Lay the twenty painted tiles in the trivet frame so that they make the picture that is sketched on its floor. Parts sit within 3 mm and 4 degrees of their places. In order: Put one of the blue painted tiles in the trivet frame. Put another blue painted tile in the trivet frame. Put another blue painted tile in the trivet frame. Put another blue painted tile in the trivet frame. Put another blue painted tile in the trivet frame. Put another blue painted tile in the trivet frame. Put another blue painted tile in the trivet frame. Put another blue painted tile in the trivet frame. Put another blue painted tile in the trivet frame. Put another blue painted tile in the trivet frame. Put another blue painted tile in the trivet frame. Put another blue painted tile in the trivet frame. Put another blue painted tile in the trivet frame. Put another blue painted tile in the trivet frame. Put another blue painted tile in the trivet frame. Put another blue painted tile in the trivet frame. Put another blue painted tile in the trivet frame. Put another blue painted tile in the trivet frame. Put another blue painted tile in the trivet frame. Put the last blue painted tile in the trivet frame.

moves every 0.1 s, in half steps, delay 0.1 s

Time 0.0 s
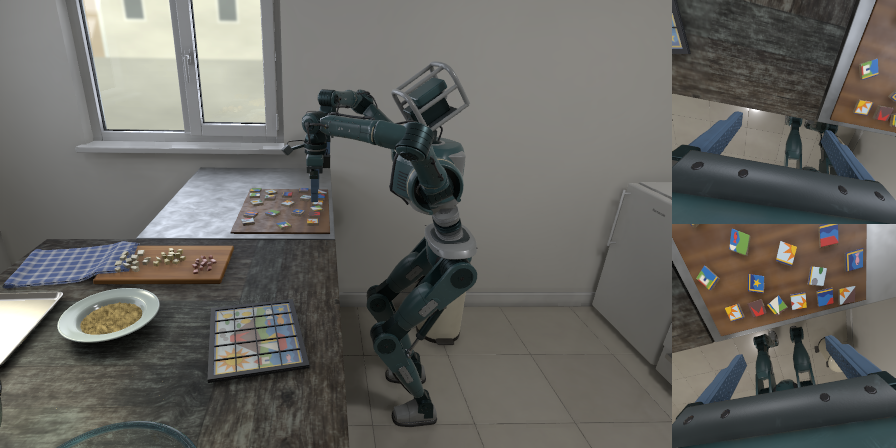C524 R495610668500600500499500600110e530567735 L488614571501600499500501600110e553564536

hold
R500496500 L500496500
R500484500e500484500 L500484500e500484500
R500468500e500466500 L500466500e500466500
R500454500e500456500 L500454500e500456500
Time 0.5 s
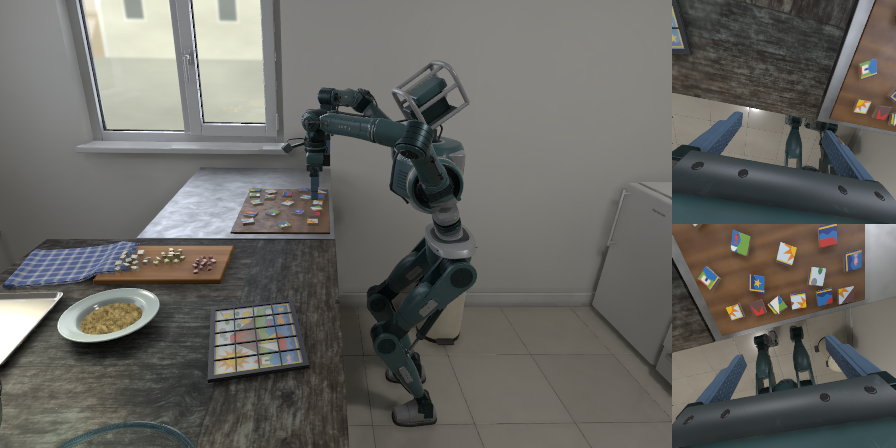C524 R494606668500600500500500600110e530563735 L488610571501600499500501600110e553561536

R500446500e500454498 L500446500e502454502
R500452500e500456498 L500452500e500456502
R500458500e500458500 L500458500e500458500
R500462500e500460502 L500462500e500460500
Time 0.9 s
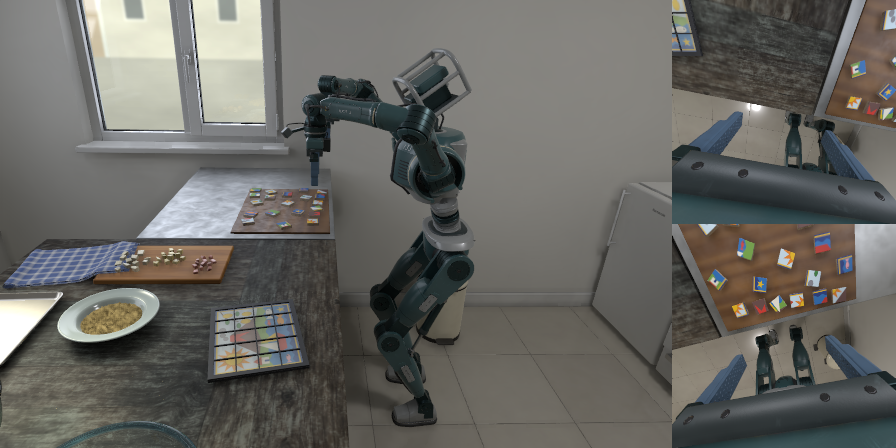C524 R495596668500600500499500600110e530553734 L488600571501600499500501600110e553551536

R500460500e500460500 L500462500e500460500
R500460500e500460500 L500460500e500460500
R500466500e500462502 L500466500e500462498
R500480500e497470504 L500480500e498470498
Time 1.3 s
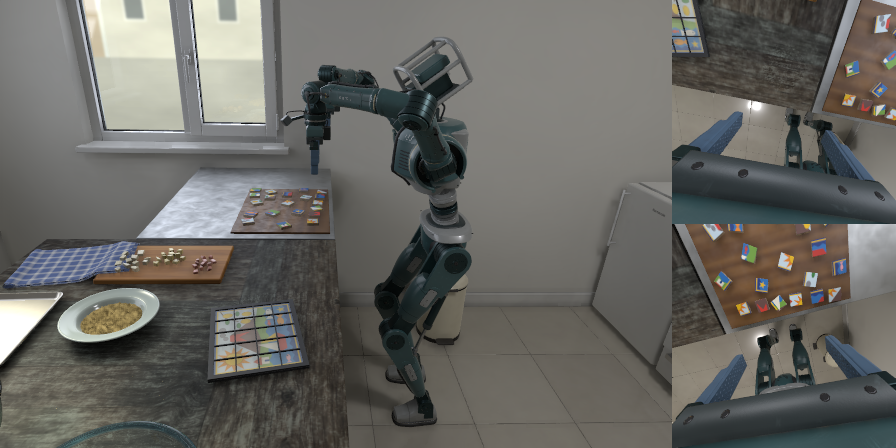C524 R495587668500600500499500600110e530545735 L488591571500600499500501600110e553542536

hold
hold
hold
hold
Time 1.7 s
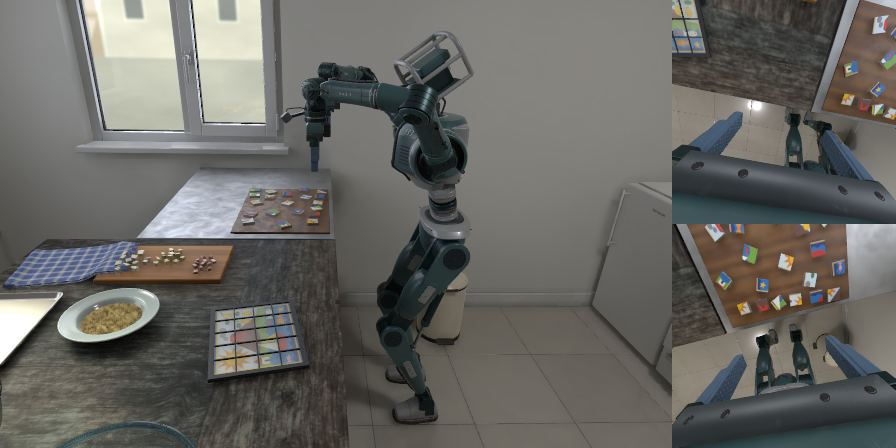C524 R494587668500600500500500600110e530543735 L488591571501600499500501600110e553541536

hold
B500501502
B502506509
B504513519
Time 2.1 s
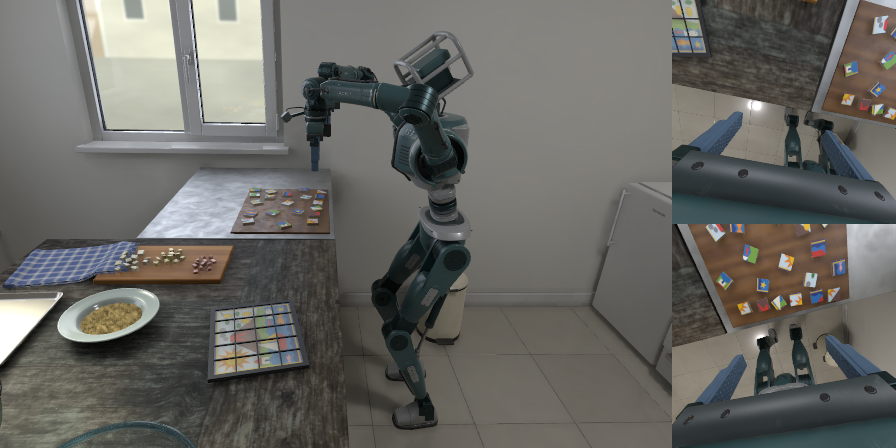C524 R494587667500600499498501600110e528543733 L488591569501600499499501600110e554540534

B506519529
B508524537
B509529544
B510532549
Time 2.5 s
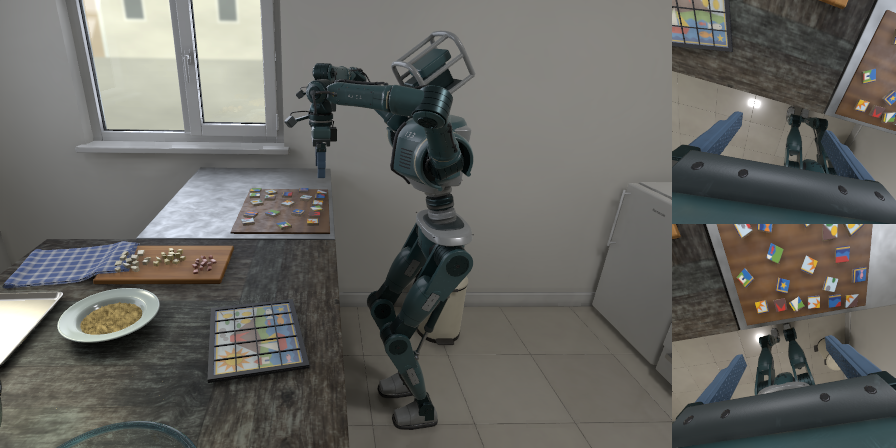C524 R489587646500600499488501599110e517543716 L494591548501600499488501599110e563540521

B510535552
B510535553
B510535553
B510533551
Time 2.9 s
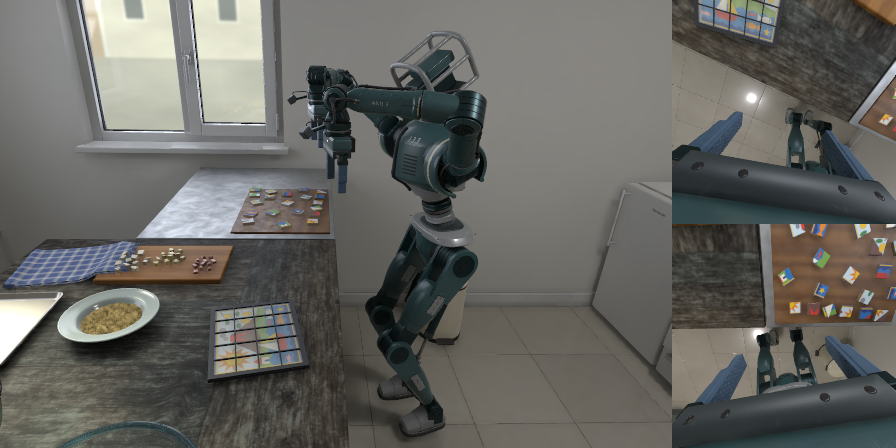C524 R487587613501600500472500596110e502543686 L507591517501600499472501596110e580541501

B509530545
B508526539
B506520531
B504514522
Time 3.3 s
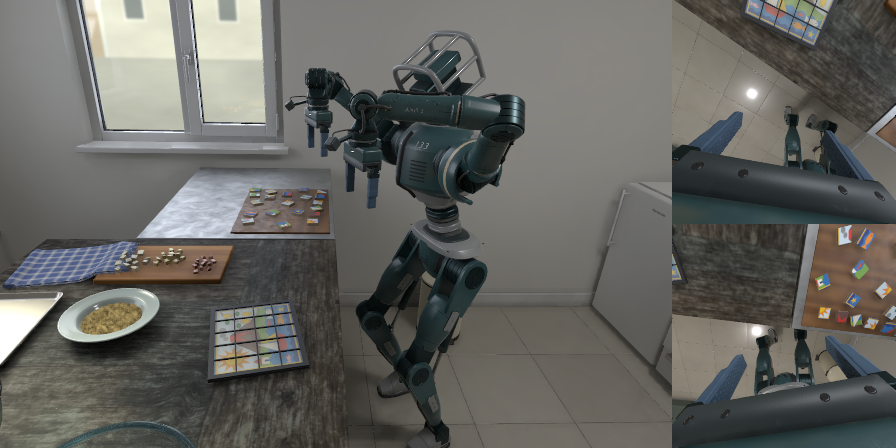C524 R488587590500600500462500592110e496543668 L519591497501600500462500593110e591541491

B503508512
B503504506
B506506511
B511512524
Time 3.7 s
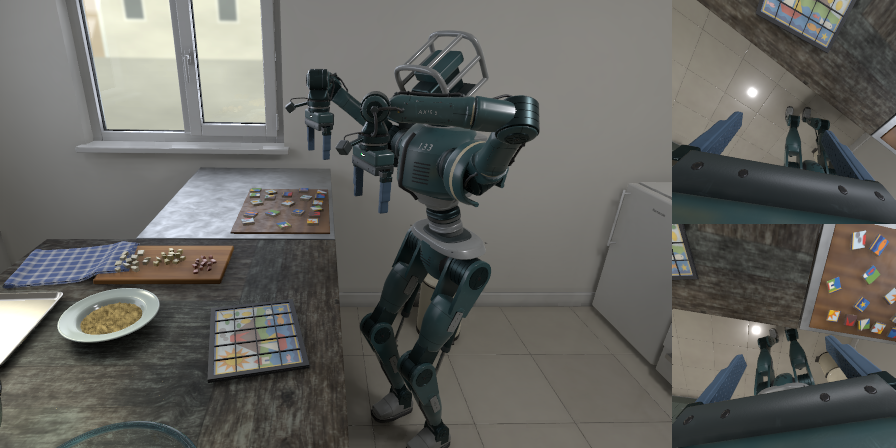C524 R489587583500600500458500591110e494543659 L523591491501600500459501591110e597541487

B518520538
B523528549
B527532556
B529535560
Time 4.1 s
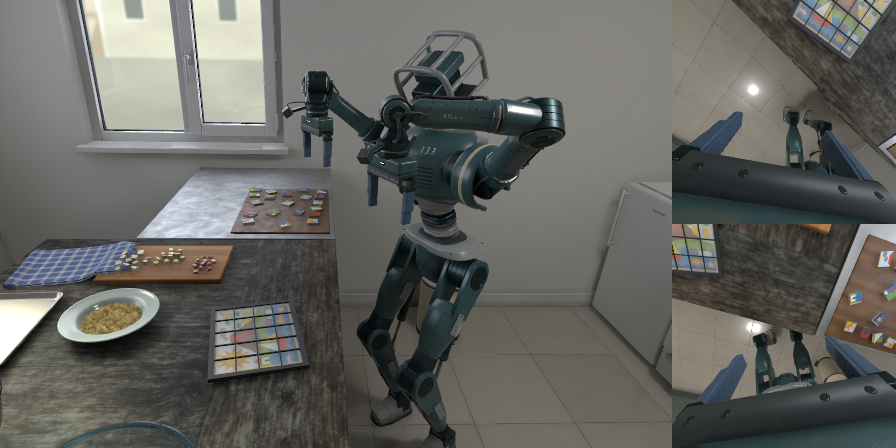C524 R489587554501600500446501584110e483543629 L536591468501600500446501584110e610540474

B529535561
B527534559
B525530554
B521524545
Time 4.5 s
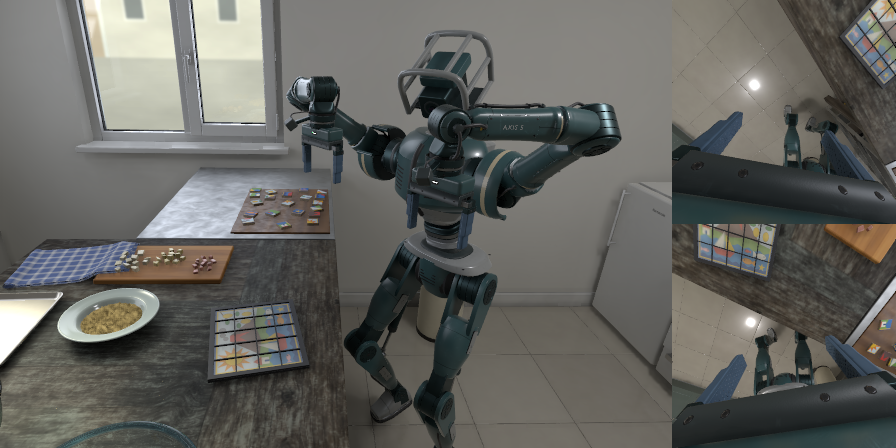C524 R496587518501600500432500573110e476543591 L557591442501600500432500573110e629541461

B516518534
B510511521
hold
hold
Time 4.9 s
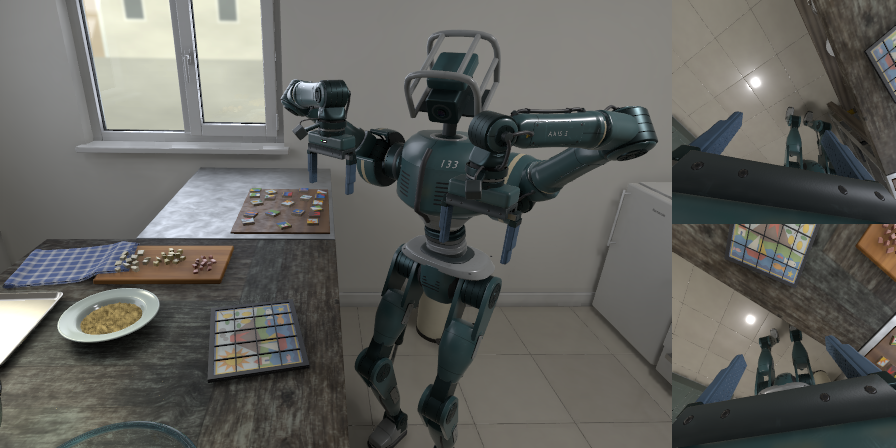C524 R500587504500600500427500568110e475543576 L567591433501600500427500568110e637541457

B500500500
E491502
E468507
E436513
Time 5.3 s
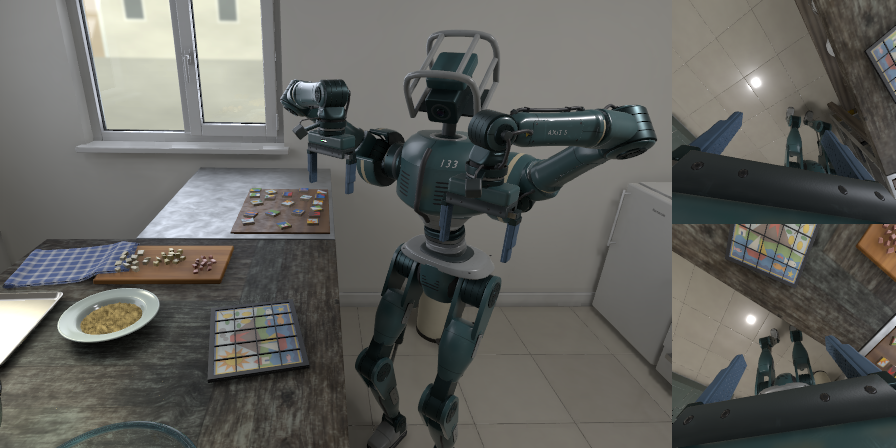C524 R500587505500600500427500568110e475543576 L566591433501600500427501568110e637540457

E403520
E377526
E363529
E362529
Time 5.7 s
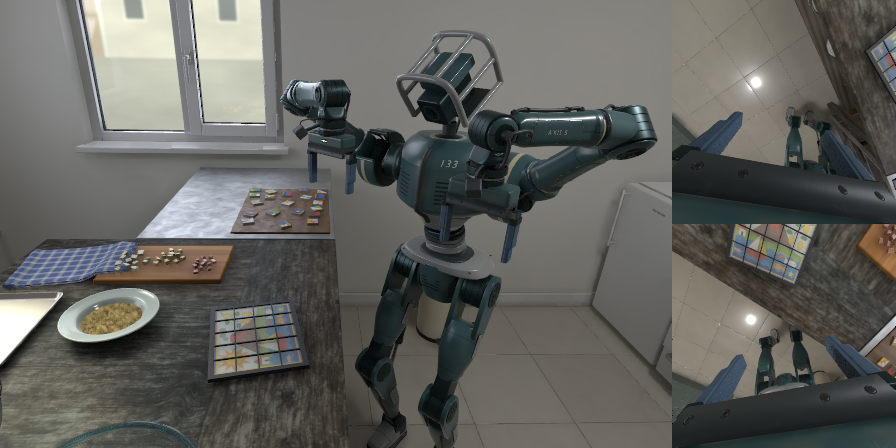C524 R500587505501600500427500568110e475543576 L566591433501600500427501568110e637540457

E375526
E400521
E435513
hold
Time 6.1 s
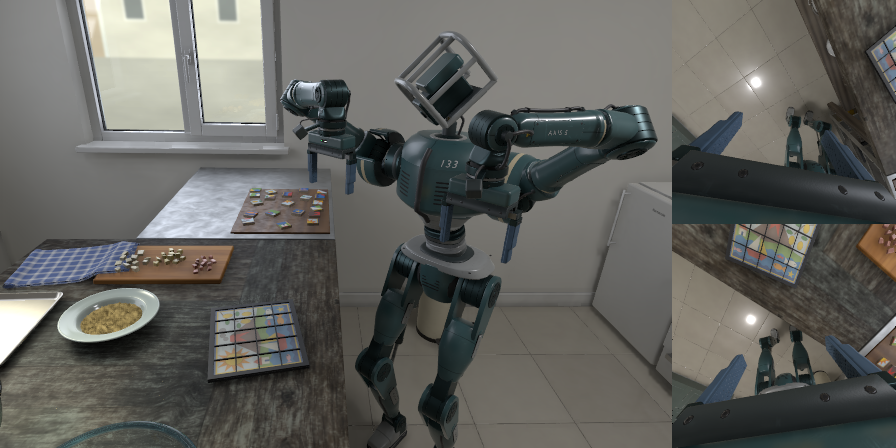C524 R500587505501600500427500568110e475543576 L566591433501600500427501568110e637540457

hold
hold
hold
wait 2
R494504490500504500500
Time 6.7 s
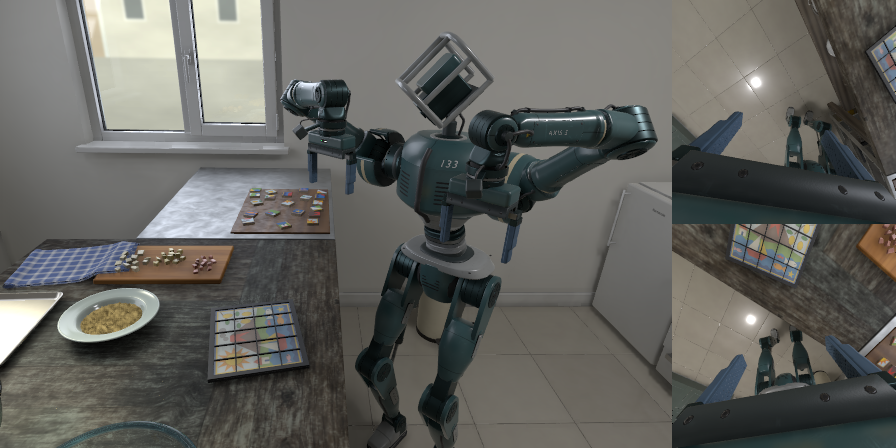C524 R500587505501600500427500568110e475543576 L566591433501600500427501568110e637540457

R487512476500510500500
R477524455500518500500
R466534433500524500500
R456548415500528500500
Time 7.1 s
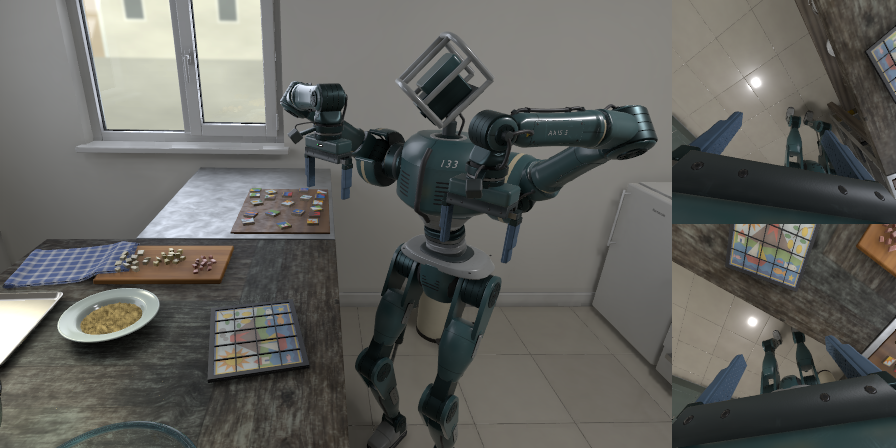C524 R497589500501600500432500573110e476544572 L566591433501600500427501568110e637540457

R450560405500532500500e518530424
R448568405500532500500e522536419
R450572407498532502500
R456578417498532502500
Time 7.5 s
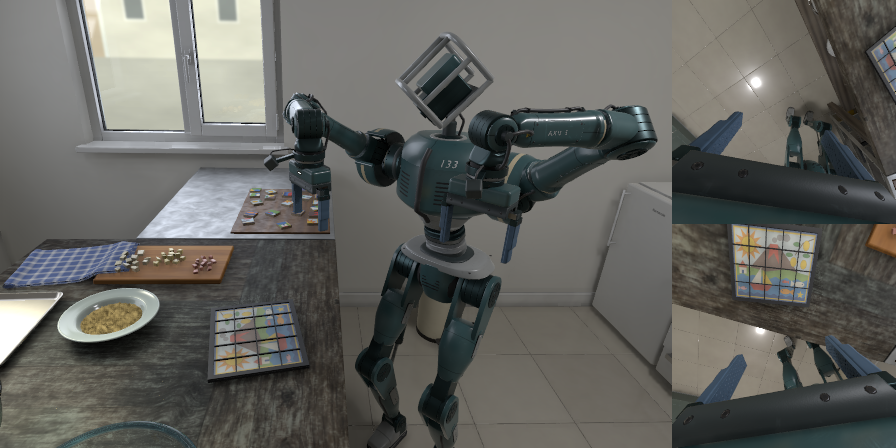C524 R486603478501600501453500588110e480554551 L566591433501600500427501568110e637540457

R462578431498530502500
R473570451498528502500
R483560468498524500500
R492544484498516500500
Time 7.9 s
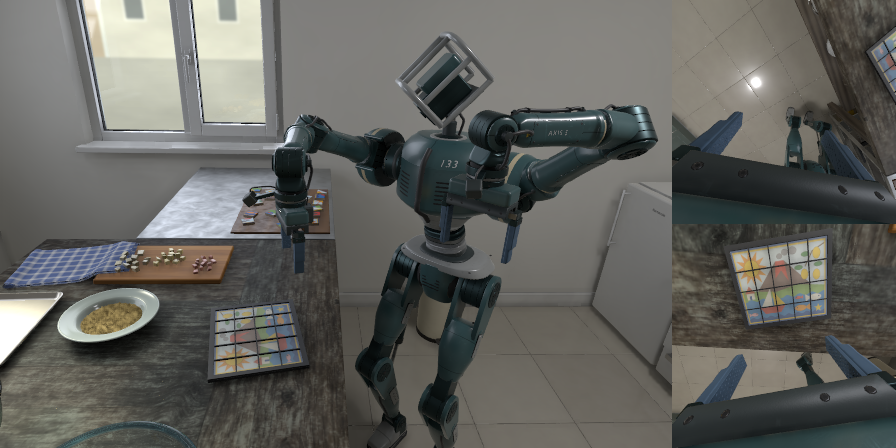C524 R479619465500600500473500596110e484565540 L566591433501600500427501568110e637540457

R496528494500508500500
R500512498500504500500
hold
hold
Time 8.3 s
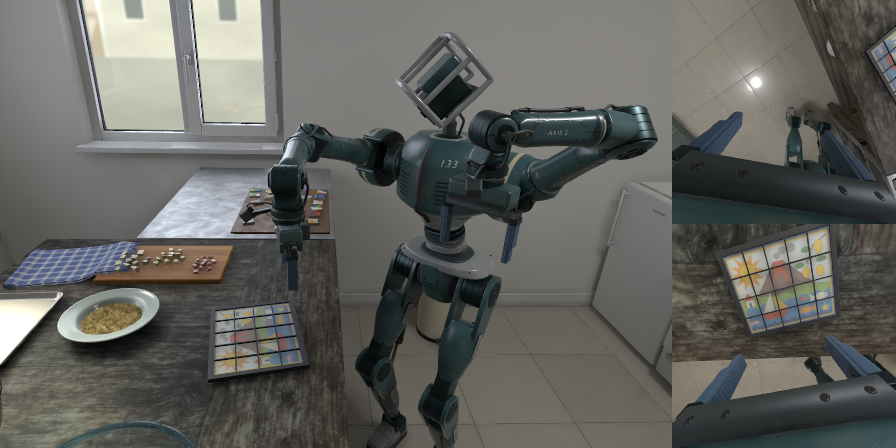C524 R478624463500600500479500598110e484567539 L566591433501600500427501568110e637540457

hold
hold
R498498512500506500500
R495494528500514500500
R485492554500526500500
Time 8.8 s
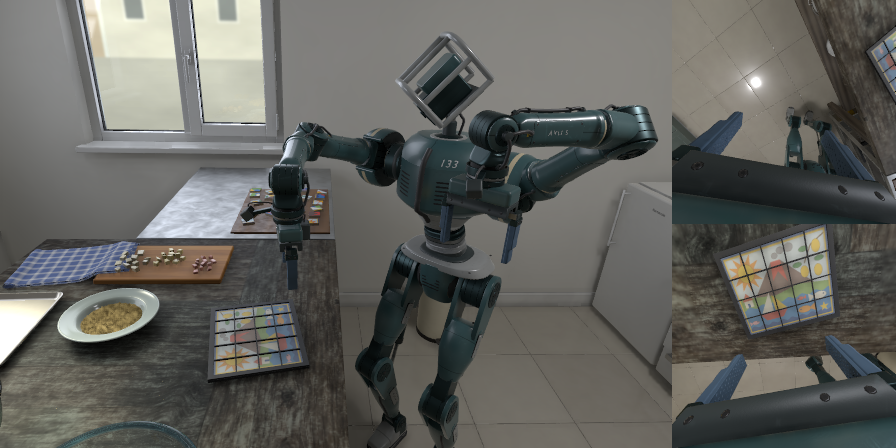C524 R478624466500600500484500599110e482565542 L566591433501600500427501568110e637540457

R482492578500534500500e454462577
R477494603500542500500e451458599
R475494617500544500500
R473494623500544500500
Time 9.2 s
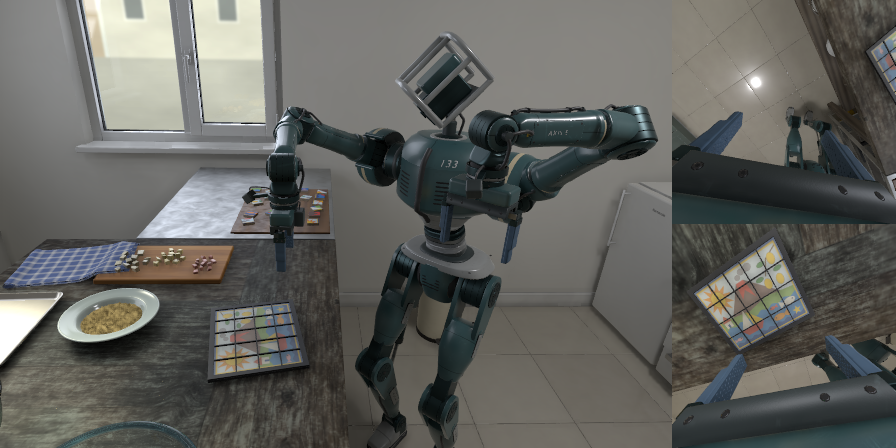C524 R472622487500600499513501599110e472557562 L566591433501600500427501568110e637541457

R473496625500546500500
R473496625502546500500e479486621
R473496627502546498500e487494622
R471496627502544498500e485520626
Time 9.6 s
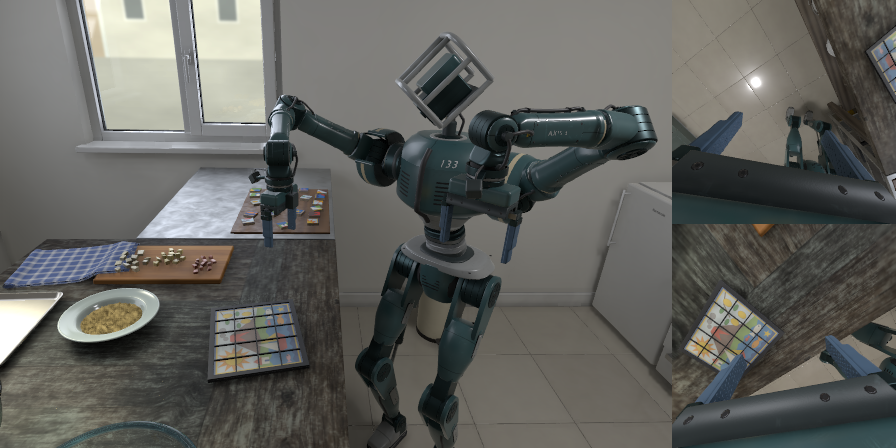C524 R467621510499600499542501591110e467555582 L566591433501600500427501568110e637541457

R471498625502544500500e487544626
R469498625502546500500e495560626
R469496625502546500500e509560624
R471496627502546500500e523558617
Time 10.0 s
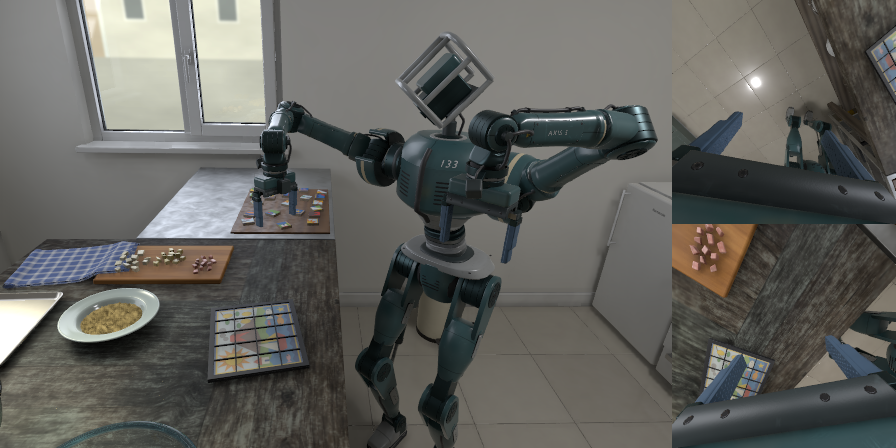C524 R461621537500600499570501571110e464563610 L566591433501600500427501568110e637541457

R471498627502546500500
R469498627502546500500
R469498625502546500500
R469498627502546500500
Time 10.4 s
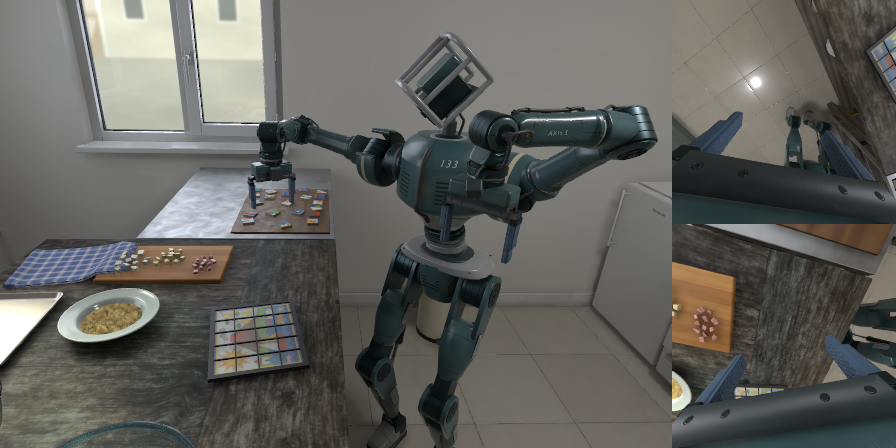C524 R454620568500600498592501540110e473583639 L566591433501600500427501568110e637541457

R469498625504544500500
R475498605504538500500
R480498583504530500500e535530531
R482498570502526500500e535502531
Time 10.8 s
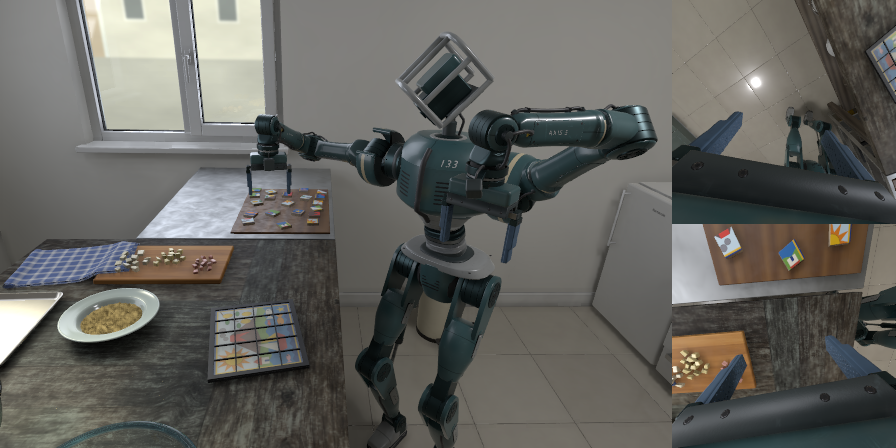C524 R449620588500600499599501515110e481597648 L566591433501600500427501568110e637541457

R482498578502526500500e539494533
R479496599502534500500e549496539
R473496619502542500500e553492539
R471496625502546500500e557486539
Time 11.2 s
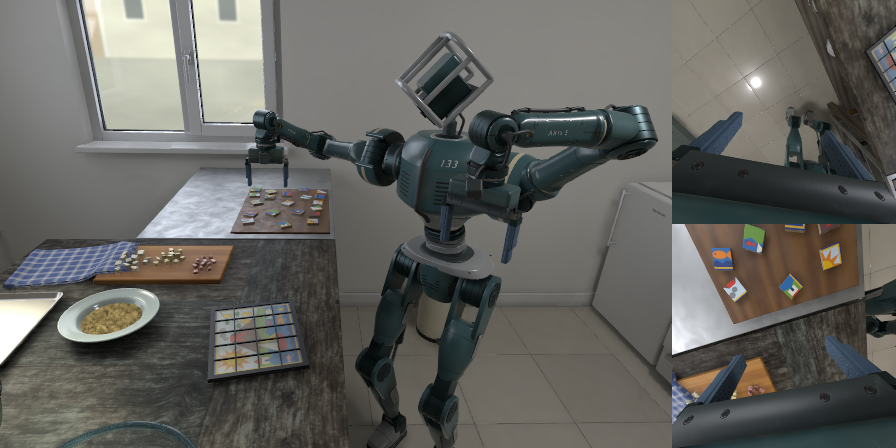C524 R444619610500600500599500488110e493597658 L566591433501600500427501568110e637541457

R473498625502546500500e553476533
R473498625502544500500e549460529
R473498623500544500500e545446523 Le500500502
R471496625500546500500e538434515
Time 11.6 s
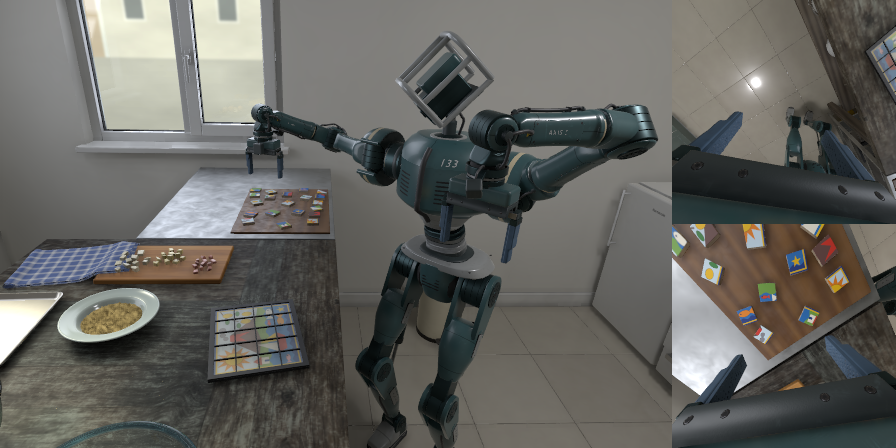C524 R438619637501600500589499455110e504589664 L566591433501600500427501568110e637540457

R469496625502546502500e524432505
R469496625502546502500e508436496
R471496621500546502500e488458490
R473498613500544502500e474484487
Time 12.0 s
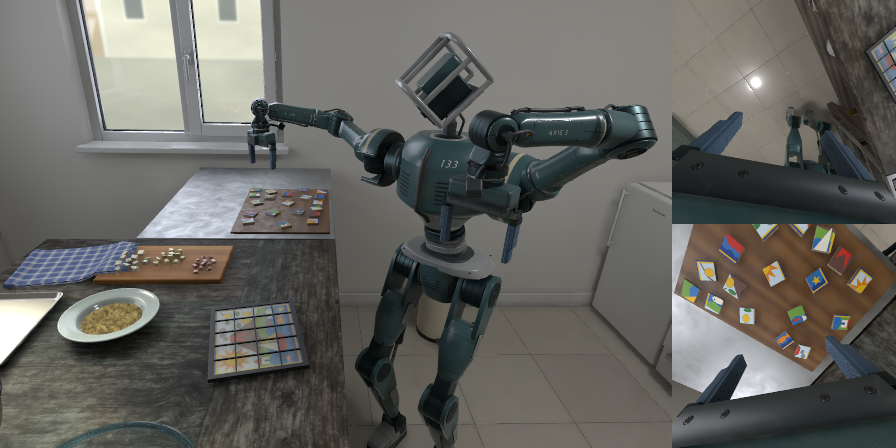C524 R431618664500600500569500427110e506576664 L566591433501600500427501568110e637540457

R475502603500544500500e464502483
R480502583500538500500
R484502562502530500500
R489502538502520500500
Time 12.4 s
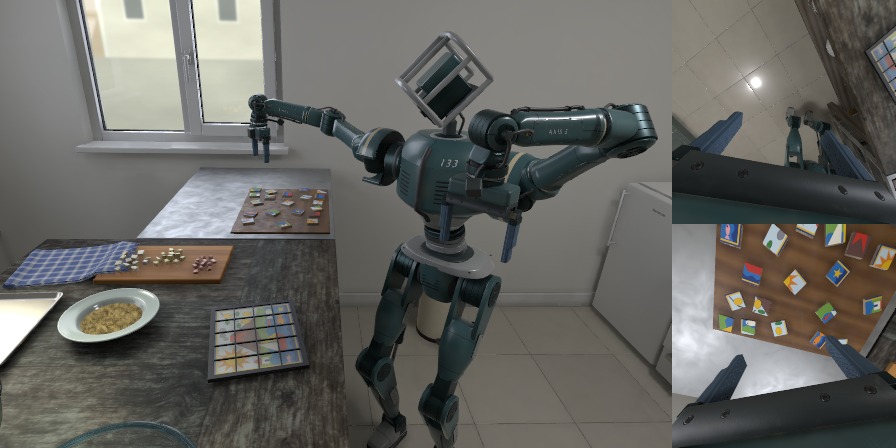C524 R427617683500600500545500411110e498576660 L566591433501600500427501568110e637540457

R493502522500512500500
hold
hold
R500502500
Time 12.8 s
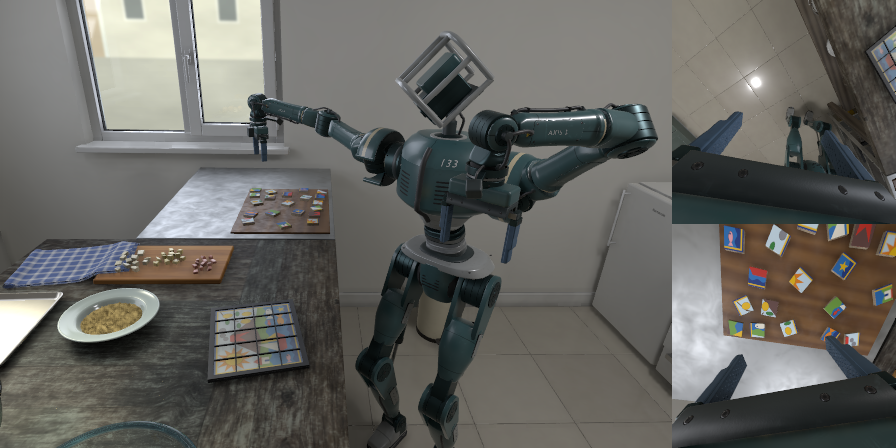C524 R426618685500600500541500409110e495576658 L566591433501600500427501568110e637540457

hold
hold
R504506506500504500460
R508514512500510500460
R513536522500516500460
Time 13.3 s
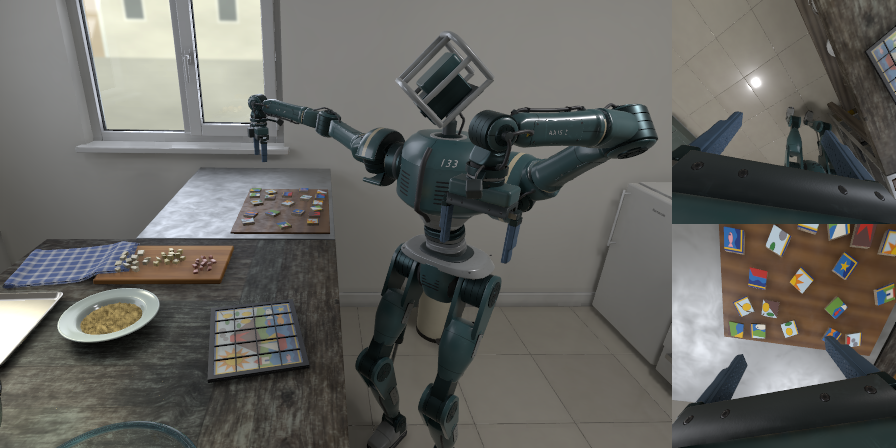C524 R427619687500600500537500407099e496577659 L566591433501600500427501568110e637540457

R515562530500520500460
R517588534500524500464
R519602534500526500500
R517602528500528500500
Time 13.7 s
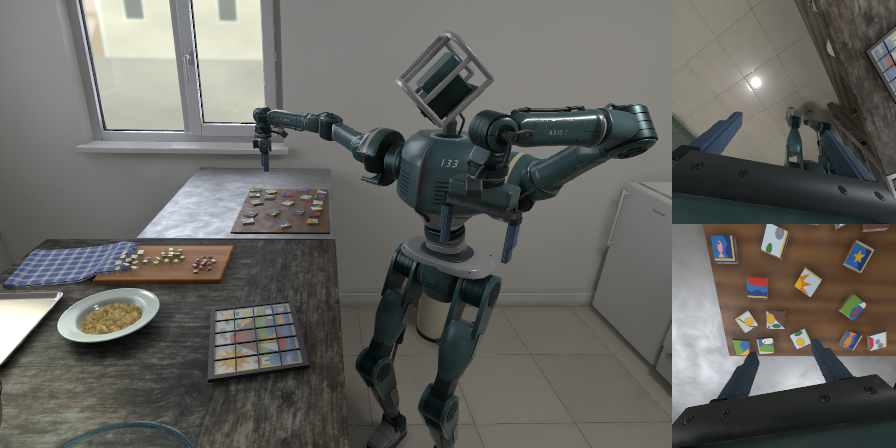C524 R430636694500600500521500402063e499582661 L566591433501600500427501568110e637540457

R513594522500528500500
R506578512500524500500e492534500
R504560506500520500500
R502540504500514500500
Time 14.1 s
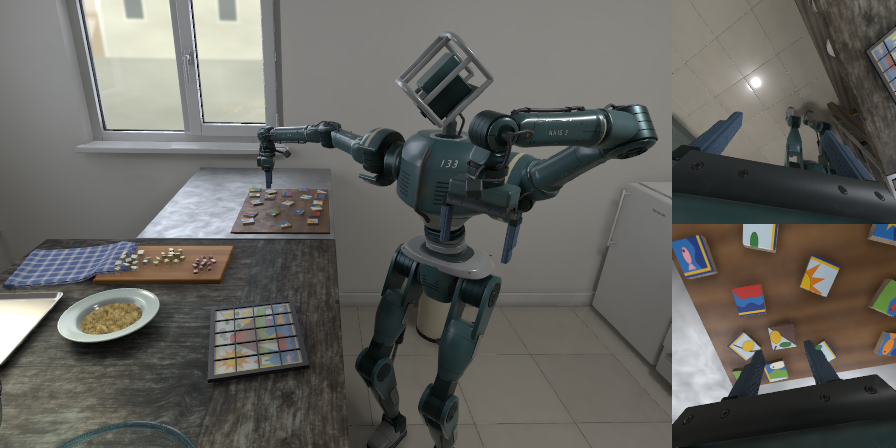C524 R432654697500600500502500400054e498589661 L566591433501600500427501568110e637540457

R502524502
R500510500500502500500
R500502500
hold
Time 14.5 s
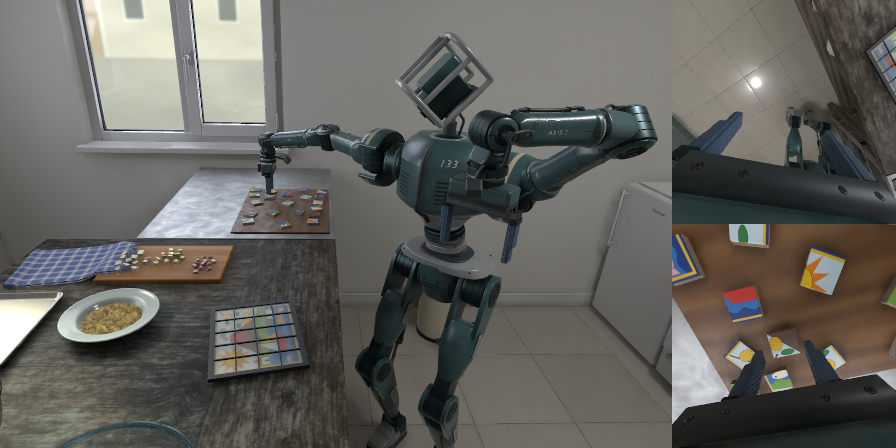C524 R432657697500600500499500400054e497590661 L566591433501600500427501568110e637540457

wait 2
R500514500
R498528498
R498528498
R500522500500500498496
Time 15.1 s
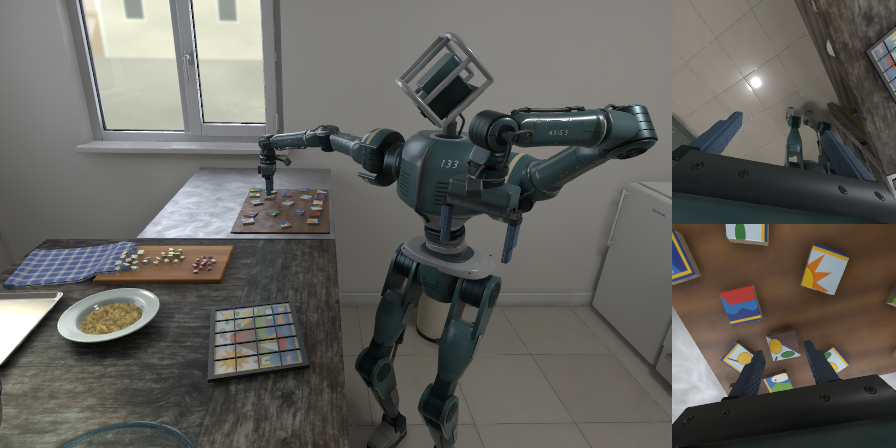C524 R432660697500600500499500400054e496591660 L566591433501600500427501568110e637540457

R500512500
R500506500
hold
hold
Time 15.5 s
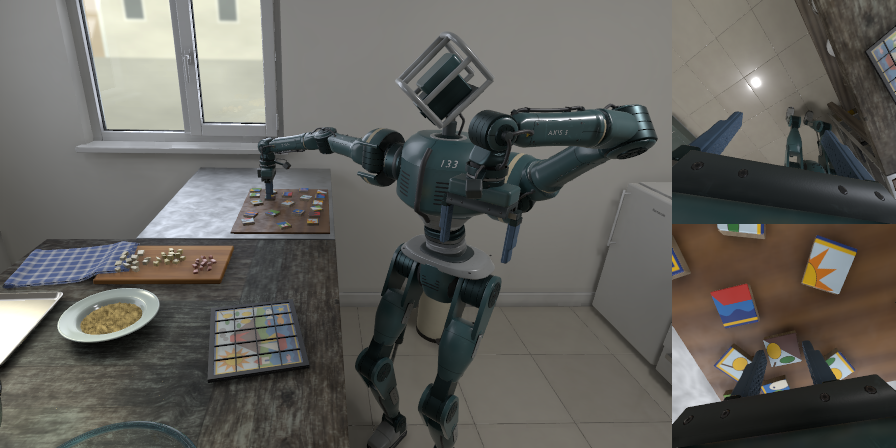C524 R432663697501600500499500400050e495592659 L566591433501600500427501568110e637540457

R500500500500500500486
hold
hold
hold
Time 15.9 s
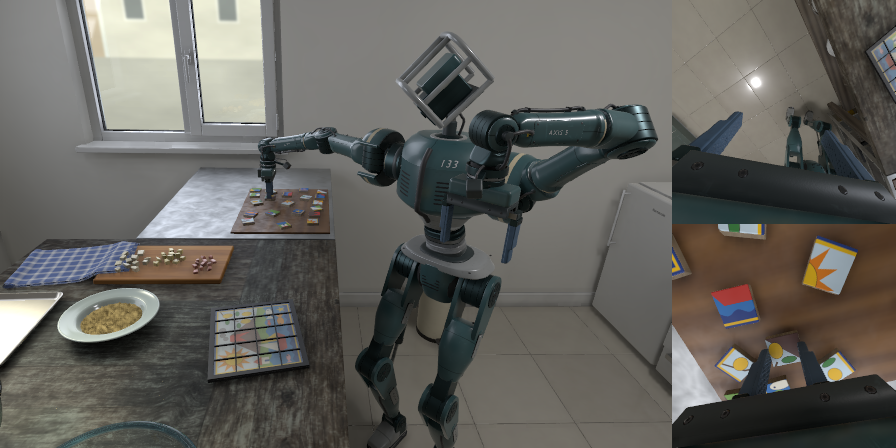C524 R432663697500600500499500400036e495592660 L566591433501600500427501568110e637540457

hold
hold
R500502500500500500524
hold
R500502500
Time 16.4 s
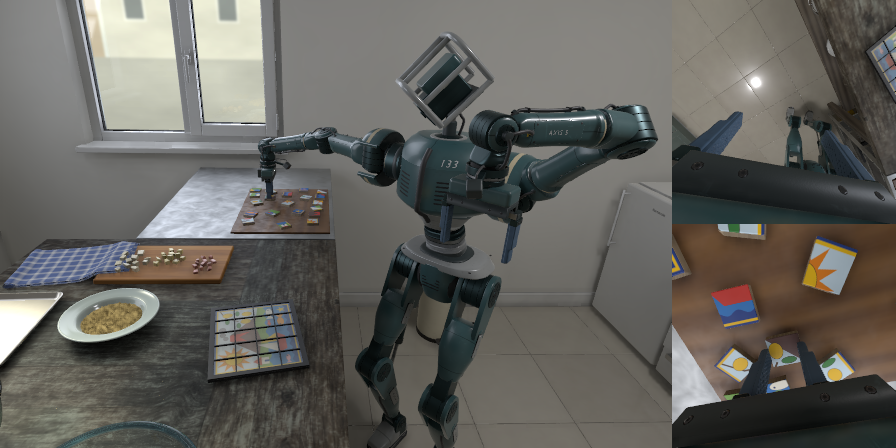C524 R432663697500600500499500400046e495592660 L566591433501600500427501568110e637540457

hold
hold
hold
hold
hold
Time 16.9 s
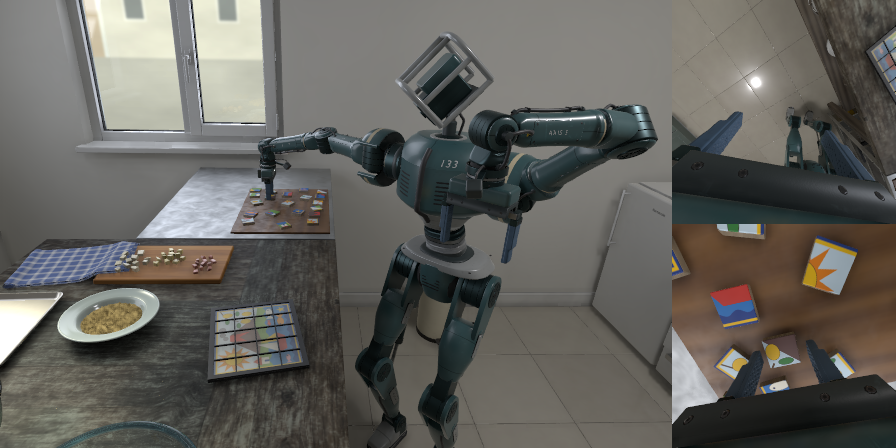C524 R432663697500600500499500400060e496592660 L566591433501600500427501568110e637540457

R500492500500500500494
R500484500
R500474500
R500470500
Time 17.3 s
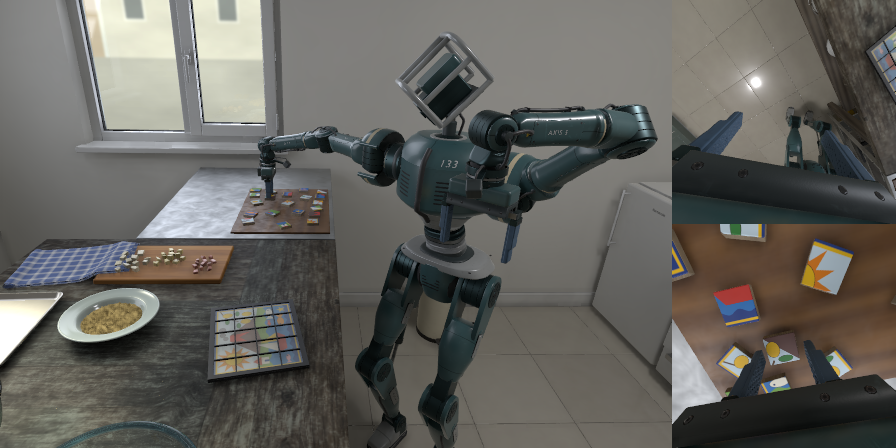C524 R432660697500600500499500400054e496591660 L566591433501600500427501568110e637540457

R500474500
R500484502500500502500
hold
R500498500
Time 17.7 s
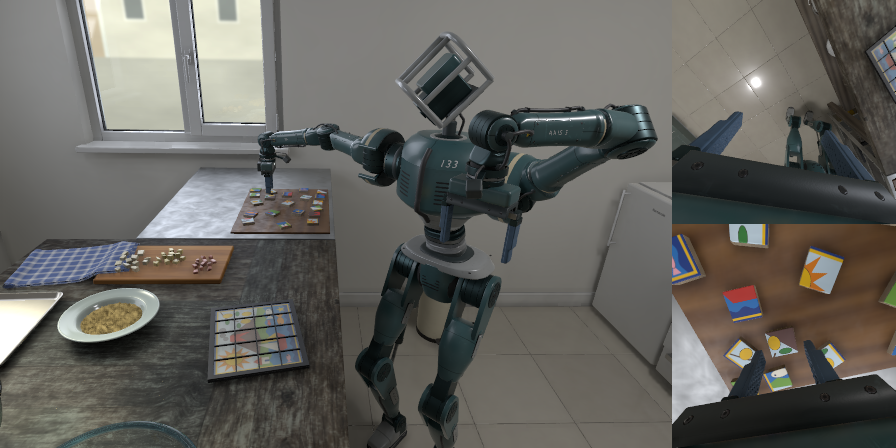C524 R432656697500600500499500400054e497589661 L566591433501600500427501568110e637540457

hold
hold
hold
R500518500
R498536498
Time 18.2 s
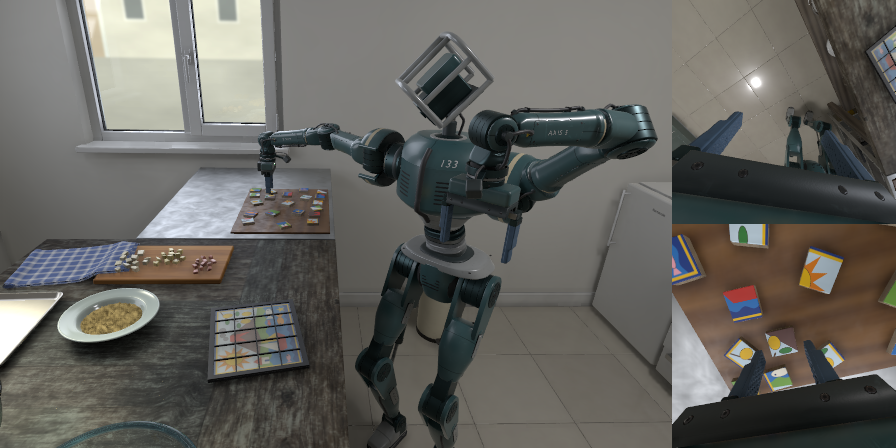C524 R432656697500600500499500400054e497589661 L566591433501600500427501568110e637540457

R498534498
R500522500500500500496
R500512500
R500506500
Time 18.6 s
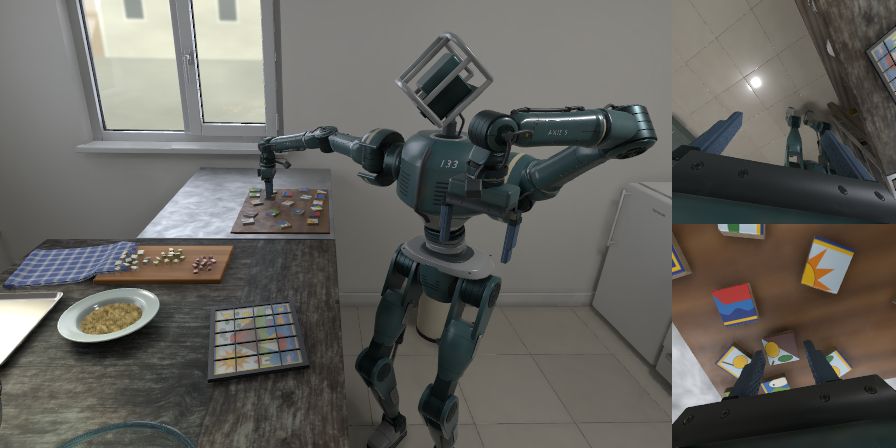C524 R432662697500600500499500400050e496592660 L566591433501600500427501568110e637540457

hold
hold
R500500500500500498486
hold
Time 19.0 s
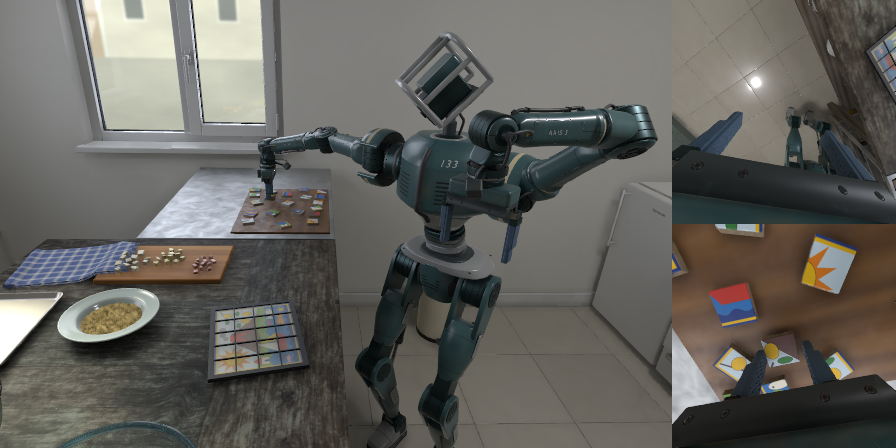C524 R432663697500600500499500400050e496592660 L566591433501600500427501568110e637540457

R500502500
R500504500
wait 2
R500502500500500500524
hold
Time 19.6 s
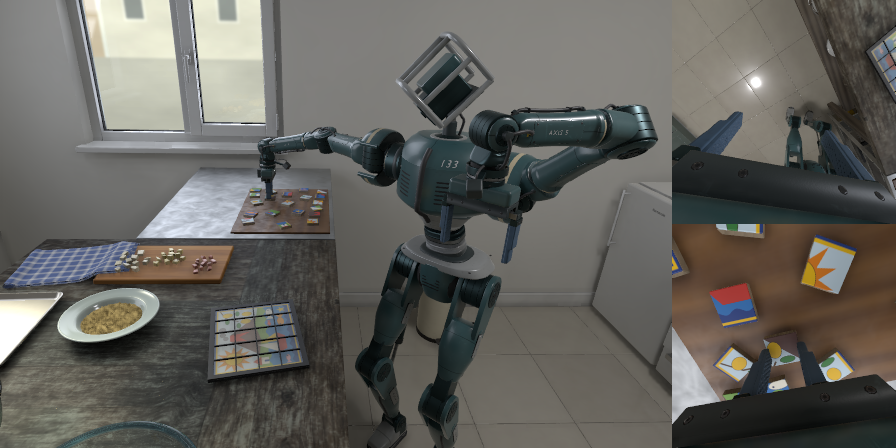C524 R432663697500600500499500400036e495592659 L566591433501600500427501568110e637540457

hold
hold
hold
hold
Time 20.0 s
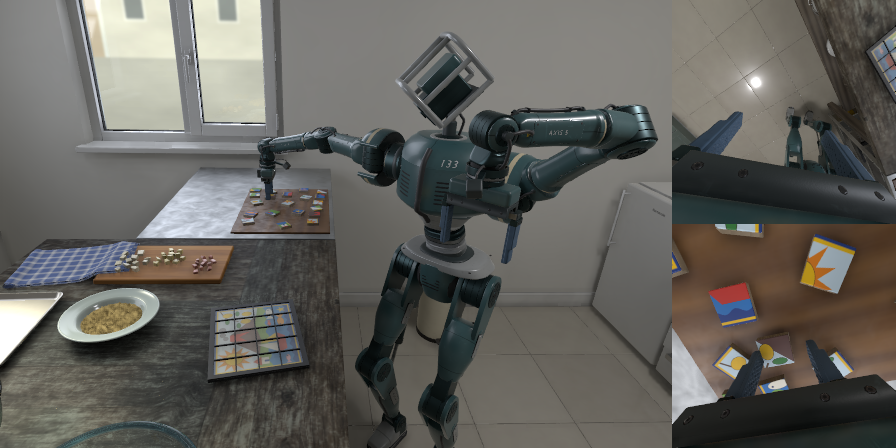C524 R432663697500600500499500400060e495592659 L566591433501600500427501568110e637540457

hold
hold
R502494502500500500494
R502486502
R500476500
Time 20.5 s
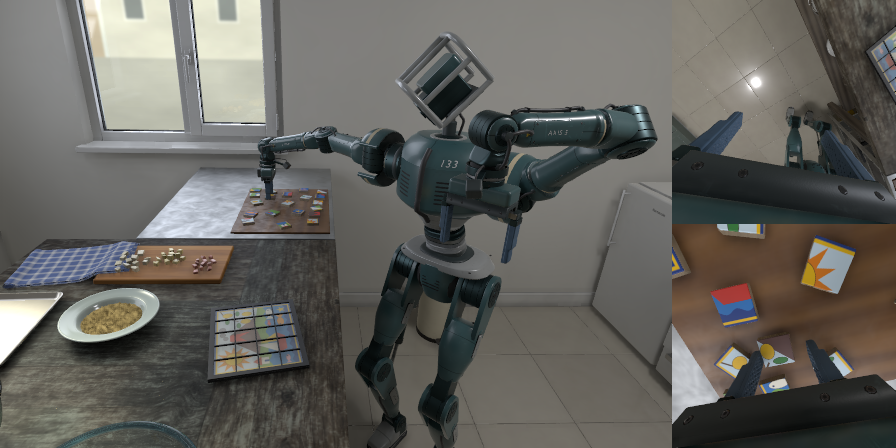C524 R432661697500600500499500400054e496591660 L566591433501600500427501568110e637540457

R500470500
R500474500
R500484500
R500492500
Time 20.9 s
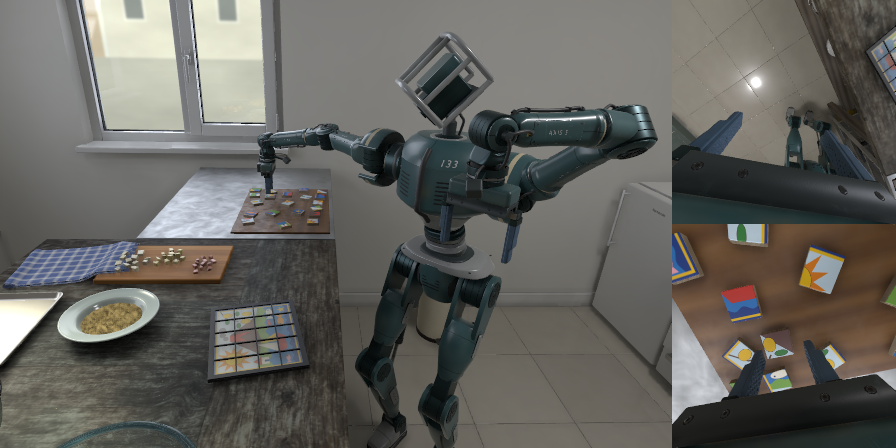C524 R432656697500600500500500400054e497589660 L566591433501600500427501568110e637540457

hold
hold
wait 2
R500500500500484500500e502508504
R500500502500466500500
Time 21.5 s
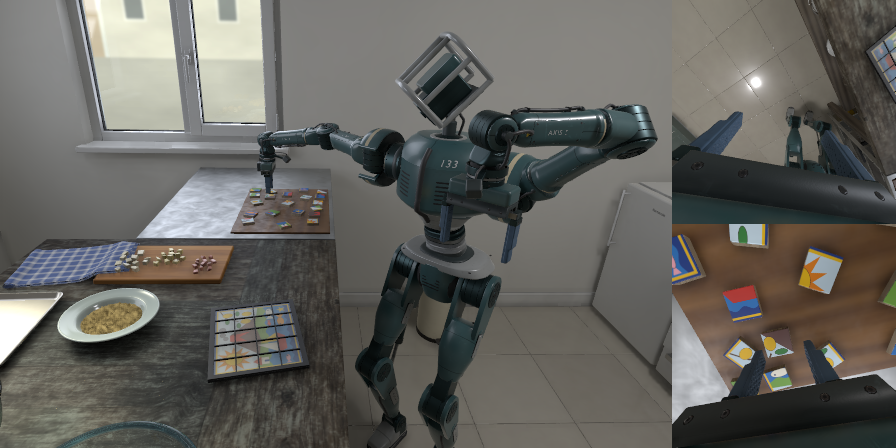C524 R432656697500600500501500400054e497589661 L566591433501600500427501568110e637540457

R500498502498444500500
R502498502500424500500
R502500504500410502500
R502500506500402500500
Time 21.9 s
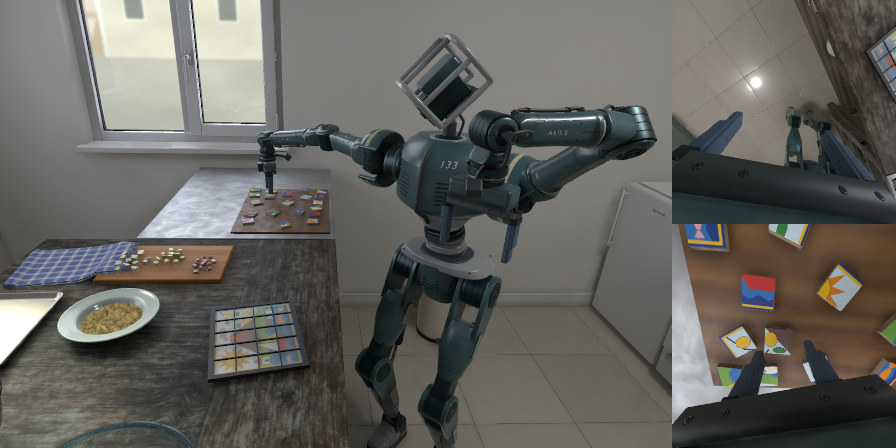C524 R432656697500600500538500408054e497590661 L566591433501600500427501568110e637541458

R502500506498400500500
R500500504498400500500
R500502504500412500500e500508500 Le500500498
R502502502500424500500
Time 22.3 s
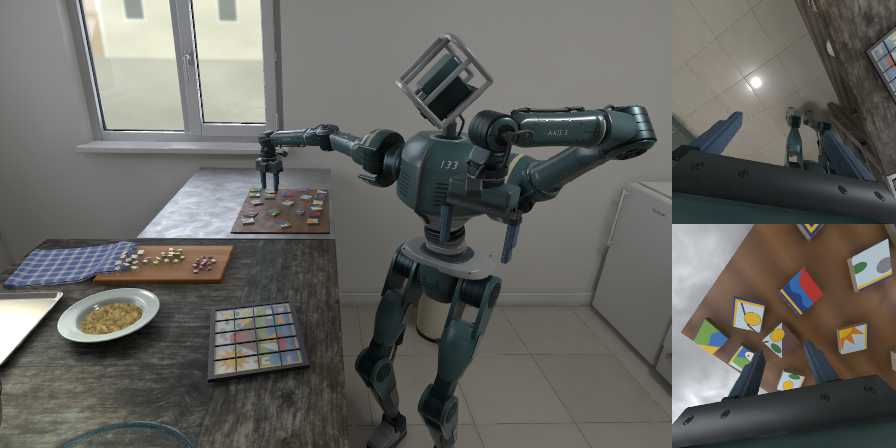C524 R432656699500600500594500465054e496590660 L566591433501600500427501568110e637541457

R502502502500448500500
R500500502500470500500
hold
R500500500
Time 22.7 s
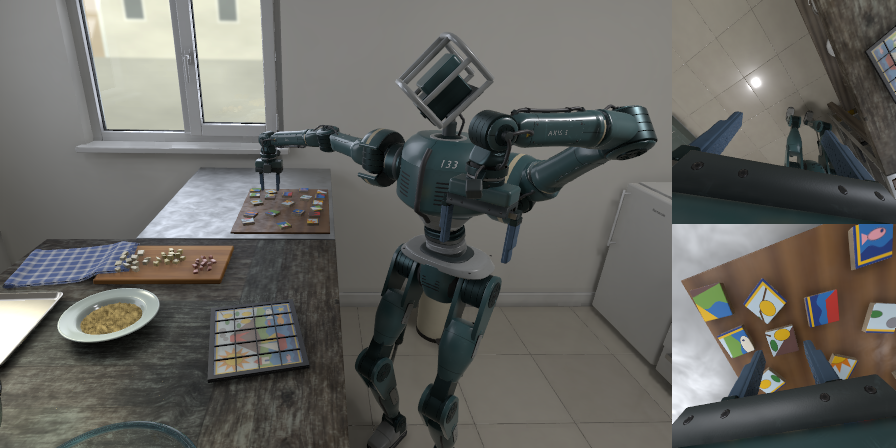C524 R432656699500600500600500497054e497591660 L566591433501600500427501568110e637541457

R500500500500500500500
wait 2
R500520500
R498536502
R498534502500498500500
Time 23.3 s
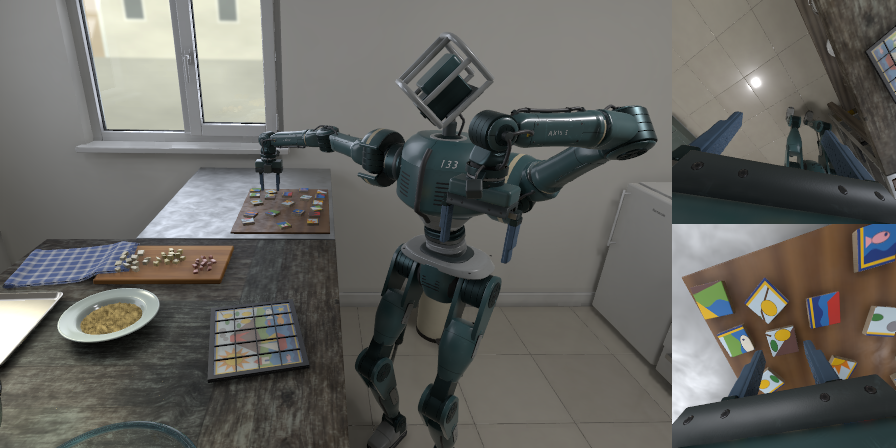C524 R433658699500600500600500498054e495592660 L566591433501600500427501568110e637541457

R498522500500498500496
R500512500
R500506500
hold
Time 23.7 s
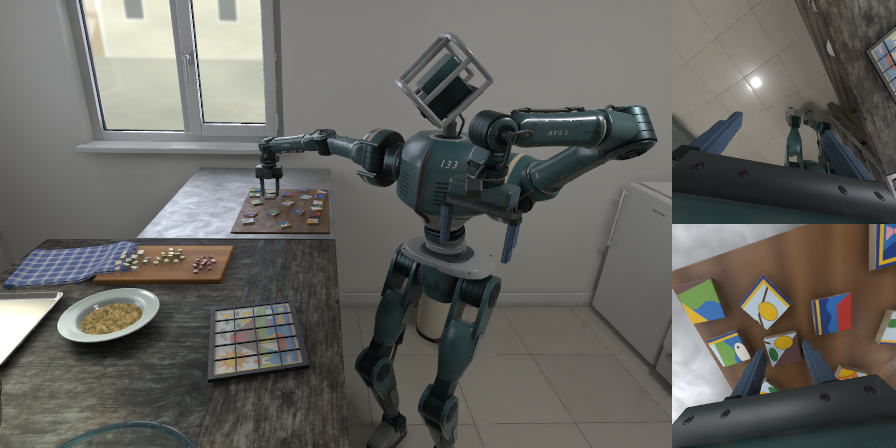C524 R432663699500600500600500499050e494594659 L566591433501600500427501568110e637541457

hold
R502500500500500500486
hold
hold
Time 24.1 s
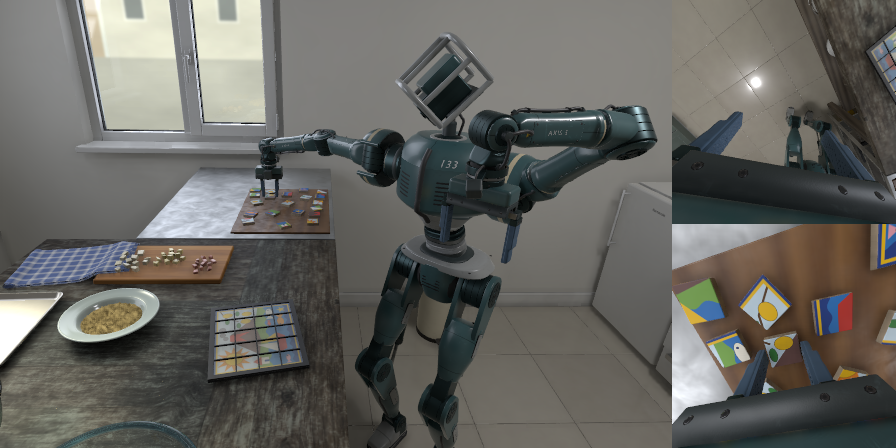C524 R432663699500600500600500499043e494594659 L566591433501600500427501568110e637541457

hold
R498504500
hold
hold
R500502500500500500500
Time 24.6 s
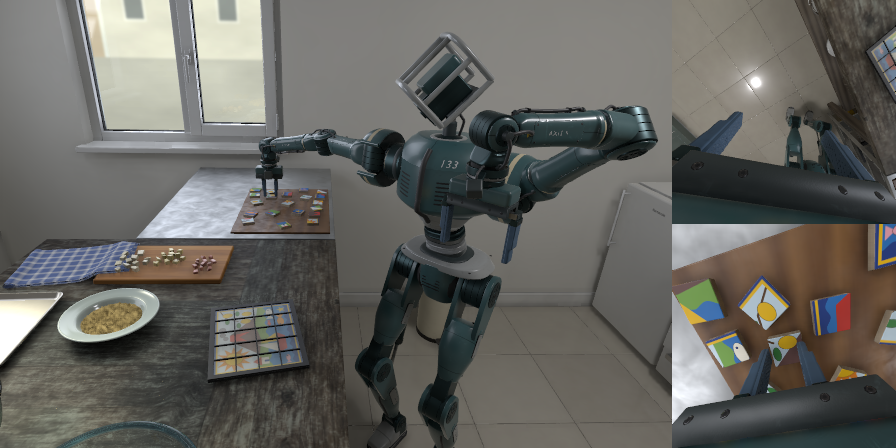C524 R432663699500600500600500499036e494594659 L566591433501600500427501568110e637541457

hold
hold
hold
R500500500
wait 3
R500500500500500500524
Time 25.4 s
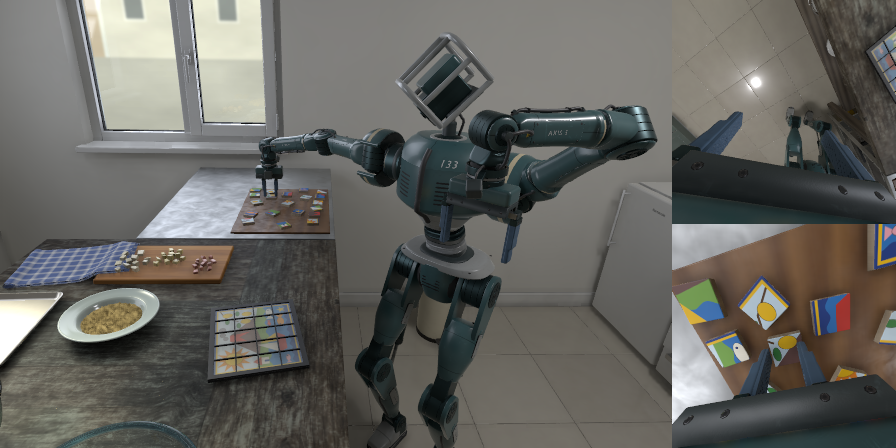C524 R433663699500600500600500499036e495594659 L566591433501600500427501568110e637541457

hold
hold
hold
hold
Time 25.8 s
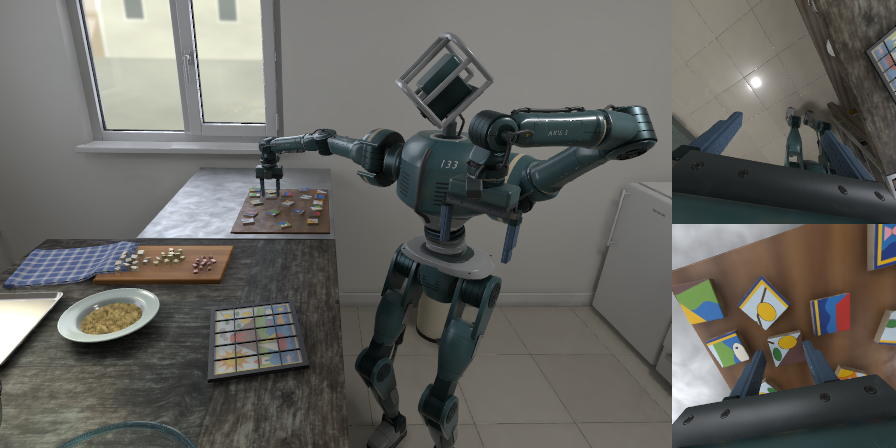C524 R433663699501600500600500499060e495594659 L566591433501600500427501568110e637541457

hold
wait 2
R498494500500500500494
R498486500
R498476500
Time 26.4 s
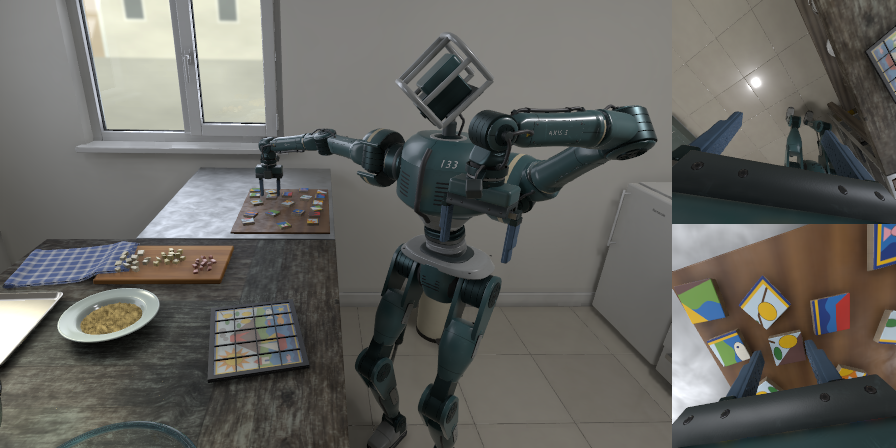C524 R432661699500600500600500499054e495593659 L566591433501600500427501568110e637541457

R500470500500500502500
R500474502
R500484502
R498494500
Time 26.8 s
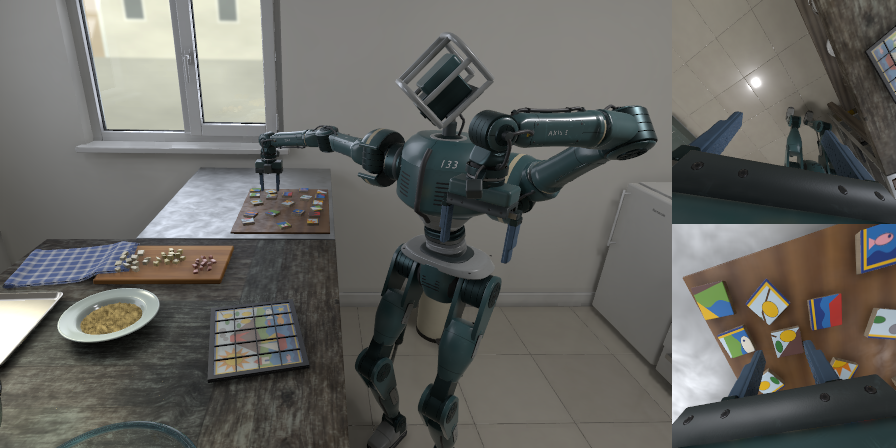C524 R432656699500600500600500499054e496591660 L566591433501600500427501568110e637541457

hold
hold
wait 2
R506518498
R512534498
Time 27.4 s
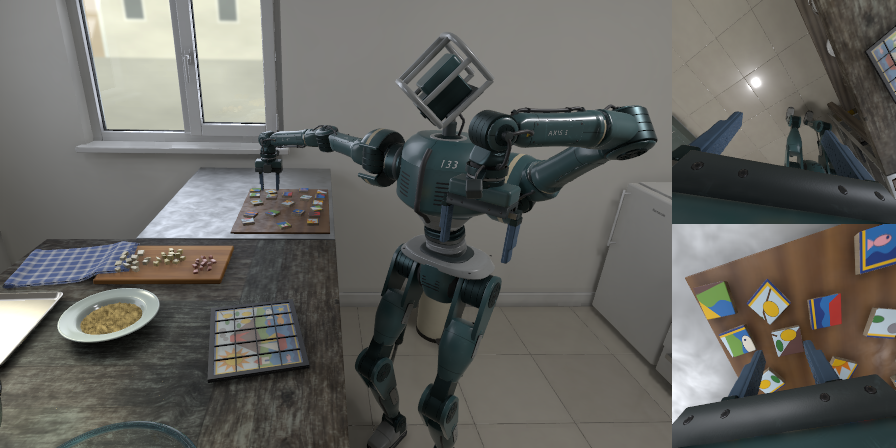C524 R432656699500600500600500499054e496591660 L566591433501600500427501568110e637541457

R510532500
R504522500500500500496
R500512498
R498506498
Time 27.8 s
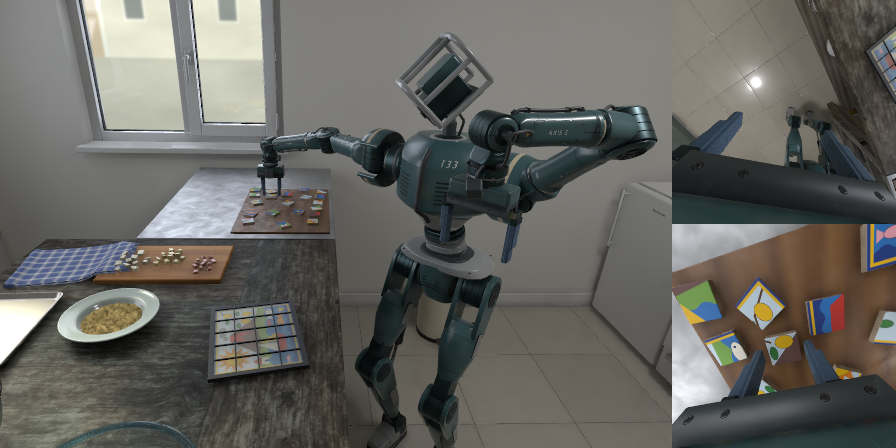C524 R434662699500600500600500499050e497593661 L566591433501600500427501568110e637541457

R500502500
hold
R500500502498502500486
R500500500
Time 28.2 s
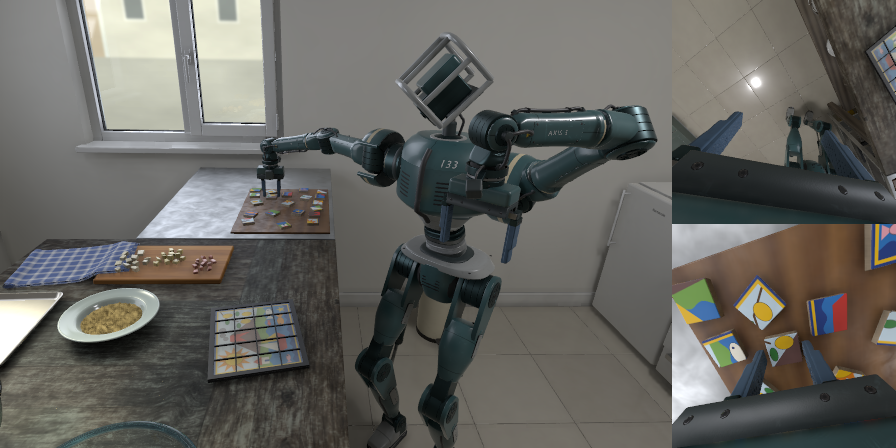C524 R434663699500600500600500499050e497593661 L566591433501600500427501568110e637541457

R500500500500500500500
hold
hold
hold
R500502500500500500524
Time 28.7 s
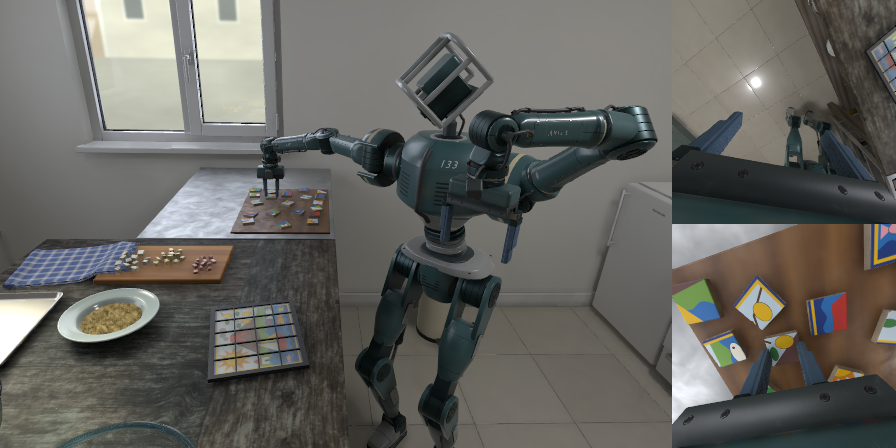C524 R434663699500600500600500499036e497593660 L566591433501600500427501568110e637541457

hold
hold
hold
hold
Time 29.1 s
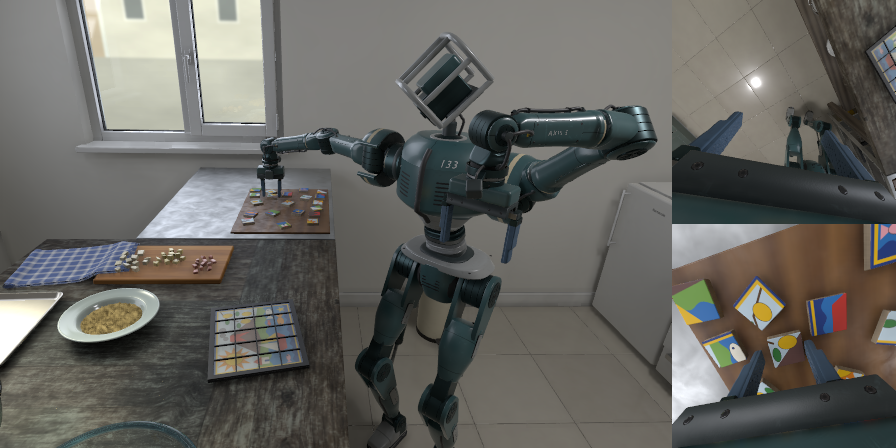C524 R434663699500600500600500499060e497593660 L566591433501600500427501568110e637541457

R500500500
hold
hold
R500492500500500500494
R500484500
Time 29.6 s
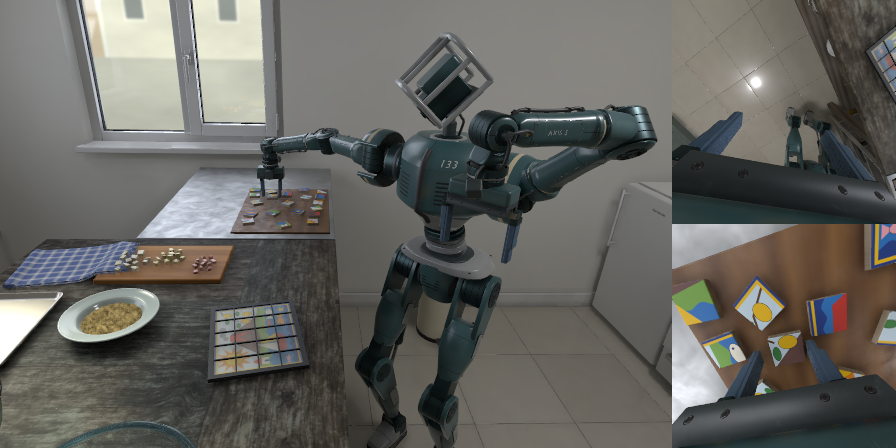C524 R434662699500600500600500499058e497593660 L566591433501600500427501568110e637541457

R500474502
R500468500
R500474500
R500484500
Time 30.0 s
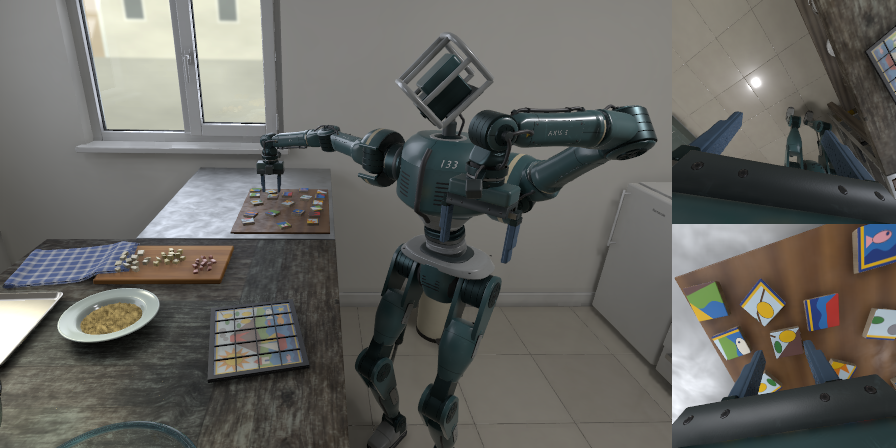C524 R434657699500600500600500498054e498591661 L566591433501600500427501568110e637541457

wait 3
R500500500
hold
hold
R506518500500502500500
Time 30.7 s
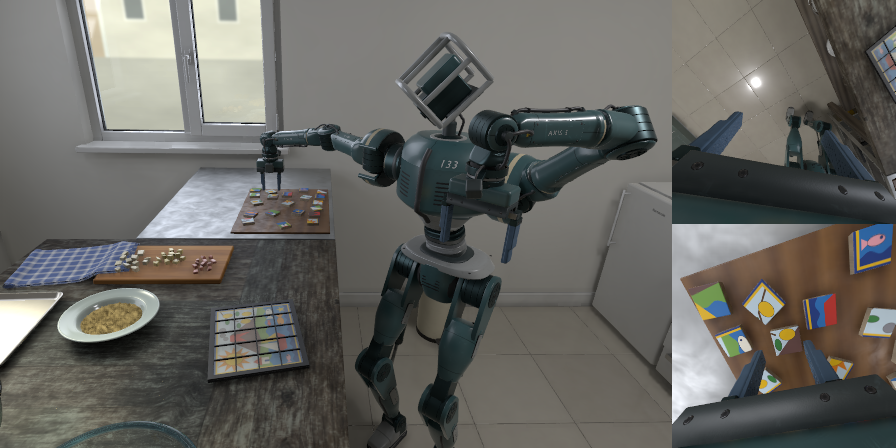C524 R434656699500600500600500499054e498590661 L566591433501600500427501568110e637541457

R510534500500504498500
R508534500
R500524500500502500496
R500514500
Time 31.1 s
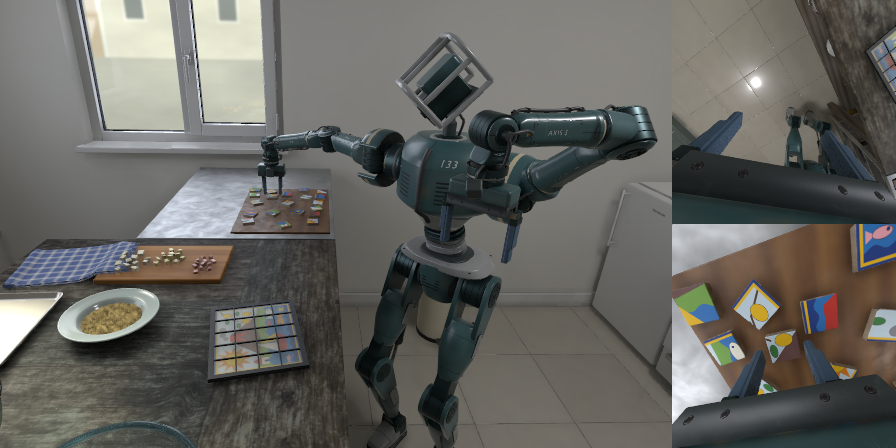C524 R435662699501600500600499497054e498592661 L566591433501600500427501568110e637541457

hold
hold
R500500500
R500500500500500500486
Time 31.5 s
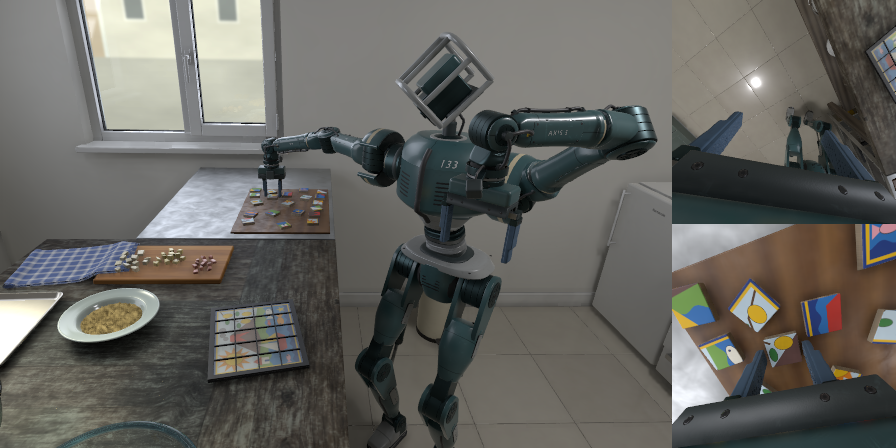C524 R435663699500600500600500496050e498592661 L566591433501600500427501568110e637541457

hold
hold
R500504500
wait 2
R500502500500500500524
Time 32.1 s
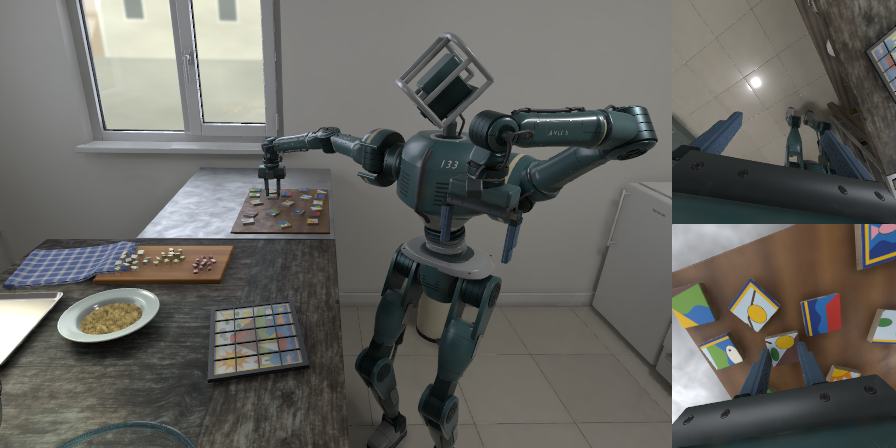C524 R435663699500600500600500496036e498592661 L566591433501600500427501568110e637541457

hold
hold
hold
hold
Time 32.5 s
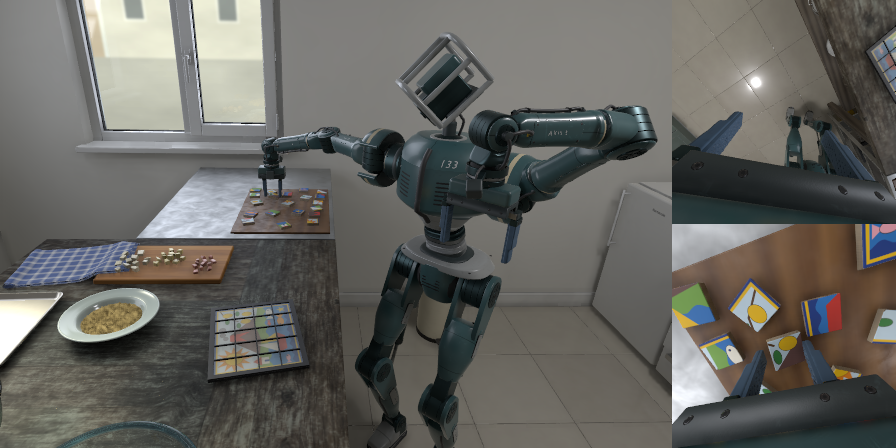C524 R435663699500600500600500496056e498592661 L566591433501600500427501568110e637541457

hold
hold
hold
R500498500500500500494
R500496500500502500500
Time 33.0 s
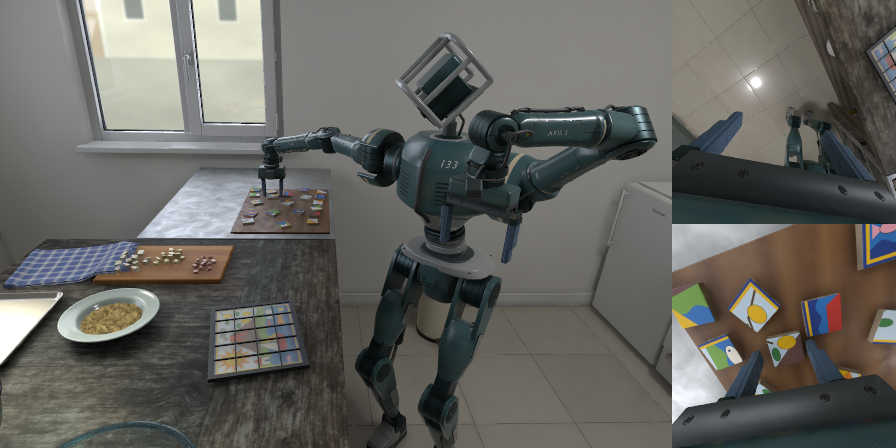C524 R435663699500600500600500496060e498592661 L566591433501600500427501568110e637541457

R500494500500514500500
R500492502500532500500
R500488502500556500500e502500502
R500484500502576500500e506498504
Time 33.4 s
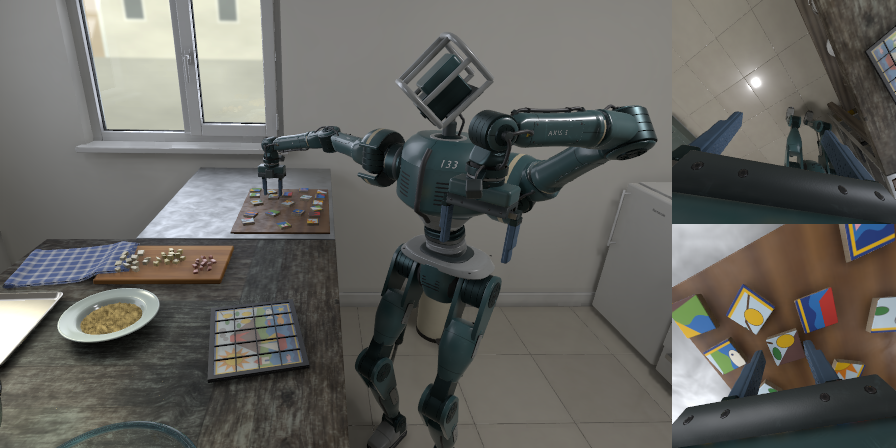C524 R435661699500600500596500473054e499592661 L566591433501600500427501568110e637541457

R500484500502590500500 Le500500500
R498484500500600500500
R498486502500602500500
R498488500500600500500
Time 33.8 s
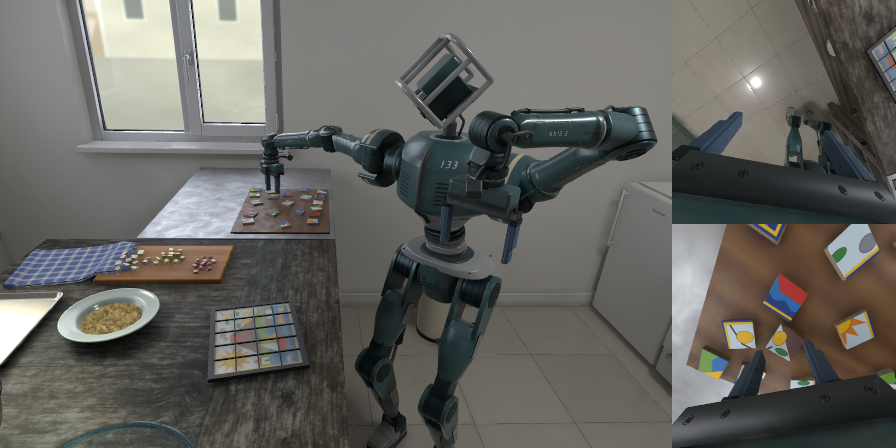C524 R435657699500600500555500416054e499591662 L566591433501600500427501568110e637541457

R498492500500588500500
R498492502500574498500
R498494500500552500500
R500498500500530500500
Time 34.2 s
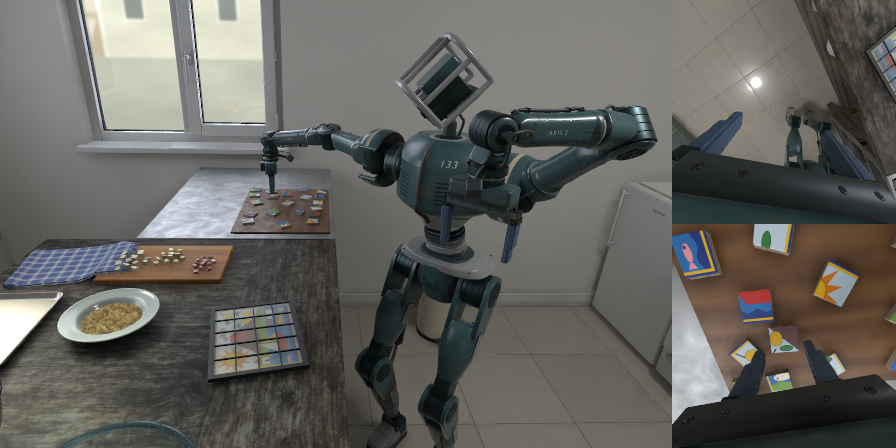C524 R434656700500600500506500400054e498589661 L566591433501600500427501568110e637541457

R502500502500514500500
hold
R500500500
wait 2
R504518498
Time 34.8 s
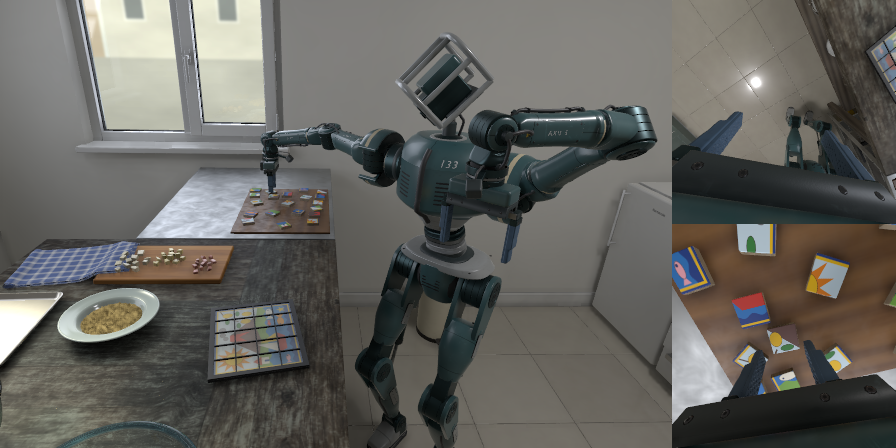C524 R435656700500600500496500400054e499589661 L566591433501600500427501568110e637541457

R508536496
R506536496
R502524498500500500496
R500512500
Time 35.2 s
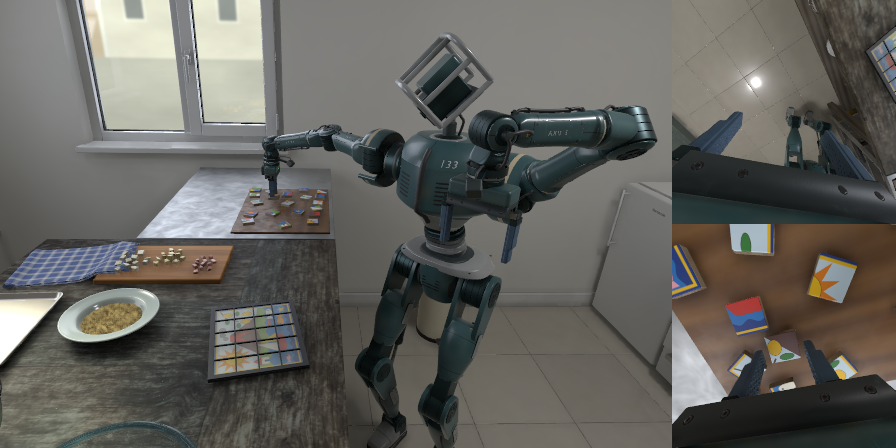C524 R436662699500600500496500400053e499591662 L566591433501600500427501568110e637541457

R500504500
R500502500
hold
hold
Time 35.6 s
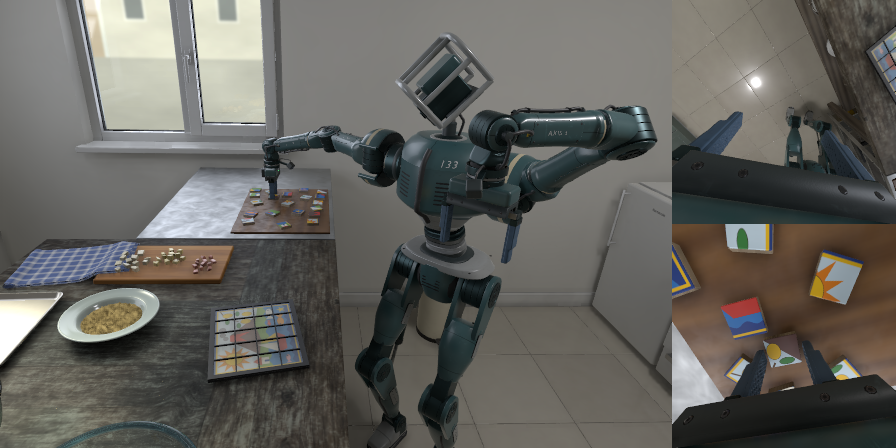C524 R436663699500600500496500400050e499591662 L566591433501600500427501568110e637541457

R500500500500500500486
hold
hold
hold
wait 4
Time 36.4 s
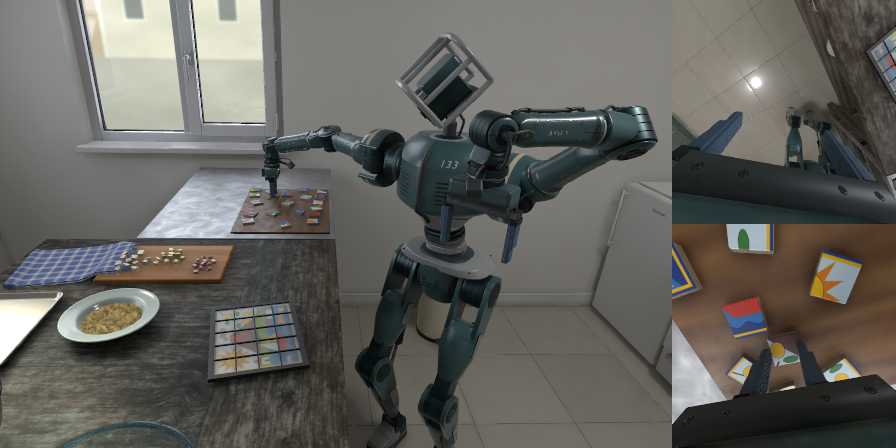C524 R436663699500600500496500400036e499591662 L566591433501600500427501568110e637541457

hold
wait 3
R498502500500500500524
hold
hold
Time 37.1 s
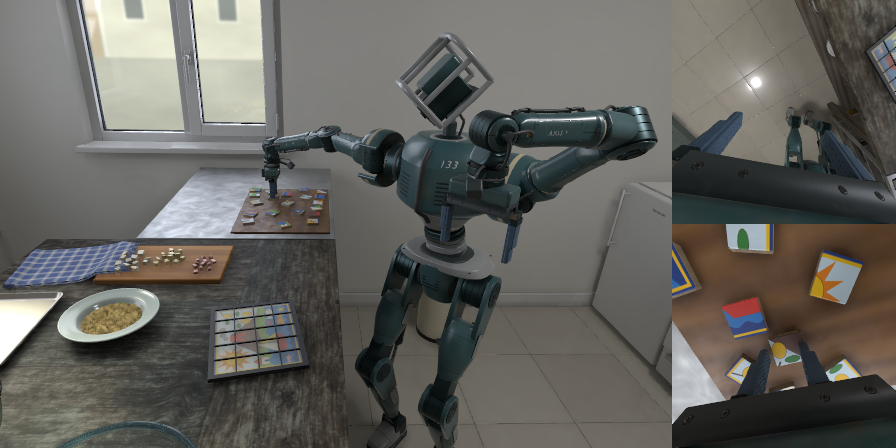C524 R436663699500600500496500400049e499591662 L566591433501600500427501568110e637541457

hold
hold
hold
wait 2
R500494500500500500494
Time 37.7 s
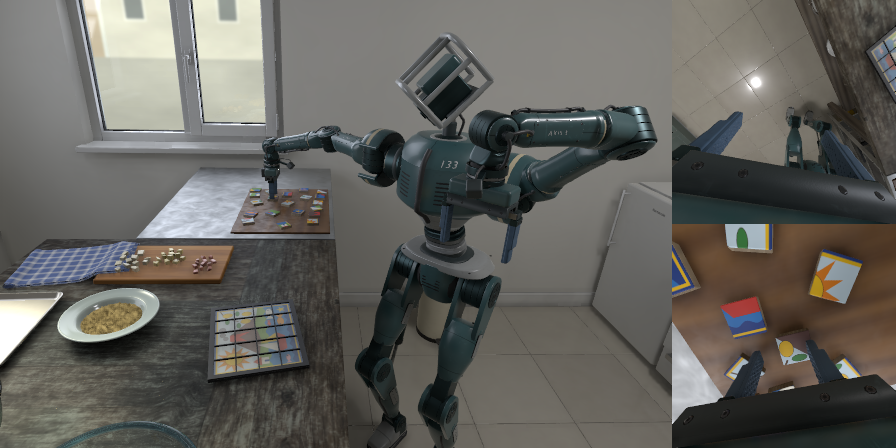C524 R436663699500600500496500400060e499591662 L566591433501600500427501568110e637541457

R500484498
R500474490
R500472482502498500500
R500480482502496500500
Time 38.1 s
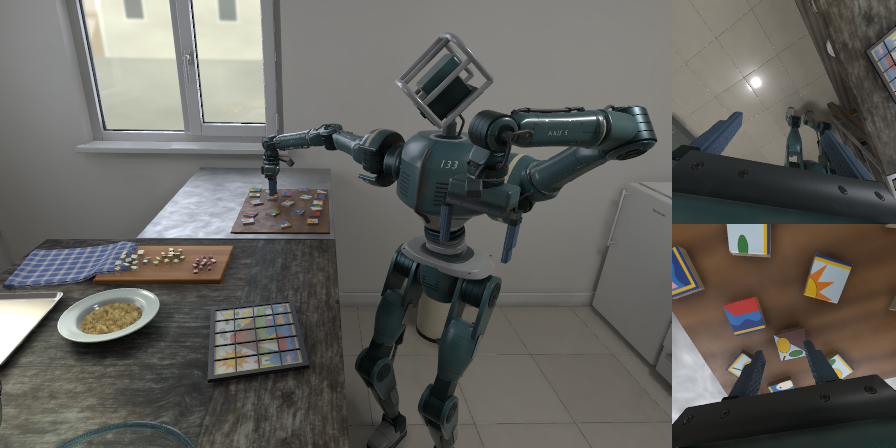C524 R435659697500600500496500400054e500589662 L566591433501600500427501568110e637541457

R500492486
hold
hold
hold
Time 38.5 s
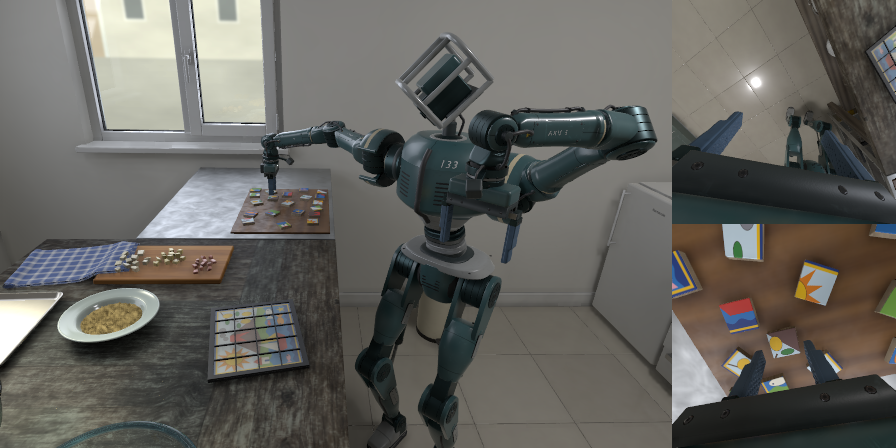C524 R435657695500600500498500400054e503587663 L566591433501600500427501568110e637541457

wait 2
R500520498
R500536498
R500534500
R500522500500500500496
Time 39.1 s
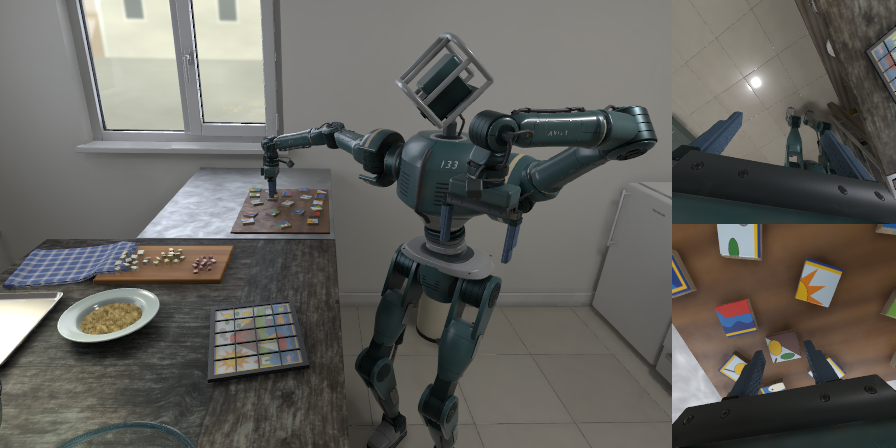C524 R436661695500600500498500400054e502588663 L566591433501600500427501568110e637541457

R500512500
R500506500
hold
hold
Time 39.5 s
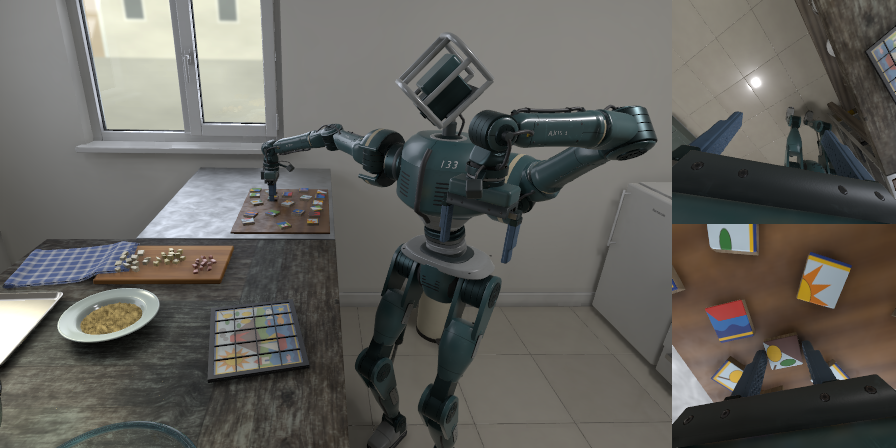C524 R435664695500600500498500400050e501590663 L566591433501600500427501568110e637541457

R500500500500500500486
hold
hold
hold
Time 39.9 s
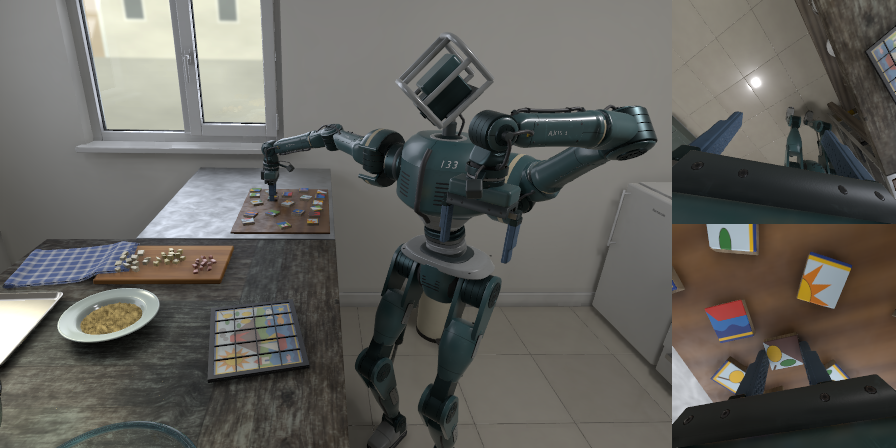C524 R435664695500600500498500400043e501590663 L566591433501600500427501568110e637541457

hold
R500500500500500500490
hold
hold
R500486500
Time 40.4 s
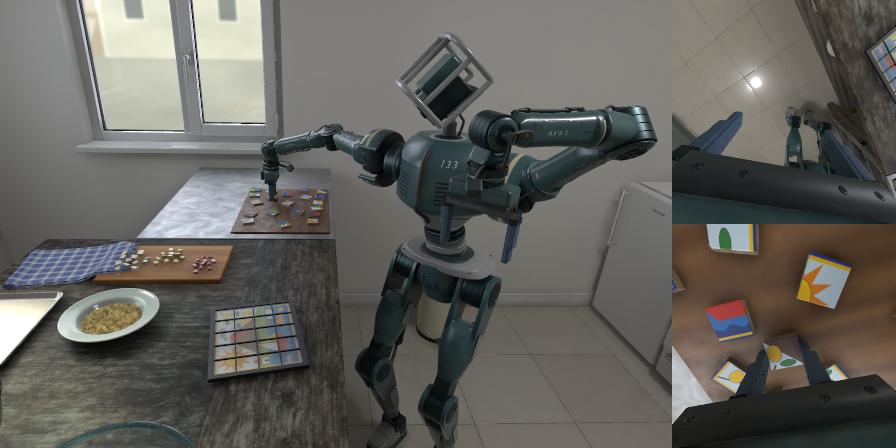C524 R435664695500600500498500400043e501590663 L566591433501600500427501568110e637541457

R502474494
R503470462
R504474424500498500500e538474515
R505480394e538480515
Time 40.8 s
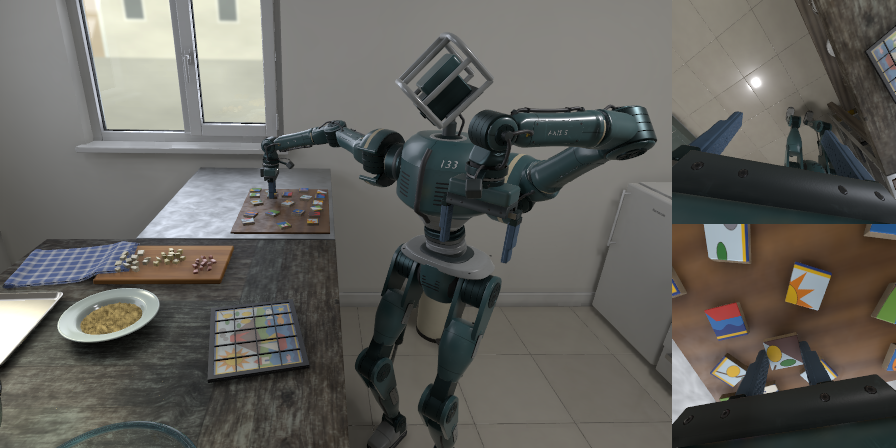C524 R436659687500600500499500400043e506585665 L566591433501600500427501568110e637541457

R505486376500496500500
R505490366
R507492366498496498500
R507494366498494498500e492494496
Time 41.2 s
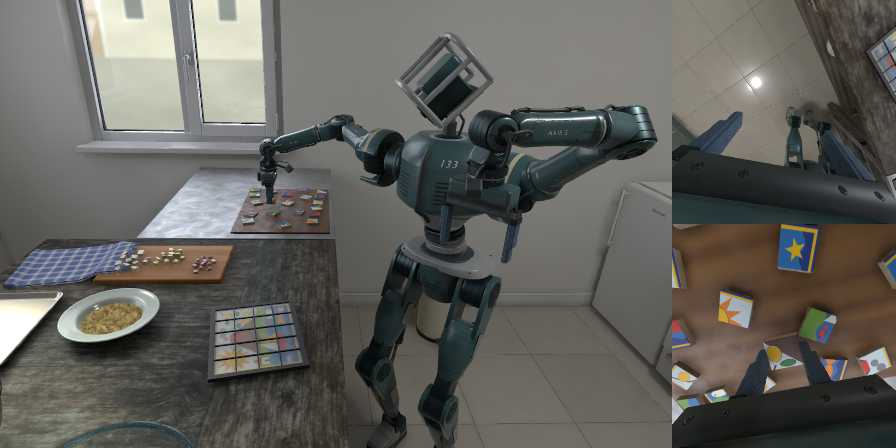C524 R437656659500600501501501400043e510580666 L566591433501600500427501568110e637541457

R507496366e480500493
R505496366500496500500e470504489
R505496366500496500500
R507498366498496500500
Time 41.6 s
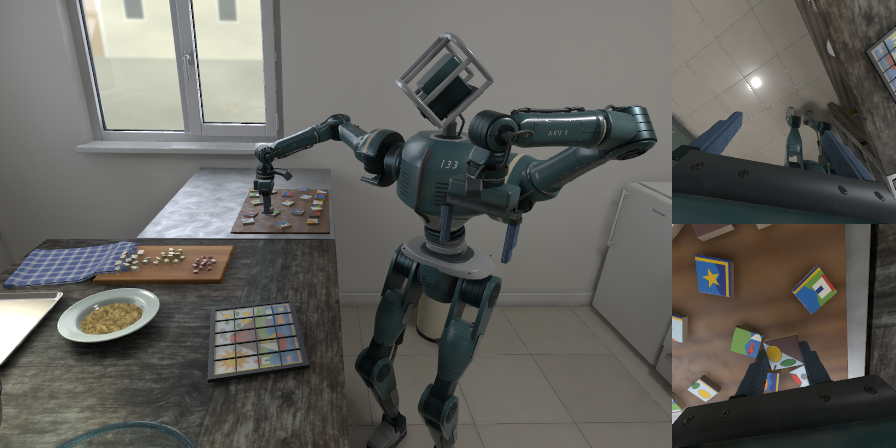C524 R439656633500600501504501400043e506581665 L566591433501600500427501568110e637541457

R507498368498496500500
R507498368500496500500
R505498366500496500500
R505500368500496500500
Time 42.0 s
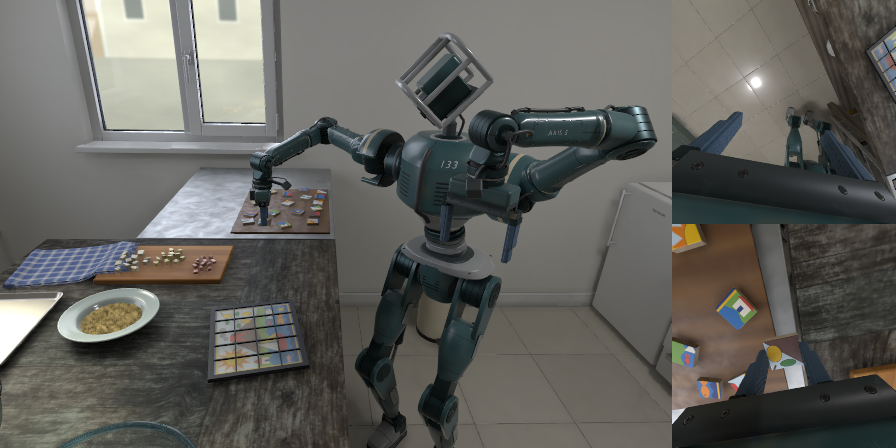C524 R441655604500600500507500400043e494583658 L566591433501600500427501568110e637541457

R505500368498494500500
R505498368
R505498368500496500500
R505500366500496500500
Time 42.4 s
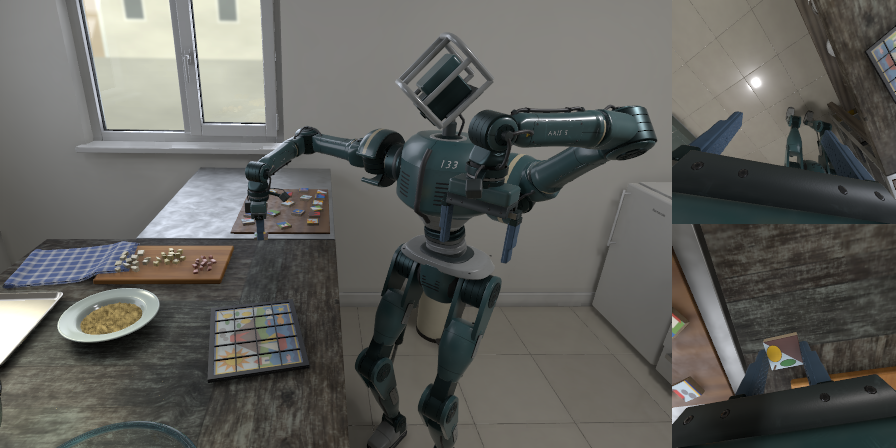C524 R442655572501600500511500401043e473591640 L566591433501600500427501568110e637541457

R506502366500496500500e437522400
R507502368498496500500
R505500368498494502500
R505502368
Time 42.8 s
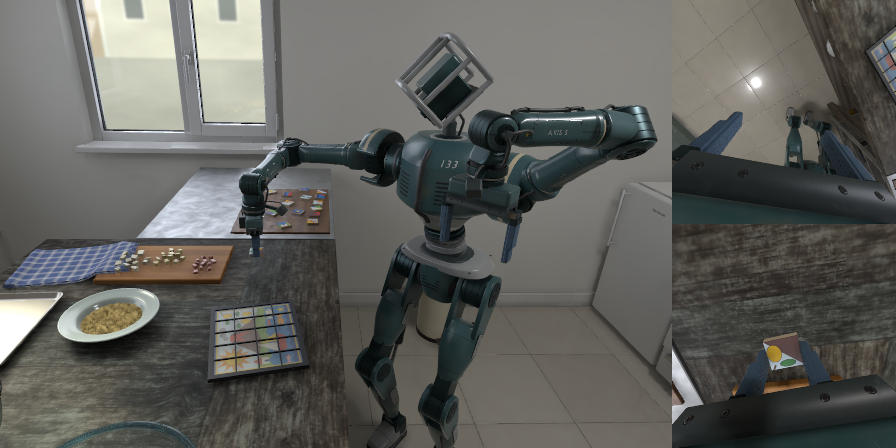C524 R444656543501600500515500401043e462596616 L566591433501600500427501568110e637541457

R507502366500496500500
R507504366500496500500
R507504366498494500500
R505504366
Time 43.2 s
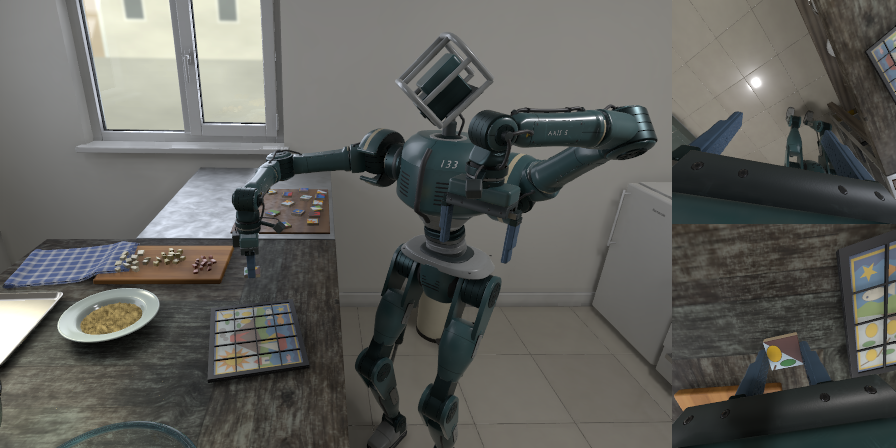C524 R446656514501600501518500402043e459599588 L566591433501600500427501568110e637541457

R505506366498496500500
R505508376500494502500
R505510386
R504510404498496502500
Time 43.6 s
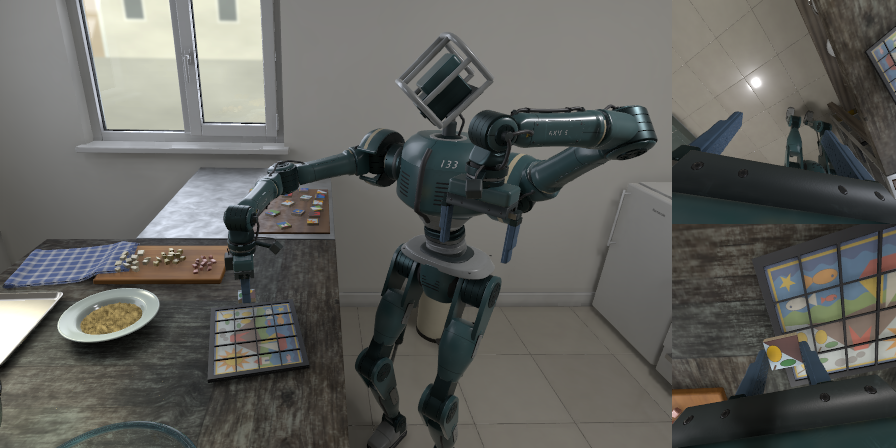C524 R447658486501600501521501402043e467600559 L566591433501600500427501568110e637541457

R502512426498496500500
R499512452
R499510474
R498506490
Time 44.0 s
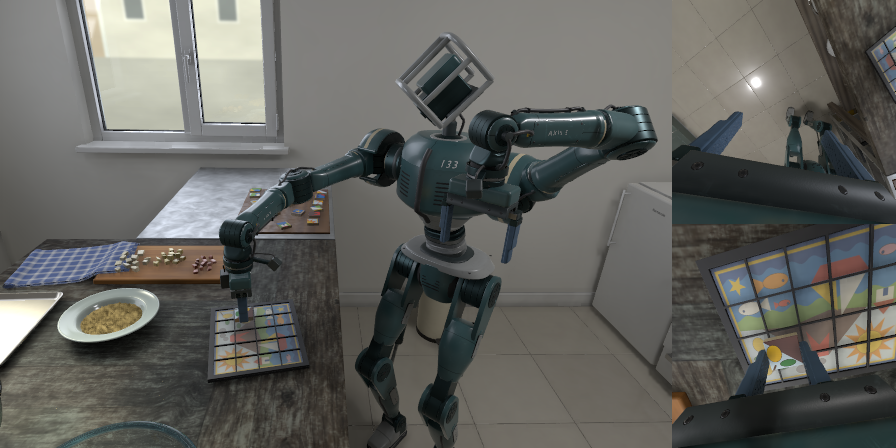C524 R448660475501600501522500403043e475600546 L566591433501600500427501568110e637541457

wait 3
R500500500
hold
hold
R504508500
R506516502
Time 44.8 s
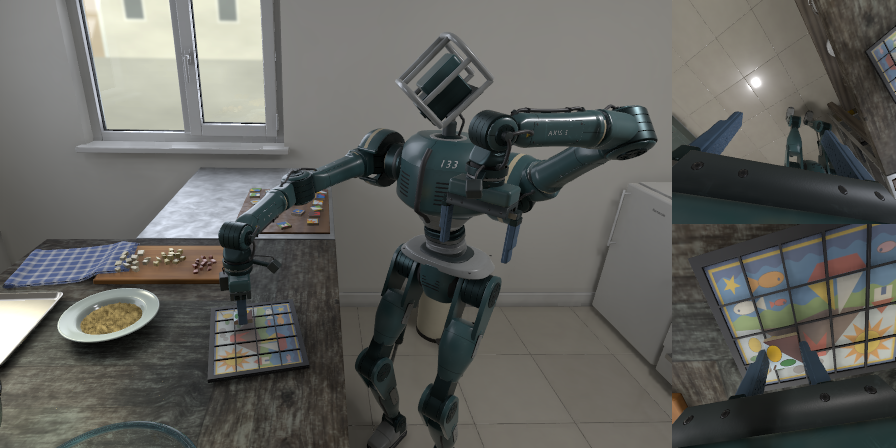C524 R448661474501600500522500403043e476600544 L566591433501600500427501568110e637541457

R504518502
R500514500
R500510500
R500506500
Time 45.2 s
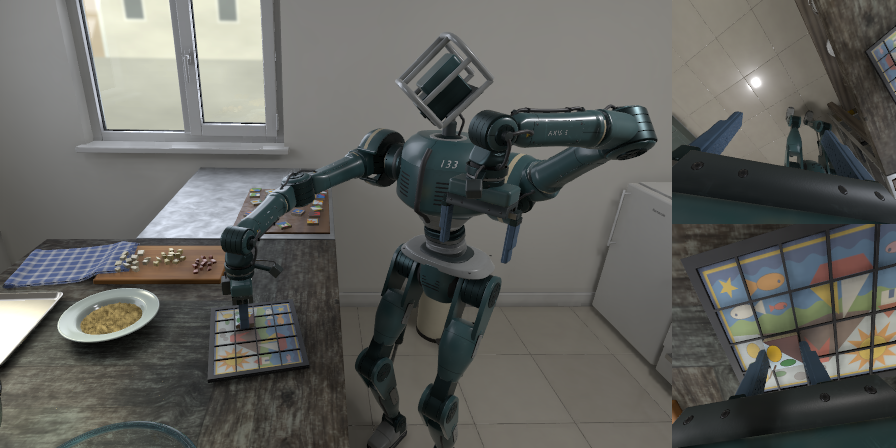C524 R449664474501600500522500403043e477602544 L566591433501600500427501568110e637541457

R500504500
R500504500500498500511
hold
R500500500500500500500
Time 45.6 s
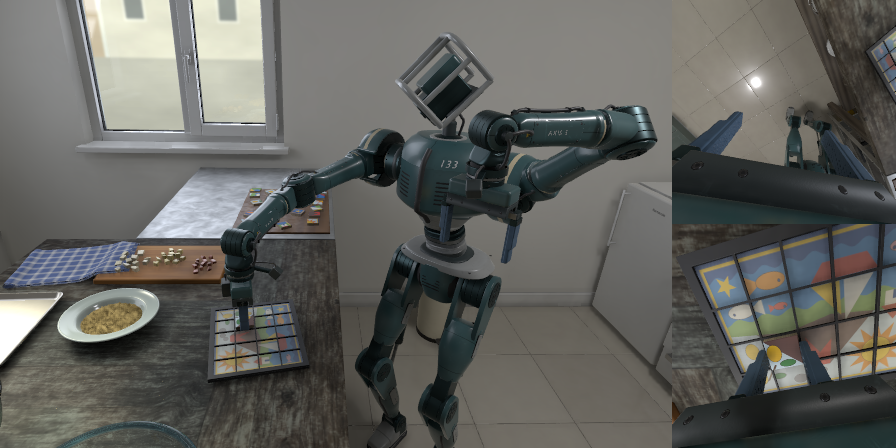C524 R449665474501600500523500403051e477602544 L566591433501600500427501568110e637541457

hold
hold
hold
R500488504
R498478514
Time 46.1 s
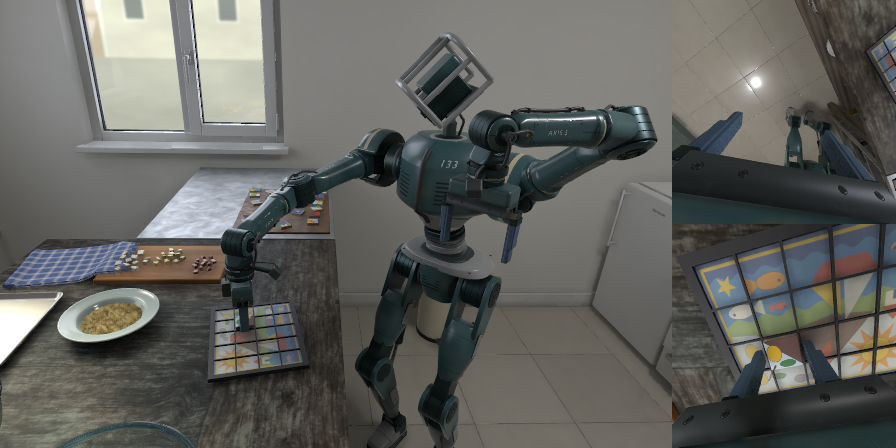C524 R449664475501600500523500403054e476602544 L566591433501600500427501568110e637541457

R493474546500504500500
R488478582500508500500
R485484612500514500500
R485486628500520498500
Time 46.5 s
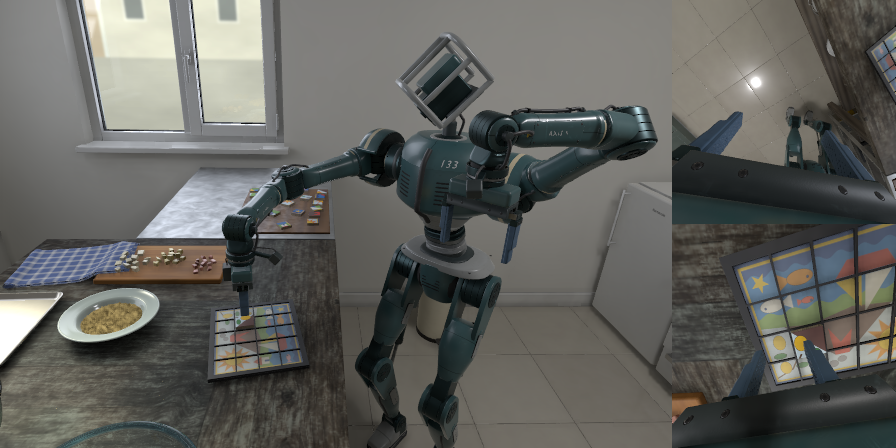C524 R447660487500600500519500402054e468601556 L566591433501600500427501568110e637541457

R485488634500522498500
R484490636502524500500
R483492634502524500500e489488632
R484492636500524498500e499480628
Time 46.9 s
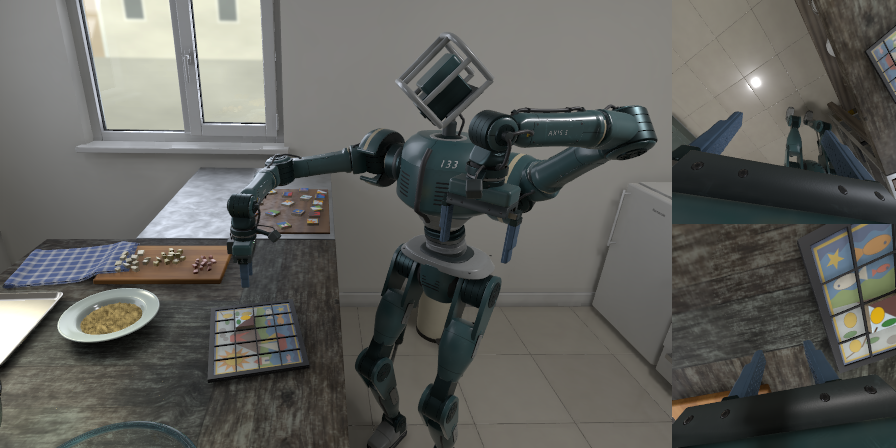C524 R443657515500600500503500400054e459600586 L566591433501600500427501568110e637541457

R484494636500524498500e511482626
R484494636502526500500
R483494634502526500500
R483494634500524498500
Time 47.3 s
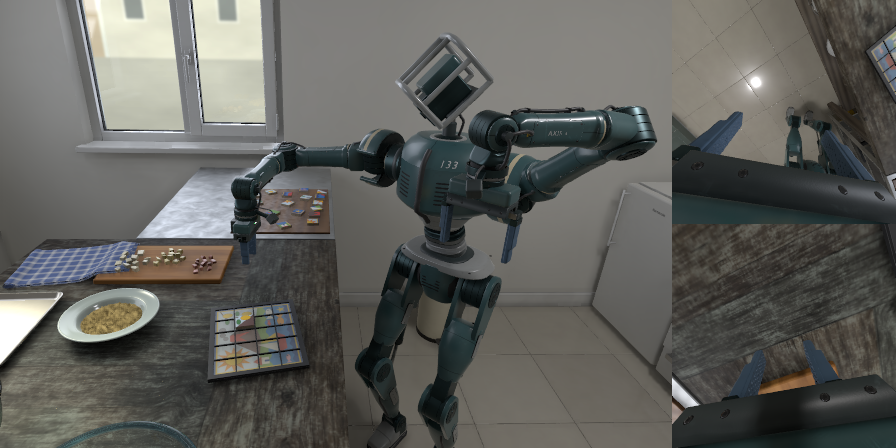C524 R439656544500600500484500401054e461596614 L566591433501600500427501568110e637541457

R483496632500524498500
R483496634502524500500
R485496632502524500500
R485496632500524500500
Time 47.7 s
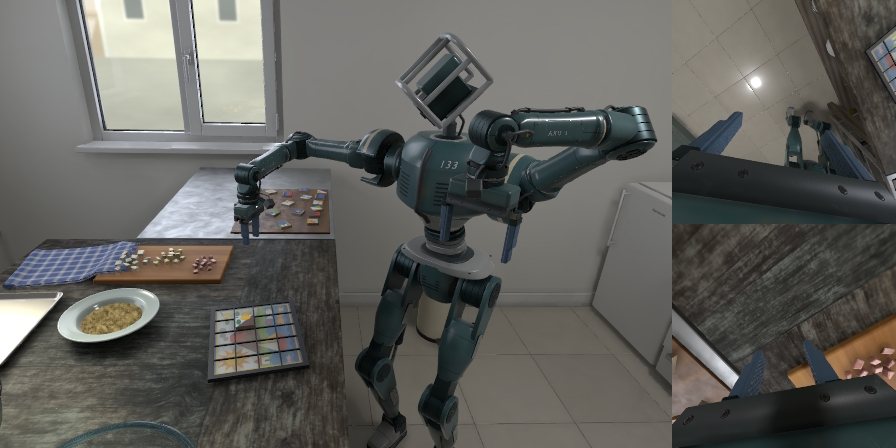C524 R435655577500600500464500407054e474591641 L566591433501600500427501568110e637541457

R483498634500524500500
R483498632502524500500
R483498632502524500500
R483498630500524500500e551486539
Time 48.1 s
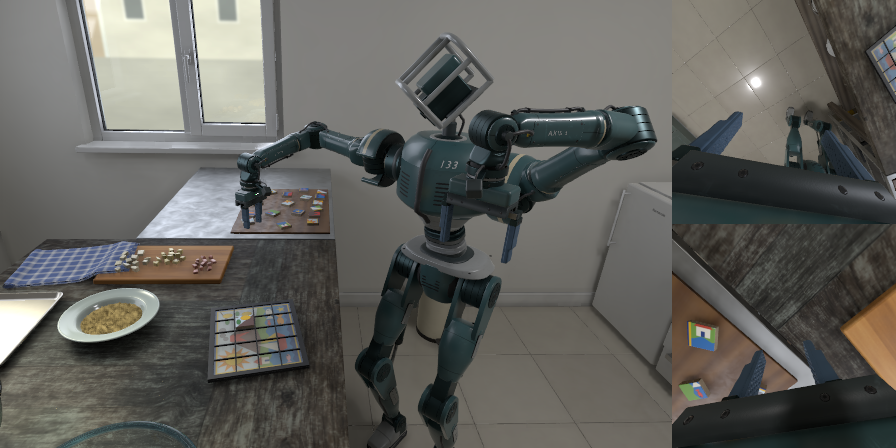C524 R431654606500600500448500415054e488585654 L566591433501600500427501568110e637541457

R483500632500524500500e547492533
R483500632500524500500
R483500630500524500500
R483502632500526500500
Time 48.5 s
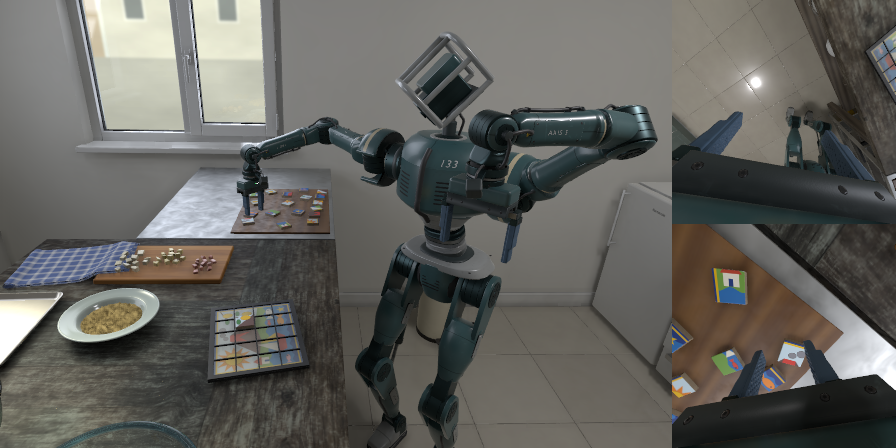C524 R427654631500600499435500424054e495583659 L566591433501600500427501568110e637540457

R483502632502524500500
R483504630502524500500e498506500
R483506622500524500500e490512494
R485508612500524500500e478514489
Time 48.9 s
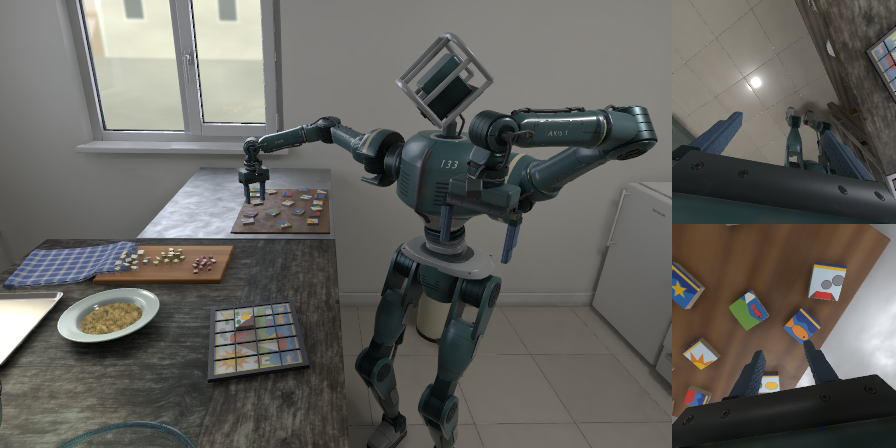C524 R423655663500600499420500439054e497583660 L566591433501600500427501568110e637541457

R488508594502522500500e476516487
R490508572500518500500
R493512548500512500500
R495512526502506500500
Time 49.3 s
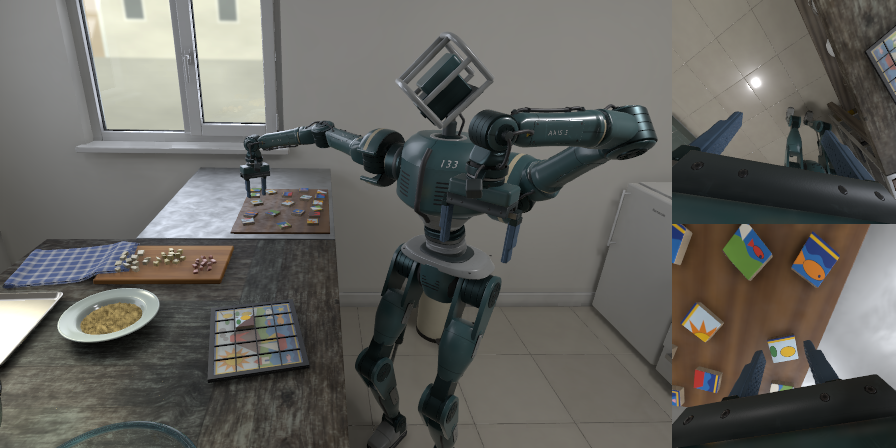C524 R421656680500600499413500451054e491587657 L566591433501600500427501568110e637541457

R496506510
hold
hold
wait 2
R500518500
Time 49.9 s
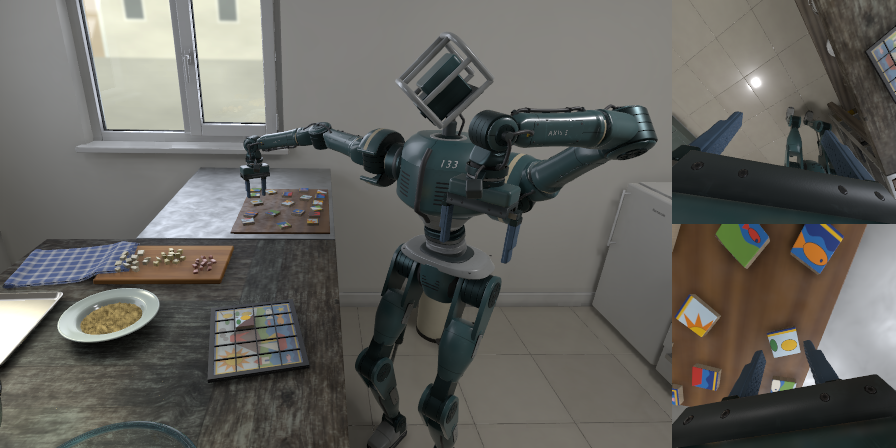C524 R420657681500600500413500451054e490587656 L566591433501600500427501568110e637541457

R500536498
R498534496
R498522498500500500496
R500512500
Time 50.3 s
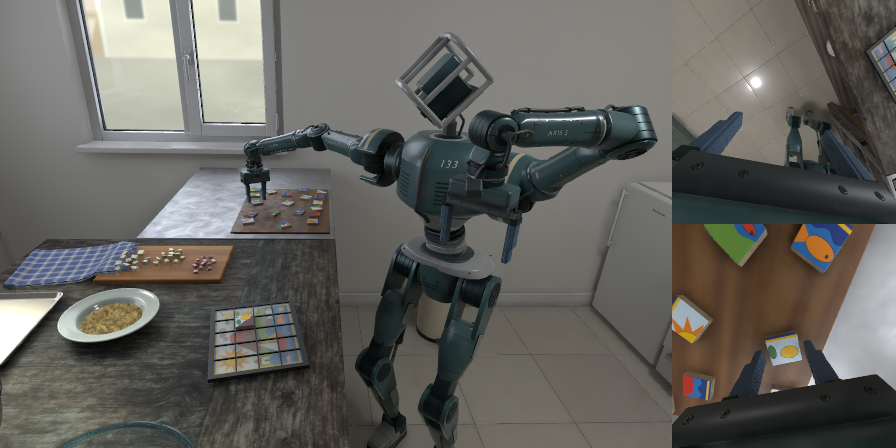C524 R420663681500600500413500451054e489588655 L566591433501600500427501568110e637541457

R502506500
R500502500
hold
hold
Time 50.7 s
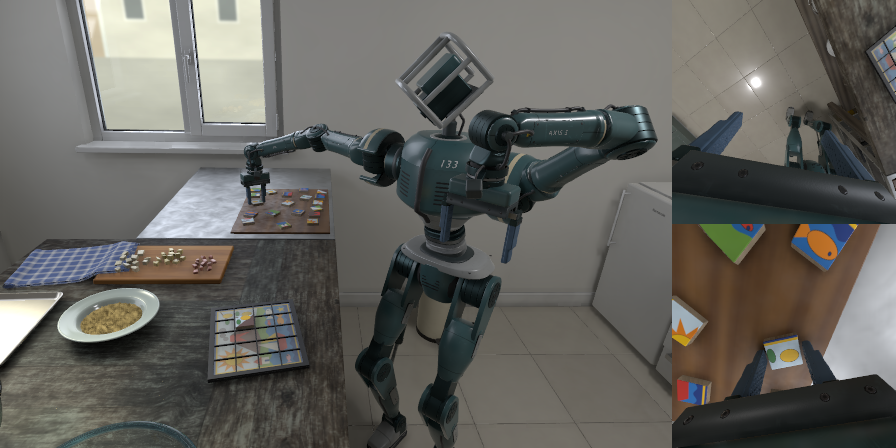C524 R420664681500600500413500452050e488589655 L566591433501600500427501568110e637541457

R500500500500500500486
hold
hold
hold
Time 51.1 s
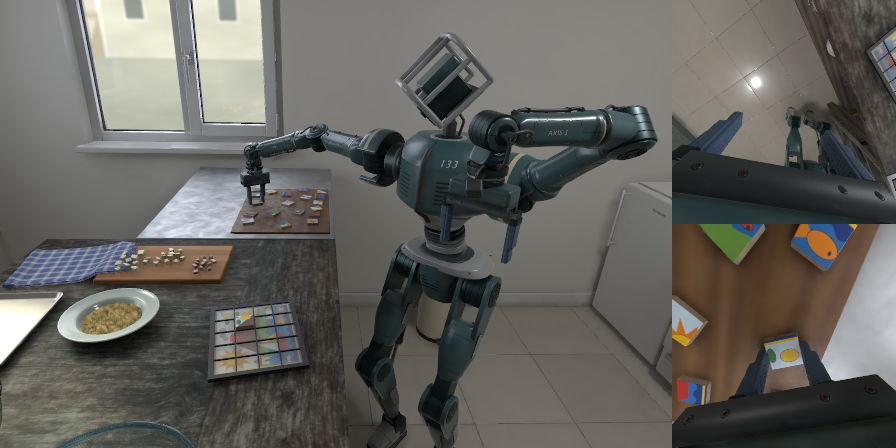C524 R420664681500600500413500452043e488589655 L566591433501600500427501568110e637541457

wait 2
R500488500500500500490
R500476494500498500500
R505472466500492500500
R510472434500484500500
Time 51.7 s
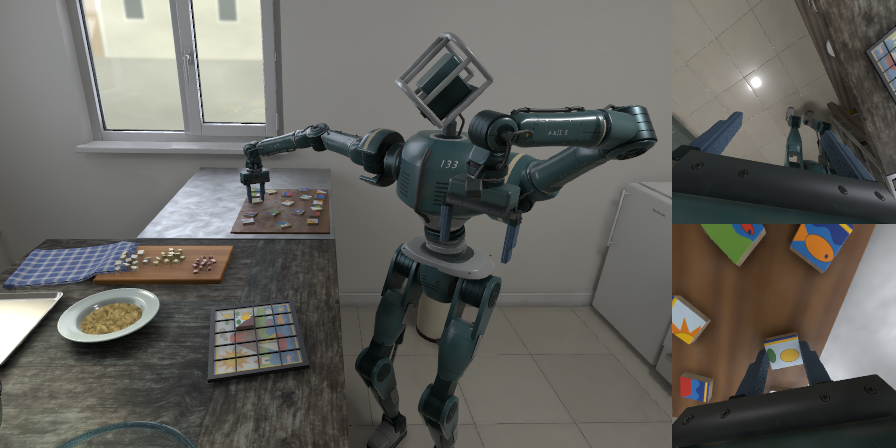C524 R420662680500600500413500451043e489588655 L566591433501600500427501568110e637541457

R511476402500470500500
R515484382500458500500e530486517
R515490372500452500500e522496511
R515492374498448500500
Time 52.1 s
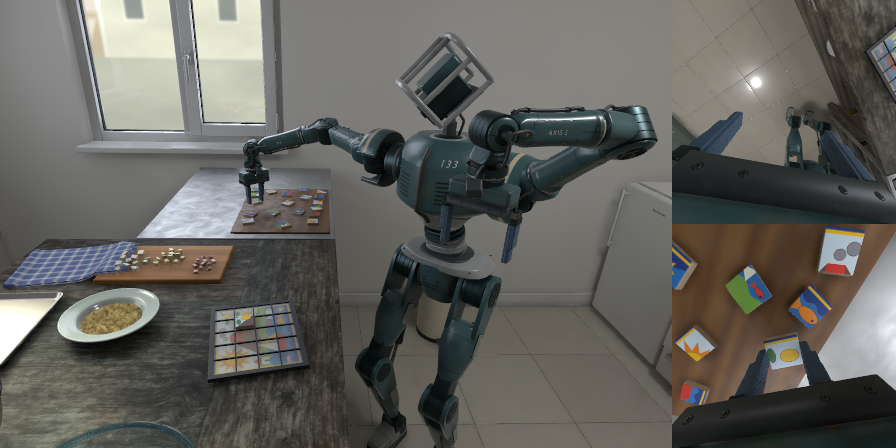C524 R423657657500600501428500431043e497583660 L566591433501600500427501568110e637541457

R515494372498446500500
R517496372500446498500
R517496372500446498500
R517496374498446500500
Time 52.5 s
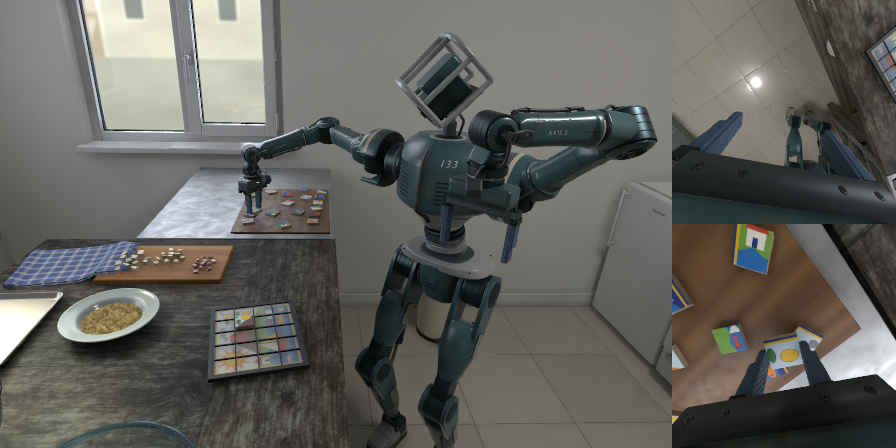C524 R427656630500600501461501408043e494583658 L566591433501600500427501568110e637541457

R515498372498446500500
R515498372500446500500
R515498374500448500500
R517498374500448500500
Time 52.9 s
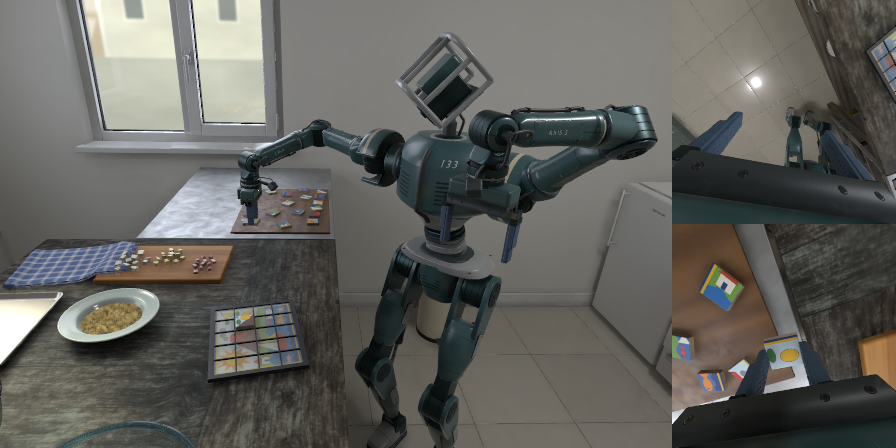C524 R431655602500600500501500400043e484586651 L566591433501600500427501568110e637541457

R515500374500446500500
R515500374500446498500
R515500374500448498500
R515500372498448500500e444520417
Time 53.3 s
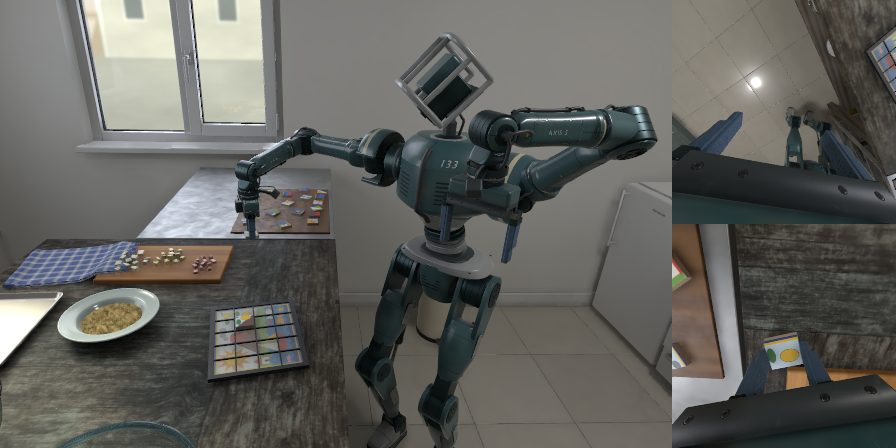C524 R435655574501600501540500409043e471592636 L566591433501600500427501568110e637541457

R515500374498448500500
R515500374500446500500
R515504374500446500500
R515502372498446500500
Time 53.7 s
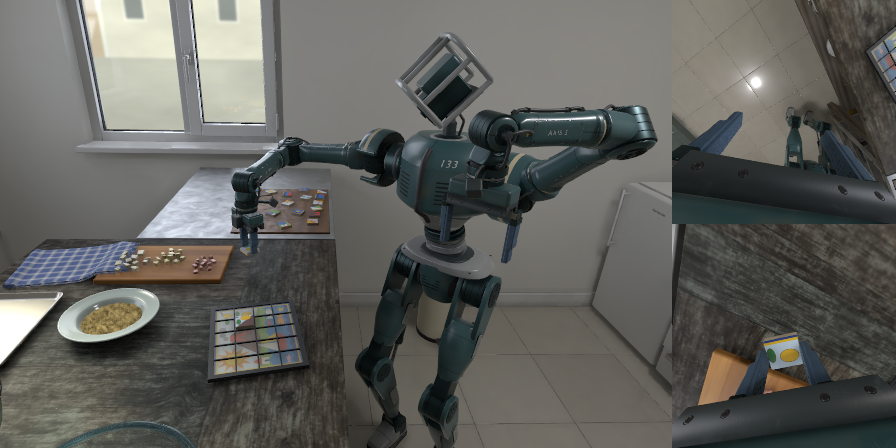C524 R438655550501600501569500428043e463595621 L566591433501600500427501568110e637541457

R515502372498446500500
R515504374500448502500
R515506372500448502500
R515506374500446500500
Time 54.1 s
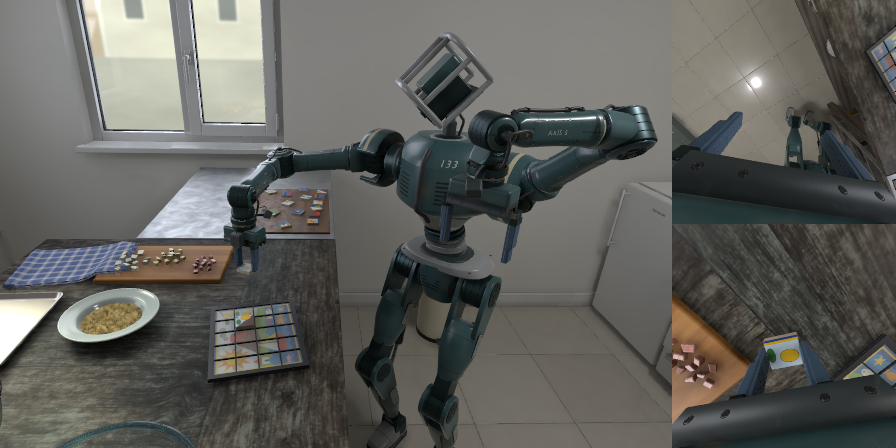C524 R442656519500600501594500466043e458599589 L566591433501600500427501568110e637541457

R515508382500446500500
R513510394498448500500
R510510412498454500500
R506512434498462500500
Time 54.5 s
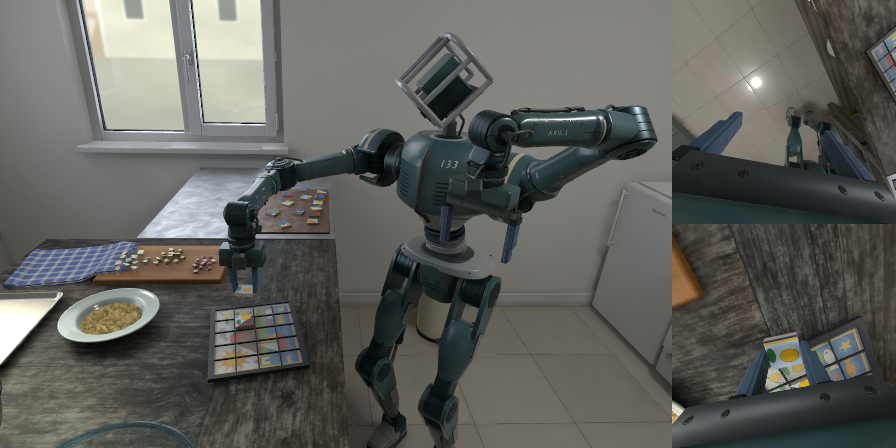C524 R445658494501600501600499505043e464600565 L566591433501600500427501568110e637541457

R503512458500474500500
R501510476500484502500
R502506490
hold
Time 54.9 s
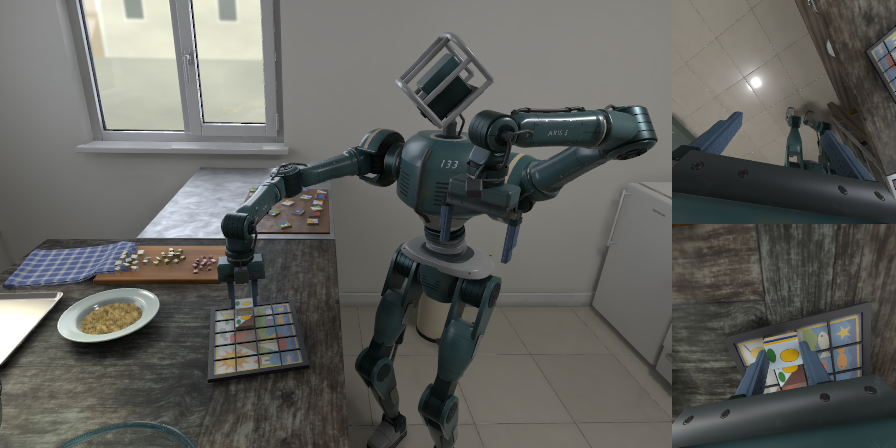C524 R446660486500600501597500523043e467600558 L566591433501600500427501568110e637541457

hold
hold
hold
R498508502
R496516502
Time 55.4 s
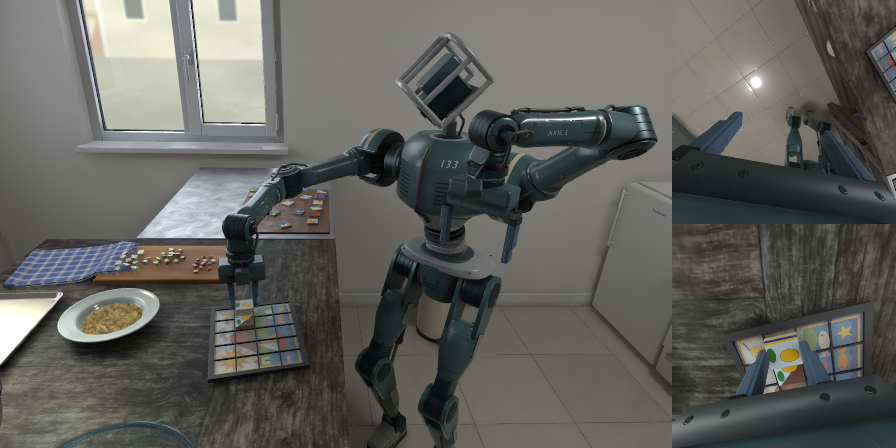C524 R446661486500600500597500522043e467600558 L566591433501600500427501568110e637541457

R496514502
R498508500
R500508500
R500508500
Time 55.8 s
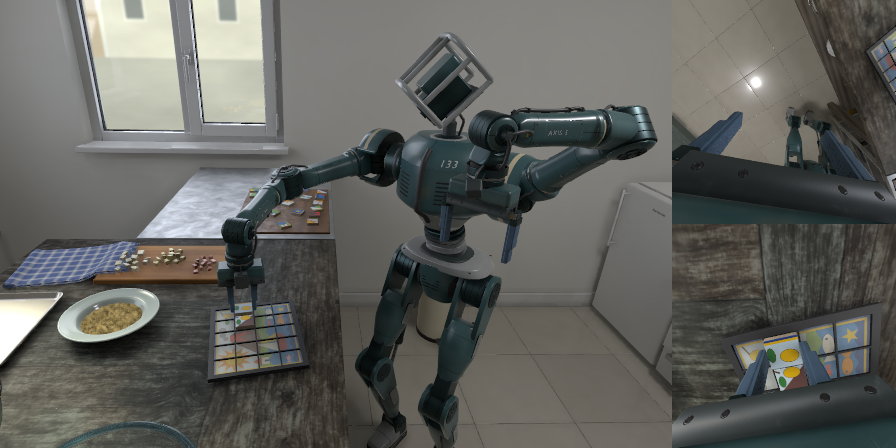C524 R446664486500600500597500522043e467602558 L566591433501600500427501568110e637541457

R500506500
R500504500
R500504500
R500502500500500500511
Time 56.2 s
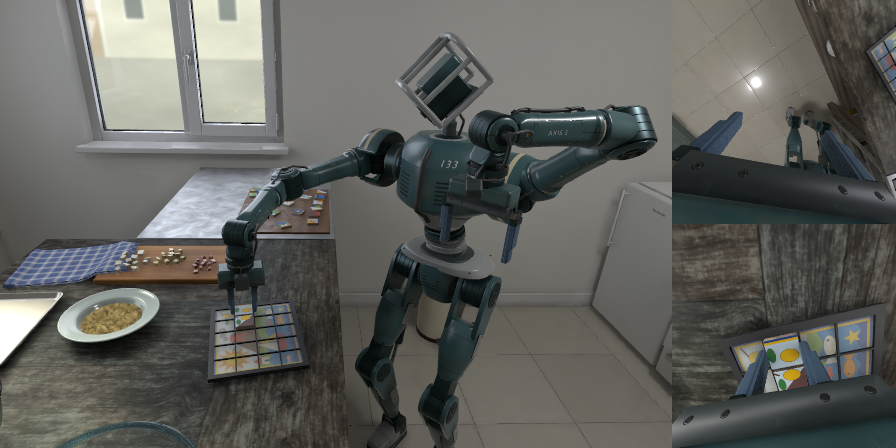C524 R446665486500600500597500522043e467602558 L566591433501600500427501568110e637541457

hold
hold
hold
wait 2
R500490504
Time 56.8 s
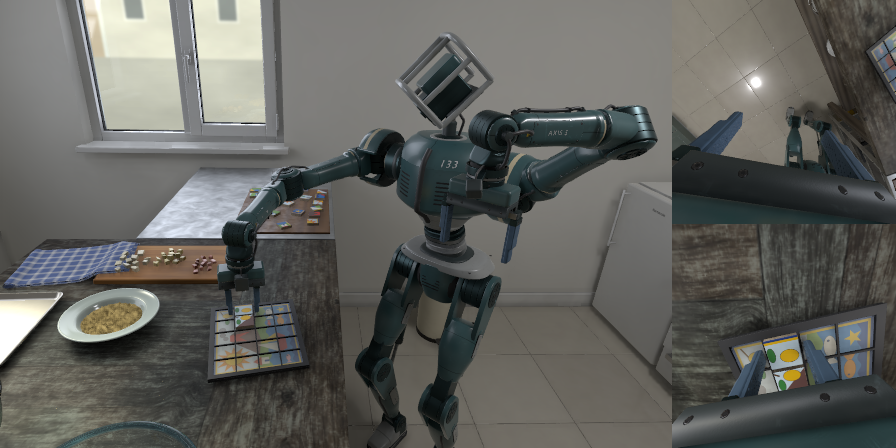C524 R446665486500600500597500522054e467602558 L566591433501600500427501568110e637541457

R496480512
R485476542
R476480575
R467484603500502500500
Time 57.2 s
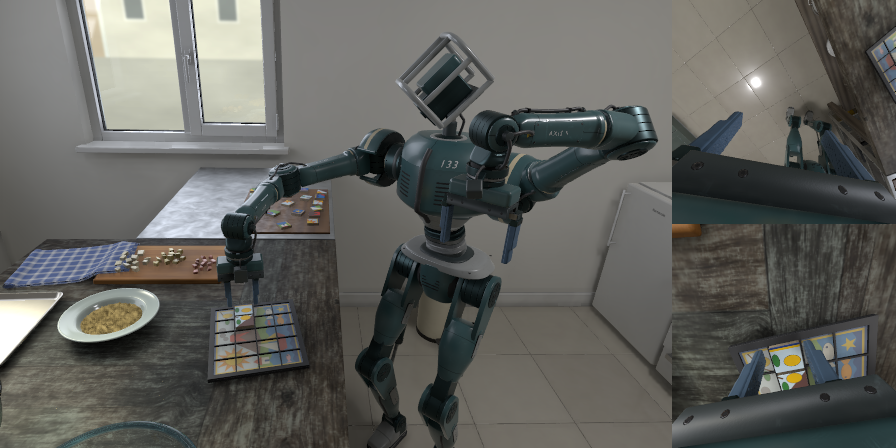C524 R443661495499600500597500522054e463600567 L566591433501600500427501568110e637541457

R465486619
R467488627500504498500e479486621
R469490627e491486620
R473492627500502500500e499486612
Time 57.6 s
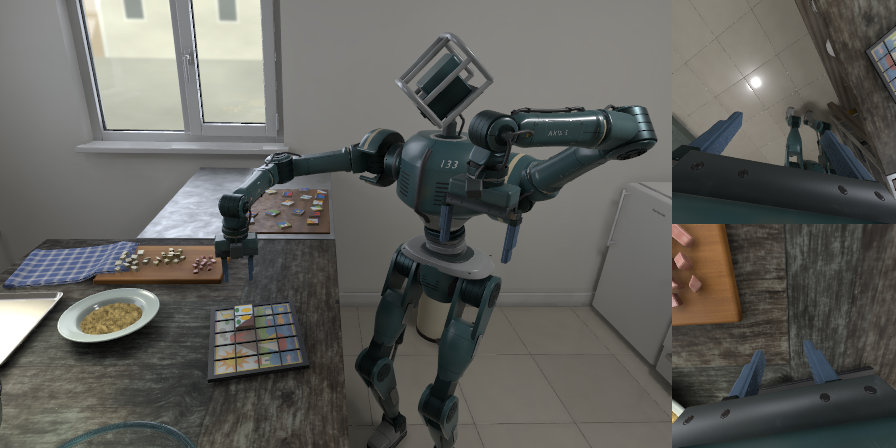C524 R436658518500600500598500520054e459599587 L566591433501600500427501568110e637541457

R475494627502502500500
R479494629502504500500
R481494631
R485494630500504498500
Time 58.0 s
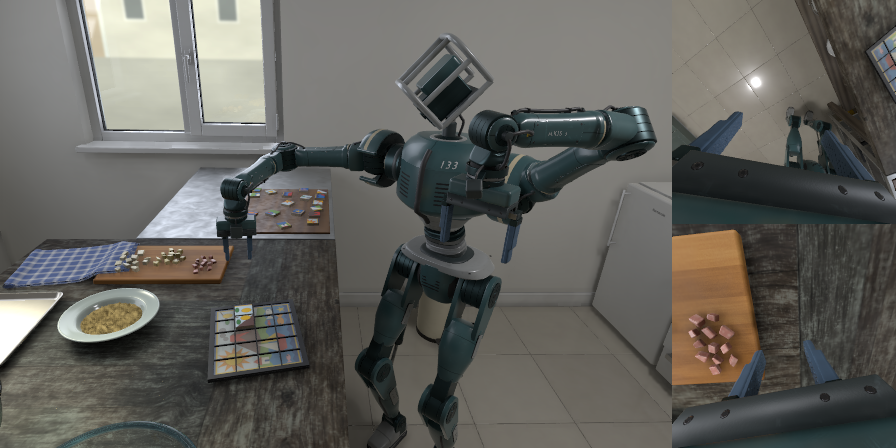C524 R430657549499600500598501518054e462595618 L566591433501600500427501568110e637541457

R489494628
R491496628
R495496628500502500500
R499496630502504500500
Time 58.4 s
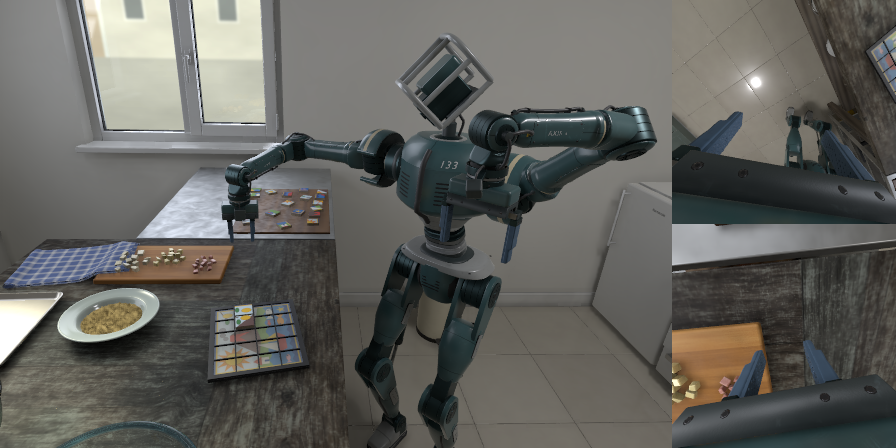C524 R428656574500600500599500517054e469592634 L566591433501600500427501568110e637541457

R503496630502504500500
R507496630500504498500
R509496630
R513498630500502500500
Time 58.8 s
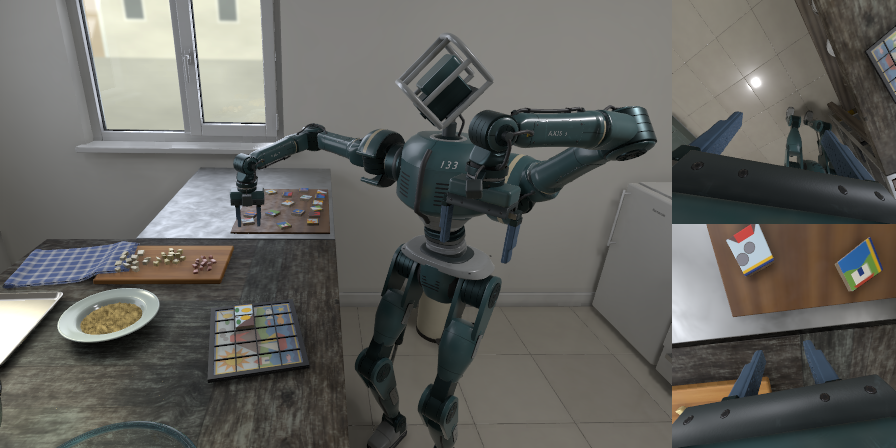C524 R429655602500600500599500514054e483587650 L566591433501600500427501568110e637541457

R515498628500504500500e567484546
R519498628e567490540
R523498625500504500500e565490534
R529500627e561490528
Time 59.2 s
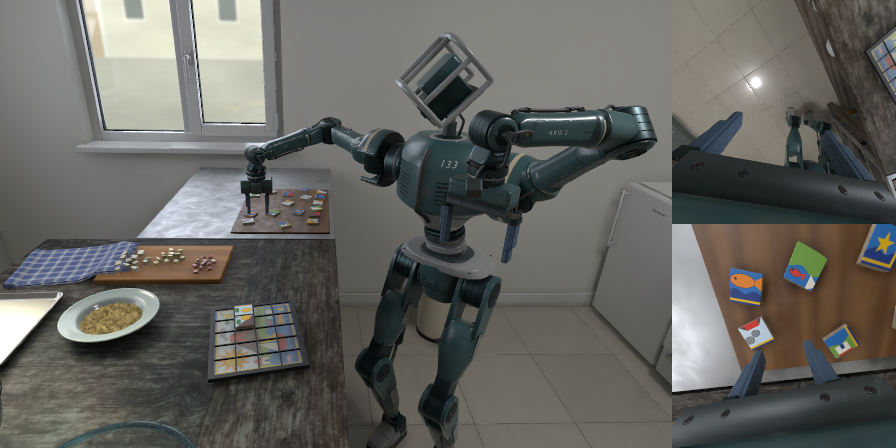C524 R433654634500600500599500511054e502583663 L566591433501600500427501568110e637541457

R531498625502502500500e561492524
R535500625502502498500
R537500625500504498500
R539500623500504500500
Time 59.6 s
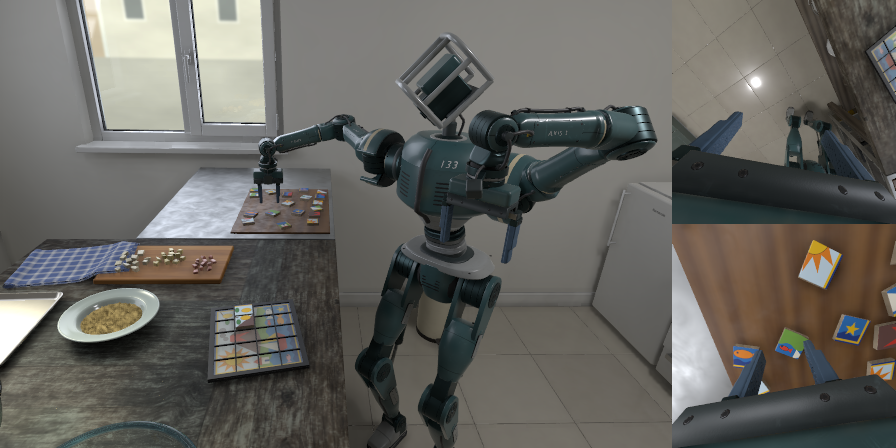C524 R440654661500600500600500509054e513581667 L566591433501600500427501568110e637541457

R543500623e540504511
R547502621500502500500e538510509
R551504621500504500500e532512507
R551504617e520514505
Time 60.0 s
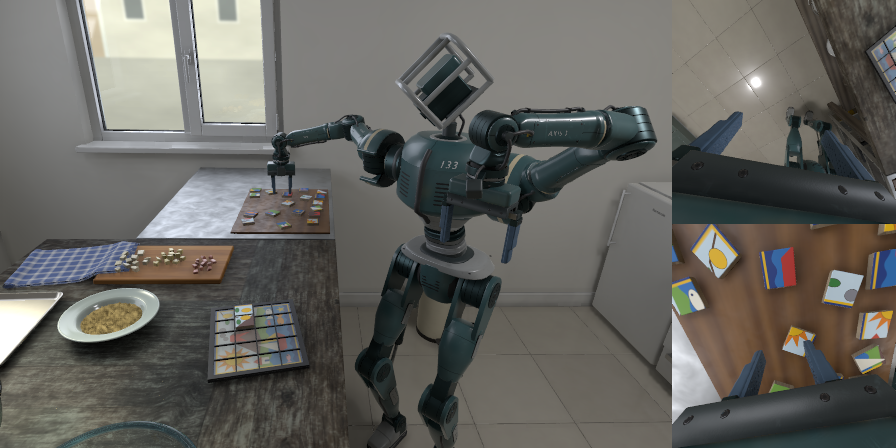C524 R449654685500600500600500507054e520582669 L566591433501600500427501568110e637541457

R555504615500504500500e512514504
R555506609e504518502
R551508599502502500500e494524502
R542510579502502498500
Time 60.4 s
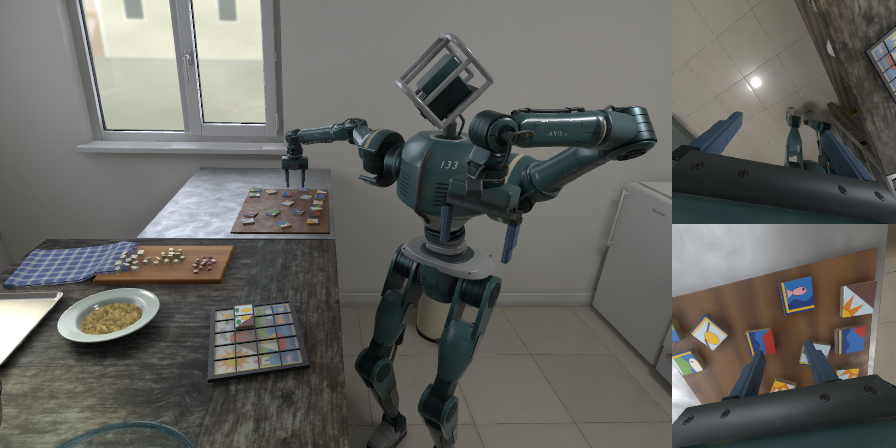C524 R460655709500600499600500505054e523585670 L566591433501600500427501568110e637541457

R534510561
R521510539500502500500
R513508522
R504504510
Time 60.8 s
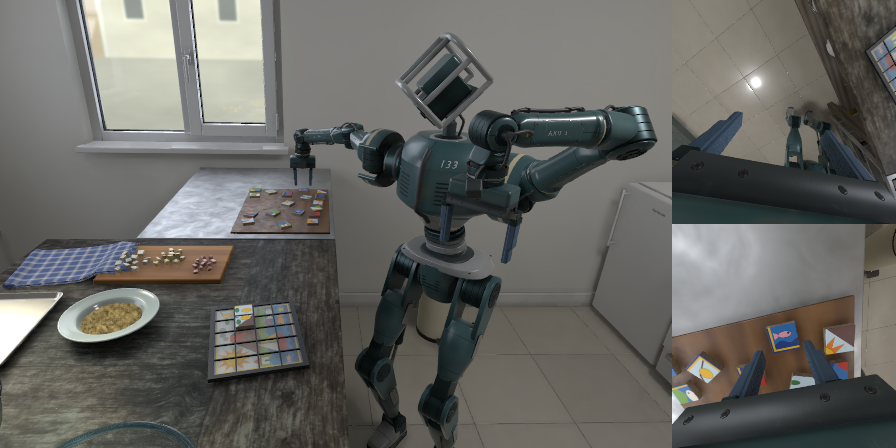C524 R467657721500600499600500503054e520590669 L566591433501600500427501568110e637541457

hold
R500500500
hold
hold
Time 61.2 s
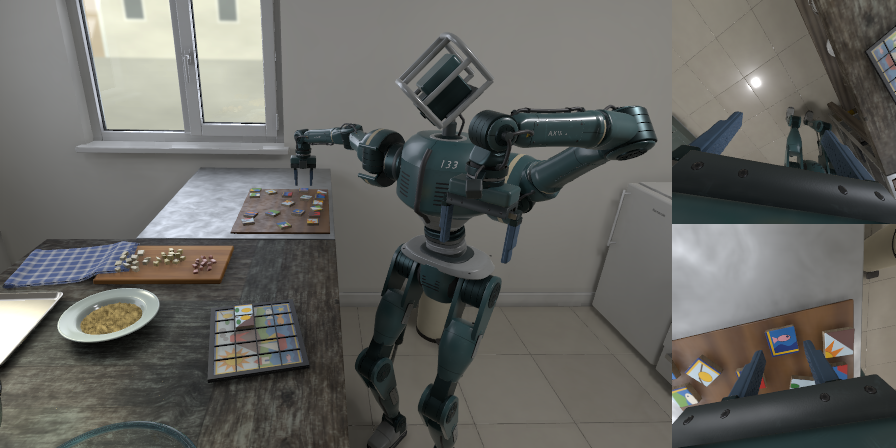C524 R467657722500600500600500503054e519590669 L566591433501600500427501568110e637541457

hold
R498518502
R498534506
R498534504
R498522500500500500496
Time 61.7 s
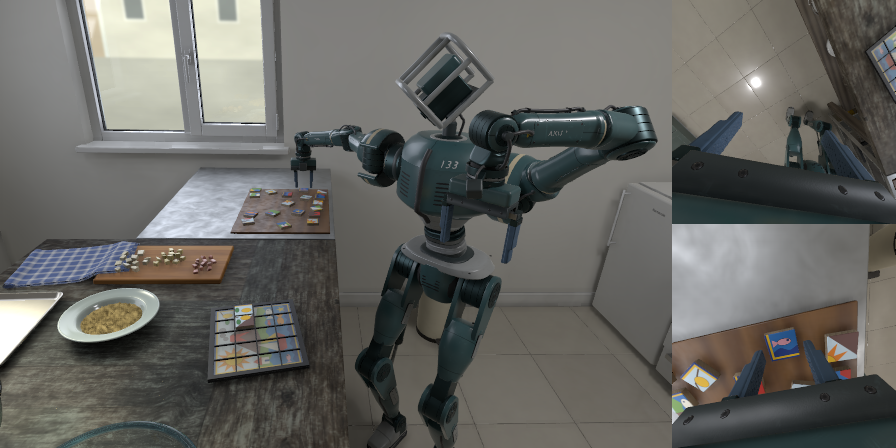C524 R467662723500600500600500503054e517594668 L566591433501600500427501568110e637541457

R500512500
R500506500
hold
hold
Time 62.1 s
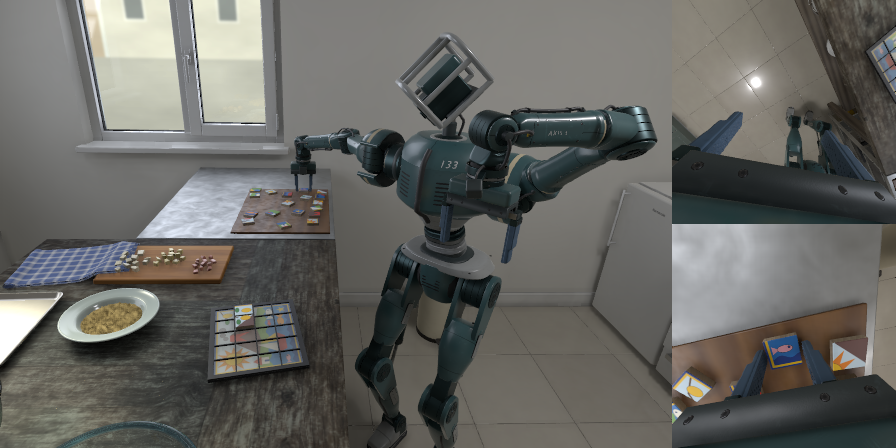C524 R467664723500600500600500503050e517595668 L566591433501600500427501568110e637541457

R500500500500500500486
hold
hold
hold
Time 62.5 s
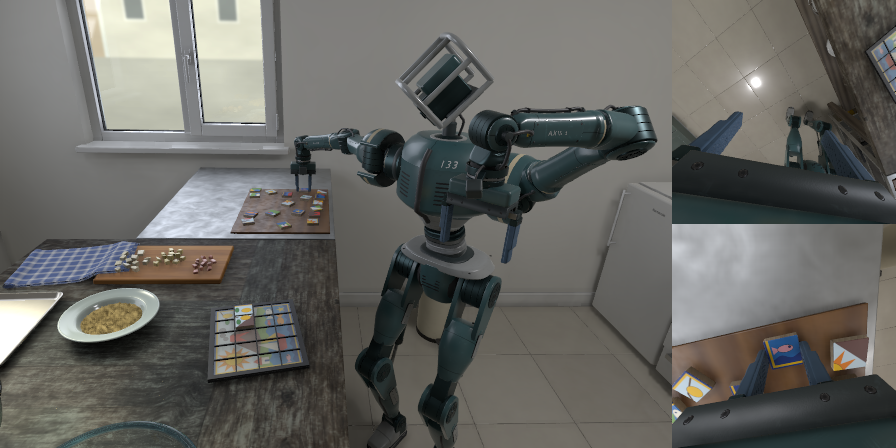C524 R467664723500600500600500503043e517595668 L566591433501600500427501568110e637541457

hold
R500500500500500500490
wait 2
R500488500
R498476496
R481474470502496500500
R462478443500490500500
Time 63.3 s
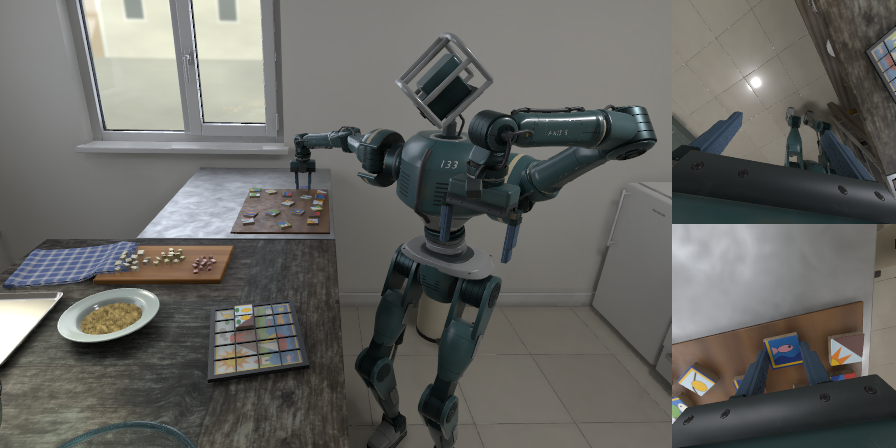C524 R466661722500600500600500503043e517593668 L566591433501600500427501568110e637541457

R446484415500482500500
R439488400500476500500
R439490390500472500500e498486500
R441492387498470500500
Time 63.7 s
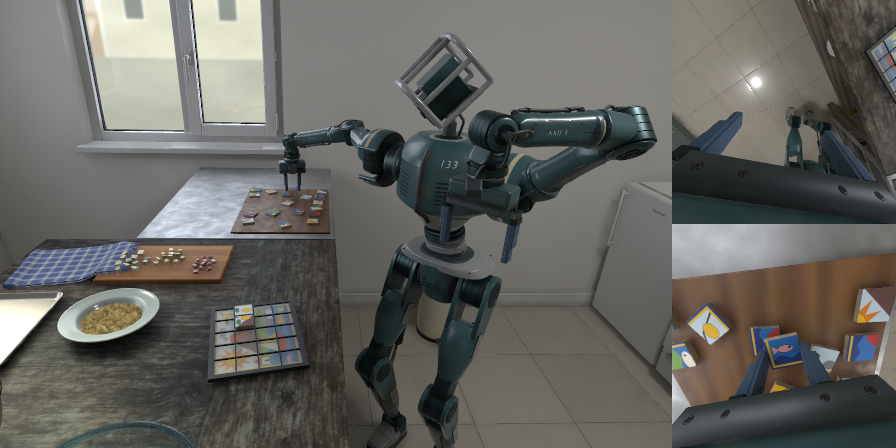C524 R453658699500600501598499521043e520586669 L566591433501600500427501568110e637541457

R445492385498470502500
R449492383500470500500
R455492383500468500500e472492493
R461494381500468500500e472502493
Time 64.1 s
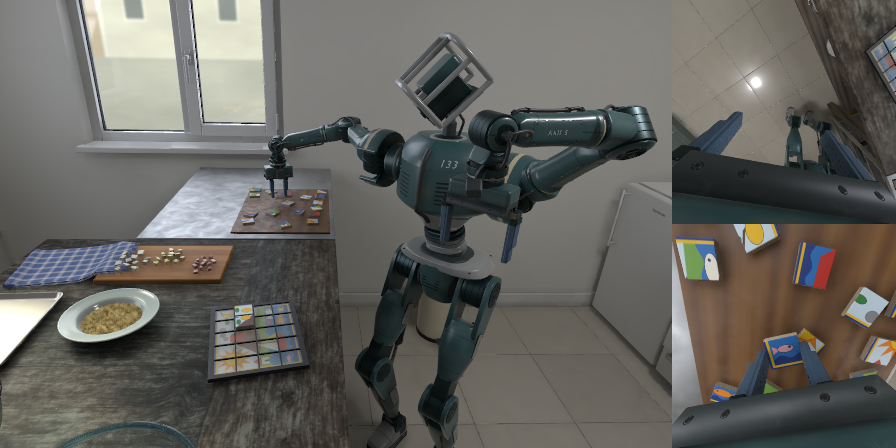C524 R442656674500600501590499543043e515583668 L566591433501600500427501568110e637541457

R467492379500470500500e468502491
R473492377498470500500e466500489
R479494375498468500500e464498487
R485494374500468500500e456502483
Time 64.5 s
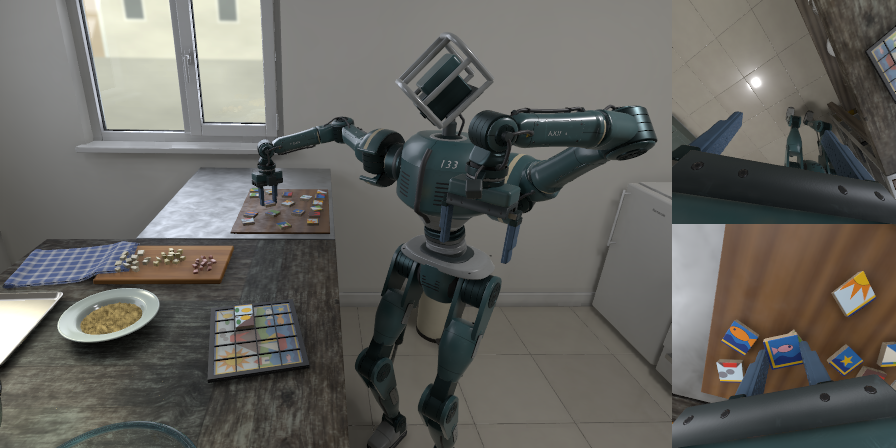C524 R436655647500600500578500563043e508584665 L566591433501600500427501568110e637541457

R493494374500470500500e458508483
R499494374498470500500
R507494374498468500500
R513496376500468500500
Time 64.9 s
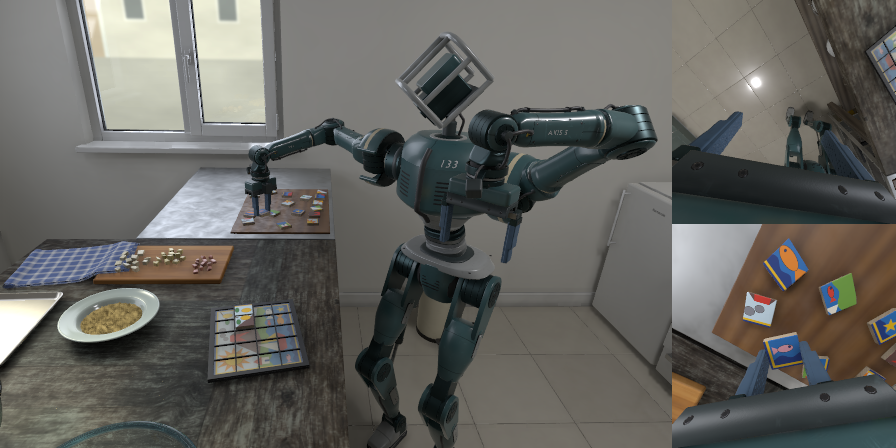C524 R436654619500600500561500579043e498585661 L566591433501600500427501568110e637540457

R521496375500470500500
R527496377500470500500
R535496379500470500500
R539496381498470500500
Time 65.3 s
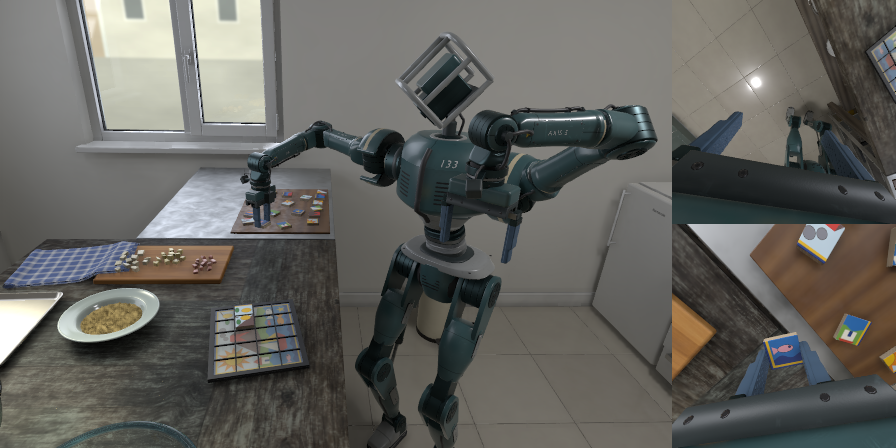C524 R441653595500600501544500590043e489586655 L566591433501600500427501568110e637540457

R545496383498468500500
R551496385500468500500
R557498386500470500500
R561498388500470500500
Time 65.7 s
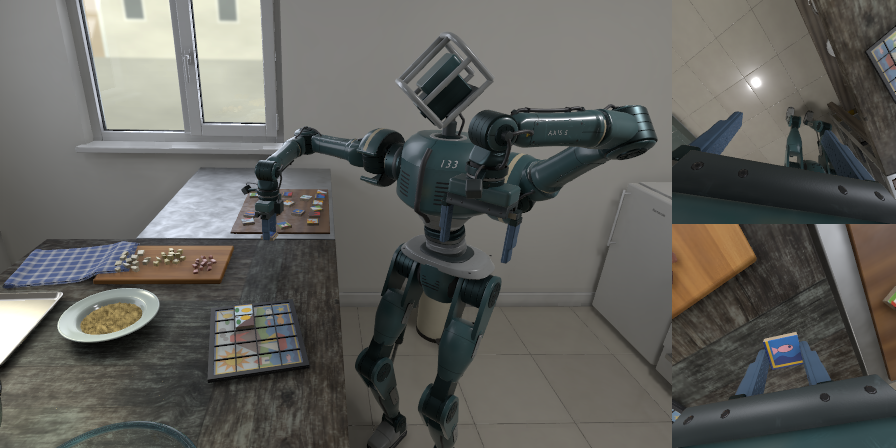C524 R452652570500600500521500598043e477589644 L566591433501600500427501568110e637540457

R565498392498468500500e446514415
R567500396500468500500
R568500404500470500500
R564500414500470498500
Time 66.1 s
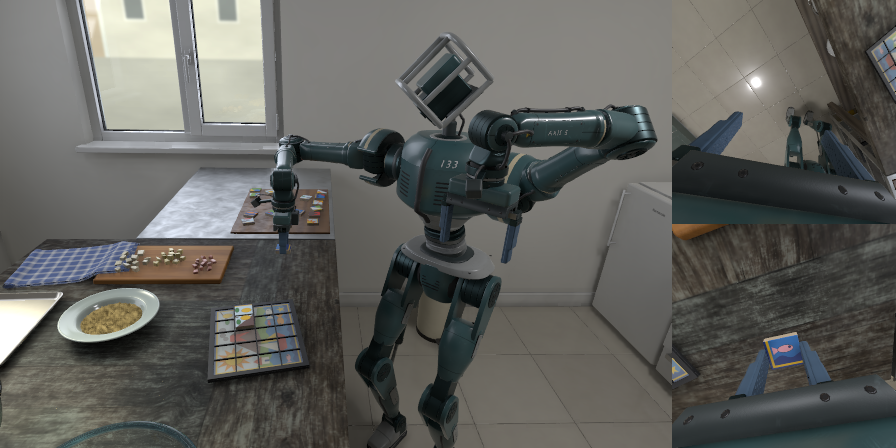C524 R468652545499600501495499600043e463594620 L566591433501600500427501568110e637541457

R554502431498472498500
R543504449498478500500
R529504467500486500500
R517504480500492500500
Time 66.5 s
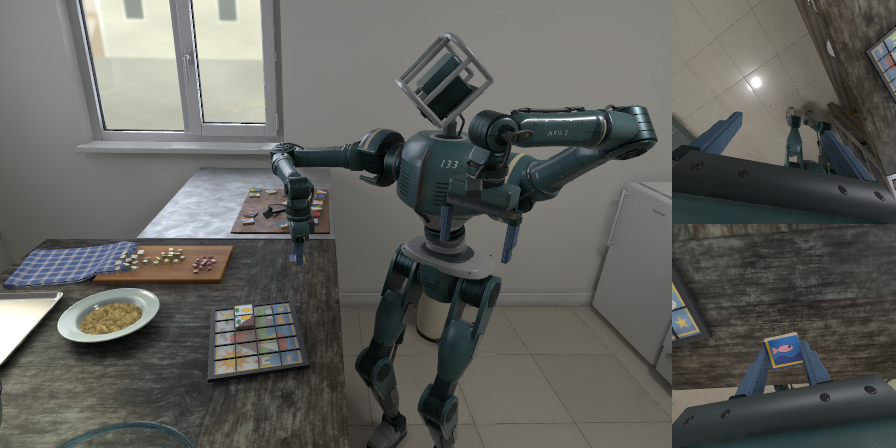C524 R478653533500600500479500598043e459596606 L566591433501600500427501568110e637541457

hold
hold
hold
hold
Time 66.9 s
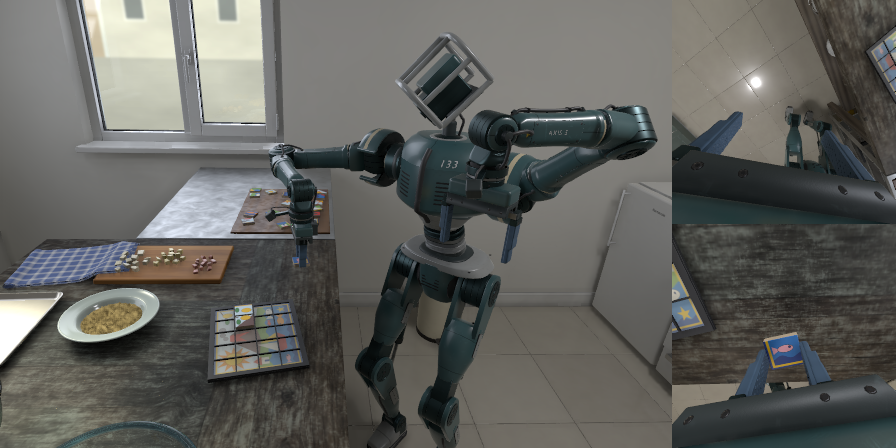C524 R479653532500600500477500597043e459596605 L566591433501600500427501568110e637541457

hold
B503502500
B507507500
R500500498 B513512500
B518517500
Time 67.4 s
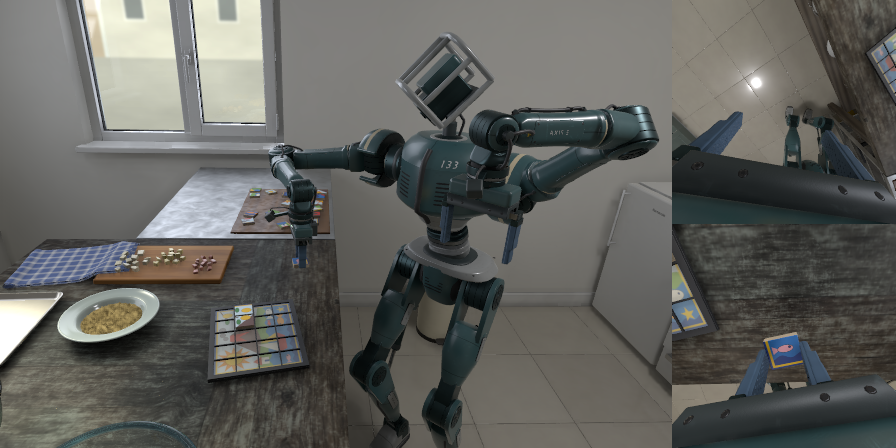C524 R479653528500600500477500597043e459596601 L566591430501600500427501568110e637541453

B523522501
B527526501
B530529500
B533531500
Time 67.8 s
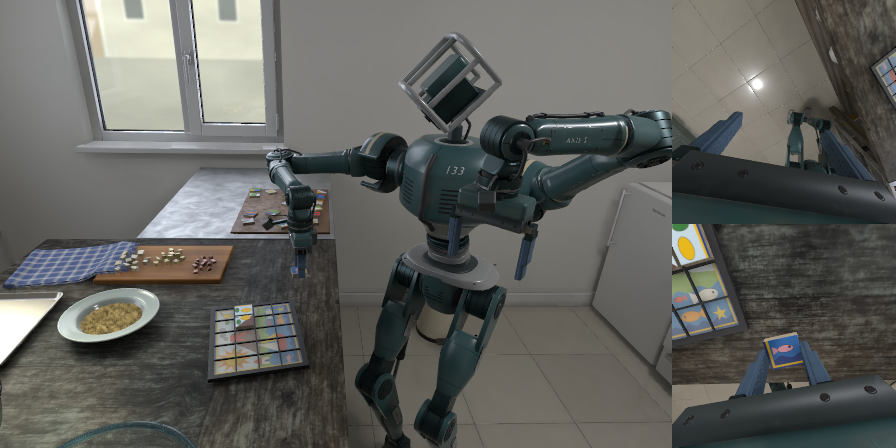C524 R479653515500600500477500597043e459596590 L567591416501600500427501568110e637541443

B536534500
B538536501
B538536501
B539537501
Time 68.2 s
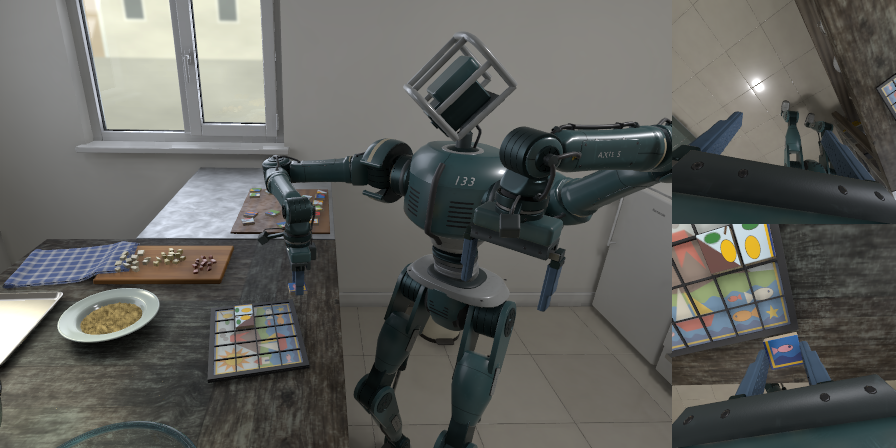C524 R480653490500600500477500597043e459596563 L567591391501600500427501568110e638541416

B539537500
B538536500
B535533501
B533531501
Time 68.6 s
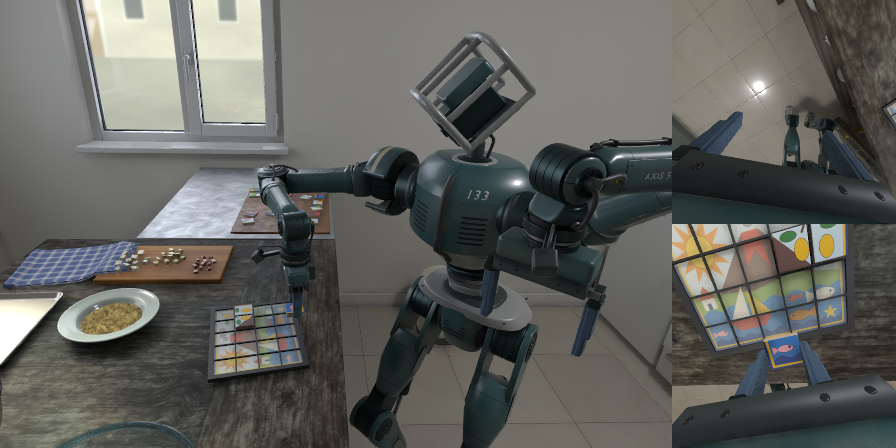C524 R480653467500600500477500597043e460596540 L568591368501600500427501568110e638541393

B530529500
B527525500
B522521500
B518517500
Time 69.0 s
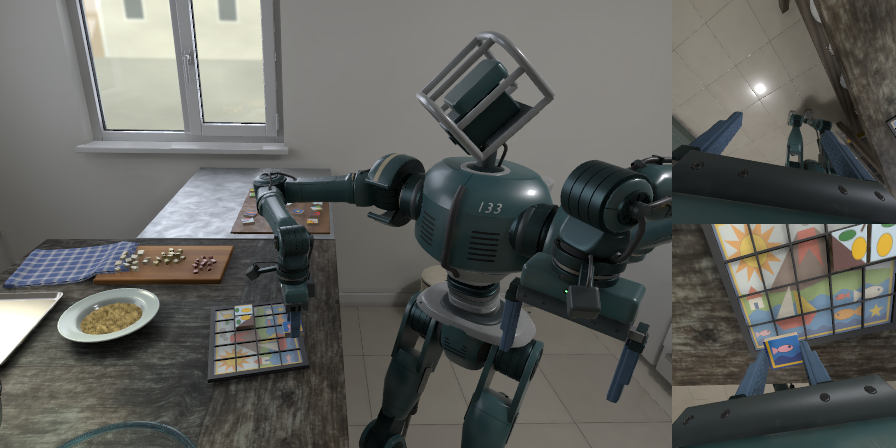C524 R480653450500600500477500597043e460596523 L568591352501600500426501568110e638541377

B512512500
B507507501
hold
hold
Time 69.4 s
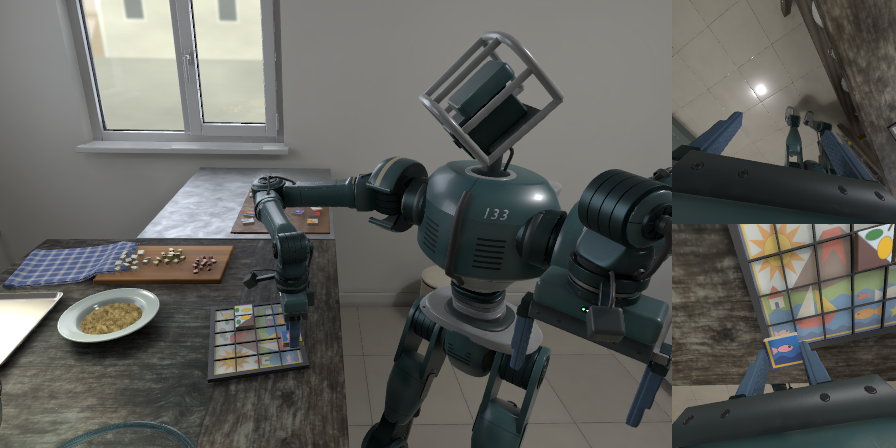C524 R481653445500600500477500597043e460596518 L569591347501600500426501568110e639541372

hold
hold
hold
R500506500
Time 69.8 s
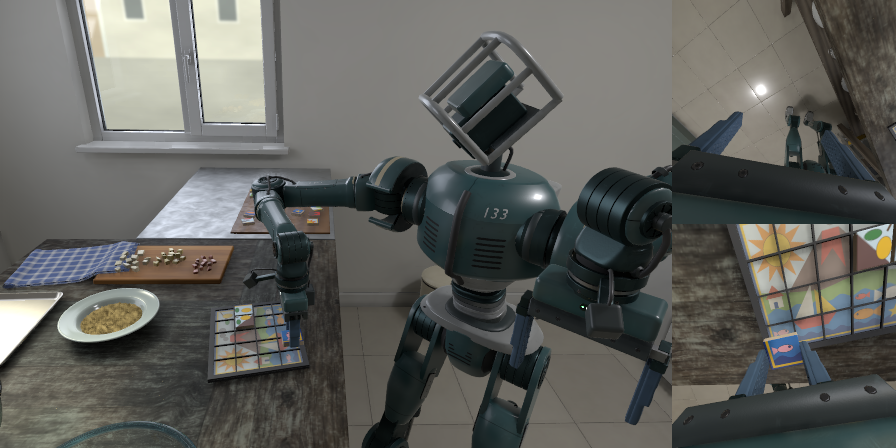C524 R481653445500600500477500597043e460596519 L568591348501600500426501568110e639541372

R500514500
R500518498
R500518498
R500518498
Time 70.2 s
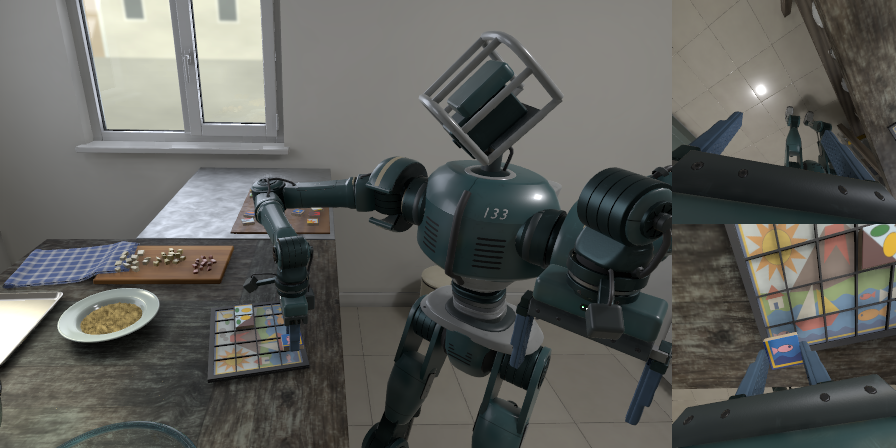C524 R481657445500600500477500597043e460598518 L568591347501600500426501568110e639541372

R502518498
R502518500
R500514500
R498508500
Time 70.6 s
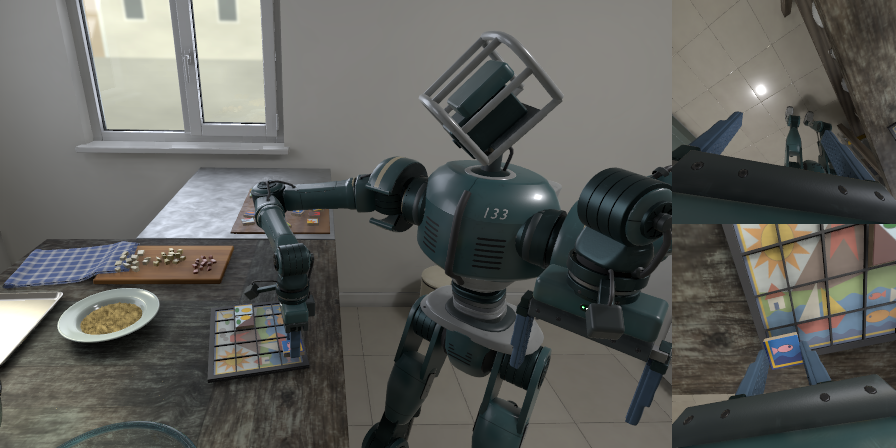C524 R481660445500600500477500597043e460599518 L569591348501600500426501568110e639541372

hold
hold
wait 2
R498506498
R496514498
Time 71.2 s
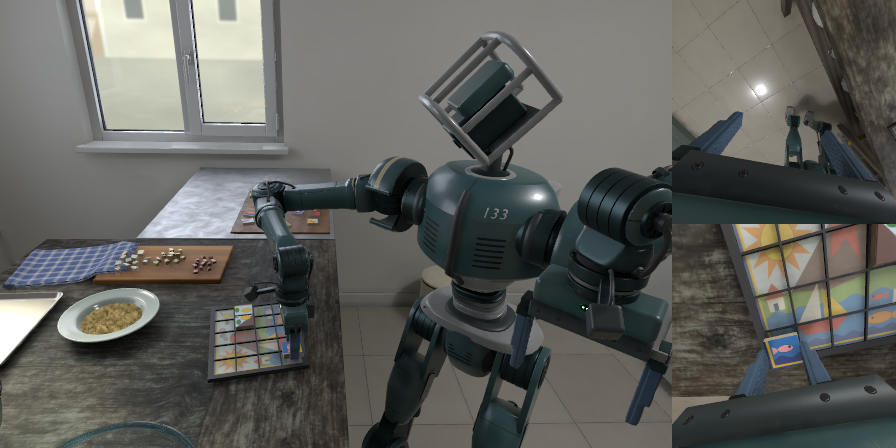C524 R480661445500600500477500597043e460600518 L569591348501600500426501568110e639541372

R498518498
R500516500
R500510500
R500504500
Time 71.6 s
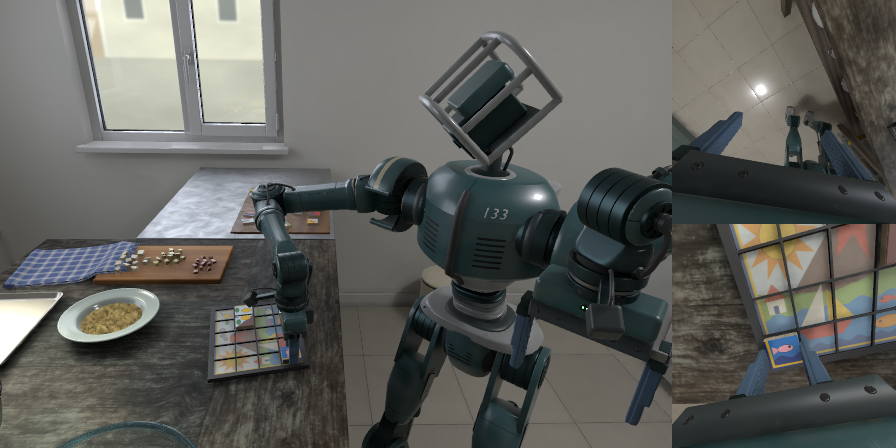C524 R480664445500600500477500597043e460601517 L569591348501600500426501568110e639541372

R500502500
R500502500500500500511
hold
hold
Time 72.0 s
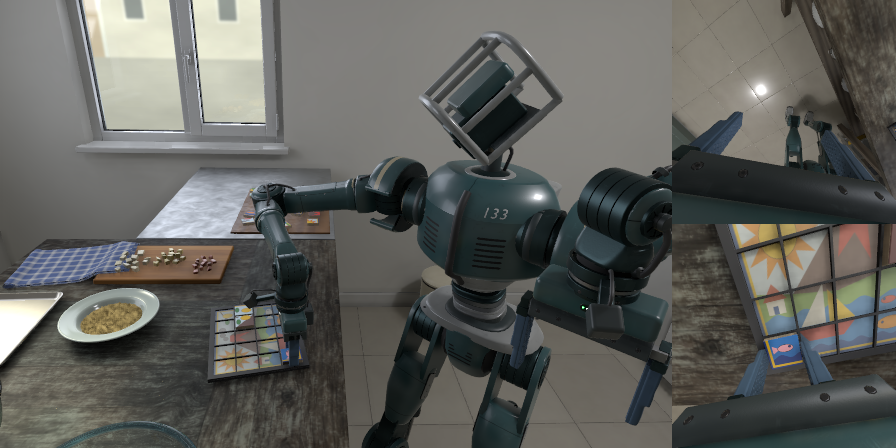C524 R480665445500600500477500597050e460601517 L569591348501600500426501568110e639541372

hold
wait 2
R500490500
R494480506500502500500
R478478526500512500500
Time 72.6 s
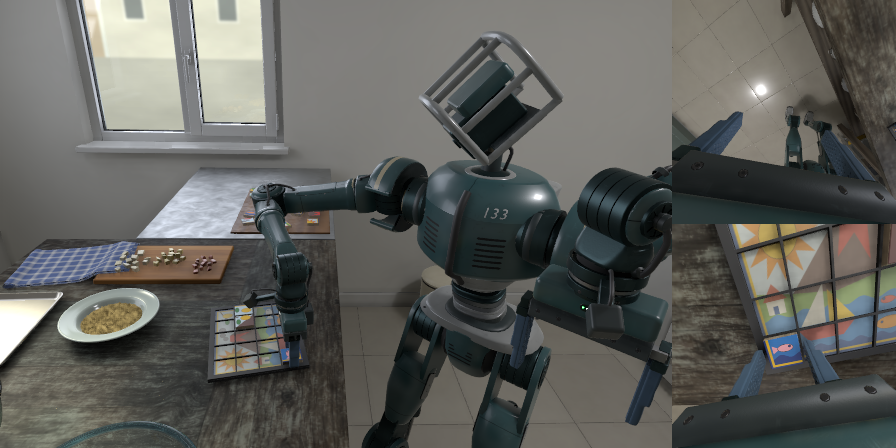C524 R480663445500600500477500597054e460600518 L568591348501600500426501568110e639541372

R461482549500524500500
R445484571500542500500
R436486587500558500500
R434488595500570500500
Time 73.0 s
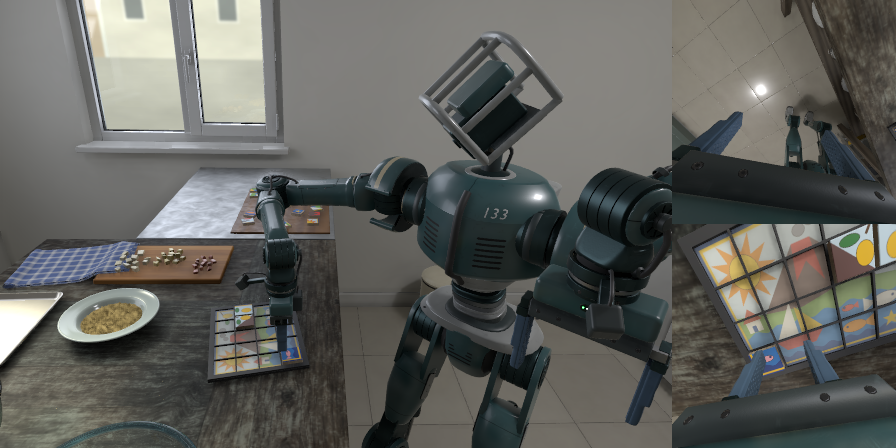C524 R470659457500600500501500600054e464596535 L568591348501600500426501568110e639541372

R436490599500574500500
R438490601500576500500
R442492603500576500500
R446492605500576500500
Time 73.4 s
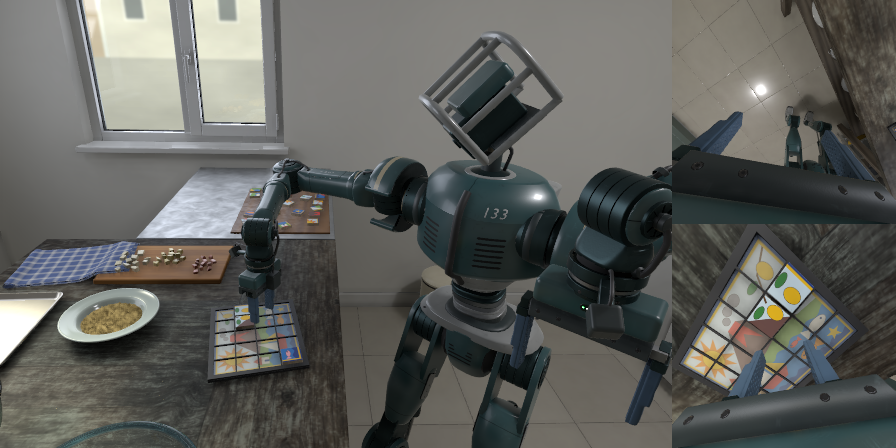C524 R456657478500600500554500584054e474591554 L569591348501600500426501568110e639541372

R450492605500576500500
R454494607500576500500
R460494611500576500500e555482551
R466494613500574500500e557488547
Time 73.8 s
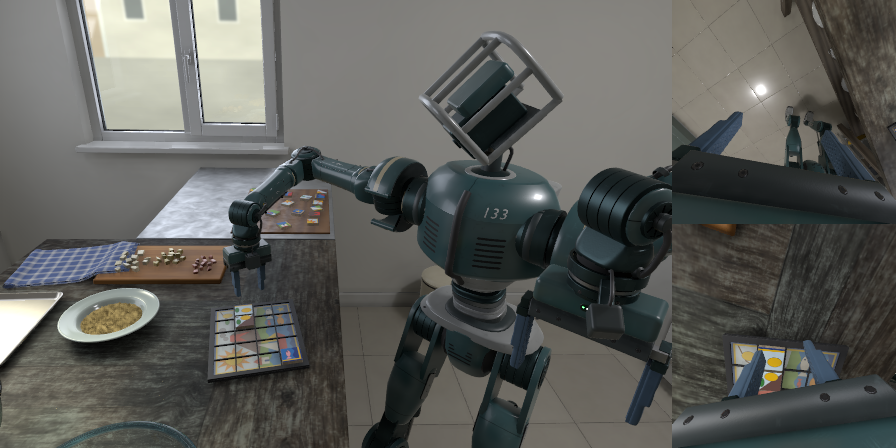C524 R445656502500600500591500541054e486586566 L569591347501600500426501568110e639541372

R470496613500574500500e553490539
R474496615500576500500
R480496616500576500500
R486496616502576500500
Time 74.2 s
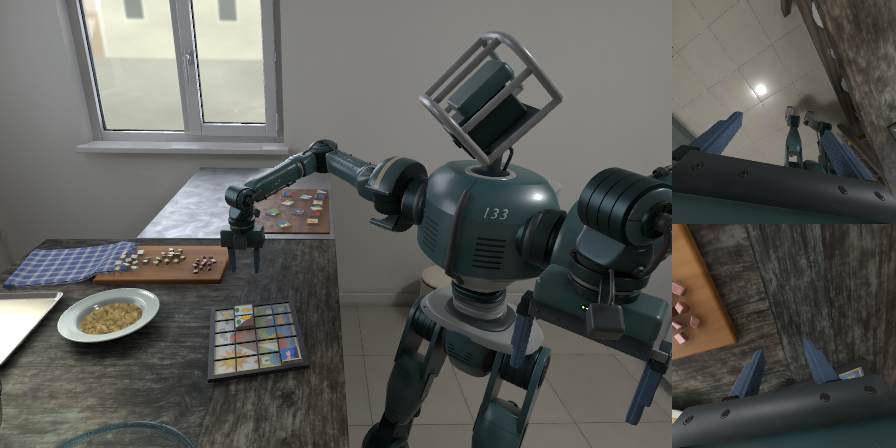C524 R439654527500600499599500485054e498583574 L568591348501600500426501568110e639541372

R490496618502576500500e546492523
R496498618500576500500
R502500618500576500500
R508498618500576500500
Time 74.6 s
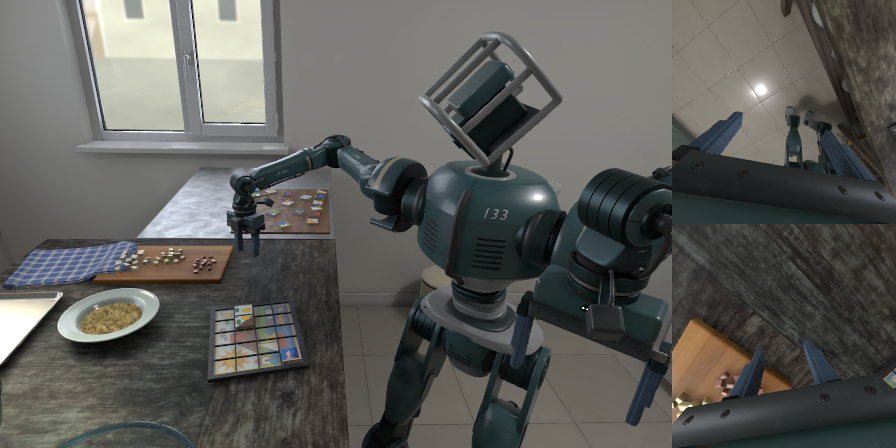C524 R437654549500600499579499439054e505581578 L569591348501600500426501568110e639541372

R512498616500574500500e536498513
R518500618502576500500e532500511
R522502618502576500500e530500509
R526502616502576500500
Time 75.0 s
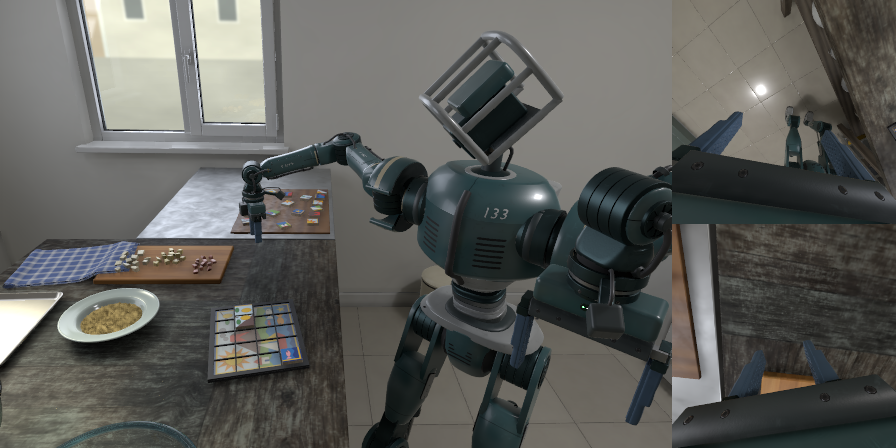C524 R439654575500600499533499405054e513580580 L568591348501600500426501568110e639540372

R530502613500576500500
R536504611500576500500
R538504607500574500500e510510504
R538506599502576500500e508512502
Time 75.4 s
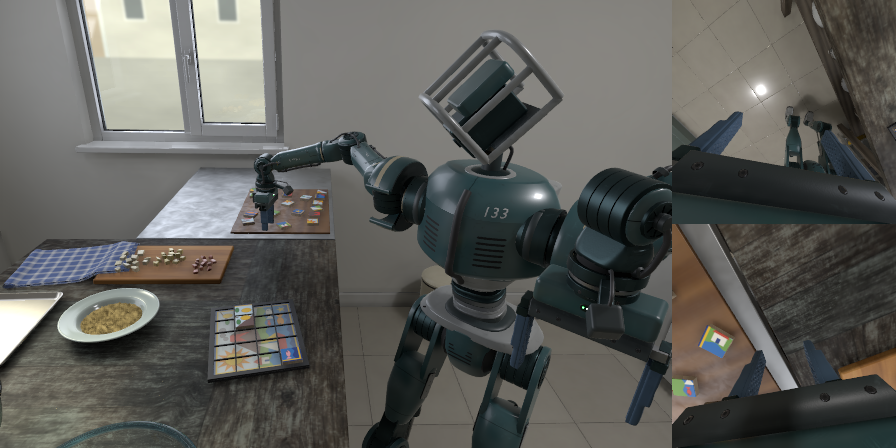C524 R447654603500600499469499405054e517581582 L569591348501600500426501568110e639540372

R536506587502574500500e500514502
R529508567500566500500
R523510552500554498500
R515510534502536498500
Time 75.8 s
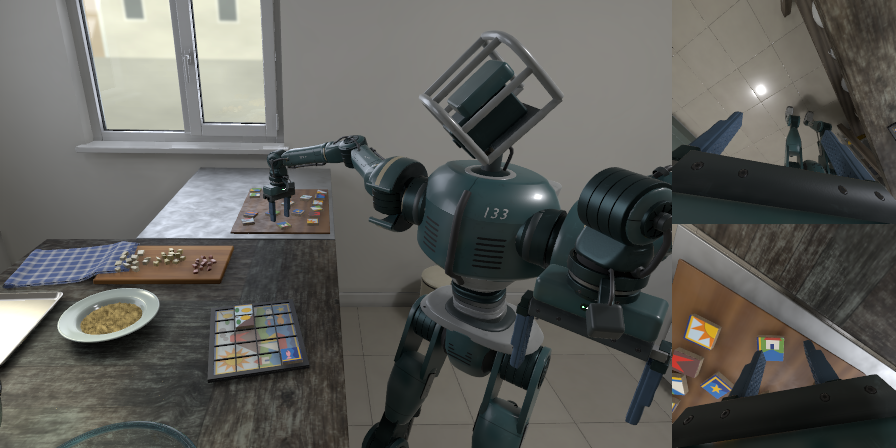C524 R454656621500600499425499434054e516584582 L569591348501600500426501568110e639540372

R508508518502520500500
R504506506500510500500
R502502502
R498500500
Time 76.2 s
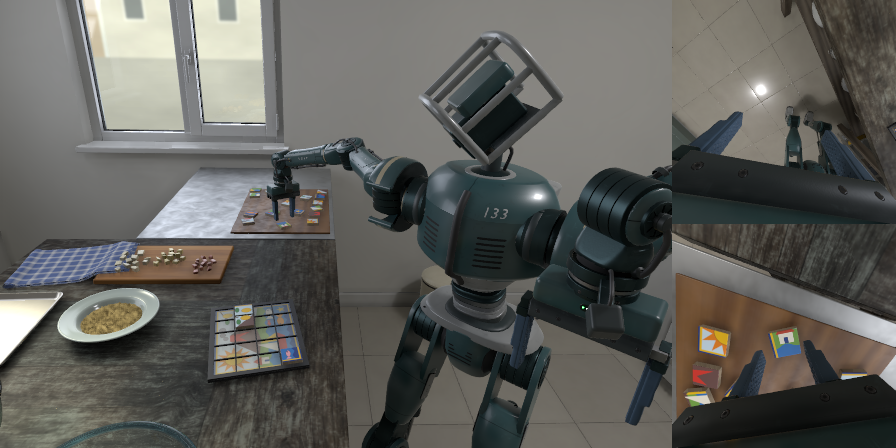C524 R456657624500600500416500446054e515585582 L569591348501600500426501568110e639540372

hold
hold
hold
R498518498
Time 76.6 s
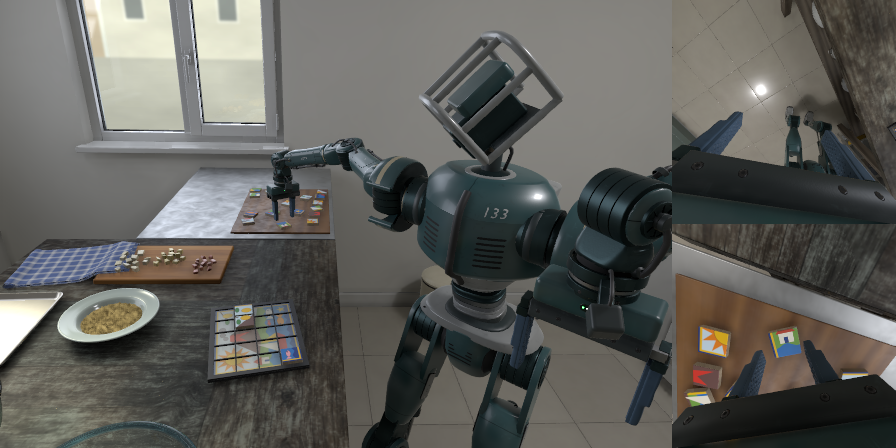C524 R455657624500600500416500445054e515585582 L569591348501600500426501568110e639540372

R496534496
R496534496
R498524500500500500496
R500514500
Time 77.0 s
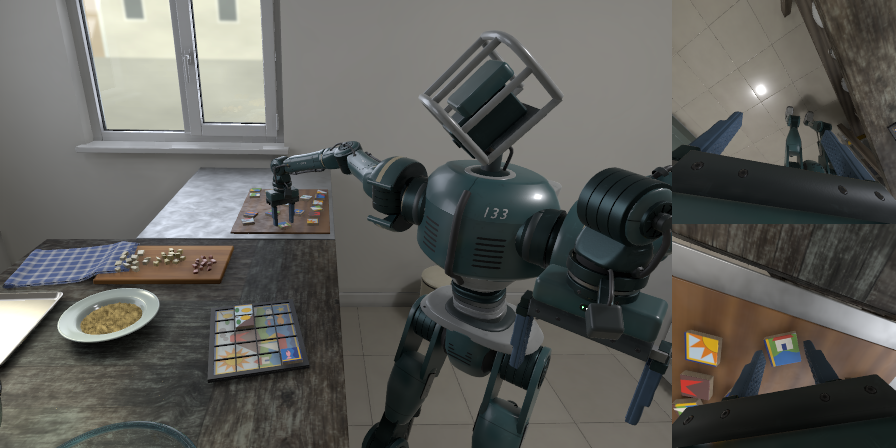C524 R455663624500600500416500445053e514588581 L568591348501600500426501568110e639540372

hold
hold
R500500500500500500486
hold
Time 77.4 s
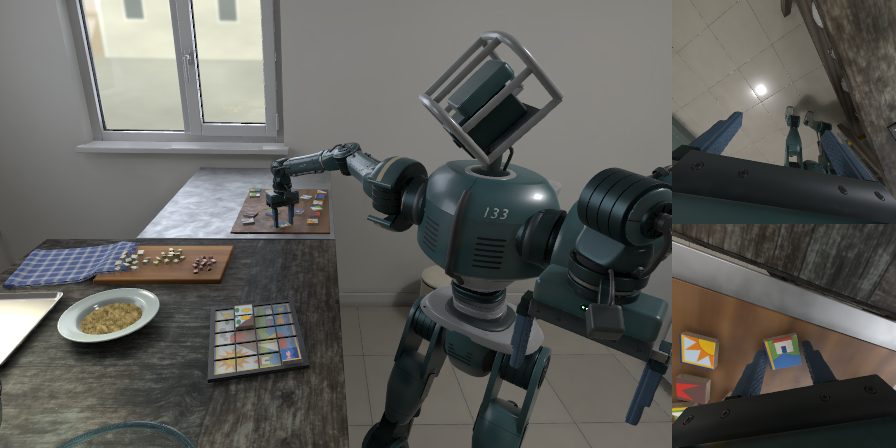C524 R455664624500600500416500445045e514589581 L569591348501600500426501568110e639540372

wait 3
R500500500500500500490
hold
hold
R500490500
R498478496
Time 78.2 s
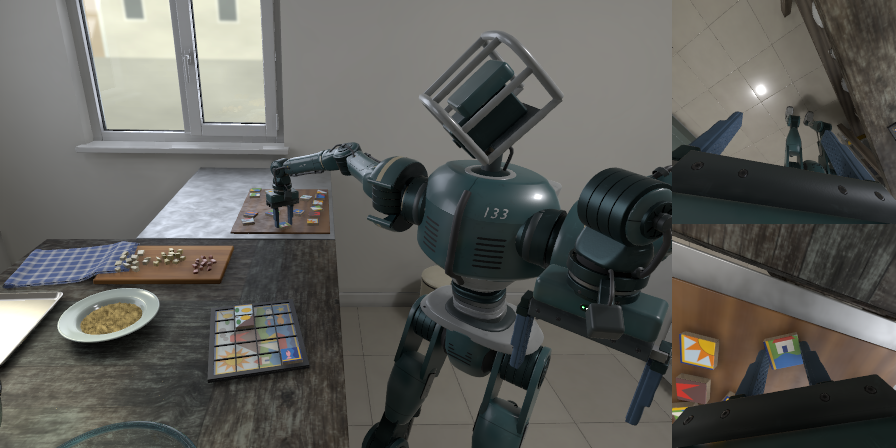C524 R455663624500600500416500445043e514588581 L568591348501600500426501568110e639540372

R490472476500490500500
R481472450500476500500
R473478423500458502500e520474504
R466484403500442502500e516478502
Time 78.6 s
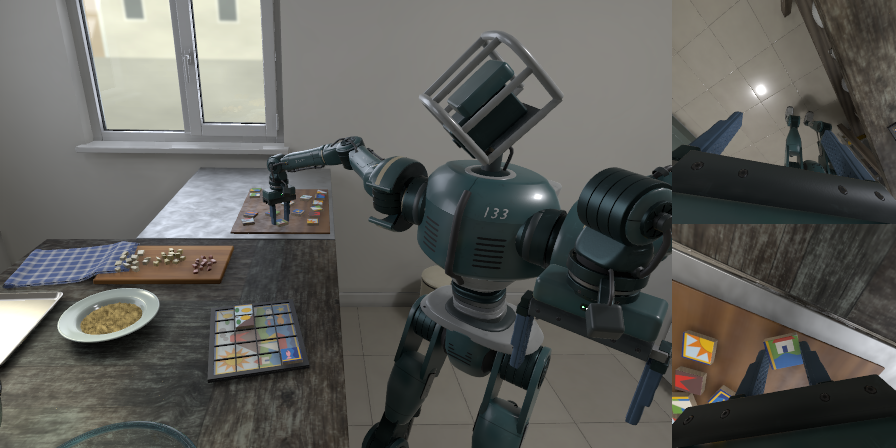C524 R451658613500600500427500431043e517583582 L568591348501600500426501568110e639541372

R464488393500430500500e504488500
R466492389500426500500
R468494389500424500500
R472494385500422500500
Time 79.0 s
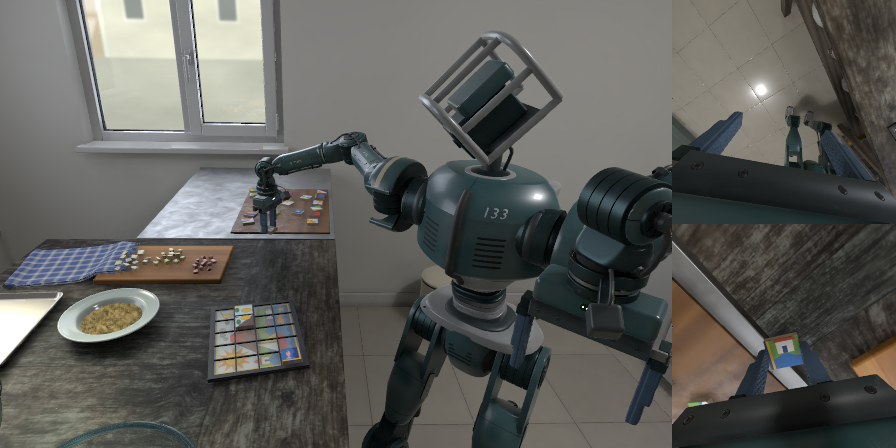C524 R444656590500600501474500404043e516580581 L568591348501600500426501568110e639540372

R476494384498424500500e482500494
R480496386498426500500e480506494
R484498384500424500500e474508492
R488498382500424500500
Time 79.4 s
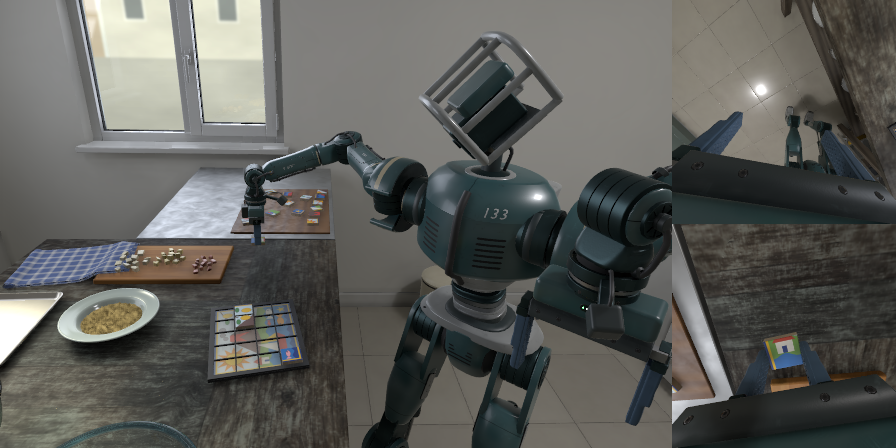C524 R439655564499600500531500405043e511580580 L569591348501600500426501568110e639541372

R492498384500424500500
R496498384500424500500
R500498384498424500500
R504498386500426500500e454520479
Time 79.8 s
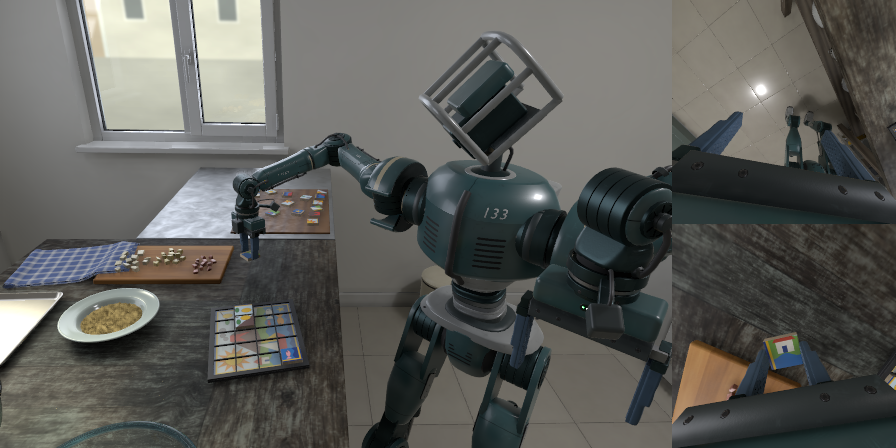C524 R439655539499600500578501437043e502581576 L568591348501600500426501568110e639541372

R508500382500424500500
R510500382500424500500
R516502386500424498500
R520502386500424498500
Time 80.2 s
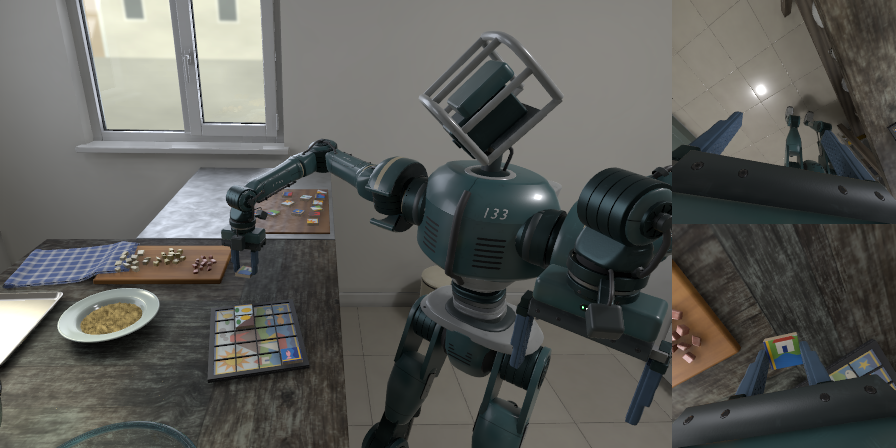C524 R441655516499600500599501483043e494584572 L568591348501600500426501568110e639541372

R522502388500426500500
R526502387500426500500
R532502385500424500500
R534502389500424500500
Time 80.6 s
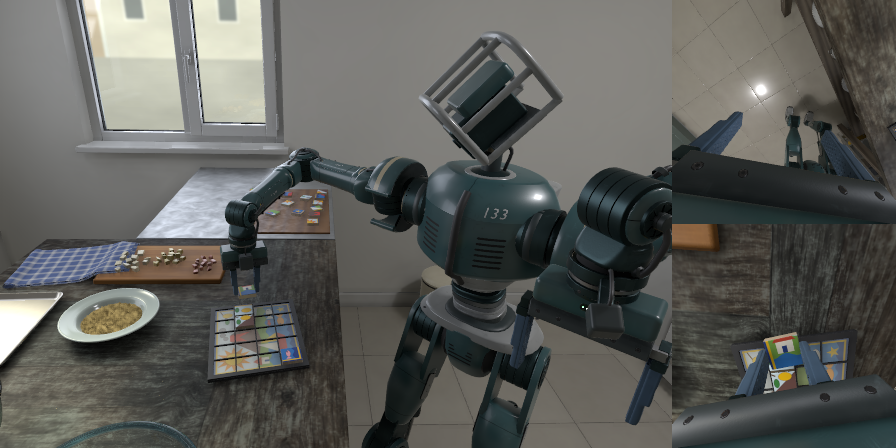C524 R447656488500600500589500546043e477589557 L568591348501600500426501568110e639541372

R538504389500424500500
R540504391500424500500
R544506393500424500500e454520415
R546506395500424500500e460516411
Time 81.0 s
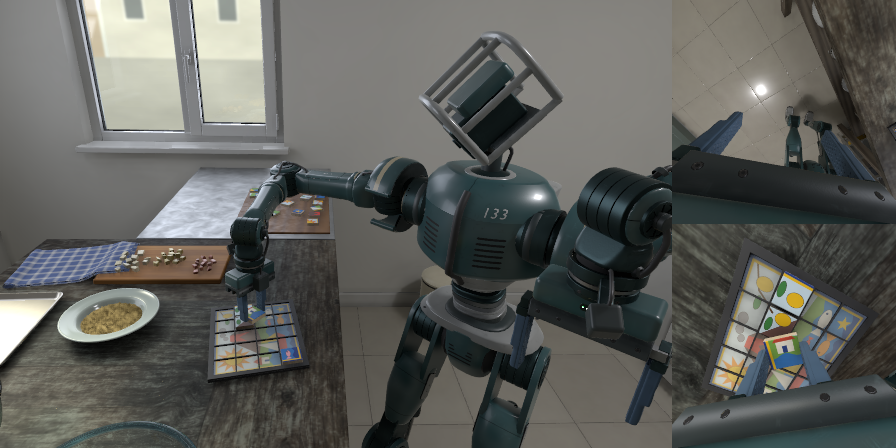C524 R455656467500600500555500583043e469594544 L568591348501600500426501568110e639541372

R544508405500424500500e468514413
R540510419500426500500e477510422
R533510435500434500500e485510434
R525508452500446500500
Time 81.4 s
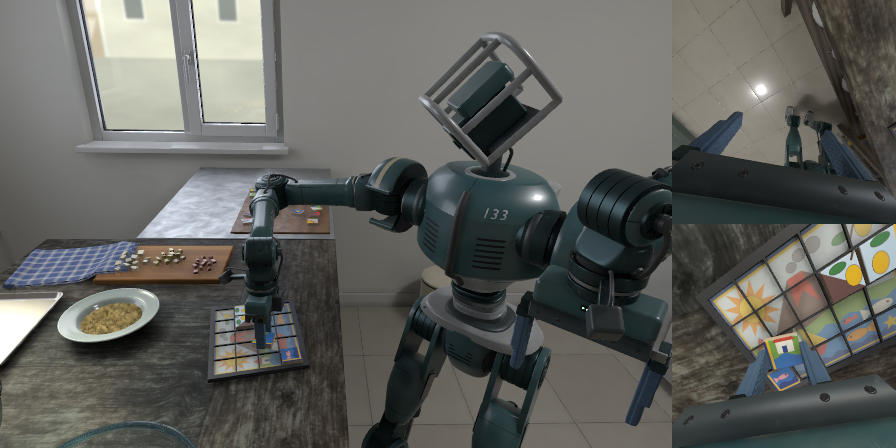C524 R466659447499600500497500600043e461598522 L569591347501600500426501568110e639541372

R517510468500462500500
R512512484500478500500
R504506494498490498500
hold
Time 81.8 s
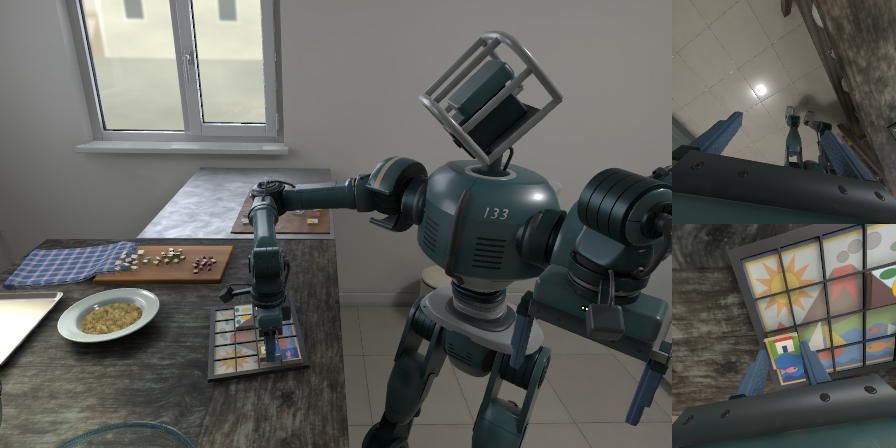C524 R468661442500600500477500597043e460599517 L568591347501600500426501568110e639540372

R500498500500500500500
hold
hold
hold
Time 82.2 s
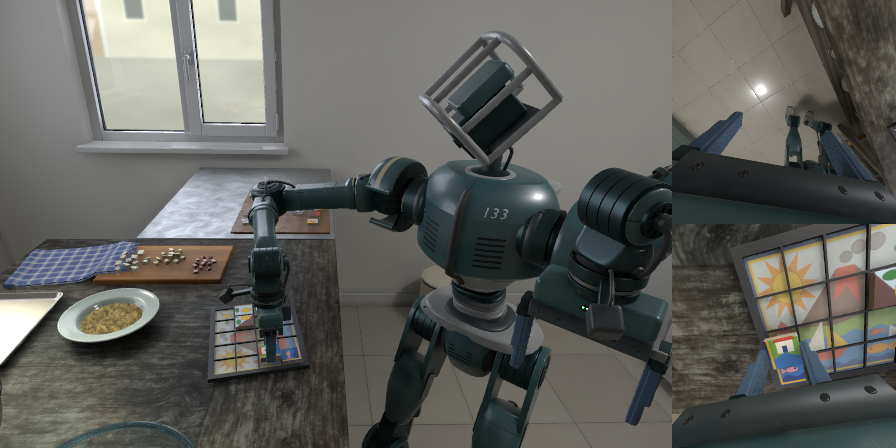C524 R468660442500600500477500597043e460599517 L569591347501600500426501568110e639540372

R500508500500502500500
R500514500
R500514500
R500508498
R500508498
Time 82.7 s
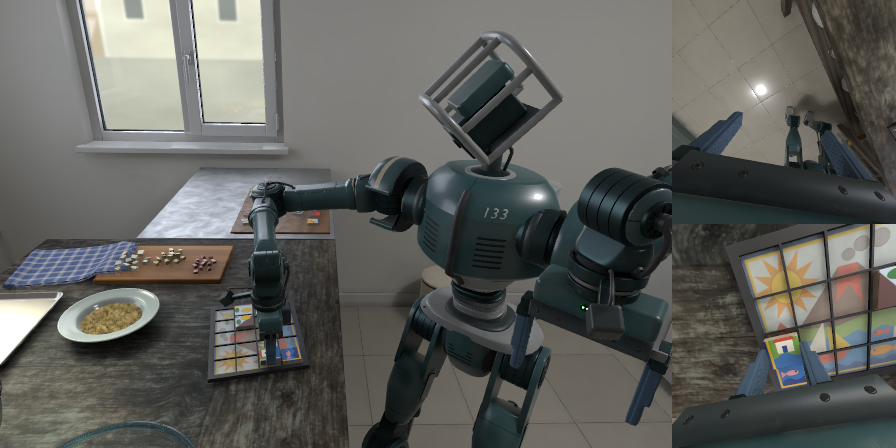C524 R468663442500600500478500597043e460600517 L568591348501600500426501568110e639540372

R500508500
R500506500
R500504500
R500504500
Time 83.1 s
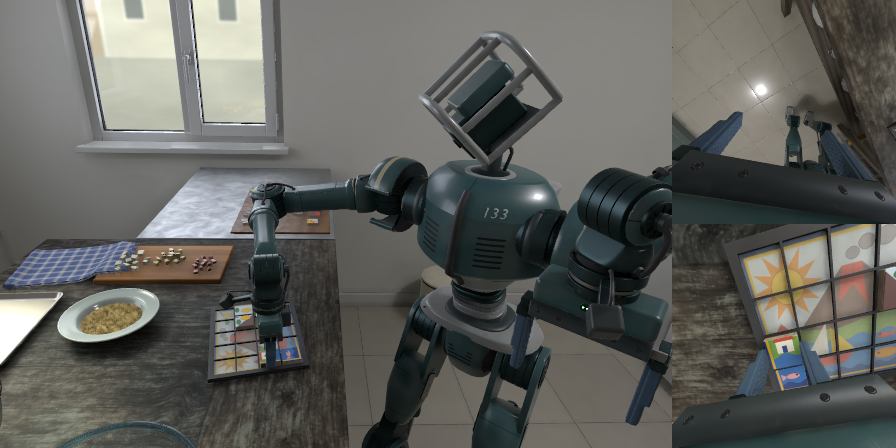C524 R468664442500600500478500597043e460600517 L569591348501600500426501568110e639540372

R500504500500500500511
hold
hold
hold
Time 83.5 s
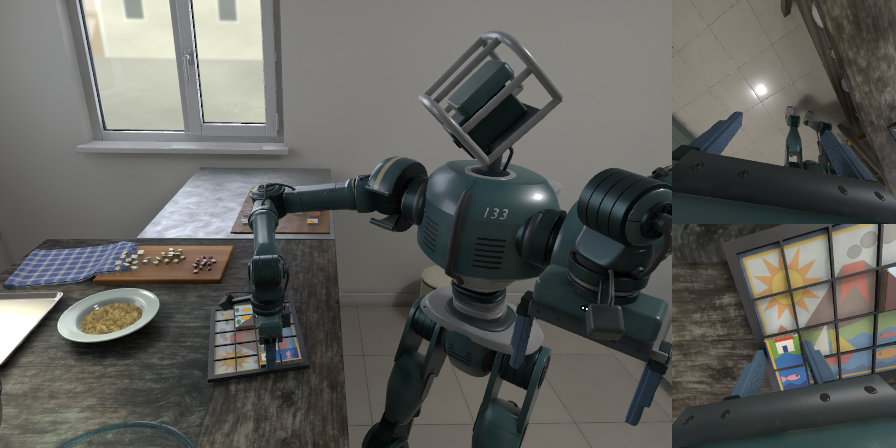C524 R468665442500600500478500597054e460601517 L569591348501600500426501568110e639540372

hold
R500500500
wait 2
R498490504
R496478512500502500500
R485476538500510500500
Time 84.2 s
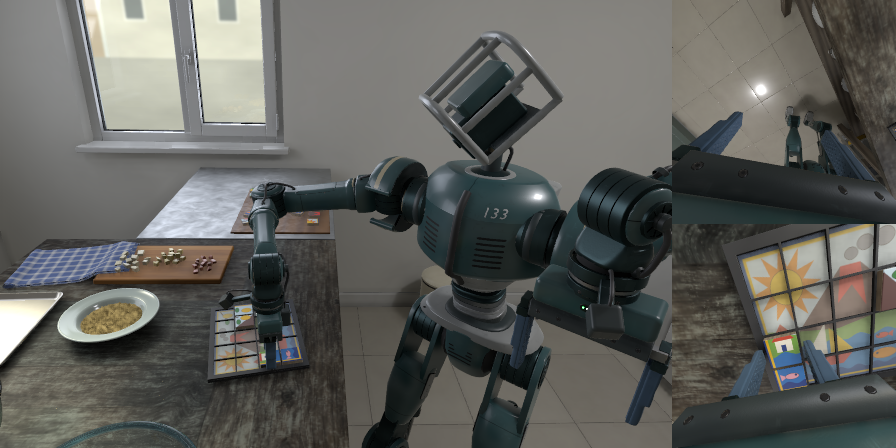C524 R468662443500600500478500598054e460600518 L568591347501600500426501568110e639540372

R471480569500520500500
R462484597500534500500
R460486615500546500500
R462488623500556500500
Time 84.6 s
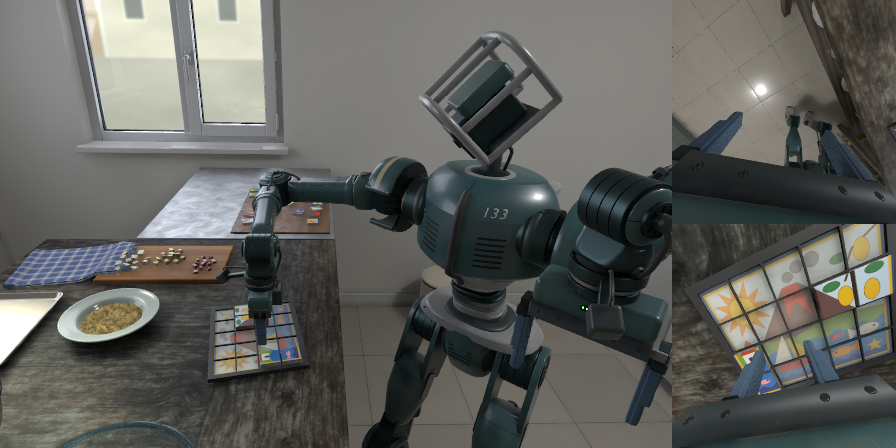C524 R461659459500600500497500600054e463597531 L568591348501600500426501568110e639540372

R464490623500560498500
R468492625500562498500
R472492625500562500500
R476492626500562500500
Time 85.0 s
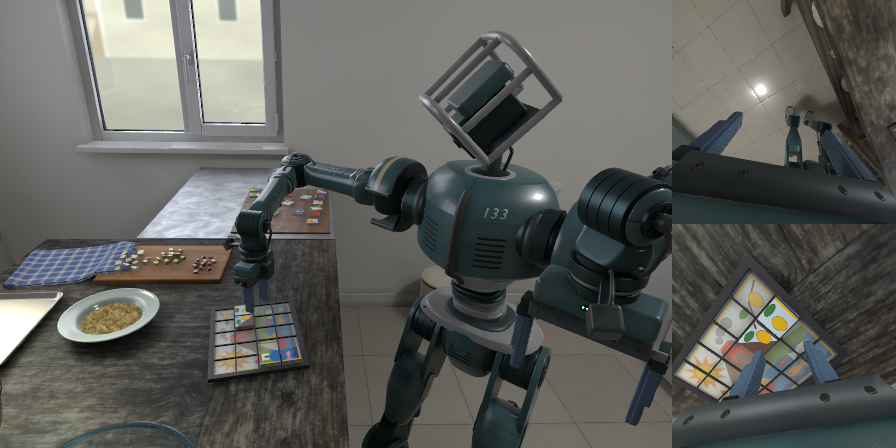C524 R453656489500600499546501589054e479588560 L568591348501600500426501568110e639541372

R480492628502562500500e579476573
R486494626502562500500
R490496626500562500500
R496496628500560500500
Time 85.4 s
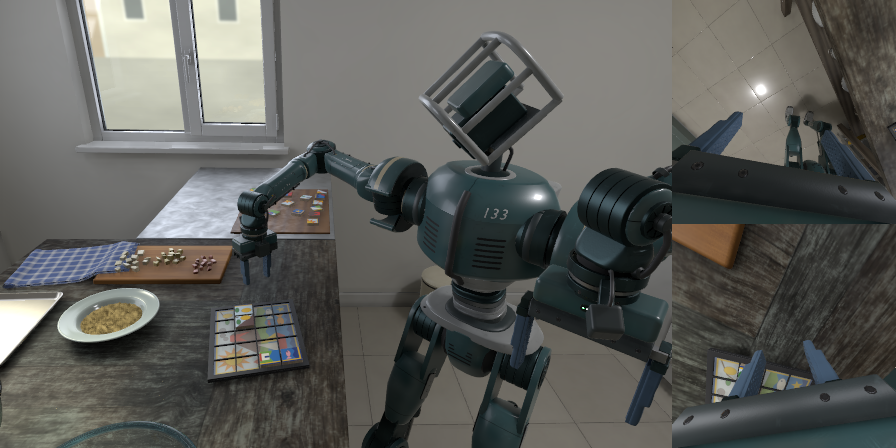C524 R449655517500600499582501558054e497583574 L568591348501600500426501568110e639541372

R500496630500560500500e579482537
R504496628500562500500e577486531
R508496628500562498500e572488525
R514496628500562498500e568488519
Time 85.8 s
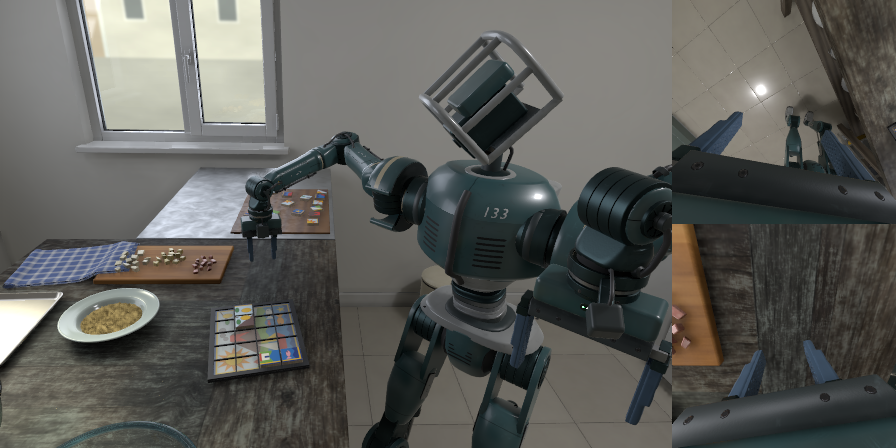C524 R450654545500600499599500515054e514579581 L569591348501600500426501568110e639540372

R518498626502562500500e560488513
R524500626502562500500e560492511
R528498625500562500500e552494507
R534498623500560500500e548496505
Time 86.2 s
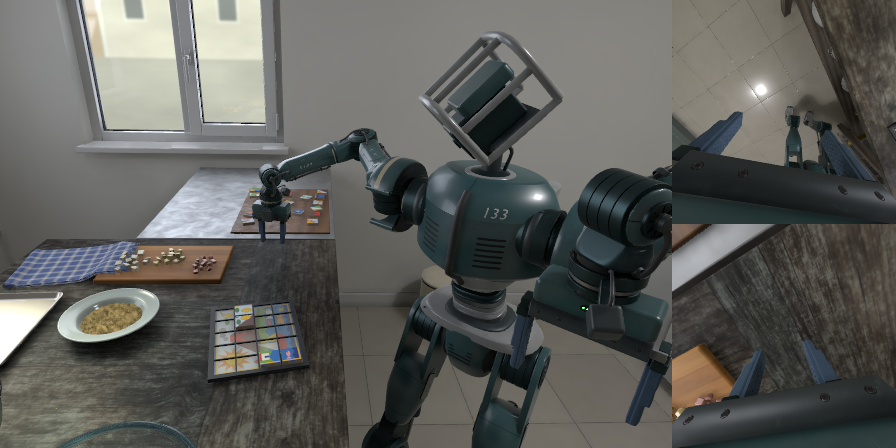C524 R454654569500600499597500474054e524578583 L569591347501600500426501568110e639541372

R538500623500560500500e542498503
R542502621500562500500e536504503
R544502619502562500500e530504501
R550504617502562498500e522508502
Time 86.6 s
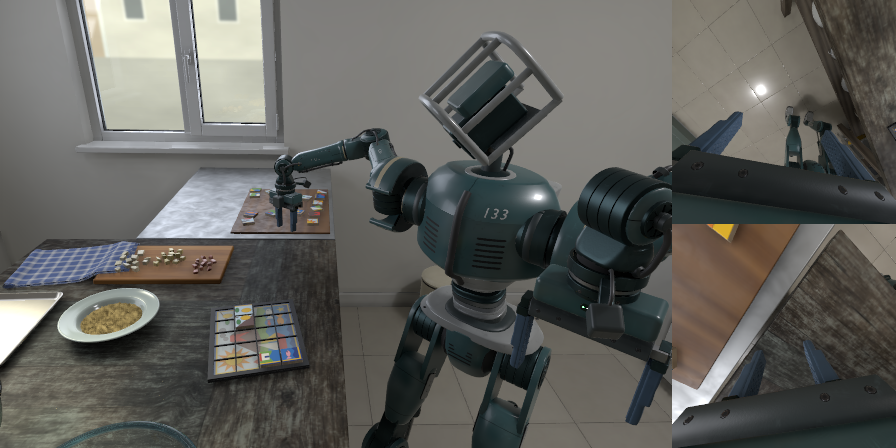C524 R462654596500600499574500433054e533578584 L568591348501600500426501568110e639541372

R552504613500560498500e514512502
R552506607500560500500e508512502
R550508595502560500500e504516502
R543508577502554500500
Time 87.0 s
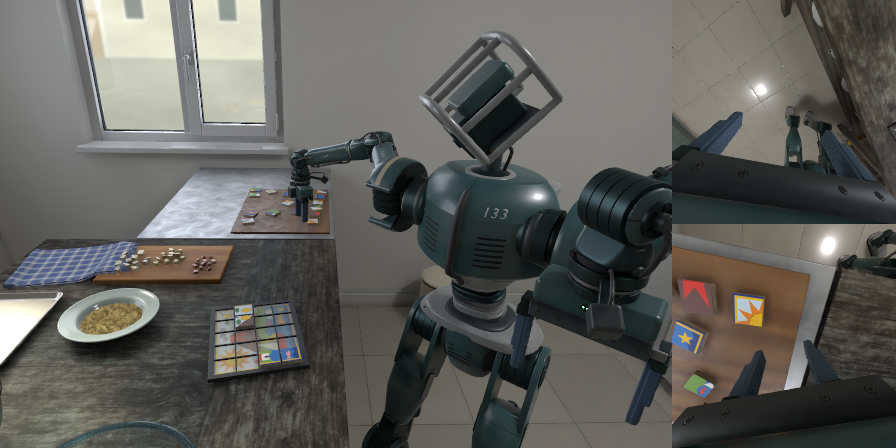C524 R475655623500600499532499405054e537581584 L569591348501600500426501568110e639541372

R533510557502544500500
R521510538500530500500
R512510522500518500500
hold
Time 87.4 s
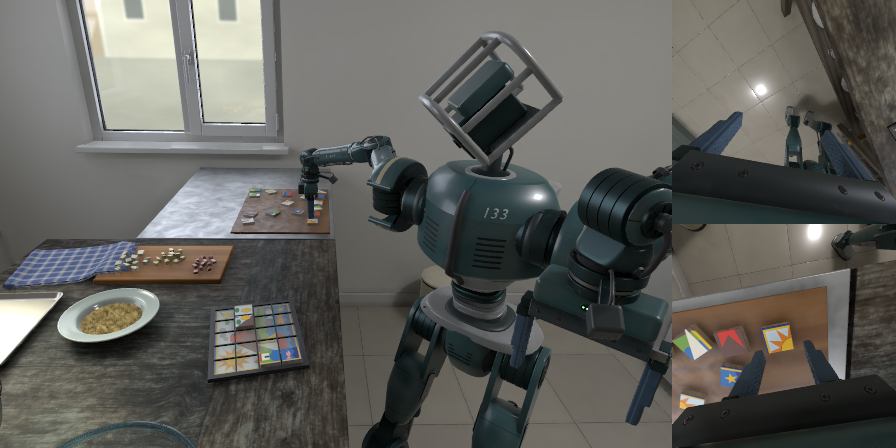C524 R479657632499600499508499400054e536583585 L569591348501600500426501568110e639541372

hold
hold
hold
hold
R504518504
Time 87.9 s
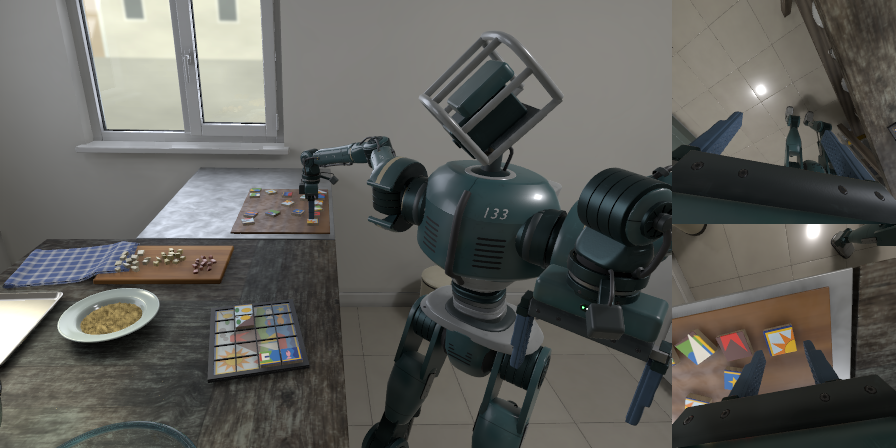C524 R480657632500600500507500400054e536584585 L569591348501600500426501568110e639541372

R508534506
R506534504
R502524502500500500496
R500512500
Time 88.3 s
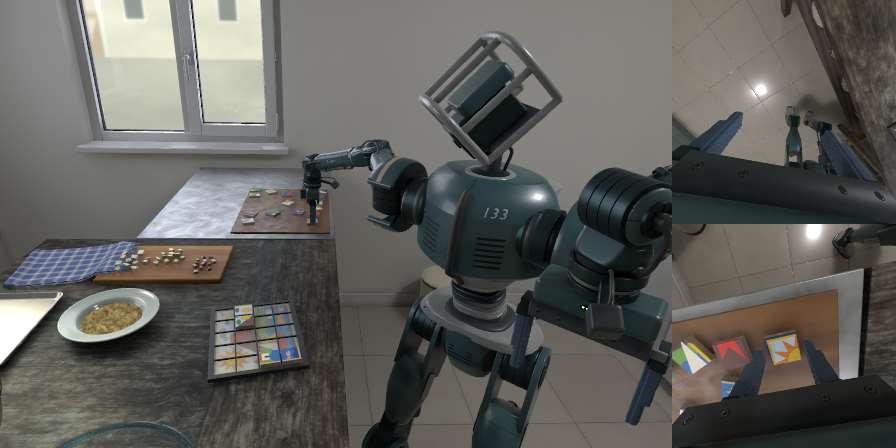C524 R481663633500600500507500400054e536587585 L568591348501600500426501568110e639541372

R500506500
hold
hold
R498500500500500500486
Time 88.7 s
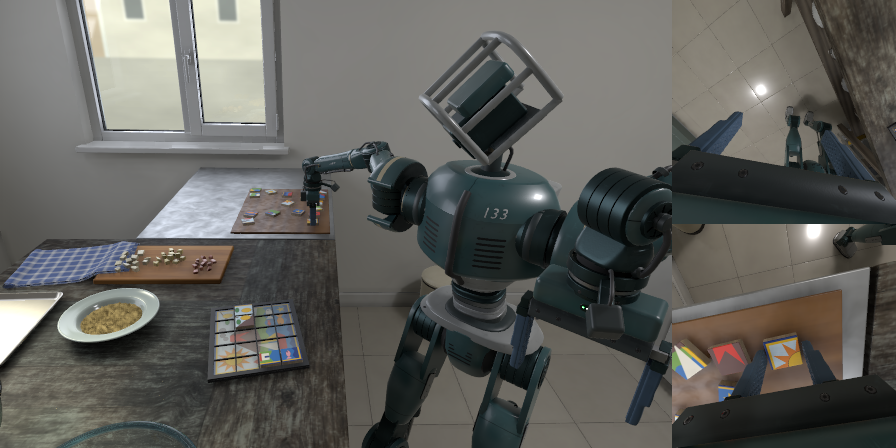C524 R481664633500600500507500400050e535588585 L569591348501600500426501568110e639541372

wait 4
R500500500500500500490
hold
hold
R500486500
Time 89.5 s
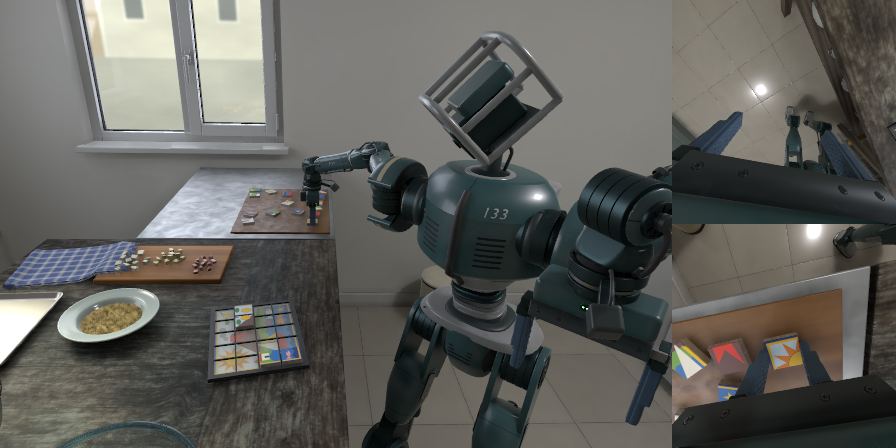C524 R481664633500600500507500400043e535588585 L569591348501600500426501568110e639541372

R498474494500498500500
R487470466500492500500
R471474433500482500500
R458480405500466500500e514470498
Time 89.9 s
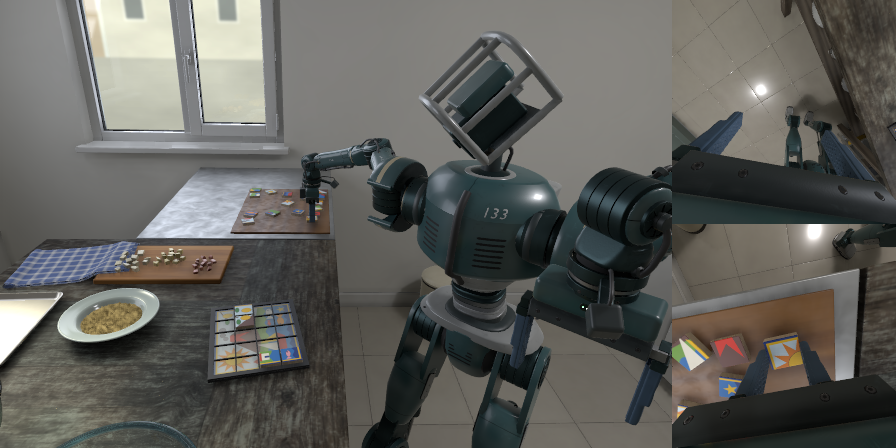C524 R479659628500600500511500401043e538582584 L569591348501600500426501568110e639541372

R452484387500452500500e508476498
R452488381500444500500e500482498
R454492379500440500500
R454494375498438500500
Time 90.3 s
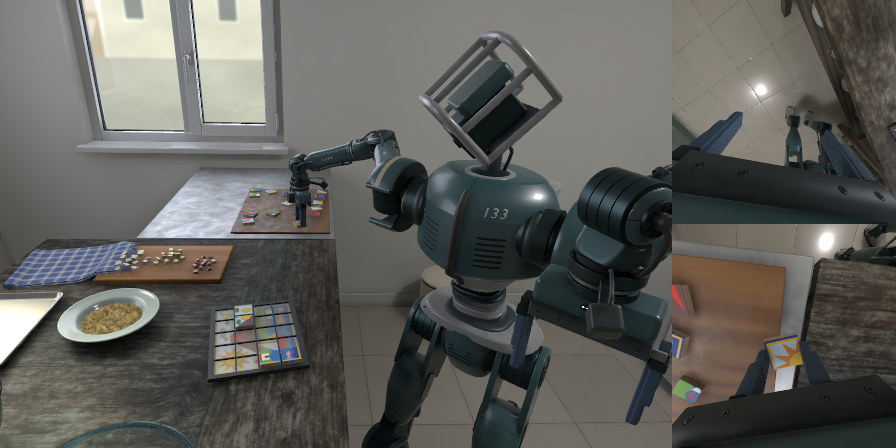C524 R469656604500600501546501411043e538577584 L569591348501600500426501568110e639541372

R456494377498438500500
R460496377500438500500e464498499
R462496375500438500500e458504499
R464498375498438500500e450506497
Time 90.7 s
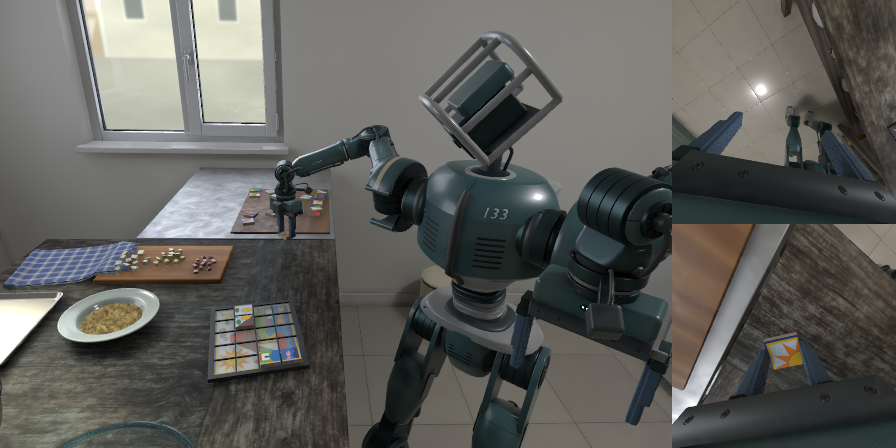C524 R461655580500600500578500437043e533575583 L569591348501600500426501568110e639541372

R466498373498438500500e440504493
R468498375500438500500e432510489
R470498373500438500500e422514483
R472500373500438500500e416518478
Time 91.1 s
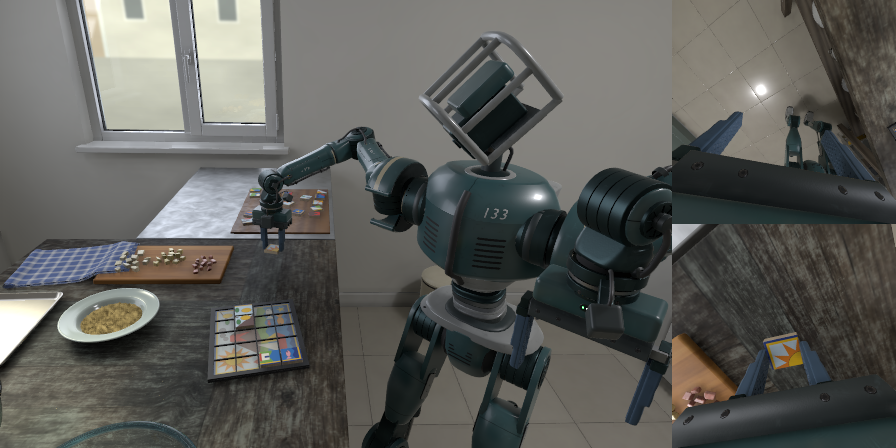C524 R454655552500600500598500479043e520577582 L569591348501600500426501568110e639541372

R474500372500438500500e415520474
R478500372500438500500e411522464
R480500370500440500500e407526454
R482500370500440500500e409530448
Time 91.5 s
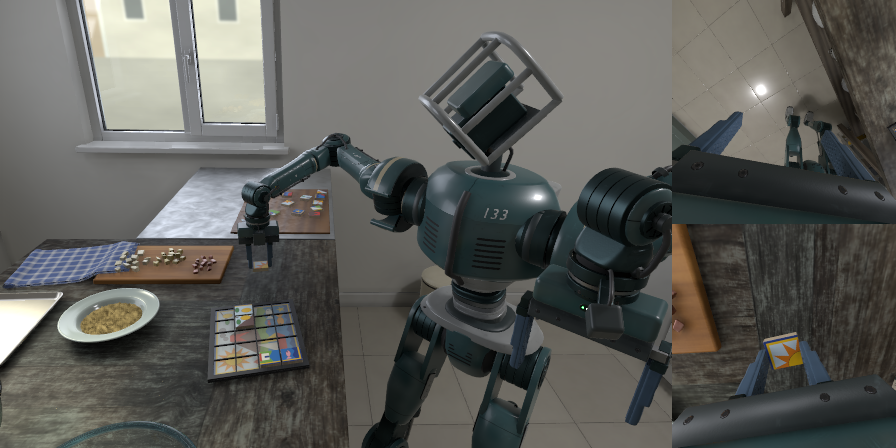C524 R449655524500600500597500526043e501581576 L569591348501600500426501568110e639541372

R482500372498438500500
R484502372498438500500
R488504370500440500500
R492504370500440500500
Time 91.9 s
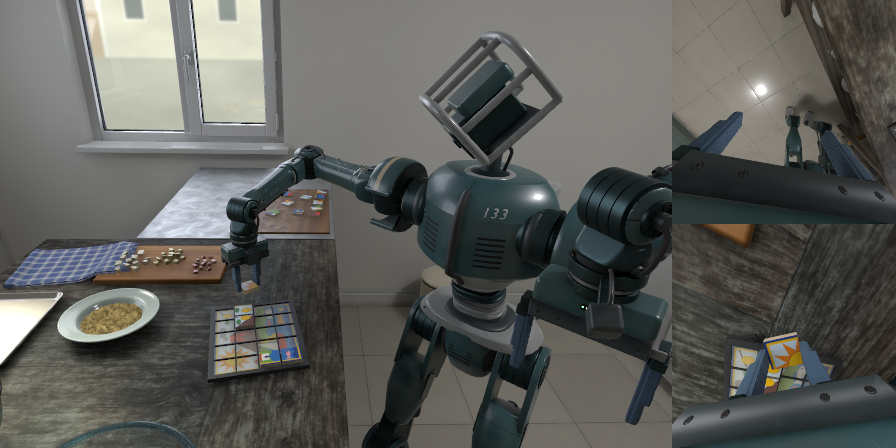C524 R445655492500600500571500571043e477590557 L568591348501600500426501568110e639541372

R494504370500438502500
R495506368500438502500
R498506370500438500500e450522385
R500508376500438500500e462512391
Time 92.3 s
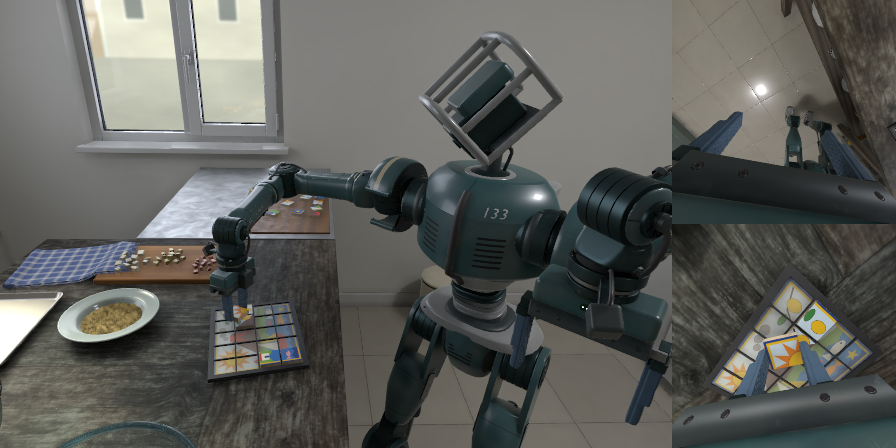C524 R444657464500600501531500595043e464596533 L569591348501600500426501568110e639541372

R500508388498440500500e474512398
R502510408498446500500
R503512430500456500500
R501512454500470500500
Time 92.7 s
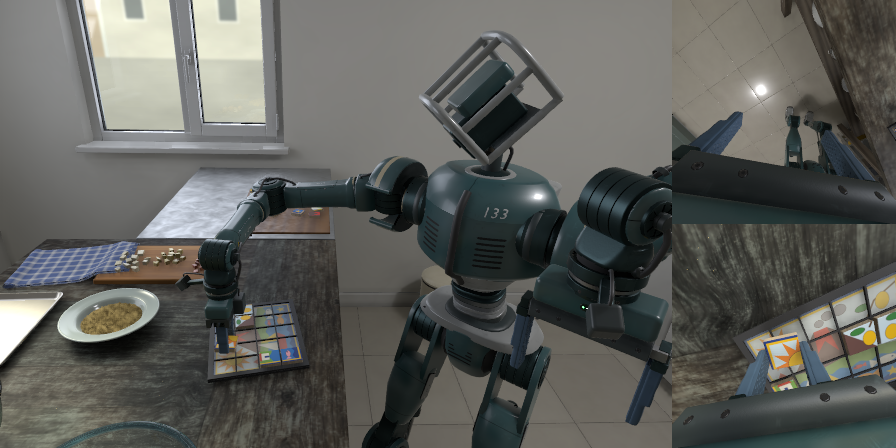C524 R445659441500600500489500599043e460599514 L568591347501600500426501568110e639540372

R502510474498482500500
hold
R500502498500498500500
hold
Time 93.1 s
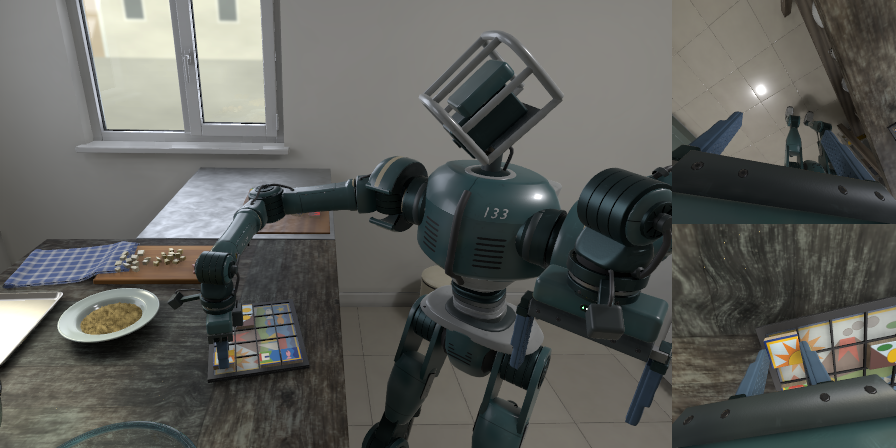C524 R445660436500600500477500597043e460599511 L568591348501600500426501568110e639540372

hold
hold
hold
hold
R500506502
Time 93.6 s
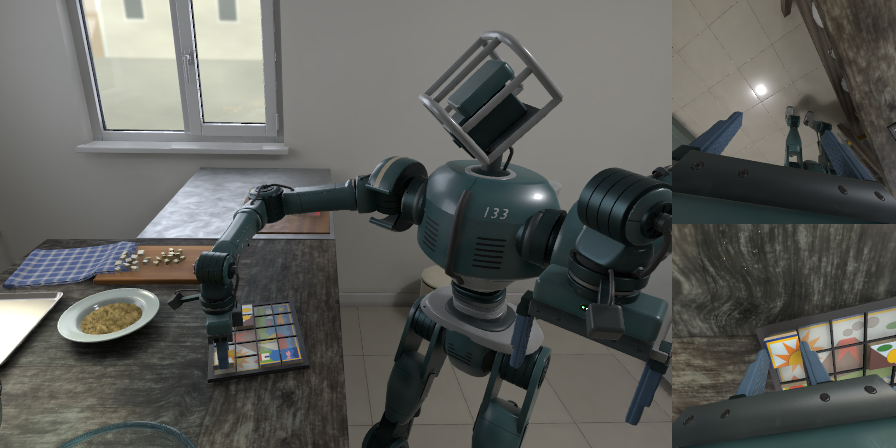C524 R445660436500600500477500597043e460599511 L569591348501600500426501568110e639540372

R498512502
R498512502
R500508500
R500506498
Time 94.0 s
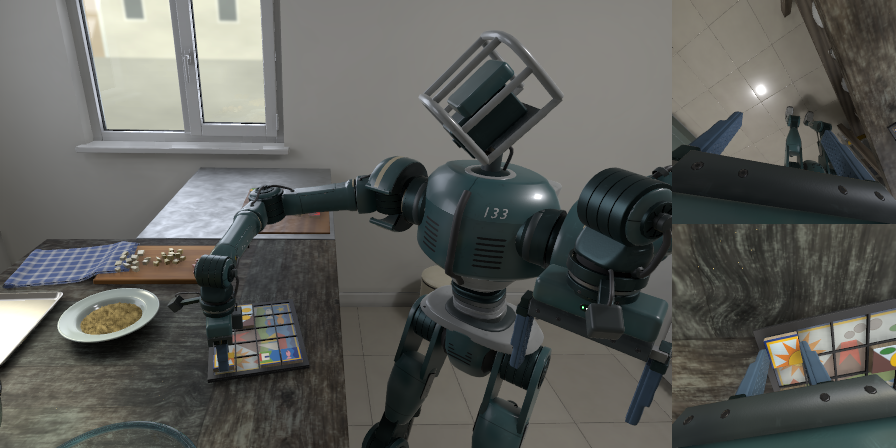C524 R445663437500600500477500597043e460600511 L568591348501600500426501568110e639540372

R500508498
R500506500
R500504500
R500502500
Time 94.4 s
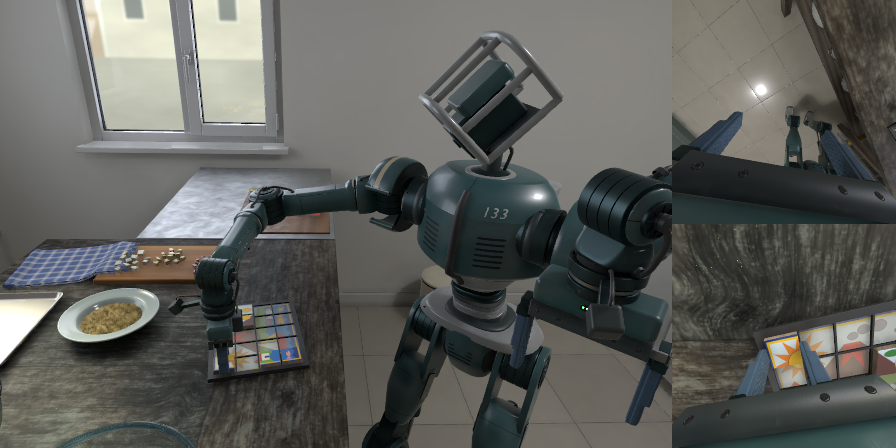C524 R445664437500600500477500597043e460601510 L569591348501600500426501568110e639540372

R500502500500500500511
hold
hold
hold
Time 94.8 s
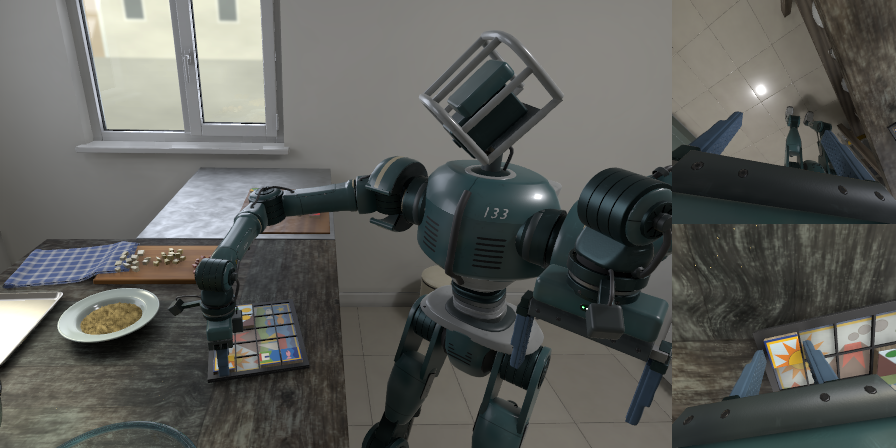C524 R445664437500600500477500597054e460601510 L569591348501600500426501568110e639540372

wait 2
R500490504
R500480512
R497476540500504500500
R495478572500508500500
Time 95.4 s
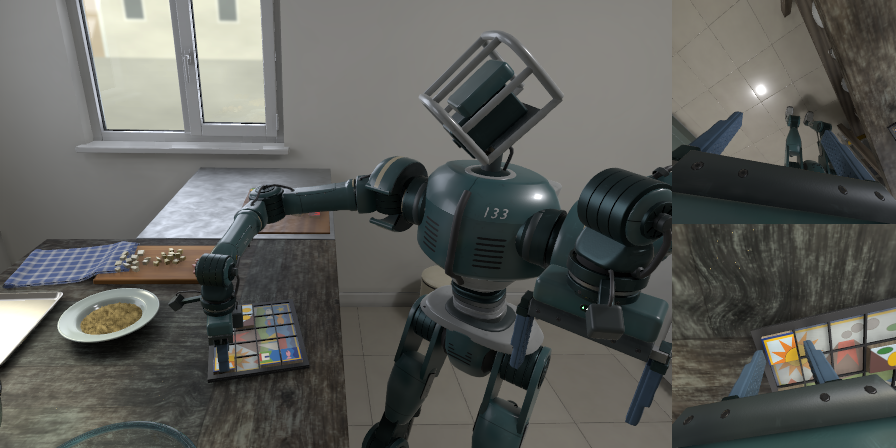C524 R444661440500600500478500598054e460599514 L569591347501600500426501568110e639540372

R492480602500514500500
R492482620500520500500
R492484626500524500500
R494486626500526498500
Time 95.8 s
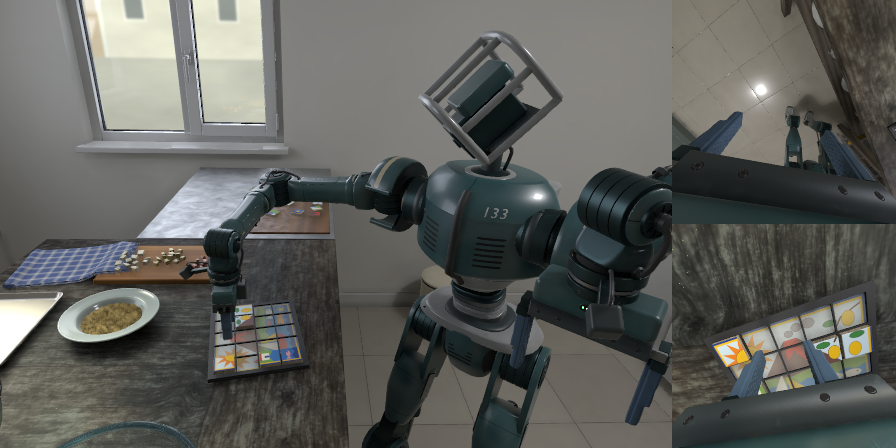C524 R442657465499600500492500600054e465595537 L568591348501600500426501568110e639540372

R494488626502528498500
R492488626502528500500
R492490624500526500500
R492490626500526500500
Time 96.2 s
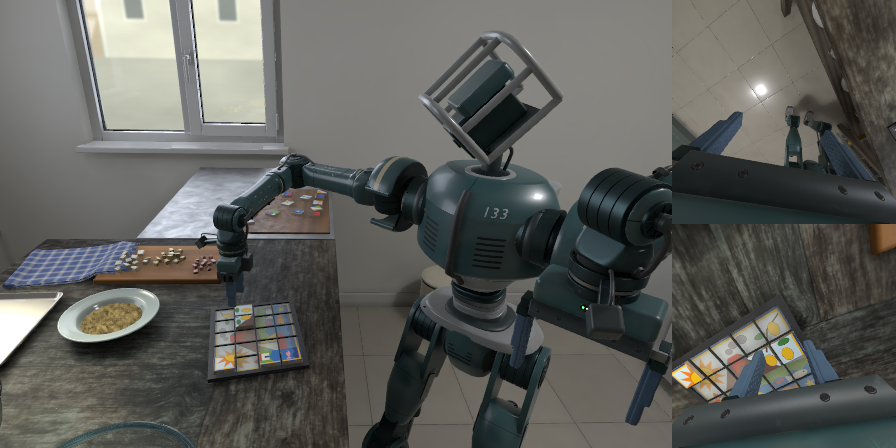C524 R441655489500600500510500599054e474591553 L568591348501600500426501568110e639540372

R492490626500526500500e567480567
R492490626500526498500e569484559
R492492626500528498500
R492492628502528500500
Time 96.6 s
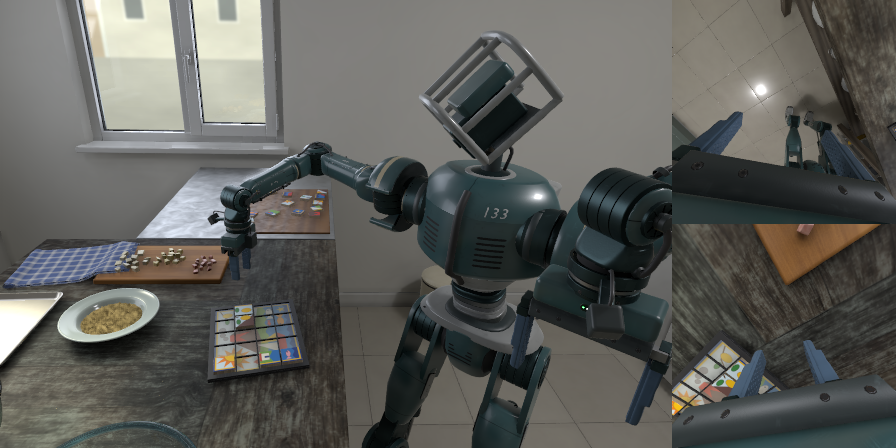C524 R438652520500600499532501595054e493584571 L568591348501600500426501568110e639540372

R492492626502526500500
R492492624500526500500
R490494626500528500500
R490494626502528500500e536496515
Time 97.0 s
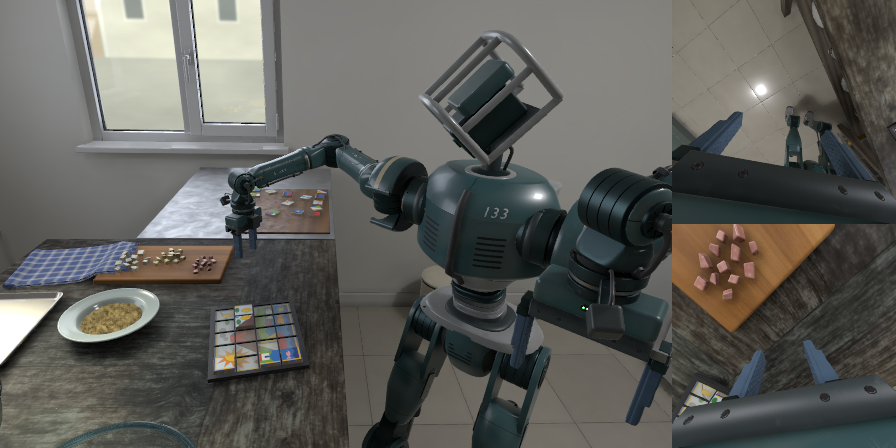C524 R436650548500600499551501586054e505581577 L569591348501600500426501568110e639540372

R492494624502526500500e528500511
R492494626500526500500e518502508
R492496626500526500500e508504504
R492496624500526500500
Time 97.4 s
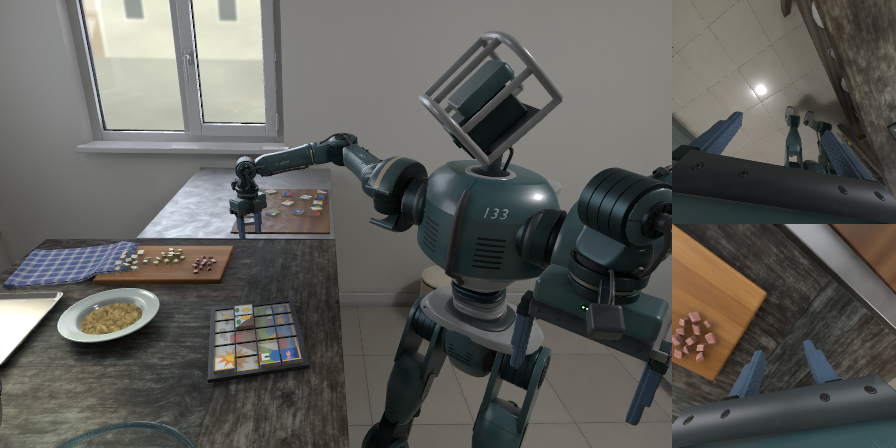C524 R435649572500600499565500576054e509581579 L569591348501600500426501568110e639541372

R492498616502526500500
R492498606502526500500
R494500584500524500500
R495502566502520500500
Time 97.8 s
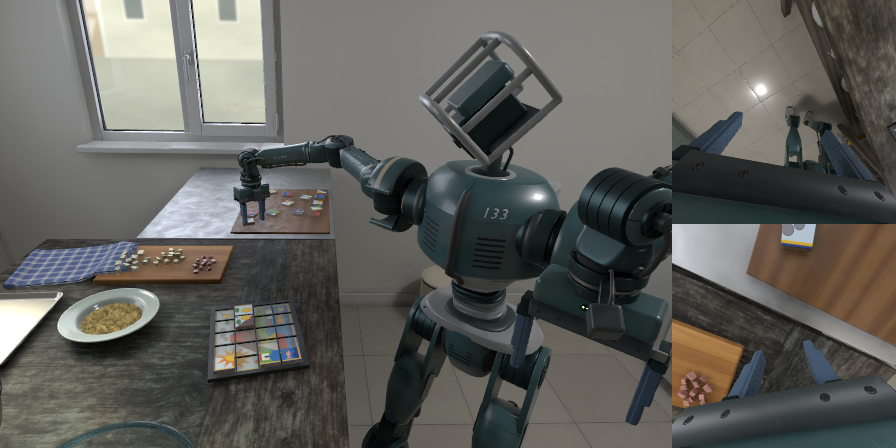C524 R433649596500600499579500562054e506582578 L569591348501600500426501568110e639541372

R495504544502514500500
R496504526502508500500
R498504512
hold
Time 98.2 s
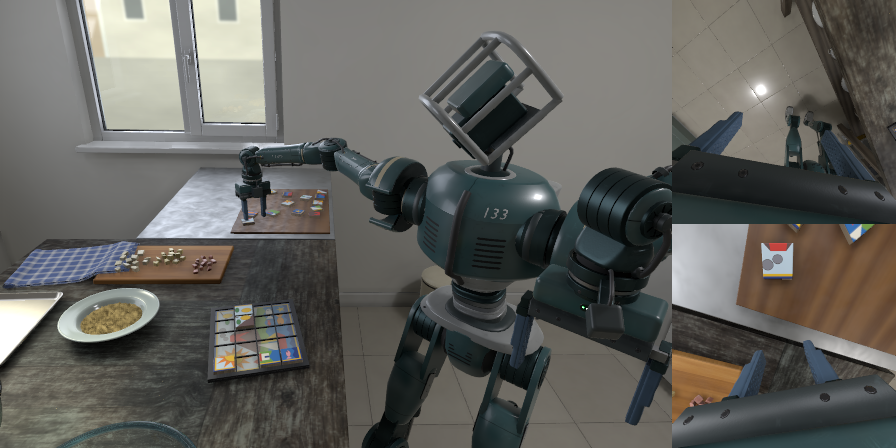C524 R432649605500600500584500554054e501584576 L568591348501600500426501568110e639541372

hold
hold
B499499500
B496496500
B492492500
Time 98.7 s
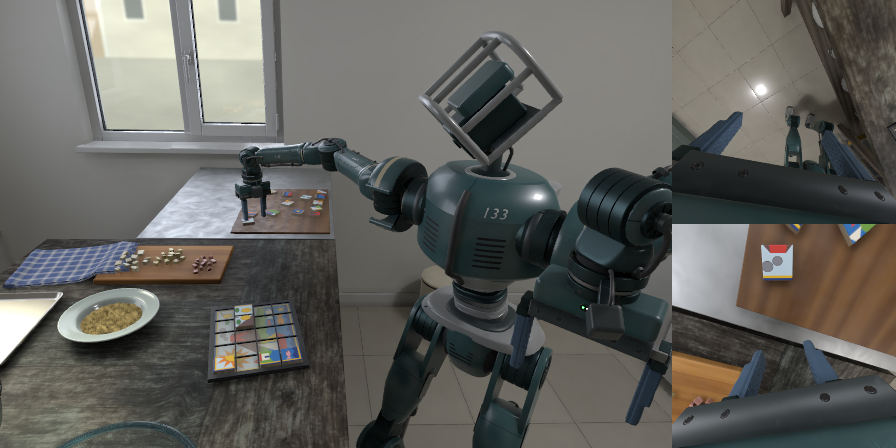C524 R432649605500600500584500554054e501584577 L569591348501600500426501568110e639541373

B488488500
B484484500
B480480500
B476477500
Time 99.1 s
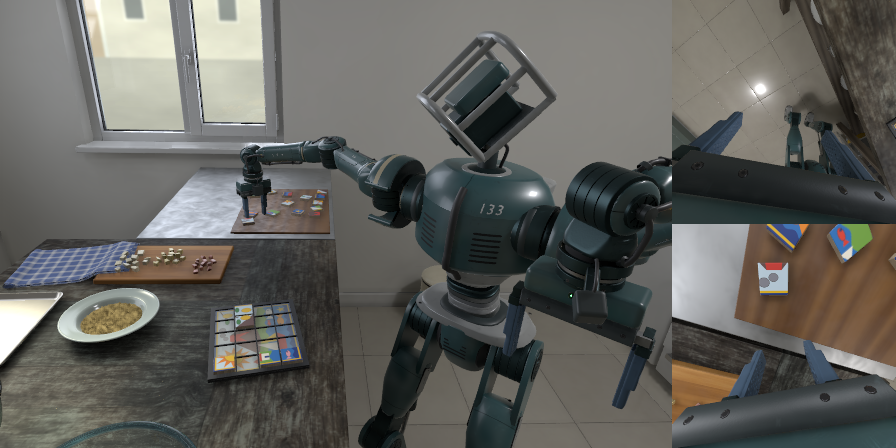C524 R432649612500600501584500554054e501584583 L568591354501600500426501568110e638541379

B473474500
R500500502 B471471500
B468469500
B466466500
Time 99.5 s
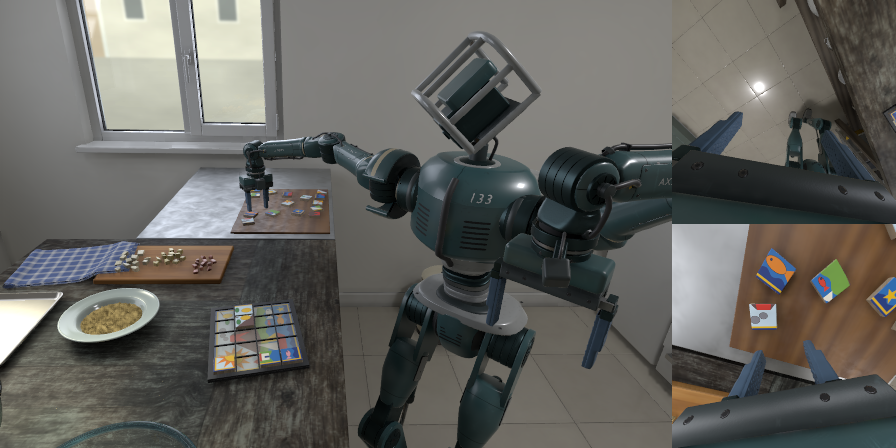C524 R431649630500600500584500554054e500584604 L568591373501600500426501568110e638541400

B464465500
B463464500
B461463500
B461462500
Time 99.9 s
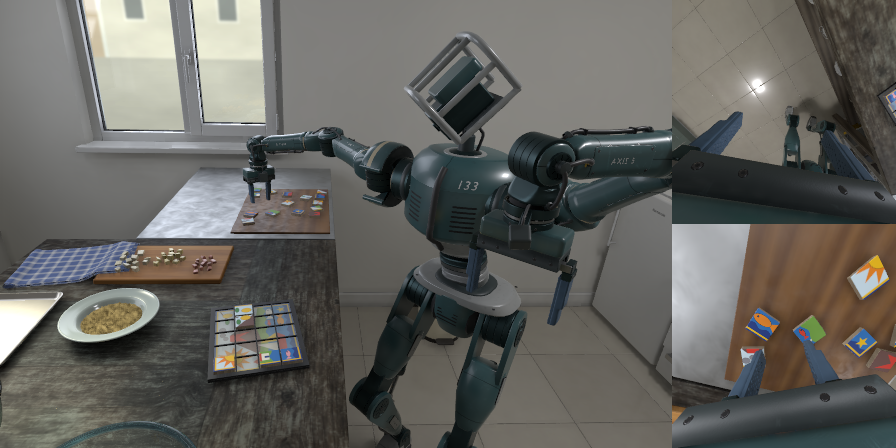C524 R430649652500600500584500554054e499584627 L567591395501600500426501568110e637541423

B461461500
B462462500
B463463501
B464464501
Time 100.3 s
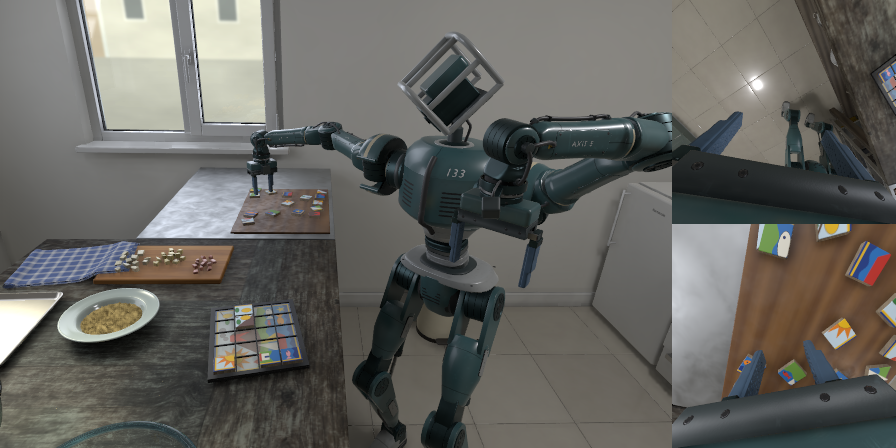C524 R429649676500600500584500554054e498584650 L566591419501600500426501568110e636541446

B466466500
B467468500
B470471500
B472474500
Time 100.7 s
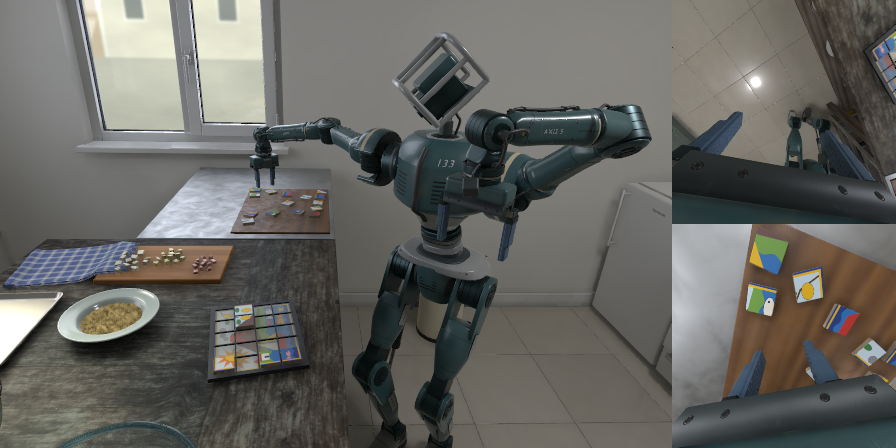C524 R428650694500600500584500554054e498584666 L565591437501600500426501568110e636541462

B476477500
B480480500
B484483500
B487487500
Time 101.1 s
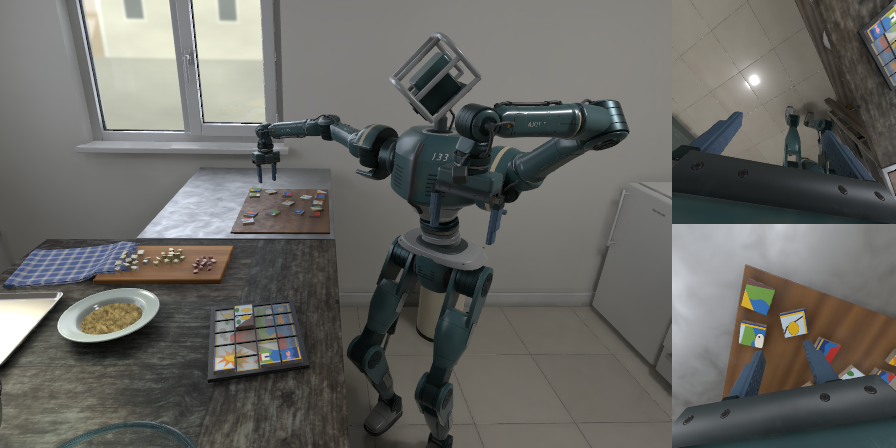C524 R428650711500600500584500554054e497584683 L565591454501600500426501568110e635541479

B491491500
B495496500
hold
hold
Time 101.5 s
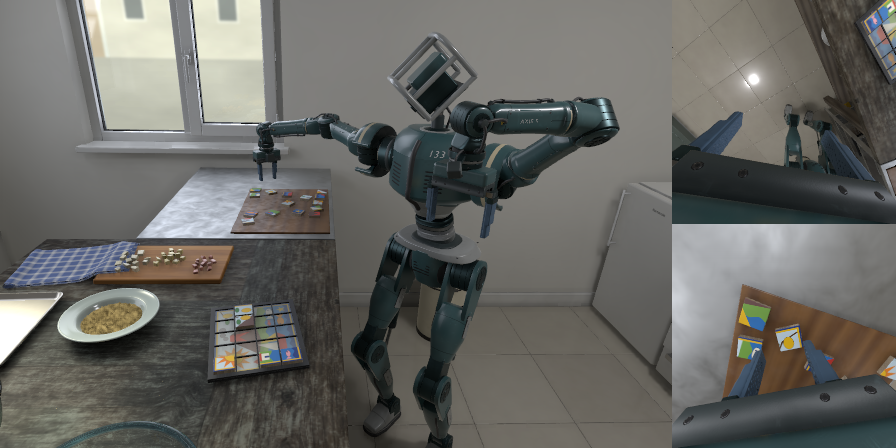C524 R428650715500600500584500554054e497584686 L565591458501600500426501568110e635541483

hold
hold
hold
hold
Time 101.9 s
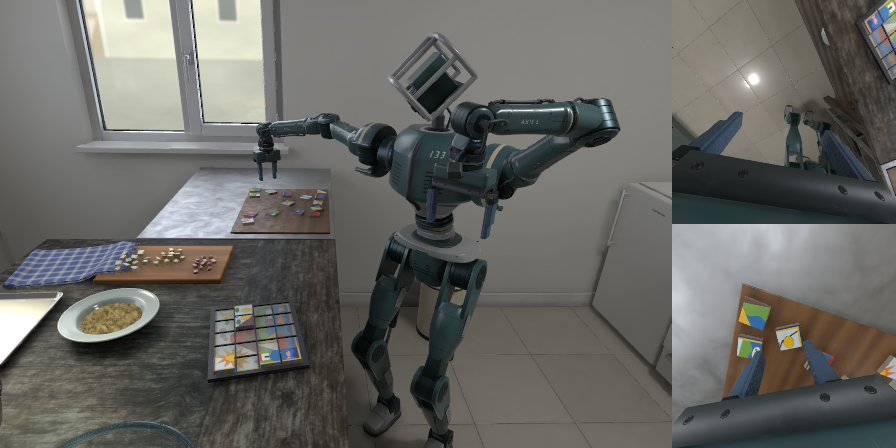C524 R428649715500600500584500554054e497584686 L565591458501600500426501568110e635541483

hold
R504508500
R508516500
R512526500
R512532500498502500500
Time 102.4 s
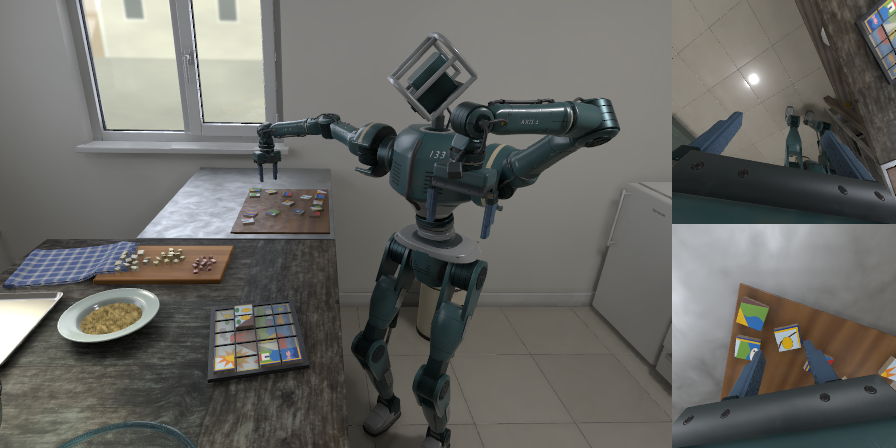C524 R429651715500600500584500554054e498584687 L565591458501600500426501568110e635541483

R508528500
R504518500
R502508500
hold
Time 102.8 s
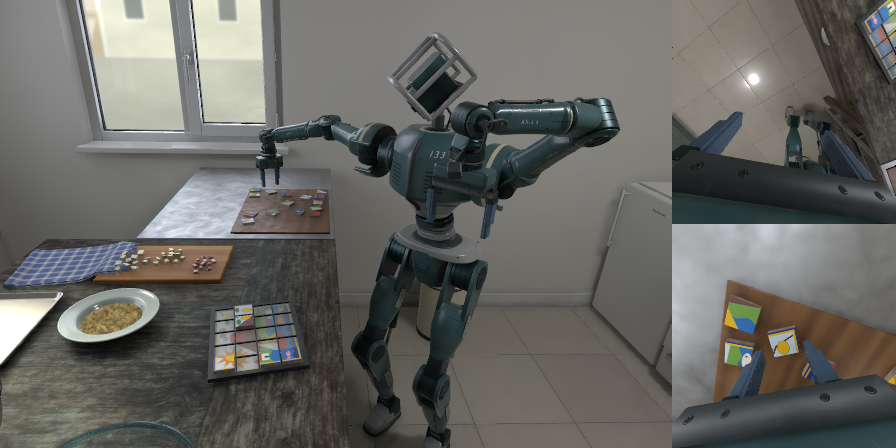C524 R431657715500600500584500554054e499586687 L565591458501600500426501568110e635541483

hold
hold
hold
R500520500
R502538502
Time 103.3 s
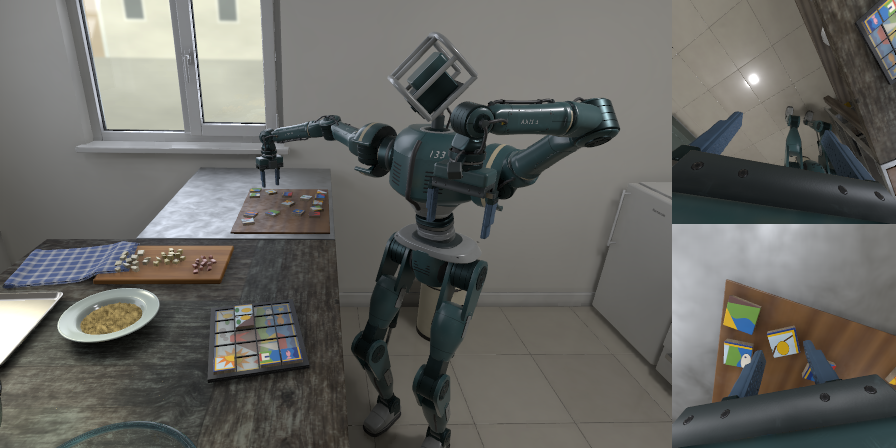C524 R431657715500600500584500554054e499586687 L565591458501600500426501568110e635541483

R500536502
R500524500500500500496
R500512498
R500504500
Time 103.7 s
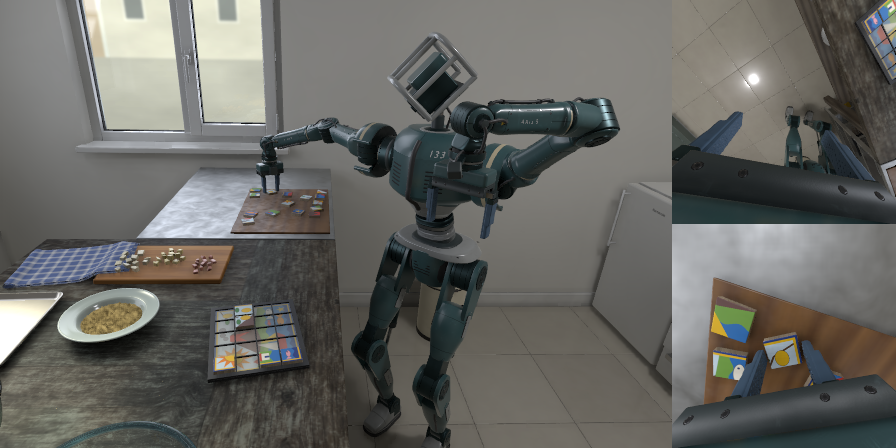C524 R431664715500600500584500554050e498588687 L565591458501600500426501568110e635541483

R500502500
hold
hold
R500500500500500500486
hold
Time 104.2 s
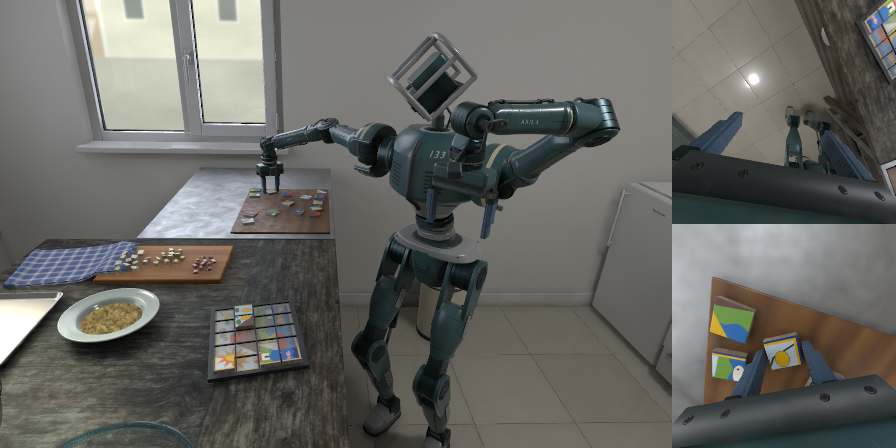C524 R431664715500600500584500554050e497588687 L565591458501600500426501568110e635541483

hold
hold
hold
hold
R500488502500500500490
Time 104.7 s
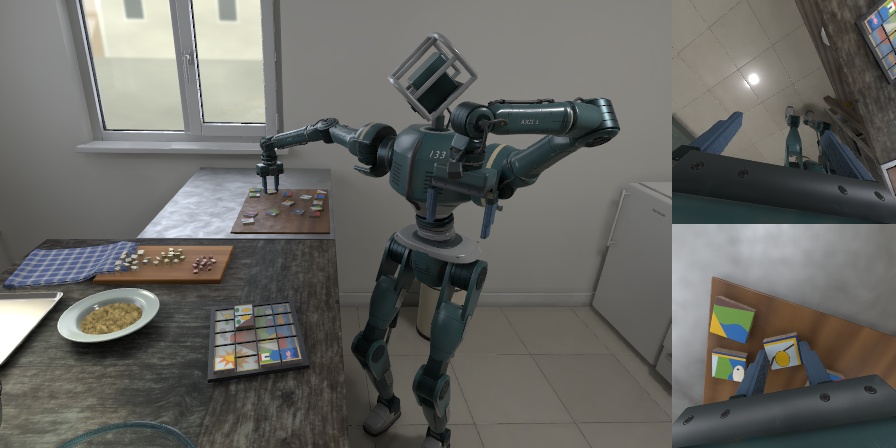C524 R431664715500600500584500554043e497588687 L565591458501600500426501568110e635541483

R500476496
R501474466500496500500
R499476432502492500500
R498480402502484500500e530482511
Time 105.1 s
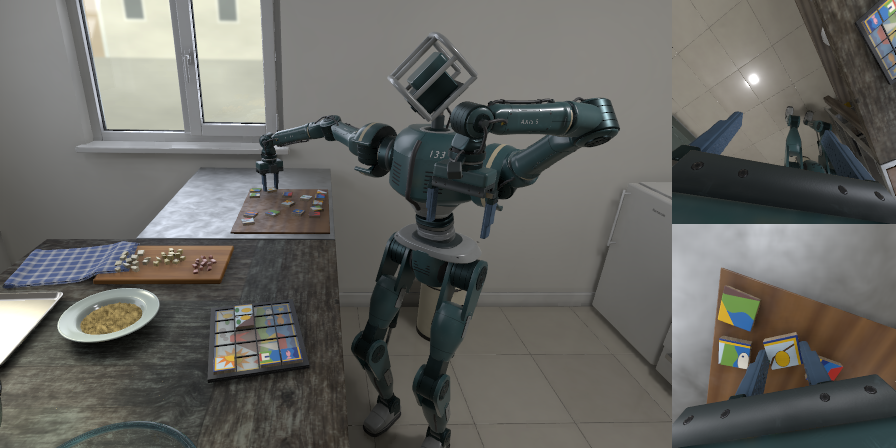C524 R431660708500600501583500556043e501584688 L565591458501600500426501568110e635541483

R498486382500478500500
R498490376498476500500
R500490374498474500500
R500490374498474500500
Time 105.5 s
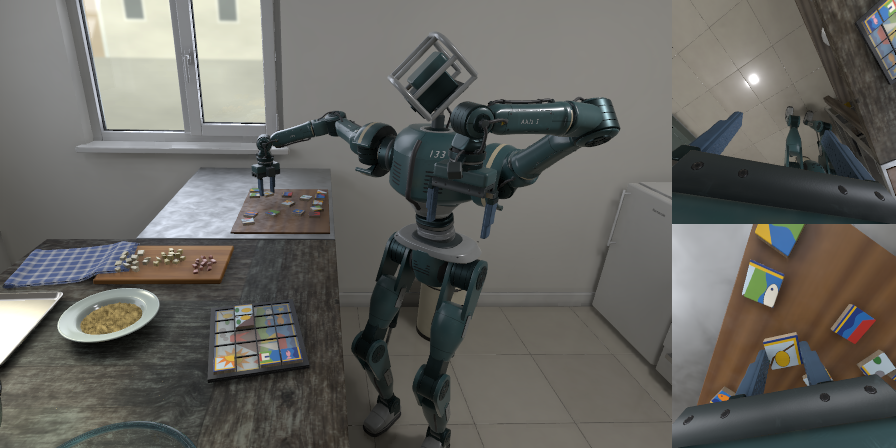C524 R431657682500600501572500570043e503581689 L565591458501600500426501568110e635540483

R498492374500474500500e478502490
R498494374500472500500e468510487
R498492374498472500500
R498492374498474500500
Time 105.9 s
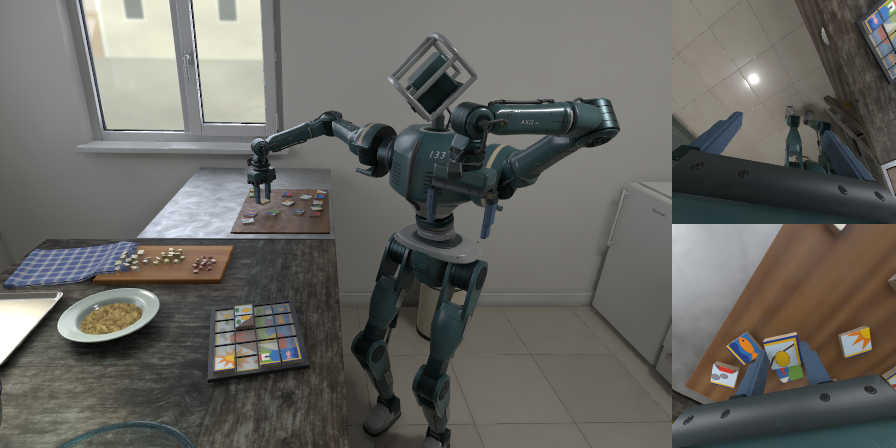C524 R431655654500600500556500583043e497582686 L565591458501600500426501568110e635540483

R498494376500474500500
R498494374500472500500
R498494374500472500500
R498494376500474500500
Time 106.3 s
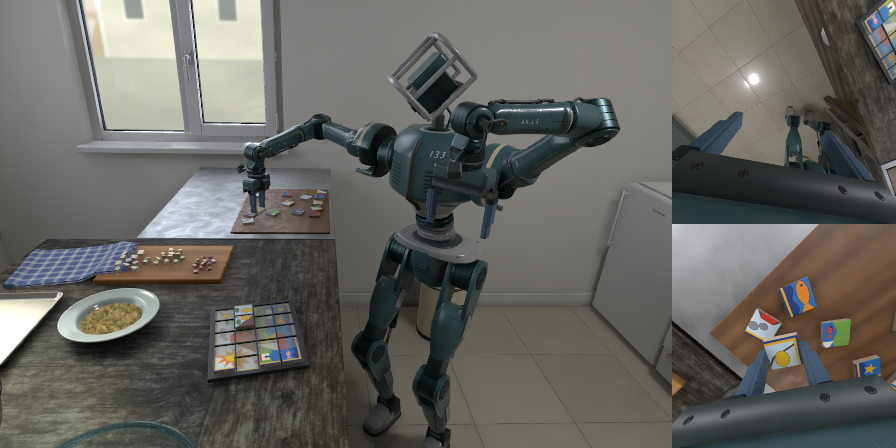C524 R431654627500600500538500593043e484585678 L565591458501600500426501568110e635541483

R498494374500474500500
R498496374498472500500
R498496374498472500500
R498496374500474500500
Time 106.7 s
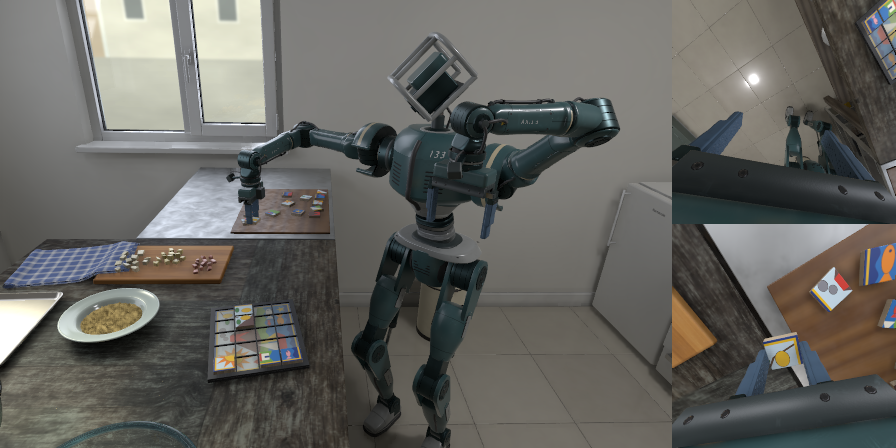C524 R431653599500600500518500598043e470591664 L565591458501600500426501568110e635541483

R498496374500474500500e442522407
R498496374500472500500e450512403
R498496374500472500500
R498498384500474500500
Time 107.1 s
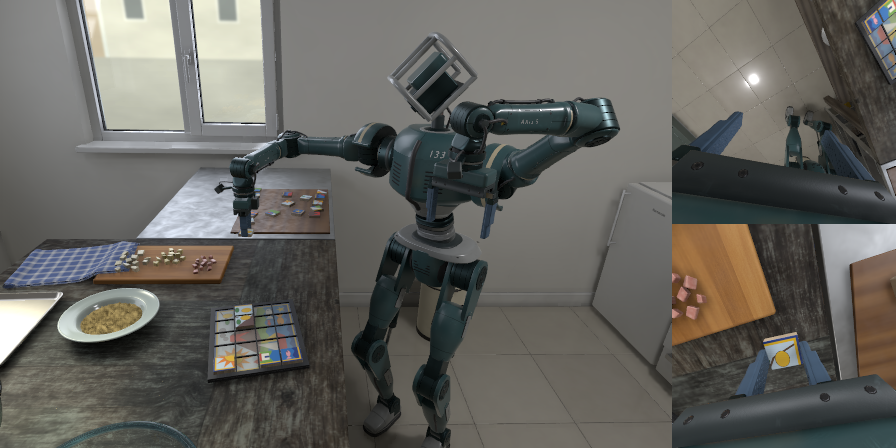C524 R430652575500600500500500600043e461594648 L565591458501600500426501568110e635541483

R498500394498474500500
R499502416498476502500
R501504434500480502500
R499504456500486500500
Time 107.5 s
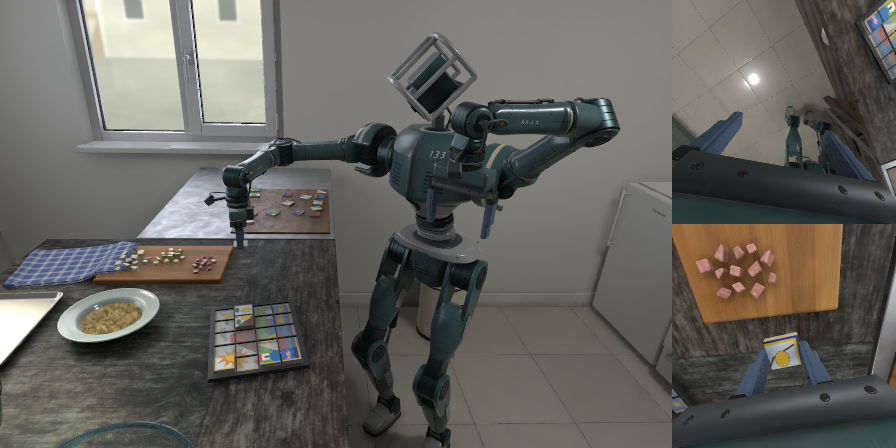C524 R431653553500600500480500598043e455596624 L565591458501600500426501568110e635540483

R500504474
R500502488498498500500
hold
hold
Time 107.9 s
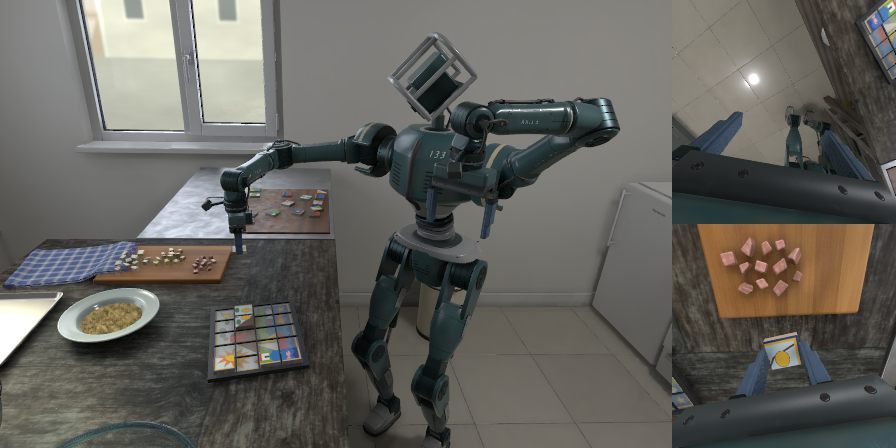C524 R431653549500600500477500597043e455597621 L565591458501600500426501568110e635540483

hold
B501501500
B505505500
B511511500
B517517500
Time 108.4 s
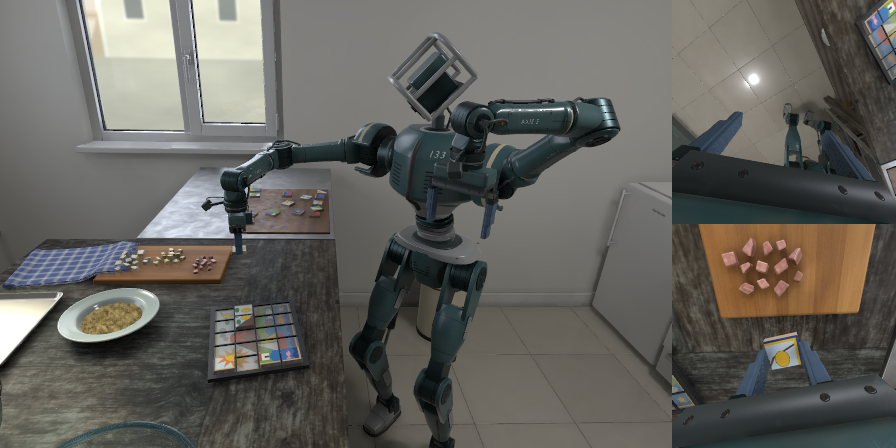C524 R431653548500600499477501597043e455597620 L565591457501600500426501568110e635541481

B522523500
B527527500
R500500500 B530530501
B533533501
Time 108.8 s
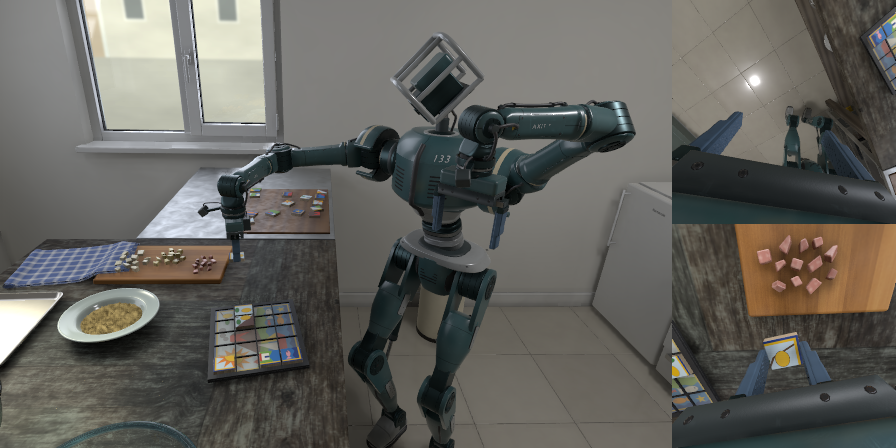C524 R431653535500600500477500597043e456597607 L566591444501600500426501568110e636540469

B534535500
B535536500
B535536500
B534534500
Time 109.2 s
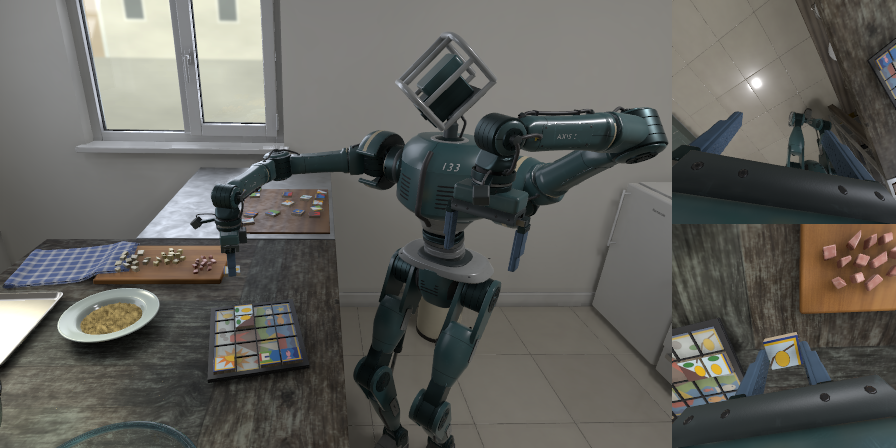C524 R432653514500600500477500597043e457597586 L567591423501600500426501567110e637541448

B533533500
B529529501
B525525501
B521521500
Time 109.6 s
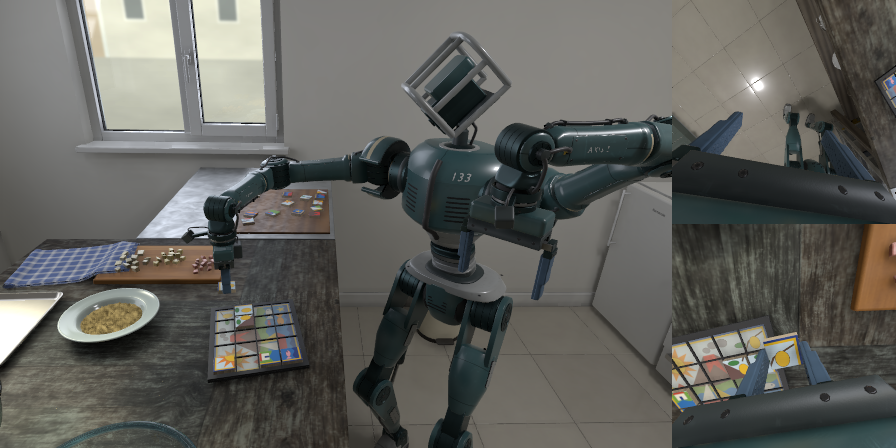C524 R434653492500600500477500597043e458597562 L568591401501600500426501567110e638541424

B516517500
B510511500
B505505500
hold
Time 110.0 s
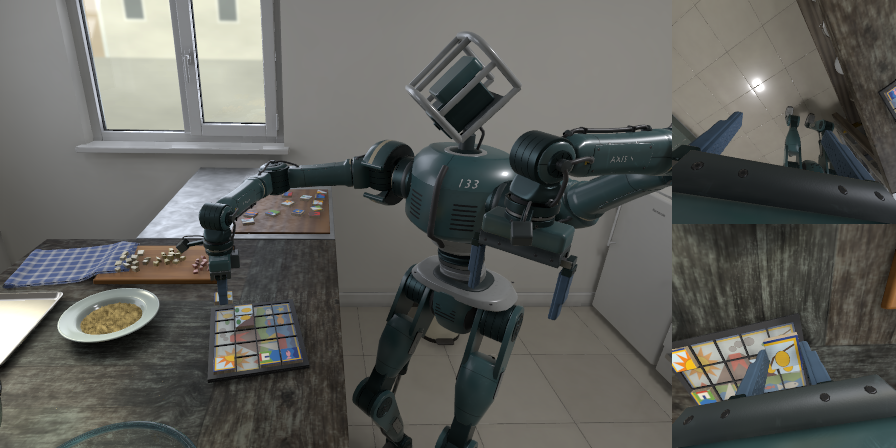C524 R434653483500600500477500597043e459597555 L569591392501600500426501567110e639541417

hold
hold
hold
hold
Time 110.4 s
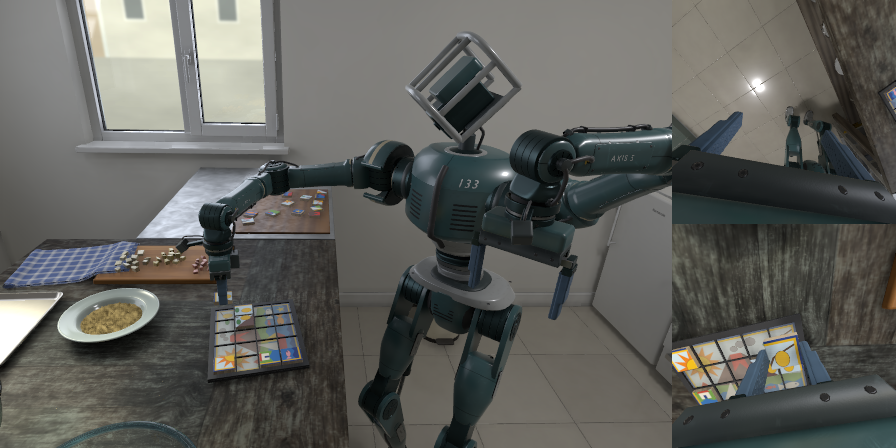C524 R434653483500600500477500597043e459597555 L569591392501600500426501567110e639541417

hold
R500506500
R498512500
R498518502
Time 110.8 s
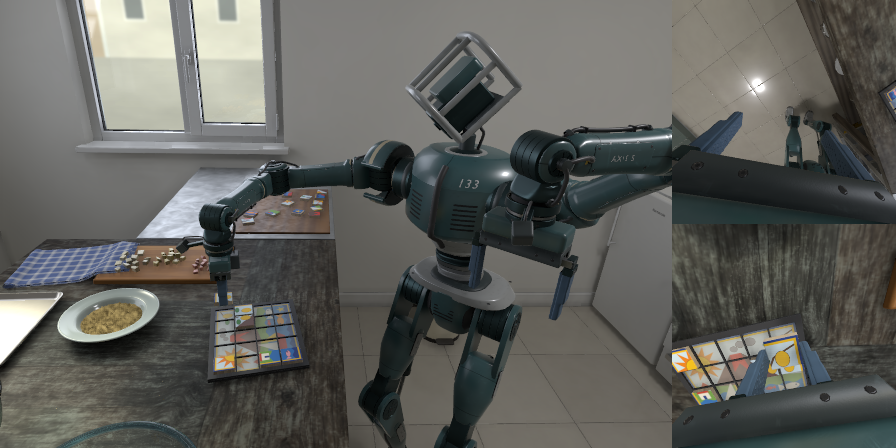C524 R434654483500600500477500597043e459597555 L569591392501600500426501567110e639541417

R498520502
R498520502
R498518500
R498516500
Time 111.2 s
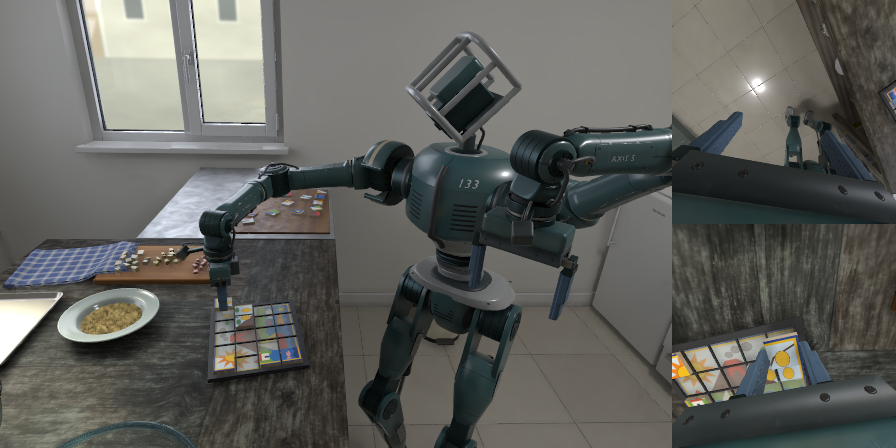C524 R434659483500600500477500597043e459599555 L569591392501600500426501567110e639541417

R500514500
hold
hold
R500500500
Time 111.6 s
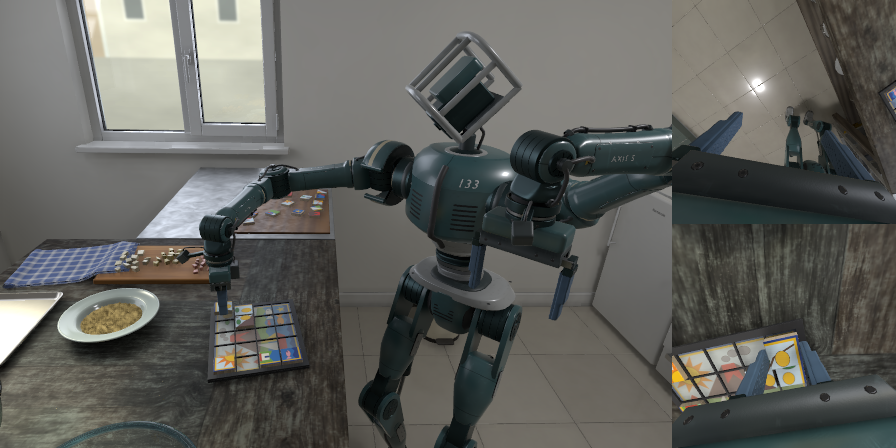C524 R434661483500600500477500597043e459599555 L569591392501600500426501567110e639541417

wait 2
R502506500
R502514500
R502514500
R500508498
R500506498
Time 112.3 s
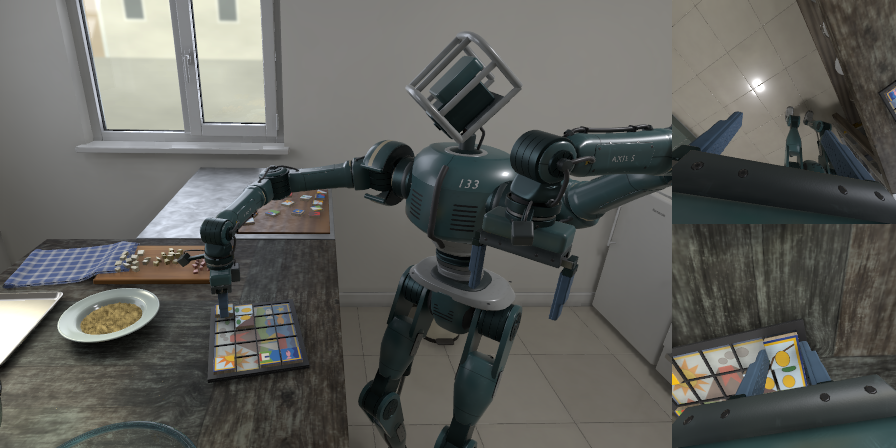C524 R434663483500600500477500597043e459600555 L569591392501600500426501567110e639541417

R500508500
R500508502
hold
R500502500
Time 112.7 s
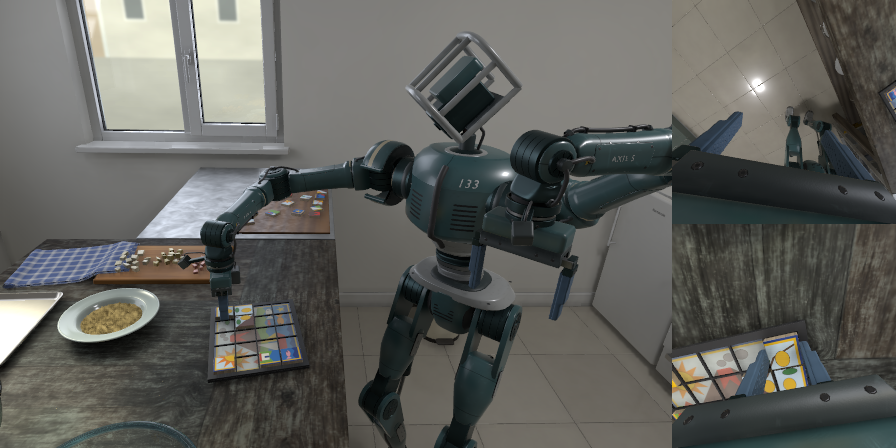C524 R434664483500600500477500597043e459601554 L569591392501600500426501567110e639541417

R500502500500500500511
hold
hold
hold
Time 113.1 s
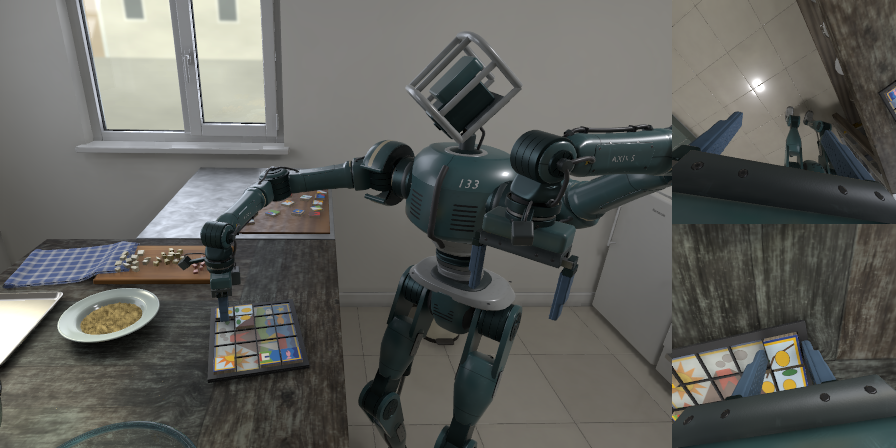C524 R434665483500600500477500597053e459601554 L569591392501600500426501567110e639541417

hold
hold
R500488504
R500478514
R499476546500506500500
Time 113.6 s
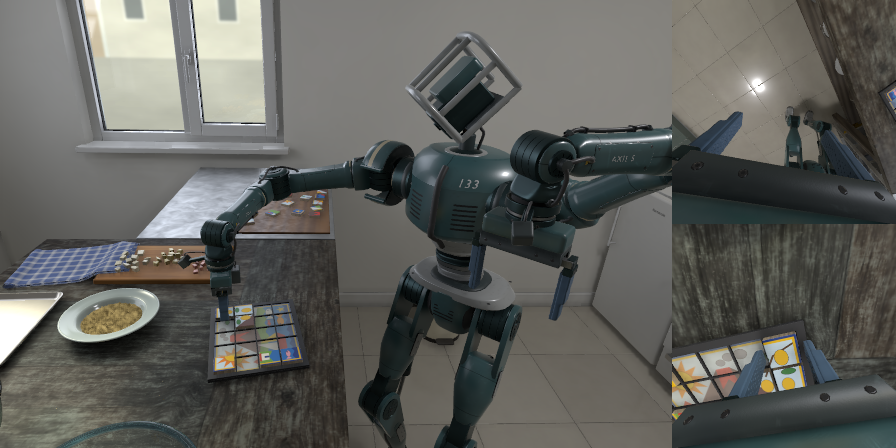C524 R434663485500600500477500597054e459600556 L569591392501600500426501567110e639541417

R499480580500512500500
R500482610500520500500
R504484628500526500500
R506488632500530500500
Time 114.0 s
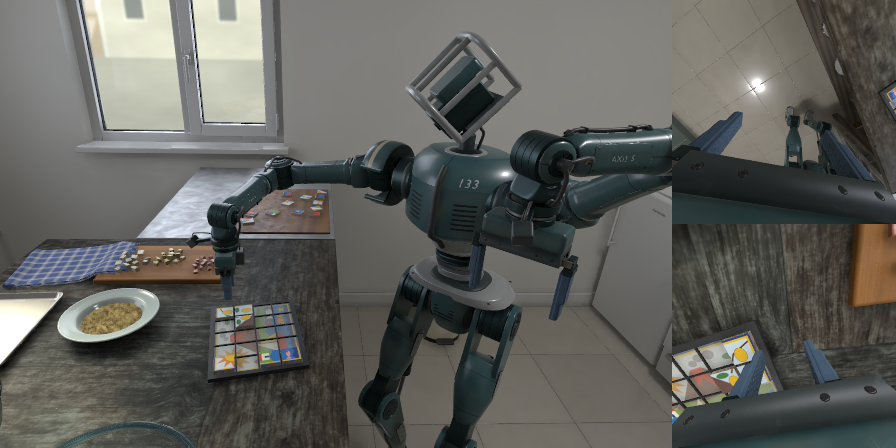C524 R434659507500600500491500600054e463596577 L569591392501600500426501567110e639541417

R508490632500534498500
R510492632500536498500
R512492634500536500500
R518492632502534500500
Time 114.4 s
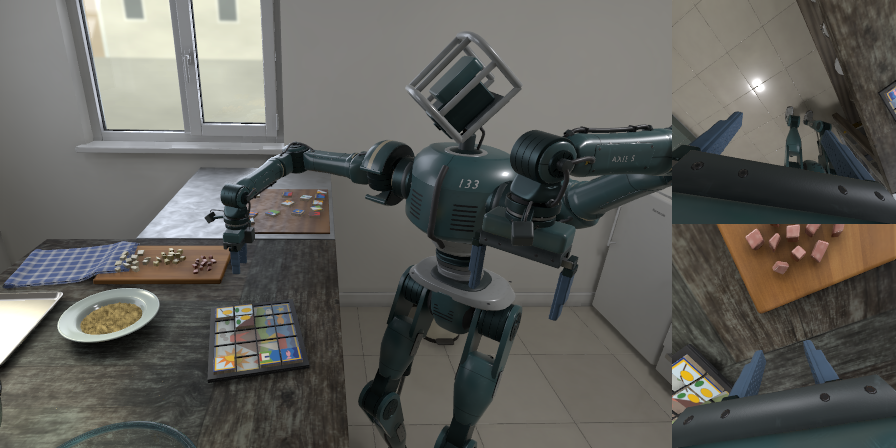C524 R435657536500600499517501599054e475590600 L569591392501600500426501567110e639541417

R520494632502534498500
R522496630500534498500e581470571
R522496632500534500500e587476565
R526496630500534500500
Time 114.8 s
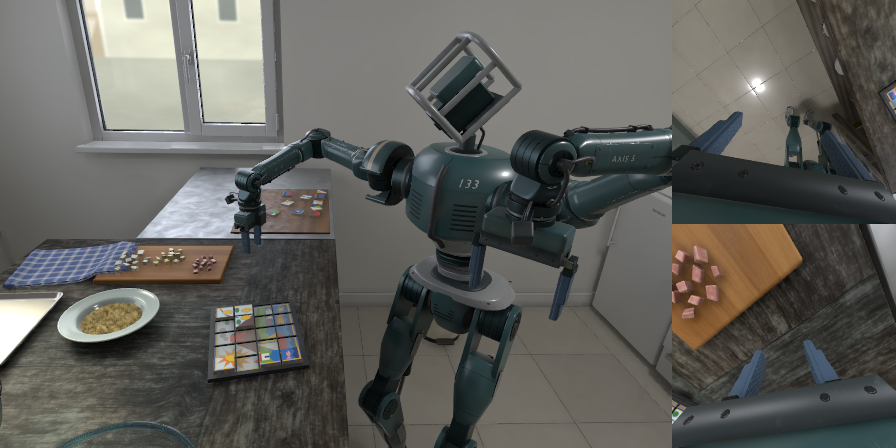C524 R439655561500600499539501592054e488584612 L569591392501600500426501567110e639540417

R530496632500536498500
R532496630500536498500
R534496628502534500500e582478529
R538496629502534500500e578486523
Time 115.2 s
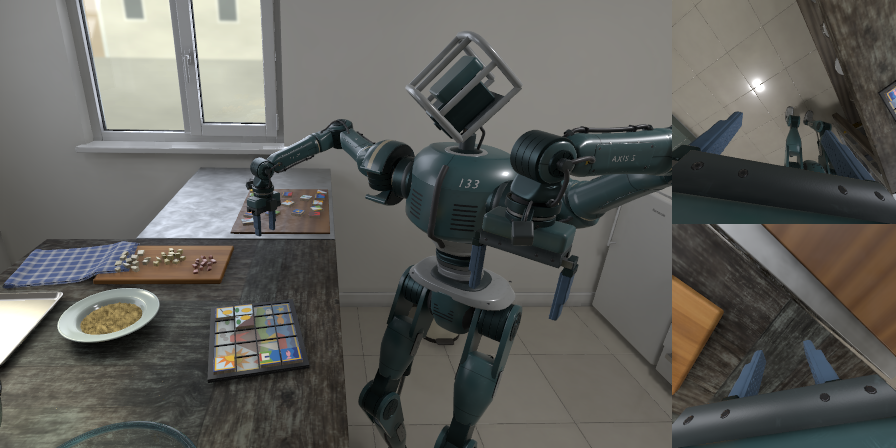C524 R446654593500600500564500577054e512577624 L569591392501600500426501567110e639540417

R538498625500534500500e572490517
R540498625500536500500e568494513
R544498625500536500500e560496509
R548500625500534498500e552496505
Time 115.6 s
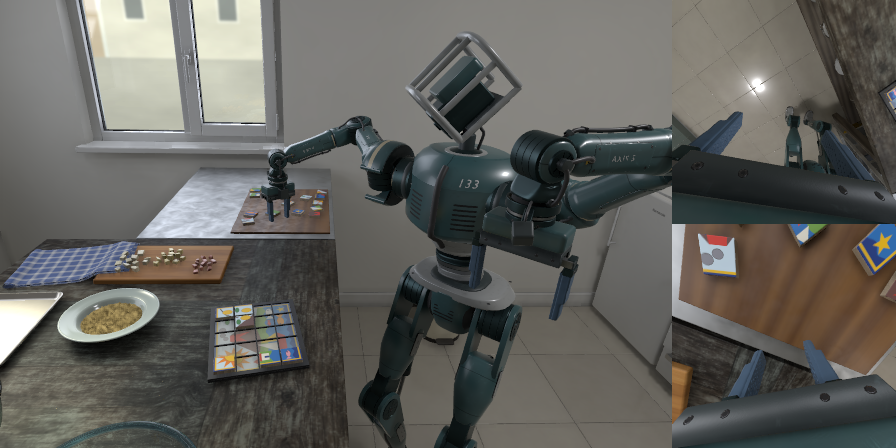C524 R454654617500600499580501559054e524576627 L569591392501600500426501567110e639541417

R550502621500534498500e546502503
R552500621502534500500e540508503
R556500623502536500500e536508501
R558504619502534500500e526512502
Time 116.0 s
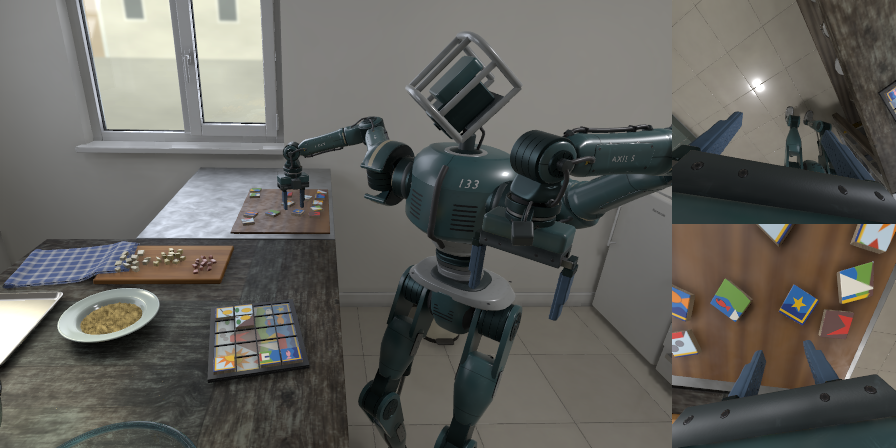C524 R464654644500600500593500537054e534576628 L569591392501600500426501567110e639541417

R558504619500534500500e516516502
R556506611500534500500e504524504
R553508601500536498500
R545510583502532498500
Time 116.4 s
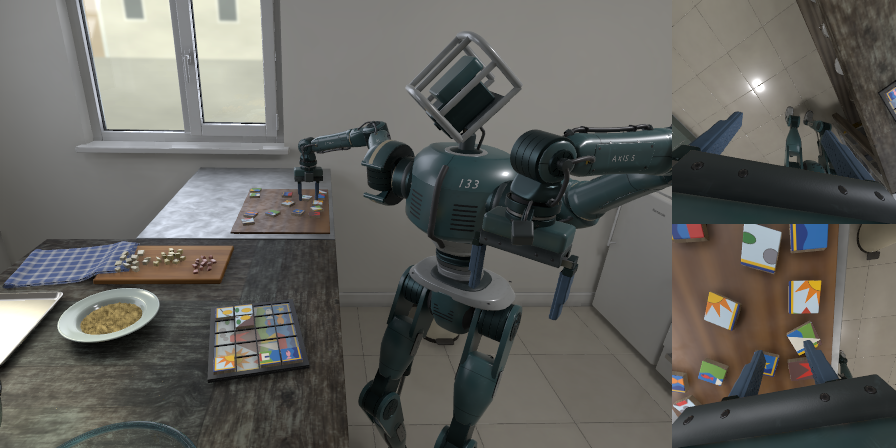C524 R478655672500600499600500508054e537582629 L569591392501600500426501567110e639541417

R537510563502524500500
R523510540502516500500
R512510524502510500500
R504506510
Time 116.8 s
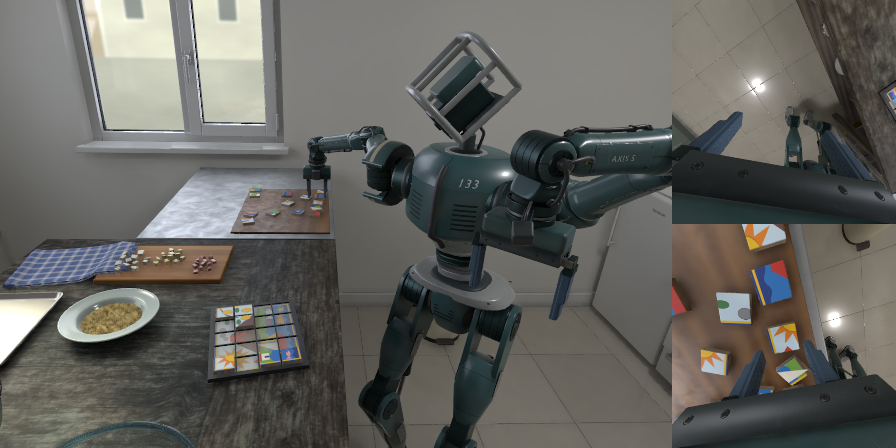C524 R484657682500600500600500495054e536585629 L569591392501600500426501567110e639541417

hold
hold
hold
hold
R498518502
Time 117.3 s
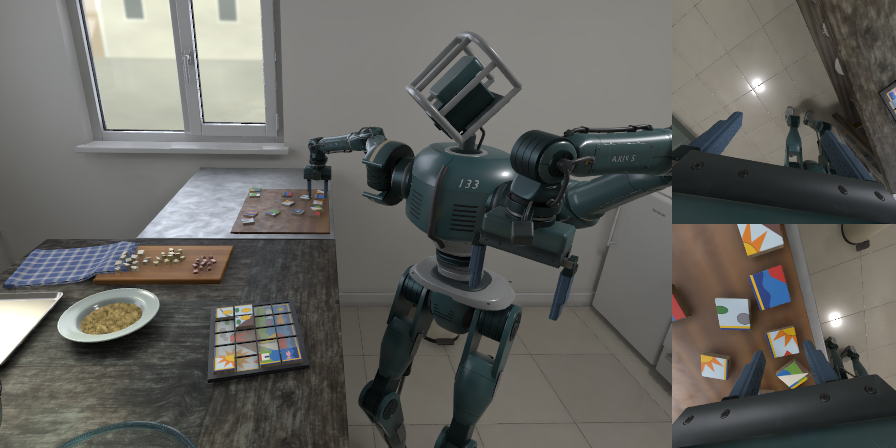C524 R484657682500600500600500494054e535585629 L569591392501600500426501567110e639541417

R498532502
R498532502
R500524500498500500496
R500514500
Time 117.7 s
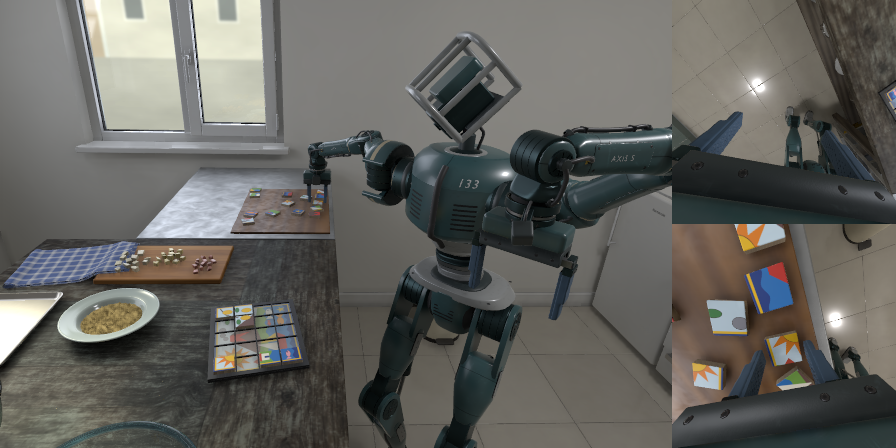C524 R484663683500600500600500494050e533589629 L569591392501600500426501567110e639540417

R500506500500500500500
hold
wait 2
R500500500500500500486
hold
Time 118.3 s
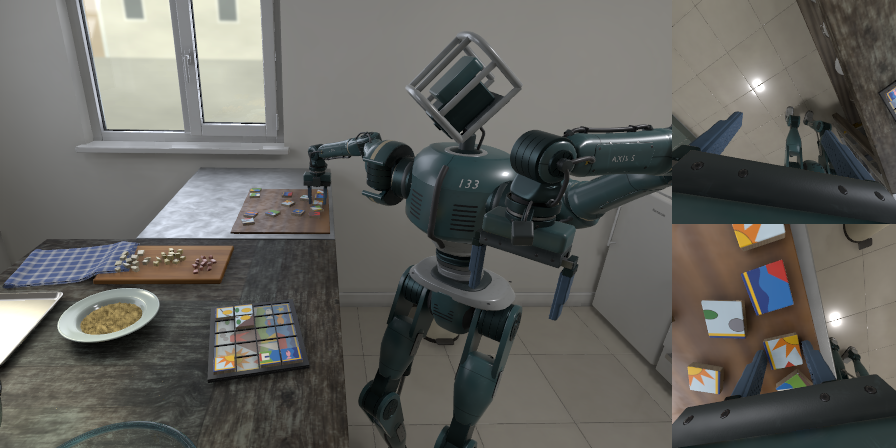C524 R484664683500600500600500494050e533590629 L569591392501600500426501567110e639540417

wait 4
R500500500500500500490
hold
hold
R500486500
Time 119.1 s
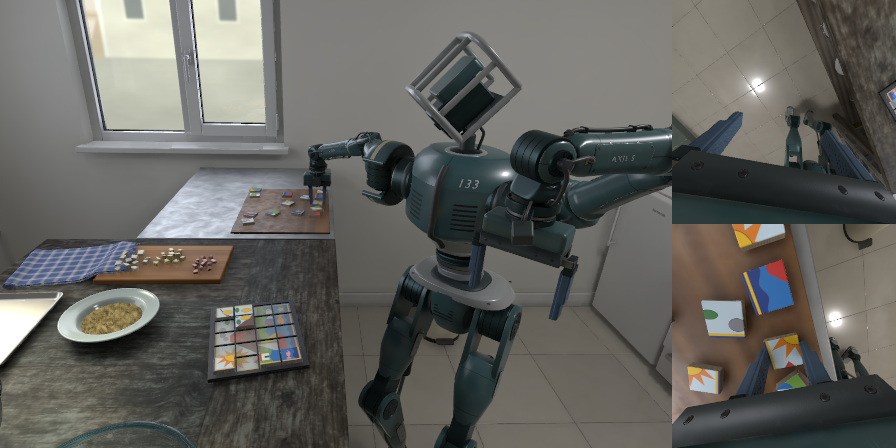C524 R484664683500600500600500494043e533590629 L569591392501600500426501567110e639540417

R496474496
R482472470500496500500
R463476439500490500500
R447480413500484500500
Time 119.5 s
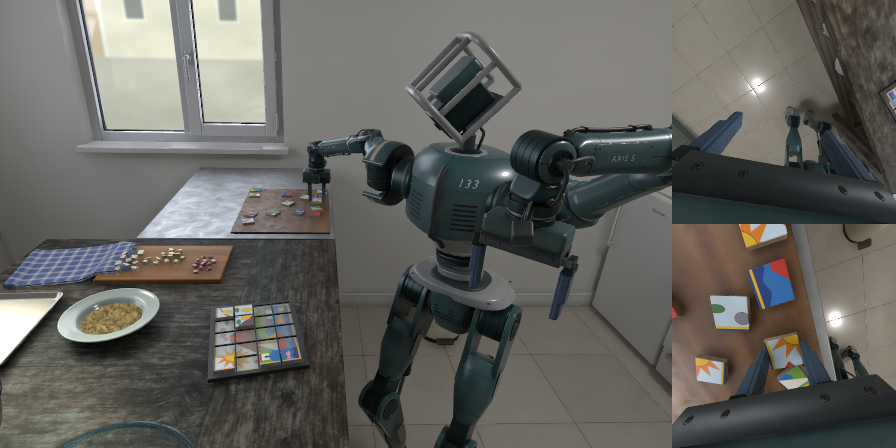C524 R481660678500600500600500496043e535584629 L569591392501600500426501567110e639540417

R438486397500480500500e504474498
R436490389500476500500e496480498
R438492387500474500500e484482498
R442494385498472500500
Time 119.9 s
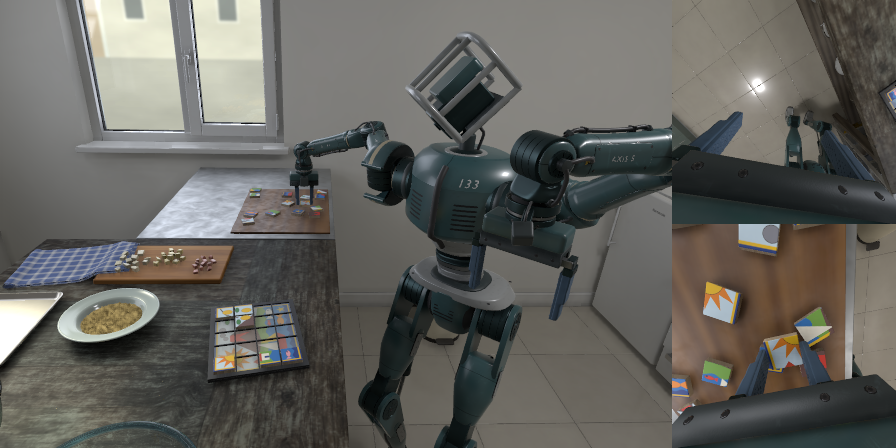C524 R470657659500600501600500510043e536580629 L569591392501600500426501567110e639540417

R446494385498472500500
R448494381500472500500
R450496383500474500500e462498497
R452496381498474500500
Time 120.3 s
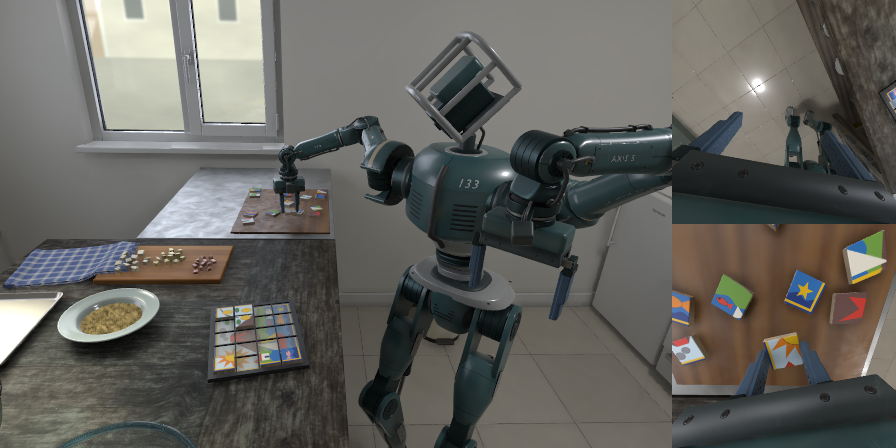C524 R457656630501600501595499533043e527576627 L569591392501600500426501567110e639540417

R456496379498472500500
R462498379500472500500
R462498377500474502500e436510485
R466498376500474500500e434518483
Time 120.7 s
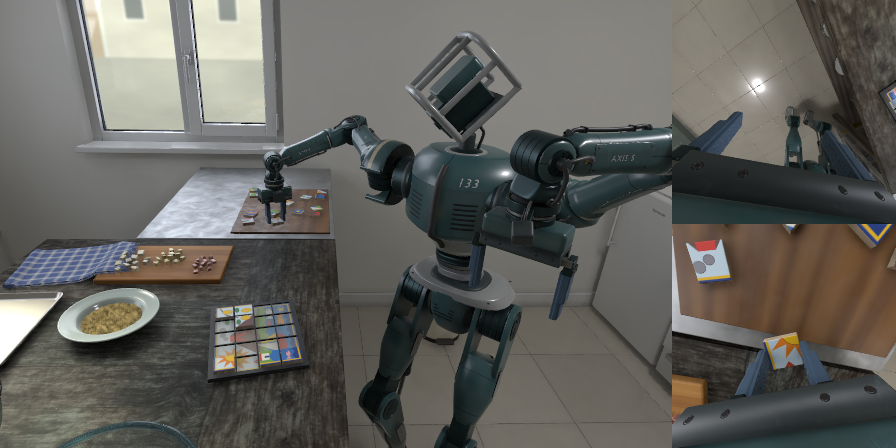C524 R449655607501600500587499549043e518575626 L569591392501600500426501567110e639540417

R470498376500472500500e432518479
R472498374498472500500e426518471
R476498374498474500500e423522465
R480498372500474500500e419528457
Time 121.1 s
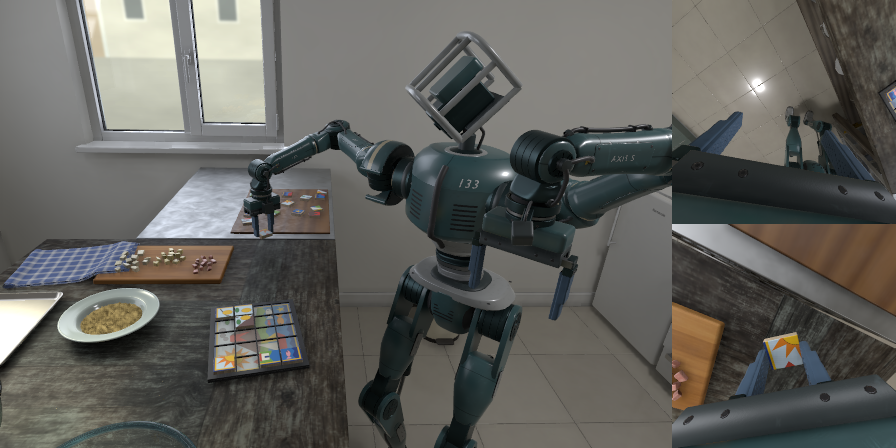C524 R442655576501600500574499568043e498581619 L569591392501600500426501567110e639541417

R484500374500472500500
R488500372500472500500
R490500372500474502500
R494500372498474502500
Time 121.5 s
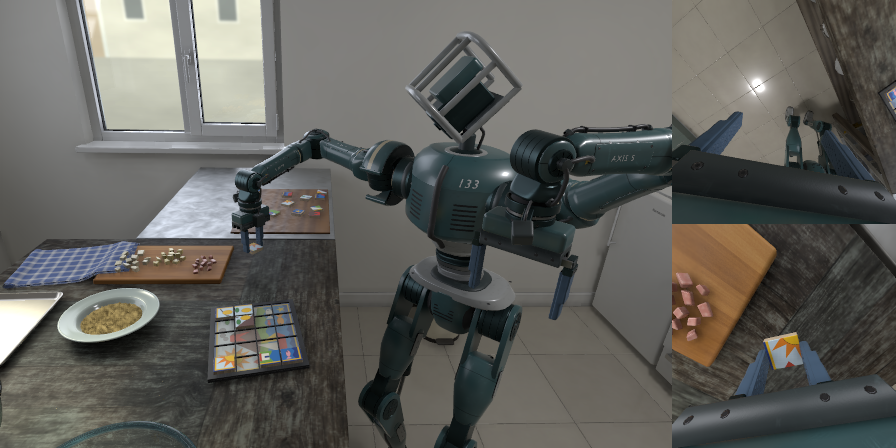C524 R439655548501600501558499581043e481587606 L569591392501600500426501567110e639540417

R498502374498474500500
R502502372500474500500
R504500370500472500500
R508502372498472500500e451520399
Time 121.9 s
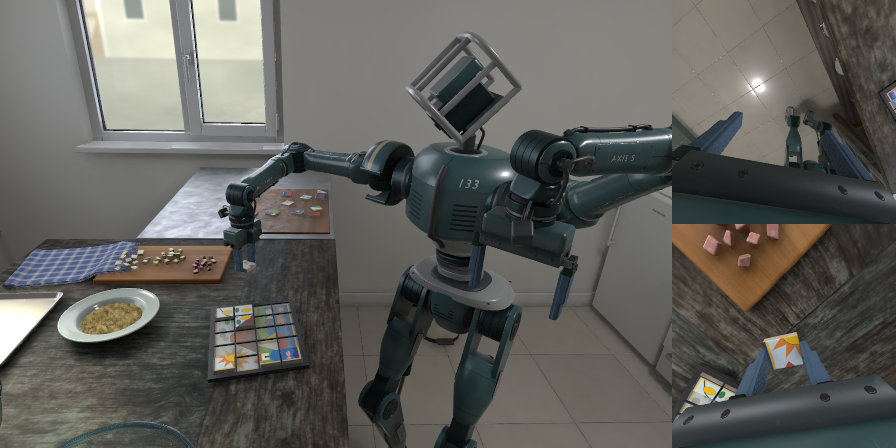C524 R439655520501600501541499591043e467595587 L569591392501600500426501567110e639541417

R510502372498472500500e458516393
R514502374500474500500
R520504372500474500500
R522504372498472502500
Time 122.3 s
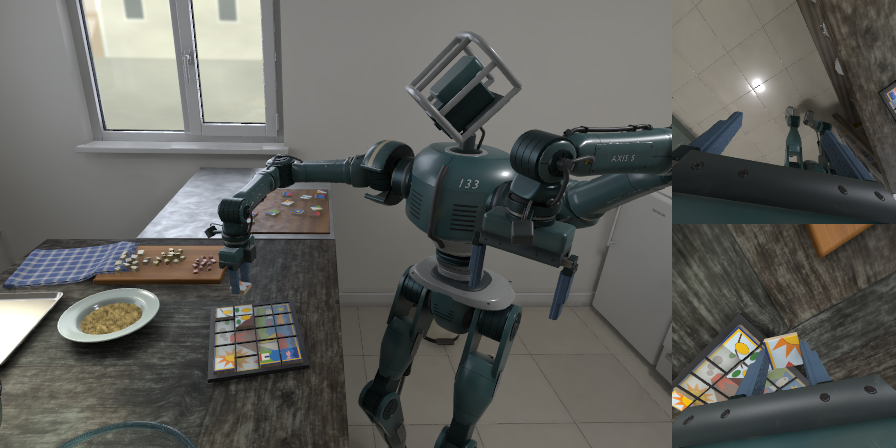C524 R443656492501600501522499598043e460598562 L569591392501600500426501567110e639540417

R524504374498472502500
R528506376500474500500
R530506376500474500500
R532508384498472500500
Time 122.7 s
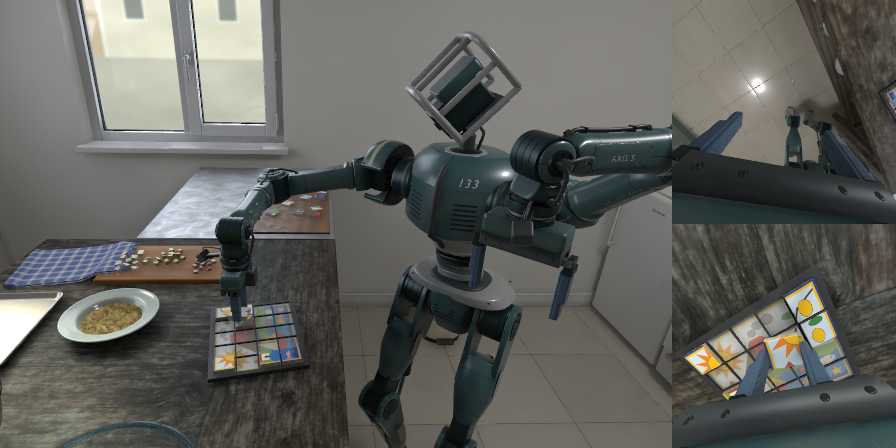C524 R449657465501600501501499600043e461601536 L569591392501600500426501567110e639540417

R530508396498472500500
R525510416498476500500
R521510434498480500500
R513510458500488500500
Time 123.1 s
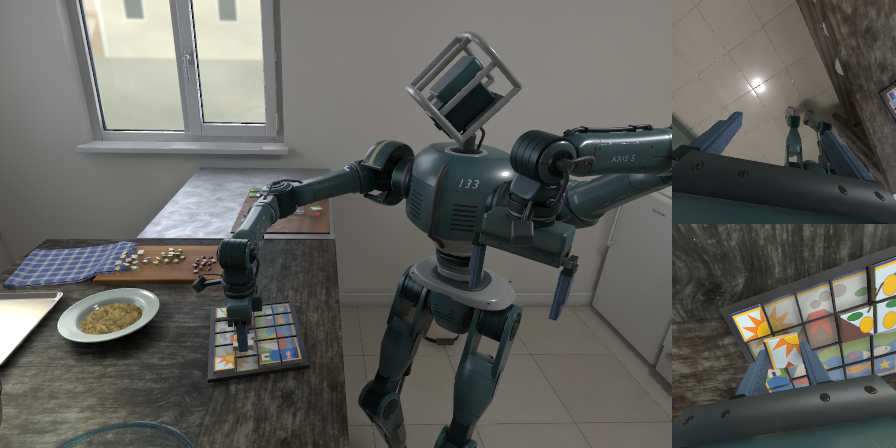C524 R454659446501600501484500599043e466601520 L569591392501600500426501567110e639540417

R508508476500492500500
hold
R500502498
hold
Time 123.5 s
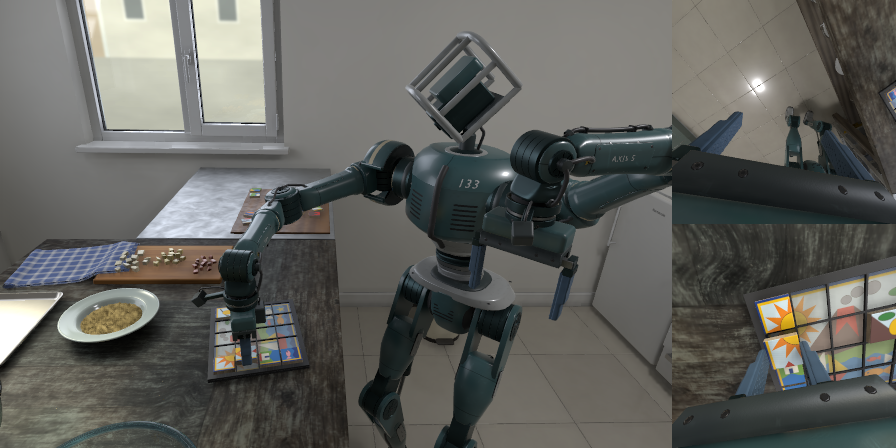C524 R456660439501600500477500597043e469601513 L569591392501600500426501567110e639540417

hold
hold
R502508500
R502516500
R500516500
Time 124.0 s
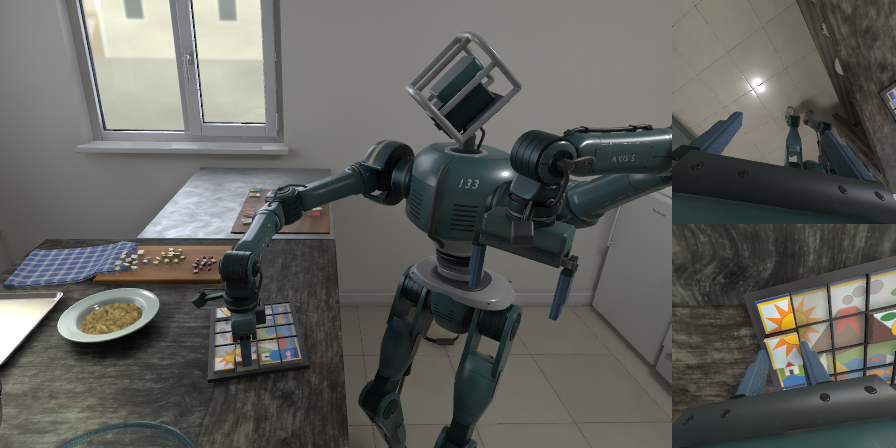C524 R457662439501600500477500597043e469602513 L569591392501600500426501567110e639540417

R500510500
R500508500
R500508500
R500506500
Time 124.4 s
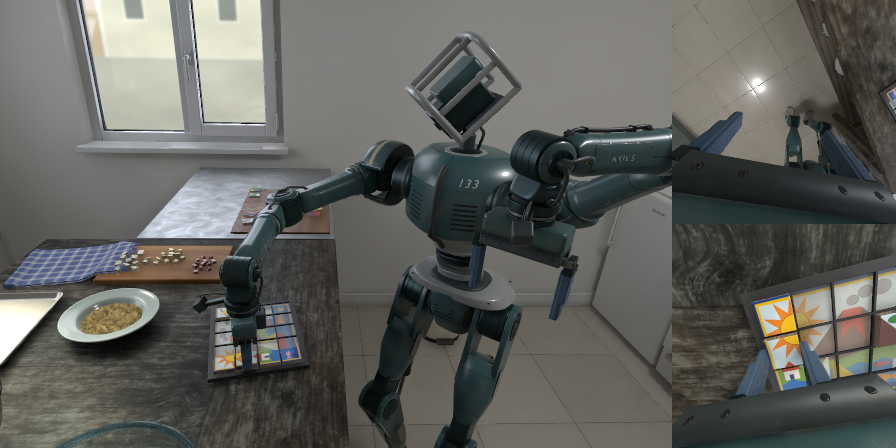C524 R457664439501600500477500597043e470603513 L569591392501600500426501567110e639540417

R500504500
hold
R500502500500500500511
hold
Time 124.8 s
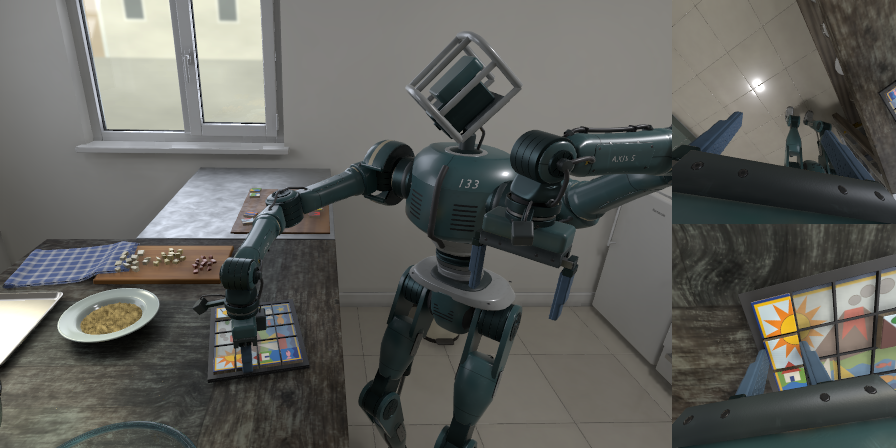C524 R457665439501600500477500597043e470604513 L569591392501600500426501567110e639540417

hold
hold
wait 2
R498488506
R496478516500502500500
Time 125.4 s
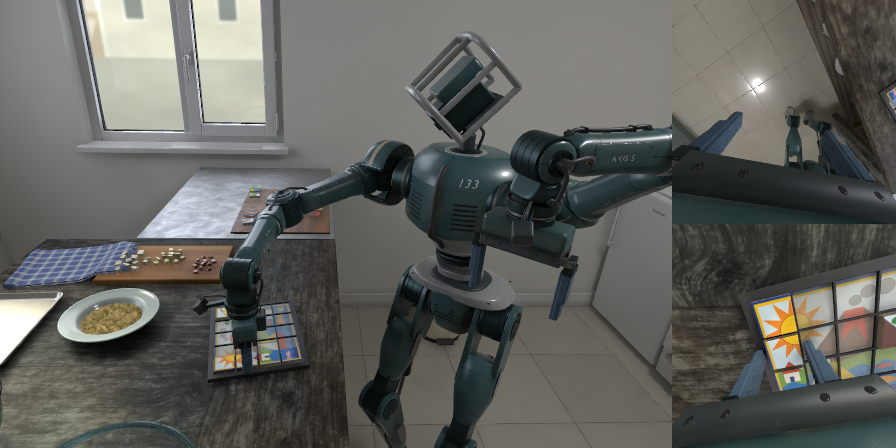C524 R457665439501600501477500597054e470603514 L569591392501600500426501567110e639540417

R489476544500506500500
R481482578500508500500
R474484608500514500500
R474486624500522500500
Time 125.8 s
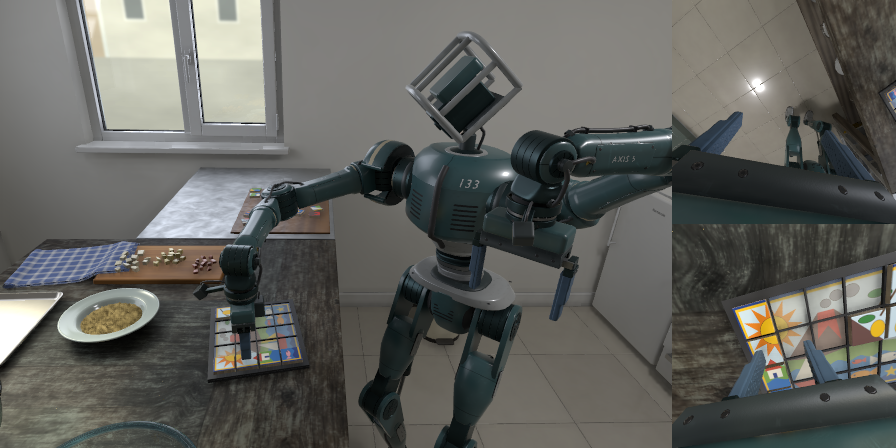C524 R454660452501600500482500598054e462602530 L569591392501600500426501567110e639540417

R476488630500526500500
R478490632502528500500
R482490632502528498500
R484490632500528498500
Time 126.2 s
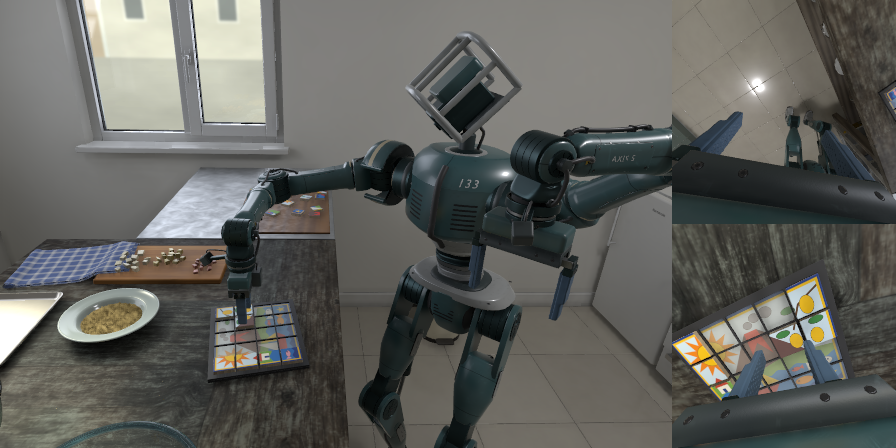C524 R449658476500600500499500600054e459600551 L569591392501600500426501567110e639540417

R486490634500528500500
R490492634502528500500
R494492632502528500500
R496492632502528498500
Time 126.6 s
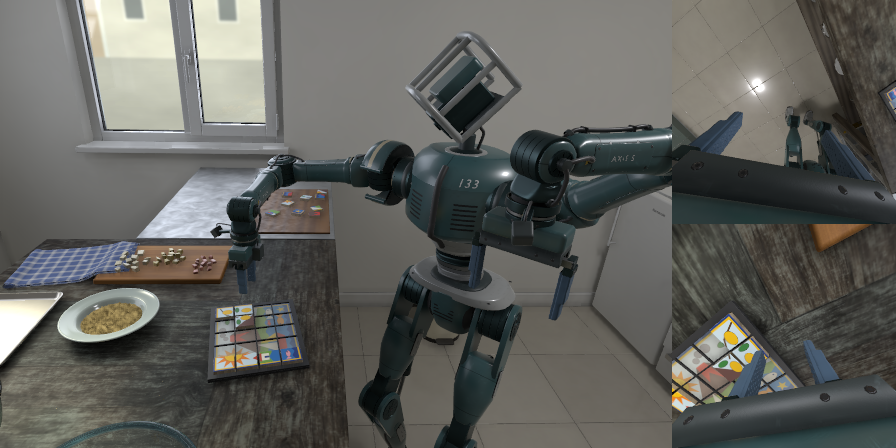C524 R445655509500600500522500598054e466595585 L569591392501600500426501567110e639540417

R498492632500528498500
R502494634500528500500
R506492634502528500500
R508492632502528500500e581466577
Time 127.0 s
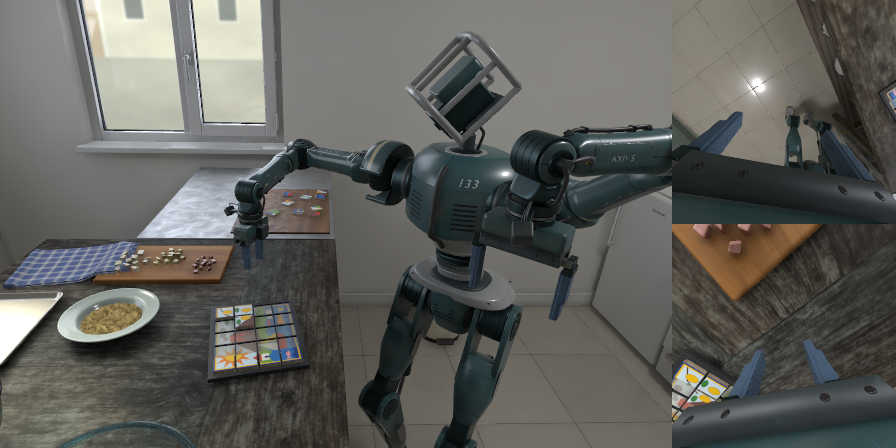C524 R445654537500600500542500591054e481586606 L569591392501600500426501567110e639540417

R510494632500528500500e589470571
R514494630500528500500e591472561
R518494632500528500500
R522494632500528500500
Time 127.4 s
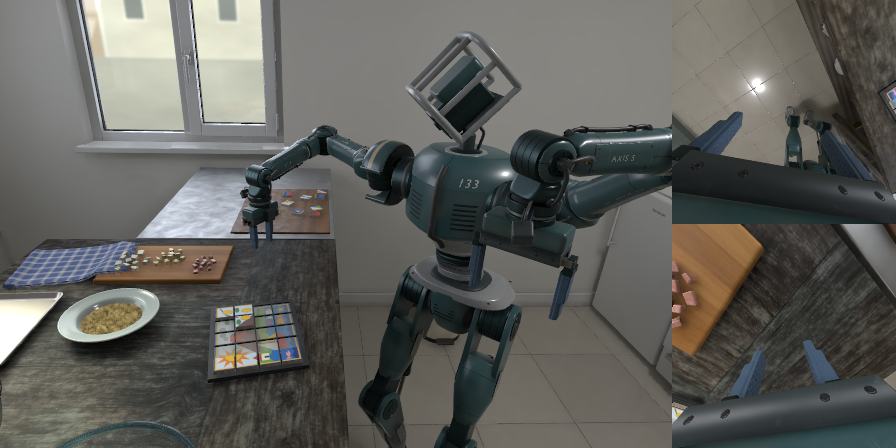C524 R446652563500600500558500581054e496582618 L569591392501600500426501567110e639540417

R524494630502528498500
R526494630502528498500e584484525
R530496630500528500500e586490521
R534496628500528500500e578494515
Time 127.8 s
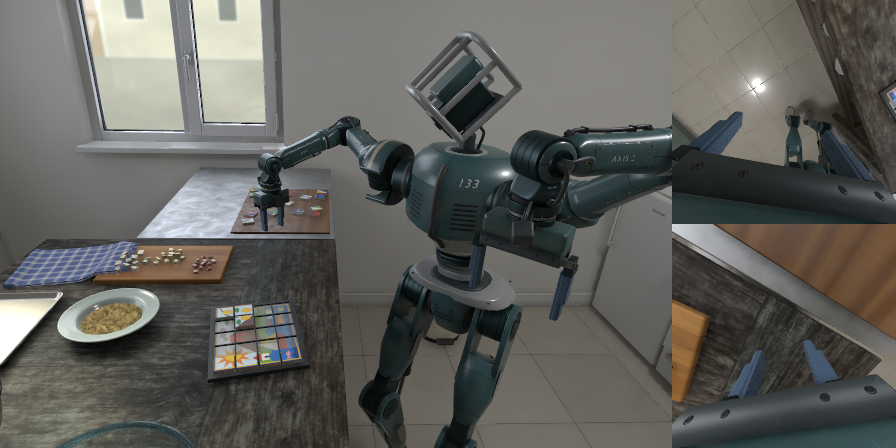C524 R452651595501600500576500565054e520576626 L569591392501600500426501567110e639541417

R536494627502528500500e570492509
R538496625502528500500e560496505
R542496625500528500500e556500503
R544496625500528500500e546502501
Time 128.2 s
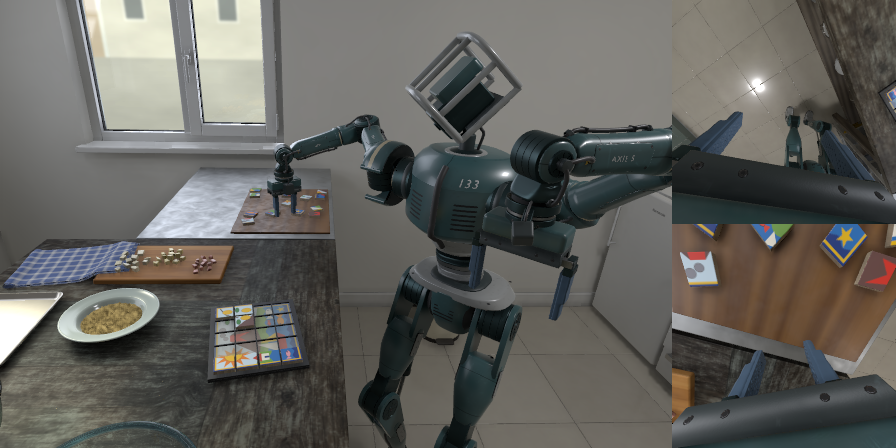C524 R459650619500600500587500550054e531575628 L569591392501600500426501567110e639541417

R548496623500528500500e540502499
R550496621500528500500e532506500
R554498621500528500500e520512502
R556500617502526498500e512516502
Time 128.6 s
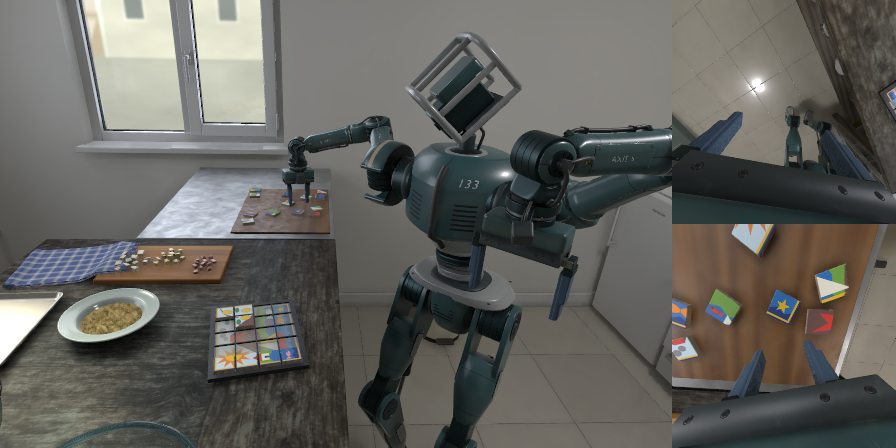C524 R470649650500600499596500528054e541577628 L569591392501600500426501567110e639541417

R554500611502528498500
R551500601502528500500
R541500583500524500500
R533502566500520500500
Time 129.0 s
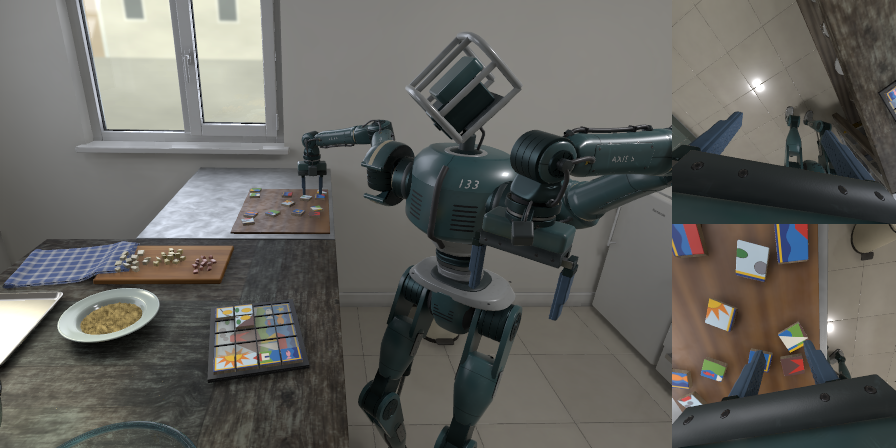C524 R482649673500600500600500508054e540580628 L569591392501600500426501567110e639541417

R523504542502514500500
R514504526502508500500
R506502512
hold
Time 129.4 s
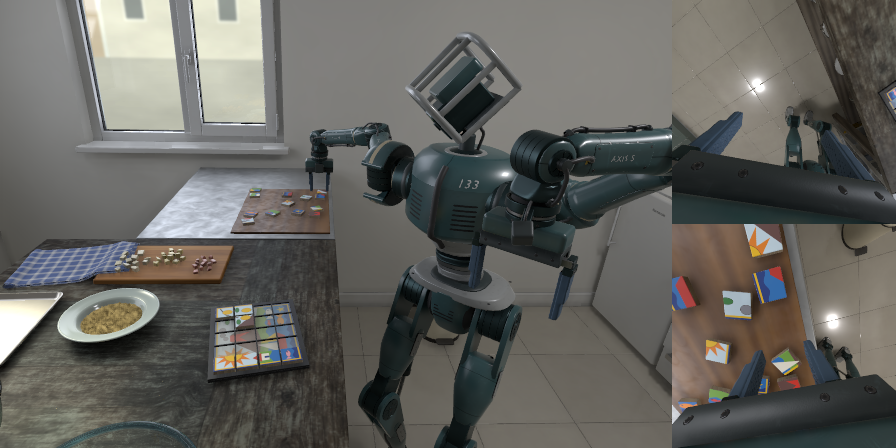C524 R486649681500600500600500499054e539582629 L569591392501600500426501567110e639541417

hold
hold
B499499500
B495496500
B488489499
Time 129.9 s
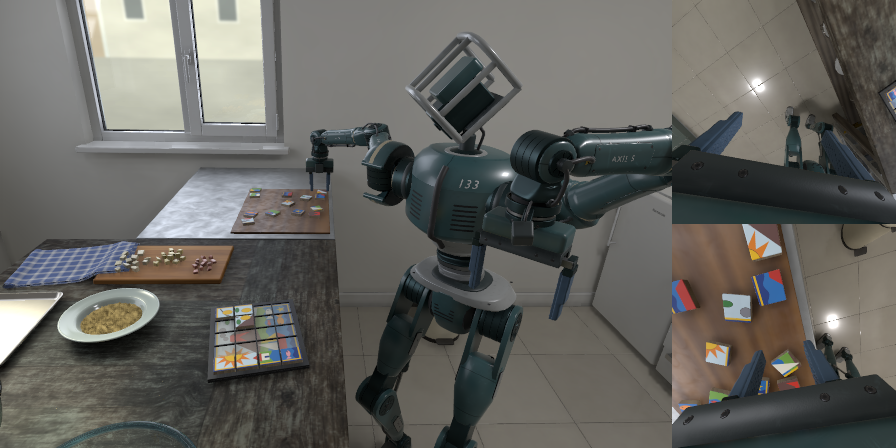C524 R486649682500600500600500499054e539582629 L569591392501600500426501567110e639541417

B480481498
B473474498
B469470498
B468469498
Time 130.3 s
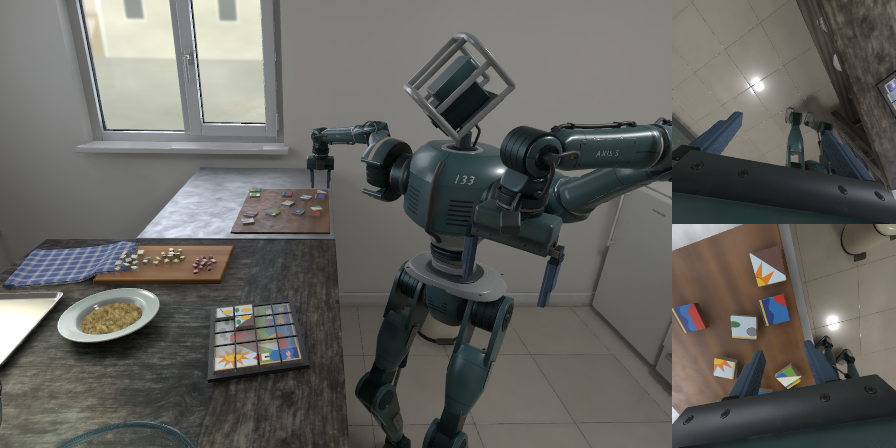C524 R487649693500600500600500499054e539582640 L568591403501600500426501568110e638541428

B469470498
B472473498
B478479498
B485486499
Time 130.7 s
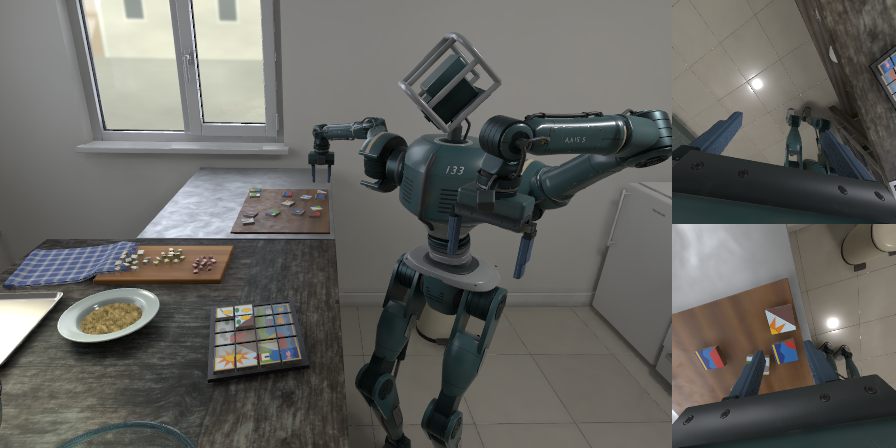C524 R487650714500600500600500498054e539582662 L566591424501600500427501568110e637541449

hold
hold
hold
hold
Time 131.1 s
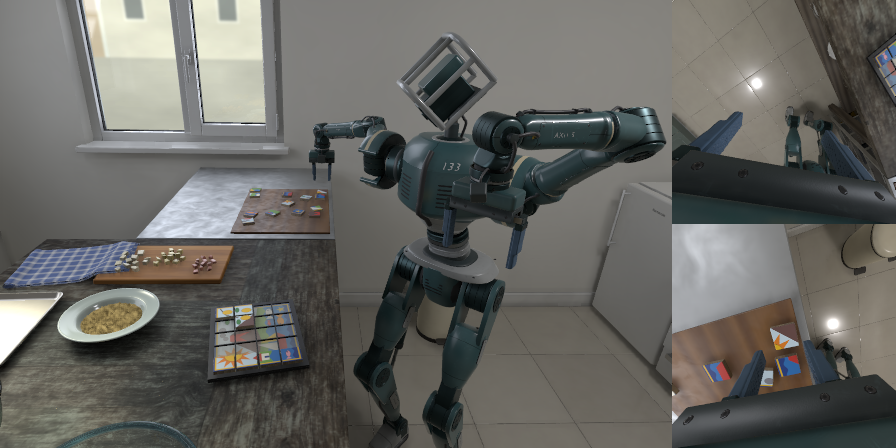C524 R487649717500600500600500498054e539582664 L566591427501600500427501568110e637541451

hold
hold
R500500500
hold
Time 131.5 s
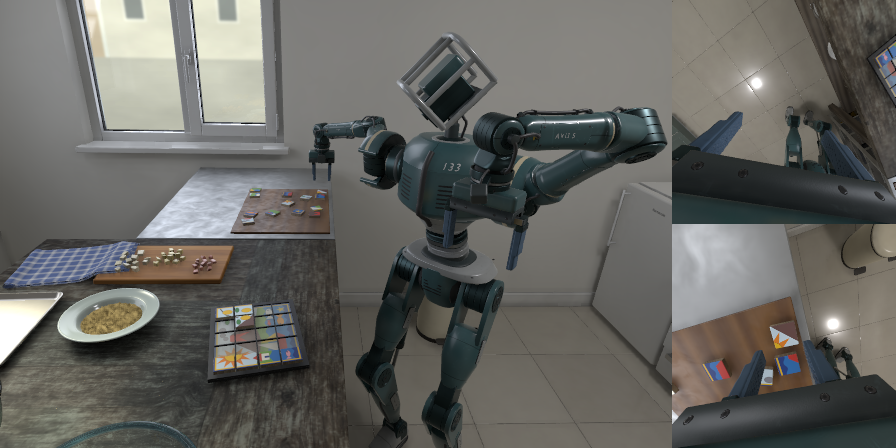C524 R487649717500600500600500498054e539582664 L566591427501600500427501568110e637541451

hold
R500508500
R502516502
R502526502
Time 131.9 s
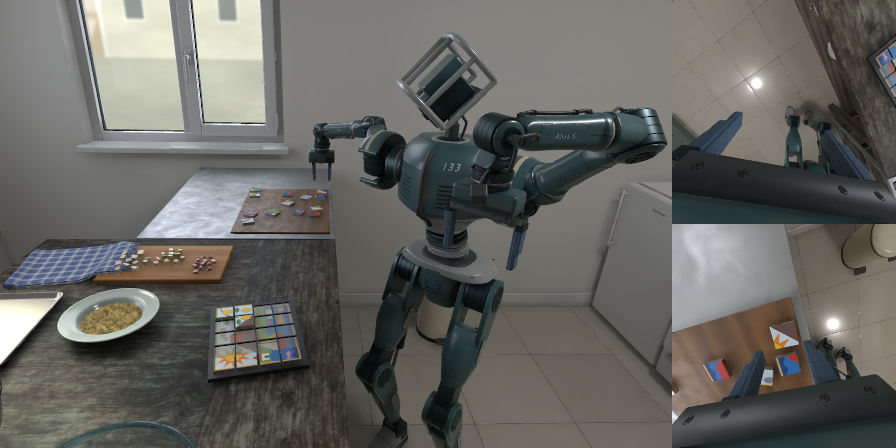C524 R487651718500600500600500498054e539583664 L566591427501600500427501568110e637541451

R502534502
R502528502
R500518500
hold
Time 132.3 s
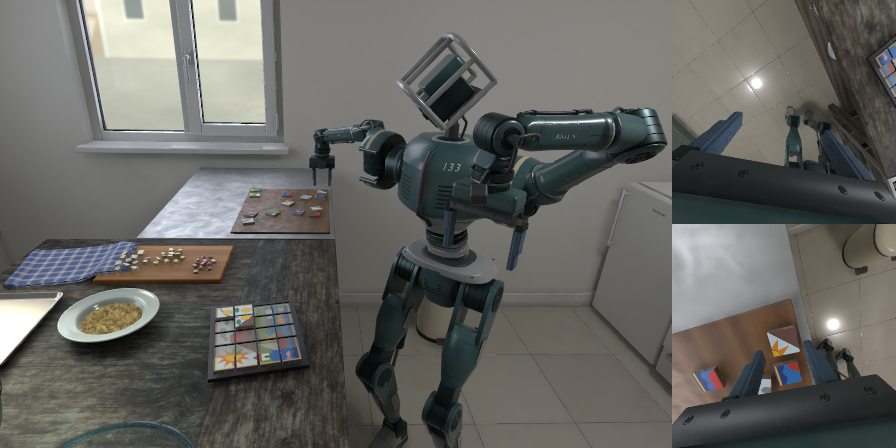C524 R488657718500600500600500498054e539586664 L566591427501600500427501568110e637541451

R500502500
hold
hold
hold
R500518500
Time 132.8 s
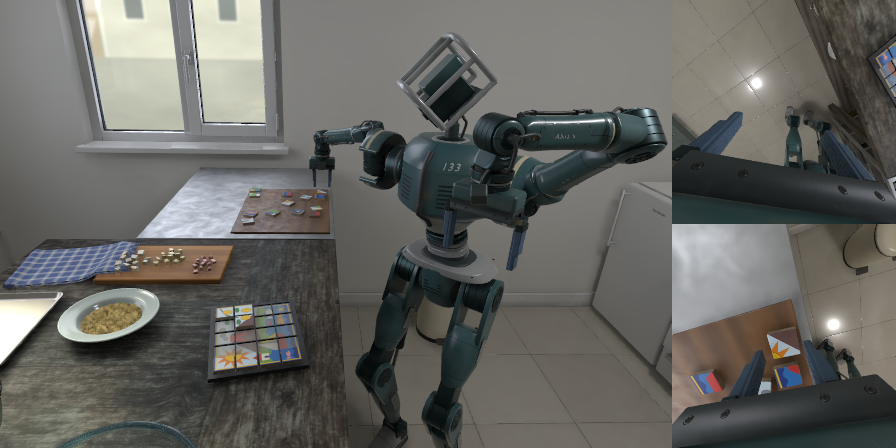C524 R488657718500600500600500498054e539586664 L566591427501600500427501568110e637541451

R502534500
R500534500
R500524500500502500496
R500514500
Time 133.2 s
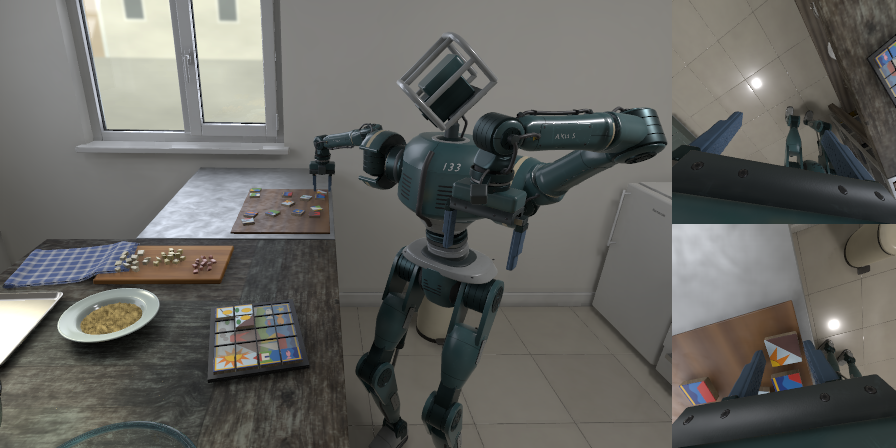C524 R488663718500600500600500497052e538590664 L566591427501600500427501568110e637541451

hold
hold
R500500500500500500486
hold
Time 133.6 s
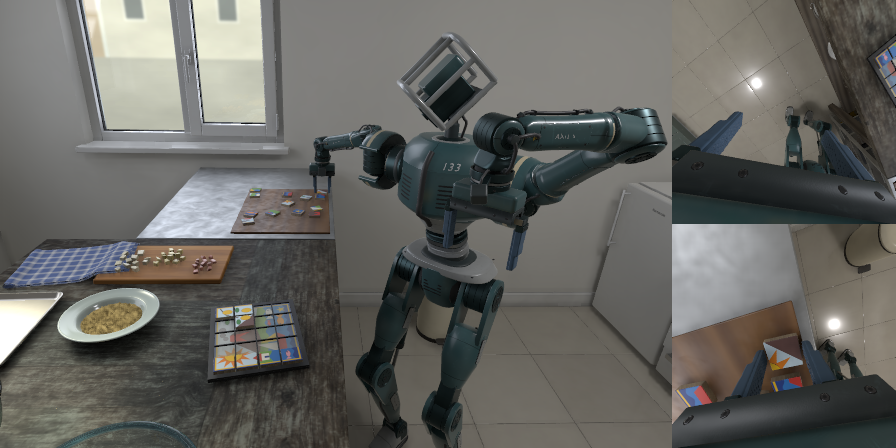C524 R488664718500600500600500497045e538590664 L566591427501600500427501568110e637541451

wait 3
R500500500500500500490
hold
hold
R500488500
R496476494
R479474469500498500500
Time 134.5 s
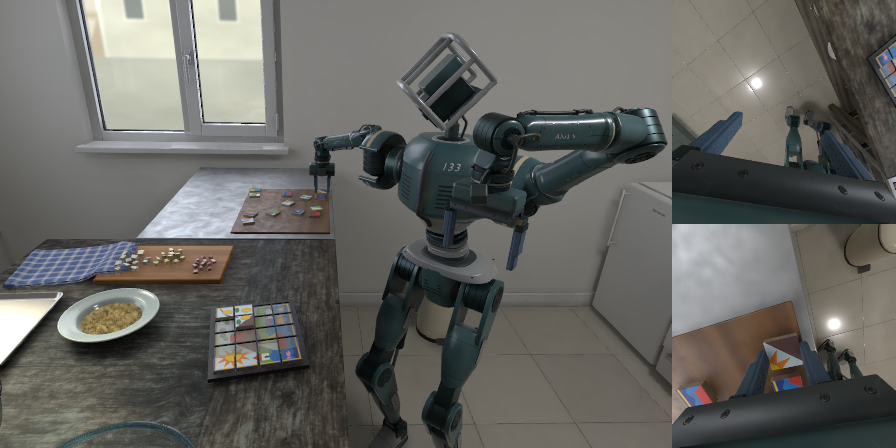C524 R488663718500600500600500497043e538588664 L566591427501600500427501568110e637541451

R456480437
R442484410500498500500
R433488394500496500500e502476498
R435490388500496500500
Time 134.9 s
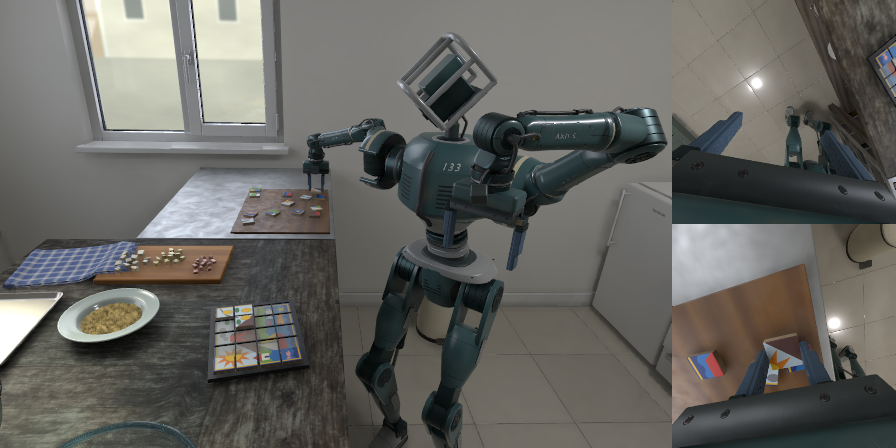C524 R480659706500600500600500498043e539583664 L566591427501600500427501568110e637541451

R435490384500496500500
R439492384500496500500
R441492382498496500500e468490499
R445492381498496500500
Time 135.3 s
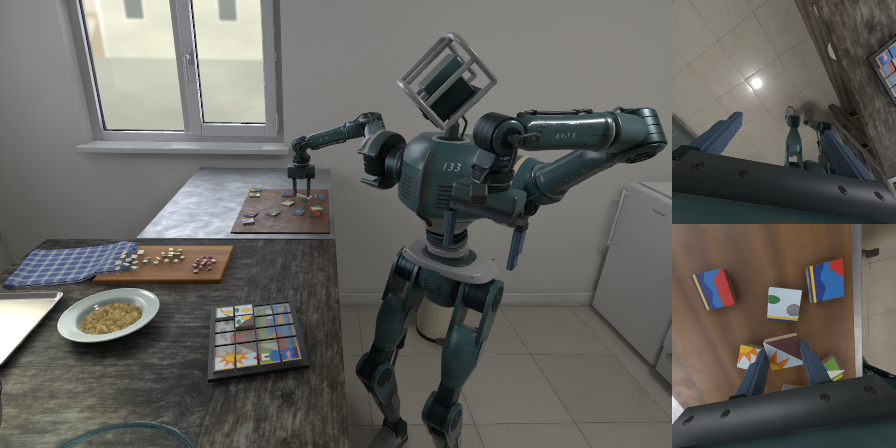C524 R464657677501600501600499502043e534577664 L566591427501600500427501568110e637540451

R449494379500494500500
R453494377e448492493
R457494377498496502500e448502493
R461494375498496502500e440504490
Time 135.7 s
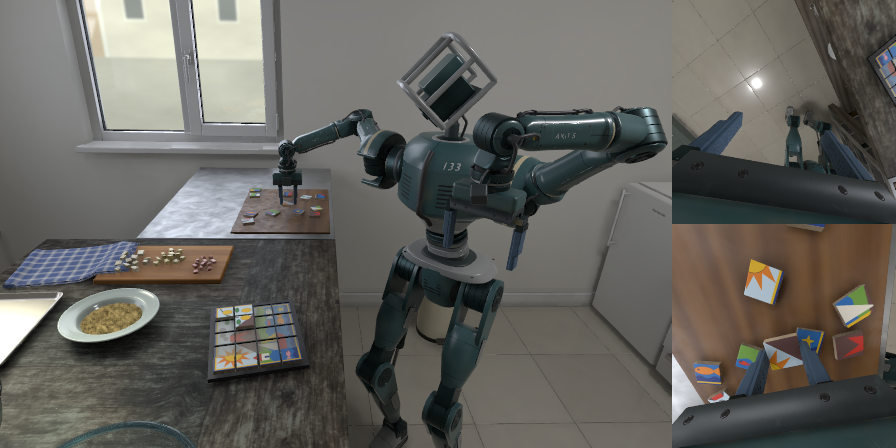C524 R454656651501600500600499505043e523576662 L566591427501600500427501568110e637541451

R465494373500496500500e432506486
R469494373500496500500e427512482
R473494373500496500500e425516478
R477496371500496500500e421520472
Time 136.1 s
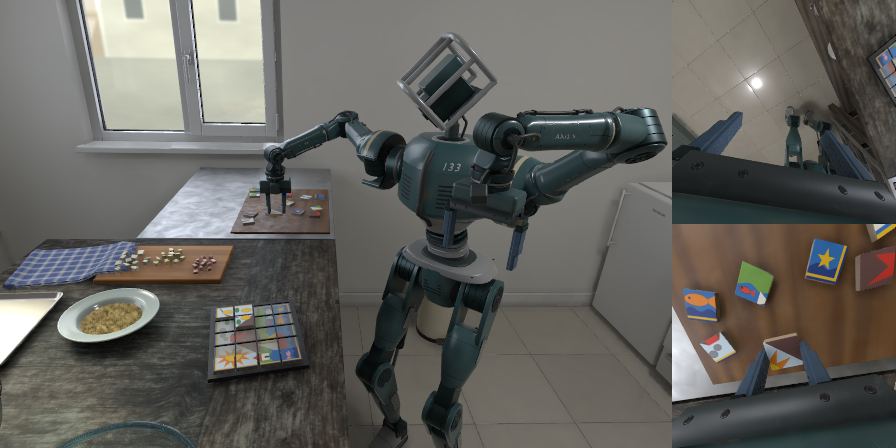C524 R447654626500600500600500508043e512577660 L566591427501600500427501568110e637541451

R480496368498496500500e419522464
R485494370500496500500e417524456
R489494370500494500500e417532450
R492496368
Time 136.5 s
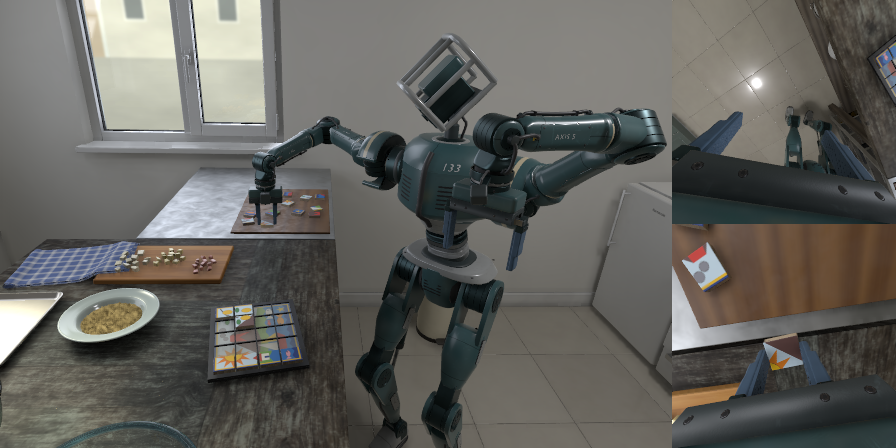C524 R443653594501600501599499512043e489584649 L566591427501600500427501568110e637541451

R496498368498496502500
R500498368500496502500
R505496370500496500500
R508496368498496500500
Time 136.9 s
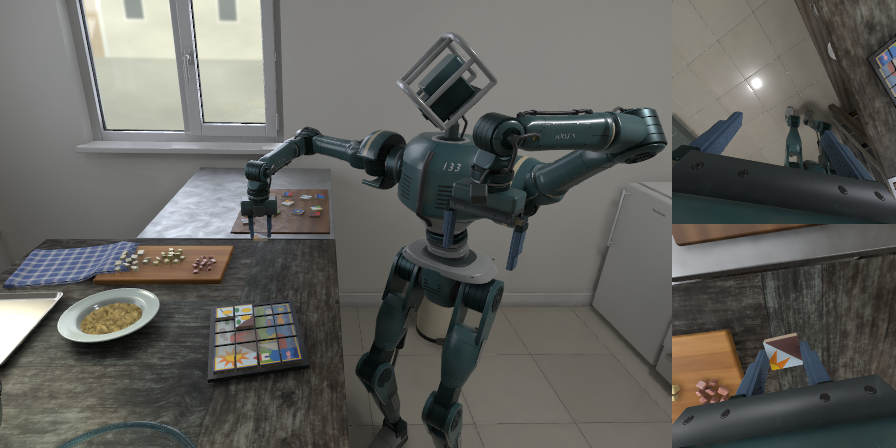C524 R443653569500600500599500514043e476590637 L566591427501600500427501568110e637541451

R513498370498496500500
R517498370500494500500
R521498369e459518385
R523500377498496502500e471512393
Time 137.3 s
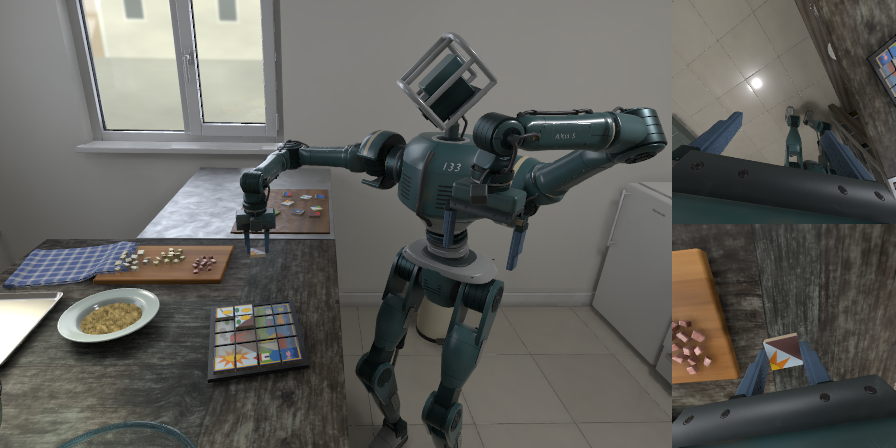C524 R447652537501600500598499518043e461597608 L566591427501600500427501568110e637541451

R523500389498494502500e481512398
R520502409e490510414
R516502428
R513504454498498500500
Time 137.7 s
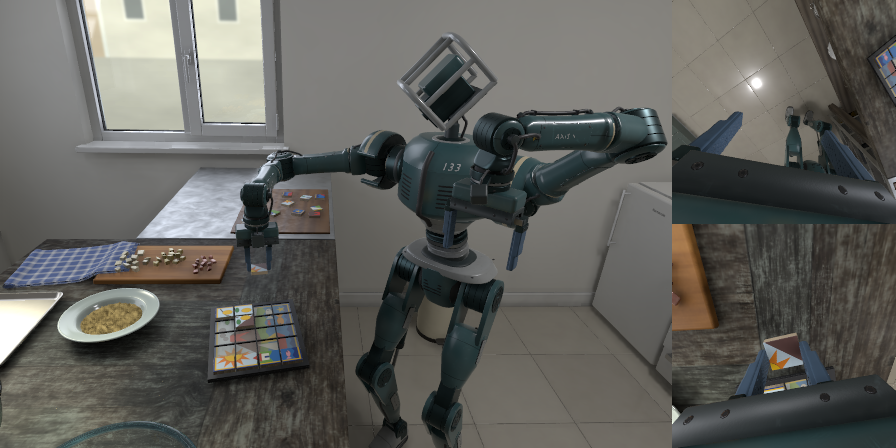C524 R452652515500600500598500521043e459599588 L566591427501600500427501568110e637541451

R507504474
R504502488
hold
R500500500
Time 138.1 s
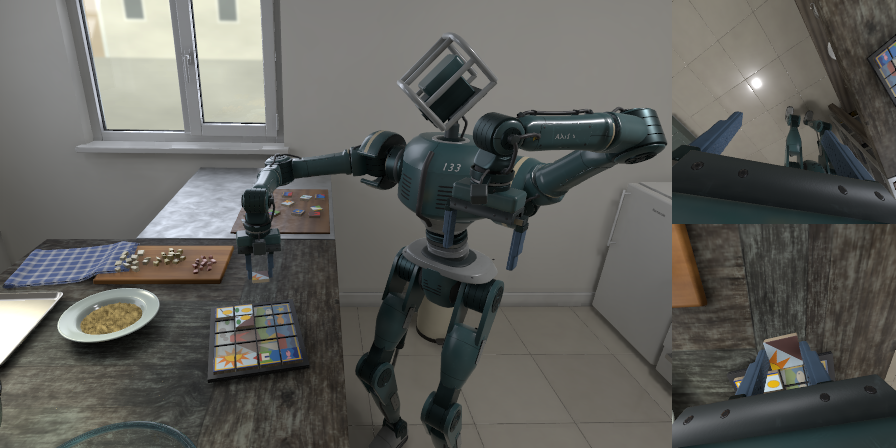C524 R453653509500600500598500522043e459600585 L566591427501600500427501568110e637541451

hold
B501501500
B504503500
B509509500
B515515500
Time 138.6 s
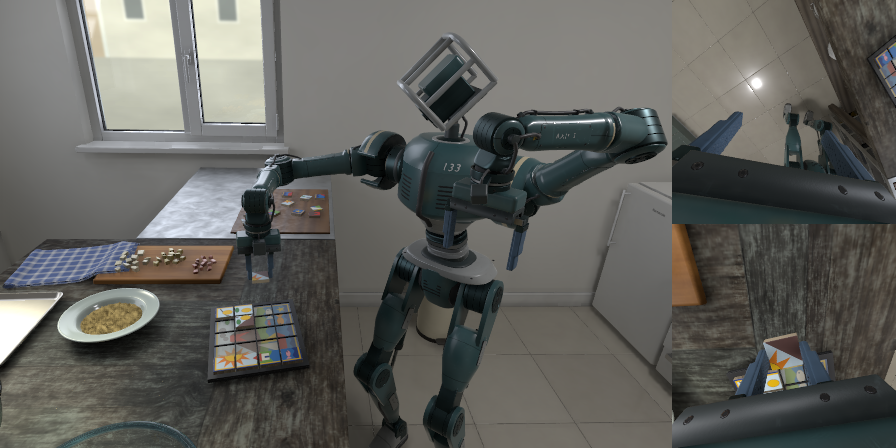C524 R453653508500600499598500522043e459600583 L566591426501600500427501568110e637541449

R500500498502500500500 B522522500
B527526501
B531530501
B534533501
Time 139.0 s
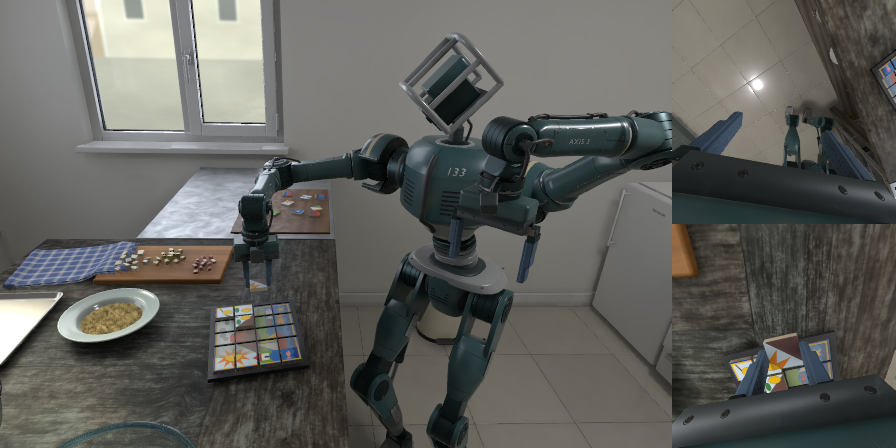C524 R453653494500600500598500522043e459600567 L567591412501600500427501568110e637541433

B536535500
B536535500
B535534501
R500500500 B533532501
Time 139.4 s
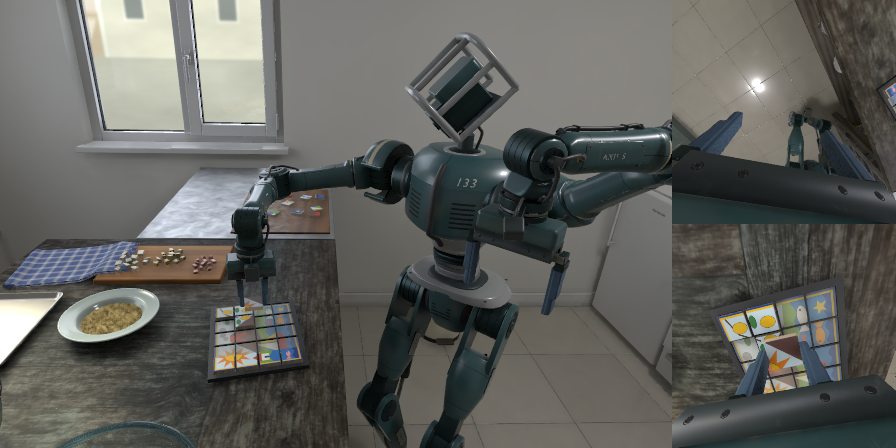C524 R454653475500600500598500522043e459600550 L568591392501600500427501568110e638541417

B529528500
B525524500
B520519500
B513513501
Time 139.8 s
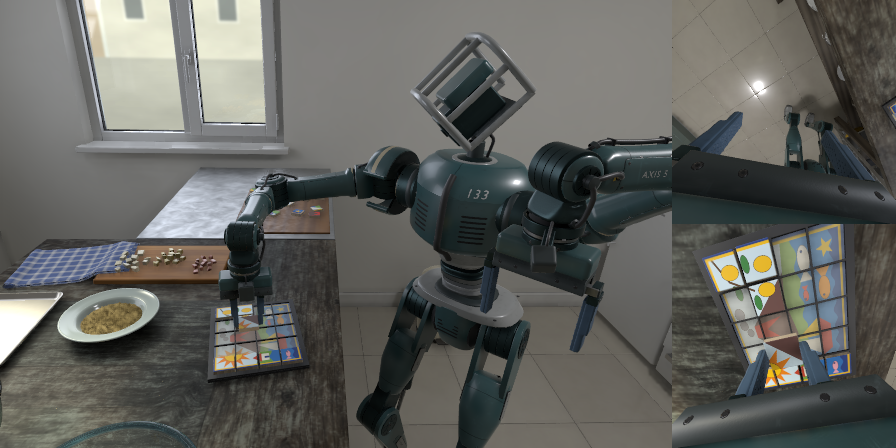C524 R455653454500600500598500522043e460600529 L568591373501600500427501568110e639541396

B507507500
hold
hold
hold
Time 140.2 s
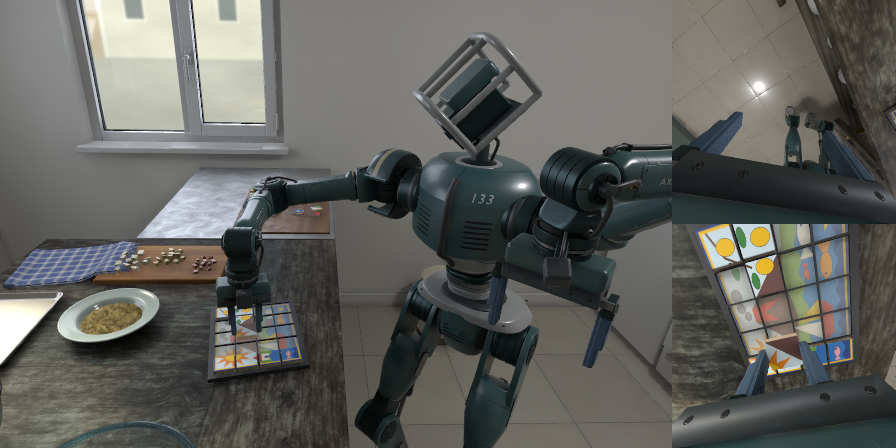C524 R455653451500600500598500522043e460600526 L568591369501600500427501568110e639541393

hold
hold
hold
hold
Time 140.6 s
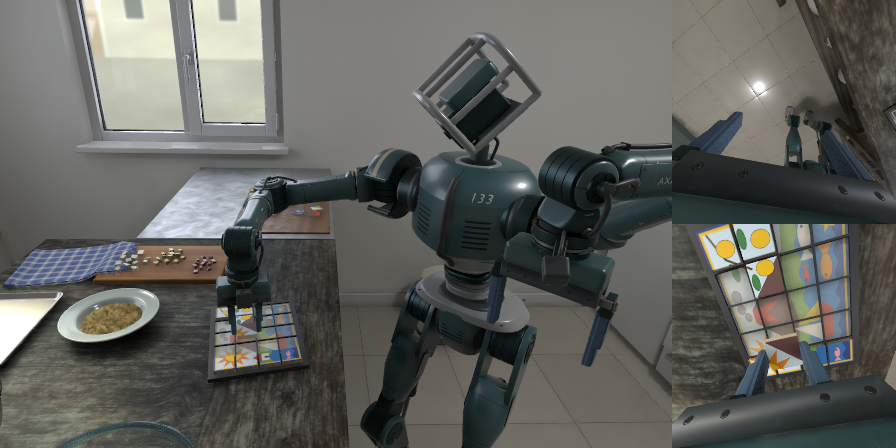C524 R455653451500600500598500522043e460600527 L568591369501600500427501568110e639541393

R498506500
R498512498
R498518498
R498520500
R498520500
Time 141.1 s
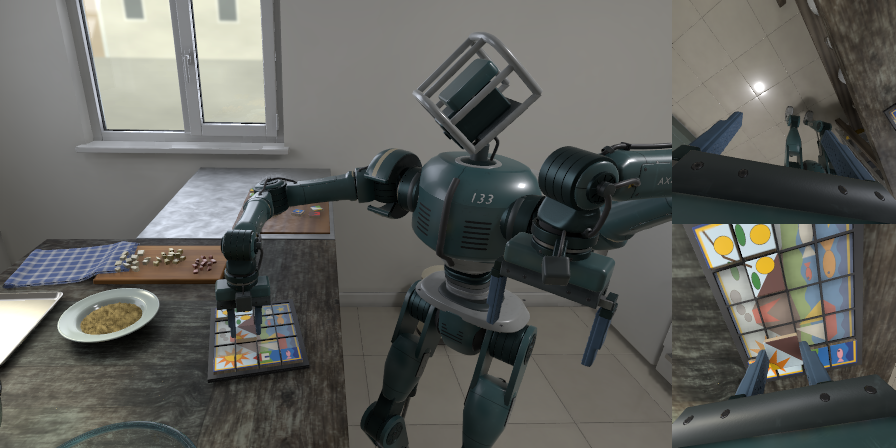C524 R454656451500600500598500522043e460601526 L568591369501600500427501568110e639541393

R498518498
R498516498
R500514500500498500500
hold
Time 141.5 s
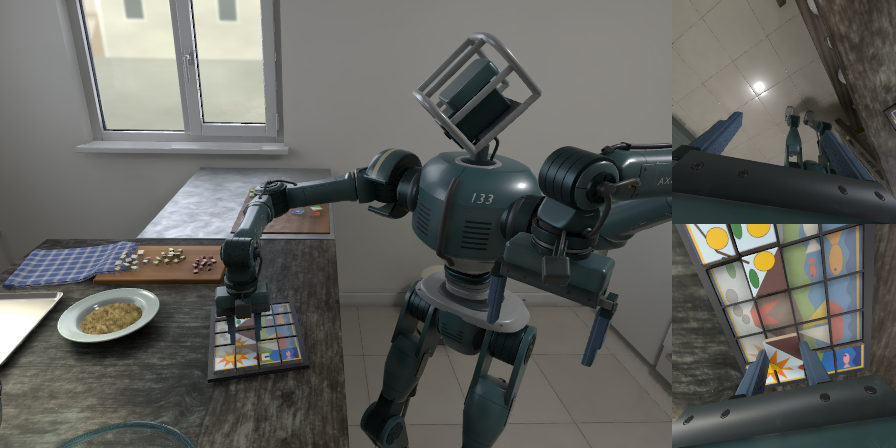C524 R454660450500600500597500522043e460603526 L568591369501600500427501568110e639541393

R500502500
hold
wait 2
R500506502
R500512504
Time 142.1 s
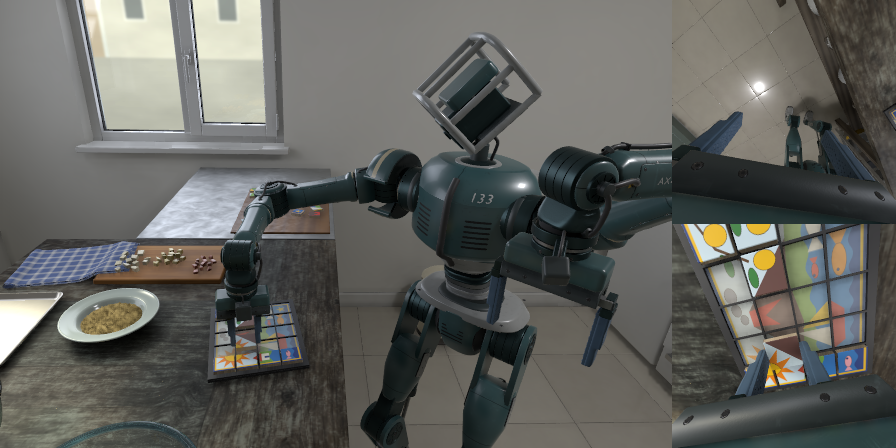C524 R454661450500600500597500523043e460603526 L568591369501600500427501568110e639541393

R500514504
R500510500
R500508500
R500508500
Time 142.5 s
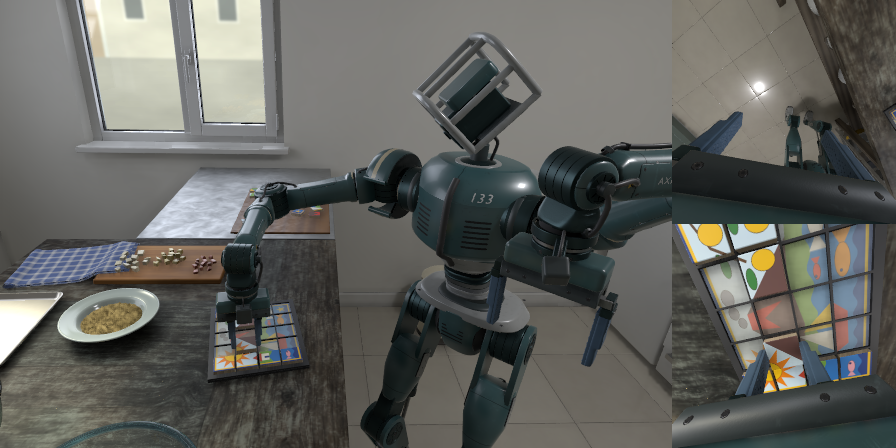C524 R454663451500600500597500523043e461604526 L568591369501600500427501568110e639541393

R500506500
R500504500
hold
R500502500500500500511
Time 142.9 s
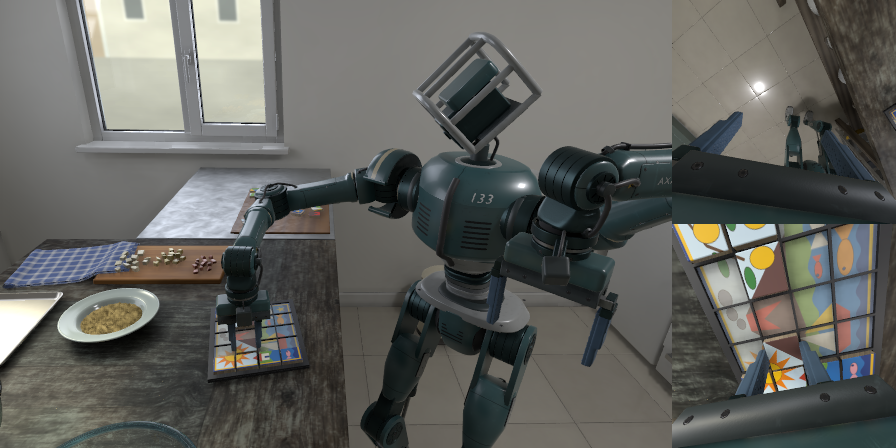C524 R454665451500600500597500523043e461604526 L568591369501600500427501568110e639541393

hold
hold
hold
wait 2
R498490504
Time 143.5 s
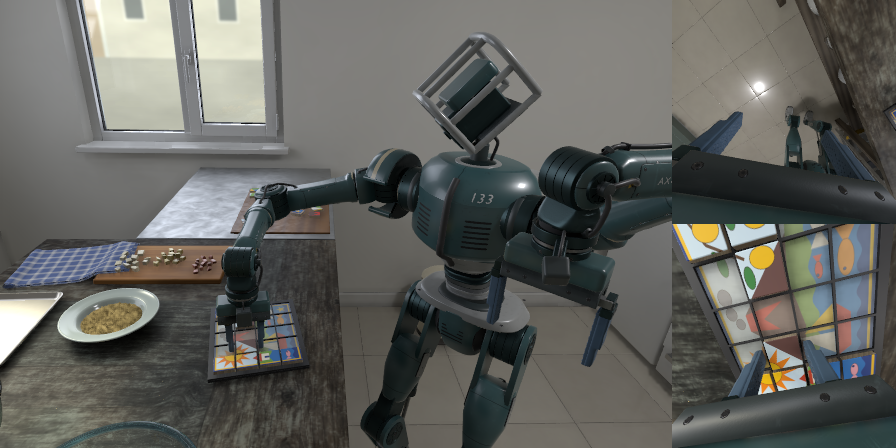C524 R454665451500600500597500523054e461604526 L568591369501600500427501568110e639541393

R494478514500502500500
R481476542500508500500
R468482573500514500500
R456486599500526500500
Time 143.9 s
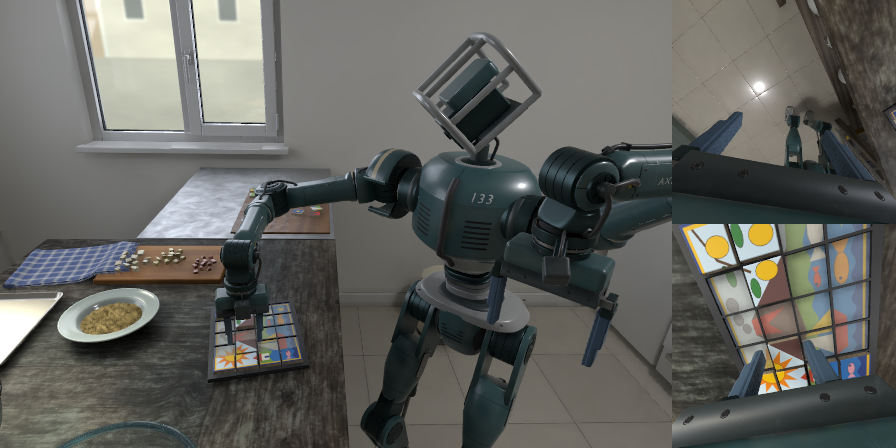C524 R452661455500600500598500521054e460603530 L568591369501600500427501568110e639541393

R453486615500536500500
R455488623500544500500
R459490627500548500500
R463492627500548498500
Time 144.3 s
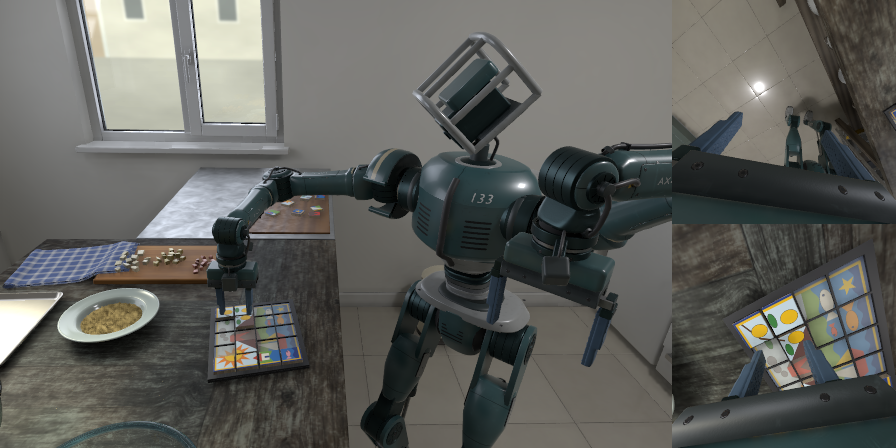C524 R441658482500600500600500491054e465598557 L568591369501600500427501568110e639541393

R465492627500548498500
R471492627502546500500
R477494629502546500500
R481494630500548500500
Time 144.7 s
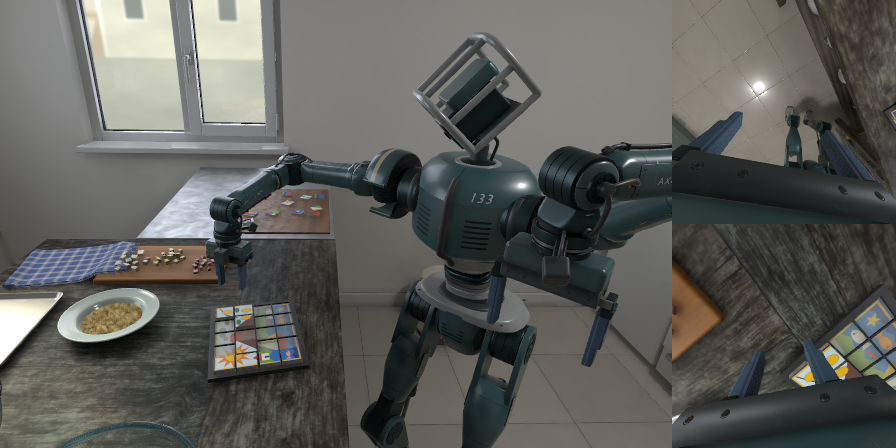C524 R433656510500600500590500457054e475591576 L568591369501600500427501568110e639541393

R485494632500548500500
R491494632500548500500
R497496632500548500500e561472553
R503496632502548500500e561478547
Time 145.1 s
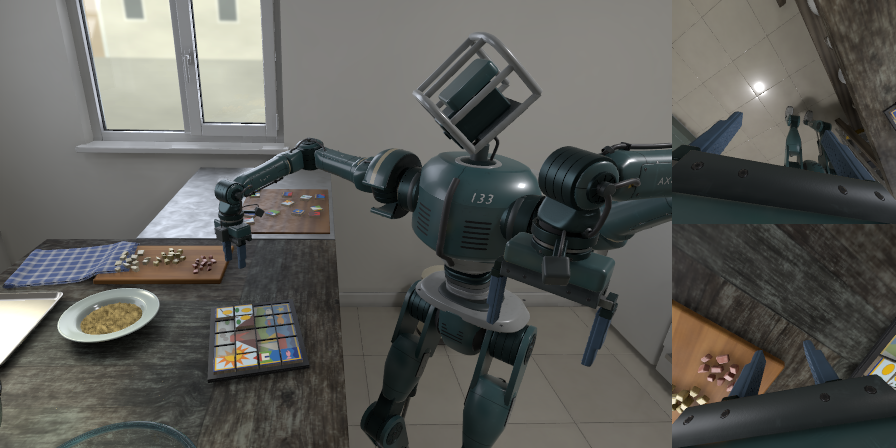C524 R430655539500600499568499427054e488584589 L568591369501600500427501568110e639541393

R507496630502548500500e561478541
R513496630500548500500e561480537
R519496628500546500500
R527498629500546500500
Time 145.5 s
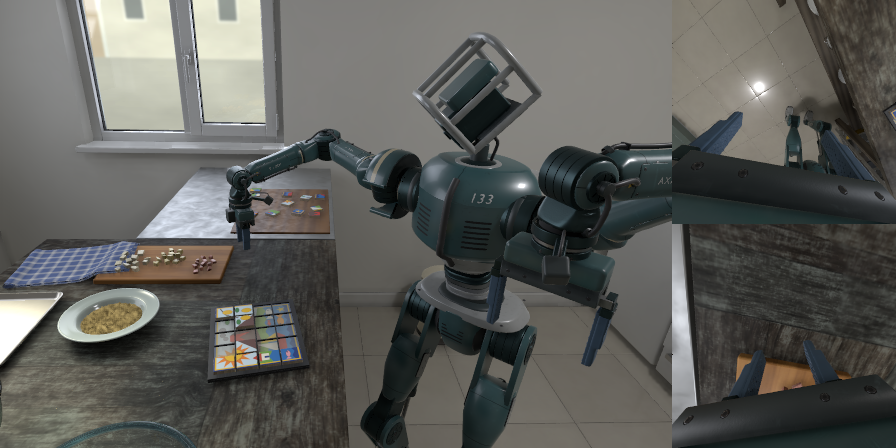C524 R432654567500600499538500408054e501579597 L568591369501600500427501568110e639541393

R533498629500548500500
R537498625500548500500e552486519
R541498623502548500500e550494517
R549500623502548500500e548496515
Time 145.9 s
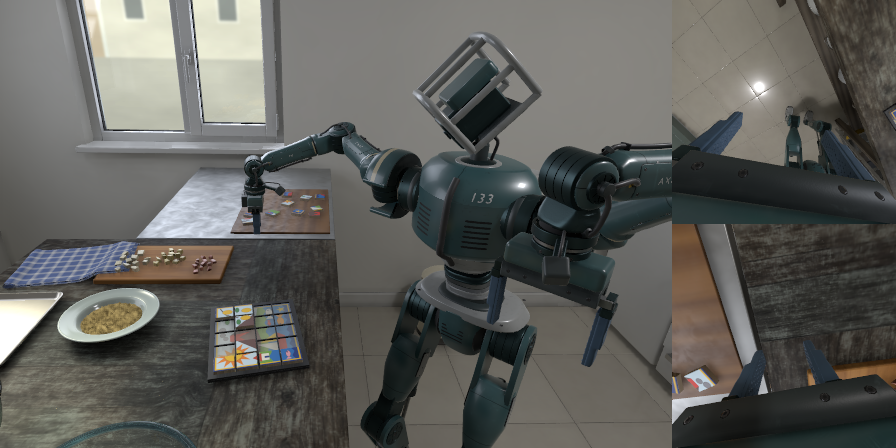C524 R439654595500600499503500400054e513576601 L568591369501600500427501568110e639541393

R555500621500548500500e544498513
R557500617500548500500e538502511
R561500617500548500500e538506509
R567502615500548500500
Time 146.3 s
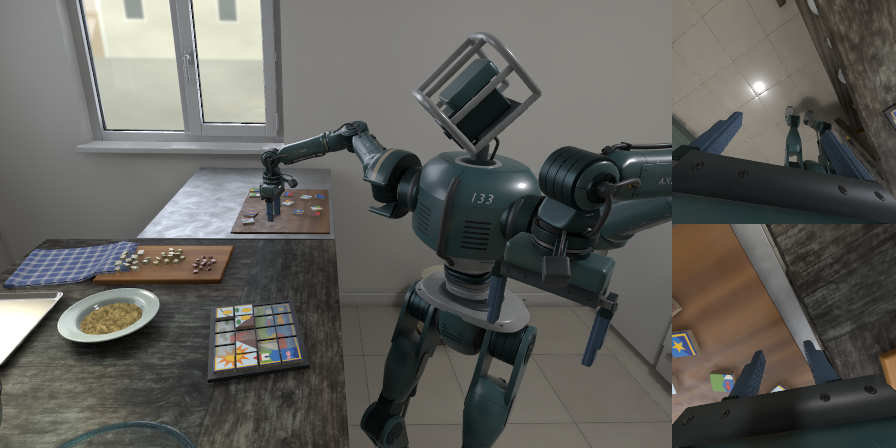C524 R451653622500600500467500406054e522577604 L568591369501600500427501568110e639541393

R571504610500548498500
R574504608500548498500
R576504604502546500500
R576506598502546500500e512526506
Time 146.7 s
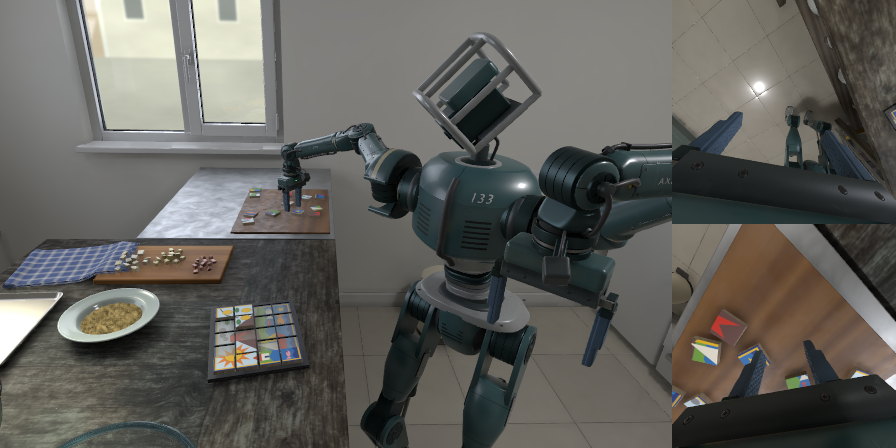C524 R466654646500600499435499424054e527579605 L568591369501600500427501568110e639541393

R572508588500546500500e502534504
R560510571500542500500e494532502
R547510555500534498500
R529510535502522498500
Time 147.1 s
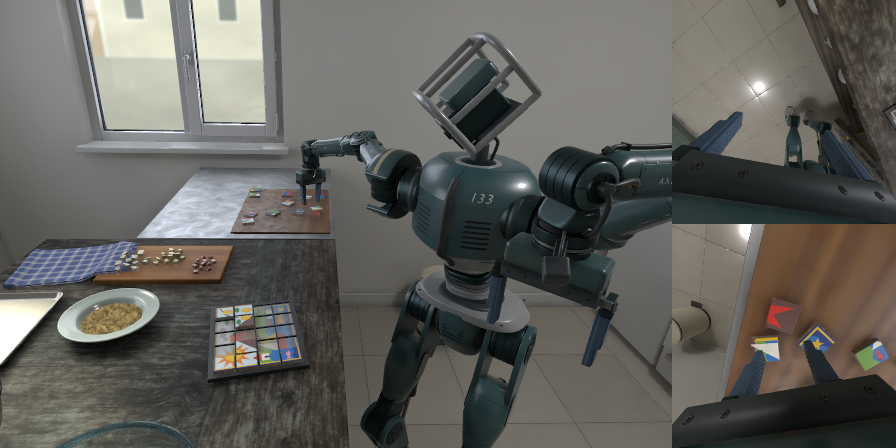C524 R481656664499600499414499449054e526587606 L568591369501600500427501568110e639541393

R516508520502514500500
R508504508
R502502502
hold
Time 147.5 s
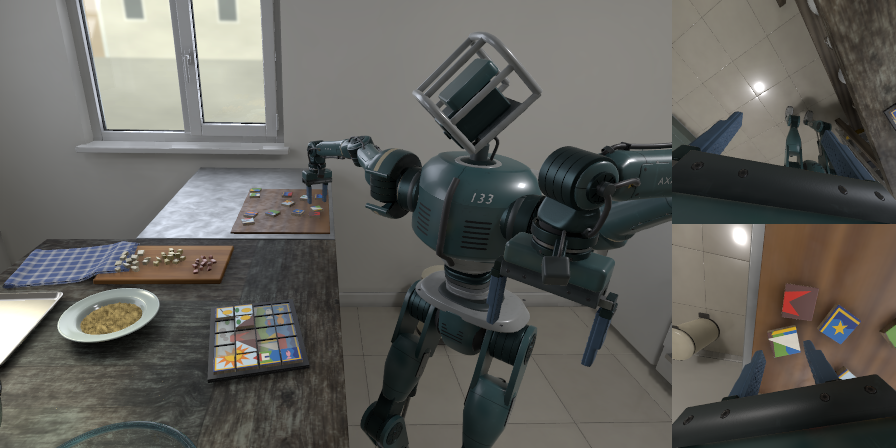C524 R484657667499600500410499457054e525588605 L568591369501600500427501568110e639541393

hold
hold
hold
R498516498
R498532496
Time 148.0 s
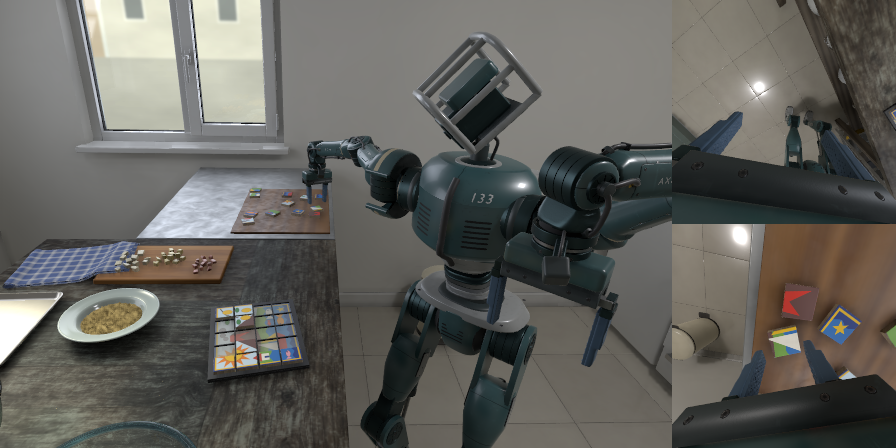C524 R484658667500600500410500456054e525589605 L568591369501600500427501568110e639541393

R498532496
R500522498500502498496
R500512500
R498506500500500500500
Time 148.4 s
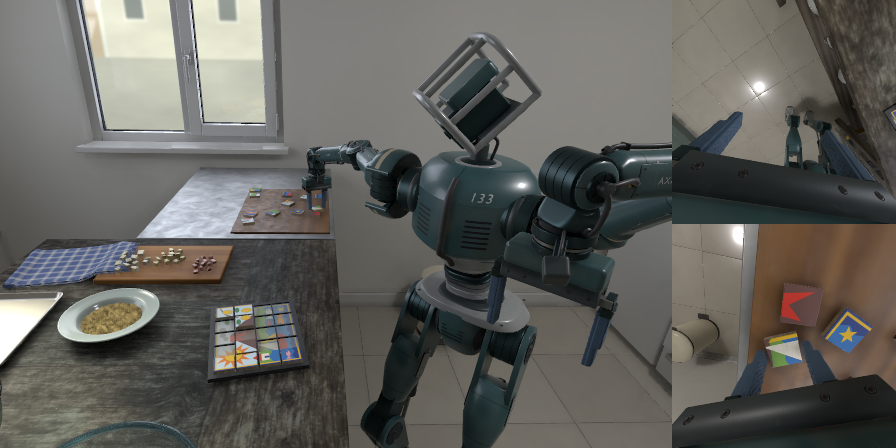C524 R483663667500600500410500457050e523592605 L568591369501600500427501568110e639541393

R500502500
hold
hold
R500500500500500500486
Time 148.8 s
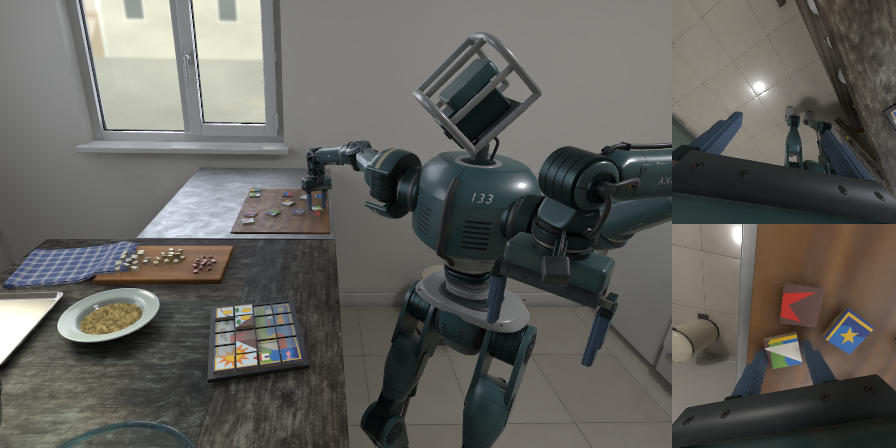C524 R483664667500600500410500457050e524592605 L568591369501600500427501568110e639541393

hold
hold
hold
hold
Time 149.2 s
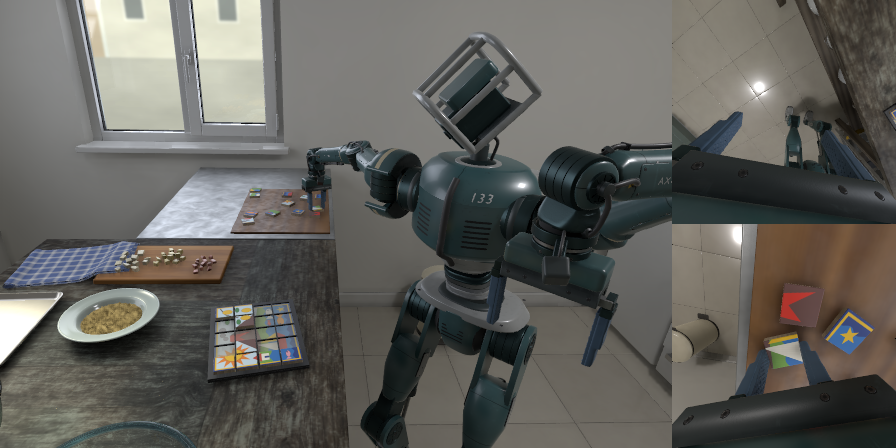C524 R483664667500600500410500457043e524592605 L568591369501600500427501568110e639541393

hold
R500488500500500500490
R496474494
R475470471500492500500
R451474443500484500500
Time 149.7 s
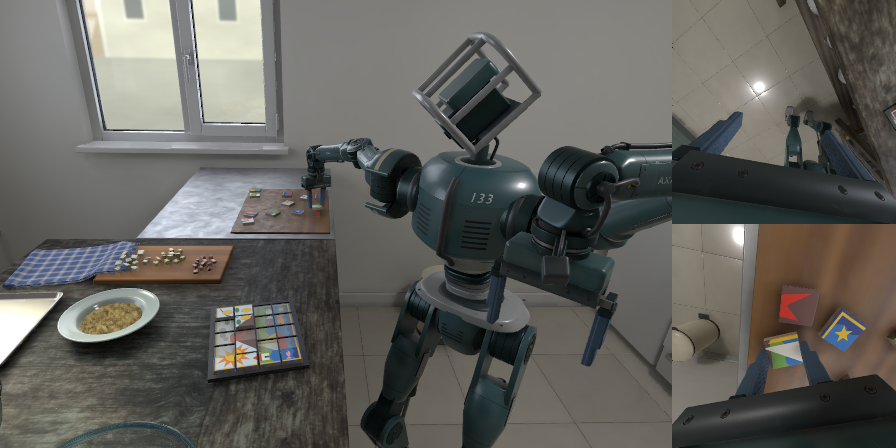C524 R483660666500600500410500456043e525590605 L568591369501600500427501568110e639541393

R432480420500474500500
R422486404500464500500e502466498
R422490396500456500500
R424492394498454502500
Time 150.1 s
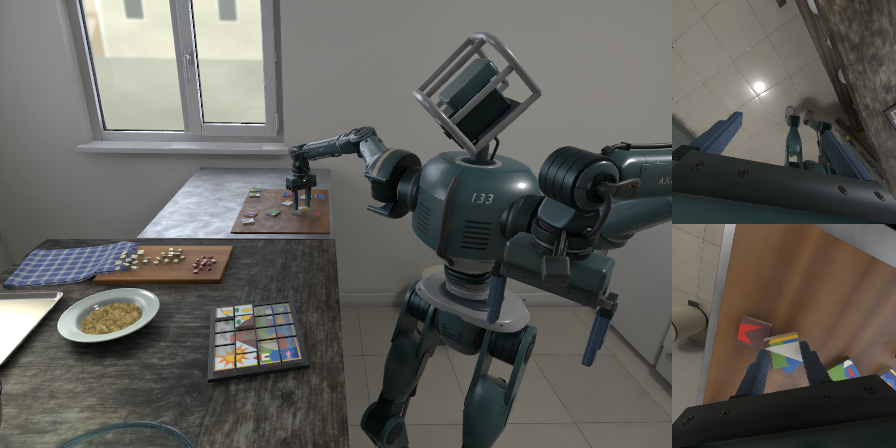C524 R466656644501600501425501434043e526579605 L568591369501600500427501568110e639541393

R427494390498452502500
R431494386500452500500e474484493
R437494385500452500500e472492493
R441494383500452500500e468498493
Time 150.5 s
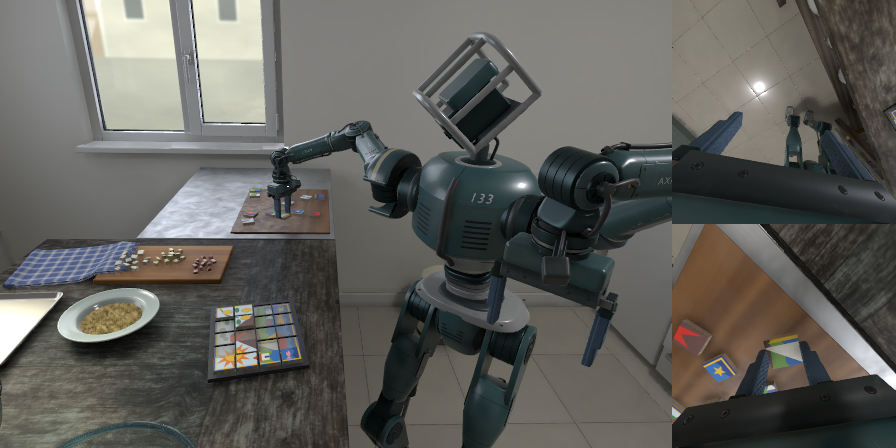C524 R453655623500600501449501414043e523576604 L568591369501600500427501568110e639541393

R445496379500452500500
R449498377498452500500
R457498377498452500500
R463498377500452500500e452510485
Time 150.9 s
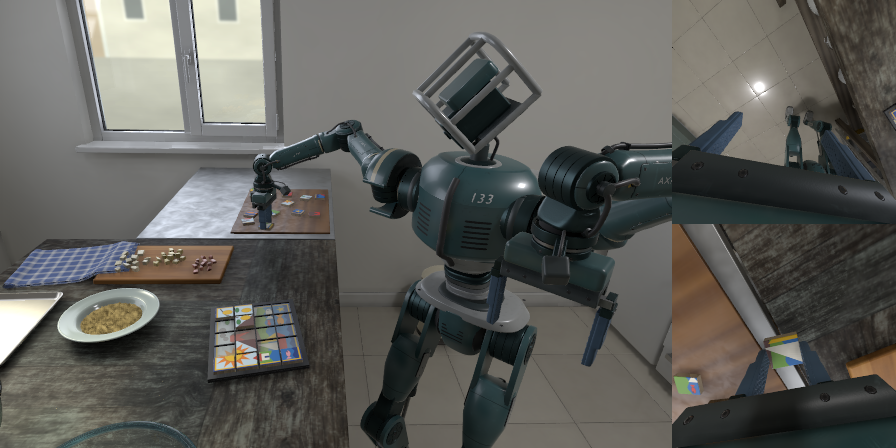C524 R440655593500600500488500401043e512575601 L568591369501600500427501568110e639541393

R467498373500452500500e450516483
R473498373500452500500e450518481
R481500370500452500500
R487500370500454500500
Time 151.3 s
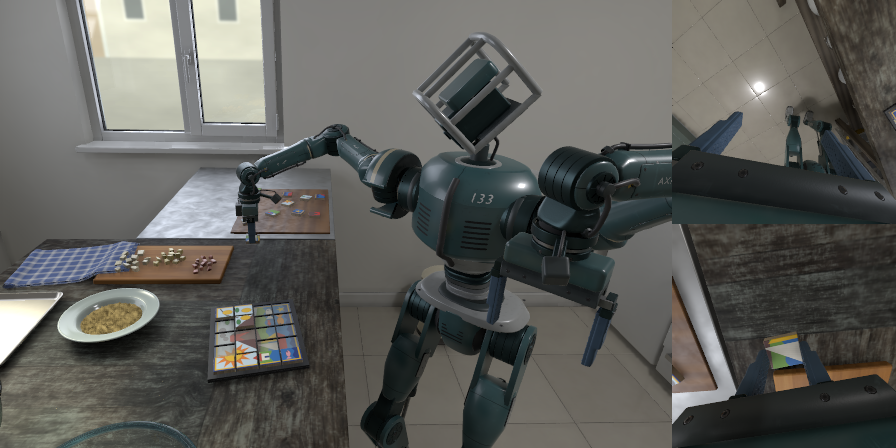C524 R435655565500600501524501403043e500579596 L568591369501600500427501568110e639541393

R495500370500454500500
R499500370500452500500
R505500368498452500500
R513502368498452500500
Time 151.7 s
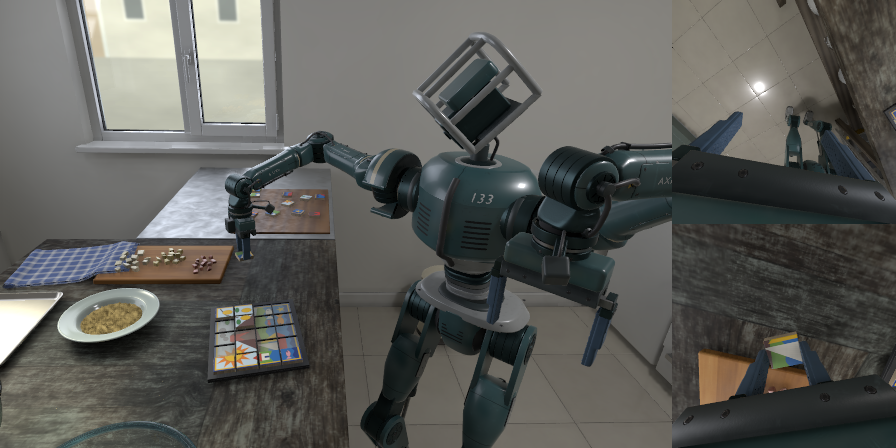C524 R435655536500600501557501418043e487584588 L568591369501600500427501568110e639541393

R521502369500452500500
R525502371500452500500
R529504373500452500500
R535504373500452500500
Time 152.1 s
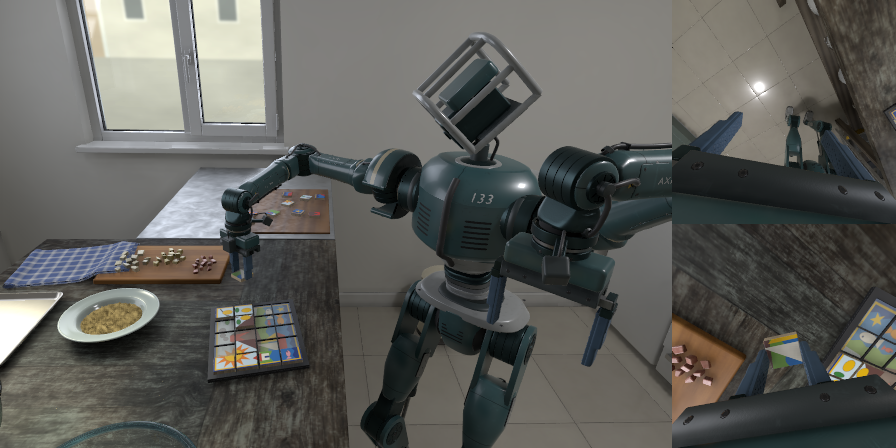C524 R440655511500600501580500440043e478589579 L568591369501600500427501568110e639541393

R539504377500454500500e448530415
R545504375500452500500
R549504379500452500500
R553508383500452498500
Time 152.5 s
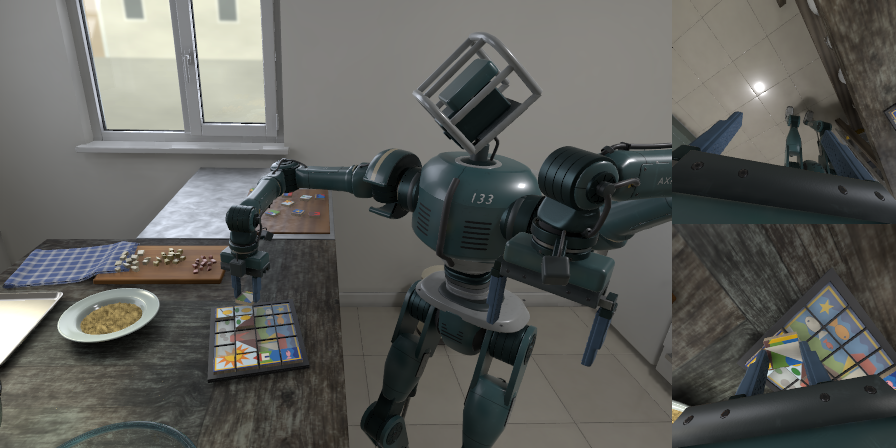C524 R449656484499600501596501472043e466597561 L568591369501600500427501568110e639541393

R553508389498452498500
R552510399500454500500
R544510419500460500500
R537510437500466500500
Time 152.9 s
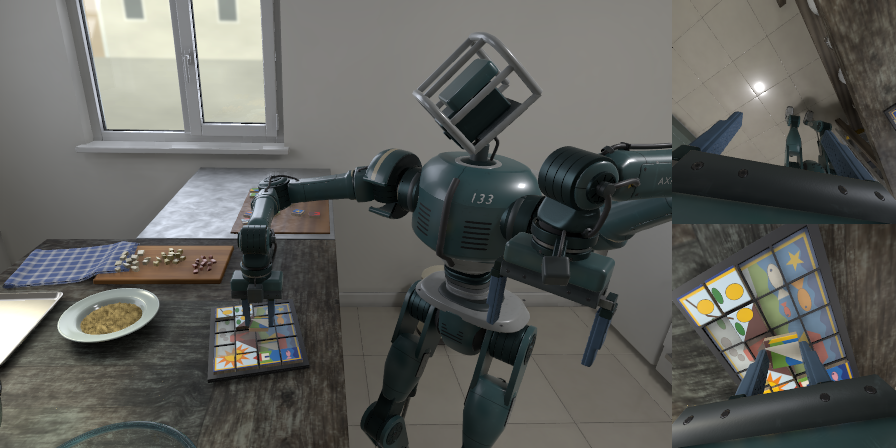C524 R462658460500600501599500510043e461603535 L568591369501600500427501568110e639541393

R523510459498476500500
R513510478498486500500
R506506492
hold
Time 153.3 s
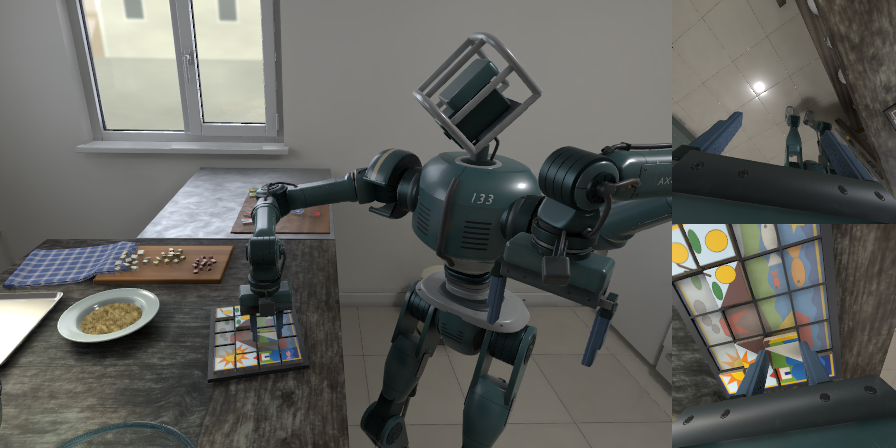C524 R466660454500600500597500523043e461605529 L568591369501600500427501568110e639541393

hold
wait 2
R500508500
R500514500
R500514498
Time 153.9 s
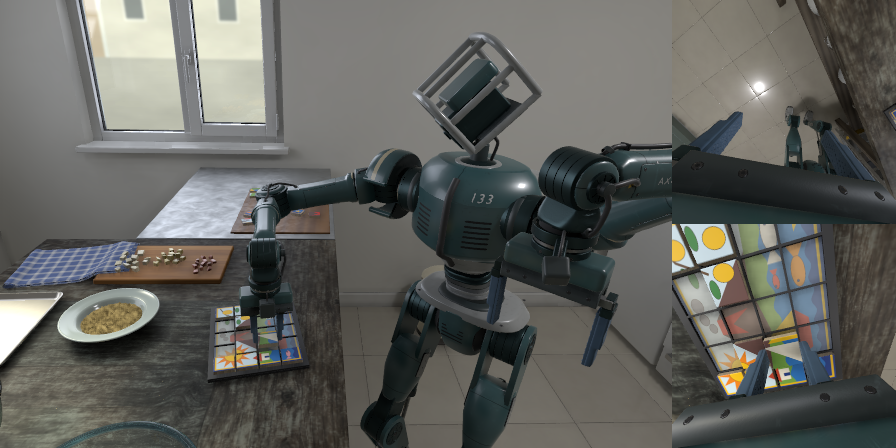C524 R466662454500600500597500522043e461605529 L568591369501600500427501568110e639541393

R500510498
R500506500
R500502500500500500511
hold
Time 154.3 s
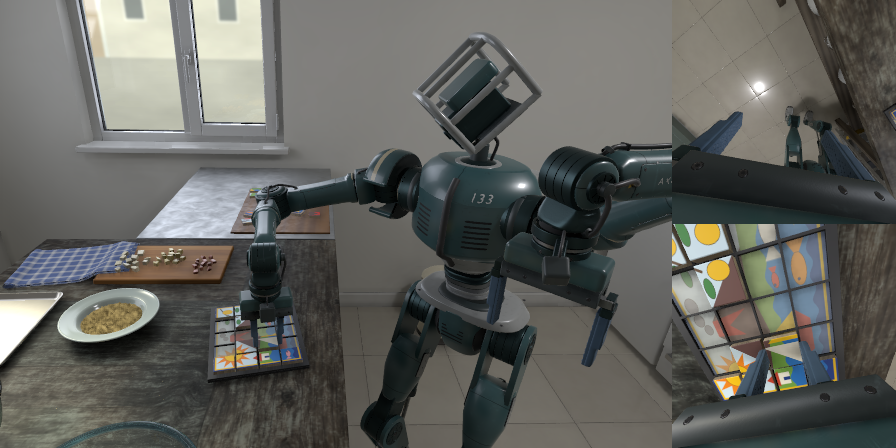C524 R466663453500600500597500522044e461606529 L568591369501600500427501568110e639541393

R500500500
hold
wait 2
R498488504
R494478514500502500500
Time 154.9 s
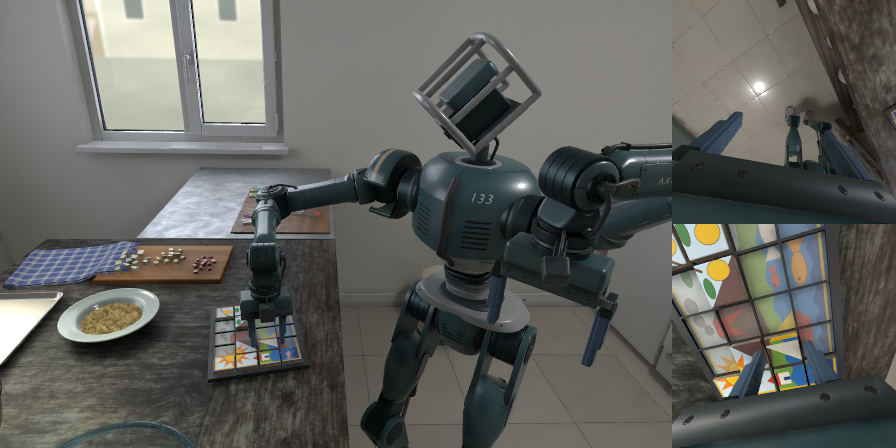C524 R466663454500600500597500522054e461606529 L568591369501600500427501568110e639541393

R487476542500506500500e497476544
R476480575500514500500e502474574
R466480603500524500500
R463482619500532500500
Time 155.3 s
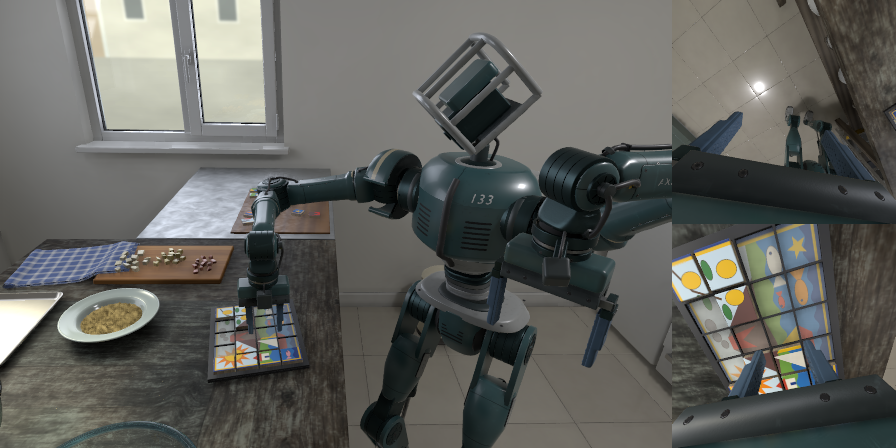C524 R462659462500600500598500517054e461602538 L568591369501600500427501568110e639541393

R461486625500540500500
R461488625500542498500
R459488625500544498500
R459488627502544500500
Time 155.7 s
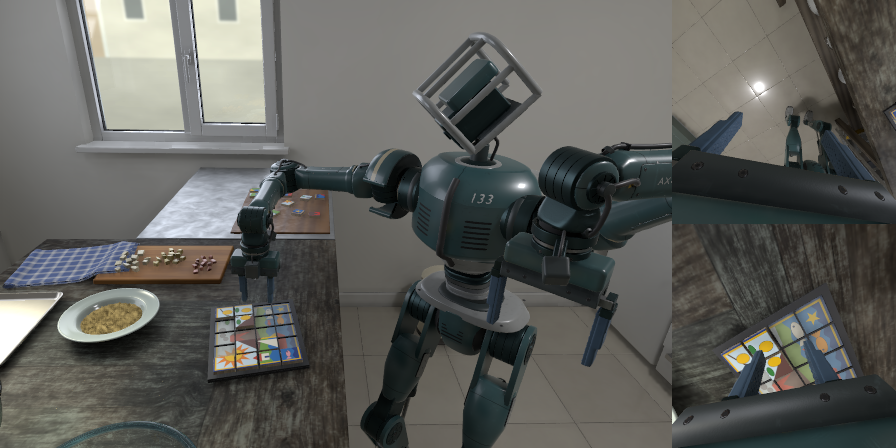C524 R453655492500600500599500486054e470594569 L568591369501600500427501568110e639541393

R461488625502544500500
R461490623500542500500
R459492625500544500500
R461492625500544500500
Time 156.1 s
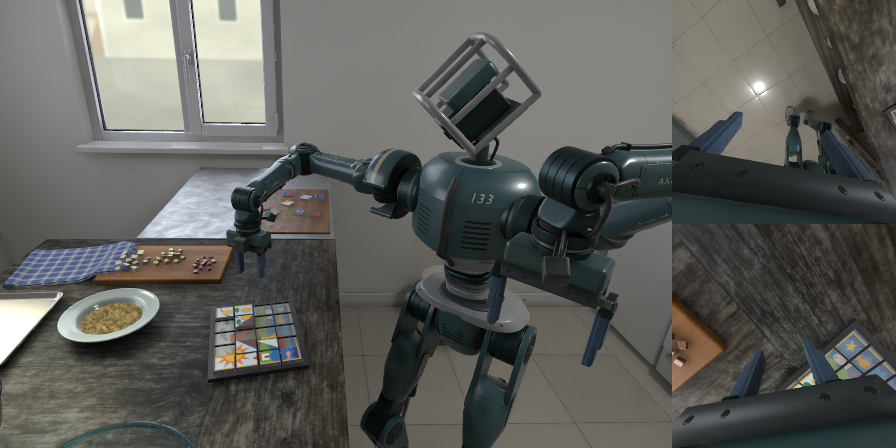C524 R444653516500600500591500458054e480588582 L568591369501600500427501568110e639541393

R461492625500544500500e553478543
R459492623500542500500e545486533
R459492623500542500500e535488523
R459492625502544500500e528488517
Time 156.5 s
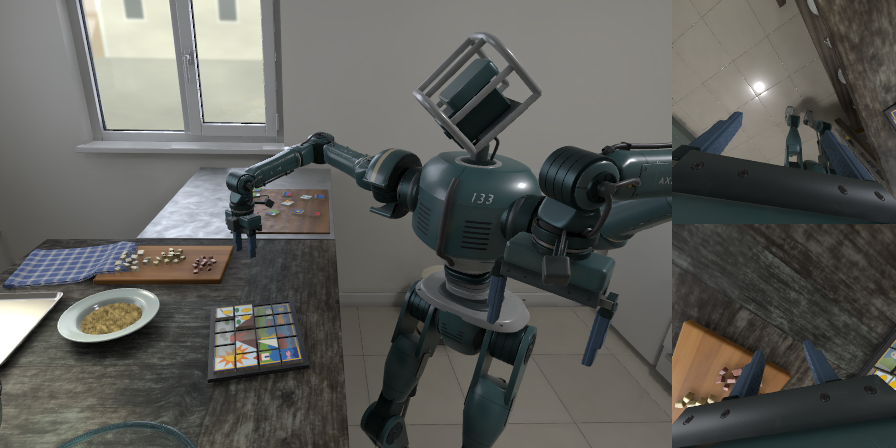C524 R434651546500600499569499428054e494582593 L568591369501600500427501568110e639541393

R459494625502544500500e520492512
R459494625500542500500e510496506
R459494625500542500500e500500500
R461496623502544500500e490506494
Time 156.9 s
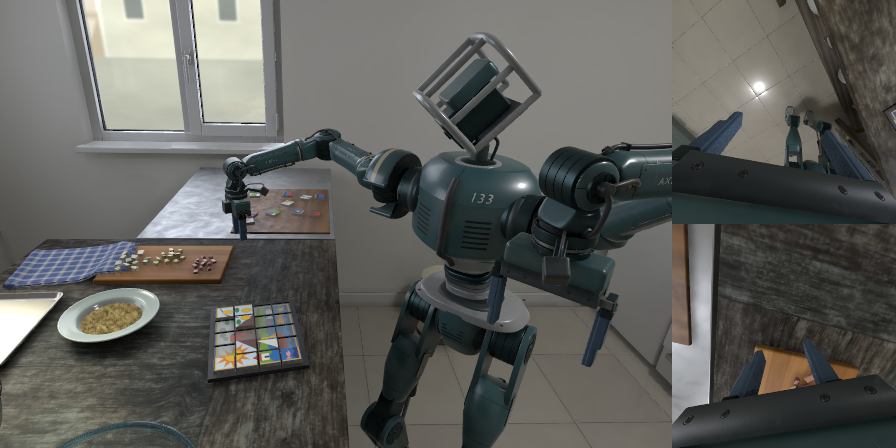C524 R426649570501600499546499411054e496581594 L568591369501600500427501568110e639541393

R463498615502544502500e478508489
R464498607500542502500e470512483
R470500587500538500500e463516477
R476502567502532500500e465520477
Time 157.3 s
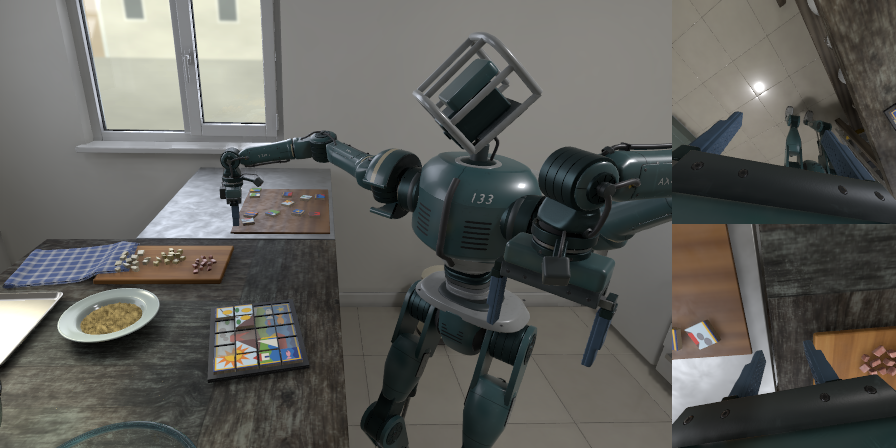C524 R418649596500600499514499401054e493582592 L568591369501600500427501568110e639541393

R483504544502520500500e472512479
R491506526502512500500e482510486
R494504512e492508492
Re498498496
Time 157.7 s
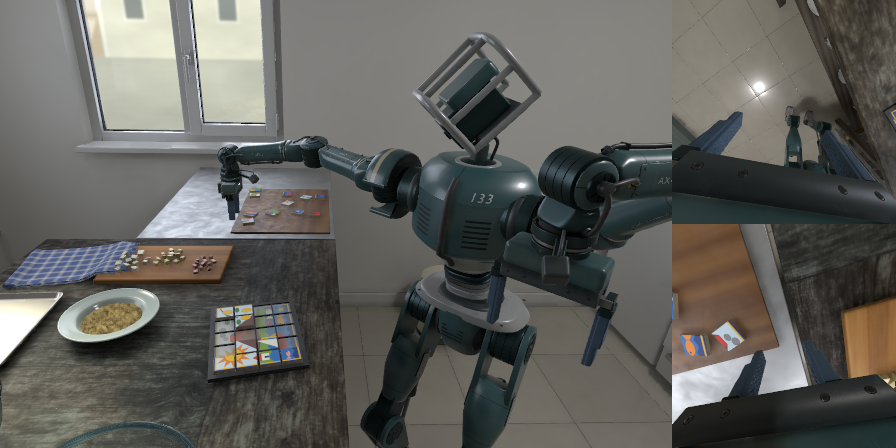C524 R414649607501600500497500400054e486586588 L568591369501600500427501568110e639541393

hold
hold
R500500498
B498498500
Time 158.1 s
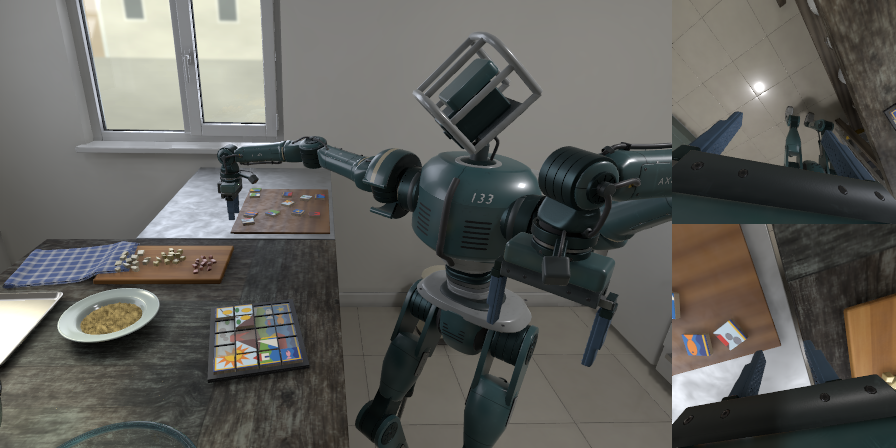C524 R414649607500600500497500400054e486585587 L568591369501600500427501568110e639541393

B494494500
B489490500
B485486500
B481482500
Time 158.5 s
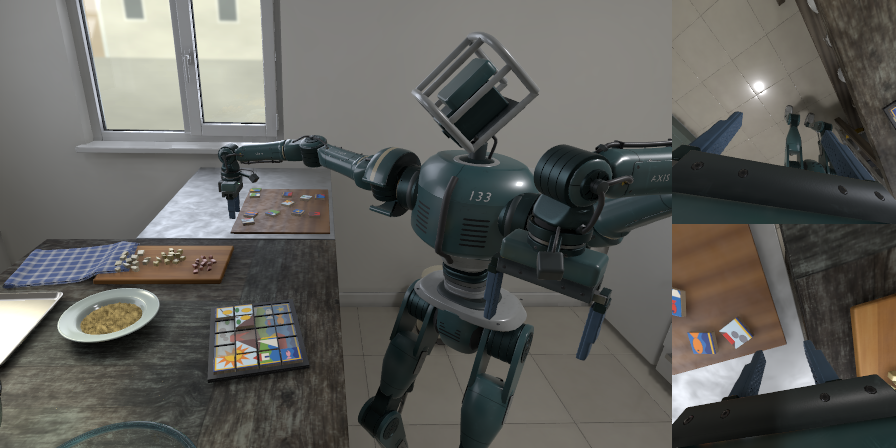C524 R414649613500600500497500400054e486585593 L568591375501600500427501568110e639541399

B477478499
B473475499
B470472500
B467470500
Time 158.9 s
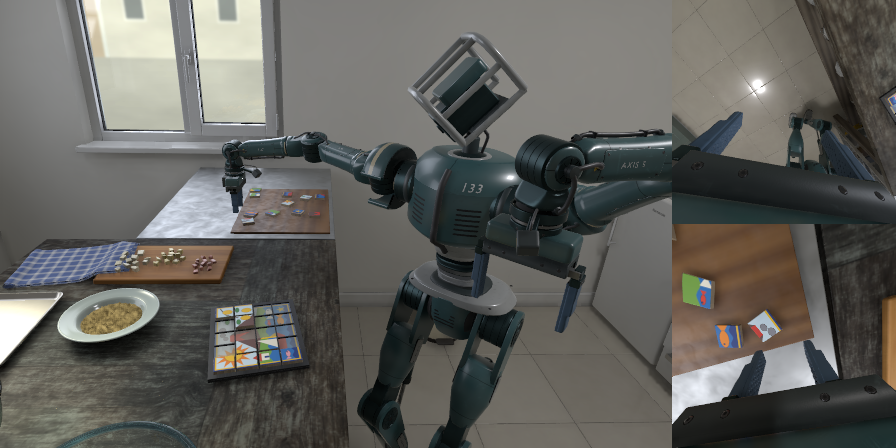C524 R414649628500600500496500400054e486585609 L568591390501600500427501568110e638541414

B465467499
B463465499
B461464500
B460463500
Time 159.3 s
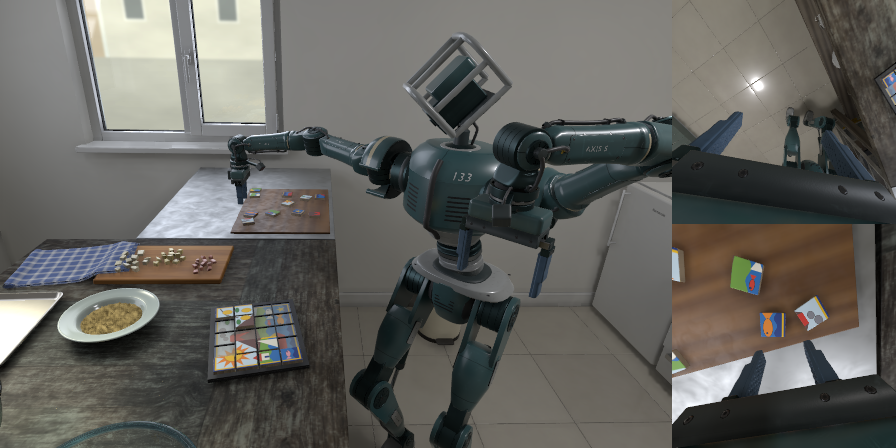C524 R414650651500600500496500400054e486585631 L567591412501600500427501568110e638541436

B459462499
B459462499
B459462499
B461463500
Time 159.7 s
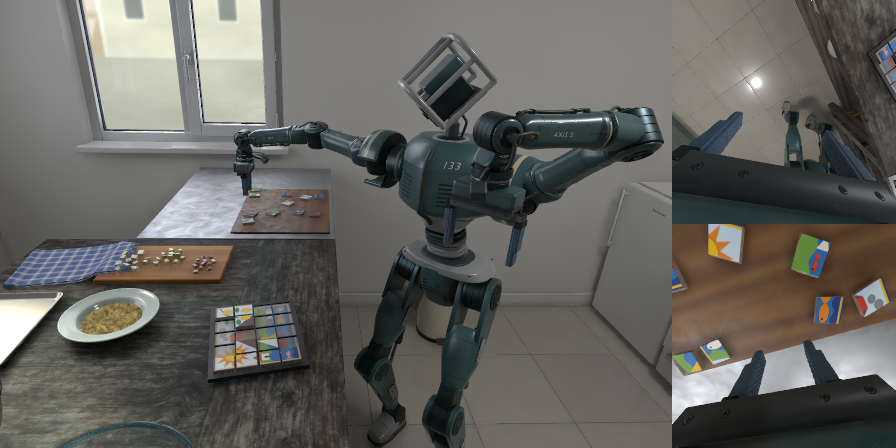C524 R414650676500600500496500400054e486585655 L567591437501600500427501568110e638541461

B461464500
B463465499
B465467499
B467469499
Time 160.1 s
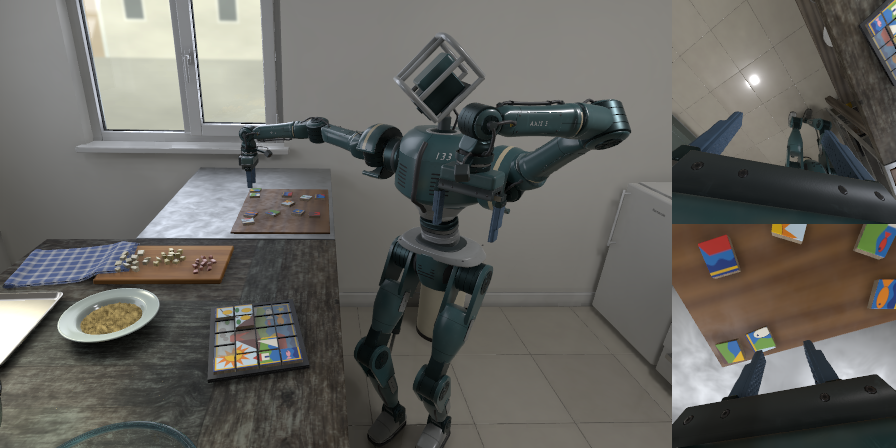C524 R414649696500600500496500400054e486585673 L567591457501600500427501568110e638541478

B470472500
B473475500
B477479500
B481482499
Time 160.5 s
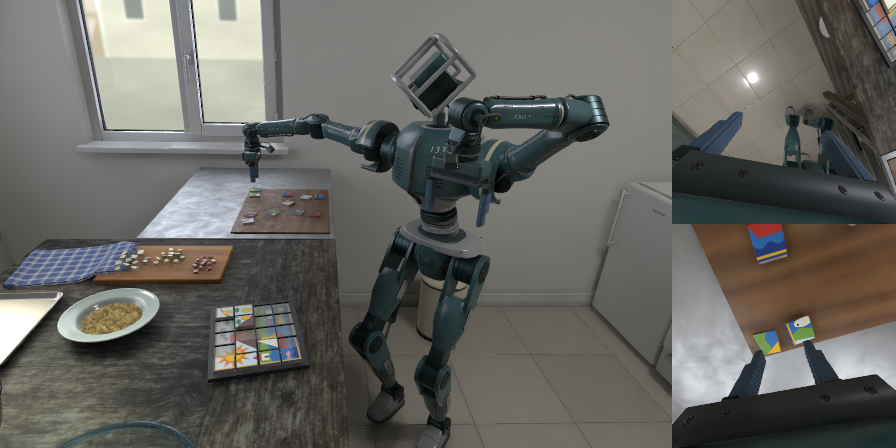C524 R414650713500600500496500400054e486585691 L567591474501600500427501569110e637541496

B485486500
B489490500
B494494500
hold
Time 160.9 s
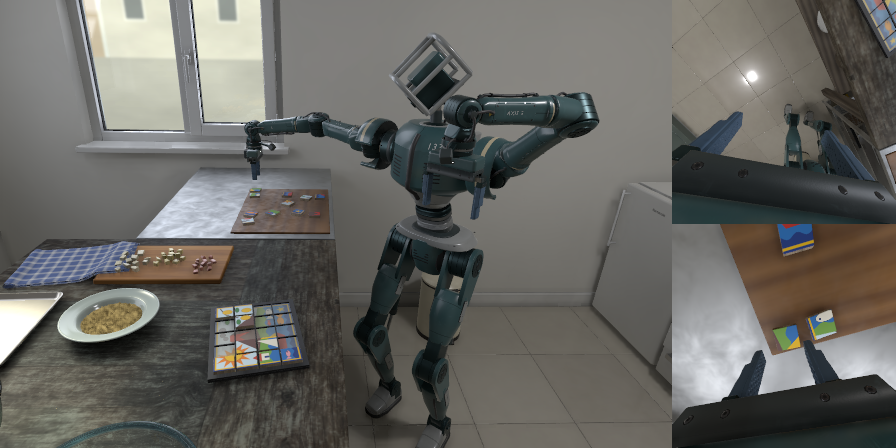C524 R414650722500600500496500400054e486585701 L567591483501600500427501569110e637541506

hold
hold
hold
hold
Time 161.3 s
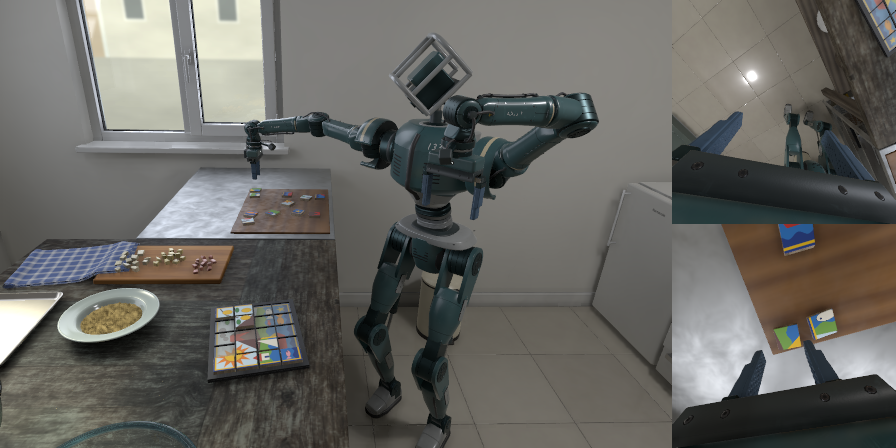C524 R414649721500600500496500400054e486585701 L567591482501600500427501569110e637541506

hold
hold
R496506498
R494516496
R490528496
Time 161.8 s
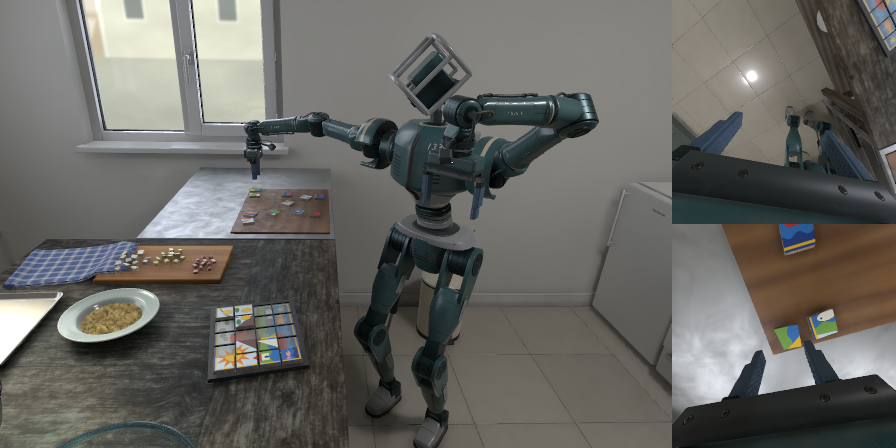C524 R414650722500600500496500400054e486586701 L567591482501600500427501569110e637541506

R490532498
R494526496
R498516498
R500508500
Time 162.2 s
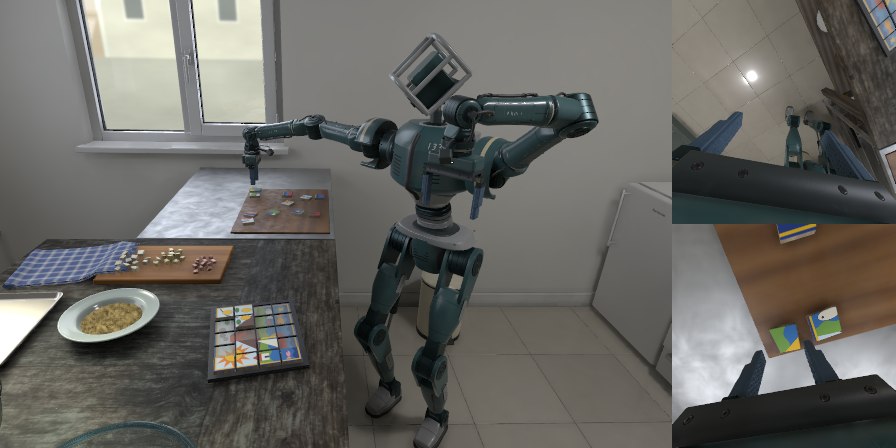C524 R412656721500600500496500400054e483588698 L567591482501600500427501569110e637541506

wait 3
R500500500
hold
hold
R502510498
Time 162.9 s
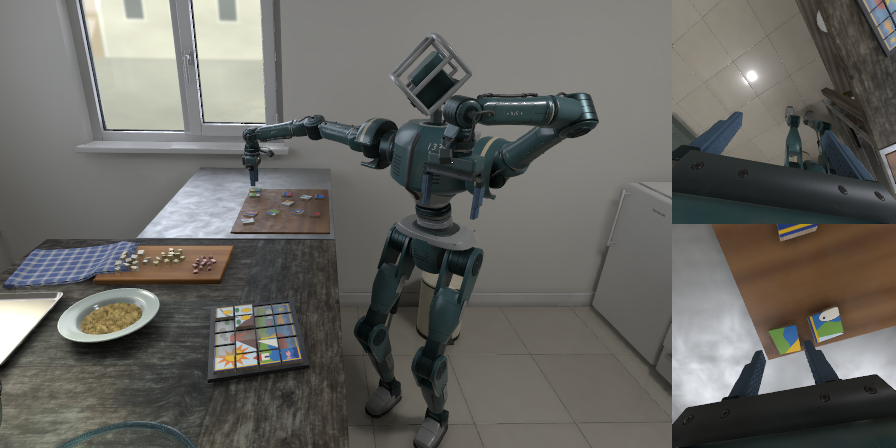C524 R412657721500600500496500400054e483588698 L567591482501600500427501569110e637541506

R504522496
R504526496
R504524498
R502522498
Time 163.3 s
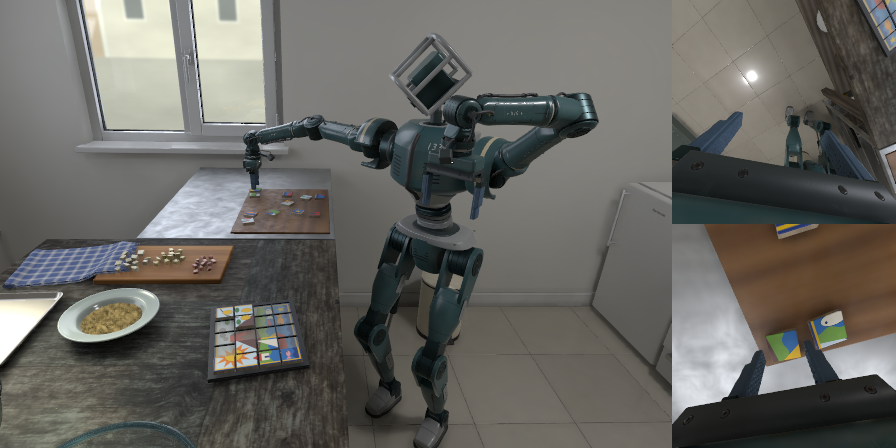C524 R413662720500600500496500400054e483588698 L567591482501600500427501569110e637541506

R500520500498500500496
R500512500
R500504500
R500502500
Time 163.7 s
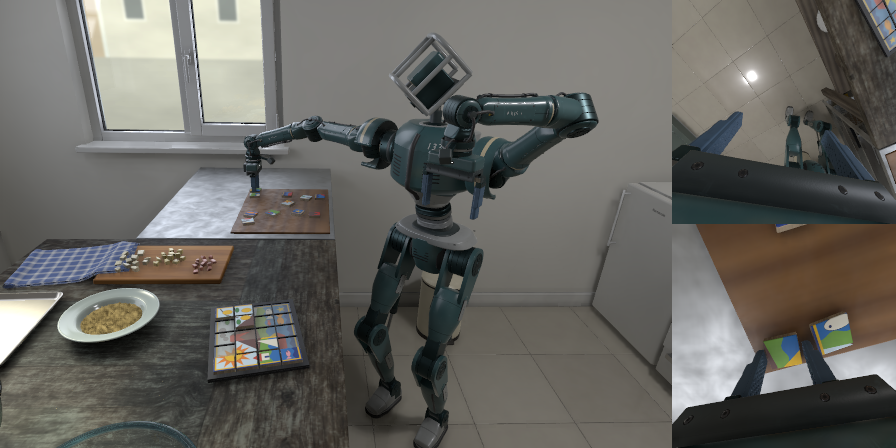C524 R413665720500600500496500400050e482589697 L567591482501600500427501569110e637541506

R500500500500500500486
R500500500
hold
hold
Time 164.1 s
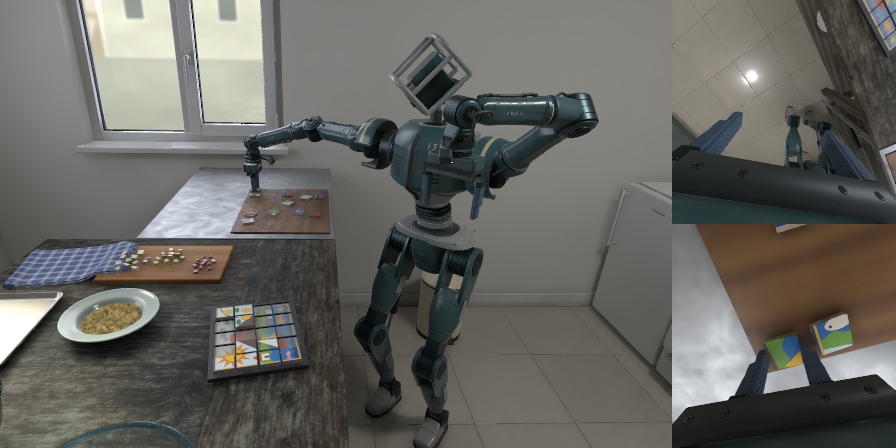C524 R413665720500600500496500400043e482589697 L567591482501600500427501569110e637541506

hold
R500500500500500500490
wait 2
R500488500
R502476494
R511474466500496500500
R520476431502488500500
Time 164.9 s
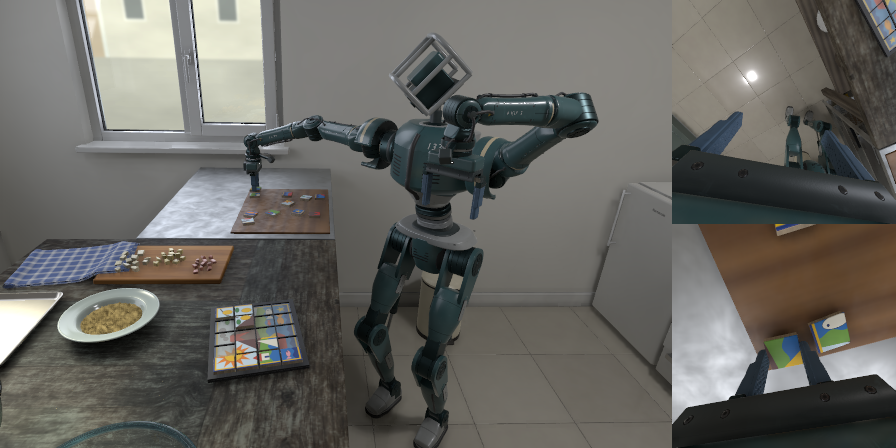C524 R413662719500600500496500400043e485587700 L567591482501600500427501569110e637541506

R527482401502478502500
R532486381500472500500e535480525
R534488375498466498500e522492515
R534490373498464500500
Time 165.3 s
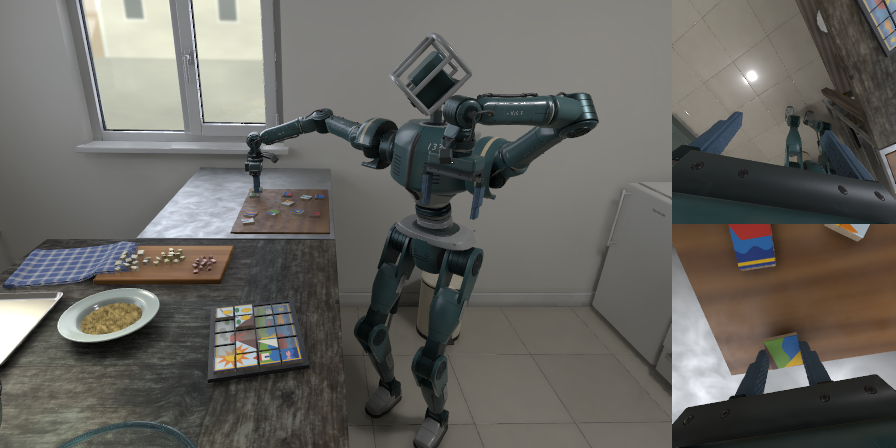C524 R420658696500600501513501401043e492582706 L567591482501600500427501569110e637541506

R534492373500462500500
R536492373500462498500
R534494375500462498500
R534494375498462500500
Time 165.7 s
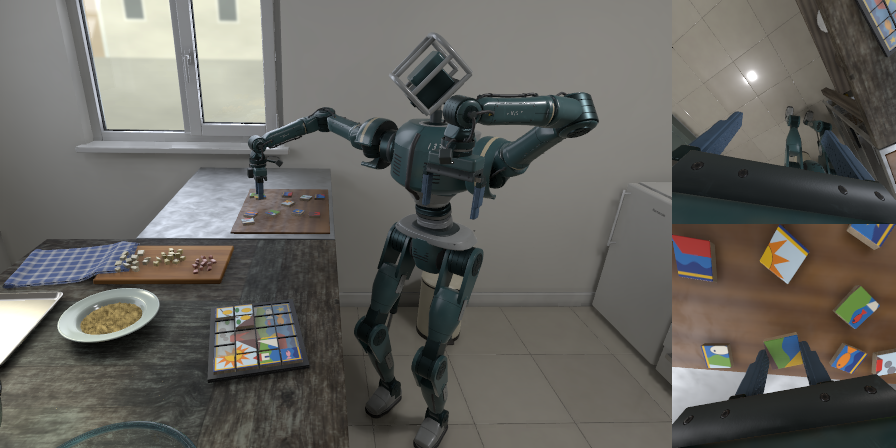C524 R426656673500600501537501407043e492581705 L567591482501600500427501569110e637541506

R534494373498462500500
R534494375500464498500
R534494375500464498500
R534494375500462500500
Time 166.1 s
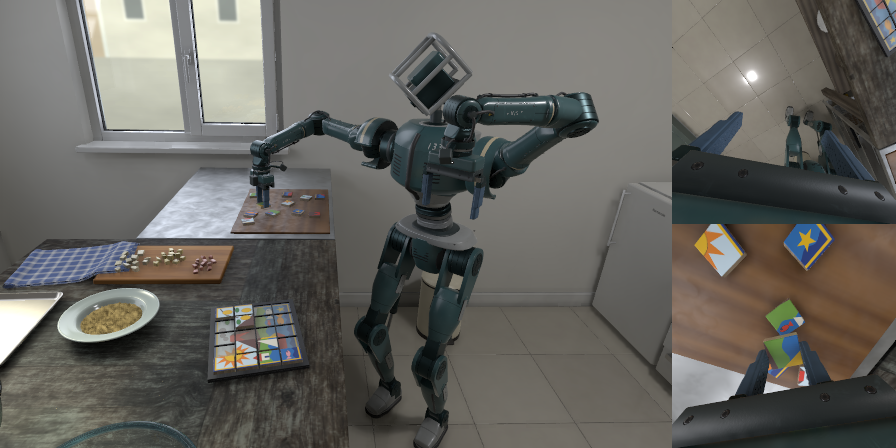C524 R435655642500600500564500423043e482586697 L567591482501600500427501569110e637541506

R532494375500462500500
R532496375500462500500
R532496375500464500500e445534420
R534494375498464500500e449528410
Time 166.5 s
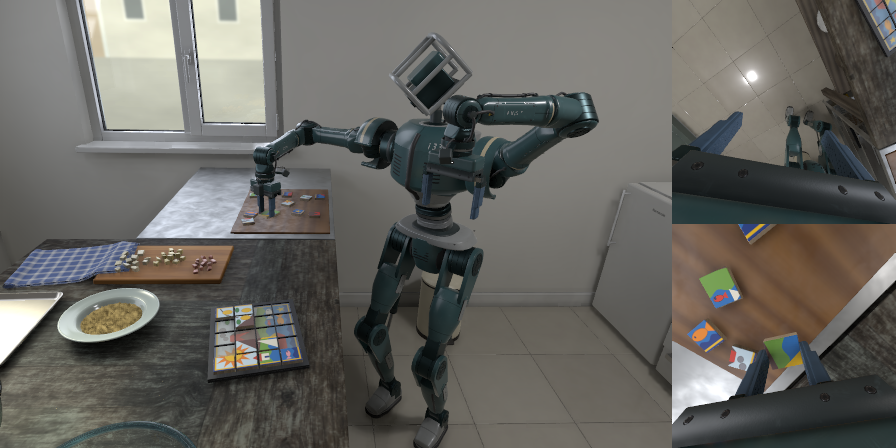C524 R443654615500600501583500444043e470594682 L567591482501600500427501569110e637541506

R534494375498464500500e455526403
R534496377500464500500e461524393
R534496373500462500500
R534498373500462500500
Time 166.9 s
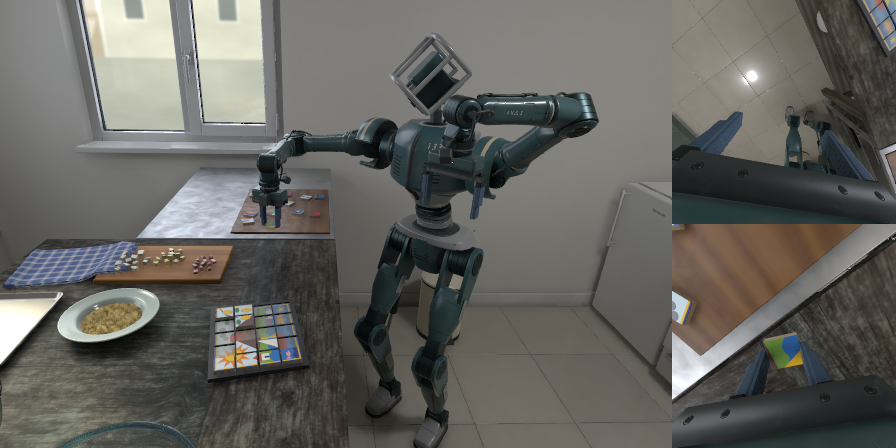C524 R449653591500600500594500466043e463598666 L567591482501600500427501569110e637541506

R532498375500464500500
R532498377498464500500
R532498383498462500500
R531500393500462500500
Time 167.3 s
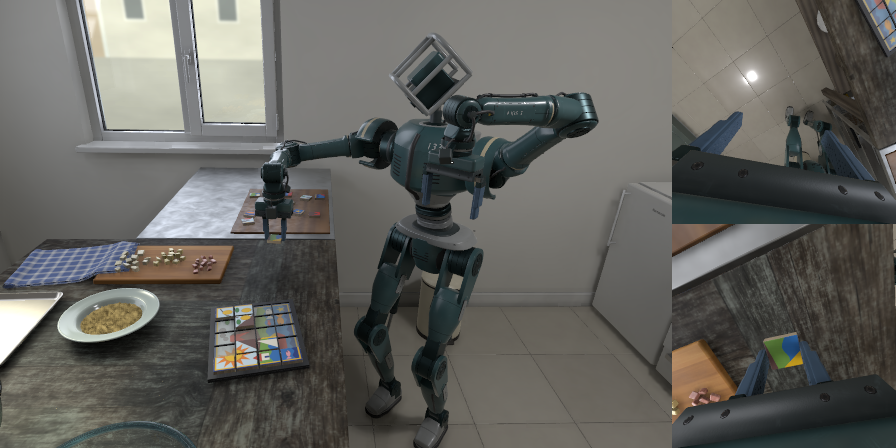C524 R458652561500600500600500497043e461602633 L567591482501600500427501569110e637541506

R523502413500468500500
R518502431498474500500
R511504456498482500500
R507504474500490500500
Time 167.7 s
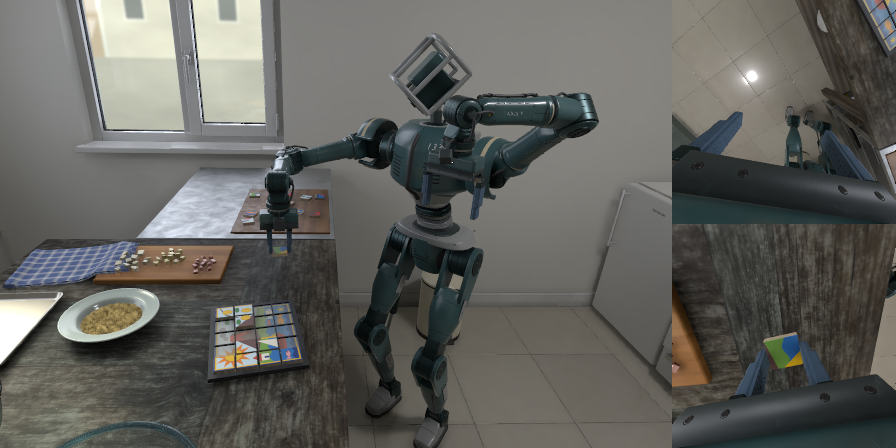C524 R463652544500600501598500518043e463602620 L567591482501600500427501569110e637541506

R504502488500496500500
hold
hold
hold
B503503500
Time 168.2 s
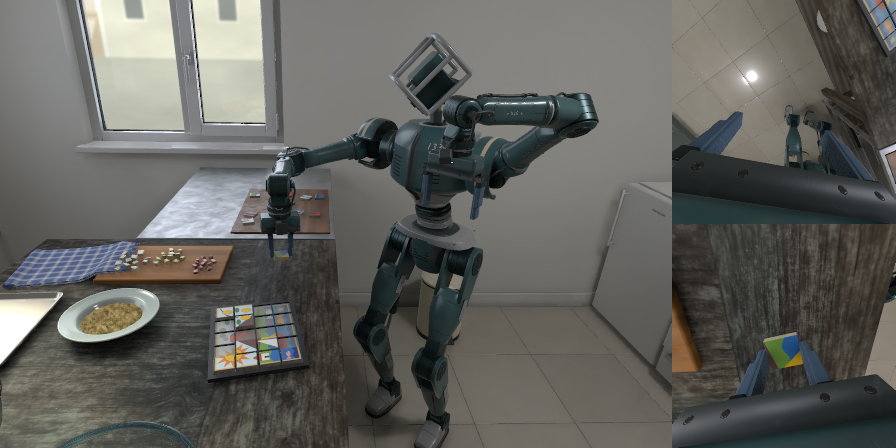C524 R464653541500600500597500522043e465602616 L567591482501600500427501569110e637541506

B509508500
B515514500
B521519500
B527523500
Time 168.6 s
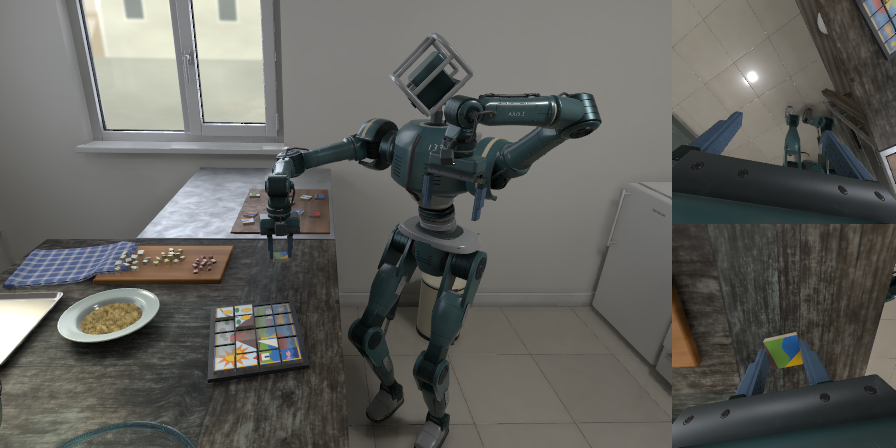C524 R464653536500600500597500522043e465602612 L567591478501600500427501569110e637541501

B531528500
B535531500
B537533500
B539535500
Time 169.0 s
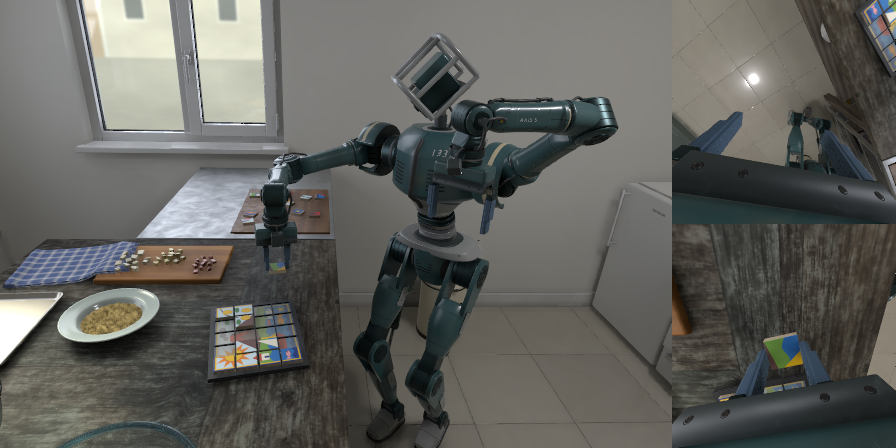C524 R463653519500600500597500522043e464602594 L566591460501600500427501569110e637541484

B540537500
B540536500
B540535500
B537533500
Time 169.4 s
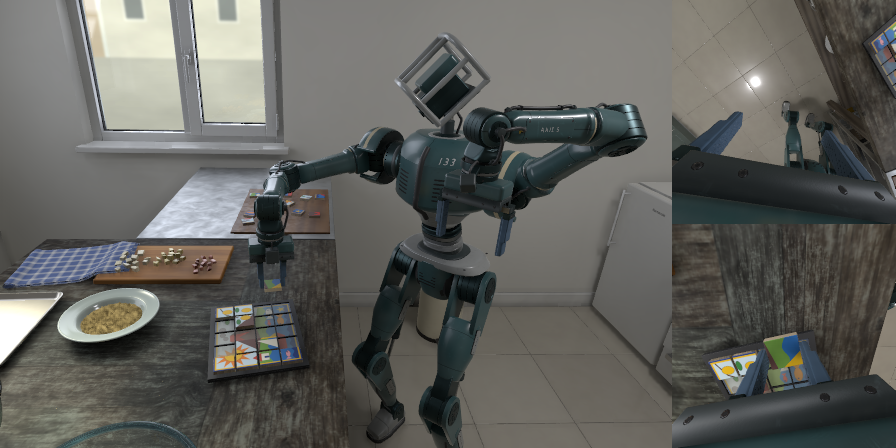C524 R463653493500600501597500522043e463602565 L566591434501600500427501569110e636541455

B534531501
B531528501
B526523500
B520518500
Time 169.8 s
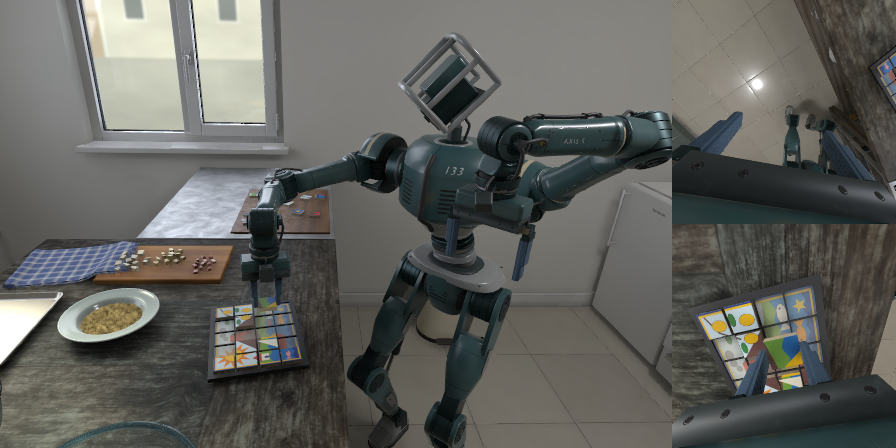C524 R463653473500600501597500523043e463602547 L566591414501600500427501568110e636541437

B514513500
B509508500
hold
hold
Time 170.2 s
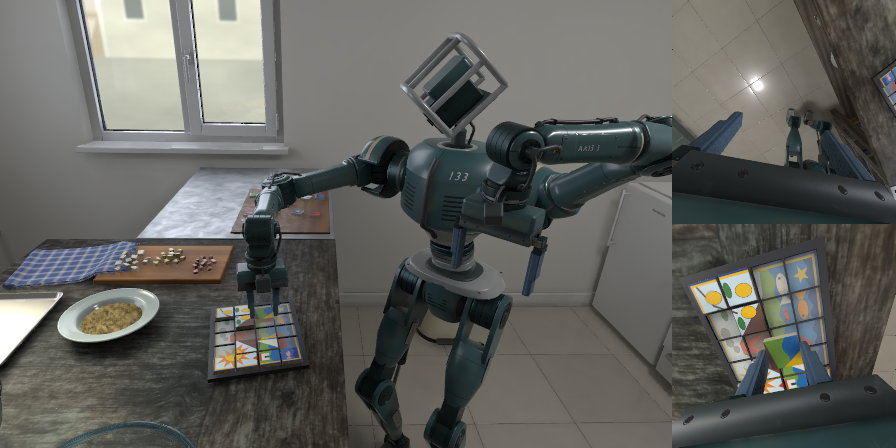C524 R462653465500600501597500522043e463602541 L565591407501600500427501568110e636541431

hold
hold
hold
hold
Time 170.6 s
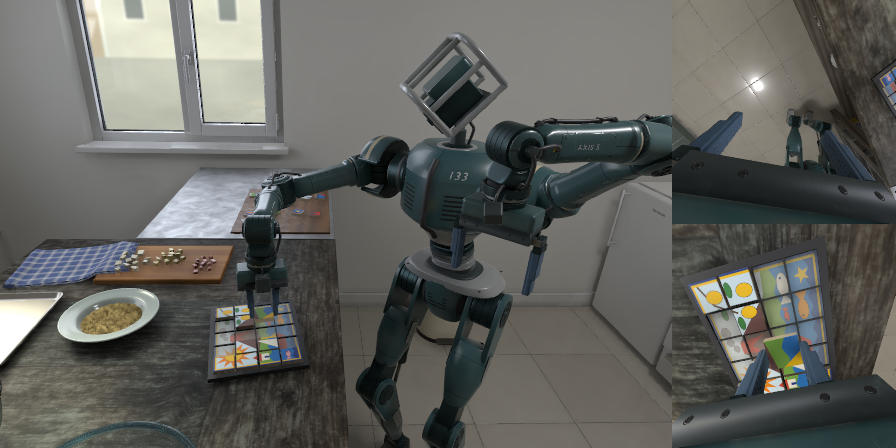C524 R462653466500600500597500522043e463602541 L565591407501600500427501568110e636541431

hold
R502506500
R502512500
R502518498
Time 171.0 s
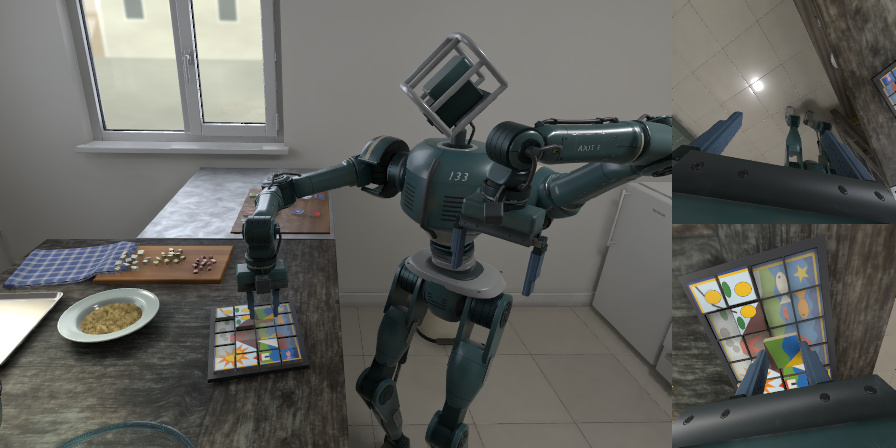C524 R462654466500600501597500522043e463602541 L565591407501600500427501568110e636541431

R502520498
R502520500
R502518500
R500516500
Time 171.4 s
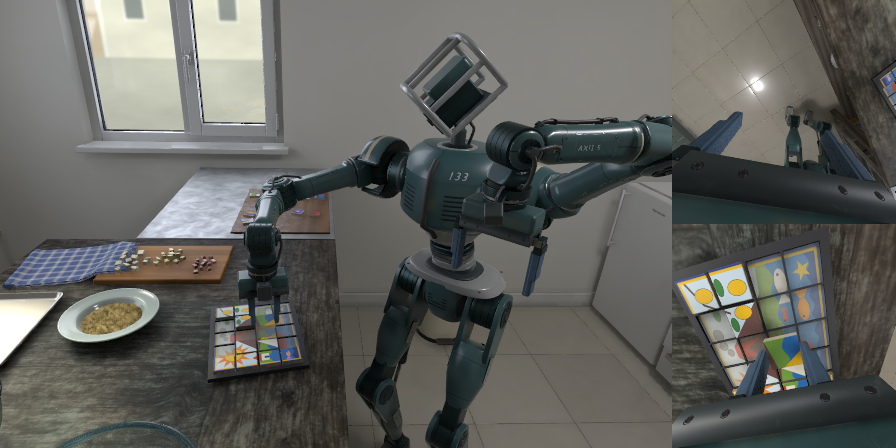C524 R463658465500600501597500523043e463604541 L565591407501600500427501568110e636541431

R500514500
R500508500
hold
hold
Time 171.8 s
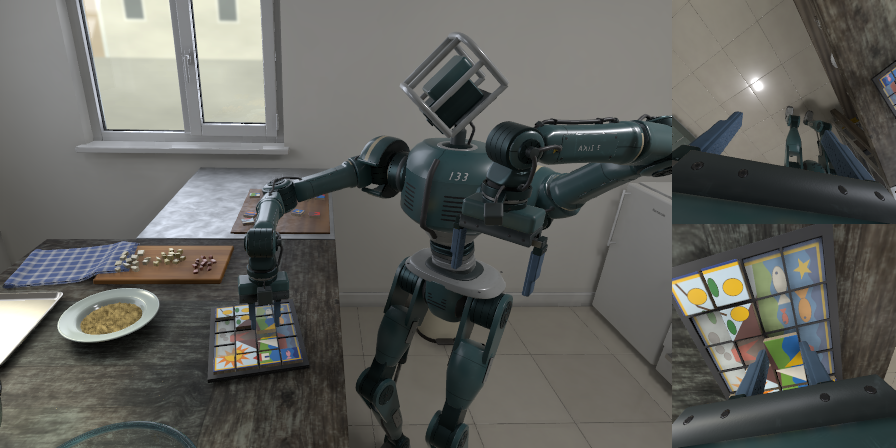C524 R463660465500600500597500522043e464605541 L565591407501600500427501568110e636541431

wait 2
R500508500
R500514500500498500500
R500514500
R500510500
R500508500
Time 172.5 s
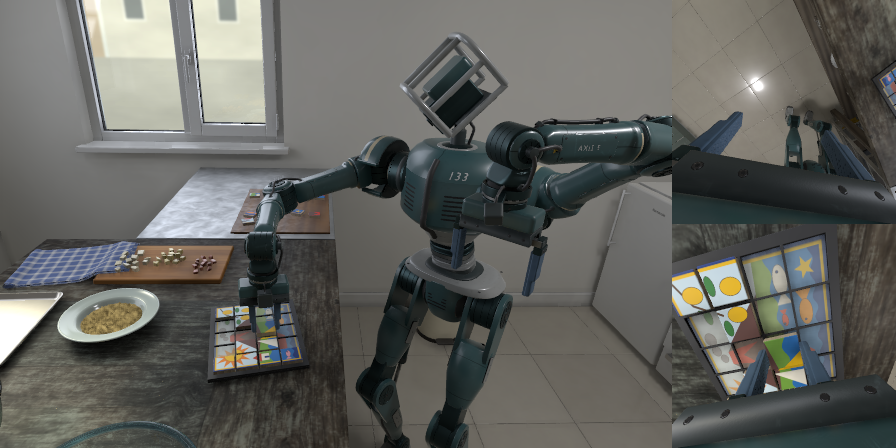C524 R463663465500600501597500523043e464606541 L565591407501600500427501568110e636541431

R500506500
R500506500
hold
R500502500
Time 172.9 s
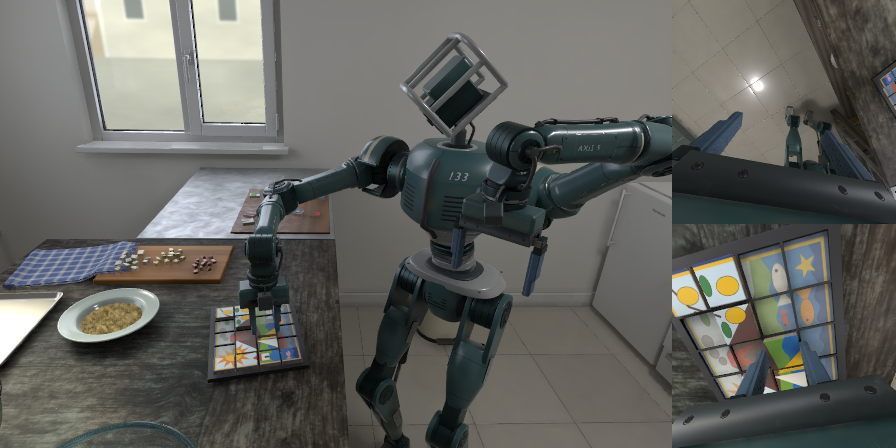C524 R463664465500600500597500523043e464607541 L565591407501600500427501568110e636541431

R502502500500500500511
hold
hold
hold
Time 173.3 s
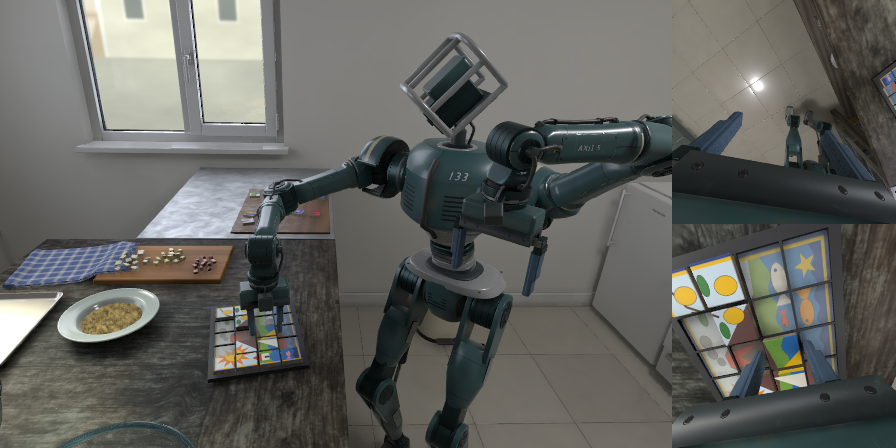C524 R463665465500600500597500523054e464607541 L565591407501600500427501568110e636541431

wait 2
R498488504
R494478514500502500500
R481478543500504500500
R470482573500508500500
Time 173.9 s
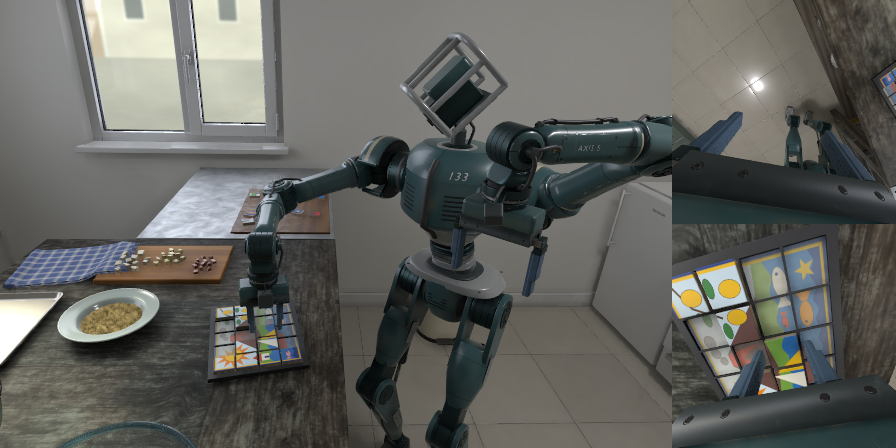C524 R462662468500600500597500522054e462606545 L565591407501600500427501568110e636541431

R461484603500516500500
R459488617500522500500
R460490625500526500500
R464490627500528500500
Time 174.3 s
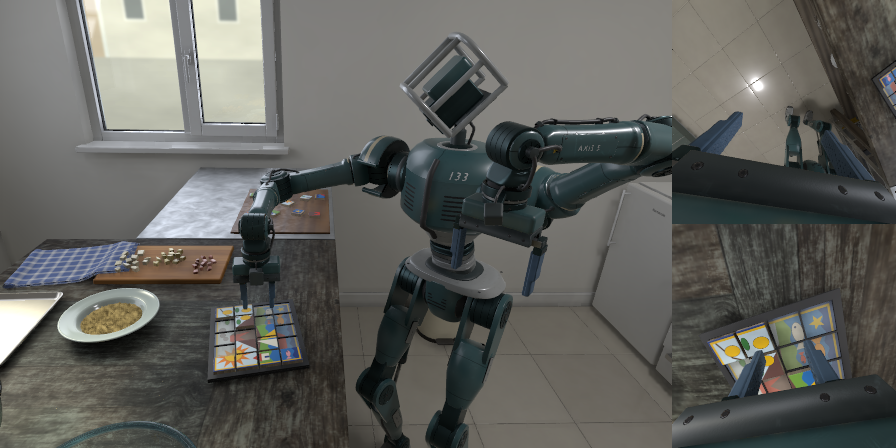C524 R455659487500600500599500512054e459604562 L565591407501600500427501568110e636541431

R468492627500528500500
R470494629502528498500
R472494627502528498500
R478494629502528500500
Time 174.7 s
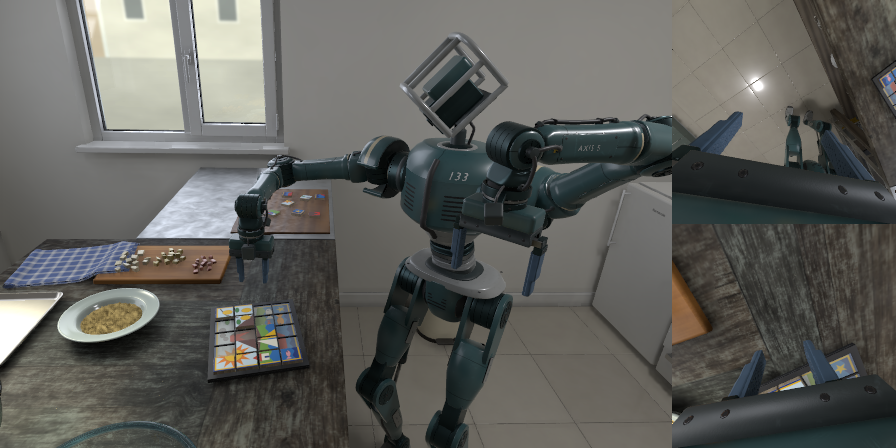C524 R447657514500600500600500491054e461600589 L565591407501600500427501568110e636541431

R482494631500526500500
R486494630500526500500
R488494632500528500500
R492496632500528500500
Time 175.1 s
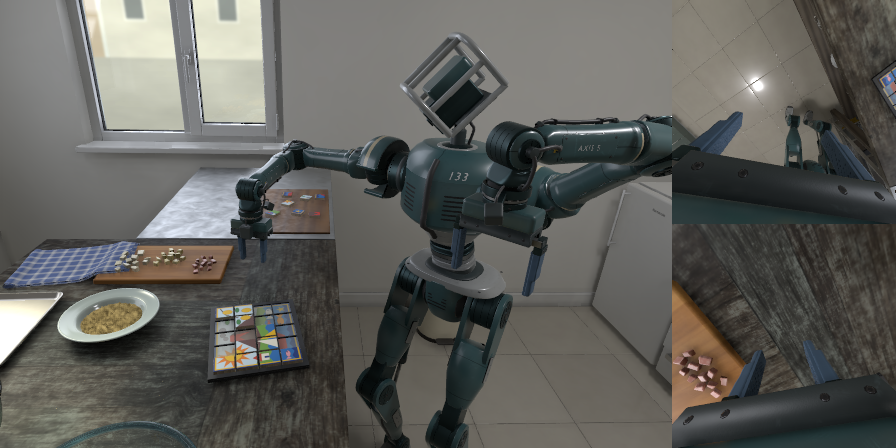C524 R442656546500600500595500468054e476590617 L565591407501600500427501568110e636541431

R498496632500528500500
R502496630502528500500e576460562
R506496632502528498500e580464556
R510498632500528498500e579464546
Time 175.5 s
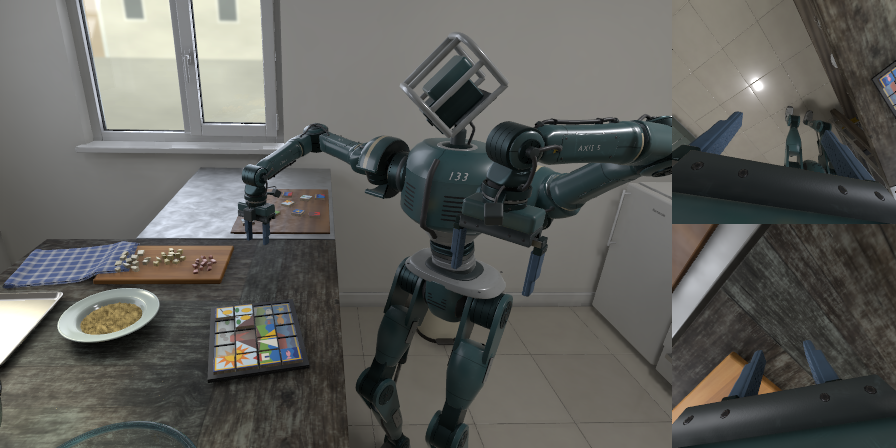C524 R441655575500600500586500449054e492580631 L565591407501600500427501568110e636541431

R514498632500528500500e581464540
R520498629500528500500e577472532
R524498627500528500500e575476526
R526498629500528500500e569482520
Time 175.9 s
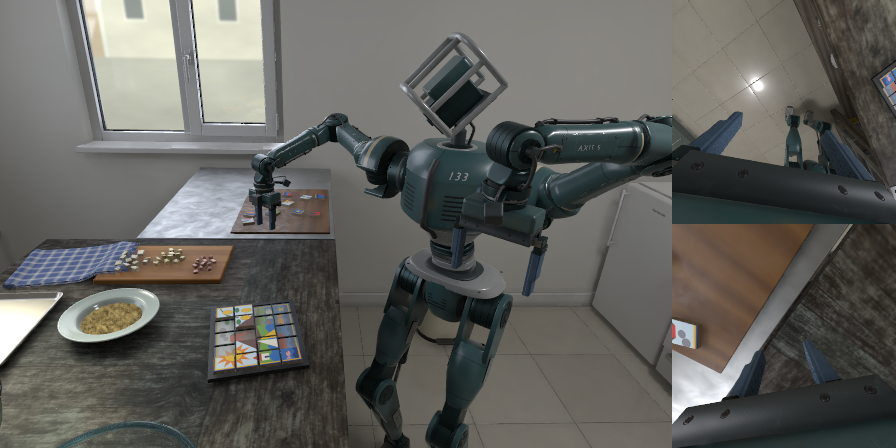C524 R444654600500600500575500434054e505575637 L565591407501600500427501568110e636541431

R530498627500528500500e565486516
R536500625500528500500e560490512
R540500625502528500500e554492508
R544500623502528500500e552502508
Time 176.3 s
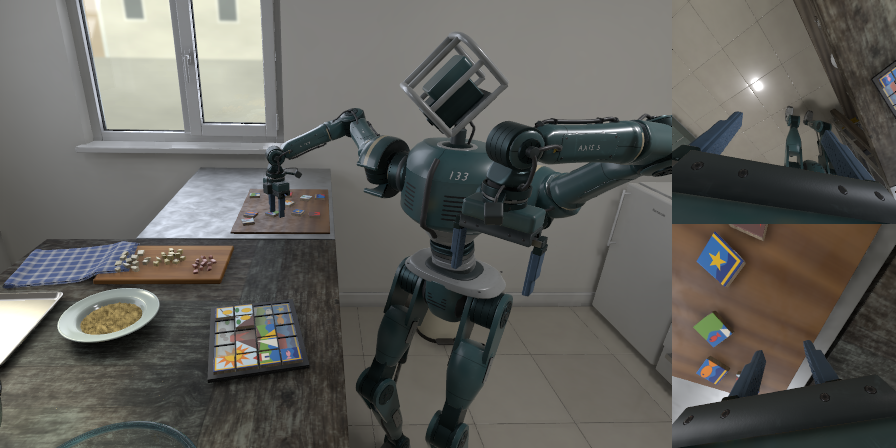C524 R451654632500600500557500418054e523571642 L565591407501600500427501568110e636541431

R548500621500528500500
R552502623500528500500
R554502620500528498500
R556504618500528498500e526516503
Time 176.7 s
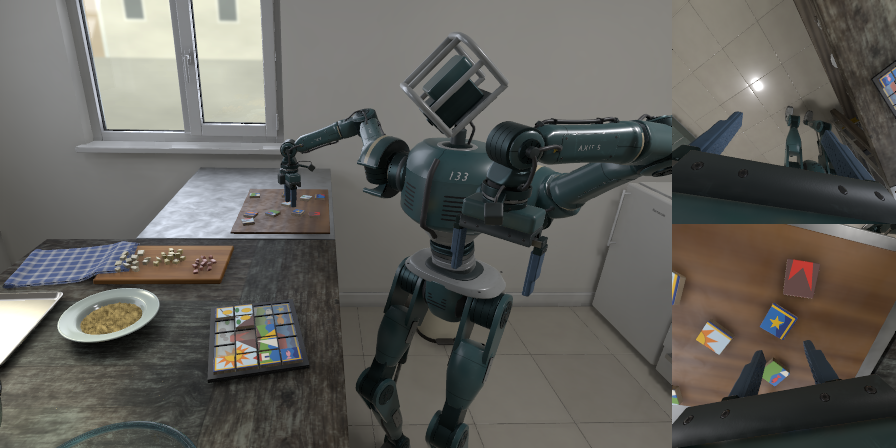C524 R462654659500600500539500408054e532573643 L565591407501600500427501568110e636541431

R559504614500528500500e524524505
R563504612500528500500e520526503
R563506606502528500500
R559508596502526500500
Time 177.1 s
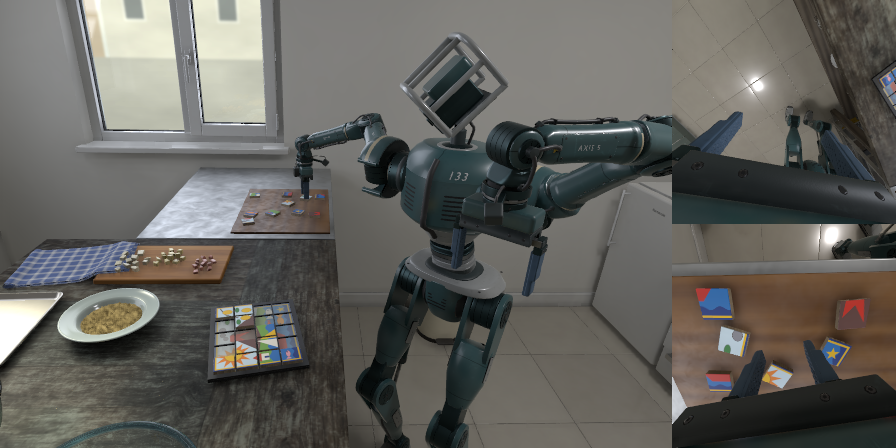C524 R475655684500600499518499402054e535578644 L565591407501600500427501568110e636541431

R548510579500524500500
R538510561500520500500
R525510539502514498500
R515508524502508498500
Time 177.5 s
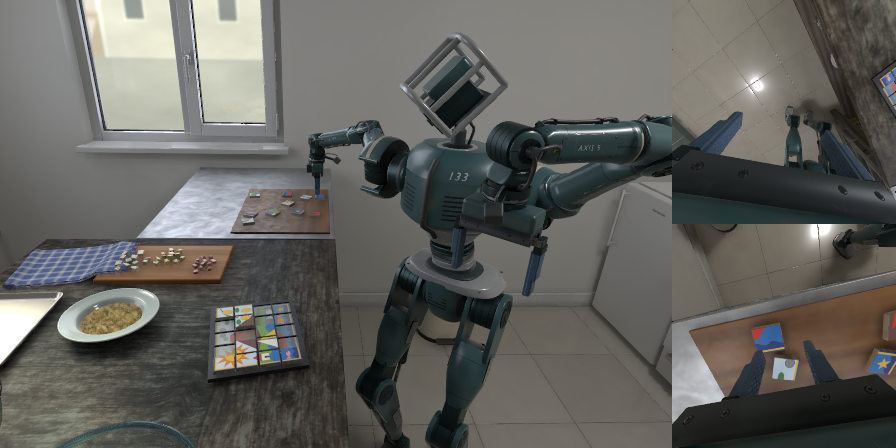C524 R485657699499600499501499400054e533584645 L565591407501600500427501568110e636541431

R504506510
R500502502
hold
hold
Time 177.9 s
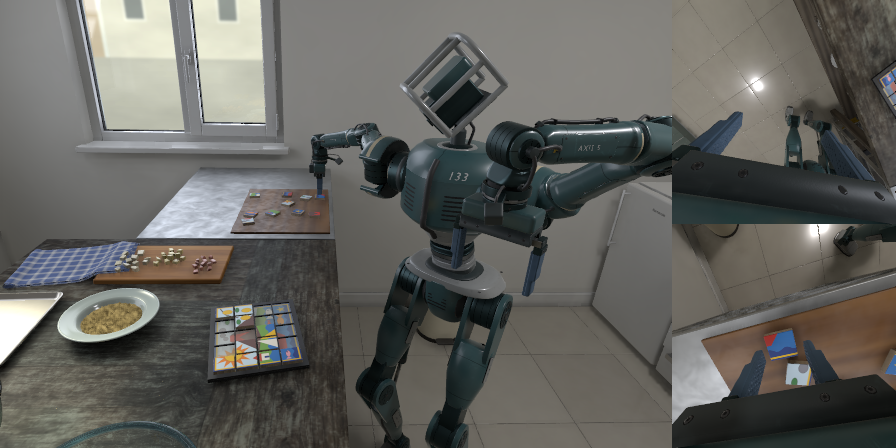C524 R486658701500600500499500400054e532585645 L565591407501600500427501568110e636541431

hold
R500516504
R498530508500498500500
R496532506
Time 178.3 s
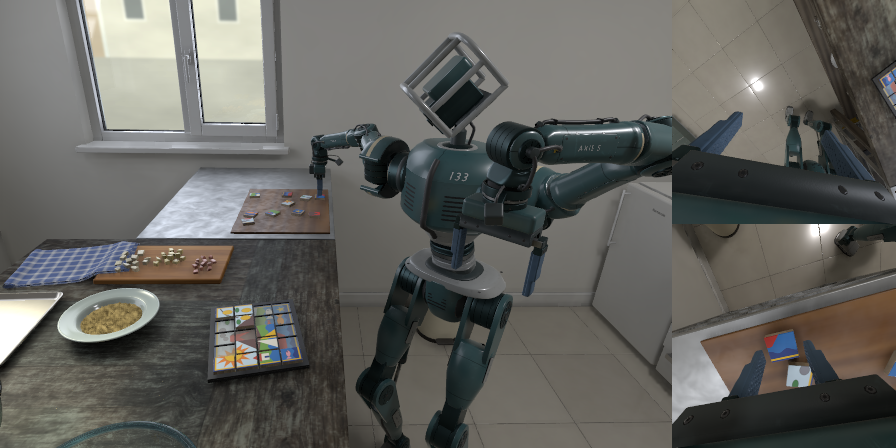C524 R486660702500600500500500400054e532586645 L565591407501600500427501568110e636541431

R498522502500500500496
R500512500
R500506500
hold
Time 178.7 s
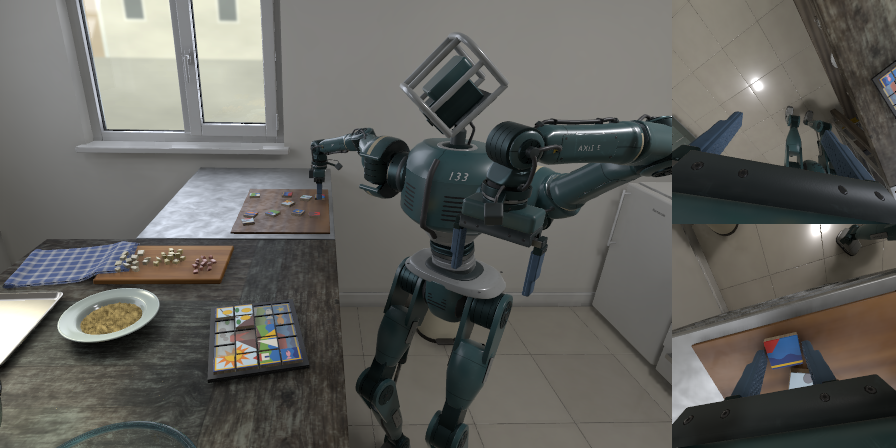C524 R485664702500600500500500400050e530589645 L565591407501600500427501568110e636541431

hold
R500500498500500500486
hold
hold
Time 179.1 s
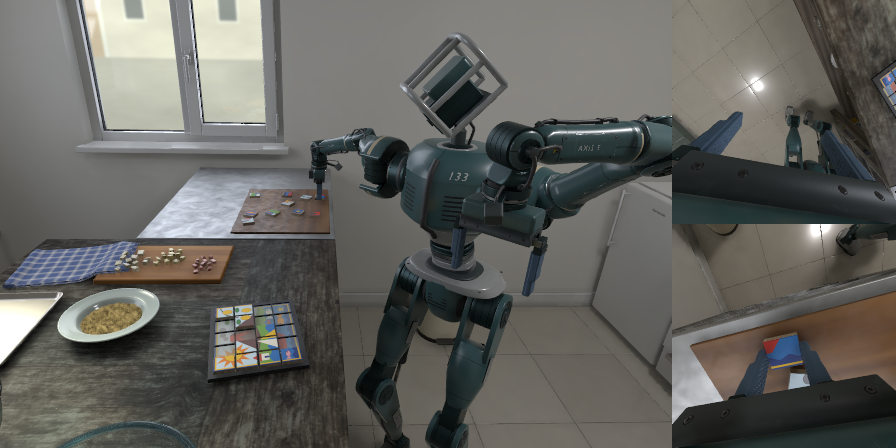C524 R485664702500600500500500400043e530589645 L565591407501600500427501568110e636541431

hold
hold
R500500500500500500490
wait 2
R500486500
R496472496500498500500
R477470469500492500500
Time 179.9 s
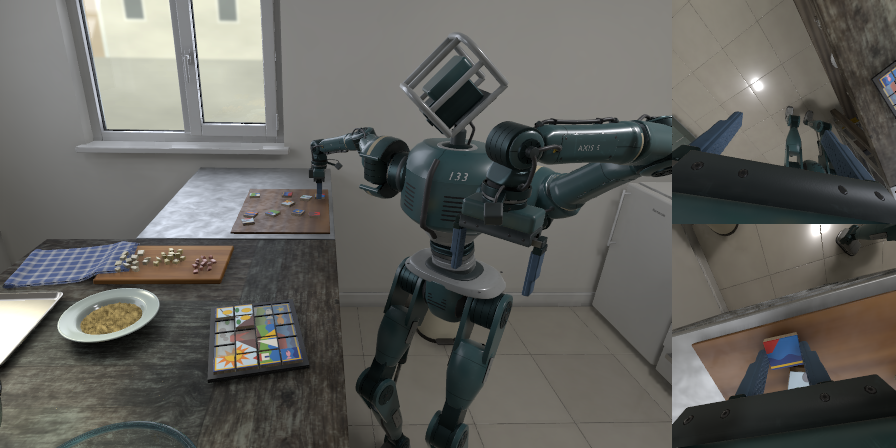C524 R485661702500600500500500400043e530587645 L565591407501600500427501568110e636541431

R454476437500484500500
R437482412500472500500e514466498
R431486398500460502500
R429490390500452502500
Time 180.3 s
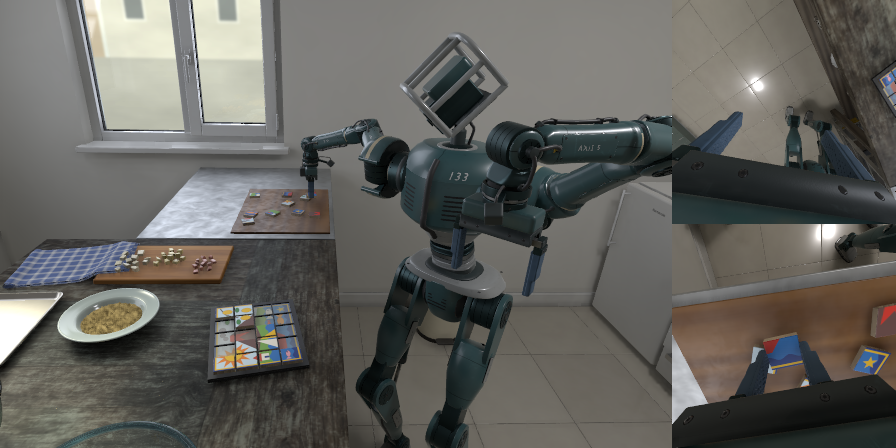C524 R473657684500600500521500402043e533580644 L565591407501600500427501568110e636541431

R431492386500450500500
R434494382498448500500e478486497
R438494382498448500500e474492497
R442494380500448500500e468496497
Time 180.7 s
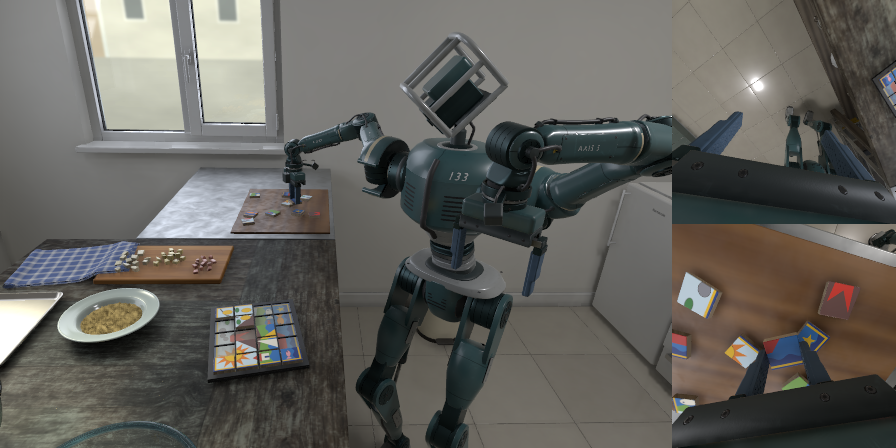C524 R459656659500600500556500417043e528575643 L565591407501600500427501568110e636541431

R446496378500448500500
R450496375500448500500
R454496375498448500500
R460498373498448500500e448508490
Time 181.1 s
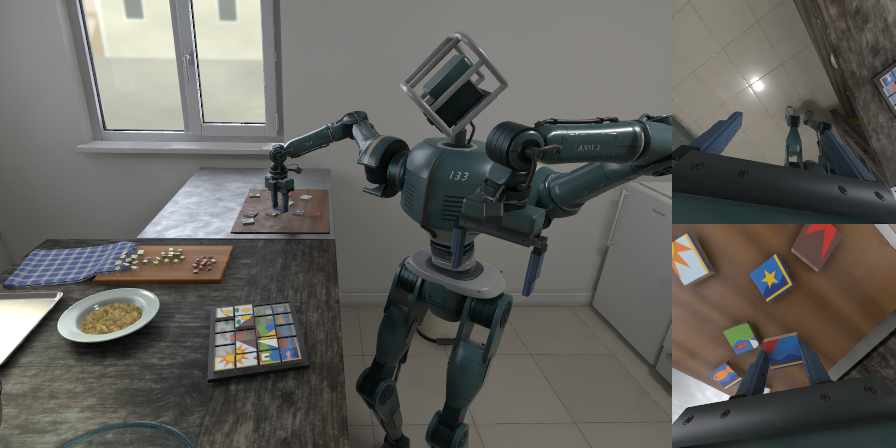C524 R448655632500600500584500445043e519574642 L565591407501600500427501568110e636540431

R466498371500448502500e446514488
R470498371500448502500e439518484
R474498371500448500500
R480498369500448500500
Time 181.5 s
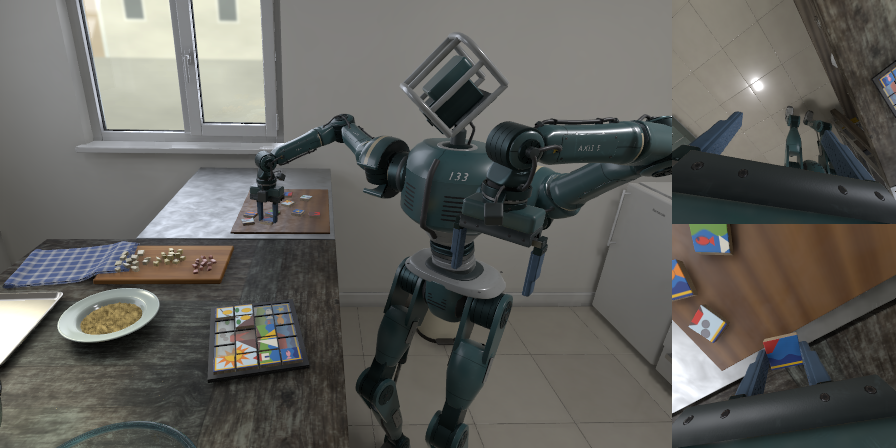C524 R442655603500600500598500482043e505577638 L565591407501600500427501568110e636541431

R488500368500450500500
R494500366500448500500
R498500368498448500500
R502500368498448500500
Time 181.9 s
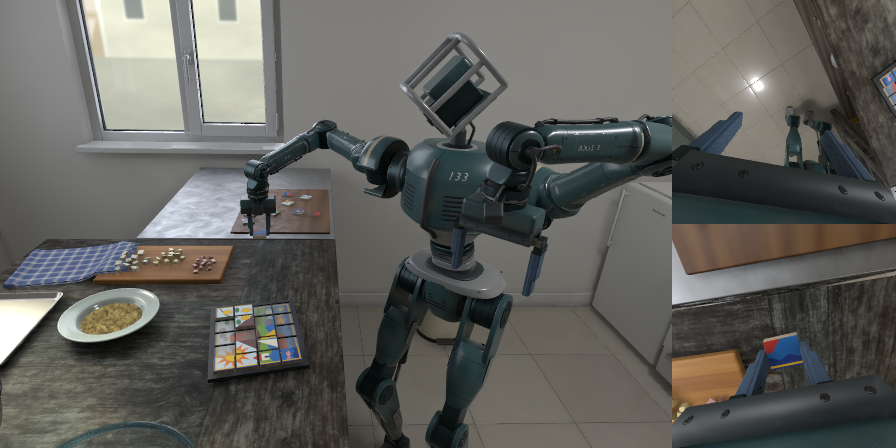C524 R441655574500600500598500521043e489582630 L565591407501600500427501568110e636541431

R508500368500448500500
R514500368500448500500
R520502369500450500500
R524502369500450500500
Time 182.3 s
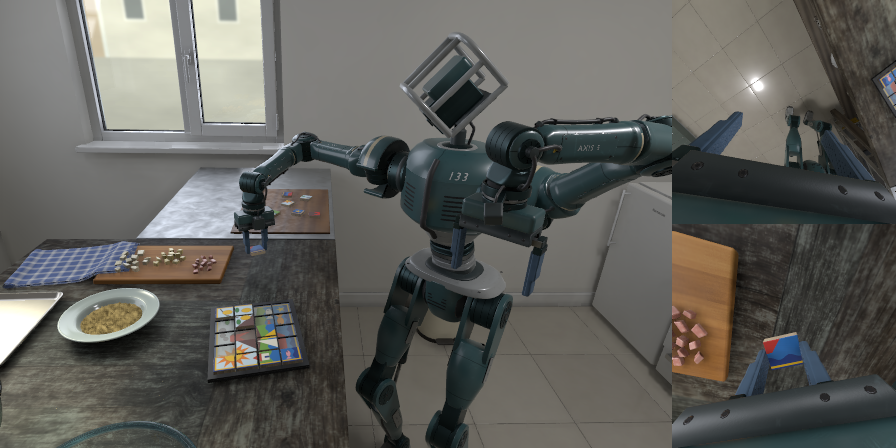C524 R443655549500600500585500553043e477589619 L565591407501600500427501568110e636541431

R530502371500448500500e441532406
R534502371498448500500e449526399
R538502373498448502500e457524393
R544504375500448500500
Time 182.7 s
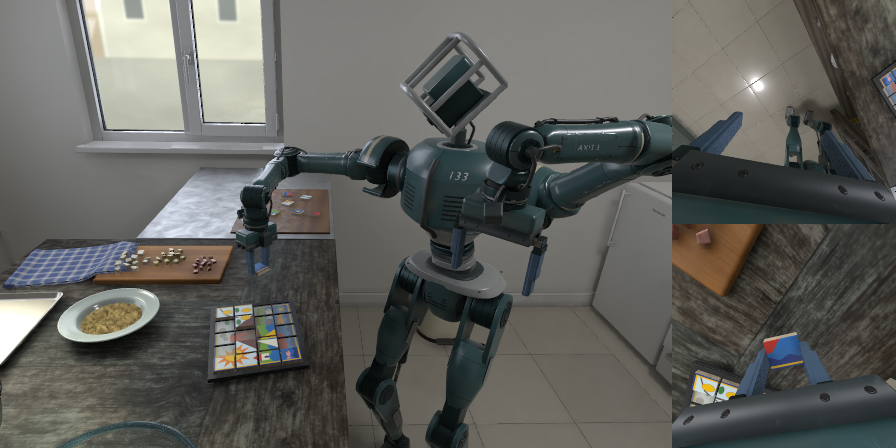C524 R452656517500600500554500584043e462598592 L565591407501600500427501568110e636541431

R548504375500448500500
R550506376500448500500
R554508380500448500500
R557508388498450500500
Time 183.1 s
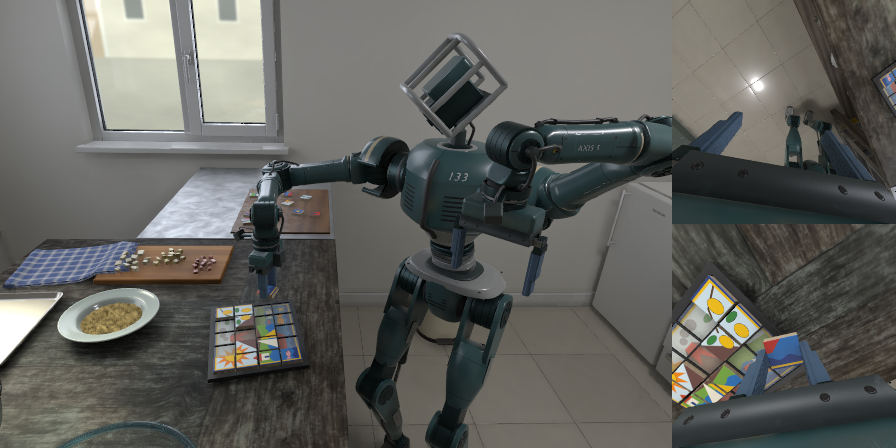C524 R463657490500600501517499598043e458602566 L565591407501600500427501568110e636541431

R553508398498450500500
R545510415500454500500
R536510435500462500500
R525508459498476500500
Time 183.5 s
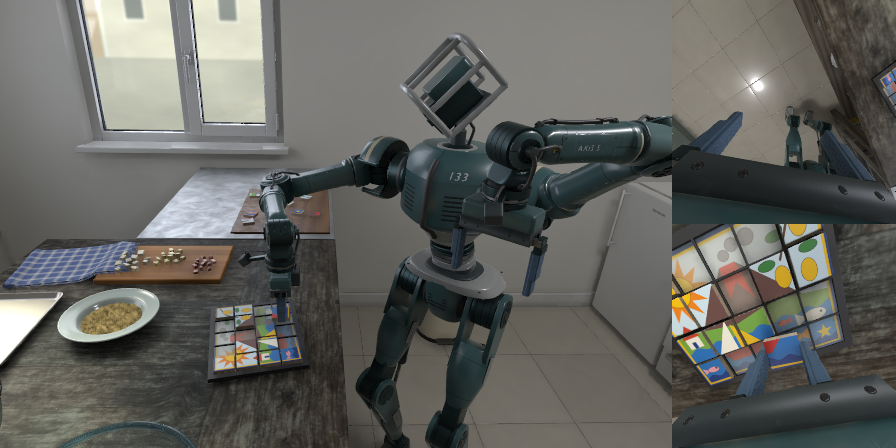C524 R472659473500600500486500599043e461604550 L565591407501600500427501568110e636541431

R513508478498486500500
R506506492
R502502498500498500500
hold
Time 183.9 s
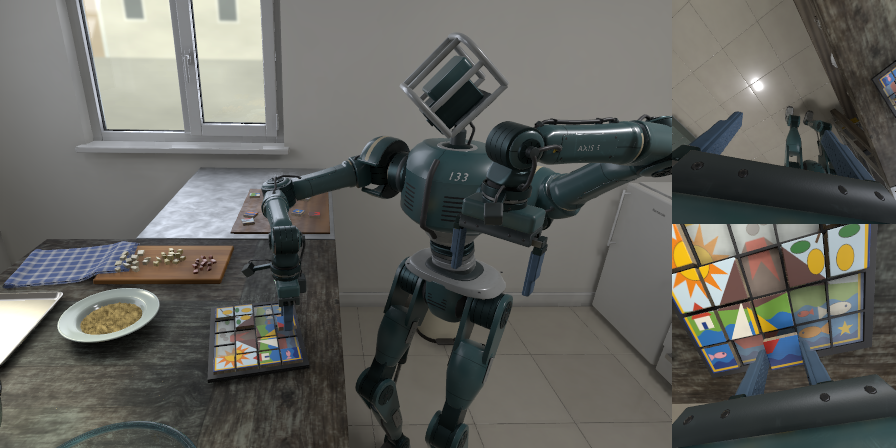C524 R475660469500600500477500597043e463605544 L565591407501600500427501568110e636541431

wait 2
R498508498
R498514496
R500514498
R500510500
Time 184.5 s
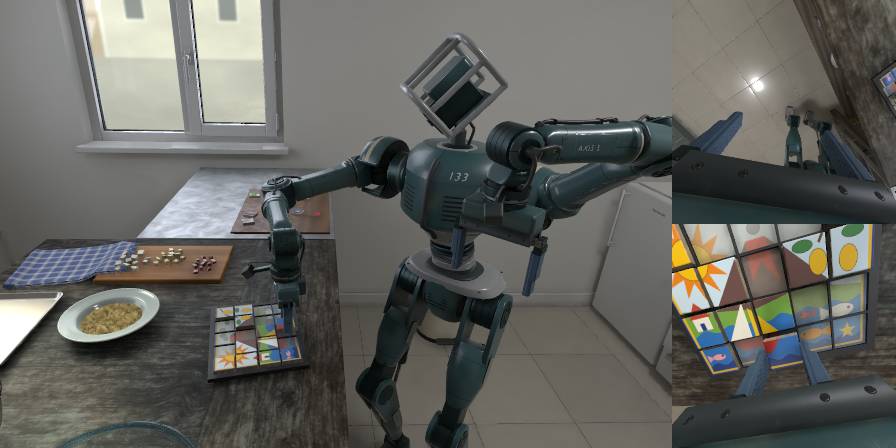C524 R475662468500600500477500597043e463605543 L565591407501600500427501568110e636541431

R500508500
R500508500
R500506500
R500504500
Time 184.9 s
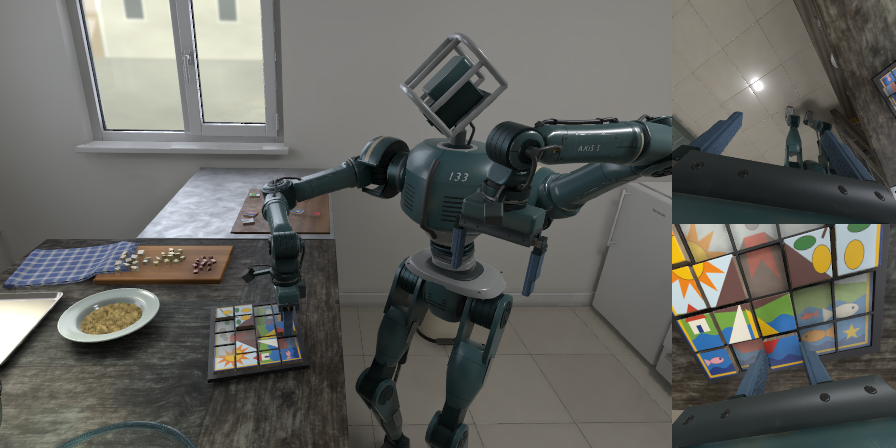C524 R475664468500600500477500597043e463606543 L565591407501600500427501568110e636541431

R500502500
R500502500500498500511
hold
R500500500500500500500
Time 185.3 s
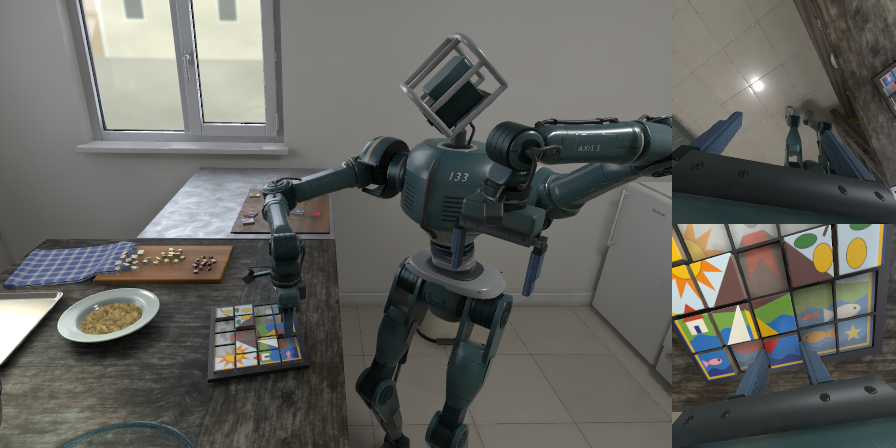C524 R475665468500600500476500597053e463607543 L565591407501600500427501568110e636541431

R500500500
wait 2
R498490504
R496478512
R487474540500504500500
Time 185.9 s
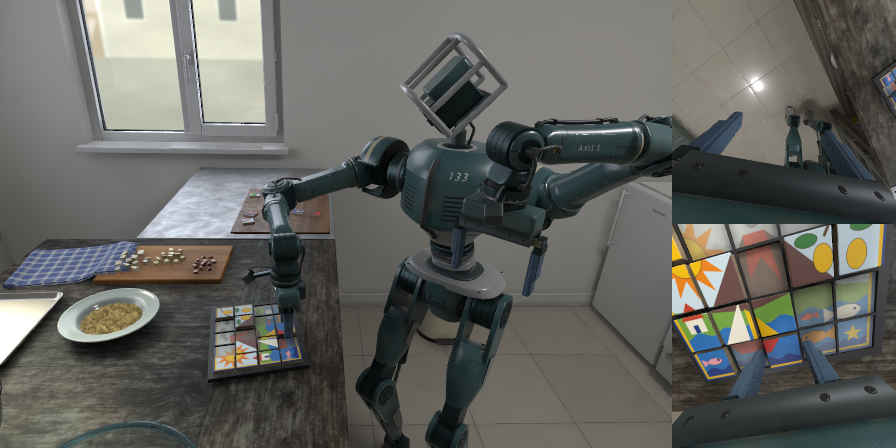C524 R475664469500600500476500597054e463606544 L565591407501600500427501568110e636541431

R478478571500510500500
R469482599500518500500
R463484615500524500500
R462486623500530498500
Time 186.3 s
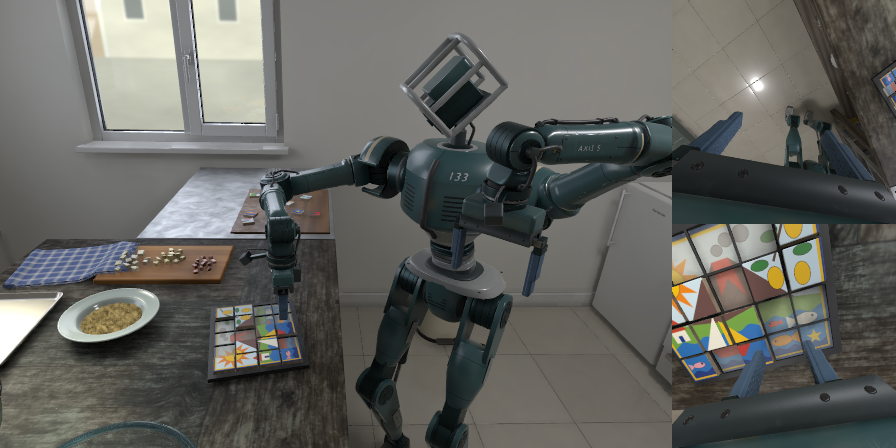C524 R469659486499600499486501599054e459603565 L565591407501600500427501568110e636541431

R462488623500532498500
R462492623502532500500
R462492621502530500500
R462492621502532500500
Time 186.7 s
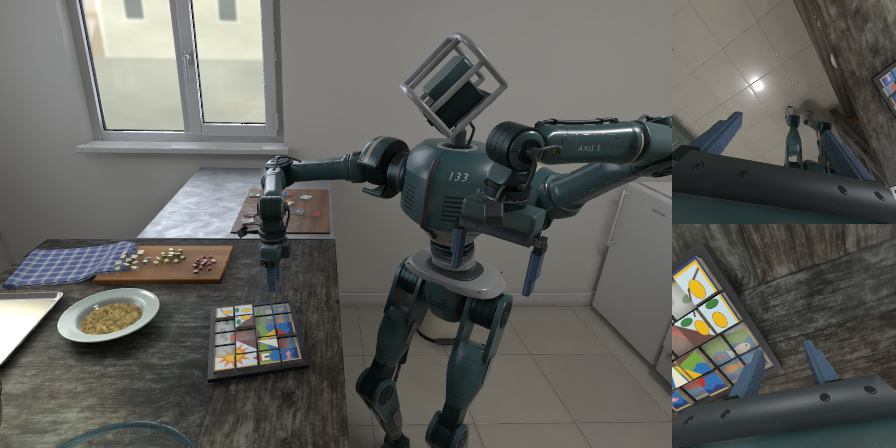C524 R460656512500600499510501600054e462599592 L565591407501600500427501568110e636541431

R462494621500532500500
R462494621500530498500
R462494623502532498500
R462496623502532500500
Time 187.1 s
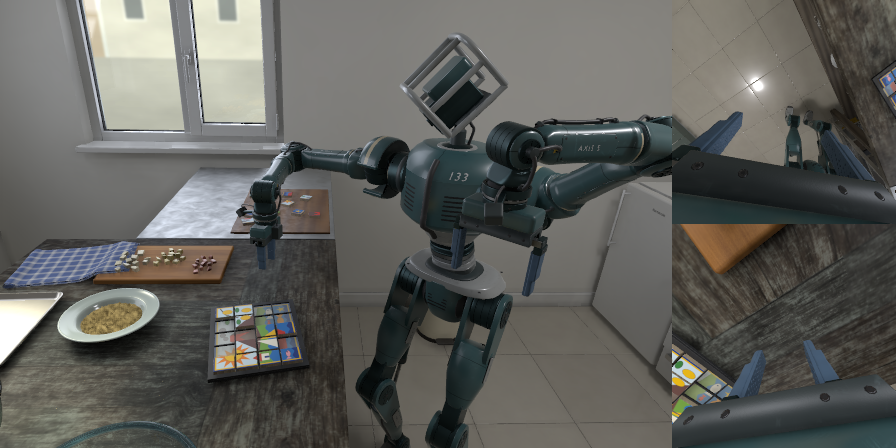C524 R452655539500600499533501595054e473591614 L565591407501600500427501568110e636541431

R462496621500532500500
R460496623500532500500
R460498623500532500500e560476550
R462498621502532500500e553484540
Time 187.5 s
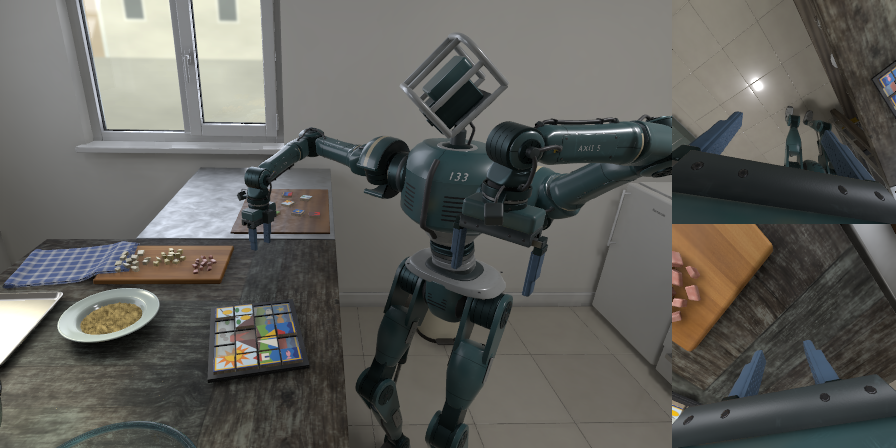C524 R444654562500600499552501585054e484585625 L565591407501600500427501568110e636541431

R462498621500532500500e549484533
R462500623500532500500e541486525
R460500623502530500500e531488517
R460502621502530500500e520496511
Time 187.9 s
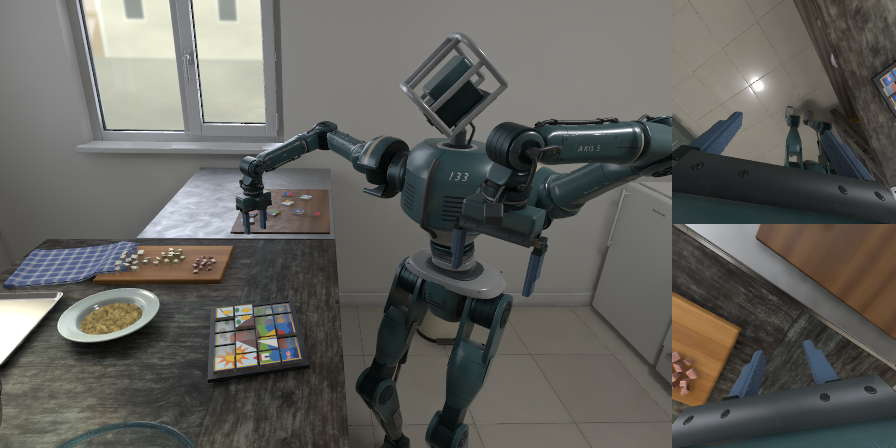C524 R434654592500600499573501568054e496581634 L565591407501600500427501568110e636541431

R462504621500532500500
R463506613500532500500
R467506603502530500500
R472508583502528500500
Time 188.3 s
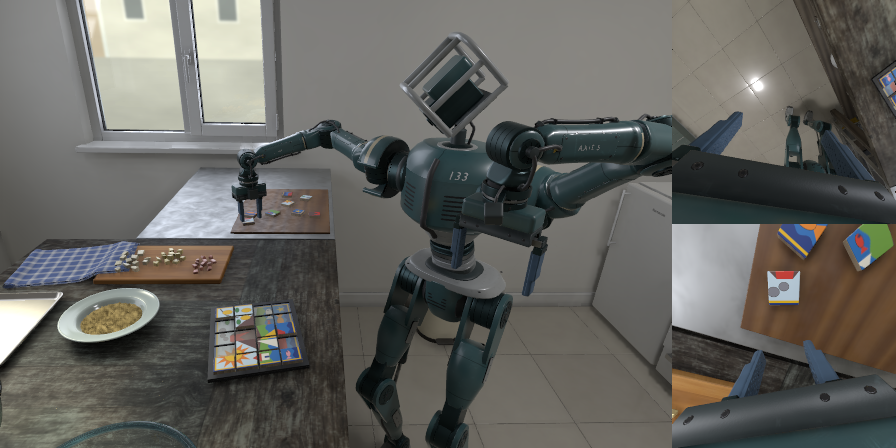C524 R426654615500600499586500552054e497581635 L565591407501600500427501568110e636541431

R480510563500524500500
R487512540500516500500
R493510522502508502500
R496506510
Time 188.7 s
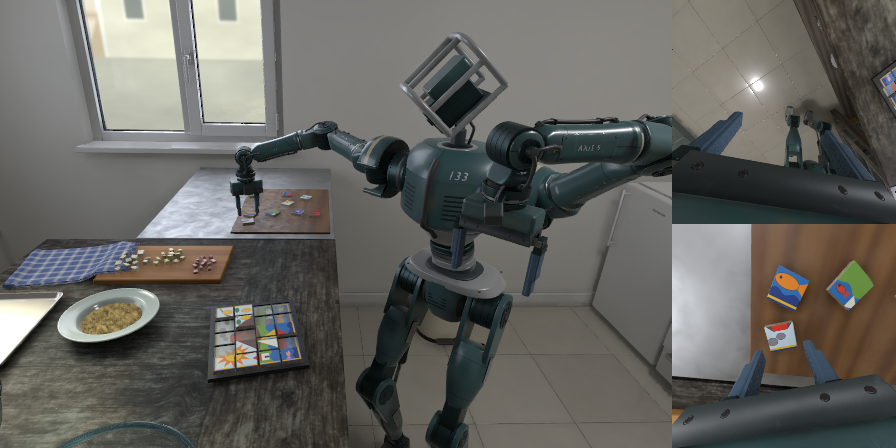C524 R421657630500600499594500535054e495582633 L565591407501600500427501568110e636541431

hold
R500500500500500500500
hold
hold
R498520498
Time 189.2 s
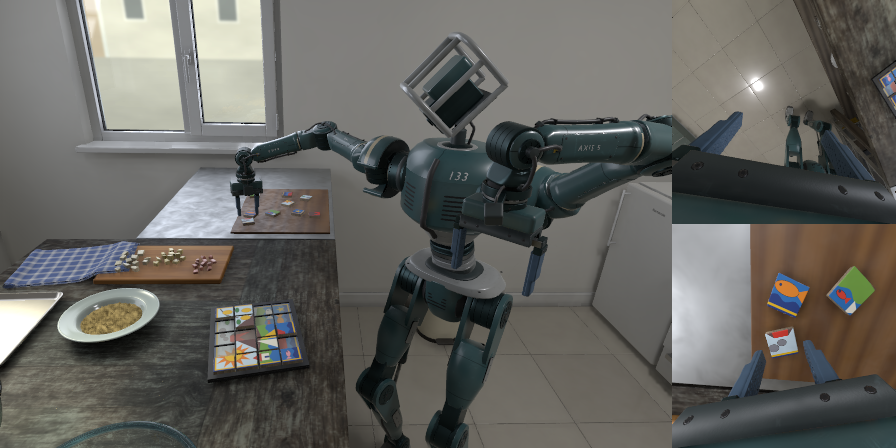C524 R421657631500600500594500535054e494582633 L565591407501600500427501568110e636541431

R496538498500502500500
R496536500
R498524500500500500496
R500512500
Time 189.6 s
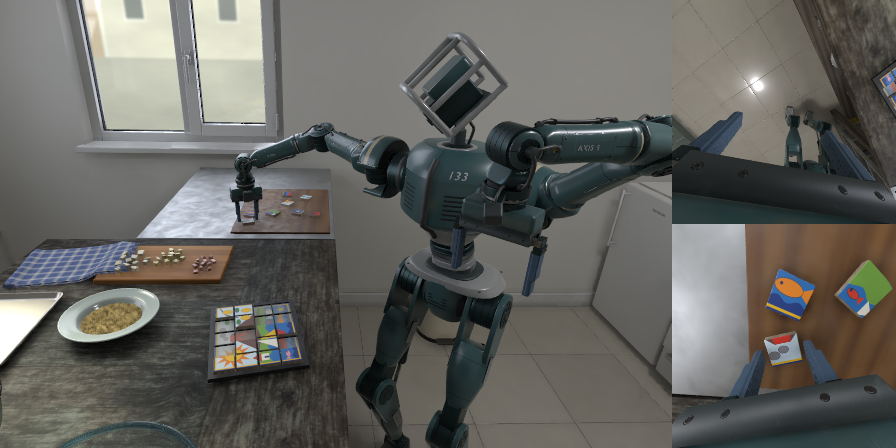C524 R421664631500600500594500534050e492583632 L565591407501600500427501568110e636541431

R500506500
hold
hold
R500500500500500500486
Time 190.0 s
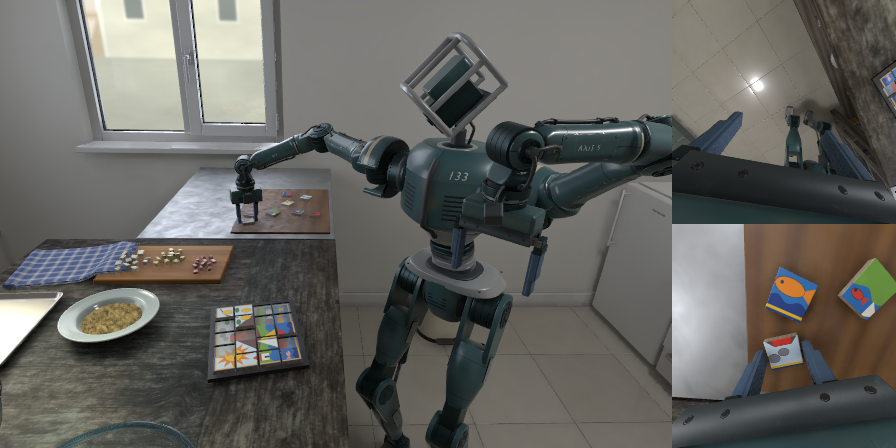C524 R421665631500600500594500534050e492583631 L565591407501600500427501568110e636541431

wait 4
R500500500500500500490
hold
hold
R500488500
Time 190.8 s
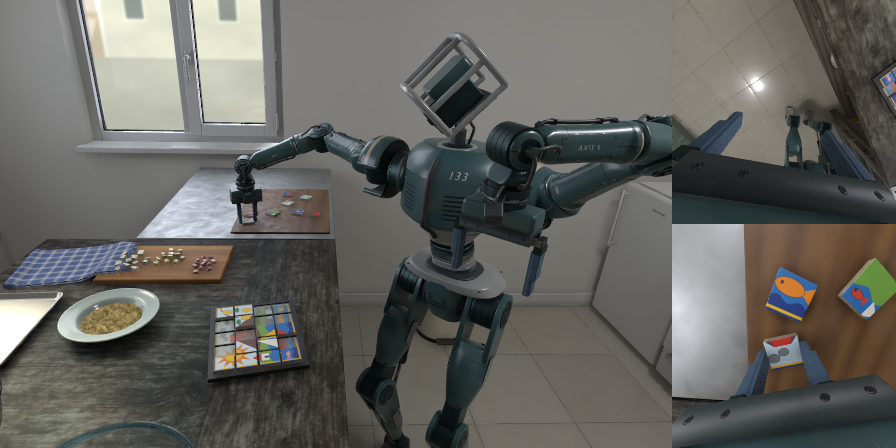C524 R421665631500600500594500534043e492583631 L565591407501600500427501568110e636541431

R502474494
R505470466500506500500e512498508
R506472430500512500500e510500506
R509478398500520500500
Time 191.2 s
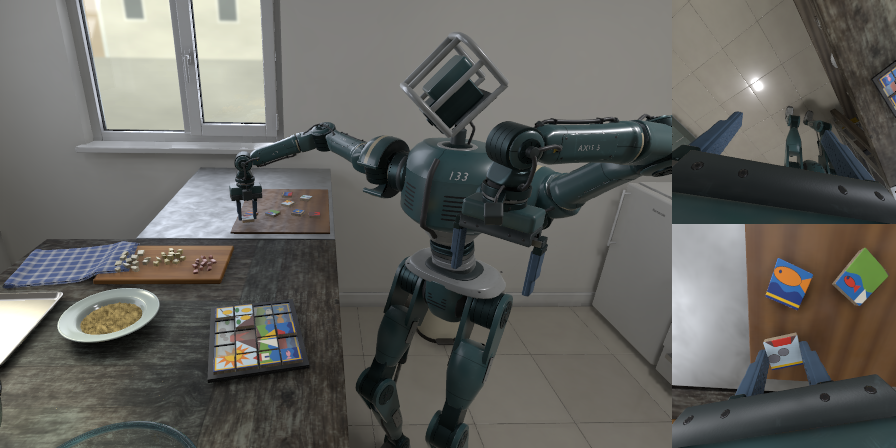C524 R421659623500600500595500530043e494583633 L565591407501600500427501568110e636541431

R512484380500528500500
R512490372500534498500
R512492370500538500500
R512494372498538500500
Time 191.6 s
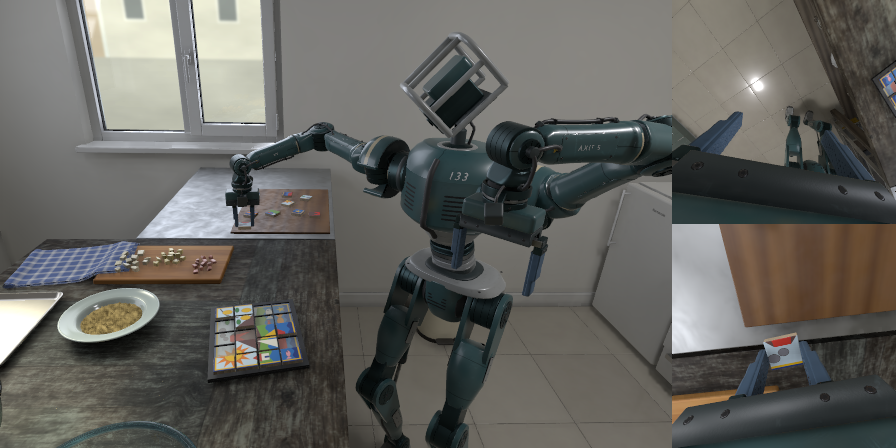C524 R424657599500600500599500511043e491583631 L565591407501600500427501568110e636541431

R512496372498538500500
R512496370500538500500
R512496370500538500500
R512496370500538500500
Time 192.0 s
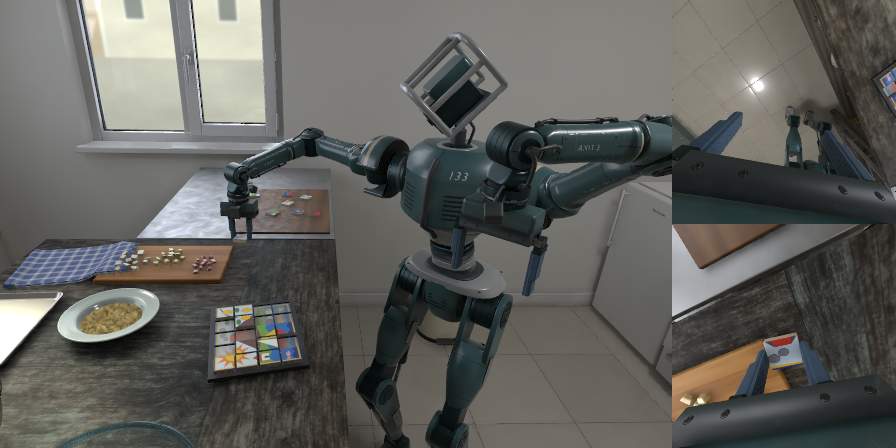C524 R427656568500600500598500479043e479587621 L565591407501600500427501568110e636541431

R512498370498538500500
R512500370498538500500
R510500372500538500500e448524420
R510500372500538502500
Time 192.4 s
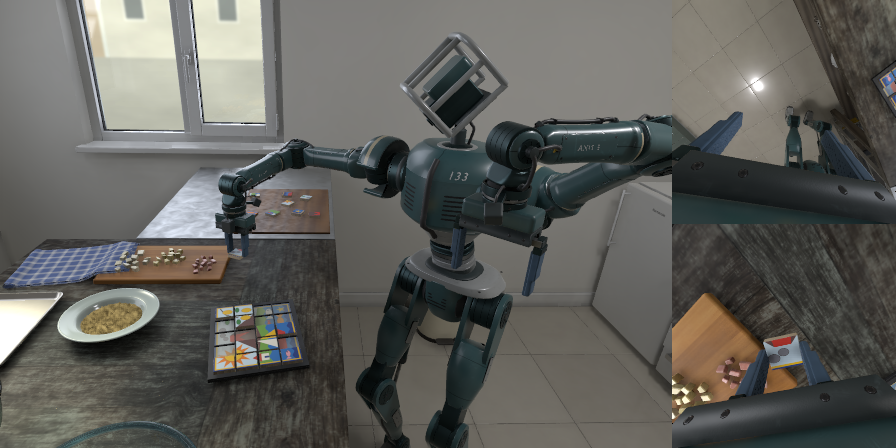C524 R430656539501600500588499453043e467594605 L565591407501600500427501568110e636541431

R510498370500538502500
R512502370498538500500
R512502372498536500500
R512502372500536500500
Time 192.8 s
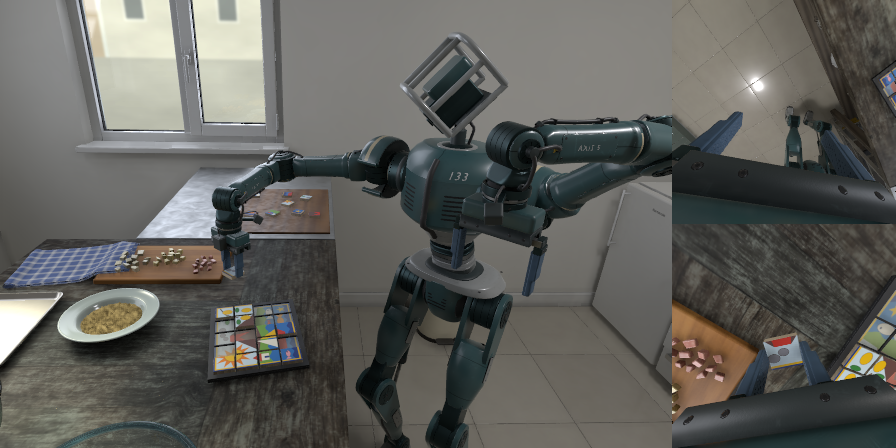C524 R433656511501600500572499430043e459599582 L565591407501600500427501568110e636541431

R512502372500538500500
R512504372498538502500
R512506372498536502500
R512508378500536500500
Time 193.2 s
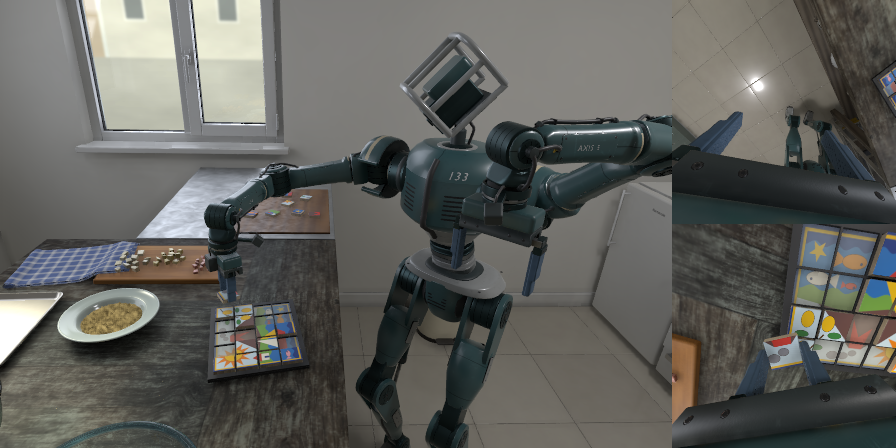C524 R436656483501600500550500413043e459601555 L565591407501600500427501568110e636541431

R511510390500536500500
R507512410500532502500
R506512432498528502500
R503512456498520502500
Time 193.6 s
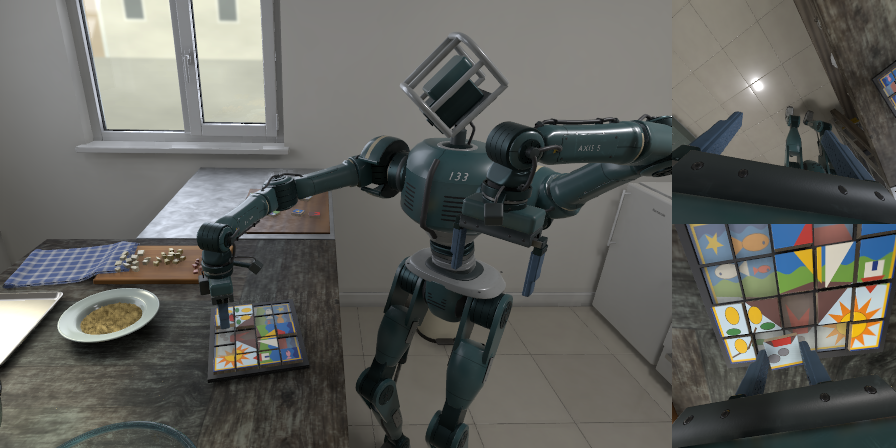C524 R439659463501600500527500404043e466601533 L565591407501600500427501568110e636541431

R501512476500510500500
R500508490500504500500
hold
hold
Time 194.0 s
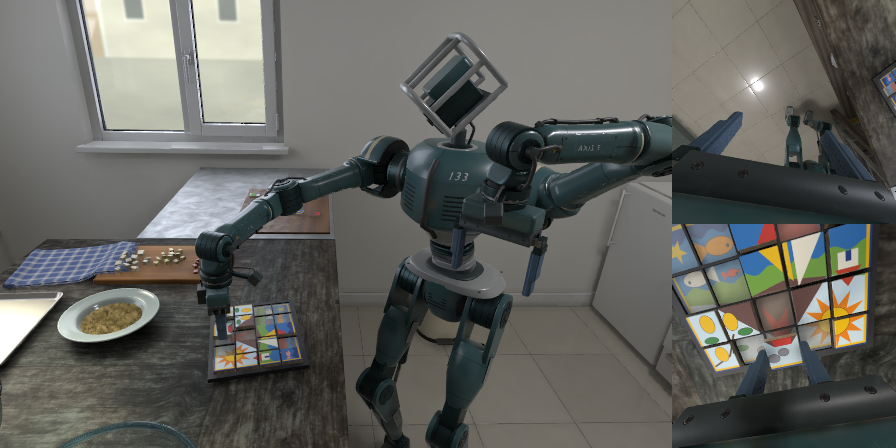C524 R439660460500600500522500403043e469602529 L565591407501600500427501568110e636541431

hold
hold
R502508500
R504514502
R504514502
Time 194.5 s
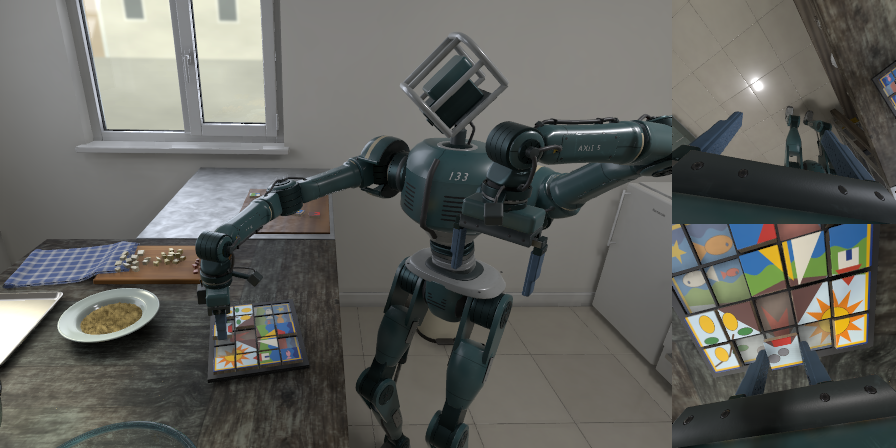C524 R439662460500600500522500403043e468603529 L565591407501600500427501568110e636541431

R500510500
R500508500
R500506500
R500506500
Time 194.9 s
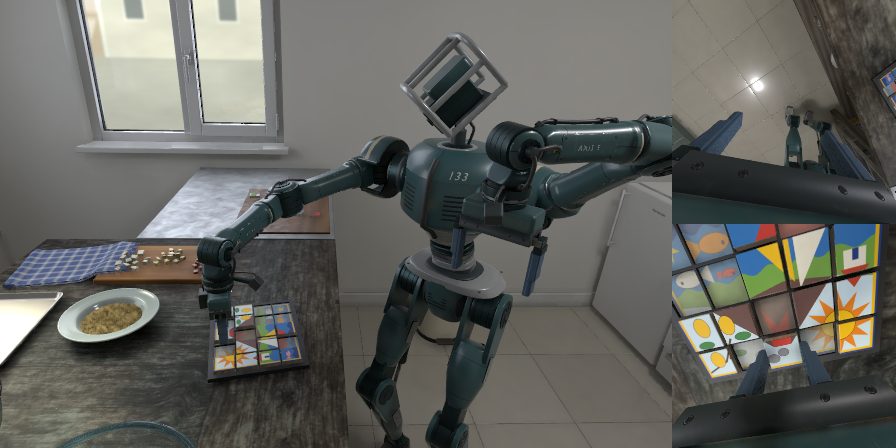C524 R440664460500600500523500403043e469604529 L565591407501600500427501568110e636541431

R500504500
R500502500
R500502500500500500511
hold
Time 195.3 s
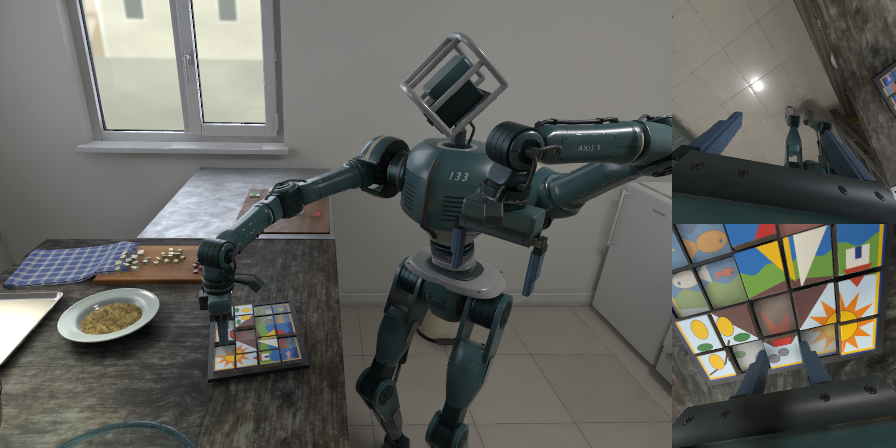C524 R439665460500600500523500403043e469604529 L565591407501600500427501568110e636541431

hold
hold
hold
hold
R500488504
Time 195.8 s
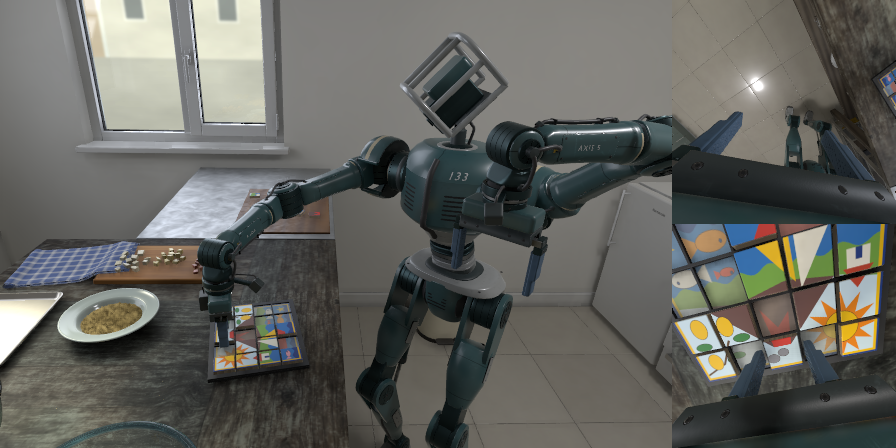C524 R439665460500600500523500403054e469604529 L565591407501600500427501568110e636541431

R498478514
R495474544
R492478578500502500500
R489484608500506500500
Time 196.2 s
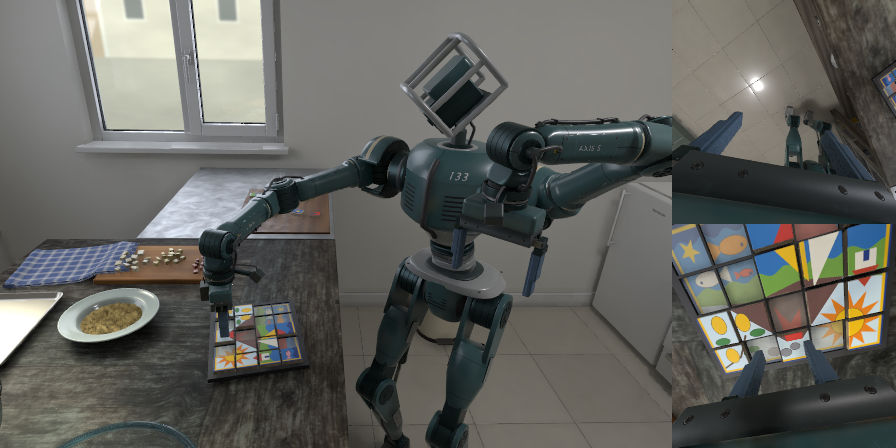C524 R438660469500600500522500402054e463603541 L565591407501600500427501568110e636541431

R490486624500508500500
R488488632500510500500
R488490632500510498500
R488492632502510498500
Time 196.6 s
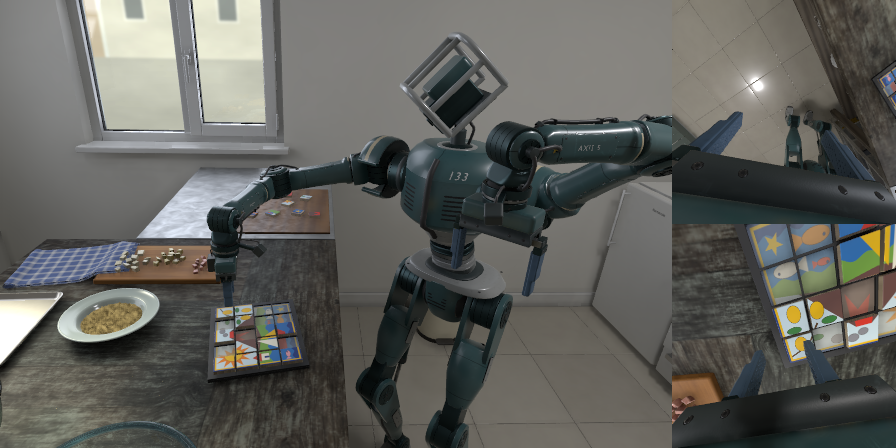C524 R436657497500600499515499401054e458602569 L565591407501600500427501568110e636541431

R488492632502510500500
R488494632500510500500
R490494632500510498500
R488494632502510498500
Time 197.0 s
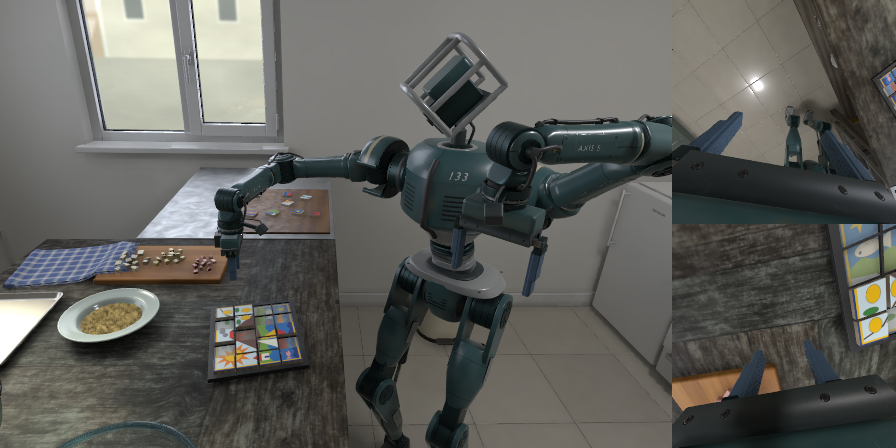C524 R433656525500600499508499400054e463598595 L565591407501600500427501568110e636541431

R488494630502510500500
R488496630500510500500
R488496630500510500500
R490498630500510498500
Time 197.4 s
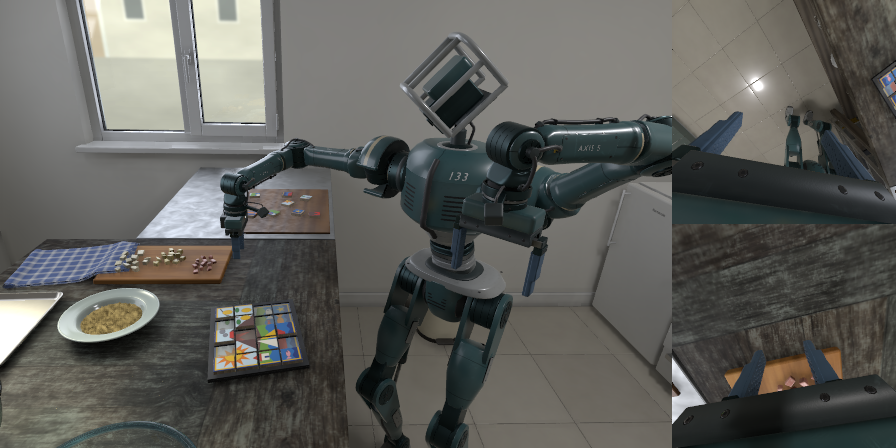C524 R430655550500600499501499400054e471593611 L565591407501600500427501568110e636541431

R490498630500510498500
R488498630502510500500e556472554
R488498632502512500500e553480546
R488498628500512500500
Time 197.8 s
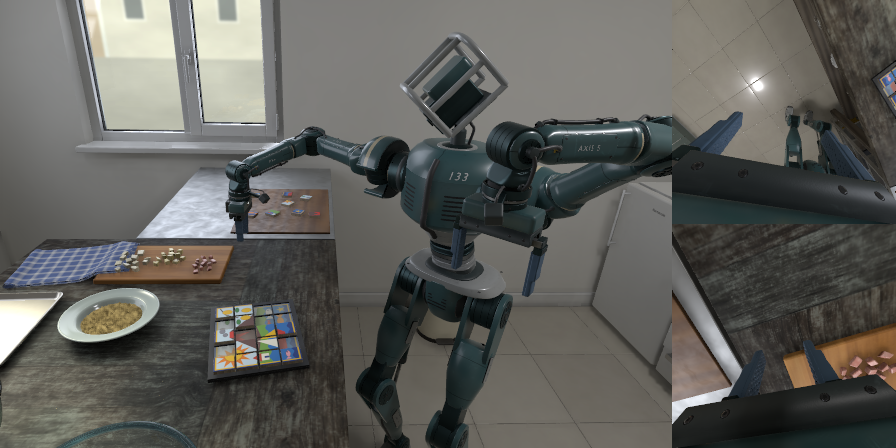C524 R427654579500600500493500400054e483585625 L565591407501600500427501568110e636541431

R488500630500510500500
R488500630500510500500
R488500628500510500500
R488502630500510500500
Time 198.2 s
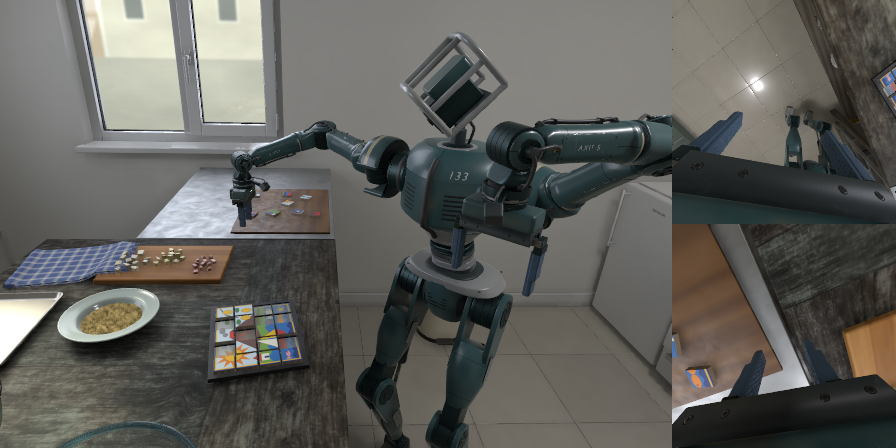C524 R424654610500600499484499401054e494581633 L565591407501600500427501568110e636541431

R488504630500510500500
R488506622502510500500e498508500
R489508610502510500500e488516496
R491508590500510500500
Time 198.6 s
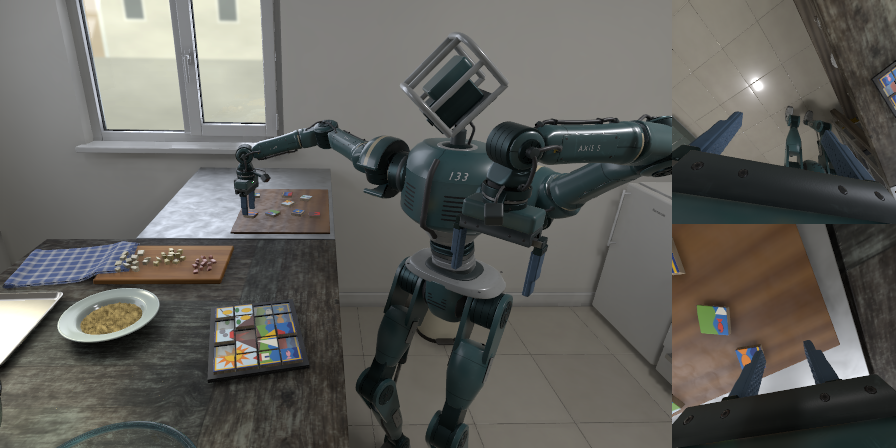C524 R421655637500600500477500403054e495582633 L565591407501600500427501568110e636541431

R492510570500508500500
R495512544
R497510524502502500500
R498506510
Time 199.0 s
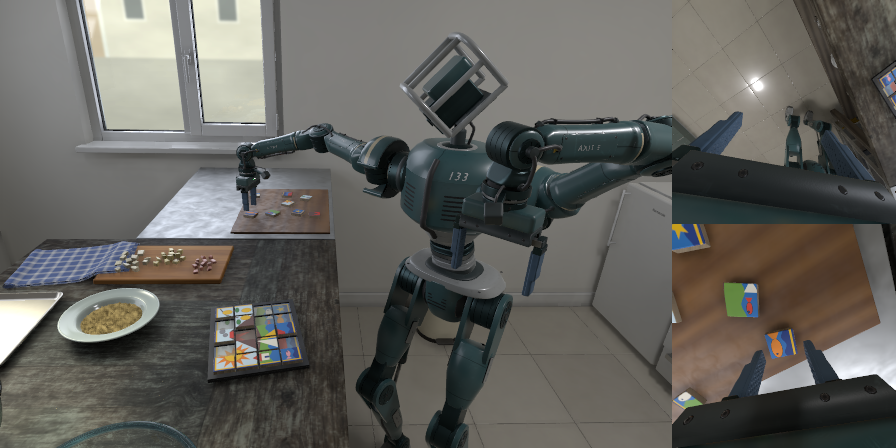C524 R420657648500600500473500404054e491584631 L565591407501600500427501568110e636541431

hold
R500500500
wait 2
R500518498
R502534498
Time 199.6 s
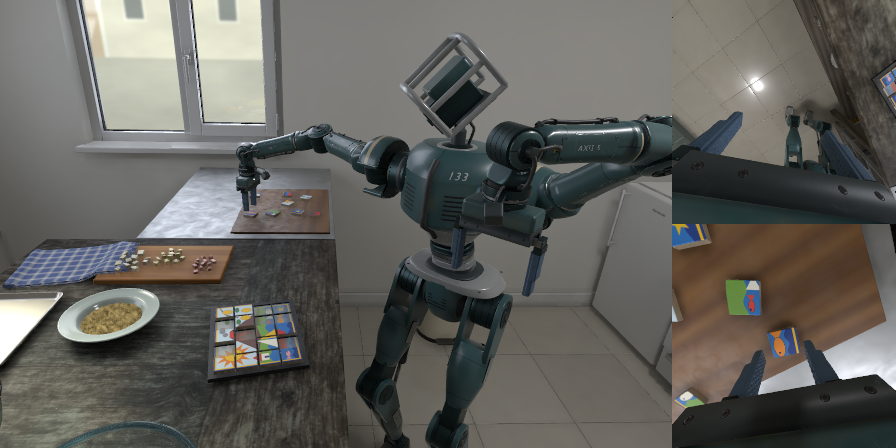C524 R420658649500600500473500404054e491584631 L565591407501600500427501568110e636541431

R500534498
R500524498500502500496
R500512498
R500504500
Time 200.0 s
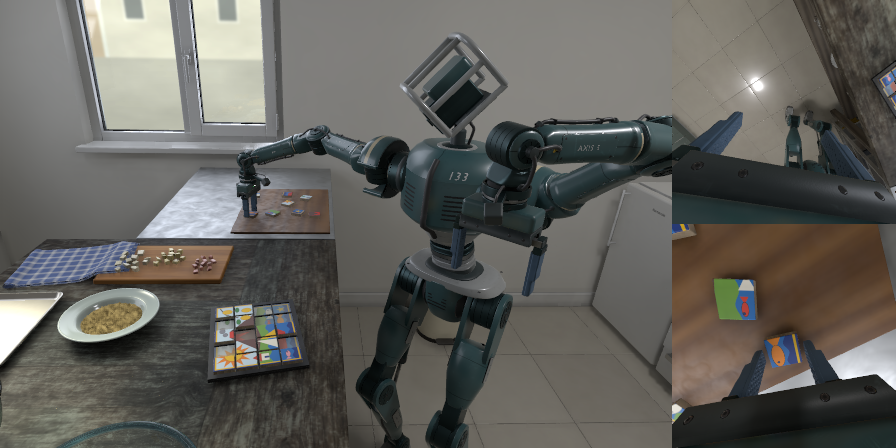C524 R420664648500600500472500404051e490585630 L565591407501600500427501568110e636541431

hold
hold
R500500500500500500486
hold
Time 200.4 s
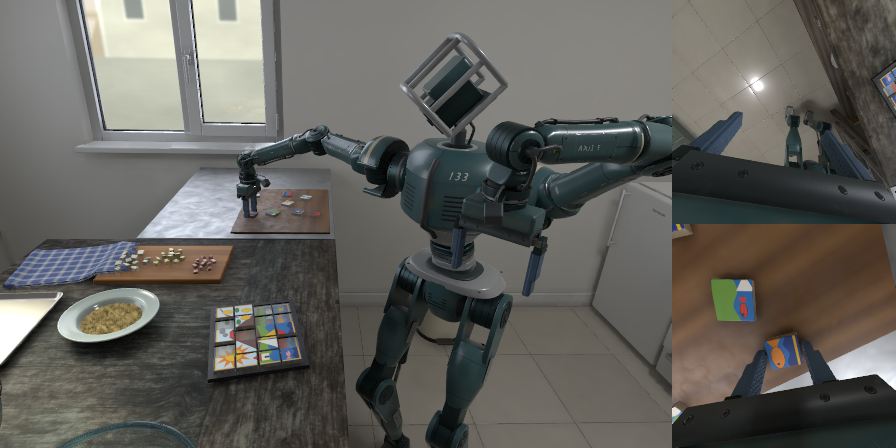C524 R420665648500600500472500404045e489586630 L565591407501600500427501568110e636541431

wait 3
R500502500500500500490
hold
hold
R500488500
R502474494500498500500
R511470464500492500500
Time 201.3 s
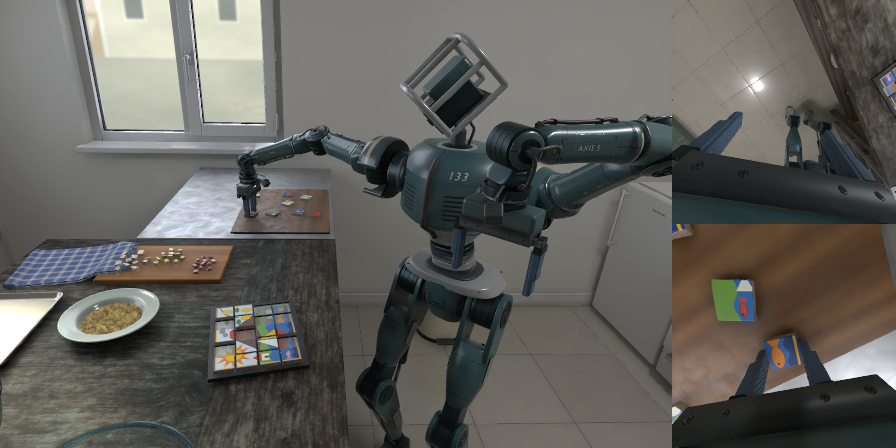C524 R420664648500600500472500404043e490585630 L565591407501600500427501568110e636541431

R522472429500486500500e541478523
R531478399500476500500e543478523
R536484381500466500500e535480517
R538490373500458500500e524486511
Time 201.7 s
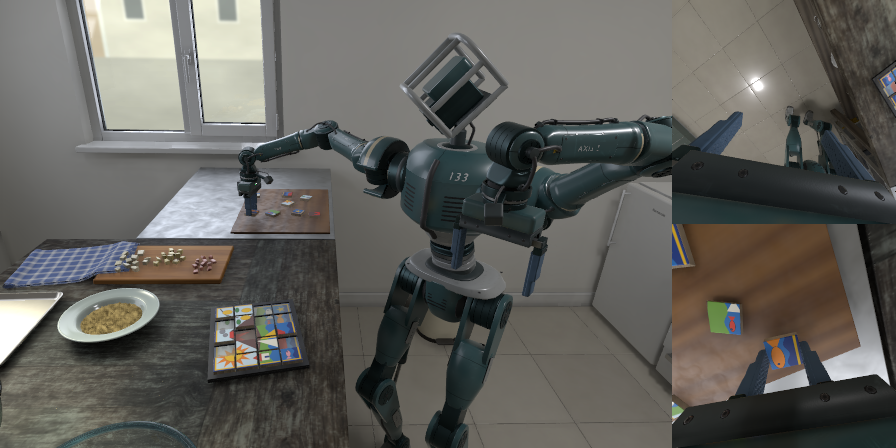C524 R425658631500600501486501401043e499580635 L565591407501600500427501568110e636541431

R538492371498454500500e508494504
R538494371498454498500e498496498
R540496371500454498500e486502492
R538498371500454500500e474508487
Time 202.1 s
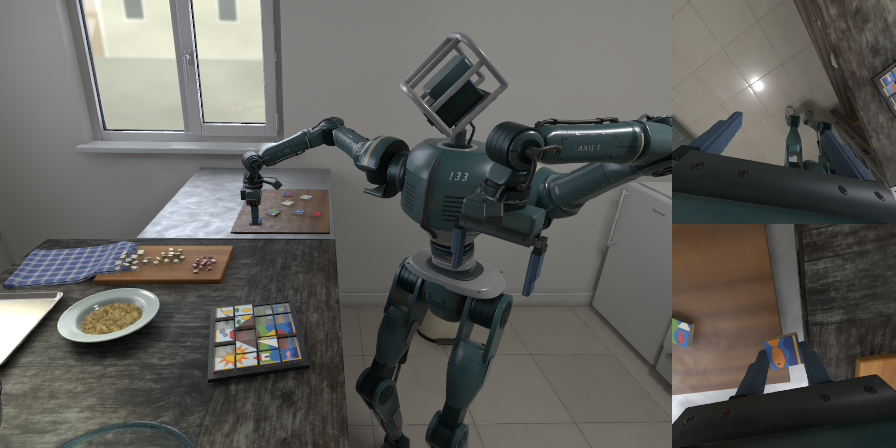C524 R433656607500600500515501401043e500579635 L565591407501600500427501568110e636541431

R538498371498454500500e467512483
R536498373498456498500e457520477
R538498373500454498500
R538498371500454500500
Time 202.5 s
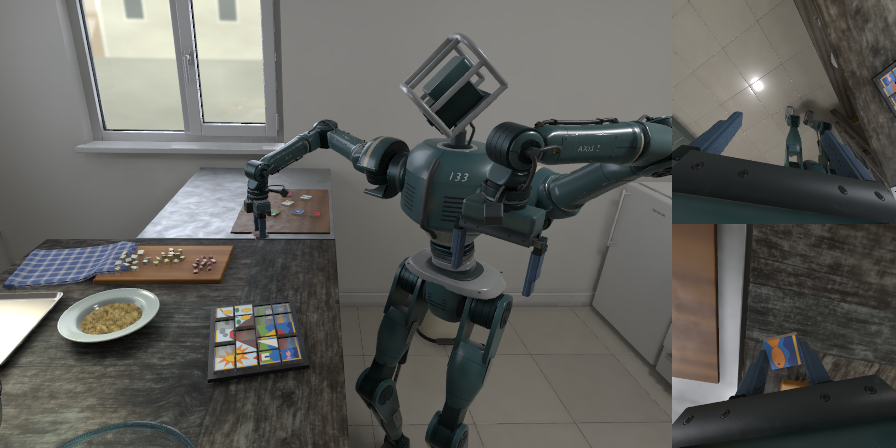C524 R443655576500600500551500414043e490583630 L565591407501600500427501568110e636541431

R538502373500456500500
R536500371500454500500
R536500373500454500500
R538502373500456500500
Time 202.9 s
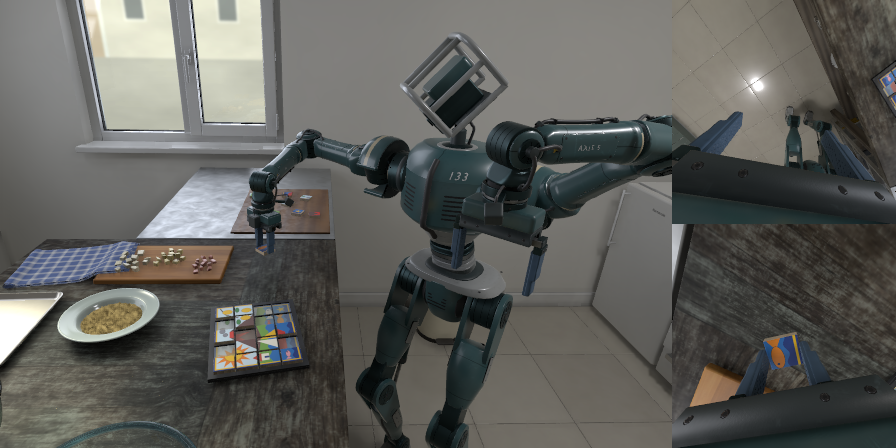C524 R451655548500600501578501437043e474590616 L565591407501600500427501568110e636541431

R538502373498456498500
R536502373498454498500e443534390
R536504373500454500500e453532385
R536504373500456500500e462528377
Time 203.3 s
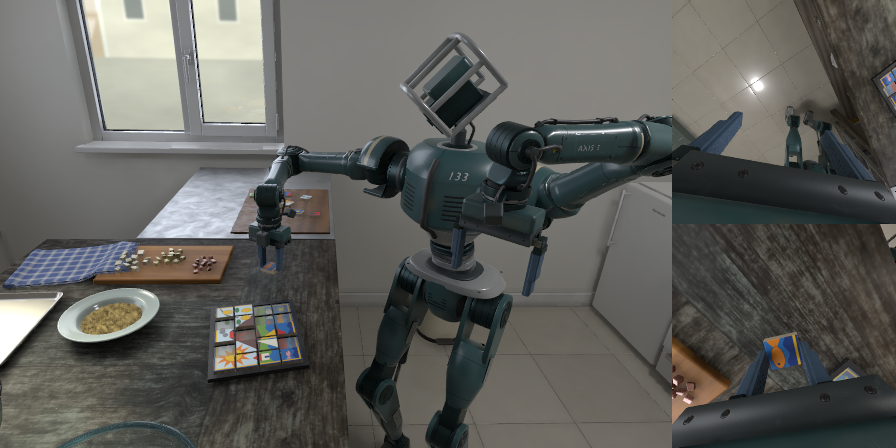C524 R460656520500600501594500467043e462599592 L565591407501600500427501568110e636541431

R538508373500456500500
R534508381498454500500
R535510391498454500500
R527512409500460500500
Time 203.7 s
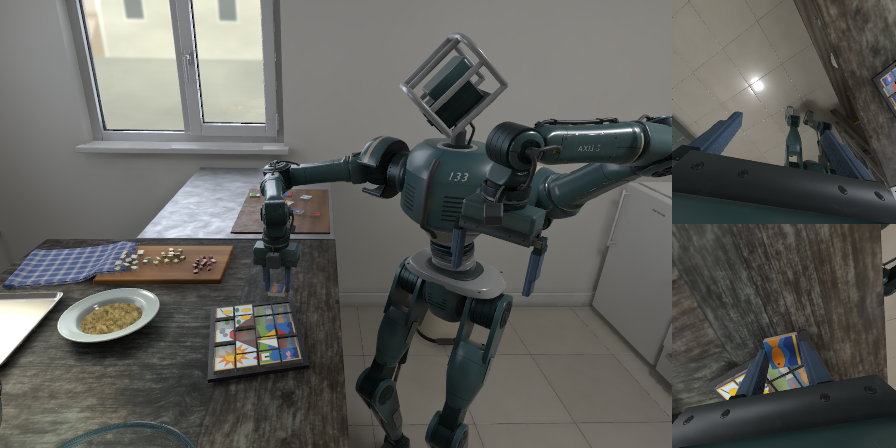C524 R468657494500600501600500500043e459604566 L565591407501600500427501568110e636541431

R522512429500468500500
R513512454498478500500
R507510476498488500500
R504506490
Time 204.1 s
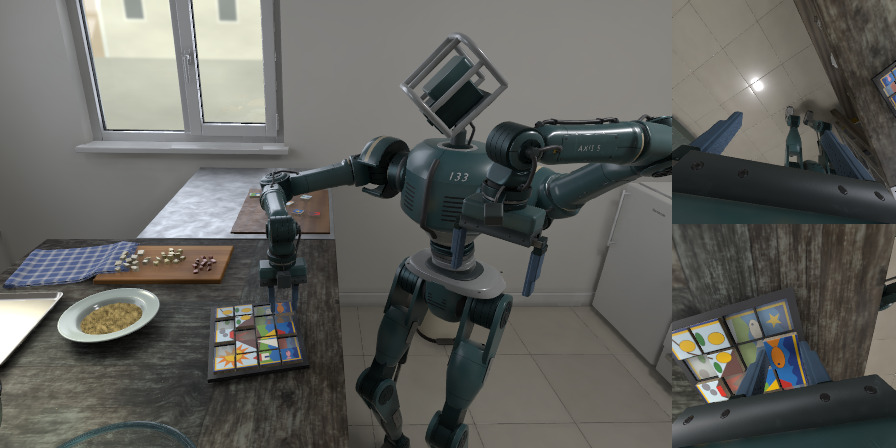C524 R472660480500600500598500521043e460605555 L565591407501600500427501568110e636541431

R500502498500498500500
hold
hold
R500500500
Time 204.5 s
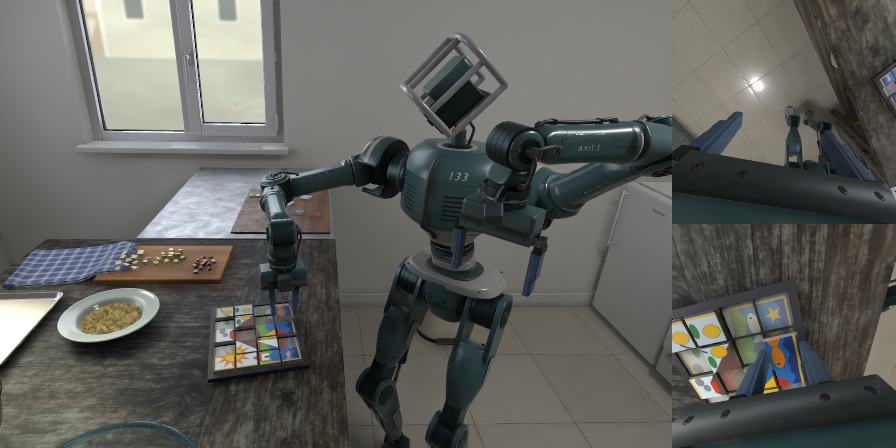C524 R472661479500600500597500523043e460605554 L565591407501600500427501568110e636541431

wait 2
R500506502
R498512504
R498514504
R498510500
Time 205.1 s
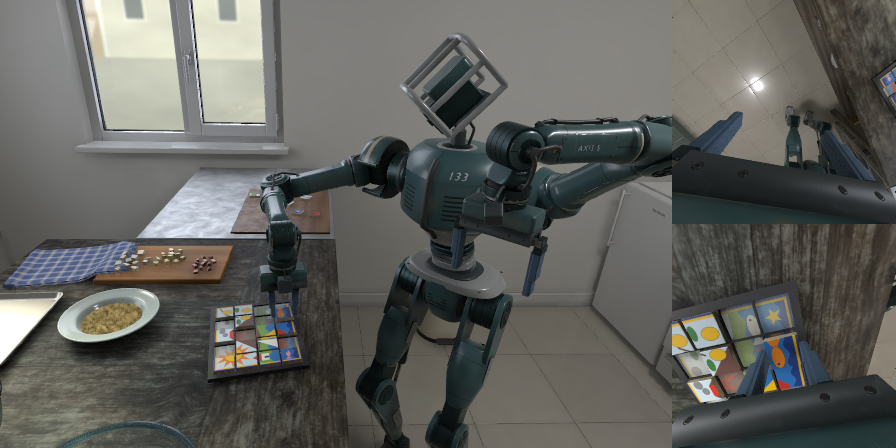C524 R472663480500600500597500523043e460606555 L565591407501600500427501568110e636541431

R500508500
R500508500
R500506500
R500504500
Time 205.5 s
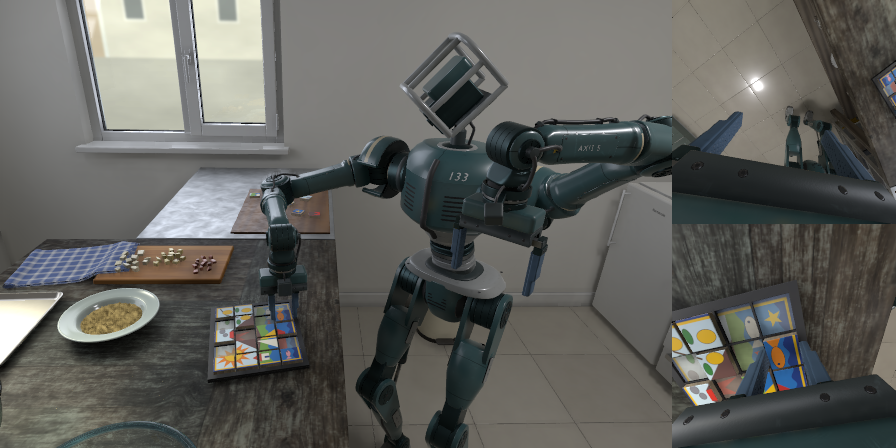C524 R472664480500600500597500523043e460607555 L565591407501600500427501568110e636541431

hold
R500502500500500500511
hold
hold
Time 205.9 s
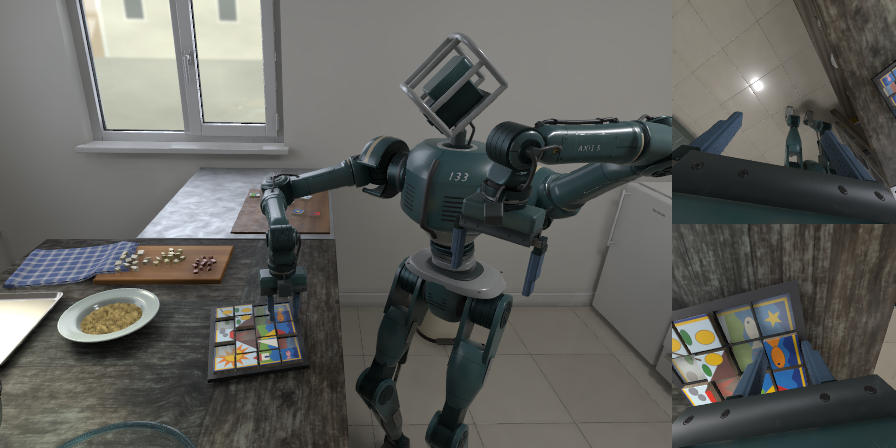C524 R472665480500600500597500523054e460607555 L565591407501600500427501568110e636541431

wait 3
R498490504
R494478512
R479476537500502500500
R462480567500504500500
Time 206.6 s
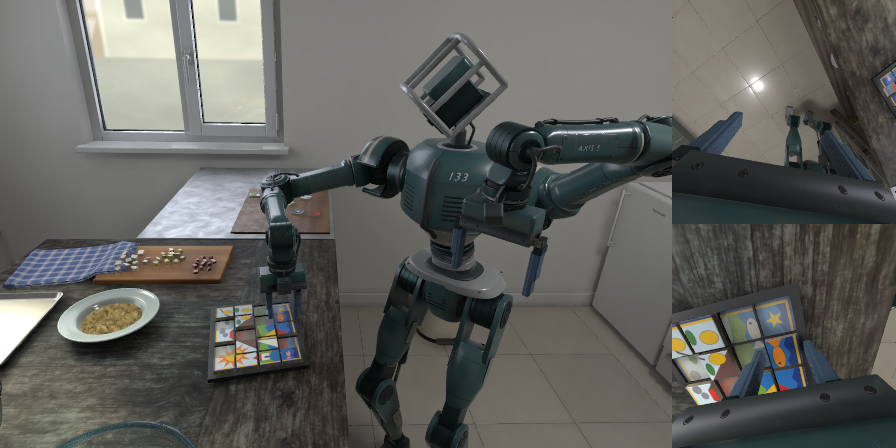C524 R471662482500600500597500523054e459605559 L565591407501600500427501568110e636541431

R449486594500506500500
R445488610500506500500
R445488618500508500500
R449490618500508500500
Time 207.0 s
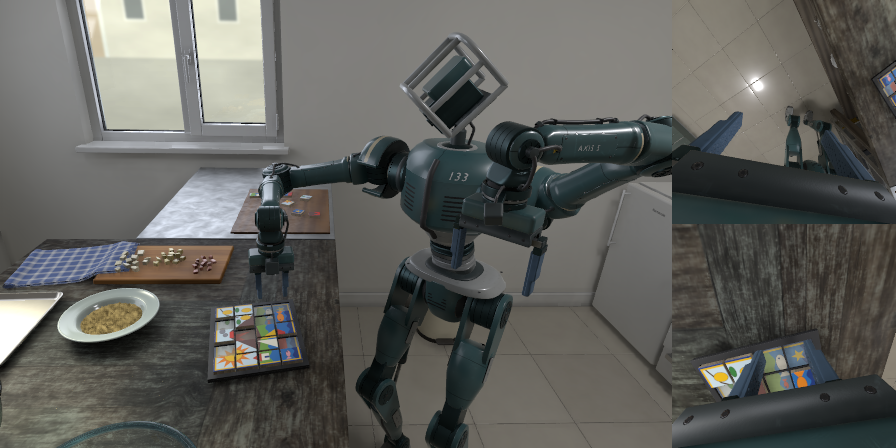C524 R460659503500600500598500519054e460601582 L565591407501600500427501568110e636541431

R452492620502508498500
R456492619502510498500
R460492621500510500500
R466494625500508500500
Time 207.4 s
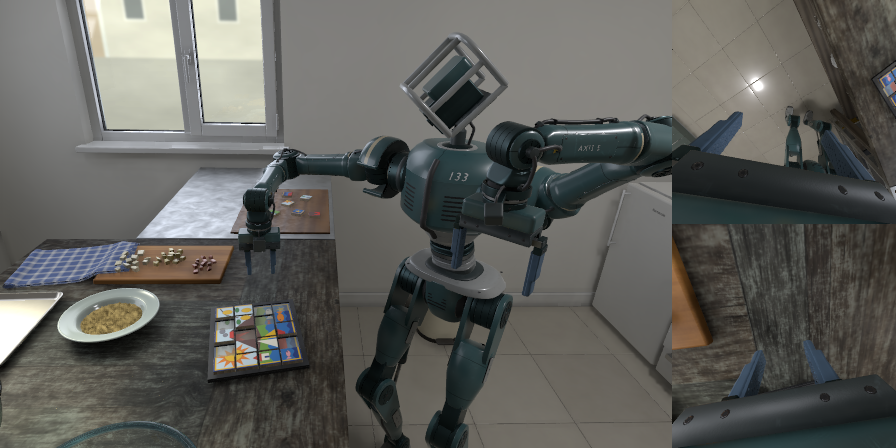C524 R449657529500600500599500511054e468595605 L565591407501600500427501568110e636541431

R468494625502508500500
R472496625502510500500
R478496625500510500500
R482496629500508500500e570466566
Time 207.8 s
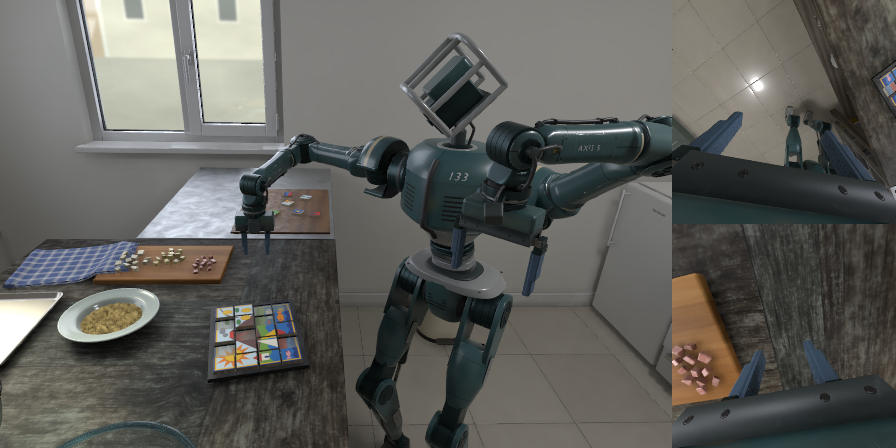C524 R442656556500600500600500505054e481587623 L565591407501600500427501568110e636541431

R486496628500508500500
R492496628500510500500
R498496628502510500500
R500496630502510500500
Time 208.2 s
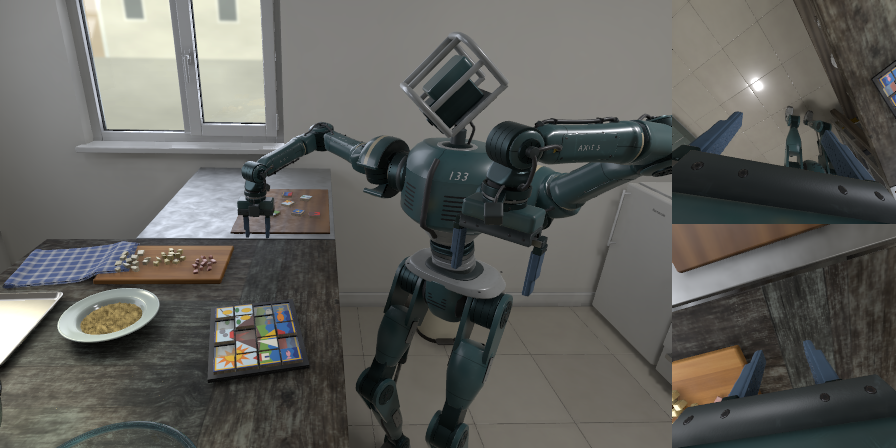C524 R439655584500600500600500498054e496580634 L565591407501600500427501568110e636541431

R506498628500508498500e561484528
R512498630500508500500e563490526
R518498628500508500500
R520498627500510500500
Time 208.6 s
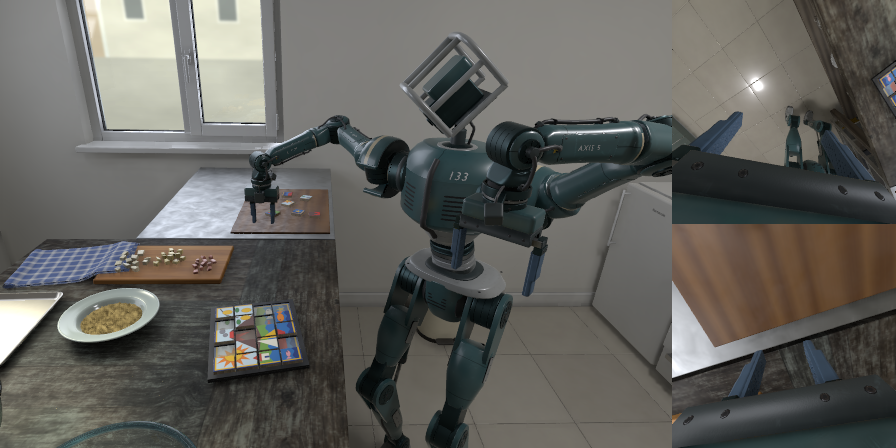C524 R440654609500600500600500492054e507577638 L565591407501600500427501568110e636541431

R524500625500510500500
R530502625502510500500e546504513
R536500623502508500500
R540500623500508500500
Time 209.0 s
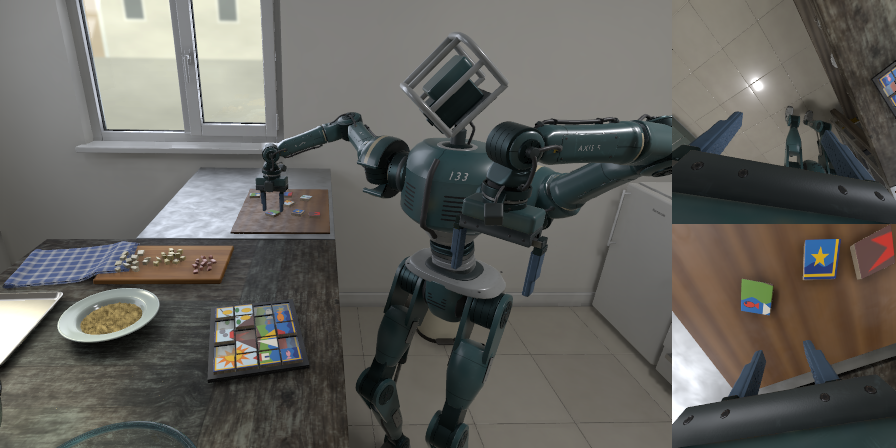C524 R446654640500600500599500484054e520576642 L565591407501600500427501568110e636541431

R544502621500508500500
R546504619500510500500
R550504621500510498500e518518503
R553504616500508498500e510530506
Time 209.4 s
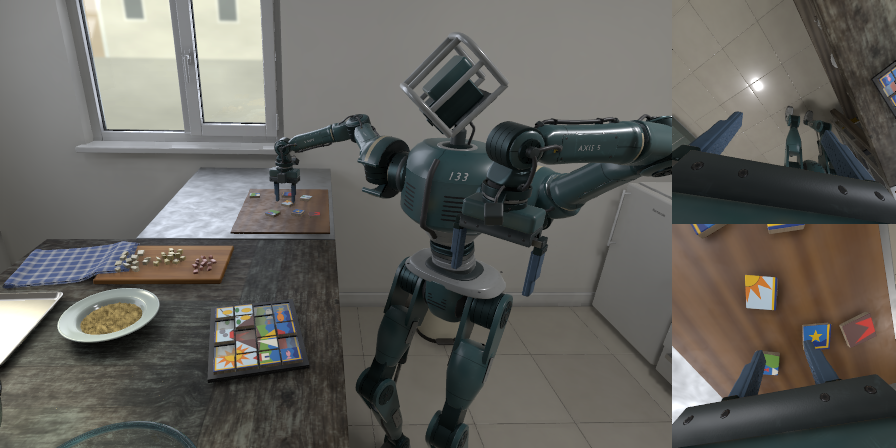C524 R456654667500600500597500477054e525579643 L565591407501600500427501568110e636541431

R553506606502508500500
R551508599502510500500
R542510579500508500500
R532510561500506500500
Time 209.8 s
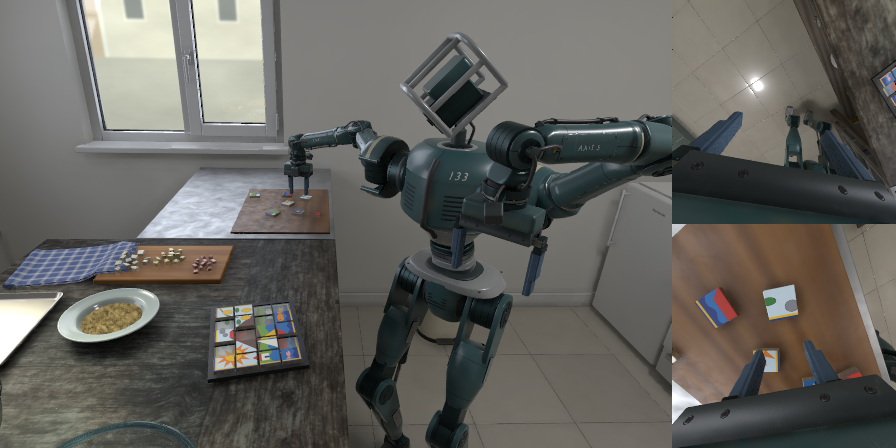C524 R466655687500600500596500472054e525583644 L565591407501600500427501568110e636541431

R521510539502504500500
R513508522
R506506510
R500502502500502500500
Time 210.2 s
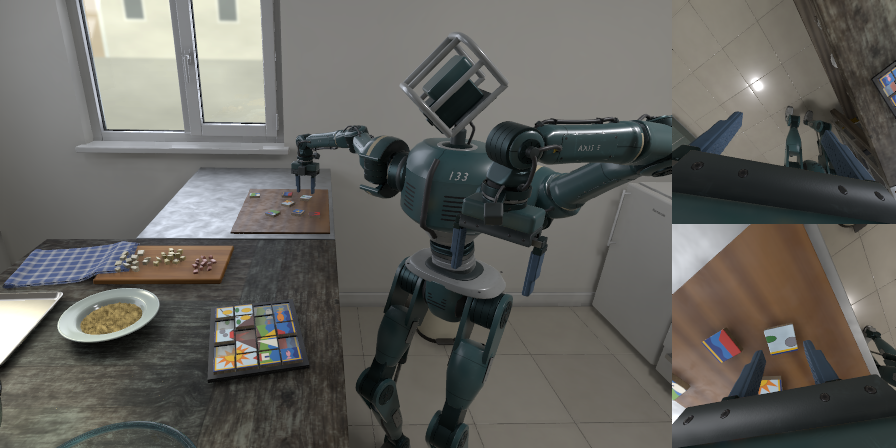C524 R471657697500600500595500469054e523587644 L565591407501600500427501568110e636541431

hold
hold
hold
R498514504
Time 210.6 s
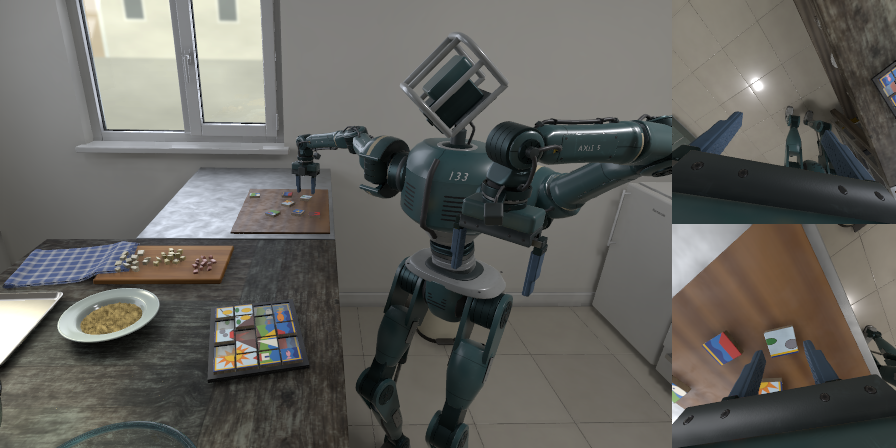C524 R471657697500600500595500468054e522588644 L565591407501600500427501568110e636541431

R496528506
R496530504
R500522502500500500496
R500512500
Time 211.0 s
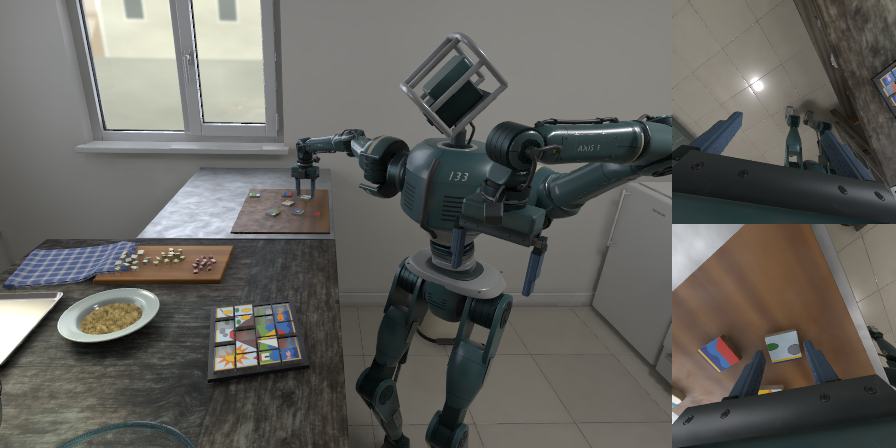C524 R470662698500600500595500468054e520591643 L565591407501600500427501568110e636541431

R500506500
hold
hold
R500500500500500500486
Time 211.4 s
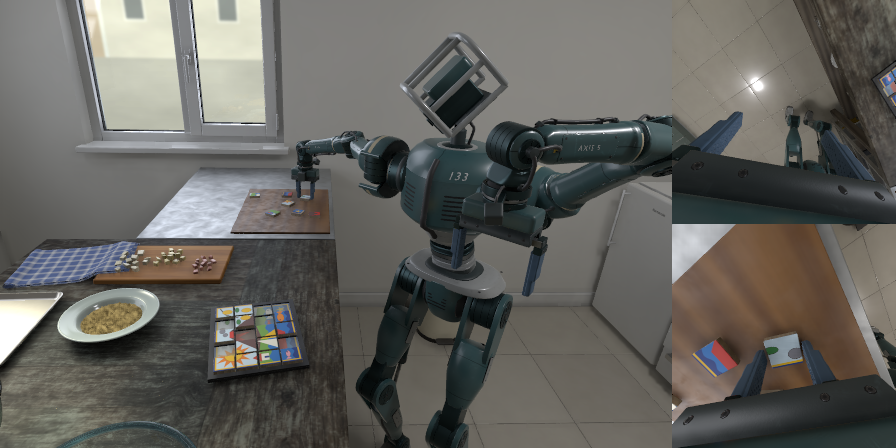C524 R470664698500600500595500468050e520592643 L565591407501600500427501568110e636541431

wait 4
R500500500500500500490
hold
hold
R500486500
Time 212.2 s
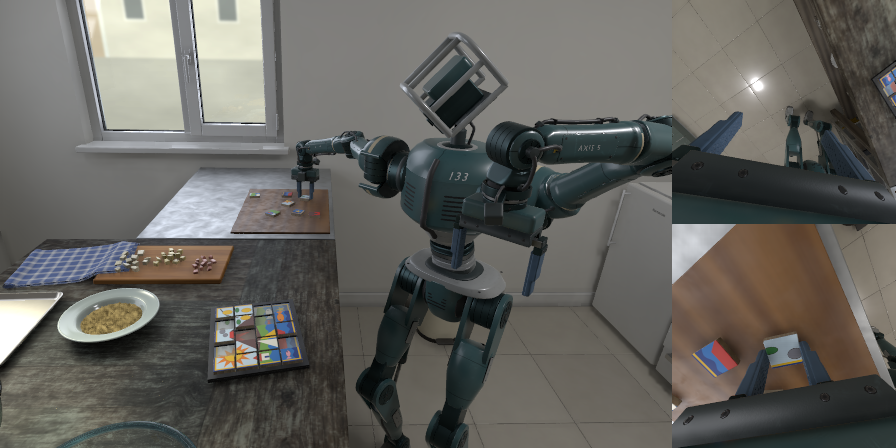C524 R470664698500600500595500468043e520592643 L565591407501600500427501568110e636541431

R498474494
R481470467500502500500
R460474435500506500500
R443480408500510500500
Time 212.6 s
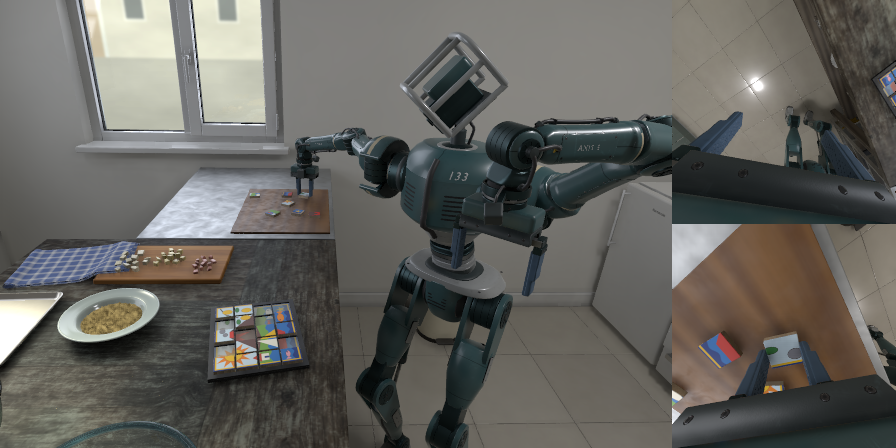C524 R467659693500600500594500467043e523586644 L565591407501600500427501568110e636541431

R437486392500512500500e504468498
R437490384500514500500e496474496
R438492382500516500500e484478494
R440494380500518500500e476482493
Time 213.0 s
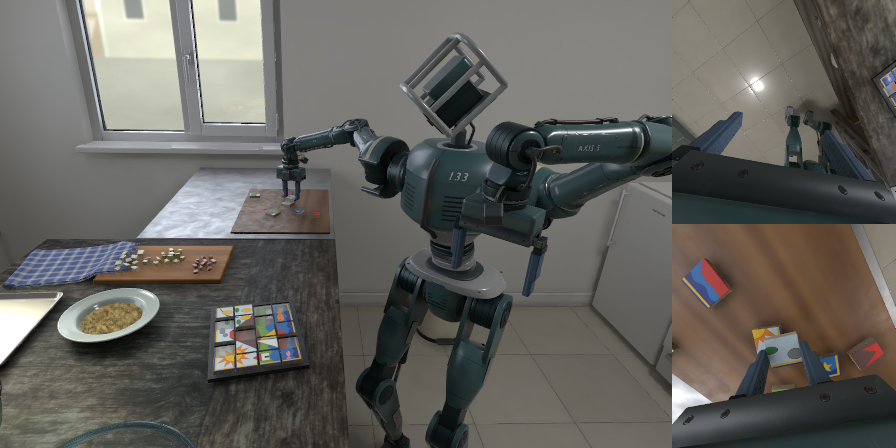C524 R456656673500600501592500460043e523580643 L565591407501600500427501568110e636541431

R442494378498518500500
R448494375498518500500
R450496375500518500500
R454496375500516500500e454496485
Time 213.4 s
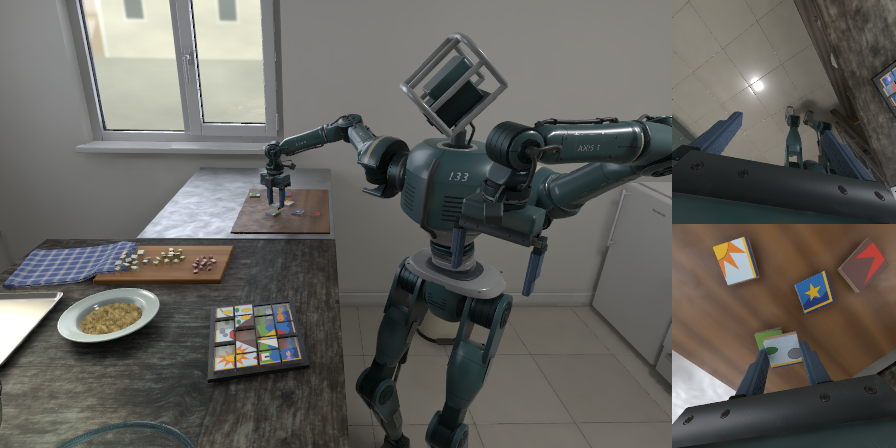C524 R443655642500600500585500447043e513575640 L565591407501600500427501568110e636541431

R456496375500516500500e454508485
R460498373500518502500
R464498371500518500500
R468498373500516500500
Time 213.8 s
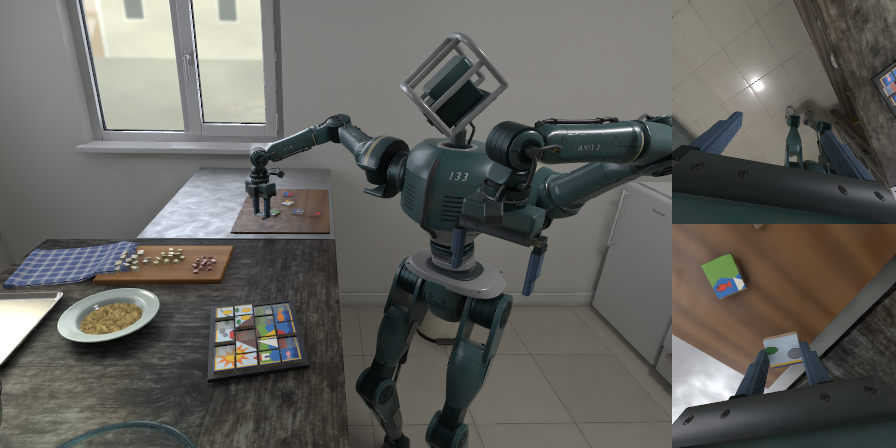C524 R434655615500600501577500437043e501577636 L565591407501600500427501568110e636541431

R470498371498516500500
R474500371500518502500
R478500369500518502500
R482500366500518500500
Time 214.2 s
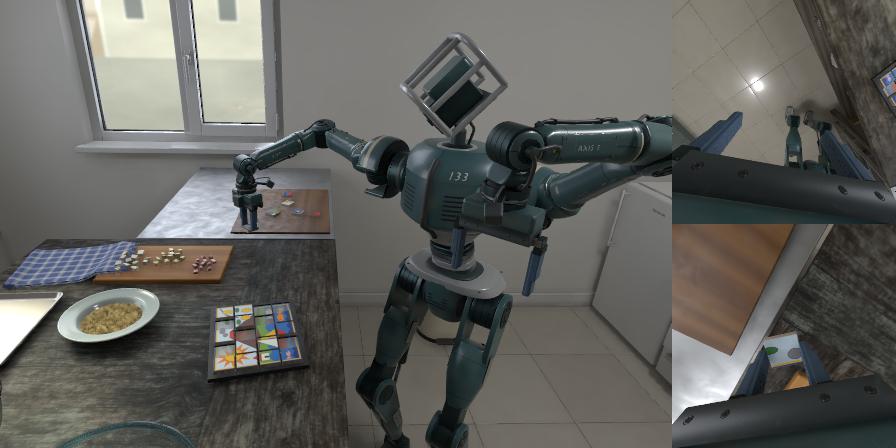C524 R428655586500600500569500427043e487583627 L565591407501600500427501568110e636541431

R486500368498518500500
R488500368500516500500
R492500368500516502500
R496502366500518502500e442536420
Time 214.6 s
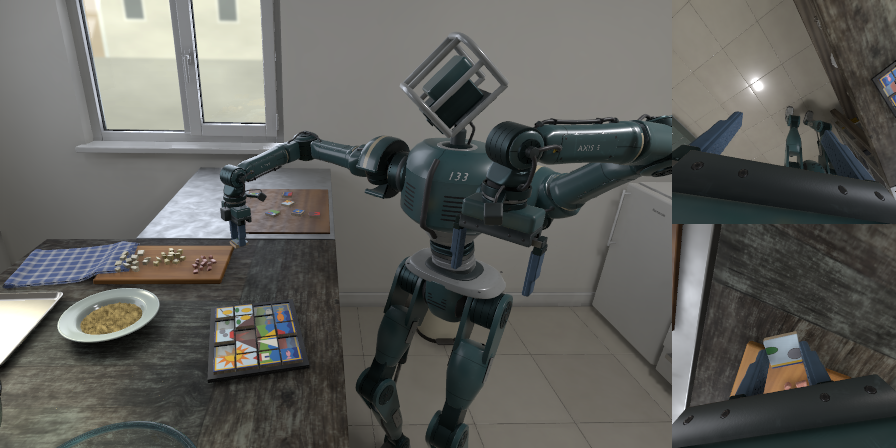C524 R426655557501600500559500419043e472592613 L565591407501600500427501568110e636541431

R500502366498518500500
R504502366498516500500
R508504368500516500500
R510504368500518502500
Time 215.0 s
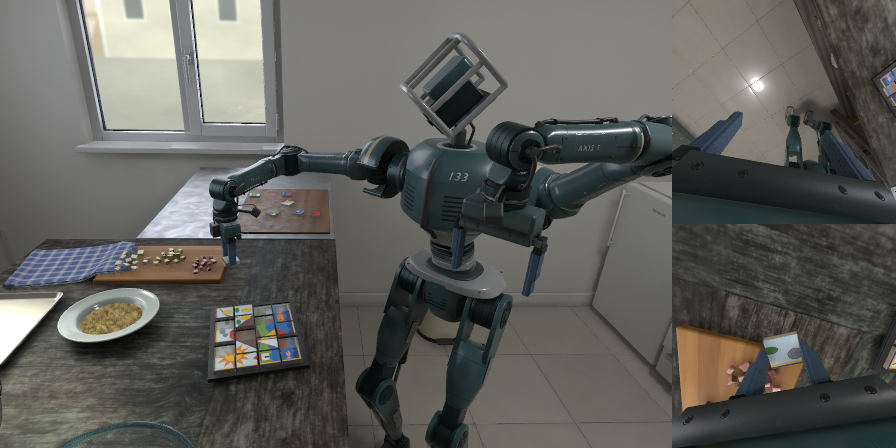C524 R427655528501600500549500413043e462599592 L565591407501600500427501568110e636541431

R512504368500518502500
R516506369498516500500
R520506369498516500500
R522508377500516502500
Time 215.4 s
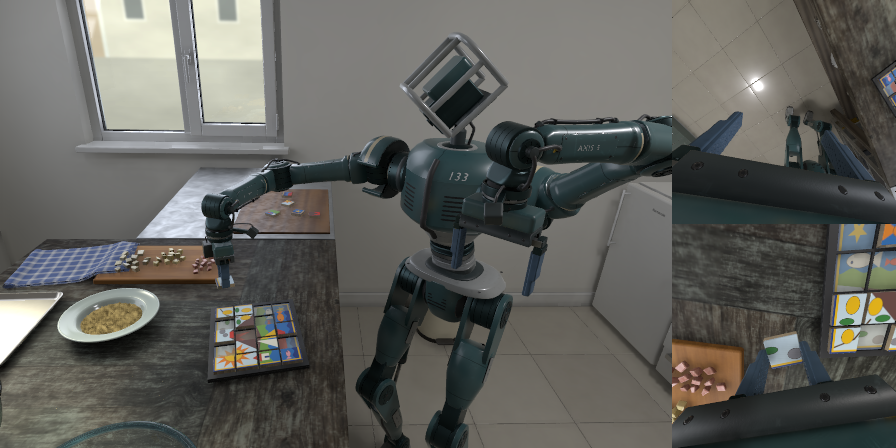C524 R430656500501600500537500407043e458603566 L565591407501600500427501568110e636541431

R523508387500516502500
R521510405498514500500
R518510427498512500500
R511510454498508500500
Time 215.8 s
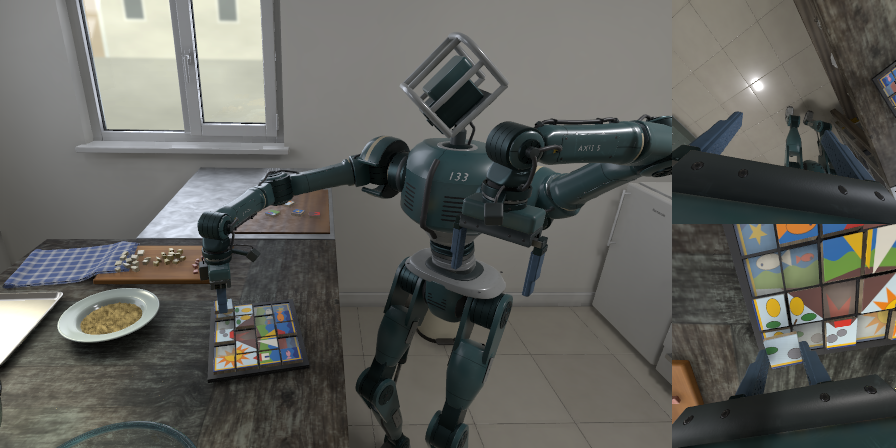C524 R435659477501600500526500403043e462604546 L565591407501600500427501568110e636541431

R505510474
R502506490500502500500
hold
hold
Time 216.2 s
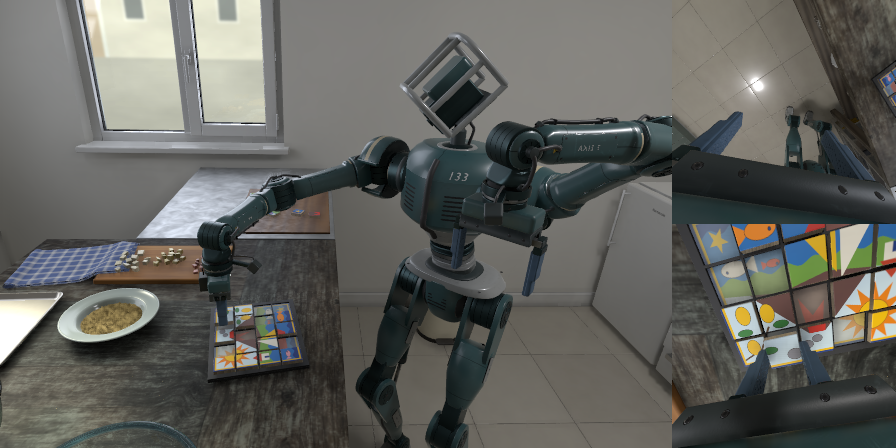C524 R436660472500600500523500403043e463604543 L565591407501600500427501568110e636541431

hold
R500500500
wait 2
R500508498
R500516498
R500516498
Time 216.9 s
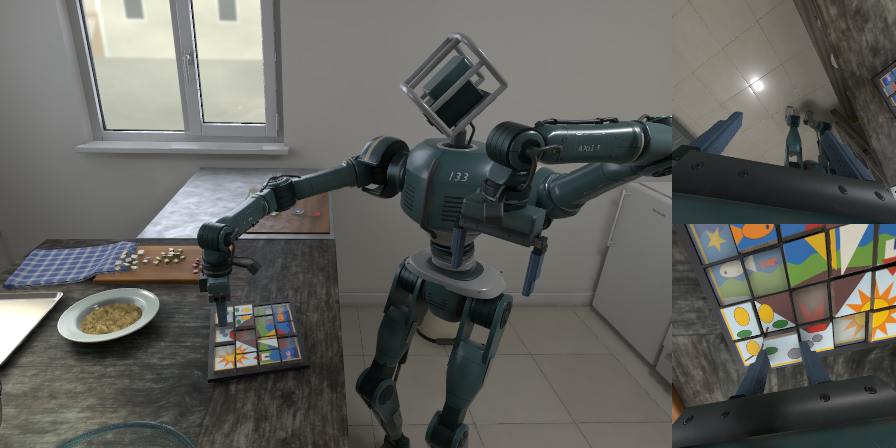C524 R436662472500600500523500403043e463605542 L565591407501600500427501568110e636541431

R502510498
R502504500
R500502500500500500511
hold
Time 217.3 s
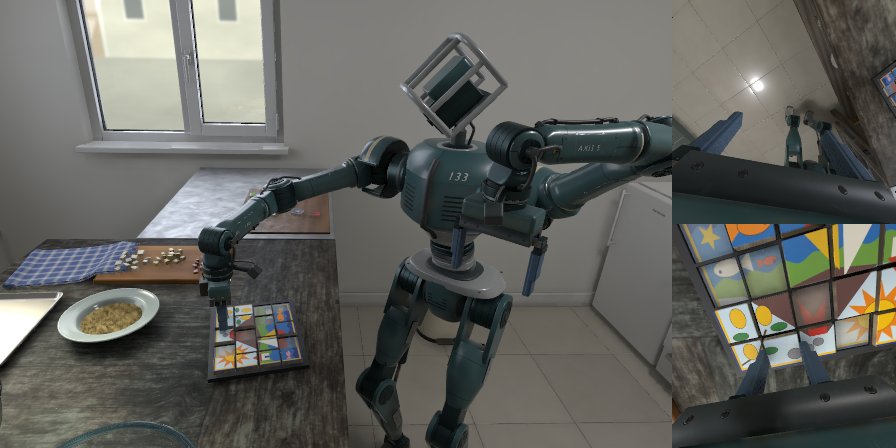C524 R436663471500600500523500403044e463605542 L565591407501600500427501568110e636541431

hold
hold
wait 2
R500490504
R498480514
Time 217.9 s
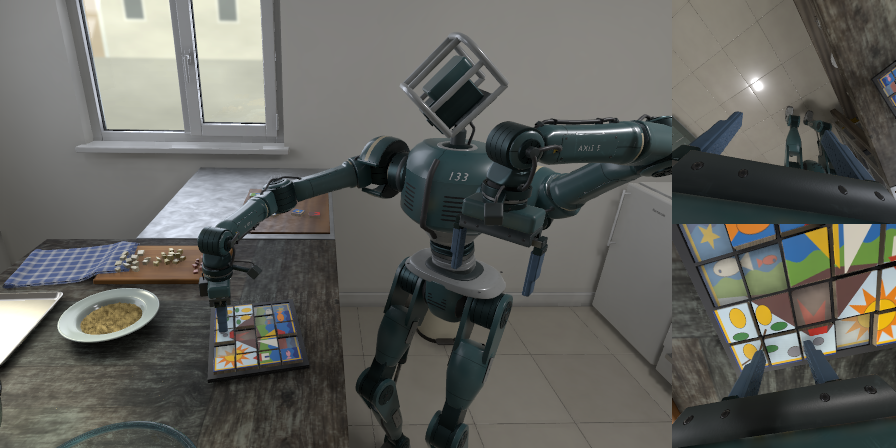C524 R436663472500600500523500403054e463605542 L565591407501600500427501568110e636541431

R495476546
R490478580
R487482608500502500500
R486486622
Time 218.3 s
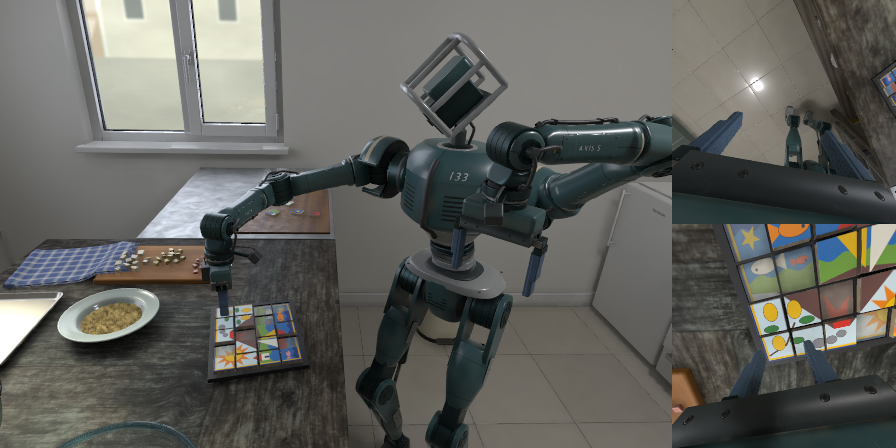C524 R435658484500600500523500403054e460604553 L565591407501600500427501568110e636541431

R486486628500502498500
R484486631
R486488630500502500500
R486490630502504500500
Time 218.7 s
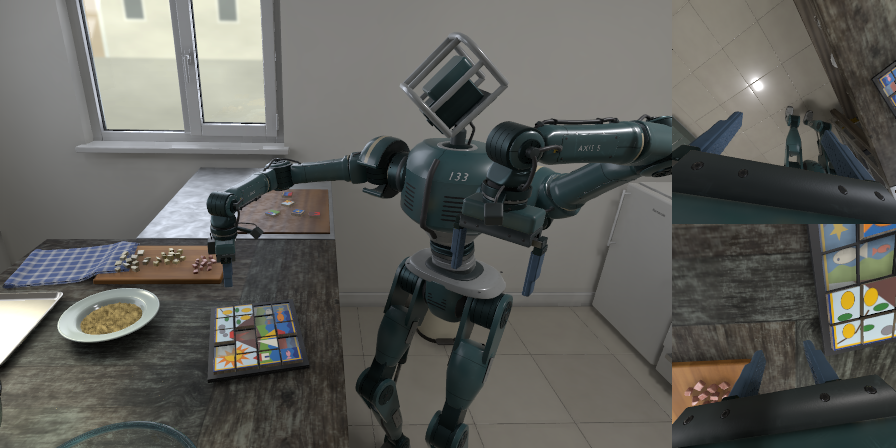C524 R431655512500600499521499402054e459602579 L565591407501600500427501568110e636541431

R486490630
R484490631
R484490629500502500500
R486492630
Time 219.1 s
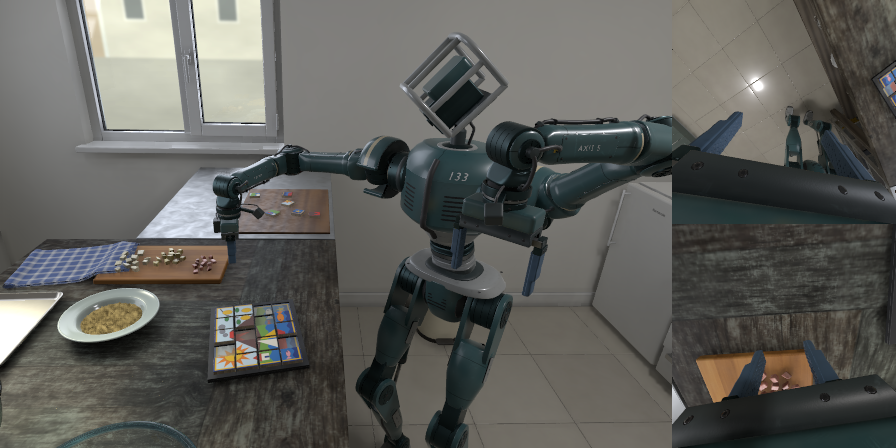C524 R427653544500600500519500402054e469594607 L565591407501600500427501568110e636541431

R486492630500504498500
R486492628
R484492631502502500500
R484494631502502500500
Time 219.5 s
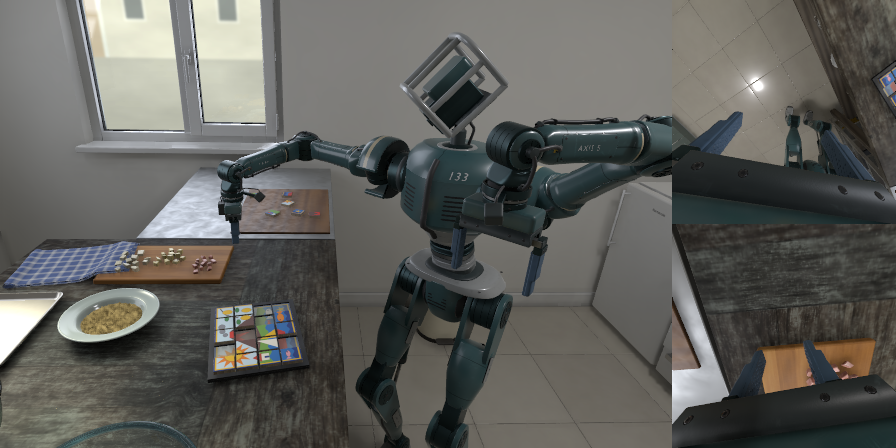C524 R424651572500600500517500401054e480586622 L565591407501600500427501568110e636541431

R484494631500504500500e545480541
R484494631
R484494629500502500500
R486496630
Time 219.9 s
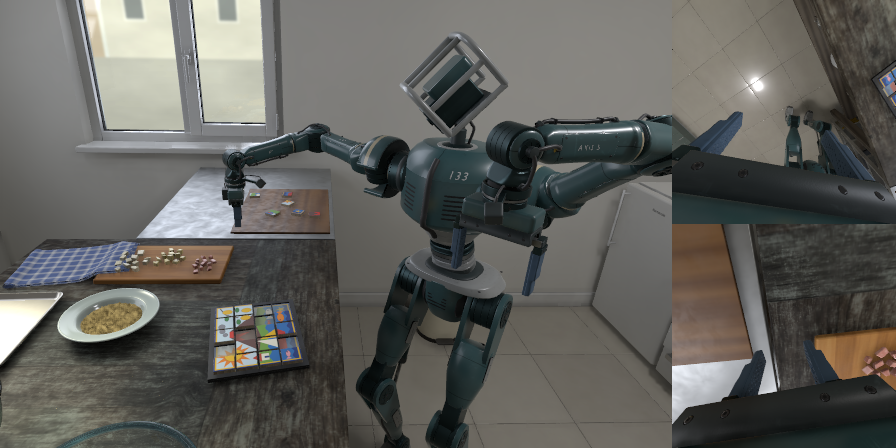C524 R420650597500600499515499401054e487583628 L565591407501600500427501568110e636540431

R486496630502502500500
R484496631500504500500
R486496622
R487498608500502500500
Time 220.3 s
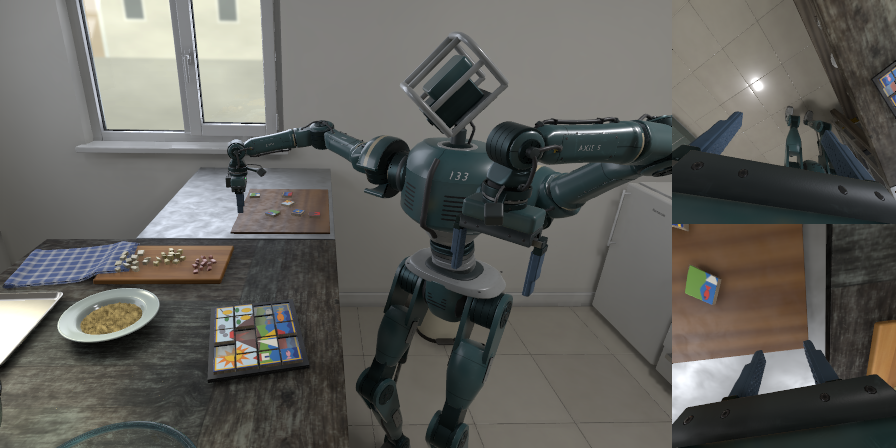C524 R417649625500600499513499401054e491581631 L565591407501600500427501568110e636541431

R489500590502502500500
R490504570
R493504548
R497504528
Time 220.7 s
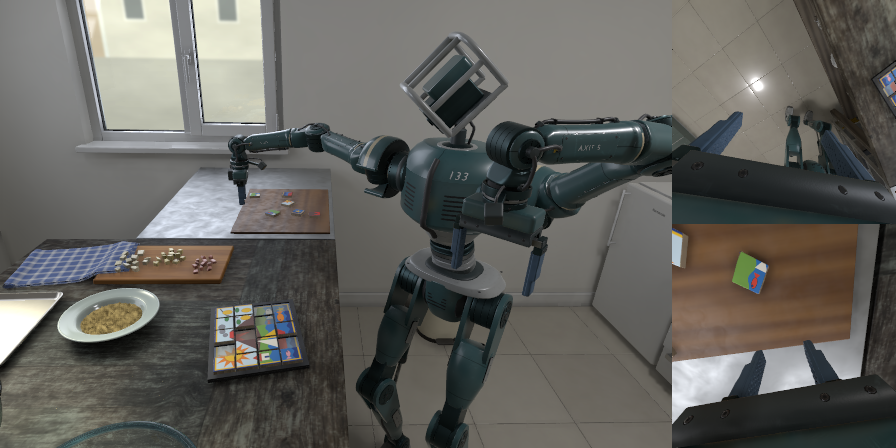C524 R414649644500600500512500401054e487583628 L565591407501600500427501568110e636541431

R498504512
hold
hold
hold
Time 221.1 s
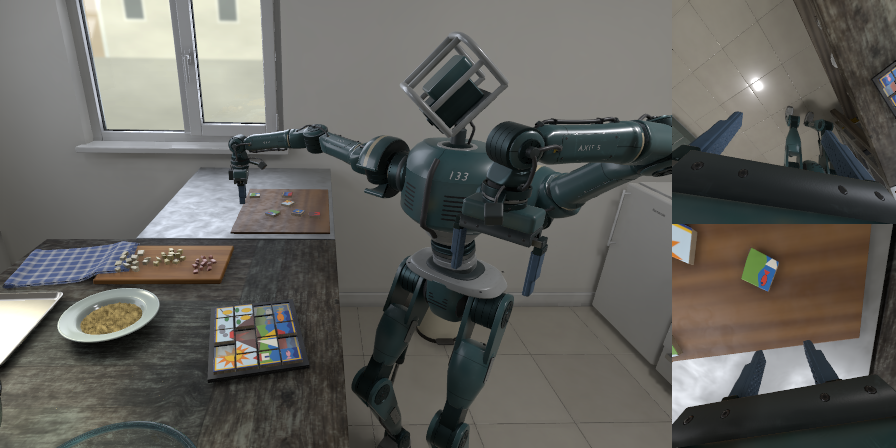C524 R414650646500600500512500401054e486584627 L565591407501600500427501568110e636541431

B498498500
B494494500
B487488500
B480482500
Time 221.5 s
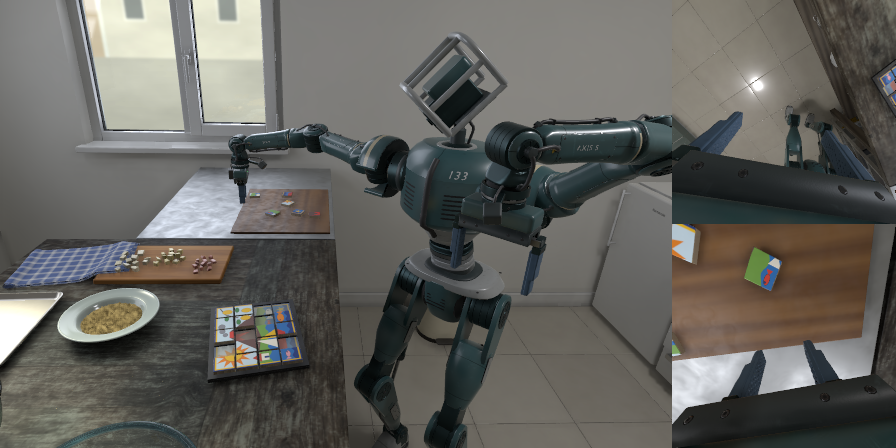C524 R414649648500600500512500401054e486584629 L565591409501600500427501568110e636541432

B474476500
B469471501
B466468501
B464466500
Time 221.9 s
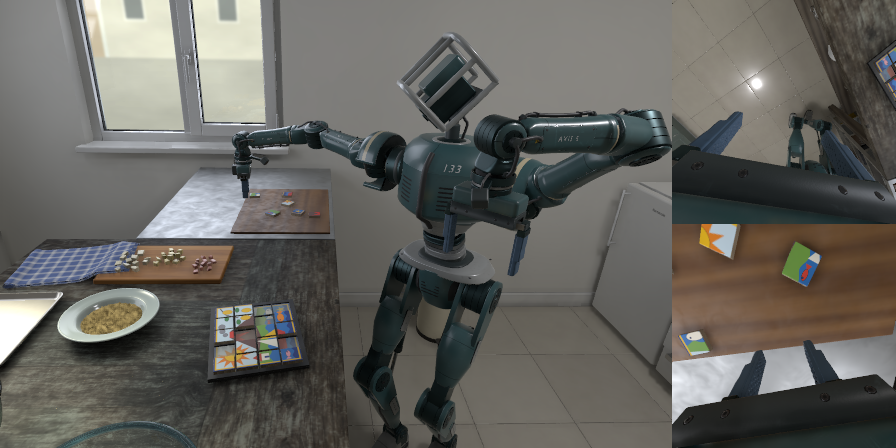C524 R414650667500600500512500401054e486584648 L566591428501600500427501568110e636541452

B463465500
B462465501
R500500500 B464468501
B467470500
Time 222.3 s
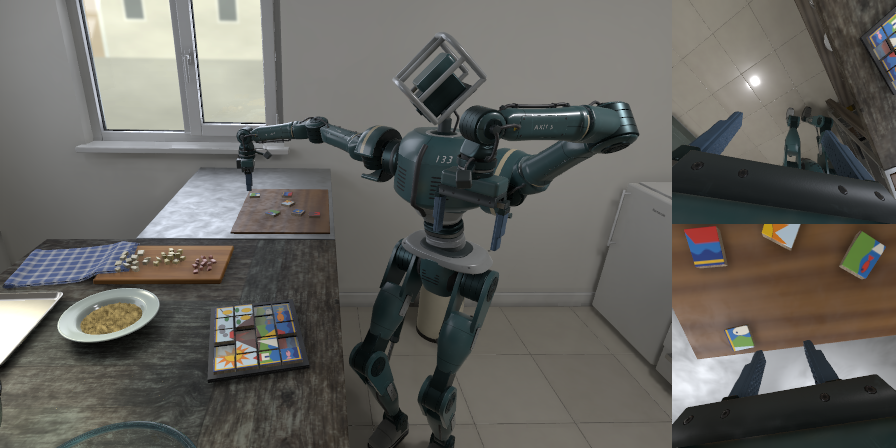C524 R414650686500600500512500401054e486584665 L566591448501600500427501568110e636541469

B472474500
R500500500500502500500 B477478500
B483484500
R500498498 B490490500
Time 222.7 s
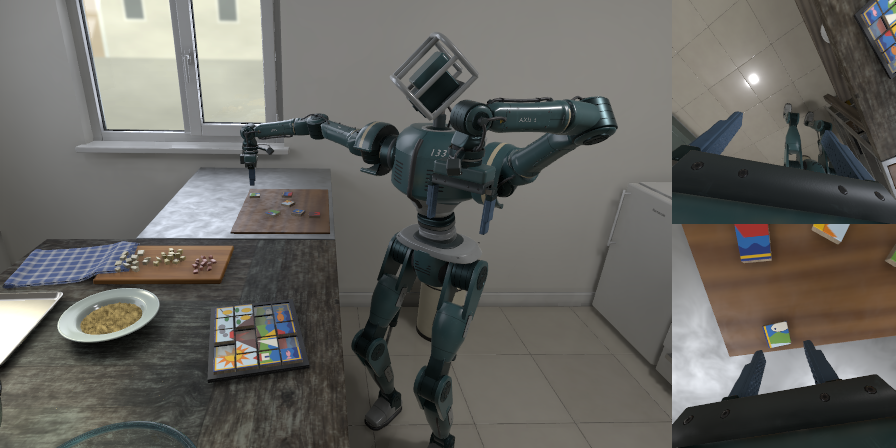C524 R414650703500600500511500401054e486584685 L566591465501600500427501568110e636541489

hold
hold
hold
hold
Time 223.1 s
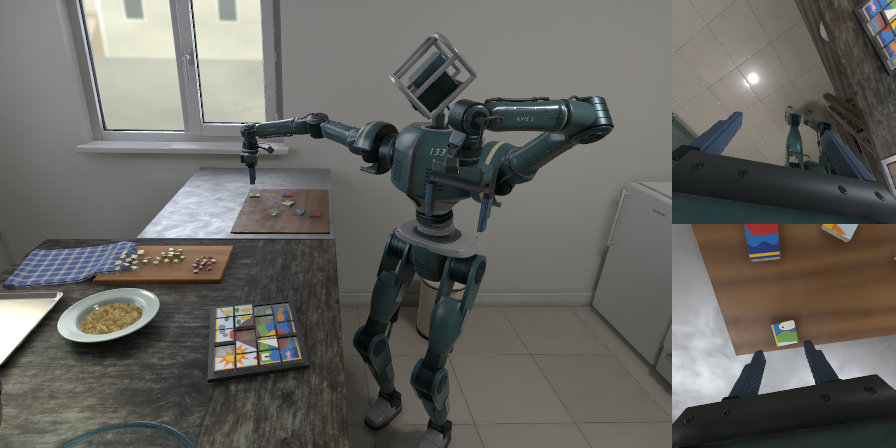C524 R414649704500600500511500401054e486584686 L566591465501600500427501568110e636541490

hold
hold
hold
R500508502
R502516502
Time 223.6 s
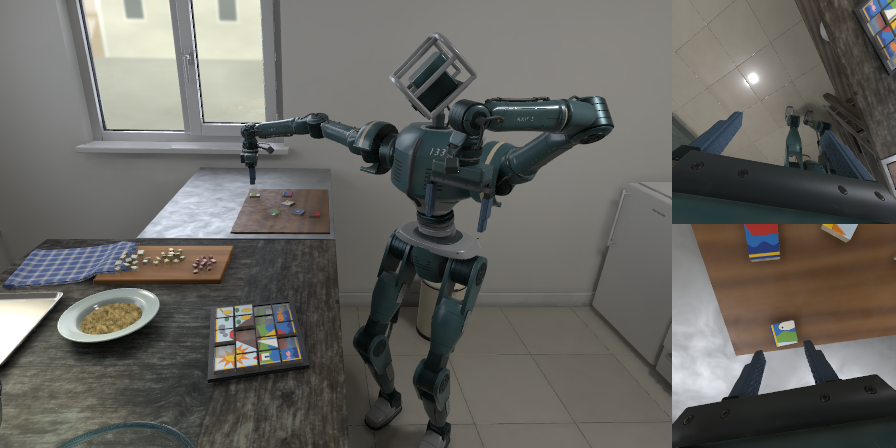C524 R414649704500600500511500401054e486584686 L566591466501600500427501568110e636541490

R502526502
R502532504
R500528502
R500518500
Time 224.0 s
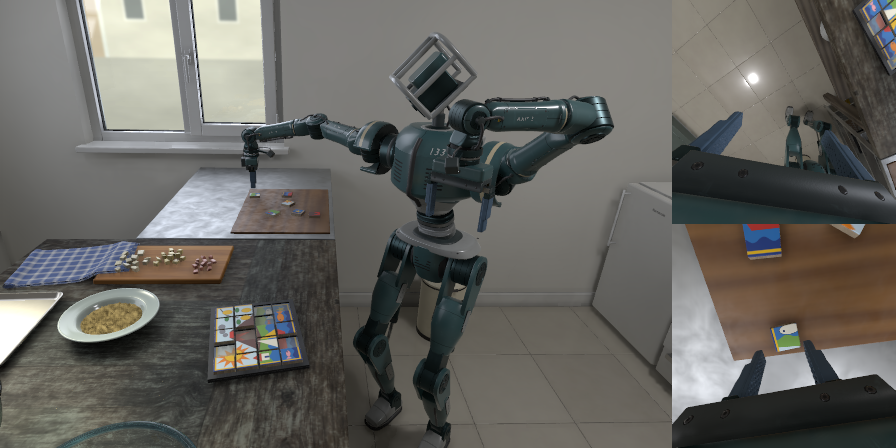C524 R414655705500600500511500401054e485584685 L566591466501600500427501568110e636541490

hold
hold
hold
hold
hold
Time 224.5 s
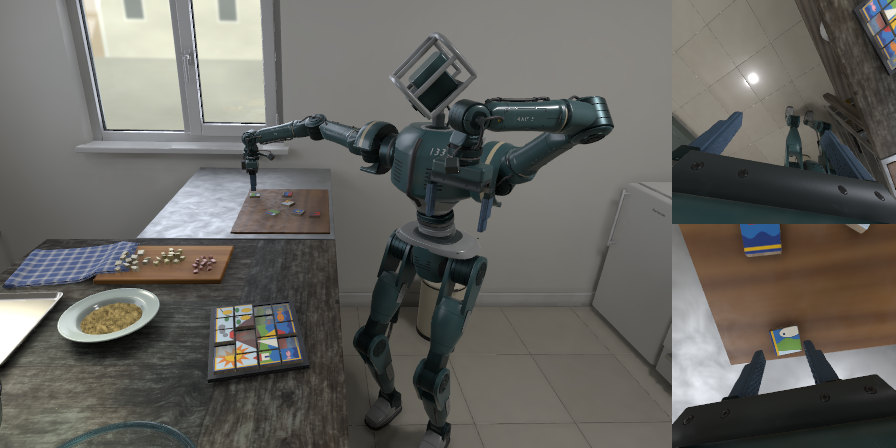C524 R414657705500600500511500401054e485585685 L566591466501600500427501568110e636541490

R502510498
R504522496
R504526494
R502524496
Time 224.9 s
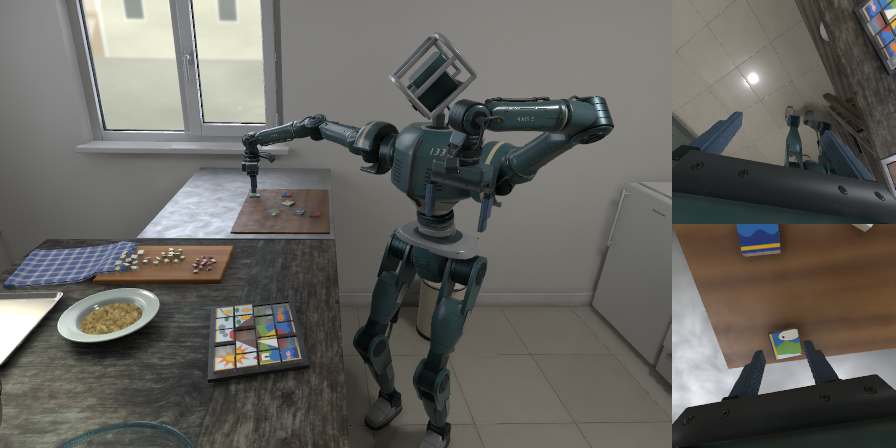C524 R415660704500600500511500401054e485585685 L566591466501600500427501568110e636541490

R500522498
R498518498500500500496
R500512500
R500506500
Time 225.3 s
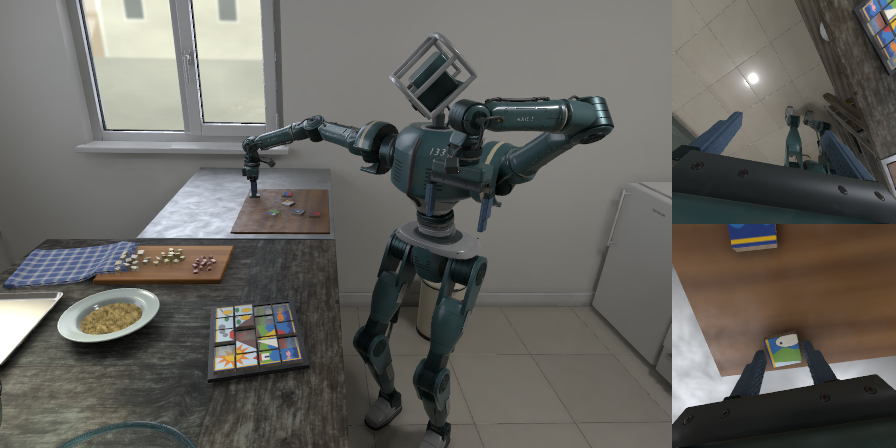C524 R415664704500600500511500401050e484586684 L566591466501600500427501568110e636541490

hold
hold
R500500500500500500486
hold
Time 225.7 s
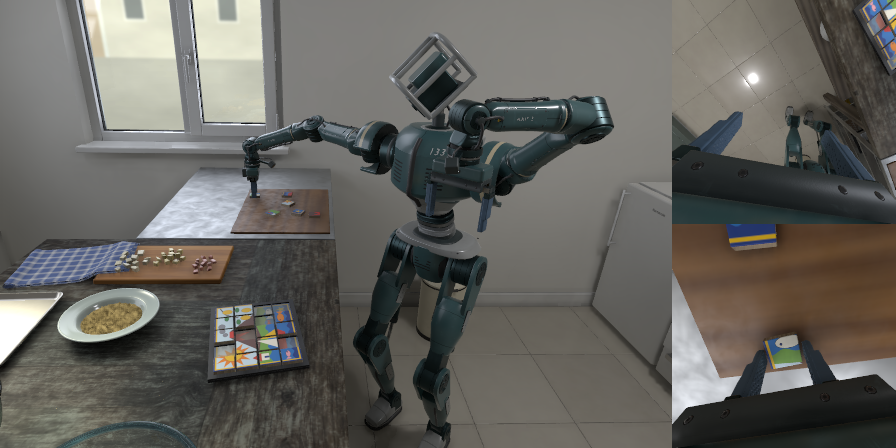C524 R415665704500600500511500401045e484586684 L566591466501600500427501568110e636541490

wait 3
R500500500500500500490
hold
hold
R500488500
R502476496
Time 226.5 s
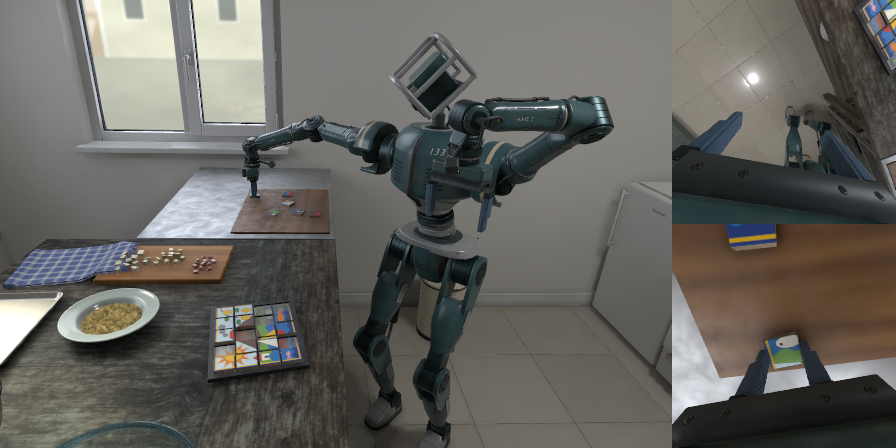C524 R415664704500600500511500401043e484586684 L566591466501600500427501568110e636541490

R509474466
R514478432500498500500
R519482403
R525488385e528484517
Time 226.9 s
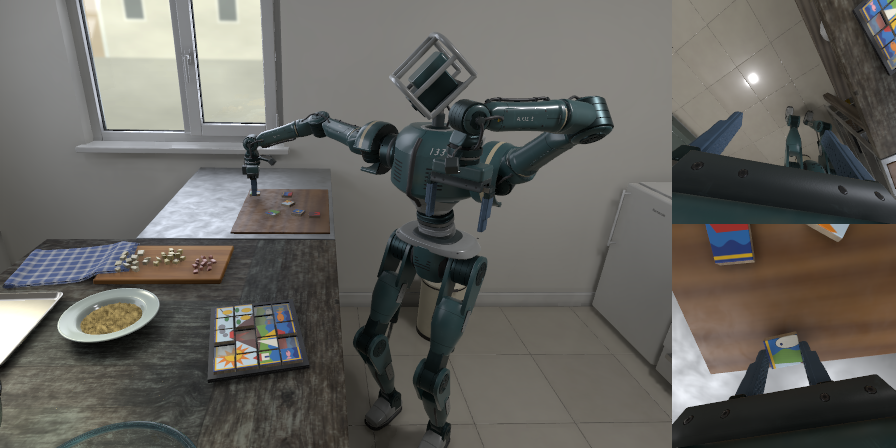C524 R417659691500600500512500401043e490581688 L566591466501600500427501568110e636541490

R527490375500498500500
R527490373
R527492373
R527494375498498500500
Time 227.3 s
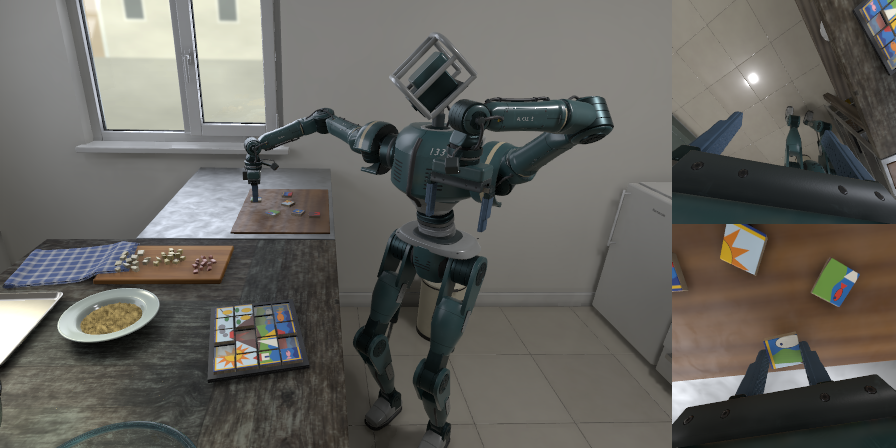C524 R423657667500600501513501401043e492579689 L566591466501600500427501568110e636541490

R527494375498496500500
R525494375
R525494375500498498500
R525494377
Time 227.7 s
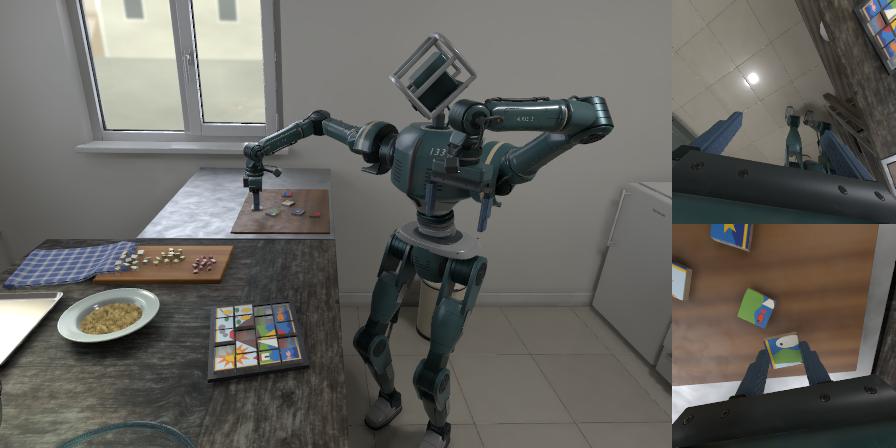C524 R429656636500600500515500401043e485582685 L566591466501600500427501568110e636541490

R527494375500498500500
R527494375
R525494377498498500500
R525496377498498500500
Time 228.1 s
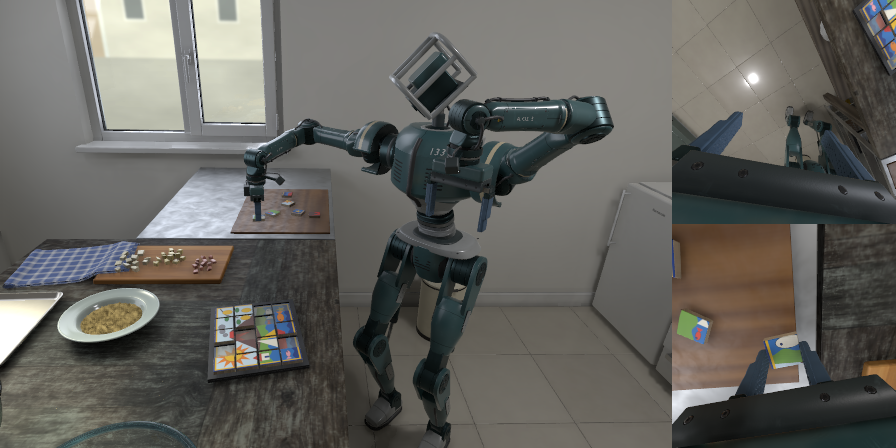C524 R435654609500600500517500401043e474590674 L566591466501600500427501568110e636541490

R527496375500498500500e446534419
R527494373500498500500e450532409
R523494375e455528403
R527498375498498500500e463530399
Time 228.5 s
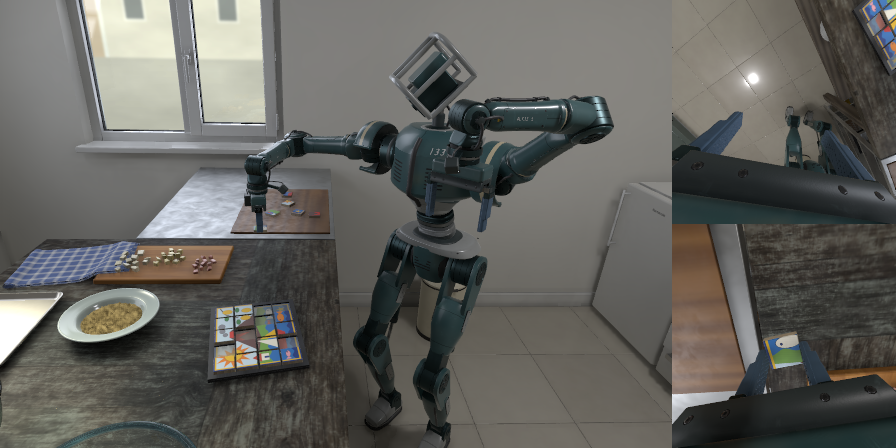C524 R441653585501600500518500402043e466596660 L566591466501600500427501568110e636540490

R525496375498496500500
R527496375
R527498375500498500500
R527498373
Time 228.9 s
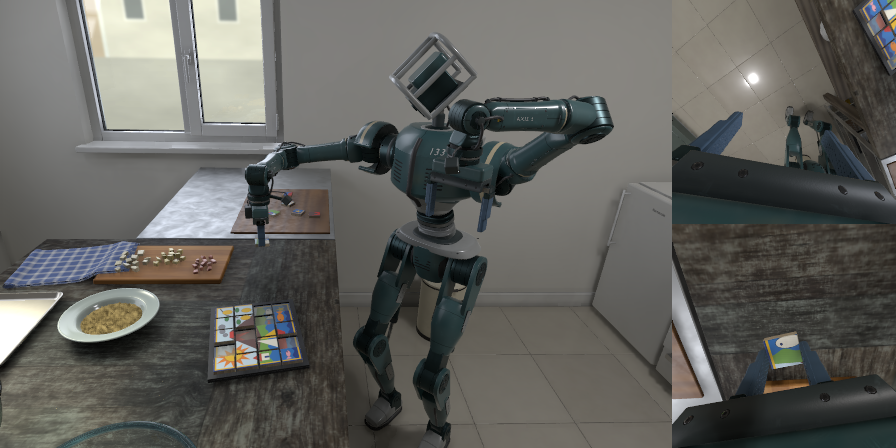C524 R447653555501600500520500402043e459603630 L566591466501600500427501568110e636541490

R525498375500498502500
R525498375
R525498385498498500500
R523500397498496500500
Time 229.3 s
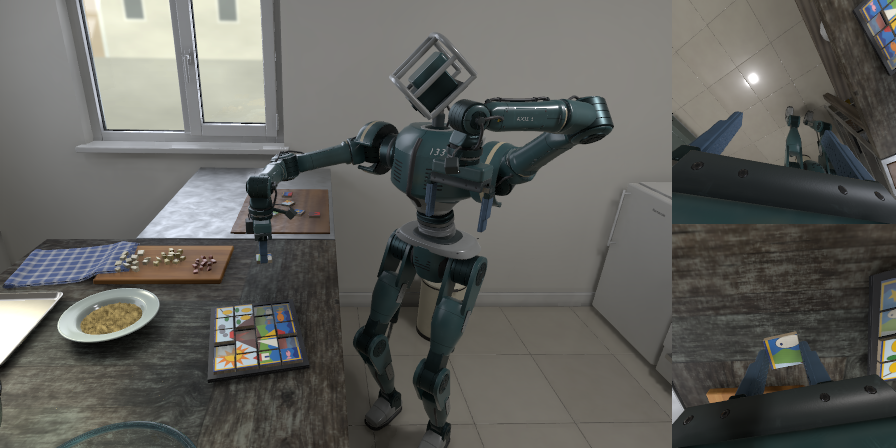C524 R453652532501600501521501402043e460604609 L566591466501600500427501568110e636541490

R518502413
R512502432
R507504456
R505504474
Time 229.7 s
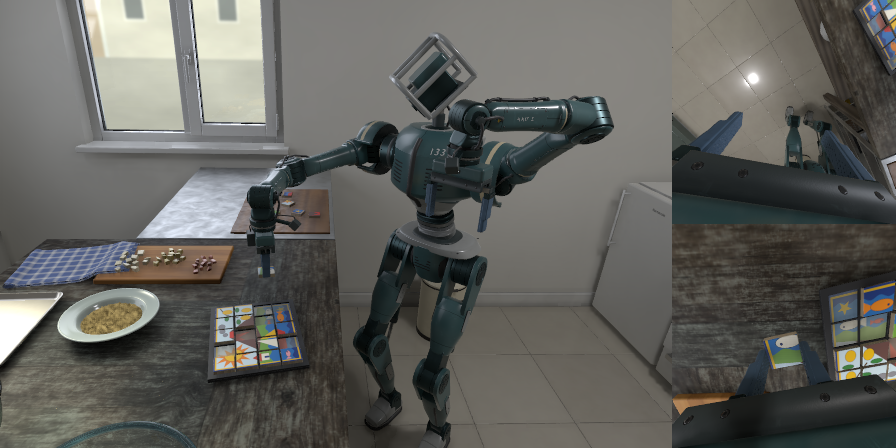C524 R456653514500600500523500403043e467602590 L566591466501600500427501568110e636541490

R502504490
hold
hold
hold
B501501500
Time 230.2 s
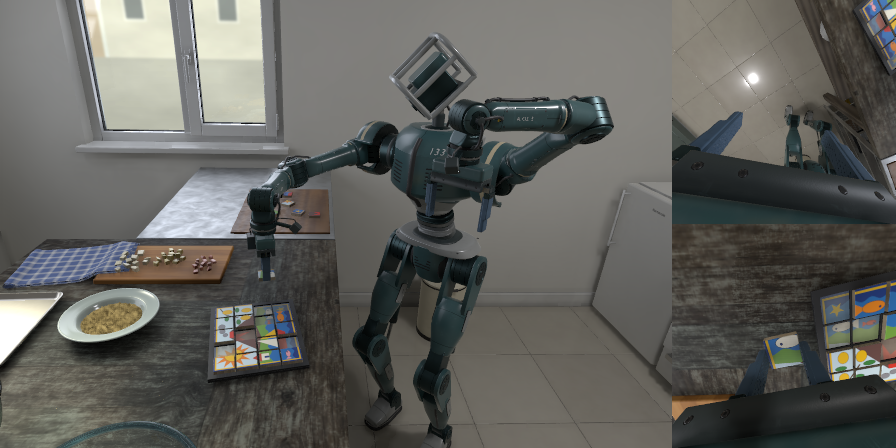C524 R457653512500600500523500403043e469602587 L566591466501600500427501568110e636541490

B505505500
B513513500
B521521500
B527526500
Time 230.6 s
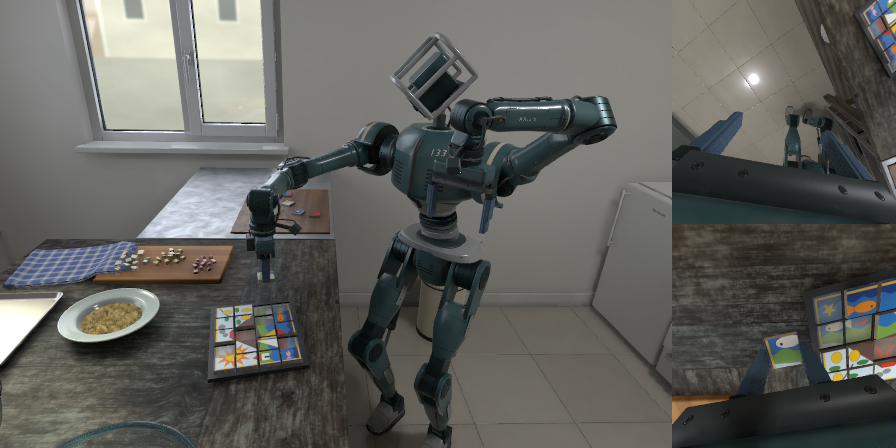C524 R457653506500600500523500403043e469602580 L566590459501600500427501568110e636541483

B529528501
B526526501
B519519500
B511511500
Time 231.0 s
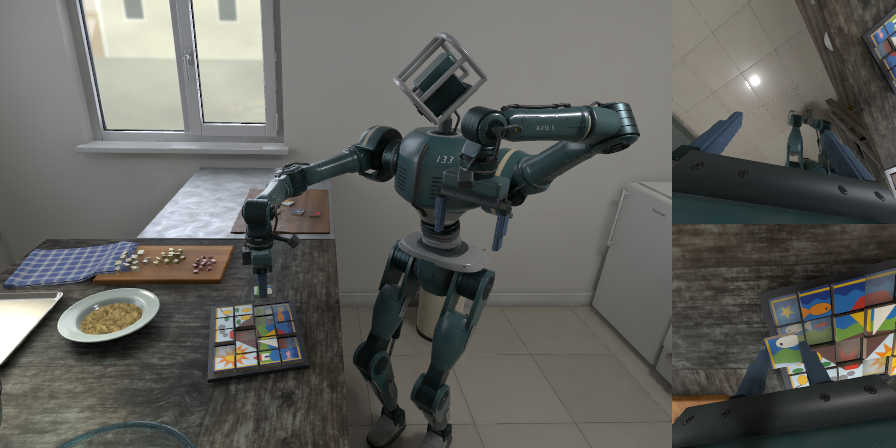C524 R458653490500600500523500403043e469602567 L567591444501600500427501568110e637541470

hold
hold
hold
hold
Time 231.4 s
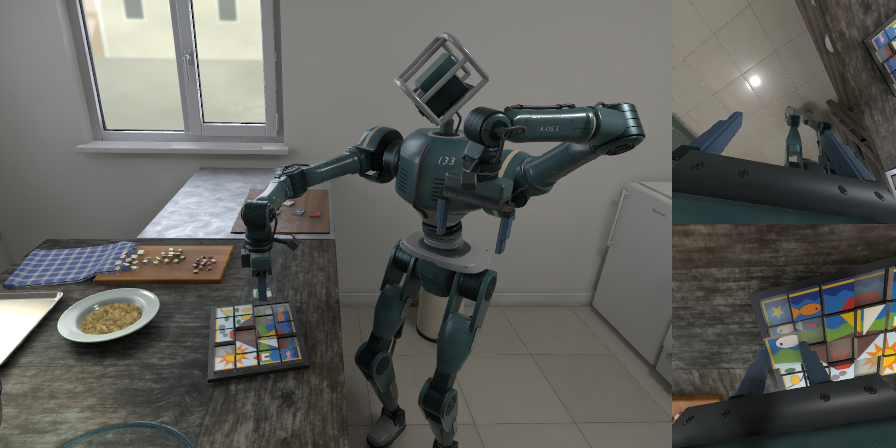C524 R458653489500600500523500403043e470602563 L567591442501600500427501568110e637541466

hold
hold
hold
R500506500
R500514500
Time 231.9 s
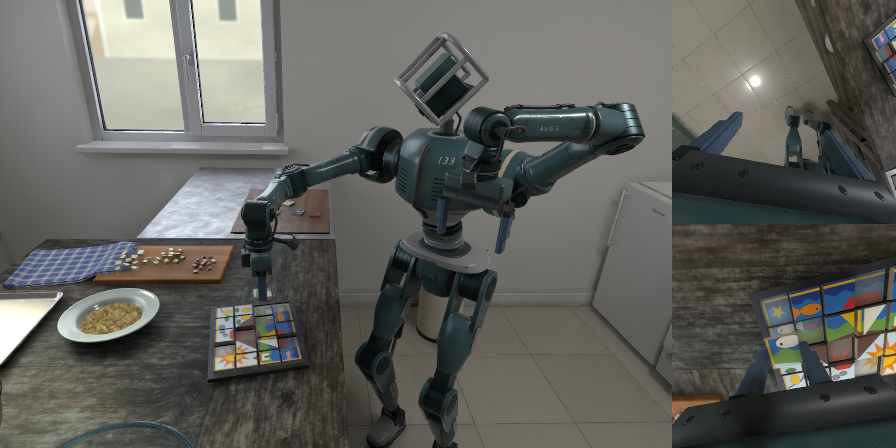C524 R458654488500600500523500403043e470602563 L567591442501600500427501568110e637541466

R498518500
R498518500
R500518502
R500518502
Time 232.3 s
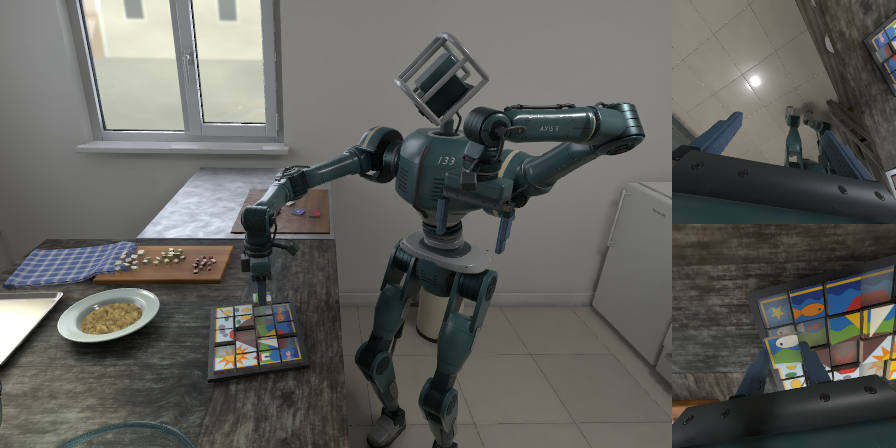C524 R457658489500600500523500403043e470604563 L567591442501600500427501568110e637541466

R500516500
R500514500
R500508500
hold
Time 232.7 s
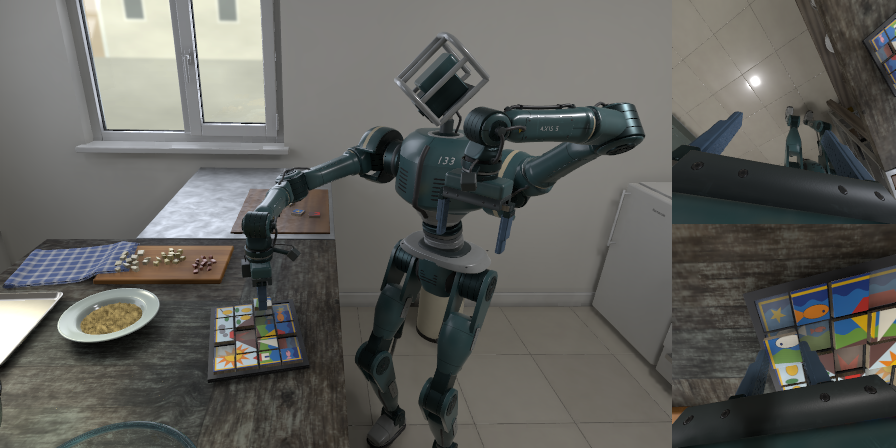C524 R457661489500600500523500403043e470605563 L567591442501600500427501568110e637541466

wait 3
R500506500
R500514500
R502514500
R500510500
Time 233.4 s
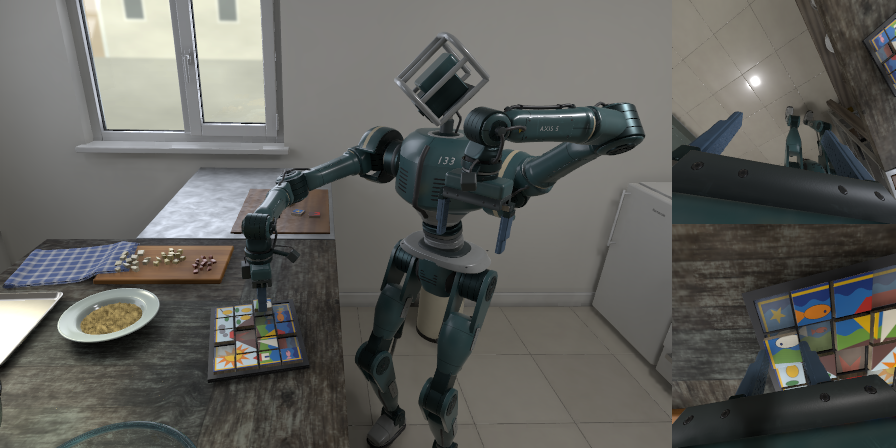C524 R457662489500600500523500403043e470606563 L567591442501600500427501568110e637541466

R500508500
R500508500
R500506500
R500504500
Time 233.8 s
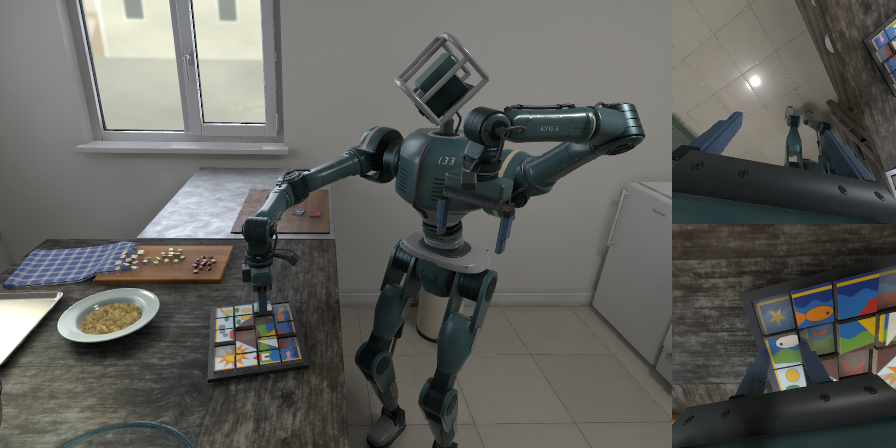C524 R457664489500600500523500403043e471607563 L567591442501600500427501568110e637541466

hold
R500502500500500500511
hold
hold
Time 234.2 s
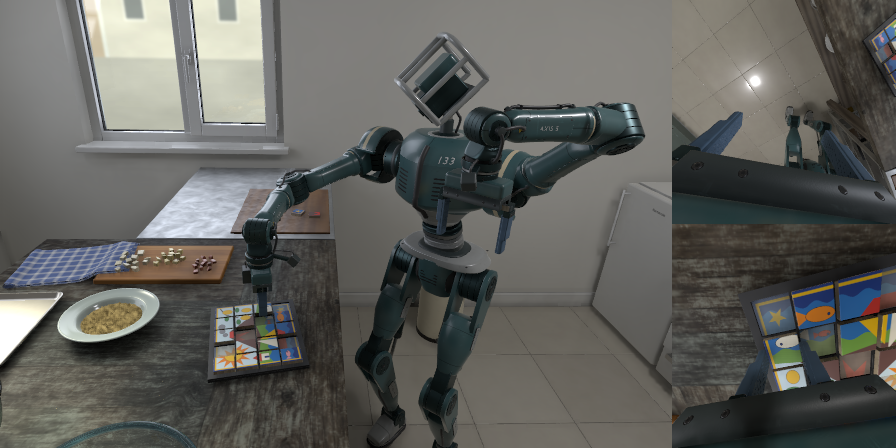C524 R457665489500600500523500403050e471607563 L567591442501600500427501568110e637541466

hold
hold
hold
R500488504
R498478514
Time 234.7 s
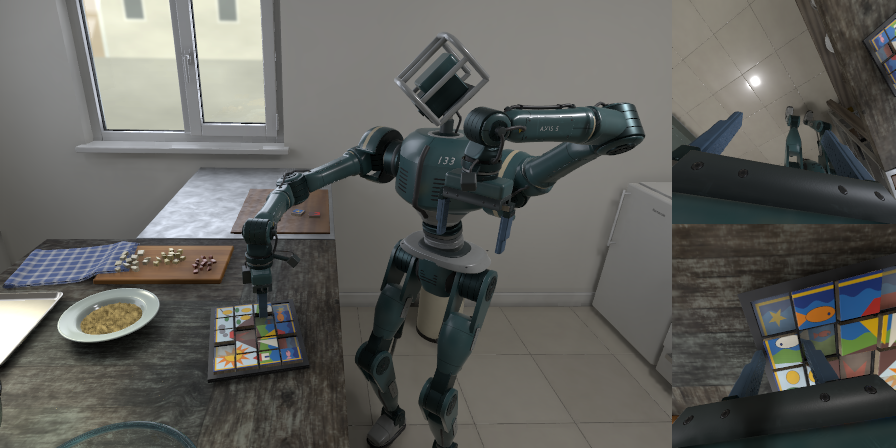C524 R458664489500600500523500403054e470607564 L567591442501600500427501568110e637541466

R493476544
R486480578500502500500
R483484608500504500500
R483486622500504500500
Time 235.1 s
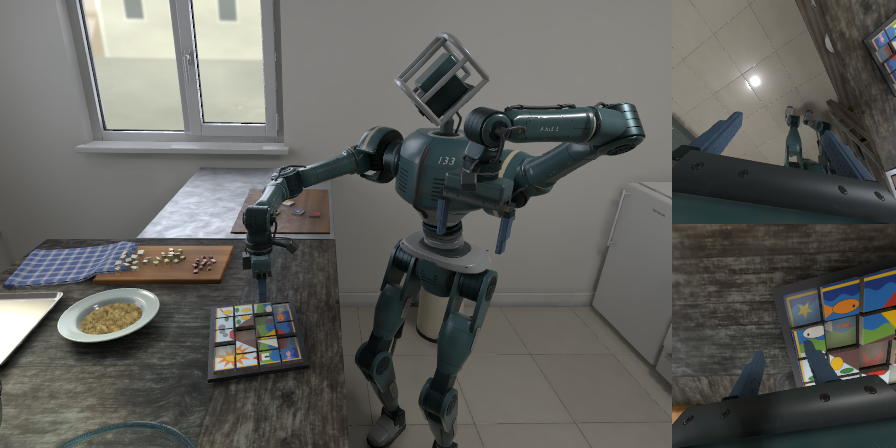C524 R455660501500600500522500402054e465606573 L567591442501600500427501568110e637541466

R483490630502504498500
R485490632502504498500
R485492632500504500500
R487494632500504500500
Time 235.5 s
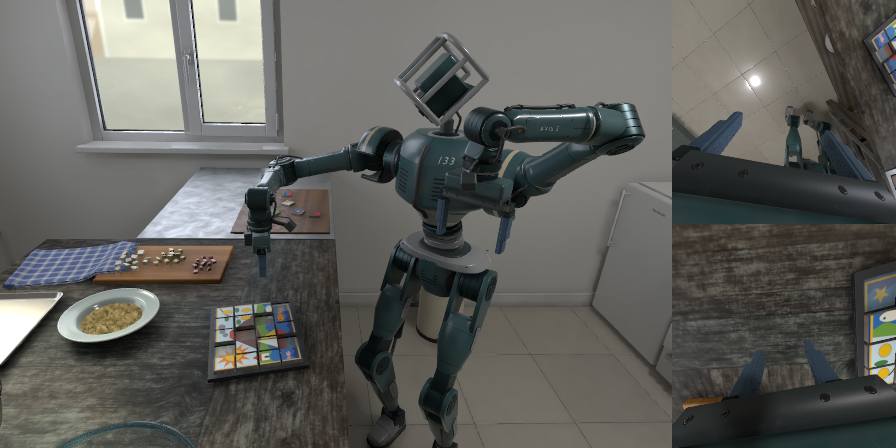C524 R451657529500600500519500402054e460605601 L567591442501600500427501568110e637541466

R487494634502504498500
R489494630502504498500
R491494630502506500500
R491494630
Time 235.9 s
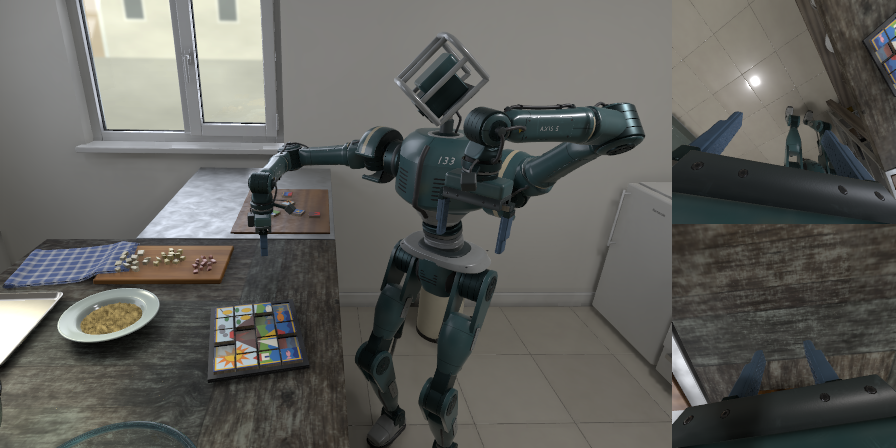C524 R449656558500600500516500401054e463600629 L567591442501600500427501568110e637541466

R491496630500504498500
R493496632500504498500
R495496630502504500500
R497496632502504500500
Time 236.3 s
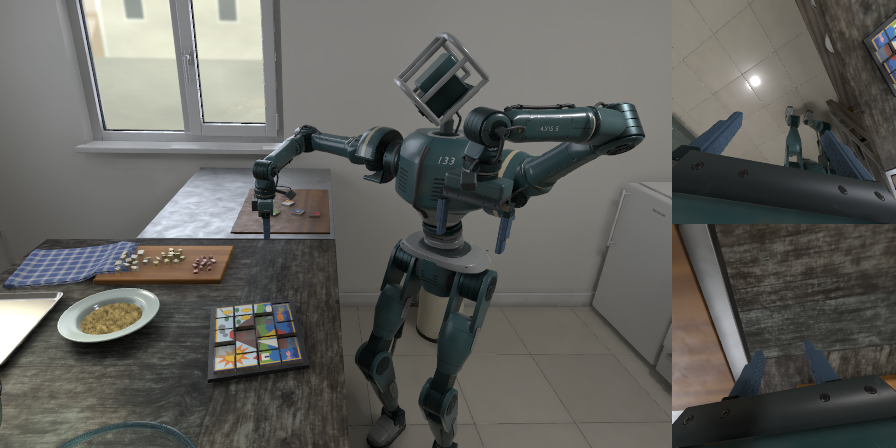C524 R446655590500600500512500401054e480586656 L567591442501600500427501568110e637541466

R497496630500506500500e582448564
R497498632e581454552
R499498630500504498500e577460542
R501498630502504498500e571466532
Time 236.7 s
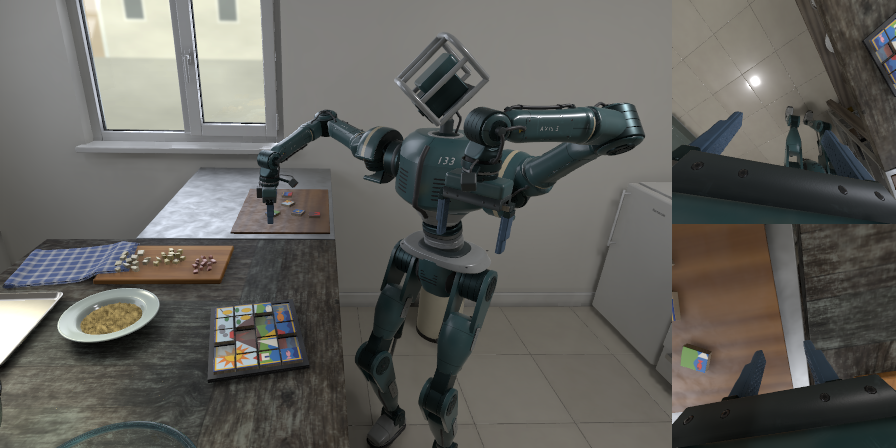C524 R446654618500600499509499400054e498575668 L567591442501600500427501568110e637541466

R501498632502506500500e567472526
R503500632500506500500e563480522
R503500632500504500500e556488519
R505500632500504500500
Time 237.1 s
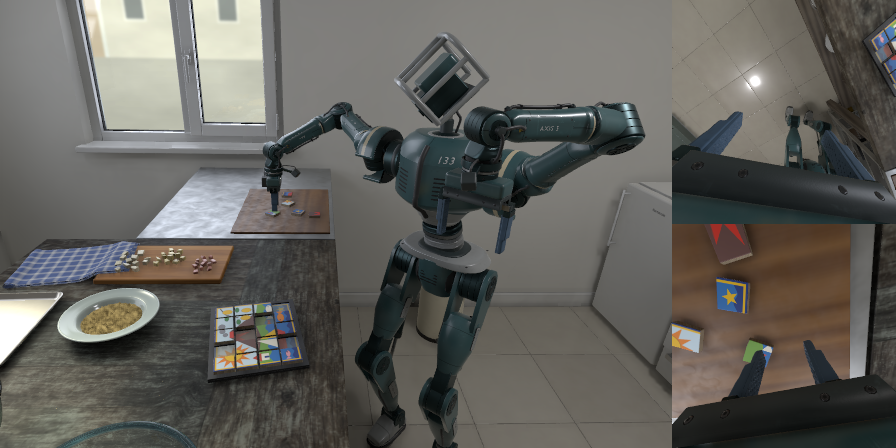C524 R446654647500600499505500400054e511571673 L567591442501600500427501568110e637541466

R507500632500504500500
R507502630502504500500
R507504630502504500500e518512508
R509504630500504500500e512520508
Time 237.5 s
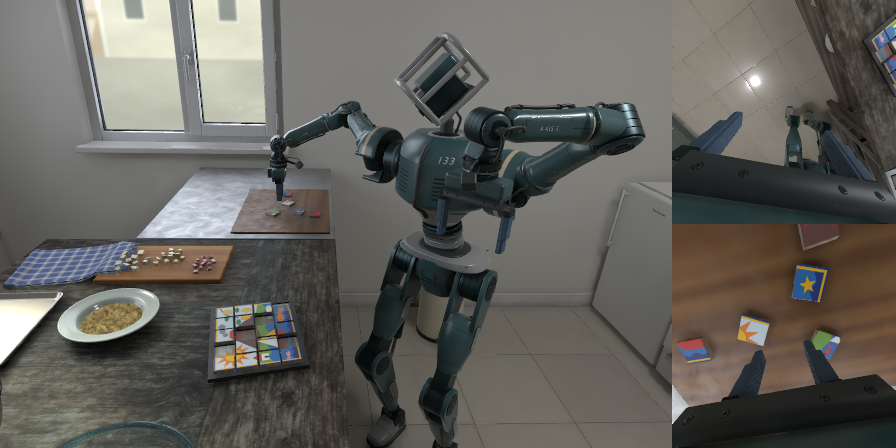C524 R447654672500600500502500400054e517571675 L567591442501600500427501568110e637541466

R511506624500504500500e506524506
R511508612502504500500e496526504
R508510590502504500500
R506510570
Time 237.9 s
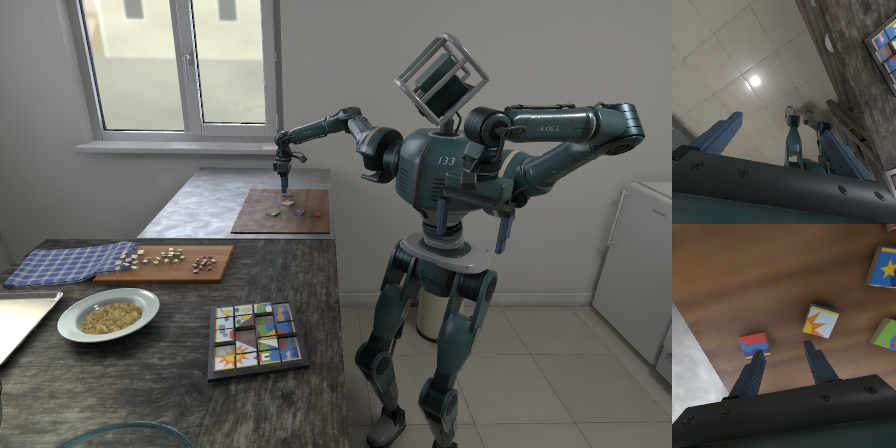C524 R449656700500600500498500400054e517577676 L567591442501600500427501568110e637541466

R503510546500502500500
R503510526
hold
R500502502
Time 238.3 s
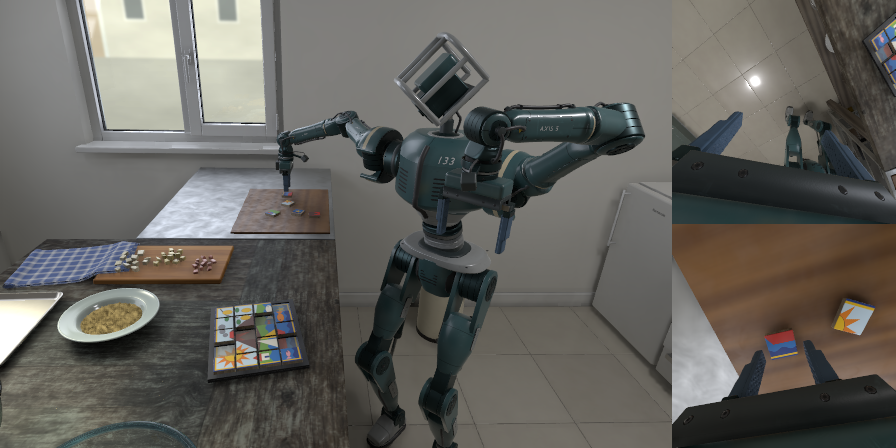C524 R450657707500600500497500400054e515580676 L567591442501600500427501568110e637541466

hold
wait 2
R498516502
R496530504
R496530502
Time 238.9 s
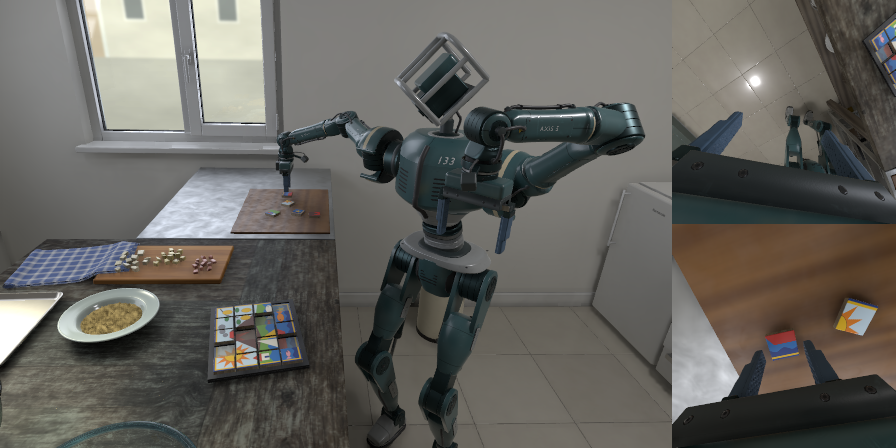C524 R450660707500600500497500400054e514582676 L567591442501600500427501568110e637541466

R500522502500500500496
R502512500
R500506500
hold
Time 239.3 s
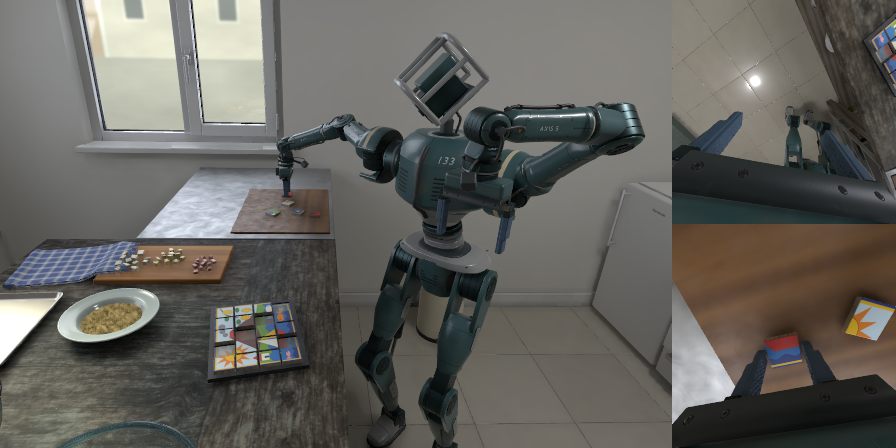C524 R449664707500600500497500400050e513583676 L567591442501600500427501568110e637541466

hold
R500500500500500500486
hold
hold
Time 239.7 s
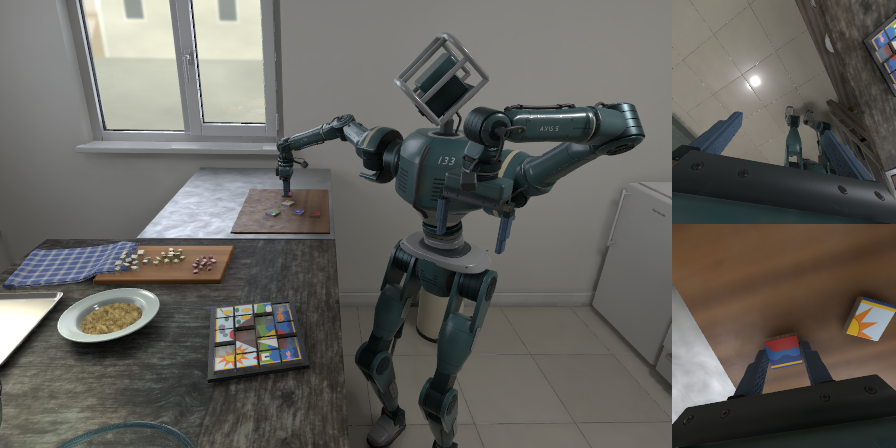C524 R449664708500600500497500400043e513583676 L567591442501600500427501568110e637541466

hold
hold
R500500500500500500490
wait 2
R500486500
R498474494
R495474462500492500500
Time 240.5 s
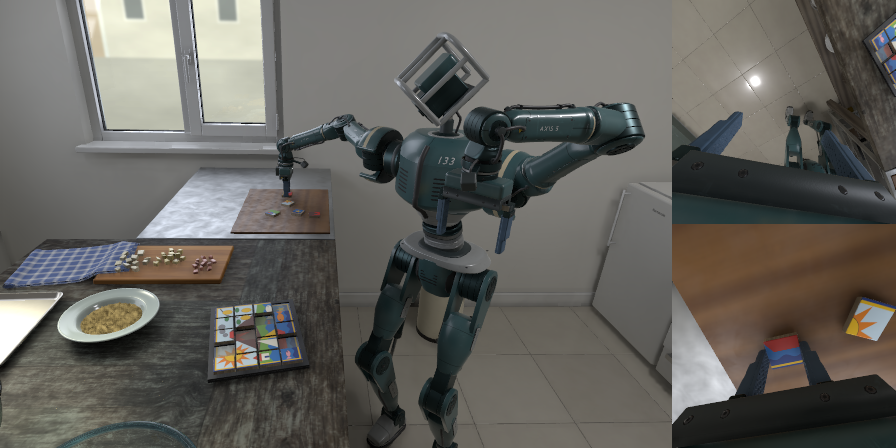C524 R449663708500600500497500400043e513583676 L567591442501600500427501568110e637541466

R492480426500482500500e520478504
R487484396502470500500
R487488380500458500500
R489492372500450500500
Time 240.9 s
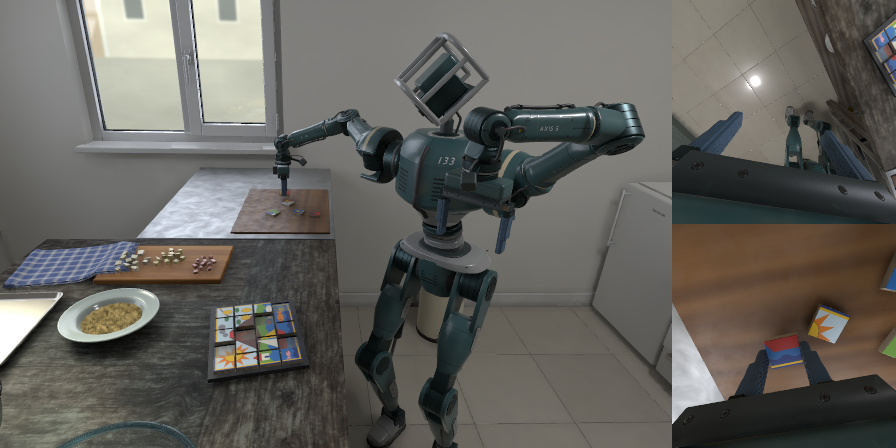C524 R447658690500600501514501401044e517576676 L567591442501600500427501568110e637541466

R489492370500446500500e494488496
R491492370498444500500e486498496
R493492370498444500500e478502495
R497494370500444500500e468502491
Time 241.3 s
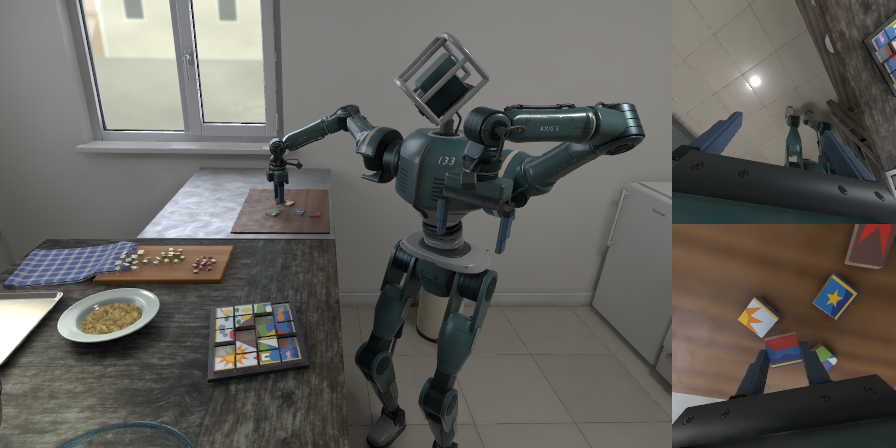C524 R445657662499600500553501415043e514574675 L567591442501600500427501568110e637540466

R499494372500444498500e458506487
R499494370500444498500e452512485
R501494370500444500500e446518481
R505494370498444500500
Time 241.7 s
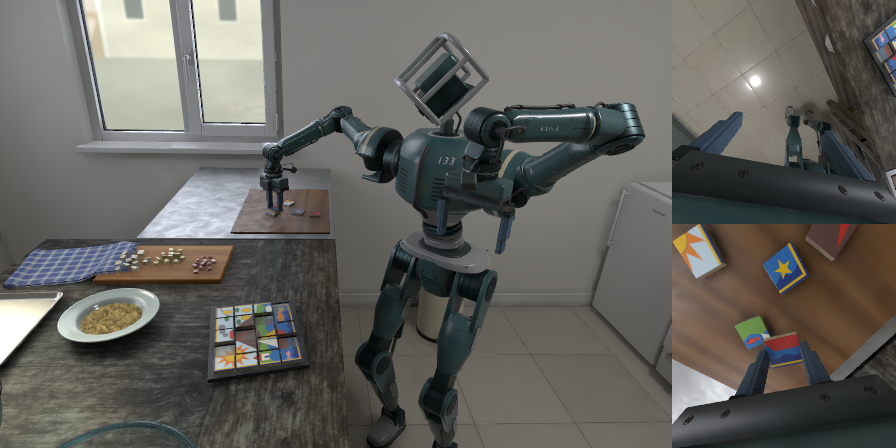C524 R446655633500600501583500444043e504576672 L567591442501600500427501568110e637541466

R507494370498446500500
R509494370500444500500
R509496370500444500500
R511496372500444500500
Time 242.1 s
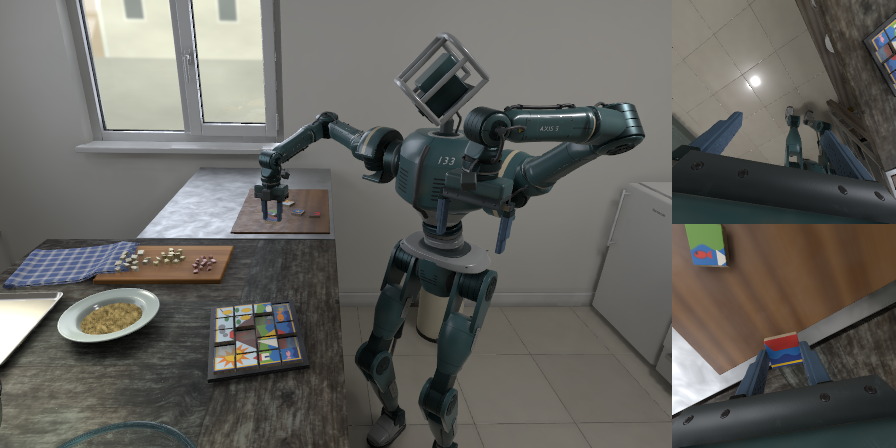C524 R448654605500600500599500483043e488582663 L567591442501600500427501568110e637541466

R515496374500446500500
R517496374500446500500
R519496369500444500500
R519496371500444500500e433540400
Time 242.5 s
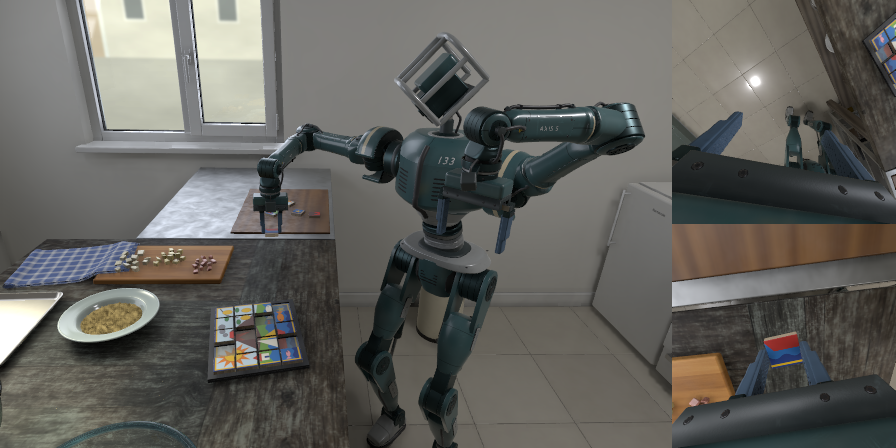C524 R451653577500600501597500525043e472593646 L567591442501600500427501568110e637541466

R521496371498446500500
R525496371498446500500
R529498373500444500500
R529496373500444500500
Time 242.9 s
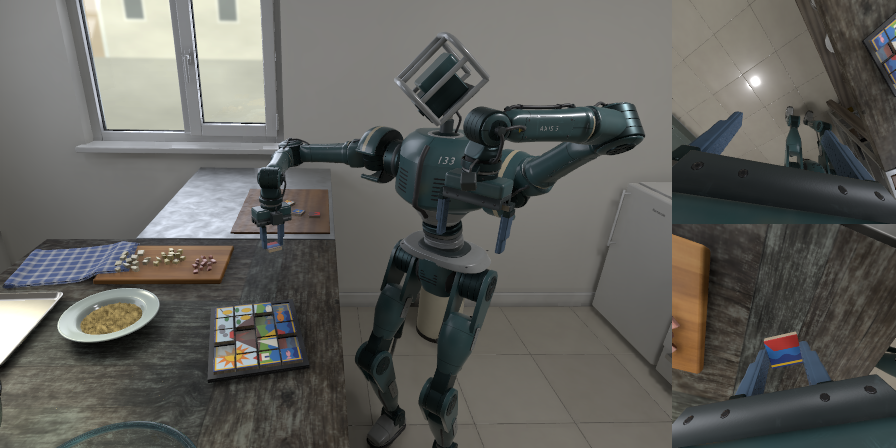C524 R457653549500600500578500562043e461600621 L567591442501600500427501568110e637541466

R533496373500444500500
R535498375500446502500
R537498373498444500500
R537498373498444500500
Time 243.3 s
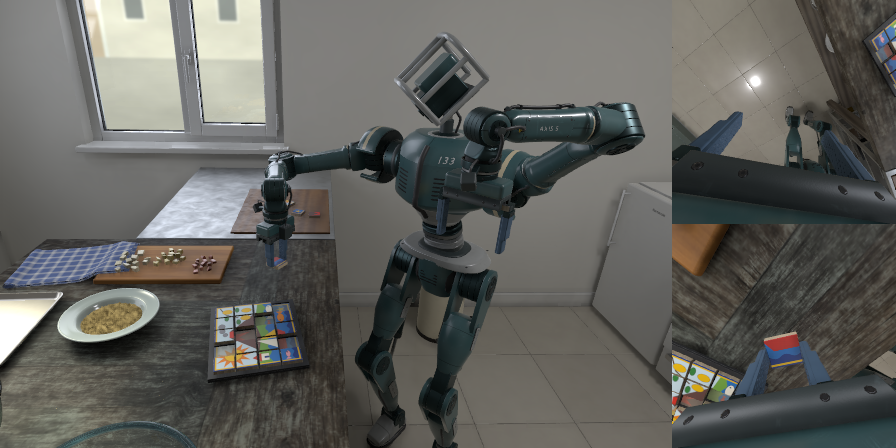C524 R463652525500600501551500586043e459602600 L567591442501600500427501568110e637541466

R539498377500444500500
R539500385500444500500
R537500393498446500500
R532502411498452500500
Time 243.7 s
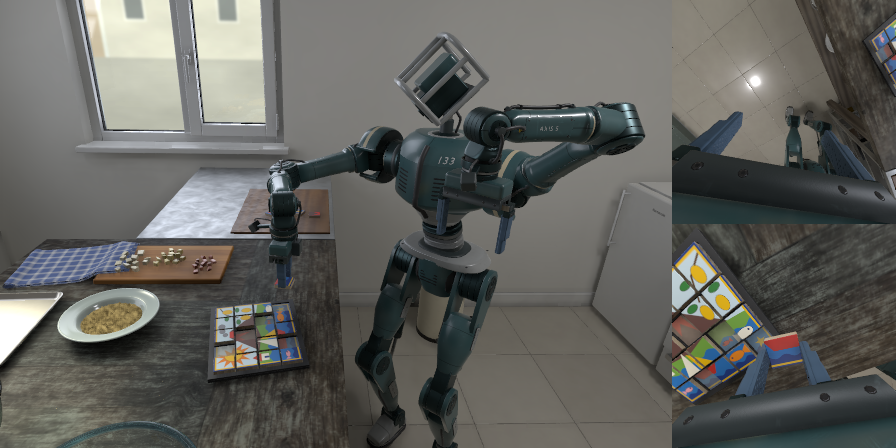C524 R473652496500600501505499600043e467602568 L567591442501600500427501568110e637541466

R524502433498460500500
R515504458498472500500
R507504474500484500500
R504502488
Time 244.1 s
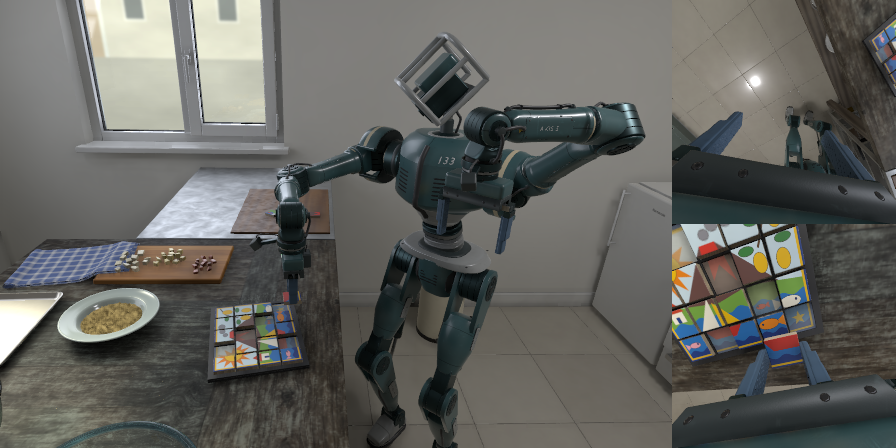C524 R478652483500600500479500598043e473601558 L567591442501600500427501568110e637541466

hold
hold
hold
hold
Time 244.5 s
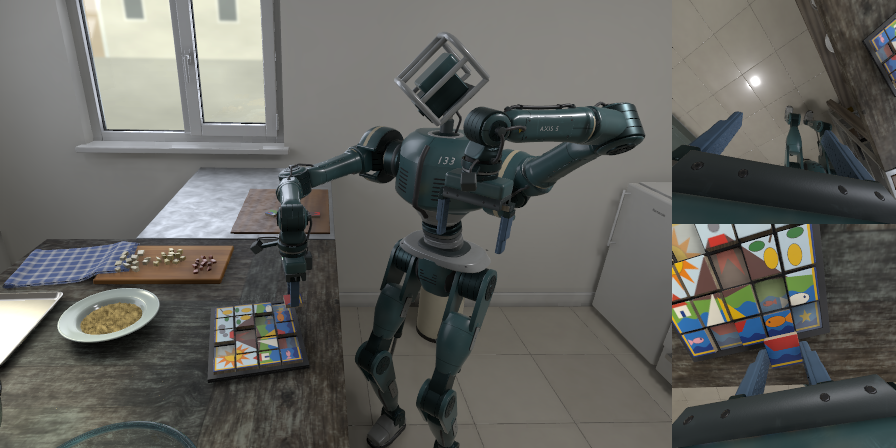C524 R478653482500600500478500597043e473601557 L567591442501600500427501568110e637541466

hold
B505505500
B514513500
B523521500
R500504494 B528526500
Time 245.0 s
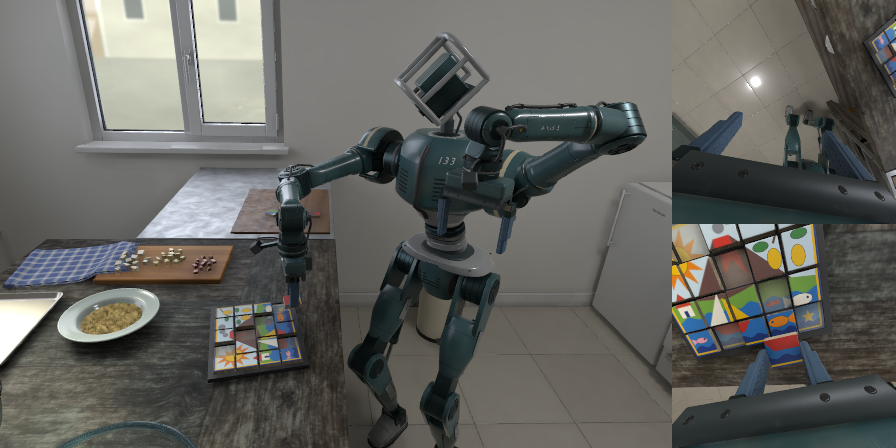C524 R478652477500600500478500598043e473601550 L567590438501600499427501568110e637541459

B530528500
B528526500
B522521500
B513512500
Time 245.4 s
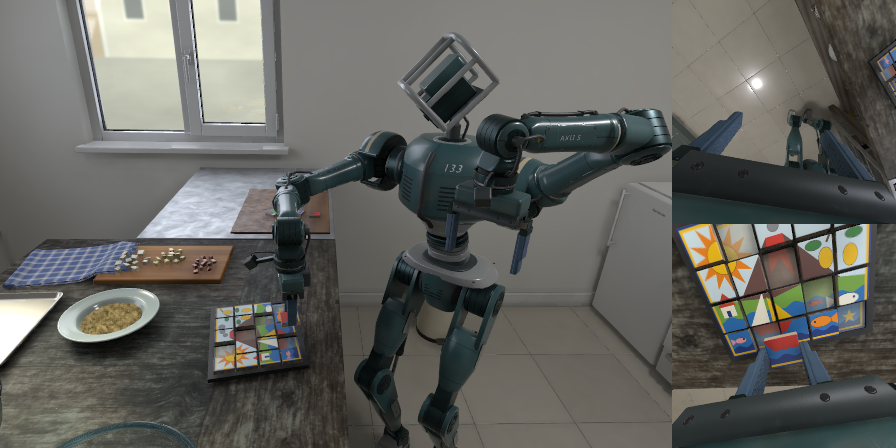C524 R478653461500600500478500598043e473601537 L567591422501600500427501568110e637541446

hold
hold
hold
hold
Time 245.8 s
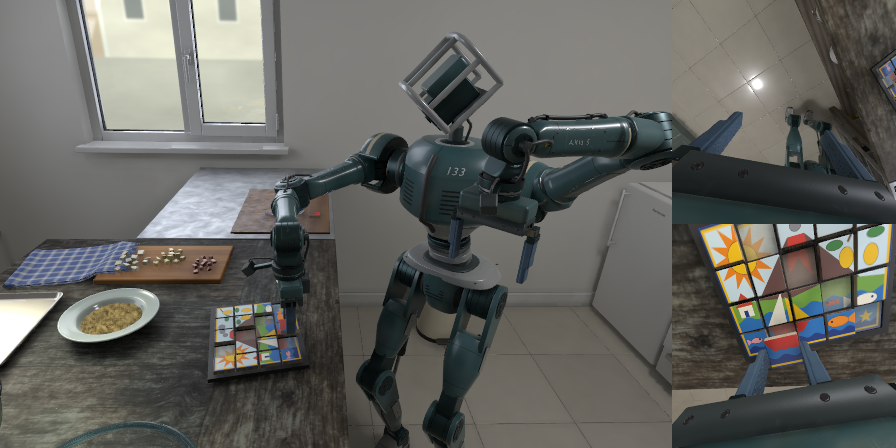C524 R478653457500600500478500598043e473601533 L567591418501600500427501568110e637541442

hold
hold
hold
R500506500
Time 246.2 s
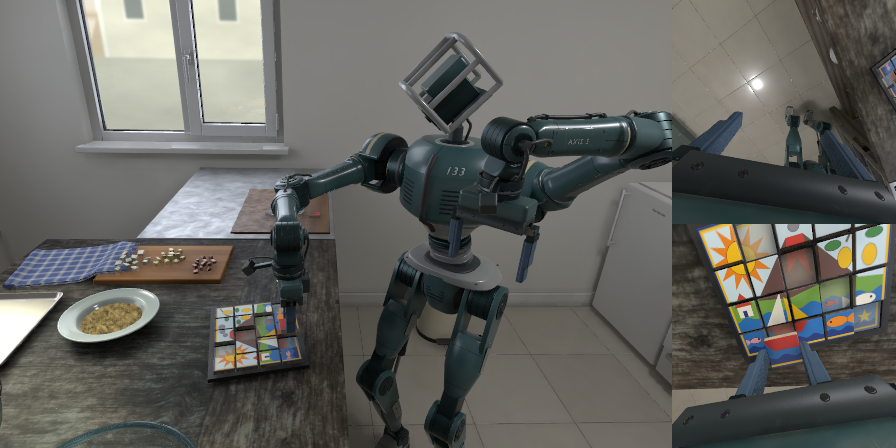C524 R478653457500600500478500598043e473601533 L567591417501600500427501568110e637541442

R500514498
R502518498
R502518498
R500520498
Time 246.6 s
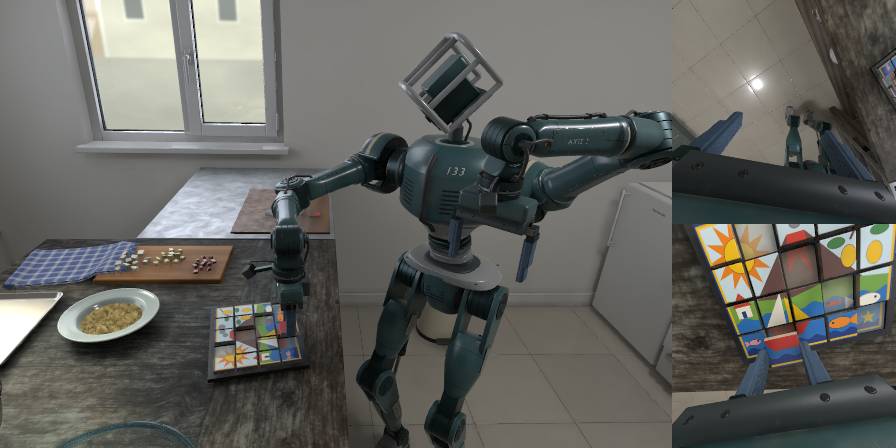C524 R478656457500600500478500597043e474602532 L567591417501600500427501568110e637541442

R500520498500498500500
R502516498
R502514500
R500508500
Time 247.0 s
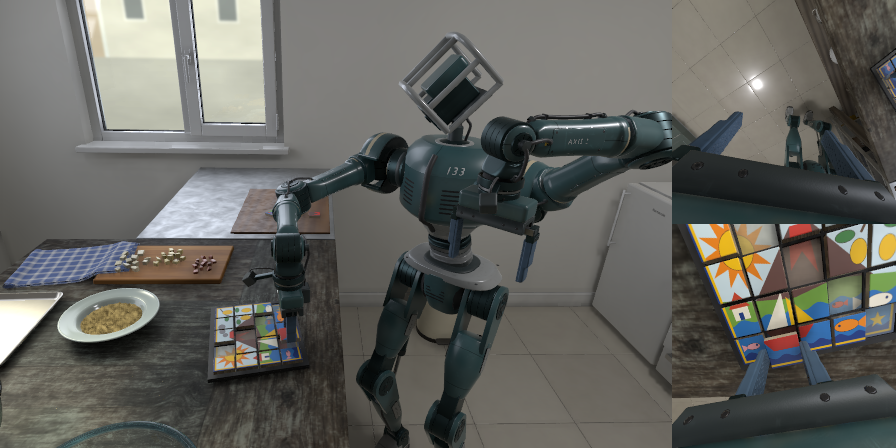C524 R478660456500600500477500597043e474604532 L567591417501600500427501568110e637541442

hold
hold
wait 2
R496506500
R494512502
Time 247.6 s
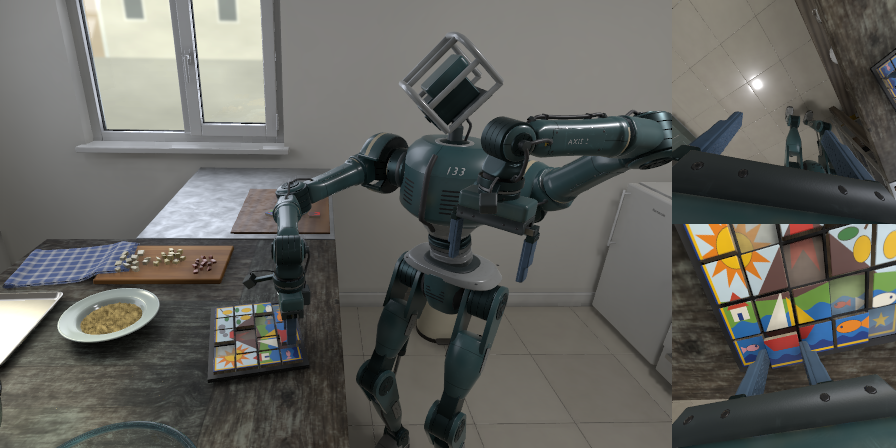C524 R478660457500600500477500597043e474604532 L567591417501600500427501568110e637541442

R494514502
R498510500
R500506500
R500504500500500500511
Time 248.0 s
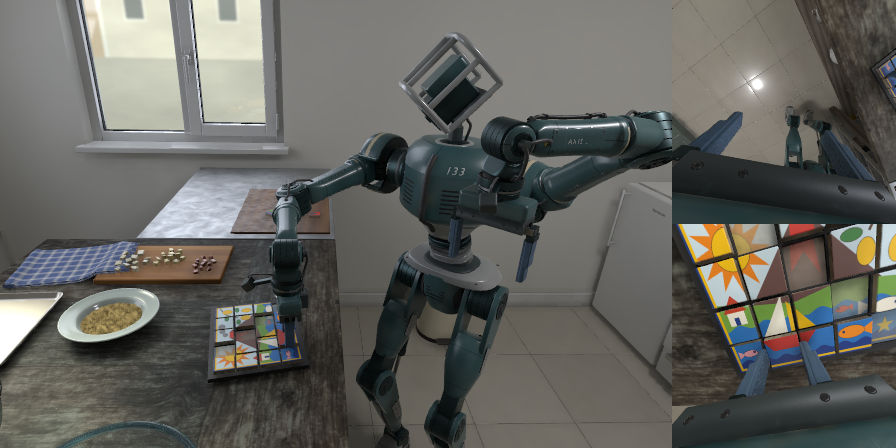C524 R477663457500600500477500597043e474605532 L567591417501600500427501568110e637541442

hold
R500500500
hold
hold
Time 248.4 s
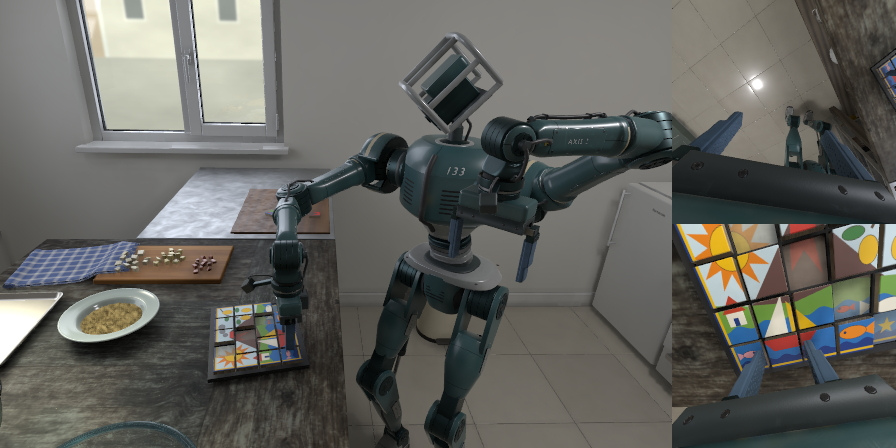C524 R477663457500600500477500597054e474605532 L567591417501600500427501568110e637541442

hold
R500488504
R496478512
R485476540500506500500
R476480573500514500500
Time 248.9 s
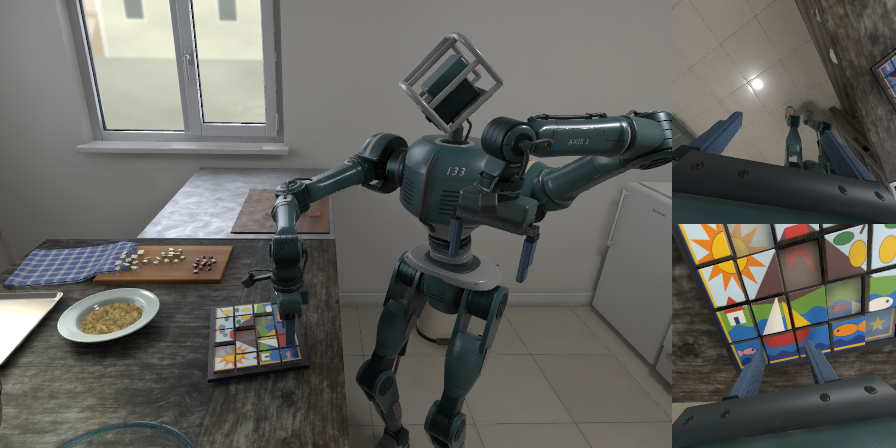C524 R476660460499600500478500598054e471604536 L567591417501600500427501568110e637541442

R468484601500526500500
R465488617500534500500
R465490621500538500500
R465490625500542500500
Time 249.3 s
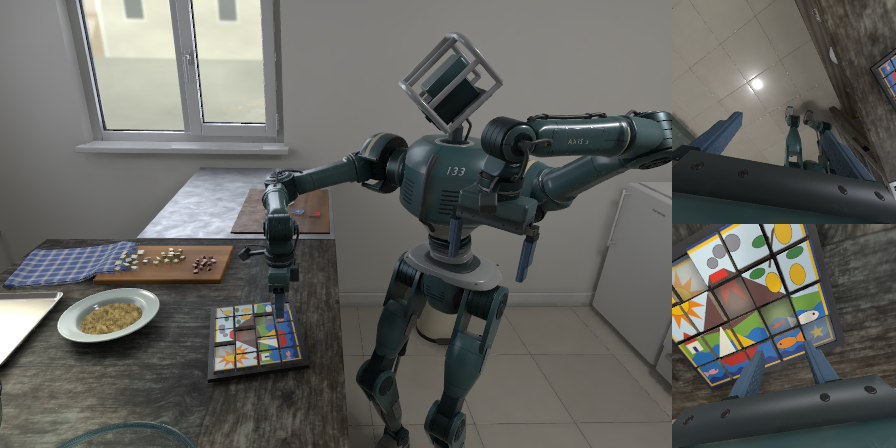C524 R469657484499600500501500600054e461604560 L567591417501600500427501568110e637541441

R467492625500544498500
R467494627500546498500
R467494629502546500500
R469496625502544500500
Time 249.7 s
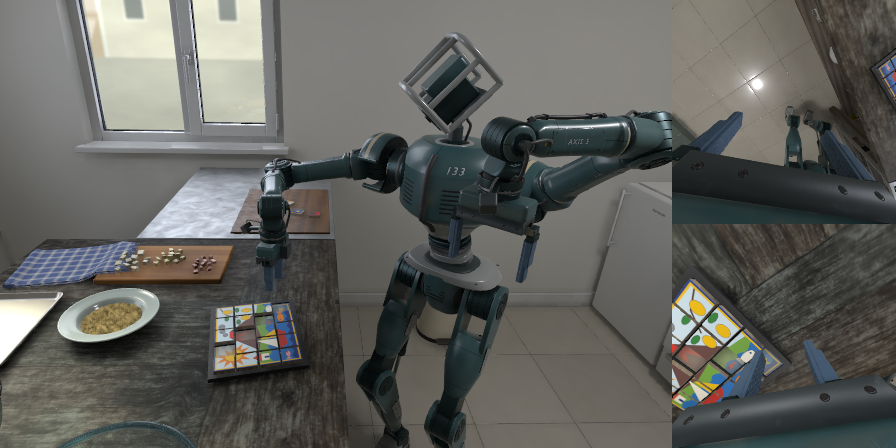C524 R461655511499600500534501594054e460601587 L567591417501600500427501568110e637541441

R471496625500544498500
R473496627500544498500
R475496627500544500500
R477498627502542500500
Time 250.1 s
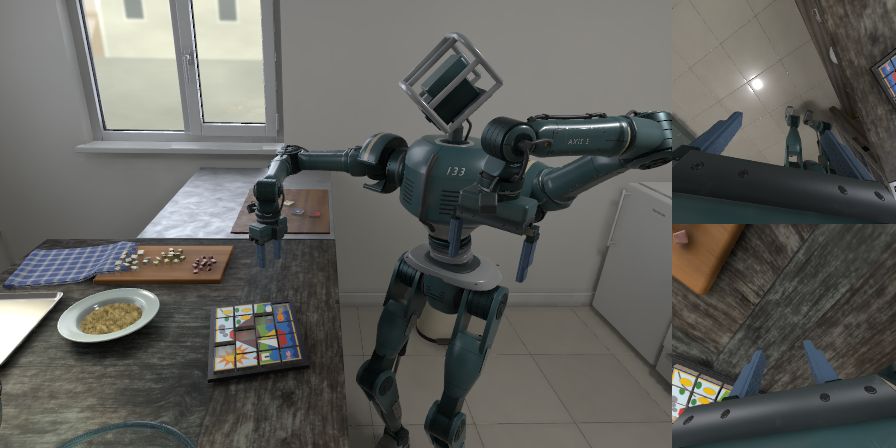C524 R455654535500600499560501580054e465597607 L567591417501600500427501568110e637541441

R477496627502542500500
R479496627500544500500
R479498627500544500500
R481500627500542498500
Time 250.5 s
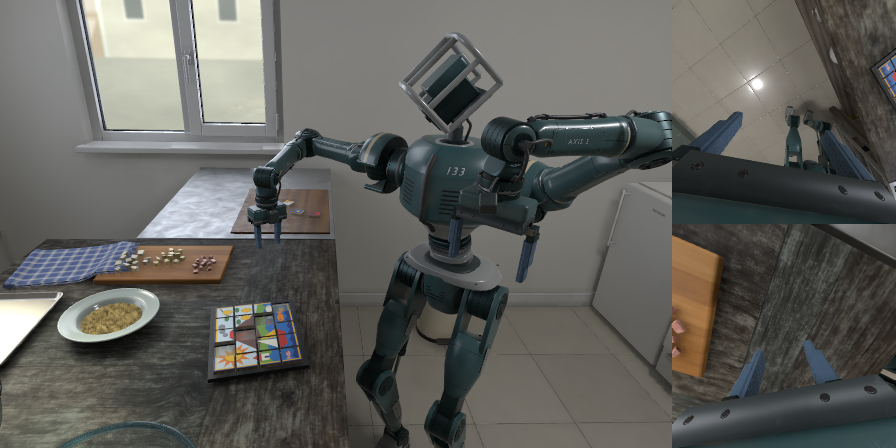C524 R450653563499600500582501557054e478588630 L567591417501600500427501568110e637541441

R483500628500544498500e577464558
R483500626500544500500
R485500628500544500500
R487502628502544500500
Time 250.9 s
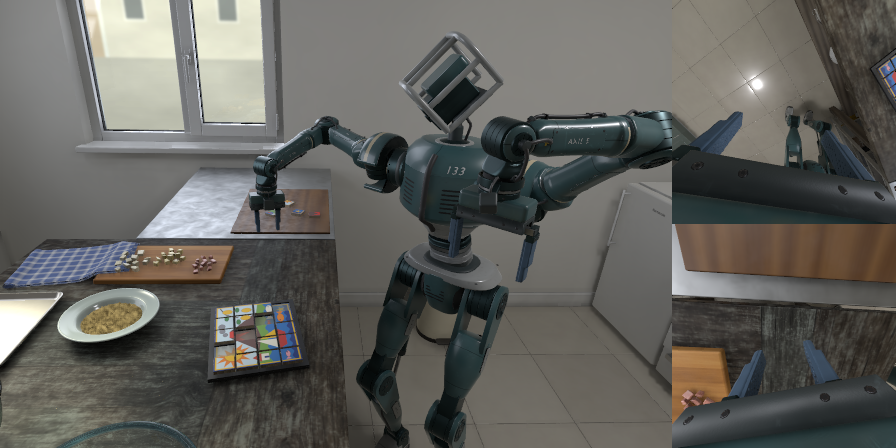C524 R446653590500600499596500527054e495579643 L567591417501600500427501568110e637540441

R487502626502542500500
R487502626500542500500e550486519
R491502628500544500500e542496515
R491504626500544500500e532500511
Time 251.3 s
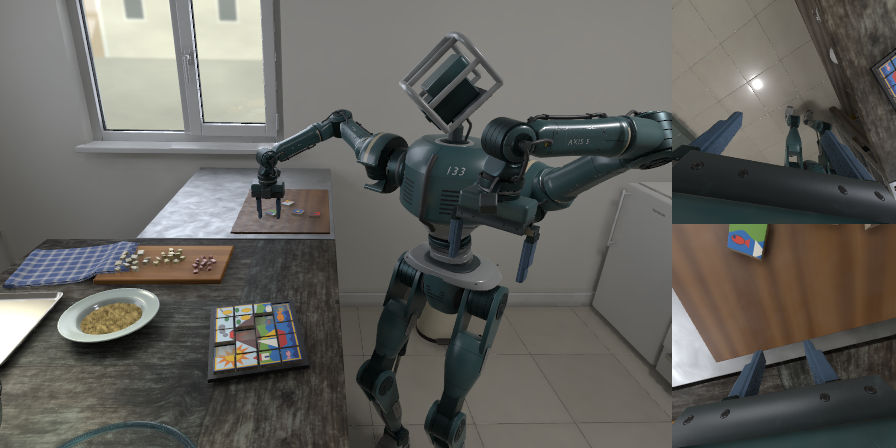C524 R443654618500600500600500494054e507574648 L567591417501600500427501568110e637541441

R493506618500544500500e520502508
R495508606502542500500
R496510590502538500500
R498510570500532500500
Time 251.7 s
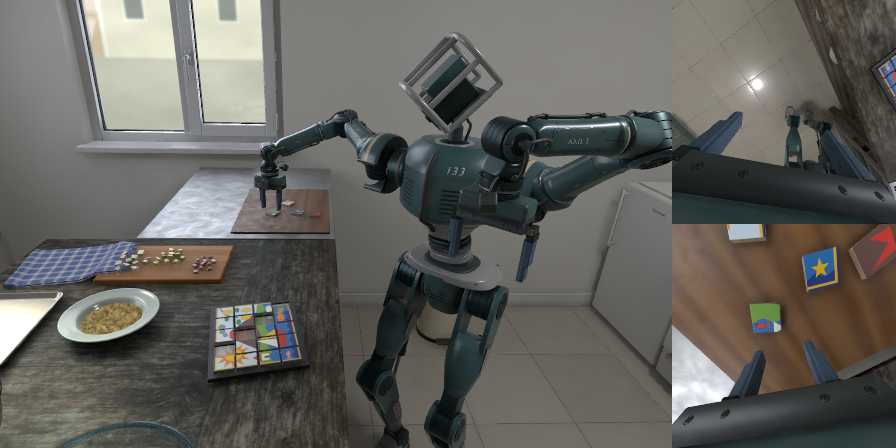C524 R442655645500600500592500460054e513575650 L567591417501600500427501568110e637541442

R499510544500522500500
R499510522502512500500
R498506510
R500502504
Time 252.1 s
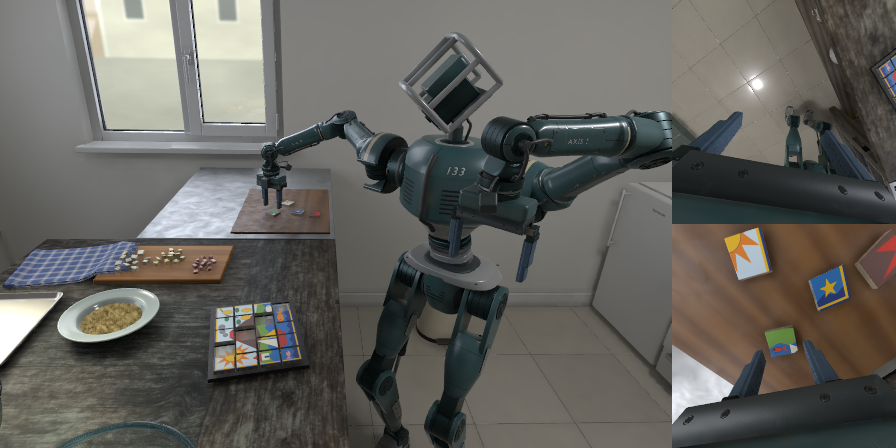C524 R441657652500600500586500450054e512575650 L567591417501600500427501568110e637541441

hold
hold
hold
R500518500
R500534502
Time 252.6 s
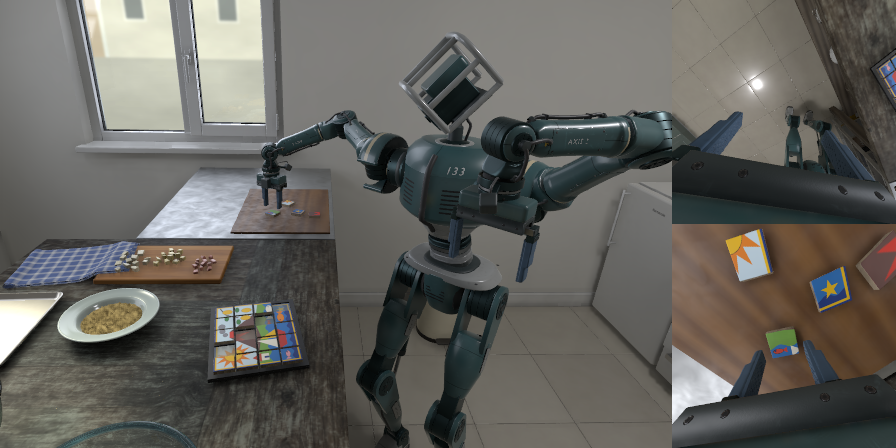C524 R441659652500600501586500450054e512576650 L567591417501600500427501568110e637541441

R498532502498500500500
R498522500498500500496
R500512500
R500506500
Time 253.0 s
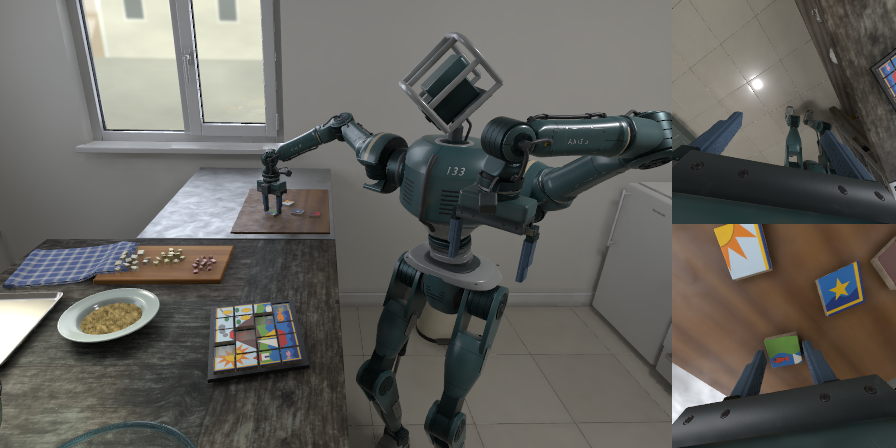C524 R441664652500600500587500450050e510577649 L567591417501600500427501568110e637541442

R500502500
hold
R500500500500500500486
hold
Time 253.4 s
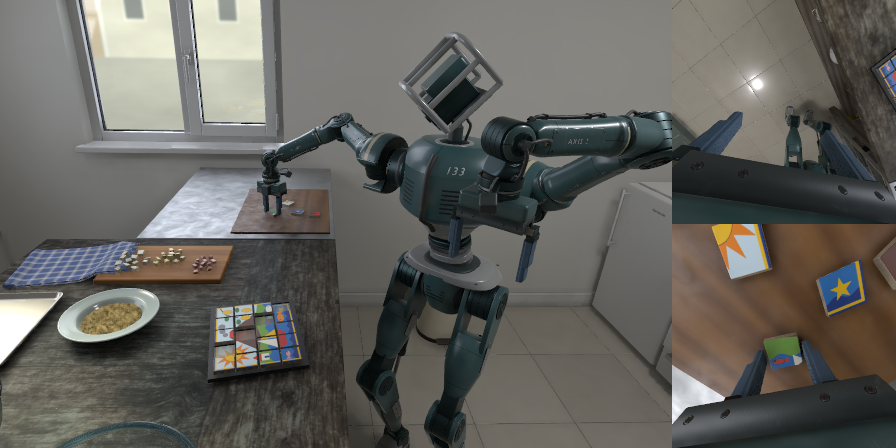C524 R441664652500600500587500450044e510577649 L567591417501600500427501568110e637541442

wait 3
R500500500500500500490
hold
hold
R500486500
R502474494
R505470462500494500500e516492504
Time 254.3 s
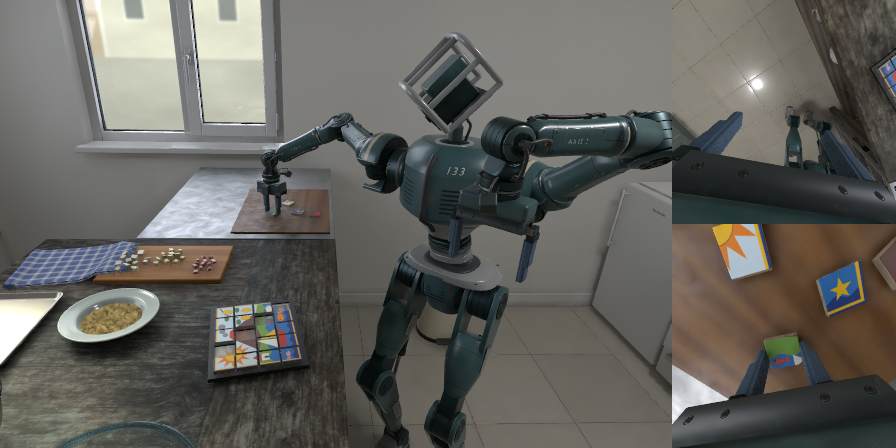C524 R441662652500600500587500450043e511576650 L567591417501600500427501568110e637541442

R508472426500484500500
R509478394502470500500
R511484376502460500500
R513490370500454500500
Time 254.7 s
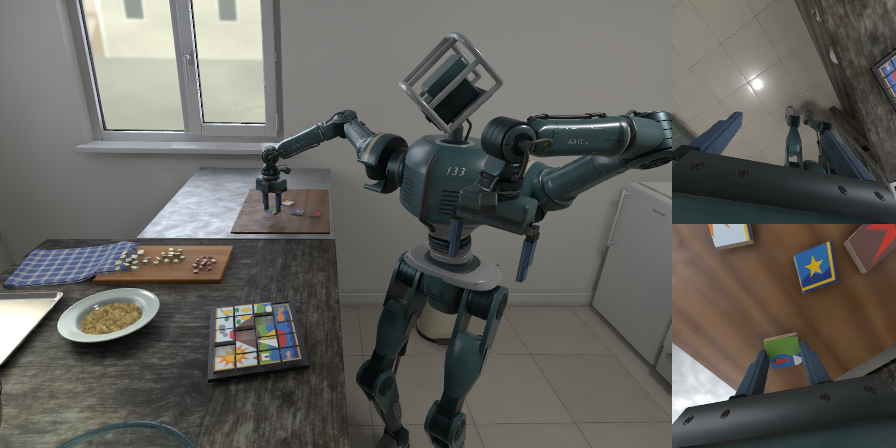C524 R443658638500600500592500461043e512574650 L567591417501600500427501568110e637541442

R513494370498452500500e474508493
R513494368498450500500e462516489
R513494368500450500500e452516483
R513496370500450500500e439524475
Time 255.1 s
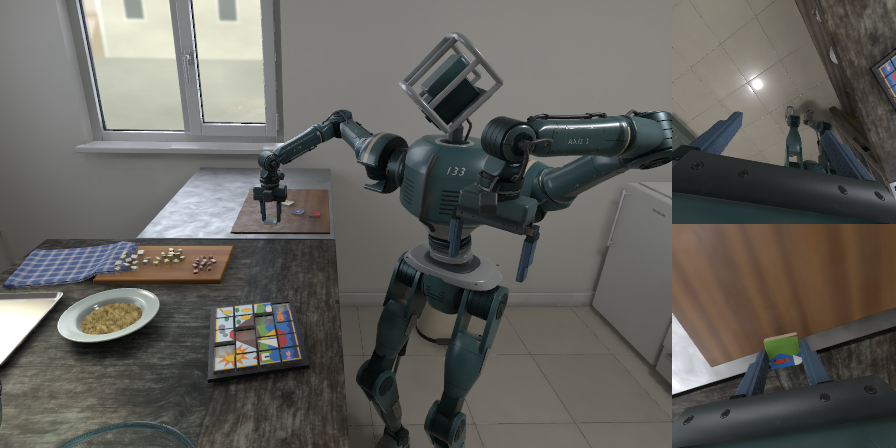C524 R446655606499600500600501501043e503575646 L567591417501600500427501568110e637541442

R513498368500448498500
R513498368500448500500
R513500370500450500500
R513498368498450500500
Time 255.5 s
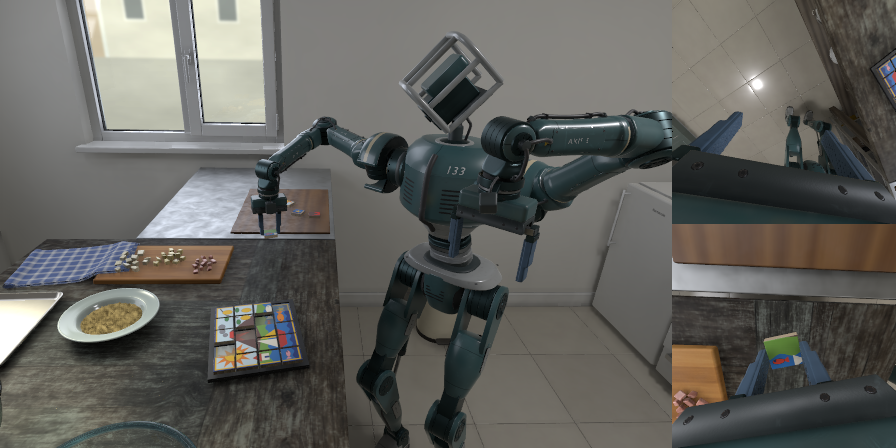C524 R449655581500600501594500534043e491581640 L567591417501600500427501568110e637540441

R513498368498450500500
R513500368500450500500
R513500368500450500500
R511502366500448500500
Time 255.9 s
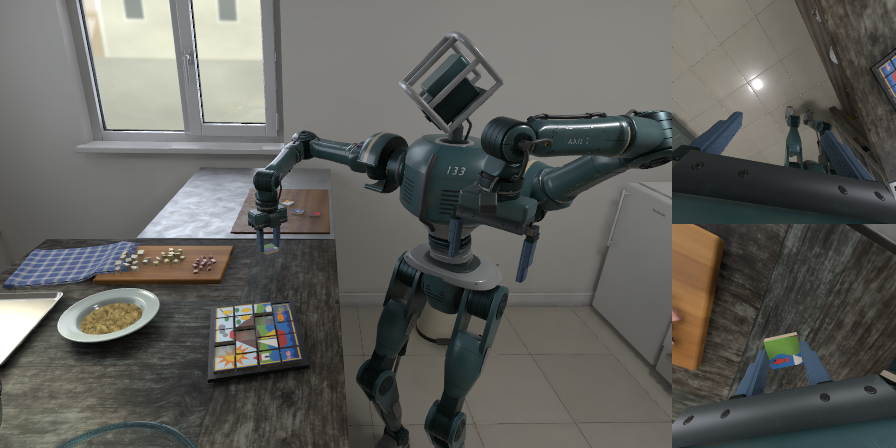C524 R453655548500600500572500570043e470594618 L567591417501600500427501568110e637540441

R511502368500448500500
R513502368500450500500e457532379
R513504368498450500500e467518373
R513506368498450500500e479516372
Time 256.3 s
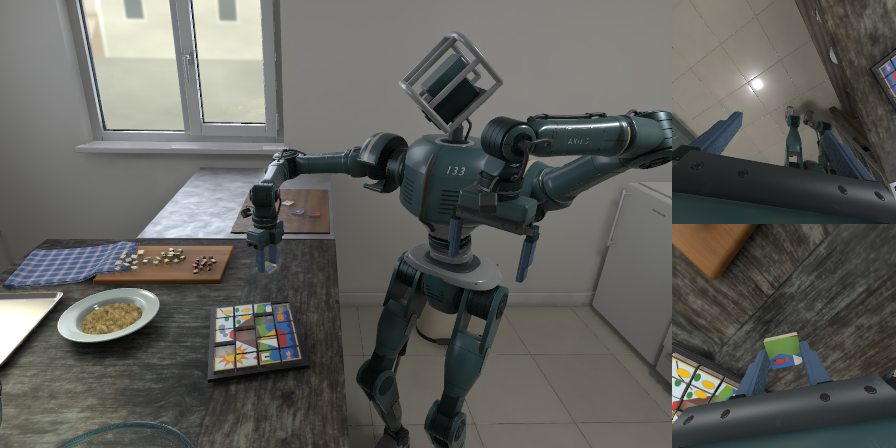C524 R456655520500600500540500592043e460601592 L567591417501600500427501568110e637541442

R515506368500448500500
R513508374500448500500
R511510386498450502500
R510510408498456502500
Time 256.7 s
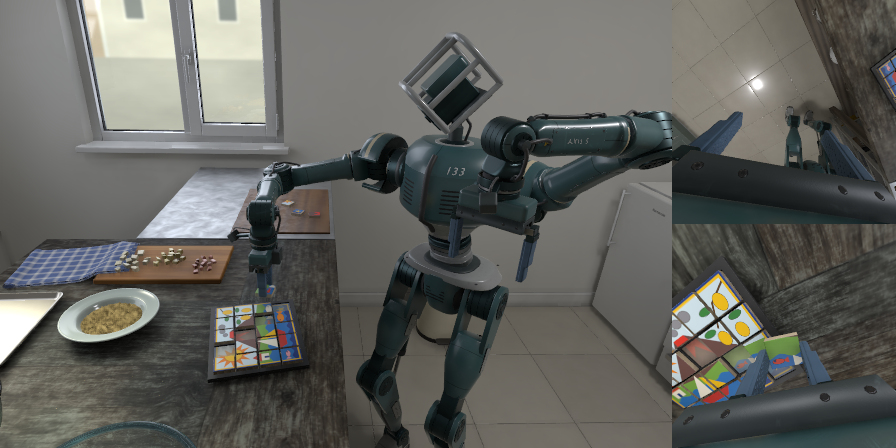C524 R459657492500600501502499600043e460604564 L567591417501600500427501568110e637541442

R508512430500464500500
R503514452500476500500
R501512472498486500500
R500506490498494500500
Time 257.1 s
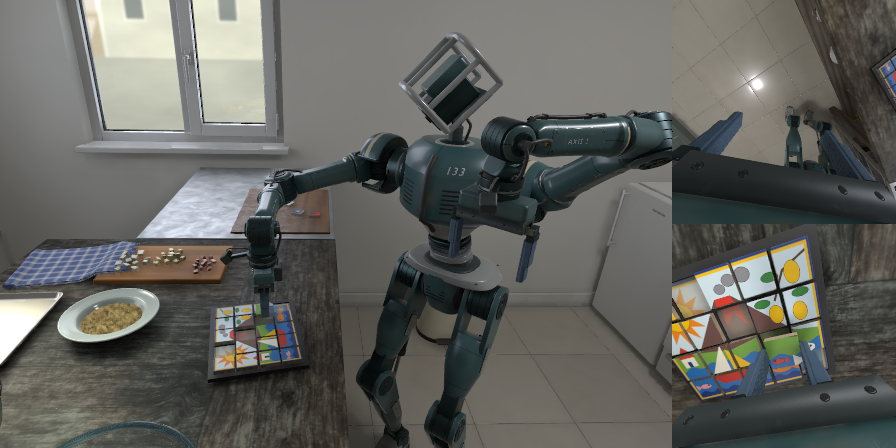C524 R460660478500600501479499598043e463604553 L567591417501600500427501568110e637541442

hold
hold
hold
hold
R498508500
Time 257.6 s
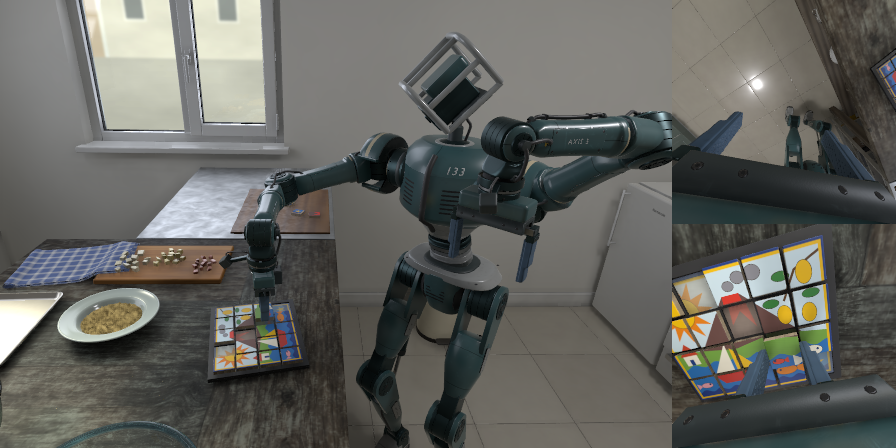C524 R460660477500600500477500597043e463604553 L567591417501600500427501568110e637541442

R498516500500498500500
R500516500
R500510500
hold
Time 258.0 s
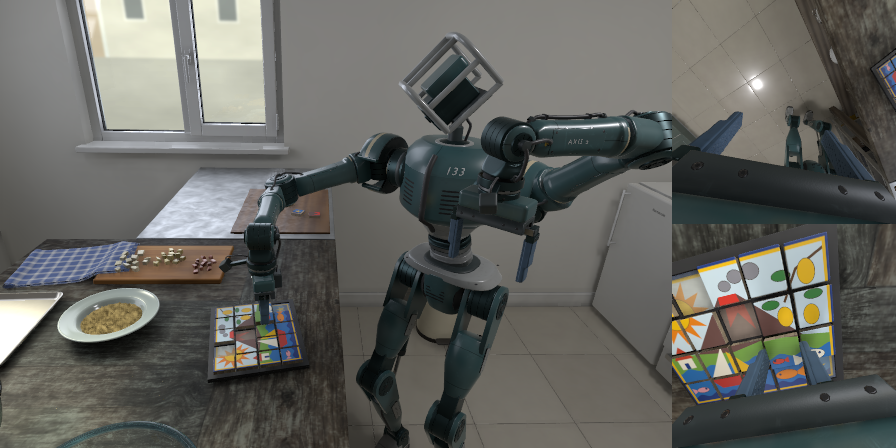C524 R460663477500600500476500597043e464606553 L567591417501600500427501568110e637541442

R500502502500500500511
hold
hold
hold
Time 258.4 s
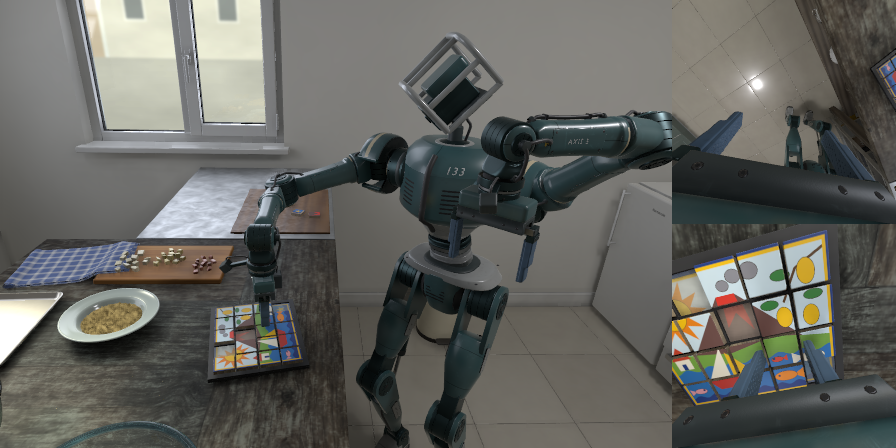C524 R460663477500600500476500597054e464606553 L567591417501600500427501568110e637541442

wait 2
R498488502
R496478512
R493476544500506500500
R490480578500514500500
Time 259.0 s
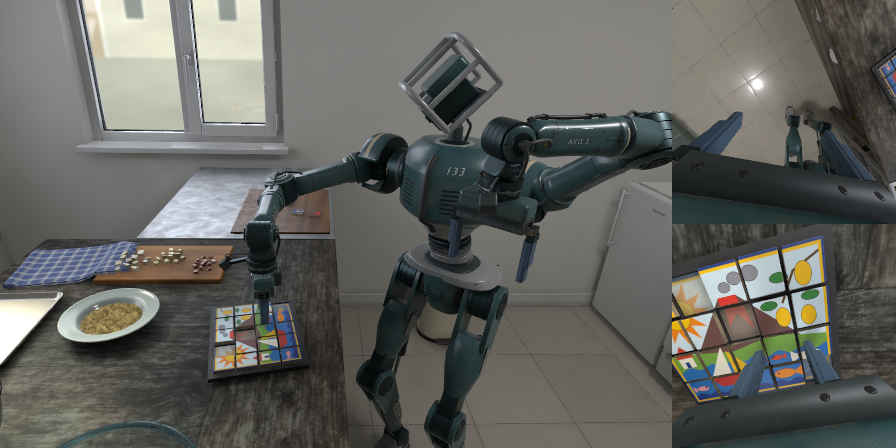C524 R460660480500600500477500597054e462604558 L567591417501600500427501568110e637541442

R485484604500524500500
R481488621500534500500
R481490631500540498500
R485490630500542498500
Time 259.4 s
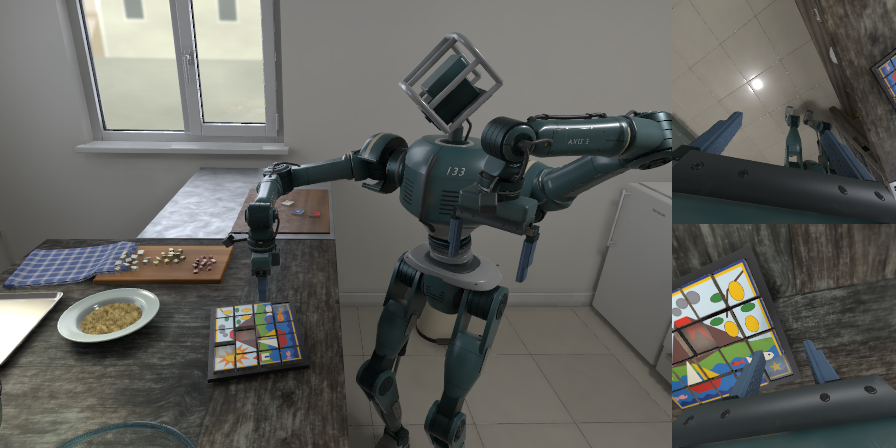C524 R456657499499600499493500600054e459603576 L567591417501600500427501568110e637541442

R487492630500544500500
R487494630502544500500
R487494630502544498500
R489494630500544498500
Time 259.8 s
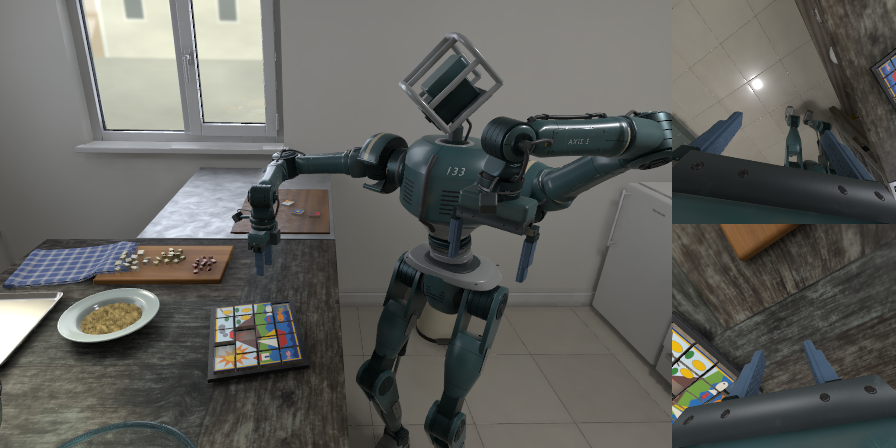C524 R453655531499600500529501596054e465597610 L567591417501600500427501568110e637541442

R491496632500542500500
R493496630500542500500
R493496630500544498500
R495496630502544498500
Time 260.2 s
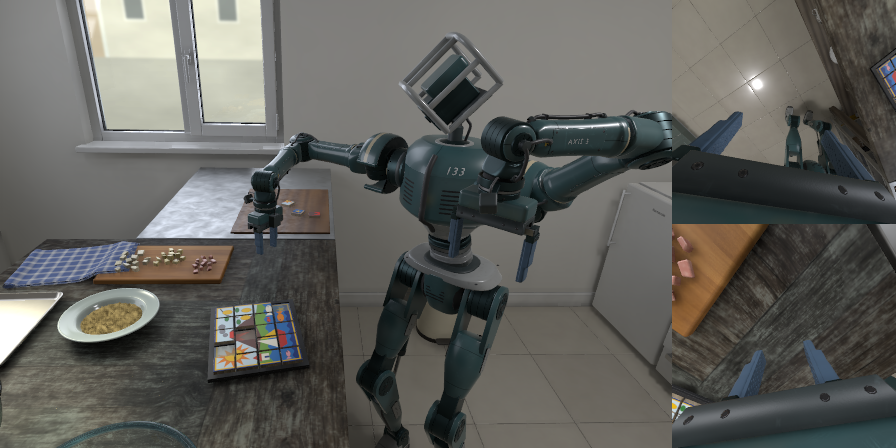C524 R450654560500600499559501581054e481586632 L567591417501600500427501568110e637541442

R495498630502542500500e586458568
R497498630500542500500
R499498630500544500500
R501500630502544500500
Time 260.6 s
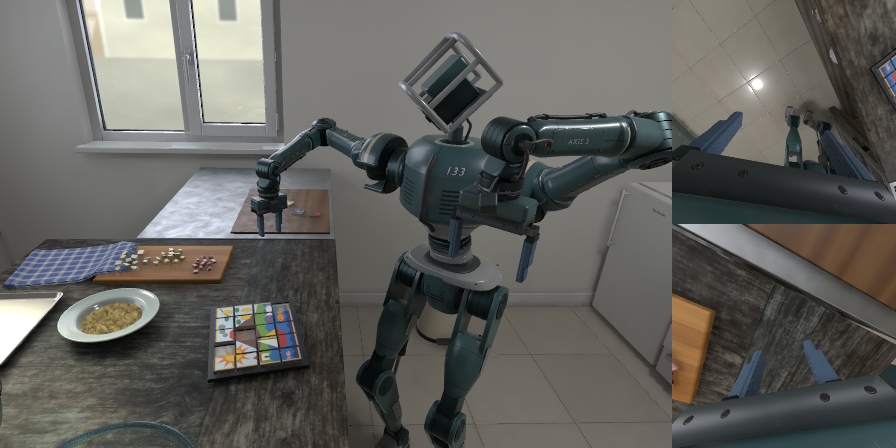C524 R449654588500600499582501558054e500577645 L567591417501600500427501568110e637541442

R501500630500542500500
R501500630500542500500e567484522
R503500632500544500500e560494519
R505500630500544498500
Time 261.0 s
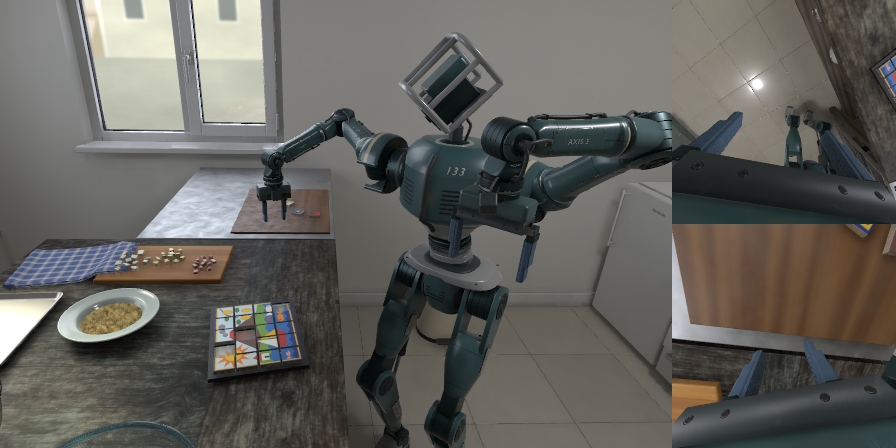C524 R449653617500600499596501528054e515573650 L567591417501600500427501568110e637540441

R507502630500542498500
R507502630502542500500
R509504628502544500500e524504505
R511504626500544500500e516512506
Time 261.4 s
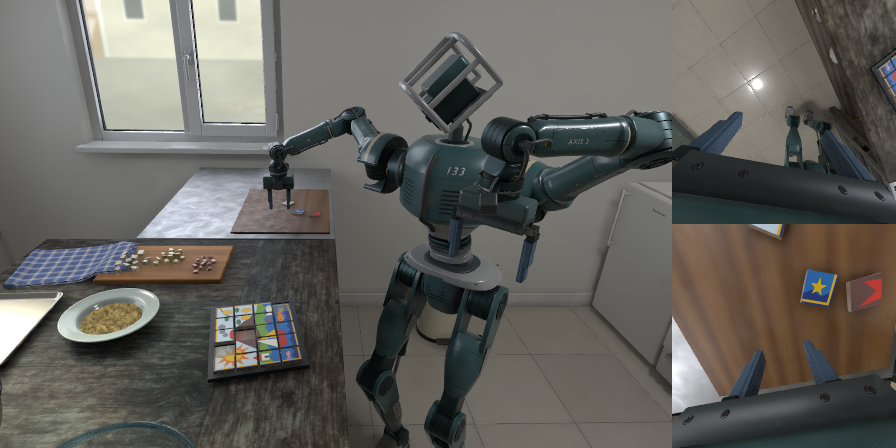C524 R450654646500600500600500496054e522572652 L567591417501600500427501568110e637541441

R511506622500542500500e506520506
R511508610502542500500
R508510590502538500500
R508510570502530500500
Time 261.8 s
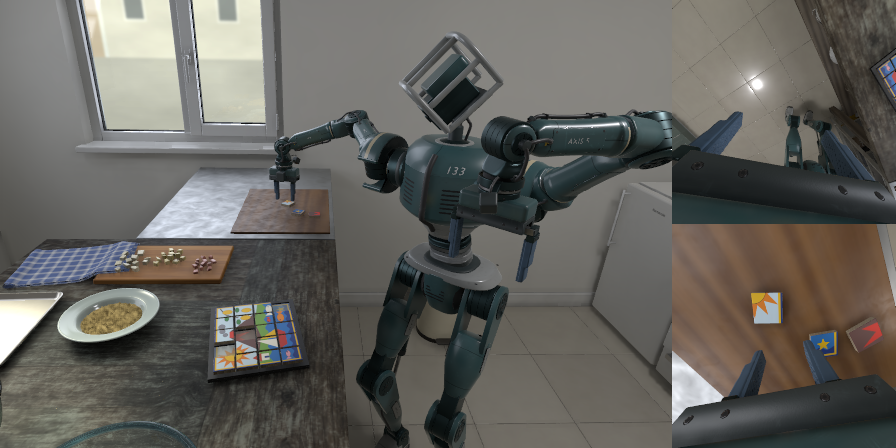C524 R453655671500600500593500464054e522576652 L567591417501600500427501568110e637540441

R505512544500520500500
R503512524500512500500
R500506510
hold
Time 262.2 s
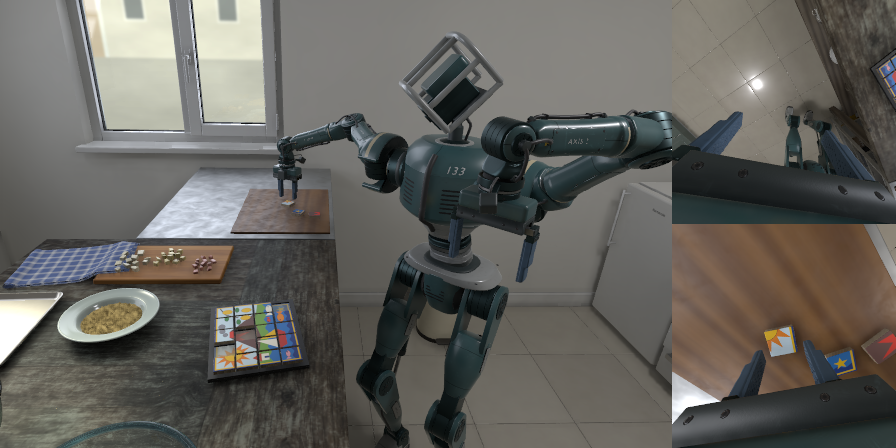C524 R454658680500600499588500452054e520578652 L567591417501600500427501568110e637540441

R500500500
hold
hold
R498516500
R498530500
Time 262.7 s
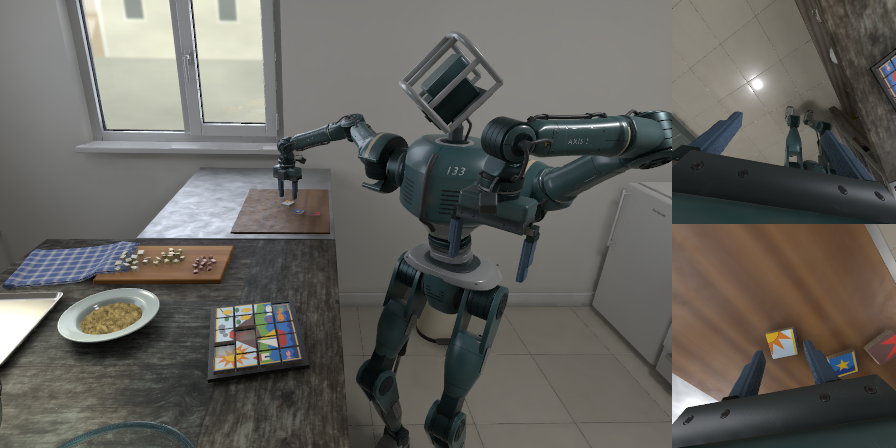C524 R454659680500600500588500452054e520579652 L567591417501600500427501568110e637540441

R498530500
R500522500500502500496
R500512498
R500506500
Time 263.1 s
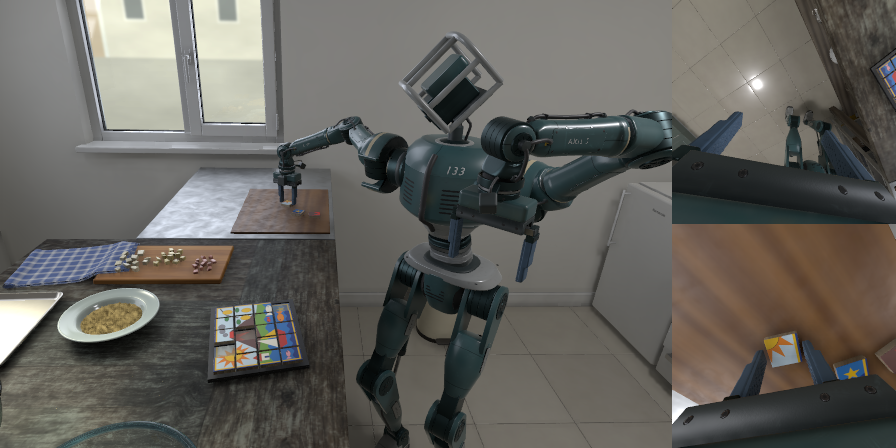C524 R453664680500600500587500451050e518581652 L567591417501600500427501568110e637540441

hold
hold
R500500500500500500486
hold
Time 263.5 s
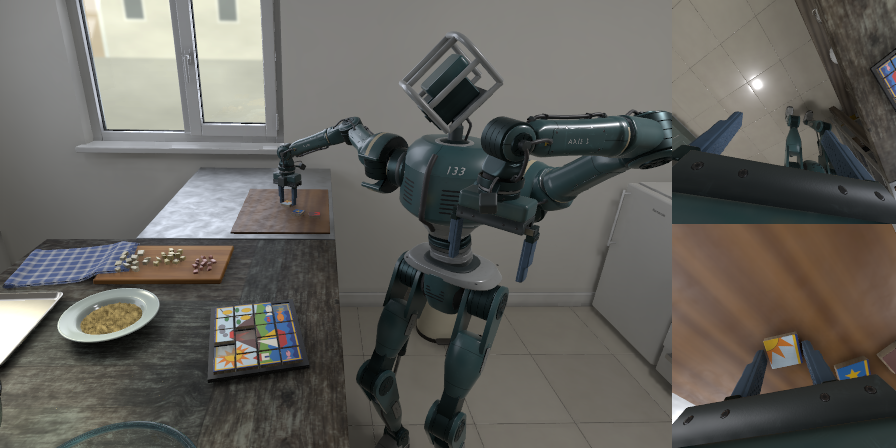C524 R453664680500600500587500451044e518581652 L567591417501600500427501568110e637540441

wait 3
R500500500500500500490
hold
hold
R500488500
R500476494
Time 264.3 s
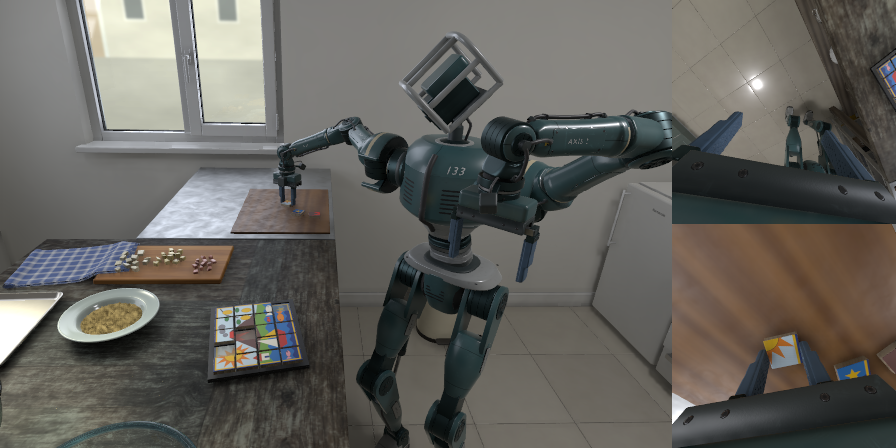C524 R453664680500600500587500451043e518581652 L567591417501600500427501568110e637540441

R497472464500506500500
R494478430500516500500e514474500
R492482400502526500500e514470498
R491486382500536500500e504464494
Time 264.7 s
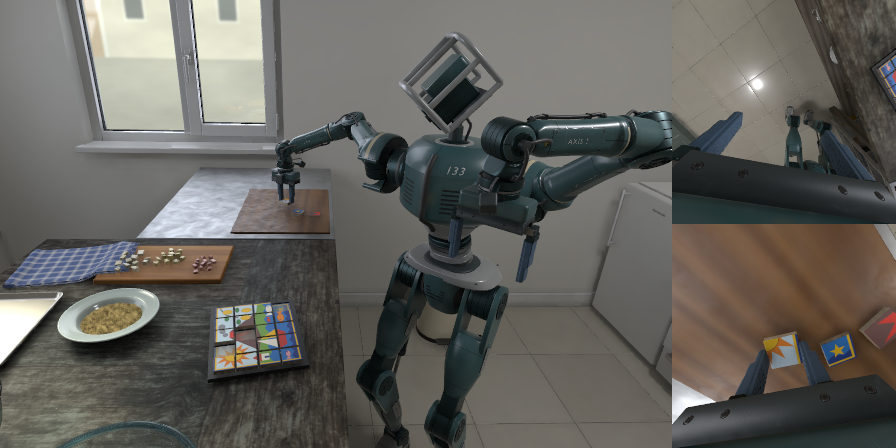C524 R452658666500600500581500442043e521575652 L567591417501600500427501568110e637541441

R491488374500544500500e492464490
R491490372500548500500
R489492374500548500500
R489492374498550500500
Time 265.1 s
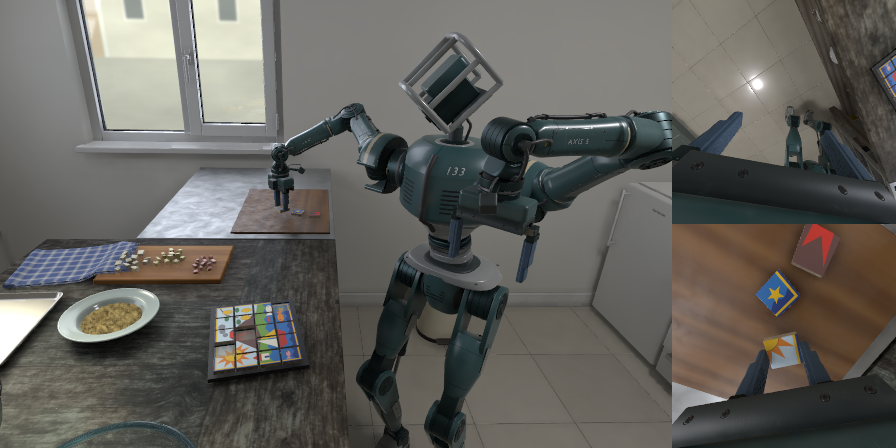C524 R451656642500600501561501421043e519569650 L567591417501600500427501568110e637541442

R489492372498550500500e460494487
R491494372500550500500e454504487
R491494374500550500500e446510483
R489494374500550502500e439518479
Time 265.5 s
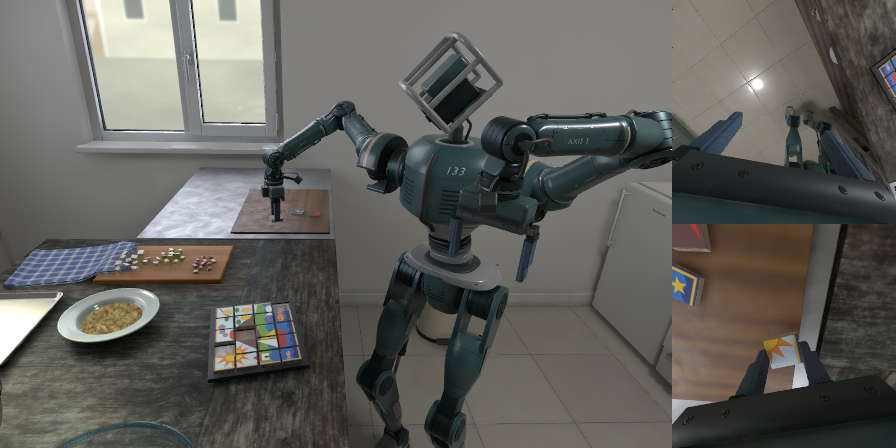C524 R449655614500600500528500404043e510567647 L567591417501600500427501568110e637540442

R489494374500548502500
R489494372498550500500
R489494372498550500500
R489494374500550500500
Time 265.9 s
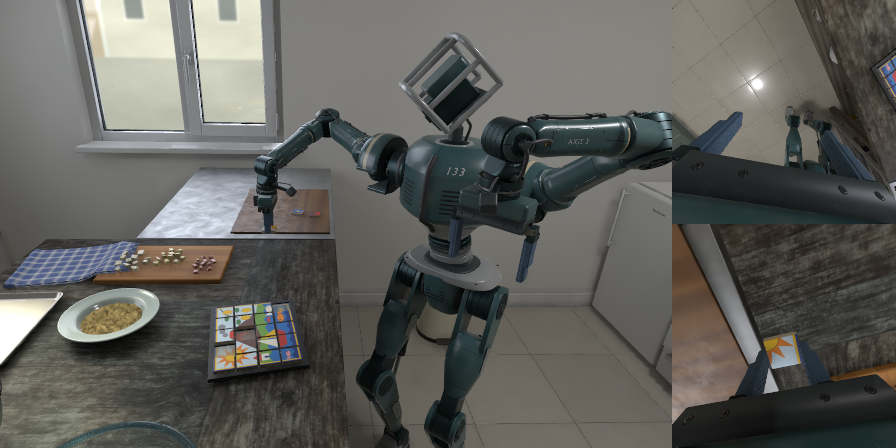C524 R447653583500600500488500401043e491575639 L567591417501600500427501568110e637541442

R489496376500550502500
R489496374498550502500
R489496372498550502500
R489496372500550500500e430574406
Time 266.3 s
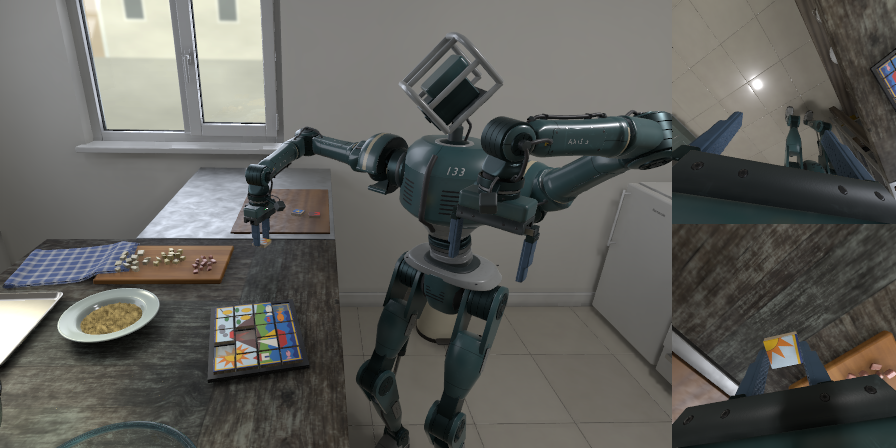C524 R445653559500600500457500410043e478587629 L567591417501600500427501568110e637541442

R489496370500550500500
R489496370498548502500
R491498372498548502500
R491498374498550502500
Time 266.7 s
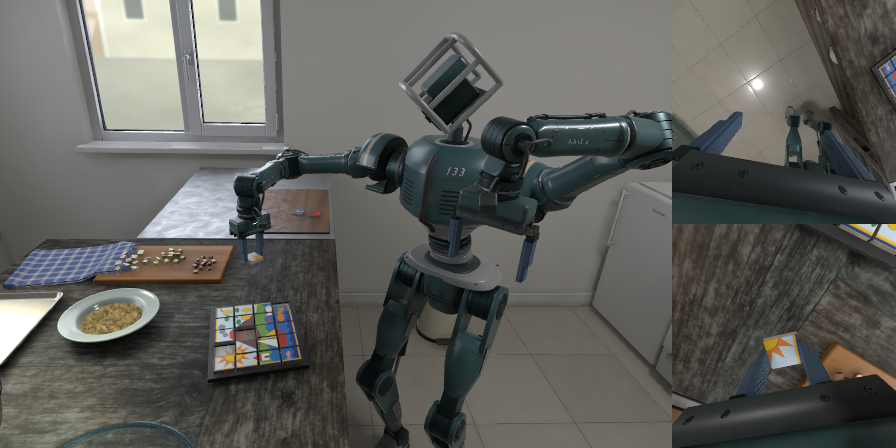C524 R443652527500600500425500434043e463604600 L567591417501600500427501568110e637541442

R491500380498550500500
R491500392498548500500
R494502412500542500500
R494502432500534502500
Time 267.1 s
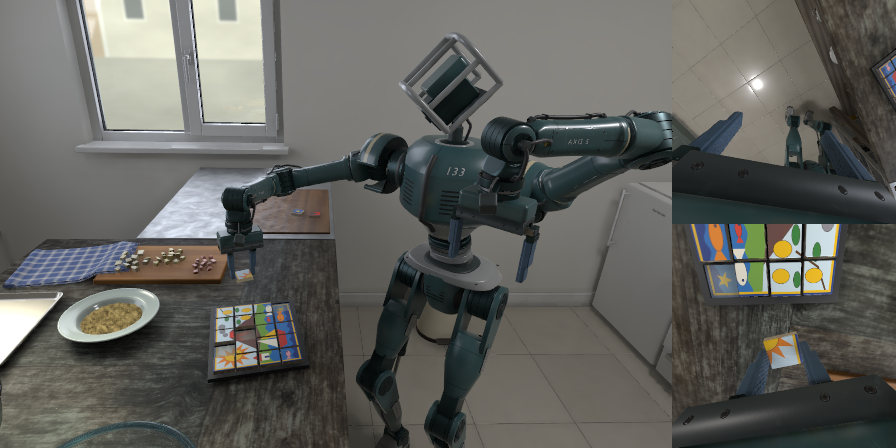C524 R441652506501600500408501461043e460608581 L567591417501600500427501568110e637541442

R497504454498524502500
R497504474498514500500
R500504488
hold
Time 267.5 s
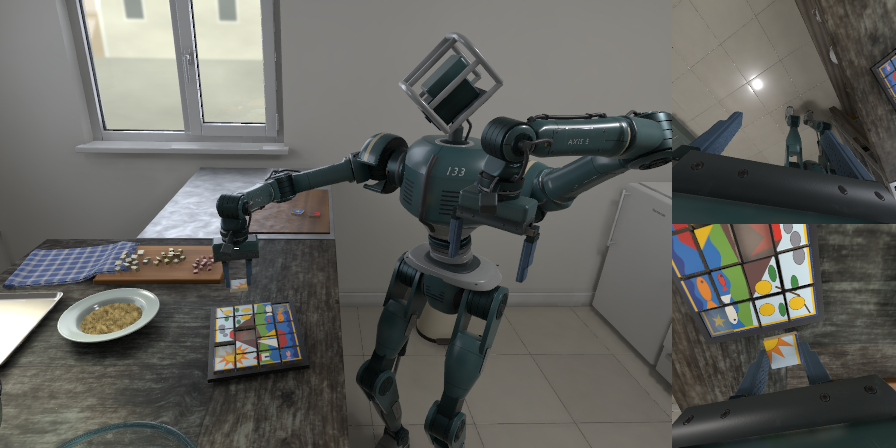C524 R441652497500600500403500476043e461609570 L567591417501600500427501568110e637541442

R500500500
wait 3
B501501500
B506506500
B513513500
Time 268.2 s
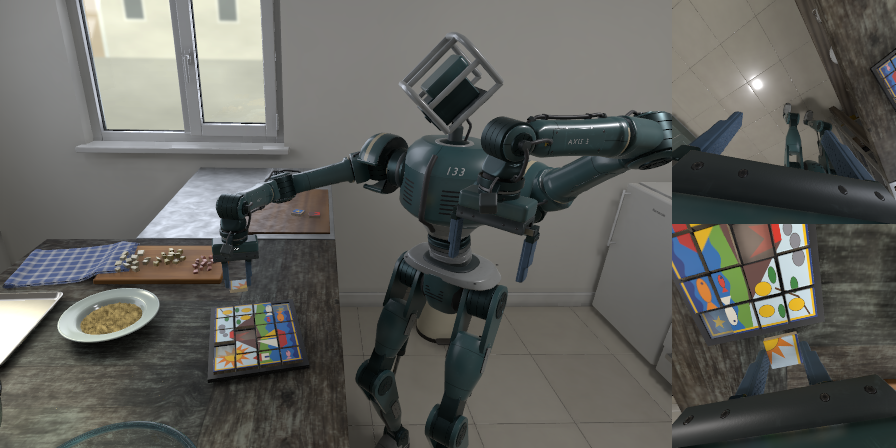C524 R441653497500600500403500476043e461609568 L567591417501600500427501568110e637541440

B520520499
B526526499
B531530499
B533532499
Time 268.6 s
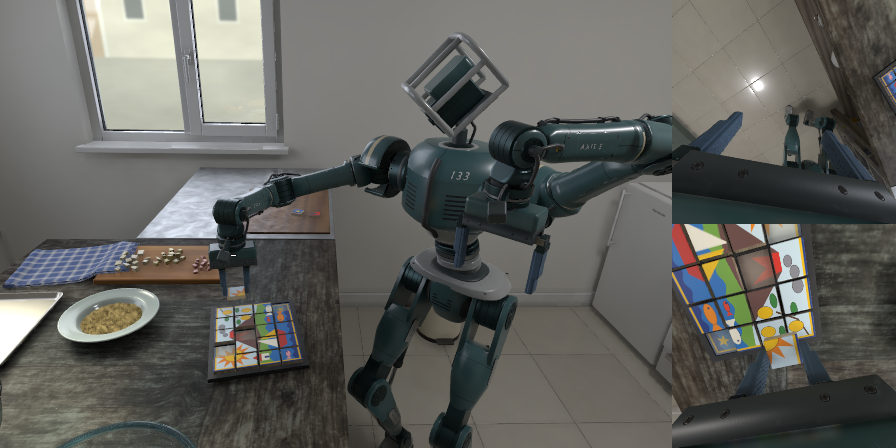C524 R441653484500600500403500476043e461609554 L567591404501600500427501568110e637541425

B534534499
B534534500
B533532500
B529529499
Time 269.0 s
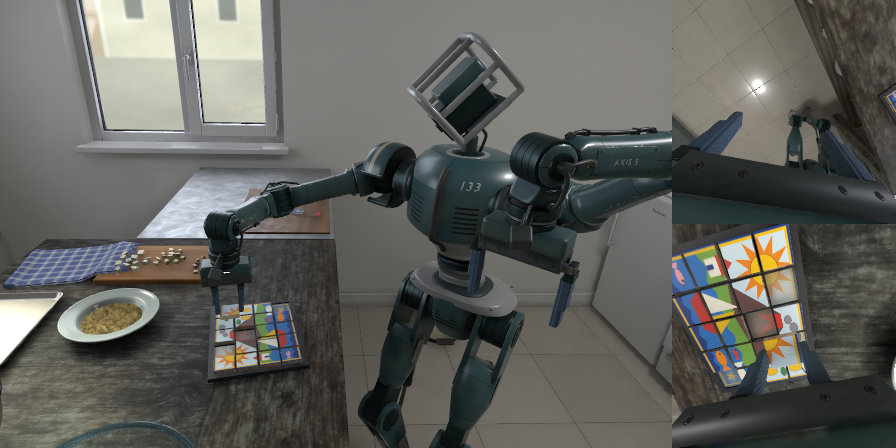C524 R442653463500600500403500476043e462609533 L568591383501600500427501568110e638541404

B525524499
B519519499
B513512500
B506506500
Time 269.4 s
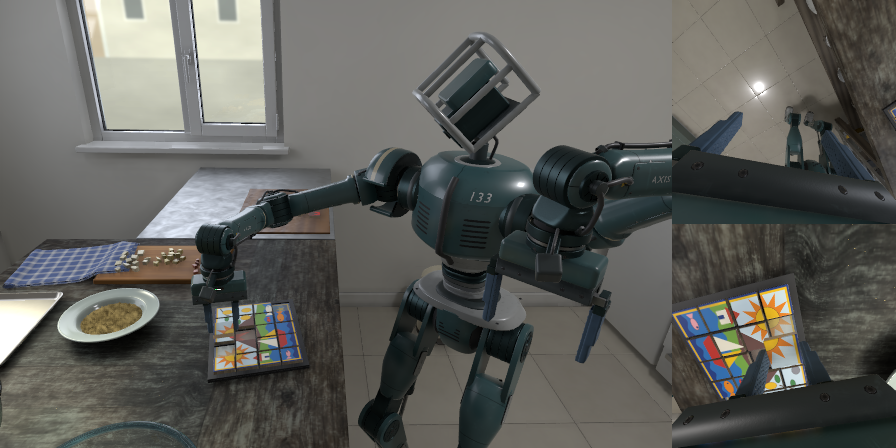C524 R442653449500600500403500477043e462609521 L567591368501600500427501569110e638541392

hold
hold
hold
hold
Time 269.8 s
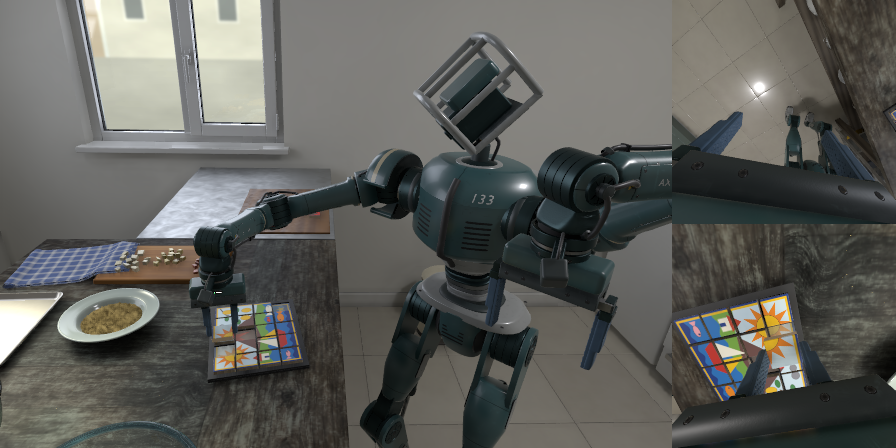C524 R442652449500600500403500477043e462609521 L567591368501600500427501569110e638541392

hold
hold
R500506500
R500514500
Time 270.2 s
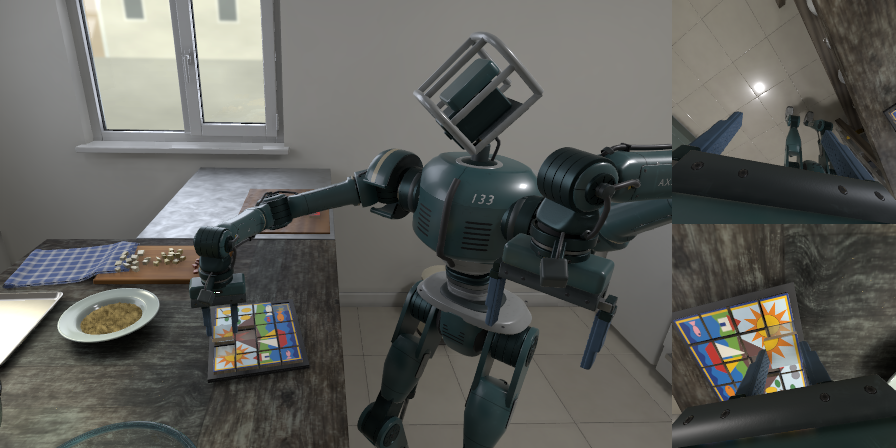C524 R442653448500600500403500477043e462609521 L567591368501600500427501569110e638541392

R500518500
R500518500
R500518502
R500518502
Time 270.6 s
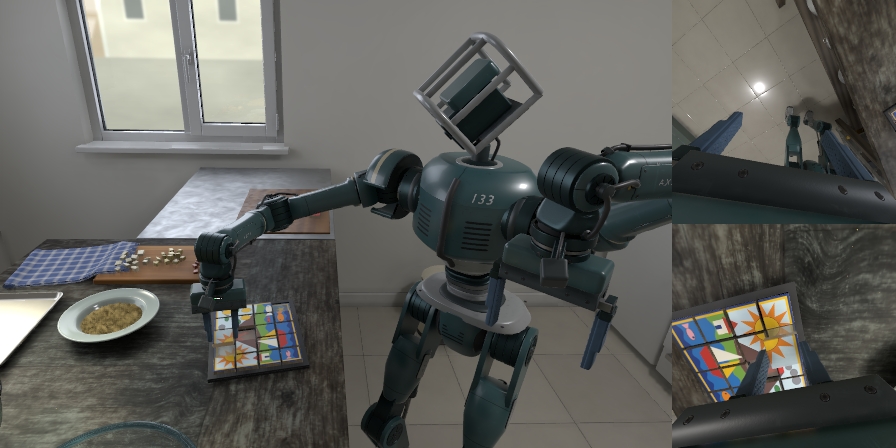C524 R442657449501600500403500477043e463610521 L567591368501600500427501569110e638541392

R500518500
R500516500
R500508500
hold
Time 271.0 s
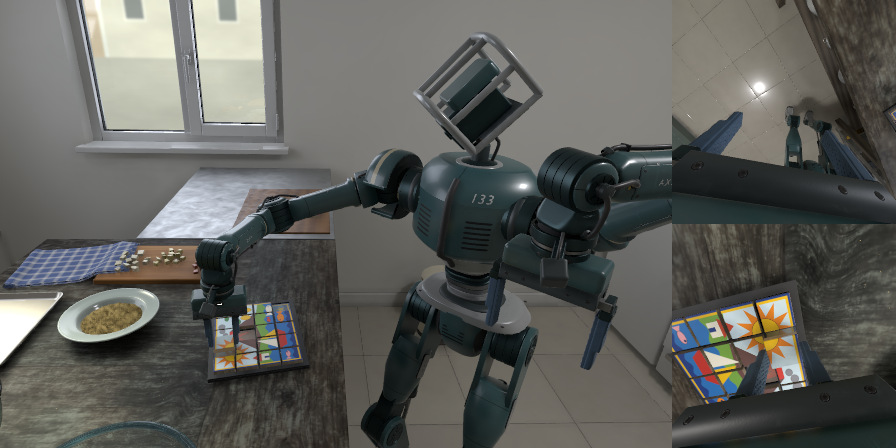C524 R442660449500600500403500477043e463612521 L567591368501600500427501569110e638541392

hold
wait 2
R500508498
R500514498
R500514498
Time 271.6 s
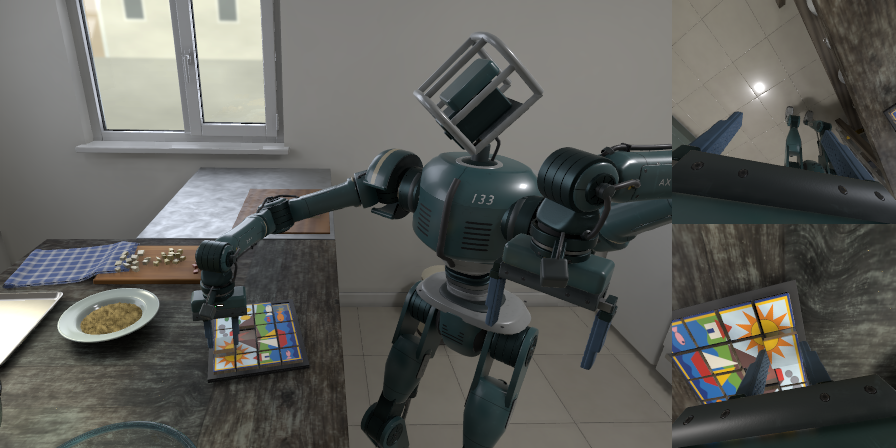C524 R442661448500600500403500477043e463612521 L567591368501600500427501569110e638541392

R500510498
R500506500
R500504500500500500511
hold
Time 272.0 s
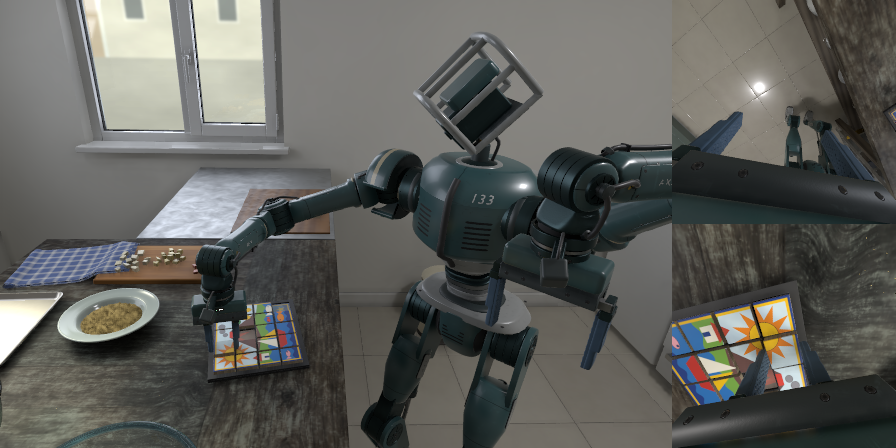C524 R442663448500600500403500477043e464613521 L567591368501600500427501569110e638541392

hold
hold
hold
hold
R500488504
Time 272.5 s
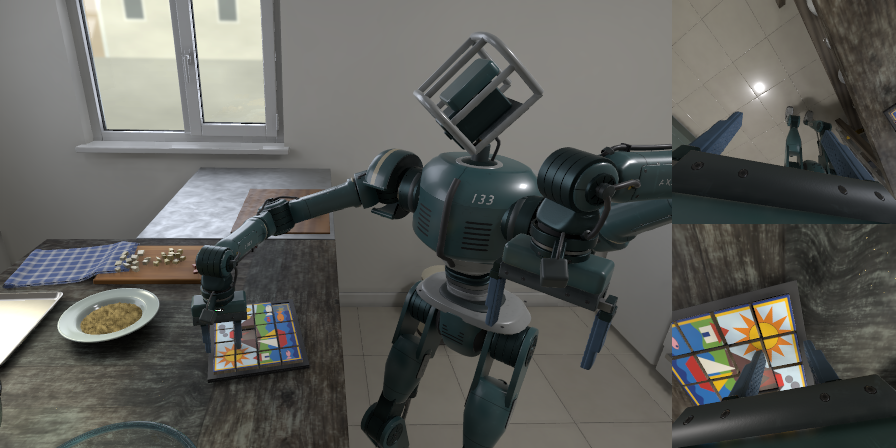C524 R442663448500600500403500477054e464613521 L567591368501600500427501569110e638541392

R496478514
R485476542500502500500
R474480575500504500500
R465484603500506500500
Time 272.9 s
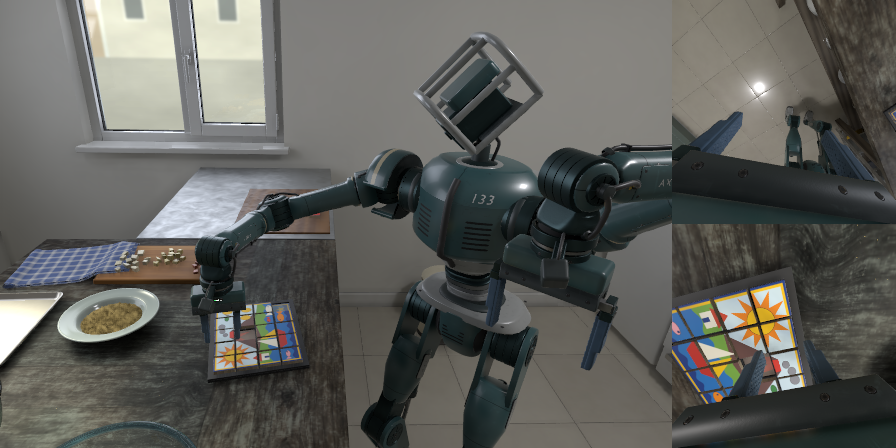C524 R439659457500600500402500478054e463610529 L567591368501600500427501569110e638541392

R466488619500508500500
R466490627500508500500
R468490629502510500500
R472492629502510500500
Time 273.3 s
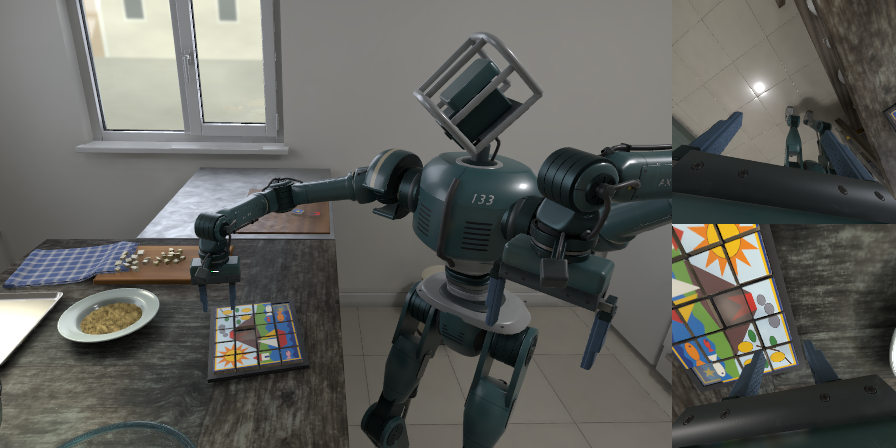C524 R431656484500600500401500485054e465605551 L567591368501600500427501569110e638541392

R478494627500510500500
R482494631500510498500
R486492630500510498500
R490494630500510500500
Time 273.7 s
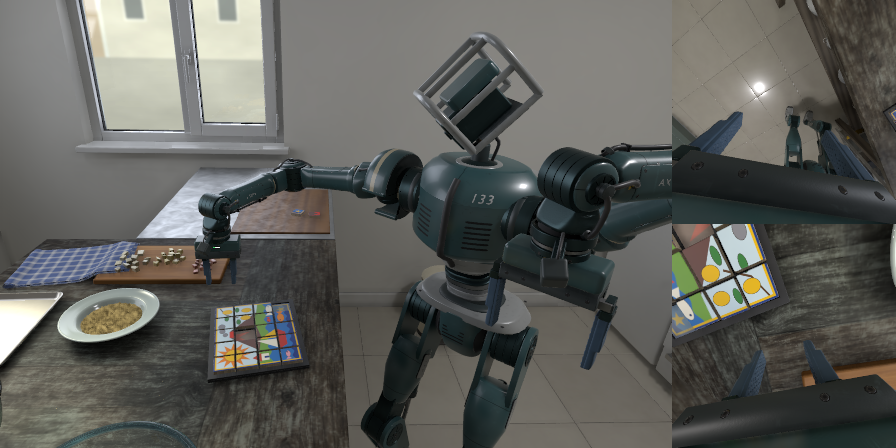C524 R427655512500600499400500492054e473595571 L567591368501600500427501569110e638541392

R494496630502510500500
R498496630502510500500
R502496632500510500500
R508496632500510500500e555446542
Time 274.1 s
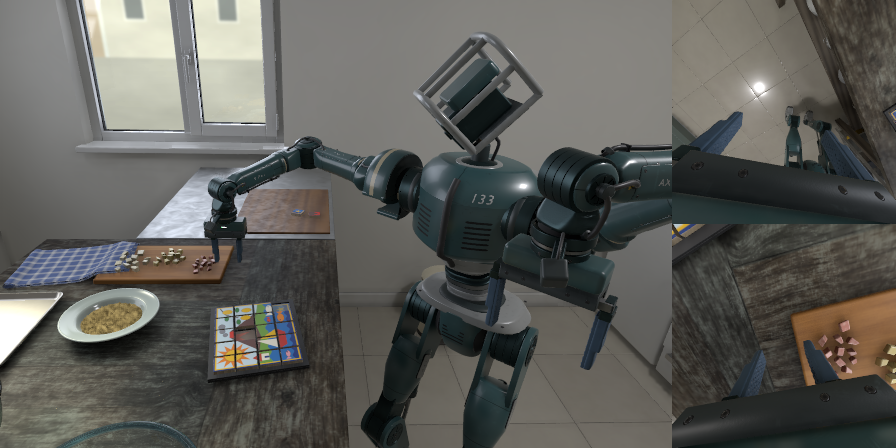C524 R426654540500600500400500500054e485581584 L567591368501600500427501569110e638541392

R512496630500510498500
R518498630500510498500
R522498627500510500500
R526498625500510500500
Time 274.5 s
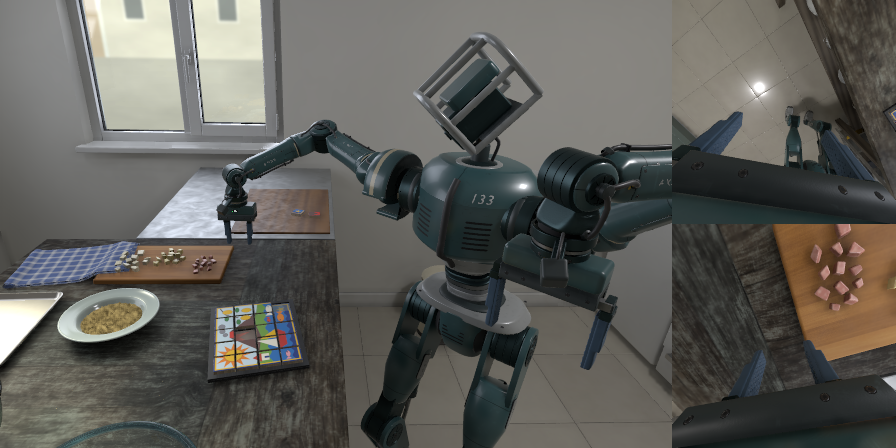C524 R429653569500600500400500507054e496571591 L567591368501600500427501569110e638541392

R530500627500510500500e545482521
R534500627500510500500e545490521
R540500625500510500500e541494519
R544500625502510500500e537496517
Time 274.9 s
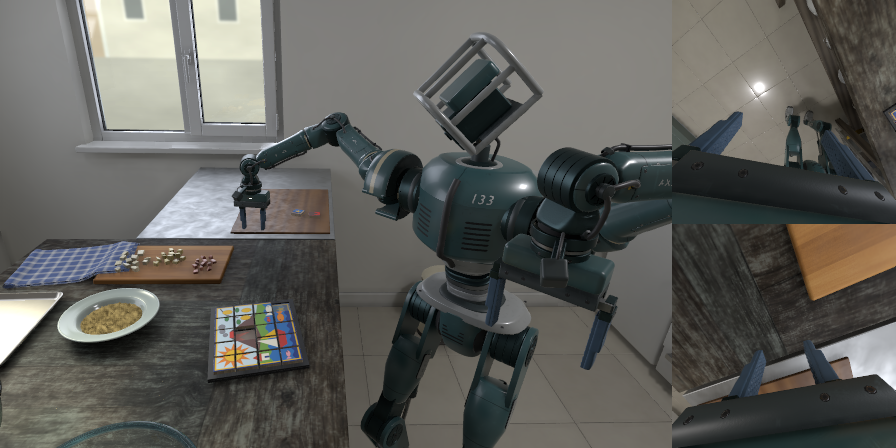C524 R436653597500600499401500515054e506568595 L567591368501600500427501569110e638541392

R548502623502510500500e537504517
R552504618500510500500
R556504618500510498500
R560504616500510498500
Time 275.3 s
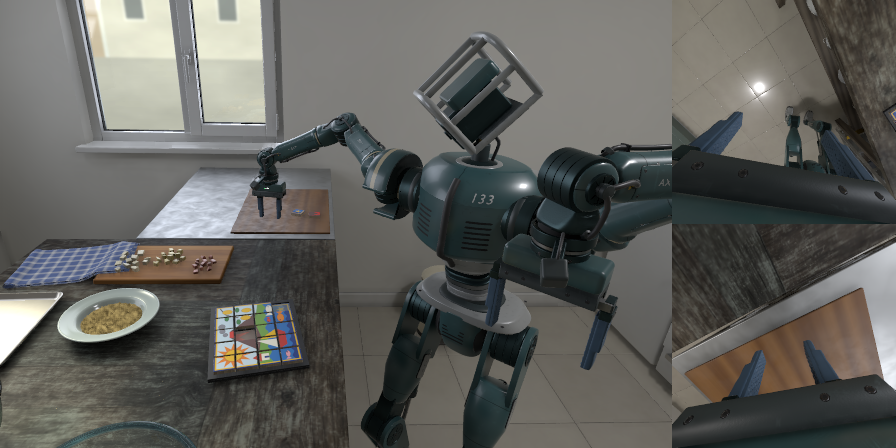C524 R447654623500600500402500522054e513570599 L567591368501600500427501569110e638541392

R561506612500512500500
R561506606502512500500e518534513
R559508596502510500500
R550510578500508500500
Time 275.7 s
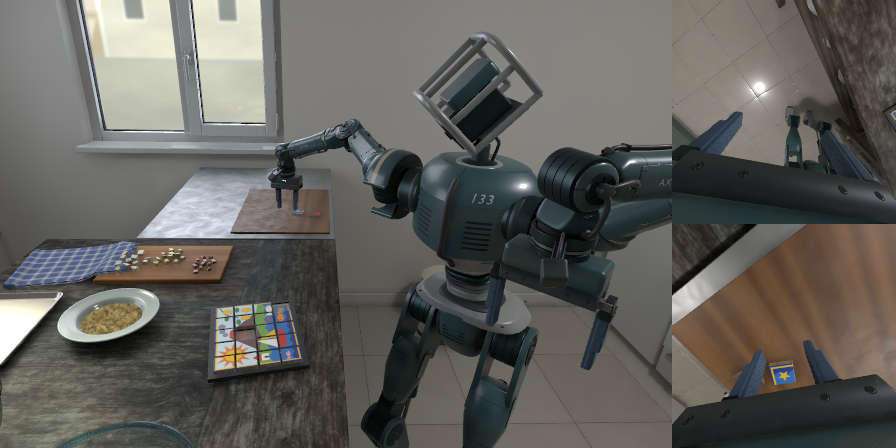C524 R458655644500600500404500529054e516575601 L567591368501600500427501569110e638541392

R538512559500506500500
R523512537502504500500
R515510522502504500500
hold
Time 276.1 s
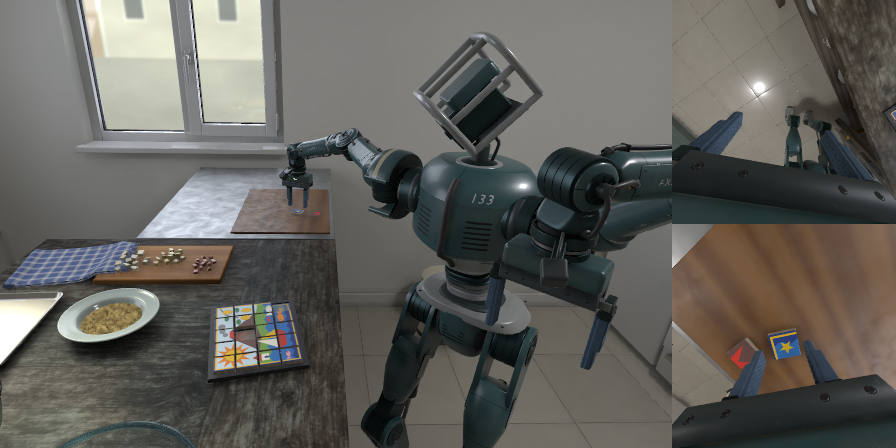C524 R466657656500600500406500534054e516583602 L567591368501600500427501569110e638541392

R502502502
hold
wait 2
R496516500
R494530498
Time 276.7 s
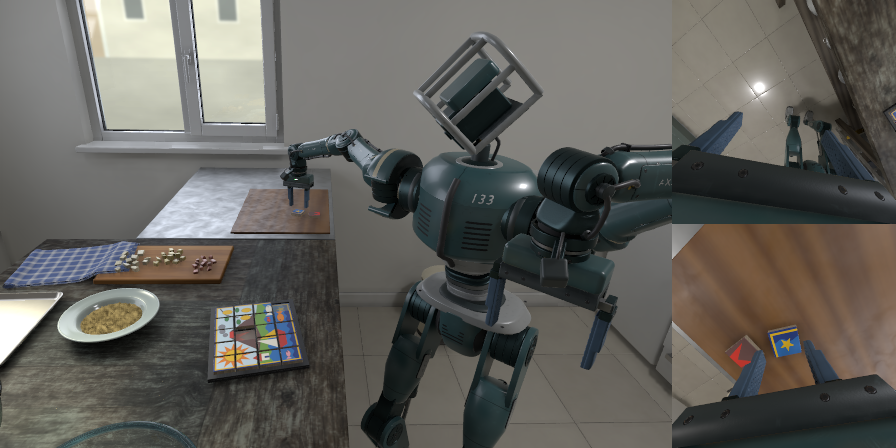C524 R466658656500600500406500534054e515584602 L567591368501600500427501569110e638541392

R494530498
R500522500500500498496
R502512500
R500506500500500500500
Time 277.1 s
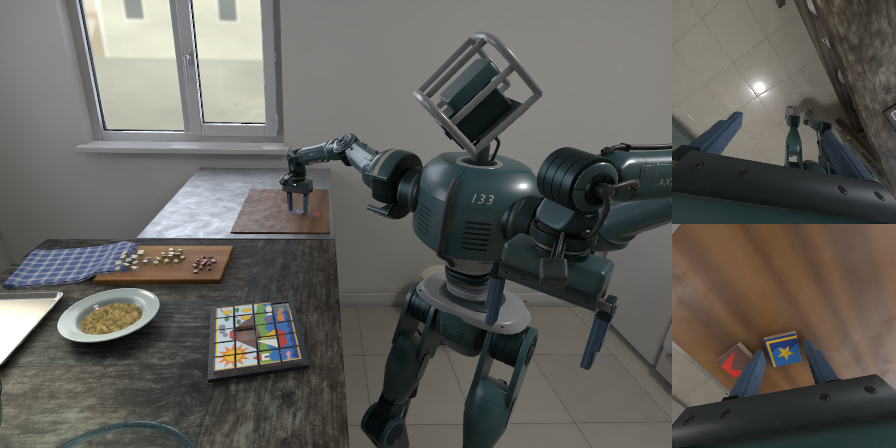C524 R465663656500600500406500534050e514587602 L567591368501600500427501569110e638541392

hold
hold
R500500500500500500486
hold
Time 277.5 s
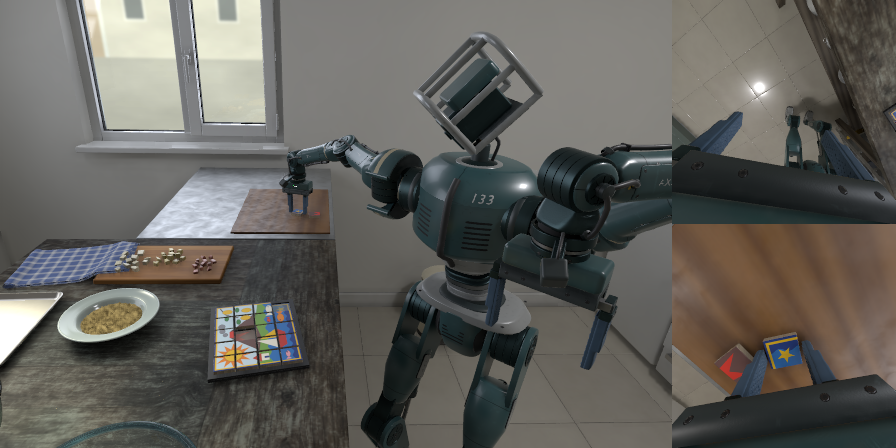C524 R465664656500600500406500534045e513587602 L567591368501600500427501569110e638541392

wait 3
R500500500500500500490
hold
hold
R500486500
R496472494
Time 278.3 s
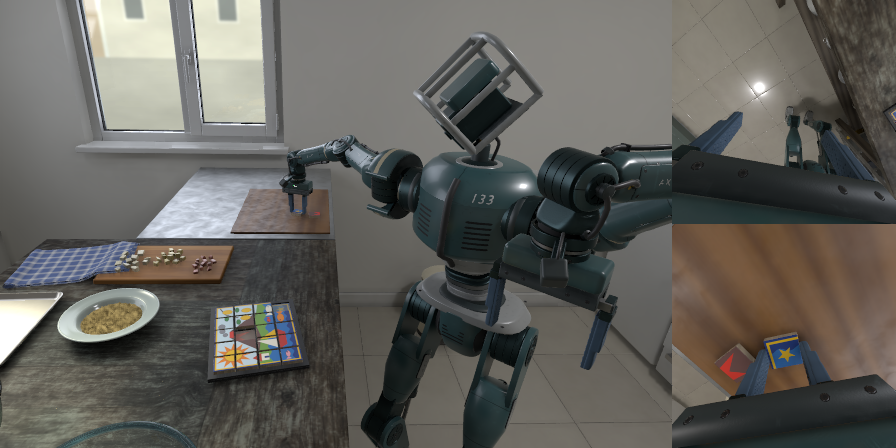C524 R465664656500600500406500534043e514587602 L567591368501600500427501569110e638541392

R479470469500494500500
R458474437500484500500
R443478410500474500500e506452496
R435484390500464500500e502462494
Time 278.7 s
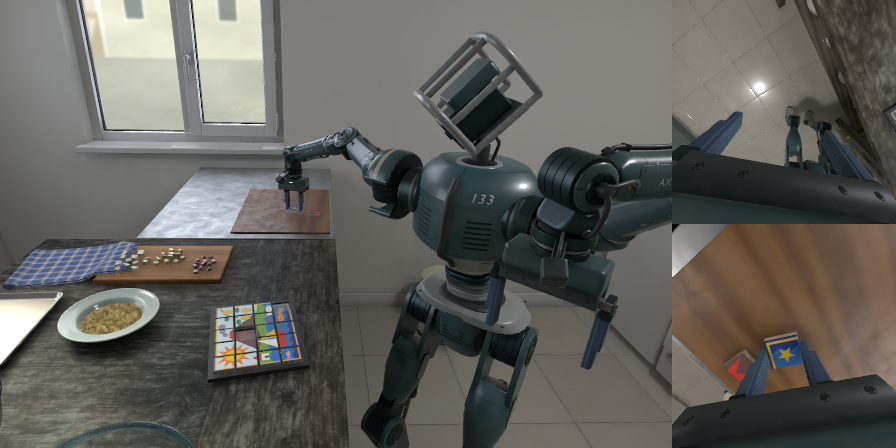C524 R461658649500600500404500528043e515580601 L568591368501600500427501569110e638541392

R436488384500458500500e492466490
R442492380498454500500e486472488
R446494376498452500500e482480489
R452494373500454500500e482488491
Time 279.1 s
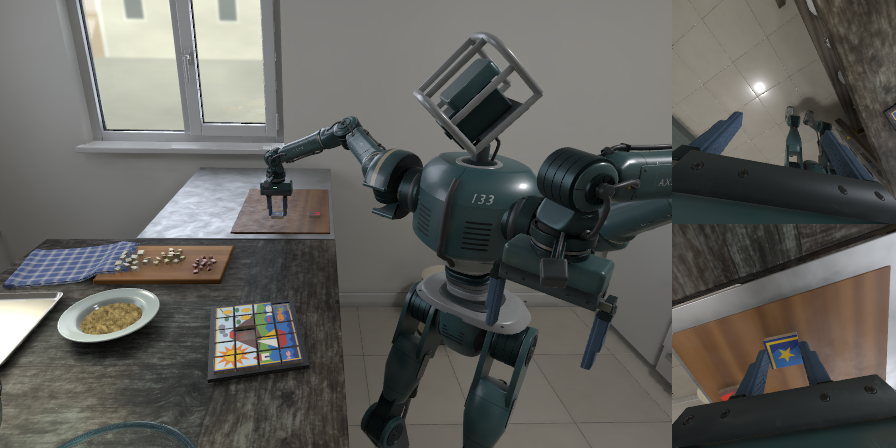C524 R446656621501600500400501494043e512571599 L567591368501600500427501569110e638541392

R460494373500454500500
R468496371498452500500
R476498369498452500500
R484498368500454500500
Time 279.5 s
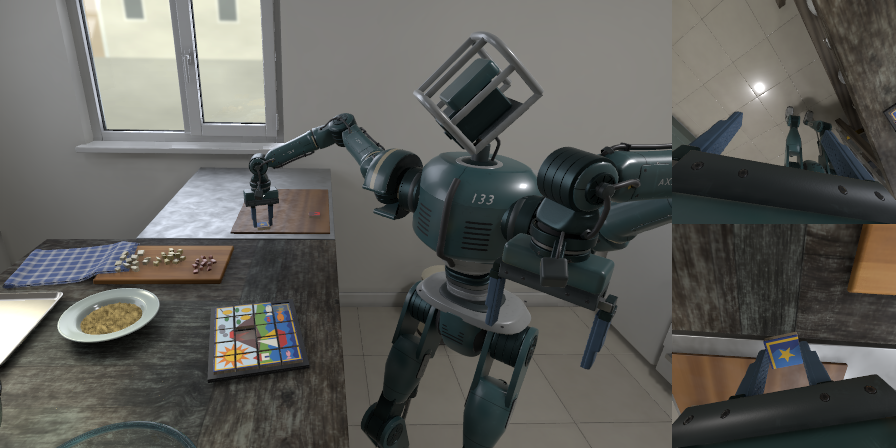C524 R439655596501600501407501464043e508569597 L567591368501600500427501569110e638541392

R492498366500454500500e472508489
R500500366498454500500e472518491
R510502366498454500500e468522489
R518502367500454500500
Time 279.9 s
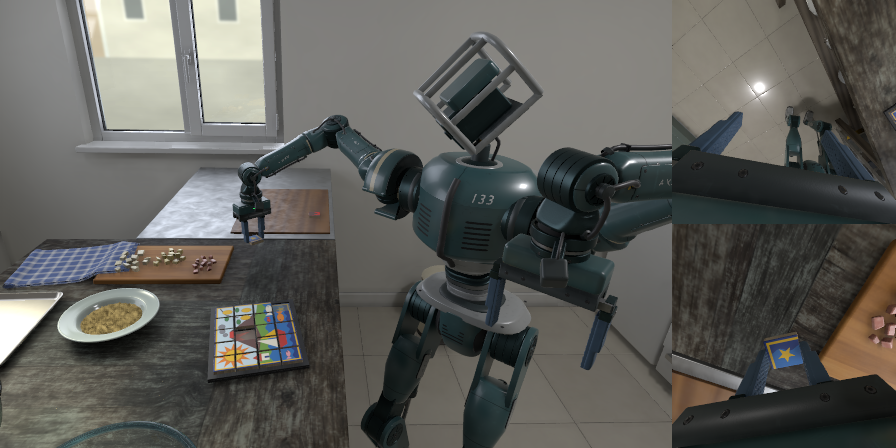C524 R438655567500600501425501434043e502571594 L567591368501600500427501569110e638541392

R526502371500454500500
R534502373500452500500
R540504375498452500500
R546506375498454498500
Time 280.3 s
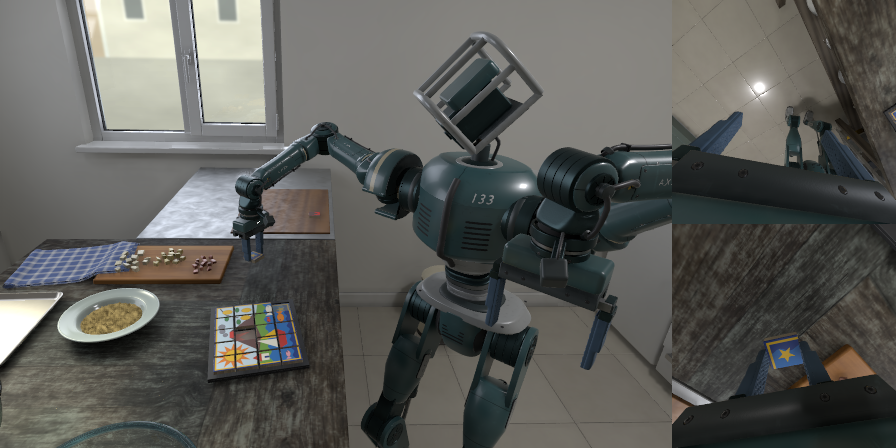C524 R443655539500600501453501412043e493576590 L567591368501600500427501569110e638541392

R552506380500456498500
R558508382500454500500
R561510390500454500500
R559510400500454500500
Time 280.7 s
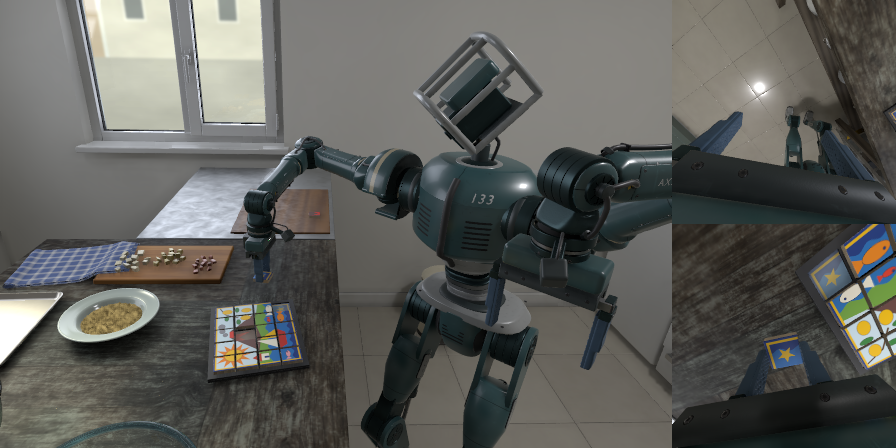C524 R457657509500600501490501400043e478589578 L567591368501600500427501569110e638541392

R552510420498460500500
R542512439498466500500
R527512461500476500500
R515512480500486498500
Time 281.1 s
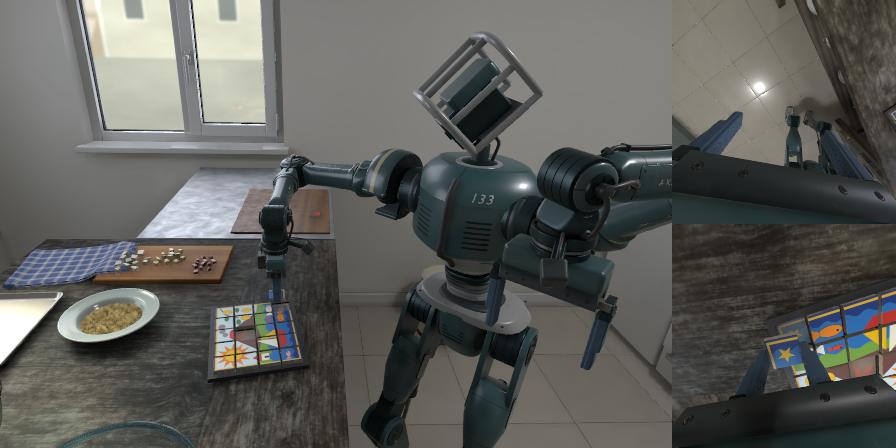C524 R467659494500600500517500401043e472597569 L567591368501600500427501569110e638541392

R508506492
R502502498
hold
hold
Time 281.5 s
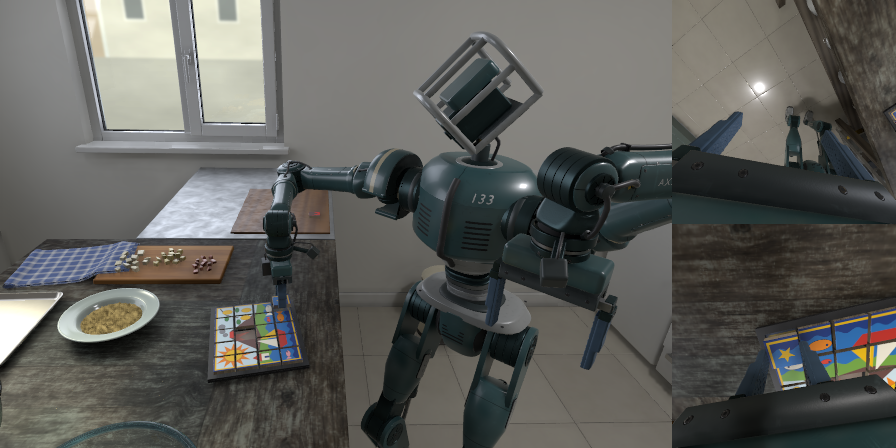C524 R469660491501600500523500403043e471599567 L567591368501600500427501569110e638541392

R500500500
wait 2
R500508502
R500514502
R500514502
R500508500
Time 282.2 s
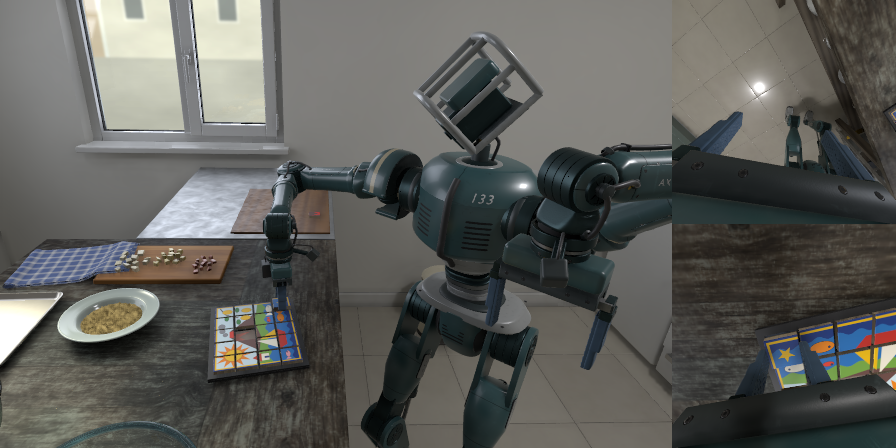C524 R469663492501600500522500403043e471600567 L567591368501600500427501569110e638541392

R500504500
R500502500500500500511
hold
hold
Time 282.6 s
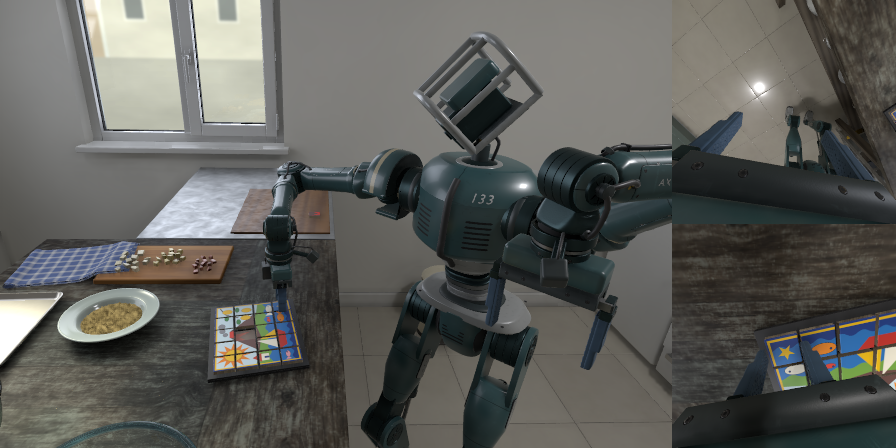C524 R469663492501600500523500403051e471600567 L567591368501600500427501569110e638541392

hold
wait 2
R498490502
R496480510
R487476536
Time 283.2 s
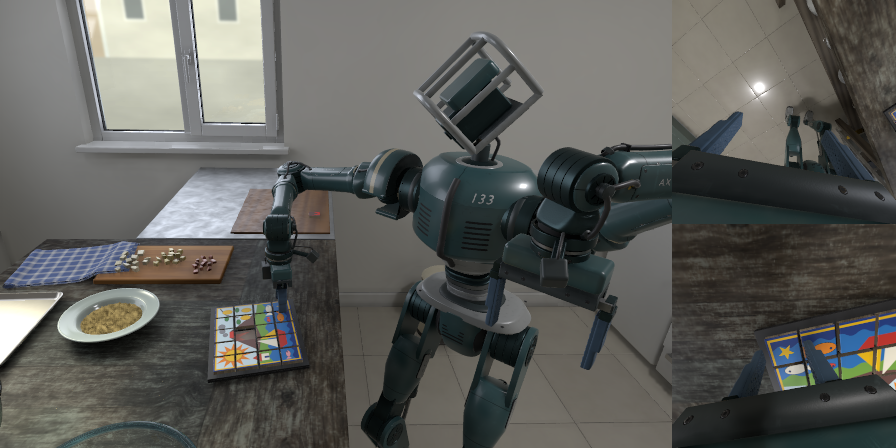C524 R468662492501600500523500403054e471599568 L567591368501600500427501569110e638541392

R476478567500502500500
R469482595
R467486611500502500500e566426574
R470488619500502500500e578426570
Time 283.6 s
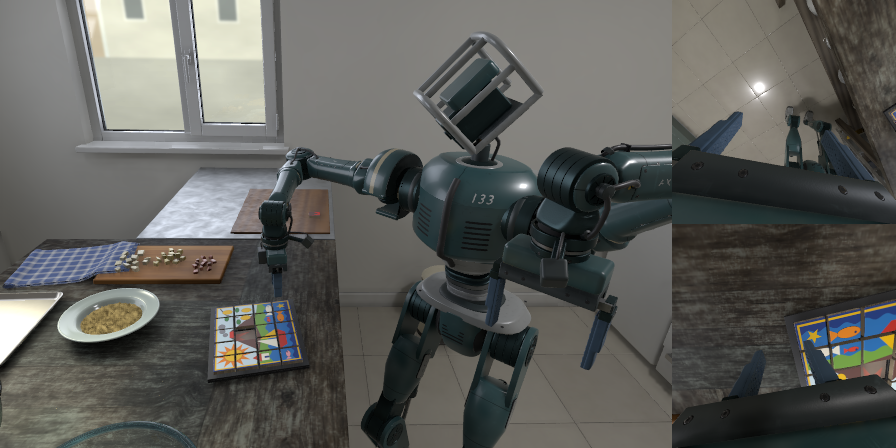C524 R463657508501600500521500402054e482585582 L567591368501600500427501569110e638541392

R472488621500504500500e580434558
R476490623
R480492623500504500500
R486494626
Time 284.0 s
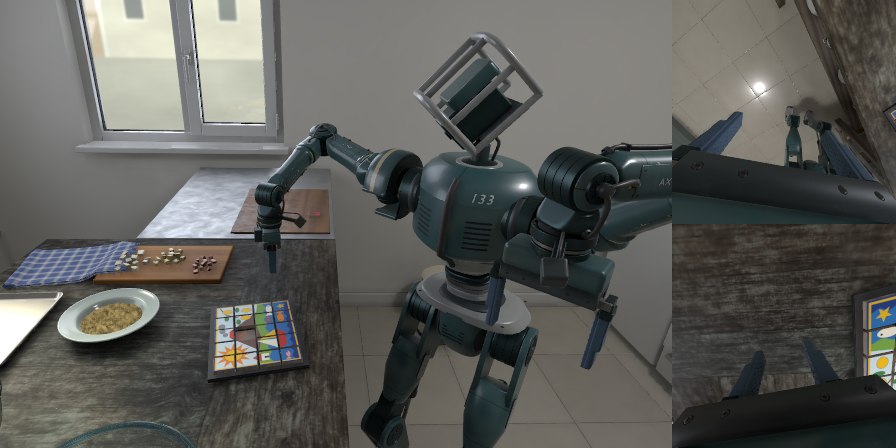C524 R457655535500600500519500402054e500571593 L567591368501600500427501569110e638541392

R492494624502502500500
R496494626502502500500e567476520
R502496624500504500500e563486518
R508496624e558488514
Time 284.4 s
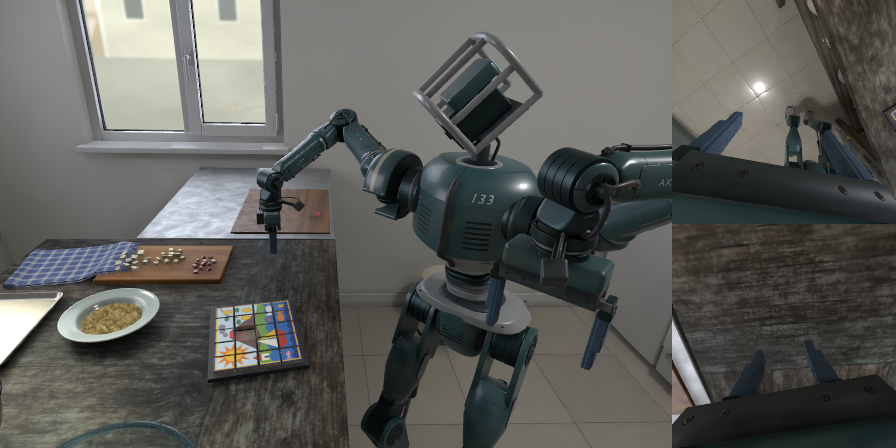C524 R455654559500600500517500401054e511566597 L567591368501600500427501569110e638541392

R512496626500502500500e552490510
R516498624500502500500e548500511
R522500623502504500500e544506511
R528500621e540508509
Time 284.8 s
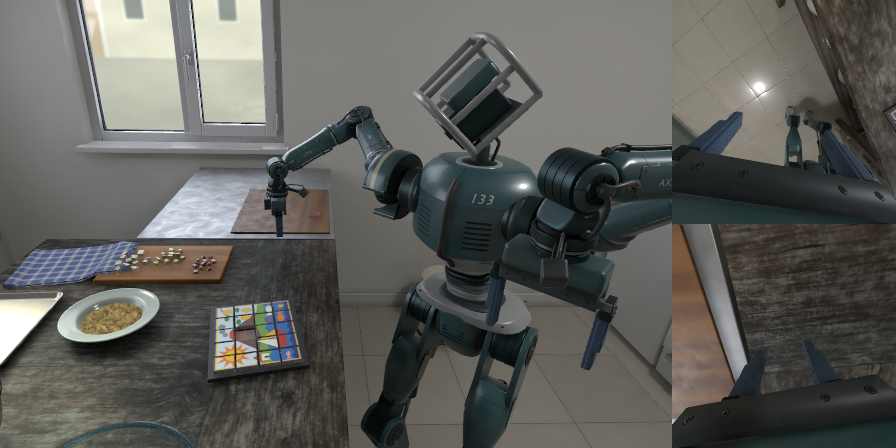C524 R457653586500600499515499401054e523564600 L567591368501600500427501569110e638541392

R532500619500502500500e536512509
R538500621500504500500e534516509
R542502619e530518507
R548504617500502500500e526524507
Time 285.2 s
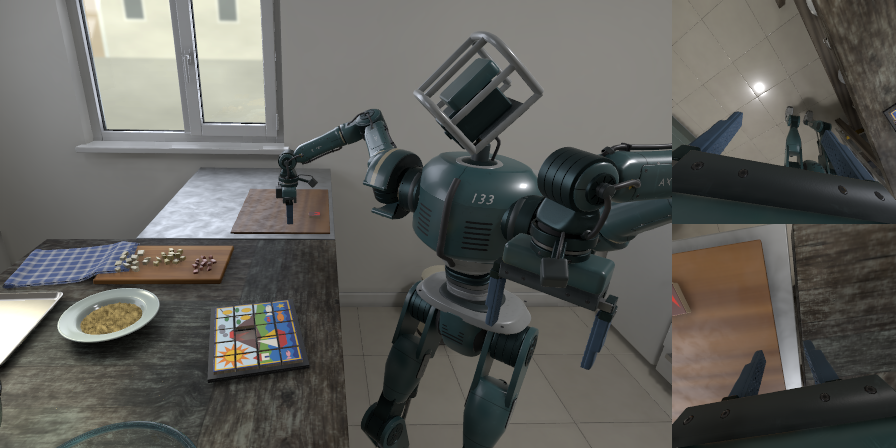C524 R463653612500600500512500401054e532567602 L567591368501600500427501569110e638540392

R549506613500504500500e522528507
R549506603e514528508
R547508593502502500500e508530508
R540510575502502500500
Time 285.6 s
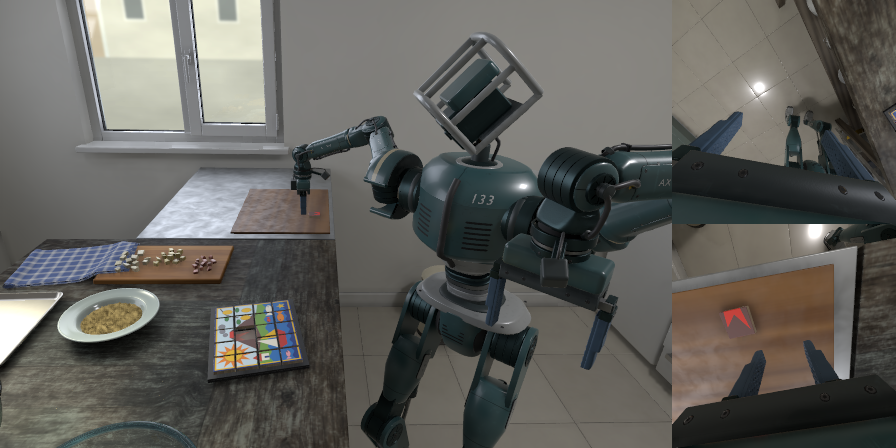C524 R475654640500600499510499400054e537575604 L567591368501600500427501569110e638541392

R532512555
R521512535500502500500
R513510520
R504506508
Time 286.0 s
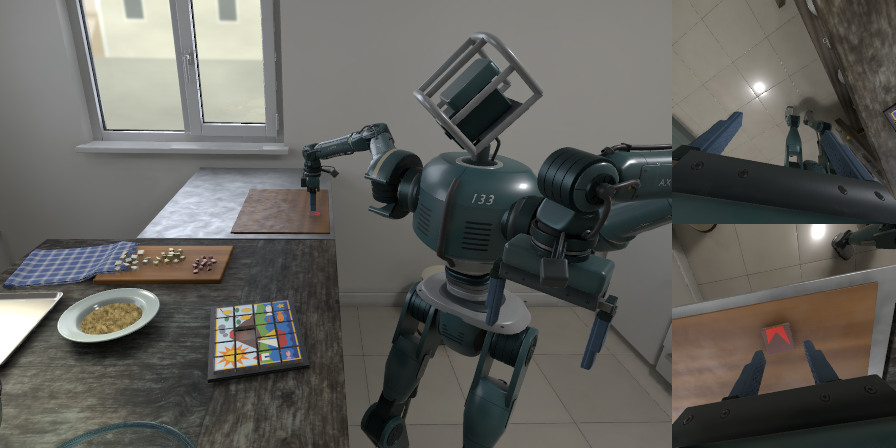C524 R481657651500600500508500400054e537579605 L567591368501600500427501569110e638541392

hold
hold
hold
hold
R502516500
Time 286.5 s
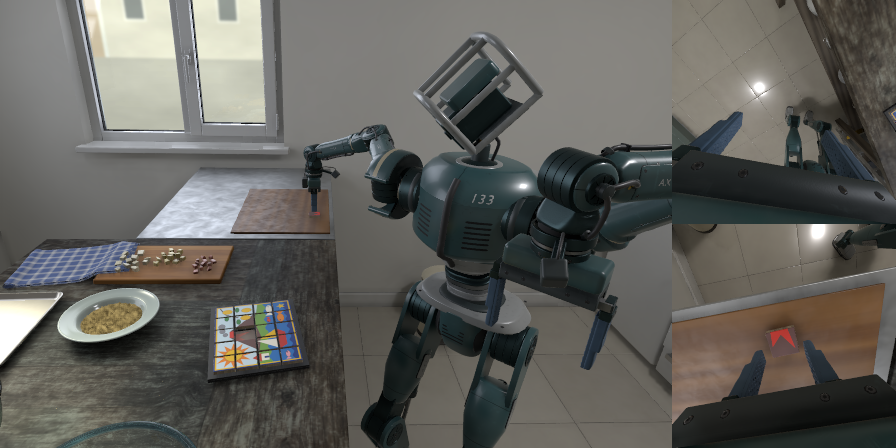C524 R481657651500600500508500400054e537579605 L567591368501600500427501569110e638541392

R502532500
R502532502
R500524500500500500496
R500512500
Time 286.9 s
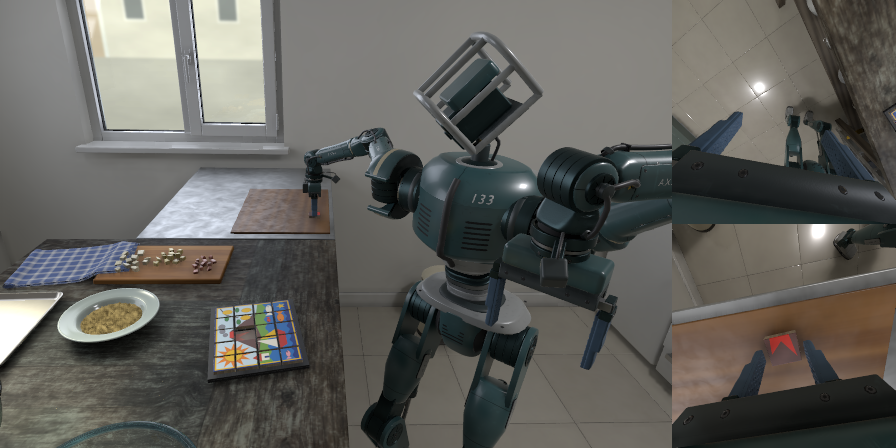C524 R482663651500600500508500400050e536582605 L567591368501600500427501569110e638541392

R500506500
hold
hold
R502500500500500500486
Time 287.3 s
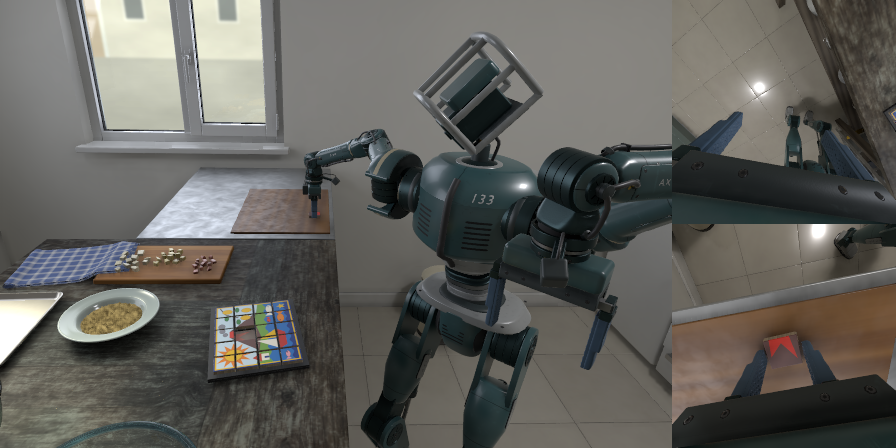C524 R482664651500600500508500400050e536583605 L567591368501600500427501569110e638541392

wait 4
R500500500500500500490
hold
hold
R500486500
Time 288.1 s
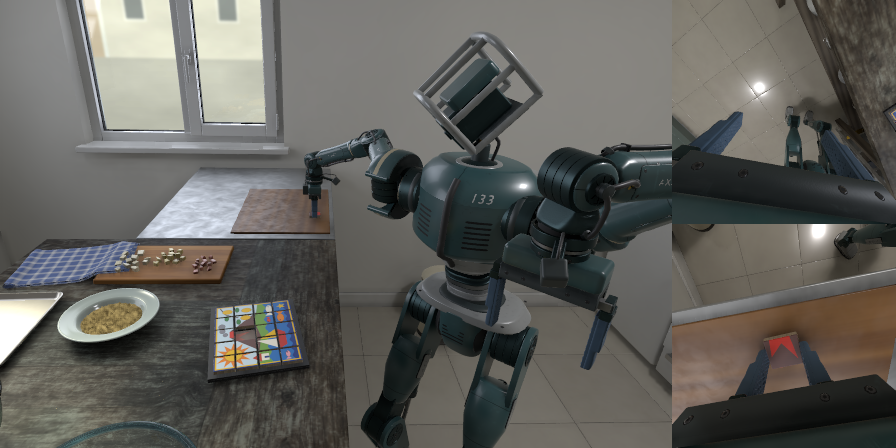C524 R482664651500600500508500400043e536583605 L567591368501600500427501569110e638541392

R496472494
R485470464500490500500
R468474429500478500500
R457478399500464500500e510464494
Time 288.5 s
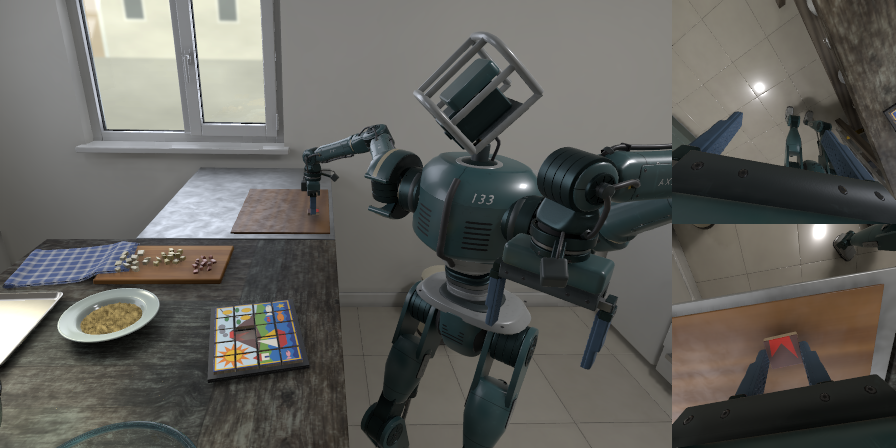C524 R479658644500600500516500401043e538576604 L567591368501600500427501569110e638541392

R452484383500450500500e506470494
R452490377500440500500e496474494
R454492373500434500500e486482496
R456494371500434500500
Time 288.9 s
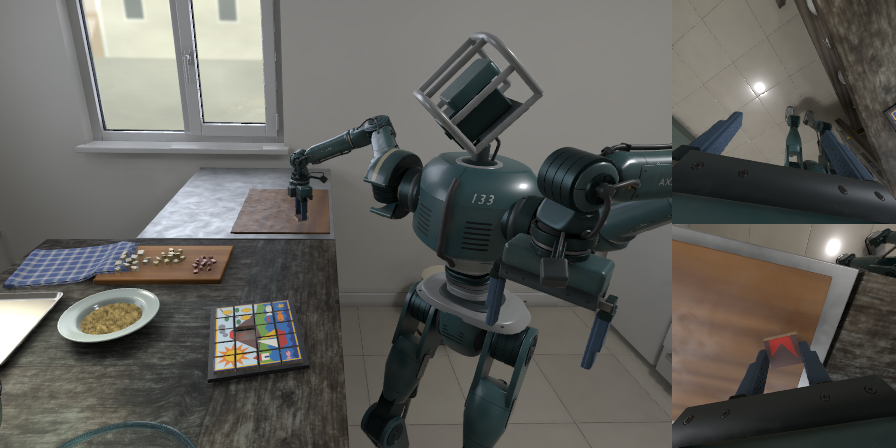C524 R469656617500600501556501417043e537570603 L567591368501600500427501569110e638541392

R460494373498434500500
R462496371498434500500
R464498371500434500500e456504497
R466498371500434500500e446510496
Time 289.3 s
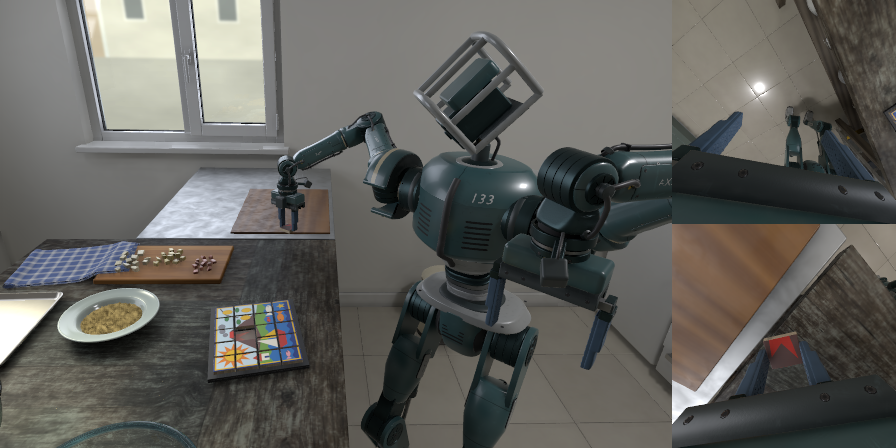C524 R461655589500600501588501453043e529569602 L567591368501600500427501569110e638541392

R468498369500432500500e438514494
R472498369500434500500e432516490
R474498371498436500500e421522482
R476500369498434500500e417528479
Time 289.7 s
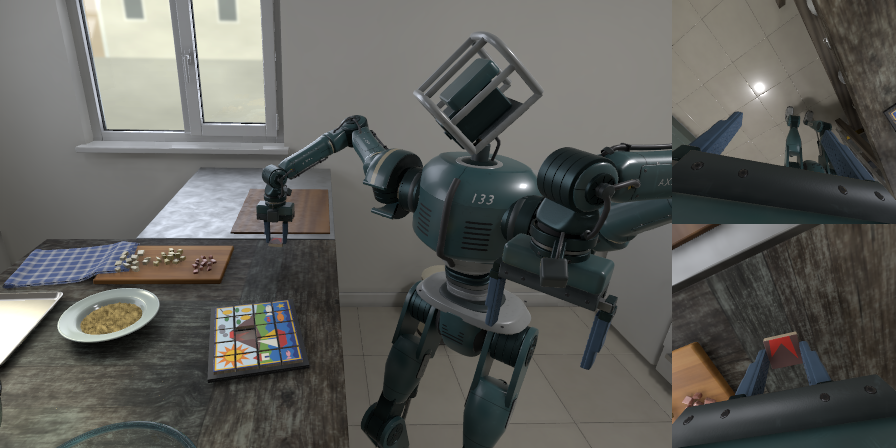C524 R455655560500600500600500502043e514572600 L567591368501600500427501569110e638541392

R480500369500434500500e411534471
R484500366500434500500e407538461
R484500366500434500500e404544451
R488502366500434500500
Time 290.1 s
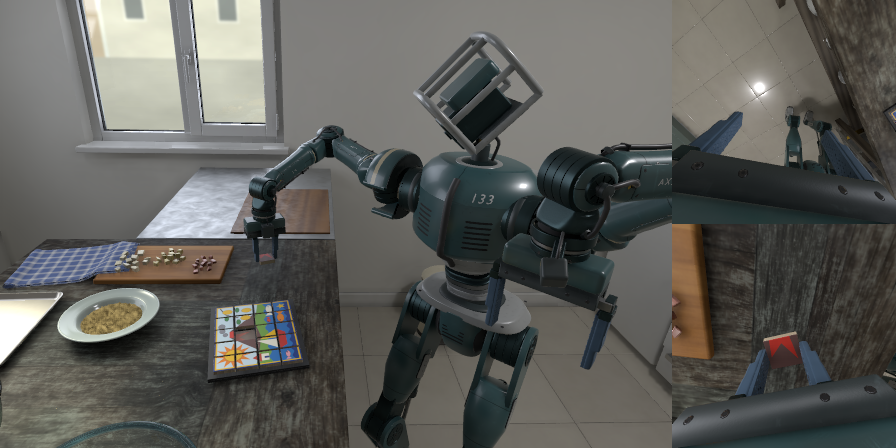C524 R451655531500600500587500550043e494581591 L567591368501600500427501569110e638541392

R490502366500434500500
R492504368500434500500
R494504366500434500500
R496506366500436500500
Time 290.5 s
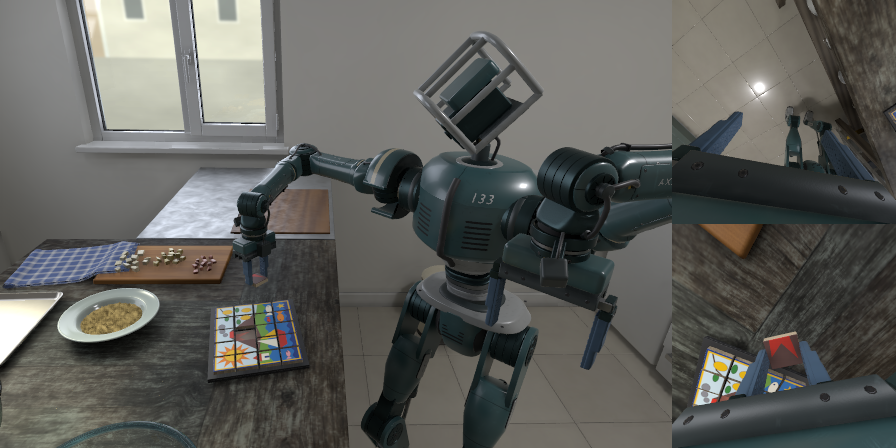C524 R450656502500600500552500586043e474592573 L567591368501600500427501569110e638541391

R500506368498434500500
R504508374498434500500
R504510384500436502500
R505510404500442502500
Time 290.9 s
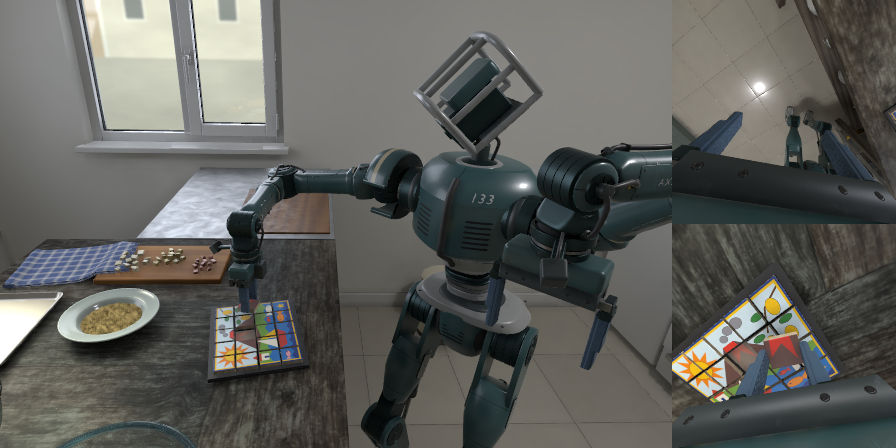C524 R450657475500600500505500600043e464601549 L567591368501600500427501569110e638540392

R506512426500452500500
R505512454500468500500
R501510474498482500500e495498476
R500506488498492500500
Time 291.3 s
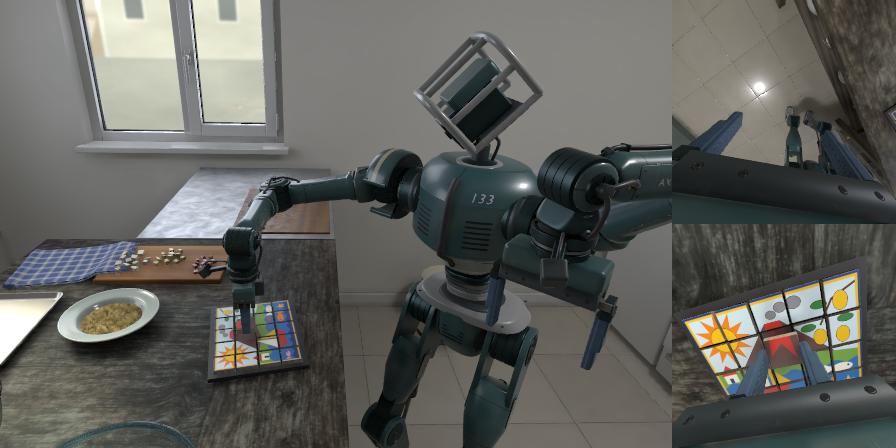C524 R452660464500600500480500598043e462604539 L567591368501600500427501569110e638540392

hold
hold
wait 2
R500506500500498500500
R500514500
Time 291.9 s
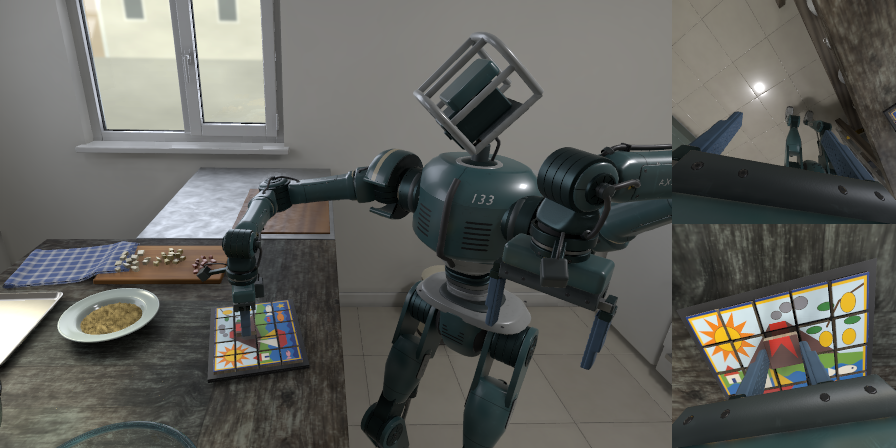C524 R452660463500600499477500597043e462603538 L567591368501600500427501569110e638541392

R500516500500498500500
R500510500
R500506500
R500502500500500500511
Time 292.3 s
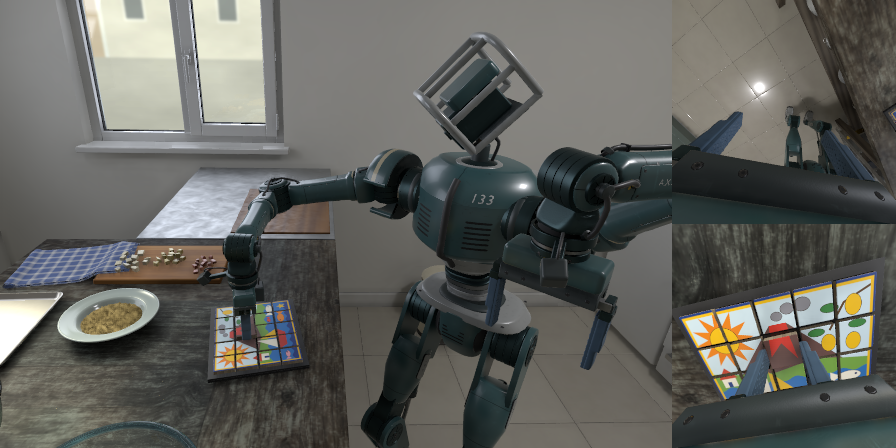C524 R452663463500600499476500597043e462604538 L567591368501600500427501569110e638541392

hold
R500500500
hold
hold
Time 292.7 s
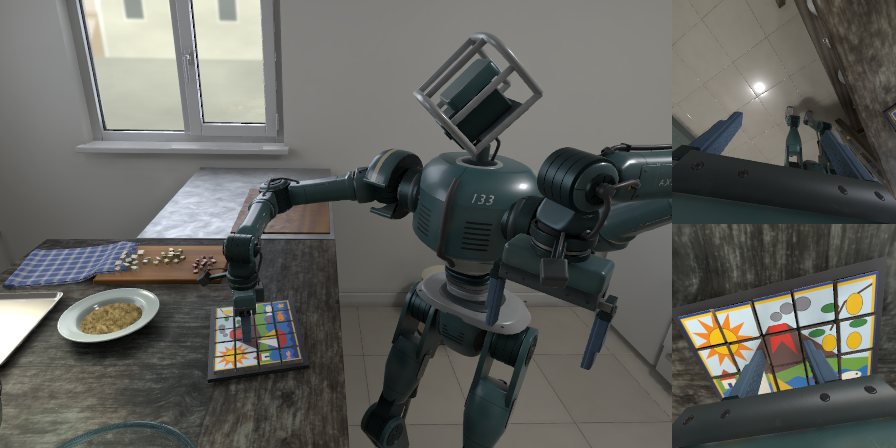C524 R452663463500600499476500597054e462604538 L567591368501600500427501569110e638541392

hold
R500490500
R502476500500500500540
R506454500500500500540
R512436500500500500540
R528416499500500500540
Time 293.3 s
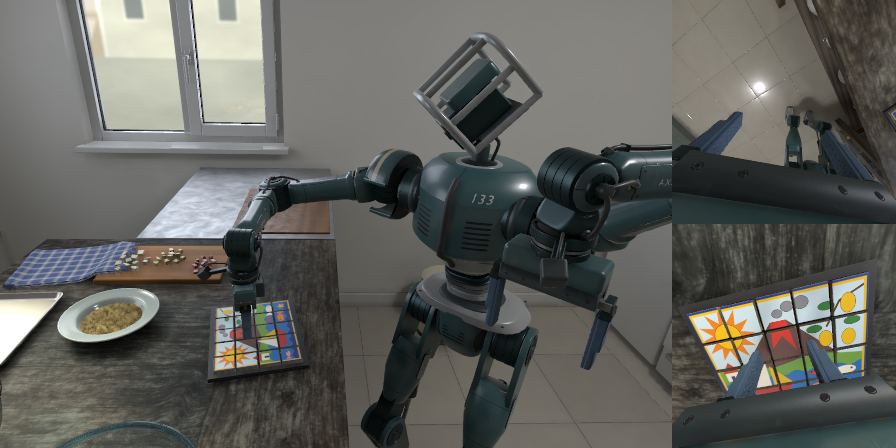C524 R452656463500600499476501597070e461601538 L567591368501600500427501569110e638541392

R544408499500502500536
R552416498
R552428496
R546446497
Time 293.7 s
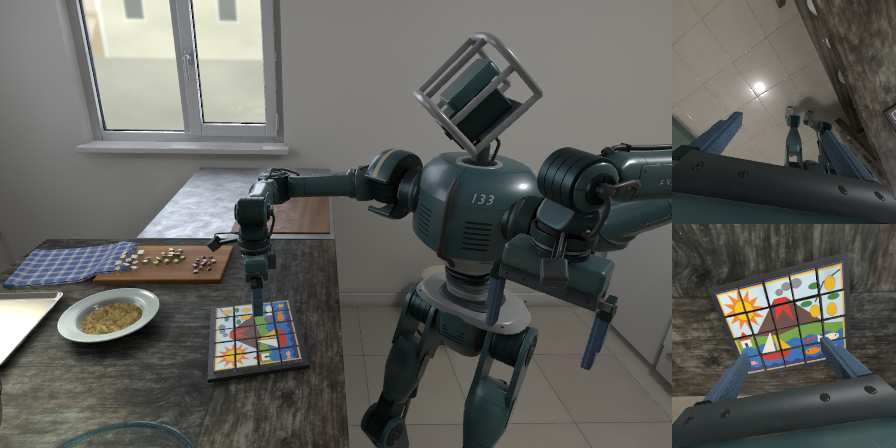C524 R462638462499600499477501597106e460596537 L567591368501600500427501569110e638541392

R538460499
R528474499
R516484500
R508494498
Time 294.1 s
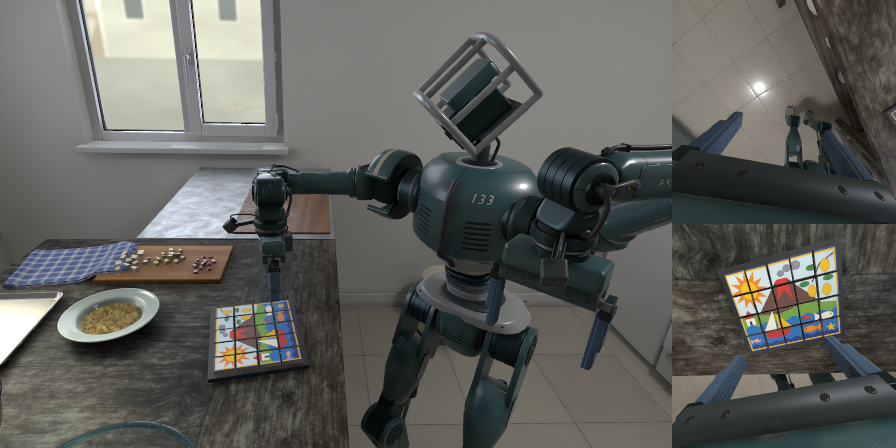C524 R469630462500600500477500597110e460594535 L567591368501600500427501569110e638541392

hold
hold
hold
hold
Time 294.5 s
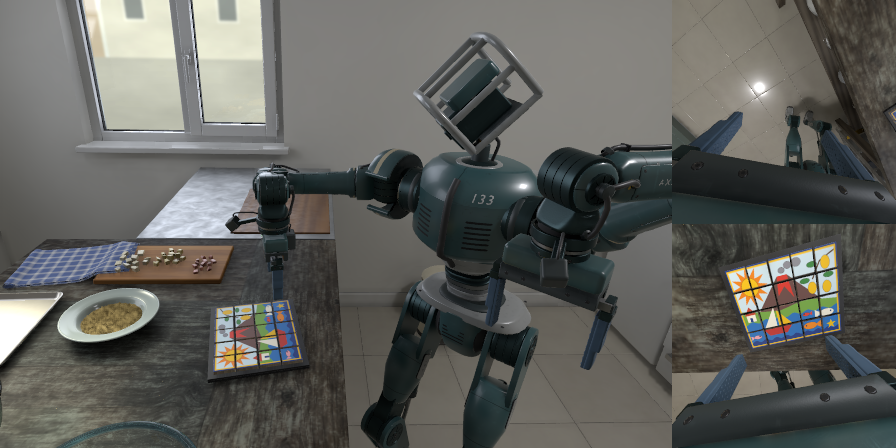C524 R470629462500600500477500597110e460594535 L567591368501600500427501569110e638541392

hold
hold
hold
hold
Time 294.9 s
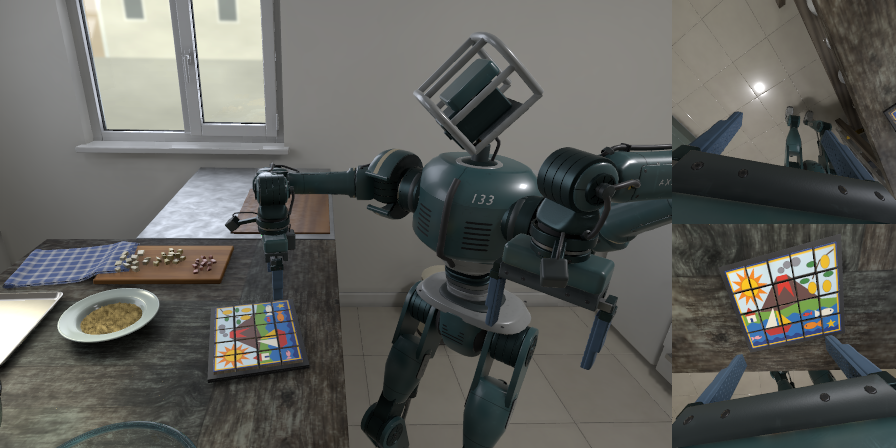C524 R470629462500600500477500597110e460594535 L567591368501600500427501569110e638541392

hold
hold
hold
hold
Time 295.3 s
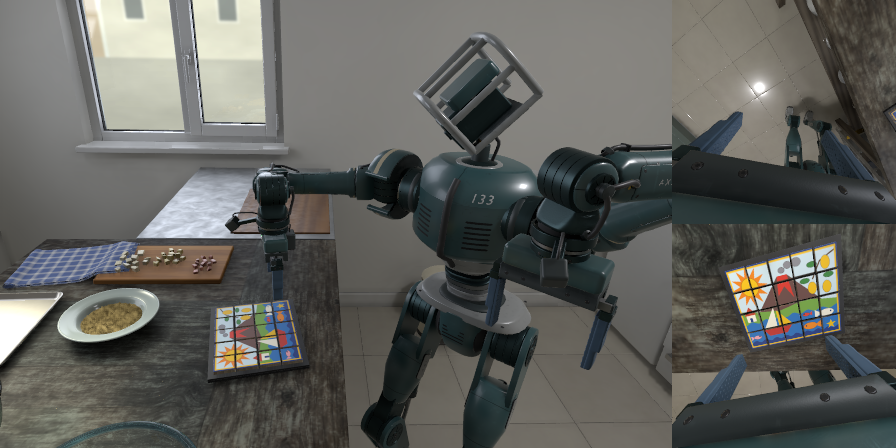C524 R470629462500600500477500597110e460594535 L567591368501600500427501569110e638541392

done
